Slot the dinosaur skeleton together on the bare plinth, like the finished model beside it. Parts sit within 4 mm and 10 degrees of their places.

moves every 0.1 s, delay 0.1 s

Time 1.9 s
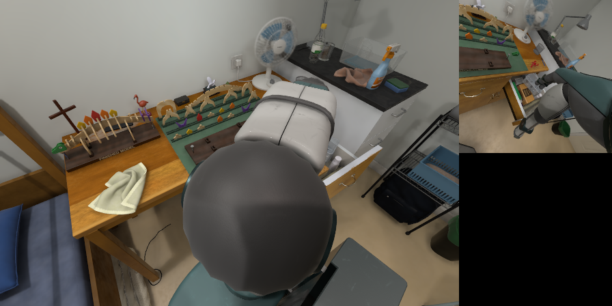C548 R552606370499600500543500590096t515488623i523605624m506606625e507528265 E458548

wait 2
Ri501500500
Ri502500500m501500500
Rm502500500
Rm502500500
hold
Ri501500500
hold
Rt500501500i500499500m500499500
R490502506498496501500t500511501i500485501m500488500
R475504515496491502500t500512501i500485501
R462506521493487502500t500514501i500487500m500488500
R454507523492484502500t500513500i500489500m500488500
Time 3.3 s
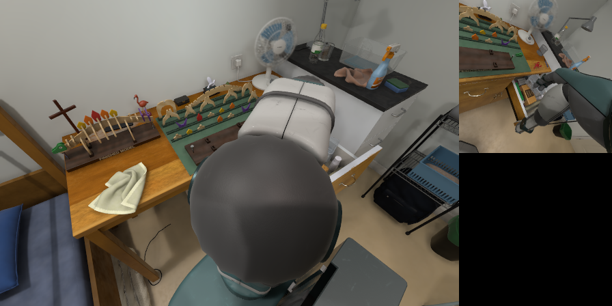C548 R546607373498600496536504593080t515499624i524591625m506596625e510528269 E458548

R448508522491483502500t500512500i500488500m500488500
R445509520491483502500t500512500i500488500m500488500
R443509517491483502500t500511500i500488500m500488500
R441509514492483501500t500510500i500488500m500488500
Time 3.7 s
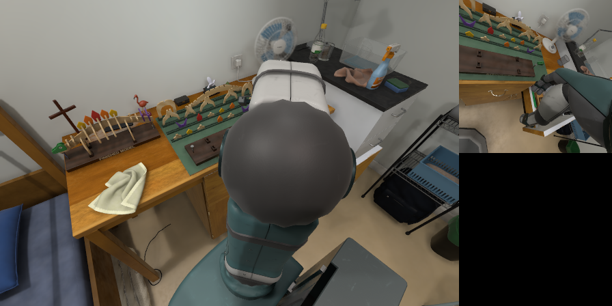C548 R529610380499599485516516597055t515511624i524579625m506583625e514527276 E458548

R440510510492483501500t500509500i500488500m500488500
R439510506491484500500t500510500i500489500m500488500
R439510503491484500500t500510500i500494500m500489500
R439510500492484499500t500510500i500496500m500494500
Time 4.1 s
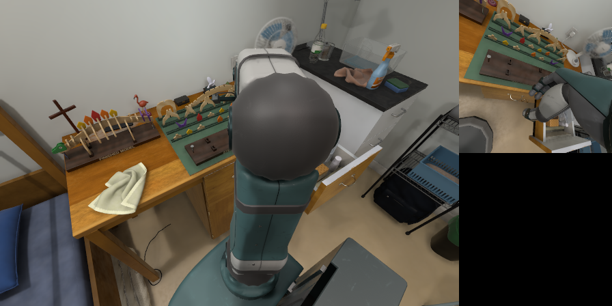C548 R507614384503596473493528596028t515523625i524564626m506568626e514527287 E458548

R440510496492484499500t500504500m500496500
R440510492492484498500t500504500
R441511488492484498500t500506498i500496499m500496498
R441511485492484497500t500502500i500499500m500499500
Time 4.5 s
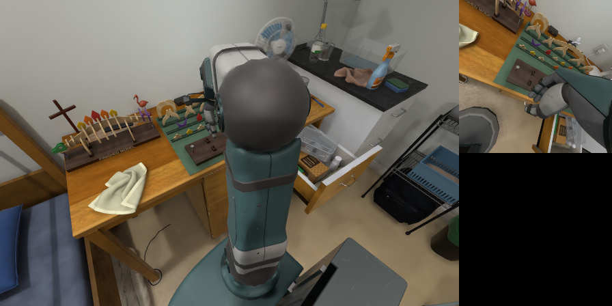C548 R484618382513592463473539588014t515531625i524561626m506561626e510528296 E458548

R443511482492484497500
R444511479493484497500
R446511476493484496500i500501500m500501500
R448511473493484496500
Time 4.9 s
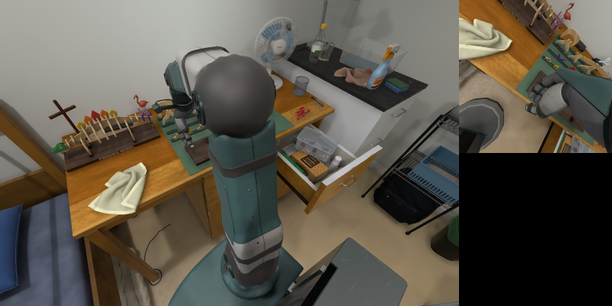C548 R462622375526587458456550575011t515533625i524559626m506560626e503531304 E458548

R452511473494486496500
R459510474495488496500
R473506481496491497500
R488503491
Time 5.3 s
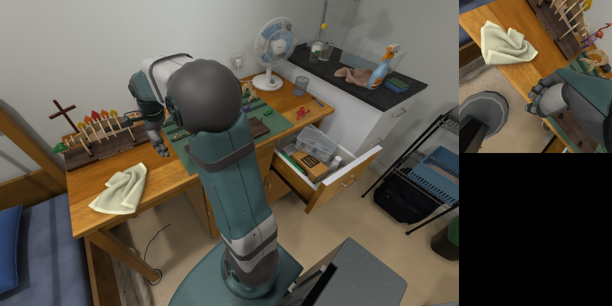C548 R442626363541580457444559558012t515533625i524560625m506561625e492534308 E458548

hold
hold
hold
B500500498
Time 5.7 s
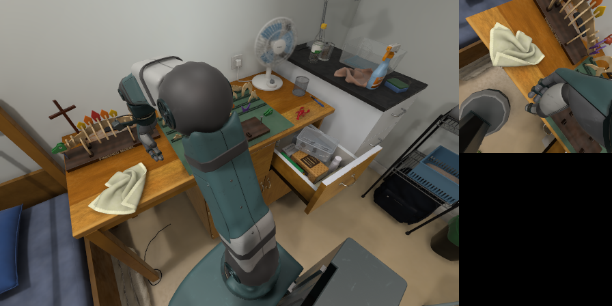C548 R441627362543580457443560556012t515533625i524560625m506561625e491534308 E458548

B500500491
B500500482
B500500471
B500500463
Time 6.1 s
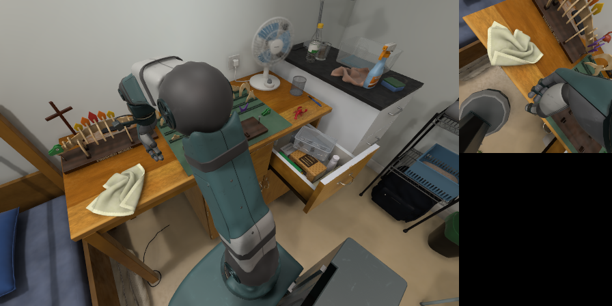C548 R441627362543580457444560557012t515533625i524560625m506561625e491534308 E458548

R501500501 B500500454
B500500447
B499500439
B499500433
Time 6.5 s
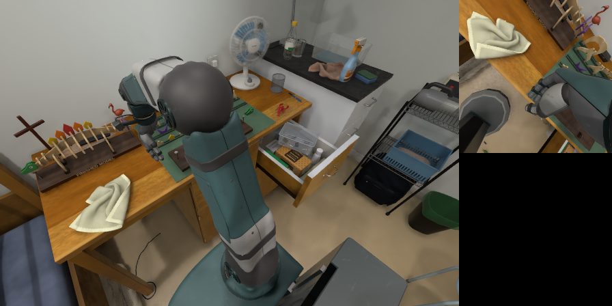C548 R441627362543580457444560557012t515533625i524560625m506561625e491534308 E458548

B500500426
B500500422
R500500501 B500500418
B499500416
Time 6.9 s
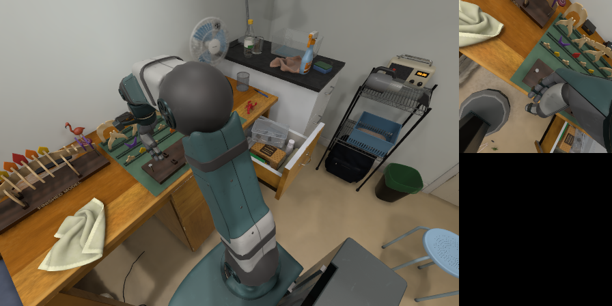C548 R441627362543580457444560557012t515533625i524560625m506561625e491534308 E458548

B500500413
B500500412
B500500413
B499500415
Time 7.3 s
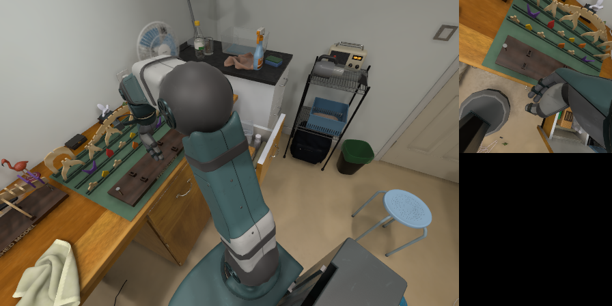C548 R441627362542580457444560557012t515533625i524560625m506561625e491534308 E458548

B499500417
B500500421
B500500424
B500500430
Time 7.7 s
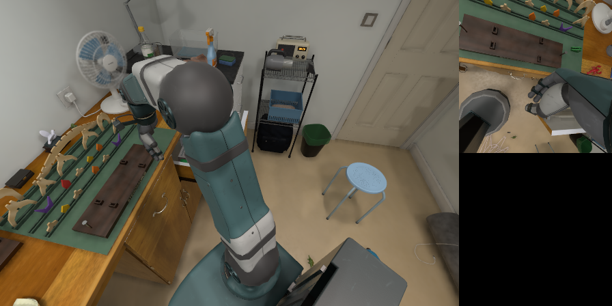C548 R441627362542580457444560557012t515533625i524560625m506561625e491534308 E458548

B499500436
B500500443
B500500451
B500500459
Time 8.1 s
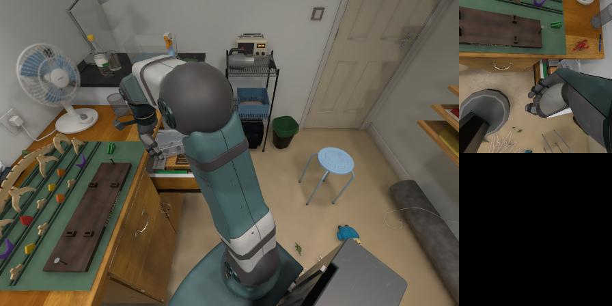C548 R441627362542580457444560557012t515533625i524560625m506561625e491535308 E458548

R499500499 B500500468
B500500477
B500500487
R499500500 B501500496
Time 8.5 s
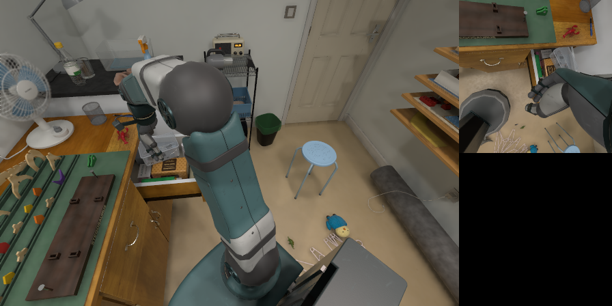C548 R441627362542580457444560557012t515533625i524560625m506561625e491534308 E458548

B509500500
B520500501
B534500501
B545500502
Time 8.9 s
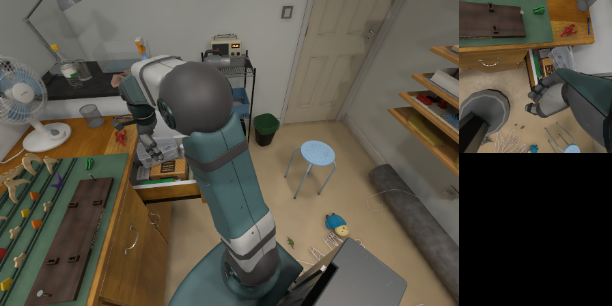C548 R441626362542580458443560557012t515533625i524560625m506561625e489534310 E458548

B555500502
B561500502
B566500502
B568500502
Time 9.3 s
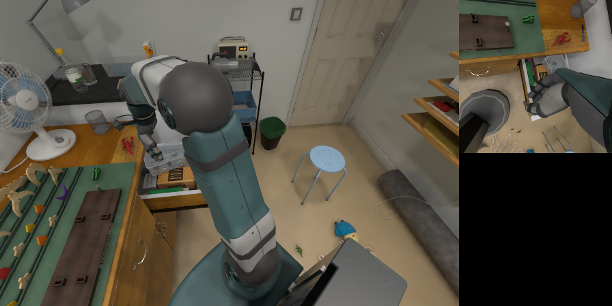C548 R441626362542580458444560557012t515533625i524560625m506561625e491534308 E458548

B569500501
B567500501
B562500501
B553500501
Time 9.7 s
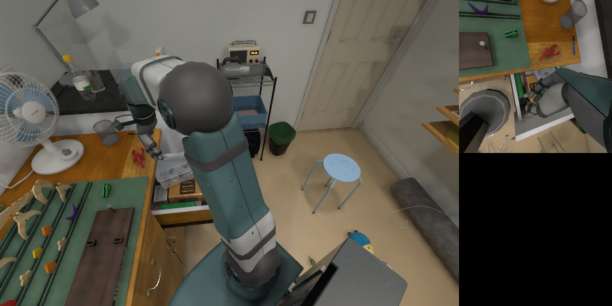C548 R441627362543580457444560557012t515533625i524560625m506561625e491534308 E458548

B543500501
B533500501
B521500501
B509500501
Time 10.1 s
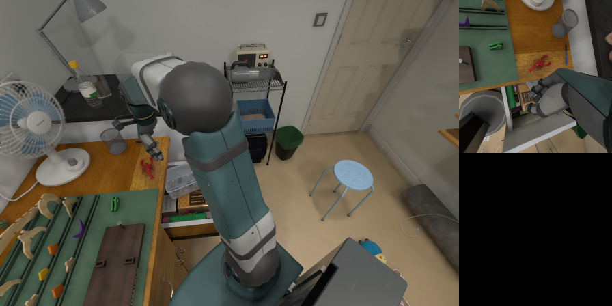C548 R441627362543580457444560556012t515533625i524560625m506561625e491534308 E458548

B501500506
B499500515
B499500527
B500500538
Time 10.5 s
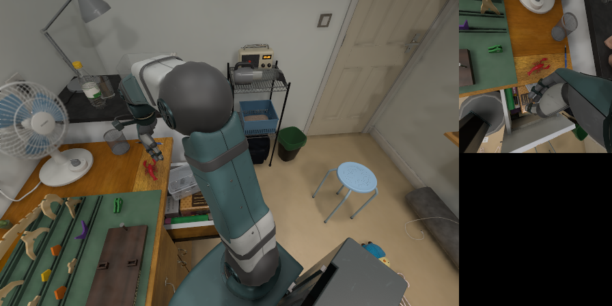C548 R441626362542580457444560557012t515533625i524560625m506561625e491535308 E458548

R499500499 B500500548
B500500557
B500500565
B500500572
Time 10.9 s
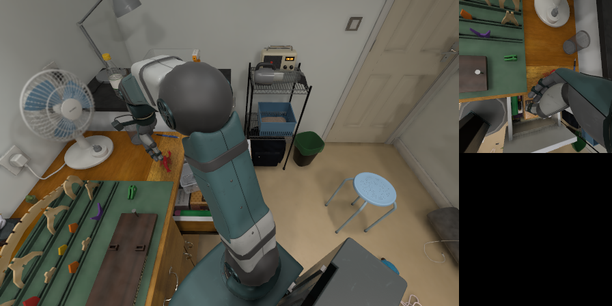C548 R441627362542580457444560557012t515533625i524560625m506561625e491534308 E458548

R499500499 B500500577
B500500582
B500500583
B500500585
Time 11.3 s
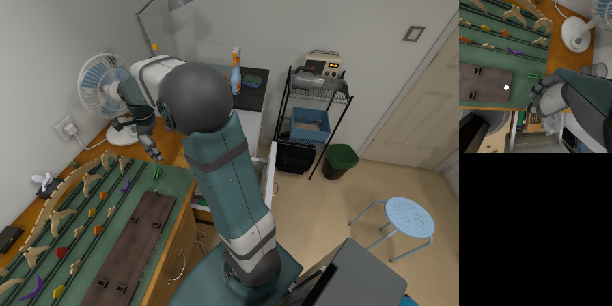C548 R440627362543580457444560557012t515533625i524560625m506561625e491534308 E458548

B500500585
B500500584
B500500579
B500500575
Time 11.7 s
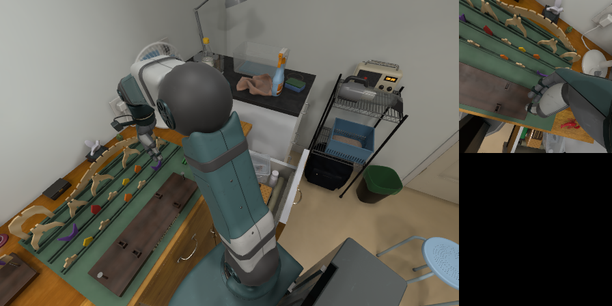C548 R441627362543580457444560557012t515533625i524560625m506561625e491534308 E458548

B500500569
B500500561
R501500501 B500500553
B500500543
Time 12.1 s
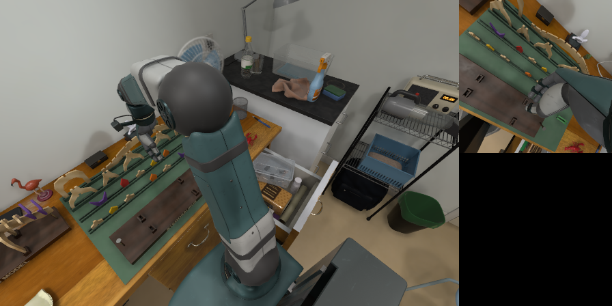C548 R441627362543580457444560557012t515533625i524560625m506561625e491534308 E458548

B500500533
B500500522
R501500501 B500500511
hold
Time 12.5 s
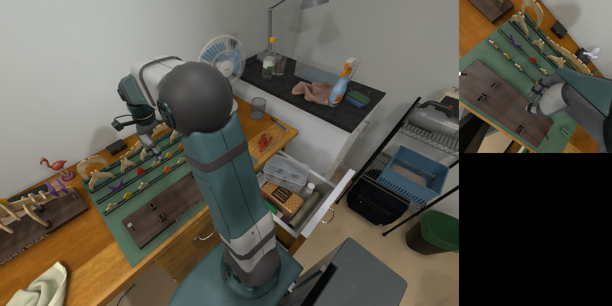C548 R441627362543580457444560557012t515533625i524560625m506561625e491534308 E458548

hold
hold
hold
E504500
E524503
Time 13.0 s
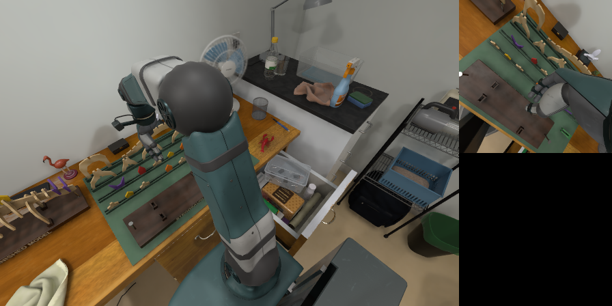C548 R441627362542580457444560557012t515533625i524560625m506561625e491534308 E458548

E555506
E585510
E598511
E589510
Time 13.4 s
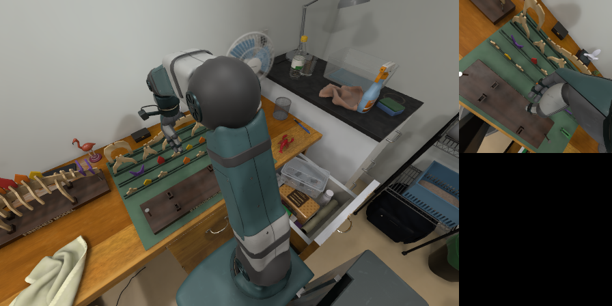C549 R464626371535580451454560565012t515533625i524560625m506561625e504534309 E467549

E560506
hold
hold
hold
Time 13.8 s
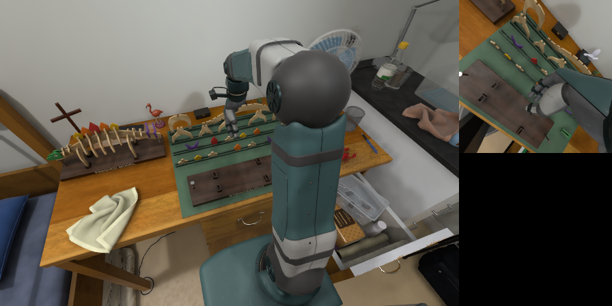C551 R508626377519580443475560576012t515533625i524560625m506561625e528533306 E485551

hold
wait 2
B499500501
B494500501
B486500500
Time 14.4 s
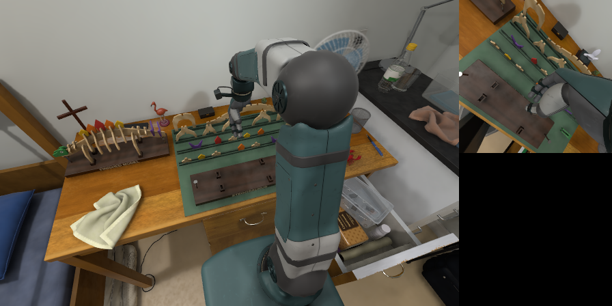C551 R510626377518580443476560576012t515533625i524560625m506561625e529533305 E486551

B484500499
hold
hold
hold
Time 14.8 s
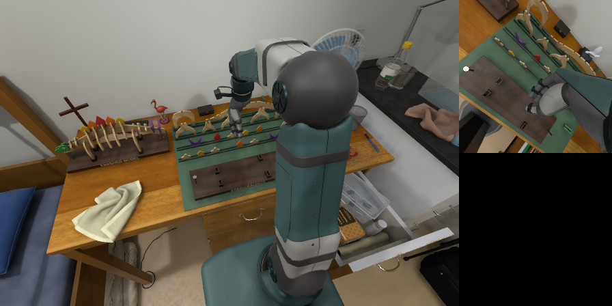C551 R510625377518580443476560577012t515533625i524560625m506561625e529533307 E486551

hold
hold
hold
hold
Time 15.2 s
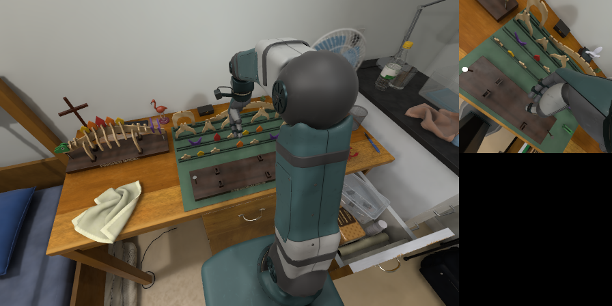C551 R510625377518580443476560576012t515533625i524560625m506561625e529533306 E486551

R492501507501506500500t500494500i500507500m500506500
R483502514501513500500t500491500i500509500m500509500
R477504520501517501500
R476504522502518501500
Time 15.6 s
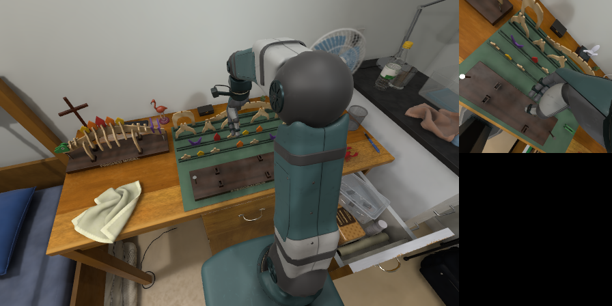C551 R506626380513580442483560579022t515529625i524565625m506565625e528535308 E486551

R476503521502519501500
R475503520502519501500
R475504521502520501500
R475504521502519501500
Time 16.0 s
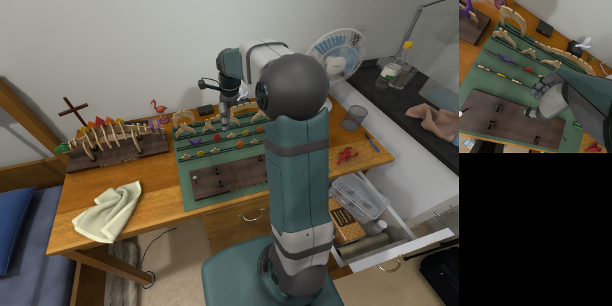C551 R496627388496582442503558581030t515524625i524569625m506569625e524539314 E486551

R475504520502519502500
R475504520502519502500
R475504520501519502500
R475503520501519502500
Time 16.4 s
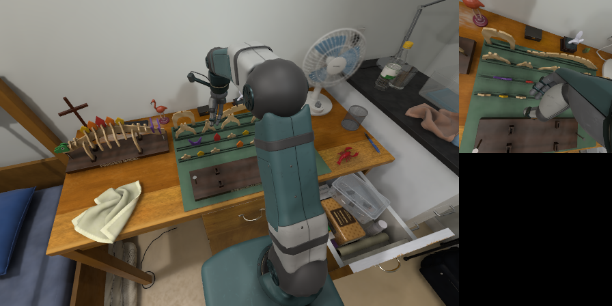C551 R483629398477583448527556578030t515524625i524569625m506569625e519545322 E486551

R475503520502519502500
R475504520502519503500
R475504520501519503500
R474504520501520503500
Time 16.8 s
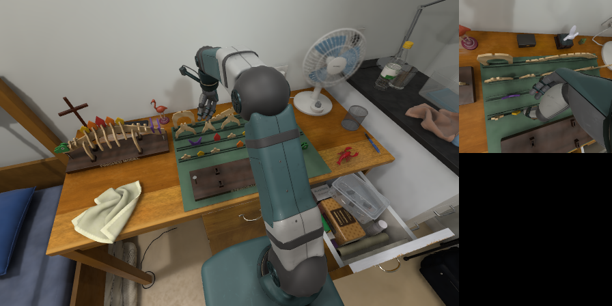C551 R474630405464582457543556571030t515524625i524569625m506569625e515549326 E486551

R474504520501520503500
R475504520501519503500
R475504519501518503500
R474504519501519503500
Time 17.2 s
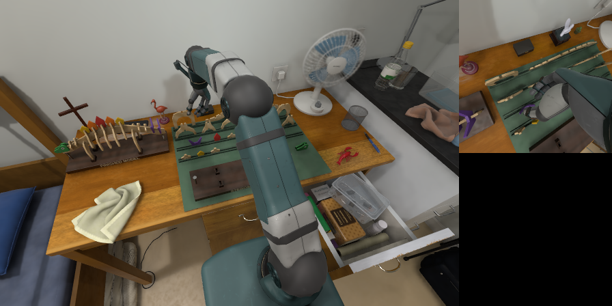C551 R463632414450581469559558557030t515524625i524569625m506569625e510557331 E486551

R474504519501519503500
R474504519501519504500
R477504517501517503500
R482503514501514503500
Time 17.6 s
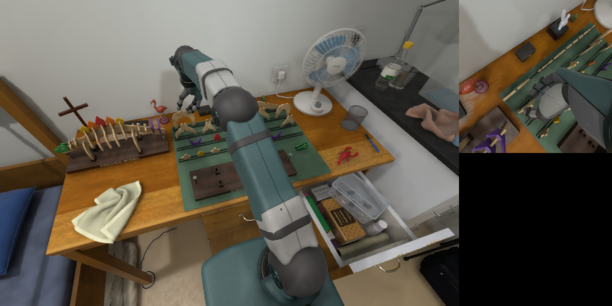C551 R450634423440578487570560538030t515524625i524569625m506569625e503570337 E486551

R489502508500508502500
hold
hold
hold
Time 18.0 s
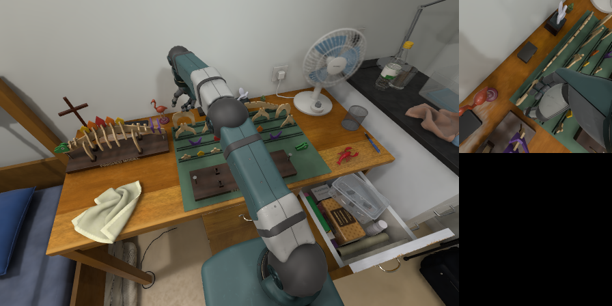C551 R446635426437577493572562531030t515524625i524569625m506569625e501575339 E486551

hold
R495506504
R491512507501500500500
R492515507
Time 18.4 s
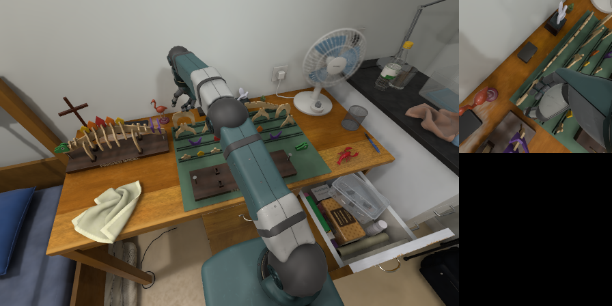C551 R445636427437577493572562531030t515524625i524569625m506569625e500579341 E486551

R496512503
R500510500
R500510500
R500512501500500500500
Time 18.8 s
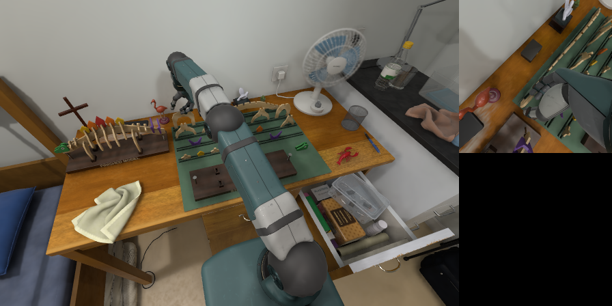C551 R443640428437577493572562532029t515524625i524568625m506569625e499581341 E486551

R500514500i500503500m501501500
hold
R500503499i499502500
Rm501502501
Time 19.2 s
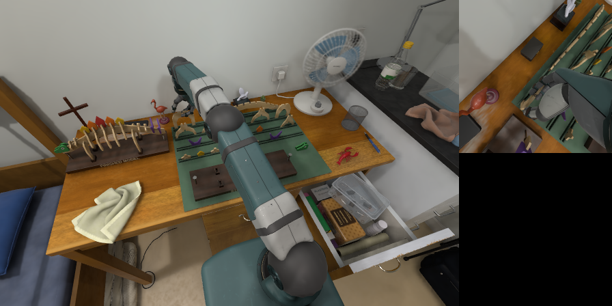C551 R444644428437577493572562532029t515524625i524569625m506568625e499581341 E486551

hold
R500499501
R500488500m502502501
R501475499500499500500i499500500m502502500
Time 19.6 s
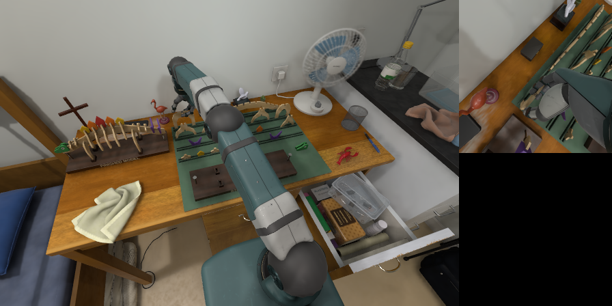C551 R444643428437577493572562531031t515524625i524571625m506569626e499581341 E486551

R507466496500496499500
R515463491500493499500i499498501
R524463485500490498500
R531461481499487497500i499498500
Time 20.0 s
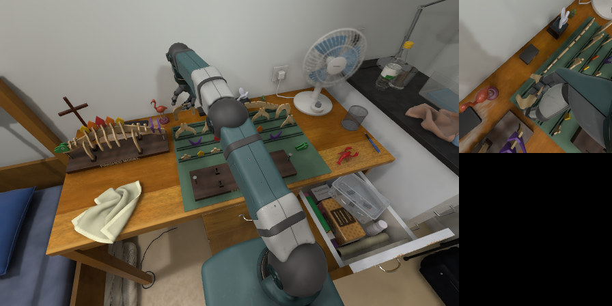C551 R448630426438578489571561536032t515524625i524571626m507571626e501575339 E486551

R535464478499485496500m500499500
R537471478498484496500
R539485476498482496500
R542497474498481496500m501499500
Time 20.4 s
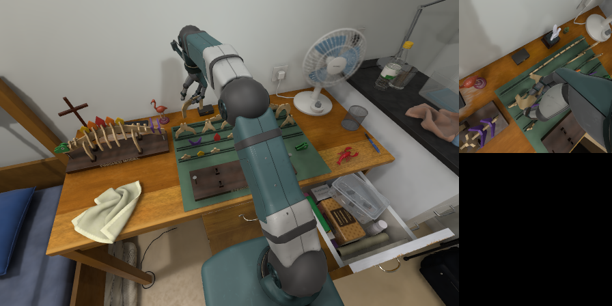C551 R464617415447581474563558552031t515524625i524569626m506570626e512555330 E486551

R543505473498481497500i499499499m501499499
R543507473498481497500
R544508472497480497500
R544508472497480497500i499500500m500499500
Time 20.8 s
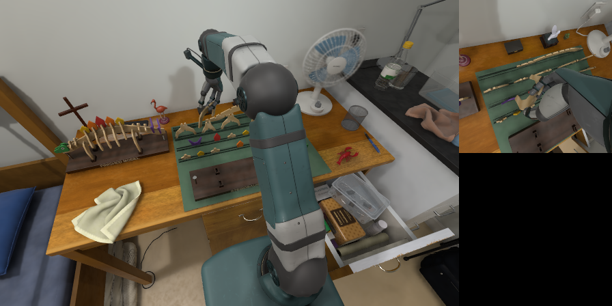C551 R480619405458582461551557564030t515524625i524568625m507570625e518546323 E486551

R544508473497481498500i499501500
R543508473497481498500
R543508472497480498500
R543508472497480499500i499501501
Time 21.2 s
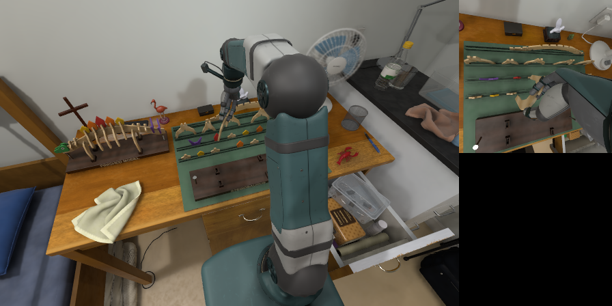C551 R499623393474581448534558574030t515524625i524569625m506569625e526539315 E486551

R543508472497480499500
R543508472497480499500m501499500
R543508472497481500500
R543508472496481500500
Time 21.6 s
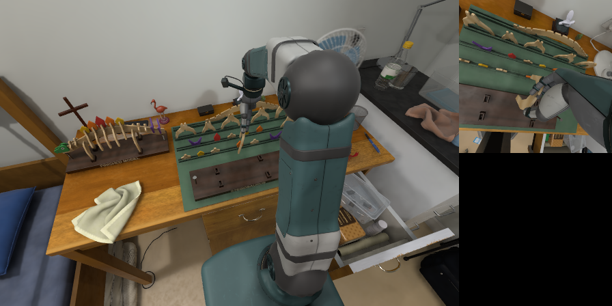C551 R520626380492579440510561579031t515524625i524569626m506570625e533534307 E486551

R543508472496480501500
R542509472497480501500
R537511475498483501500
R529511480498487501500i499500499
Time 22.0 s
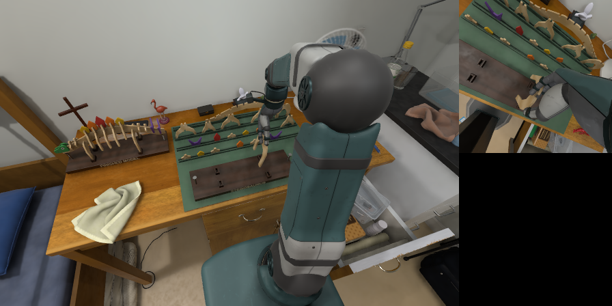C551 R536630370507577436491564576031t515524625i524569626m506570626e537532303 E486551

R516508489498492501500
Rm501498499
Ri500501500
hold
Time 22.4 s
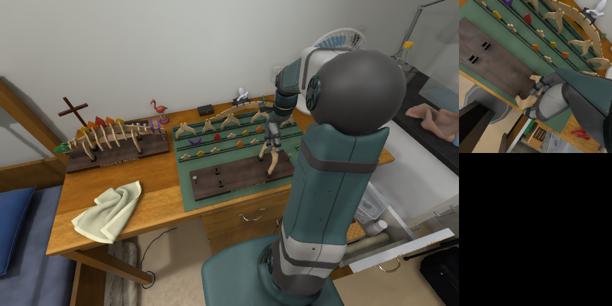C551 R542632366512576436483565574030t515524625i524569625m506569625e539531301 E486551

hold
R500500500
Rm501499500
Ri499501501
hold
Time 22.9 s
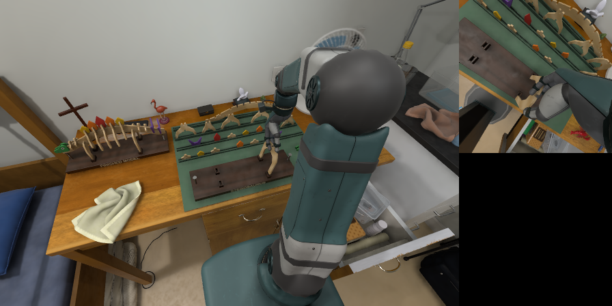C551 R542632366512576436483565574030t515524625i524569625m507569625e539531301 E486551

hold
Ri499501500
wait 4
R500502500503500500500
R500504500505501500500m500499500
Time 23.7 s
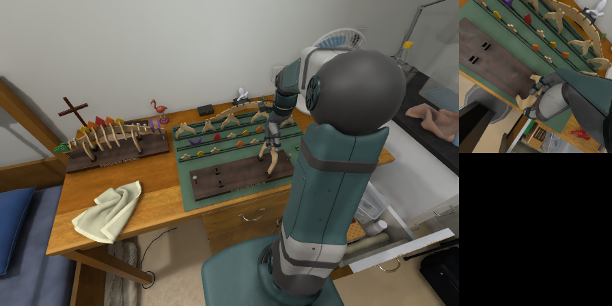C551 R542632366512576436483565574030t515524625i524569626m507569625e539531301 E486551

R500503500505501500500
hold
hold
R500500500500500500500m501498499
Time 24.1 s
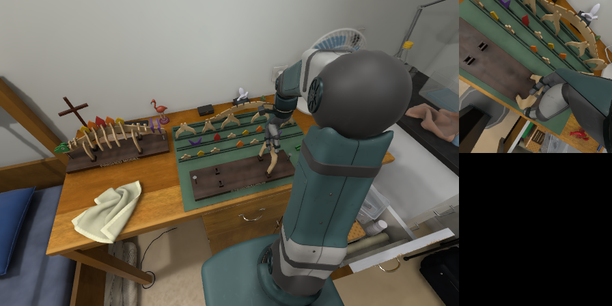C551 R542634366512579440484561578031t515524625i524569626m506570626e539531299 E486551

hold
hold
hold
R500501501498500500500
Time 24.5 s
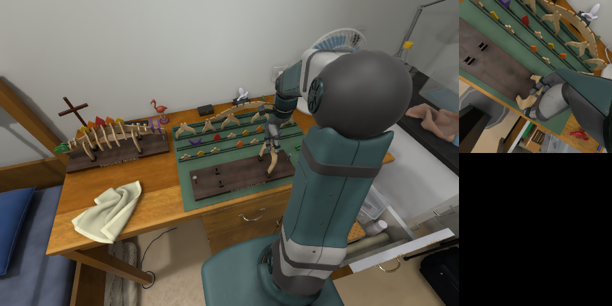C551 R542634366512579440484561578030t515524625i524569626m506569625e539530299 E486551

R499502501496500500500
R499504501
R500504501
R500503500
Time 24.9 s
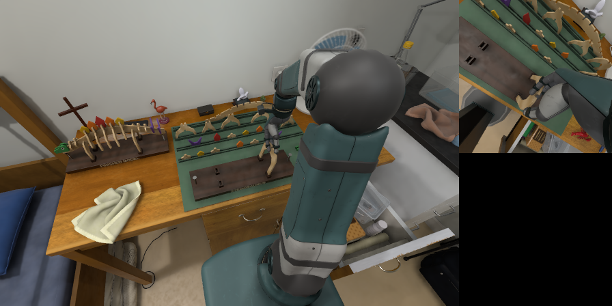C551 R541635366512577437484564575030t515524625i524569626m506569625e539531301 E486551

R500503500
R501502500i500500499
R502501500
R502500500
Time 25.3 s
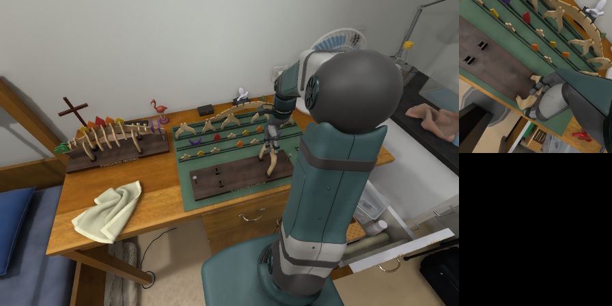C551 R542636367512577437484564575030t515524625i524569625m506569625e539532302 E486551

R502500500i499501500m500499500
R502500501
R501501500
R498501499i499501501
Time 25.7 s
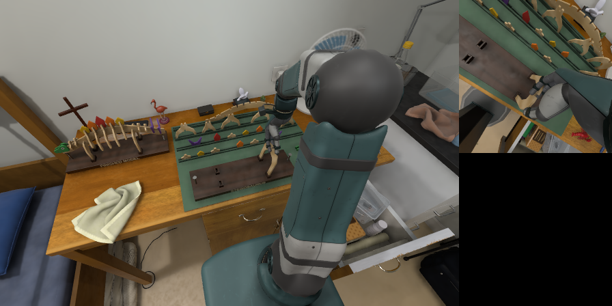C551 R542636367511577437484564575030t515524625i524569625m506569625e539532302 E486551

R495501498m501499500
R493501498
R493501498
R493501498
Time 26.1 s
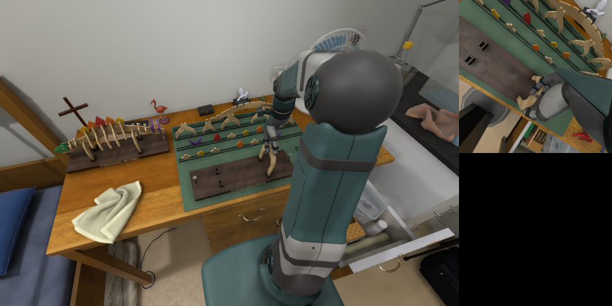C551 R540636366512577438484563576030t515524625i524569625m506568625e539532302 E486551

R493501498
R495502498m501501500
R498503499
Rm501502501
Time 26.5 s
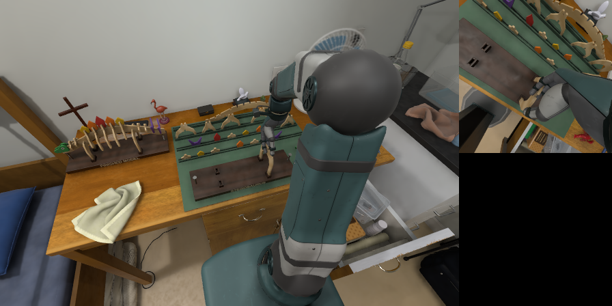C551 R538636366512577438484563576029t515524625i524569625m506568625e538531301 E486551

hold
Ri500501500
hold
hold
R500496500i499500500
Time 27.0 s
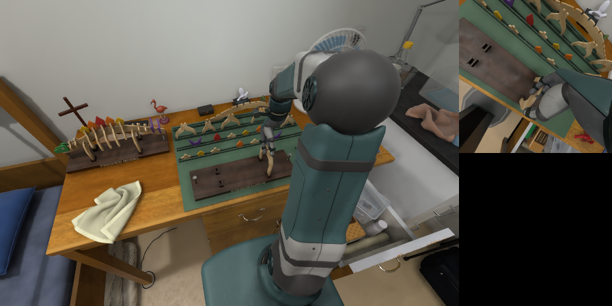C551 R538637366512577438484564576031t515524625i524570626m506569625e538531302 E486551

R501492500m501501500
R504492501
R507496502i499499500
R509500503
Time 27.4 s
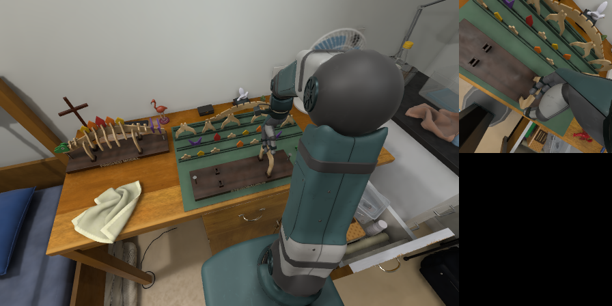C551 R539634366512577437484564575031t515524625i524570626m506570626e538531301 E486551

R510502503
hold
R503500500i499499500m501499500
R501500500
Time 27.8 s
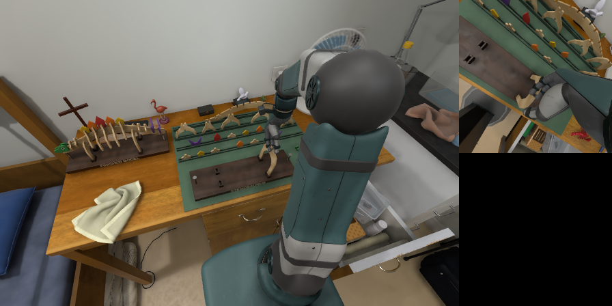C551 R542635367512577437484564575031t515524625i524569626m507570626e539531302 E486551

hold
Ri499499499
Ri499500499m500499499
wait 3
R500497501499500500500
R500495501i499501501
R500498501499500500500m500498500
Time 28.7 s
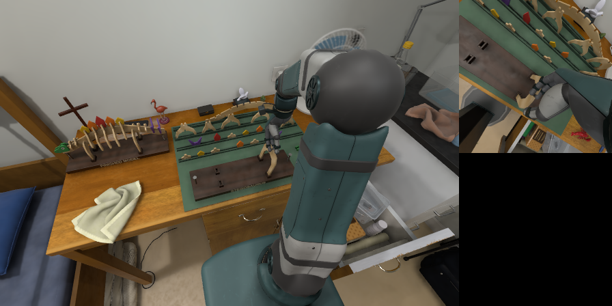C551 R542634367512577437484564575030t515524625i524568625m507570625e539532302 E486551

R500501501i499501501
R500503501
R500503500i499501500
R501502499
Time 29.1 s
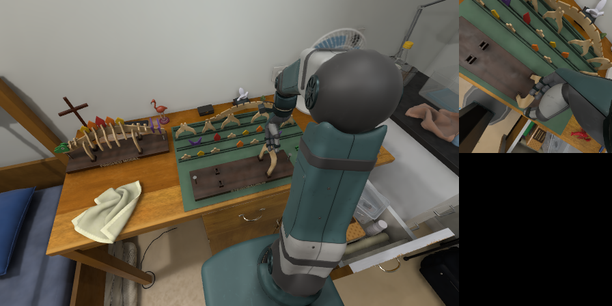C551 R542634367512576436484565575029t515524625i524568626m506569625e539532302 E486551

R502502499i499502500m501500500
R503502500
Ri499503500
R503502500m501500500
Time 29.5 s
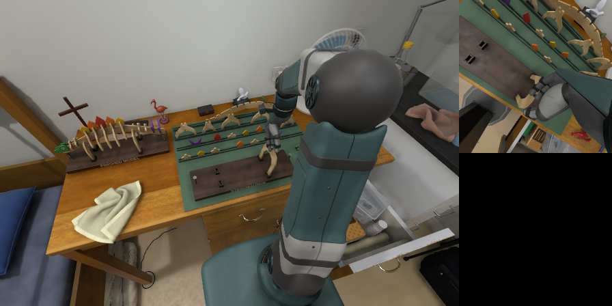C551 R542634367512576437484564575029t515524625i523568625m507569625e539532303 E486551

Ri500504500
R500503500
R497503499i499505501m500500501
R495503498
R493502498
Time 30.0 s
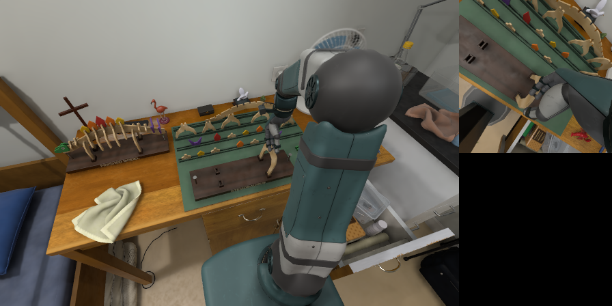C551 R542635367512577437484564575029t515524625i524567625m507569625e539532303 E486551

R492502497m500501500
R493503497i500505501
R496503498m501501500
R499503499
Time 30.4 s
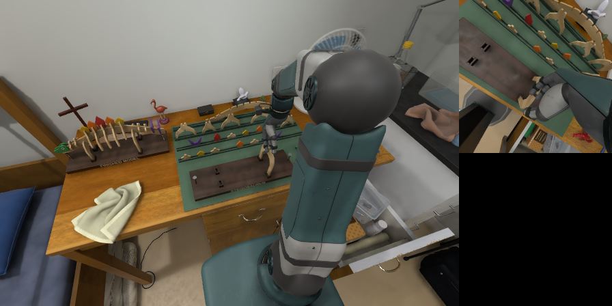C551 R539635366512577437484564575031t515524625i524570626m506569625e538532302 E486551

R500503499
hold
Ri499502500
hold
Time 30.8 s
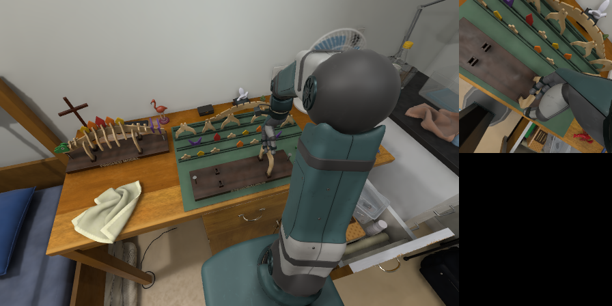C551 R539636366512577437484564575031t515524625i524571626m506570625e538532302 E486551

Ri499501500m502500500
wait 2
R500503500i499501499
R500506500i499500499
R499507499
R498506499
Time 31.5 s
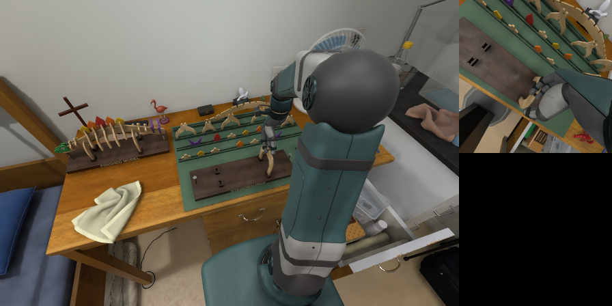C551 R539636366512577437484564575030t515524625i524569625m506569625e538532303 E486551

R496505498i499503501m501502501
R495503498i499504501m501503501
R496500498
R499497498i499505501m502505502
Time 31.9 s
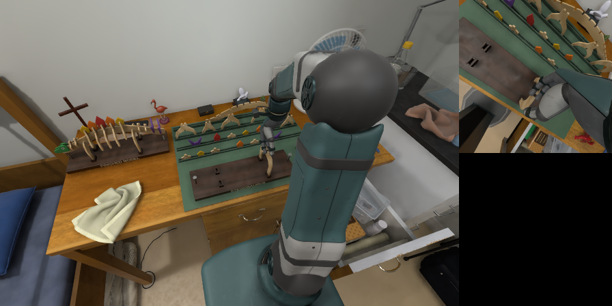C551 R538637366512577437484564575028t515524625i524567625m506567624e538532303 E486551

R500494499
R500491500i498503501
R500490501i498500500
R500490500
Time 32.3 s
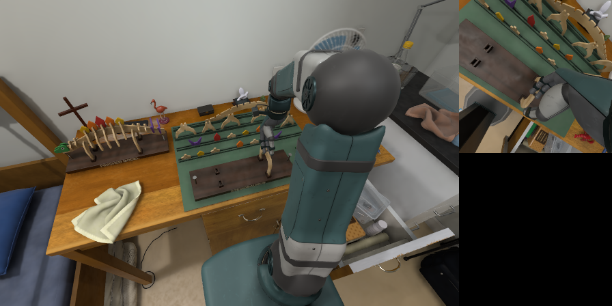C551 R537635365512576436484565575033t515524625i524573626m507572626e538531301 E486551

R502490500i499498500m501499500
R503490501i500498500m500498500
R502494501i501498499m499498499
Ri501498499
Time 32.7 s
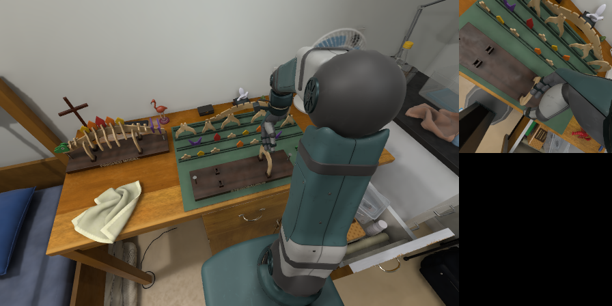C551 R538630366512576437484565575032t515524625i523571626m508571626e538531299 E486551

hold
Rm499499500
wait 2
R505499512501507500500
R511498525502513499500
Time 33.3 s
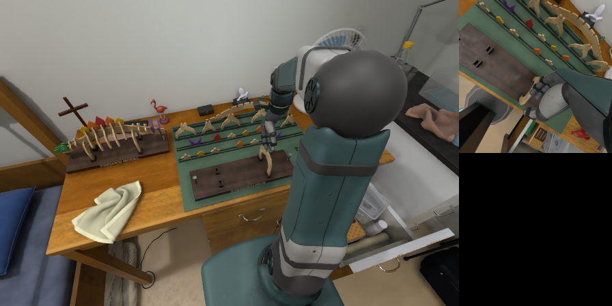C551 R538630366511576436485565575030t515524625i524570625m506569625e538531300 E486551

R515500534503517499500
R516503536503519499500
R515504536503520499500
R515505537503520499500
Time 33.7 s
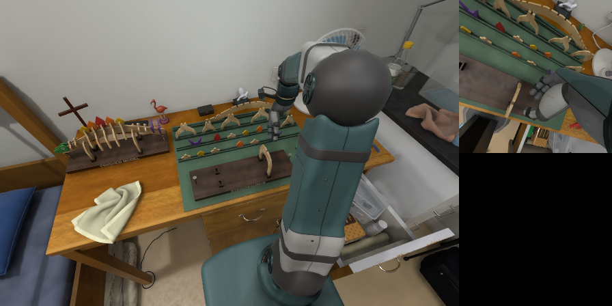C551 R543630380496578438505562578030t515524625i524570625m506569625e540534307 E486551

R515505537504519499500
R516505536504519500500
R516504535504519500500
R516504536504520500500
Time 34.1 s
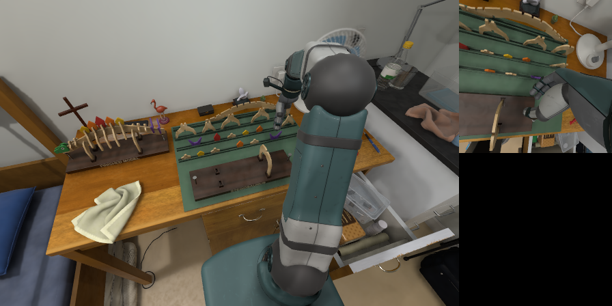C551 R549632395480581445527559577030t515524625i524570625m506569625e543540318 E486551

R515505536504520500500
R515505536504520500500
R515505536504519500500
R515505535504519501500
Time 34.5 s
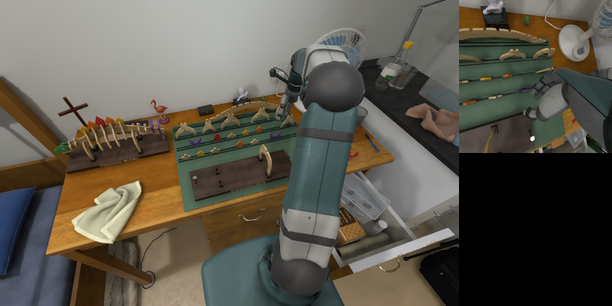C551 R555635413464584458549555567030t515524625i524570625m506569625e548550329 E486551

R515505535504520501500
R515505535504520501500
R515505536504519501500
R515505535504519501500
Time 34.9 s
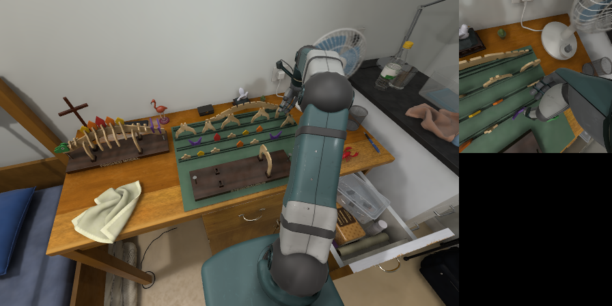C551 R560636426455584472564553556030t515524625i524570625m506569625e550557335 E486551

R514505535504520502500
R514505534504519502500
R512505532504517502500
R510504526503514501500
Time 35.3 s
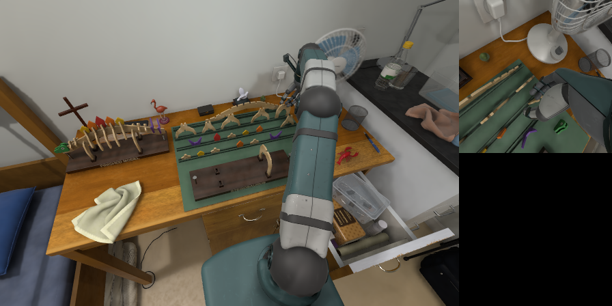C551 R565638441447584489576552539030t515524625i524570625m506569625e553571344 E486551

R506502515502509501500
hold
R500499501
hold
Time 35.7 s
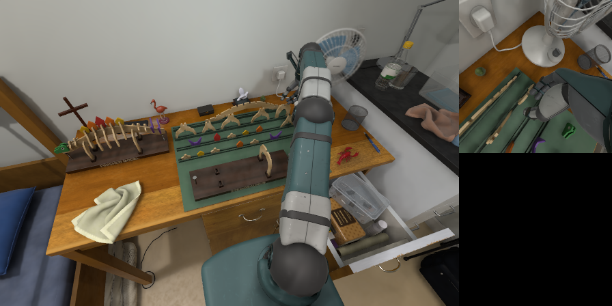C551 R567639446445584497579553532030t515524625i524570625m506569625e555581349 E486551

hold
hold
hold
R496506502
R493513505
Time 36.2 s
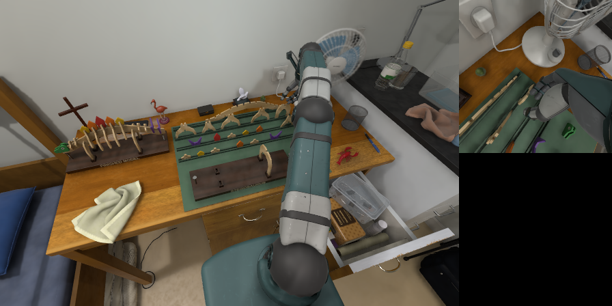C551 R567640447445584497579553532030t515524625i524570625m506569625e554582349 E486551

R493515505500499500500
R496512503
R499510501
R500511500
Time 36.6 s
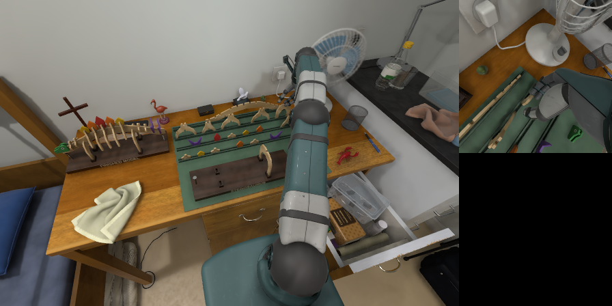C551 R565644448445584496578553533030t515524625i524568625m506569625e554584350 E486551

R500513500m500501500
R500513500i500503501
R499508500m501502500
hold
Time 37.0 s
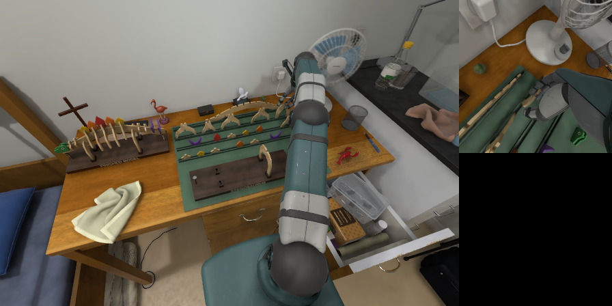C551 R565648448445584496578553533030t515524625i524570625m506568625e554585350 E486551

hold
Rm501502501
R500499500
R499489499m502503501
R498477498i499499500
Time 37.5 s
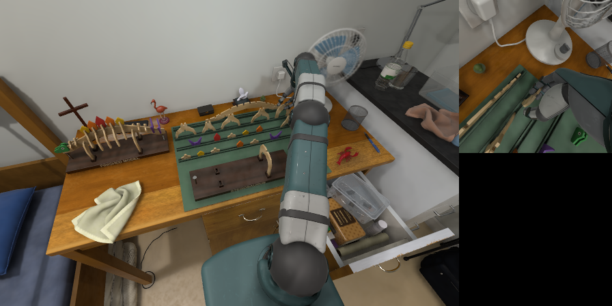C551 R565648448445584496578553533031t515524625i524571626m506569625e554585350 E486551

R494468494500497500500
R489467487499494499500
R481473476499489499500i499498500
R474479467498485498500m500499500
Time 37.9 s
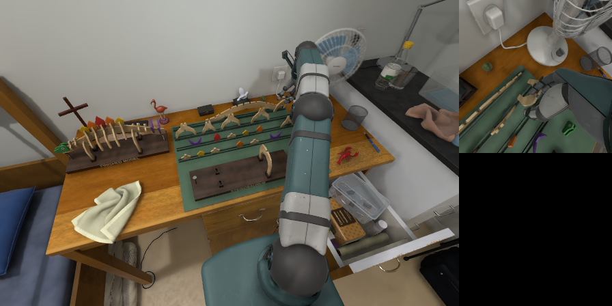C551 R562636444446584493577552537032t515524625i524570626m507571626e553578347 E486551

R470488461498482498500i498498500
R469495459498481498500m500499499
R468500459498481498500
R467501458497481498500i499499499m501499499
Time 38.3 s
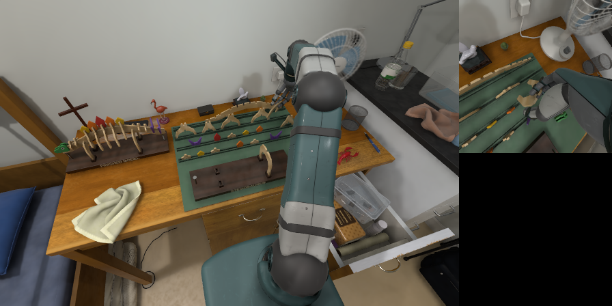C551 R549632426453585477565551556030t515524625i523569626m506570625e545553333 E486551

R468501458497481498500
R468501459498481498500
R468501459498481499500i499500500
R467501458497481499500
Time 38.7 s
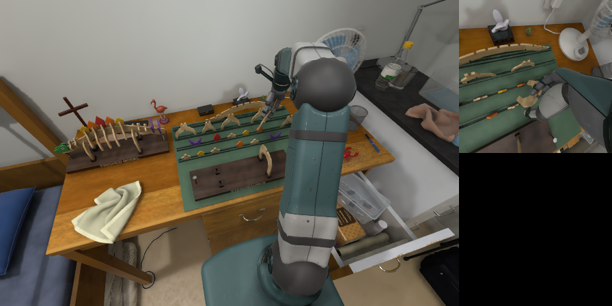C551 R536633408464586463549551571030t515524625i523568625m507570625e540543322 E486551

R467501459497481499500i500501500
R467501459498481499500
R467501459498481499500
R467500459498481499500m500499500
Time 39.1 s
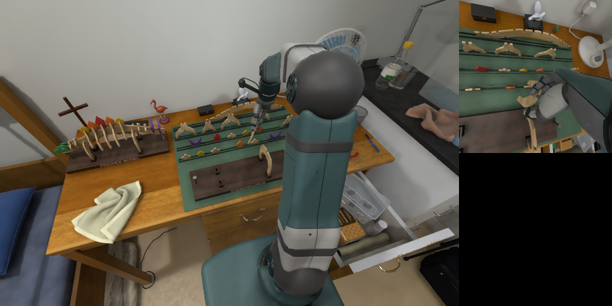C551 R525633392475585454532552579030t515524625i524569625m507570625e536537313 E486551

R466501459498481499500
R466502458498481499500
R467502458498482499500
R467501458498482499500i499501501
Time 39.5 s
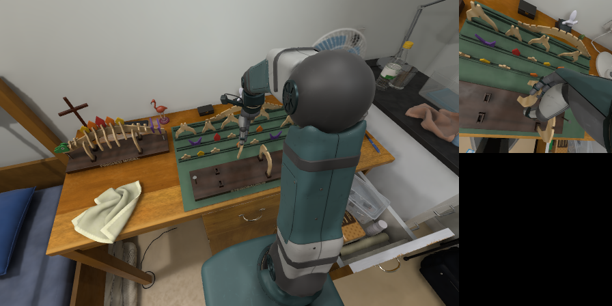C551 R512634375490584447511554584030t515524625i524569625m506570625e532532303 E486551

R466501458498481499500
R467502459498481499500
R471505463498484499500
R476507471499488499500
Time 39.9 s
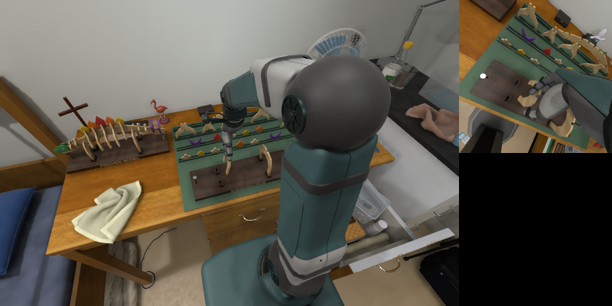C551 R500635358506583445489555583031t515524625i524570626m506570625e530529293 E486551

R486505483499493500500
R494502494
Ri500500499m501499500
R500500501500500500500
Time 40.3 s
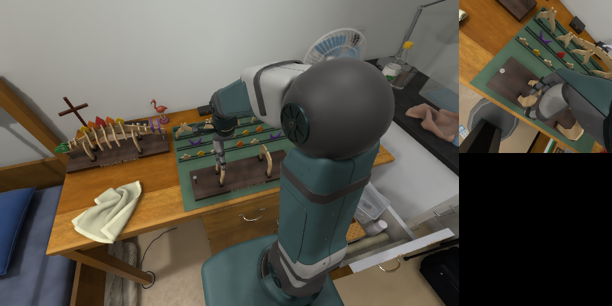C551 R495637351511583445482556581031t515524625i524570626m506570625e529528290 E486551

Rm501498500
hold
hold
R499503502500502500500
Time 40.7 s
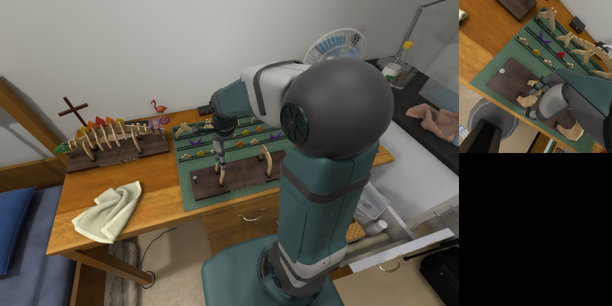C551 R495637351511583445482556581030t515524625i524569625m507569626e528528290 E486551

R497506504500503500500
R498507504i499501501
R499506502
R500504500
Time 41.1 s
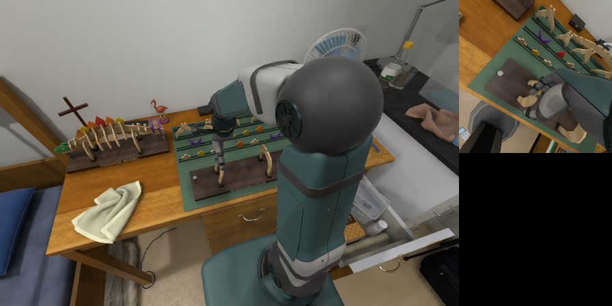C551 R495639353510583445484556581030t515524625i524569625m507569626e528529292 E486551

R500503499i499501500
R501501500
R502501501
R502501501
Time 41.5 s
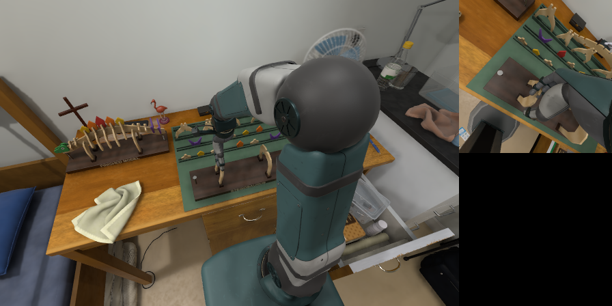C551 R495640353510583445484556581030t515524625i524569625m507569626e527529293 E486551

R502501501
hold
R501501500m500500499
R498501499
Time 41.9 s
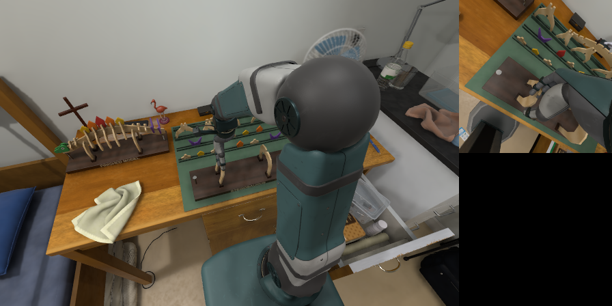C551 R495640353510583445484556581030t515524625i524569625m507569626e527529293 E486551

R494501498i500502500
R491501497
R490502497500500500500i500503500
R494503499m501501501
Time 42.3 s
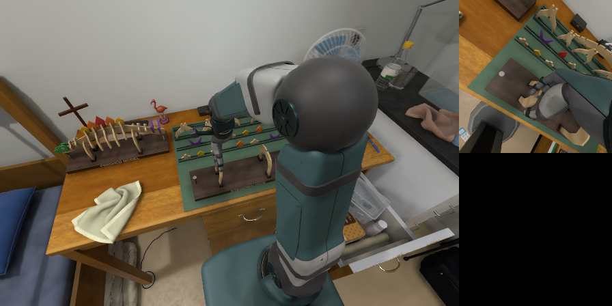C551 R492640352509583445484556581030t515524625i524570625m506568624e527529293 E486551

hold
R500501500
hold
Ri499500500
Rm501501500
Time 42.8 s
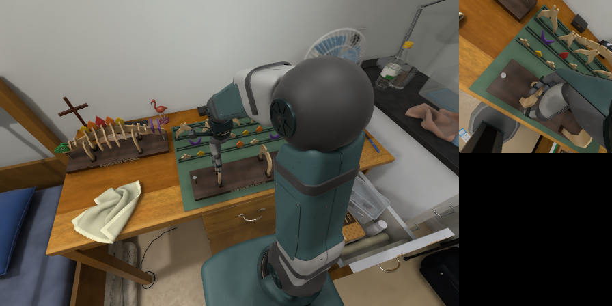C551 R492641352509583445484556581031t515524625i524571625m506569625e526529293 E486551

hold
Ri499499501
hold
Rm501501501
R500501500i499498500
R500504500i499498499
R500507499i499498499
R499507499m501502500
R498506499
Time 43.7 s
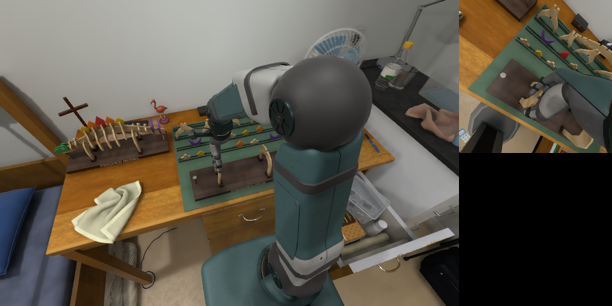C551 R492642352509583445484556581030t515524625i524568625m506569626e526530294 E486551

R497503499
R496501498
R497497499i499501500m501500500
R499494500
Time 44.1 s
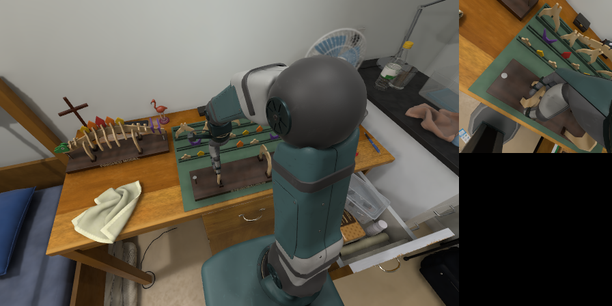C551 R491643351509583445484556581030t515524625i524568625m506571626e525530295 E486551

R500491500i500502500m501498500
R500490500m501498499
R500490500m501497499
R500490500
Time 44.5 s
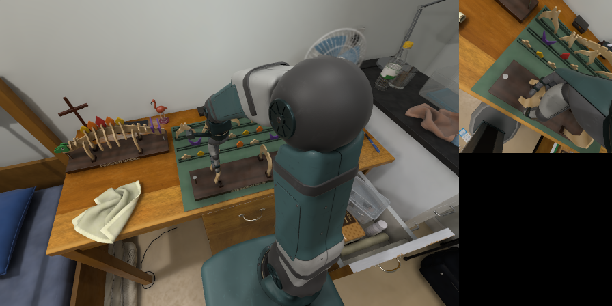C551 R491640351509583445484556581031t515524625i524568625m507571626e526529292 E486551

R502490501m500497499
R502491501
R502494500i499503500m500496499
hold
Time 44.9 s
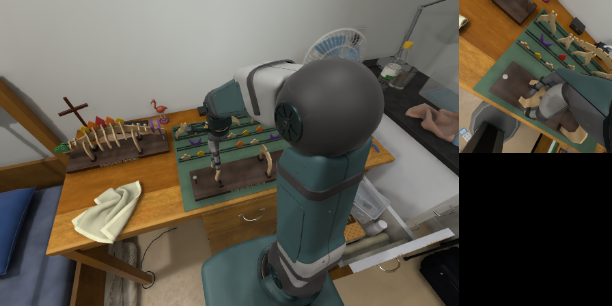C551 R491636352509583445484556581030t515524625i524568625m507571625e527529291 E486551

hold
Ri500503501
hold
hold
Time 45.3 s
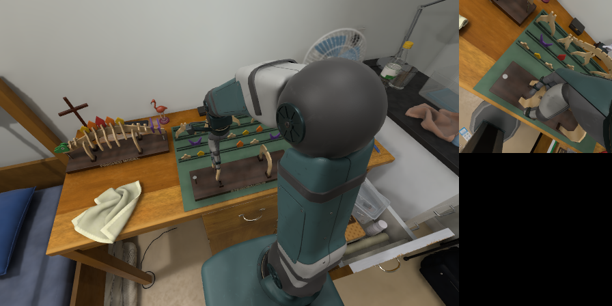C551 R491636351509583445484556581031t515524625i524569625m507570625e527529290 E486551

hold
R503505502500501500500m500497499
R505510503499501500500
R506513503499501499500i500501500
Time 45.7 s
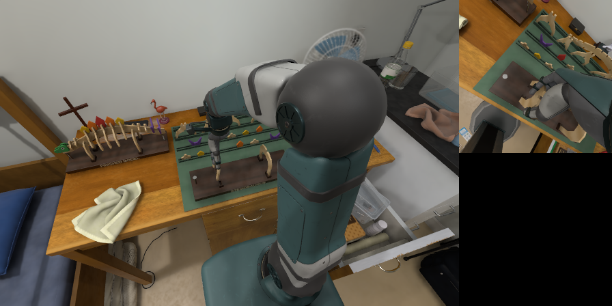C551 R492636352509583445484556581031t515524625i524570626m506570625e527529291 E486551

R506513503499501499500
R505508501499501500500m501497500
Ri499501500
Rm501498500
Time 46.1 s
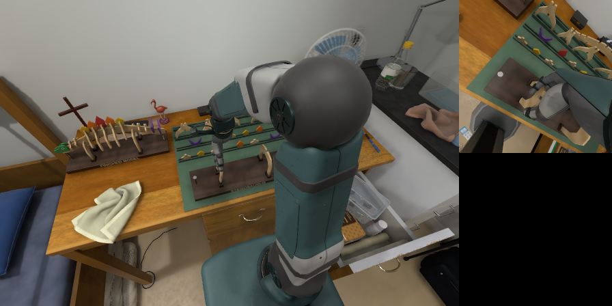C551 R494641353509582443486558581030t515524625i524570625m506568625e526530294 E486551

R500500500i499501500
R500500501500500500500
Rm500499500
R500500500
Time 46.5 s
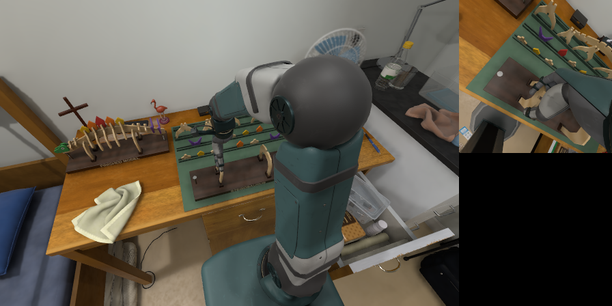C551 R494641353509582443486558581030t515524625i524570625m506568625e526530294 E486551

Ri499500501
hold
Ri499500500m501499500
hold
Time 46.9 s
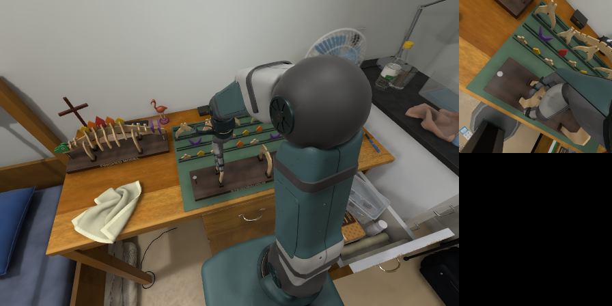C551 R494641353509582443486558581030t515524625i524569626m506568626e526530294 E486551

R498500499502499501500m501500499
R497501497503498501500
R498502497
R499503499m501500500
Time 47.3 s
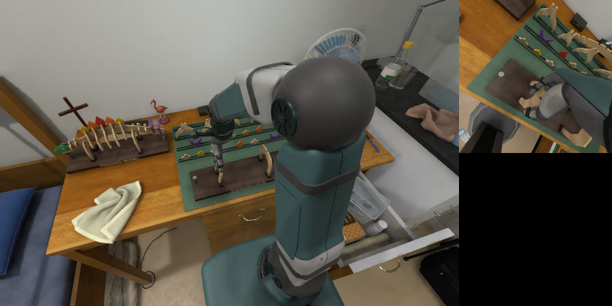C551 R493642352509583445484555582030t515524625i524570626m506569625e527529293 E486551

R500504501
Rm501500500
R501502500m501500500
R502501500i500500499
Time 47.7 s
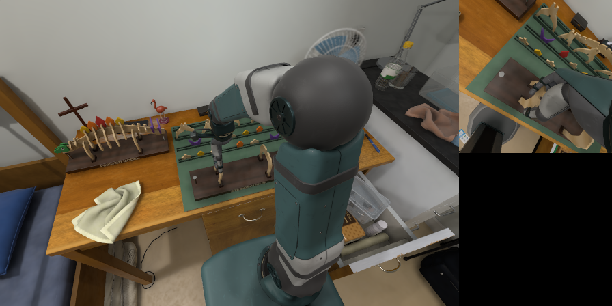C551 R493643352509583445484555582030t515524625i524570626m506569625e526530294 E486551

hold
R502500501
R502501501
R502501500
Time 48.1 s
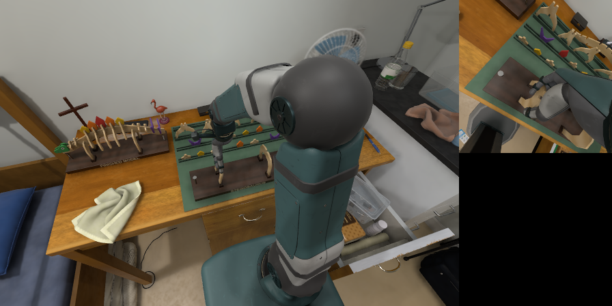C551 R494643352509583445484555582030t515524625i524569625m507570625e526530294 E486551

R500501500i499500501
R498500499
R496500499
R496500499
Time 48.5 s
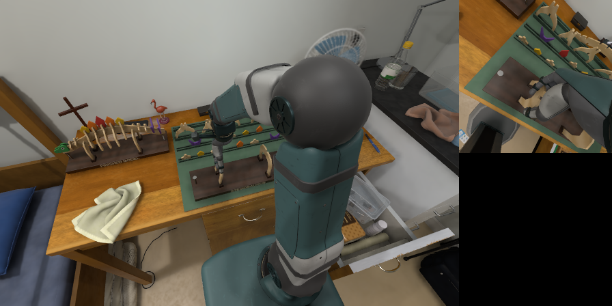C551 R493643352509583445484555582031t515524625i524570626m507569625e526530294 E486551

R496501499
R496501499m500499500
R498501499
R499502499
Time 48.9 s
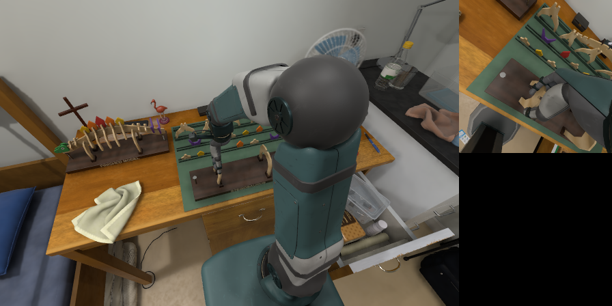C551 R492644352509583445484555582030t515524625i524569626m506569625e526530294 E486551

hold
R500501500500500500500m500501500
hold
hold
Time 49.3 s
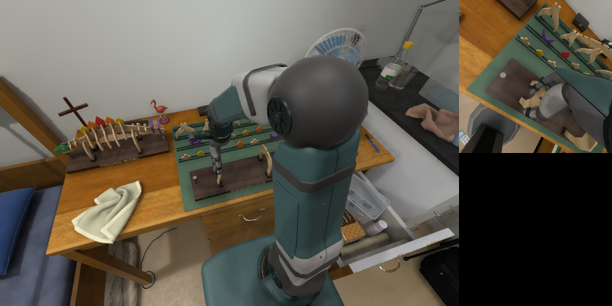C551 R492644352509583446484555582030t515524625i524569626m506569625e526530295 E486551

Ri499500499
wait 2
Rm501500500
hold
R501500499i500501501
R502499499
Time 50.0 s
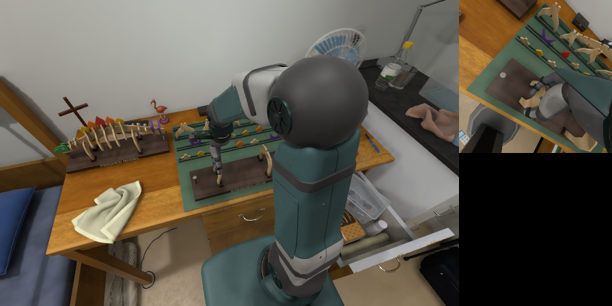C551 R492644352509583446484555582030t515524625i523569625m506570625e526530295 E486551

R502499500
R503499501
R503500501
R503500501m501499500
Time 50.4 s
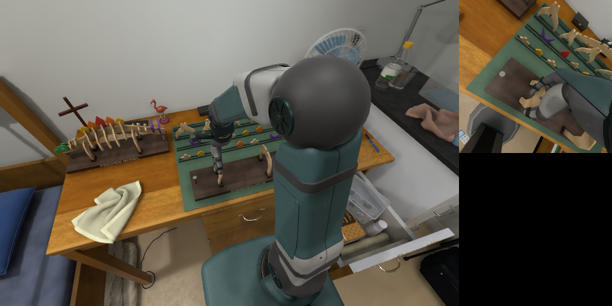C551 R493644352509583446484555582031t515524625i524569626m506570625e526530294 E486551

R503500501
R503500501
hold
R502500500
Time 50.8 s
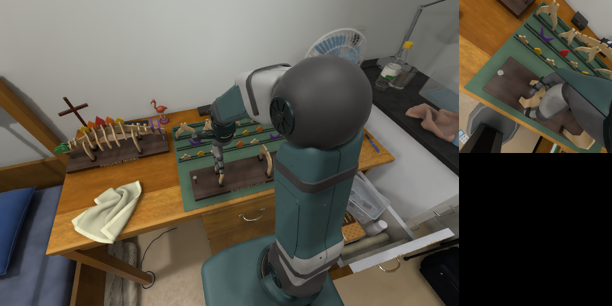C551 R494644352509583445484555582031t515524625i524569626m507570626e526530294 E486551

hold
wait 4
R499500500m500498500
R497500499
R496501499m500498499
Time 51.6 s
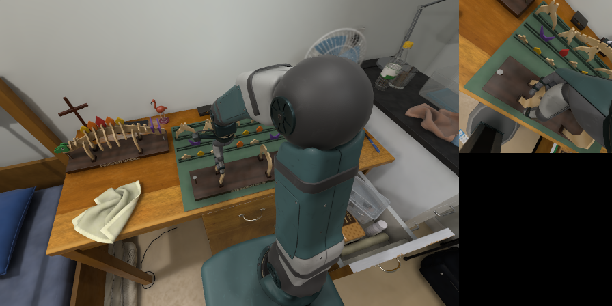C551 R494644352509583446484555582030t515524625i524569626m507570626e527530294 E486551

R497501499
R497501499
R497501499
R498501499
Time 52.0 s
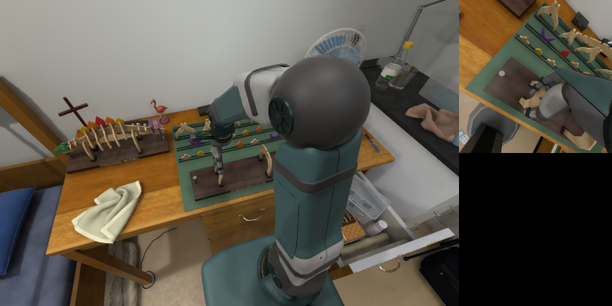C551 R493644352509583446484555582030t515524625i524569626m506569625e526530294 E486551

R498501499m501500500
R499502499i500501500
Ri500502499
hold
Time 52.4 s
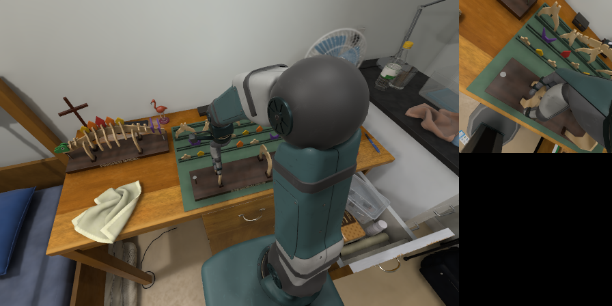C551 R492645352509584446484555582029t515524625i524569625m506568625e526530295 E486551

hold
Rm501501500
Ri499501501
hold
Rm501501501
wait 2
R501500501
R502500501
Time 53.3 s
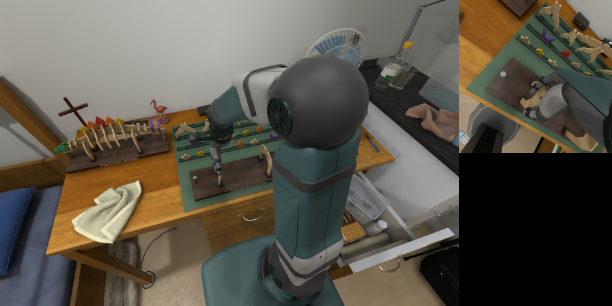C551 R492645351509583446484555582031t515524625i524570625m507569626e526530295 E486551

R503500501500501500500i499499500
R504500501
R504501501
R503501501
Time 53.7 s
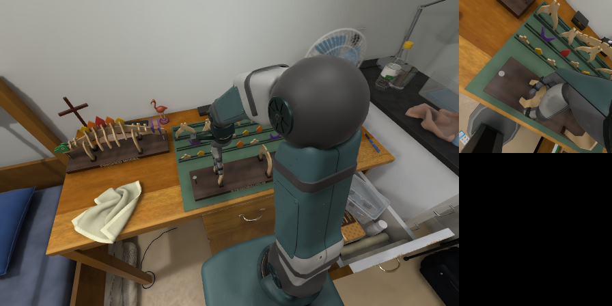C551 R493645352508583446485555582031t515524625i524569625m507570626e526530295 E486551

R503501501m500500499
hold
R502501500
hold
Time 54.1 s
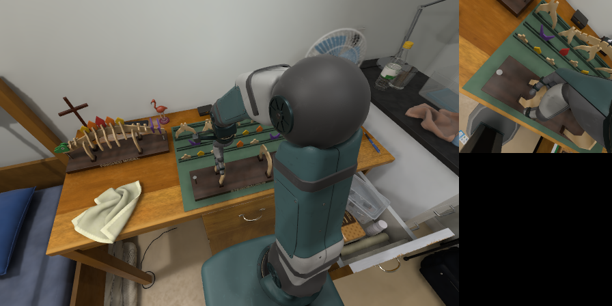C551 R494645352508583446485555582031t515524625i524569625m506570625e526530295 E486551

R500501500
hold
R499501500m500499500
Ri500501500
hold
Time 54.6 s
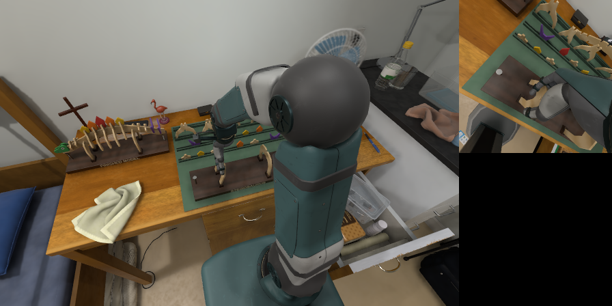C551 R494645352508584446485555582030t515524625i523569625m506570625e526530295 E486551

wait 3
Ri501501501
Rm501500501
hold
Ri500501500
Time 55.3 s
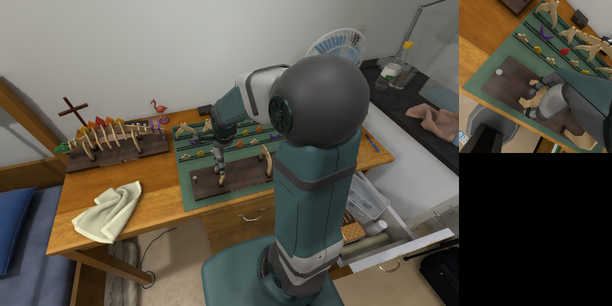C551 R494645352508584446485555582030t515524625i525569626m507570626e526530295 E486551

hold
R499500500
R499499500i499501499m500499499
R498498499
R498498499
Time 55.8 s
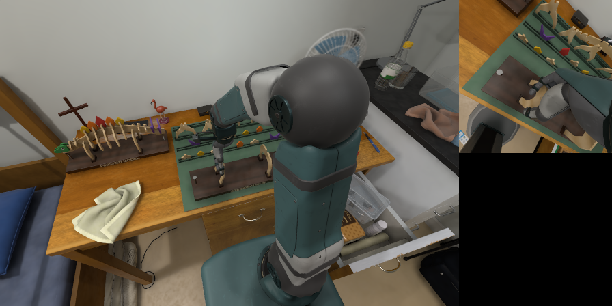C551 R494645352508583446485555582030t515524625i524569626m507570626e526530295 E486551

R498498499
hold
hold
hold
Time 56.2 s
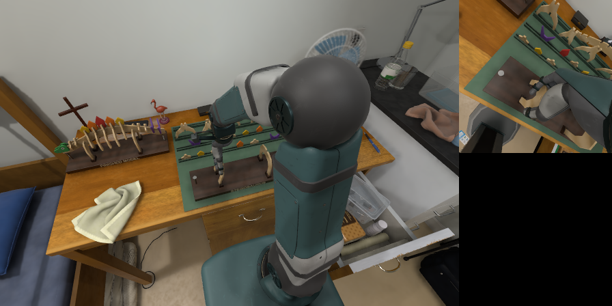C551 R493645352508583446485555582030t515524625i524569625m506570625e526530294 E486551

Ri499501501
hold
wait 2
R501500500500501500500
R502500501500502500500
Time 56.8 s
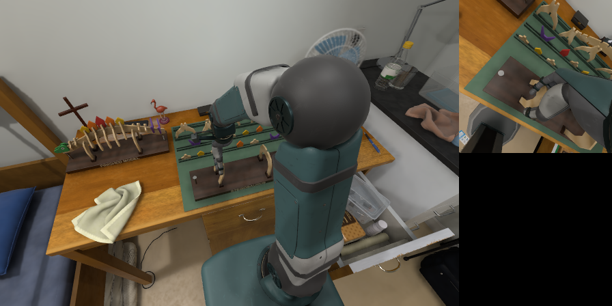C551 R493645352508583446485555582031t515524625i524570626m506570625e526530294 E486551

R502500501500503500500m500498500
R502500500500503500500i500499500
hold
R501500500
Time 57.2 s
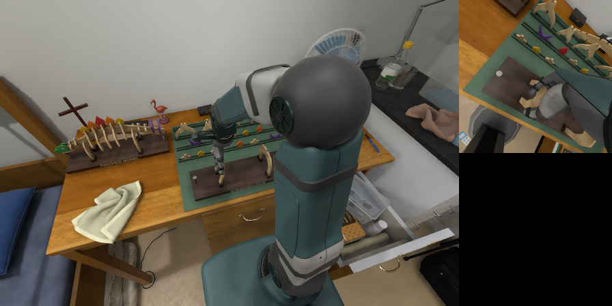C551 R494645352506583445487555582030t515524625i523569626m506569625e526530294 E486551

hold
Ri500501499m501500499
hold
hold
hold
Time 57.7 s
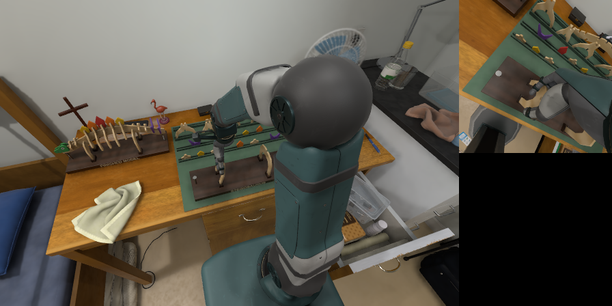C551 R494645352506583445488555583030t515524625i524569625m507569625e527530294 E486551

hold
R500501501i500501501
R500501501500501500500
R500501501m500499501
hold
R500501500i499500500
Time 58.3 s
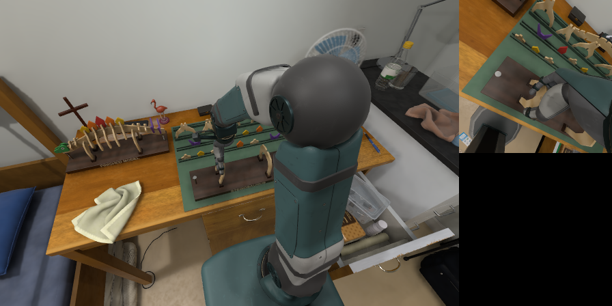C551 R494645352505583445489555583031t515524625i524570626m507570625e526530295 E486551

hold
hold
Rm500499499
hold
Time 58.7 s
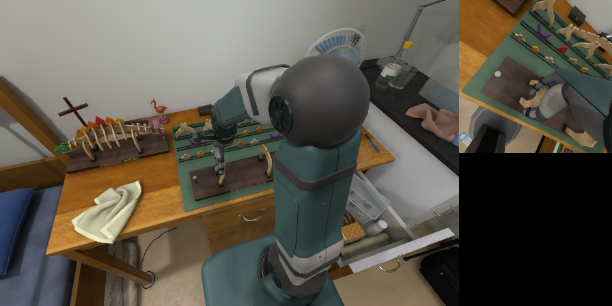C551 R494645352505583445489555583030t515524625i524569626m506569626e526530295 E486551

hold
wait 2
R501500499
Rm501500500
R501500500
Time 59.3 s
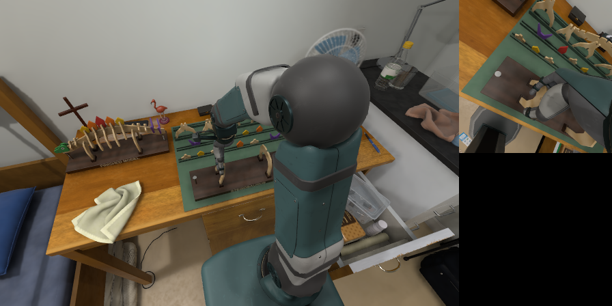C551 R494645352505583445488555583030t515524625i524569626m506569625e526530295 E486551

R501500501
R501501501
R501501500
R501501500
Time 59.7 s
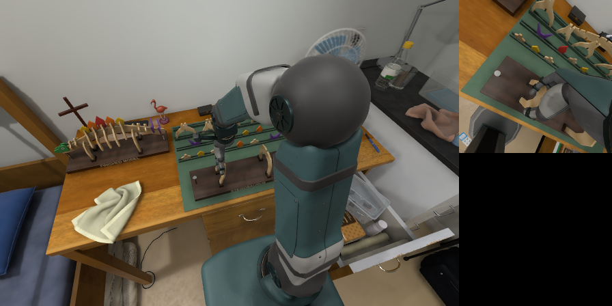C551 R495646352505583445489555583030t515524625i524569626m507570625e526530295 E486551

hold
R500501500
hold
hold
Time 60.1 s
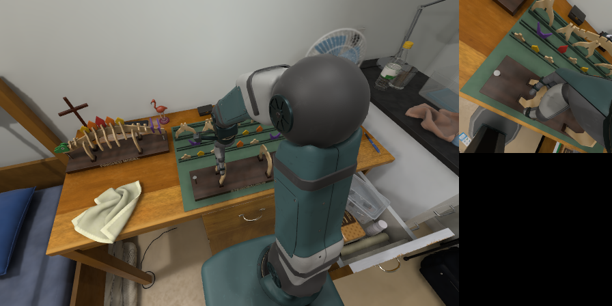C551 R495646352505583445489555583030t515524625i524569626m507570625e526530295 E486551

Rm500499500
hold
Ri500501499
hold
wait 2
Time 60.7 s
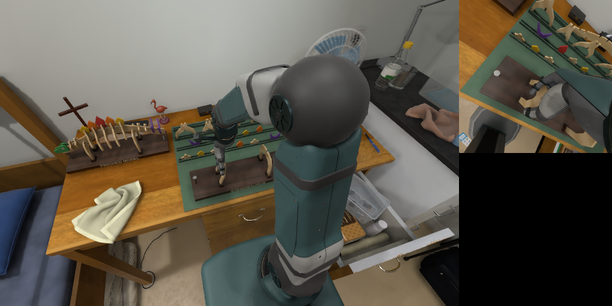C551 R495646352505583445489555583030t515524625i524569624m506569625e526530295 E486551

R499501499
R498501499i500501501
R497501499
R497502499
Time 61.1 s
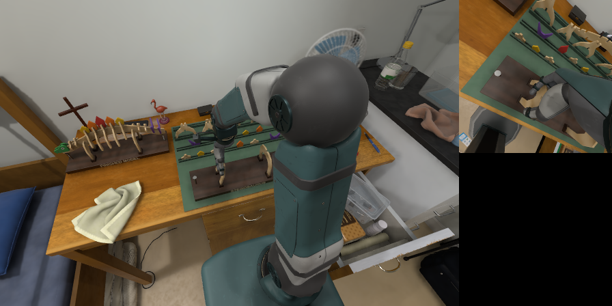C551 R494646352505583445488555583031t515524625i524570625m506569625e526530295 E486551

R497502499
R496502499
R496502499
R497502499
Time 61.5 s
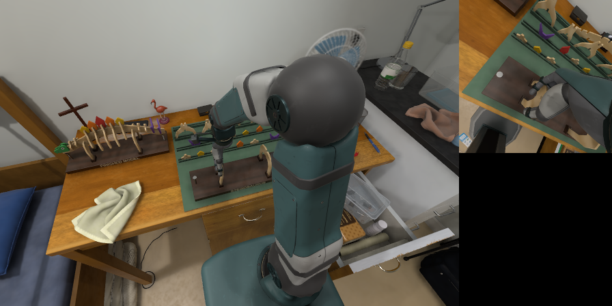C551 R493647352505583445488555583030t515524625i524570625m506569625e526530296 E486551

R497502499
Rm501500500
hold
hold
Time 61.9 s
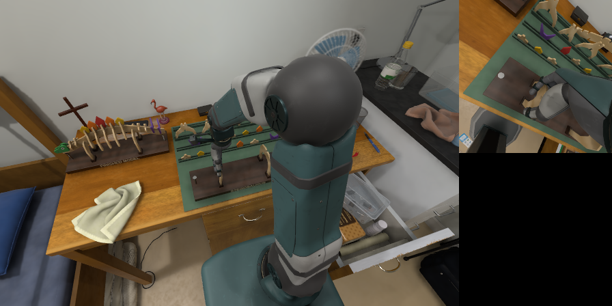C551 R492647352505584445488555583030t515524625i524570626m506569625e525530296 E486551

Rm501501500
hold
Ri499500501
Ri499500500
Ri499499500
hold
R498501499m502502500
hold
R497502499
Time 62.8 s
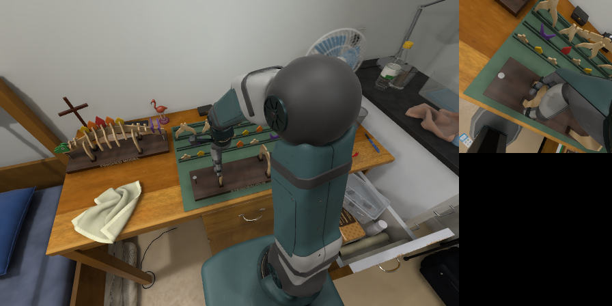C551 R492648351505583445488555583030t515524625i524570626m506569625e525530296 E486551

R497502499
R498503499
R498504499
R498505499i498499499m501502501
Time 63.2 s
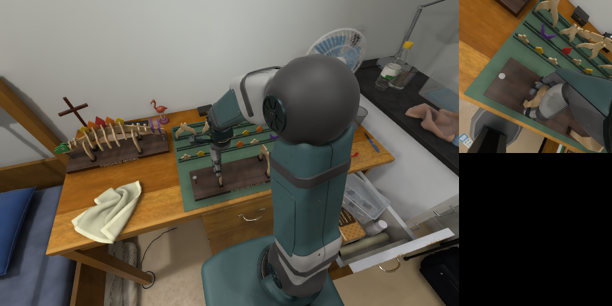C551 R491648351505583445488555583030t515524625i524569626m506569625e525531297 E486551

R498505499
R499504499m502503501
R499504499
hold
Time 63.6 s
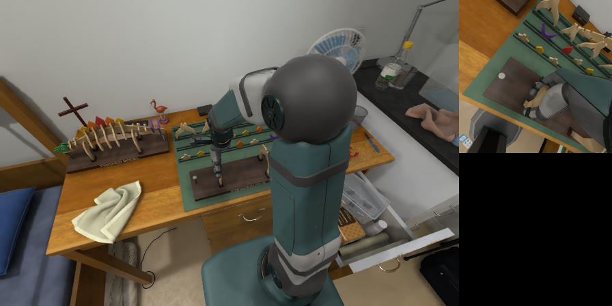C551 R491649352505584445488555583030t515524625i523568625m506569625e524531297 E486551

hold
Ri499501500
Ri499501501
hold
Ri500501501
Rm502502501
hold
Ri499499499
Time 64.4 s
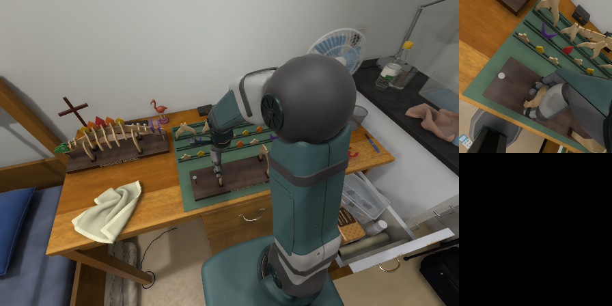C551 R491649352505584445488555583031t515524625i524570626m506569625e524531297 E486551

R498501499m502502501
R498499498
R497497498
R497494499
R497492500
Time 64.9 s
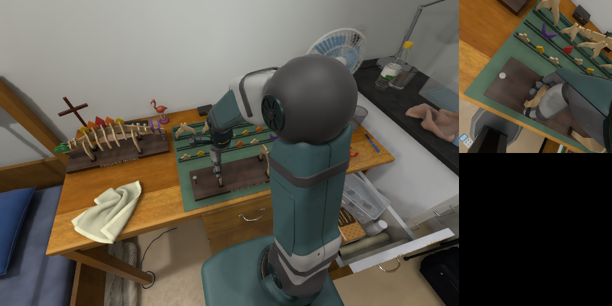C551 R491649351505583445488555582031t515524625i524570625m506571626e524531297 E486551

R498490500
R498489500m502499499
R498489501m502498499
R498488501m502497499
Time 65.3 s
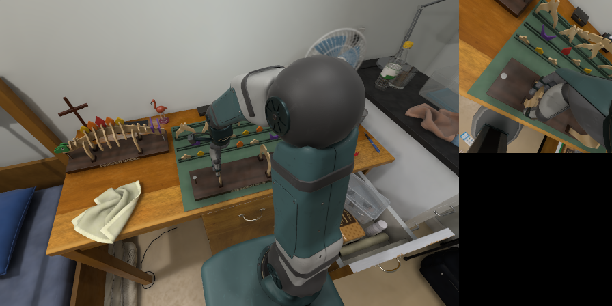C551 R491645351506583445488556582032t515524625i524569625m506573627e525530295 E486551

R498487501i498500500m502496498
R498487501m501496498
R498487501m501495498
R499486501i497498500m501492497
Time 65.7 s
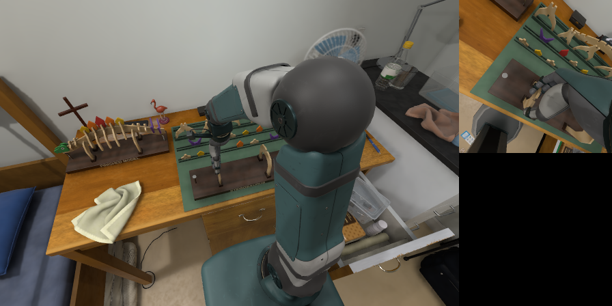C551 R491641351506583444488556582034t515524625i525571625m506575627e526529293 E486551

R500486500i497497500m502491497
R501487500i497496500m502490497
R501488501m502489496
R500491501i498495500m502488496
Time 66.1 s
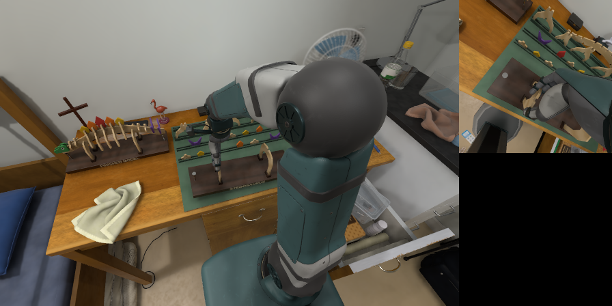C551 R491637351506583444488556582033t515524625i523571626m506574627e528528290 E486551

Rm502488495
Ri498496499m501487495
hold
Rm501487495
Rm501487494
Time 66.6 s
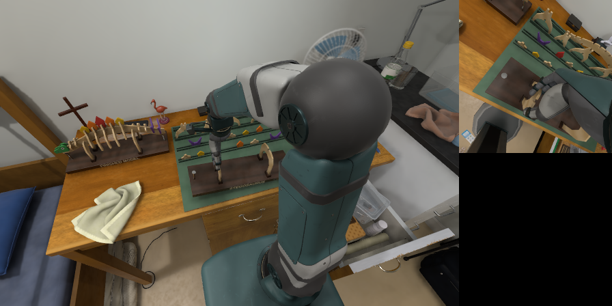C551 R491636351506583445488556582031t515524625i523568625m506572627e528528290 E486551

Rm501487494
R500497500m501486494
Ri499500500m501486494
R498500500m501486493
R497504499
R496507499i499501500m500485493
R497507499
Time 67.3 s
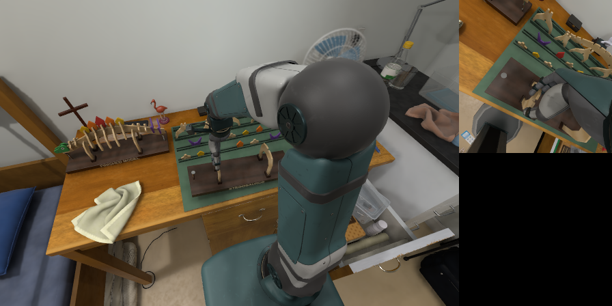C551 R491638351506583445488556582030t515524625i524567625m507571626e527529291 E486551

R497505499i498502500m500485492
R498504499
R498503499m500484492
R499503499i499503500m500484492
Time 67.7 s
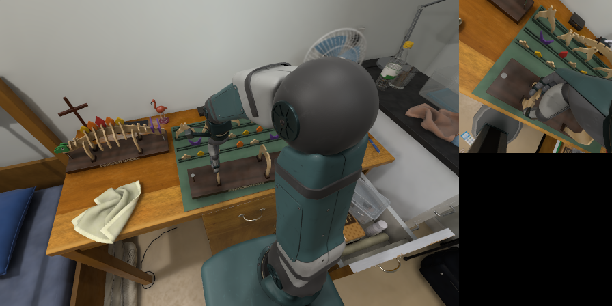C551 R490641351506583445488555582030t515524625i524568625m507571626e526529292 E486551

R499502499
R499502499m500483492
R499500500500501500500
Ri498504501
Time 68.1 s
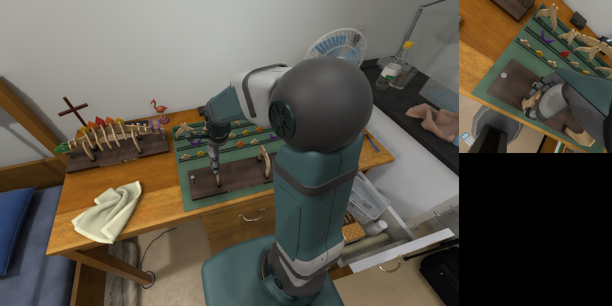C551 R490643350506583445488555582030t515524625i524568625m506571625e526529293 E486551

Rm500483492
hold
Rm500482491
hold
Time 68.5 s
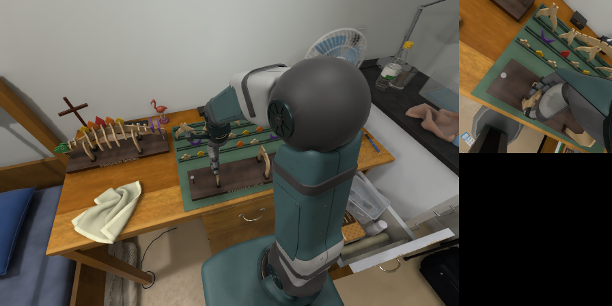C551 R490643350505583445488555582031t515524625i524569625m506571625e526529293 E486551

hold
R500498501500499500500
R500499503499497499500i499504500m500482491
R500500504498495499500
R499501505498495499500i499503500m500494498
R499501505498495499500m500498499
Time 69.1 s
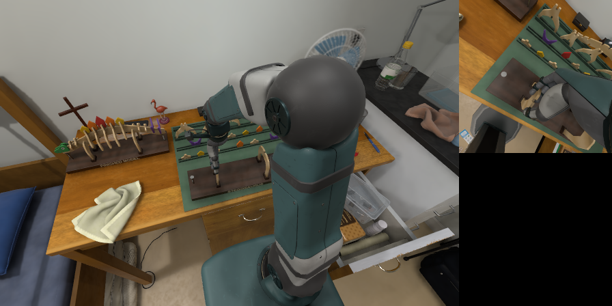C551 R490643352510582444484557581024t515524625i524570625m506556618e525530296 E486551

R500501504498495499500m500501501
R500501504498495499500m501504503
R500502504498496499500m501506504
Ri499501500m501509505
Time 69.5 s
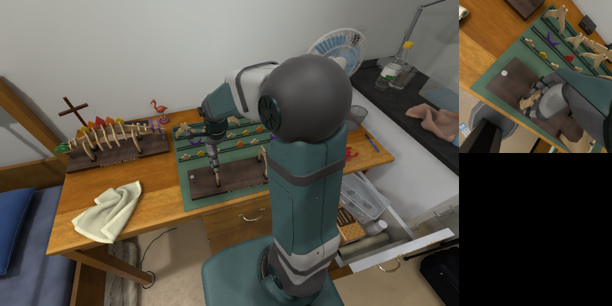C551 R489643353514581443480559578025t515524625i524571625m506557619e523531298 E486551

Ri498499500m501510505
Rm501510504
R500500500500499500500i498497500m501508503
Ri499496500m501507502
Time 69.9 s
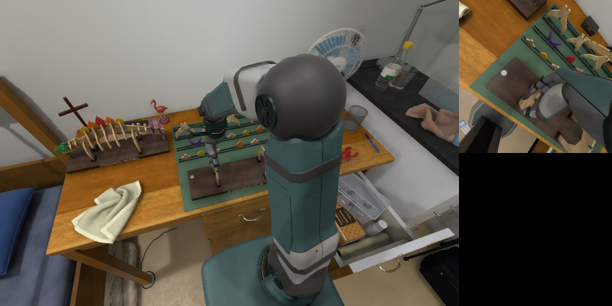C551 R489644354516580442479560577030t515524625i524573626m506566625e523532299 E486551

Rm501506501
Ri499495500
Ri498495499m501504500
Rt500502500i499496499m501500500
R501498499502500501500t500506499i499495499m500496499
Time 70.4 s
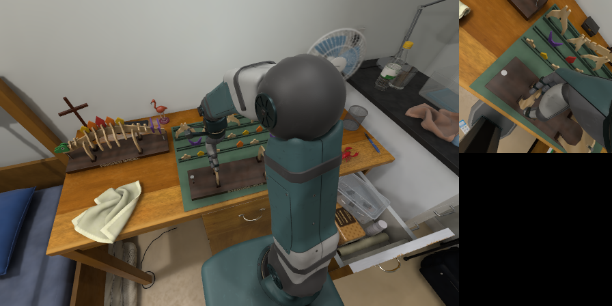C551 R489644354516580442478560577031t515524625i524571626m506570626e523532299 E486551

R501496498505500502500t501509498i500495499m500495498
R501495497507500503500t501510498i499493499m500494498
R501495497507500504500t501509498m500495499
R501497497507500503500
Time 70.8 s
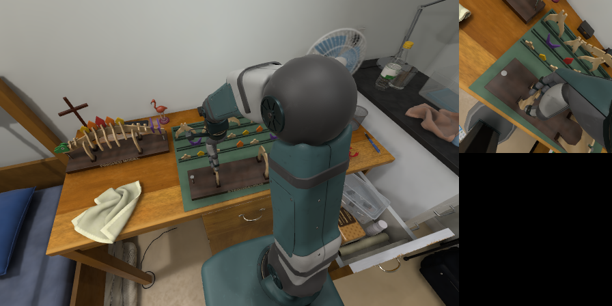C551 R490643353514583447477555580021t516531624i524567625m506566624e525530296 E486551

R501497498507500503500t500506498i499496499m500496499
R501497497507500503500i499496499
R501497497507500503500t500505499i499496499
R501497497506500503500
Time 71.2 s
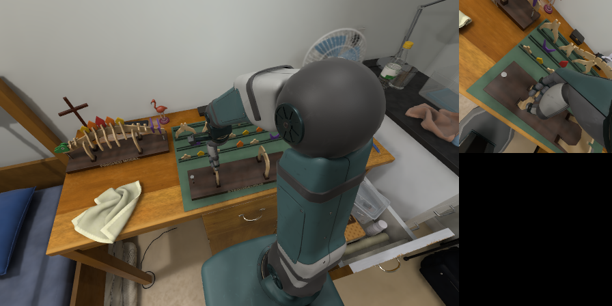C551 R490642352510589455475546585013t516535622i524564625m505563624e527528290 E486551

R501497497506500503500m501498500
R501498497505501503500t500503499i500497499
R501498497505501502500t500499501i500498500m501499501
R501498498504500502500
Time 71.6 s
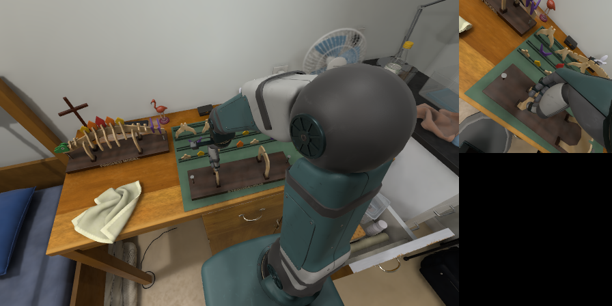C551 R490641351505592462473538589010t516537622i524563625m506562624e530527285 E486551

R501498498503500502500m500499500
R501499499502500501500t500502499i499497499m500498499
R500499500t500504499i499496499m500497499
hold
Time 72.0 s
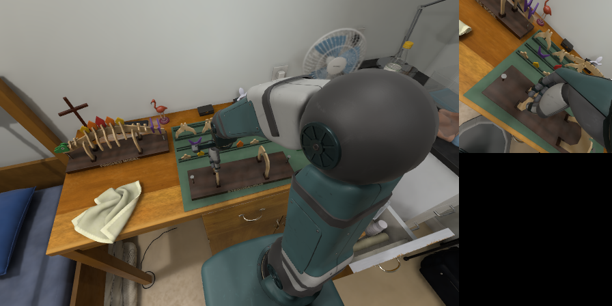C551 R490641351503594466473533590010t516536623i524562625m506561624e531527282 E486551

Rt500501500i500499500m500499500
Ri500499500
Rt500501500
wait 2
R501499499505500503500i499498500m500499500
R501499498510501505500
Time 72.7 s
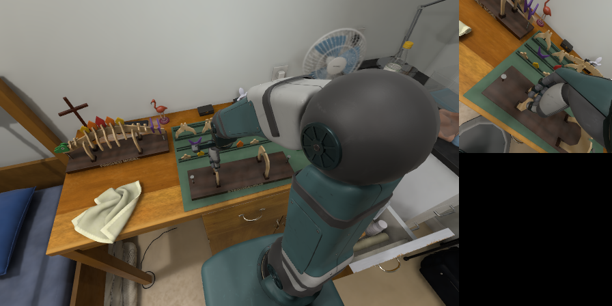C551 R490640351503594466473533590007t516538623i524560625m506559624e531527282 E486551

R502498497513501507500t500502500
R501498497513501507500m501499500
R501499498512502507500
R501499498511502506500t500502500i500498500m500498500
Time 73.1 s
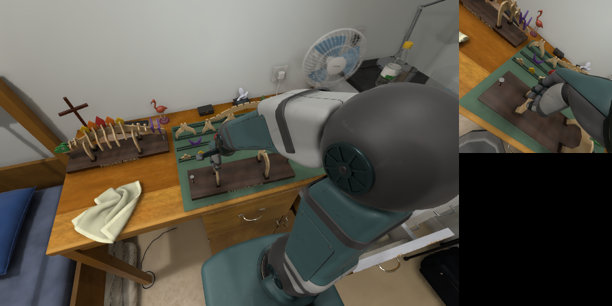C551 R490640351494598482472516595005t516539623i523559625m506559624e535526275 E486551

R501500499507501504500
Rt500502500m500498500
Rt499500500m500499500
R500500500i500499500
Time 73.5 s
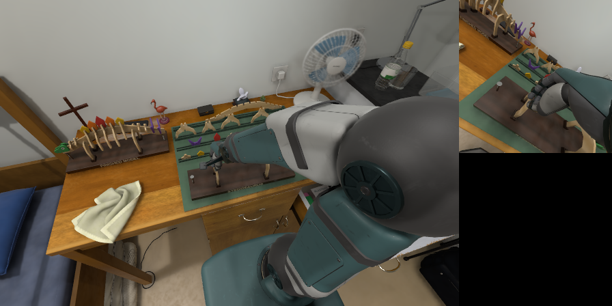C551 R490640351488599492473504596002t516540623i523557625m506557624e537526272 E486551

Rt500501500m500499500
Rt500502500i500498500
Rt500503499i500498499m500498499
Ri500498499
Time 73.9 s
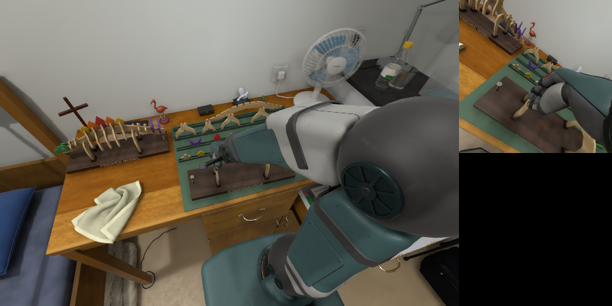C551 R490640350488599492473505596000t515541623i523556625m506556624e537526271 E486551

Rm500498500
R500497500t500502499i500499500
R500494500t501503499i500498500
R500492500t501503499m500498499
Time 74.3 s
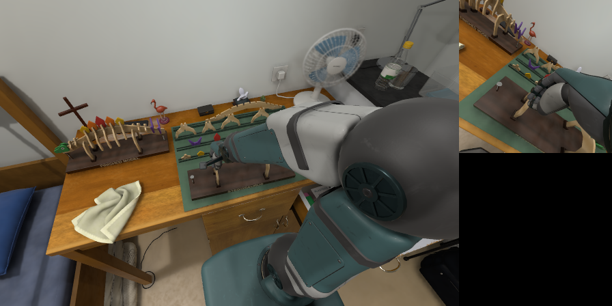C551 R490639350488599492473505596000t515543622i523555624m506554624e537526271 E486551

R500491502t501503499
R498492510497500498500t500499500i500502500m500502500
R495494518494499496500t500491502i500507501m500508501
R494498523493499495500t499485502i501510501m500511501
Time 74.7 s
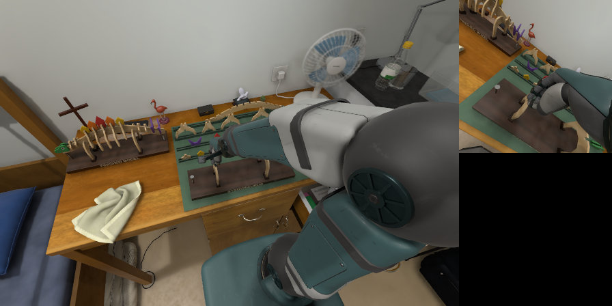C551 R490636353490599489473508596000t516543622i524555624m506554624e537526270 E486551

R494499522493499496500i500509501m500509501
R497499514
R499499505498500499500
R500499500500500500500
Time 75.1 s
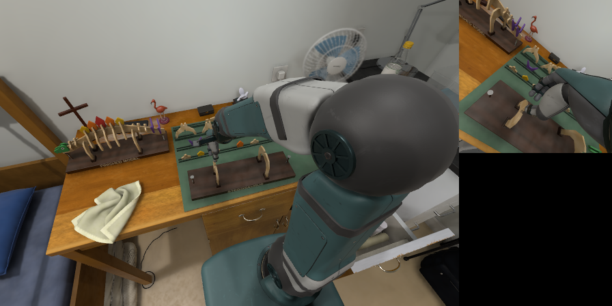C551 R488635359495598481473517595020t515529624i524565626m506565625e533526279 E486551

hold
R500500500
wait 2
R501505499
R501510498
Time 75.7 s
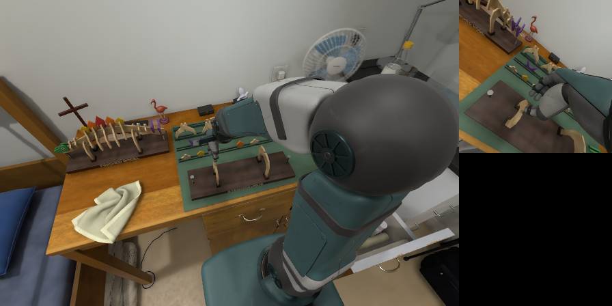C551 R488635359495598482473516595021t515529624i524565626m506565625e533526280 E486551

R501512497
R500510498
R500508499
R500506500
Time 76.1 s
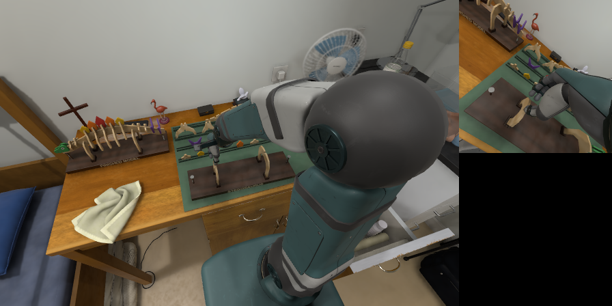C551 R488639359495598482472516595021t515529624i524565626m506565625e532526281 E486551

R500506501
R500506502t500498501
R500506502t500497501
R500506501t500496501
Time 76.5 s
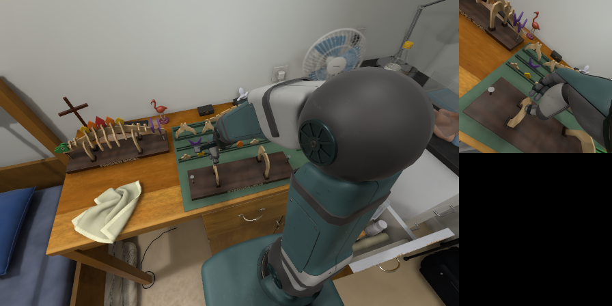C551 R488641359495598482473516595019t515531623i524565626m506565625e531527283 E486551

Rt499495501
hold
Rt499495501
Rt499494501
Rt499494502
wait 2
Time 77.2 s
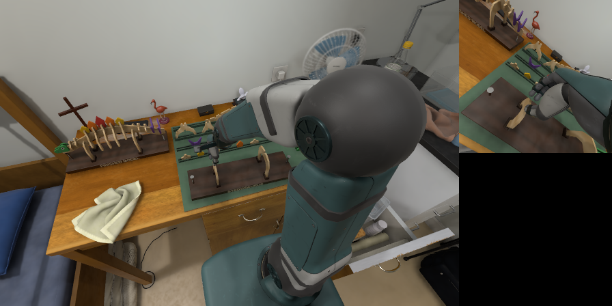C551 R488642360495598482473516595020t516530624i524565626m506565625e531527284 E486551

R501504499t498493501
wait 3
Rt499493501
hold
Rt499493502
hold
hold
R501496498
R501489498
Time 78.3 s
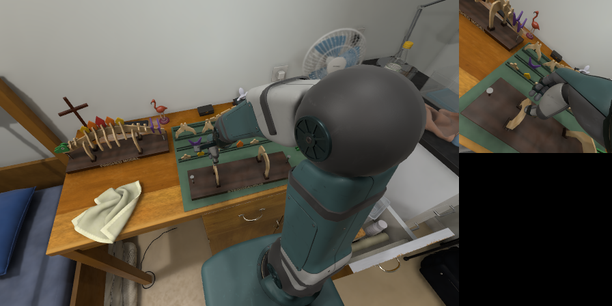C551 R488641360495598482473516595021t515529625i524565626m506565625e531527284 E486551

R501483499t500493501
R500482500t501501499
R500488500t501505499
R500496500
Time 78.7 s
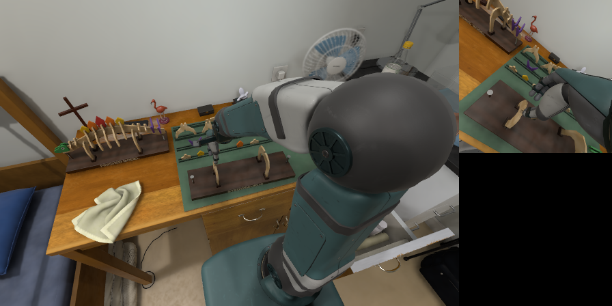C551 R488635360495598482473516595027t515524625i524565626m506565625e533526280 E486551

hold
Rt500502499
hold
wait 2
R506501517501501499500
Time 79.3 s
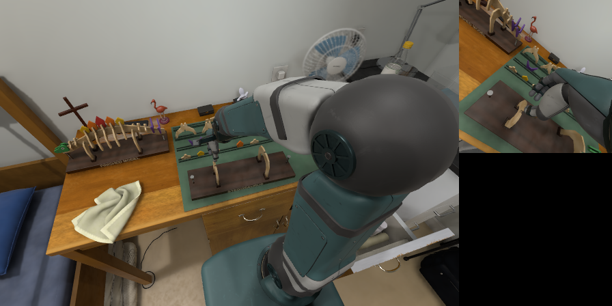C551 R488635360495598482473516595022t515528624i524565626m506565625e533526279 E486551

R513503535503502498500
R518505549503502498500
R520505552504502498500
R521504553504502498500
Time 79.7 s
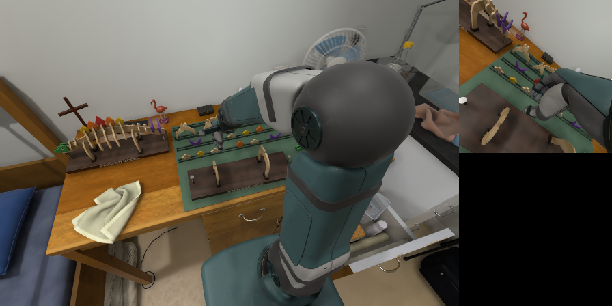C551 R493636374497599485475514596022t515528624i524565626m506565625e531527287 E486551

R522504553504502498500
R522505554504502498500
R522505554504502498500
R523505554504502498500
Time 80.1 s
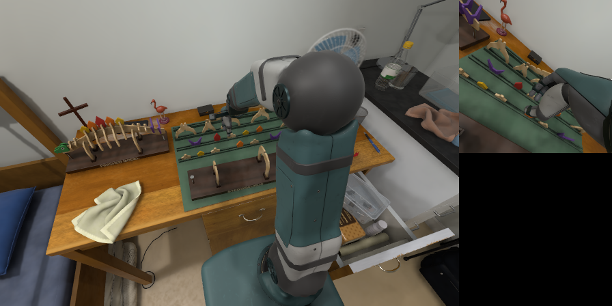C551 R501638396500599490479510597022t515528624i524565626m506565625e529532302 E486551

R523505553504502498500
R522505553504502498500
R521504554504502498500
R521504554504502498500
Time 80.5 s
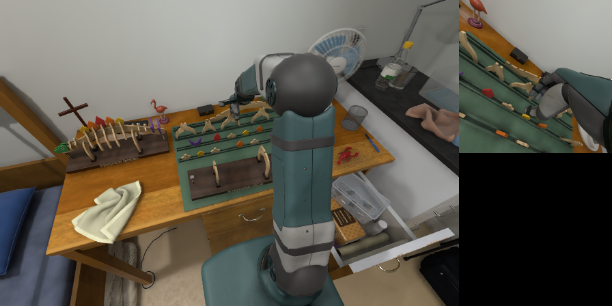C551 R509640418502600494482506598022t515528624i524565626m506565625e529539316 E486551

R521505554504502498500
R522505554503502499500
R521505552503502499500
R518506546503501499500
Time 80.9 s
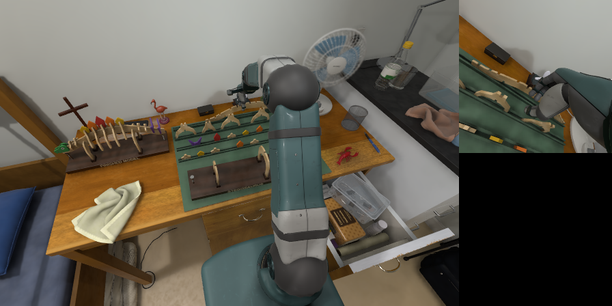C551 R518642442505600498485503599022t515528624i524565626m506565625e531555334 E486551

R515507537503501499500
R509504522
R504501509
hold
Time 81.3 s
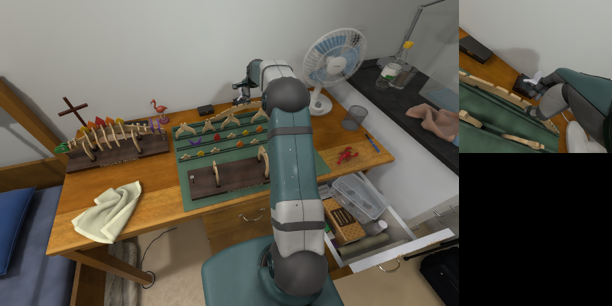C551 R522644453506600500486501599022t515528624i524565626m506565625e532563341 E486551

R500500499501500500500
hold
hold
hold
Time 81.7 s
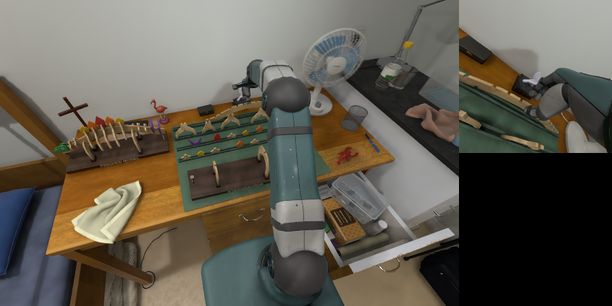C551 R522644453506600501486500599022t515528624i524565626m506565625e532563341 E486551

R501510502t500503499i500497499m500499499
R501521503t501515496i499492498m500493498
R501524502500501500500t500504499i500497499m500498499
R500518501t502515496i499492498m500493498
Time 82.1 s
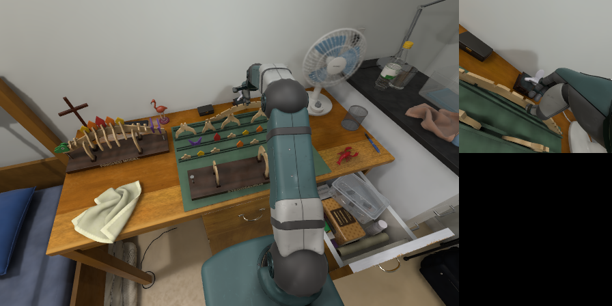C551 R522649453506600501486500599010t516536622i523560624m506561624e532565342 E486551

R500510500t500499501i500500501m500500501
Rt501511496i499495498m500494498
R500501500t501511496i499496498
Rt501508497i500496498m500495498
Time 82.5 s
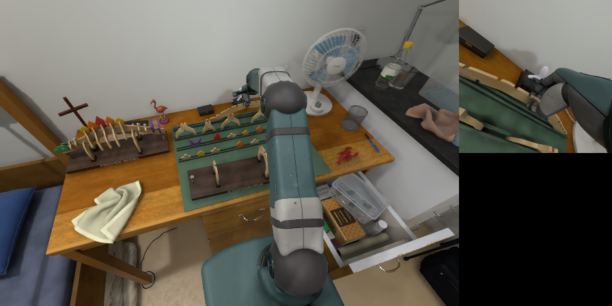C551 R522653453505600501487500599002t516540621i522556623m506559623e532567343 E486551

Rt501508498i500497500
Rt502516493i499493498m499491496
Rt503519492i499491497m499490496
Rt503521491i499490496m499488495
hold
R500500500500500500500m499488495
Rt503521490i498490496
R500499500
R501495500
R501489500
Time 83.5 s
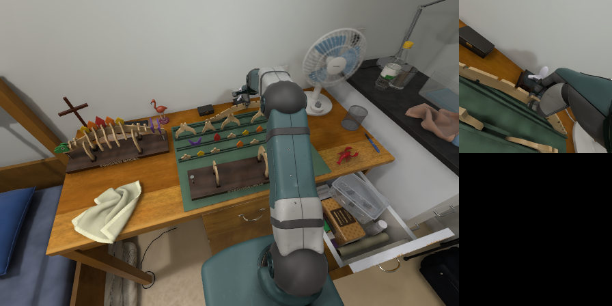C551 R522653453505600501486500599001t515541622i524555624m506558624e532566343 E486551

R501484500
R500482500
R500476500
R501470500
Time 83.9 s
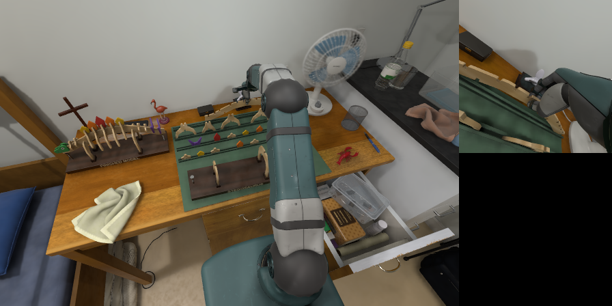C551 R522647454505600501486500599001t515541622i524555624m506558624e532565342 E486551

R501469500
R500473500
R500483500
hold
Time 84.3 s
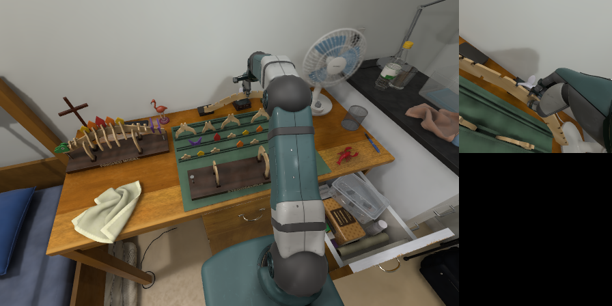C551 R522634454505600501486500599000t516541622i524556624m506557624e533560339 E486551

hold
hold
hold
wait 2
R499495483501500500500i497488495
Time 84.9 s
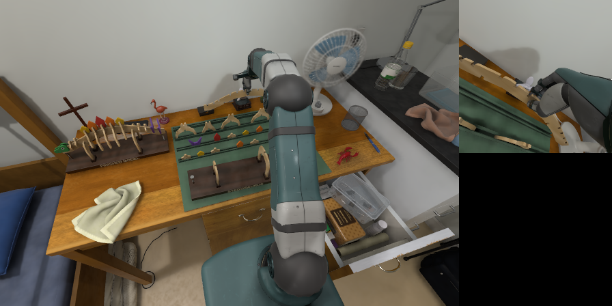C551 R522634453505600501486500599000t516541622i524556624m506557624e533560339 E486551

R497491464501499500500
R496486450502499500500
R496488446501498500500
R496492446501498500500
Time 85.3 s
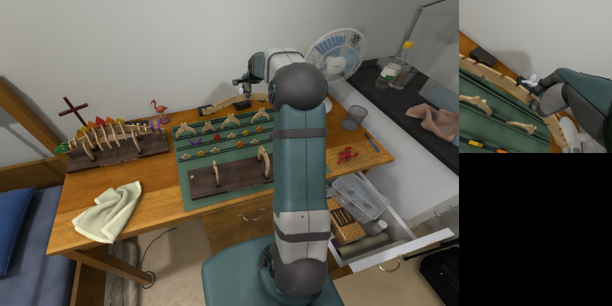C551 R521630439505600503485497599000t516541622i523556624m506556624e533549330 E486551

R496494445501498500500
R495495444
R495495445501499500500
R495496445501498500500
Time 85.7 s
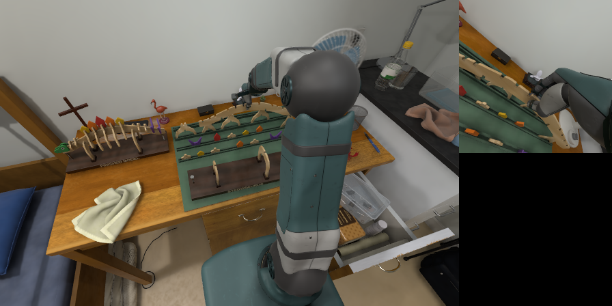C551 R520628416505600506483495598000t516541622i523556624m506556624e533536311 E486551

R496496445501498500500
R496496444
R496496445500499501500
R495496445501498501500
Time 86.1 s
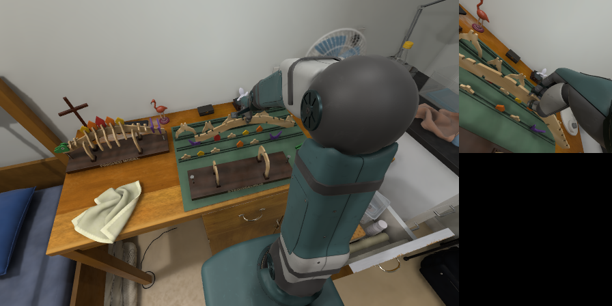C551 R519627394504600508481493598000t516541622i523556624m506556624e535528292 E486551

R495496445501498501500
R495496446501498501500
R496499448500498501500
R496505459499498501500
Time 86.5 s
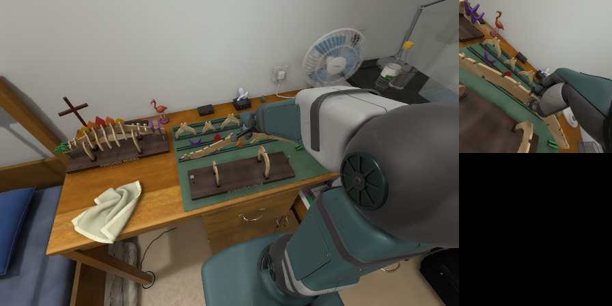C551 R517625372503599511478490597000t516541622i523556624m506556624e537526270 E486551

R497511472498499501500
R498509487
R499504496
R499500500499500500500
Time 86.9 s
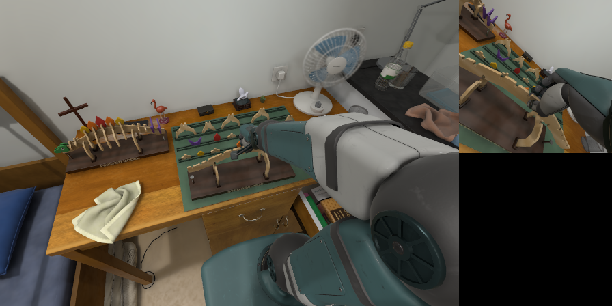C551 R516629361502600510477491597000t516541622i523556624m506556624e539526259 E486551

hold
hold
R500500500
hold
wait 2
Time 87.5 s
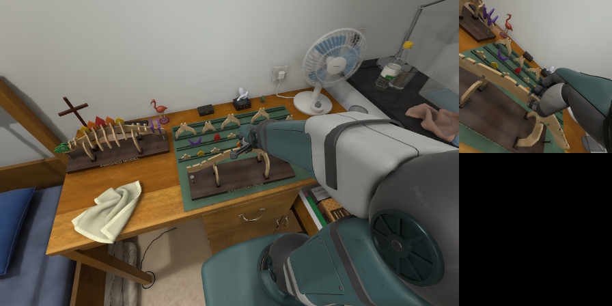C551 R516629361502600509477492597000t516541622i523556624m506556624e539526260 E486551

R500500502 B499500500
R499500504 B496500500
R498500507 B492500500
R498499509 B490500500
R498499510 B489500500
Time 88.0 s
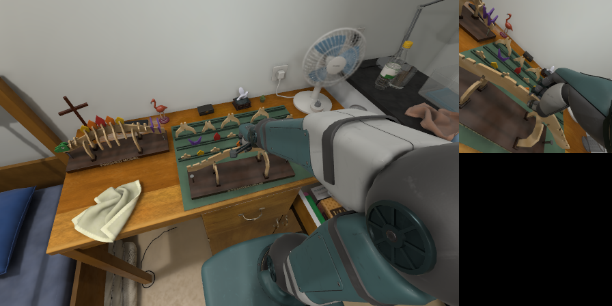C551 R516629363502600509477492597000t516541622i523556624m506556624e539526261 E486551

R498500509 B491500500
R498500506t501520491i498487495m500490495 B494500500
hold
hold
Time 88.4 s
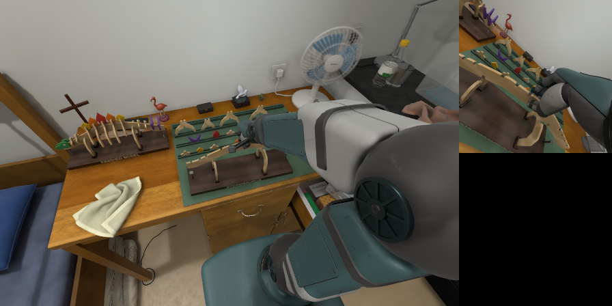C551 R515628367501600509477492597000t516541622i523556624m506556624e538526266 E486551

hold
hold
R499504499502499500500
R498508500503498500500
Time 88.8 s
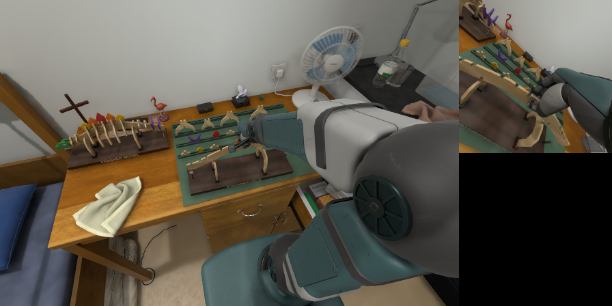C551 R515629367501600509477491597000t516541622i523555624m507556624e538526266 E486551

R499510500
R500509500
R500509500
R500510500500500500500
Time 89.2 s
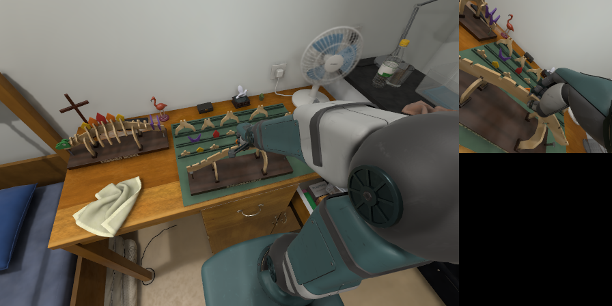C551 R514632367502599512475489596000t516541622i523555624m507556624e538526268 E486551

hold
hold
hold
hold
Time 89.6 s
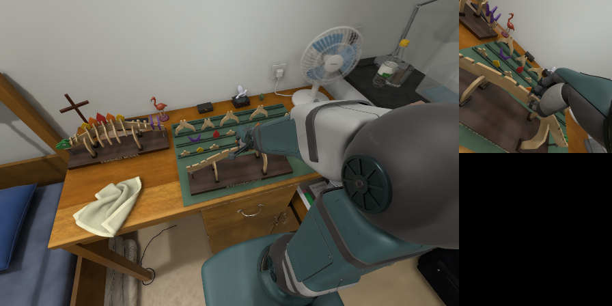C551 R514634367501599512475489596000t516541622i523556624m507556624e537526270 E486551

hold
R501500500
hold
R502500500
hold
R502501500
R502502501
R502503500
R501504500
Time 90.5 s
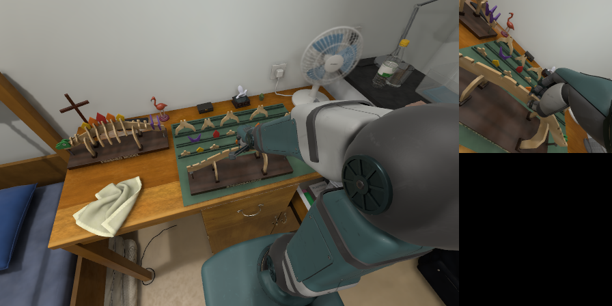C551 R515634367502599512476489596000t516541622i523555624m507556624e537526270 E486551

R501505500
hold
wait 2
R501502500t502520491i497487494m499491496
R501500500
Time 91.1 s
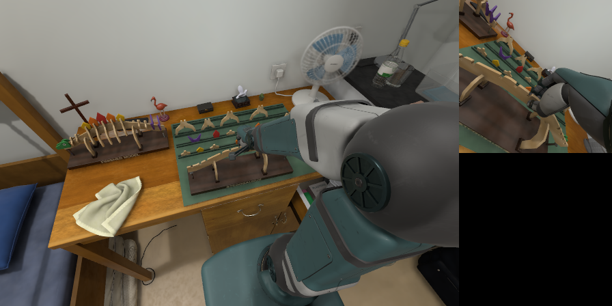C551 R515634367502599512476488596000t516541622i523556624m507556624e537526270 E486551

R500498500
R500496500
R500495501
hold
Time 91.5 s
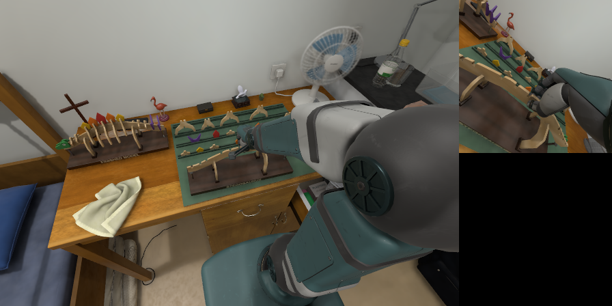C551 R515634367502599512475489596000t516541622i522556624m507556624e537526269 E486551

R500499502
hold
R500501501
R500502500
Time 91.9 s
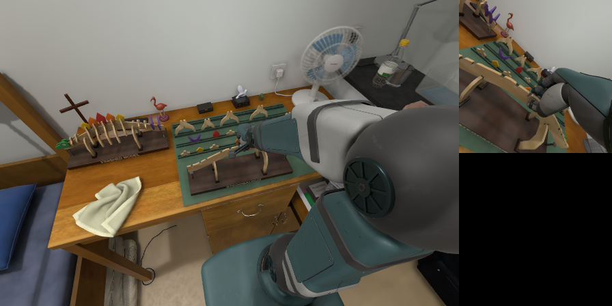C551 R515633367502599512475489596000t516541622i522556624m507556624e537526269 E486551

R500504500
R500504500
R500504501
R500504500
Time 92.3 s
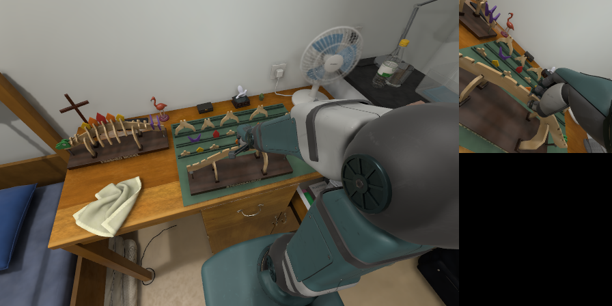C551 R515634367502599512475489596000t516541622i522556624m507556624e537526270 E486551

hold
hold
hold
R500503501
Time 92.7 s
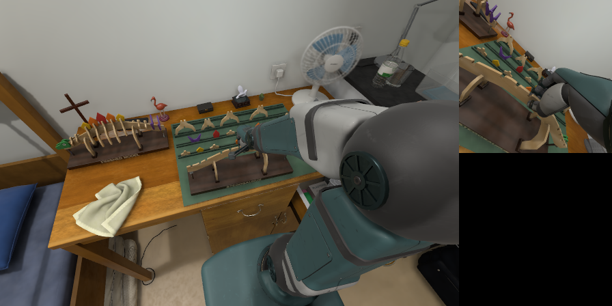C551 R515634367502599512475489596000t516541622i522556624m507556624e537526271 E486551

R500505501
R501506501
R500506501
R500507501
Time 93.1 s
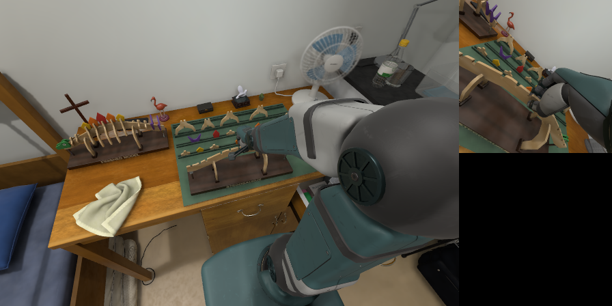C551 R514635367502599512475489596000t516541622i522555624m507556624e537526272 E486551

hold
hold
hold
hold
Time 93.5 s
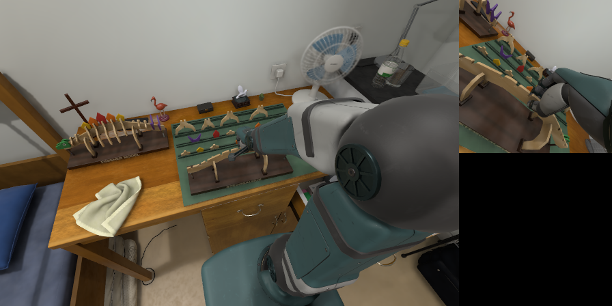C551 R514636367502599512475489596000t516540622i522555624m507556624e537526272 E486551

R501502501
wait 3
R501501501t501511496i499493498m499495498
Rt499500500i500499500m500499500
R501500501t500498500i500502500m500502500
Rt500496500i500504500m500504500
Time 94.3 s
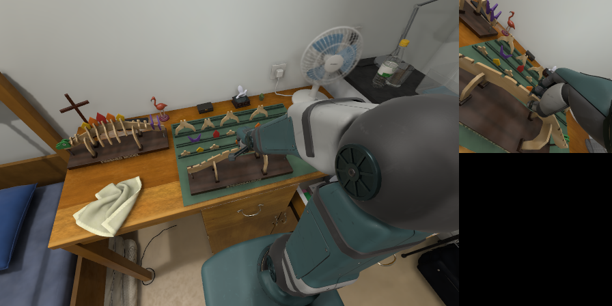C551 R515636367502599512475489596002t516539623i522556625m507557625e537526272 E486551

hold
Ri500502500
hold
Rt500497501i501501500m500502500
R500497500t500496502i501503501m500503501
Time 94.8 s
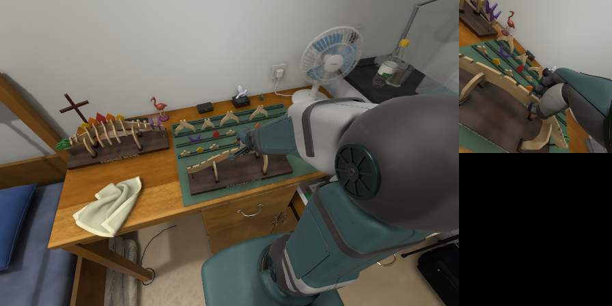C551 R515636367502599512475489596009t516536622i522560624m507560624e537526272 E486551

R499484500500499500500t499496502
R497471501500498499500t500497501
R492472503498495497500t500498500i501501500
R486482505496492495500i501501500m500501500
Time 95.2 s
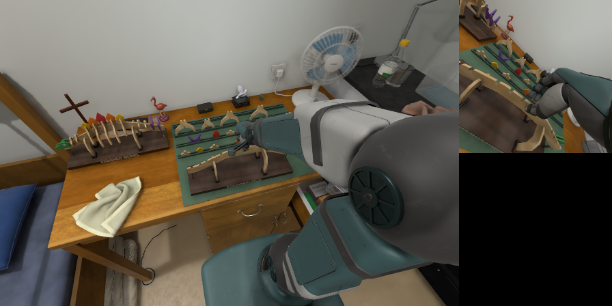C551 R514629368503599512473489596016t515531624i523562625m507563625e538526267 E486551

R479492509494488493500t500499500
R474496510493485492500i500501500
R472498509493484491500
R472498509494484491500
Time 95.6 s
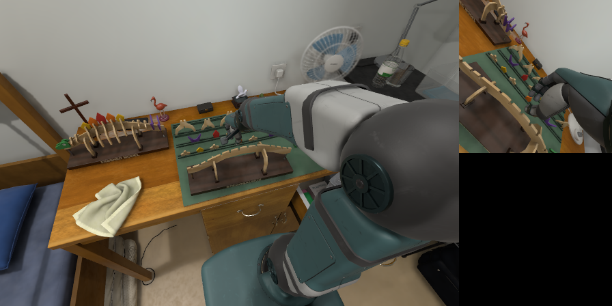C551 R506625371512599505456501590018t515530624i524563625m507564625e537526271 E486551

R472498509494484492500
R472499509494484492500
R472499508494483491500
R472499508495483492500
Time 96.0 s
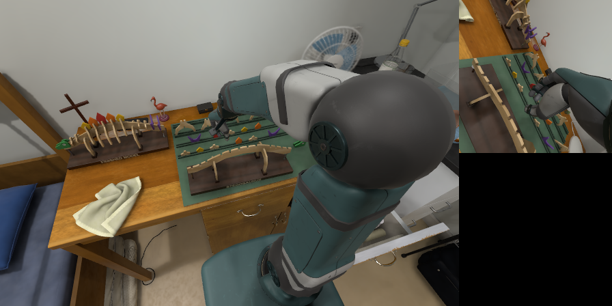C551 R495624374524597500438515577019t515530624i524564625m507564625e533526281 E486551

R472498508495483492500
R473499508494483492500
R473499508494484492500
R473499508495483492500
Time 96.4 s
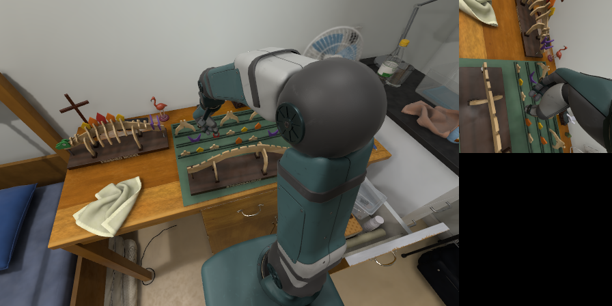C551 R485624377536593500424529558019t515530624i524564625m507564625e527529291 E486551

R473499508495483493500
R473499508495483493500
R473499508495483493500
R474499508495483493500
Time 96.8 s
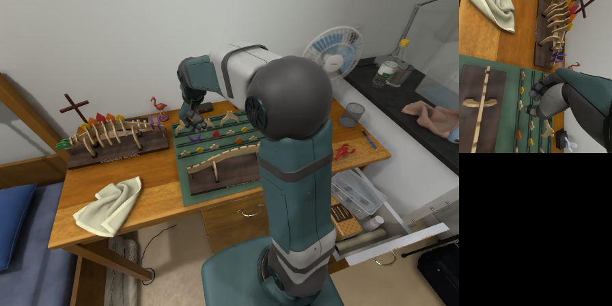C551 R473623381546589503416543533019t515530624i524564625m507564625e518534302 E486551

R474499507494483493500
R475499507494483493500
R475499508494482494500
R475498508494482494500
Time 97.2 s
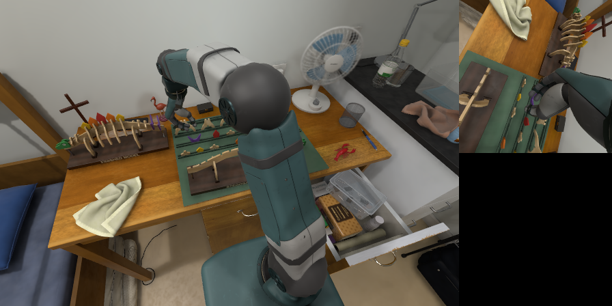C551 R464622384553585508415552511019t515530624i524564625m507564625e511539309 E486551

R475499508494483494500
R476500507494483495500
R479504506495485496500
R484511505496488497500
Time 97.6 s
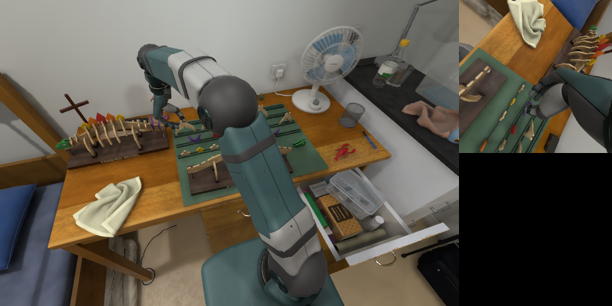C551 R454622387557581515420559486019t515530624i524564625m507564625e502549317 E486551

R491526504497493498500
R496541502499497499500
R499552500500499500500
R500555500
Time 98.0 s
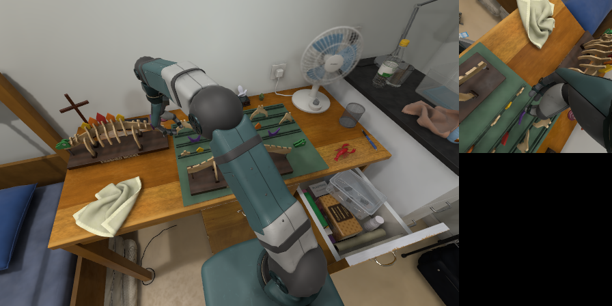C551 R451637389558580517424560477019t515530624i524564625m507564625e496557322 E486551

R500550500
R500541500
R500524500
hold
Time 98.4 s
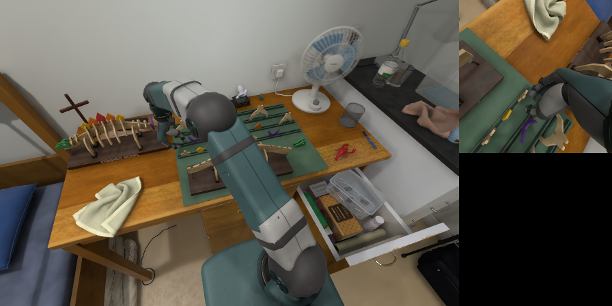C551 R451653389558580517424560477019t515530624i524564625m507564625e494562325 E486551

R501501500
hold
R500500500
hold
hold
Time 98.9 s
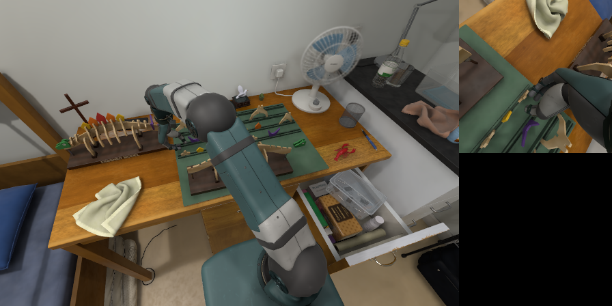C551 R451654389557580518423560477019t515530624i524564625m507564625e493562325 E486551

hold
R504506497
R507513494
R506515494
R502512498
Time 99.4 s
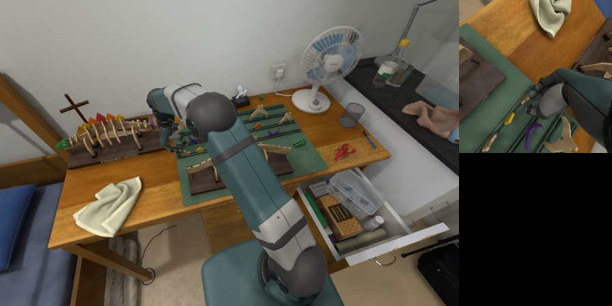C551 R452657387557580518423560477019t515530624i524564625m507564625e494562325 E486551

R500511500
R500511500
R500511500
R501513500
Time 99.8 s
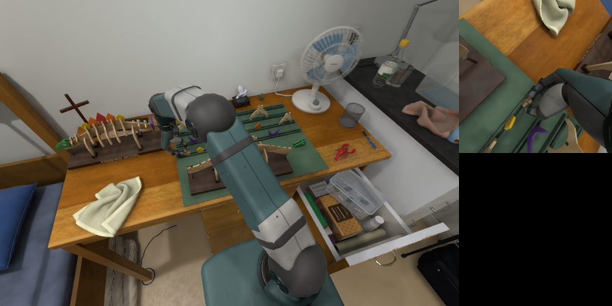C551 R452661387557580518423560477017t515530624i523560624m507564625e493563326 E486551

Ri501506502
Ri502510504
Ri502514505
Ri502516505
Ri502518505
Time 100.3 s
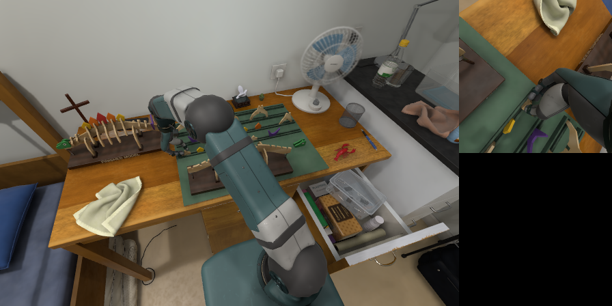C551 R451663387557580518423560477014t515530624i522555622m507564625e492564327 E486551

R504503502i503519505
R504499502i503521505
R504496502i503522505
R503494501i503520504
R502493500i503516502
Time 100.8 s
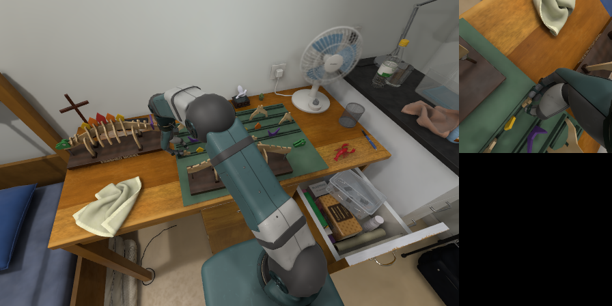C551 R452661387557580518423560477019t515530624i524564625m507564625e493563326 E486551

R501492500i501503500
R500493500i499489498
Ri498487498
Ri498490498
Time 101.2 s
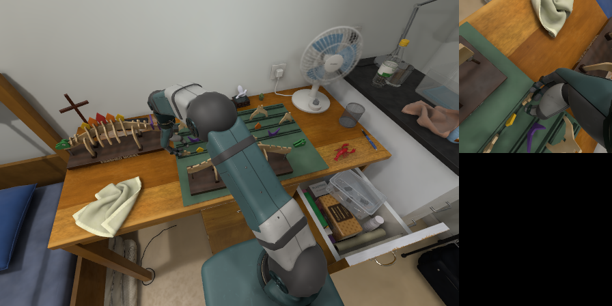C551 R452658387557580518423560477024t515530624i526574627m507564625e494561325 E486551

hold
hold
hold
hold
R501503500
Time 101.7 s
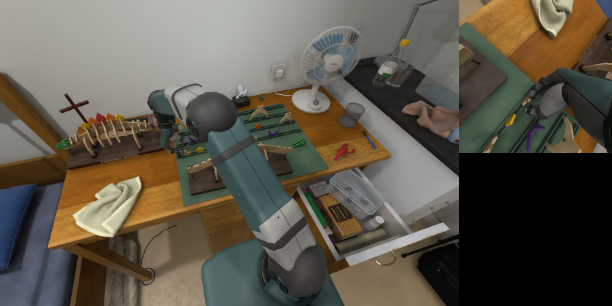C551 R452658387557580518423560477019t515530624i524564625m507564625e494562325 E486551

R502507499
R502510499
R501511500
R501511500
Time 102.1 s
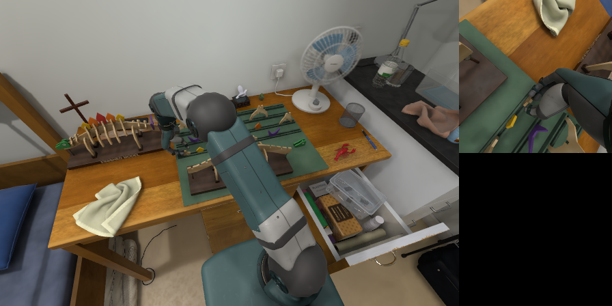C551 R453661387557580518423560477019t515530624i524564625m507564625e494562325 E486551

R500511500
R500508500
R500504500
Rm500503501
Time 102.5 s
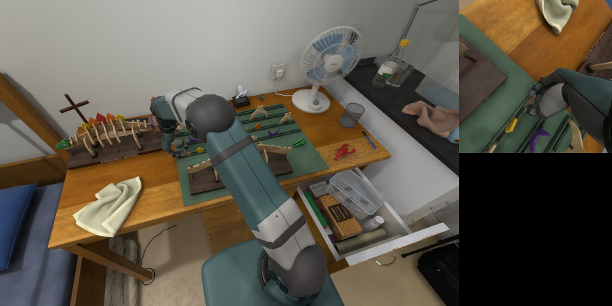C551 R453664387557580518423560477018t515530624i524563625m506561624e493564326 E486551

hold
R501501500i500501501m500504502
R501497501m500505502
R501492501
R501489500m500504501
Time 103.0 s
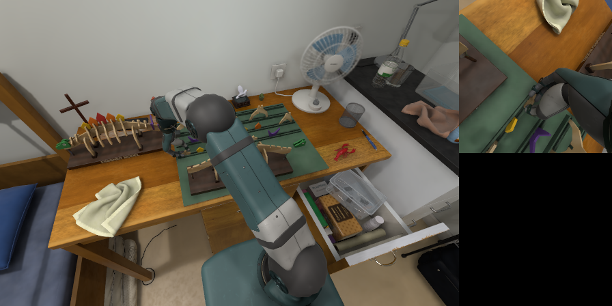C551 R453663387557580518423560477019t515530624i524564626m506563625e493563326 E486551

R501489498i500499500
R502493491m501501500
R504497483
R505501480i500499499m501499499
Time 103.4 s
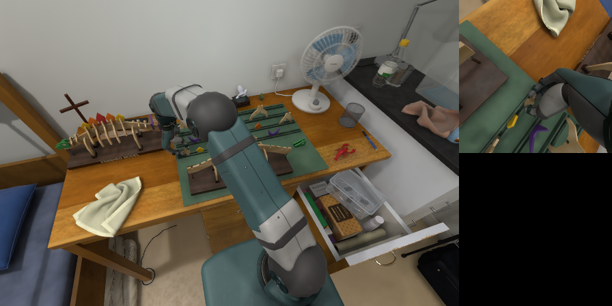C551 R453660385557580518423560477020t515530624i524565626m506566626e494561324 E486551

R505504483
R503509491m500498499
R501511497i499499500
R500511500
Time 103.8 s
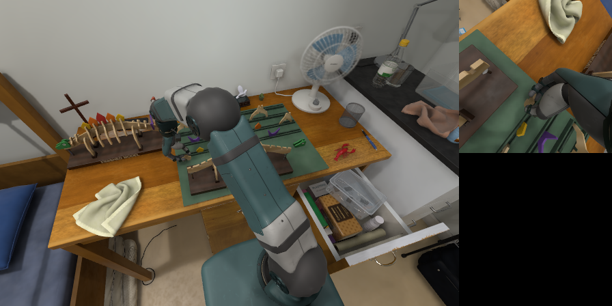C551 R455662379557580518423560477019t515530624i524564625m507565625e495557322 E486551

R500509500i499500500m500499500
R499508500m500499500
R499508499
hold
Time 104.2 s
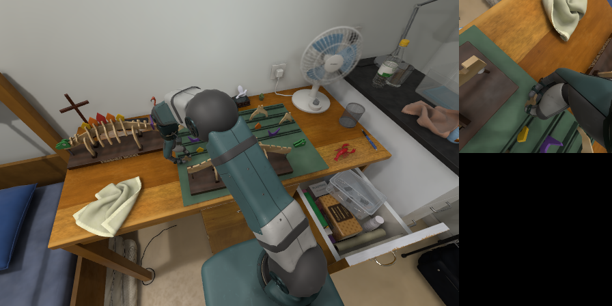C551 R455665379557580518423560477018t515530624i523563625m507564625e494559323 E486551

Ri500501500
Rm500502501
hold
R501500500i500502501m500503502
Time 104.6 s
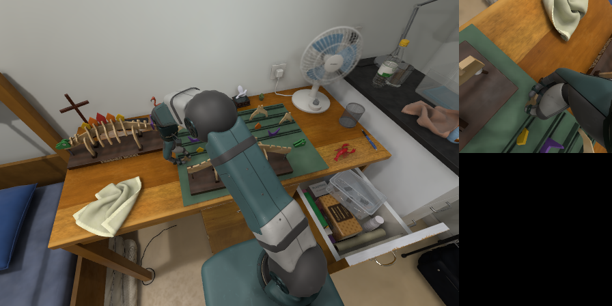C551 R455666379557580518423560477017t515530624i524563625m506562624e494559323 E486551

R501489501
R501474501m500503501
R500459500
R500449499m501501500
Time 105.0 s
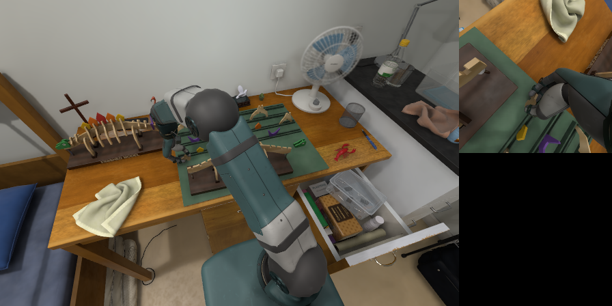C551 R455662379557580518423560477020t515530624i524565626m506564626e495557321 E486551

R500444500
R500443501i500499499
R500444500
R500447500499501500500m500500499
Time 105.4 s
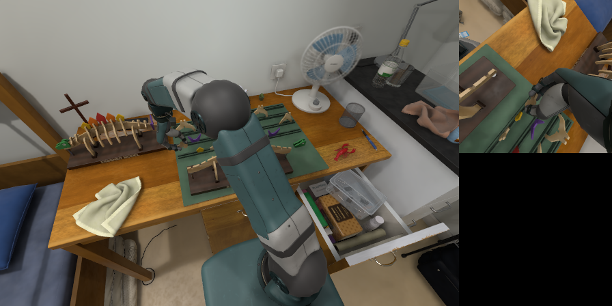C551 R455640379557580518423560477020t515530624i524565626m507565626e499549316 E486551

R502460498499504499500i500499500
R504473497499508500500
R505487496500513500500i499499500
R507495494500517500500
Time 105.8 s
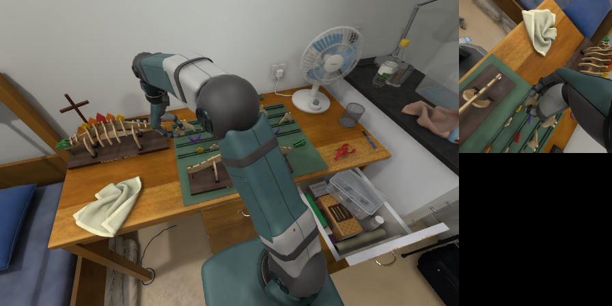C551 R456623378558580514422560481019t515530624i524564625m506565625e502545313 E486551

R508499493500519500500i499499500
R508500493500520500500m500499501
R508500493500520500500
R509500493500519500500
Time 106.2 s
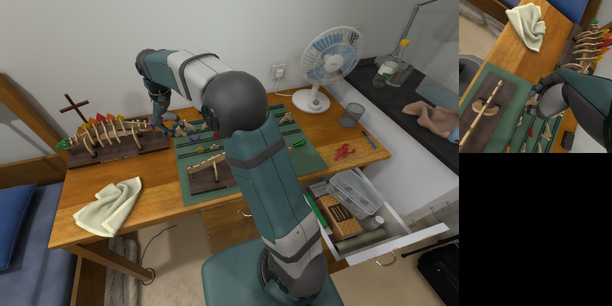C551 R458621375560580499420560501019t515530624i524564626m506564625e505543311 E486551

R509500493500519500500
R509500492500519500500
R509501492500520500500m500500499
R509502493500520500500
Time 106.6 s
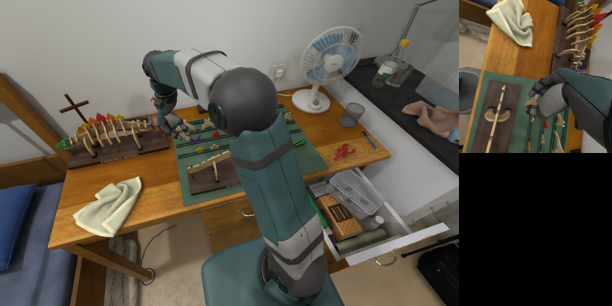C551 R462621371558580483423560523019t515530624i524564625m506564626e508540309 E486551

R509504493500519500500
R509506493500519500500m501501500
R509508492500520500500
R509509492500520500500
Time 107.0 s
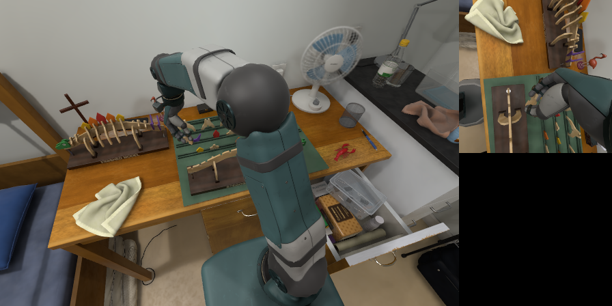C551 R465623368550580468433560543019t515530624i524564625m506564625e511538307 E486551

R509509492500519500500
R510509492500519500500i500499499
R510509492500519500500
R510509492500519500500
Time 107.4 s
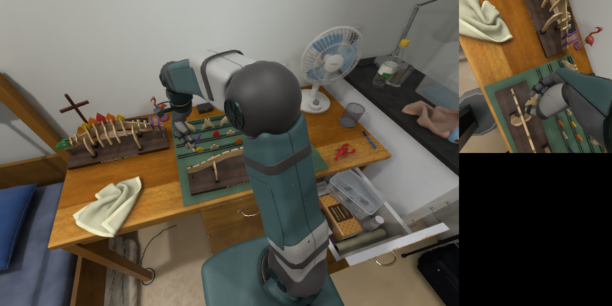C551 R469627363538580453450560562019t515530624i524563625m507564625e514536304 E486551

R509509492500519500500
R510509492500520500500m500500501
R510509492500519500500i500500501
R510510492500518500500
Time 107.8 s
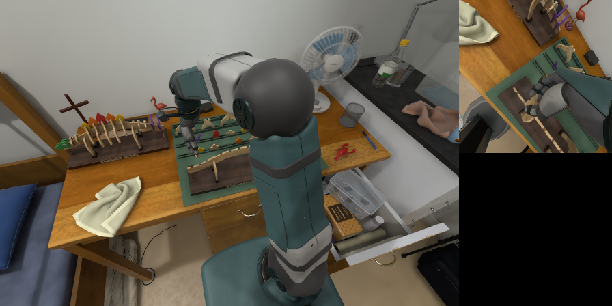C551 R472631360525580446466560573019t515530624i524563625m507564625e517534302 E486551

R508514493500515500500
R505518495500511500500
R503513497500506500500
R501505499
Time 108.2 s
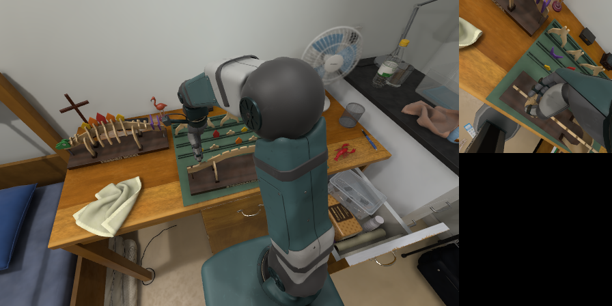C551 R475636357513580441483560578019t515530624i524564626m507564626e518533301 E486551

Rm500500499
Ri499500499
hold
hold
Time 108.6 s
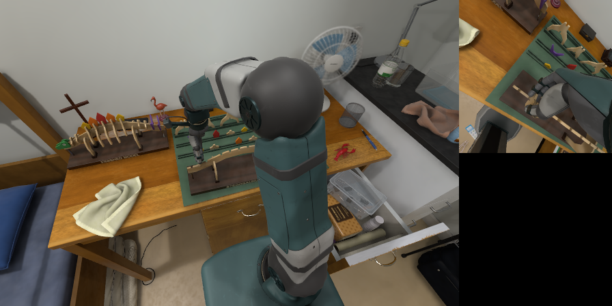C551 R475637357512580441484560578019t515530624i524564626m506564625e518533301 E486551

hold
R500502501
R499504501500499500500
R499505501
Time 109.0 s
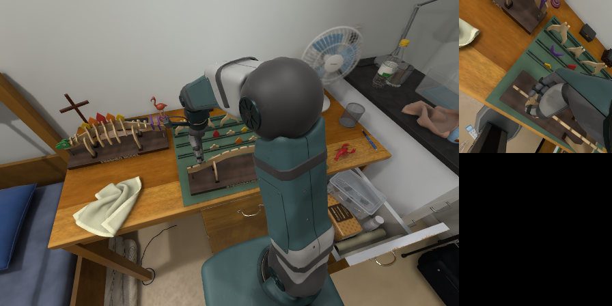C551 R475638357512580441484560578019t515530624i524564625m506564625e518534302 E486551

R500506500
R500507499i500499501
R500507499m500500501
R500506500
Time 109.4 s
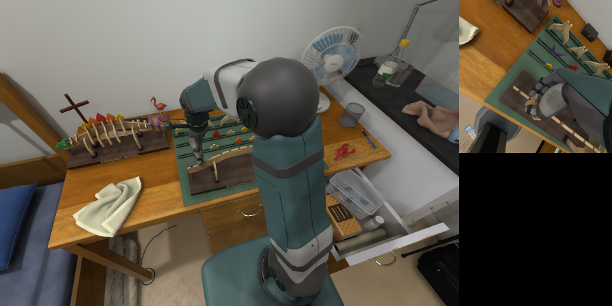C551 R475640357512580441483560578019t515530624i524564625m506564625e517534302 E486551

R500506500
R501506500
R501506500i500501500m500501500
R501506501
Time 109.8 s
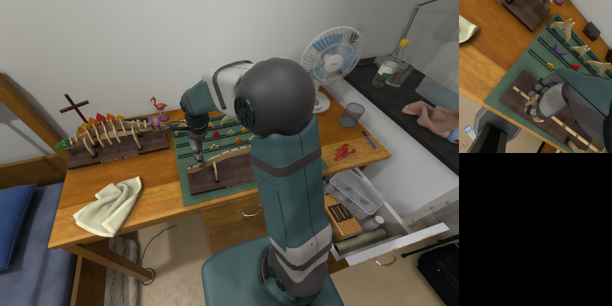C551 R475642357512580441483560578019t515529625i524563626m506563626e517535303 E486551

R501505501
R501504500
Rt499505500
Rt500506499
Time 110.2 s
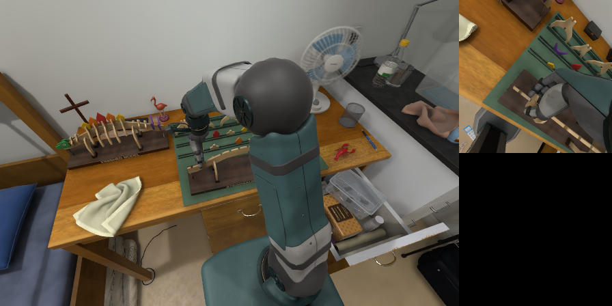C551 R475644357512580441483560578023t515526625i524564626m506564626e516535304 E486551

Rt500507499i499501500
Rt500507498i499501499
R501502501t500508498
R501504501i500500499m501499499
R500505502t500509498i500499500
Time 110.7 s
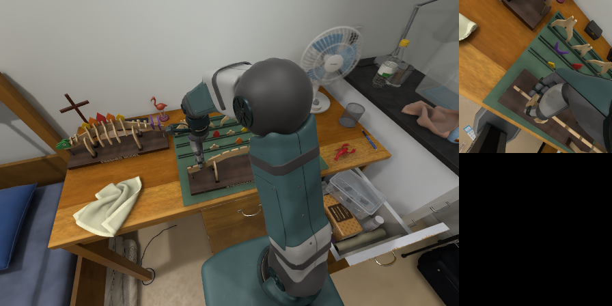C551 R475644357512580441483560578023t515527625i523565625m506565626e516535304 E486551

R500506502t500508498i500499500m500498499
Rt501513497i500497499m499496499
Rt501519495i499495498m499493498
Rt502523493i499494498m499492497
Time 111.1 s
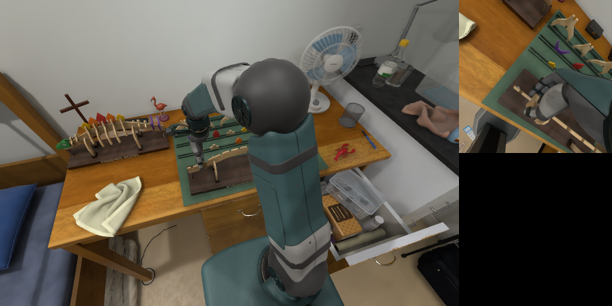C551 R475645357512580441483560578023t515525625i523563624m506563625e516536305 E486551

hold
Rt501518496i500497500m500494498
Rt500506499i500499500m500498499
R500503503t500498500i500502500m500501500
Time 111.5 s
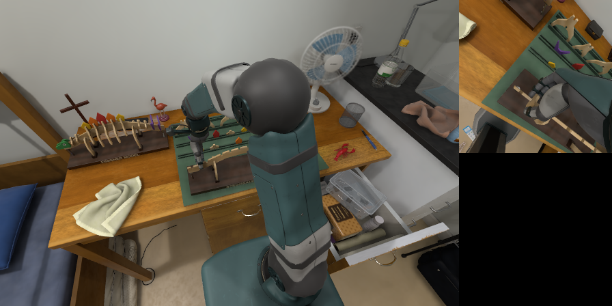C551 R475645357512580441483560578022t515525625i523561624m506563625e516536305 E486551

R500503503t500497500i500504500m500503500
R500502504t500501500i500502500m500501500
R500501503t500501500i500503500m500502500
R500501503t500498499i500507500m500508500
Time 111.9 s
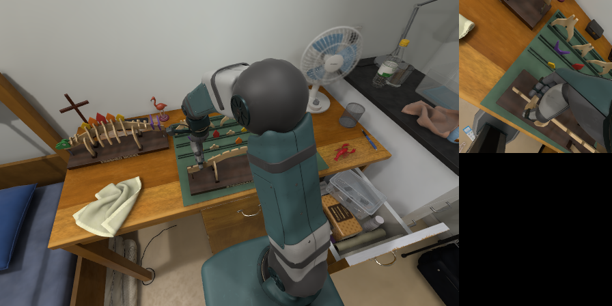C551 R475646358512580441483560578030t515519625i523564624m506565625e515536305 E486551

R500502503i500507501
R500502503t500501499i500506501m500507501
R500501502i500504501
Rt500505499
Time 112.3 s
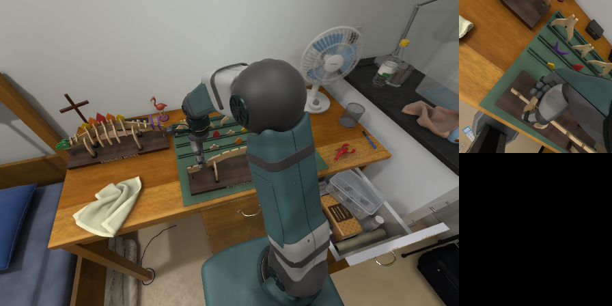C551 R475647359512580441483560578042t515515625i523571625m506573625e515537306 E486551

Rt500506499
Rt501507499
R500499501
R500490501t501508500
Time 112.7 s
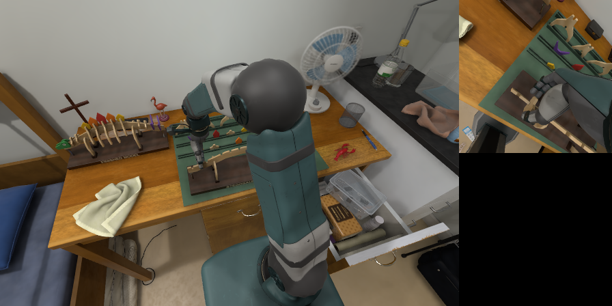C551 R475647359512580441483560578042t515516624i523573625m506574626e515537306 E486551

R500481501
R500477500t500506500
R500479499t499499500
R500487500t499497500
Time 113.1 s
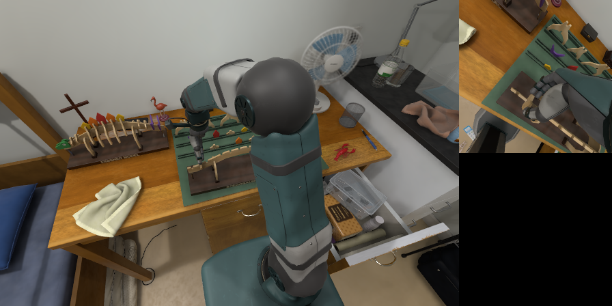C551 R475639359512580442483560578035t516524624i523573625m506574626e517535304 E486551

hold
Rt500498500
R500500500
hold
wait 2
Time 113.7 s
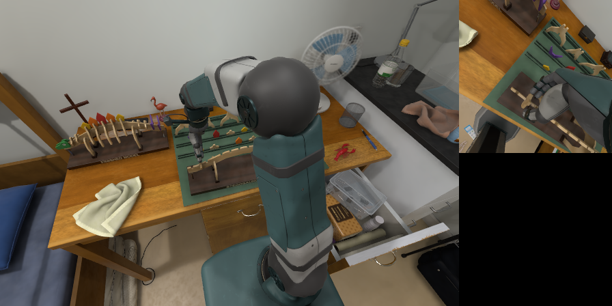C551 R475637359512580441483560578038t515520624i523573625m506574626e518534302 E486551

R499506506500497500500
R499512511500495500500
R499513510
R499511505
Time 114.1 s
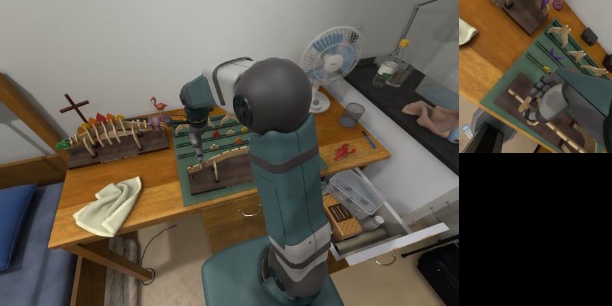C551 R475640362515580442480560577038t515520624i523573625m506574626e516536305 E486551

R500508501500499500500
R500506500
R500507500
R500507499
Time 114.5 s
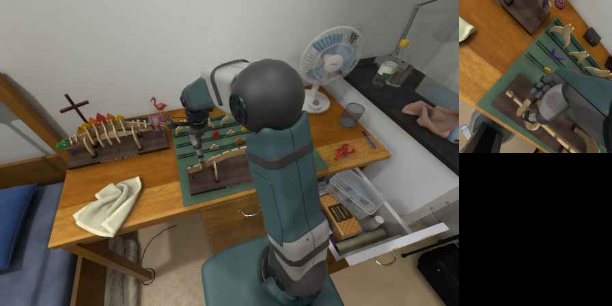C551 R475643363516580442480560577042t515517624i523573625m506574626e515537307 E486551

R500506499t501505500
R500505499t501508500
Rt502510500
Rt502512500
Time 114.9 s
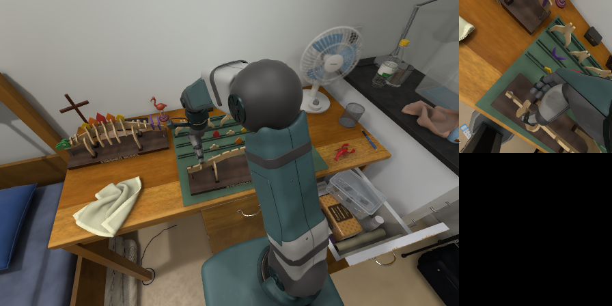C551 R474644363516580442480561577046t514512624i523573625m506574626e515538308 E486551

Rt502514500
Rt502515499
R500503499t503516499
R500501499t503517498
R500497499t503517498
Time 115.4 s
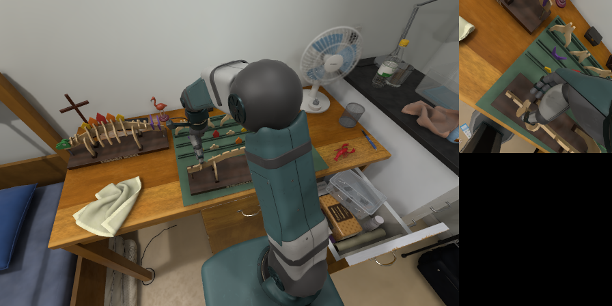C551 R475643363516579441480561577044t514514625i523573625m506574626e514538308 E486551

R500493500t502515498
R500489500
R500485500t501505499
R500482500t499495501
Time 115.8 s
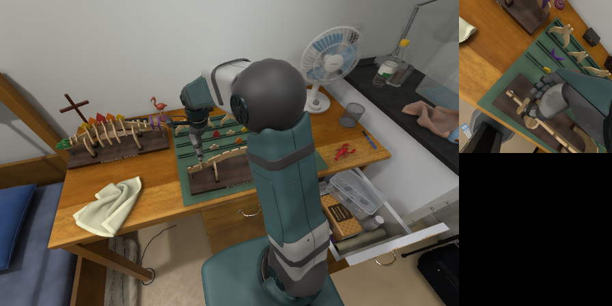C551 R475641363516580442480560577028t517530623i523573625m506574626e516537306 E486551

R500488500t498490501
R500495500t498490501
hold
hold
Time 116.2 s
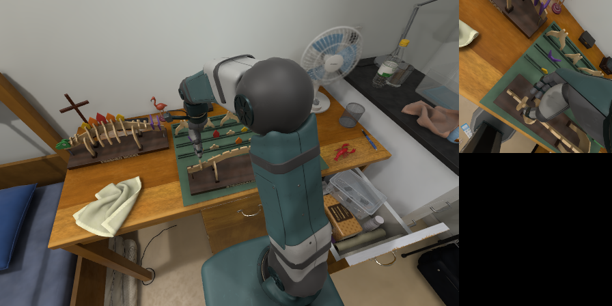C551 R475636363515580442479560577035t515523624i523573625m506574626e517535305 E486551

hold
Rt500499500
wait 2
R502503505500507500500t500505500i500495500m500494500
R505506511500514500500
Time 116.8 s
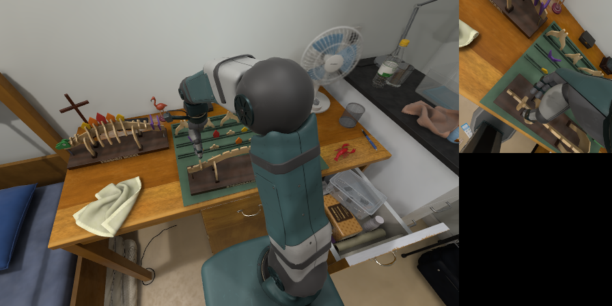C551 R475636363515580442480560577038t515520624i523573625m506573626e517535305 E486551

R507508515500519500500m500494499
R508508515500520500500t500504500i500495500m500495499
R508508515500520500500t500503500m500496500
R508508515500520500500t500504500i500496500
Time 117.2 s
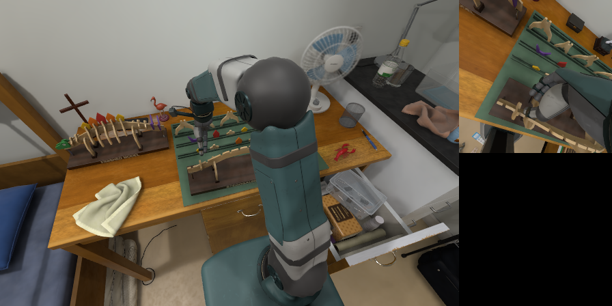C551 R477639368499580440501560580025t515526624i523567625m506566625e517537308 E486551

R508509515500520500500i500499500m500499500
R508509514500520500500t501513497i500494499m500494498
R508508514501520500500t500504499i500498499m500497499
R507508514501520500500t501510497i499494498m500495498
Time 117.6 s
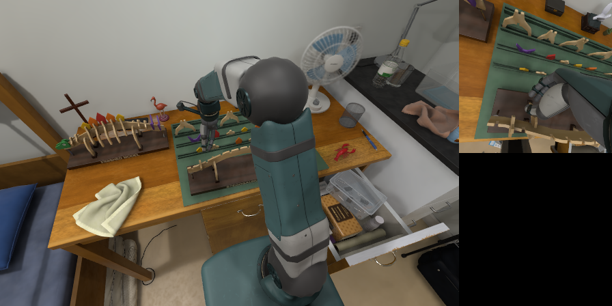C551 R480643375480580443526560575011t516535623i523561625m506561624e518539313 E486551

R507508514500520500500t499495502i500503501m500503501
R507508514500520500500
R508508514500521500500
R508508514500521500500
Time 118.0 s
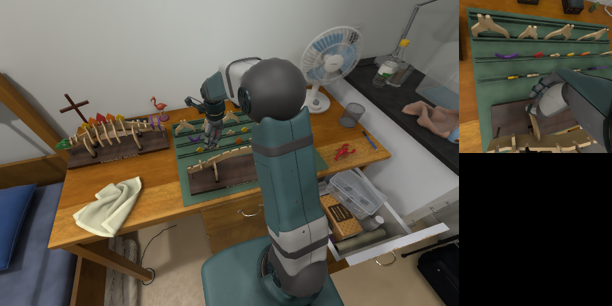C551 R482646382465580451547560564017t515531624i523564626m506563625e519541316 E486551

R507508514500520500500
R507509514500520500500
R507509513501520500500
R507508513501520500500
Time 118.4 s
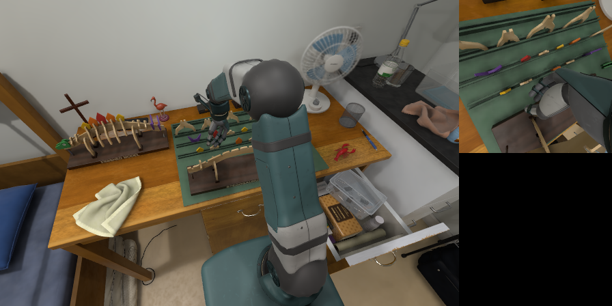C551 R484650388452580463564560548018t515530625i523564626m506563625e519543319 E486551

R506508513500520500500
R506508513500520500500
R506508512500518500500
R505507510500515500500
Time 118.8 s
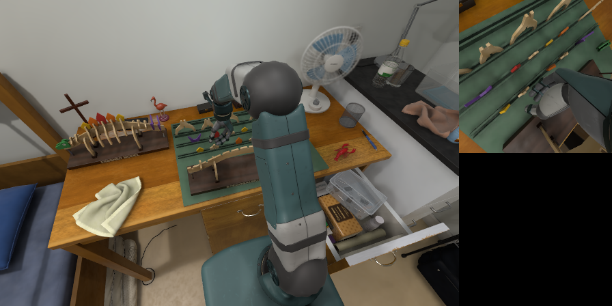C551 R487653394444580478574560529018t515530625i523564626m506563625e520546323 E486551

R503504506500509500500
hold
hold
hold
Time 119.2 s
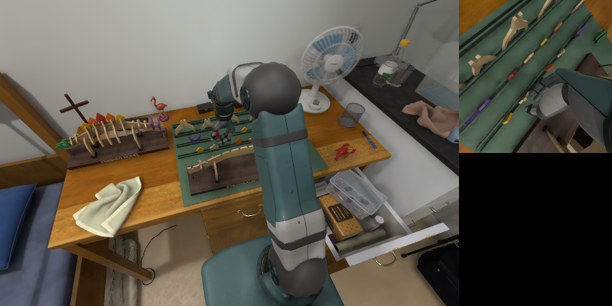C551 R487654395442580482577560523018t515530625i523564626m506563625e520547324 E486551

hold
R496507502
R493513503
R494516503
R497513501
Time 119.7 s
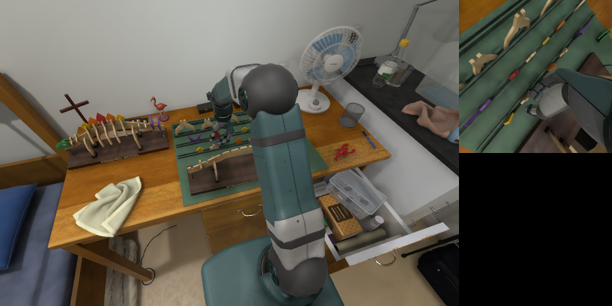C551 R486657396442580482576560523018t515530625i523564626m506563625e518548325 E486551

R500511500
R500510500
R500511500
R500511499
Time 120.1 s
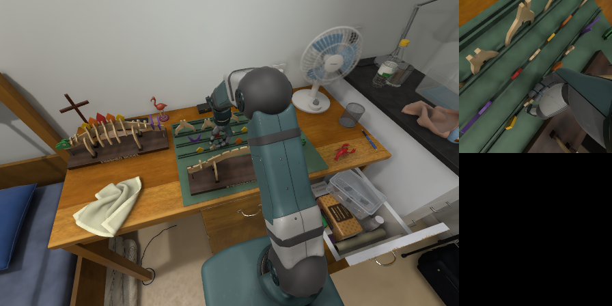C551 R485662396442580482576560523018t515530625i523564626m506563625e518550328 E486551

hold
R500503500m501502501
Ri501501500m501504502
hold
R499502500m501505502
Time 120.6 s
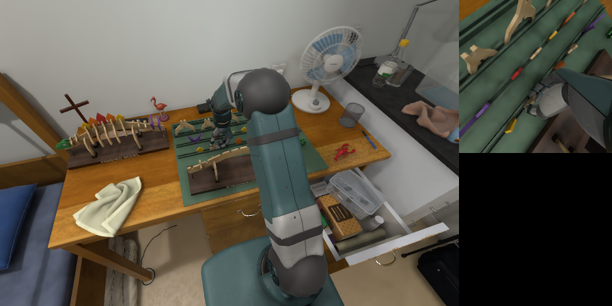C551 R485664397442580482576560523017t515530625i524563625m506561624e517552329 E486551

R499497500
R499493500m500506502
R500490500i499501500m500505501
R501489498i499500500
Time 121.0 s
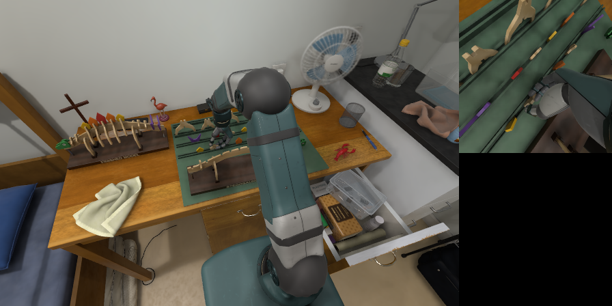C551 R485662396443580482577560523020t515530625i525565626m507566626e518550327 E486551

R503493491i499499500m500501500
R504497484
R505501481m500499500
R504504483m500498500
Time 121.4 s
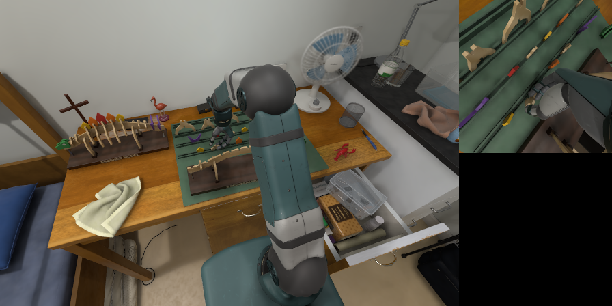C551 R486660393442580482576560523021t515530625i524565626m506567626e518548325 E486551

R503508490i500499499m500498499
R501510497m500498499
R500511500m500498499
R500510500
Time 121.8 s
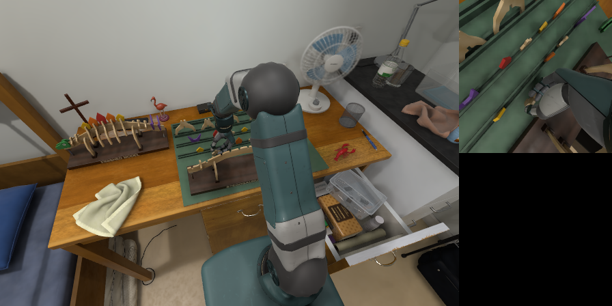C551 R487663388442580482576560523019t515530625i524563625m506565626e519546323 E486551

R501508500
R501507500i499501501m501499500
hold
R500503500
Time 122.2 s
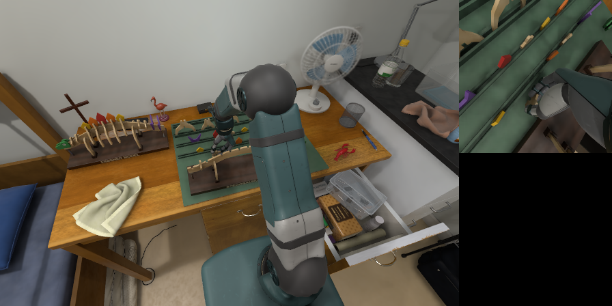C551 R487666389442580482576560523018t515530625i524563625m506563625e518548325 E486551

Ri500502501
Rm501502501
R499500500500499500500t501500499m501503501
R499490499500497500500t501501499i500503501
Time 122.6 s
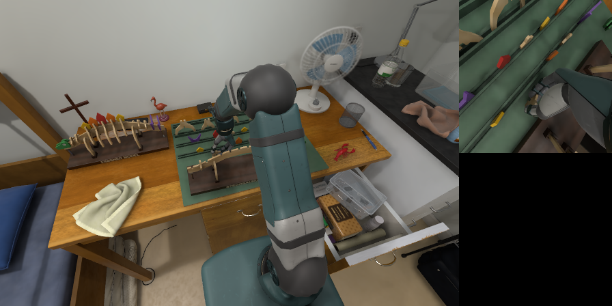C551 R488666389442580482576560523018t515529625i523562625m506561625e518548325 E486551

R498479498500495500500m500503501
R498473494500490500500i500501500m500502500
R497474490500485500500
R497477489500482500500t500499500i500499499m500501500
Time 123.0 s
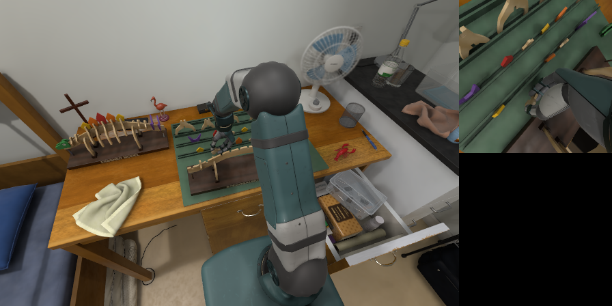C551 R487659387444580478575560529020t516530624i524566626m507565626e519545322 E486551

R496479488500481500500
R496479488500481500500
R496479488500481500500i499498499
R496479488500480500500m500499500
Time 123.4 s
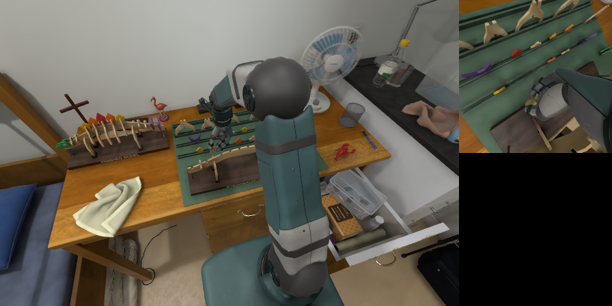C551 R486650382451580465564560547020t515530624i524565626m506565625e520540316 E486551

R496479487500480500500
R496479487500480500500i500499500
R495479488500481500500
R495480488499481500500
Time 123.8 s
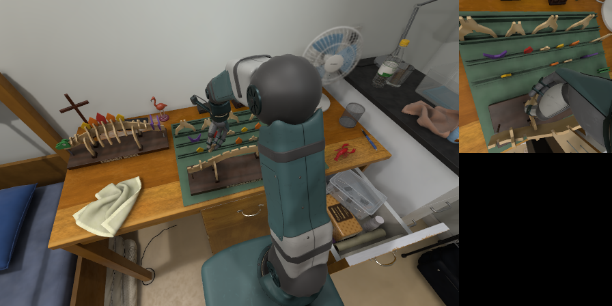C551 R485642376463580453549560564019t515530624i524564625m506564625e521537310 E486551

R495482487499481500500
R496484487500480500500
R496487487500480500500
R495489487500481500500
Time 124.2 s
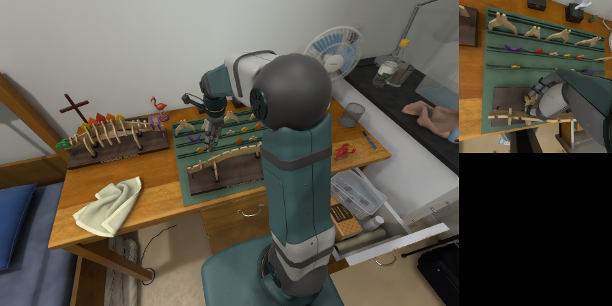C551 R483634370478580444530560574019t515530624i524564625m506564625e522534305 E486551

R495492487500481500500i499499501
R495495487500481500500
R495498486499481500500m501500500
R495500486499481500500
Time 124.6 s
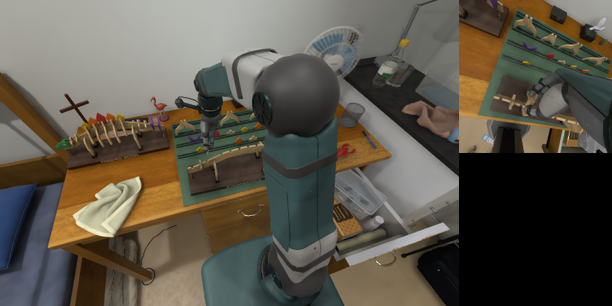C551 R482631365494580441508560580019t515530624i524564626m506564625e522533301 E486551

R496503487500481500500
R497509490500485500500i500500499
R498514492500490500500
R498511497500495500500
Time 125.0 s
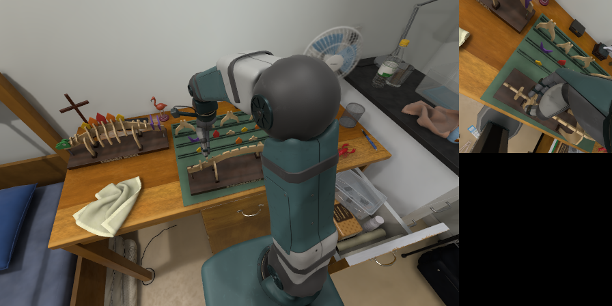C551 R481632360509580441488560579019t515529624i524563626m507564625e521532300 E486551

hold
R500500500
Rm500500501
hold
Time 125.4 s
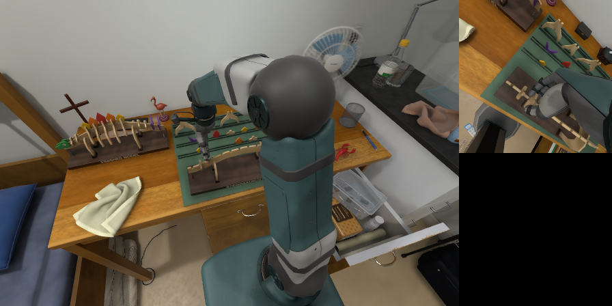C551 R481635359512580441484560578019t515529624i524564625m507564625e521533300 E486551

hold
hold
hold
R501502500500498500500m500500499
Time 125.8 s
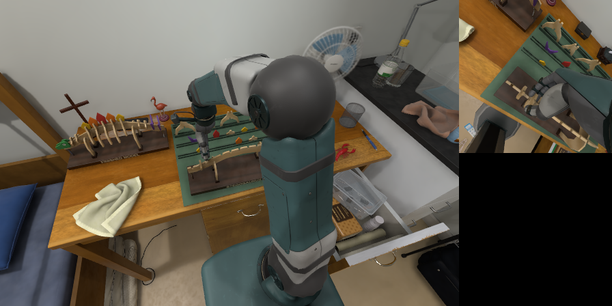C551 R481635359512580441484560578019t515529624i524564625m507564626e521533300 E486551

R501504499500496500500
R501506499
R500506500
R500507500
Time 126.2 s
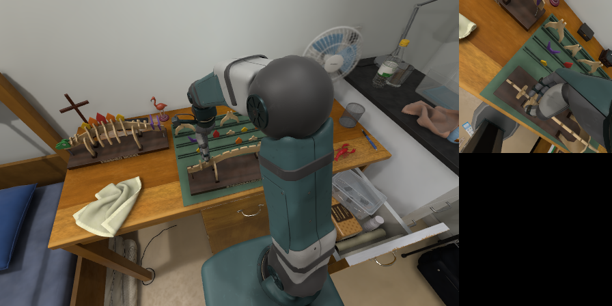C551 R481637359514580441482560578019t515529624i524564625m506564625e520533300 E486551

R500507500
R500506500
R500506500
R501506500t500505499i500498499m500498499
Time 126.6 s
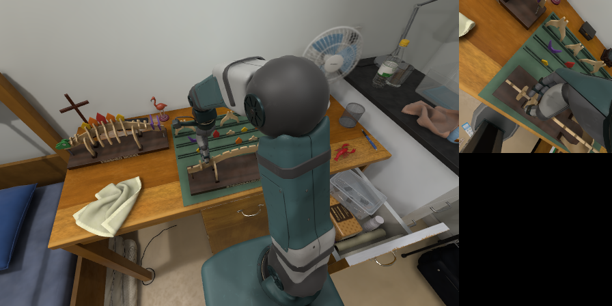C551 R481639359514580442482560578019t515529624i524563625m506564625e520533302 E486551

R501506500t500506499m500497499
R501506500
R500506500m500499500
hold
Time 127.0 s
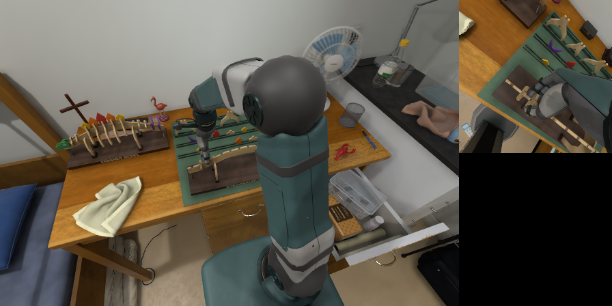C551 R481641359514580442482560578018t515528624i524561624m506561624e519534303 E486551

Rt500507498
hold
hold
R501504500
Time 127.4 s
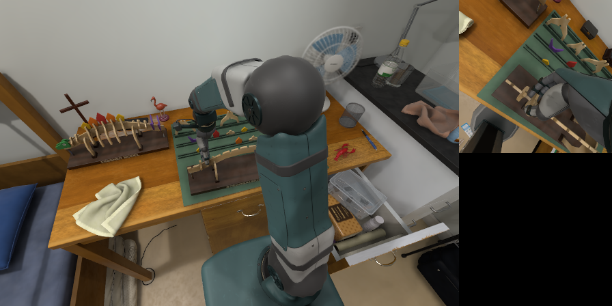C551 R481641359514580442482560578018t515529624i524561624m506562624e519534303 E486551

R501505500
R501506500
R501506500
hold
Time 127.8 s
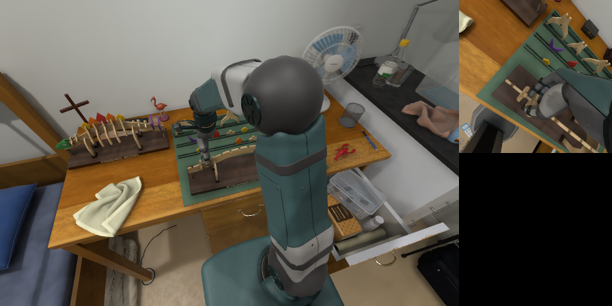C551 R481643359514580442482560578018t515529624i524561624m506562624e519534303 E486551

Rt500507499
hold
hold
R500503500t500504499
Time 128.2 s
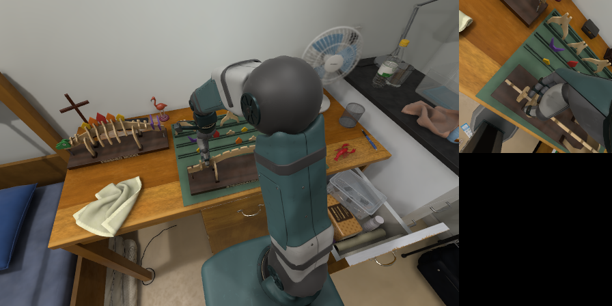C551 R481643359514580442482560578018t516528624i524561624m506562624e519534304 E486551

R500504501t500501500
R500504502t500498500i500502500m500502500
R500503503t500501499i500501500m500502500
R500503503t500500499i500503500m500504500
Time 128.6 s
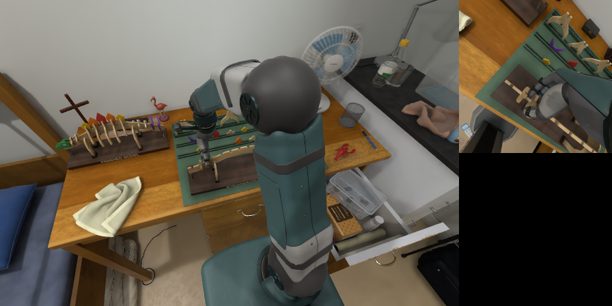C551 R481643360514580441482560578023t516524625i524562624m506562624e518535304 E486551

R500502503t500502499i500501500m500502500
R500502503t499496500i500511501m500511501
R500502503t499496500i500513501m500513501
R500502502i500512501m500510501
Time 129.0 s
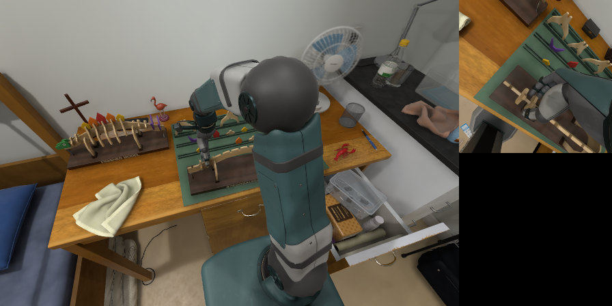C551 R481644360514580441482560578034t516519624i524568625m506569625e518535305 E486551

Ri500504500m500502500
Ri500499500m500499500
hold
R500498500t500502499
R500490500
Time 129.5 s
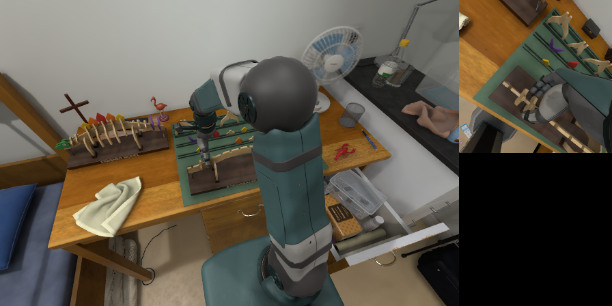C551 R481644361514580441482560578043t515517624i524574625m506574625e518535305 E486551

R500481500t500503499
R500477500t500502500
R500479500t500501501
R500487500
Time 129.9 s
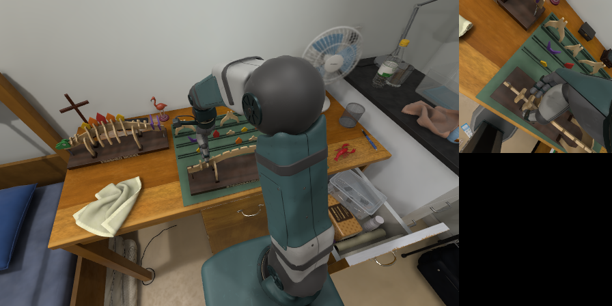C551 R481638361514580442482560578039t515520623i524574625m506574625e519534303 E486551

hold
hold
hold
hold
hold
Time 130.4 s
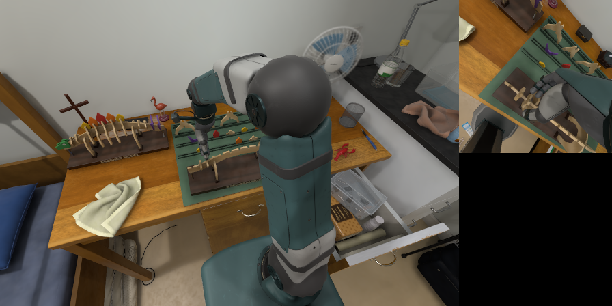C551 R481635360514580441482560578039t515520624i524574625m506574625e520533301 E486551

hold
R500494506500503500500t500505500i500496500m500496500
R501489512500507500500
R501492520500513500500t500505500i500496500m500496500
R501500526500517500500t500504500i500496500m500496500
R501505528500518500500t500504500i500496500m500496500
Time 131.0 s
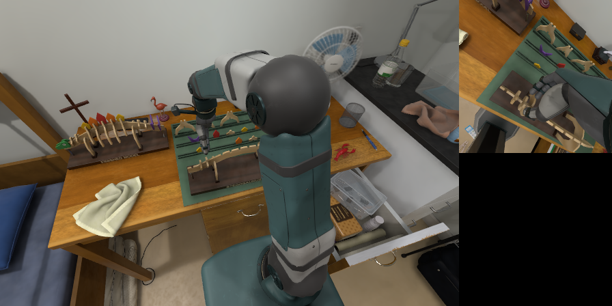C551 R481632365508580441489560579031t515525624i524570625m506570625e520534303 E486551

R501506529500519500500t500504500i500496500m500496500
R501505529500519500500t500505500i500496500m500496500
R501505528500519500500i500496500m500496500
R501506528500519500500t499504500i500496500m500496500
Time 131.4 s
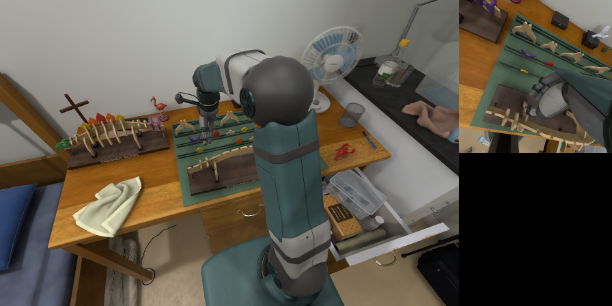C551 R480634378490580440513561578020t516530625i524565625m506565625e518539313 E486551

R501506528501519500500t499505500i500496500m500496500
R501506528501519500500i500496500m500496500
R501506528500519500500t500504500i500496500m500496500
R500506528500519500500t500501500i499500500m501500500
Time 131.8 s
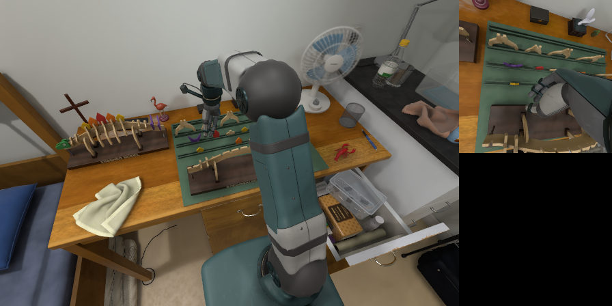C551 R480637390474580445534560572010t515535625i524560625m506560625e517545321 E486551

R500505528501519500500t501510497i499496499m500496499
R501505527501519500500t500501500i500498500m500497500
R501505527500519500500t501508497i500496499m500496498
R500506527500519500500t502515494i499493497m499493496
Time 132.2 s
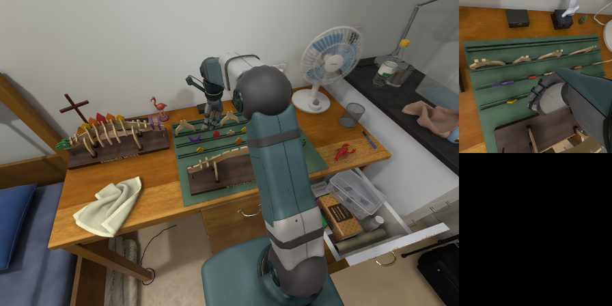C551 R479638400462580453550560562001t515541623i523557625m506557625e517549326 E486551

R500506528500519500500t500497501i500500501m500500501
R500506527501519500500
R500506527501519500500
R500506527500519500500
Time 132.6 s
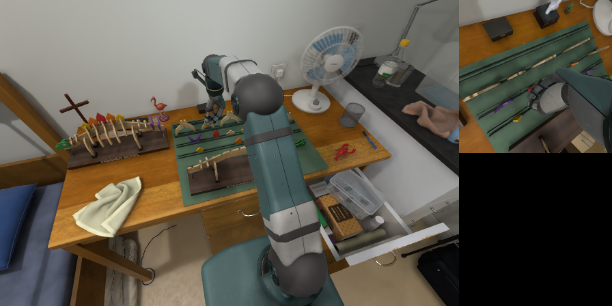C551 R479641412451580465565560546000t516541623i524556625m506555625e516557333 E486551

R500506527500518500500
R500509524500516500500
R500512519501514500500
R500509511
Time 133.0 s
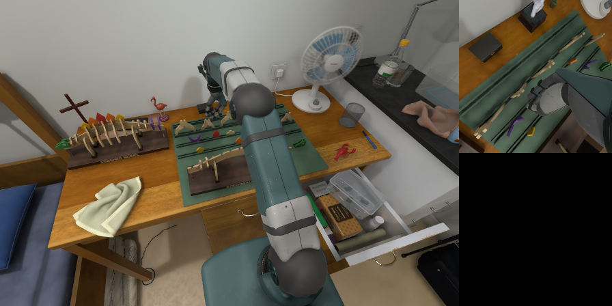C551 R478644424443580479575560526003t515538624i524556626m506556625e514569341 E486551

R500503504500503500500
R500500500
hold
hold
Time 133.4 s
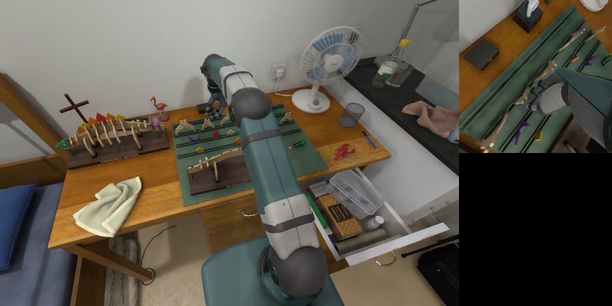C551 R478646426443580482577560523003t515538624i524556626m506556625e514571342 E486551

R496506502
R492513504
R493515504
R497513502
R500511500
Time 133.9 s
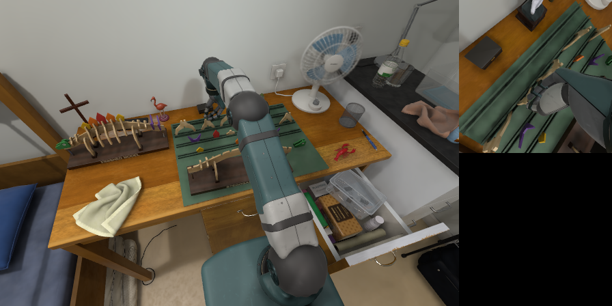C551 R476650428443580482577560523003t515538624i524556626m506556625e513574344 E486551

R500512499
R499508500i500501500m500502501
Rm500502501
R499504499500500500500m500503501
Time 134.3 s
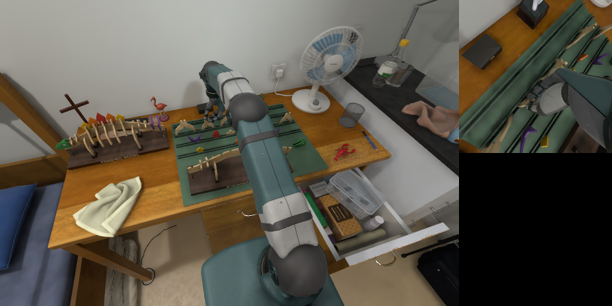C551 R476653428442580482576560523004t515536625i524556626m506555625e513575344 E486551

hold
Rm501502500
R499502500t500503500
R499491500
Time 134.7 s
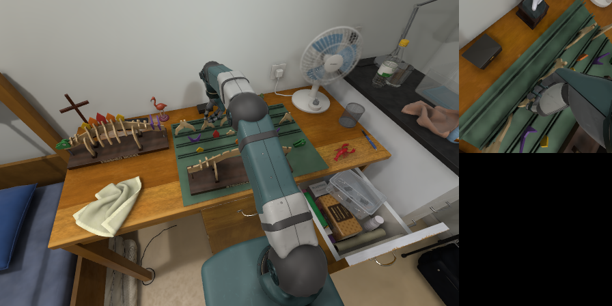C551 R476653428442580483576560523006t515536625i524556626m506557626e513575344 E486551

R499478499500499500500t500502500i500495500m500496500
R501470495499496500500m500495500
R503470490499493500500t500499500i500494500m500494500
R505476483497488499500t500503499i500498499m500499499
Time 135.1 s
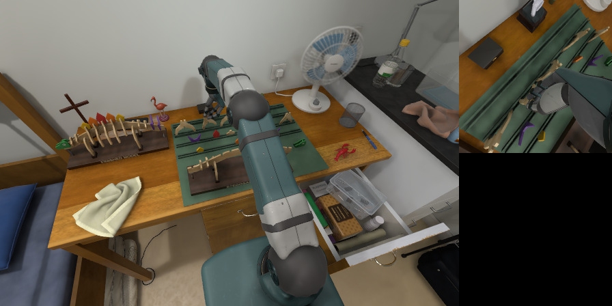C551 R476646427443580481576560524001t515538625i524554626m507555626e513572343 E486551

R506480477496483499500t500504499
R507483473496481499500i499499499m500500499
R508483473496480500500
R508483473496480500500
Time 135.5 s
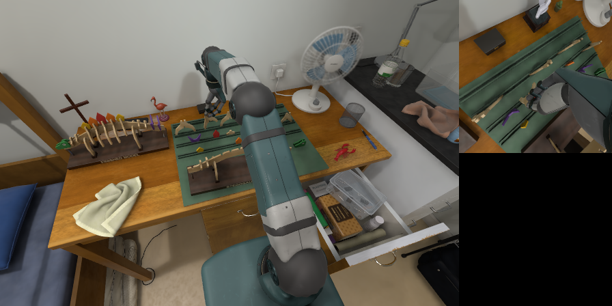C551 R479637418449579466570561537000t515540624i524552625m507554625e515563338 E486551

R507484473495480500500i500499500
R507484473495481500500
R507484473495481501500
R507484473495480501500
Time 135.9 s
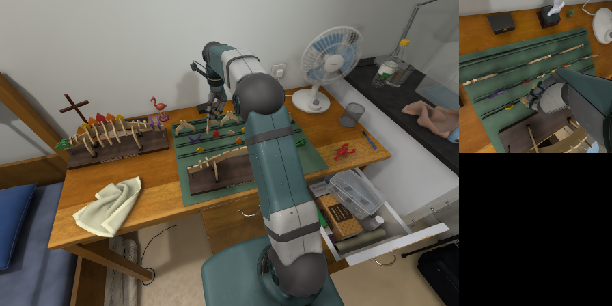C551 R482630406461577449557564551000t515540624i524552626m507554625e517555332 E486551

R506484472495480501500
R506484472495481501500
R507484472495481502500
R507484473495480502500
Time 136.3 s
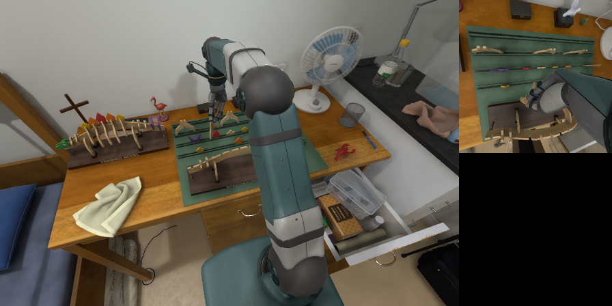C551 R486624394476572435541568561000t515540624i524552626m507554625e518549326 E486551

R507484473495480502500
R507484472495481502500
R507484472495481502500
R506486472494481502500
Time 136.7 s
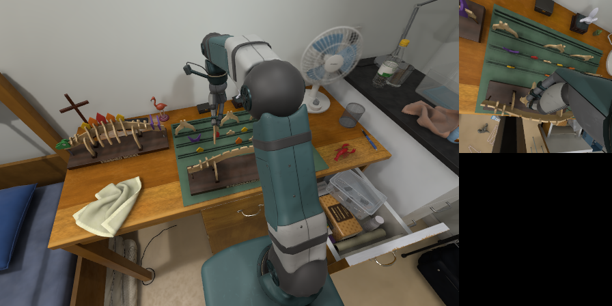C551 R489617382493567426521573565000t515540624i524552626m507554625e520543319 E486551

R506491472494481502500
R506500473494482503500
R506510474495483503500
R505522480496487502500
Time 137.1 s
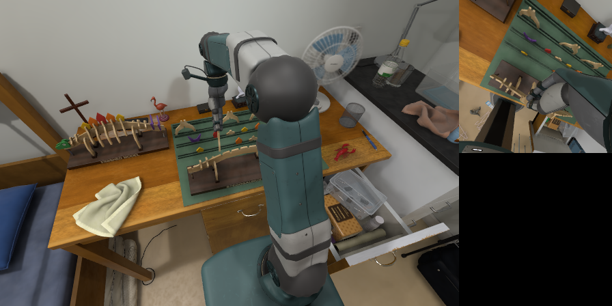C551 R492613370511562422501578562000t515540624i524552626m507553625e521538312 E486551

R503528487497491502500
R502521493
hold
R500501500500500500500
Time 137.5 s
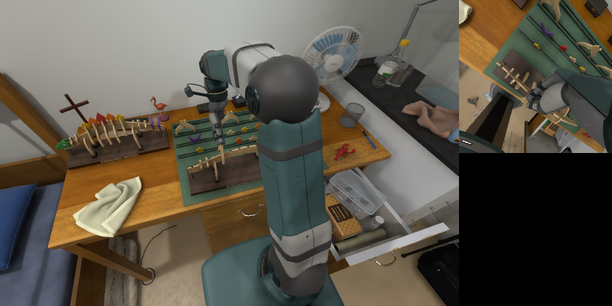C551 R494622364521558422491581558000t515540624i524552626m507553625e521538311 E486551

R500500500
hold
hold
hold
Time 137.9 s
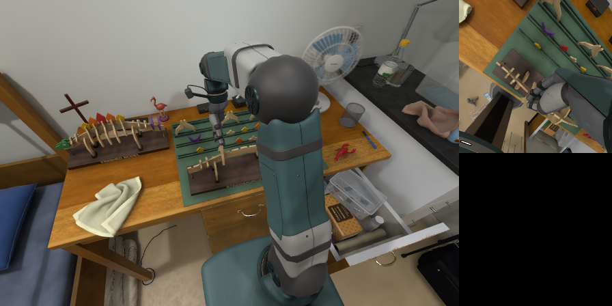C551 R494623364521558422491581558000t515540624i524552626m507553625e521538311 E486551

R501501500502501501500
R502503500504502501500
R502505499504502501500
R501506499
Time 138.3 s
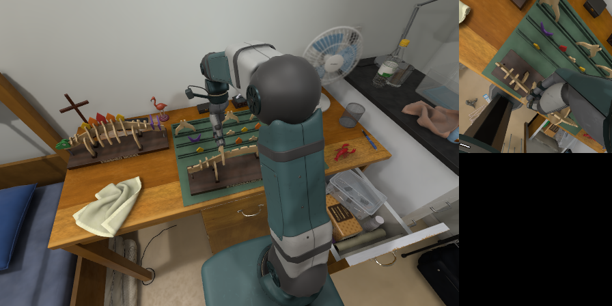C551 R495623364520561423491579560000t515540624i524552626m507553625e521537310 E486551

R500507500
R499507501
R500506500
R500506500
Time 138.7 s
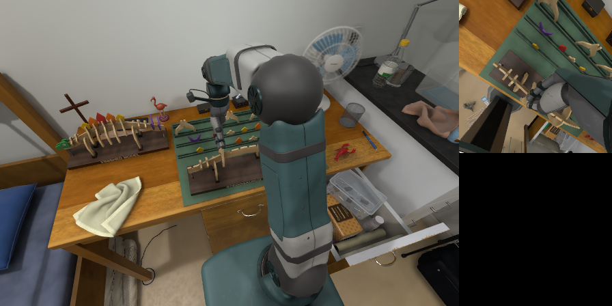C551 R495626364519562424491578561000t515540624i524551625m507553625e522537310 E486551

R500506500
R499506499
R499506499
R499506499
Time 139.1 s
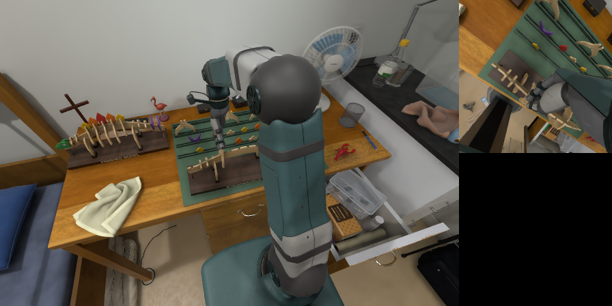C551 R494628364519562424491578562000t515539625i524551625m507552624e521537311 E486551

hold
hold
hold
R500503500t501507498i499498499m500499500
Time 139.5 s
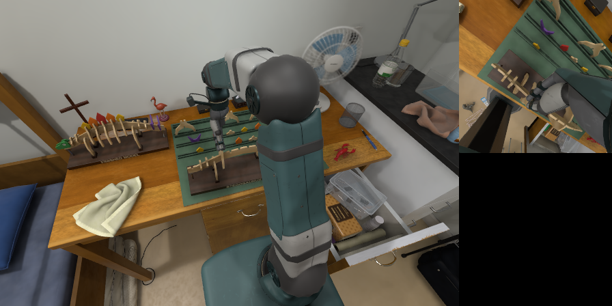C551 R494629364519562424491578562000t515539625i524551625m507552624e521538311 E486551

R500504500t501508498
R500505501
R499505501m499498499
Ri500498499
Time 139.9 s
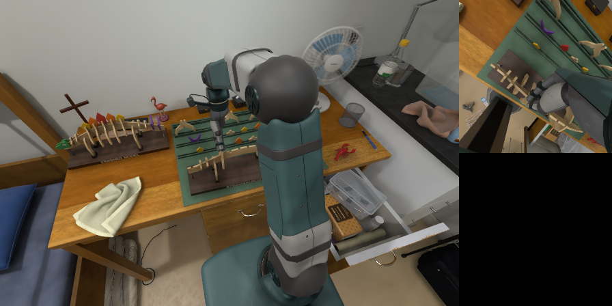C551 R494630365519562424491578562000t514539625i523550625m506551624e521538312 E486551

R500504500
hold
hold
R500503500503500501500i499500500m500501500
R500502501506500503500t501504498i500504501m501504501
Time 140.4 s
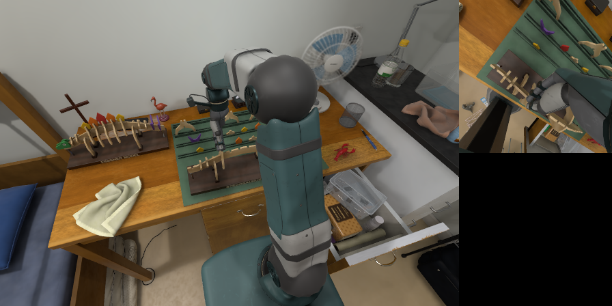C551 R494630365519562424491578562000t514538625i523549624m506550624e521538312 E486551

R500502500509500503500t501499499i501508501m501507501
R500502501509500504500t501497499i501509501m501508501
R500501501509499504500t501496499i501511500m500509501
R500500501509499503500t501497499i500510500m500509501
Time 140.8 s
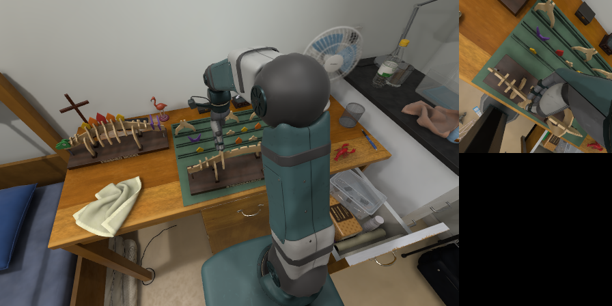C551 R494630365516571432487570570010t514533625i524557625m507558625e522535308 E486551

R500500501509500503500t501497499
R500500501508500503500i500502500m500502500
R500500501505500502500i500499501m500499500
hold
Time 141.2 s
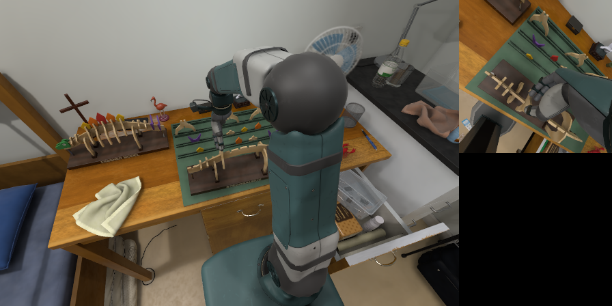C551 R494631366513579440484561577021t515528624i524564625m506564625e525533302 E486551

hold
Rt500502500
R500498500
R499487501500501500500t500503500
R497477504500503500500t500499500i500493499m500495500
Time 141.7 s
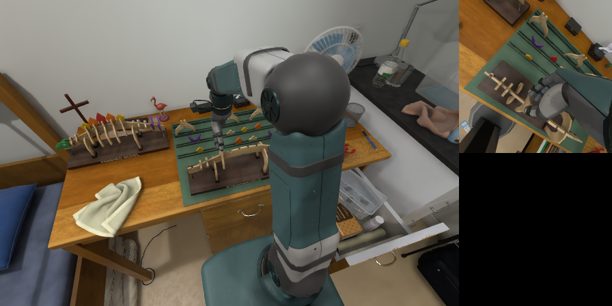C551 R494630366512580441484561578020t515528624i524563626m506563625e525532301 E486551

R494480510501508500500
R490492515500512500500i500495500m500495500
R486502520500516500500t500505499i499499499m500499499
R483507523500518500500t501517496i498495498m499494497
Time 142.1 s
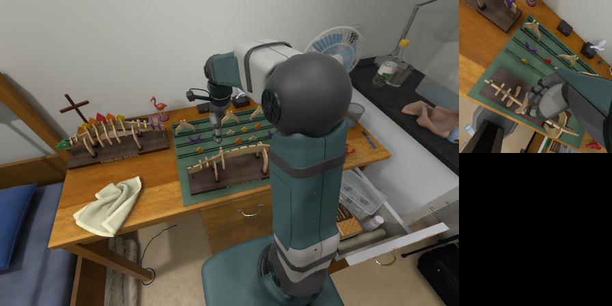C551 R491624370506580440492560579015t515528624i524557625m506559625e525532302 E486551

R483508524500519500500t500504500i500499500m500498500
R483509524500520500500t500501501i501501501
R483508524500520500500t499498502
R482508524501520500500t500501501
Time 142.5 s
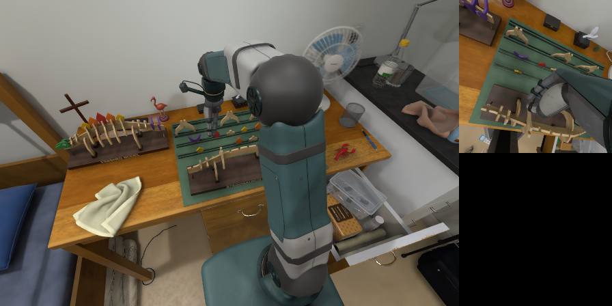C551 R483627379491580440513561578005t515536623i524555625m506556625e521537310 E486551

R483508523501519500500t501505499i499497499m500497499
R483509523500519500500t502517494i498491497m499492496
R483508523500520500500t500505499i499498499m500498499
R482508523501520500500t501509497i499497499m500497498
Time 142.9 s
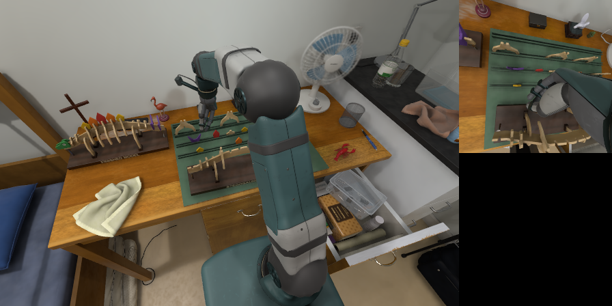C551 R476630389475580445534561572000t516541623i523553624m506553624e516543318 E486551

R482508523501520500500t499494502i501504501m501505502
R482508523501520500500m500504502
R482508523500519500500
R483508522500519500500
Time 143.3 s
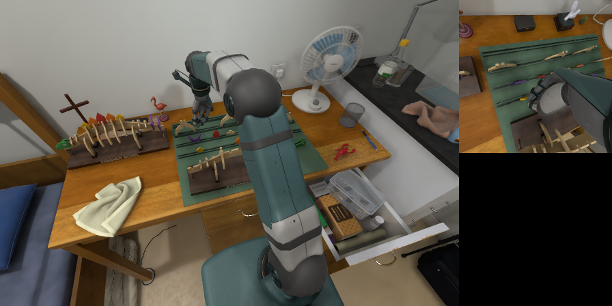C551 R467633399460580455553560560000t515540623i524555625m507555625e512550325 E486551

R482509523501520500500
R482508523501520500500
R482508523500520500500
R482509522500519500500
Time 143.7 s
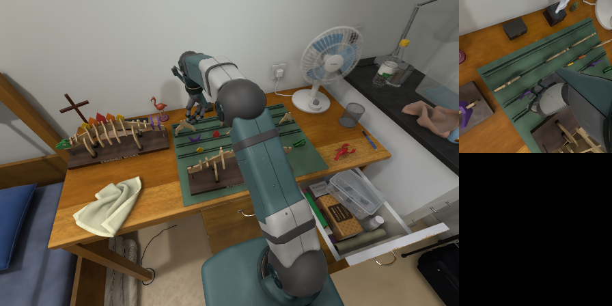C551 R460637409449580467567560543004t515537624i524556625m506556625e507560332 E486551

R484509519501517500500
R487508516501514500500
R492505509500509500500
hold
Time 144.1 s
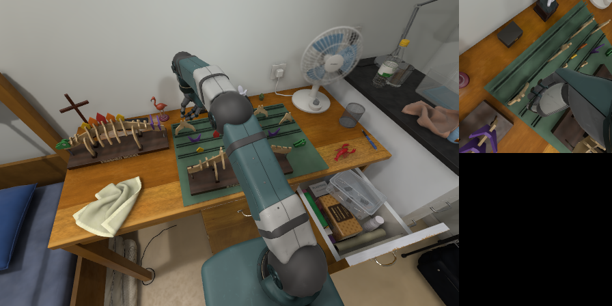C551 R453640417443580481576560525004t515537624i524556625m506556625e503571338 E486551

hold
hold
hold
hold
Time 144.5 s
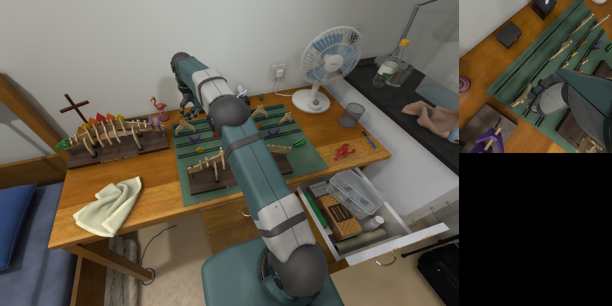C551 R452641418443580482577560523004t515537624i524556625m506556625e502573339 E486551

R497507503
R493514505
R494516504
R497513502
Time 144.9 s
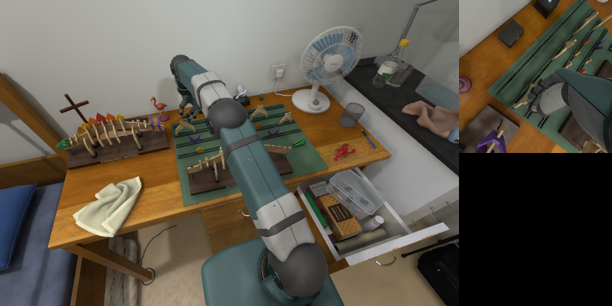C551 R450644419443580482577560523004t515537624i524556625m506556625e501576340 E486551

R500510500
R500510500
R500507501
R500504500i500500501
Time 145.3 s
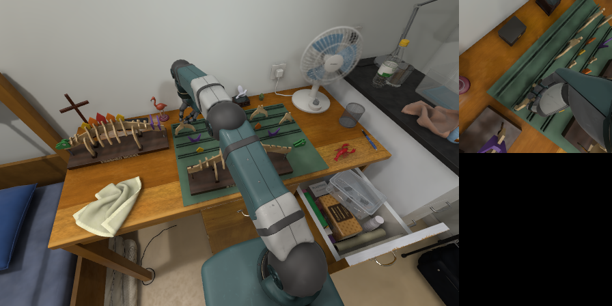C551 R450648420442580483577560523005t515536624i524556625m506556625e500579341 E486551

R500504499500500500500t501501500i500501500
Rt501506498i499498499m500498499
Rt501507498
R499501500m500498499
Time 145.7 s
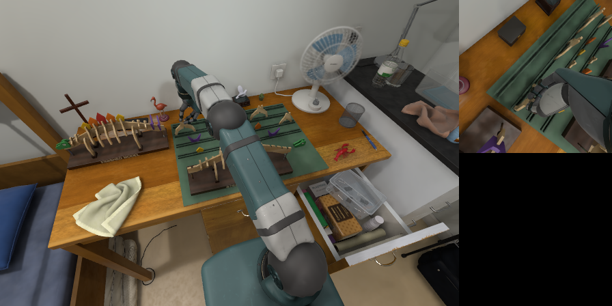C551 R450648420442580483576560523005t515536624i524556625m506555625e500578341 E486551

R499491500
R500479500500499500500t501505499
R503469497500497500500t500502500i500499500
R507467494499495499500t500499500m500501500
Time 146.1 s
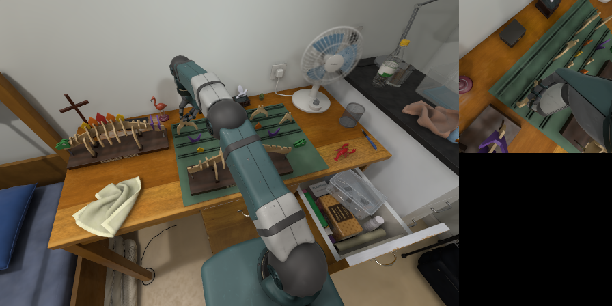C551 R450643419442580482576560524000t515541623i523555625m506554624e501577340 E486551

R513469488498490499500t500498501i500500501m500501501
R518473483497485499500
R521475479496482499500
R522477478496481499500i500499499
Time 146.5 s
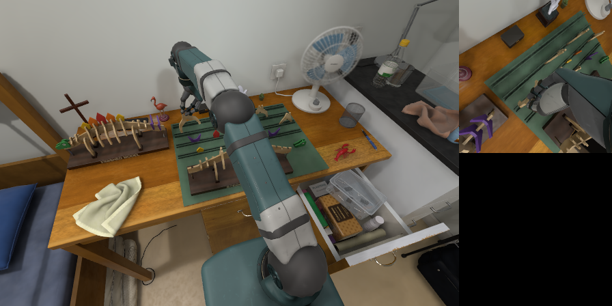C551 R456631414447580471572560534001t515539624i524556626m506555625e504569337 E486551

R522479478496481499500m500499500
R522480478496481500500
R522481478495481500500
R522481478495481500500
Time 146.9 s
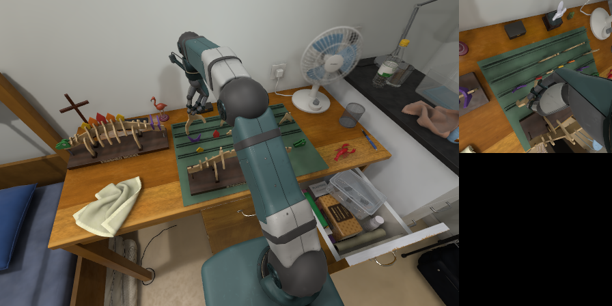C551 R466621403460578452560562550001t515539624i524555625m506554625e510556330 E486551

R522482479495481500500
R522481478495481501500
R522481478495481501500
R521481478495481501500
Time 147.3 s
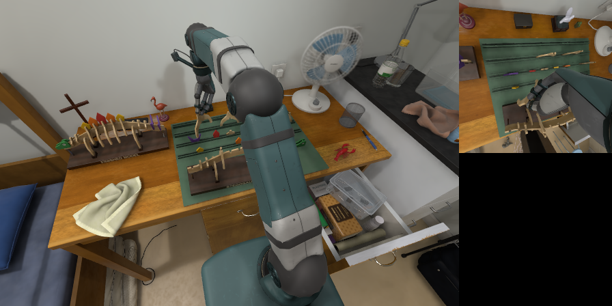C551 R475614394472574439546566559001t515539624i524555625m506554625e514550326 E486551

R521482478495482502500
R521482477495482502500
R521482477495481502500
R521482477494481503500
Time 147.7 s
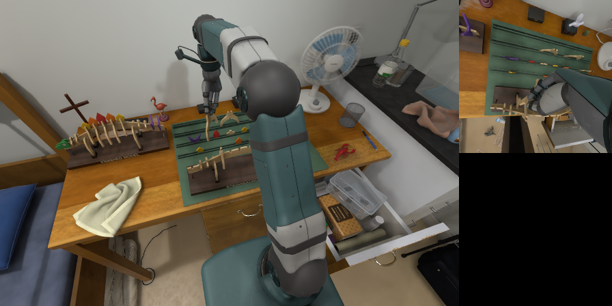C551 R485606385487569429528571565001t515539624i524555625m506554625e518544320 E486551

R521487478494482503500
R521493478494482503500
R520501478495483503500
R519509479495484504500
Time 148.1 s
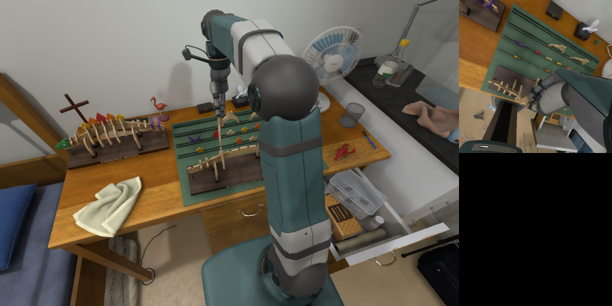C551 R494602375504564423508577564001t515539624i524555625m506554625e522539314 E486551

R517524481496485503500
R514537483496487503500
R511540488497490502500
R507536491498493502500
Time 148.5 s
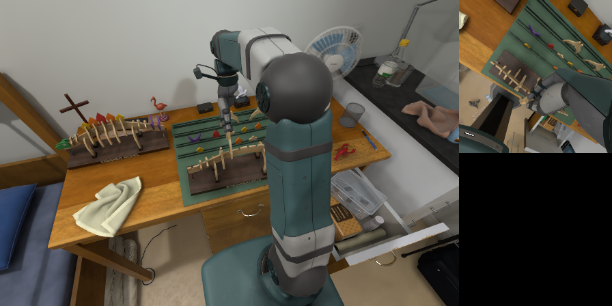C551 R501613368517559421492580559001t515539624i524555625m506554625e524536310 E486551

R504523495
R501509498
R500501500500500500500
hold
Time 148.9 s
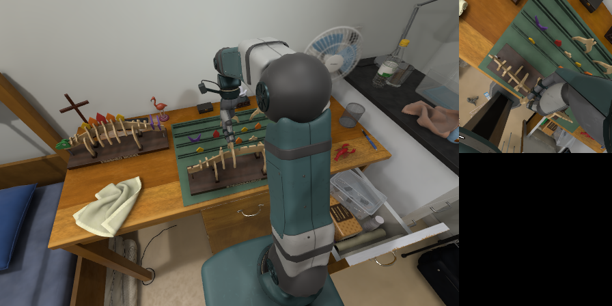C551 R503620366520559421488581558001t515539624i524555625m506554625e525537311 E486551

hold
hold
hold
R498501499500499500500
R497503498499499500500
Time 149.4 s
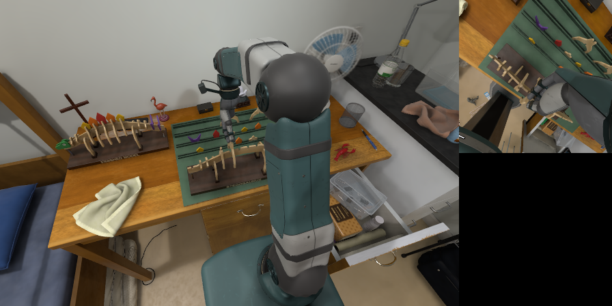C551 R503620366520558421488581557001t515539624i524555625m506554625e525537311 E486551

R498505498499499500500
R499506499
R500507500
R500507500
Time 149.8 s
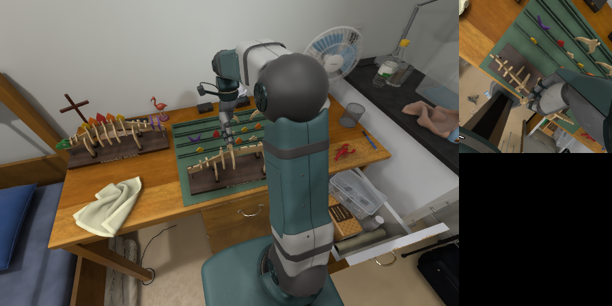C551 R502622366521558421488582557001t515539624i524555625m506554625e524537312 E486551

R501507500
R501506500
R500506500
R500506500
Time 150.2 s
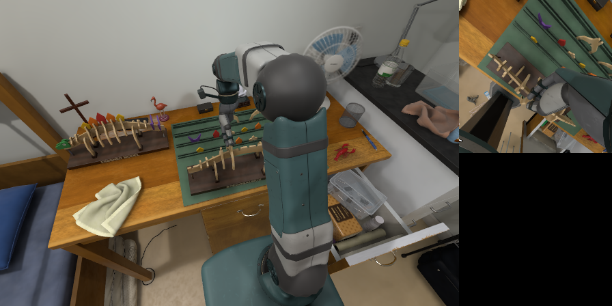C551 R502625366521558421488582556001t515538624i524555625m506553625e524538313 E486551

R500506500
R500505500
hold
hold
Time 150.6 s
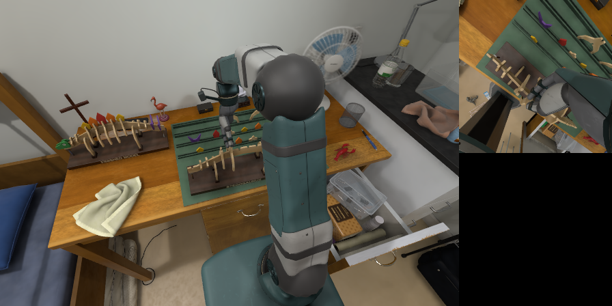C551 R502627366521558421488582556002t515537624i524555625m506553625e523538314 E486551

hold
R500502499t501505499i500499500m500499500
R500504500t501507498i499498500m500498499
R500505501
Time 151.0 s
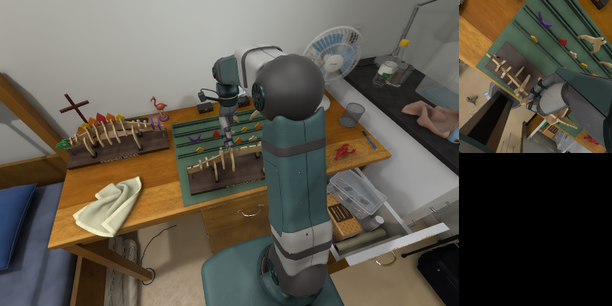C551 R502627366521558421488582556001t515538624i524555625m506553625e523538314 E486551

R499505502i499498499
Ri500498499
R500503500
hold
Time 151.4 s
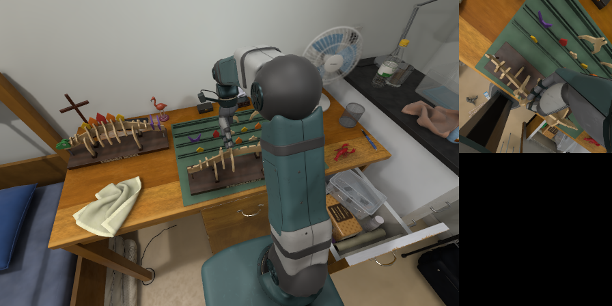C551 R502628366521558421488582556000t515537624i523553624m506551624e523539315 E486551

hold
R500502500504500501500
R500501501508500503500t501505498i500501500m500502500
R500500500510500503500t500501499i500504501m501505501
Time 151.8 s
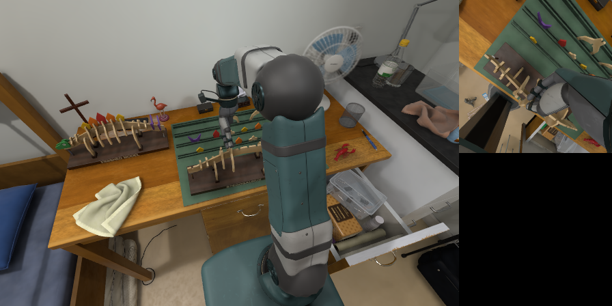C551 R502628366520560423487580559001t515536624i523553624m506551624e523539314 E486551

R500500501511500503500t500497500i501508501m501510502
R499500502511500504500t500496500i500508501m500509502
R500500501511500503500t500495500i500508500m500510501
R500499501511500503500m500508500
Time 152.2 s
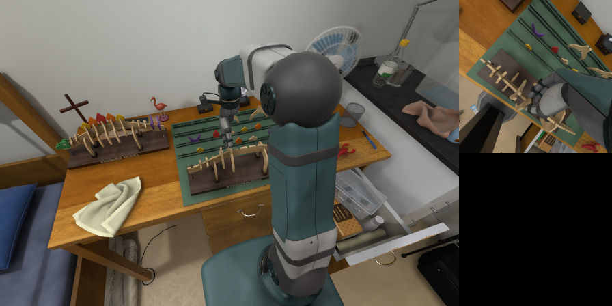C551 R502628367517573434483568571017t515530625i524562625m506562626e526534305 E486551

R500499501510500503500i500502500m500503500
R500499501507500502500m500499500
Ri500499500
Rt501502499i500499500
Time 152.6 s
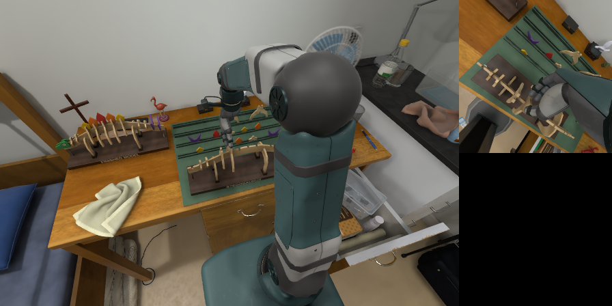C551 R501628368514580441481560577021t515528625i524564625m506564625e527532301 E486551

hold
Rt501503499
R500492501500499500500
R500480503500498500500t501500500m500499500
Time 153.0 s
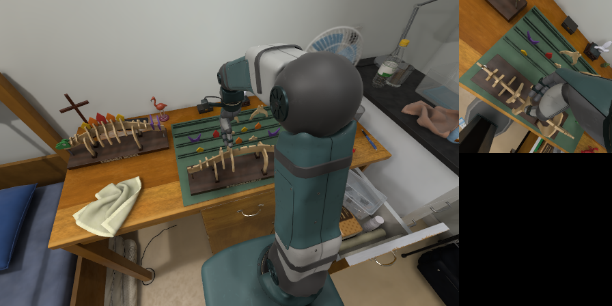C551 R502628368514580441481560577019t515529624i524563625m506563625e528532301 E486551

R499478508500494500500t500498500i500496500m500495500
R499487514500490500500m500495500
R498499521500485500500i500495500m500495500
R498505525500482500500t500500501i500500499m500499500
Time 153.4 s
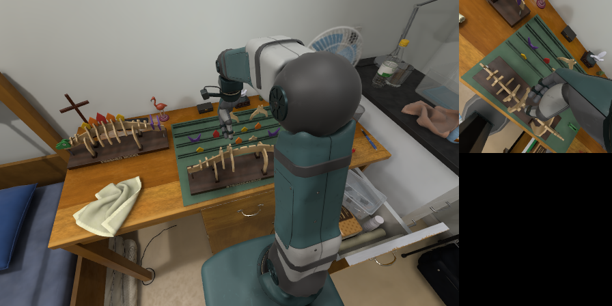C551 R501621372520580443473560575016t515528624i524560625m506559625e527532301 E486551

R498508527500481500500t501511498i499496499m500496498
R498508527501481500500t500505500i500498500m500498500
R498509527501481500500t499504500m500499500
R498509527501480500500t499501501
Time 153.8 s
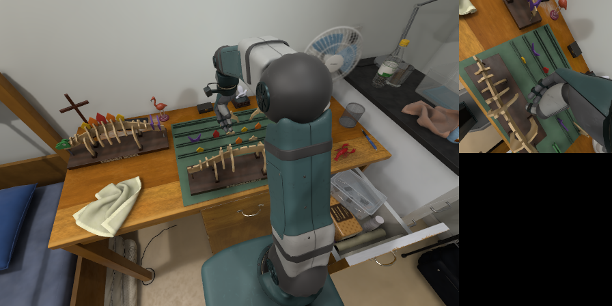C551 R501624383535580451454560565007t516534623i523557625m506556625e525537311 E486551

R498509527500480500500t500503500
R498508527501480500500i500499499m500498499
R498508526501481500500t502515494i498492497m499492496
R498508526501481500500t500501500i500501500m500501500
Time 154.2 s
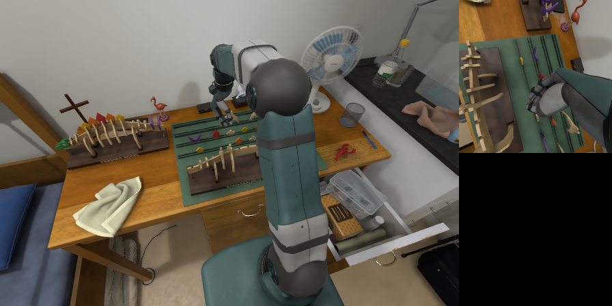C551 R500628395547580463437560550004t516536624i524556624m506555624e522543320 E486551

R498509527500480500500t500507498i499498500m500498499
R499509527500480500500t500505499i500498500m500499500
R499508526501481500500t502516493i499492497m500492496
R499508526501481500500t499494502i501503501m500503502
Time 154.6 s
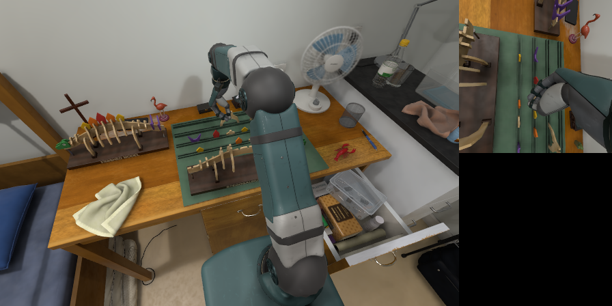C551 R500632407555580478426560531000t516544622i523553624m506552623e519551329 E486551

R499508526501480500500t499493503i501503501m500505502
R499509527501480500500
R499509526501481500500m500502501
R499509526501481500500
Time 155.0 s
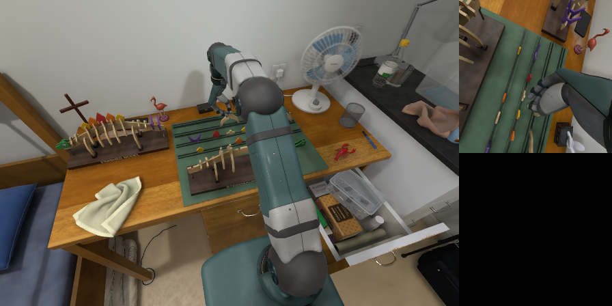C551 R500635418559580495420560510003t515538624i524556625m506556625e517560336 E486551

R499508526500480500500
R500508526500480500500
R500509525501482500500
R500509521501484500500
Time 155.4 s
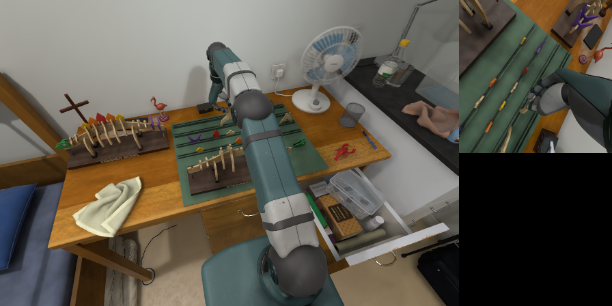C551 R499638429559580511421560488004t515537624i524556625m506556625e516574344 E486551

R500507514500489500500
R500504507500495500500
hold
hold
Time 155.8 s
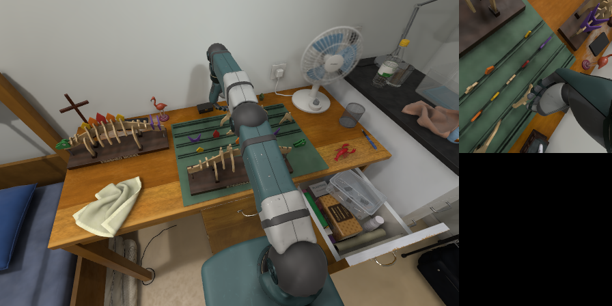C551 R499641435557580519423560478004t515537624i524556625m506556625e515586349 E486551

hold
hold
R503507500
R506514500501501500500
R505515501
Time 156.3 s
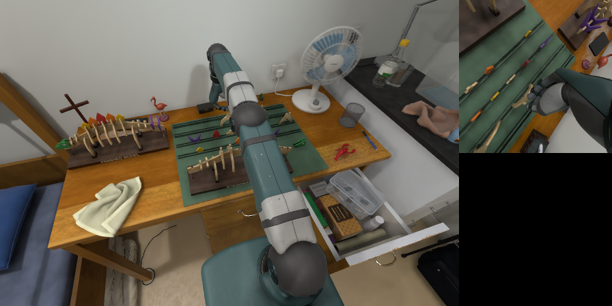C551 R500643435557580519423560478004t515537624i524556625m506556625e515584349 E486551

R502512500
R500511500
R500510500
R500507500
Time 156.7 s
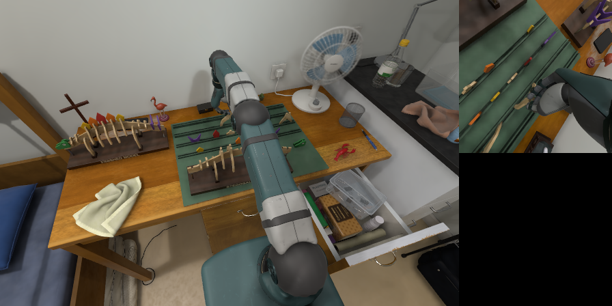C551 R500647435557580520423560479004t515537625i524556625m506556625e516584349 E486551

hold
hold
hold
R501490500t501503499i499501501m501501500
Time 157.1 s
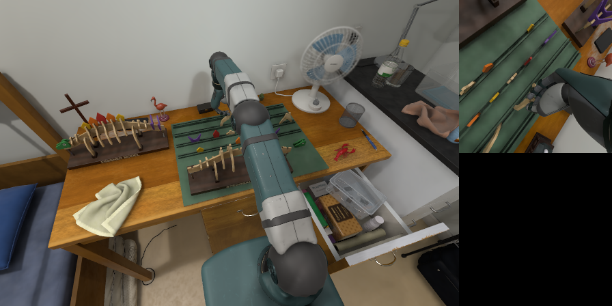C551 R500648435557580520423560480006t514535625i524556625m506556625e515584349 E486551

R501477500i500496500m500496500
R502469497499503500500i500495500
R502469491499506500500t500499500i500494499m500495500
R502474484498512500500t500501500i499499500m500500499
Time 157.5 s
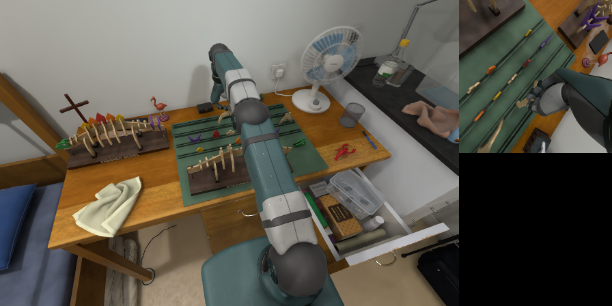C551 R501639434558580518422560481000t515538624i524553626m506553625e516583348 E486551

R503479478497516499500t500502500
R503482475496519499500
R504482475496520499500
R504483474496520498500
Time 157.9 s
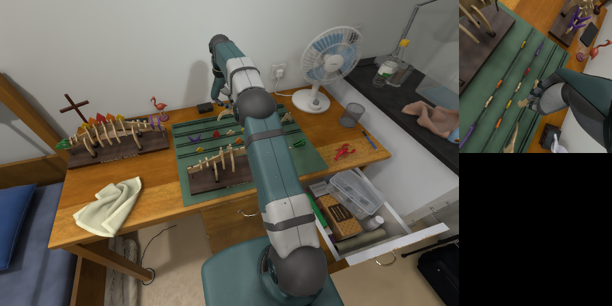C551 R502630425560580501420560497000t515539624i524553626m506553624e517572344 E486551

R504483474496519498500
R504483474496519498500
R505482474496520498500
R505483474496520497500
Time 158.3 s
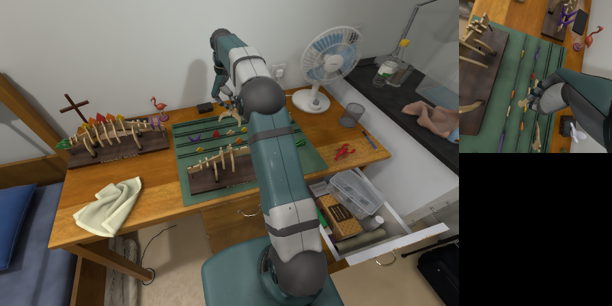C551 R504623413560578480424563515000t515539624i524553626m506553624e519562338 E486551

R505483474496520497500
R505483475496519497500
R505482474496519497500
R505483474497519496500
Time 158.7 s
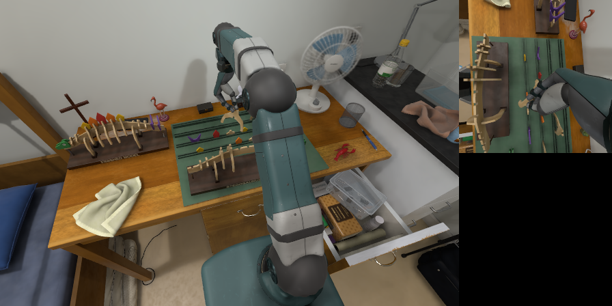C551 R506616402555574460433567532000t515539624i524553626m506553624e521553331 E486551

R505483474497519496500
R505483474497520496500
R506483474496520496500
R506485474496519495500
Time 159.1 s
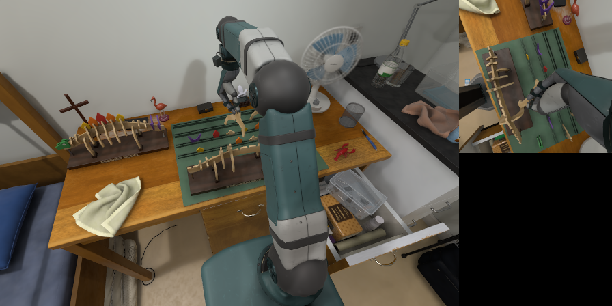C551 R507609390545569443448572546000t515539624i524553626m506553624e523546324 E486551

R506487474497519495500
R505493474497519495500
R506501473497519495500
R506514474497518495500
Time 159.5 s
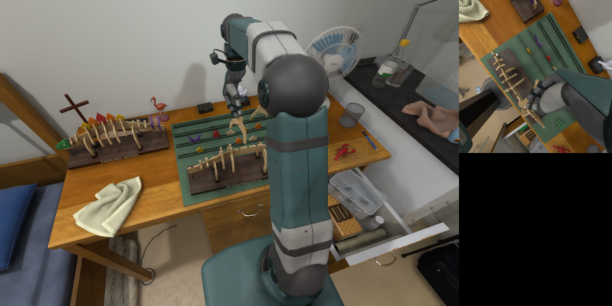C551 R509605379532563430467577554000t515539624i524553626m506553624e526540317 E486551

R505526476497516495500
R504534481498513496500
R503534486499510497500
R501522493499505498500
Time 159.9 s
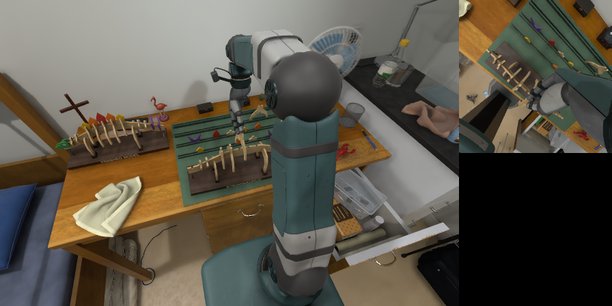C551 R511615370520559422484581557000t515539624i524553626m506553624e528537311 E486551

R500509497
R500501500500500500500
hold
hold
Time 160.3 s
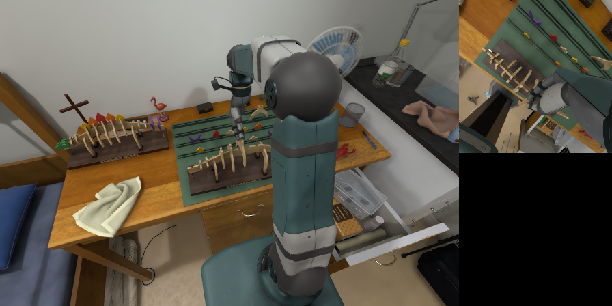C551 R511619368518558421487581557000t515539624i524553626m506553624e528537312 E486551

hold
hold
R498501500504502500500
R497503500507505500500
R498505499506504500500
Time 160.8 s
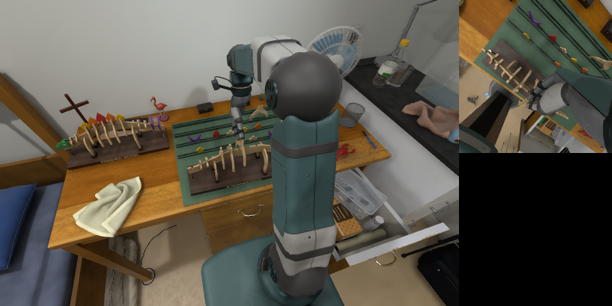C551 R511620368517560422487580558000t515539624i524553626m506553624e528536311 E486551

R499506499
R500506500
R500507500
R500507500m500500501
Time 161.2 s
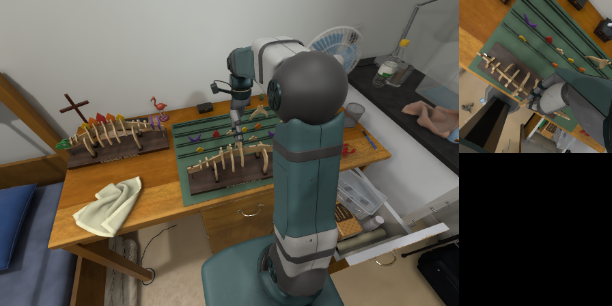C551 R510622368515564424489577563000t515539624i523553626m506553624e528535309 E486551

R500507500
R500507500
R500506500
R499505500
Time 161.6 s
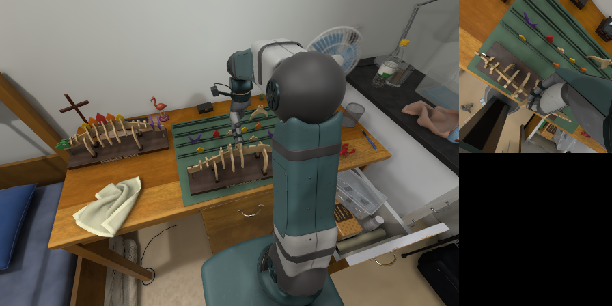C551 R510624368515564424489577563000t515538624i523553626m506552625e528536310 E486551

R499505500
R500505500
hold
hold
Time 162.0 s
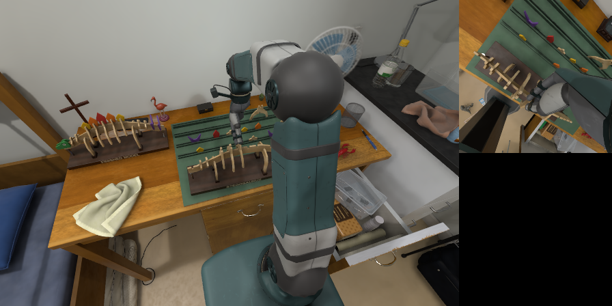C551 R510625368515564424489577563003t515535625i523553626m506552625e528536310 E486551

hold
R500501500
R500498500
R501495500
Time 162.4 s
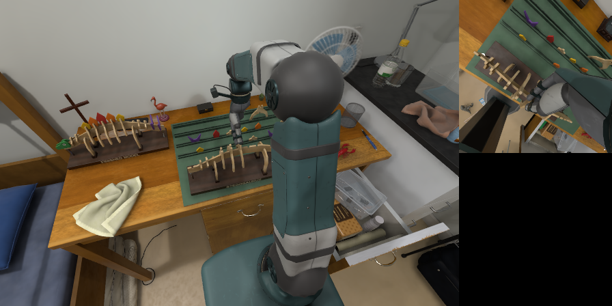C551 R510625368515564424489577563003t515535625i523553626m506552625e528536310 E486551

R502493500
R502492500
R501493500i500498499
R500494500
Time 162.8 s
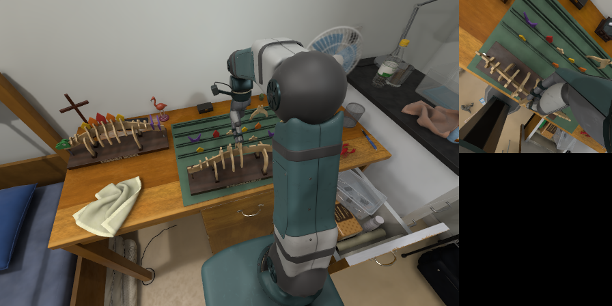C551 R510623368515564424489577563000t515539624i524554626m506553625e528535309 E486551

R500494500
R500492500
R500492500
R500495500
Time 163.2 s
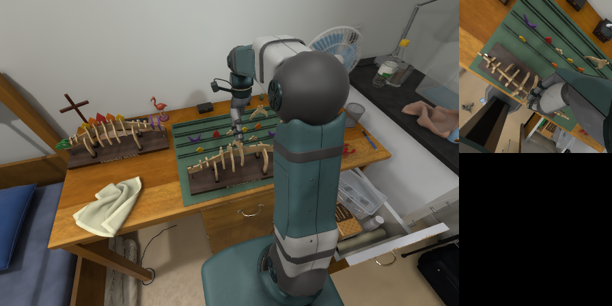C551 R510620368515564425489577563000t515539624i524552625m506553625e528535308 E486551

hold
hold
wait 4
R500497500t501509497i499496499m500496498
R500495500501499500500t501515495i498494498m499493497
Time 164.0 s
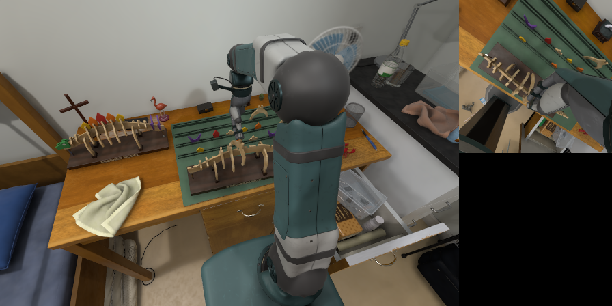C551 R510619368515564424489577563000t515540624i524552625m506553625e528535308 E486551

R500495499507496502500t501508497i499498499m500498498
R500498498513492504500t500495500i501507500m500507500
R500499497516490505500t500488501i501512501m501512501
R501500498516490504500t500487502
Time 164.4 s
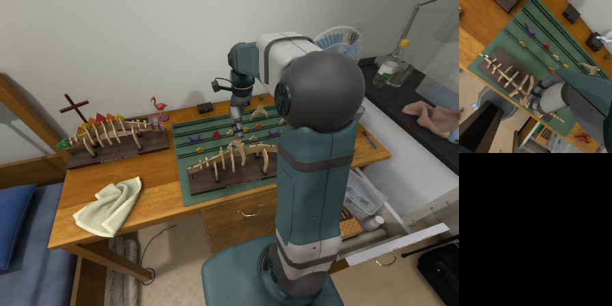C551 R510618368517573434481568570000t515542623i524554625m506555624e530532303 E486551

R501501499517490504500i500506500
R501501499517490503500
R500501497517490503500m500501500
R500501498516490502500i500501500
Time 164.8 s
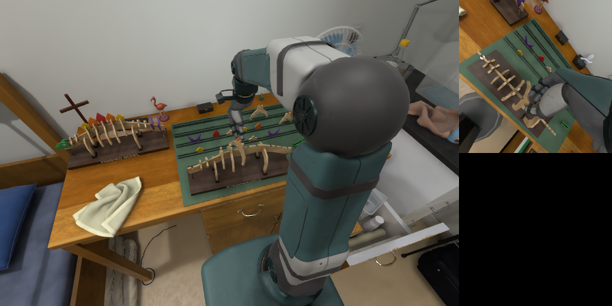C551 R511619369521587455467549581017t515530625i524563625m507563625e532528291 E486551

R500501499511494501500
hold
hold
R500500500500500500500
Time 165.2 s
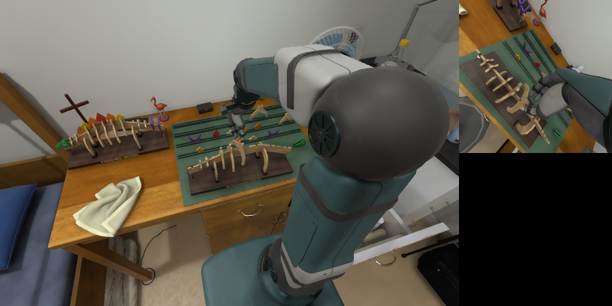C551 R511619369522592469460538584018t515530625i524563625m507563625e534527283 E486551

hold
hold
hold
hold
R500503501
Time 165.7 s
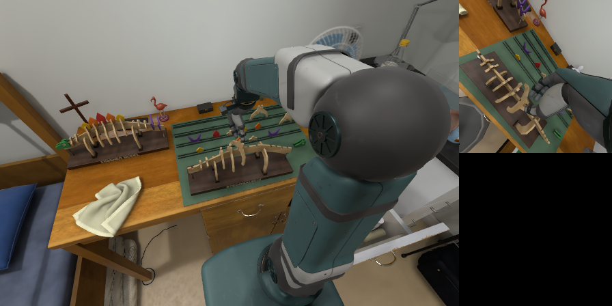C551 R511619368522592469460538584018t515530625i524563625m507563625e534527283 E486551

R501506501
R501508501
R500507500
R500505499
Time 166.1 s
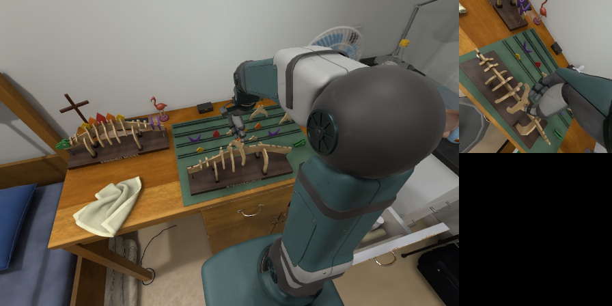C551 R511621369522592469460538584018t515530625i524563625m507563625e534527284 E486551

R500503499
R500502500
R500502501
R500502501500504501500t500502499
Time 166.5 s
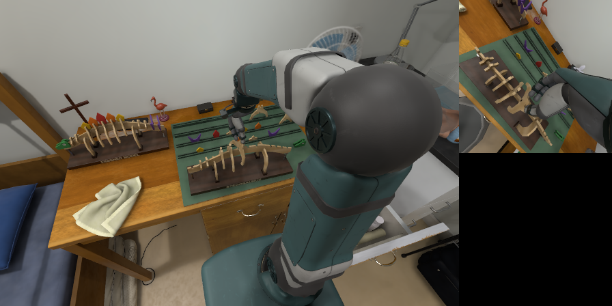C551 R511623369522592469460538584020t515529625i524563625m507563625e534527285 E486551

R500502502499508502500
R500501502499510502500
R500501503500510502500t501504499
R501501503500510502500
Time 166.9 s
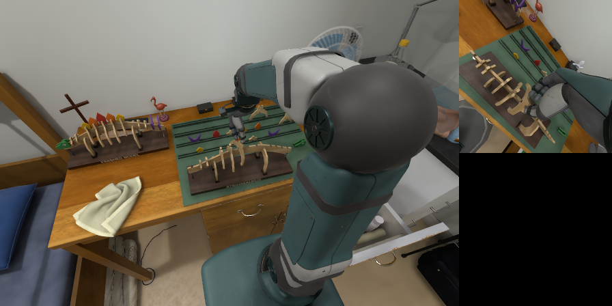C551 R511623369518592466467538586020t514528625i524563625m507563625e534527285 E486551

R501501502500510502500t501504499
R500501502500510502500t501505499
R500501502500510502500
R500501502500510502500t502505499
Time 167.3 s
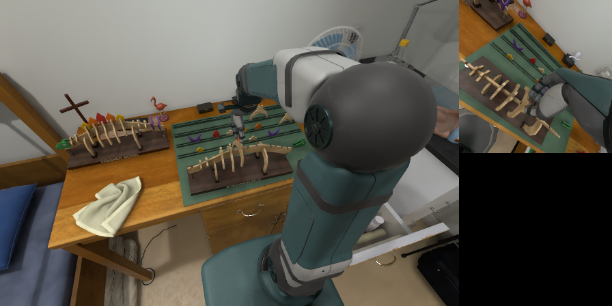C551 R511623370510593463478538590019t514529624i524563625m507563625e534527285 E486551

R500501502500509502500t502504500
R500502502500506501500
hold
hold
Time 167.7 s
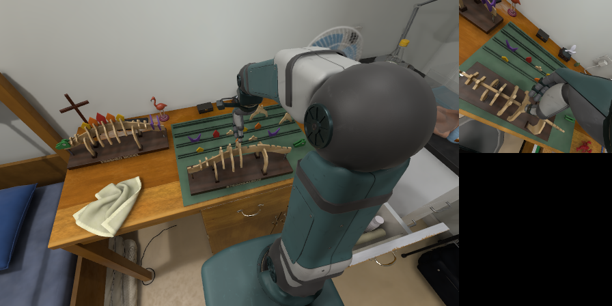C551 R510623371503593462487538592017t515531624i524563625m507563625e534527286 E486551

hold
hold
R500502500t501502499
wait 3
R499502501500498500500
R498502502500496499500
R498503502501494499500
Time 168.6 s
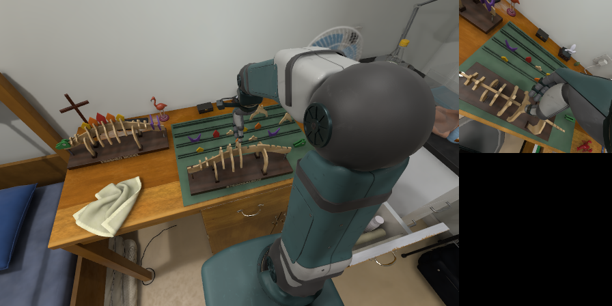C551 R510623371503593462487538592018t515530624i524563625m507563625e534527286 E486551

R498504501501493499500
R498505500501493498500t501503500
R498506500500493498500
hold
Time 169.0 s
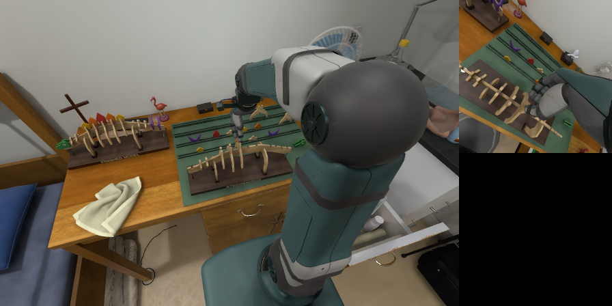C551 R510623372508593463480538590019t515529624i524563625m507563625e533527287 E486551

hold
R500502500501499500500
hold
Rt500503499
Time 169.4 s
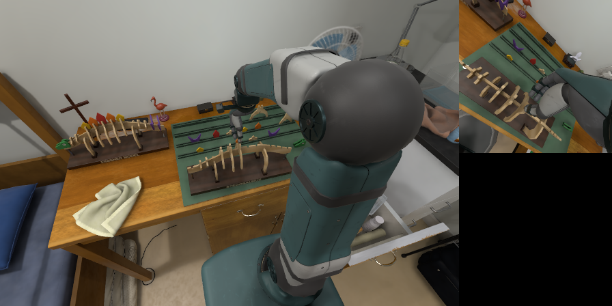C551 R510624372510592463477538589018t516530625i524563625m507563625e533527288 E486551

hold
hold
Rt499502500
R500502500500498500500
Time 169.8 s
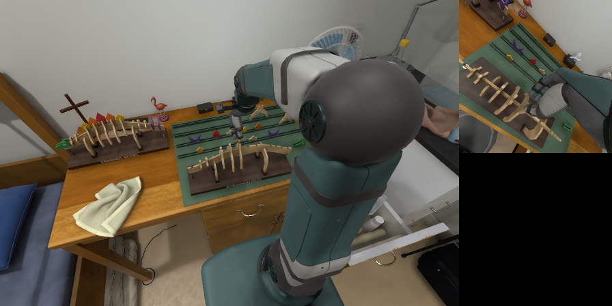C551 R510625372511593464476538589017t516531624i524563625m507563625e533527288 E486551

R499504500501497499500
R499505500
R500505500500499500500
R500506500t500503499
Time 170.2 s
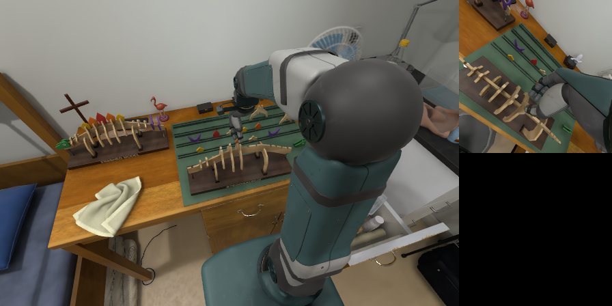C551 R509625372512593464474537589019t515530625i524563625m507563625e533527288 E486551

R500507500
R500507500
Rt500507498
hold
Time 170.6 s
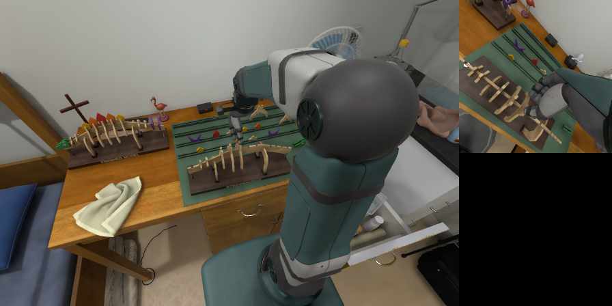C551 R509626372512592464474538589022t515526625i524563625m507563625e533528289 E486551

Rt501510498
hold
Rt501511498
Rt501512498
Rt501513498
hold
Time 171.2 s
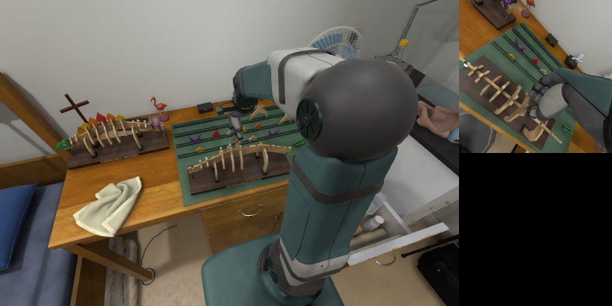C551 R509626372512592463474539589022t515527625i524563625m507563625e533528289 E486551

Rt501513497
R501505500t501513497
R501501500t501514497
R501496500501499500500t501513497
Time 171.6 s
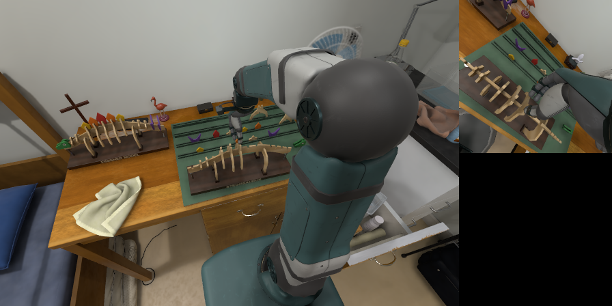C551 R509626372512592463474539589020t515529625i524563625m507563625e533528289 E486551

R501488503501497500500t501511497
R503483508501495499500t500504499
R506488516501490497500t499493502
R508498525500485496500t499497502i500495500m500495500
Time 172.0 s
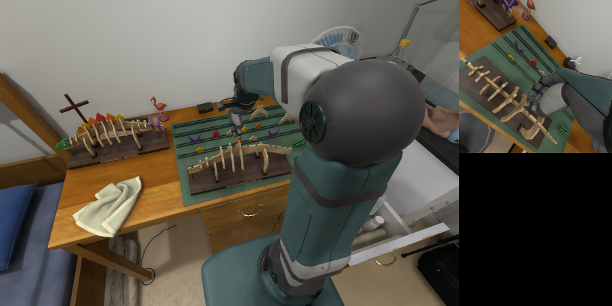C551 R510621373514592464471538588008t516541622i524563625m507563625e533527288 E486551

R509507532499482495500
R510510534499481494500i500495500m500495500
R511510533499481495500t500502499i500498499m500498499
R511510532500481495500t501512496i499494498m499494497
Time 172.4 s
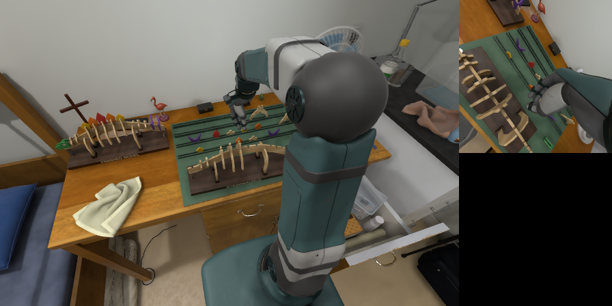C551 R514622384529591469454542579006t515537624i524559625m507559625e532531299 E486551

R511510533500480495500t500503499i499498499m499498499
R512510533500480495500t501510496i499495498m499494498
R512510533499480495500t502516493i498492497m500492497
R511510532499480495500t502517492i498491497m500492496
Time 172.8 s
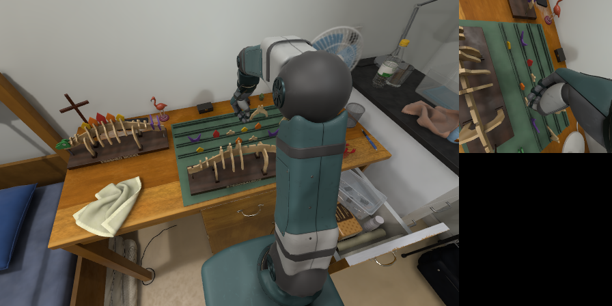C551 R519627400544587479436547561000t516545621i523554624m506553623e530539315 E486551

R511510532499480496500t501508496i499495498m500496498
R512510532499481496500t499490504i501502502m500504503
R512510532499481496500i501503502m500505503
R512510533499480496500t499491503
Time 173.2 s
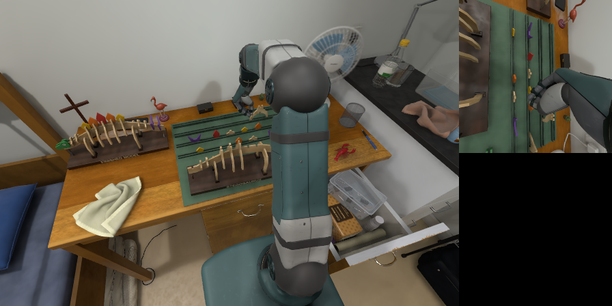C551 R524631414554584491425552540000t515543622i523555625m506554624e530547327 E486551

R512510532499480496500t500496501
R512510532499480496500i500499500
R512510532499480497500
R512510532499480497500
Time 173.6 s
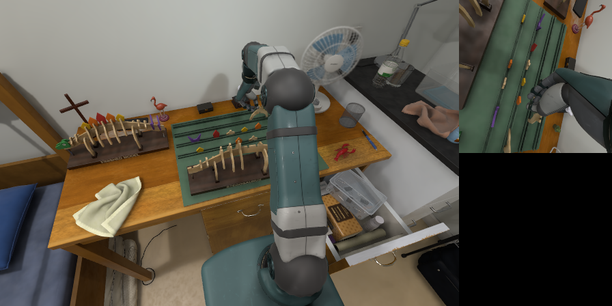C551 R528634426558581504420557520005t515537624i524557626m506557626e530556336 E486551

R513510532499480497500
R513510532499480497500
R512510529499482497500
R509510524500485498500
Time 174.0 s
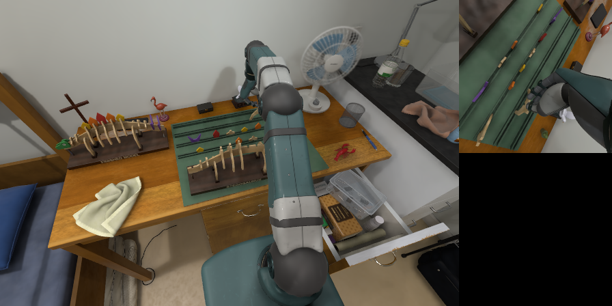C551 R533638440559579519420560496004t515537624i524556626m506557626e531572346 E486551

R506507514500491499500
hold
R501499501
hold
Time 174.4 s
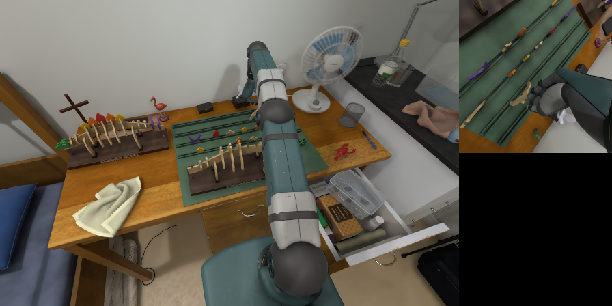C551 R536641446557578527423562484004t515537624i524556626m506557626e532585352 E486551

hold
hold
R503507499
R506513499
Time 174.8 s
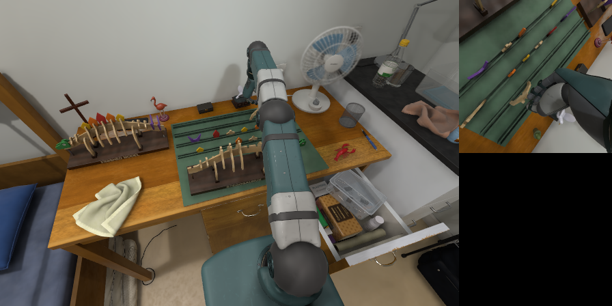C551 R536641447557578527423562484004t515537624i524556626m506557626e532585352 E486551

R506515499
R503512500
R500512500i501503501
R500513500i501507502
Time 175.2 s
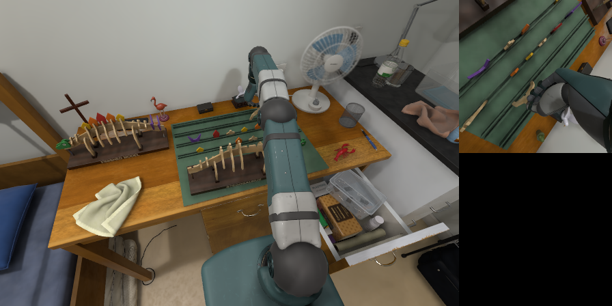C551 R537646447557577527423562485001t515537624i522550624m506557626e533584352 E486551

R501511500i502511503
Ri503515505
Ri504518506
Ri505520507
Ri505523507
R502504501i506525507
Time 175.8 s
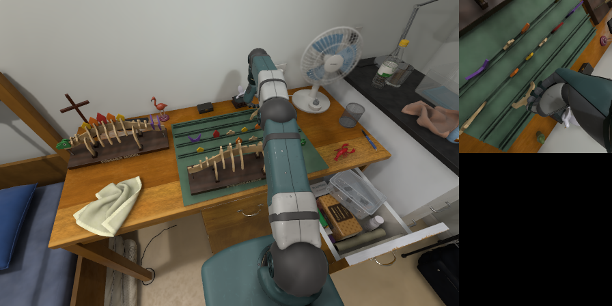C551 R537647447557577527423562485001t514535625i521545621m506557626e533584352 E486551

R502501501i506526507
R501498501i506527507
R500497501i506526506
R499499501t500501500i505524504
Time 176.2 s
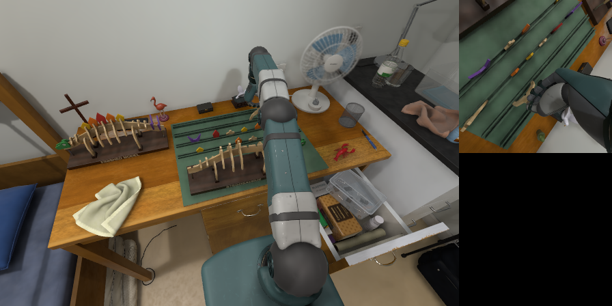C551 R537645446557578527423562485004t515536624i523553624m506557626e533584352 E486551

Ri501506501
Ri497487497m500501500
Ri496483497
Ri497488497
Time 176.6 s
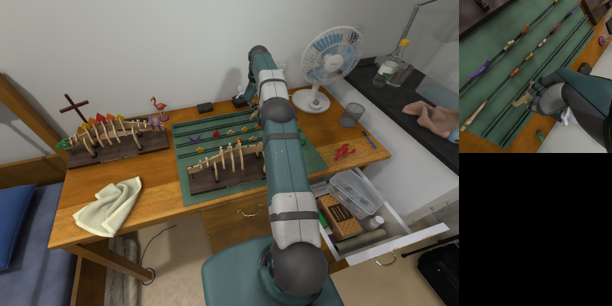C551 R537645446557578527423562484011t515537624i527569628m506557625e533584352 E486551

Ri499494499
hold
hold
hold
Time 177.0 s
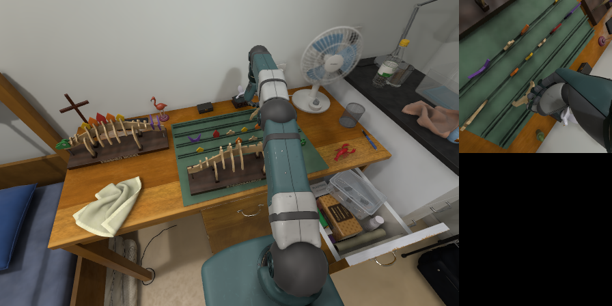C551 R537645446557578527423562484004t515537624i524557626m506556625e533584352 E486551

R500504500501500500500
R501508500
R501510499
R500510500
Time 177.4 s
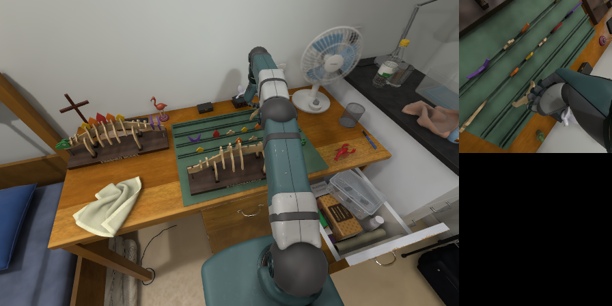C551 R537646446557577527423562485004t515537624i524556626m506556625e533583351 E486551

R500507500
Rm501501501
hold
Rt501503499
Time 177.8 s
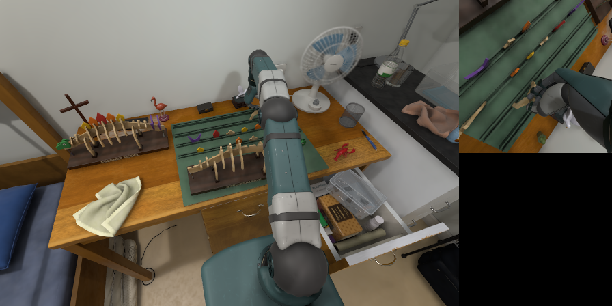C551 R537648447557577528423562485005t514535625i524556625m506556625e533583352 E486551

R500501500i499501500
R500490500
R500478499500501500500t501502500i500495500m500495500
R499469496499504500500t501500500
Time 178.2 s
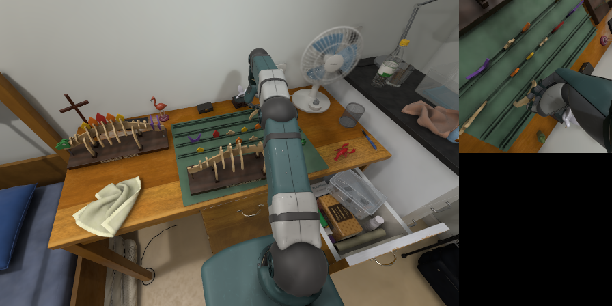C551 R537646446557577527423562485005t515537624i524557626m507557626e533583351 E486551

R497470489498507501500m500496499
R495475482497512501500t500502500i499499499
R493480475496516502500t500503500
R492482471495519501500
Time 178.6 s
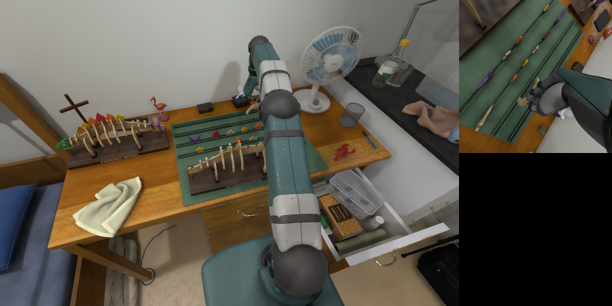C551 R536633439559579515421560495000t515538624i524553625m507552625e533574347 E486551

R492483470494520501500
R492483471494520501500i500499500
R492483471494520500500
R492483470494520500500
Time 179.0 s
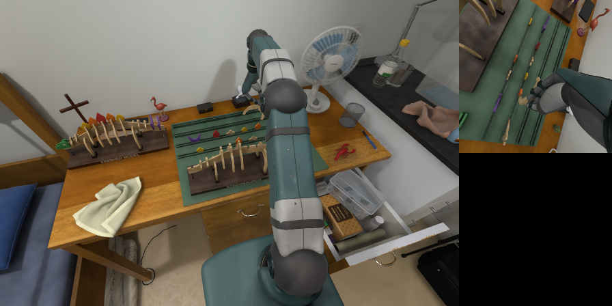C551 R533627428560580495421560511000t516539624i524553626m507553625e532566343 E486551

R492484470495519500500
R493484470495519499500
R493483470495520499500
R493483471494520498500
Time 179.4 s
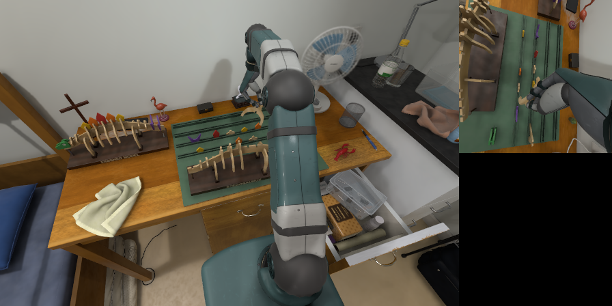C551 R529620413555578471428562530000t516539625i524553626m507553625e531554334 E486551

R493484471494519498500
R493484471495519498500
R493484470495520497500
R494483470495520497500
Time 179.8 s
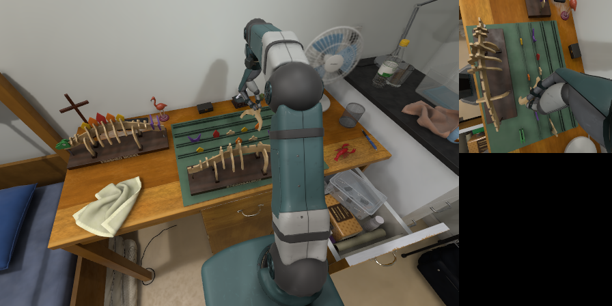C551 R527614401548574454438566542000t516539625i524553626m507553625e531549329 E486551

R494484471495519496500
R494484470495519496500
R494486470495519496500
R494491470495519495500
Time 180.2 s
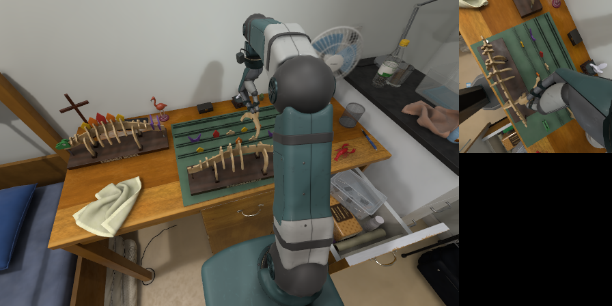C551 R524607388537568437455572552000t516539625i524553626m507553625e531543321 E486551

R494498471495519495500
R494511472495518495500
R495523474496516495500
R496533479497513496500
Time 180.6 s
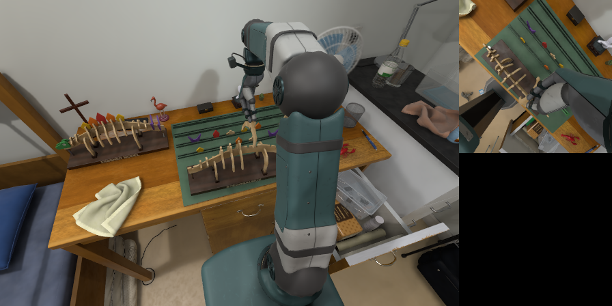C551 R521608376523562425475579557000t516539625i524553626m507553625e531538314 E486551

R497534484498509497500
R499523491499505498500
R500509497
R501501500500500500500
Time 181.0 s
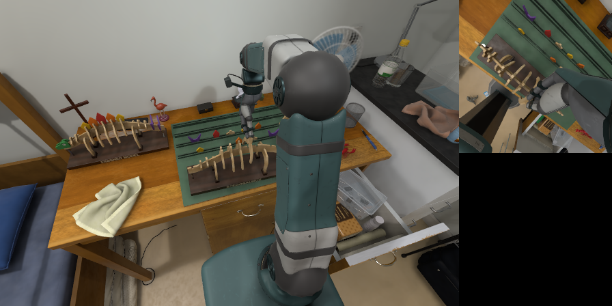C551 R519619370517559421485581557000t516539624i524553626m507553625e531537312 E486551

hold
hold
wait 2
R499502502499501499500
R498504503498502499500
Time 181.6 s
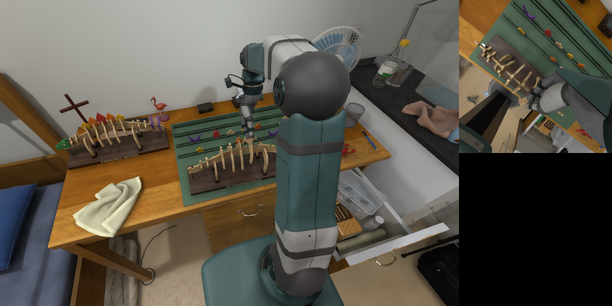C551 R519619370517559421485581557000t516539624i524553626m507553625e531537313 E486551

R498506503
R499506501
R500506500
R501507500
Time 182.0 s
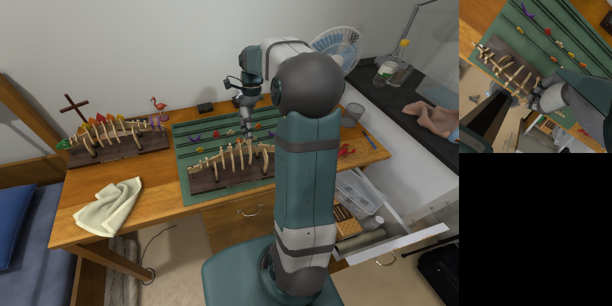C551 R519621371516557420486582556000t516539624i524553626m507553625e531538315 E486551

R500507500
R500507500t500502499
R499506499
R498506498
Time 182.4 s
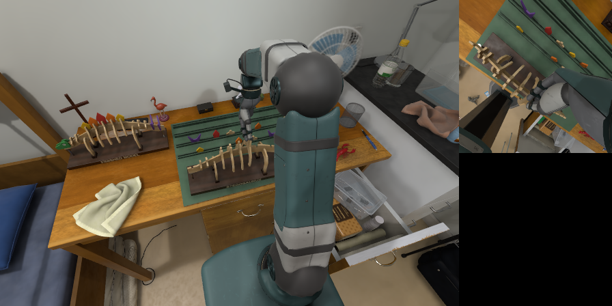C551 R519624371516557420486582556000t515538624i524552625m507552625e530539316 E486551

R497505498
R497505498
hold
hold
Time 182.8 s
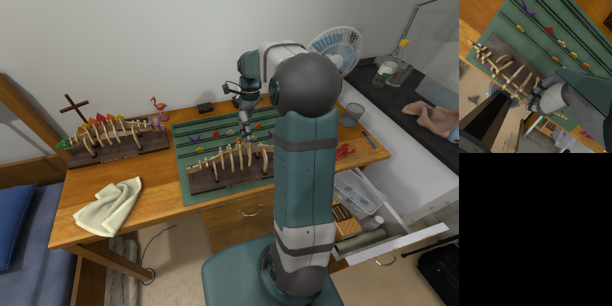C551 R518625371516557420487582556001t515536625i524552625m507551624e530539316 E486551

hold
hold
R500503500t500506498i500499499m499500500
R500505500t501509498i499497499m499498500
R499506501t501510497m500498499
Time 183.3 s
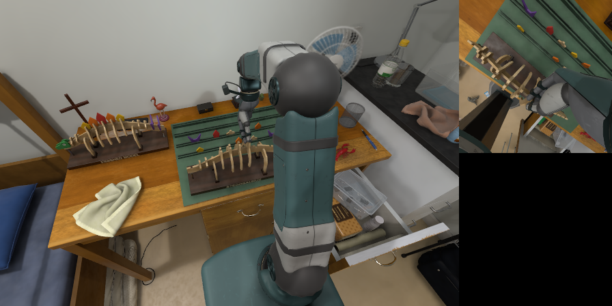C551 R518626371516557420487582556001t515536625i524552625m506552625e530539316 E486551

R499505501t501509498
R500504501
hold
hold
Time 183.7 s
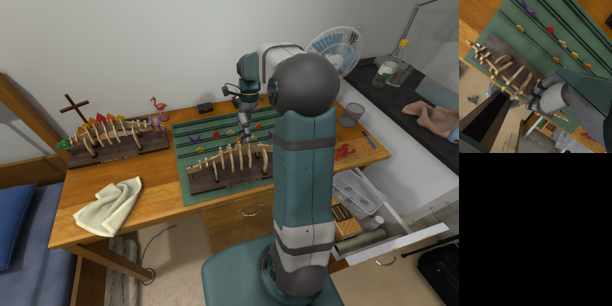C551 R518627371516557420487582556000t515537625i523550625m506550624e530539317 E486551

hold
R500502500504500501500
R500501501508500501500t500504498i500503500m500504501
R500501501511500502500t500500499i501507501m500508502
R500501501512500502500t500498500i501509501m500509502
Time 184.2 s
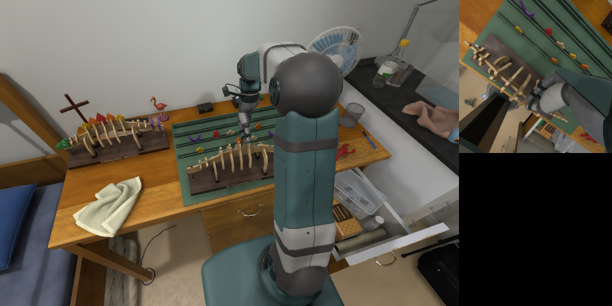C551 R518627371516561422486579559000t515536625i523551625m506550624e530538315 E486551

R500500502512500502500t500496499i501510500m500511501
R500500501512500502500t500498499i500509500m500510500
R499500501512500502500t500498499
R499499501511500502500t500499499i500502500m500502500
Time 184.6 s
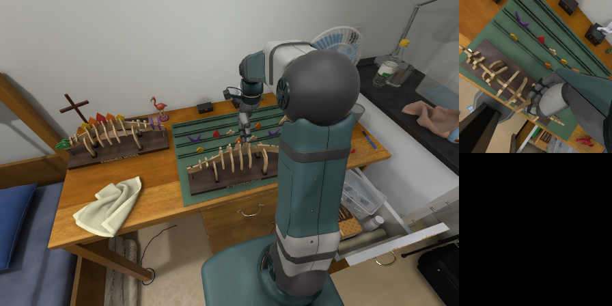C551 R517627372514573433484568571017t515530625i524562625m506562625e531534307 E486551

R500500501507500501500m500499500
R500500500t500502499i500499500
hold
Rt500504499
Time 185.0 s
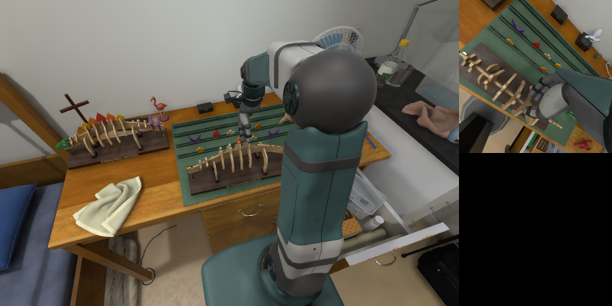C551 R517627373513580441483560578021t515527624i524564625m506564625e532532302 E486551

R500498500
R501487502500499500500t501505500
R503476505500497500500t501499500i500496500m500496500
R508480510500492500500t500497501
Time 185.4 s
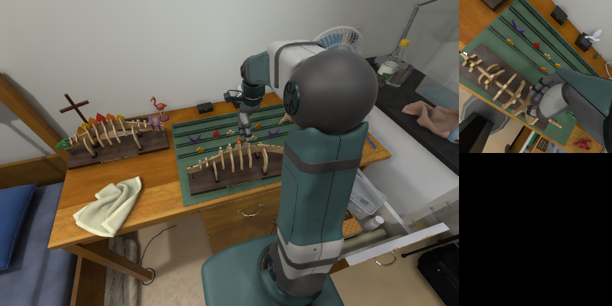C551 R517624373513580441482560578017t515531624i524563625m506563625e532531301 E486551

R513492517500488500500i500495500m500496500
R517503524500484500500t500498500i500496500m500496500
R519509527500481500500t501510498i499496499m500497499
R521511527500480500500t500505500i500498500m500498500
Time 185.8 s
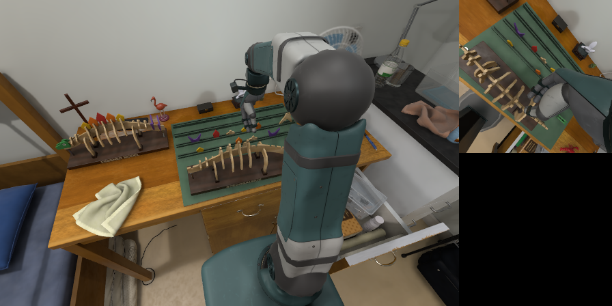C551 R522621379522580444471560574016t515528624i524558625m506559625e533533305 E486551

R521512527501480500500
R521512527501480500500t499501501
R521512527501480500500t500503500
R521511527500480500500i500499500
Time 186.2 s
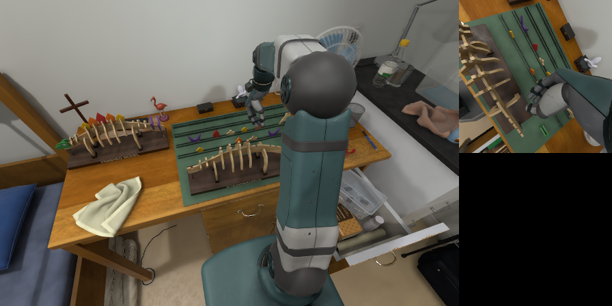C551 R531625391537580453451560563009t515533624i524556625m506557625e534538316 E486551

R521511527500480500500t501514495i498493497m500493497
R520511527500480500500t500502500i499500500m500499500
R521511526501480500500t501507498i499497499m500497499
R521511526501480500500t501512496i499494498m499495498
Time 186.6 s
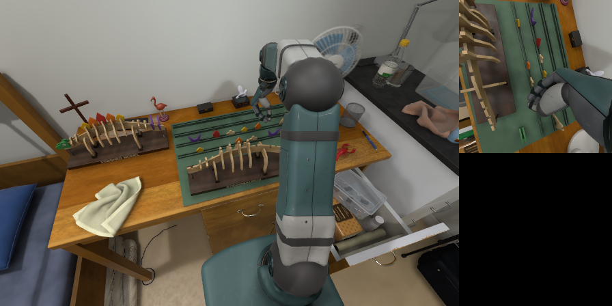C551 R540630403549580464435560547000t516542622i523553624m506553624e536546325 E486551

R521512527501480500500t500496502i501502501m500502501
R521512527500480500500t499494502
R521512526500480500500
R522511526501480500500
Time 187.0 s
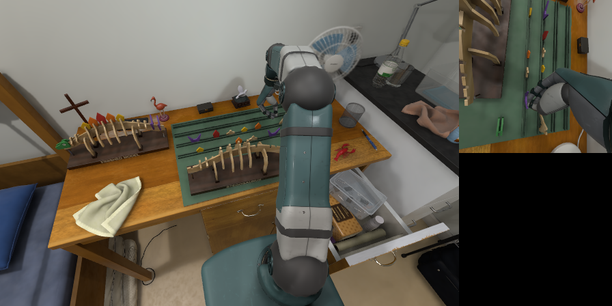C551 R549635414557580480425560527000t515540624i524555625m506554625e539554334 E486551

R522511526501480500500i500501500
R522511526501480500500m500501500
R522511526501480500500
R522511527501480500500
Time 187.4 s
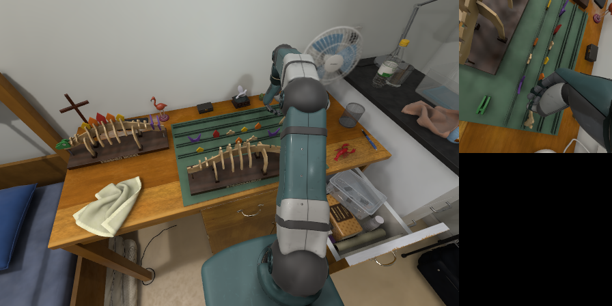C551 R558639426560580497420560505004t515537624i524556625m506556625e543565342 E486551

R522512526500480500500
R520512524500482500500
R517511519501485500500
R509506511501491500500
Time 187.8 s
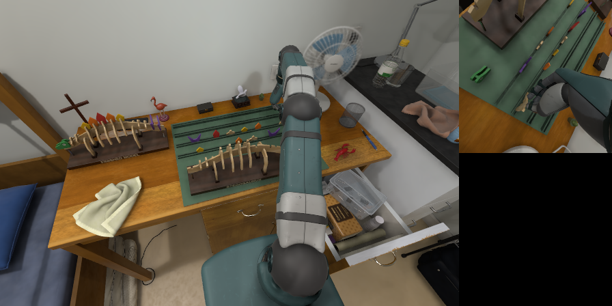C551 R567644437559580513422560483004t515537624i524556625m506557625e547581350 E486551

R503502504
hold
hold
hold
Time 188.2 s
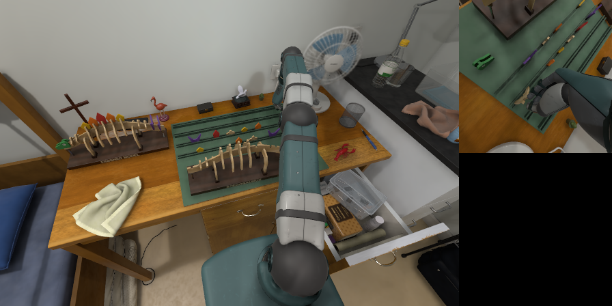C551 R569646440558579519424561478004t515537624i524556625m506557625e548588352 E486551

R504507498
R507514497501499500500
R506515497
R503512499
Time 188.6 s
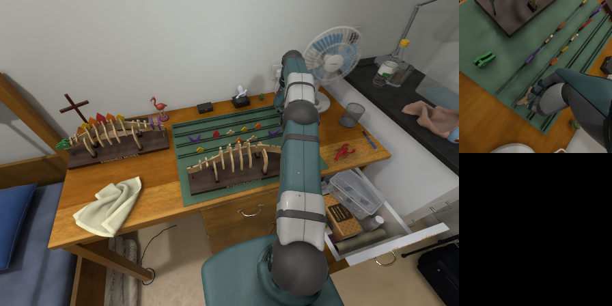C551 R571649439558579520424561478004t515537624i524556625m506557625e548586351 E486551

R500511500
R500512500
R500507500m500501501
R500504500
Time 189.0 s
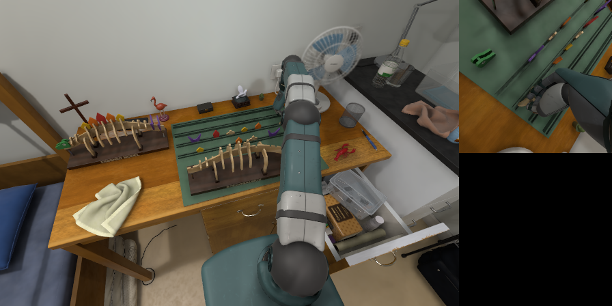C551 R571653440558579520424561478005t515536624i524556625m506556625e549586351 E486551

Rt501502500
Rm501501501
R501501500t501503500
R501491500
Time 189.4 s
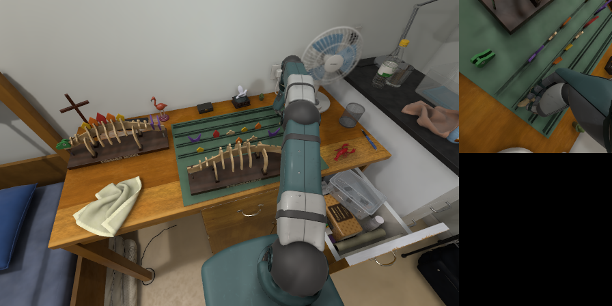C551 R571653440558579520424561478006t515535625i524556625m506556625e549586352 E486551

R500479499499501500500t501501500i500495500m500495500
R496472494499505500500
R491473487498509500500t500499500i500494500m500494499
R486478482497514500500t500503499i499499499m500499499
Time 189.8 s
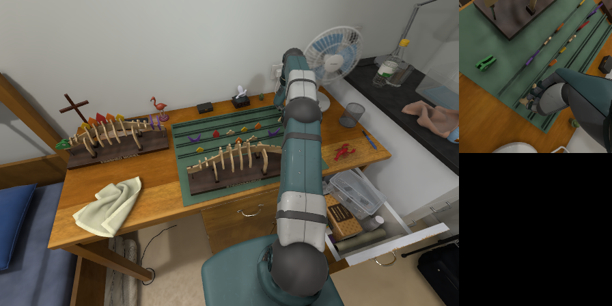C551 R570645438558579517423561480001t516537625i524553626m507552626e548583350 E486551

R483482478497517500500t500504499i499500499
R482484475496519500500i499500499m500500499
R482483474496520500500i500501500
R482484475496520500500t500503500i501502500m500499500
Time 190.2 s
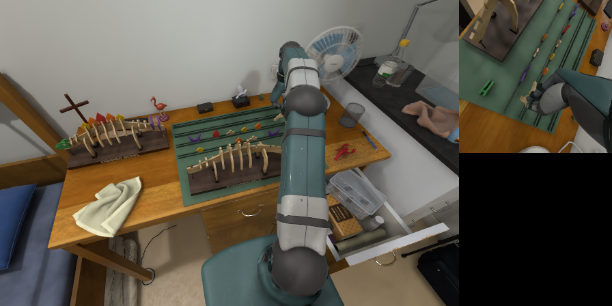C551 R563637428560580499420560497000t515538624i523550625m507552625e546571346 E486551

R482485476496519499500i501502500
R483485475495519499500i501502500
R483484475495519499500
R483484475496519498500
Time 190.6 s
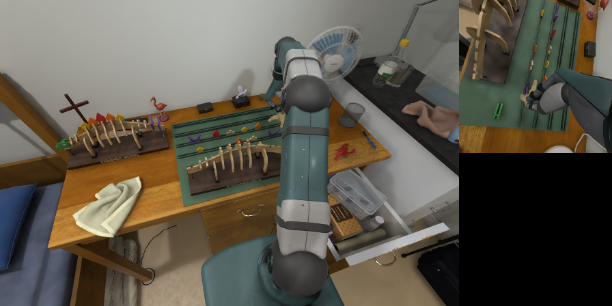C551 R556631417558579478422561515000t515539625i523549625m507552625e543562340 E486551

R483484475496519498500
R483484475496519498500
R483485475495519497500
R484485475495519497500
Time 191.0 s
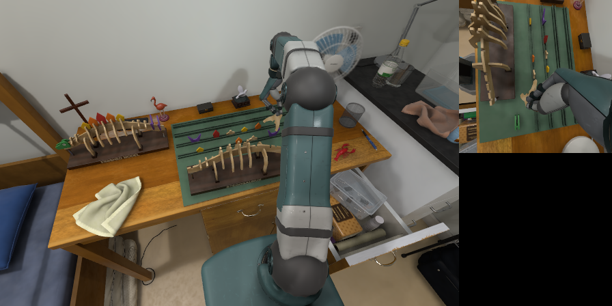C551 R549624406552575459431565532000t515539625i523549625m507552625e540554334 E486551

R484485475496519497500
R484485475496519496500
R484485474496519496500
R484485474496519496500
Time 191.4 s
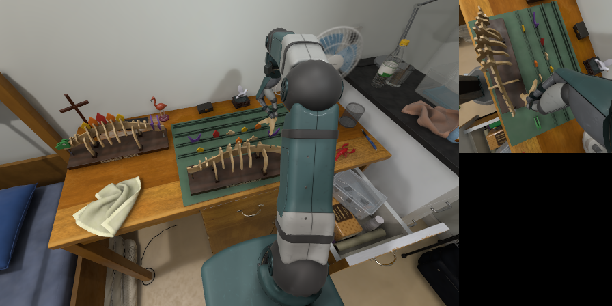C551 R541618395542570442444570545000t515539625i523549625m507552625e538547327 E486551

R484485475496519495500
R484487475496519495500
R485491474496518495500
R485499474496518495500
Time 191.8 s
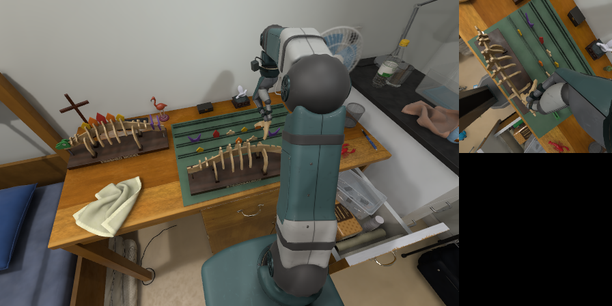C551 R533612382527564428465576554000t515539625i523549625m507552625e536540318 E486551

R486507476496517494500
R489518482497514495500
R493525487498510497500
R496519493499505498500
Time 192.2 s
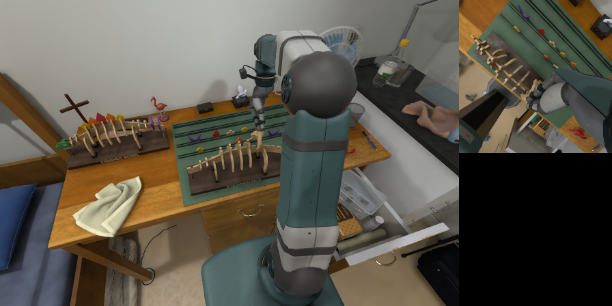C551 R528618374516559421482581556000t515539625i523549625m507552625e534538315 E486551

hold
hold
hold
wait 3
R502503500495500500500
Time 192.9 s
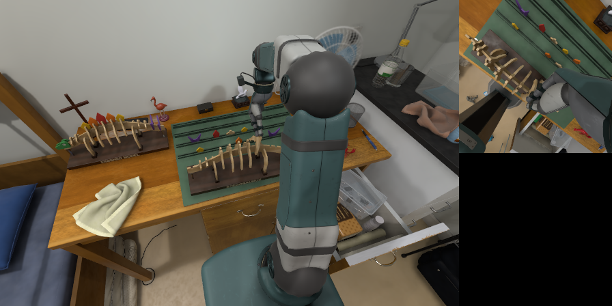C551 R528620373515559421483581556000t515539625i523549625m507552625e534538315 E486551

R503507500491500500500
R502508501493501500500
R500507501
R500506499
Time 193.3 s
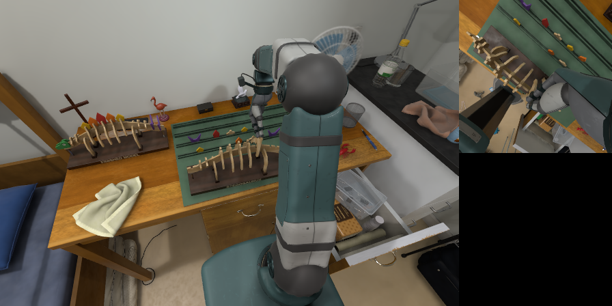C551 R528622373515552416484585550000t515539625i523549625m507552625e534541319 E486551

R500507499500500500500
R500507500
R499507500
R497506499
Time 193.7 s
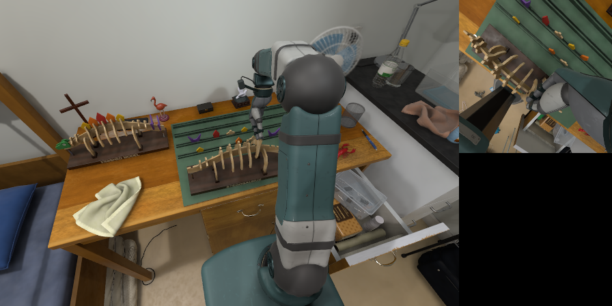C551 R528624373515552416484585549000t514538625i523548625m507551625e534541320 E486551

R495506499
R494506499
R494504499500500499500
R496502499
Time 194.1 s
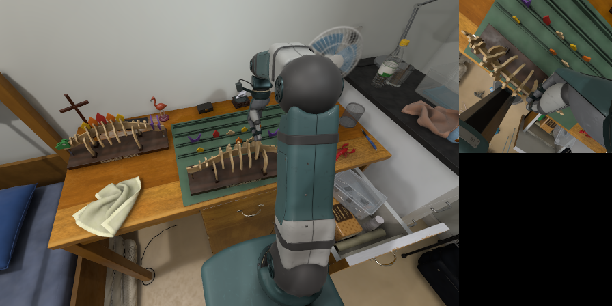C551 R527626372516552416484585549000t514537625i523548625m507551625e533542320 E486551

R499501499500500500500
R500501500
hold
Rt501506498i500503500
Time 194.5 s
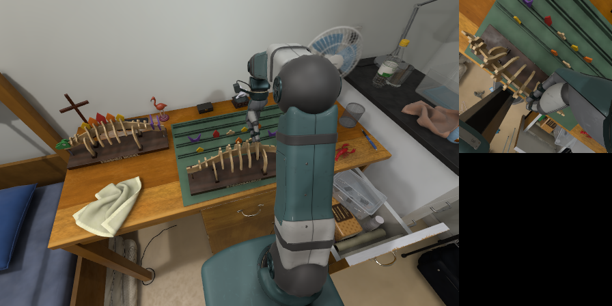C551 R525627372516551416485586549000t515537625i523548625m506551625e533542321 E486551

R501502500t501509497i500502499m500498499
R501504500t501509497i500501499
R501505501t501510497i500499499m500497499
R500505502
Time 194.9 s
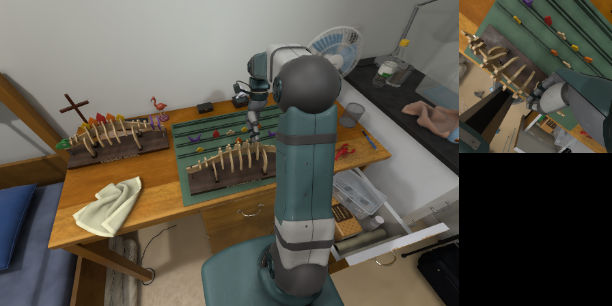C551 R525627372516551416485586549000t515539624i523549624m506550624e533542321 E486551

hold
hold
hold
R501502501506500501500t500509498i500501500
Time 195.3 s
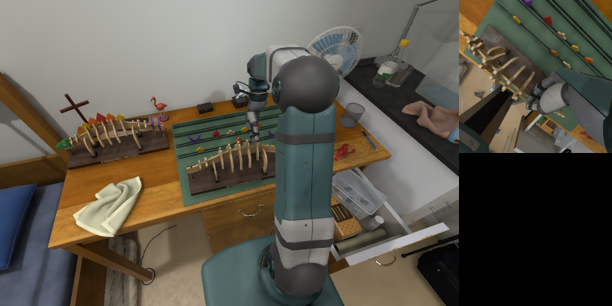C551 R525628373516551416485586549000t515538625i523549625m506549624e533543322 E486551

R501501501511500501500t500504498i500504500m500504500
R501500500514501501500t500500499i501509501m500509501
R501500501514501501500t500499499m500510502
R500500502514500501500t500496499i501511501m500512502
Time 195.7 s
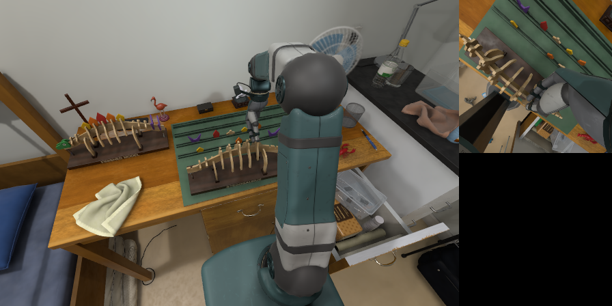C551 R525628373515561422484579559001t515535625i524552625m506551624e533539316 E486551

R500499502514500501500i500509500m500510501
R500499501514500501500t500497499i499508500m500509500
R501499501513500501500i499503500m500502500
R501499501509500501500t500500499i500499500
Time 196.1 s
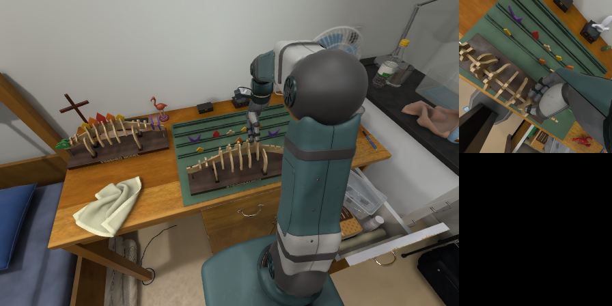C551 R525628374514575435483566573020t515529624i524564625m506565626e534534307 E486551

Ri500498500m500498500
Rt500502499
Rt500503500
hold
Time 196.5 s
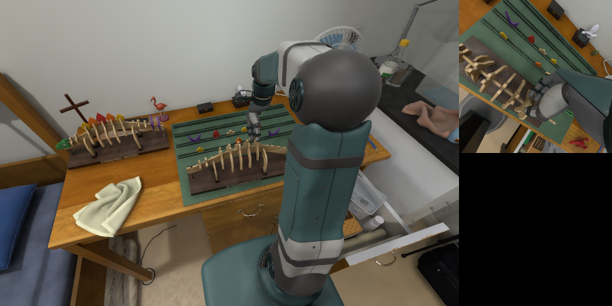C551 R525628375513580441483560578021t515527624i524563625m506564626e534532303 E486551

R500499500500501500500t500504500
R499491502500502500500t501505500
R498484505500505500500t501504500i500501500
R496488510500510500500t500501500
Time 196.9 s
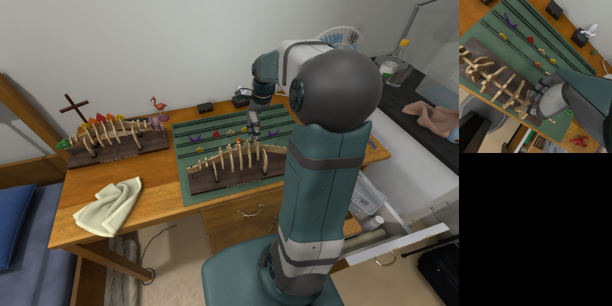C551 R525626375512580441484560578017t515531624i524563625m506564626e534532303 E486551

R495498514500514500500t500498500
R494507519500517500500
R493512520500519500500
R493515519500519500500
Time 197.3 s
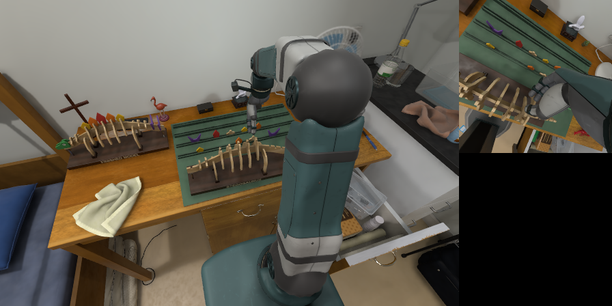C551 R522625381500580440501560580019t515530624i524564625m506564626e534534306 E486551

R493515519500519500500
R493515519501519500500
R493516519501519500500
R493515518500520500500
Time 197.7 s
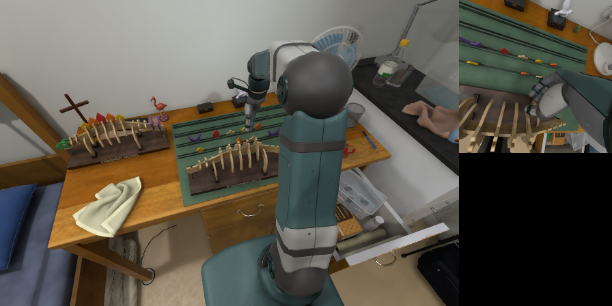C551 R519631389483580442522560577019t515530624i524564625m506564626e533538314 E486551

R492515518500520500500
R492515519500519500500
R493516518501519500500
R493516518501519500500
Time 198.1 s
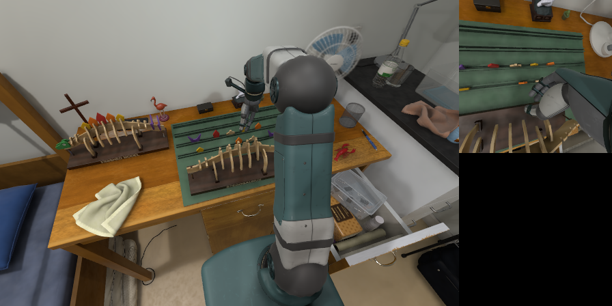C551 R514639398466580450545561566019t515530624i524564625m506564626e531544323 E486551

R493515518501519500500
R492515518500519500500
R492515518500520500500
R493515518500519500500
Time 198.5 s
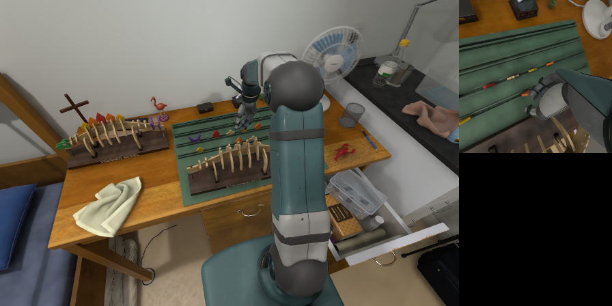C551 R511644405456580459559560553019t515530624i524564625m506564626e530547327 E486551

R493515518500519500500
R492515518500519500500
R491515517501519500500
R492514515501517500500
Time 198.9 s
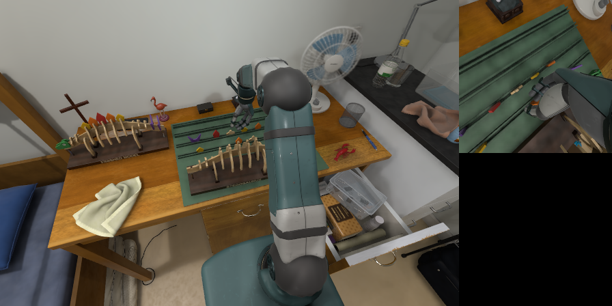C551 R507651414445580474573560533019t515530624i524564625m506564626e528555334 E486551

R494511513501514500500
R497506508500509500500
hold
hold
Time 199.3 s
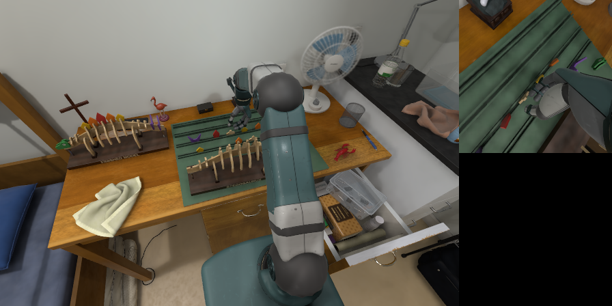C551 R505654418442580482577560523019t515530624i524564625m506564626e527558337 E486551

hold
hold
R496508502
R493514504
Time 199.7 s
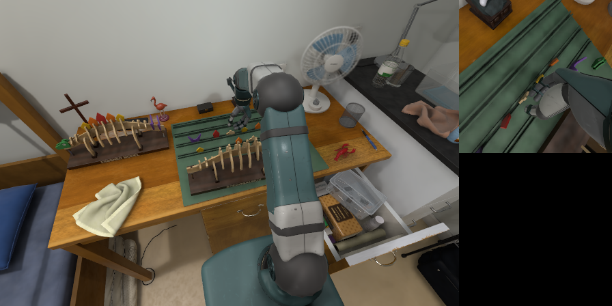C551 R505655418442580482576560523019t515530624i524564625m506564626e526559337 E486551

R494516504
R497513502
R499512500
R500511499
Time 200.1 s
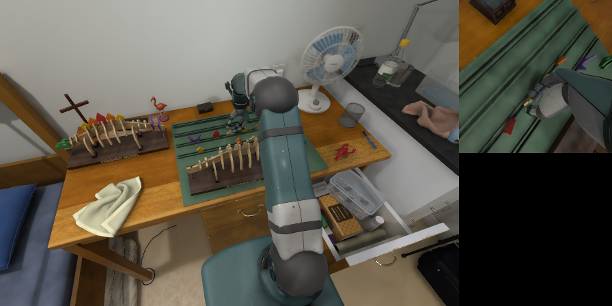C551 R503660419442580482576560523019t515530624i524564625m506564626e526562339 E486551

R500511500
R500511500
R500507500m500501500
hold
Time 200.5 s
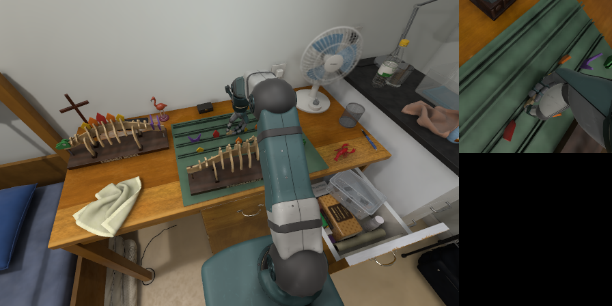C551 R503664419442580483576560523017t515530624i524563625m506561624e525563341 E486551

Rm501504501
Rm501505501
Rm501506502
R499503500m501507502
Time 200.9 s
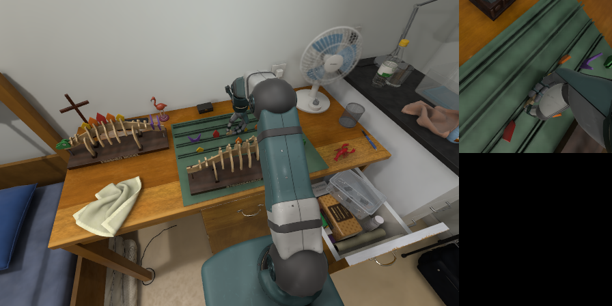C551 R503664419442580483576560523017t515530624i524563625m506560624e525563341 E486551

R499499500
R499494500m500508503
R499490500
R501490498
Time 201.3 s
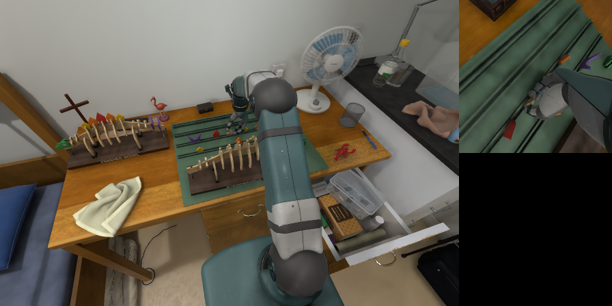C551 R503662419442580482577560523021t515530624i524564625m507567626e525563340 E486551

R503493490
R505497483m500500499
R505501480m500497499
R506506478i498498500m500496499
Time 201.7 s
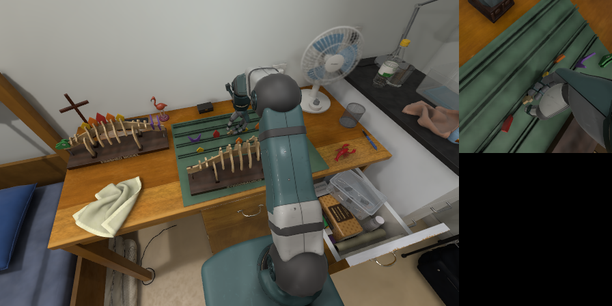C551 R504660416442580484576560524022t515530624i527566626m506568626e526559336 E486551

R506511480i497497500
R504515485i495497499
R502516489i495498500
R501517489
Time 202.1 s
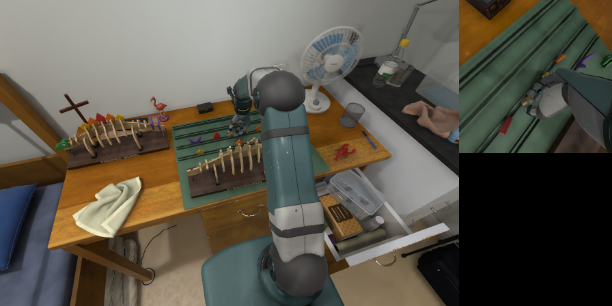C551 R505662413442580485576560525019t515530624i527562625m506564626e527556335 E486551

R502516488
R502515488i495502500
R502513487i495503501
Ri495505501
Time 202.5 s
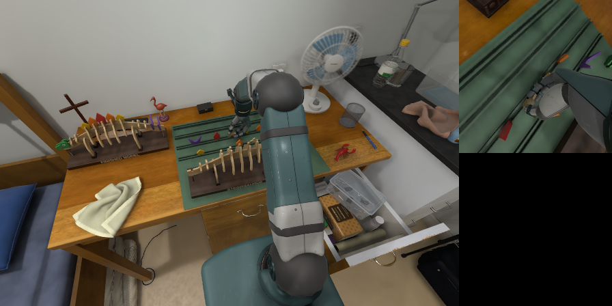C551 R505664414442580485576560526016t515530624i526559624m506562625e527558336 E486551

Ri495506501
R501512486i495507501
Ri495508502m502503501
R502509486i494508502
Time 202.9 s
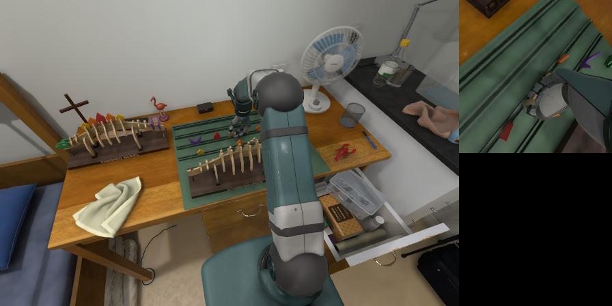C551 R505664414442580486576560526016t515530624i525560624m505562625e527558336 E486551

R502498485i494509502m502504501
R503485485495498499500i493509502
R506472484496495499500
R509464487498492500500
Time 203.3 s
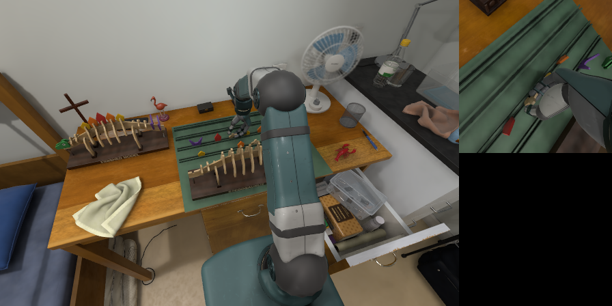C551 R506660412443580483576560526023t515530624i523569626m506567626e527556334 E486551

R512470486498488500500i495499499m502498499
R513478487499484500500i498497499
R514484486499482500500i499496499m502499500
R514485485499481500500i499496499
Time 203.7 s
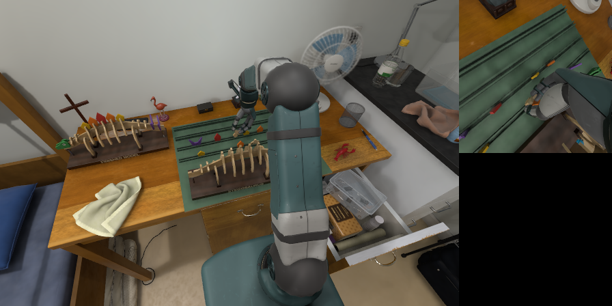C551 R511648405448580470569560541022t515530624i521568626m506564625e530548328 E486551

R515486485499481500500i499496499
R515486485500481500500i499496499
R514486485500481500500i500496499
R514486484500481500500
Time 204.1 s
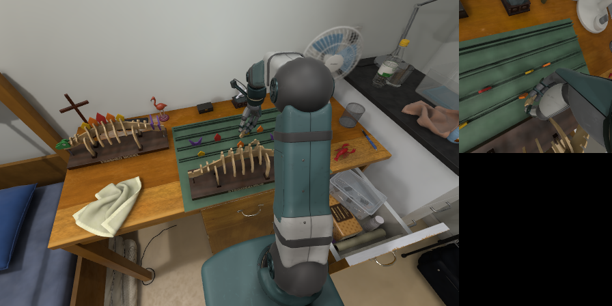C551 R517643399457580458557560556020t515530624i521566626m506563625e532545324 E486551

R514486485500481500500i500496499
R514486485499481500500
R514486484499481500500m501502501
R514486484500481500500i500496499m501503501
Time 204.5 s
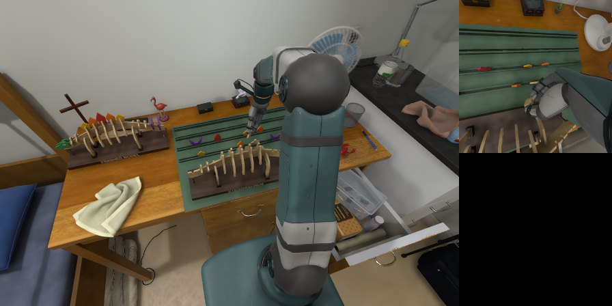C551 R524636392471580447538560570019t515530624i523565625m507563625e535539317 E486551

R514486484500481500500i500496500m501503502
R514486484500481500500
R514487484499481500500m501503501
R514487484499481500500
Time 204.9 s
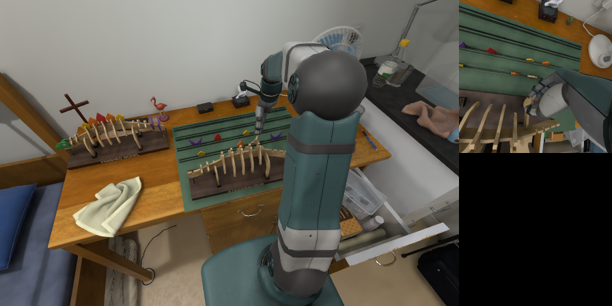C551 R530631386485580442520560578019t515530624i523563626m507564626e536537312 E486551

R514489484500481500500m500502500
R514491484500481500500i500498499
R514496483500481500500
R513502484499482500500i500499499m500501500
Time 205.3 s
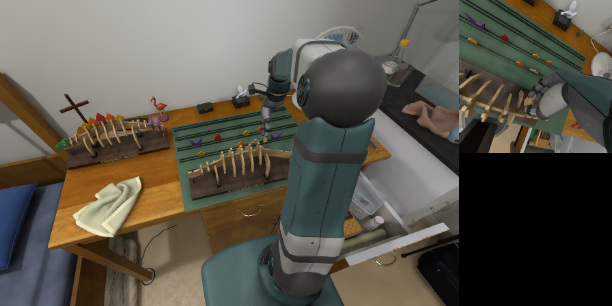C551 R537627378503580440496560580019t515530624i524562625m507565626e538533305 E486551

R510509487500486500500
R507513491500490500500i500501500
R504510496
R501504499i500501500m500499500
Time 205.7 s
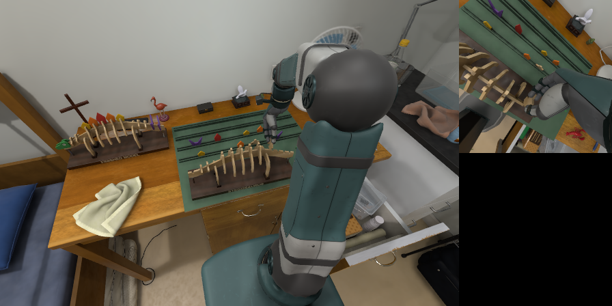C551 R540631374512580441484560578019t515530624i524562625m507566626e539532304 E486551

Ri500501500
Ri500502500
Rm500498499
Ri500502501
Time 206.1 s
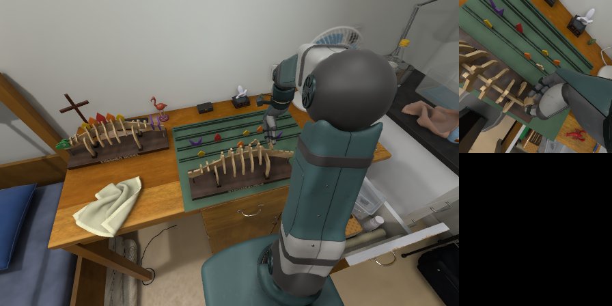C551 R540631374512580441484560578020t515530624i524563625m507566626e539532304 E486551

Rm499497499
hold
hold
hold
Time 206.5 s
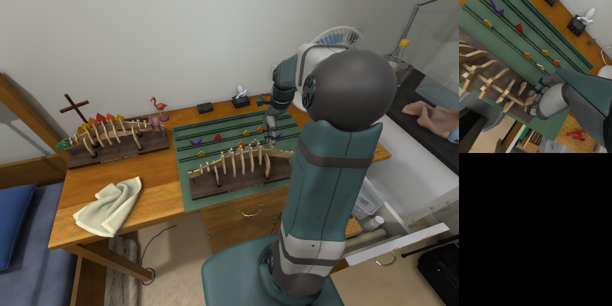C551 R540631374512580441484560578019t515530624i524564626m506564625e539532304 E486551

Rm501499500
R500500502
R499499508
R502503513
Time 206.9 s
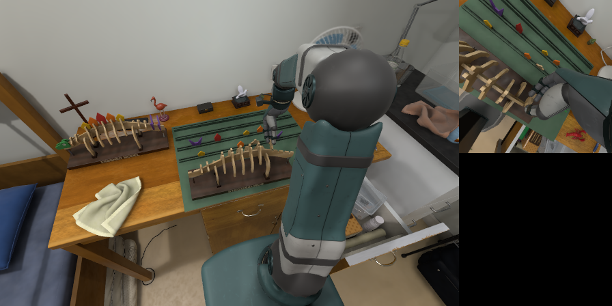C551 R540631375512580441484560578019t515530624i524564626m506563625e539532304 E486551

R509512514m500500499
R514521510
R512528505
R506532502
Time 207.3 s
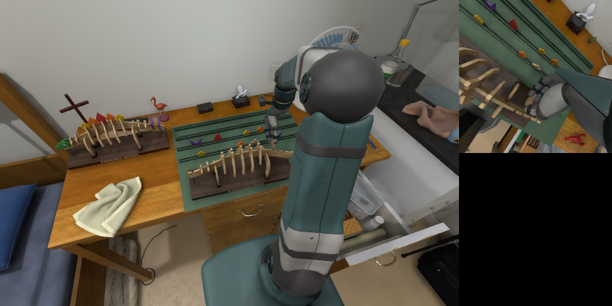C551 R544638380512580441484560578019t515530624i524564626m506563625e540536311 E486551

R502536501m501500500
R500535501i500499500m501500501
R500529500
R500520499
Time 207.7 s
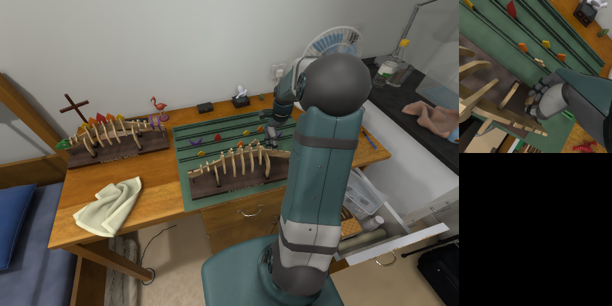C551 R545651380512580441484560578019t515530624i524564626m507564625e541539317 E486551

R500514500
R500510502i499500499
R499508504
R499507503m500501500
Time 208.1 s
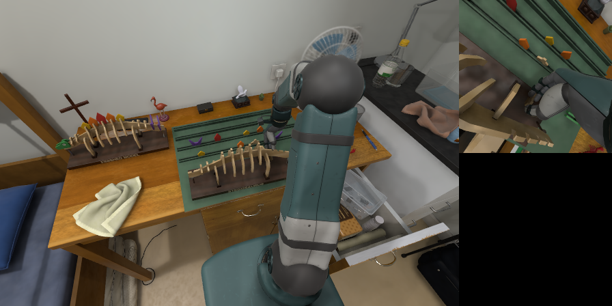C551 R545656380512580441484560578019t515530624i524563625m507563625e541542320 E486551

R499508501
R500509500
R500510500m500501500
R501508500i500500501
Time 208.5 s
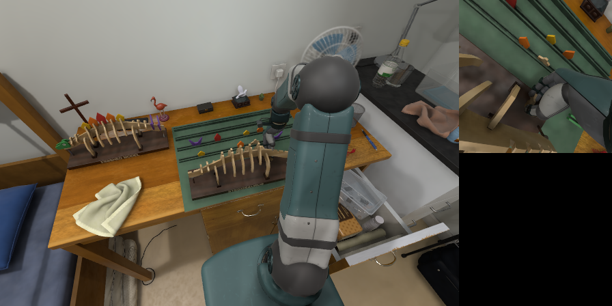C551 R544660381512580441484560578019t515530624i524564625m507564625e541543322 E486551

R500504499
Rm500502501
Rm500503501
hold
Rt500501500i500502500
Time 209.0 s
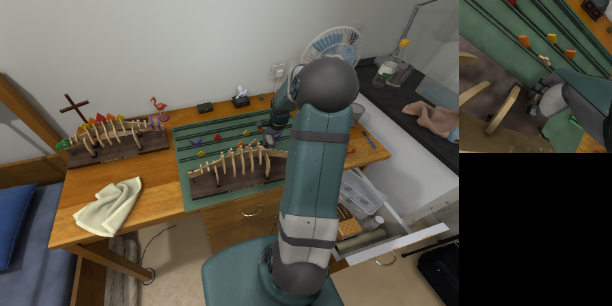C551 R544661381512580442484560579018t515529624i524562625m506562624e541544323 E486551

hold
Ri500503501m500504502
hold
Ri500503501
R501503499m500504502
R501497499m500505502
R501484499t499501500i500504501m501505502
R501470499
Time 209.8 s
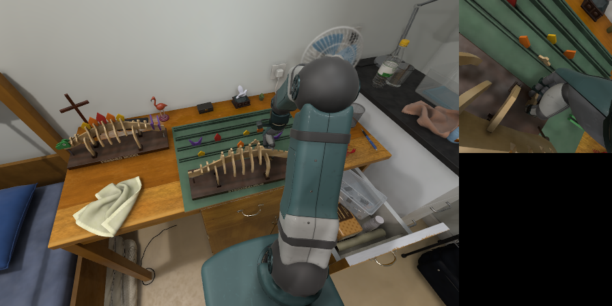C551 R545658381512580441484560578021t515530624i524566626m506567627e541543321 E486551

R500461499t500499500m501501500
R499458497t500499500i500499500m500500499
R498453494m500499499
R497452488i500498499m500498499
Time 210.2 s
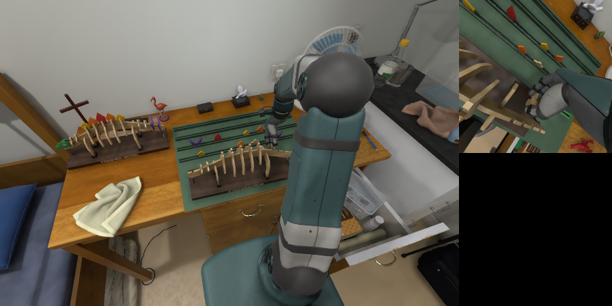C551 R544641380512580441484560579022t515530624i524566626m506567626e540537312 E486551

R496458481m500498499
R495472478i499498499m500498499
R495490479m500498499
R496503484
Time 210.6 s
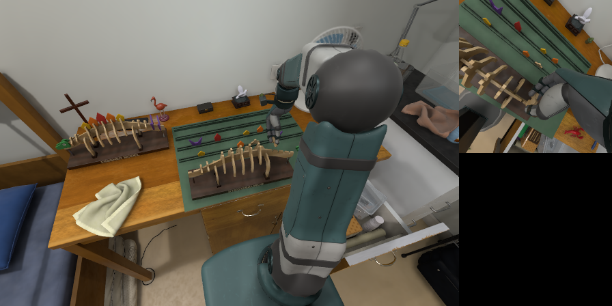C551 R543629373512580442484560579020t515530624i524564625m506565625e539532303 E486551

R498505491i500499500
Rm501499500
hold
hold
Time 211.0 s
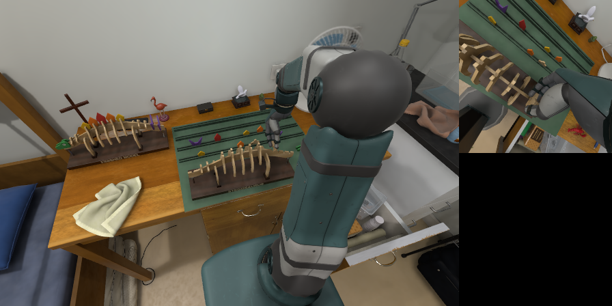C551 R542631369512580441484560578019t515530624i524564625m507564625e539531299 E486551

hold
hold
Rm500499500
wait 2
R499502500
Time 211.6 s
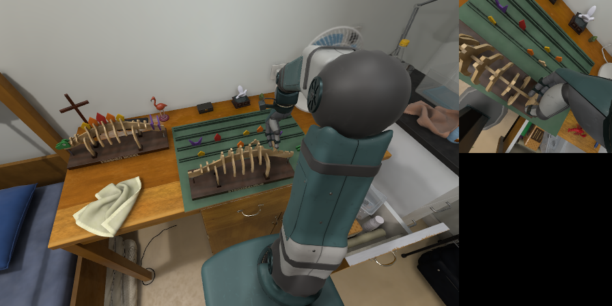C551 R542631369512580441484560578019t515530624i524563625m507563625e539531300 E486551

R499504500500499500500
R499506499
R499507499
R500507500i499501500m499500500
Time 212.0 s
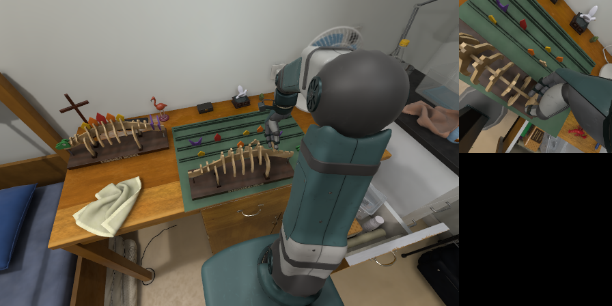C551 R542632369512580441483560578019t515530624i524563625m507563625e539531300 E486551

R500506501
R500506500m500501500
R500507500
R500507500t501501500i500501501
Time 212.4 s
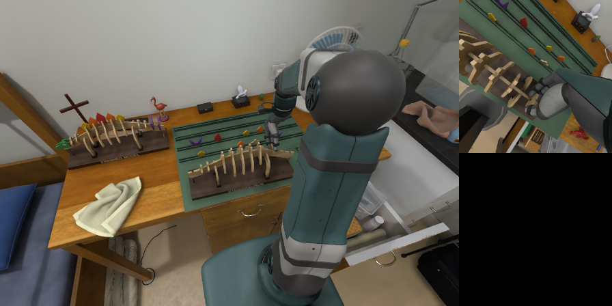C551 R542635369512580441483560578019t515529624i523563625m506563625e539531301 E486551

R500507500
R500506500m501501501
R500505500i501501500
Rt500502500m501502501
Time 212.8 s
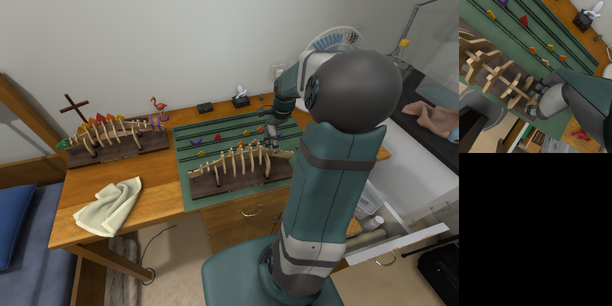C551 R542637369512580441483560578020t515529625i523564626m506563625e539532303 E486551

R500502500
hold
hold
Ri499500500
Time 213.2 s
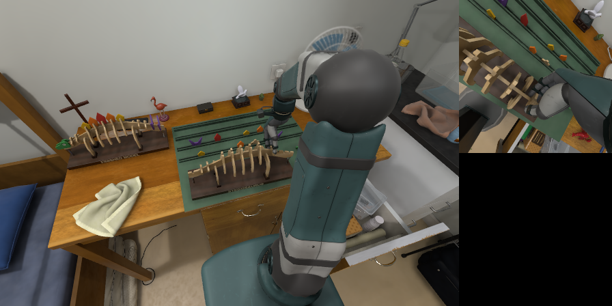C551 R542638369512580441483560578020t515529625i524564626m507564625e539532303 E486551

R499502500t500502499
R499504500m500501500
R500505500
R500505500
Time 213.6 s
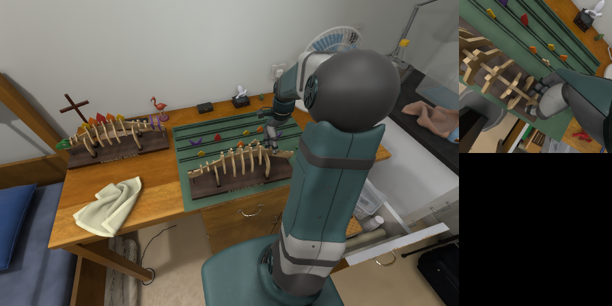C551 R541638369512580441483560578020t515529624i524564626m507564625e539532303 E486551

Rt500503500
Rt500504500i500499500
Rt501505500
Rt501506499i500500499m500501501
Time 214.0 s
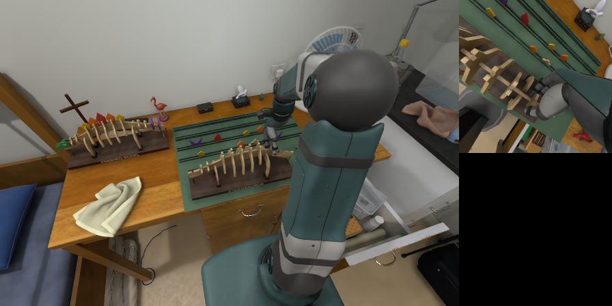C551 R541639369512580441483560578022t515527625i524564626m506564625e539532304 E486551

Rt501507499
Rt501504499i500503500m500504501
R500502501t501504498
R500503503t501501498i500506500m500507500
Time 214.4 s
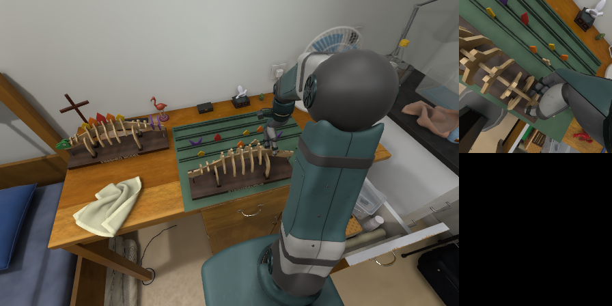C551 R541639369512580441483560578022t515527625i524564625m506565626e539532304 E486551

Ri499505500
R499502504t501499499i500506500
R499502504i500503500
R499502503t500498499i500503500m500502499
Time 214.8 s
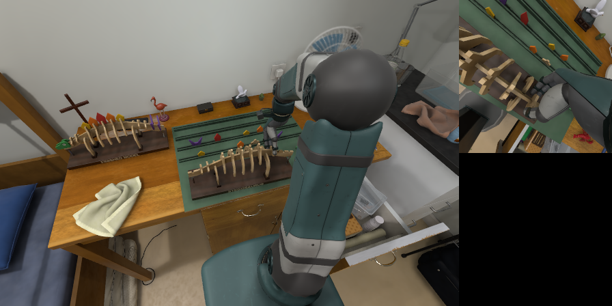C551 R541640370512580441483560578033t515523624i523570625m506571626e539533305 E486551

R500502503i500502500
R500502503m500502500
Rt500502500
hold
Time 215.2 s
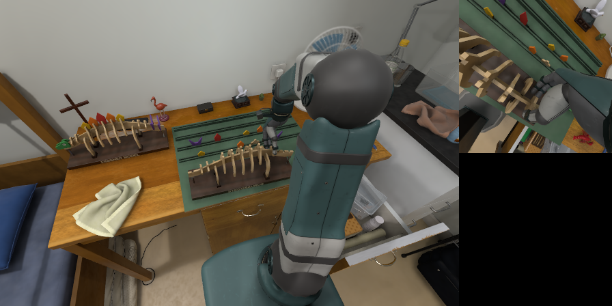C551 R541641371512580441483560578041t515518623i524574625m506574625e539533306 E486551

hold
R500490500t500504500
R500480500t500505500
R500476500t500503501
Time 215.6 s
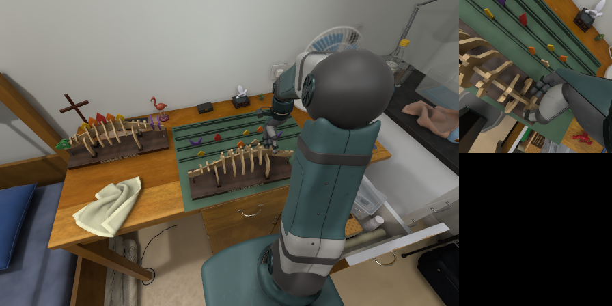C551 R541637371512580441483560578038t515521624i524574625m506574625e539532304 E486551

R500480500t500500501
R500488500t500498500
hold
R500499500t500499500
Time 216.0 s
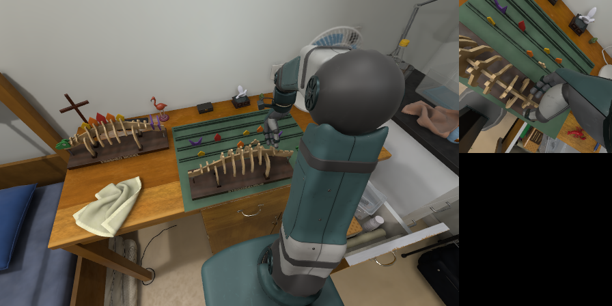C551 R541631371513580441483560578038t515521624i524574625m506574625e539531301 E486551

hold
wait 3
B499500500
B497500500
B495500500
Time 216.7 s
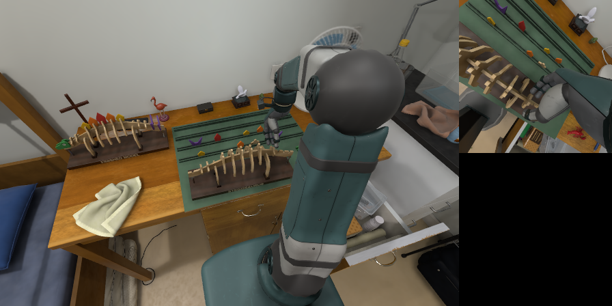C551 R541631371512580441483560578039t515520625i524574625m506574625e539531301 E486551

B492500500
B491500500
B490500500
B492500500
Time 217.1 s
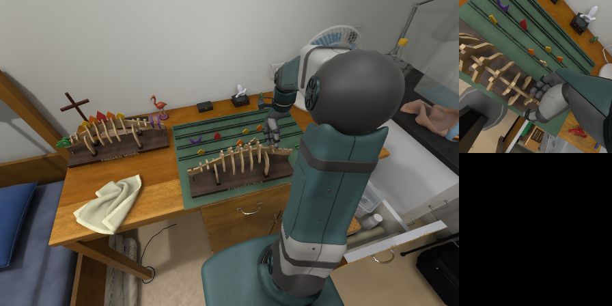C551 R541631371512580441483560578039t515520625i524574625m506574625e539531301 E486551

B493500500
hold
hold
hold
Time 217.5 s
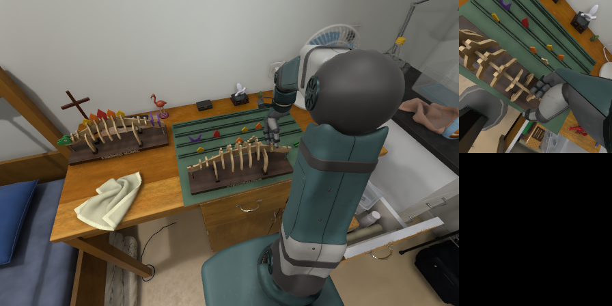C551 R541631371513580441483560578039t515520625i524574625m506574625e539531301 E486551

R503490503t500501500i500498500m500498500
R507481506t500505499i500499500m500498499
R516486513500499500500t501510499i500496500m500495499
R525501520500498500500t500501500i500499500m500499500
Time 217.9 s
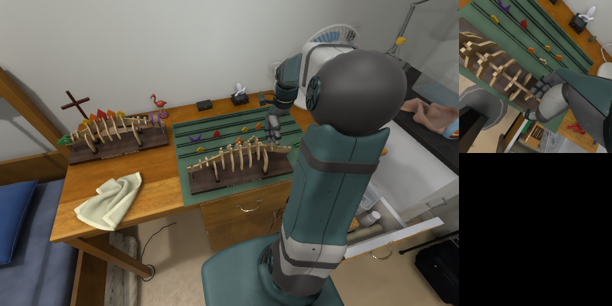C551 R542627372512580441483560578037t515521624i524573625m506573625e539531301 E486551

R532515526500498500500t500497500m500501500
R535523528500498500500
R536527528500498500500t500497500m500501500
R536528529500498500500
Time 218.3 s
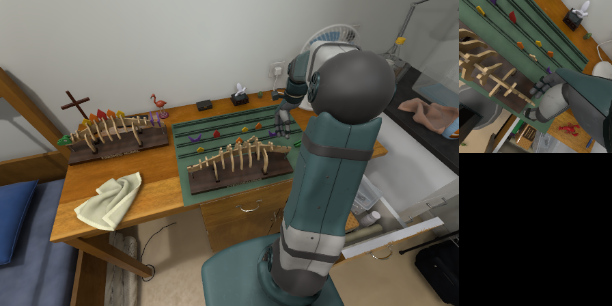C551 R554631382514580441481560578035t515522624i524572625m506572625e543536311 E486551

R537528529500498500500
R536528529501498500500
R536528529501498500500
R535528528501498500500
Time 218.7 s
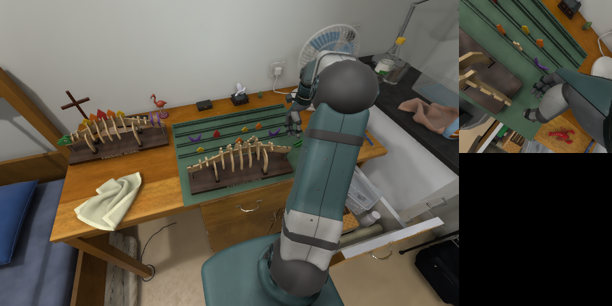C551 R569643394515580441479561577036t515521624i524572625m506572625e551547325 E486551

R531526524501498500500
R524522519501498500500
R513513511
hold
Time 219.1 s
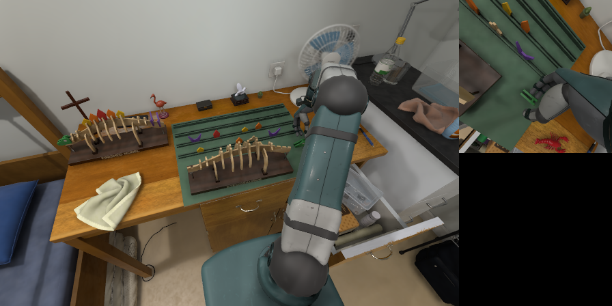C551 R581653404517580442478560576036t515521624i524572625m506572625e558559335 E486551

hold
R500499500
hold
hold
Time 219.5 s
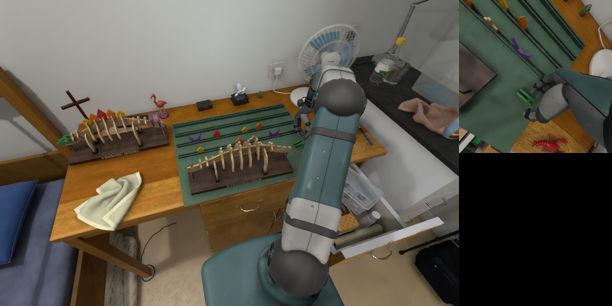C551 R583654405517580442477560577036t515521624i524572625m506572625e559561336 E486551

hold
R500513500
R501525500
R502528498500501500500
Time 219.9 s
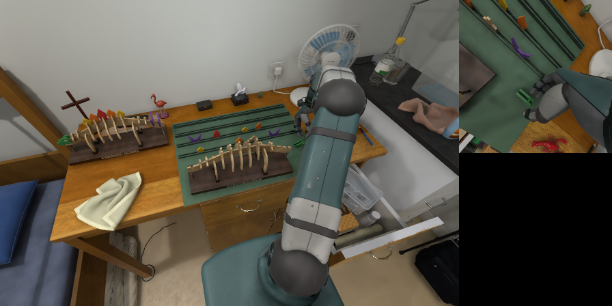C551 R583656406517580443477560577036t515521624i524572625m506572625e559562337 E486551

R502520495t500501500
R502510494503504499500
R501504495505508498500t500500501
R501501495508512498500t500504500i500498500m500498500
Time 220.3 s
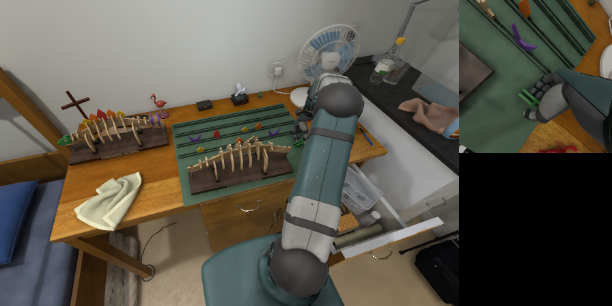C551 R583665404516580443479559578035t515522624i524572625m506572625e560564338 E486551

R501502494510515498500t501510498i499495499m500496499
R501501493511517498500t501517496i499492499m500492498
R501501494512517498500t501512497
R500501495512516499500t499493502i501502501m500502501
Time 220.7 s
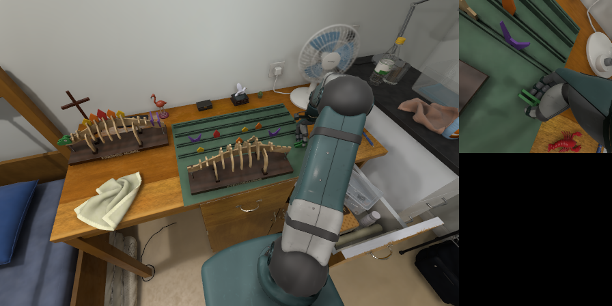C551 R584666402508587451498549587022t516531623i523567624m506568624e559557333 E486551

R500501494512516499500t499489503m500503502
R500502494512516500500t499489502m500503502
R500501494512516500500t500497501m500500501
R500502494512516501500i500501500
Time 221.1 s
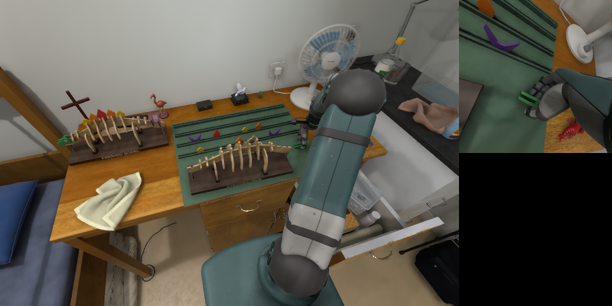C551 R583666400499594466519533592029t515525625i524568625m506569625e558551327 E486551

R501502494512516502500t500504499i499500500
R500502494512516502500t500502499i500499500m500499499
R500501494513516503500t500502499i499500500
R499501495512515504500t500505499i500498500m500497499
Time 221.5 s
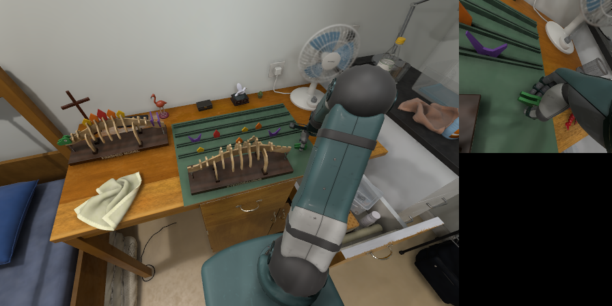C551 R583667399491598485540518590027t515526624i524568625m506568625e558547323 E486551

R499501495512515504500t501511498i500496499m500495499
R500502495512515505500t502518495i499492498m500491497
R500501495512515505500t500496501i500501500m500501501
R500501496511513505500t499497501i500499500m500500501
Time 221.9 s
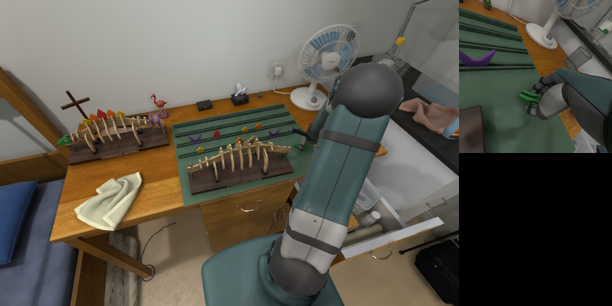C551 R582668398483598505558506581015t516534623i523565625m506564624e557544320 E486551

R499501497509511505500t500503499i500497499m500498499
R499501498506507503500t501509498i500495499m500496499
Rt500496501i500501501m500501501
R500501500500500500500t499493501i500502501m500502501
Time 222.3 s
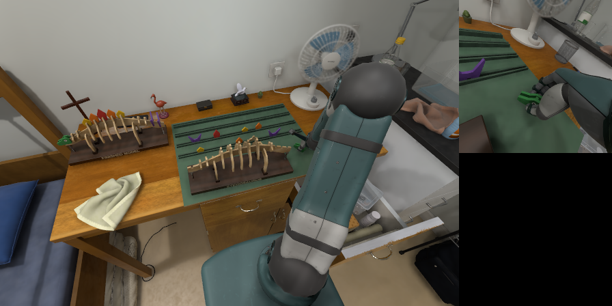C551 R582668397479596521570500572016t516533623i523564624m507564624e557544319 E486551

Rt499493502i500502501m500503501
Rt500498501i501500500m500501501
Rt500505500i500495500m500497501
Rt500507500
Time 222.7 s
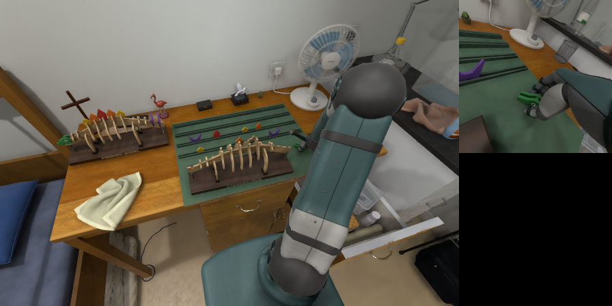C551 R582667397479595521570500572023t515527625i524565625m507564625e558544319 E486551

Rt500506500i500495500m500496501
Rt500500499i500499500m500495500
Rt501505498i500497499m500498499
Rt501513496i499494498m499495497
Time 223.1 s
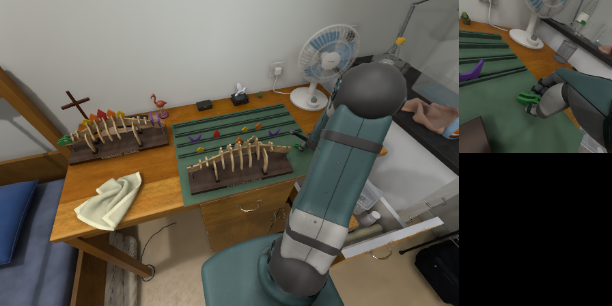C551 R582667397479595521570499572016t515530625i524562626m507562626e557544319 E486551

Rt502520494i498491497m499492496
Rt502520494i498491497m499491496
Ri498490497
Rm499490496
hold
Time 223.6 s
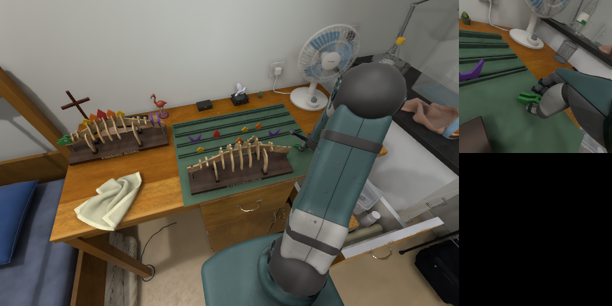C551 R582667397479595521570499572013t515533624i523561626m506562625e558544319 E486551

hold
R496488498499499500500
R491475496499498500500
R479466493500495499500
R468465489500492498500t502512496i499493498m500494498
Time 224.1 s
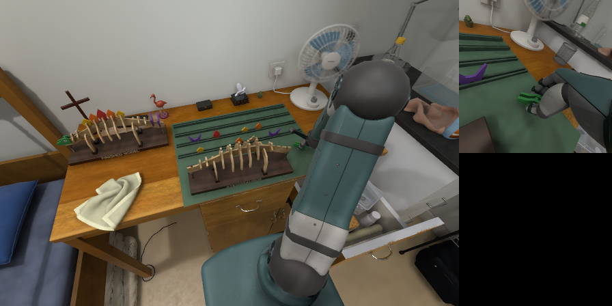C551 R580661396479596520568500573013t514533624i523561626m506562625e554539313 E486551

R461465487499490498500
R458465486499490499500t502514495i499492497m500493497
R456465486500490499500t502517495i499491497m499492497
R455465486500489499500t502519493i499490496m499491496
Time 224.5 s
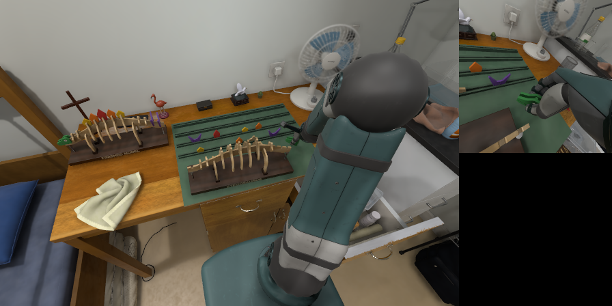C551 R565647390479596517558498581014t515533624i524561625m507562625e545530298 E486551

R455466486500489499500
R455466487499489500500t503519494
R455466486499489500500
R455466486500489500500
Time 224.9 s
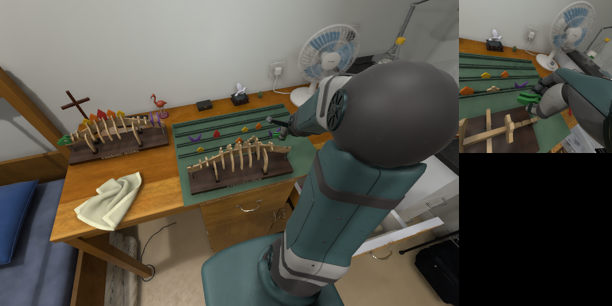C551 R550635384478597515547497588013t515533624i524561625m506562625e540527285 E486551

R453467485500489500500
R452470485500488501500
R449479485500487501500
R446488483500486501500
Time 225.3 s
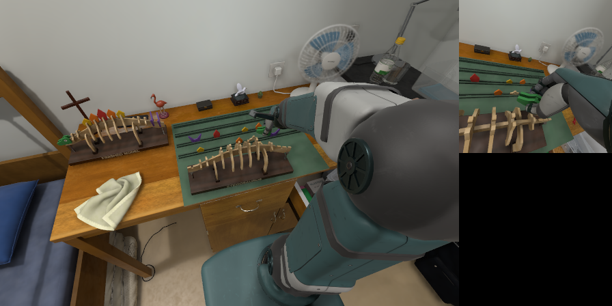C551 R532621378477597511533497594013t515533624i524561625m506561625e537526269 E486551

R443495482500486501500
R443499482500486502500
R443503482500485502500
R443505482500485502500
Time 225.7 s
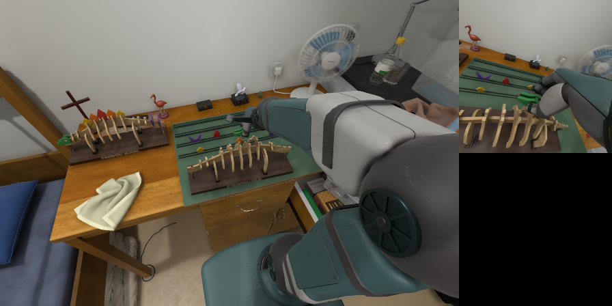C551 R511618371474596507514496599013t515533624i524561625m506561625e539526263 E486551

R443509481500485502500
R444513481499486502500
R446519482499487502500
R447524483500487502500
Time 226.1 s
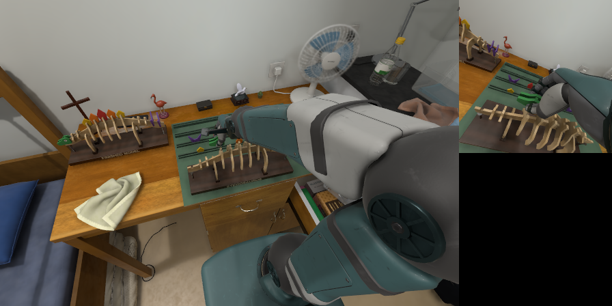C551 R490622363472596501494497600013t515533624i524561625m506561625e539526265 E486551

R451528483500488502500
R456530484500489501500
R468532488500492501500
R481530493500495501500
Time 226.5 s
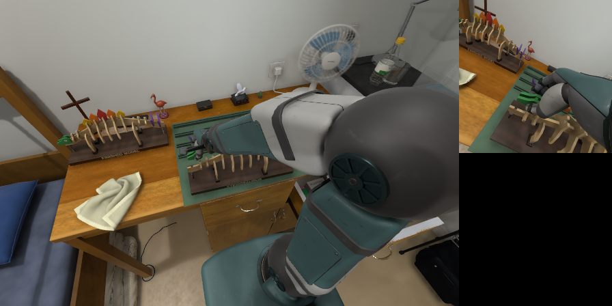C551 R470634356471596496475497597013t515533624i524561625m506561625e531526279 E486551

R491520497
Rt501513496i498493498m500494498
hold
hold
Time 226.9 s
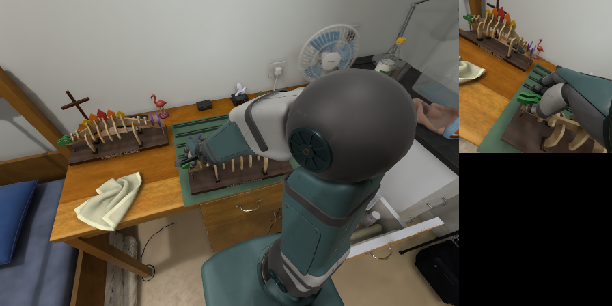C551 R467641355471595495473497596013t515533624i524561625m506562625e528527283 E486551

hold
hold
hold
R500505501499501500500
R499510503498502500500
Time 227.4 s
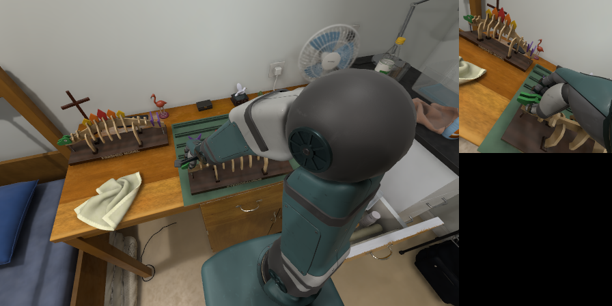C551 R467641354470595495473496596014t515533624i523561625m506562625e528527283 E486551

R499512503498501500500
R500510502
R501509500
R501509500500500500500
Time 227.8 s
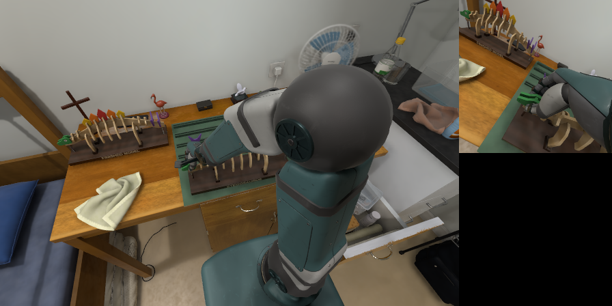C551 R466645355471595494475499597014t515533624i523561625m506561625e526528286 E486551

R501509500
R501509499t501515495i499492497
R501505500t501513496i499493498
Rt501514496i499492498
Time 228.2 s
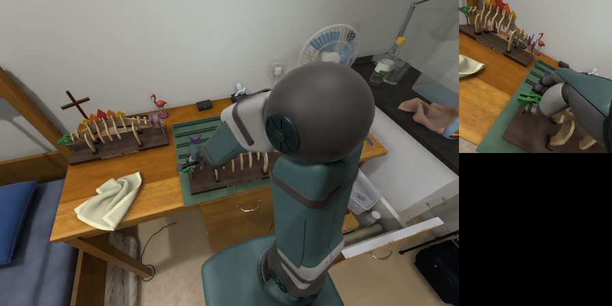C551 R467648355471595494475498597014t515533624i523561625m506561625e524529289 E486551

Rt501516495i499491497m500493497
Rt501518494i499490497m500492497
Rt501514495i499492497m500494497
Rt500505498i499498499m499498499
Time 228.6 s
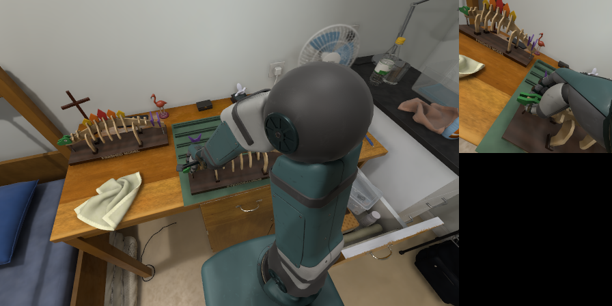C551 R467648355470595494475498597013t515533624i524561625m507561625e524529289 E486551

R500501499t500499500i500501500m499501500
R500500499t500497500i500504500m500503500
Rt500495500i500505500m500505500
Rt500493500i500507500m500507500
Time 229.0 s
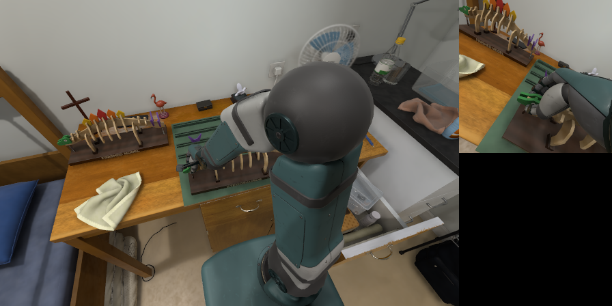C551 R467648355471595494475498597018t515530624i524564625m506564625e524529289 E486551

Rt500495500i500504500m500504500
Rt500498500
hold
R501496500
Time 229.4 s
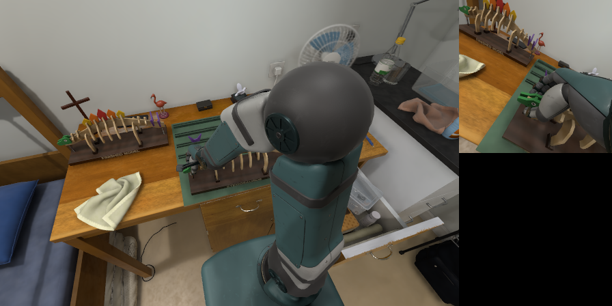C551 R467648355471595494475499597029t515525624i524568625m506569625e524529289 E486551

R501482501
R502467502500499499500
R507464505501497495500
R513471510501494491500t500506500i500495500m500495500
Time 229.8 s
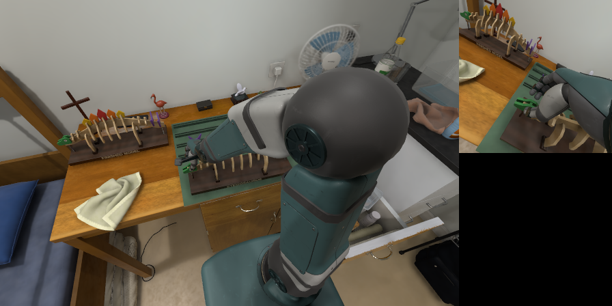C551 R467639356472596494474498597028t515525624i524568625m506569625e528527284 E486551

R519478516501492487500t500512500i500489500m500489500
R523482520502490485500t500508500i500491500m500492500
R527484522502488484500t501505499i500498499m500498499
R528485522501487484500t500503500i500497500m500497500
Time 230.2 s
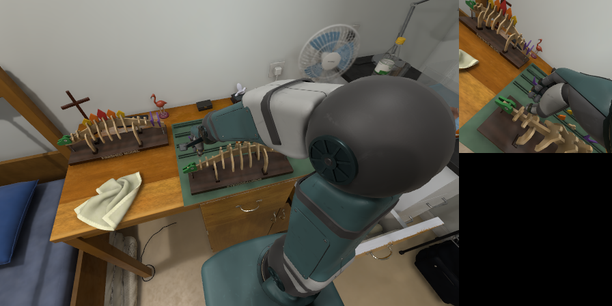C551 R476631362490599494462502592010t515534624i524559625m506560625e532526279 E486551

R528486523500487484500t501504499i500498500m500498500
R528488523499487485500t501510497i499494499m500494499
R529496523498486485500t500501500i500499500m500499500
R530503523498485486500t500506498i499497499m500497499
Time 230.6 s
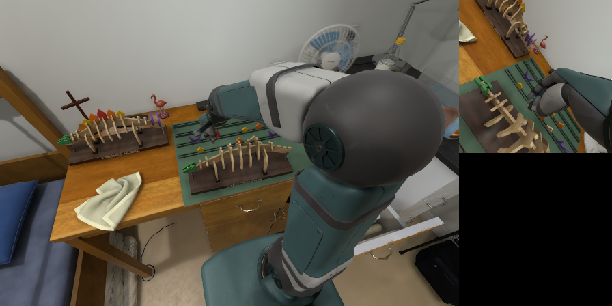C551 R488625371513599494447512584000t516541622i523556625m506556624e532526281 E486551

R530510523498485486500t500497501i500501500m500500501
R530512523497485487500t500505498i499497499m500496499
R531513523496485488500t500498501i500501500m500501500
R531513523496484488500t500505499i500497500m500498499
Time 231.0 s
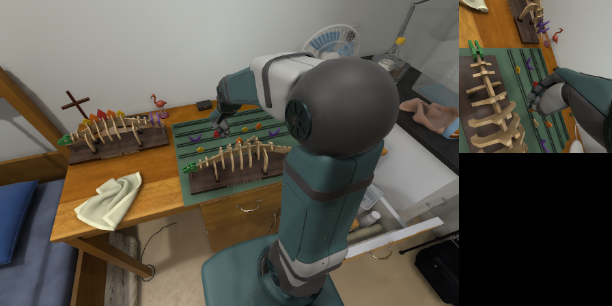C551 R500629380533594495434527570000t516542622i523555624m506554624e530528291 E486551

R531514523496483489500t501509497i500495499m499496498
R531514523495483490500
R531513522495483491500t499493503i501503501m500503502
R532513522494483491500t499492503
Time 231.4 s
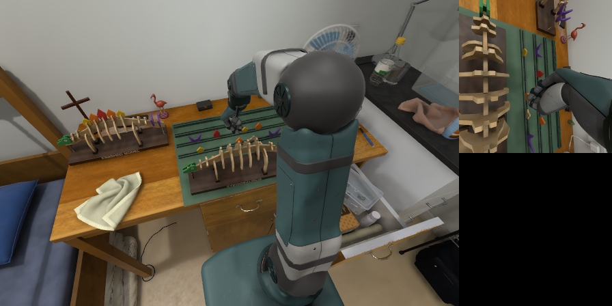C551 R512634390548588499425542551000t516545622i524553624m506553623e529532302 E486551

R532513523494483492500
R532513523494482493500
R532513523493482494500
R532513522493482495500
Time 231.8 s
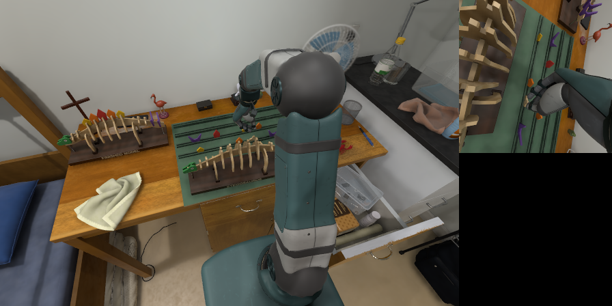C551 R527640401557582505420555524004t515537625i524557625m506556625e531540317 E486551

R532514522493482495500
R532513522493481496500
R532513523493481497500
R532513523493482498500
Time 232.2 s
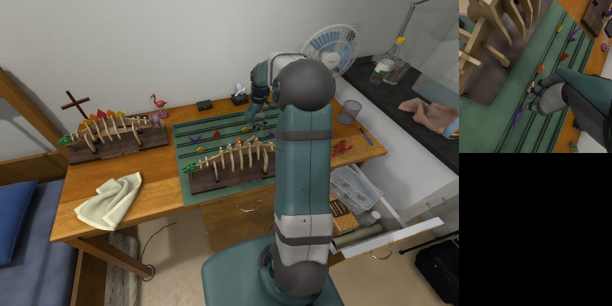C551 R538645409560579511420560500004t515537625i524557625m506556625e534546326 E486551

R529514520493484499500
R524514516495487500500
R513509509497492500500
R505503503
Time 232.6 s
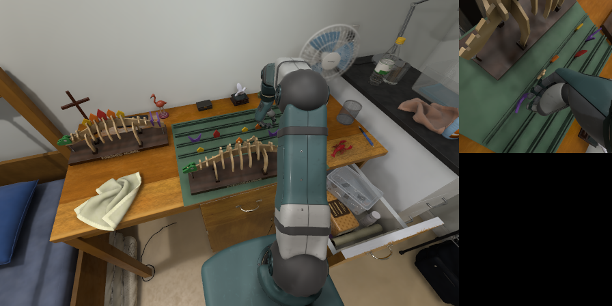C551 R549651417558580517423560478004t515537625i524557625m506556625e538556336 E486551

R500500500
hold
hold
R503508498
R506515495500499500500
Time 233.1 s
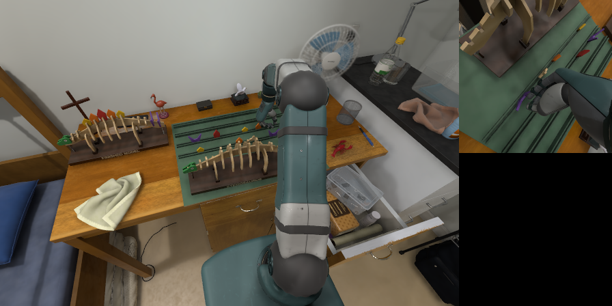C551 R550651417558580517423560477004t515537625i524557625m506556625e539557337 E486551

R506517496
R503515498
R500513500
R499513500
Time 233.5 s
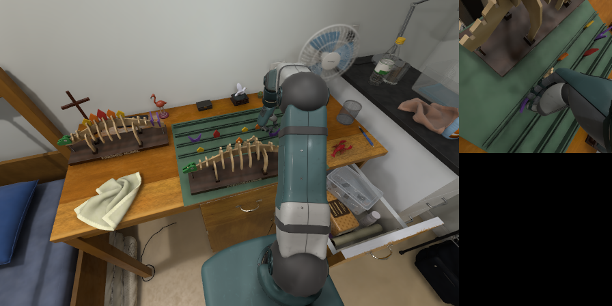C551 R551657416557580518424560476004t515537625i524557625m506556625e539558338 E486551

R500513500
R501514500i500501500
R501515500m501502500
R500513500i499501500
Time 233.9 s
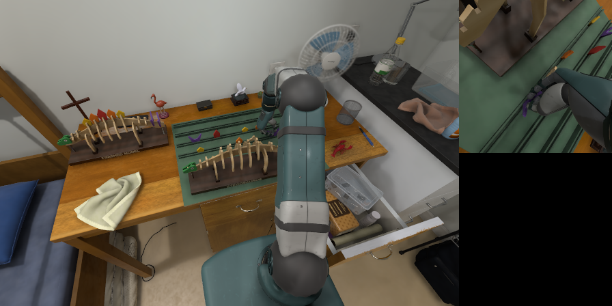C551 R551662416558580518424560476003t515538624i524556625m506556625e540561340 E486551

R500508500
hold
hold
Rt501500500m500502501
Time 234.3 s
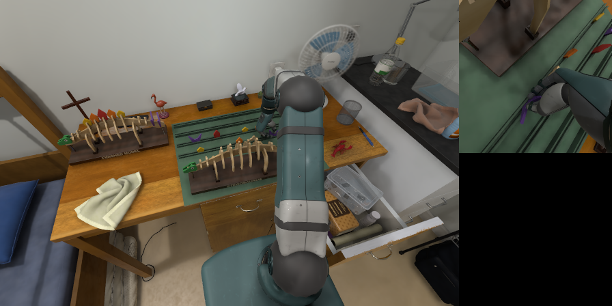C551 R551665417558580518424560477005t515537625i523557625m507556625e540562341 E486551

R501502500
R502491500500501500500
R502478499500502500500i500496500m500497501
R501473496499507500500t500501500i500495500m500495500
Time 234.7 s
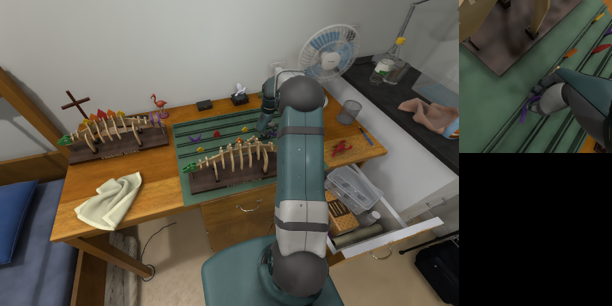C551 R551664416558580517424560477006t515536625i524558625m506557625e539561340 E486551

R501477492499512500500i500494500m500494500
R502484490498516500500t500503499i500499499m500499499
R503487488498519500500t500503499
R503488487498520500500t500504499i500499499m500500499
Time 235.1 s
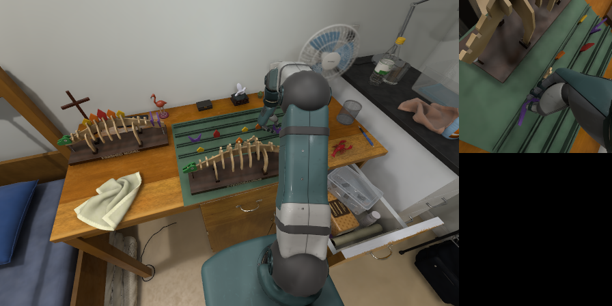C551 R552654413559580508421560487001t515536625i524553626m506552626e540557336 E486551

R503488487498520500500
R503489488497520499500
R503489488497521499500
R504489488498520499500
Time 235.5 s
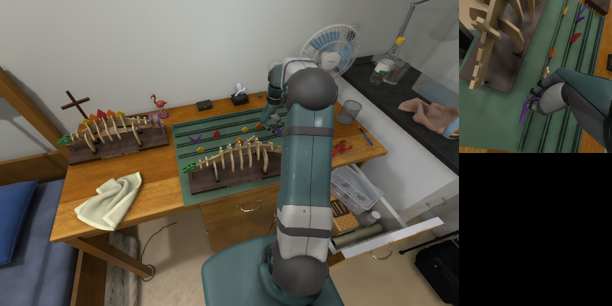C551 R553650407559580488421560508000t515539624i524554625m506553625e541554334 E486551

R504489487498520499500
R504489487498520499500
R504489488497520499500
R504489488497520499500
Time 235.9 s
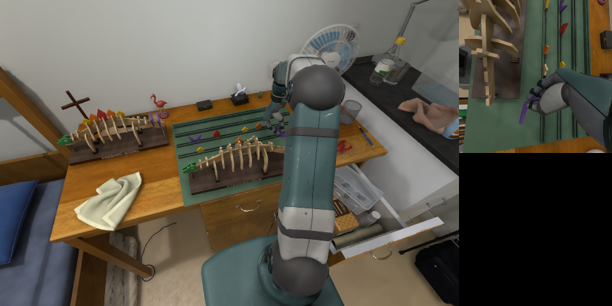C551 R555644400553578467428562531000t515539624i524553625m506553625e542550330 E486551

R504489487498520499500
R504488487498520498500
R504488486498520498500
R504489487497520498500
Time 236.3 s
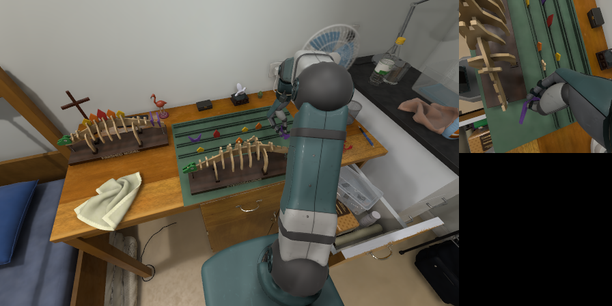C551 R556640395543576451441565548000t515539624i524553625m506553625e544547327 E486551

R504490487497520498500
R505490487497520498500
R505491486498520498500
R505494486498520498500
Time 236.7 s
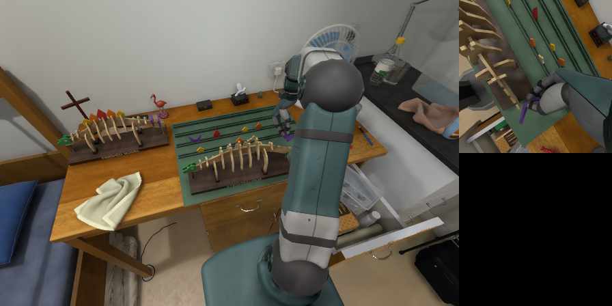C551 R557636389531573439456568559000t515539624i524553625m506553625e545545324 E486551

R504498487497519498500
R504505489497516498500
R503511492498512498500
R501509495499507499500
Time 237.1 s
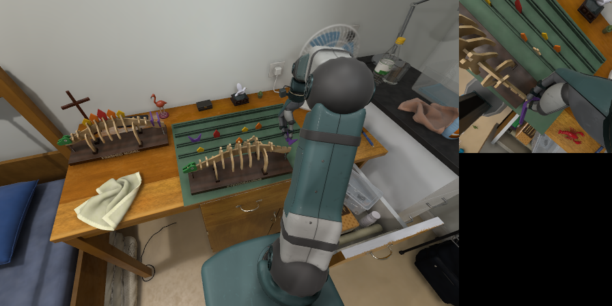C551 R559635384515570430475571566000t515539624i524553625m506553625e547543322 E486551

hold
hold
hold
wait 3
R500503501
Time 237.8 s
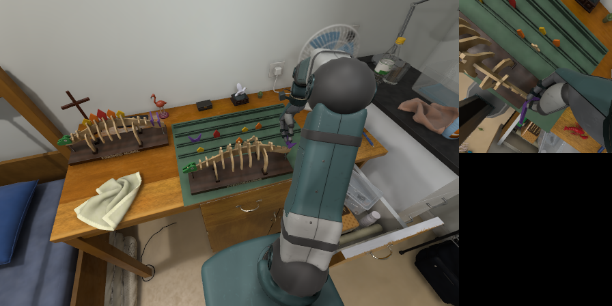C551 R559637382512569429479572567000t515539624i524553625m506553625e547543322 E486551

R499505501
R499506501
R499506500
R500507500
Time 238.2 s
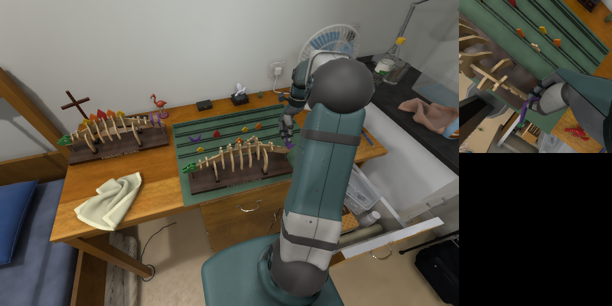C551 R558639383512569429479572567000t515539624i524553625m506553625e547544323 E486551

R500507500
R500507500
R500507499
R500507499
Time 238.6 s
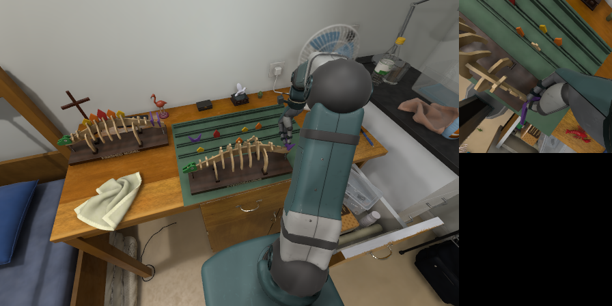C551 R558642383512569429479572567000t515539624i524553625m506552625e547545324 E486551

R500507499
R499507499
R499506499
hold
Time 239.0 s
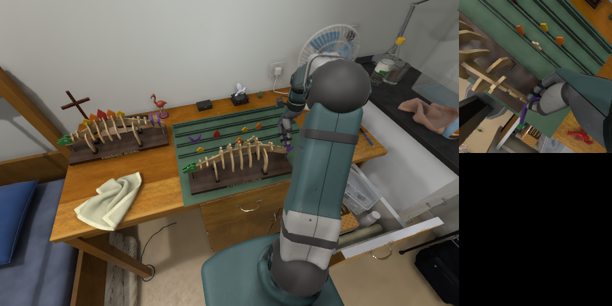C551 R558644383512569429479572567000t515538624i524553625m506552624e547545324 E486551

hold
hold
R500503500t501506499i499498500m500498500
R500505500t501507498
R500506500i499497499
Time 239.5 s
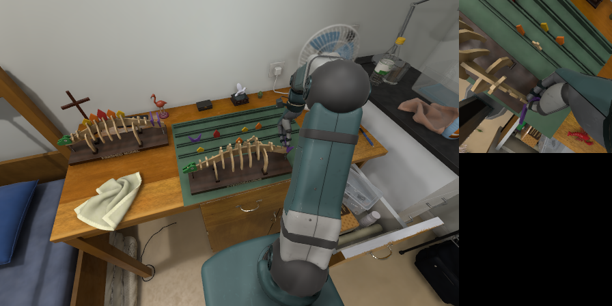C551 R558644383512569429479572567000t515538624i524553625m506552624e547546325 E486551

R500505500t500507498
R500505500m500499499
hold
hold
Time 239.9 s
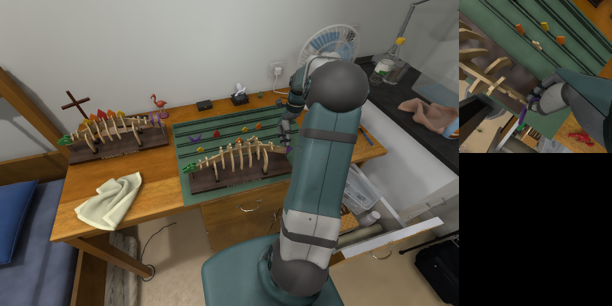C551 R558645383512569429479572567000t515537625i523551625m506549624e547546325 E486551

R500504500501500500500
R500504501503500499500t501506498i500502500m500503501
R500504502504500499500t500501499i500506501m500507502
R500504502504500499500t500498499i501508501m500510502
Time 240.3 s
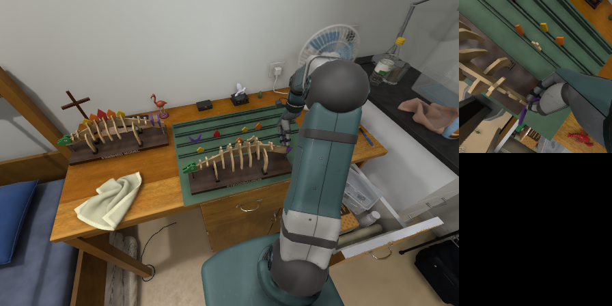C551 R558645384512571431480570568000t515536625i523552625m506550624e547546325 E486551

R500504502504500499500t500496499i501510500m500512501
R500503501504501499500i500508500m500510500
R500502501504501499500t500497499i500507500m500508500
R500502502505500499500t500496499i500506500m500506500
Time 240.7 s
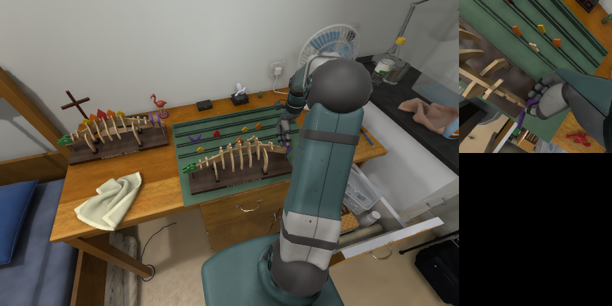C551 R558646384512574434481567572019t515529625i524562625m506563625e547544323 E486551

R500502502505500499500t500496499
R499502502504500499500t500495499i500505500m500504500
R499502502504500499500t500496499
R500501502504500499500t500497500
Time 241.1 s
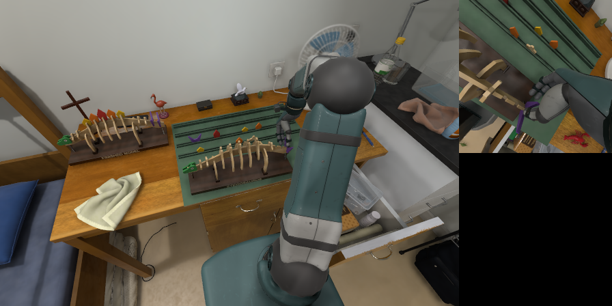C551 R557647385513578439482562576033t515522623i524569625m506569625e546543321 E486551

hold
Rt500501501
R500501501
Rt500502501
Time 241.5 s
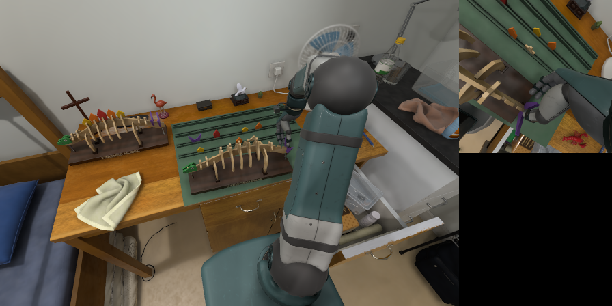C551 R557647386513580441482560578035t515520624i524570625m506570625e546542320 E486551

R500498500t500503500
R500484499t500504500
R500469500t500504500
R499461500t500502500
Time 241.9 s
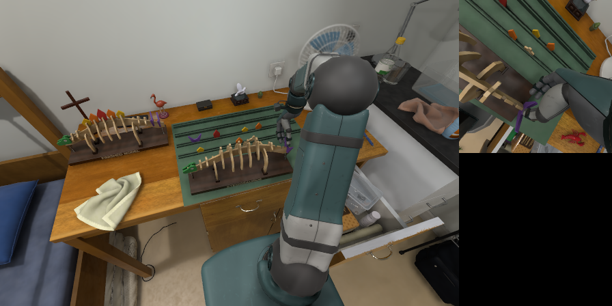C551 R557643386513580441482560578033t515522624i524570625m506570625e546542319 E486551

R499463501500502500500t500505500i500496500m500495500
R497477504500507500500t500505500
R495491507500512500500t500505500i500496500
R492503509500516500500t500503499i499499500
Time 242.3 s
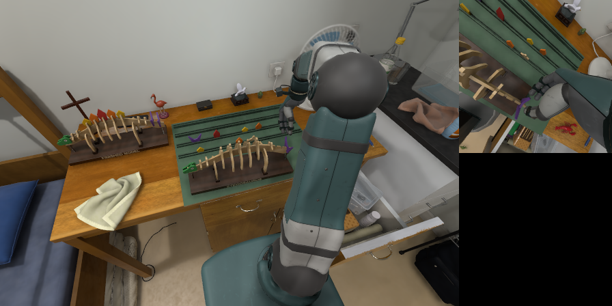C551 R556631387510580441487560579024t515527624i524567625m506566625e545538315 E486551

R491509510500518500500t501513496i499494499m500494498
R490512510500520500500t500504499i500498500m500498500
R490512511500520500500t501512497i499494499m500494498
R490512511500520500500t499493502i500502501m500502501
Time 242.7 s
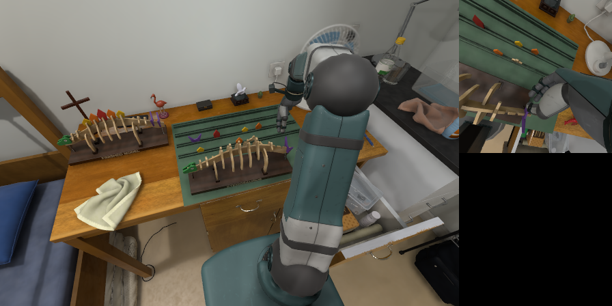C551 R552634391494580440508560580012t516535622i524563625m506562624e544540318 E486551

R490512510500520500500t499493502i500501501
R490511510500520500500
R490512510500520500500t500497501
R490512510500520500500
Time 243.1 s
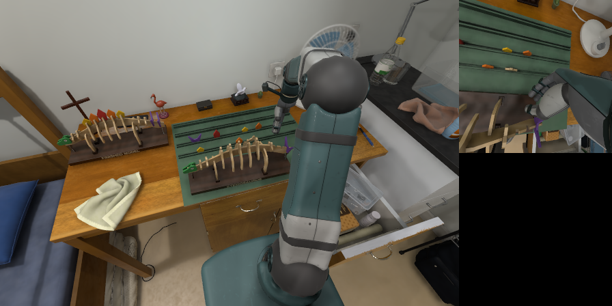C551 R547639395477580444530560574018t515530624i523563626m506564625e544543321 E486551

R490512509500520500500
R490511509501520500500
R490511510501520500500
R489512509500520500500
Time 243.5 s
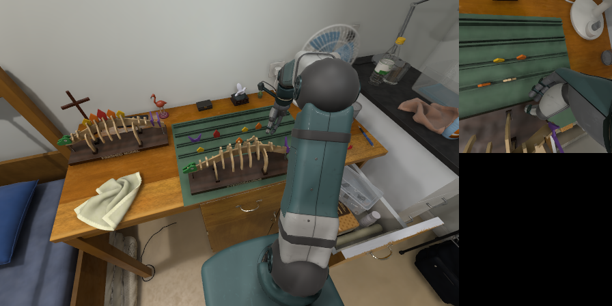C551 R542644400461580454552560561019t515530624i523563626m506564625e542546325 E486551

R489512510500520500500
R489511510500520500500
R490512509500520500500
R490512508500520500500
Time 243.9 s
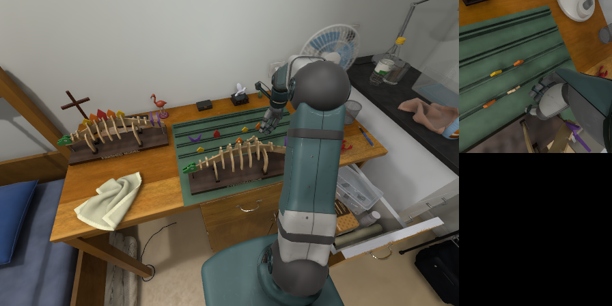C551 R537649404451580465565560546019t515530624i523563626m506564625e541547328 E486551

R489511508500520500500
R490510508501518500500
R492509507501515500500
R495505504500509500500
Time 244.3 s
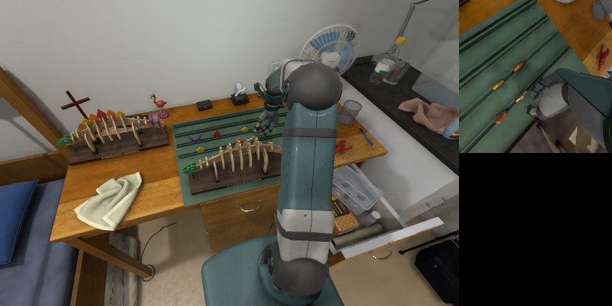C551 R533653408443580480575560527019t515530624i523563626m506564625e540550330 E486551

R498502501
hold
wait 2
R496507503
R492513505500501500500
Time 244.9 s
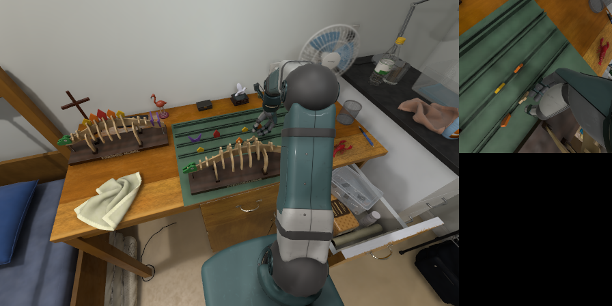C551 R532654409442580483577560523019t515530624i523563626m506564625e539551331 E486551

R492515504
R496512502
R500511500
R501511500
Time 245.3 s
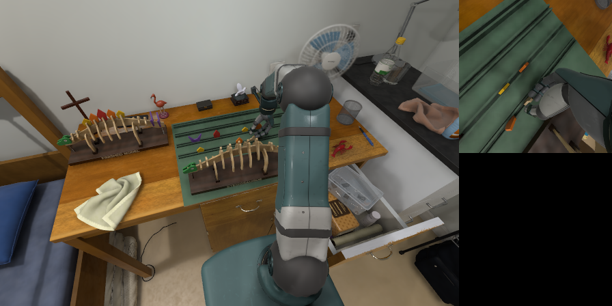C551 R530659410442580483577560522019t515530624i523563626m506564625e538553334 E486551

R500512500
R500511500
R500507500i500501500
R500503500
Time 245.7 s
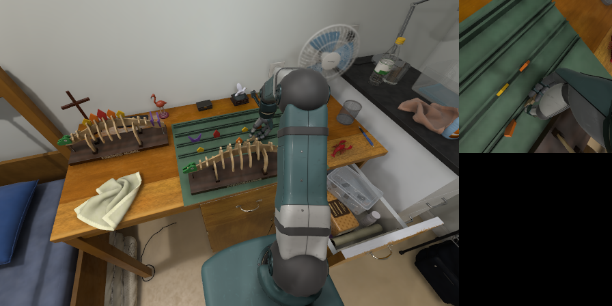C551 R530664410442580483577560522018t515530624i524563626m506562624e538555335 E486551

Rm501504502
Ri501502500m501505502
R499502500m501506502
R499499500m501506502
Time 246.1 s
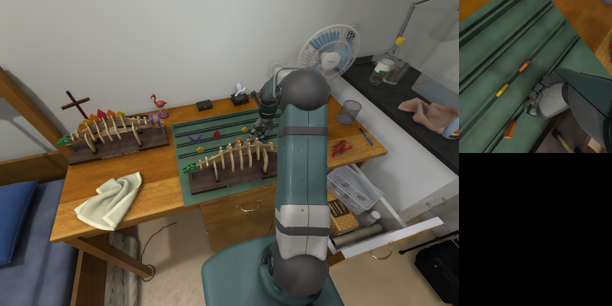C551 R530664410442580483577560522017t515530624i524563625m506561624e538555336 E486551

R499495501i500502500m501507503
R499491501
R500489501
R501489500
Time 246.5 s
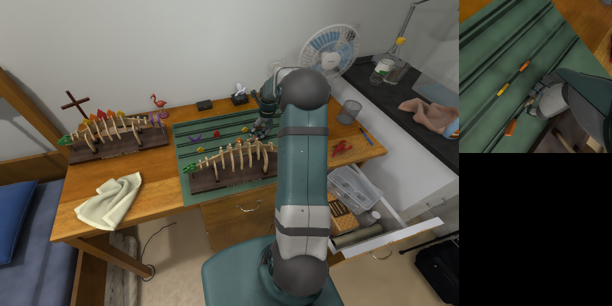C551 R530662410442580483577560522021t515530624i524565625m507567627e538555335 E486551

R501491500i499499500m500499499
R500493500m500498499
R500494500i500499500m499497498
hold
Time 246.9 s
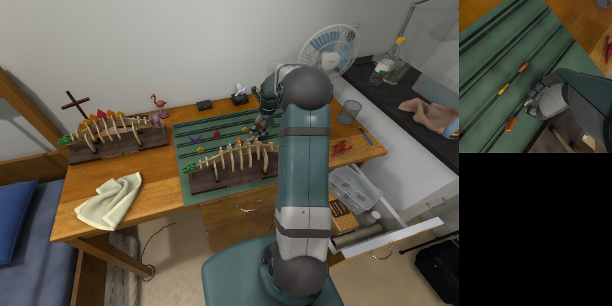C551 R530659410442580483577560522021t515530624i524565625m507567626e538553333 E486551

R500499500m500498499
Rm500499500
hold
hold
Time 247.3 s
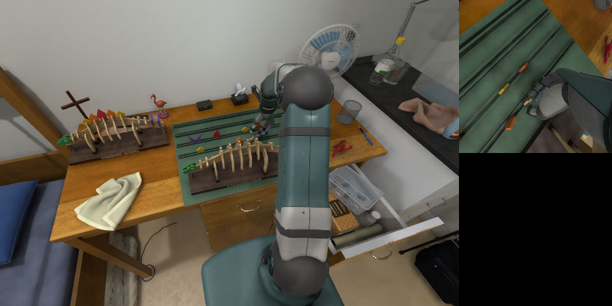C551 R530658410442580483577560522019t515530625i524564625m506564625e538553333 E486551

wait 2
R500505499
R500509498
R501512498
R501512500
R500512500
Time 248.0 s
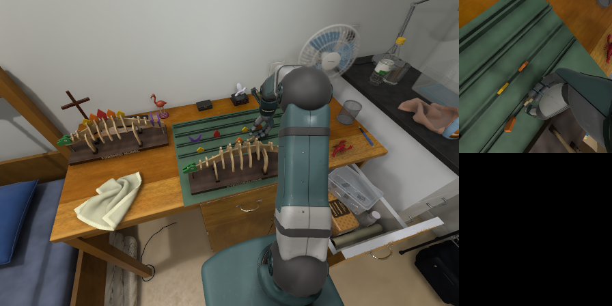C551 R530661409442580483577560522019t515530625i524564625m506564625e538554334 E486551

R499511500
R499507500
hold
Rm501504502
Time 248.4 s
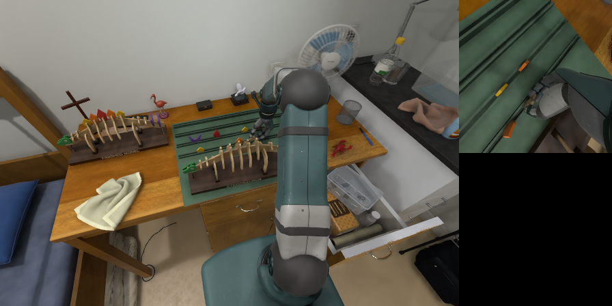C551 R530664410442580483577560522017t515530625i524563625m506561624e538555336 E486551

hold
Rm501505502
R498505500m501506502
R498506500i499501501
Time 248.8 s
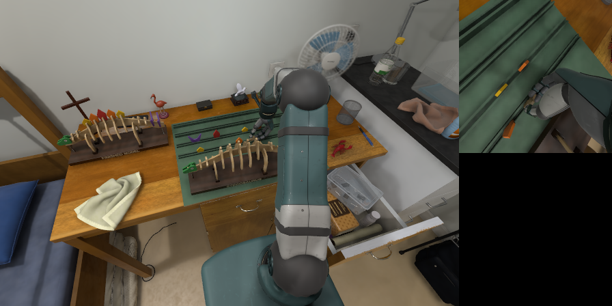C551 R530664410442580483577560522017t515530624i524563625m506561624e538555336 E486551

Rm501507502
R498506500m501508503
Ri500503501m501509503
Rm501510503
hold
Ri500504501m501511504
Rm501512504
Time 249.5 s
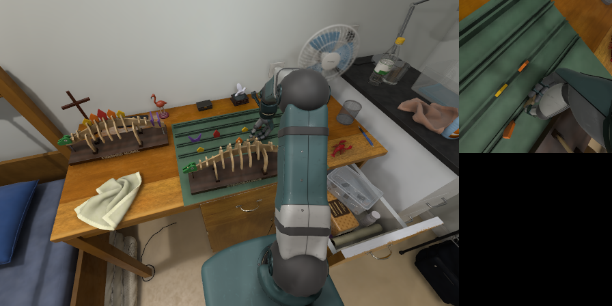C551 R530664410442580484577560522017t515530624i523562625m506560624e538555336 E486551

R498503500
R498500500i501504500m501512503
R499498500i501504500m501512503
R499496500
R500494500
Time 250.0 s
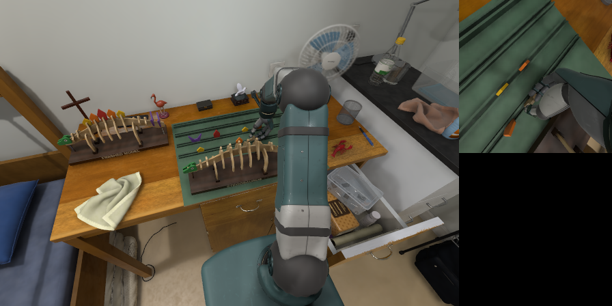C551 R530663410442580483577560522021t515530624i524566626m506565626e538555335 E486551

R500493500i499498500
R500492500m501500500
R500492500i499497500m501498499
Ri499497499m500496498
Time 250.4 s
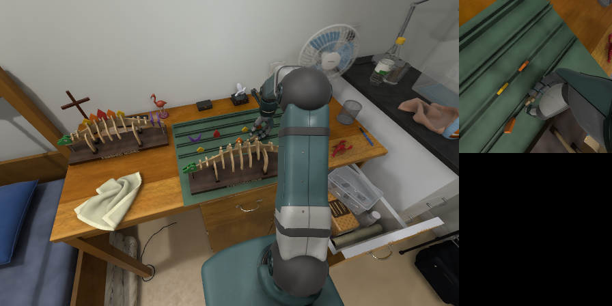C551 R530661410442580483577560522025t515530624i524567626m507573628e538554334 E486551

Ri500497499m500495498
Rm500494498
Rm500494498
hold
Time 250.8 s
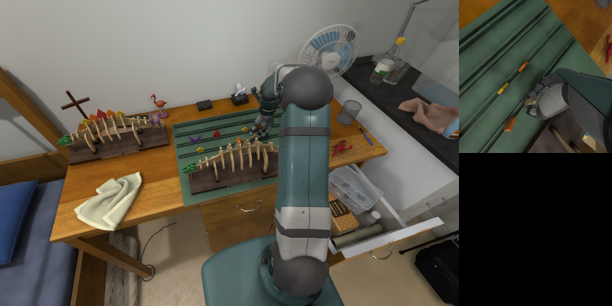C551 R530659410442580483577560522020t515530624i524563625m507567626e538553333 E486551

Ri500501501m499496499
hold
Rm500497500
hold
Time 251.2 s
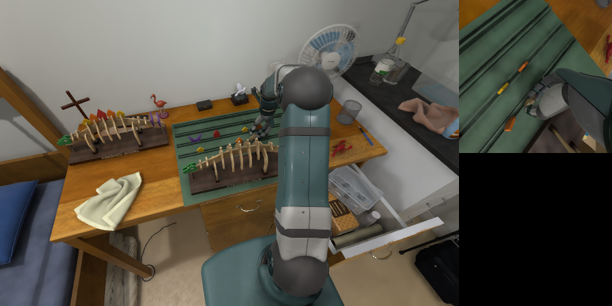C551 R530659410442580483577560522019t515530624i524563626m506563625e538553333 E486551

Ri499501500
hold
R502500495
R504500488
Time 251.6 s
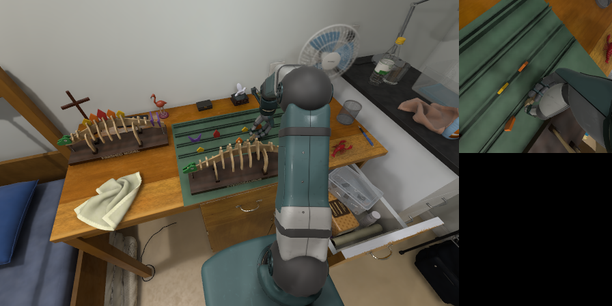C551 R530659410442580483577560522018t515530624i524563626m507563625e538553333 E486551

R505501482i500501500m500500499
R504504481
R503508486
R502511493m500501500
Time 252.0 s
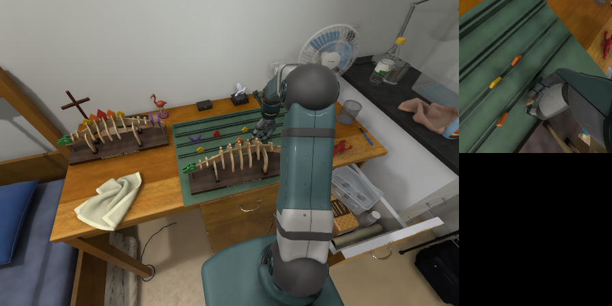C551 R532661403442580483577560522019t515530624i524564626m506563624e539549330 E486551

R501512498
R500511500m500500501
R500509500
R500508500
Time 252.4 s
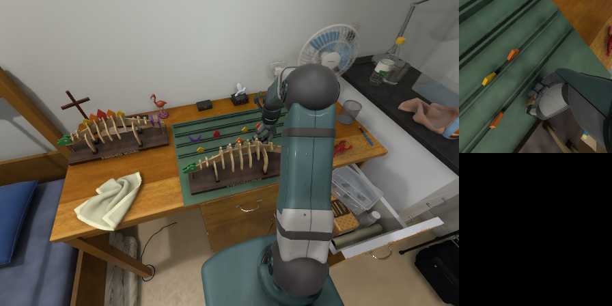C551 R532665402442580483577560522019t515530624i524564626m506564625e539551331 E486551

R501506500
Rm500502501
hold
Ri501501500m501505502
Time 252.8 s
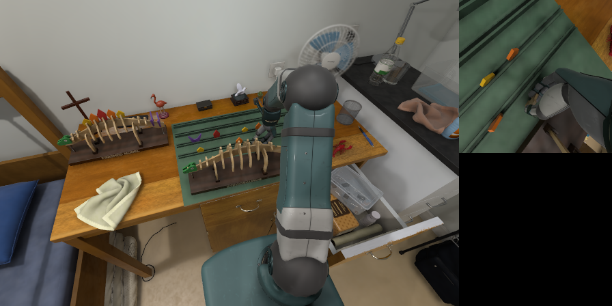C551 R532666402442580483577560522017t515530625i523563625m506561624e539552332 E486551

Ri501502500
R499495499500499500500m501506502
R500482498500496500500
R502473496500492500500m501505501
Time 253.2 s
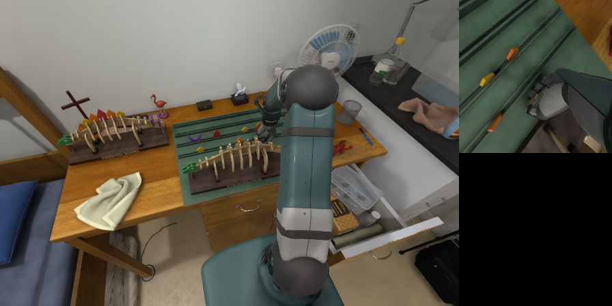C551 R532666402442580483577560523019t515530625i524564625m506563625e539551331 E486551

R505471492500486500500
R506473491500482500500i499499500m500501500
R506475491500480500500m500500499
R506475490499480500500m500499499
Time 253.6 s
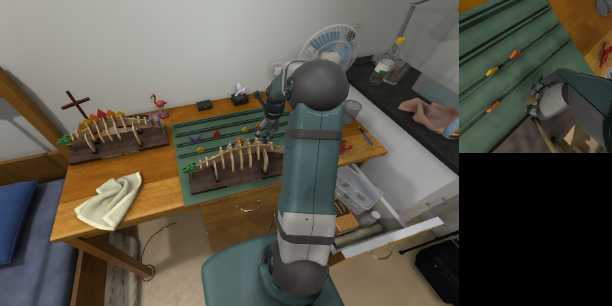C551 R534655399446580473571560536021t515530624i525565625m507567626e540546326 E486551

R505475488499480500500i499498500m500499499
R505475489500480500500m500498500
R505476489500479500500
R506476489500479500500
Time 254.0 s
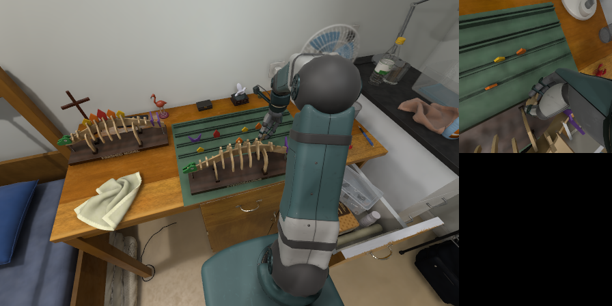C551 R536644394456580459559560555020t515530624i524564626m507566625e540541320 E486551

R506476489500480500500m500499500
R506475489499480500500
R505477489499480500500m500499499
R505480489500479500500
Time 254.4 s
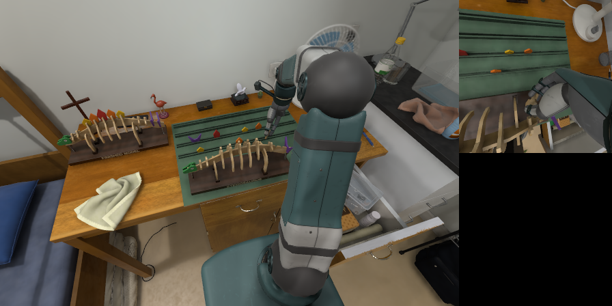C551 R539635389470580448540560569019t515530624i524563625m506564626e541538314 E486551

R505484488500479500500
R505487488500480500500m500499500
R505490488499480500500
R504494488499480500500
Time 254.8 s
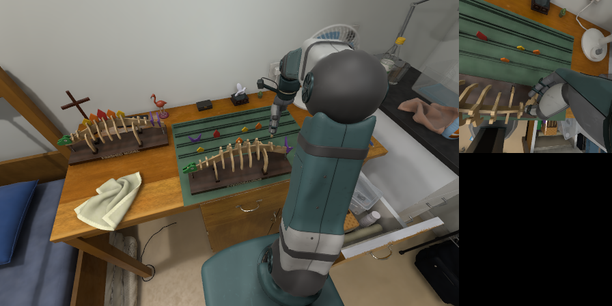C551 R542627384486580442519560578019t515530625i524563625m506564625e541535309 E486551

R504497488500480500500
R505501488500480500500
R505505489500482500500i500501500
R504513492500486500500
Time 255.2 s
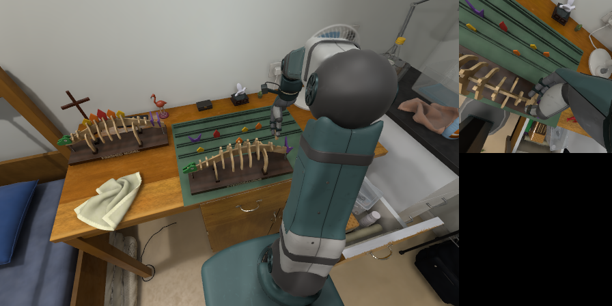C551 R545626379503580440496560580019t515530625i524563625m506563625e540533305 E486551

R502522495500491500500
R501521497
R500511499m501500500
R500503500500500500500
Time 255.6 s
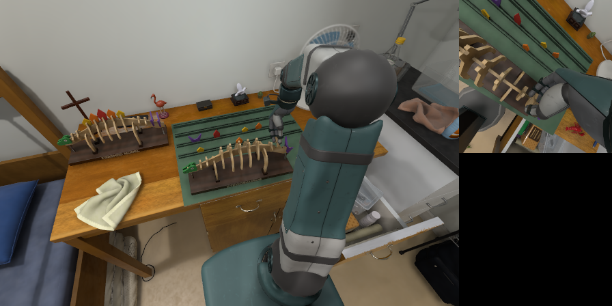C551 R546633376512580441484560578019t515530625i524564625m506564625e541534306 E486551

R500500500
hold
hold
hold
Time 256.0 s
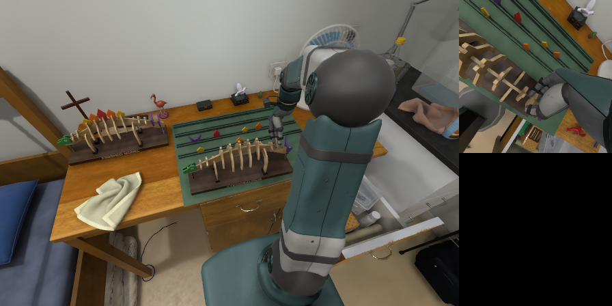C551 R546634376512580441484560578019t515530625i524564625m507564625e541534307 E486551

R500501499500499500500
R501503499
R501505499500499500500m499500500
R500506499
R500507500
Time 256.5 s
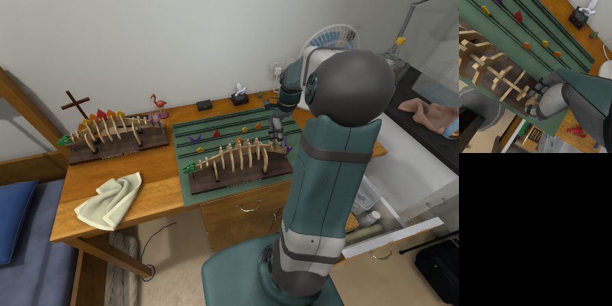C551 R547635376513580441483560578019t515530625i524564625m506564625e541534307 E486551

R500507500
R500506500m501500500
R500506499
R500507499
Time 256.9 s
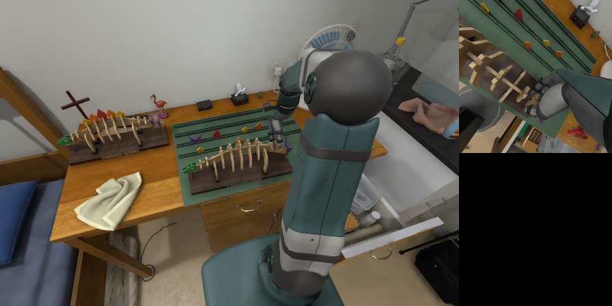C551 R546637376513580441483560578019t515528625i524564625m506562624e541534308 E486551

R500508499
R501508499t500503499m501505503
R501508499t500505499m501507504
R501507498t500506499m501509505
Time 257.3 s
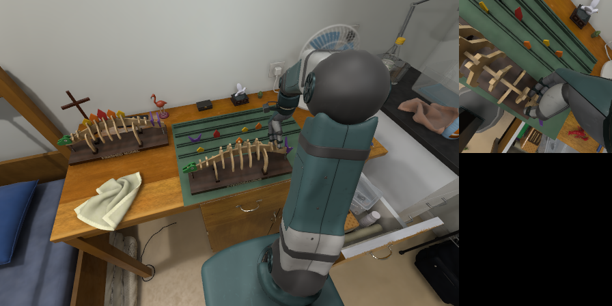C551 R547639377513580442483560579020t515525625i524564625m506558622e541535309 E486551

Rt500508499m501511506
Rt499509498m501513506
Rm501514507
R500506498t499510498m501516507
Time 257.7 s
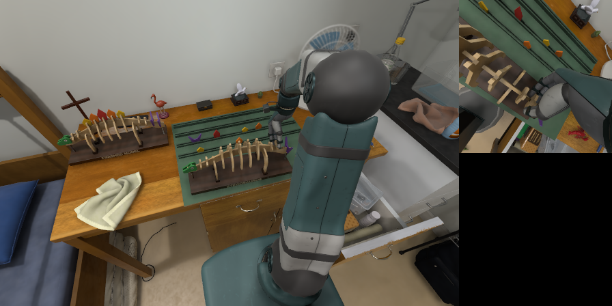C551 R547639377513580442483560579020t515526625i524564625m506557622e541535309 E486551

Rt499510498m501517508
R500504498t499511498m501518508
R500502498t500511497m501520508
R499500498t500511498m501521508
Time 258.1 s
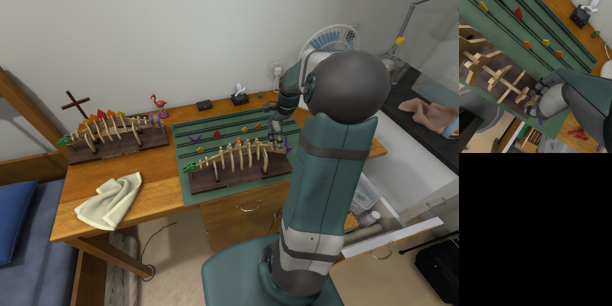C551 R547638377513580442483560579018t515529625i524565626m506559624e541535309 E486551

R499498498t500509498m501521507
R499497498m502520506
R499497499i500499500m502519505
R499496500t501501499i500498500
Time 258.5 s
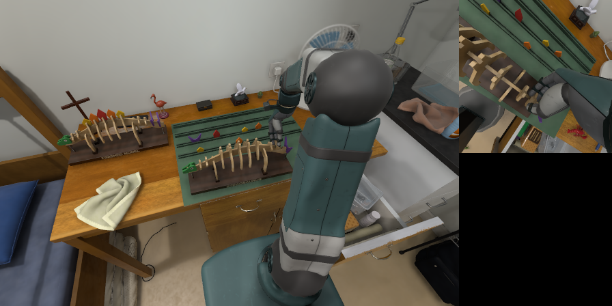C551 R547636376513580441483560578017t514536623i524565626m507572629e541534308 E486551

R499495500t501499500m501509501
R500492500t501498500m500499499
R500492500t500495501m499489496
Rt500494502m499485496
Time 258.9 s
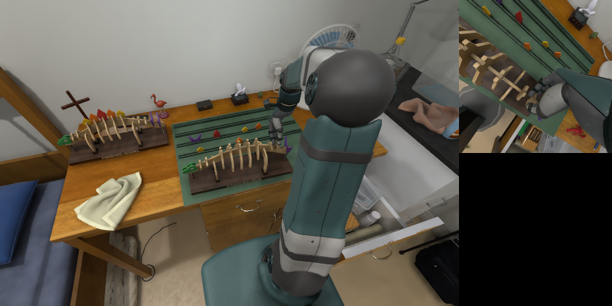C551 R546634376513580441483560578020t515535623i524563626m507577629e541534306 E486551

Rm499488496
Ri500501500m499492498
Rt500499500m500494498
hold
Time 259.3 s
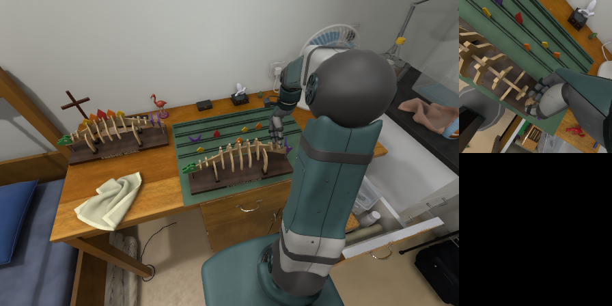C551 R546633376513580441483560578019t515530625i524563626m506565626e541534306 E486551

hold
hold
R500502499
R500503499
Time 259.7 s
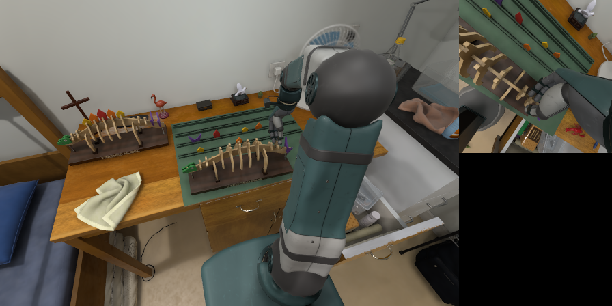C551 R546633376513580441483560578018t515530624i524564626m506562625e541534306 E486551

R500504499
R500504500m500501501
R499504500m500502501
R499504500
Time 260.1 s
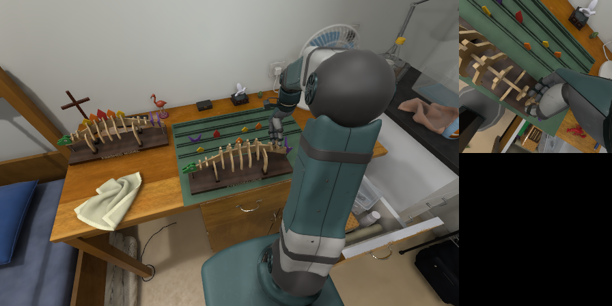C551 R546635376513580441483560578018t515530624i524564626m506562625e541534307 E486551

R500504500i499500499m500502500
R500503500
R500502500
R500502500m500502501
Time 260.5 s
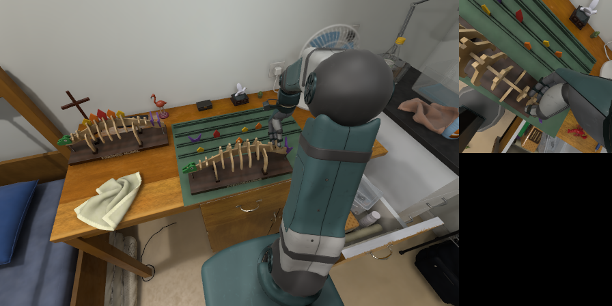C551 R546636376513580441483560578019t515530624i524564625m506563625e541534307 E486551

R500503499
R500504499i500500501
R500504500
R500505500m501502501
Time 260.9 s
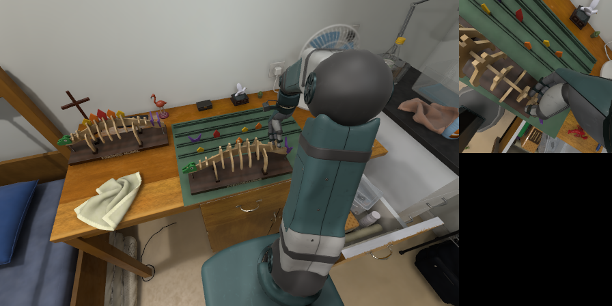C551 R546637376513580442483560578019t515530624i524564625m506563625e541534308 E486551

R500506499m501503502
R501507499m501505502
R501508499t500502500m501506503
Rt500504499m501508504
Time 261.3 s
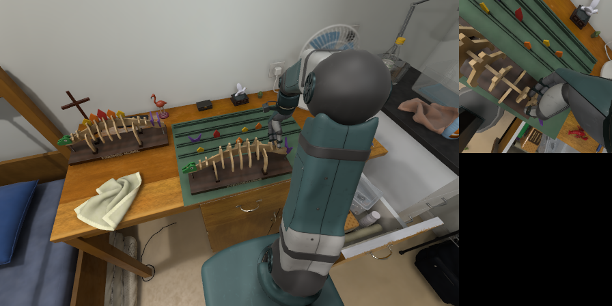C551 R546638376513580442483560578020t515527625i524563625m506559623e541535309 E486551

R500507498i500501500m501510505
R500506498t500506499m501511505
Rt500507499m501513506
Rm501514506
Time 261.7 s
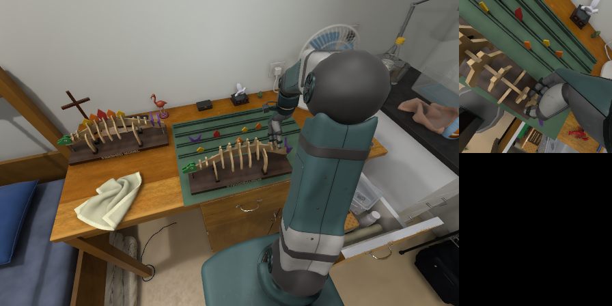C551 R546639377513580442483560579020t515526625i524564625m506558622e541535309 E486551

Rt500508498m501516507
R500505498t500509498m501517507
R500504498m501518507
R500503498t500509498m501519507
Rm501520507
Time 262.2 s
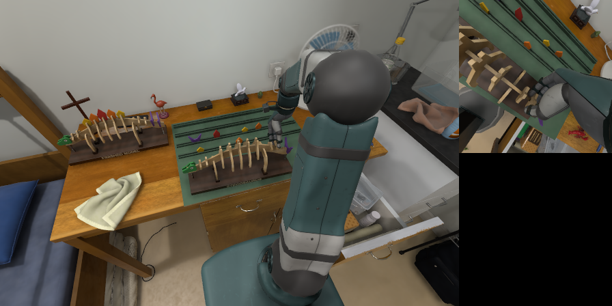C551 R546638377513580442483560579018t515529625i524565626m506559623e541535309 E486551

R499504498m501520507
R498504498m501520507
R498505498m501521507
R497505498t500504499i499498500m502521507
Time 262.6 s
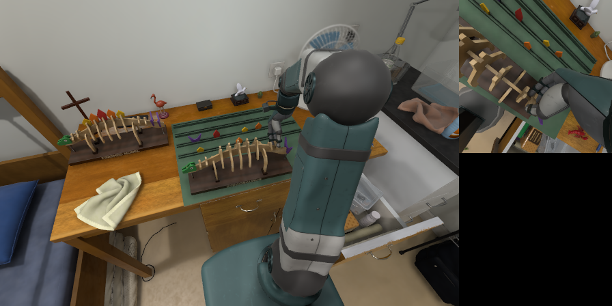C551 R546638376513580442483559579016t515532624i524565626m506561624e540534309 E486551

R497506498t500503499m502522506
Rm502523506
Rt501502499i500498499
R497507498t501501500m502524506
Ri500498499
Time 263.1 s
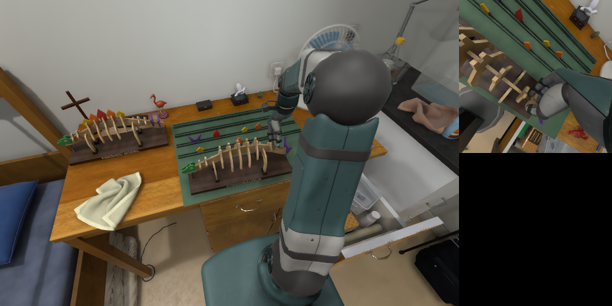C551 R546638376513580442483559579015t515532624i524564625m506561624e540534308 E486551

Rt500501500m503525506
Rt500501500m503526507
Rm503527507
Rt500500501m503528507
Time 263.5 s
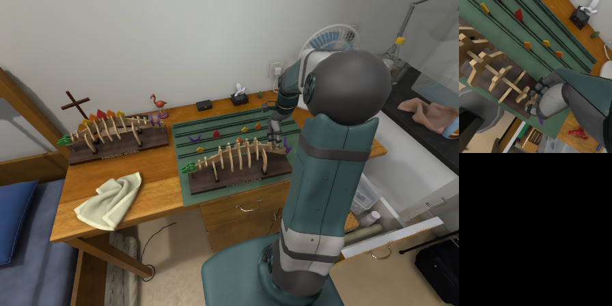C551 R546638376513581442483559579015t515531624i524563625m506561624e540534308 E486551

hold
Rm503529506
Rt500500499m503530506
Ri499500500m504531506
Rt500499499
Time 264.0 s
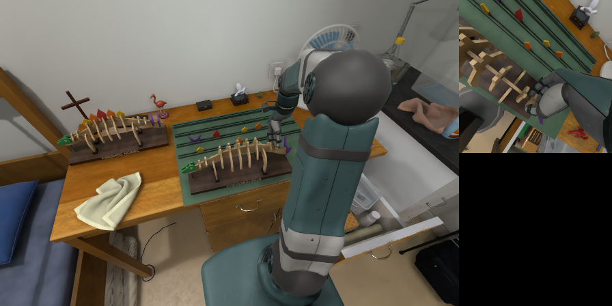C551 R546638376513581442483559579016t515531624i524563625m506561624e540534308 E486551

R499506499t500499500m504532506
R500506499
R501507500i500499500m503530505
R503502501m499489498
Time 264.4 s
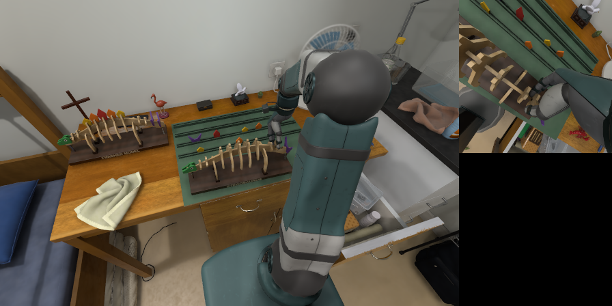C551 R546639376513580441483560578035t515528625i523563625m510592630e541535309 E486551

Ri501500500m497475496
Rt501511498i500496499m497499498
Rt501516496i499493498m498521498
hold
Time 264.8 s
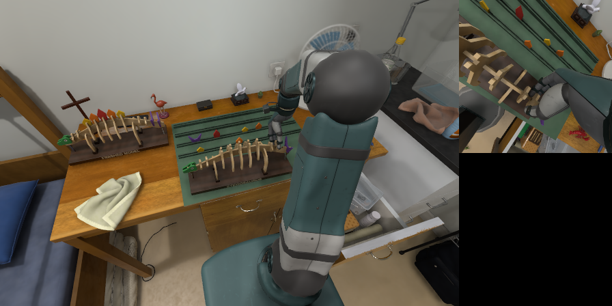C551 R547639376513580441483560578027t515529624i524563625m507579628e541535309 E486551

Rt501519496i499487498m500506497
R500502501t500513498i499490499m500500498
R500503502i499490499m500498499
R500504502t500498500i500502500m500493501
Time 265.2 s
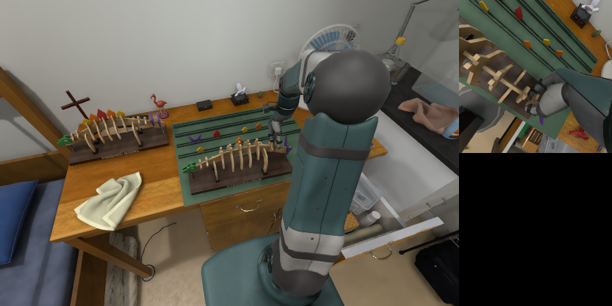C551 R547639376513580441483560578031t515531625i524560626m506593625e541535309 E486551

R500504502t500490499i501515499m500478500
R500504502t500490498i500516498
R500502503t500490498i499513499m500488499
R499501503i499504500m500498499
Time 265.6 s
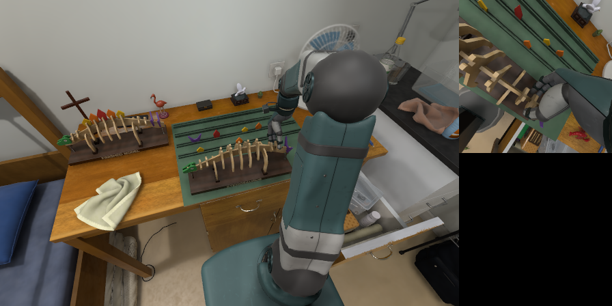C551 R547640377513580441483560578038t515520624i524574625m506573626e541536310 E486551

R499501502t500499500
Ri500498501
R500501501i500499500
Ri500499500
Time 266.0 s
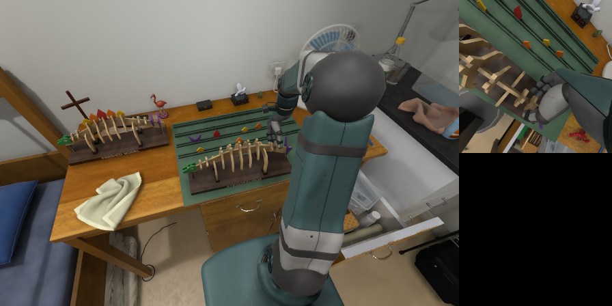C551 R546640378513580441483560578040t515519624i524574625m506574625e541536311 E486551

R500500500
R500499500
R500495500
R500489500
R500481500
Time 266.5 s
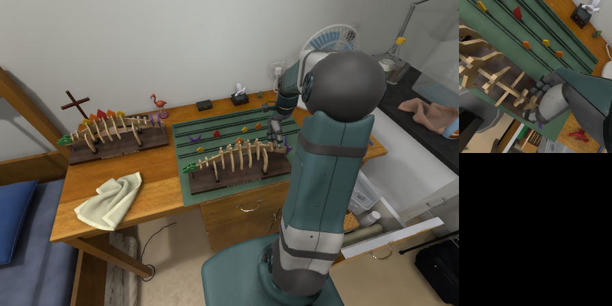C551 R546639378513580441483560578040t515519624i524574625m506574625e541536311 E486551

R500477499
R500483500
hold
hold
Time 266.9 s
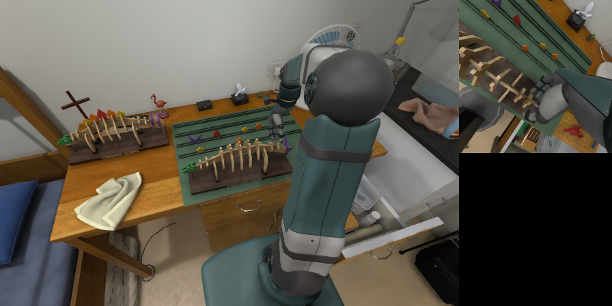C551 R546632378513580442483560578040t515519624i524574625m506574625e541534307 E486551

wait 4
Ri500501500
Rt500494502i499508502m499491495
Rt500483502i496520502m499475479
Rt500474500i494524500m499473464
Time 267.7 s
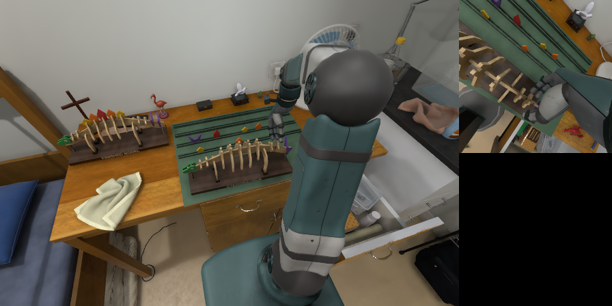C551 R546632378513580441483560578041t515518625i524576626m506572624e541534307 E486551

Rt501476497i493522496m499481460
Ri498513497m500493472
Rt500493498i498507498m501498489
Ri498502499m501500494
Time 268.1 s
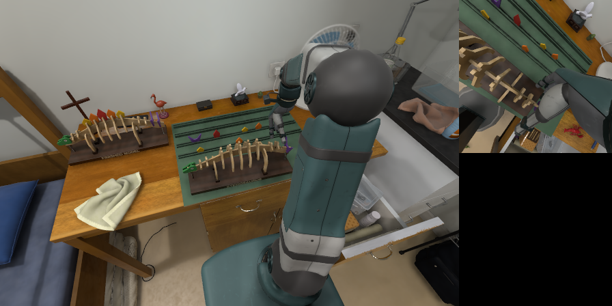C551 R546632378513580441483560578068t516491624i517604625m505544580e541534307 E486551

hold
R500499499502499500500t500515501i499490501
R500498498508498499500t500512502i499483502
R500497496513497498500t500514501i500484501
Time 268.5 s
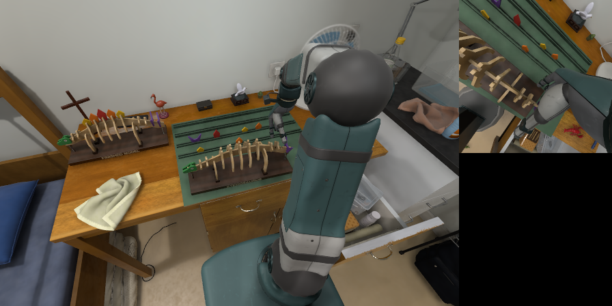C551 R546632378513581443483559579061t515495624i515599625m506544574e540533305 E486551

R500496495516497498500t500511500i500487500
R501496495517497498500t500510500i500496500
R501496496518497497500t500508500i500495500
R500497495518497497500t500503500
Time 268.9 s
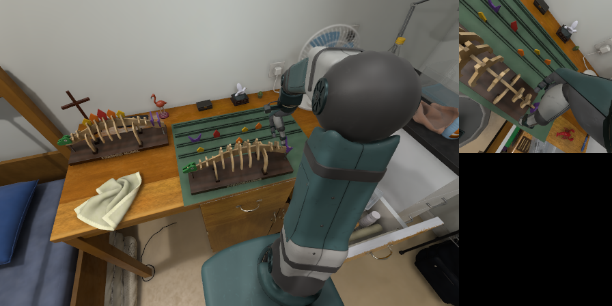C551 R547631377518591463480540590041t515509625i515585625m506544574e539528292 E486551

R500499495517497497500t500502500
R500502495517497497500i500498500
R500503496517497497500t501511499i501488499m500500498
R500503496516497496500t500501500i500497500m500499500
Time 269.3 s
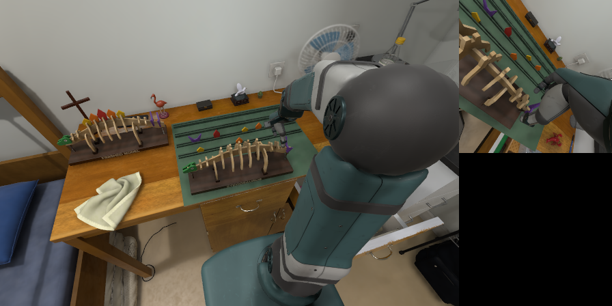C551 R547631376522596485478520595037t515511625i515582625m506544574e538527283 E486551

R500502496515497497500i500502500
R500501497511498498500m500500501
hold
hold
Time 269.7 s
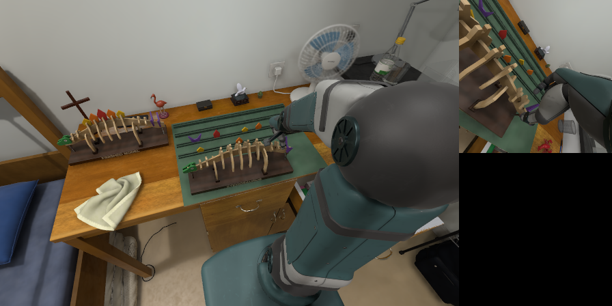C551 R547632375526596506475501597033t515513625i515580625m506543574e538526276 E486551

R500501500500500500500i500501500
hold
hold
hold
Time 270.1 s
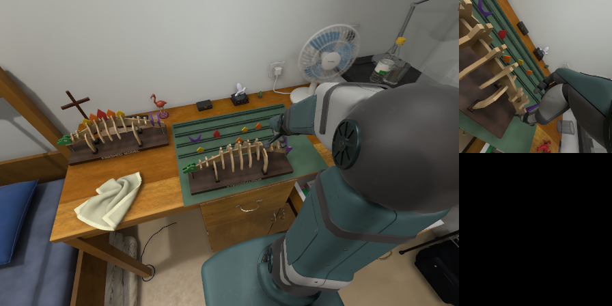C551 R547632375527596507475500597035t515512625i515581625m506544574e538526276 E486551

hold
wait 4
R500506503t500503500i500497500
R500511504t501510499i501490499m500500498
R500515504t500505499i500495500m500500499
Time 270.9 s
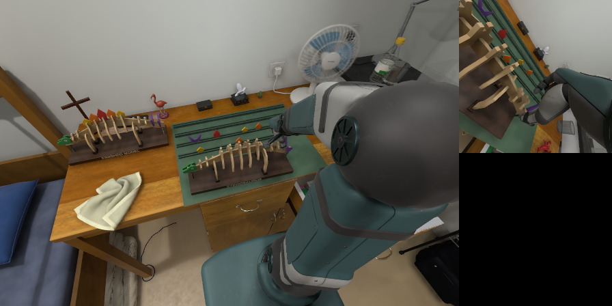C551 R547633376527596507475500597033t515514625i515580625m506544574e538526277 E486551

R500515501t500499500i500502500m500500501
R500513499m500500501
R500510500
hold
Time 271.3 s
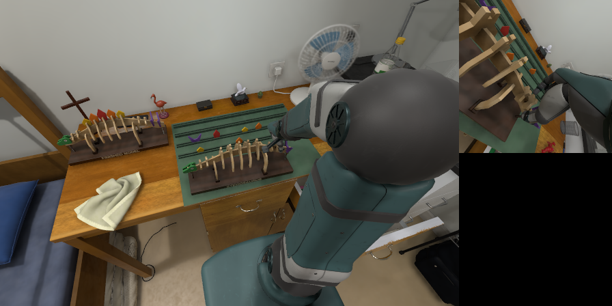C551 R547639376526596507475500597031t515515625i516579625m506544574e538526282 E486551

hold
hold
Rt500507500i500495500
hold
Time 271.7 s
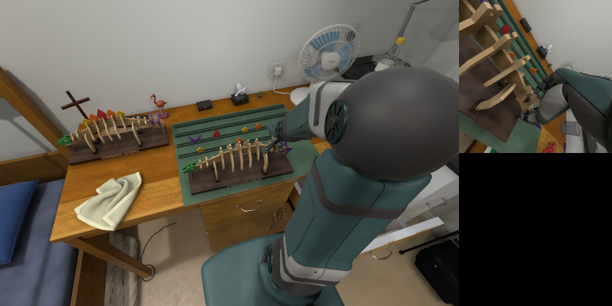C551 R547640377527596507475500597031t515515625i516579625m506544574e538527283 E486551

hold
Rt500500499i500496500
Ri500496500
Rt500499500i499496500
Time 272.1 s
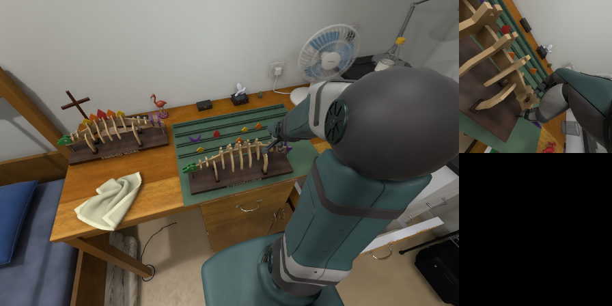C551 R547640377527596507475500597024t515519624i516573625m506544574e538527283 E486551

Ri499496500
Rt500502500i500499500
Rt501508499i501494499m500500498
R500501500t501512498i502490498m500500497
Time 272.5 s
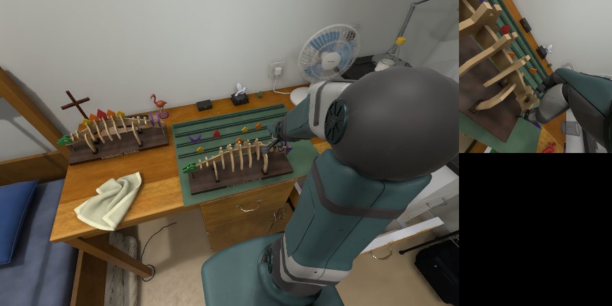C551 R547640377526596507475500597024t515518624i515571625m506543574e538527283 E486551

Rt501513498i502488497m500500497
Rt500514498i501487497m500500497
Rt501513498m500500497
Rm500500497
R500500500m500500497
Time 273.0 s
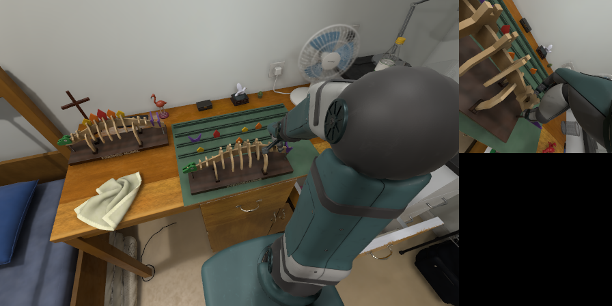C551 R547640377526596507475500597022t515520624i515570625m506544570e538527283 E486551

hold
R500499500m500500497
R500497500
R500495500m500500497
R500494500
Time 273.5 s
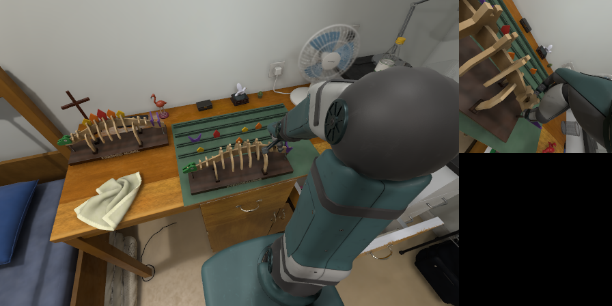C551 R547639376526596507475500597022t515520624i515570625m506544565e538526282 E486551

R500493500
R500493500m500501499
R500495500
hold
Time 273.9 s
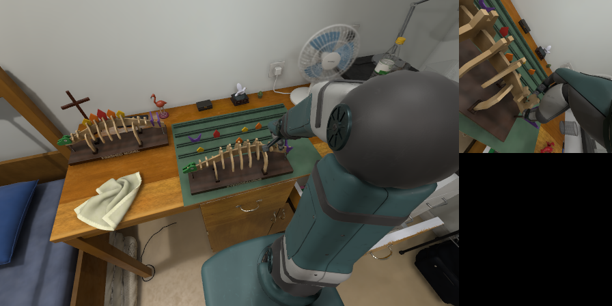C551 R547636377526596507475500597022t515520624i515570625m506544563e538526280 E486551

hold
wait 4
R499500500t502515497i502486497
R498501499t502516497i502485497
R498503499
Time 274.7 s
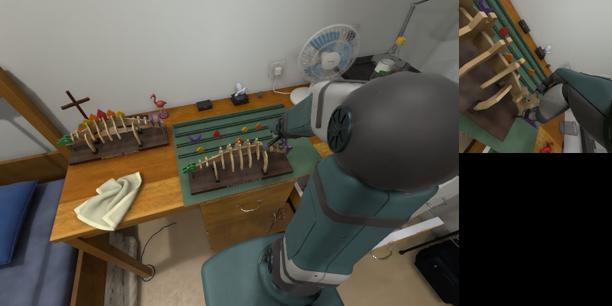C551 R547636377526596507475500597022t515520624i515570625m506545563e538526280 E486551

R499504500500500500500i502485496
R500505500
R500505500
R500505500
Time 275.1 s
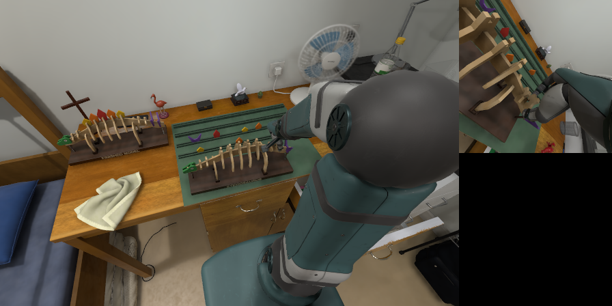C551 R546638376526596507474500597022t516520624i515570625m506545563e538526281 E486551

R500505500
R499504500
R499503499
R499502499
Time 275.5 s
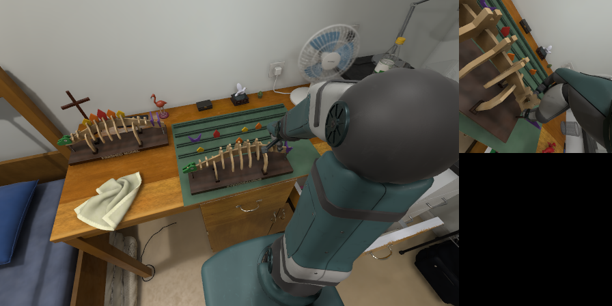C551 R546639376526596507474500597022t515520624i515570625m506545563e538526282 E486551

R499502499500500500500
hold
R499503500
R500505500
R500505500
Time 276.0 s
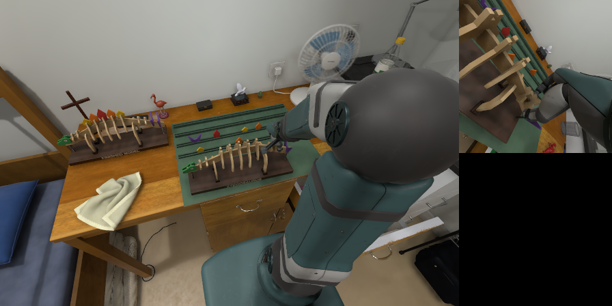C551 R546639376526596507474500597022t515520624i515570625m506545563e538526282 E486551

R500505500
R500504500
R500503500
R500503500
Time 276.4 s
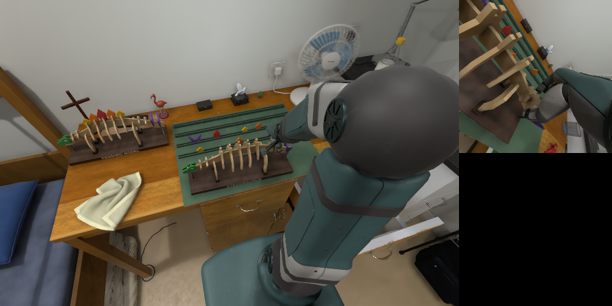C551 R546641376526596507474500597021t516521624i515568625m506545563e538527284 E486551

Rt500515496i501488497
hold
hold
Rt499512497i501490498
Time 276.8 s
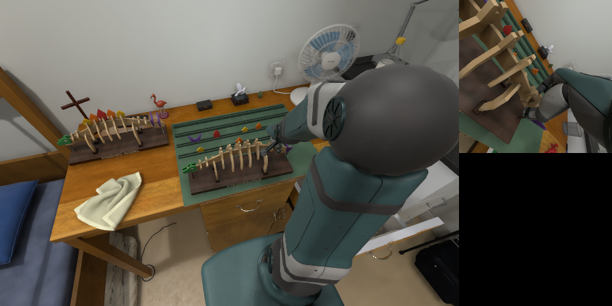C551 R546642376526596507474500597016t517524624i515565624m506545562e538527284 E486551

R499500500t499511498i502492498
Rt499510498i502493498
R499500499t499509499i501494499
R499501499i500495499
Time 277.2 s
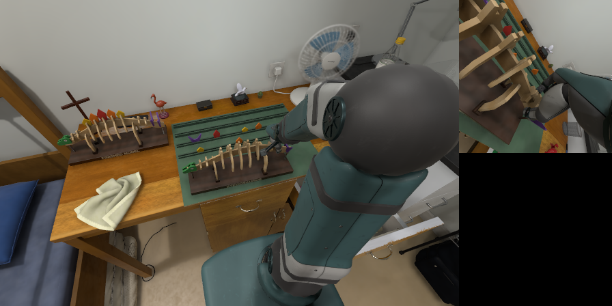C551 R546642376526596507474500597017t516523624i516565625m506545562e538527284 E486551

R499501500t499508499
hold
R500501501
R500502501500500500500i501495499
hold
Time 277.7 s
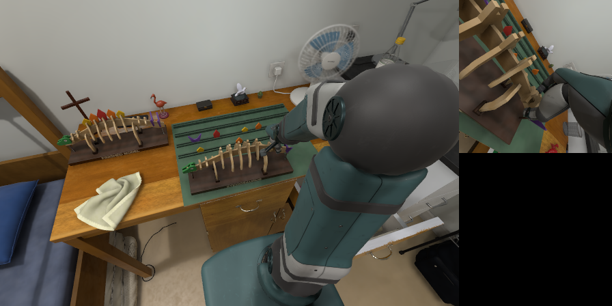C551 R546642376526596507474500597017t515523624i515566625m506545562e538527285 E486551

R500503501
R500503500m500500501
Rt500507498
hold
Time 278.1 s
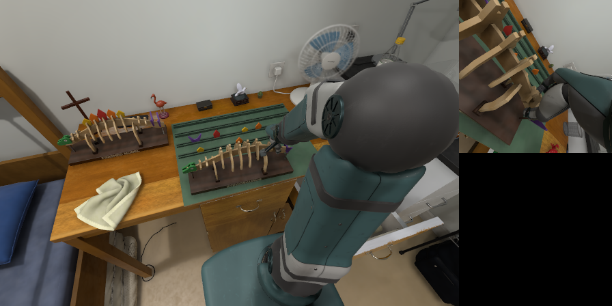C551 R546642377526596507474500597017t515523624i515566625m506545561e538527285 E486551

hold
hold
hold
hold
hold
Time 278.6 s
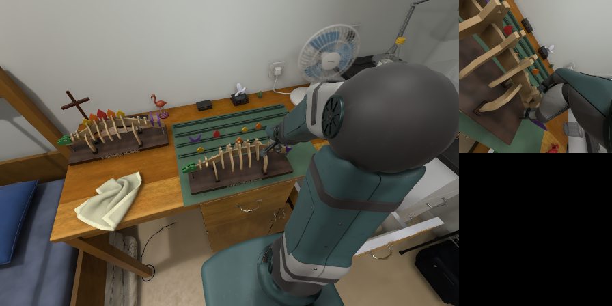C551 R546642376526596507474500597017t515523624i515566625m506545561e538527285 E486551

R501500500
Rt500506499i500497499m500500501
Rt500502500i500499500
Rt500499500i500501500
Rt500497500i500503500
Rt500495500i500505500
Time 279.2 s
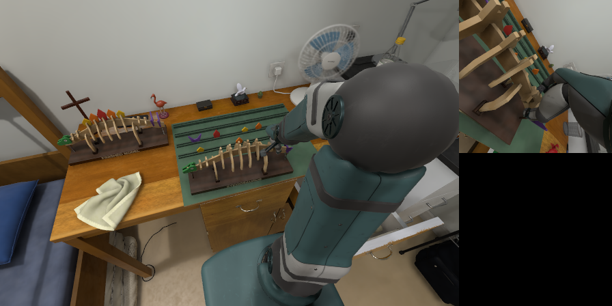C551 R546642376526596507474500597019t515522624i515567625m506546562e538527285 E486551

Rt500491500i500511500m500501504
Rt500495500m500499506
Rm500498509
Rm500498513
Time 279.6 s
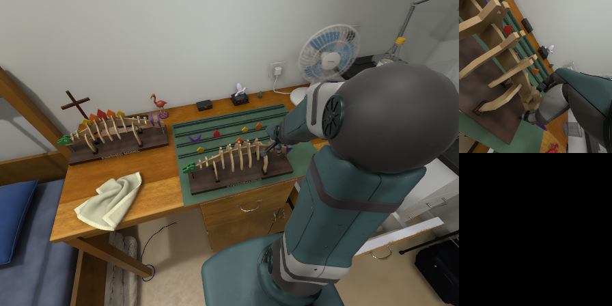C551 R546642376526596507474500597031t515515624i515576625m506546564e538527285 E486551

R500501500m500499511
Rm500500510
Rm500501507
hold
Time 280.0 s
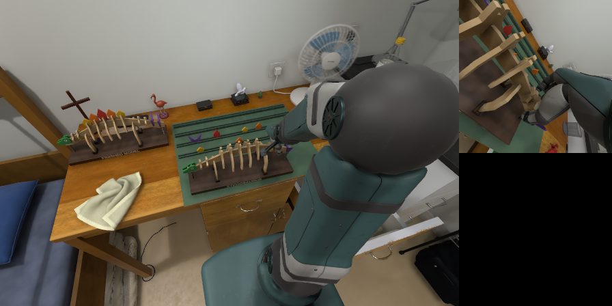C551 R546642377526596507474499597031t515515624i515578625m506543575e538527285 E486551

Rm499501505
hold
Rt500499500i500501500
Rt500498500i500502500
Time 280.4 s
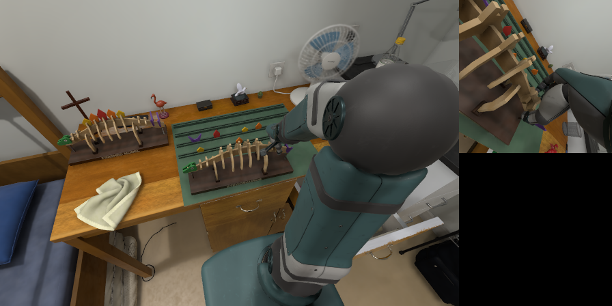C551 R546642377526596508474499597031t515515624i515578625m506543579e538527285 E486551

Rm500500502
Rm500500501
hold
Rm501500500
Rm500500499
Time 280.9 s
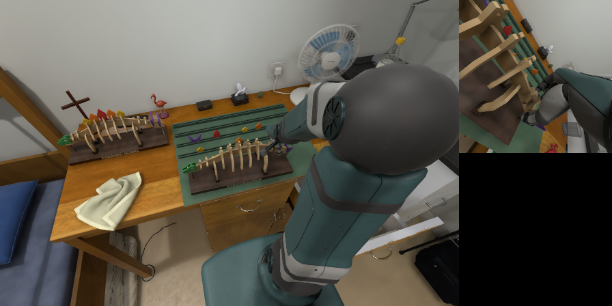C551 R546642377526596508474499597033t515513624i515580625m506543578e538527285 E486551

Rm500500499
Rm500500498
R500498500m500501498
R500493499m500501498
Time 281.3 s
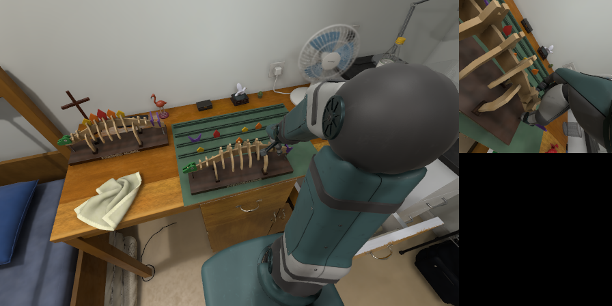C551 R546642376526596507474500597034t515513624i515580625m506543576e538527285 E486551

R500486500
R501481500
R501478500
R500477500m500499500
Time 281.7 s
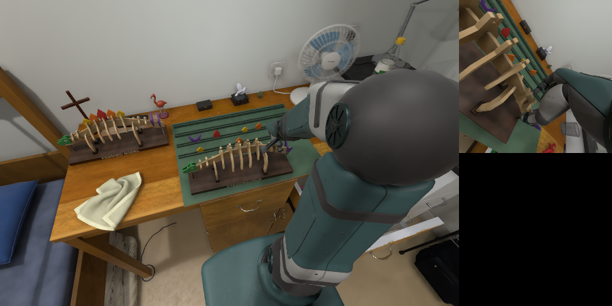C551 R546637376526596507474500597034t515513624i515580625m506544574e538526281 E486551

R500483500
R500492500
hold
hold
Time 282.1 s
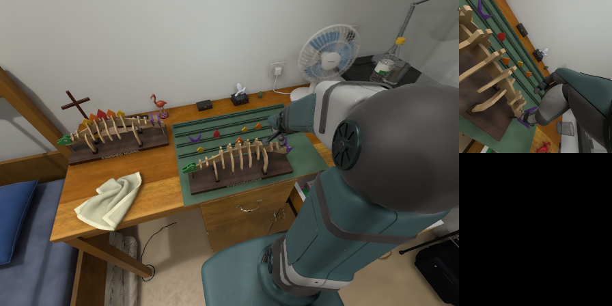C551 R546630376526596507474500597034t515513624i515580625m506543574e538526276 E486551

hold
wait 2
R500501501t500508500i500492500
R501502501t500512500i500488500
R501504501t500512500i500488500
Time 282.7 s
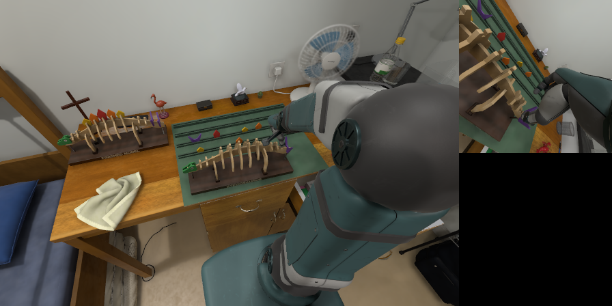C551 R546631377526596507474500597028t515517624i515576625m506543574e537526276 E486551

R500505500t500510500i500491500
R500505500t501506499i501492499m500500499
R500504500t500501500i500497500m500501500
R500504500t500505499i500494499
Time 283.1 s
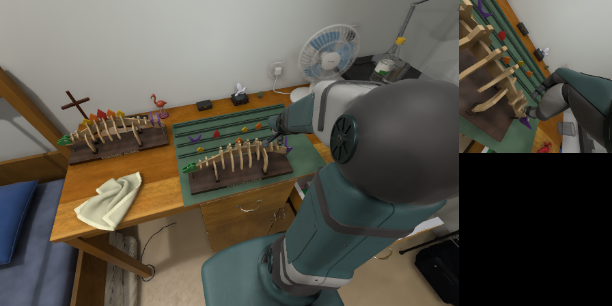C551 R546633377526596507474500597010t516528624i516564625m506543574e538526277 E486551

R500504500t501516496i502485495m500500497
R500504500t500503500i500499500m500500501
R500504500t500502500i500498500m500499500
R500504500t501509497i501491497m500500499
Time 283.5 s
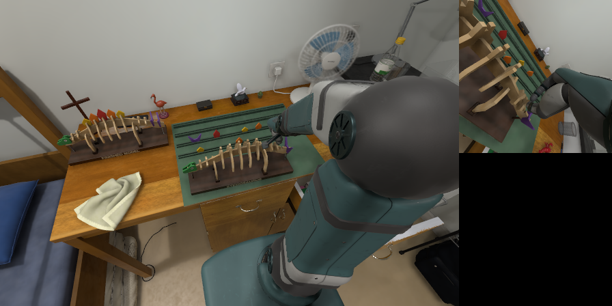C551 R546634377526596507474500597000t516536623i517557623m506543573e538526278 E486551

R500504500t500502500i500499500m500500501
R500504499t501508498i501494498m500500499
R500505499t500502500i500501501m500500497
R501506499t500500501m500500497
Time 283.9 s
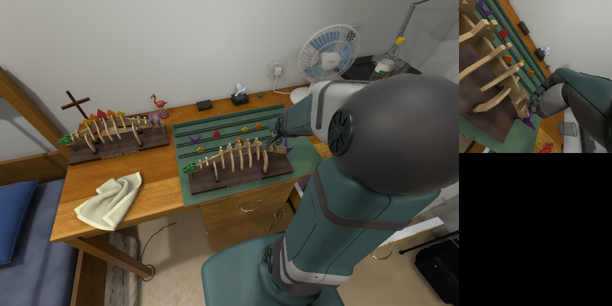C551 R546635377526596507474499597000t516538622i517555623m506543572e538526280 E486551

R501507499m500500497
R500507500t501503499i500497499
R500506500t501506498i500495499m500500497
R500506500i500496499m500500497
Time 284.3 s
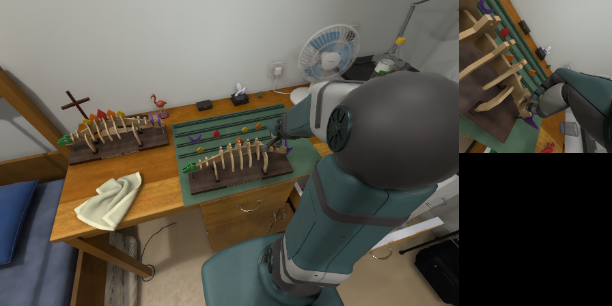C551 R546637377526596507474500597000t515535624i516557624m506544569e538526281 E486551

R500506500t502504499i500498499m500500497
R500507500t502503500i500499500
Rt502502500i500500501m500500501
R500507500t502502500m500500502
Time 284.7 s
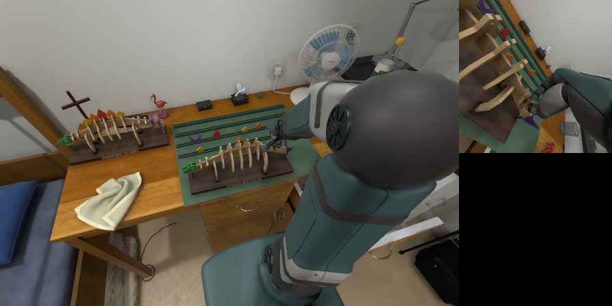C551 R546637377526596508474499597001t514534624i516557624m506544566e538526282 E486551

Rt502501500i500501500m500500503
Rm500500503
Rt501501500
Rm500500502
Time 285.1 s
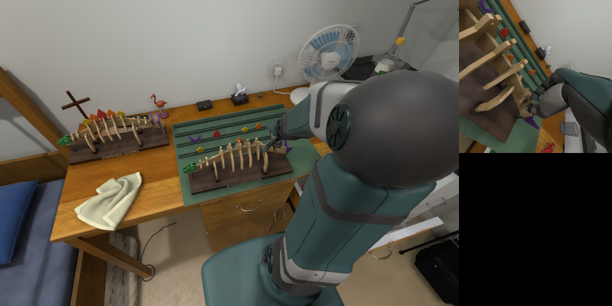C551 R546637377526596508474499597003t514534624i516559625m506543570e538526282 E486551

Rm500500502
hold
R500504500i500500501
R500502501i500500501m500500501
R500501501t502500500i500501500
R500500501t502497500i500504500m500500502
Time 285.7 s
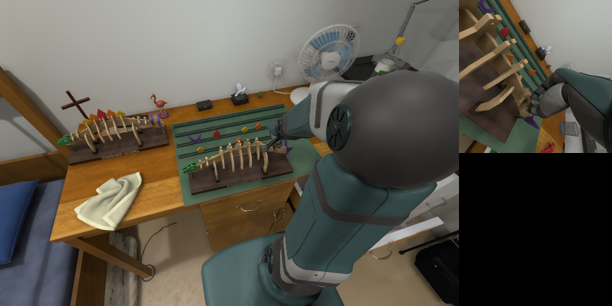C551 R546637377526596507474500597003t514533624i516560626m507543572e538526281 E486551

R500498500t501494500i499507500
R500496500t501494500i500507500
R500493500
R500489501i500502500
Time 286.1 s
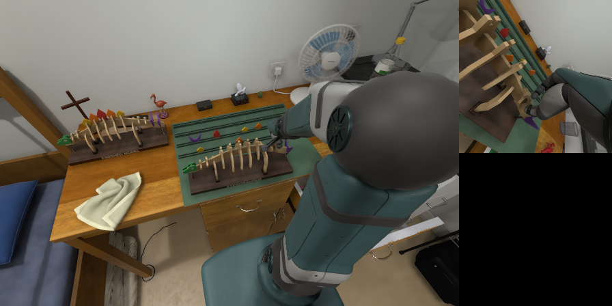C551 R546637376526596507474500597011t515528624i515565626m507543574e538526280 E486551

R500484501
R500480500
R500479500
R500479500
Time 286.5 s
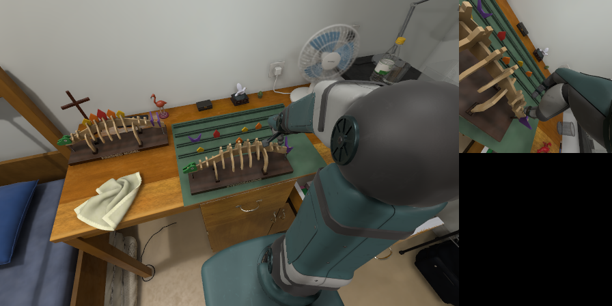C551 R546631377526596507474500597014t515526624i515567626m507543574e538526276 E486551

R500483501
R501488501
R501494501
hold
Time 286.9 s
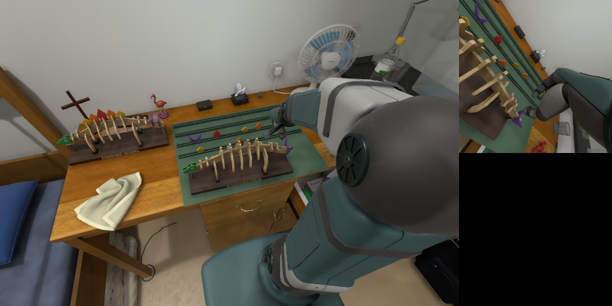C551 R546623377526596507474500597014t515526624i515567626m507543574e537526271 E486551

R500500499
hold
hold
hold
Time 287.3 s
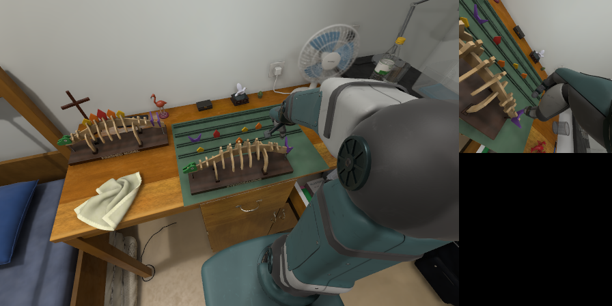C551 R546623377526596507474500597014t515526624i515567626m507543574e537526271 E486551

hold
Rt500496501i500506501m499500504
Rt499484502i500516502m499505523
Rt500471501i503529501m498528544
Rt500469499i506531498m498549545
Rt501476497i508522497m500550527
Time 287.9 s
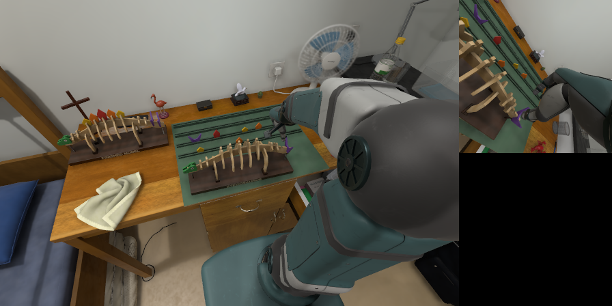C551 R546623377526596507474500597053t515506627i517590628m504557610e537526271 E486551

Rm503535507
Rm502520500
hold
hold
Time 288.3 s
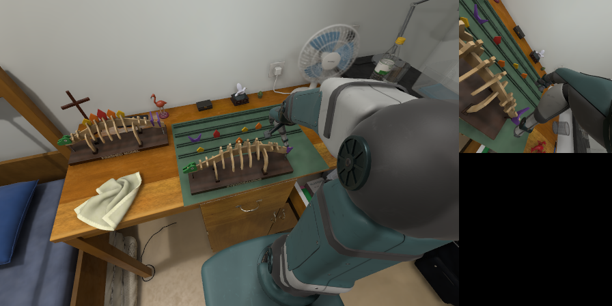C551 R546623377526596507474500597096t516489623i524605624m506601626e537526271 E486551

R492499504498504505500t499510501i500492501m501494499
R483499508496508510500t499516501i500484501m500488499
R477498512494511512500t500515501i500485501m500488500
R474498512494512513500t500512500i500487500m500487500
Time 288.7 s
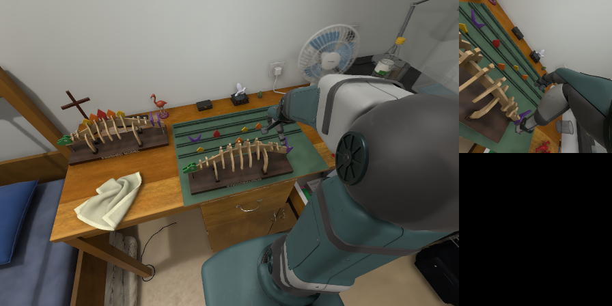C551 R543623378520598503479501598086t515497624i524597625m506599625e537526273 E486551

R473498512494512513500t500513500i500488500m500487500
R472499511493513512500t500513500i500488500m500488500
R472500512493513512500t500512500i500488500m500488500
R472502512493514511500t500510500i500488500m500488500
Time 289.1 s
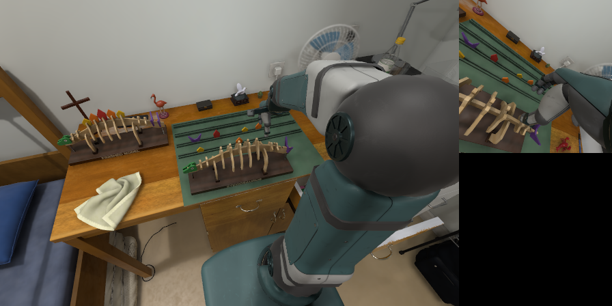C551 R532622382502600492496508600054t515513624i524580625m506583625e537526280 E486551

R472504512492514511500t500509500i500488500m500488500
R471505512492515510500t500509500i500488500m500488500
R471508512492515509500t500510500i500488500m500488500
R471511511492515509500t500510500i500494500m500488500
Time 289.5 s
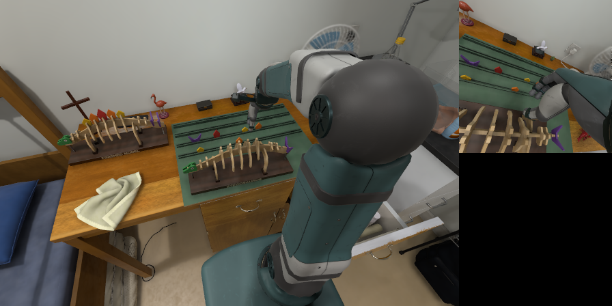C551 R518624387482597481516522596024t515526625i524564626m506567625e535528291 E486551

R471513511492515508500t500509500i500495500m500495500
R471514511492515507500t500504500m500496500
R472514511492516507500t500502499i500497499m500498499
R471514511492517506500t501511496i499494498m500493498
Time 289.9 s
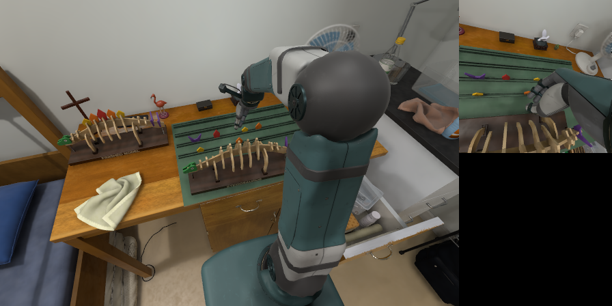C551 R508628391469592476531534589008t515535625i524558626m506559625e532531299 E486551

R471514511492517505500t500505498i500498499m500499499
R471514511492516504500t501510497i499496498m500497498
R471514511492516504500t501512496i499494498m500496498
R471514511492517503500t501512496
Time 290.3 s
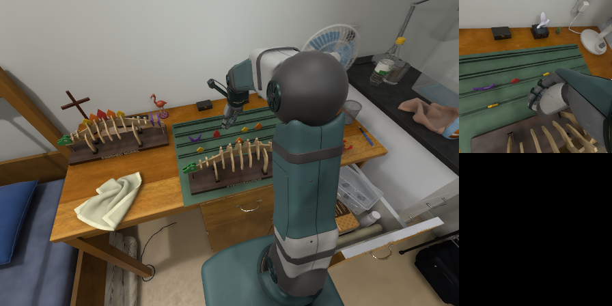C551 R494634396455585474549548572000t516543622i523553624m506554623e526537311 E486551

R470514510492517502500t501506498i499496499m500498499
R470514510492517501500t499491503i500504501m500504502
R471514510492518501500
R470514511492518500500m500503502
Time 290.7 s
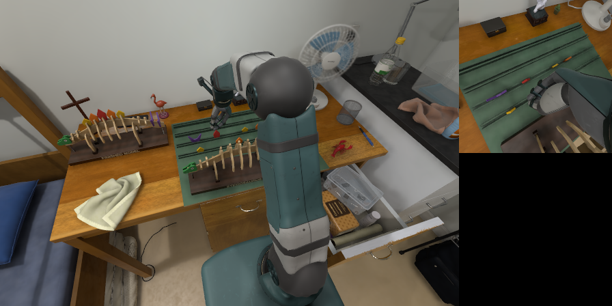C551 R483639400448582475562556555000t516544622i523554624m506554623e521542318 E486551

R470514511493518499500t500497501
R472515510493516499500
R477518508495513499500
R484520505496510499500
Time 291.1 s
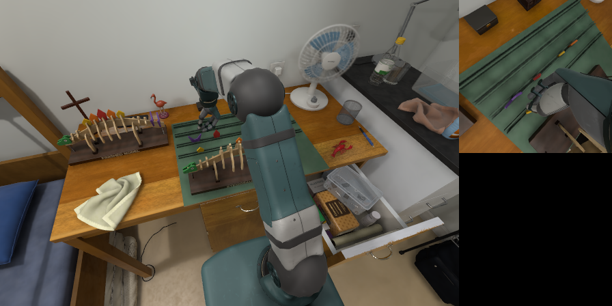C551 R471645404443580480573560532005t515537624i523557625m506557625e513551327 E486551

R492514503
R497505501500502500500
hold
hold
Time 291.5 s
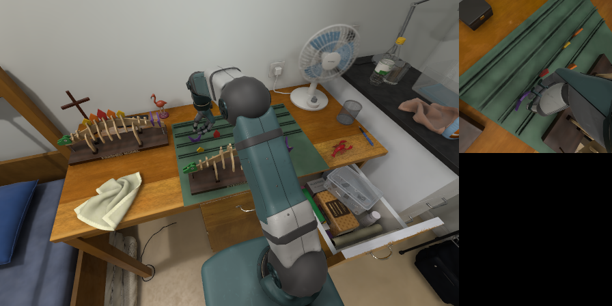C551 R466651406442580483577560523005t515537624i523557625m506557625e510557330 E486551

R501500500
hold
hold
hold
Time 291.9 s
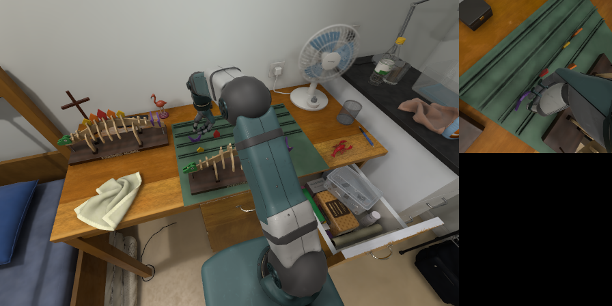C551 R466651406442580483576560523005t515537624i523557625m506557625e510556330 E486551

R496508503
R492515505500499500500
R493517504
R497514502
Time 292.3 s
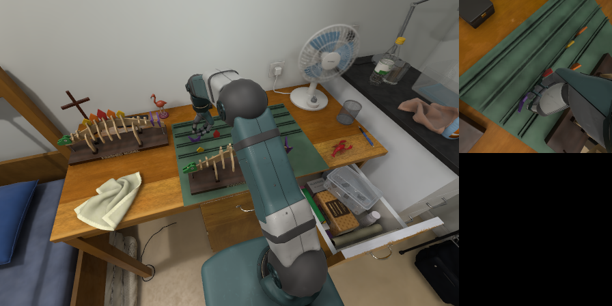C551 R464655407443580482576560524005t515537624i523557625m506557625e508560332 E486551

R500513500
R500513500
R500514500
R500515499
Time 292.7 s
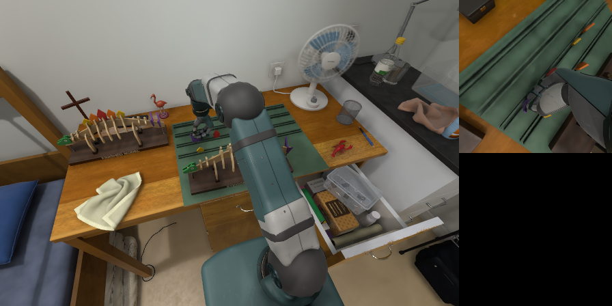C551 R464659407442580483576560524002t515539624i523555625m506556625e507562334 E486551

R499517499t500497501i501503501
R499515500t500497501m500502501
R500509500i501502501
Rm501502501
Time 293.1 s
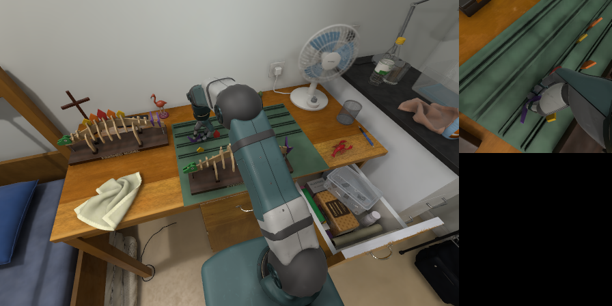C551 R464665407442580483576560524004t516536625i524557625m506555625e507564335 E486551

Rm501504501
hold
R499502499
R499491499i500501501m500505502
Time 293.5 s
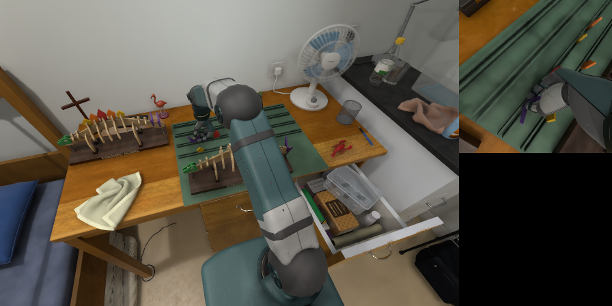C551 R464665407442580483576560524005t516536625i524557625m506555624e507564335 E486551

R502479499499498500500t499500500i500495500m500498502
R511472497499494500500i499493499m500496500
R521474494499490500500t500501500i499493499m500494499
R531478492498485500500t500504499i499498499m500499499
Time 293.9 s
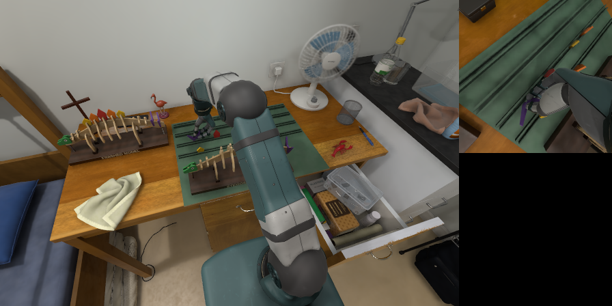C551 R467657406444580479575560527002t515536625i524553626m507554626e509560333 E486551

R536481491498482500500
R539482490498481500500
R539482489497480500500i500499500
R539482489497480500500
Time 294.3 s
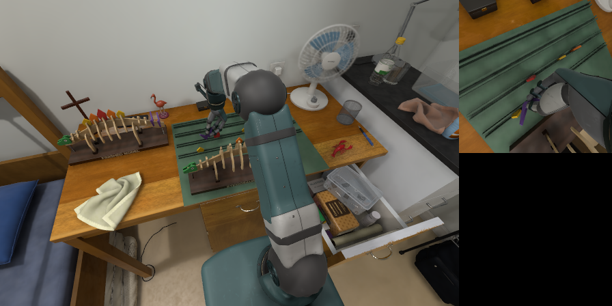C551 R484648401452579462565561546001t515538624i524553625m506554625e518551329 E486551

R538482490497480500500
R539482489497481501500
R538482490497481501500
R538483489497480501500
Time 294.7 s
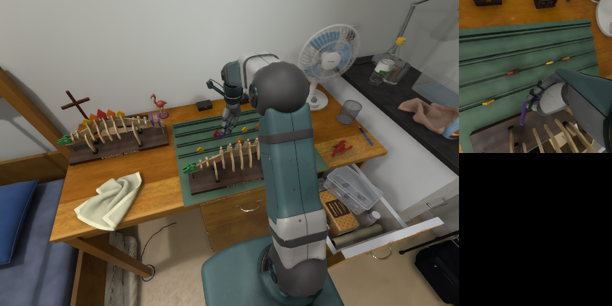C551 R499641397463577449552563558000t515538624i524552626m506554625e524547326 E486551

R538483489498480502500
R538482489498480502500
R538482489497480502500
R538483489497480502500
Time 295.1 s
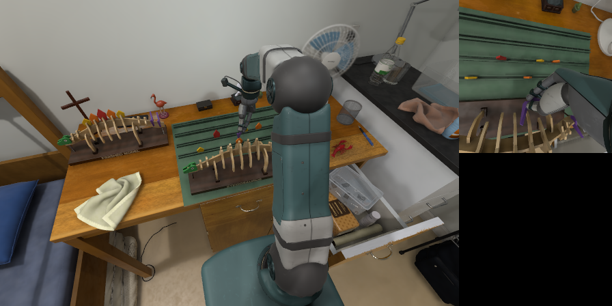C551 R517633392479574437530567568000t515538624i524552626m506554625e532542321 E486551

R537483489497481503500
R537482488497481503500
R538483488498481503500
R538488488498481504500
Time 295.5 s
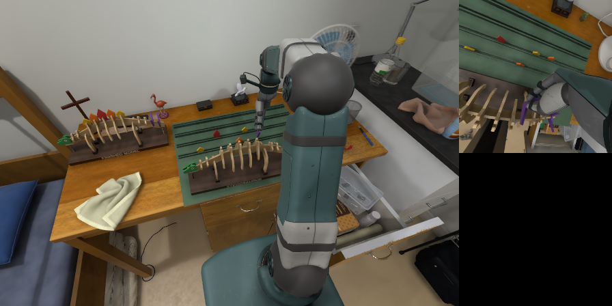C551 R531627387492572431511569571000t515538624i524552626m506554625e536540319 E486551

R537493488498481504500
R535504489498481504500
R531514490498483504500
R523525492498487503500
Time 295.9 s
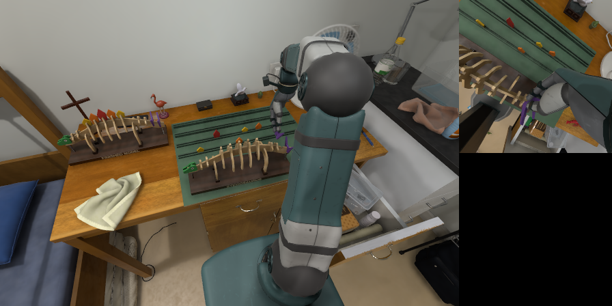C551 R547626383507570429488571569000t515538624i524552626m506554625e541539316 E486551

R514529496499492502500
R506521498
hold
hold
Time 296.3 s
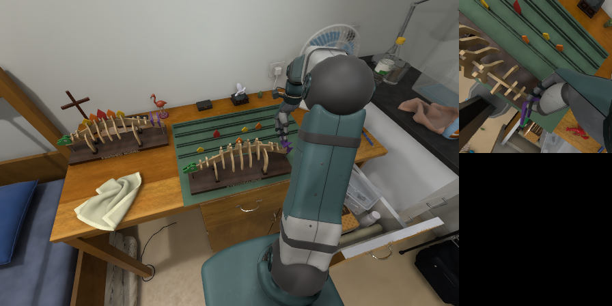C551 R553635381512569429480572567000t515538624i524552626m506554625e544541319 E486551

hold
R499500500
hold
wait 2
R501502501500503500500
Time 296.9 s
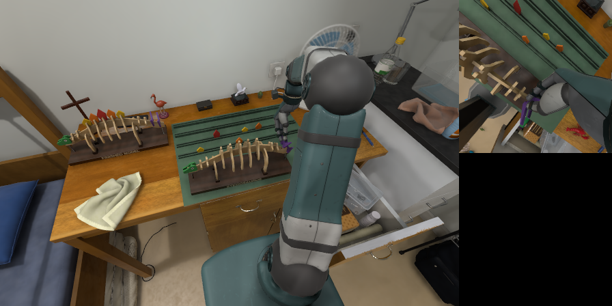C551 R553635381512570429480572567000t515538624i524552626m506554625e544541319 E486551

R501504502499506499500
R501506501499505499500
R500507500
R500507500
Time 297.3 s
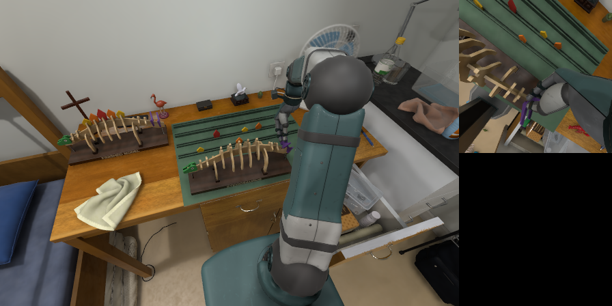C551 R553636381508569428484572567000t515538624i524552626m506554625e545542320 E486551

R500506500
R500506500
R500507500
R499507500
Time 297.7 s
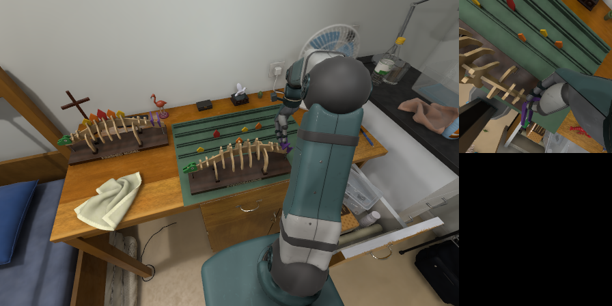C551 R553638381508569428484572567000t515538624i524552626m506554625e545543321 E486551

R499506499
R498506499
R498505499
hold
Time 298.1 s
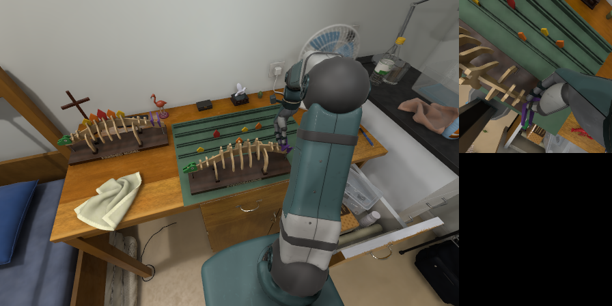C551 R553641381509569428485572567000t515538624i524552625m506554625e545543322 E486551

R500502500
hold
hold
hold
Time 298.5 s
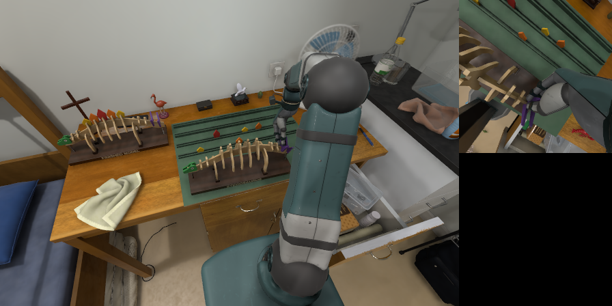C551 R552641381509569428484572567000t514538624i524552625m506554625e545543322 E486551

R500503500t501506499i499498499m500498499
R500504500t501507498i499497499m500497499
R500505500t501508498
R500506500
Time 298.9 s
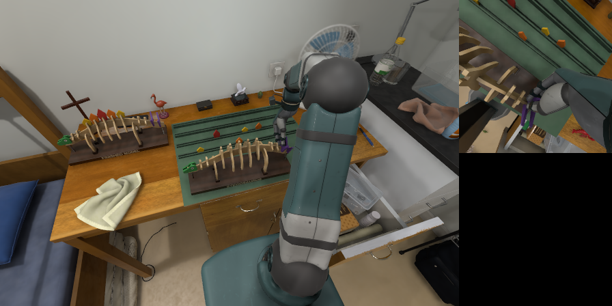C551 R552642381509569428485572567000t514538624i524551625m506552625e545544323 E486551

hold
hold
hold
R501505500
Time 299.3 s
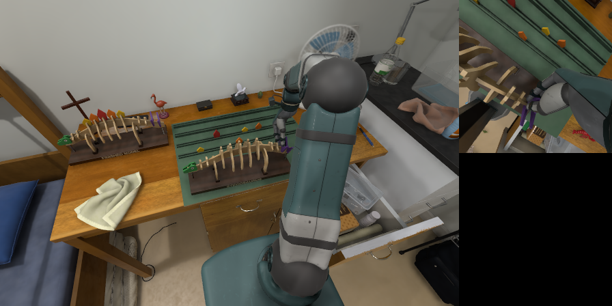C551 R552642382509569428485572567000t514537625i524550625m506551624e545544323 E486551

R501506501
hold
hold
hold
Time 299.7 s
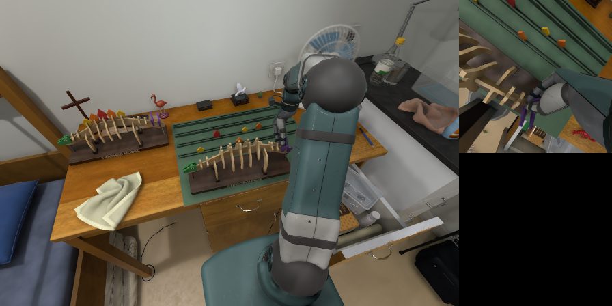C551 R552643382509569428485573567000t515536625i523550625m506550624e545544324 E486551

R501504500502500500500t501509497i500500499m500501500
R500504501504500499500t501505498i500504500m500504500
R500503502504500499500t500500499i501509501m500508501
R501503502504500499500t500498499i501509501m500509501
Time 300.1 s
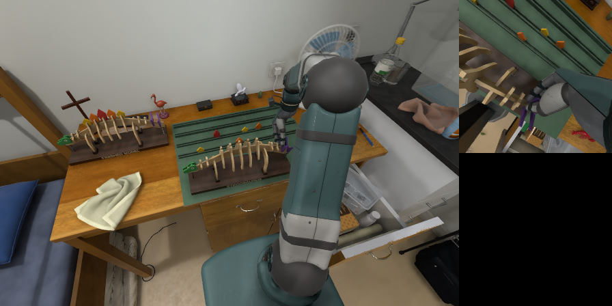C551 R552643382509571430485570569002t515535625i524551624m506552624e545544323 E486551

R501502502504500499500t500497500i500511501m500511502
R501501502505500499500t500498499i499509500m500508501
R500501502505500499500t500498499
R500501502504500499500t500496499i500504500m500504500
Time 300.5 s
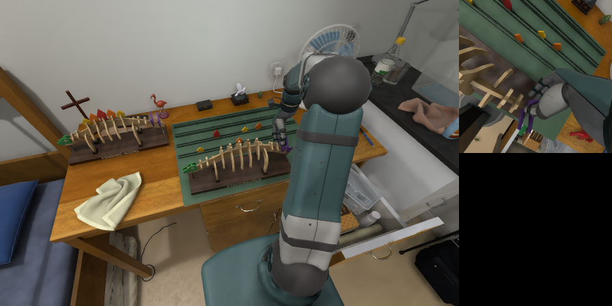C551 R552643383509575434486566573020t515529625i524564625m506564625e544542321 E486551

R500502502504500499500t500496499i500503500m500504500
R500502503504500499500t500494499i500505500m500505500
R500501502504500499500
R500501502504500499500
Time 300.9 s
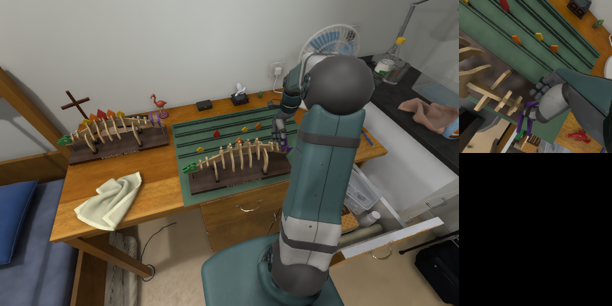C551 R552644384510578438486563577032t515522624i523569625m506569625e544541319 E486551

hold
R500500500501500500500
Rt500501501
Rt500502501
hold
R500498500t500503501
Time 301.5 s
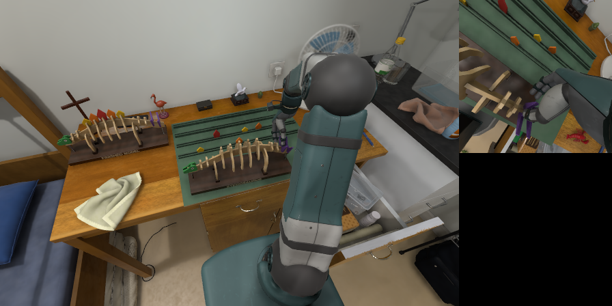C551 R552644385510580441486560579035t515521624i523571625m506570625e544540318 E486551

R500485500t500503500
R500471500
R499463501
R497466503501500500500t500505500i500495500m500495500
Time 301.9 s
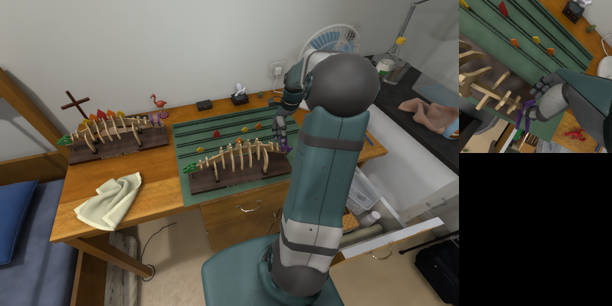C551 R552638385510580441486560579032t515524624i523571625m506570625e543539315 E486551

R493480509504499499500
R487495515507498499500t500505500i500495500m500495500
R480511523512497499500t500503499i500499499m500498499
R473521530515497499500t501514496i499494498m500493497
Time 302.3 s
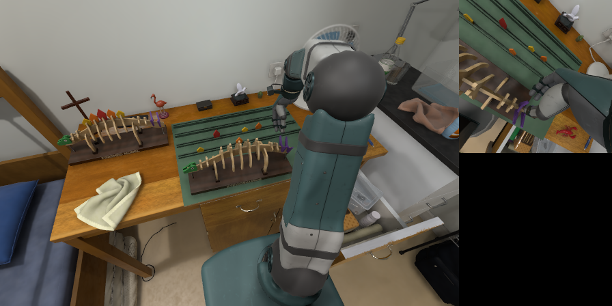C551 R549630388511583445486556582022t515528624i523566625m506565625e542537312 E486551

R470526533517496499500t500504499i500498500m500497499
R469528534518496500500t501512496i500494499m500494498
R469528534519496500500t502518493i499490497m499491497
R468528534519496501500t499497501i500501500m500501501
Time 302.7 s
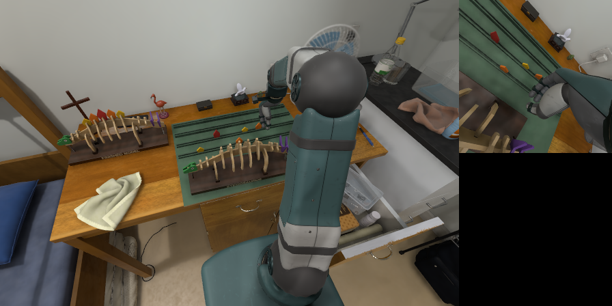C551 R538639402515593465482537591009t516537622i523562624m506560624e538539316 E486551

R468528534519496501500t498487504i501505502m500506503
R469529533518496502500
R472526530516496502500
R478522524514497502500t500497501
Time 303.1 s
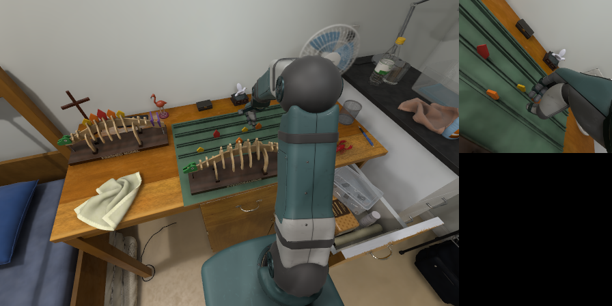C551 R525651416514599490476513596014t515533623i524563625m506562625e534544323 E486551

R487513514
R494505505
hold
R499500500501500500500
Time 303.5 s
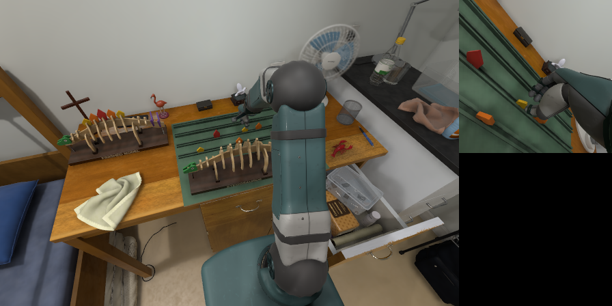C551 R519657423513599503473501596018t515530624i524563625m506563625e531548328 E486551

hold
hold
R500509501t500501500
R500519502t501505499i500498500m500498499
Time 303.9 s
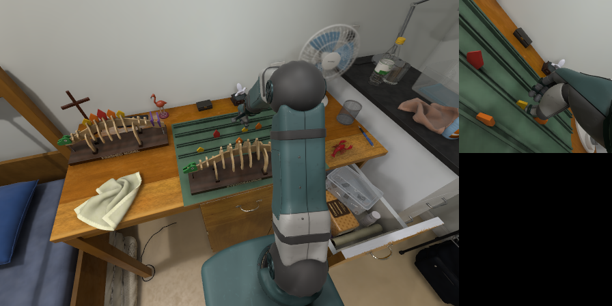C551 R519657423512599503473500596018t515530624i524563625m506563625e531548328 E486551

R500522502t500501500i500501500m501500500
R501518501501500500500t501505499i499498499m500497499
R501510500t500499500i500499500m500500501
hold
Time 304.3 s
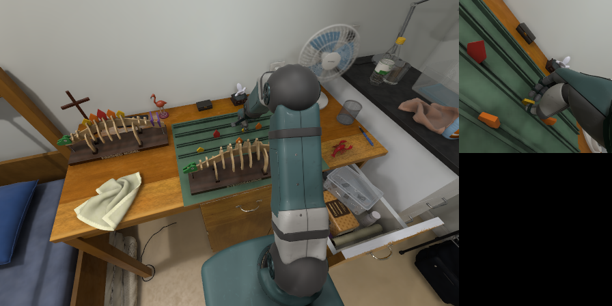C551 R519664424512599504473500596014t515533624i524563625m507562625e531551331 E486551

Rt500498501
hold
Rt500504500i500495500m500494499
Rt500505500
Rt500505500i500495500m500494500
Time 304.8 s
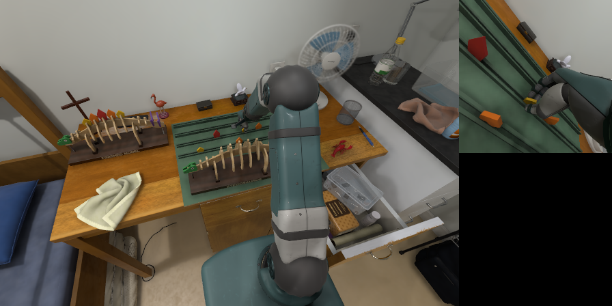C551 R519665424512599504473499596013t515533624i524561625m506561626e531552332 E486551

Rt500504500i500495500m500495500
Ri500495500m500495500
Rt500499500i500495500m500500499
Rt501508497i499497498m500497498
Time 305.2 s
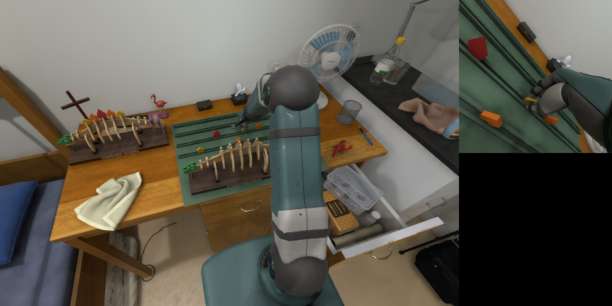C551 R519665424512599504473499596003t515536625i524555626m506555626e531552332 E486551

Rt502517494i498495497m499494497
Rt502522492i498493496m499491496
Rt502520493
Ri498491496
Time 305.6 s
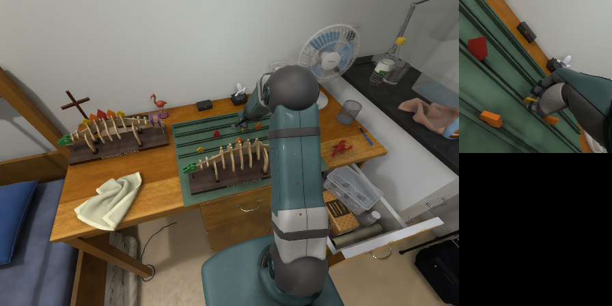C551 R519665424512599504473499596001t515539624i524554625m506554625e531552332 E486551

Rt502518493
hold
R500498500
R500488499
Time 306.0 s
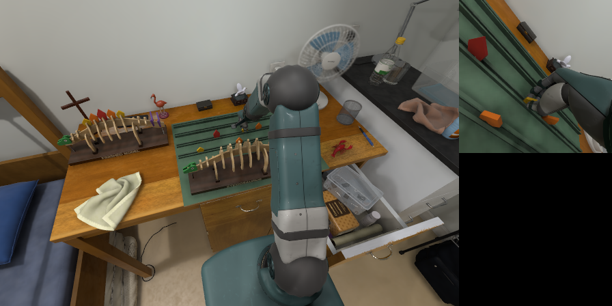C551 R519665424512599504473499596001t515539624i524554625m506554625e531552332 E486551

R500476496
R501467486
R503465476
R504465467501501500500
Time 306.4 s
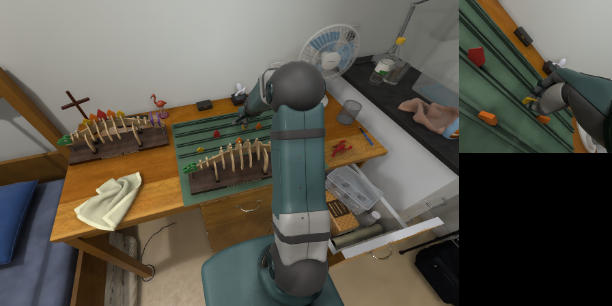C551 R520655420512599505473499596001t515539624i524554625m506554625e532544323 E486551

R505466462
R505466460
R505465460500501500500
R505465460
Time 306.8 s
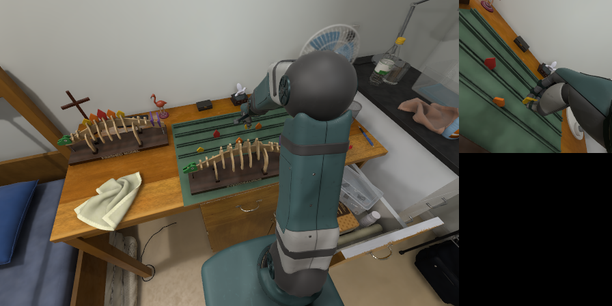C551 R521643408512599506474497596001t515539624i524554625m506554625e533535310 E486551

R505466460501501500500
R506466459
R506466459500501500500
R505468459500501500500
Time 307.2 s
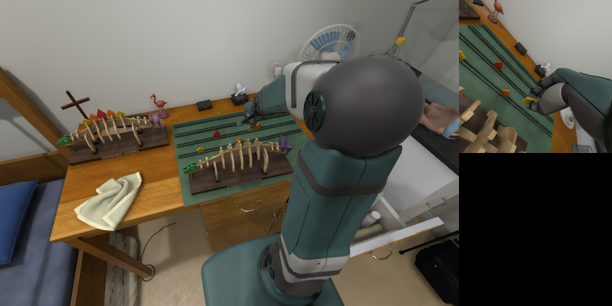C551 R524627389512599508475495597001t515539624i524554625m506554625e536526282 E486551

R505472460
R505484464500501500500
R504496471500501500500
R502502484
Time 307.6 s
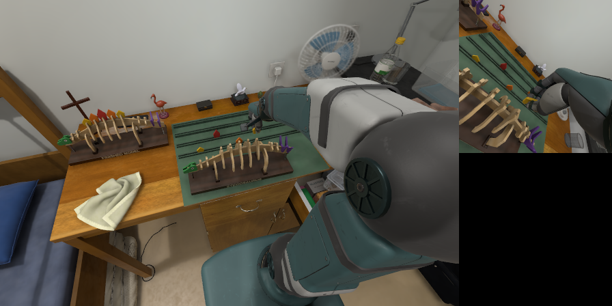C551 R526618374511599509475494597001t515539624i524554625m506554625e538526263 E486551

R501501494
hold
R500500500500500500500
hold
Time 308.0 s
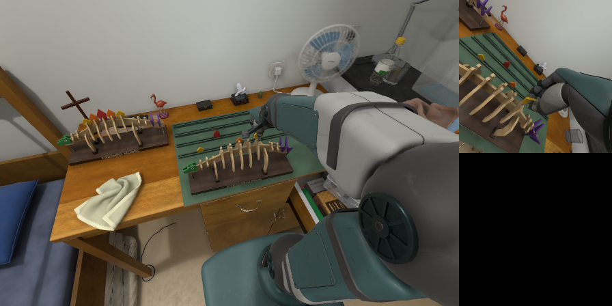C551 R526618371511599509476494597001t515539624i524554625m506554625e538526261 E486551

hold
hold
R501505501498499499500
R501509502496498498500
R501511502
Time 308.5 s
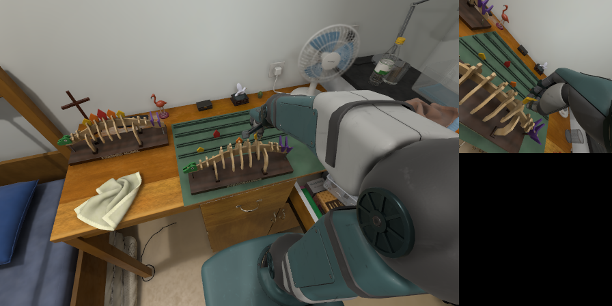C551 R526620371512599507475496597001t515539624i524554625m506554625e538526262 E486551

R500510501
R500510499
R500509500
hold
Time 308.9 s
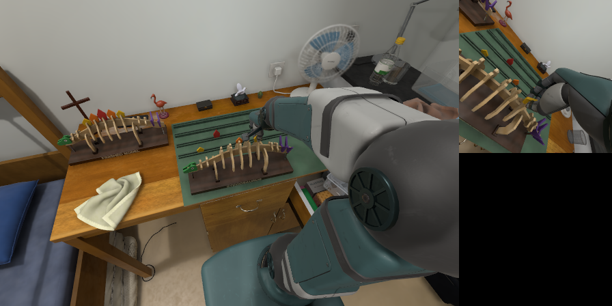C551 R526623371513599506474498597001t515539624i524554625m506554625e537526266 E486551

hold
hold
Rt502513496i498494498m500493497
Rt500504499i499498499m500498499
R500502500t500499500i500501500m500501500
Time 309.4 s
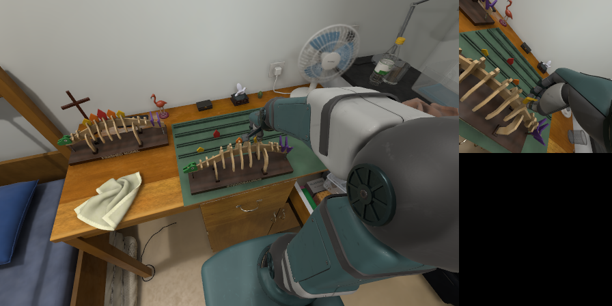C551 R527624371513599506474498597001t515539624i524554625m506555625e537526267 E486551

R500500500t500497500i501503500m499504500
R500494500t500494500i500505500m500506500
R501488499t500492500i500508500m500508500
R502487496t500495500i500506500m500505500
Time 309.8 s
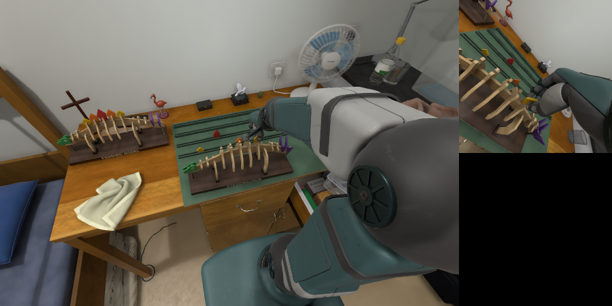C551 R527623371513599505474498597008t515535624i524557625m506558625e538526266 E486551

R503491493499501500500
R504495492i500501500
R504499492498500500500
R502503494
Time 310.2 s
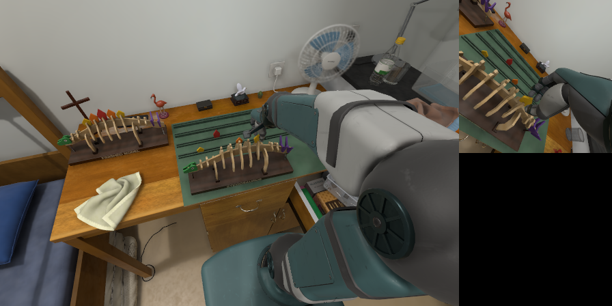C551 R528619369513599505475499597018t515530624i524563625m506563626e538526261 E486551

R501506498
R500508500500500500500
R500508500m501501500
Ri499500501
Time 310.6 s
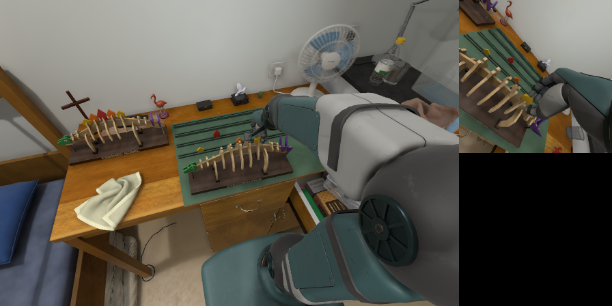C551 R528621367513599504475499597017t515530624i524563625m506563625e538526261 E486551

hold
hold
hold
R500504501i500501500
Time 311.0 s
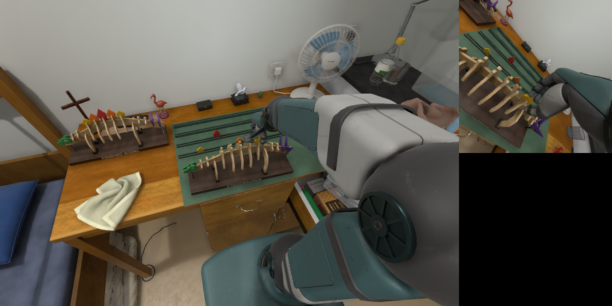C551 R528621367513599504475500597018t515530624i524563626m506563625e538526261 E486551

R500505501m501502501
R500505501
hold
Rm500503502
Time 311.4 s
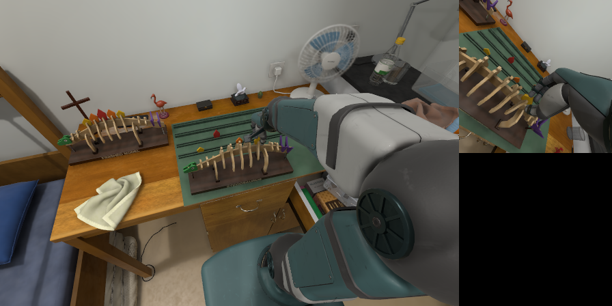C551 R528622368513599504475499597017t515530624i524563625m507562624e538526262 E486551

hold
hold
Rm501503502
Rm501504502
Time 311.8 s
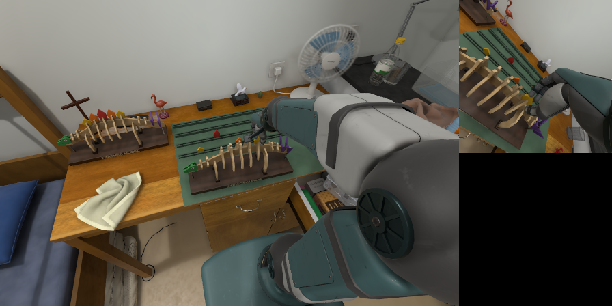C551 R528622368513599504475499597018t515530624i524564626m506563625e538526262 E486551

hold
R501502501
R501492503
R502484509499501500500i499499499
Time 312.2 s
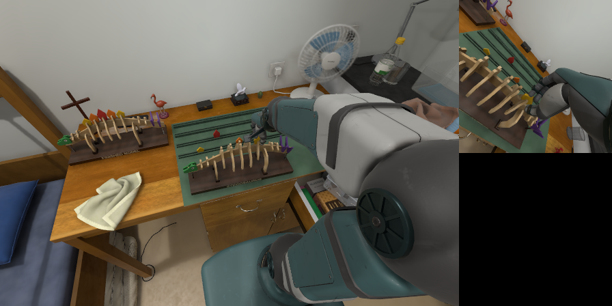C551 R528621368513599504475499597018t515530624i524564626m506563625e538526262 E486551

R503488522m500501500
R505500533500502501500m499498499
R506515542500503501500i501500500
R507525545500504501500m500498499
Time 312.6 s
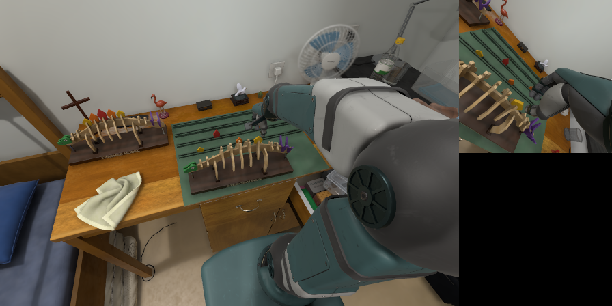C551 R529618376513599503476500597019t515530624i523563625m507566626e537526268 E486551

R507530545500503501500
R507532544500503501500
R507532544501503501500
R507532544501503501500
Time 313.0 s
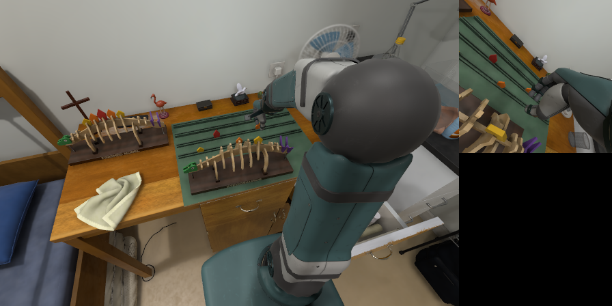C551 R531629394512599501481501598018t515530624i524563625m507564625e536528291 E486551

R507532545501503501500
R507532545501503501500
R507532545501503501500
R506531543501503502500
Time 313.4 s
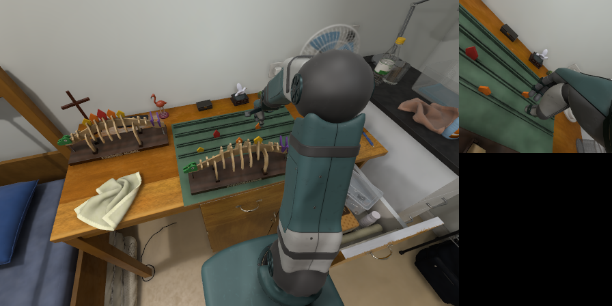C551 R534642412510599501486501599018t515530624i524563625m507564625e537537312 E486551

R506528538501503501500
R505522530501502501500
R503512517
hold
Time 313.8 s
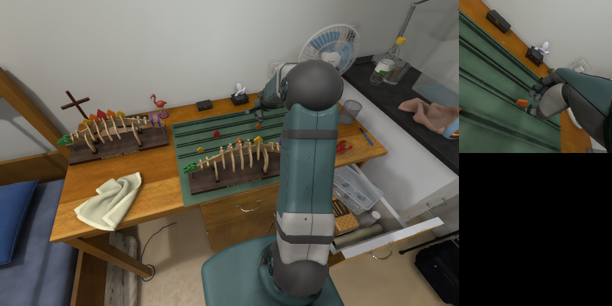C551 R536653427509600500489501599018t515530624i524563625m507564625e538548328 E486551

hold
hold
hold
R500511501i500501500
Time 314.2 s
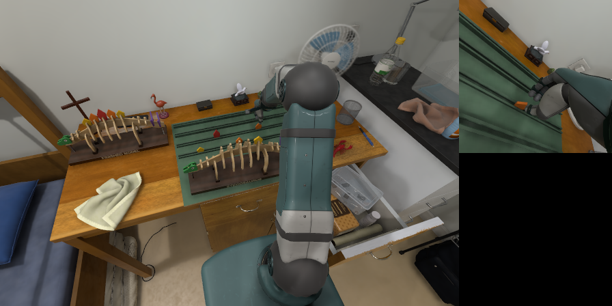C551 R536654429509600501490500599018t515530624i524563625m507564625e538549329 E486551

R500521501t501506499i499499500m500497499
R501525501t500502500i500498500m500498500
R501519501500501500500t501506499i499498500m500497499
R500511500t500498500i500501500m500501500
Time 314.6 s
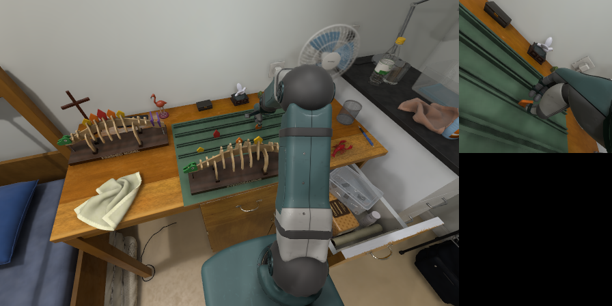C551 R536661429509600501490500599014t515533624i524563625m507562625e538552332 E486551

Ri500500501m500500501
R500500500500500500500t500497501m500501501
Ri500499500
Rt500504501i500493500m500494500
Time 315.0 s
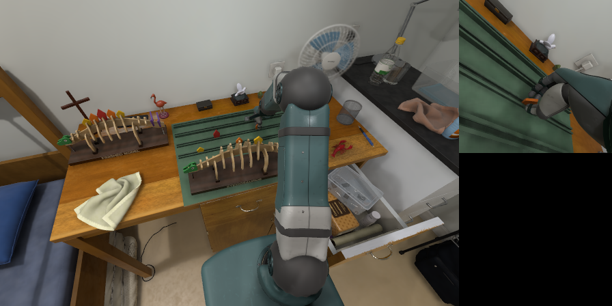C551 R536664429508600501490500600015t515532624i524562626m507562626e538553334 E486551

Rt500505500
Rt500506500i500494500m500494500
Rt500506499i500493499m500494499
Rt500503499i500497499m500498499
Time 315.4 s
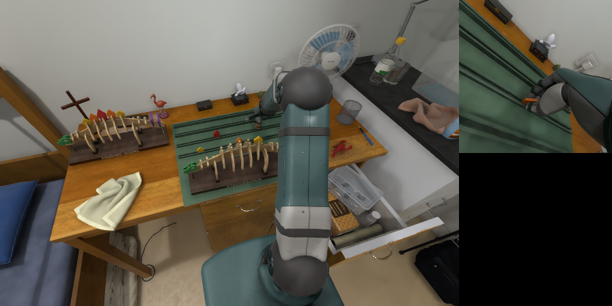C551 R536664429508600501490500600006t515536625i524556626m507557626e538553334 E486551

Rt501510496i499495498m499495497
Rt502517493i498493497m499492495
Rt502519492i498492496m499490495
R500500500
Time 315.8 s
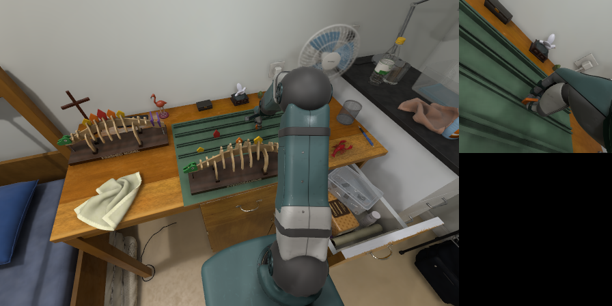C551 R536664429508600501490500600002t515538624i524553625m507556625e538553334 E486551

hold
Ri498492497
hold
hold
R499486498
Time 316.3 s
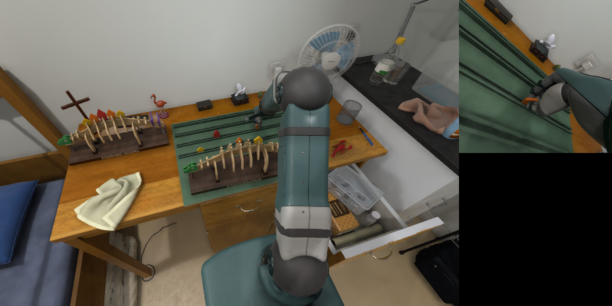C551 R536664429508600501490500600001t515538624i524553625m507556625e538553334 E486551

R498472494
R495463481500499500500
R491462468501498500500
R488463460501497500500
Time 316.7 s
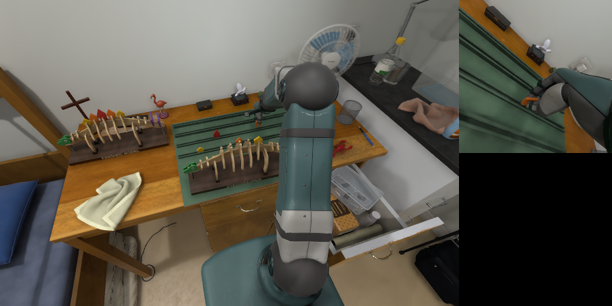C551 R535655426508600501490500599001t515538623i524553625m507555625e537548328 E486551

R486464456501497500500
R485465454500497500500
R485465453500497500500
R485464453500496500500
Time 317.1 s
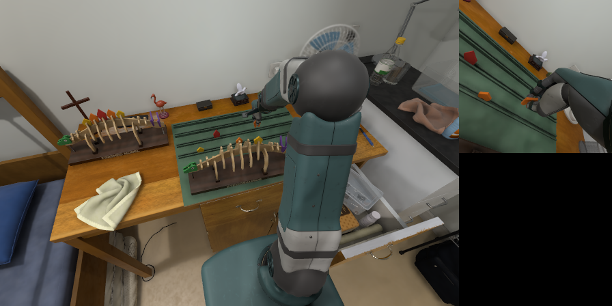C551 R530640409508600504486498599001t515538623i524553625m507555625e536535309 E486551

R485464453501496500500
R485464453501497501500
R485465453500497501500
R485467454500496501500
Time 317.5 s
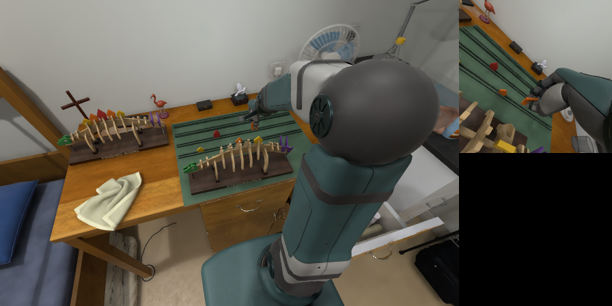C551 R525625390508599506481495598001t515538623i524553625m507555625e536527284 E486551

R486472457500496501500
R488487464500497501500
R491502474
R495507487499499501500t503517494
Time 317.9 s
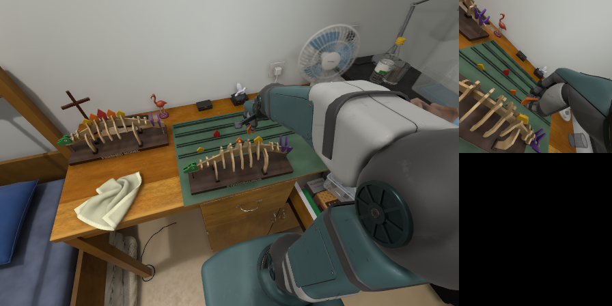C551 R520615373506599508476494597001t515538623i524553625m507555625e538526263 E486551

hold
hold
hold
hold
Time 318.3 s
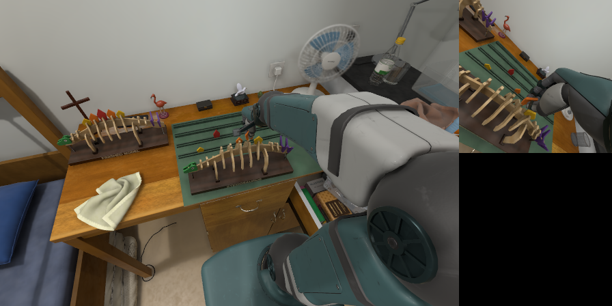C551 R519616369506600507476494597001t516538624i524553625m507555625e539526260 E486551

hold
hold
R500504500
R501509500500501501500
R501512500
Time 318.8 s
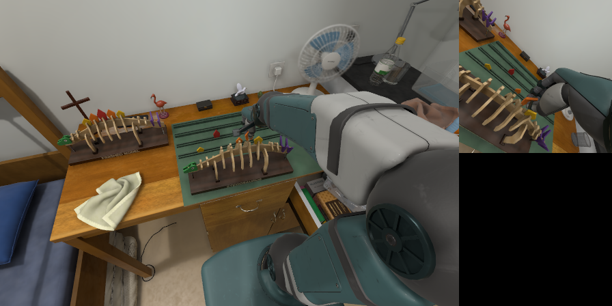C551 R519617369506600507476494597001t516538624i524553625m507555625e539526260 E486551

R500511500
R500510500
R500510500
R500510500
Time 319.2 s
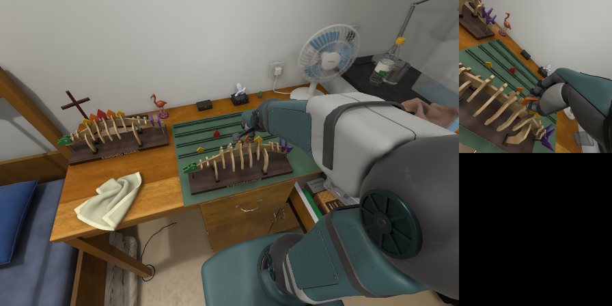C551 R519622369505600507477494597001t516538624i524553625m507555625e538526263 E486551

R500510499
hold
hold
hold
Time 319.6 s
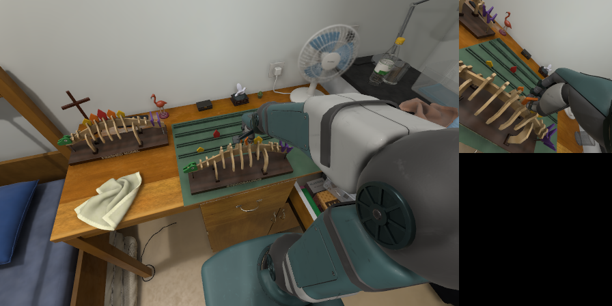C551 R519623369505600507477494597001t516538624i524553625m507554625e538526264 E486551

R500507501
R500508501
hold
Rt502518493
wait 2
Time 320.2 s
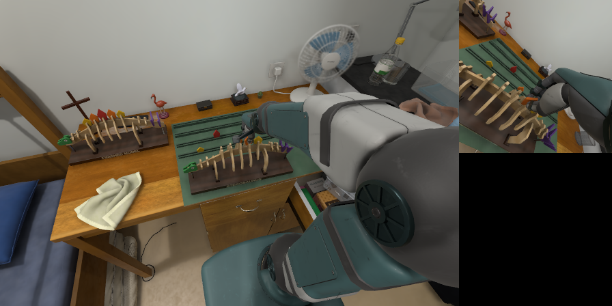C551 R518623369505600507477494597001t516538624i524553625m507554625e538526265 E486551

R500509501
R500510501
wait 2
R500506501t501509497i499496498m499496498
R500503501t500499500i500499500m500499500
R500502501t500498500i500502500m500502500
Rt500496500i500504500m500504500
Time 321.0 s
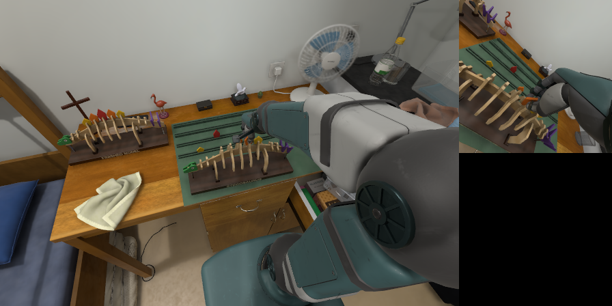C551 R519623369505600507477495597003t515537624i525554625m507555625e538526264 E486551

Rt500493500i501510500m500508500
R501501500t500491501i500508500
Rt500494501i499505500
hold
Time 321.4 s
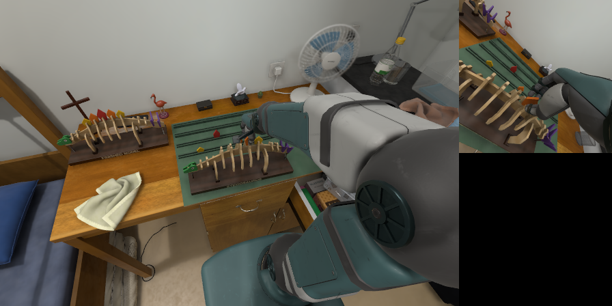C551 R519623369505600507477494597018t515530624i525563625m507563625e538526264 E486551

Rt500501500
hold
R499492501
R499478502
R496472506
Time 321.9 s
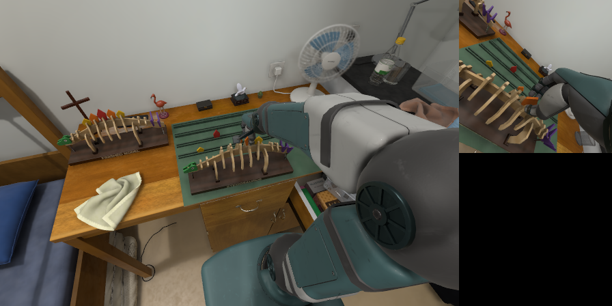C551 R519622369505600507477494597018t515530624i524563625m507563625e538526263 E486551

R491479512499499501500
R484496522498498501500
R479513530498497501500
R476525534499497501500
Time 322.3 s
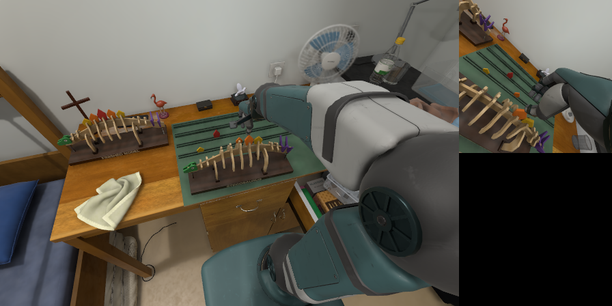C551 R515615374504600506475495597018t515530624i524563625m507563625e538526265 E486551

R474532535499498502500
R474534535499498502500
R474534535499498501500
R474534534499497501500
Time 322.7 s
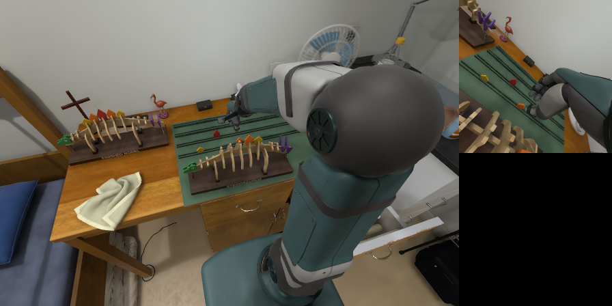C551 R504628389502600503472498596018t515530624i524563625m507563625e532529292 E486551

R474534534
R474534534500498501500
R474534535500498501500
R476532532499498500500
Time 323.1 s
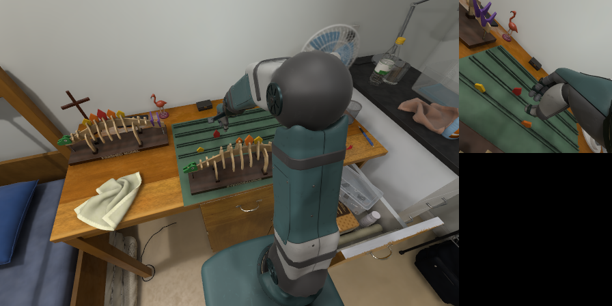C551 R495640402502600501469499595018t515530624i524563625m507563625e526535307 E486551

R479528528499498500500
R486519520
R493509509
hold
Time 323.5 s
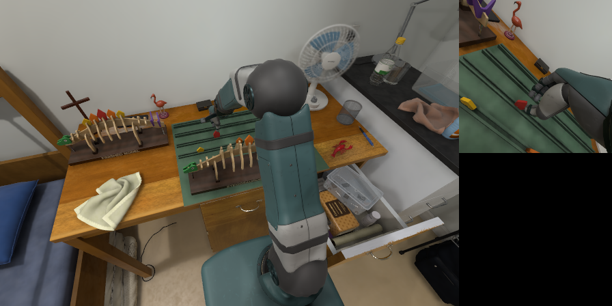C551 R486652413502600500467501594018t515530624i524563625m507563625e520545321 E486551

hold
hold
hold
R500509501t500503500i500499500m500499500
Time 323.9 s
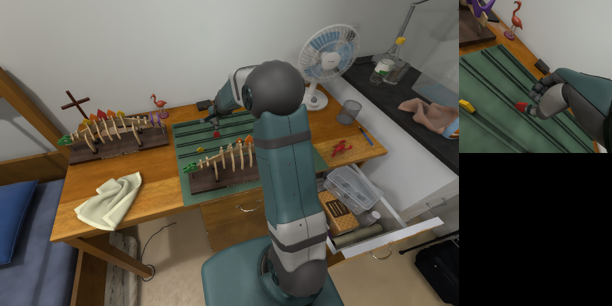C551 R486652413501600500467500594018t515530624i524563625m507563625e520545321 E486551

R500517501t501509498i500496499m499496499
R500522502t500504499i500498499m499498499
R500520501t500509497i499495498m500495498
R500518500t499496501i500501501m500501501
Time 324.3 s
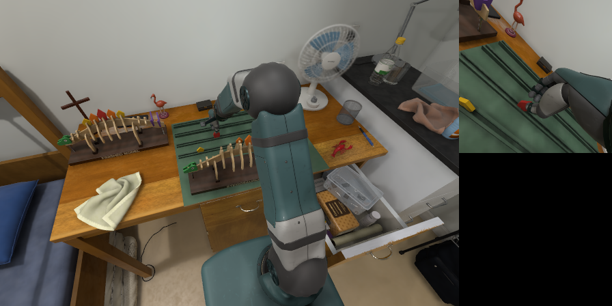C551 R486658414501600500467500594009t516536623i524560624m506561624e519548325 E486551

R500514500
R500509500t500493502
Rt500497501
hold
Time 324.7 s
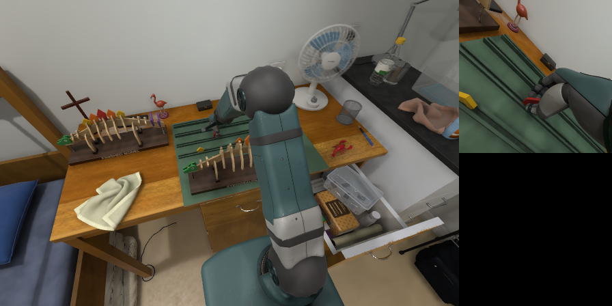C551 R486663414501600500467500594014t515533624i524562625m506561625e518550327 E486551

hold
Rt500502500i500498500m500499500
Rt500506500i500495500m500495500
Ri500495500
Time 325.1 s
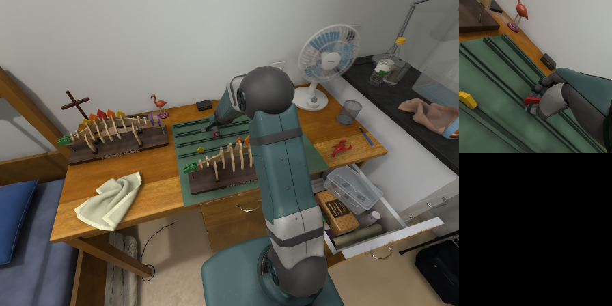C551 R486663414501600500467500594015t515532624i524561626m506561625e518550327 E486551

Rt500505500i500494500m500495500
Rt500505500i500494500m500495500
Rt500501500m500495500
Rt500502499i500498499m500499499
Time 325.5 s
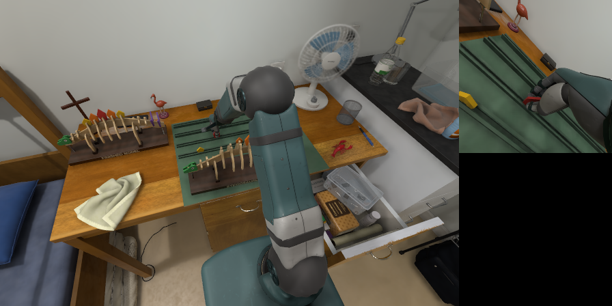C551 R486663414501600500467500594004t515537625i524556626m506556626e518550327 E486551

Rt501511496i499495497m500497497
Rt502519493i498492496m500495496
Rt502521492i497490496m499492496
hold
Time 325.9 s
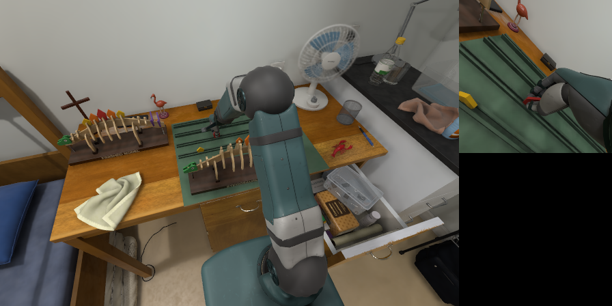C551 R486663414501600500467500594001t515538624i524554625m506554625e518550327 E486551

hold
R501486499i498489496
R502473496m500492496
R507463486501501501500
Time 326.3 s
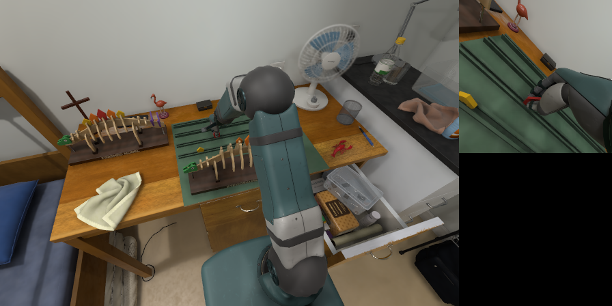C551 R486662414501600500467500594001t515539624i524555626m505554625e519549326 E486551

R513462475
R517462467501502501500
R519462463501502501500
R520462462501502500500
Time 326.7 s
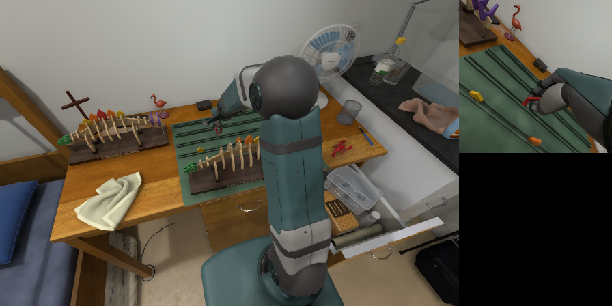C551 R490647405500600502468498595001t515539624i524554626m506554625e523538313 E486551

R521463462500502500500
R521463461500502500500
R521463461501502500500
R521462461501502500500
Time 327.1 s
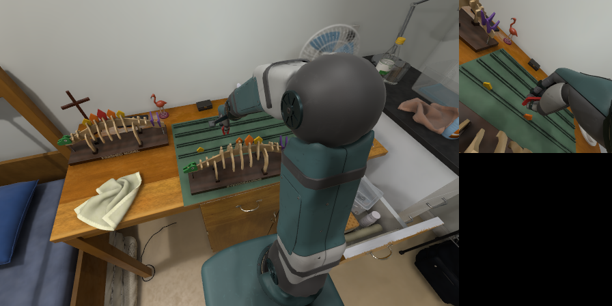C551 R498631390500600504471496596001t515539624i524554626m506554625e531529292 E486551

R520463462500502500500
R519467464500502500500
R518475467500502500500
R514491476500502500500
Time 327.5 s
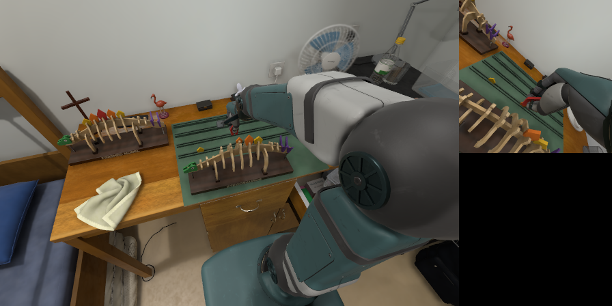C551 R506616374499600506474494596001t515539624i524554626m506554625e538526268 E486551

R509506486
R504510495
hold
hold
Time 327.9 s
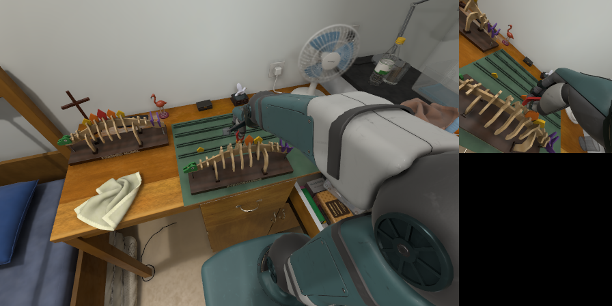C551 R511616367500600506476494597001t515539624i524554626m506554625e540526260 E486551

hold
hold
R500500500
hold
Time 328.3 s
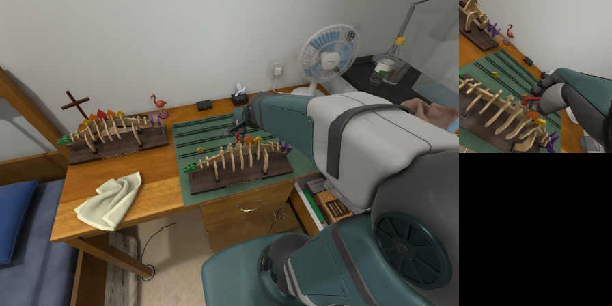C551 R511616367500600506476494597001t515539624i524554626m506554625e540526260 E486551

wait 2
R500503500497501500500
R500507500495502500500
R500511501496502500500
R500511501
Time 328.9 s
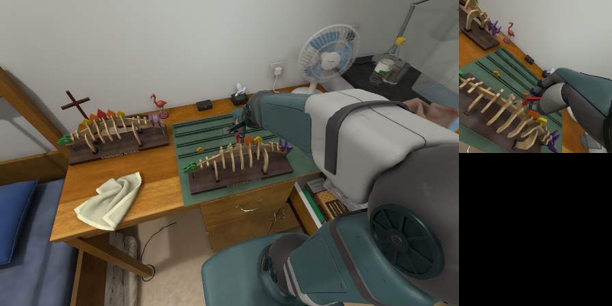C551 R510617367500600502477498597001t515539624i524554626m506554625e539526262 E486551

R500511499
R500510499500500500500
R499510499
R499510500
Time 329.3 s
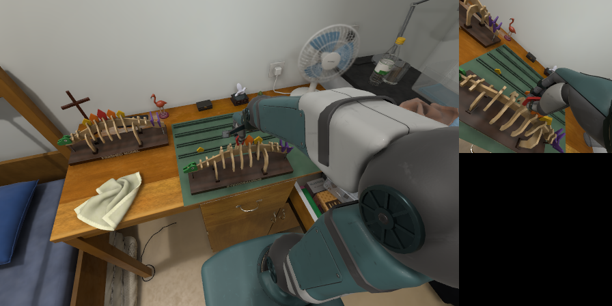C551 R510622367499600501477499597001t515539624i524554626m506554625e539526265 E486551

R499507499
hold
hold
hold
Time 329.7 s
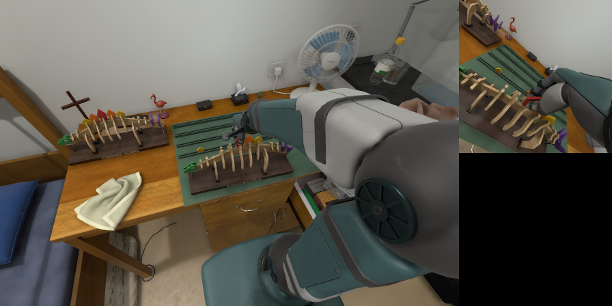C551 R510623367499600501477499597000t515539624i524554626m506554625e538526266 E486551

R500502500t502510497i498495498m500496498
R500501500t499500500i500499500m500499500
R500500501t500498500i500502500m500502500
Rt500496500i500504500m500504500
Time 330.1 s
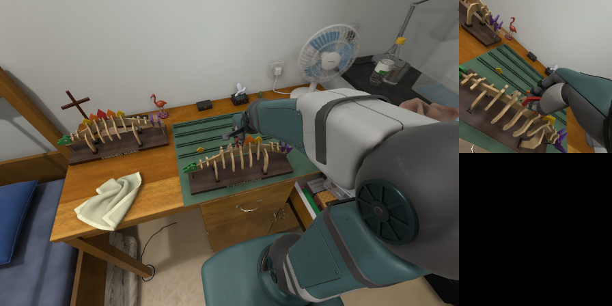C551 R510623367499600501477499597003t515537625i524555626m506555625e538526265 E486551

R500500500t500493500i501511501m500509500
Rt501492499i500508499m500507500
Rt500496500
Ri499501499
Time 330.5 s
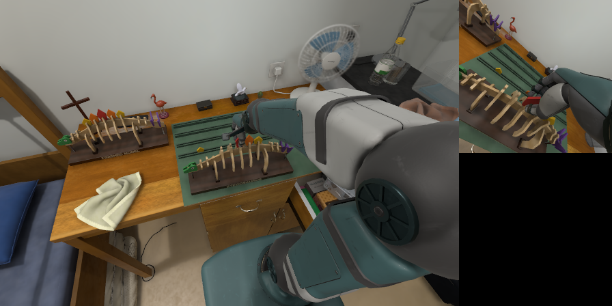C551 R510623367499600501477499597018t515530624i524563625m506563625e538526265 E486551

R500497500t500501500
R500483501
R500469504i500499500
R501469511500501500500
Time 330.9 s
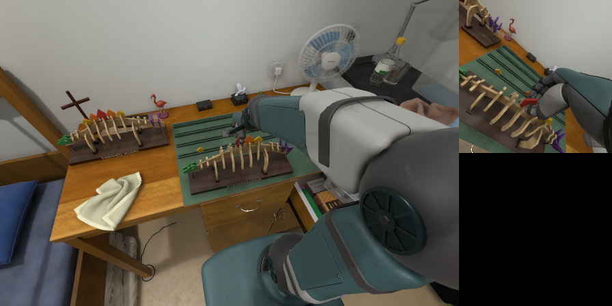C551 R510617367499600501477499597018t515530624i524564625m506563625e539526262 E486551

R501482520499502500500
R502504529499503500500
R502523535500503500500
R503537535500503501500
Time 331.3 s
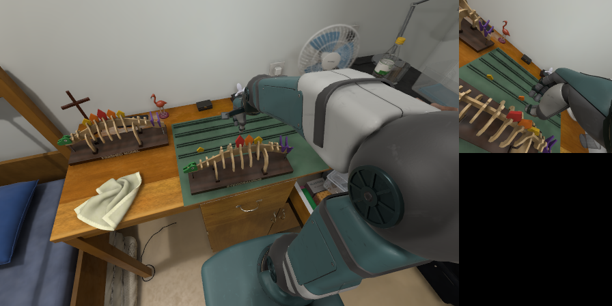C551 R511615376499600500480500598018t515530624i524563625m506563625e538526268 E486551

R503544534500503501500
R503548533500503501500
R503548533501503501500
R503549533501503501500
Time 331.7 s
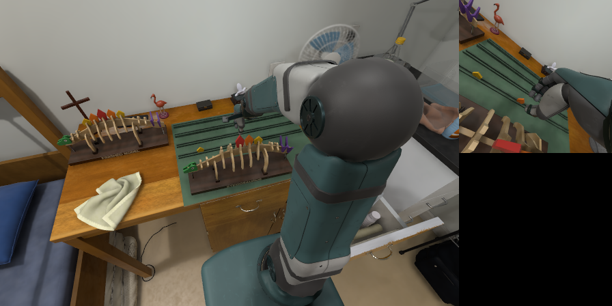C551 R511633390498600499484501599018t515530624i524563625m506563625e534528289 E486551

R503547532
R502542529500502500500
R502535523500502501500
R502521514
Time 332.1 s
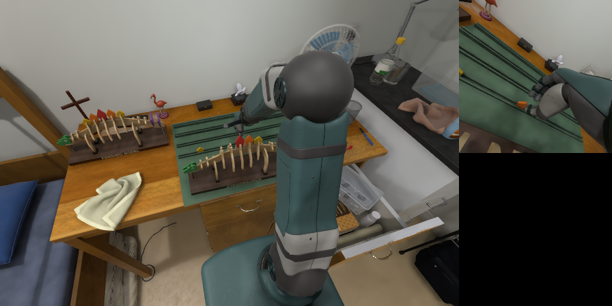C551 R512651402498600499488501599018t515530624i524563625m506563625e531536310 E486551

hold
R501500500501500500500
hold
hold
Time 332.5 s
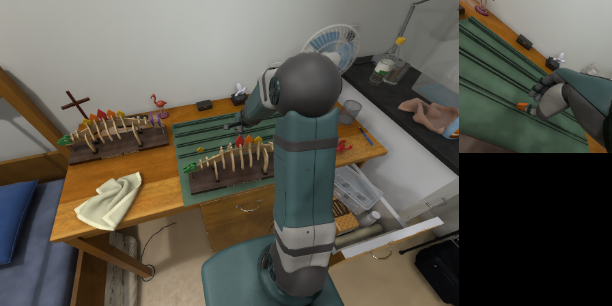C551 R512654405497600499488500599018t515530624i524563625m506563625e530539316 E486551

hold
R500511500t500502500m500499500
R500522501t501508498i500497499m500497499
R500525501t500503500i500499500m500499500
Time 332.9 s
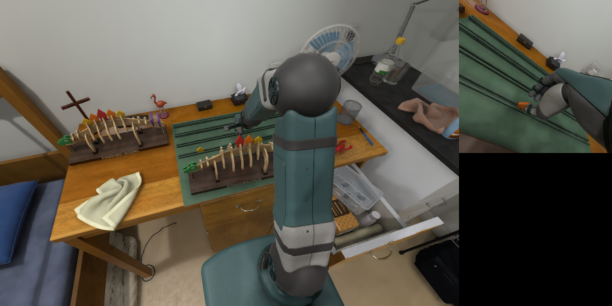C551 R512658405497600499488500599015t515533624i524562625m506562625e530541319 E486551

R500520501t501509497i499496499m500496498
R500511499t500500501i500501500m500499500
Rt500506498i500497499m500496499
Rt500497501i500502501m500502501
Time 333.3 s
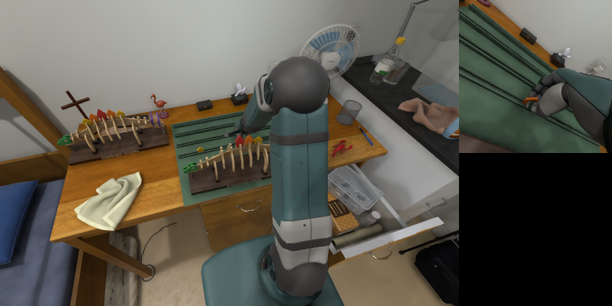C551 R512664405497600500488500599008t516537623i523561624m506560624e529543322 E486551

Rt499494501i500501501m500502501
Rt500494502i500499501
Rt500497501i500496500
hold
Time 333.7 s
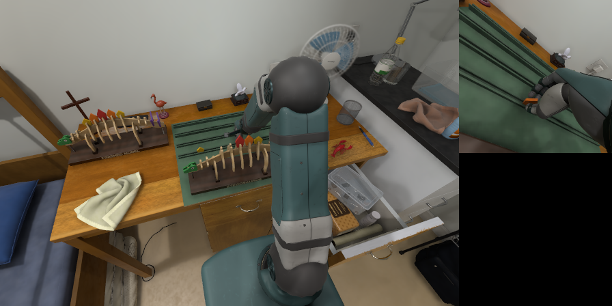C551 R512664405497600500488500599013t515533624i523560625m506561625e529543322 E486551

Ri500495500
hold
Ri500496500
Ri500495500
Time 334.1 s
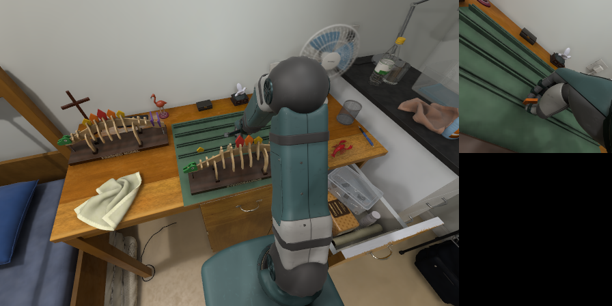C551 R512664405497600500488500599011t515533624i524555625m506562625e529543322 E486551

Rt500504499i500499499m500499500
Rt501512497i499496498m500495498
Rt502518494i498493497m500492497
Rt502517494i498492497m500492497
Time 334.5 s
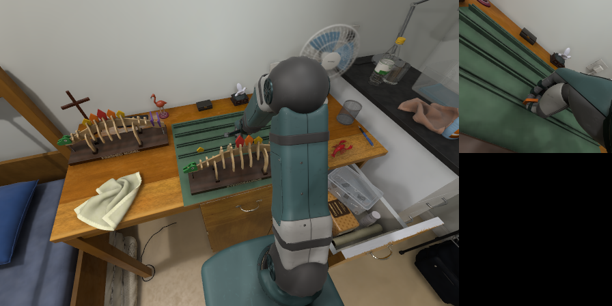C551 R512664405497600500488500599004t515537623i524553625m506559624e529543322 E486551

Ri498490496
Ri498489496
Rm499494498
hold
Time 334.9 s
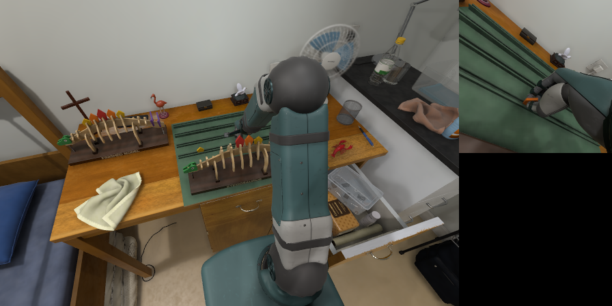C551 R512664405497600500488500599001t515538623i524553625m507557624e529543322 E486551

R500498500
R500486499
R499473496
R497462487501499500500
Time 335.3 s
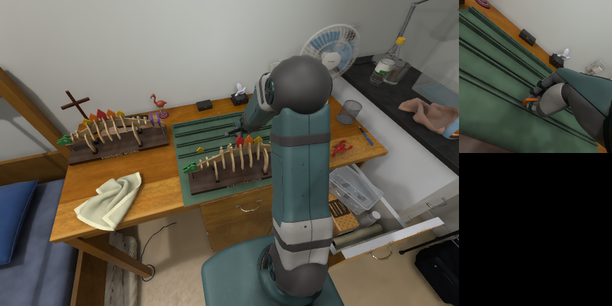C551 R512659404497600500488500599001t515538623i524552625m506556624e530540318 E486551

R495457477501498500500
R493455470501497500500
R491454467501497500500
R491454465501497500500
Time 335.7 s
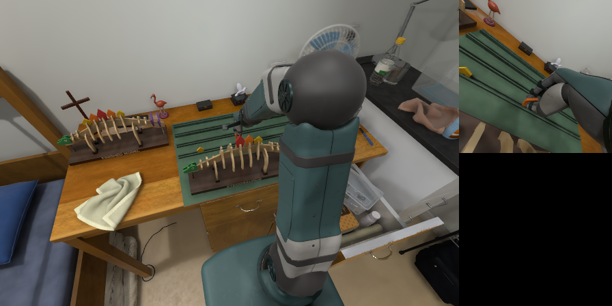C551 R510643395497600502485498599001t515538623i524552625m506556624e531533305 E486551

R491454465501496500500
R490454465501496500500
R490454465501497501500
R490455465500497501500
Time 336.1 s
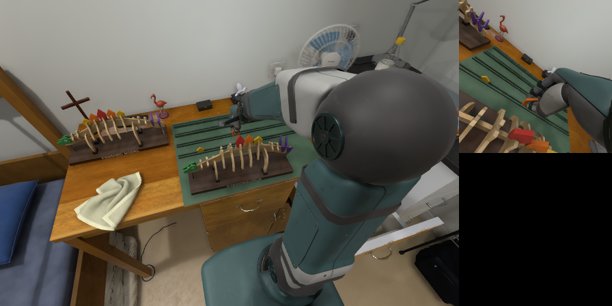C551 R506622379496600504480495598001t515538623i524552625m506556624e536526276 E486551

R491459466500496501500
R492474470500497501500
R493492476500497501500
R494512485i497489495
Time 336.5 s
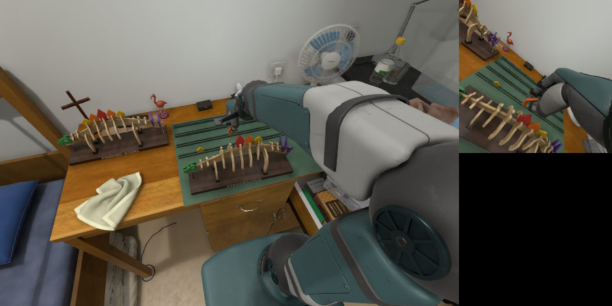C551 R504611368495600505477494597001t515538623i524552625m506556624e540526262 E486551

R496523493
R498519497
R499509499500500500500
hold
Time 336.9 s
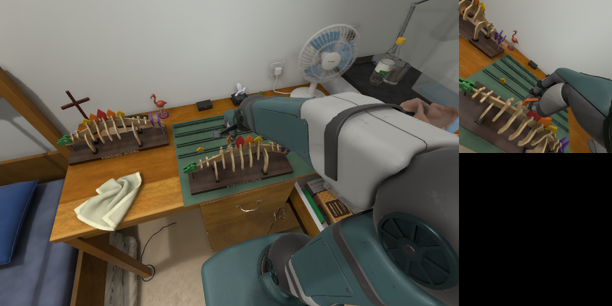C551 R503617365494600504475494597001t515538623i525552625m506556624e540526260 E486551

R500500500
hold
hold
hold
R501504500499502501500
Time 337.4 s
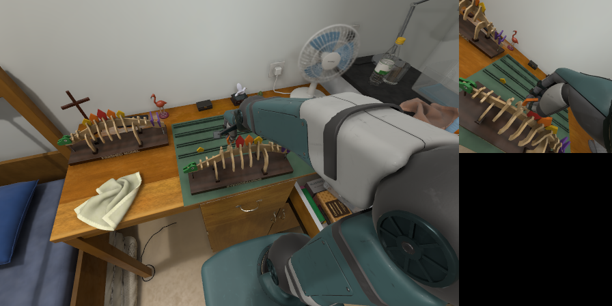C551 R503617365494600504475494597001t515538623i525551625m506556624e540526261 E486551

R501509501498503502500
R501511501498503501500
R500511501
R500510500
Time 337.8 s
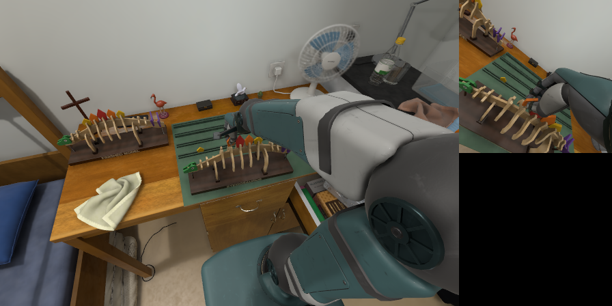C551 R503621365493600502478496598001t515538623i525551625m506556624e540526263 E486551

R500510500500500500500
R500510500
R499510500
R500507500t504515494
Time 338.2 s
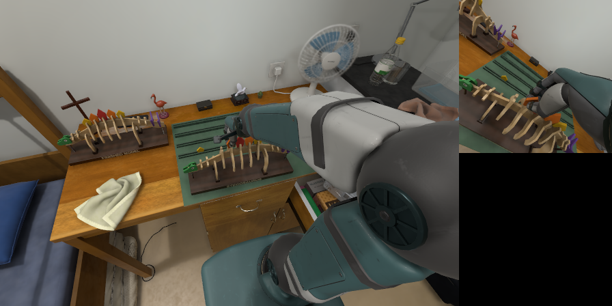C551 R503624365493600503478496598001t514538623i525551625m506556624e539526265 E486551

hold
R500505500
hold
Rt504512497i497492497m500496498
R500503500t501504499i499497499m500499499
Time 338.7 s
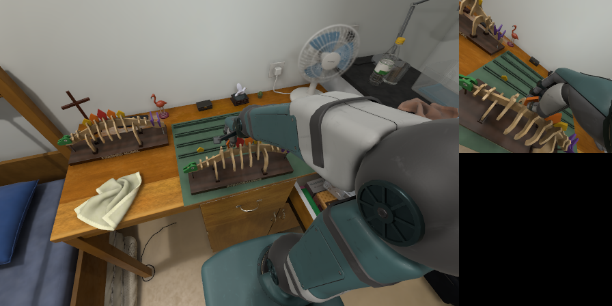C551 R503624365493600503478496598001t514538623i525551625m506556624e538526266 E486551

R500502500t500499500i500501500m500501500
Rt500497500i500503500m500503500
R500501500t500495500i500505500m500505500
hold
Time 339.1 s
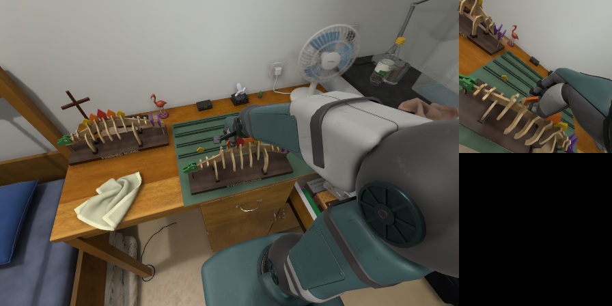C551 R503624365493600502478496598005t514536623i525554625m506558624e539526266 E486551

Ri500505500m500502500
Ri500506500m500501501
hold
R500499500t501499501
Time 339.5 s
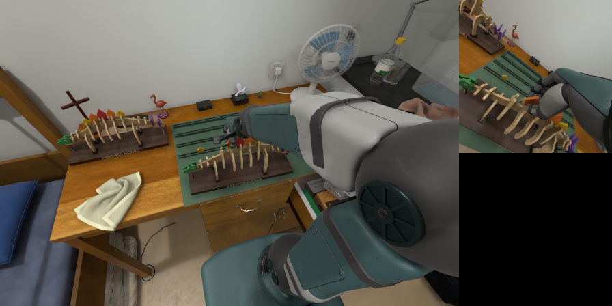C551 R503625365493600502478496598013t514533623i525559625m506562624e539526266 E486551

R500494500t501498501i499502500m500501501
R500488500
R500482500
R500479500
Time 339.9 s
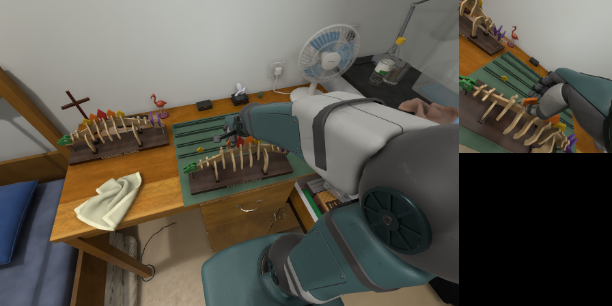C551 R503622365493600502478496598017t515531624i524563625m506563625e539526264 E486551

R501483496499499499500
R502491492498498498500
R502498491498497497500
R502502491498497498500
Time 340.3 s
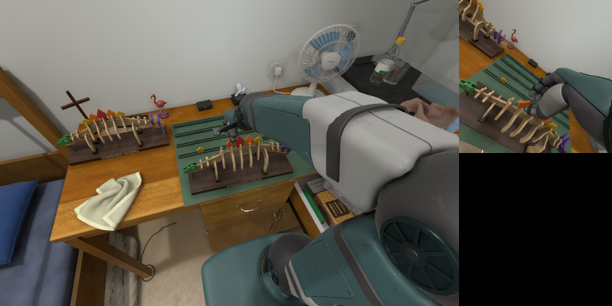C551 R503616363494600501477497597017t515531624i524563625m506563625e541526260 E486551

R501505495
R501506498499500499500
R501507500
R501508500
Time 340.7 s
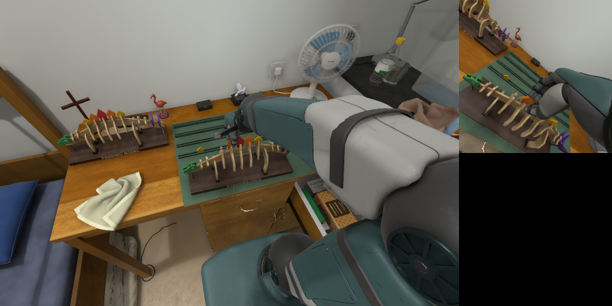C551 R504617361496600500475499597017t515531624i524563625m506563625e541527259 E486551

R501510500i500501501m501502501
R501509500
R501507500m501503501
R501506500i499500500
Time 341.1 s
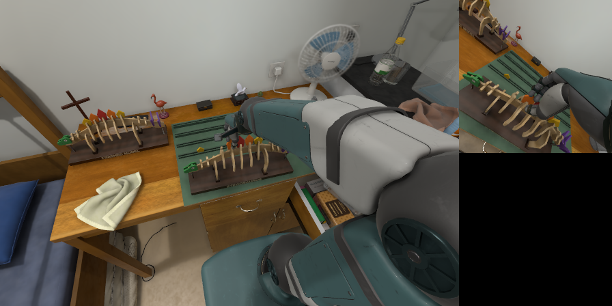C551 R504619361496600499475500597017t515531624i525564626m506562625e541526260 E486551

hold
Rm500503501
Rm500504502
Ri498500500
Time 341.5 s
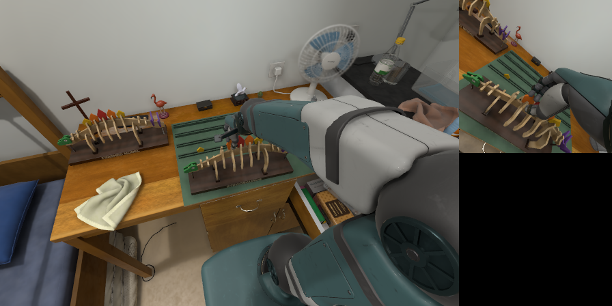C551 R504620361496600500475499597017t515531624i525564625m506562624e540526260 E486551

Ri498499500m501504502
Rm501504502
Rm501505502
Ri498498499m502505502
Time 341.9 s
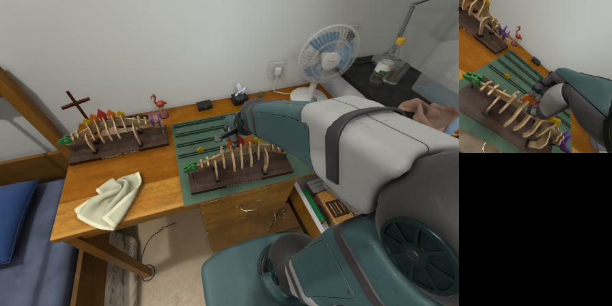C551 R504620361496600500475499597018t515531624i524565626m506562625e540526260 E486551

R501503500i498497499
R499494502499500500500
R495485506
R486488513499499501500i501500500m500499500
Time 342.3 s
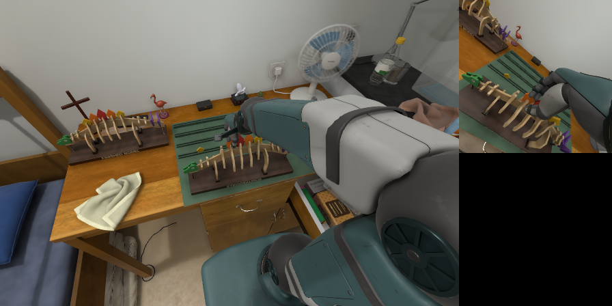C551 R503617362496600499475500597019t515531624i522562625m508567627e541526260 E486551

R478503519499498501500i501501500m499497499
R471521526499497502500
R468531529500498502500i501501500m499498499
R468538527500498502500
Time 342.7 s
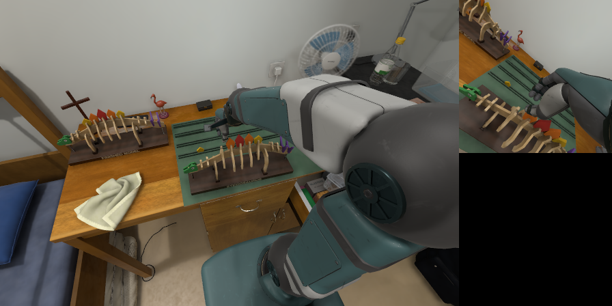C551 R494621370495600498472501596018t515531624i523563625m507564626e537526270 E486551

R470540526500498502500
R471542525500498502500
R471543525501498502500
R471544524501498502500
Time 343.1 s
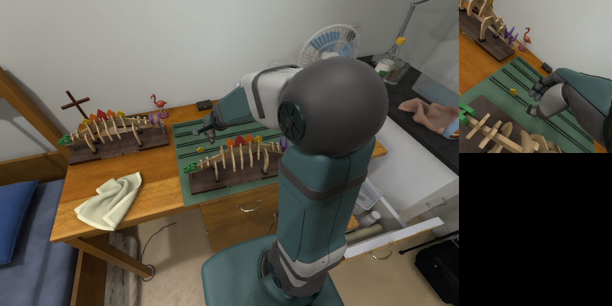C551 R481640382492600497469501595018t515531624i524563625m506564625e525530296 E486551

R472542524500498501500
R475537521500498501500
R479531518
R488518510
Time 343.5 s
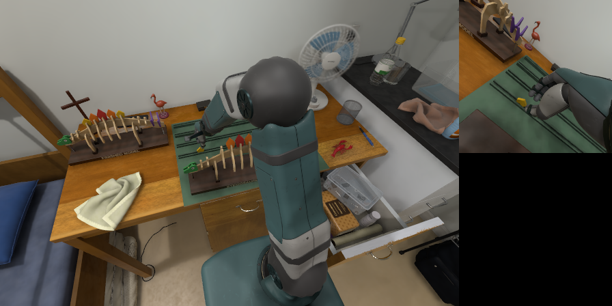C551 R471654390492600496466501594018t515531624i524563625m506564625e518537309 E486551

hold
R499500500
hold
hold
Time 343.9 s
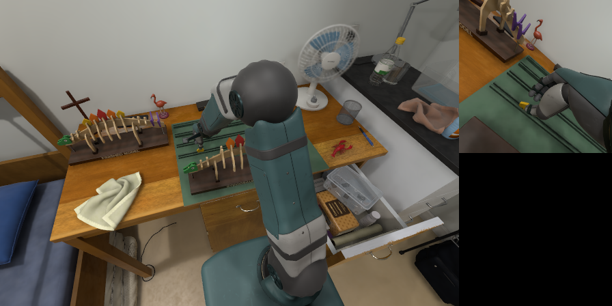C551 R469657392491600496466500594018t515531624i524563625m506564625e515541314 E486551

hold
hold
hold
hold
R500509501t500502500m500499500
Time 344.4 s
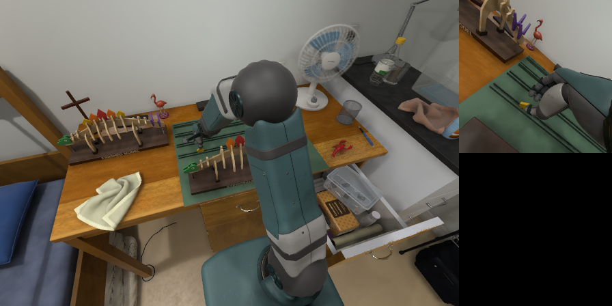C551 R469657391491600496466500594018t515531624i524563625m506564625e515541314 E486551

R500519502t501508498i499497499m500496498
R500522502t500503499i500499500m500498499
R500517501t501508497i499496499m500496498
R501510499t500499501i500501501m500501501
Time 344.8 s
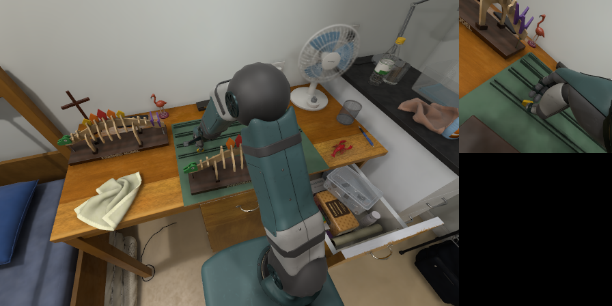C551 R469663392491600496466501594011t516535623i523562625m506561624e513544317 E486551

Rt500505499i500498500m500498500
Rt501511496i499495498m500495498
Rt499495502i500500501m500501501
Rt499492502i501502501m500502501
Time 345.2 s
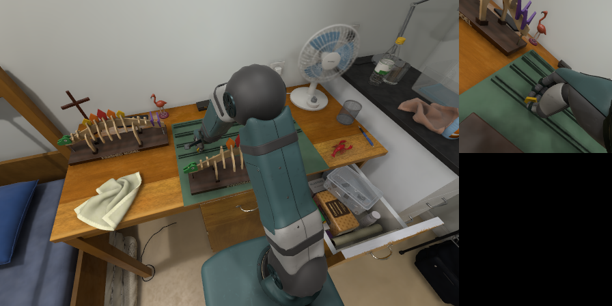C551 R469665392491600496466500594005t516539622i523559624m506559624e513545319 E486551

Rt500496501i501503501m500502501
Rt501509497i500496498m500495498
Rt502518494i499492497m499492497
Rt500502501i500497500m500497501
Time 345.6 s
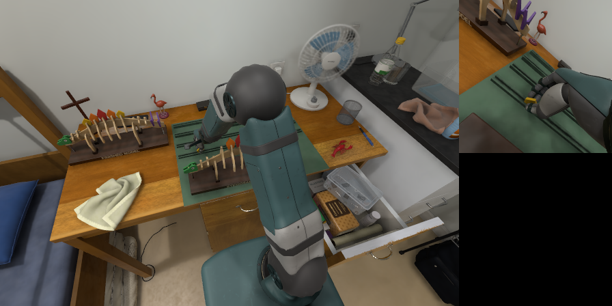C551 R469665392491600496466500594009t515536623i524560625m506559624e513545319 E486551

Rt499495502i500504502m500503502
Rt500502499i500501500m500500499
Rt501511495i499496498m500496497
Rt502518493i499491497m499491496
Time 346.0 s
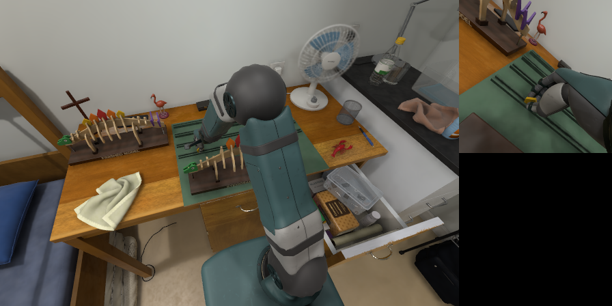C551 R469665392491600496466500594007t515537624i524560625m506558625e513545318 E486551

hold
hold
hold
R500497501
R500487500
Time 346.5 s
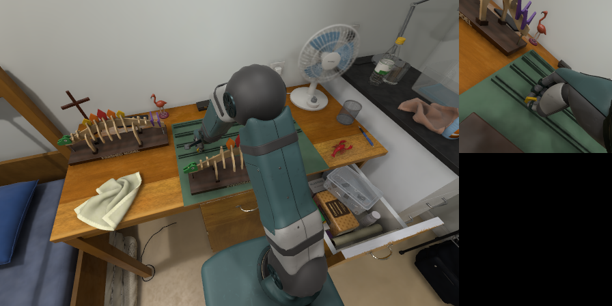C551 R469665392491600496466500594001t515540623i524556624m505555624e513545319 E486551

R502475498
R508466491501501500500
R513462485501501501500
R518460479501502501500
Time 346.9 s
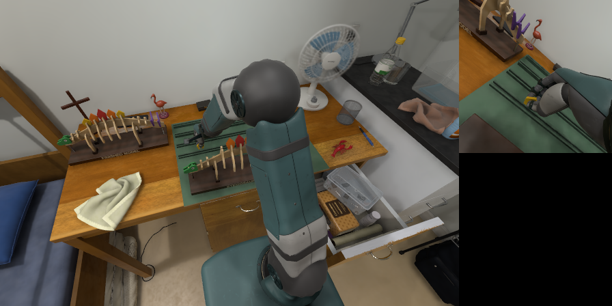C551 R471655390490600497467499594001t516540623i524557624m505555624e516540313 E486551

R522460476501502501500
R523459474501502500500
R523459474501502500500
R523459474501503500500
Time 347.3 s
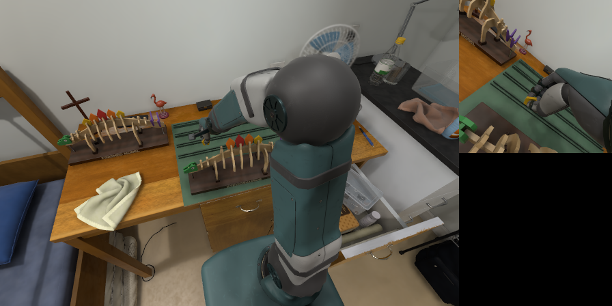C551 R480638380489599500469497595001t516540623i524557624m505555624e525530296 E486551

R523460474501503500500
R524460474501503500500
R523463474501503500500
R520474478
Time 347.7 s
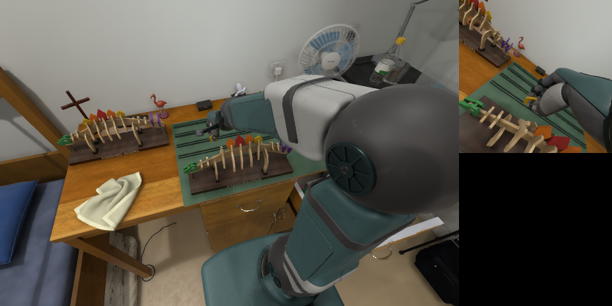C551 R490620368488599503474494596001t516540623i524557624m505555624e537526270 E486551

R516487483500502500500
R510503490
R505515495
R502514499
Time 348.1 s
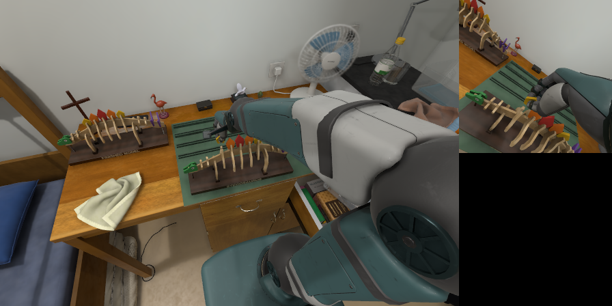C551 R495618364488599504476494597001t516540623i524557624m505555624e540526263 E486551

hold
hold
hold
R500500500
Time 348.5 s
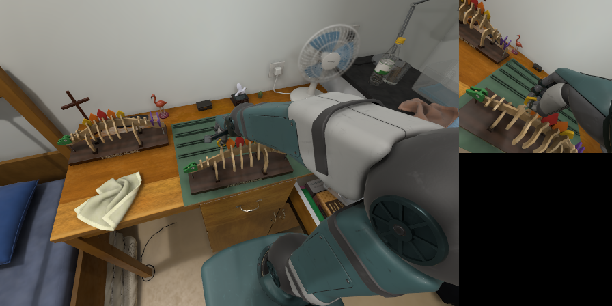C551 R495621363488599503476494597001t516540623i524557624m505555624e540526264 E486551

hold
hold
Rt501514495i498493498m500493497
hold
hold
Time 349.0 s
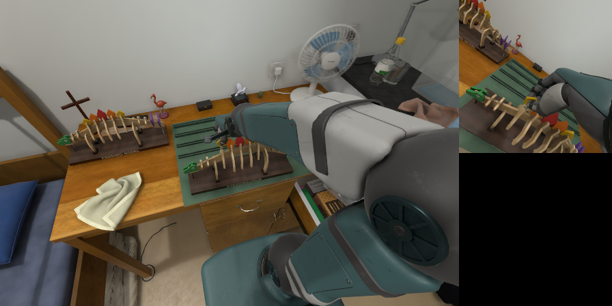C551 R495621363488599503476494597001t516540623i524557624m505555624e540526264 E486551

R500502502494501499500
R500504503489502498500
R500506504489503497500
R500507503492502498500
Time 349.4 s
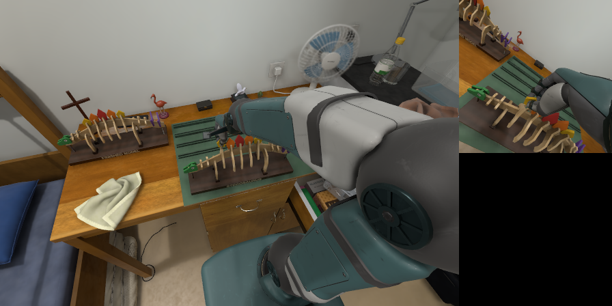C551 R495622364490599496477501597001t515540623i523557625m506555624e538526267 E486551

R500508501495501499500
R500509500
R500510499
R500508497
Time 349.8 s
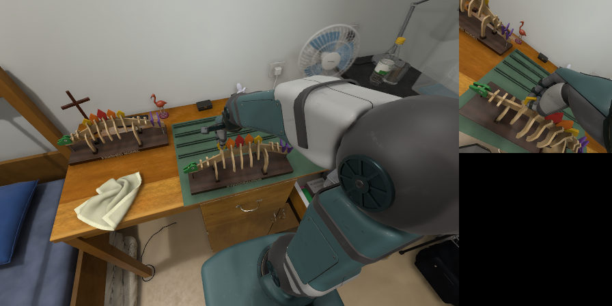C551 R495625364492599488479510597001t515540623i523557625m506555624e537526272 E486551

R500506498
hold
hold
hold
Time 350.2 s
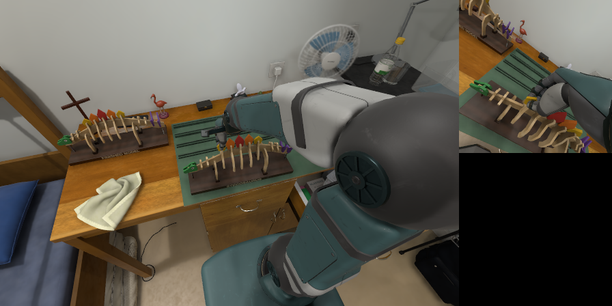C551 R495627364491599489479509597001t515540623i523556625m506555624e536526273 E486551

R500502499t500513495
Rt500506498i500497499m500497499
R500500499t500499500i500501500m500501500
R500498499t500497500i500503500m500503500
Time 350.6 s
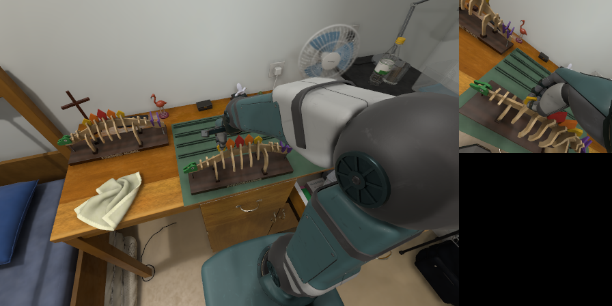C551 R495627363492599488479510597001t515540623i523557625m506555624e536526273 E486551

R500493500t500496500i500505500m500504500
R501488500
R502487496503499500500t500496500i500502500m500503500
R503491491506498501500t500496501i500501501m500503501
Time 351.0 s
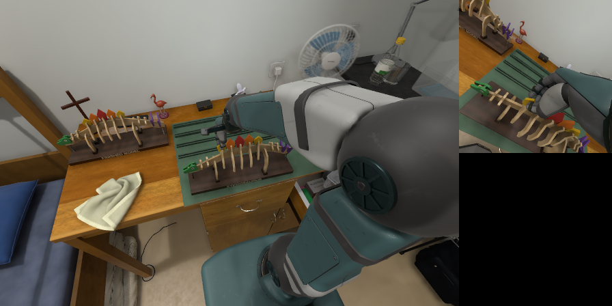C551 R495624363492599488479510597009t515536623i523561625m506559624e537526271 E486551

R504495488507497501500t500496501i500501500
R504498489506497500500m500502501
R502503494504498500500
R500507498t500499500
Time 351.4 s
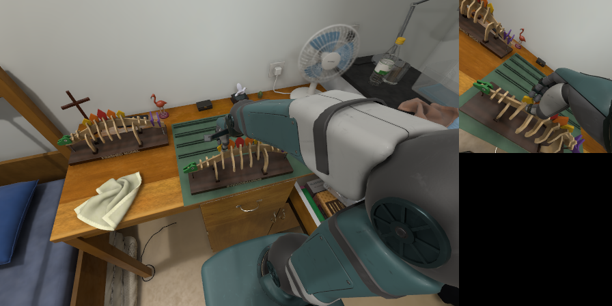C551 R496622360491600497475501597016t515532624i523562625m506562625e540526263 E486551

R500508500
R500507499i501501500m501501500
R500505499i501501501m501501501
Rm501502501
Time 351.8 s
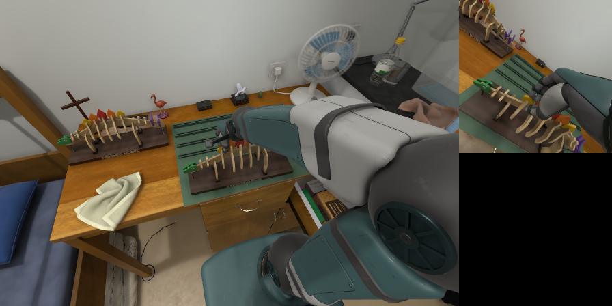C551 R497624359491600498475499597016t515531624i523563625m506562625e540526263 E486551

hold
hold
R501488500
R505474500499500498500t500494500i500506500m500508501
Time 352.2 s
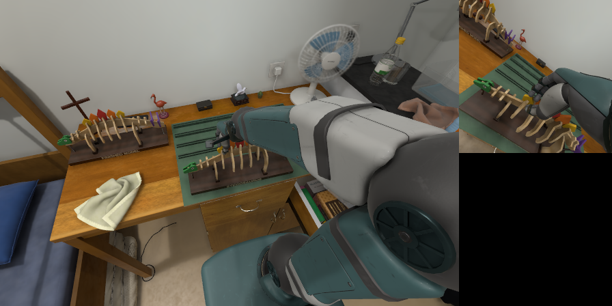C551 R497624359491600498475499597017t515531624i524564626m507562625e540526263 E486551

R516467501497500496500t500482500i500518499m500519500
R528469501496500493500t500471500i499527500m499524500
R539474502493499490500t500475500i499524500m500523500
R547477503492499489500
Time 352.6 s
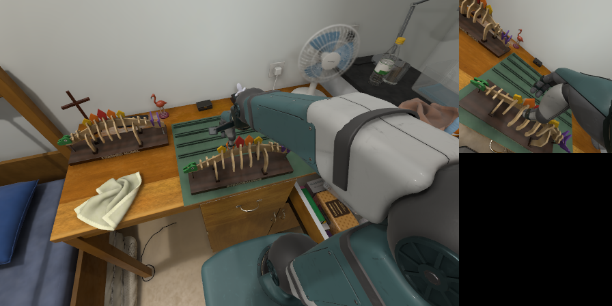C551 R503613359496600495475504597050t515515625i524580626m507580626e542527257 E486551

R551478503492499489500
R552478502493498490500
R547481501495498491500
R540485501496499493500
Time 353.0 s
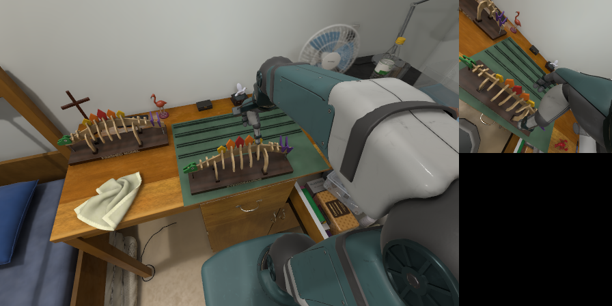C551 R522603359511598485475517595079t515500624i523594626m507594626e539527255 E486551

R526491502498499496500
hold
R504500500
hold
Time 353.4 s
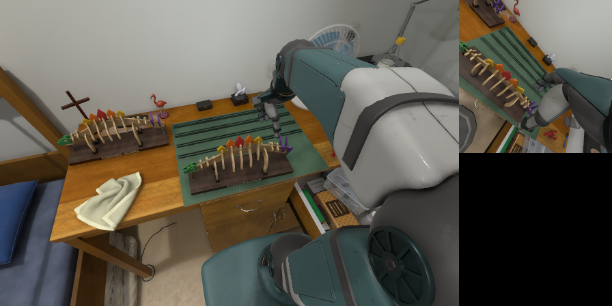C551 R532599360517597482475522594079t515500624i523594626m507594626e538527256 E486551

hold
hold
hold
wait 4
R492509504503501501500t500513500i500490499m500489499
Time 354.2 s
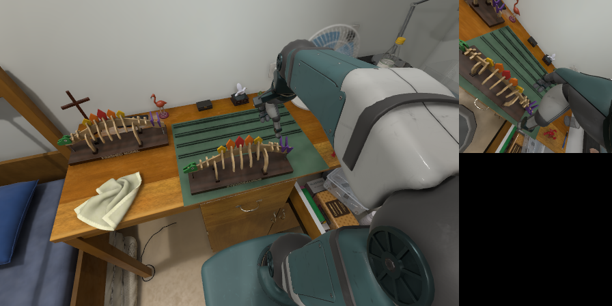C551 R533599360517597482475522594079t515500624i523594626m507594626e538527256 E486551

R483518507507501503500
R477525509510501505500t500512500i501489500m500488500
R475526509512501505500t500511500i501487500m500488500
R478524508511500505500t500510500i500488500m500488500
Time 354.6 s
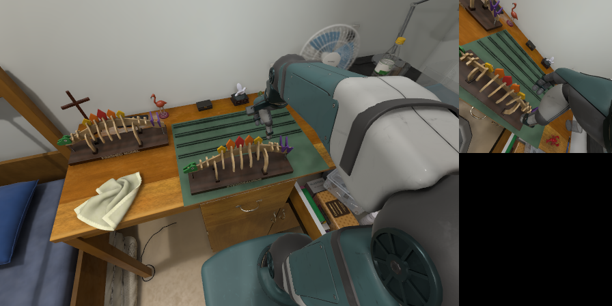C551 R527605362514599490475513596057t515511624i524584625m507583625e538527256 E486551

R482520506509500504500t500509500i500488500m500488500
R489512503505500503500t500509500i500488500m500488500
Rt500510500i500496500m500495500
Rt500503500i500495500m500496500
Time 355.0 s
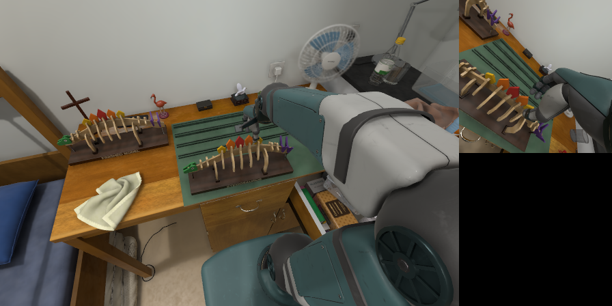C551 R520614365508600502475500597027t515524625i524567625m507566625e539527257 E486551

Rt500504500m500498500
Rt500503499m500497499
Rt501514496i499494498m499493497
Rt501504499i499498499m500498499
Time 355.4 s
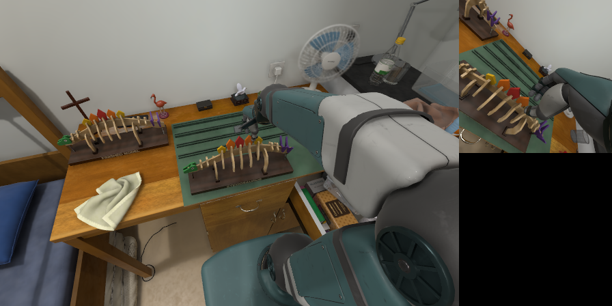C551 R520614365507600502475500597020t515529624i524564625m507564625e539527257 E486551

Rt501509498i499495499m500496499
Rt500493502i500503501m500503502
Rt499495502m500503502
Rt499494502i501503501
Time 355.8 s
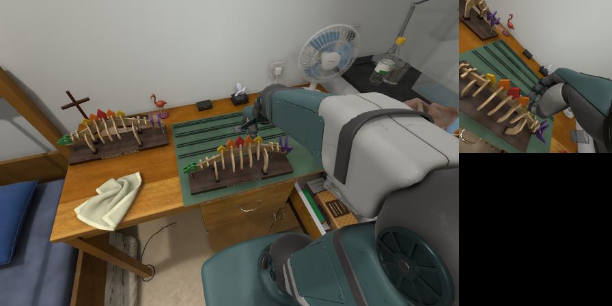C551 R520614365507600502475500597008t516536623i523560624m506560624e539527257 E486551

hold
Rm500501500
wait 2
R500504500
R500508500
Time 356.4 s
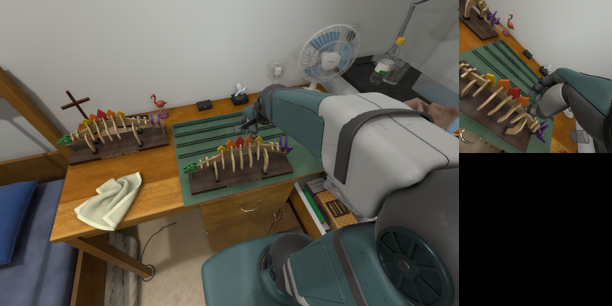C551 R520614365507600502475500597018t515530625i524563625m506563625e539527257 E486551

R500509500
R501508500
R501507500
R500506500
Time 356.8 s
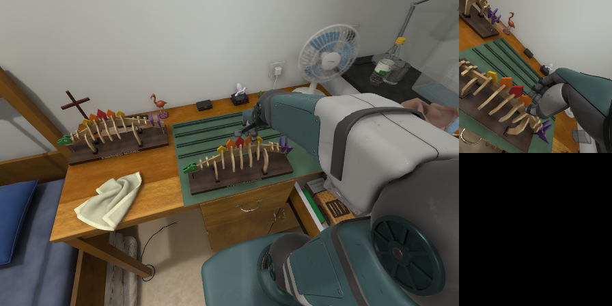C551 R520617365508600502475500597018t515530625i524563625m506563625e539526258 E486551

R500505500
R500505500
R500505500
R500505500
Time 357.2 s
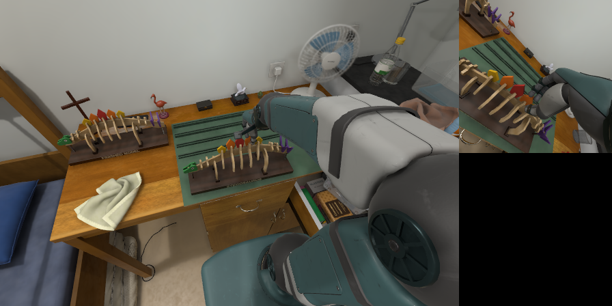C551 R520619366507600502475500597017t515530625i524563625m506563625e539526259 E486551

Ri499501500
hold
Rm501502501
hold
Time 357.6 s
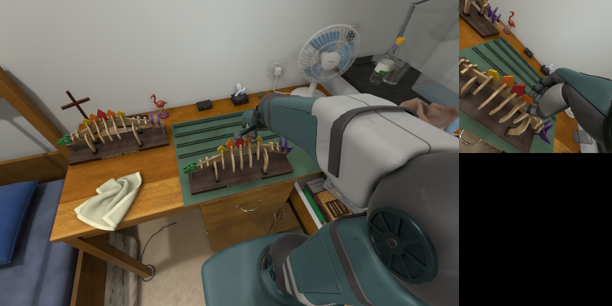C551 R520619366507600503475499597017t515530625i524563625m506562625e539526260 E486551

Rm501503502
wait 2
R498492499
R493480499499500501500t500499500i500502501m501505502
R481478500499500504500m500503501
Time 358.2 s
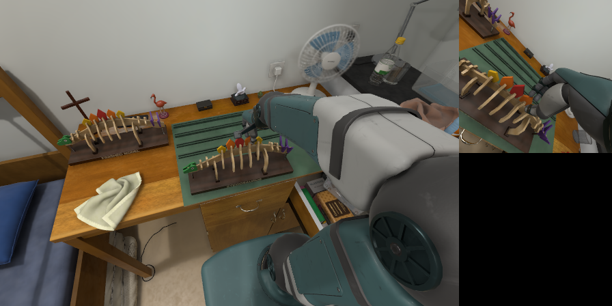C551 R519615365507600502475500597019t515530625i523564626m507565626e539527257 E486551

R469486501498500506500i501500500m500500499
R464502502498500507500
R465515502498500507500m500498499
R476523500
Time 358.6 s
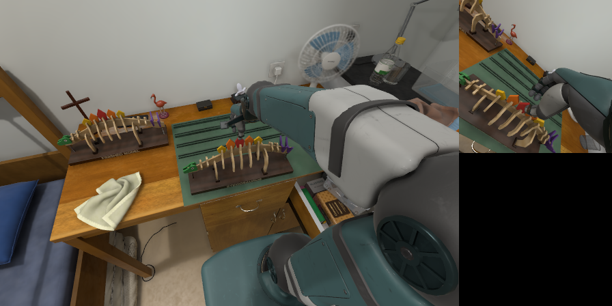C551 R507613366499600500475500597020t515530625i524564626m507565626e540526259 E486551

R488525499
R495522499500500501500i499500500
R498516500
R499510499
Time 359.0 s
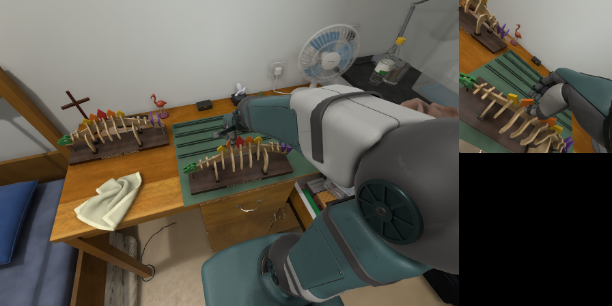C551 R502623366496600499475500597020t515530625i524564626m507564625e539526266 E486551

hold
hold
hold
Rt500506500i500495500m500495500
hold
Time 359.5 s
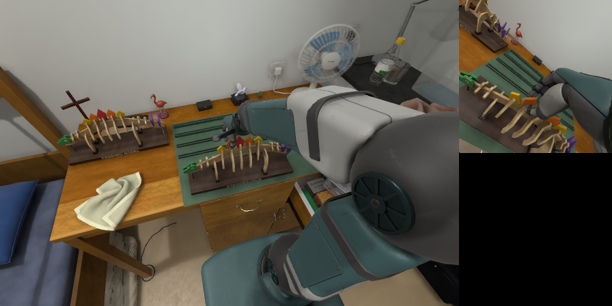C551 R502624365496600499475500597020t515530625i523564626m507564625e538526267 E486551

Ri500494500m500494500
Rt500505500i500494500m500494500
Rt500505500i500494500m500494500
Rt500505500i500494500m500494500
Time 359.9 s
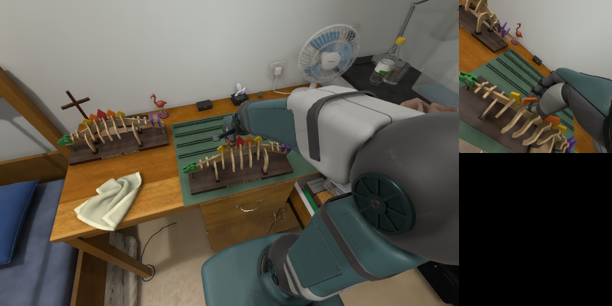C551 R502624365496600499475500597007t515536625i524558626m507557626e538526267 E486551

Rt500502499i500498499m500499499
Rt501508497i499497498m499497498
Rt501515494i499495497m499495496
Rt502517493i499493497m499493496
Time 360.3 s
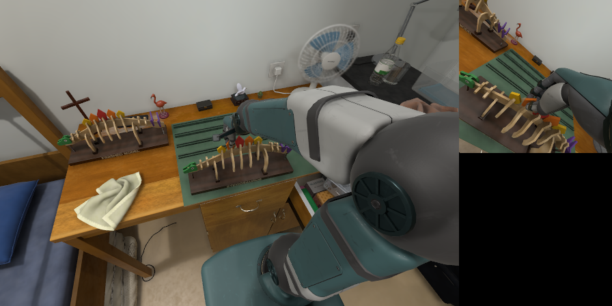C551 R502624365496600499475500597003t515537625i524555625m507555625e538526267 E486551

Rt502516494
hold
hold
R500500500
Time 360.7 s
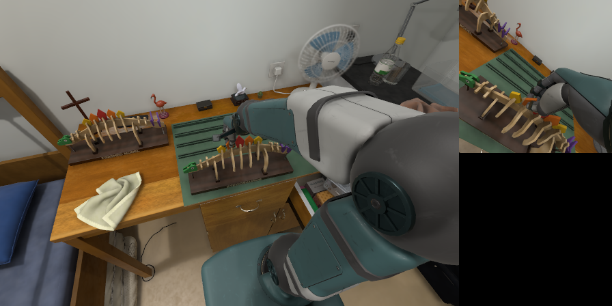C551 R502624365496600499475500597001t515538624i524554625m506555625e538526267 E486551

R501500499
R501501498
R501502498
R500503499
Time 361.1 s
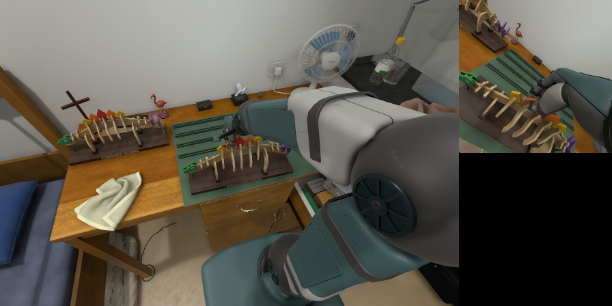C551 R503624365496600499475500597001t515538624i524554625m506555625e538526267 E486551

R500504500
R500504500
hold
hold
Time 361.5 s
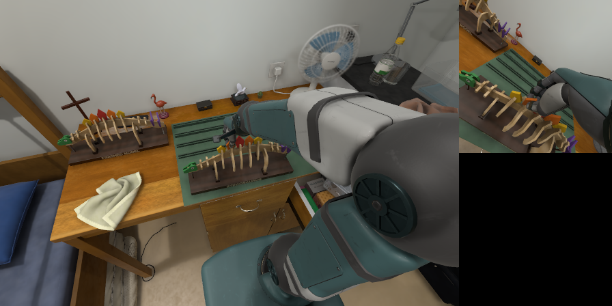C551 R503625365496600499475500597001t515538624i524554625m506554625e538526267 E486551

hold
hold
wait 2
R500503500t501508498i499497499m500497499
R500502500t500501500i500499500m500499500
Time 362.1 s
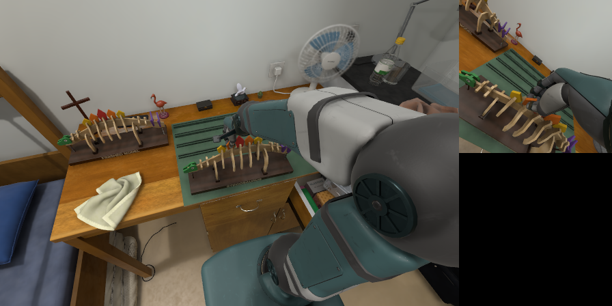C551 R503625365496600499475500597001t515538624i524554625m506554625e538526267 E486551

R500501500t500498500i500502500m500502500
Rt500496500i500504500m500505500
Rt500492500i501509500m500510500
Rt500491500i500509500m500510501
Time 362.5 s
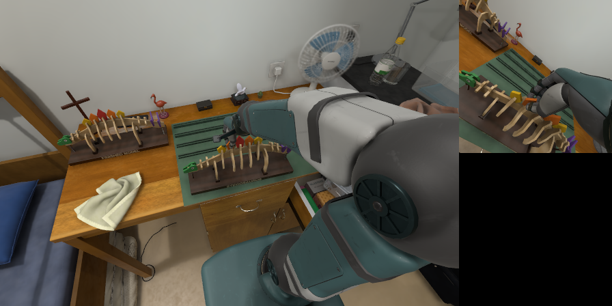C551 R503625365496600499475500597007t515535624i524557625m507557624e538526267 E486551

Rt500492500
Rt500495499m500502500
Rt501500500
R501491500t500502500m500499500
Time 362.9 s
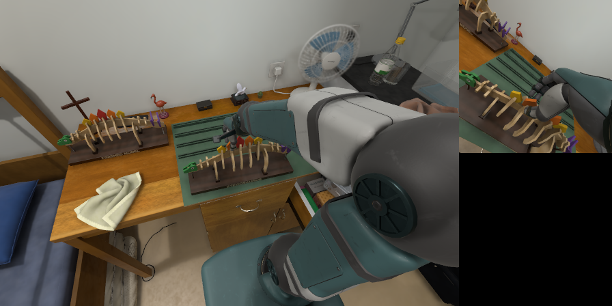C551 R503625365496600499475500597023t515526624i524565625m507565625e538526267 E486551

R502477499
R508466498499500498500t500502500
R517464497497500496500t500499500i500502500m500502500
R527469496495500494500t500486500i500514500m500514500
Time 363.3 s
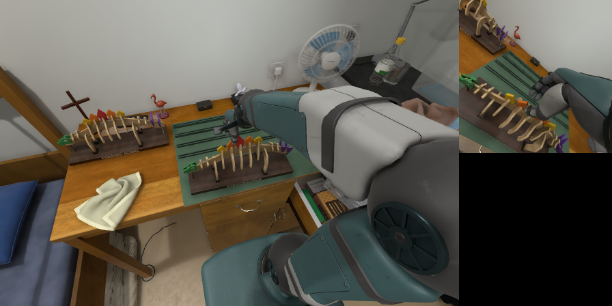C551 R505615364498600498475501597021t515529624i524565625m507564625e540526262 E486551

R536474495494499492500t500474500i500526500m500524500
R542478493492499491500t500474500i499526500m500525500
R545480493491499491500m500517500
R543482494491499492500
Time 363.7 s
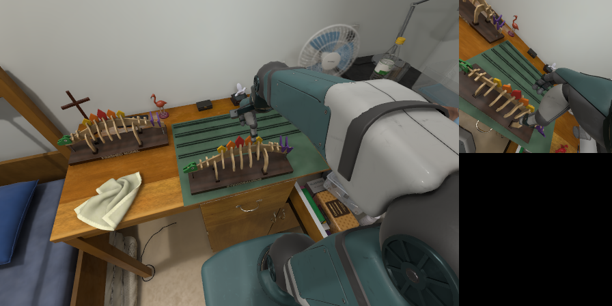C551 R519605361509599489475513596071t515504625i524591625m507589625e540527256 E486551

R537485495493499493500
R526490497496499496500
R514496499498499498500
hold
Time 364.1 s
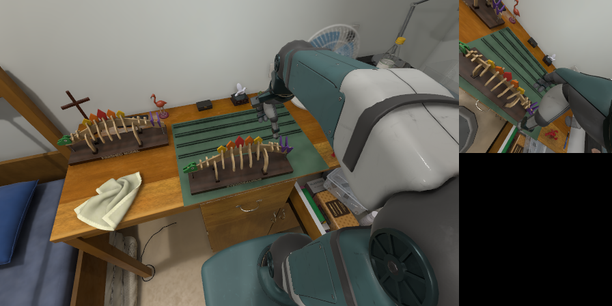C551 R532599359517597482475522594080t515499624i523594625m507594625e538527255 E486551

hold
R501500500500500500500
hold
hold
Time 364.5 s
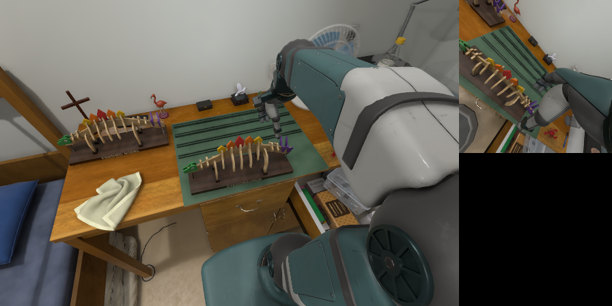C551 R532599359517597481475523594080t515499624i523594625m507594625e538527256 E486551

hold
hold
hold
hold
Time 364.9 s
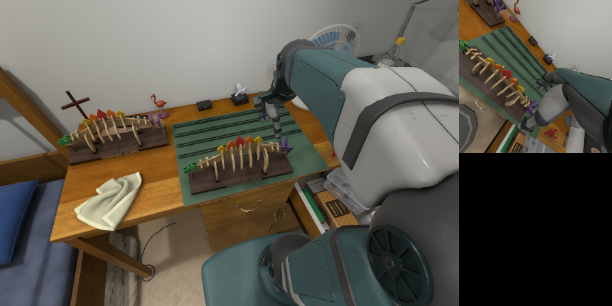C551 R532599359517597481475523594080t515499624i523594625m507594625e538527256 E486551

hold
hold
hold
hold
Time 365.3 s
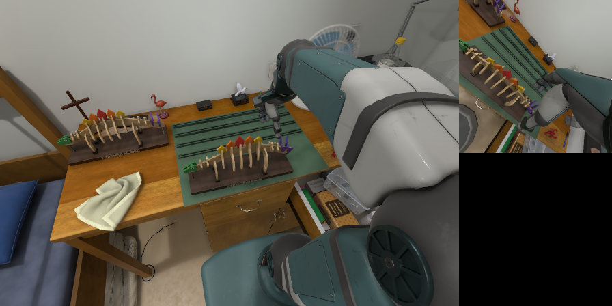C551 R532599359517597481475523594080t515499624i523594625m507594625e538527256 E486551

done
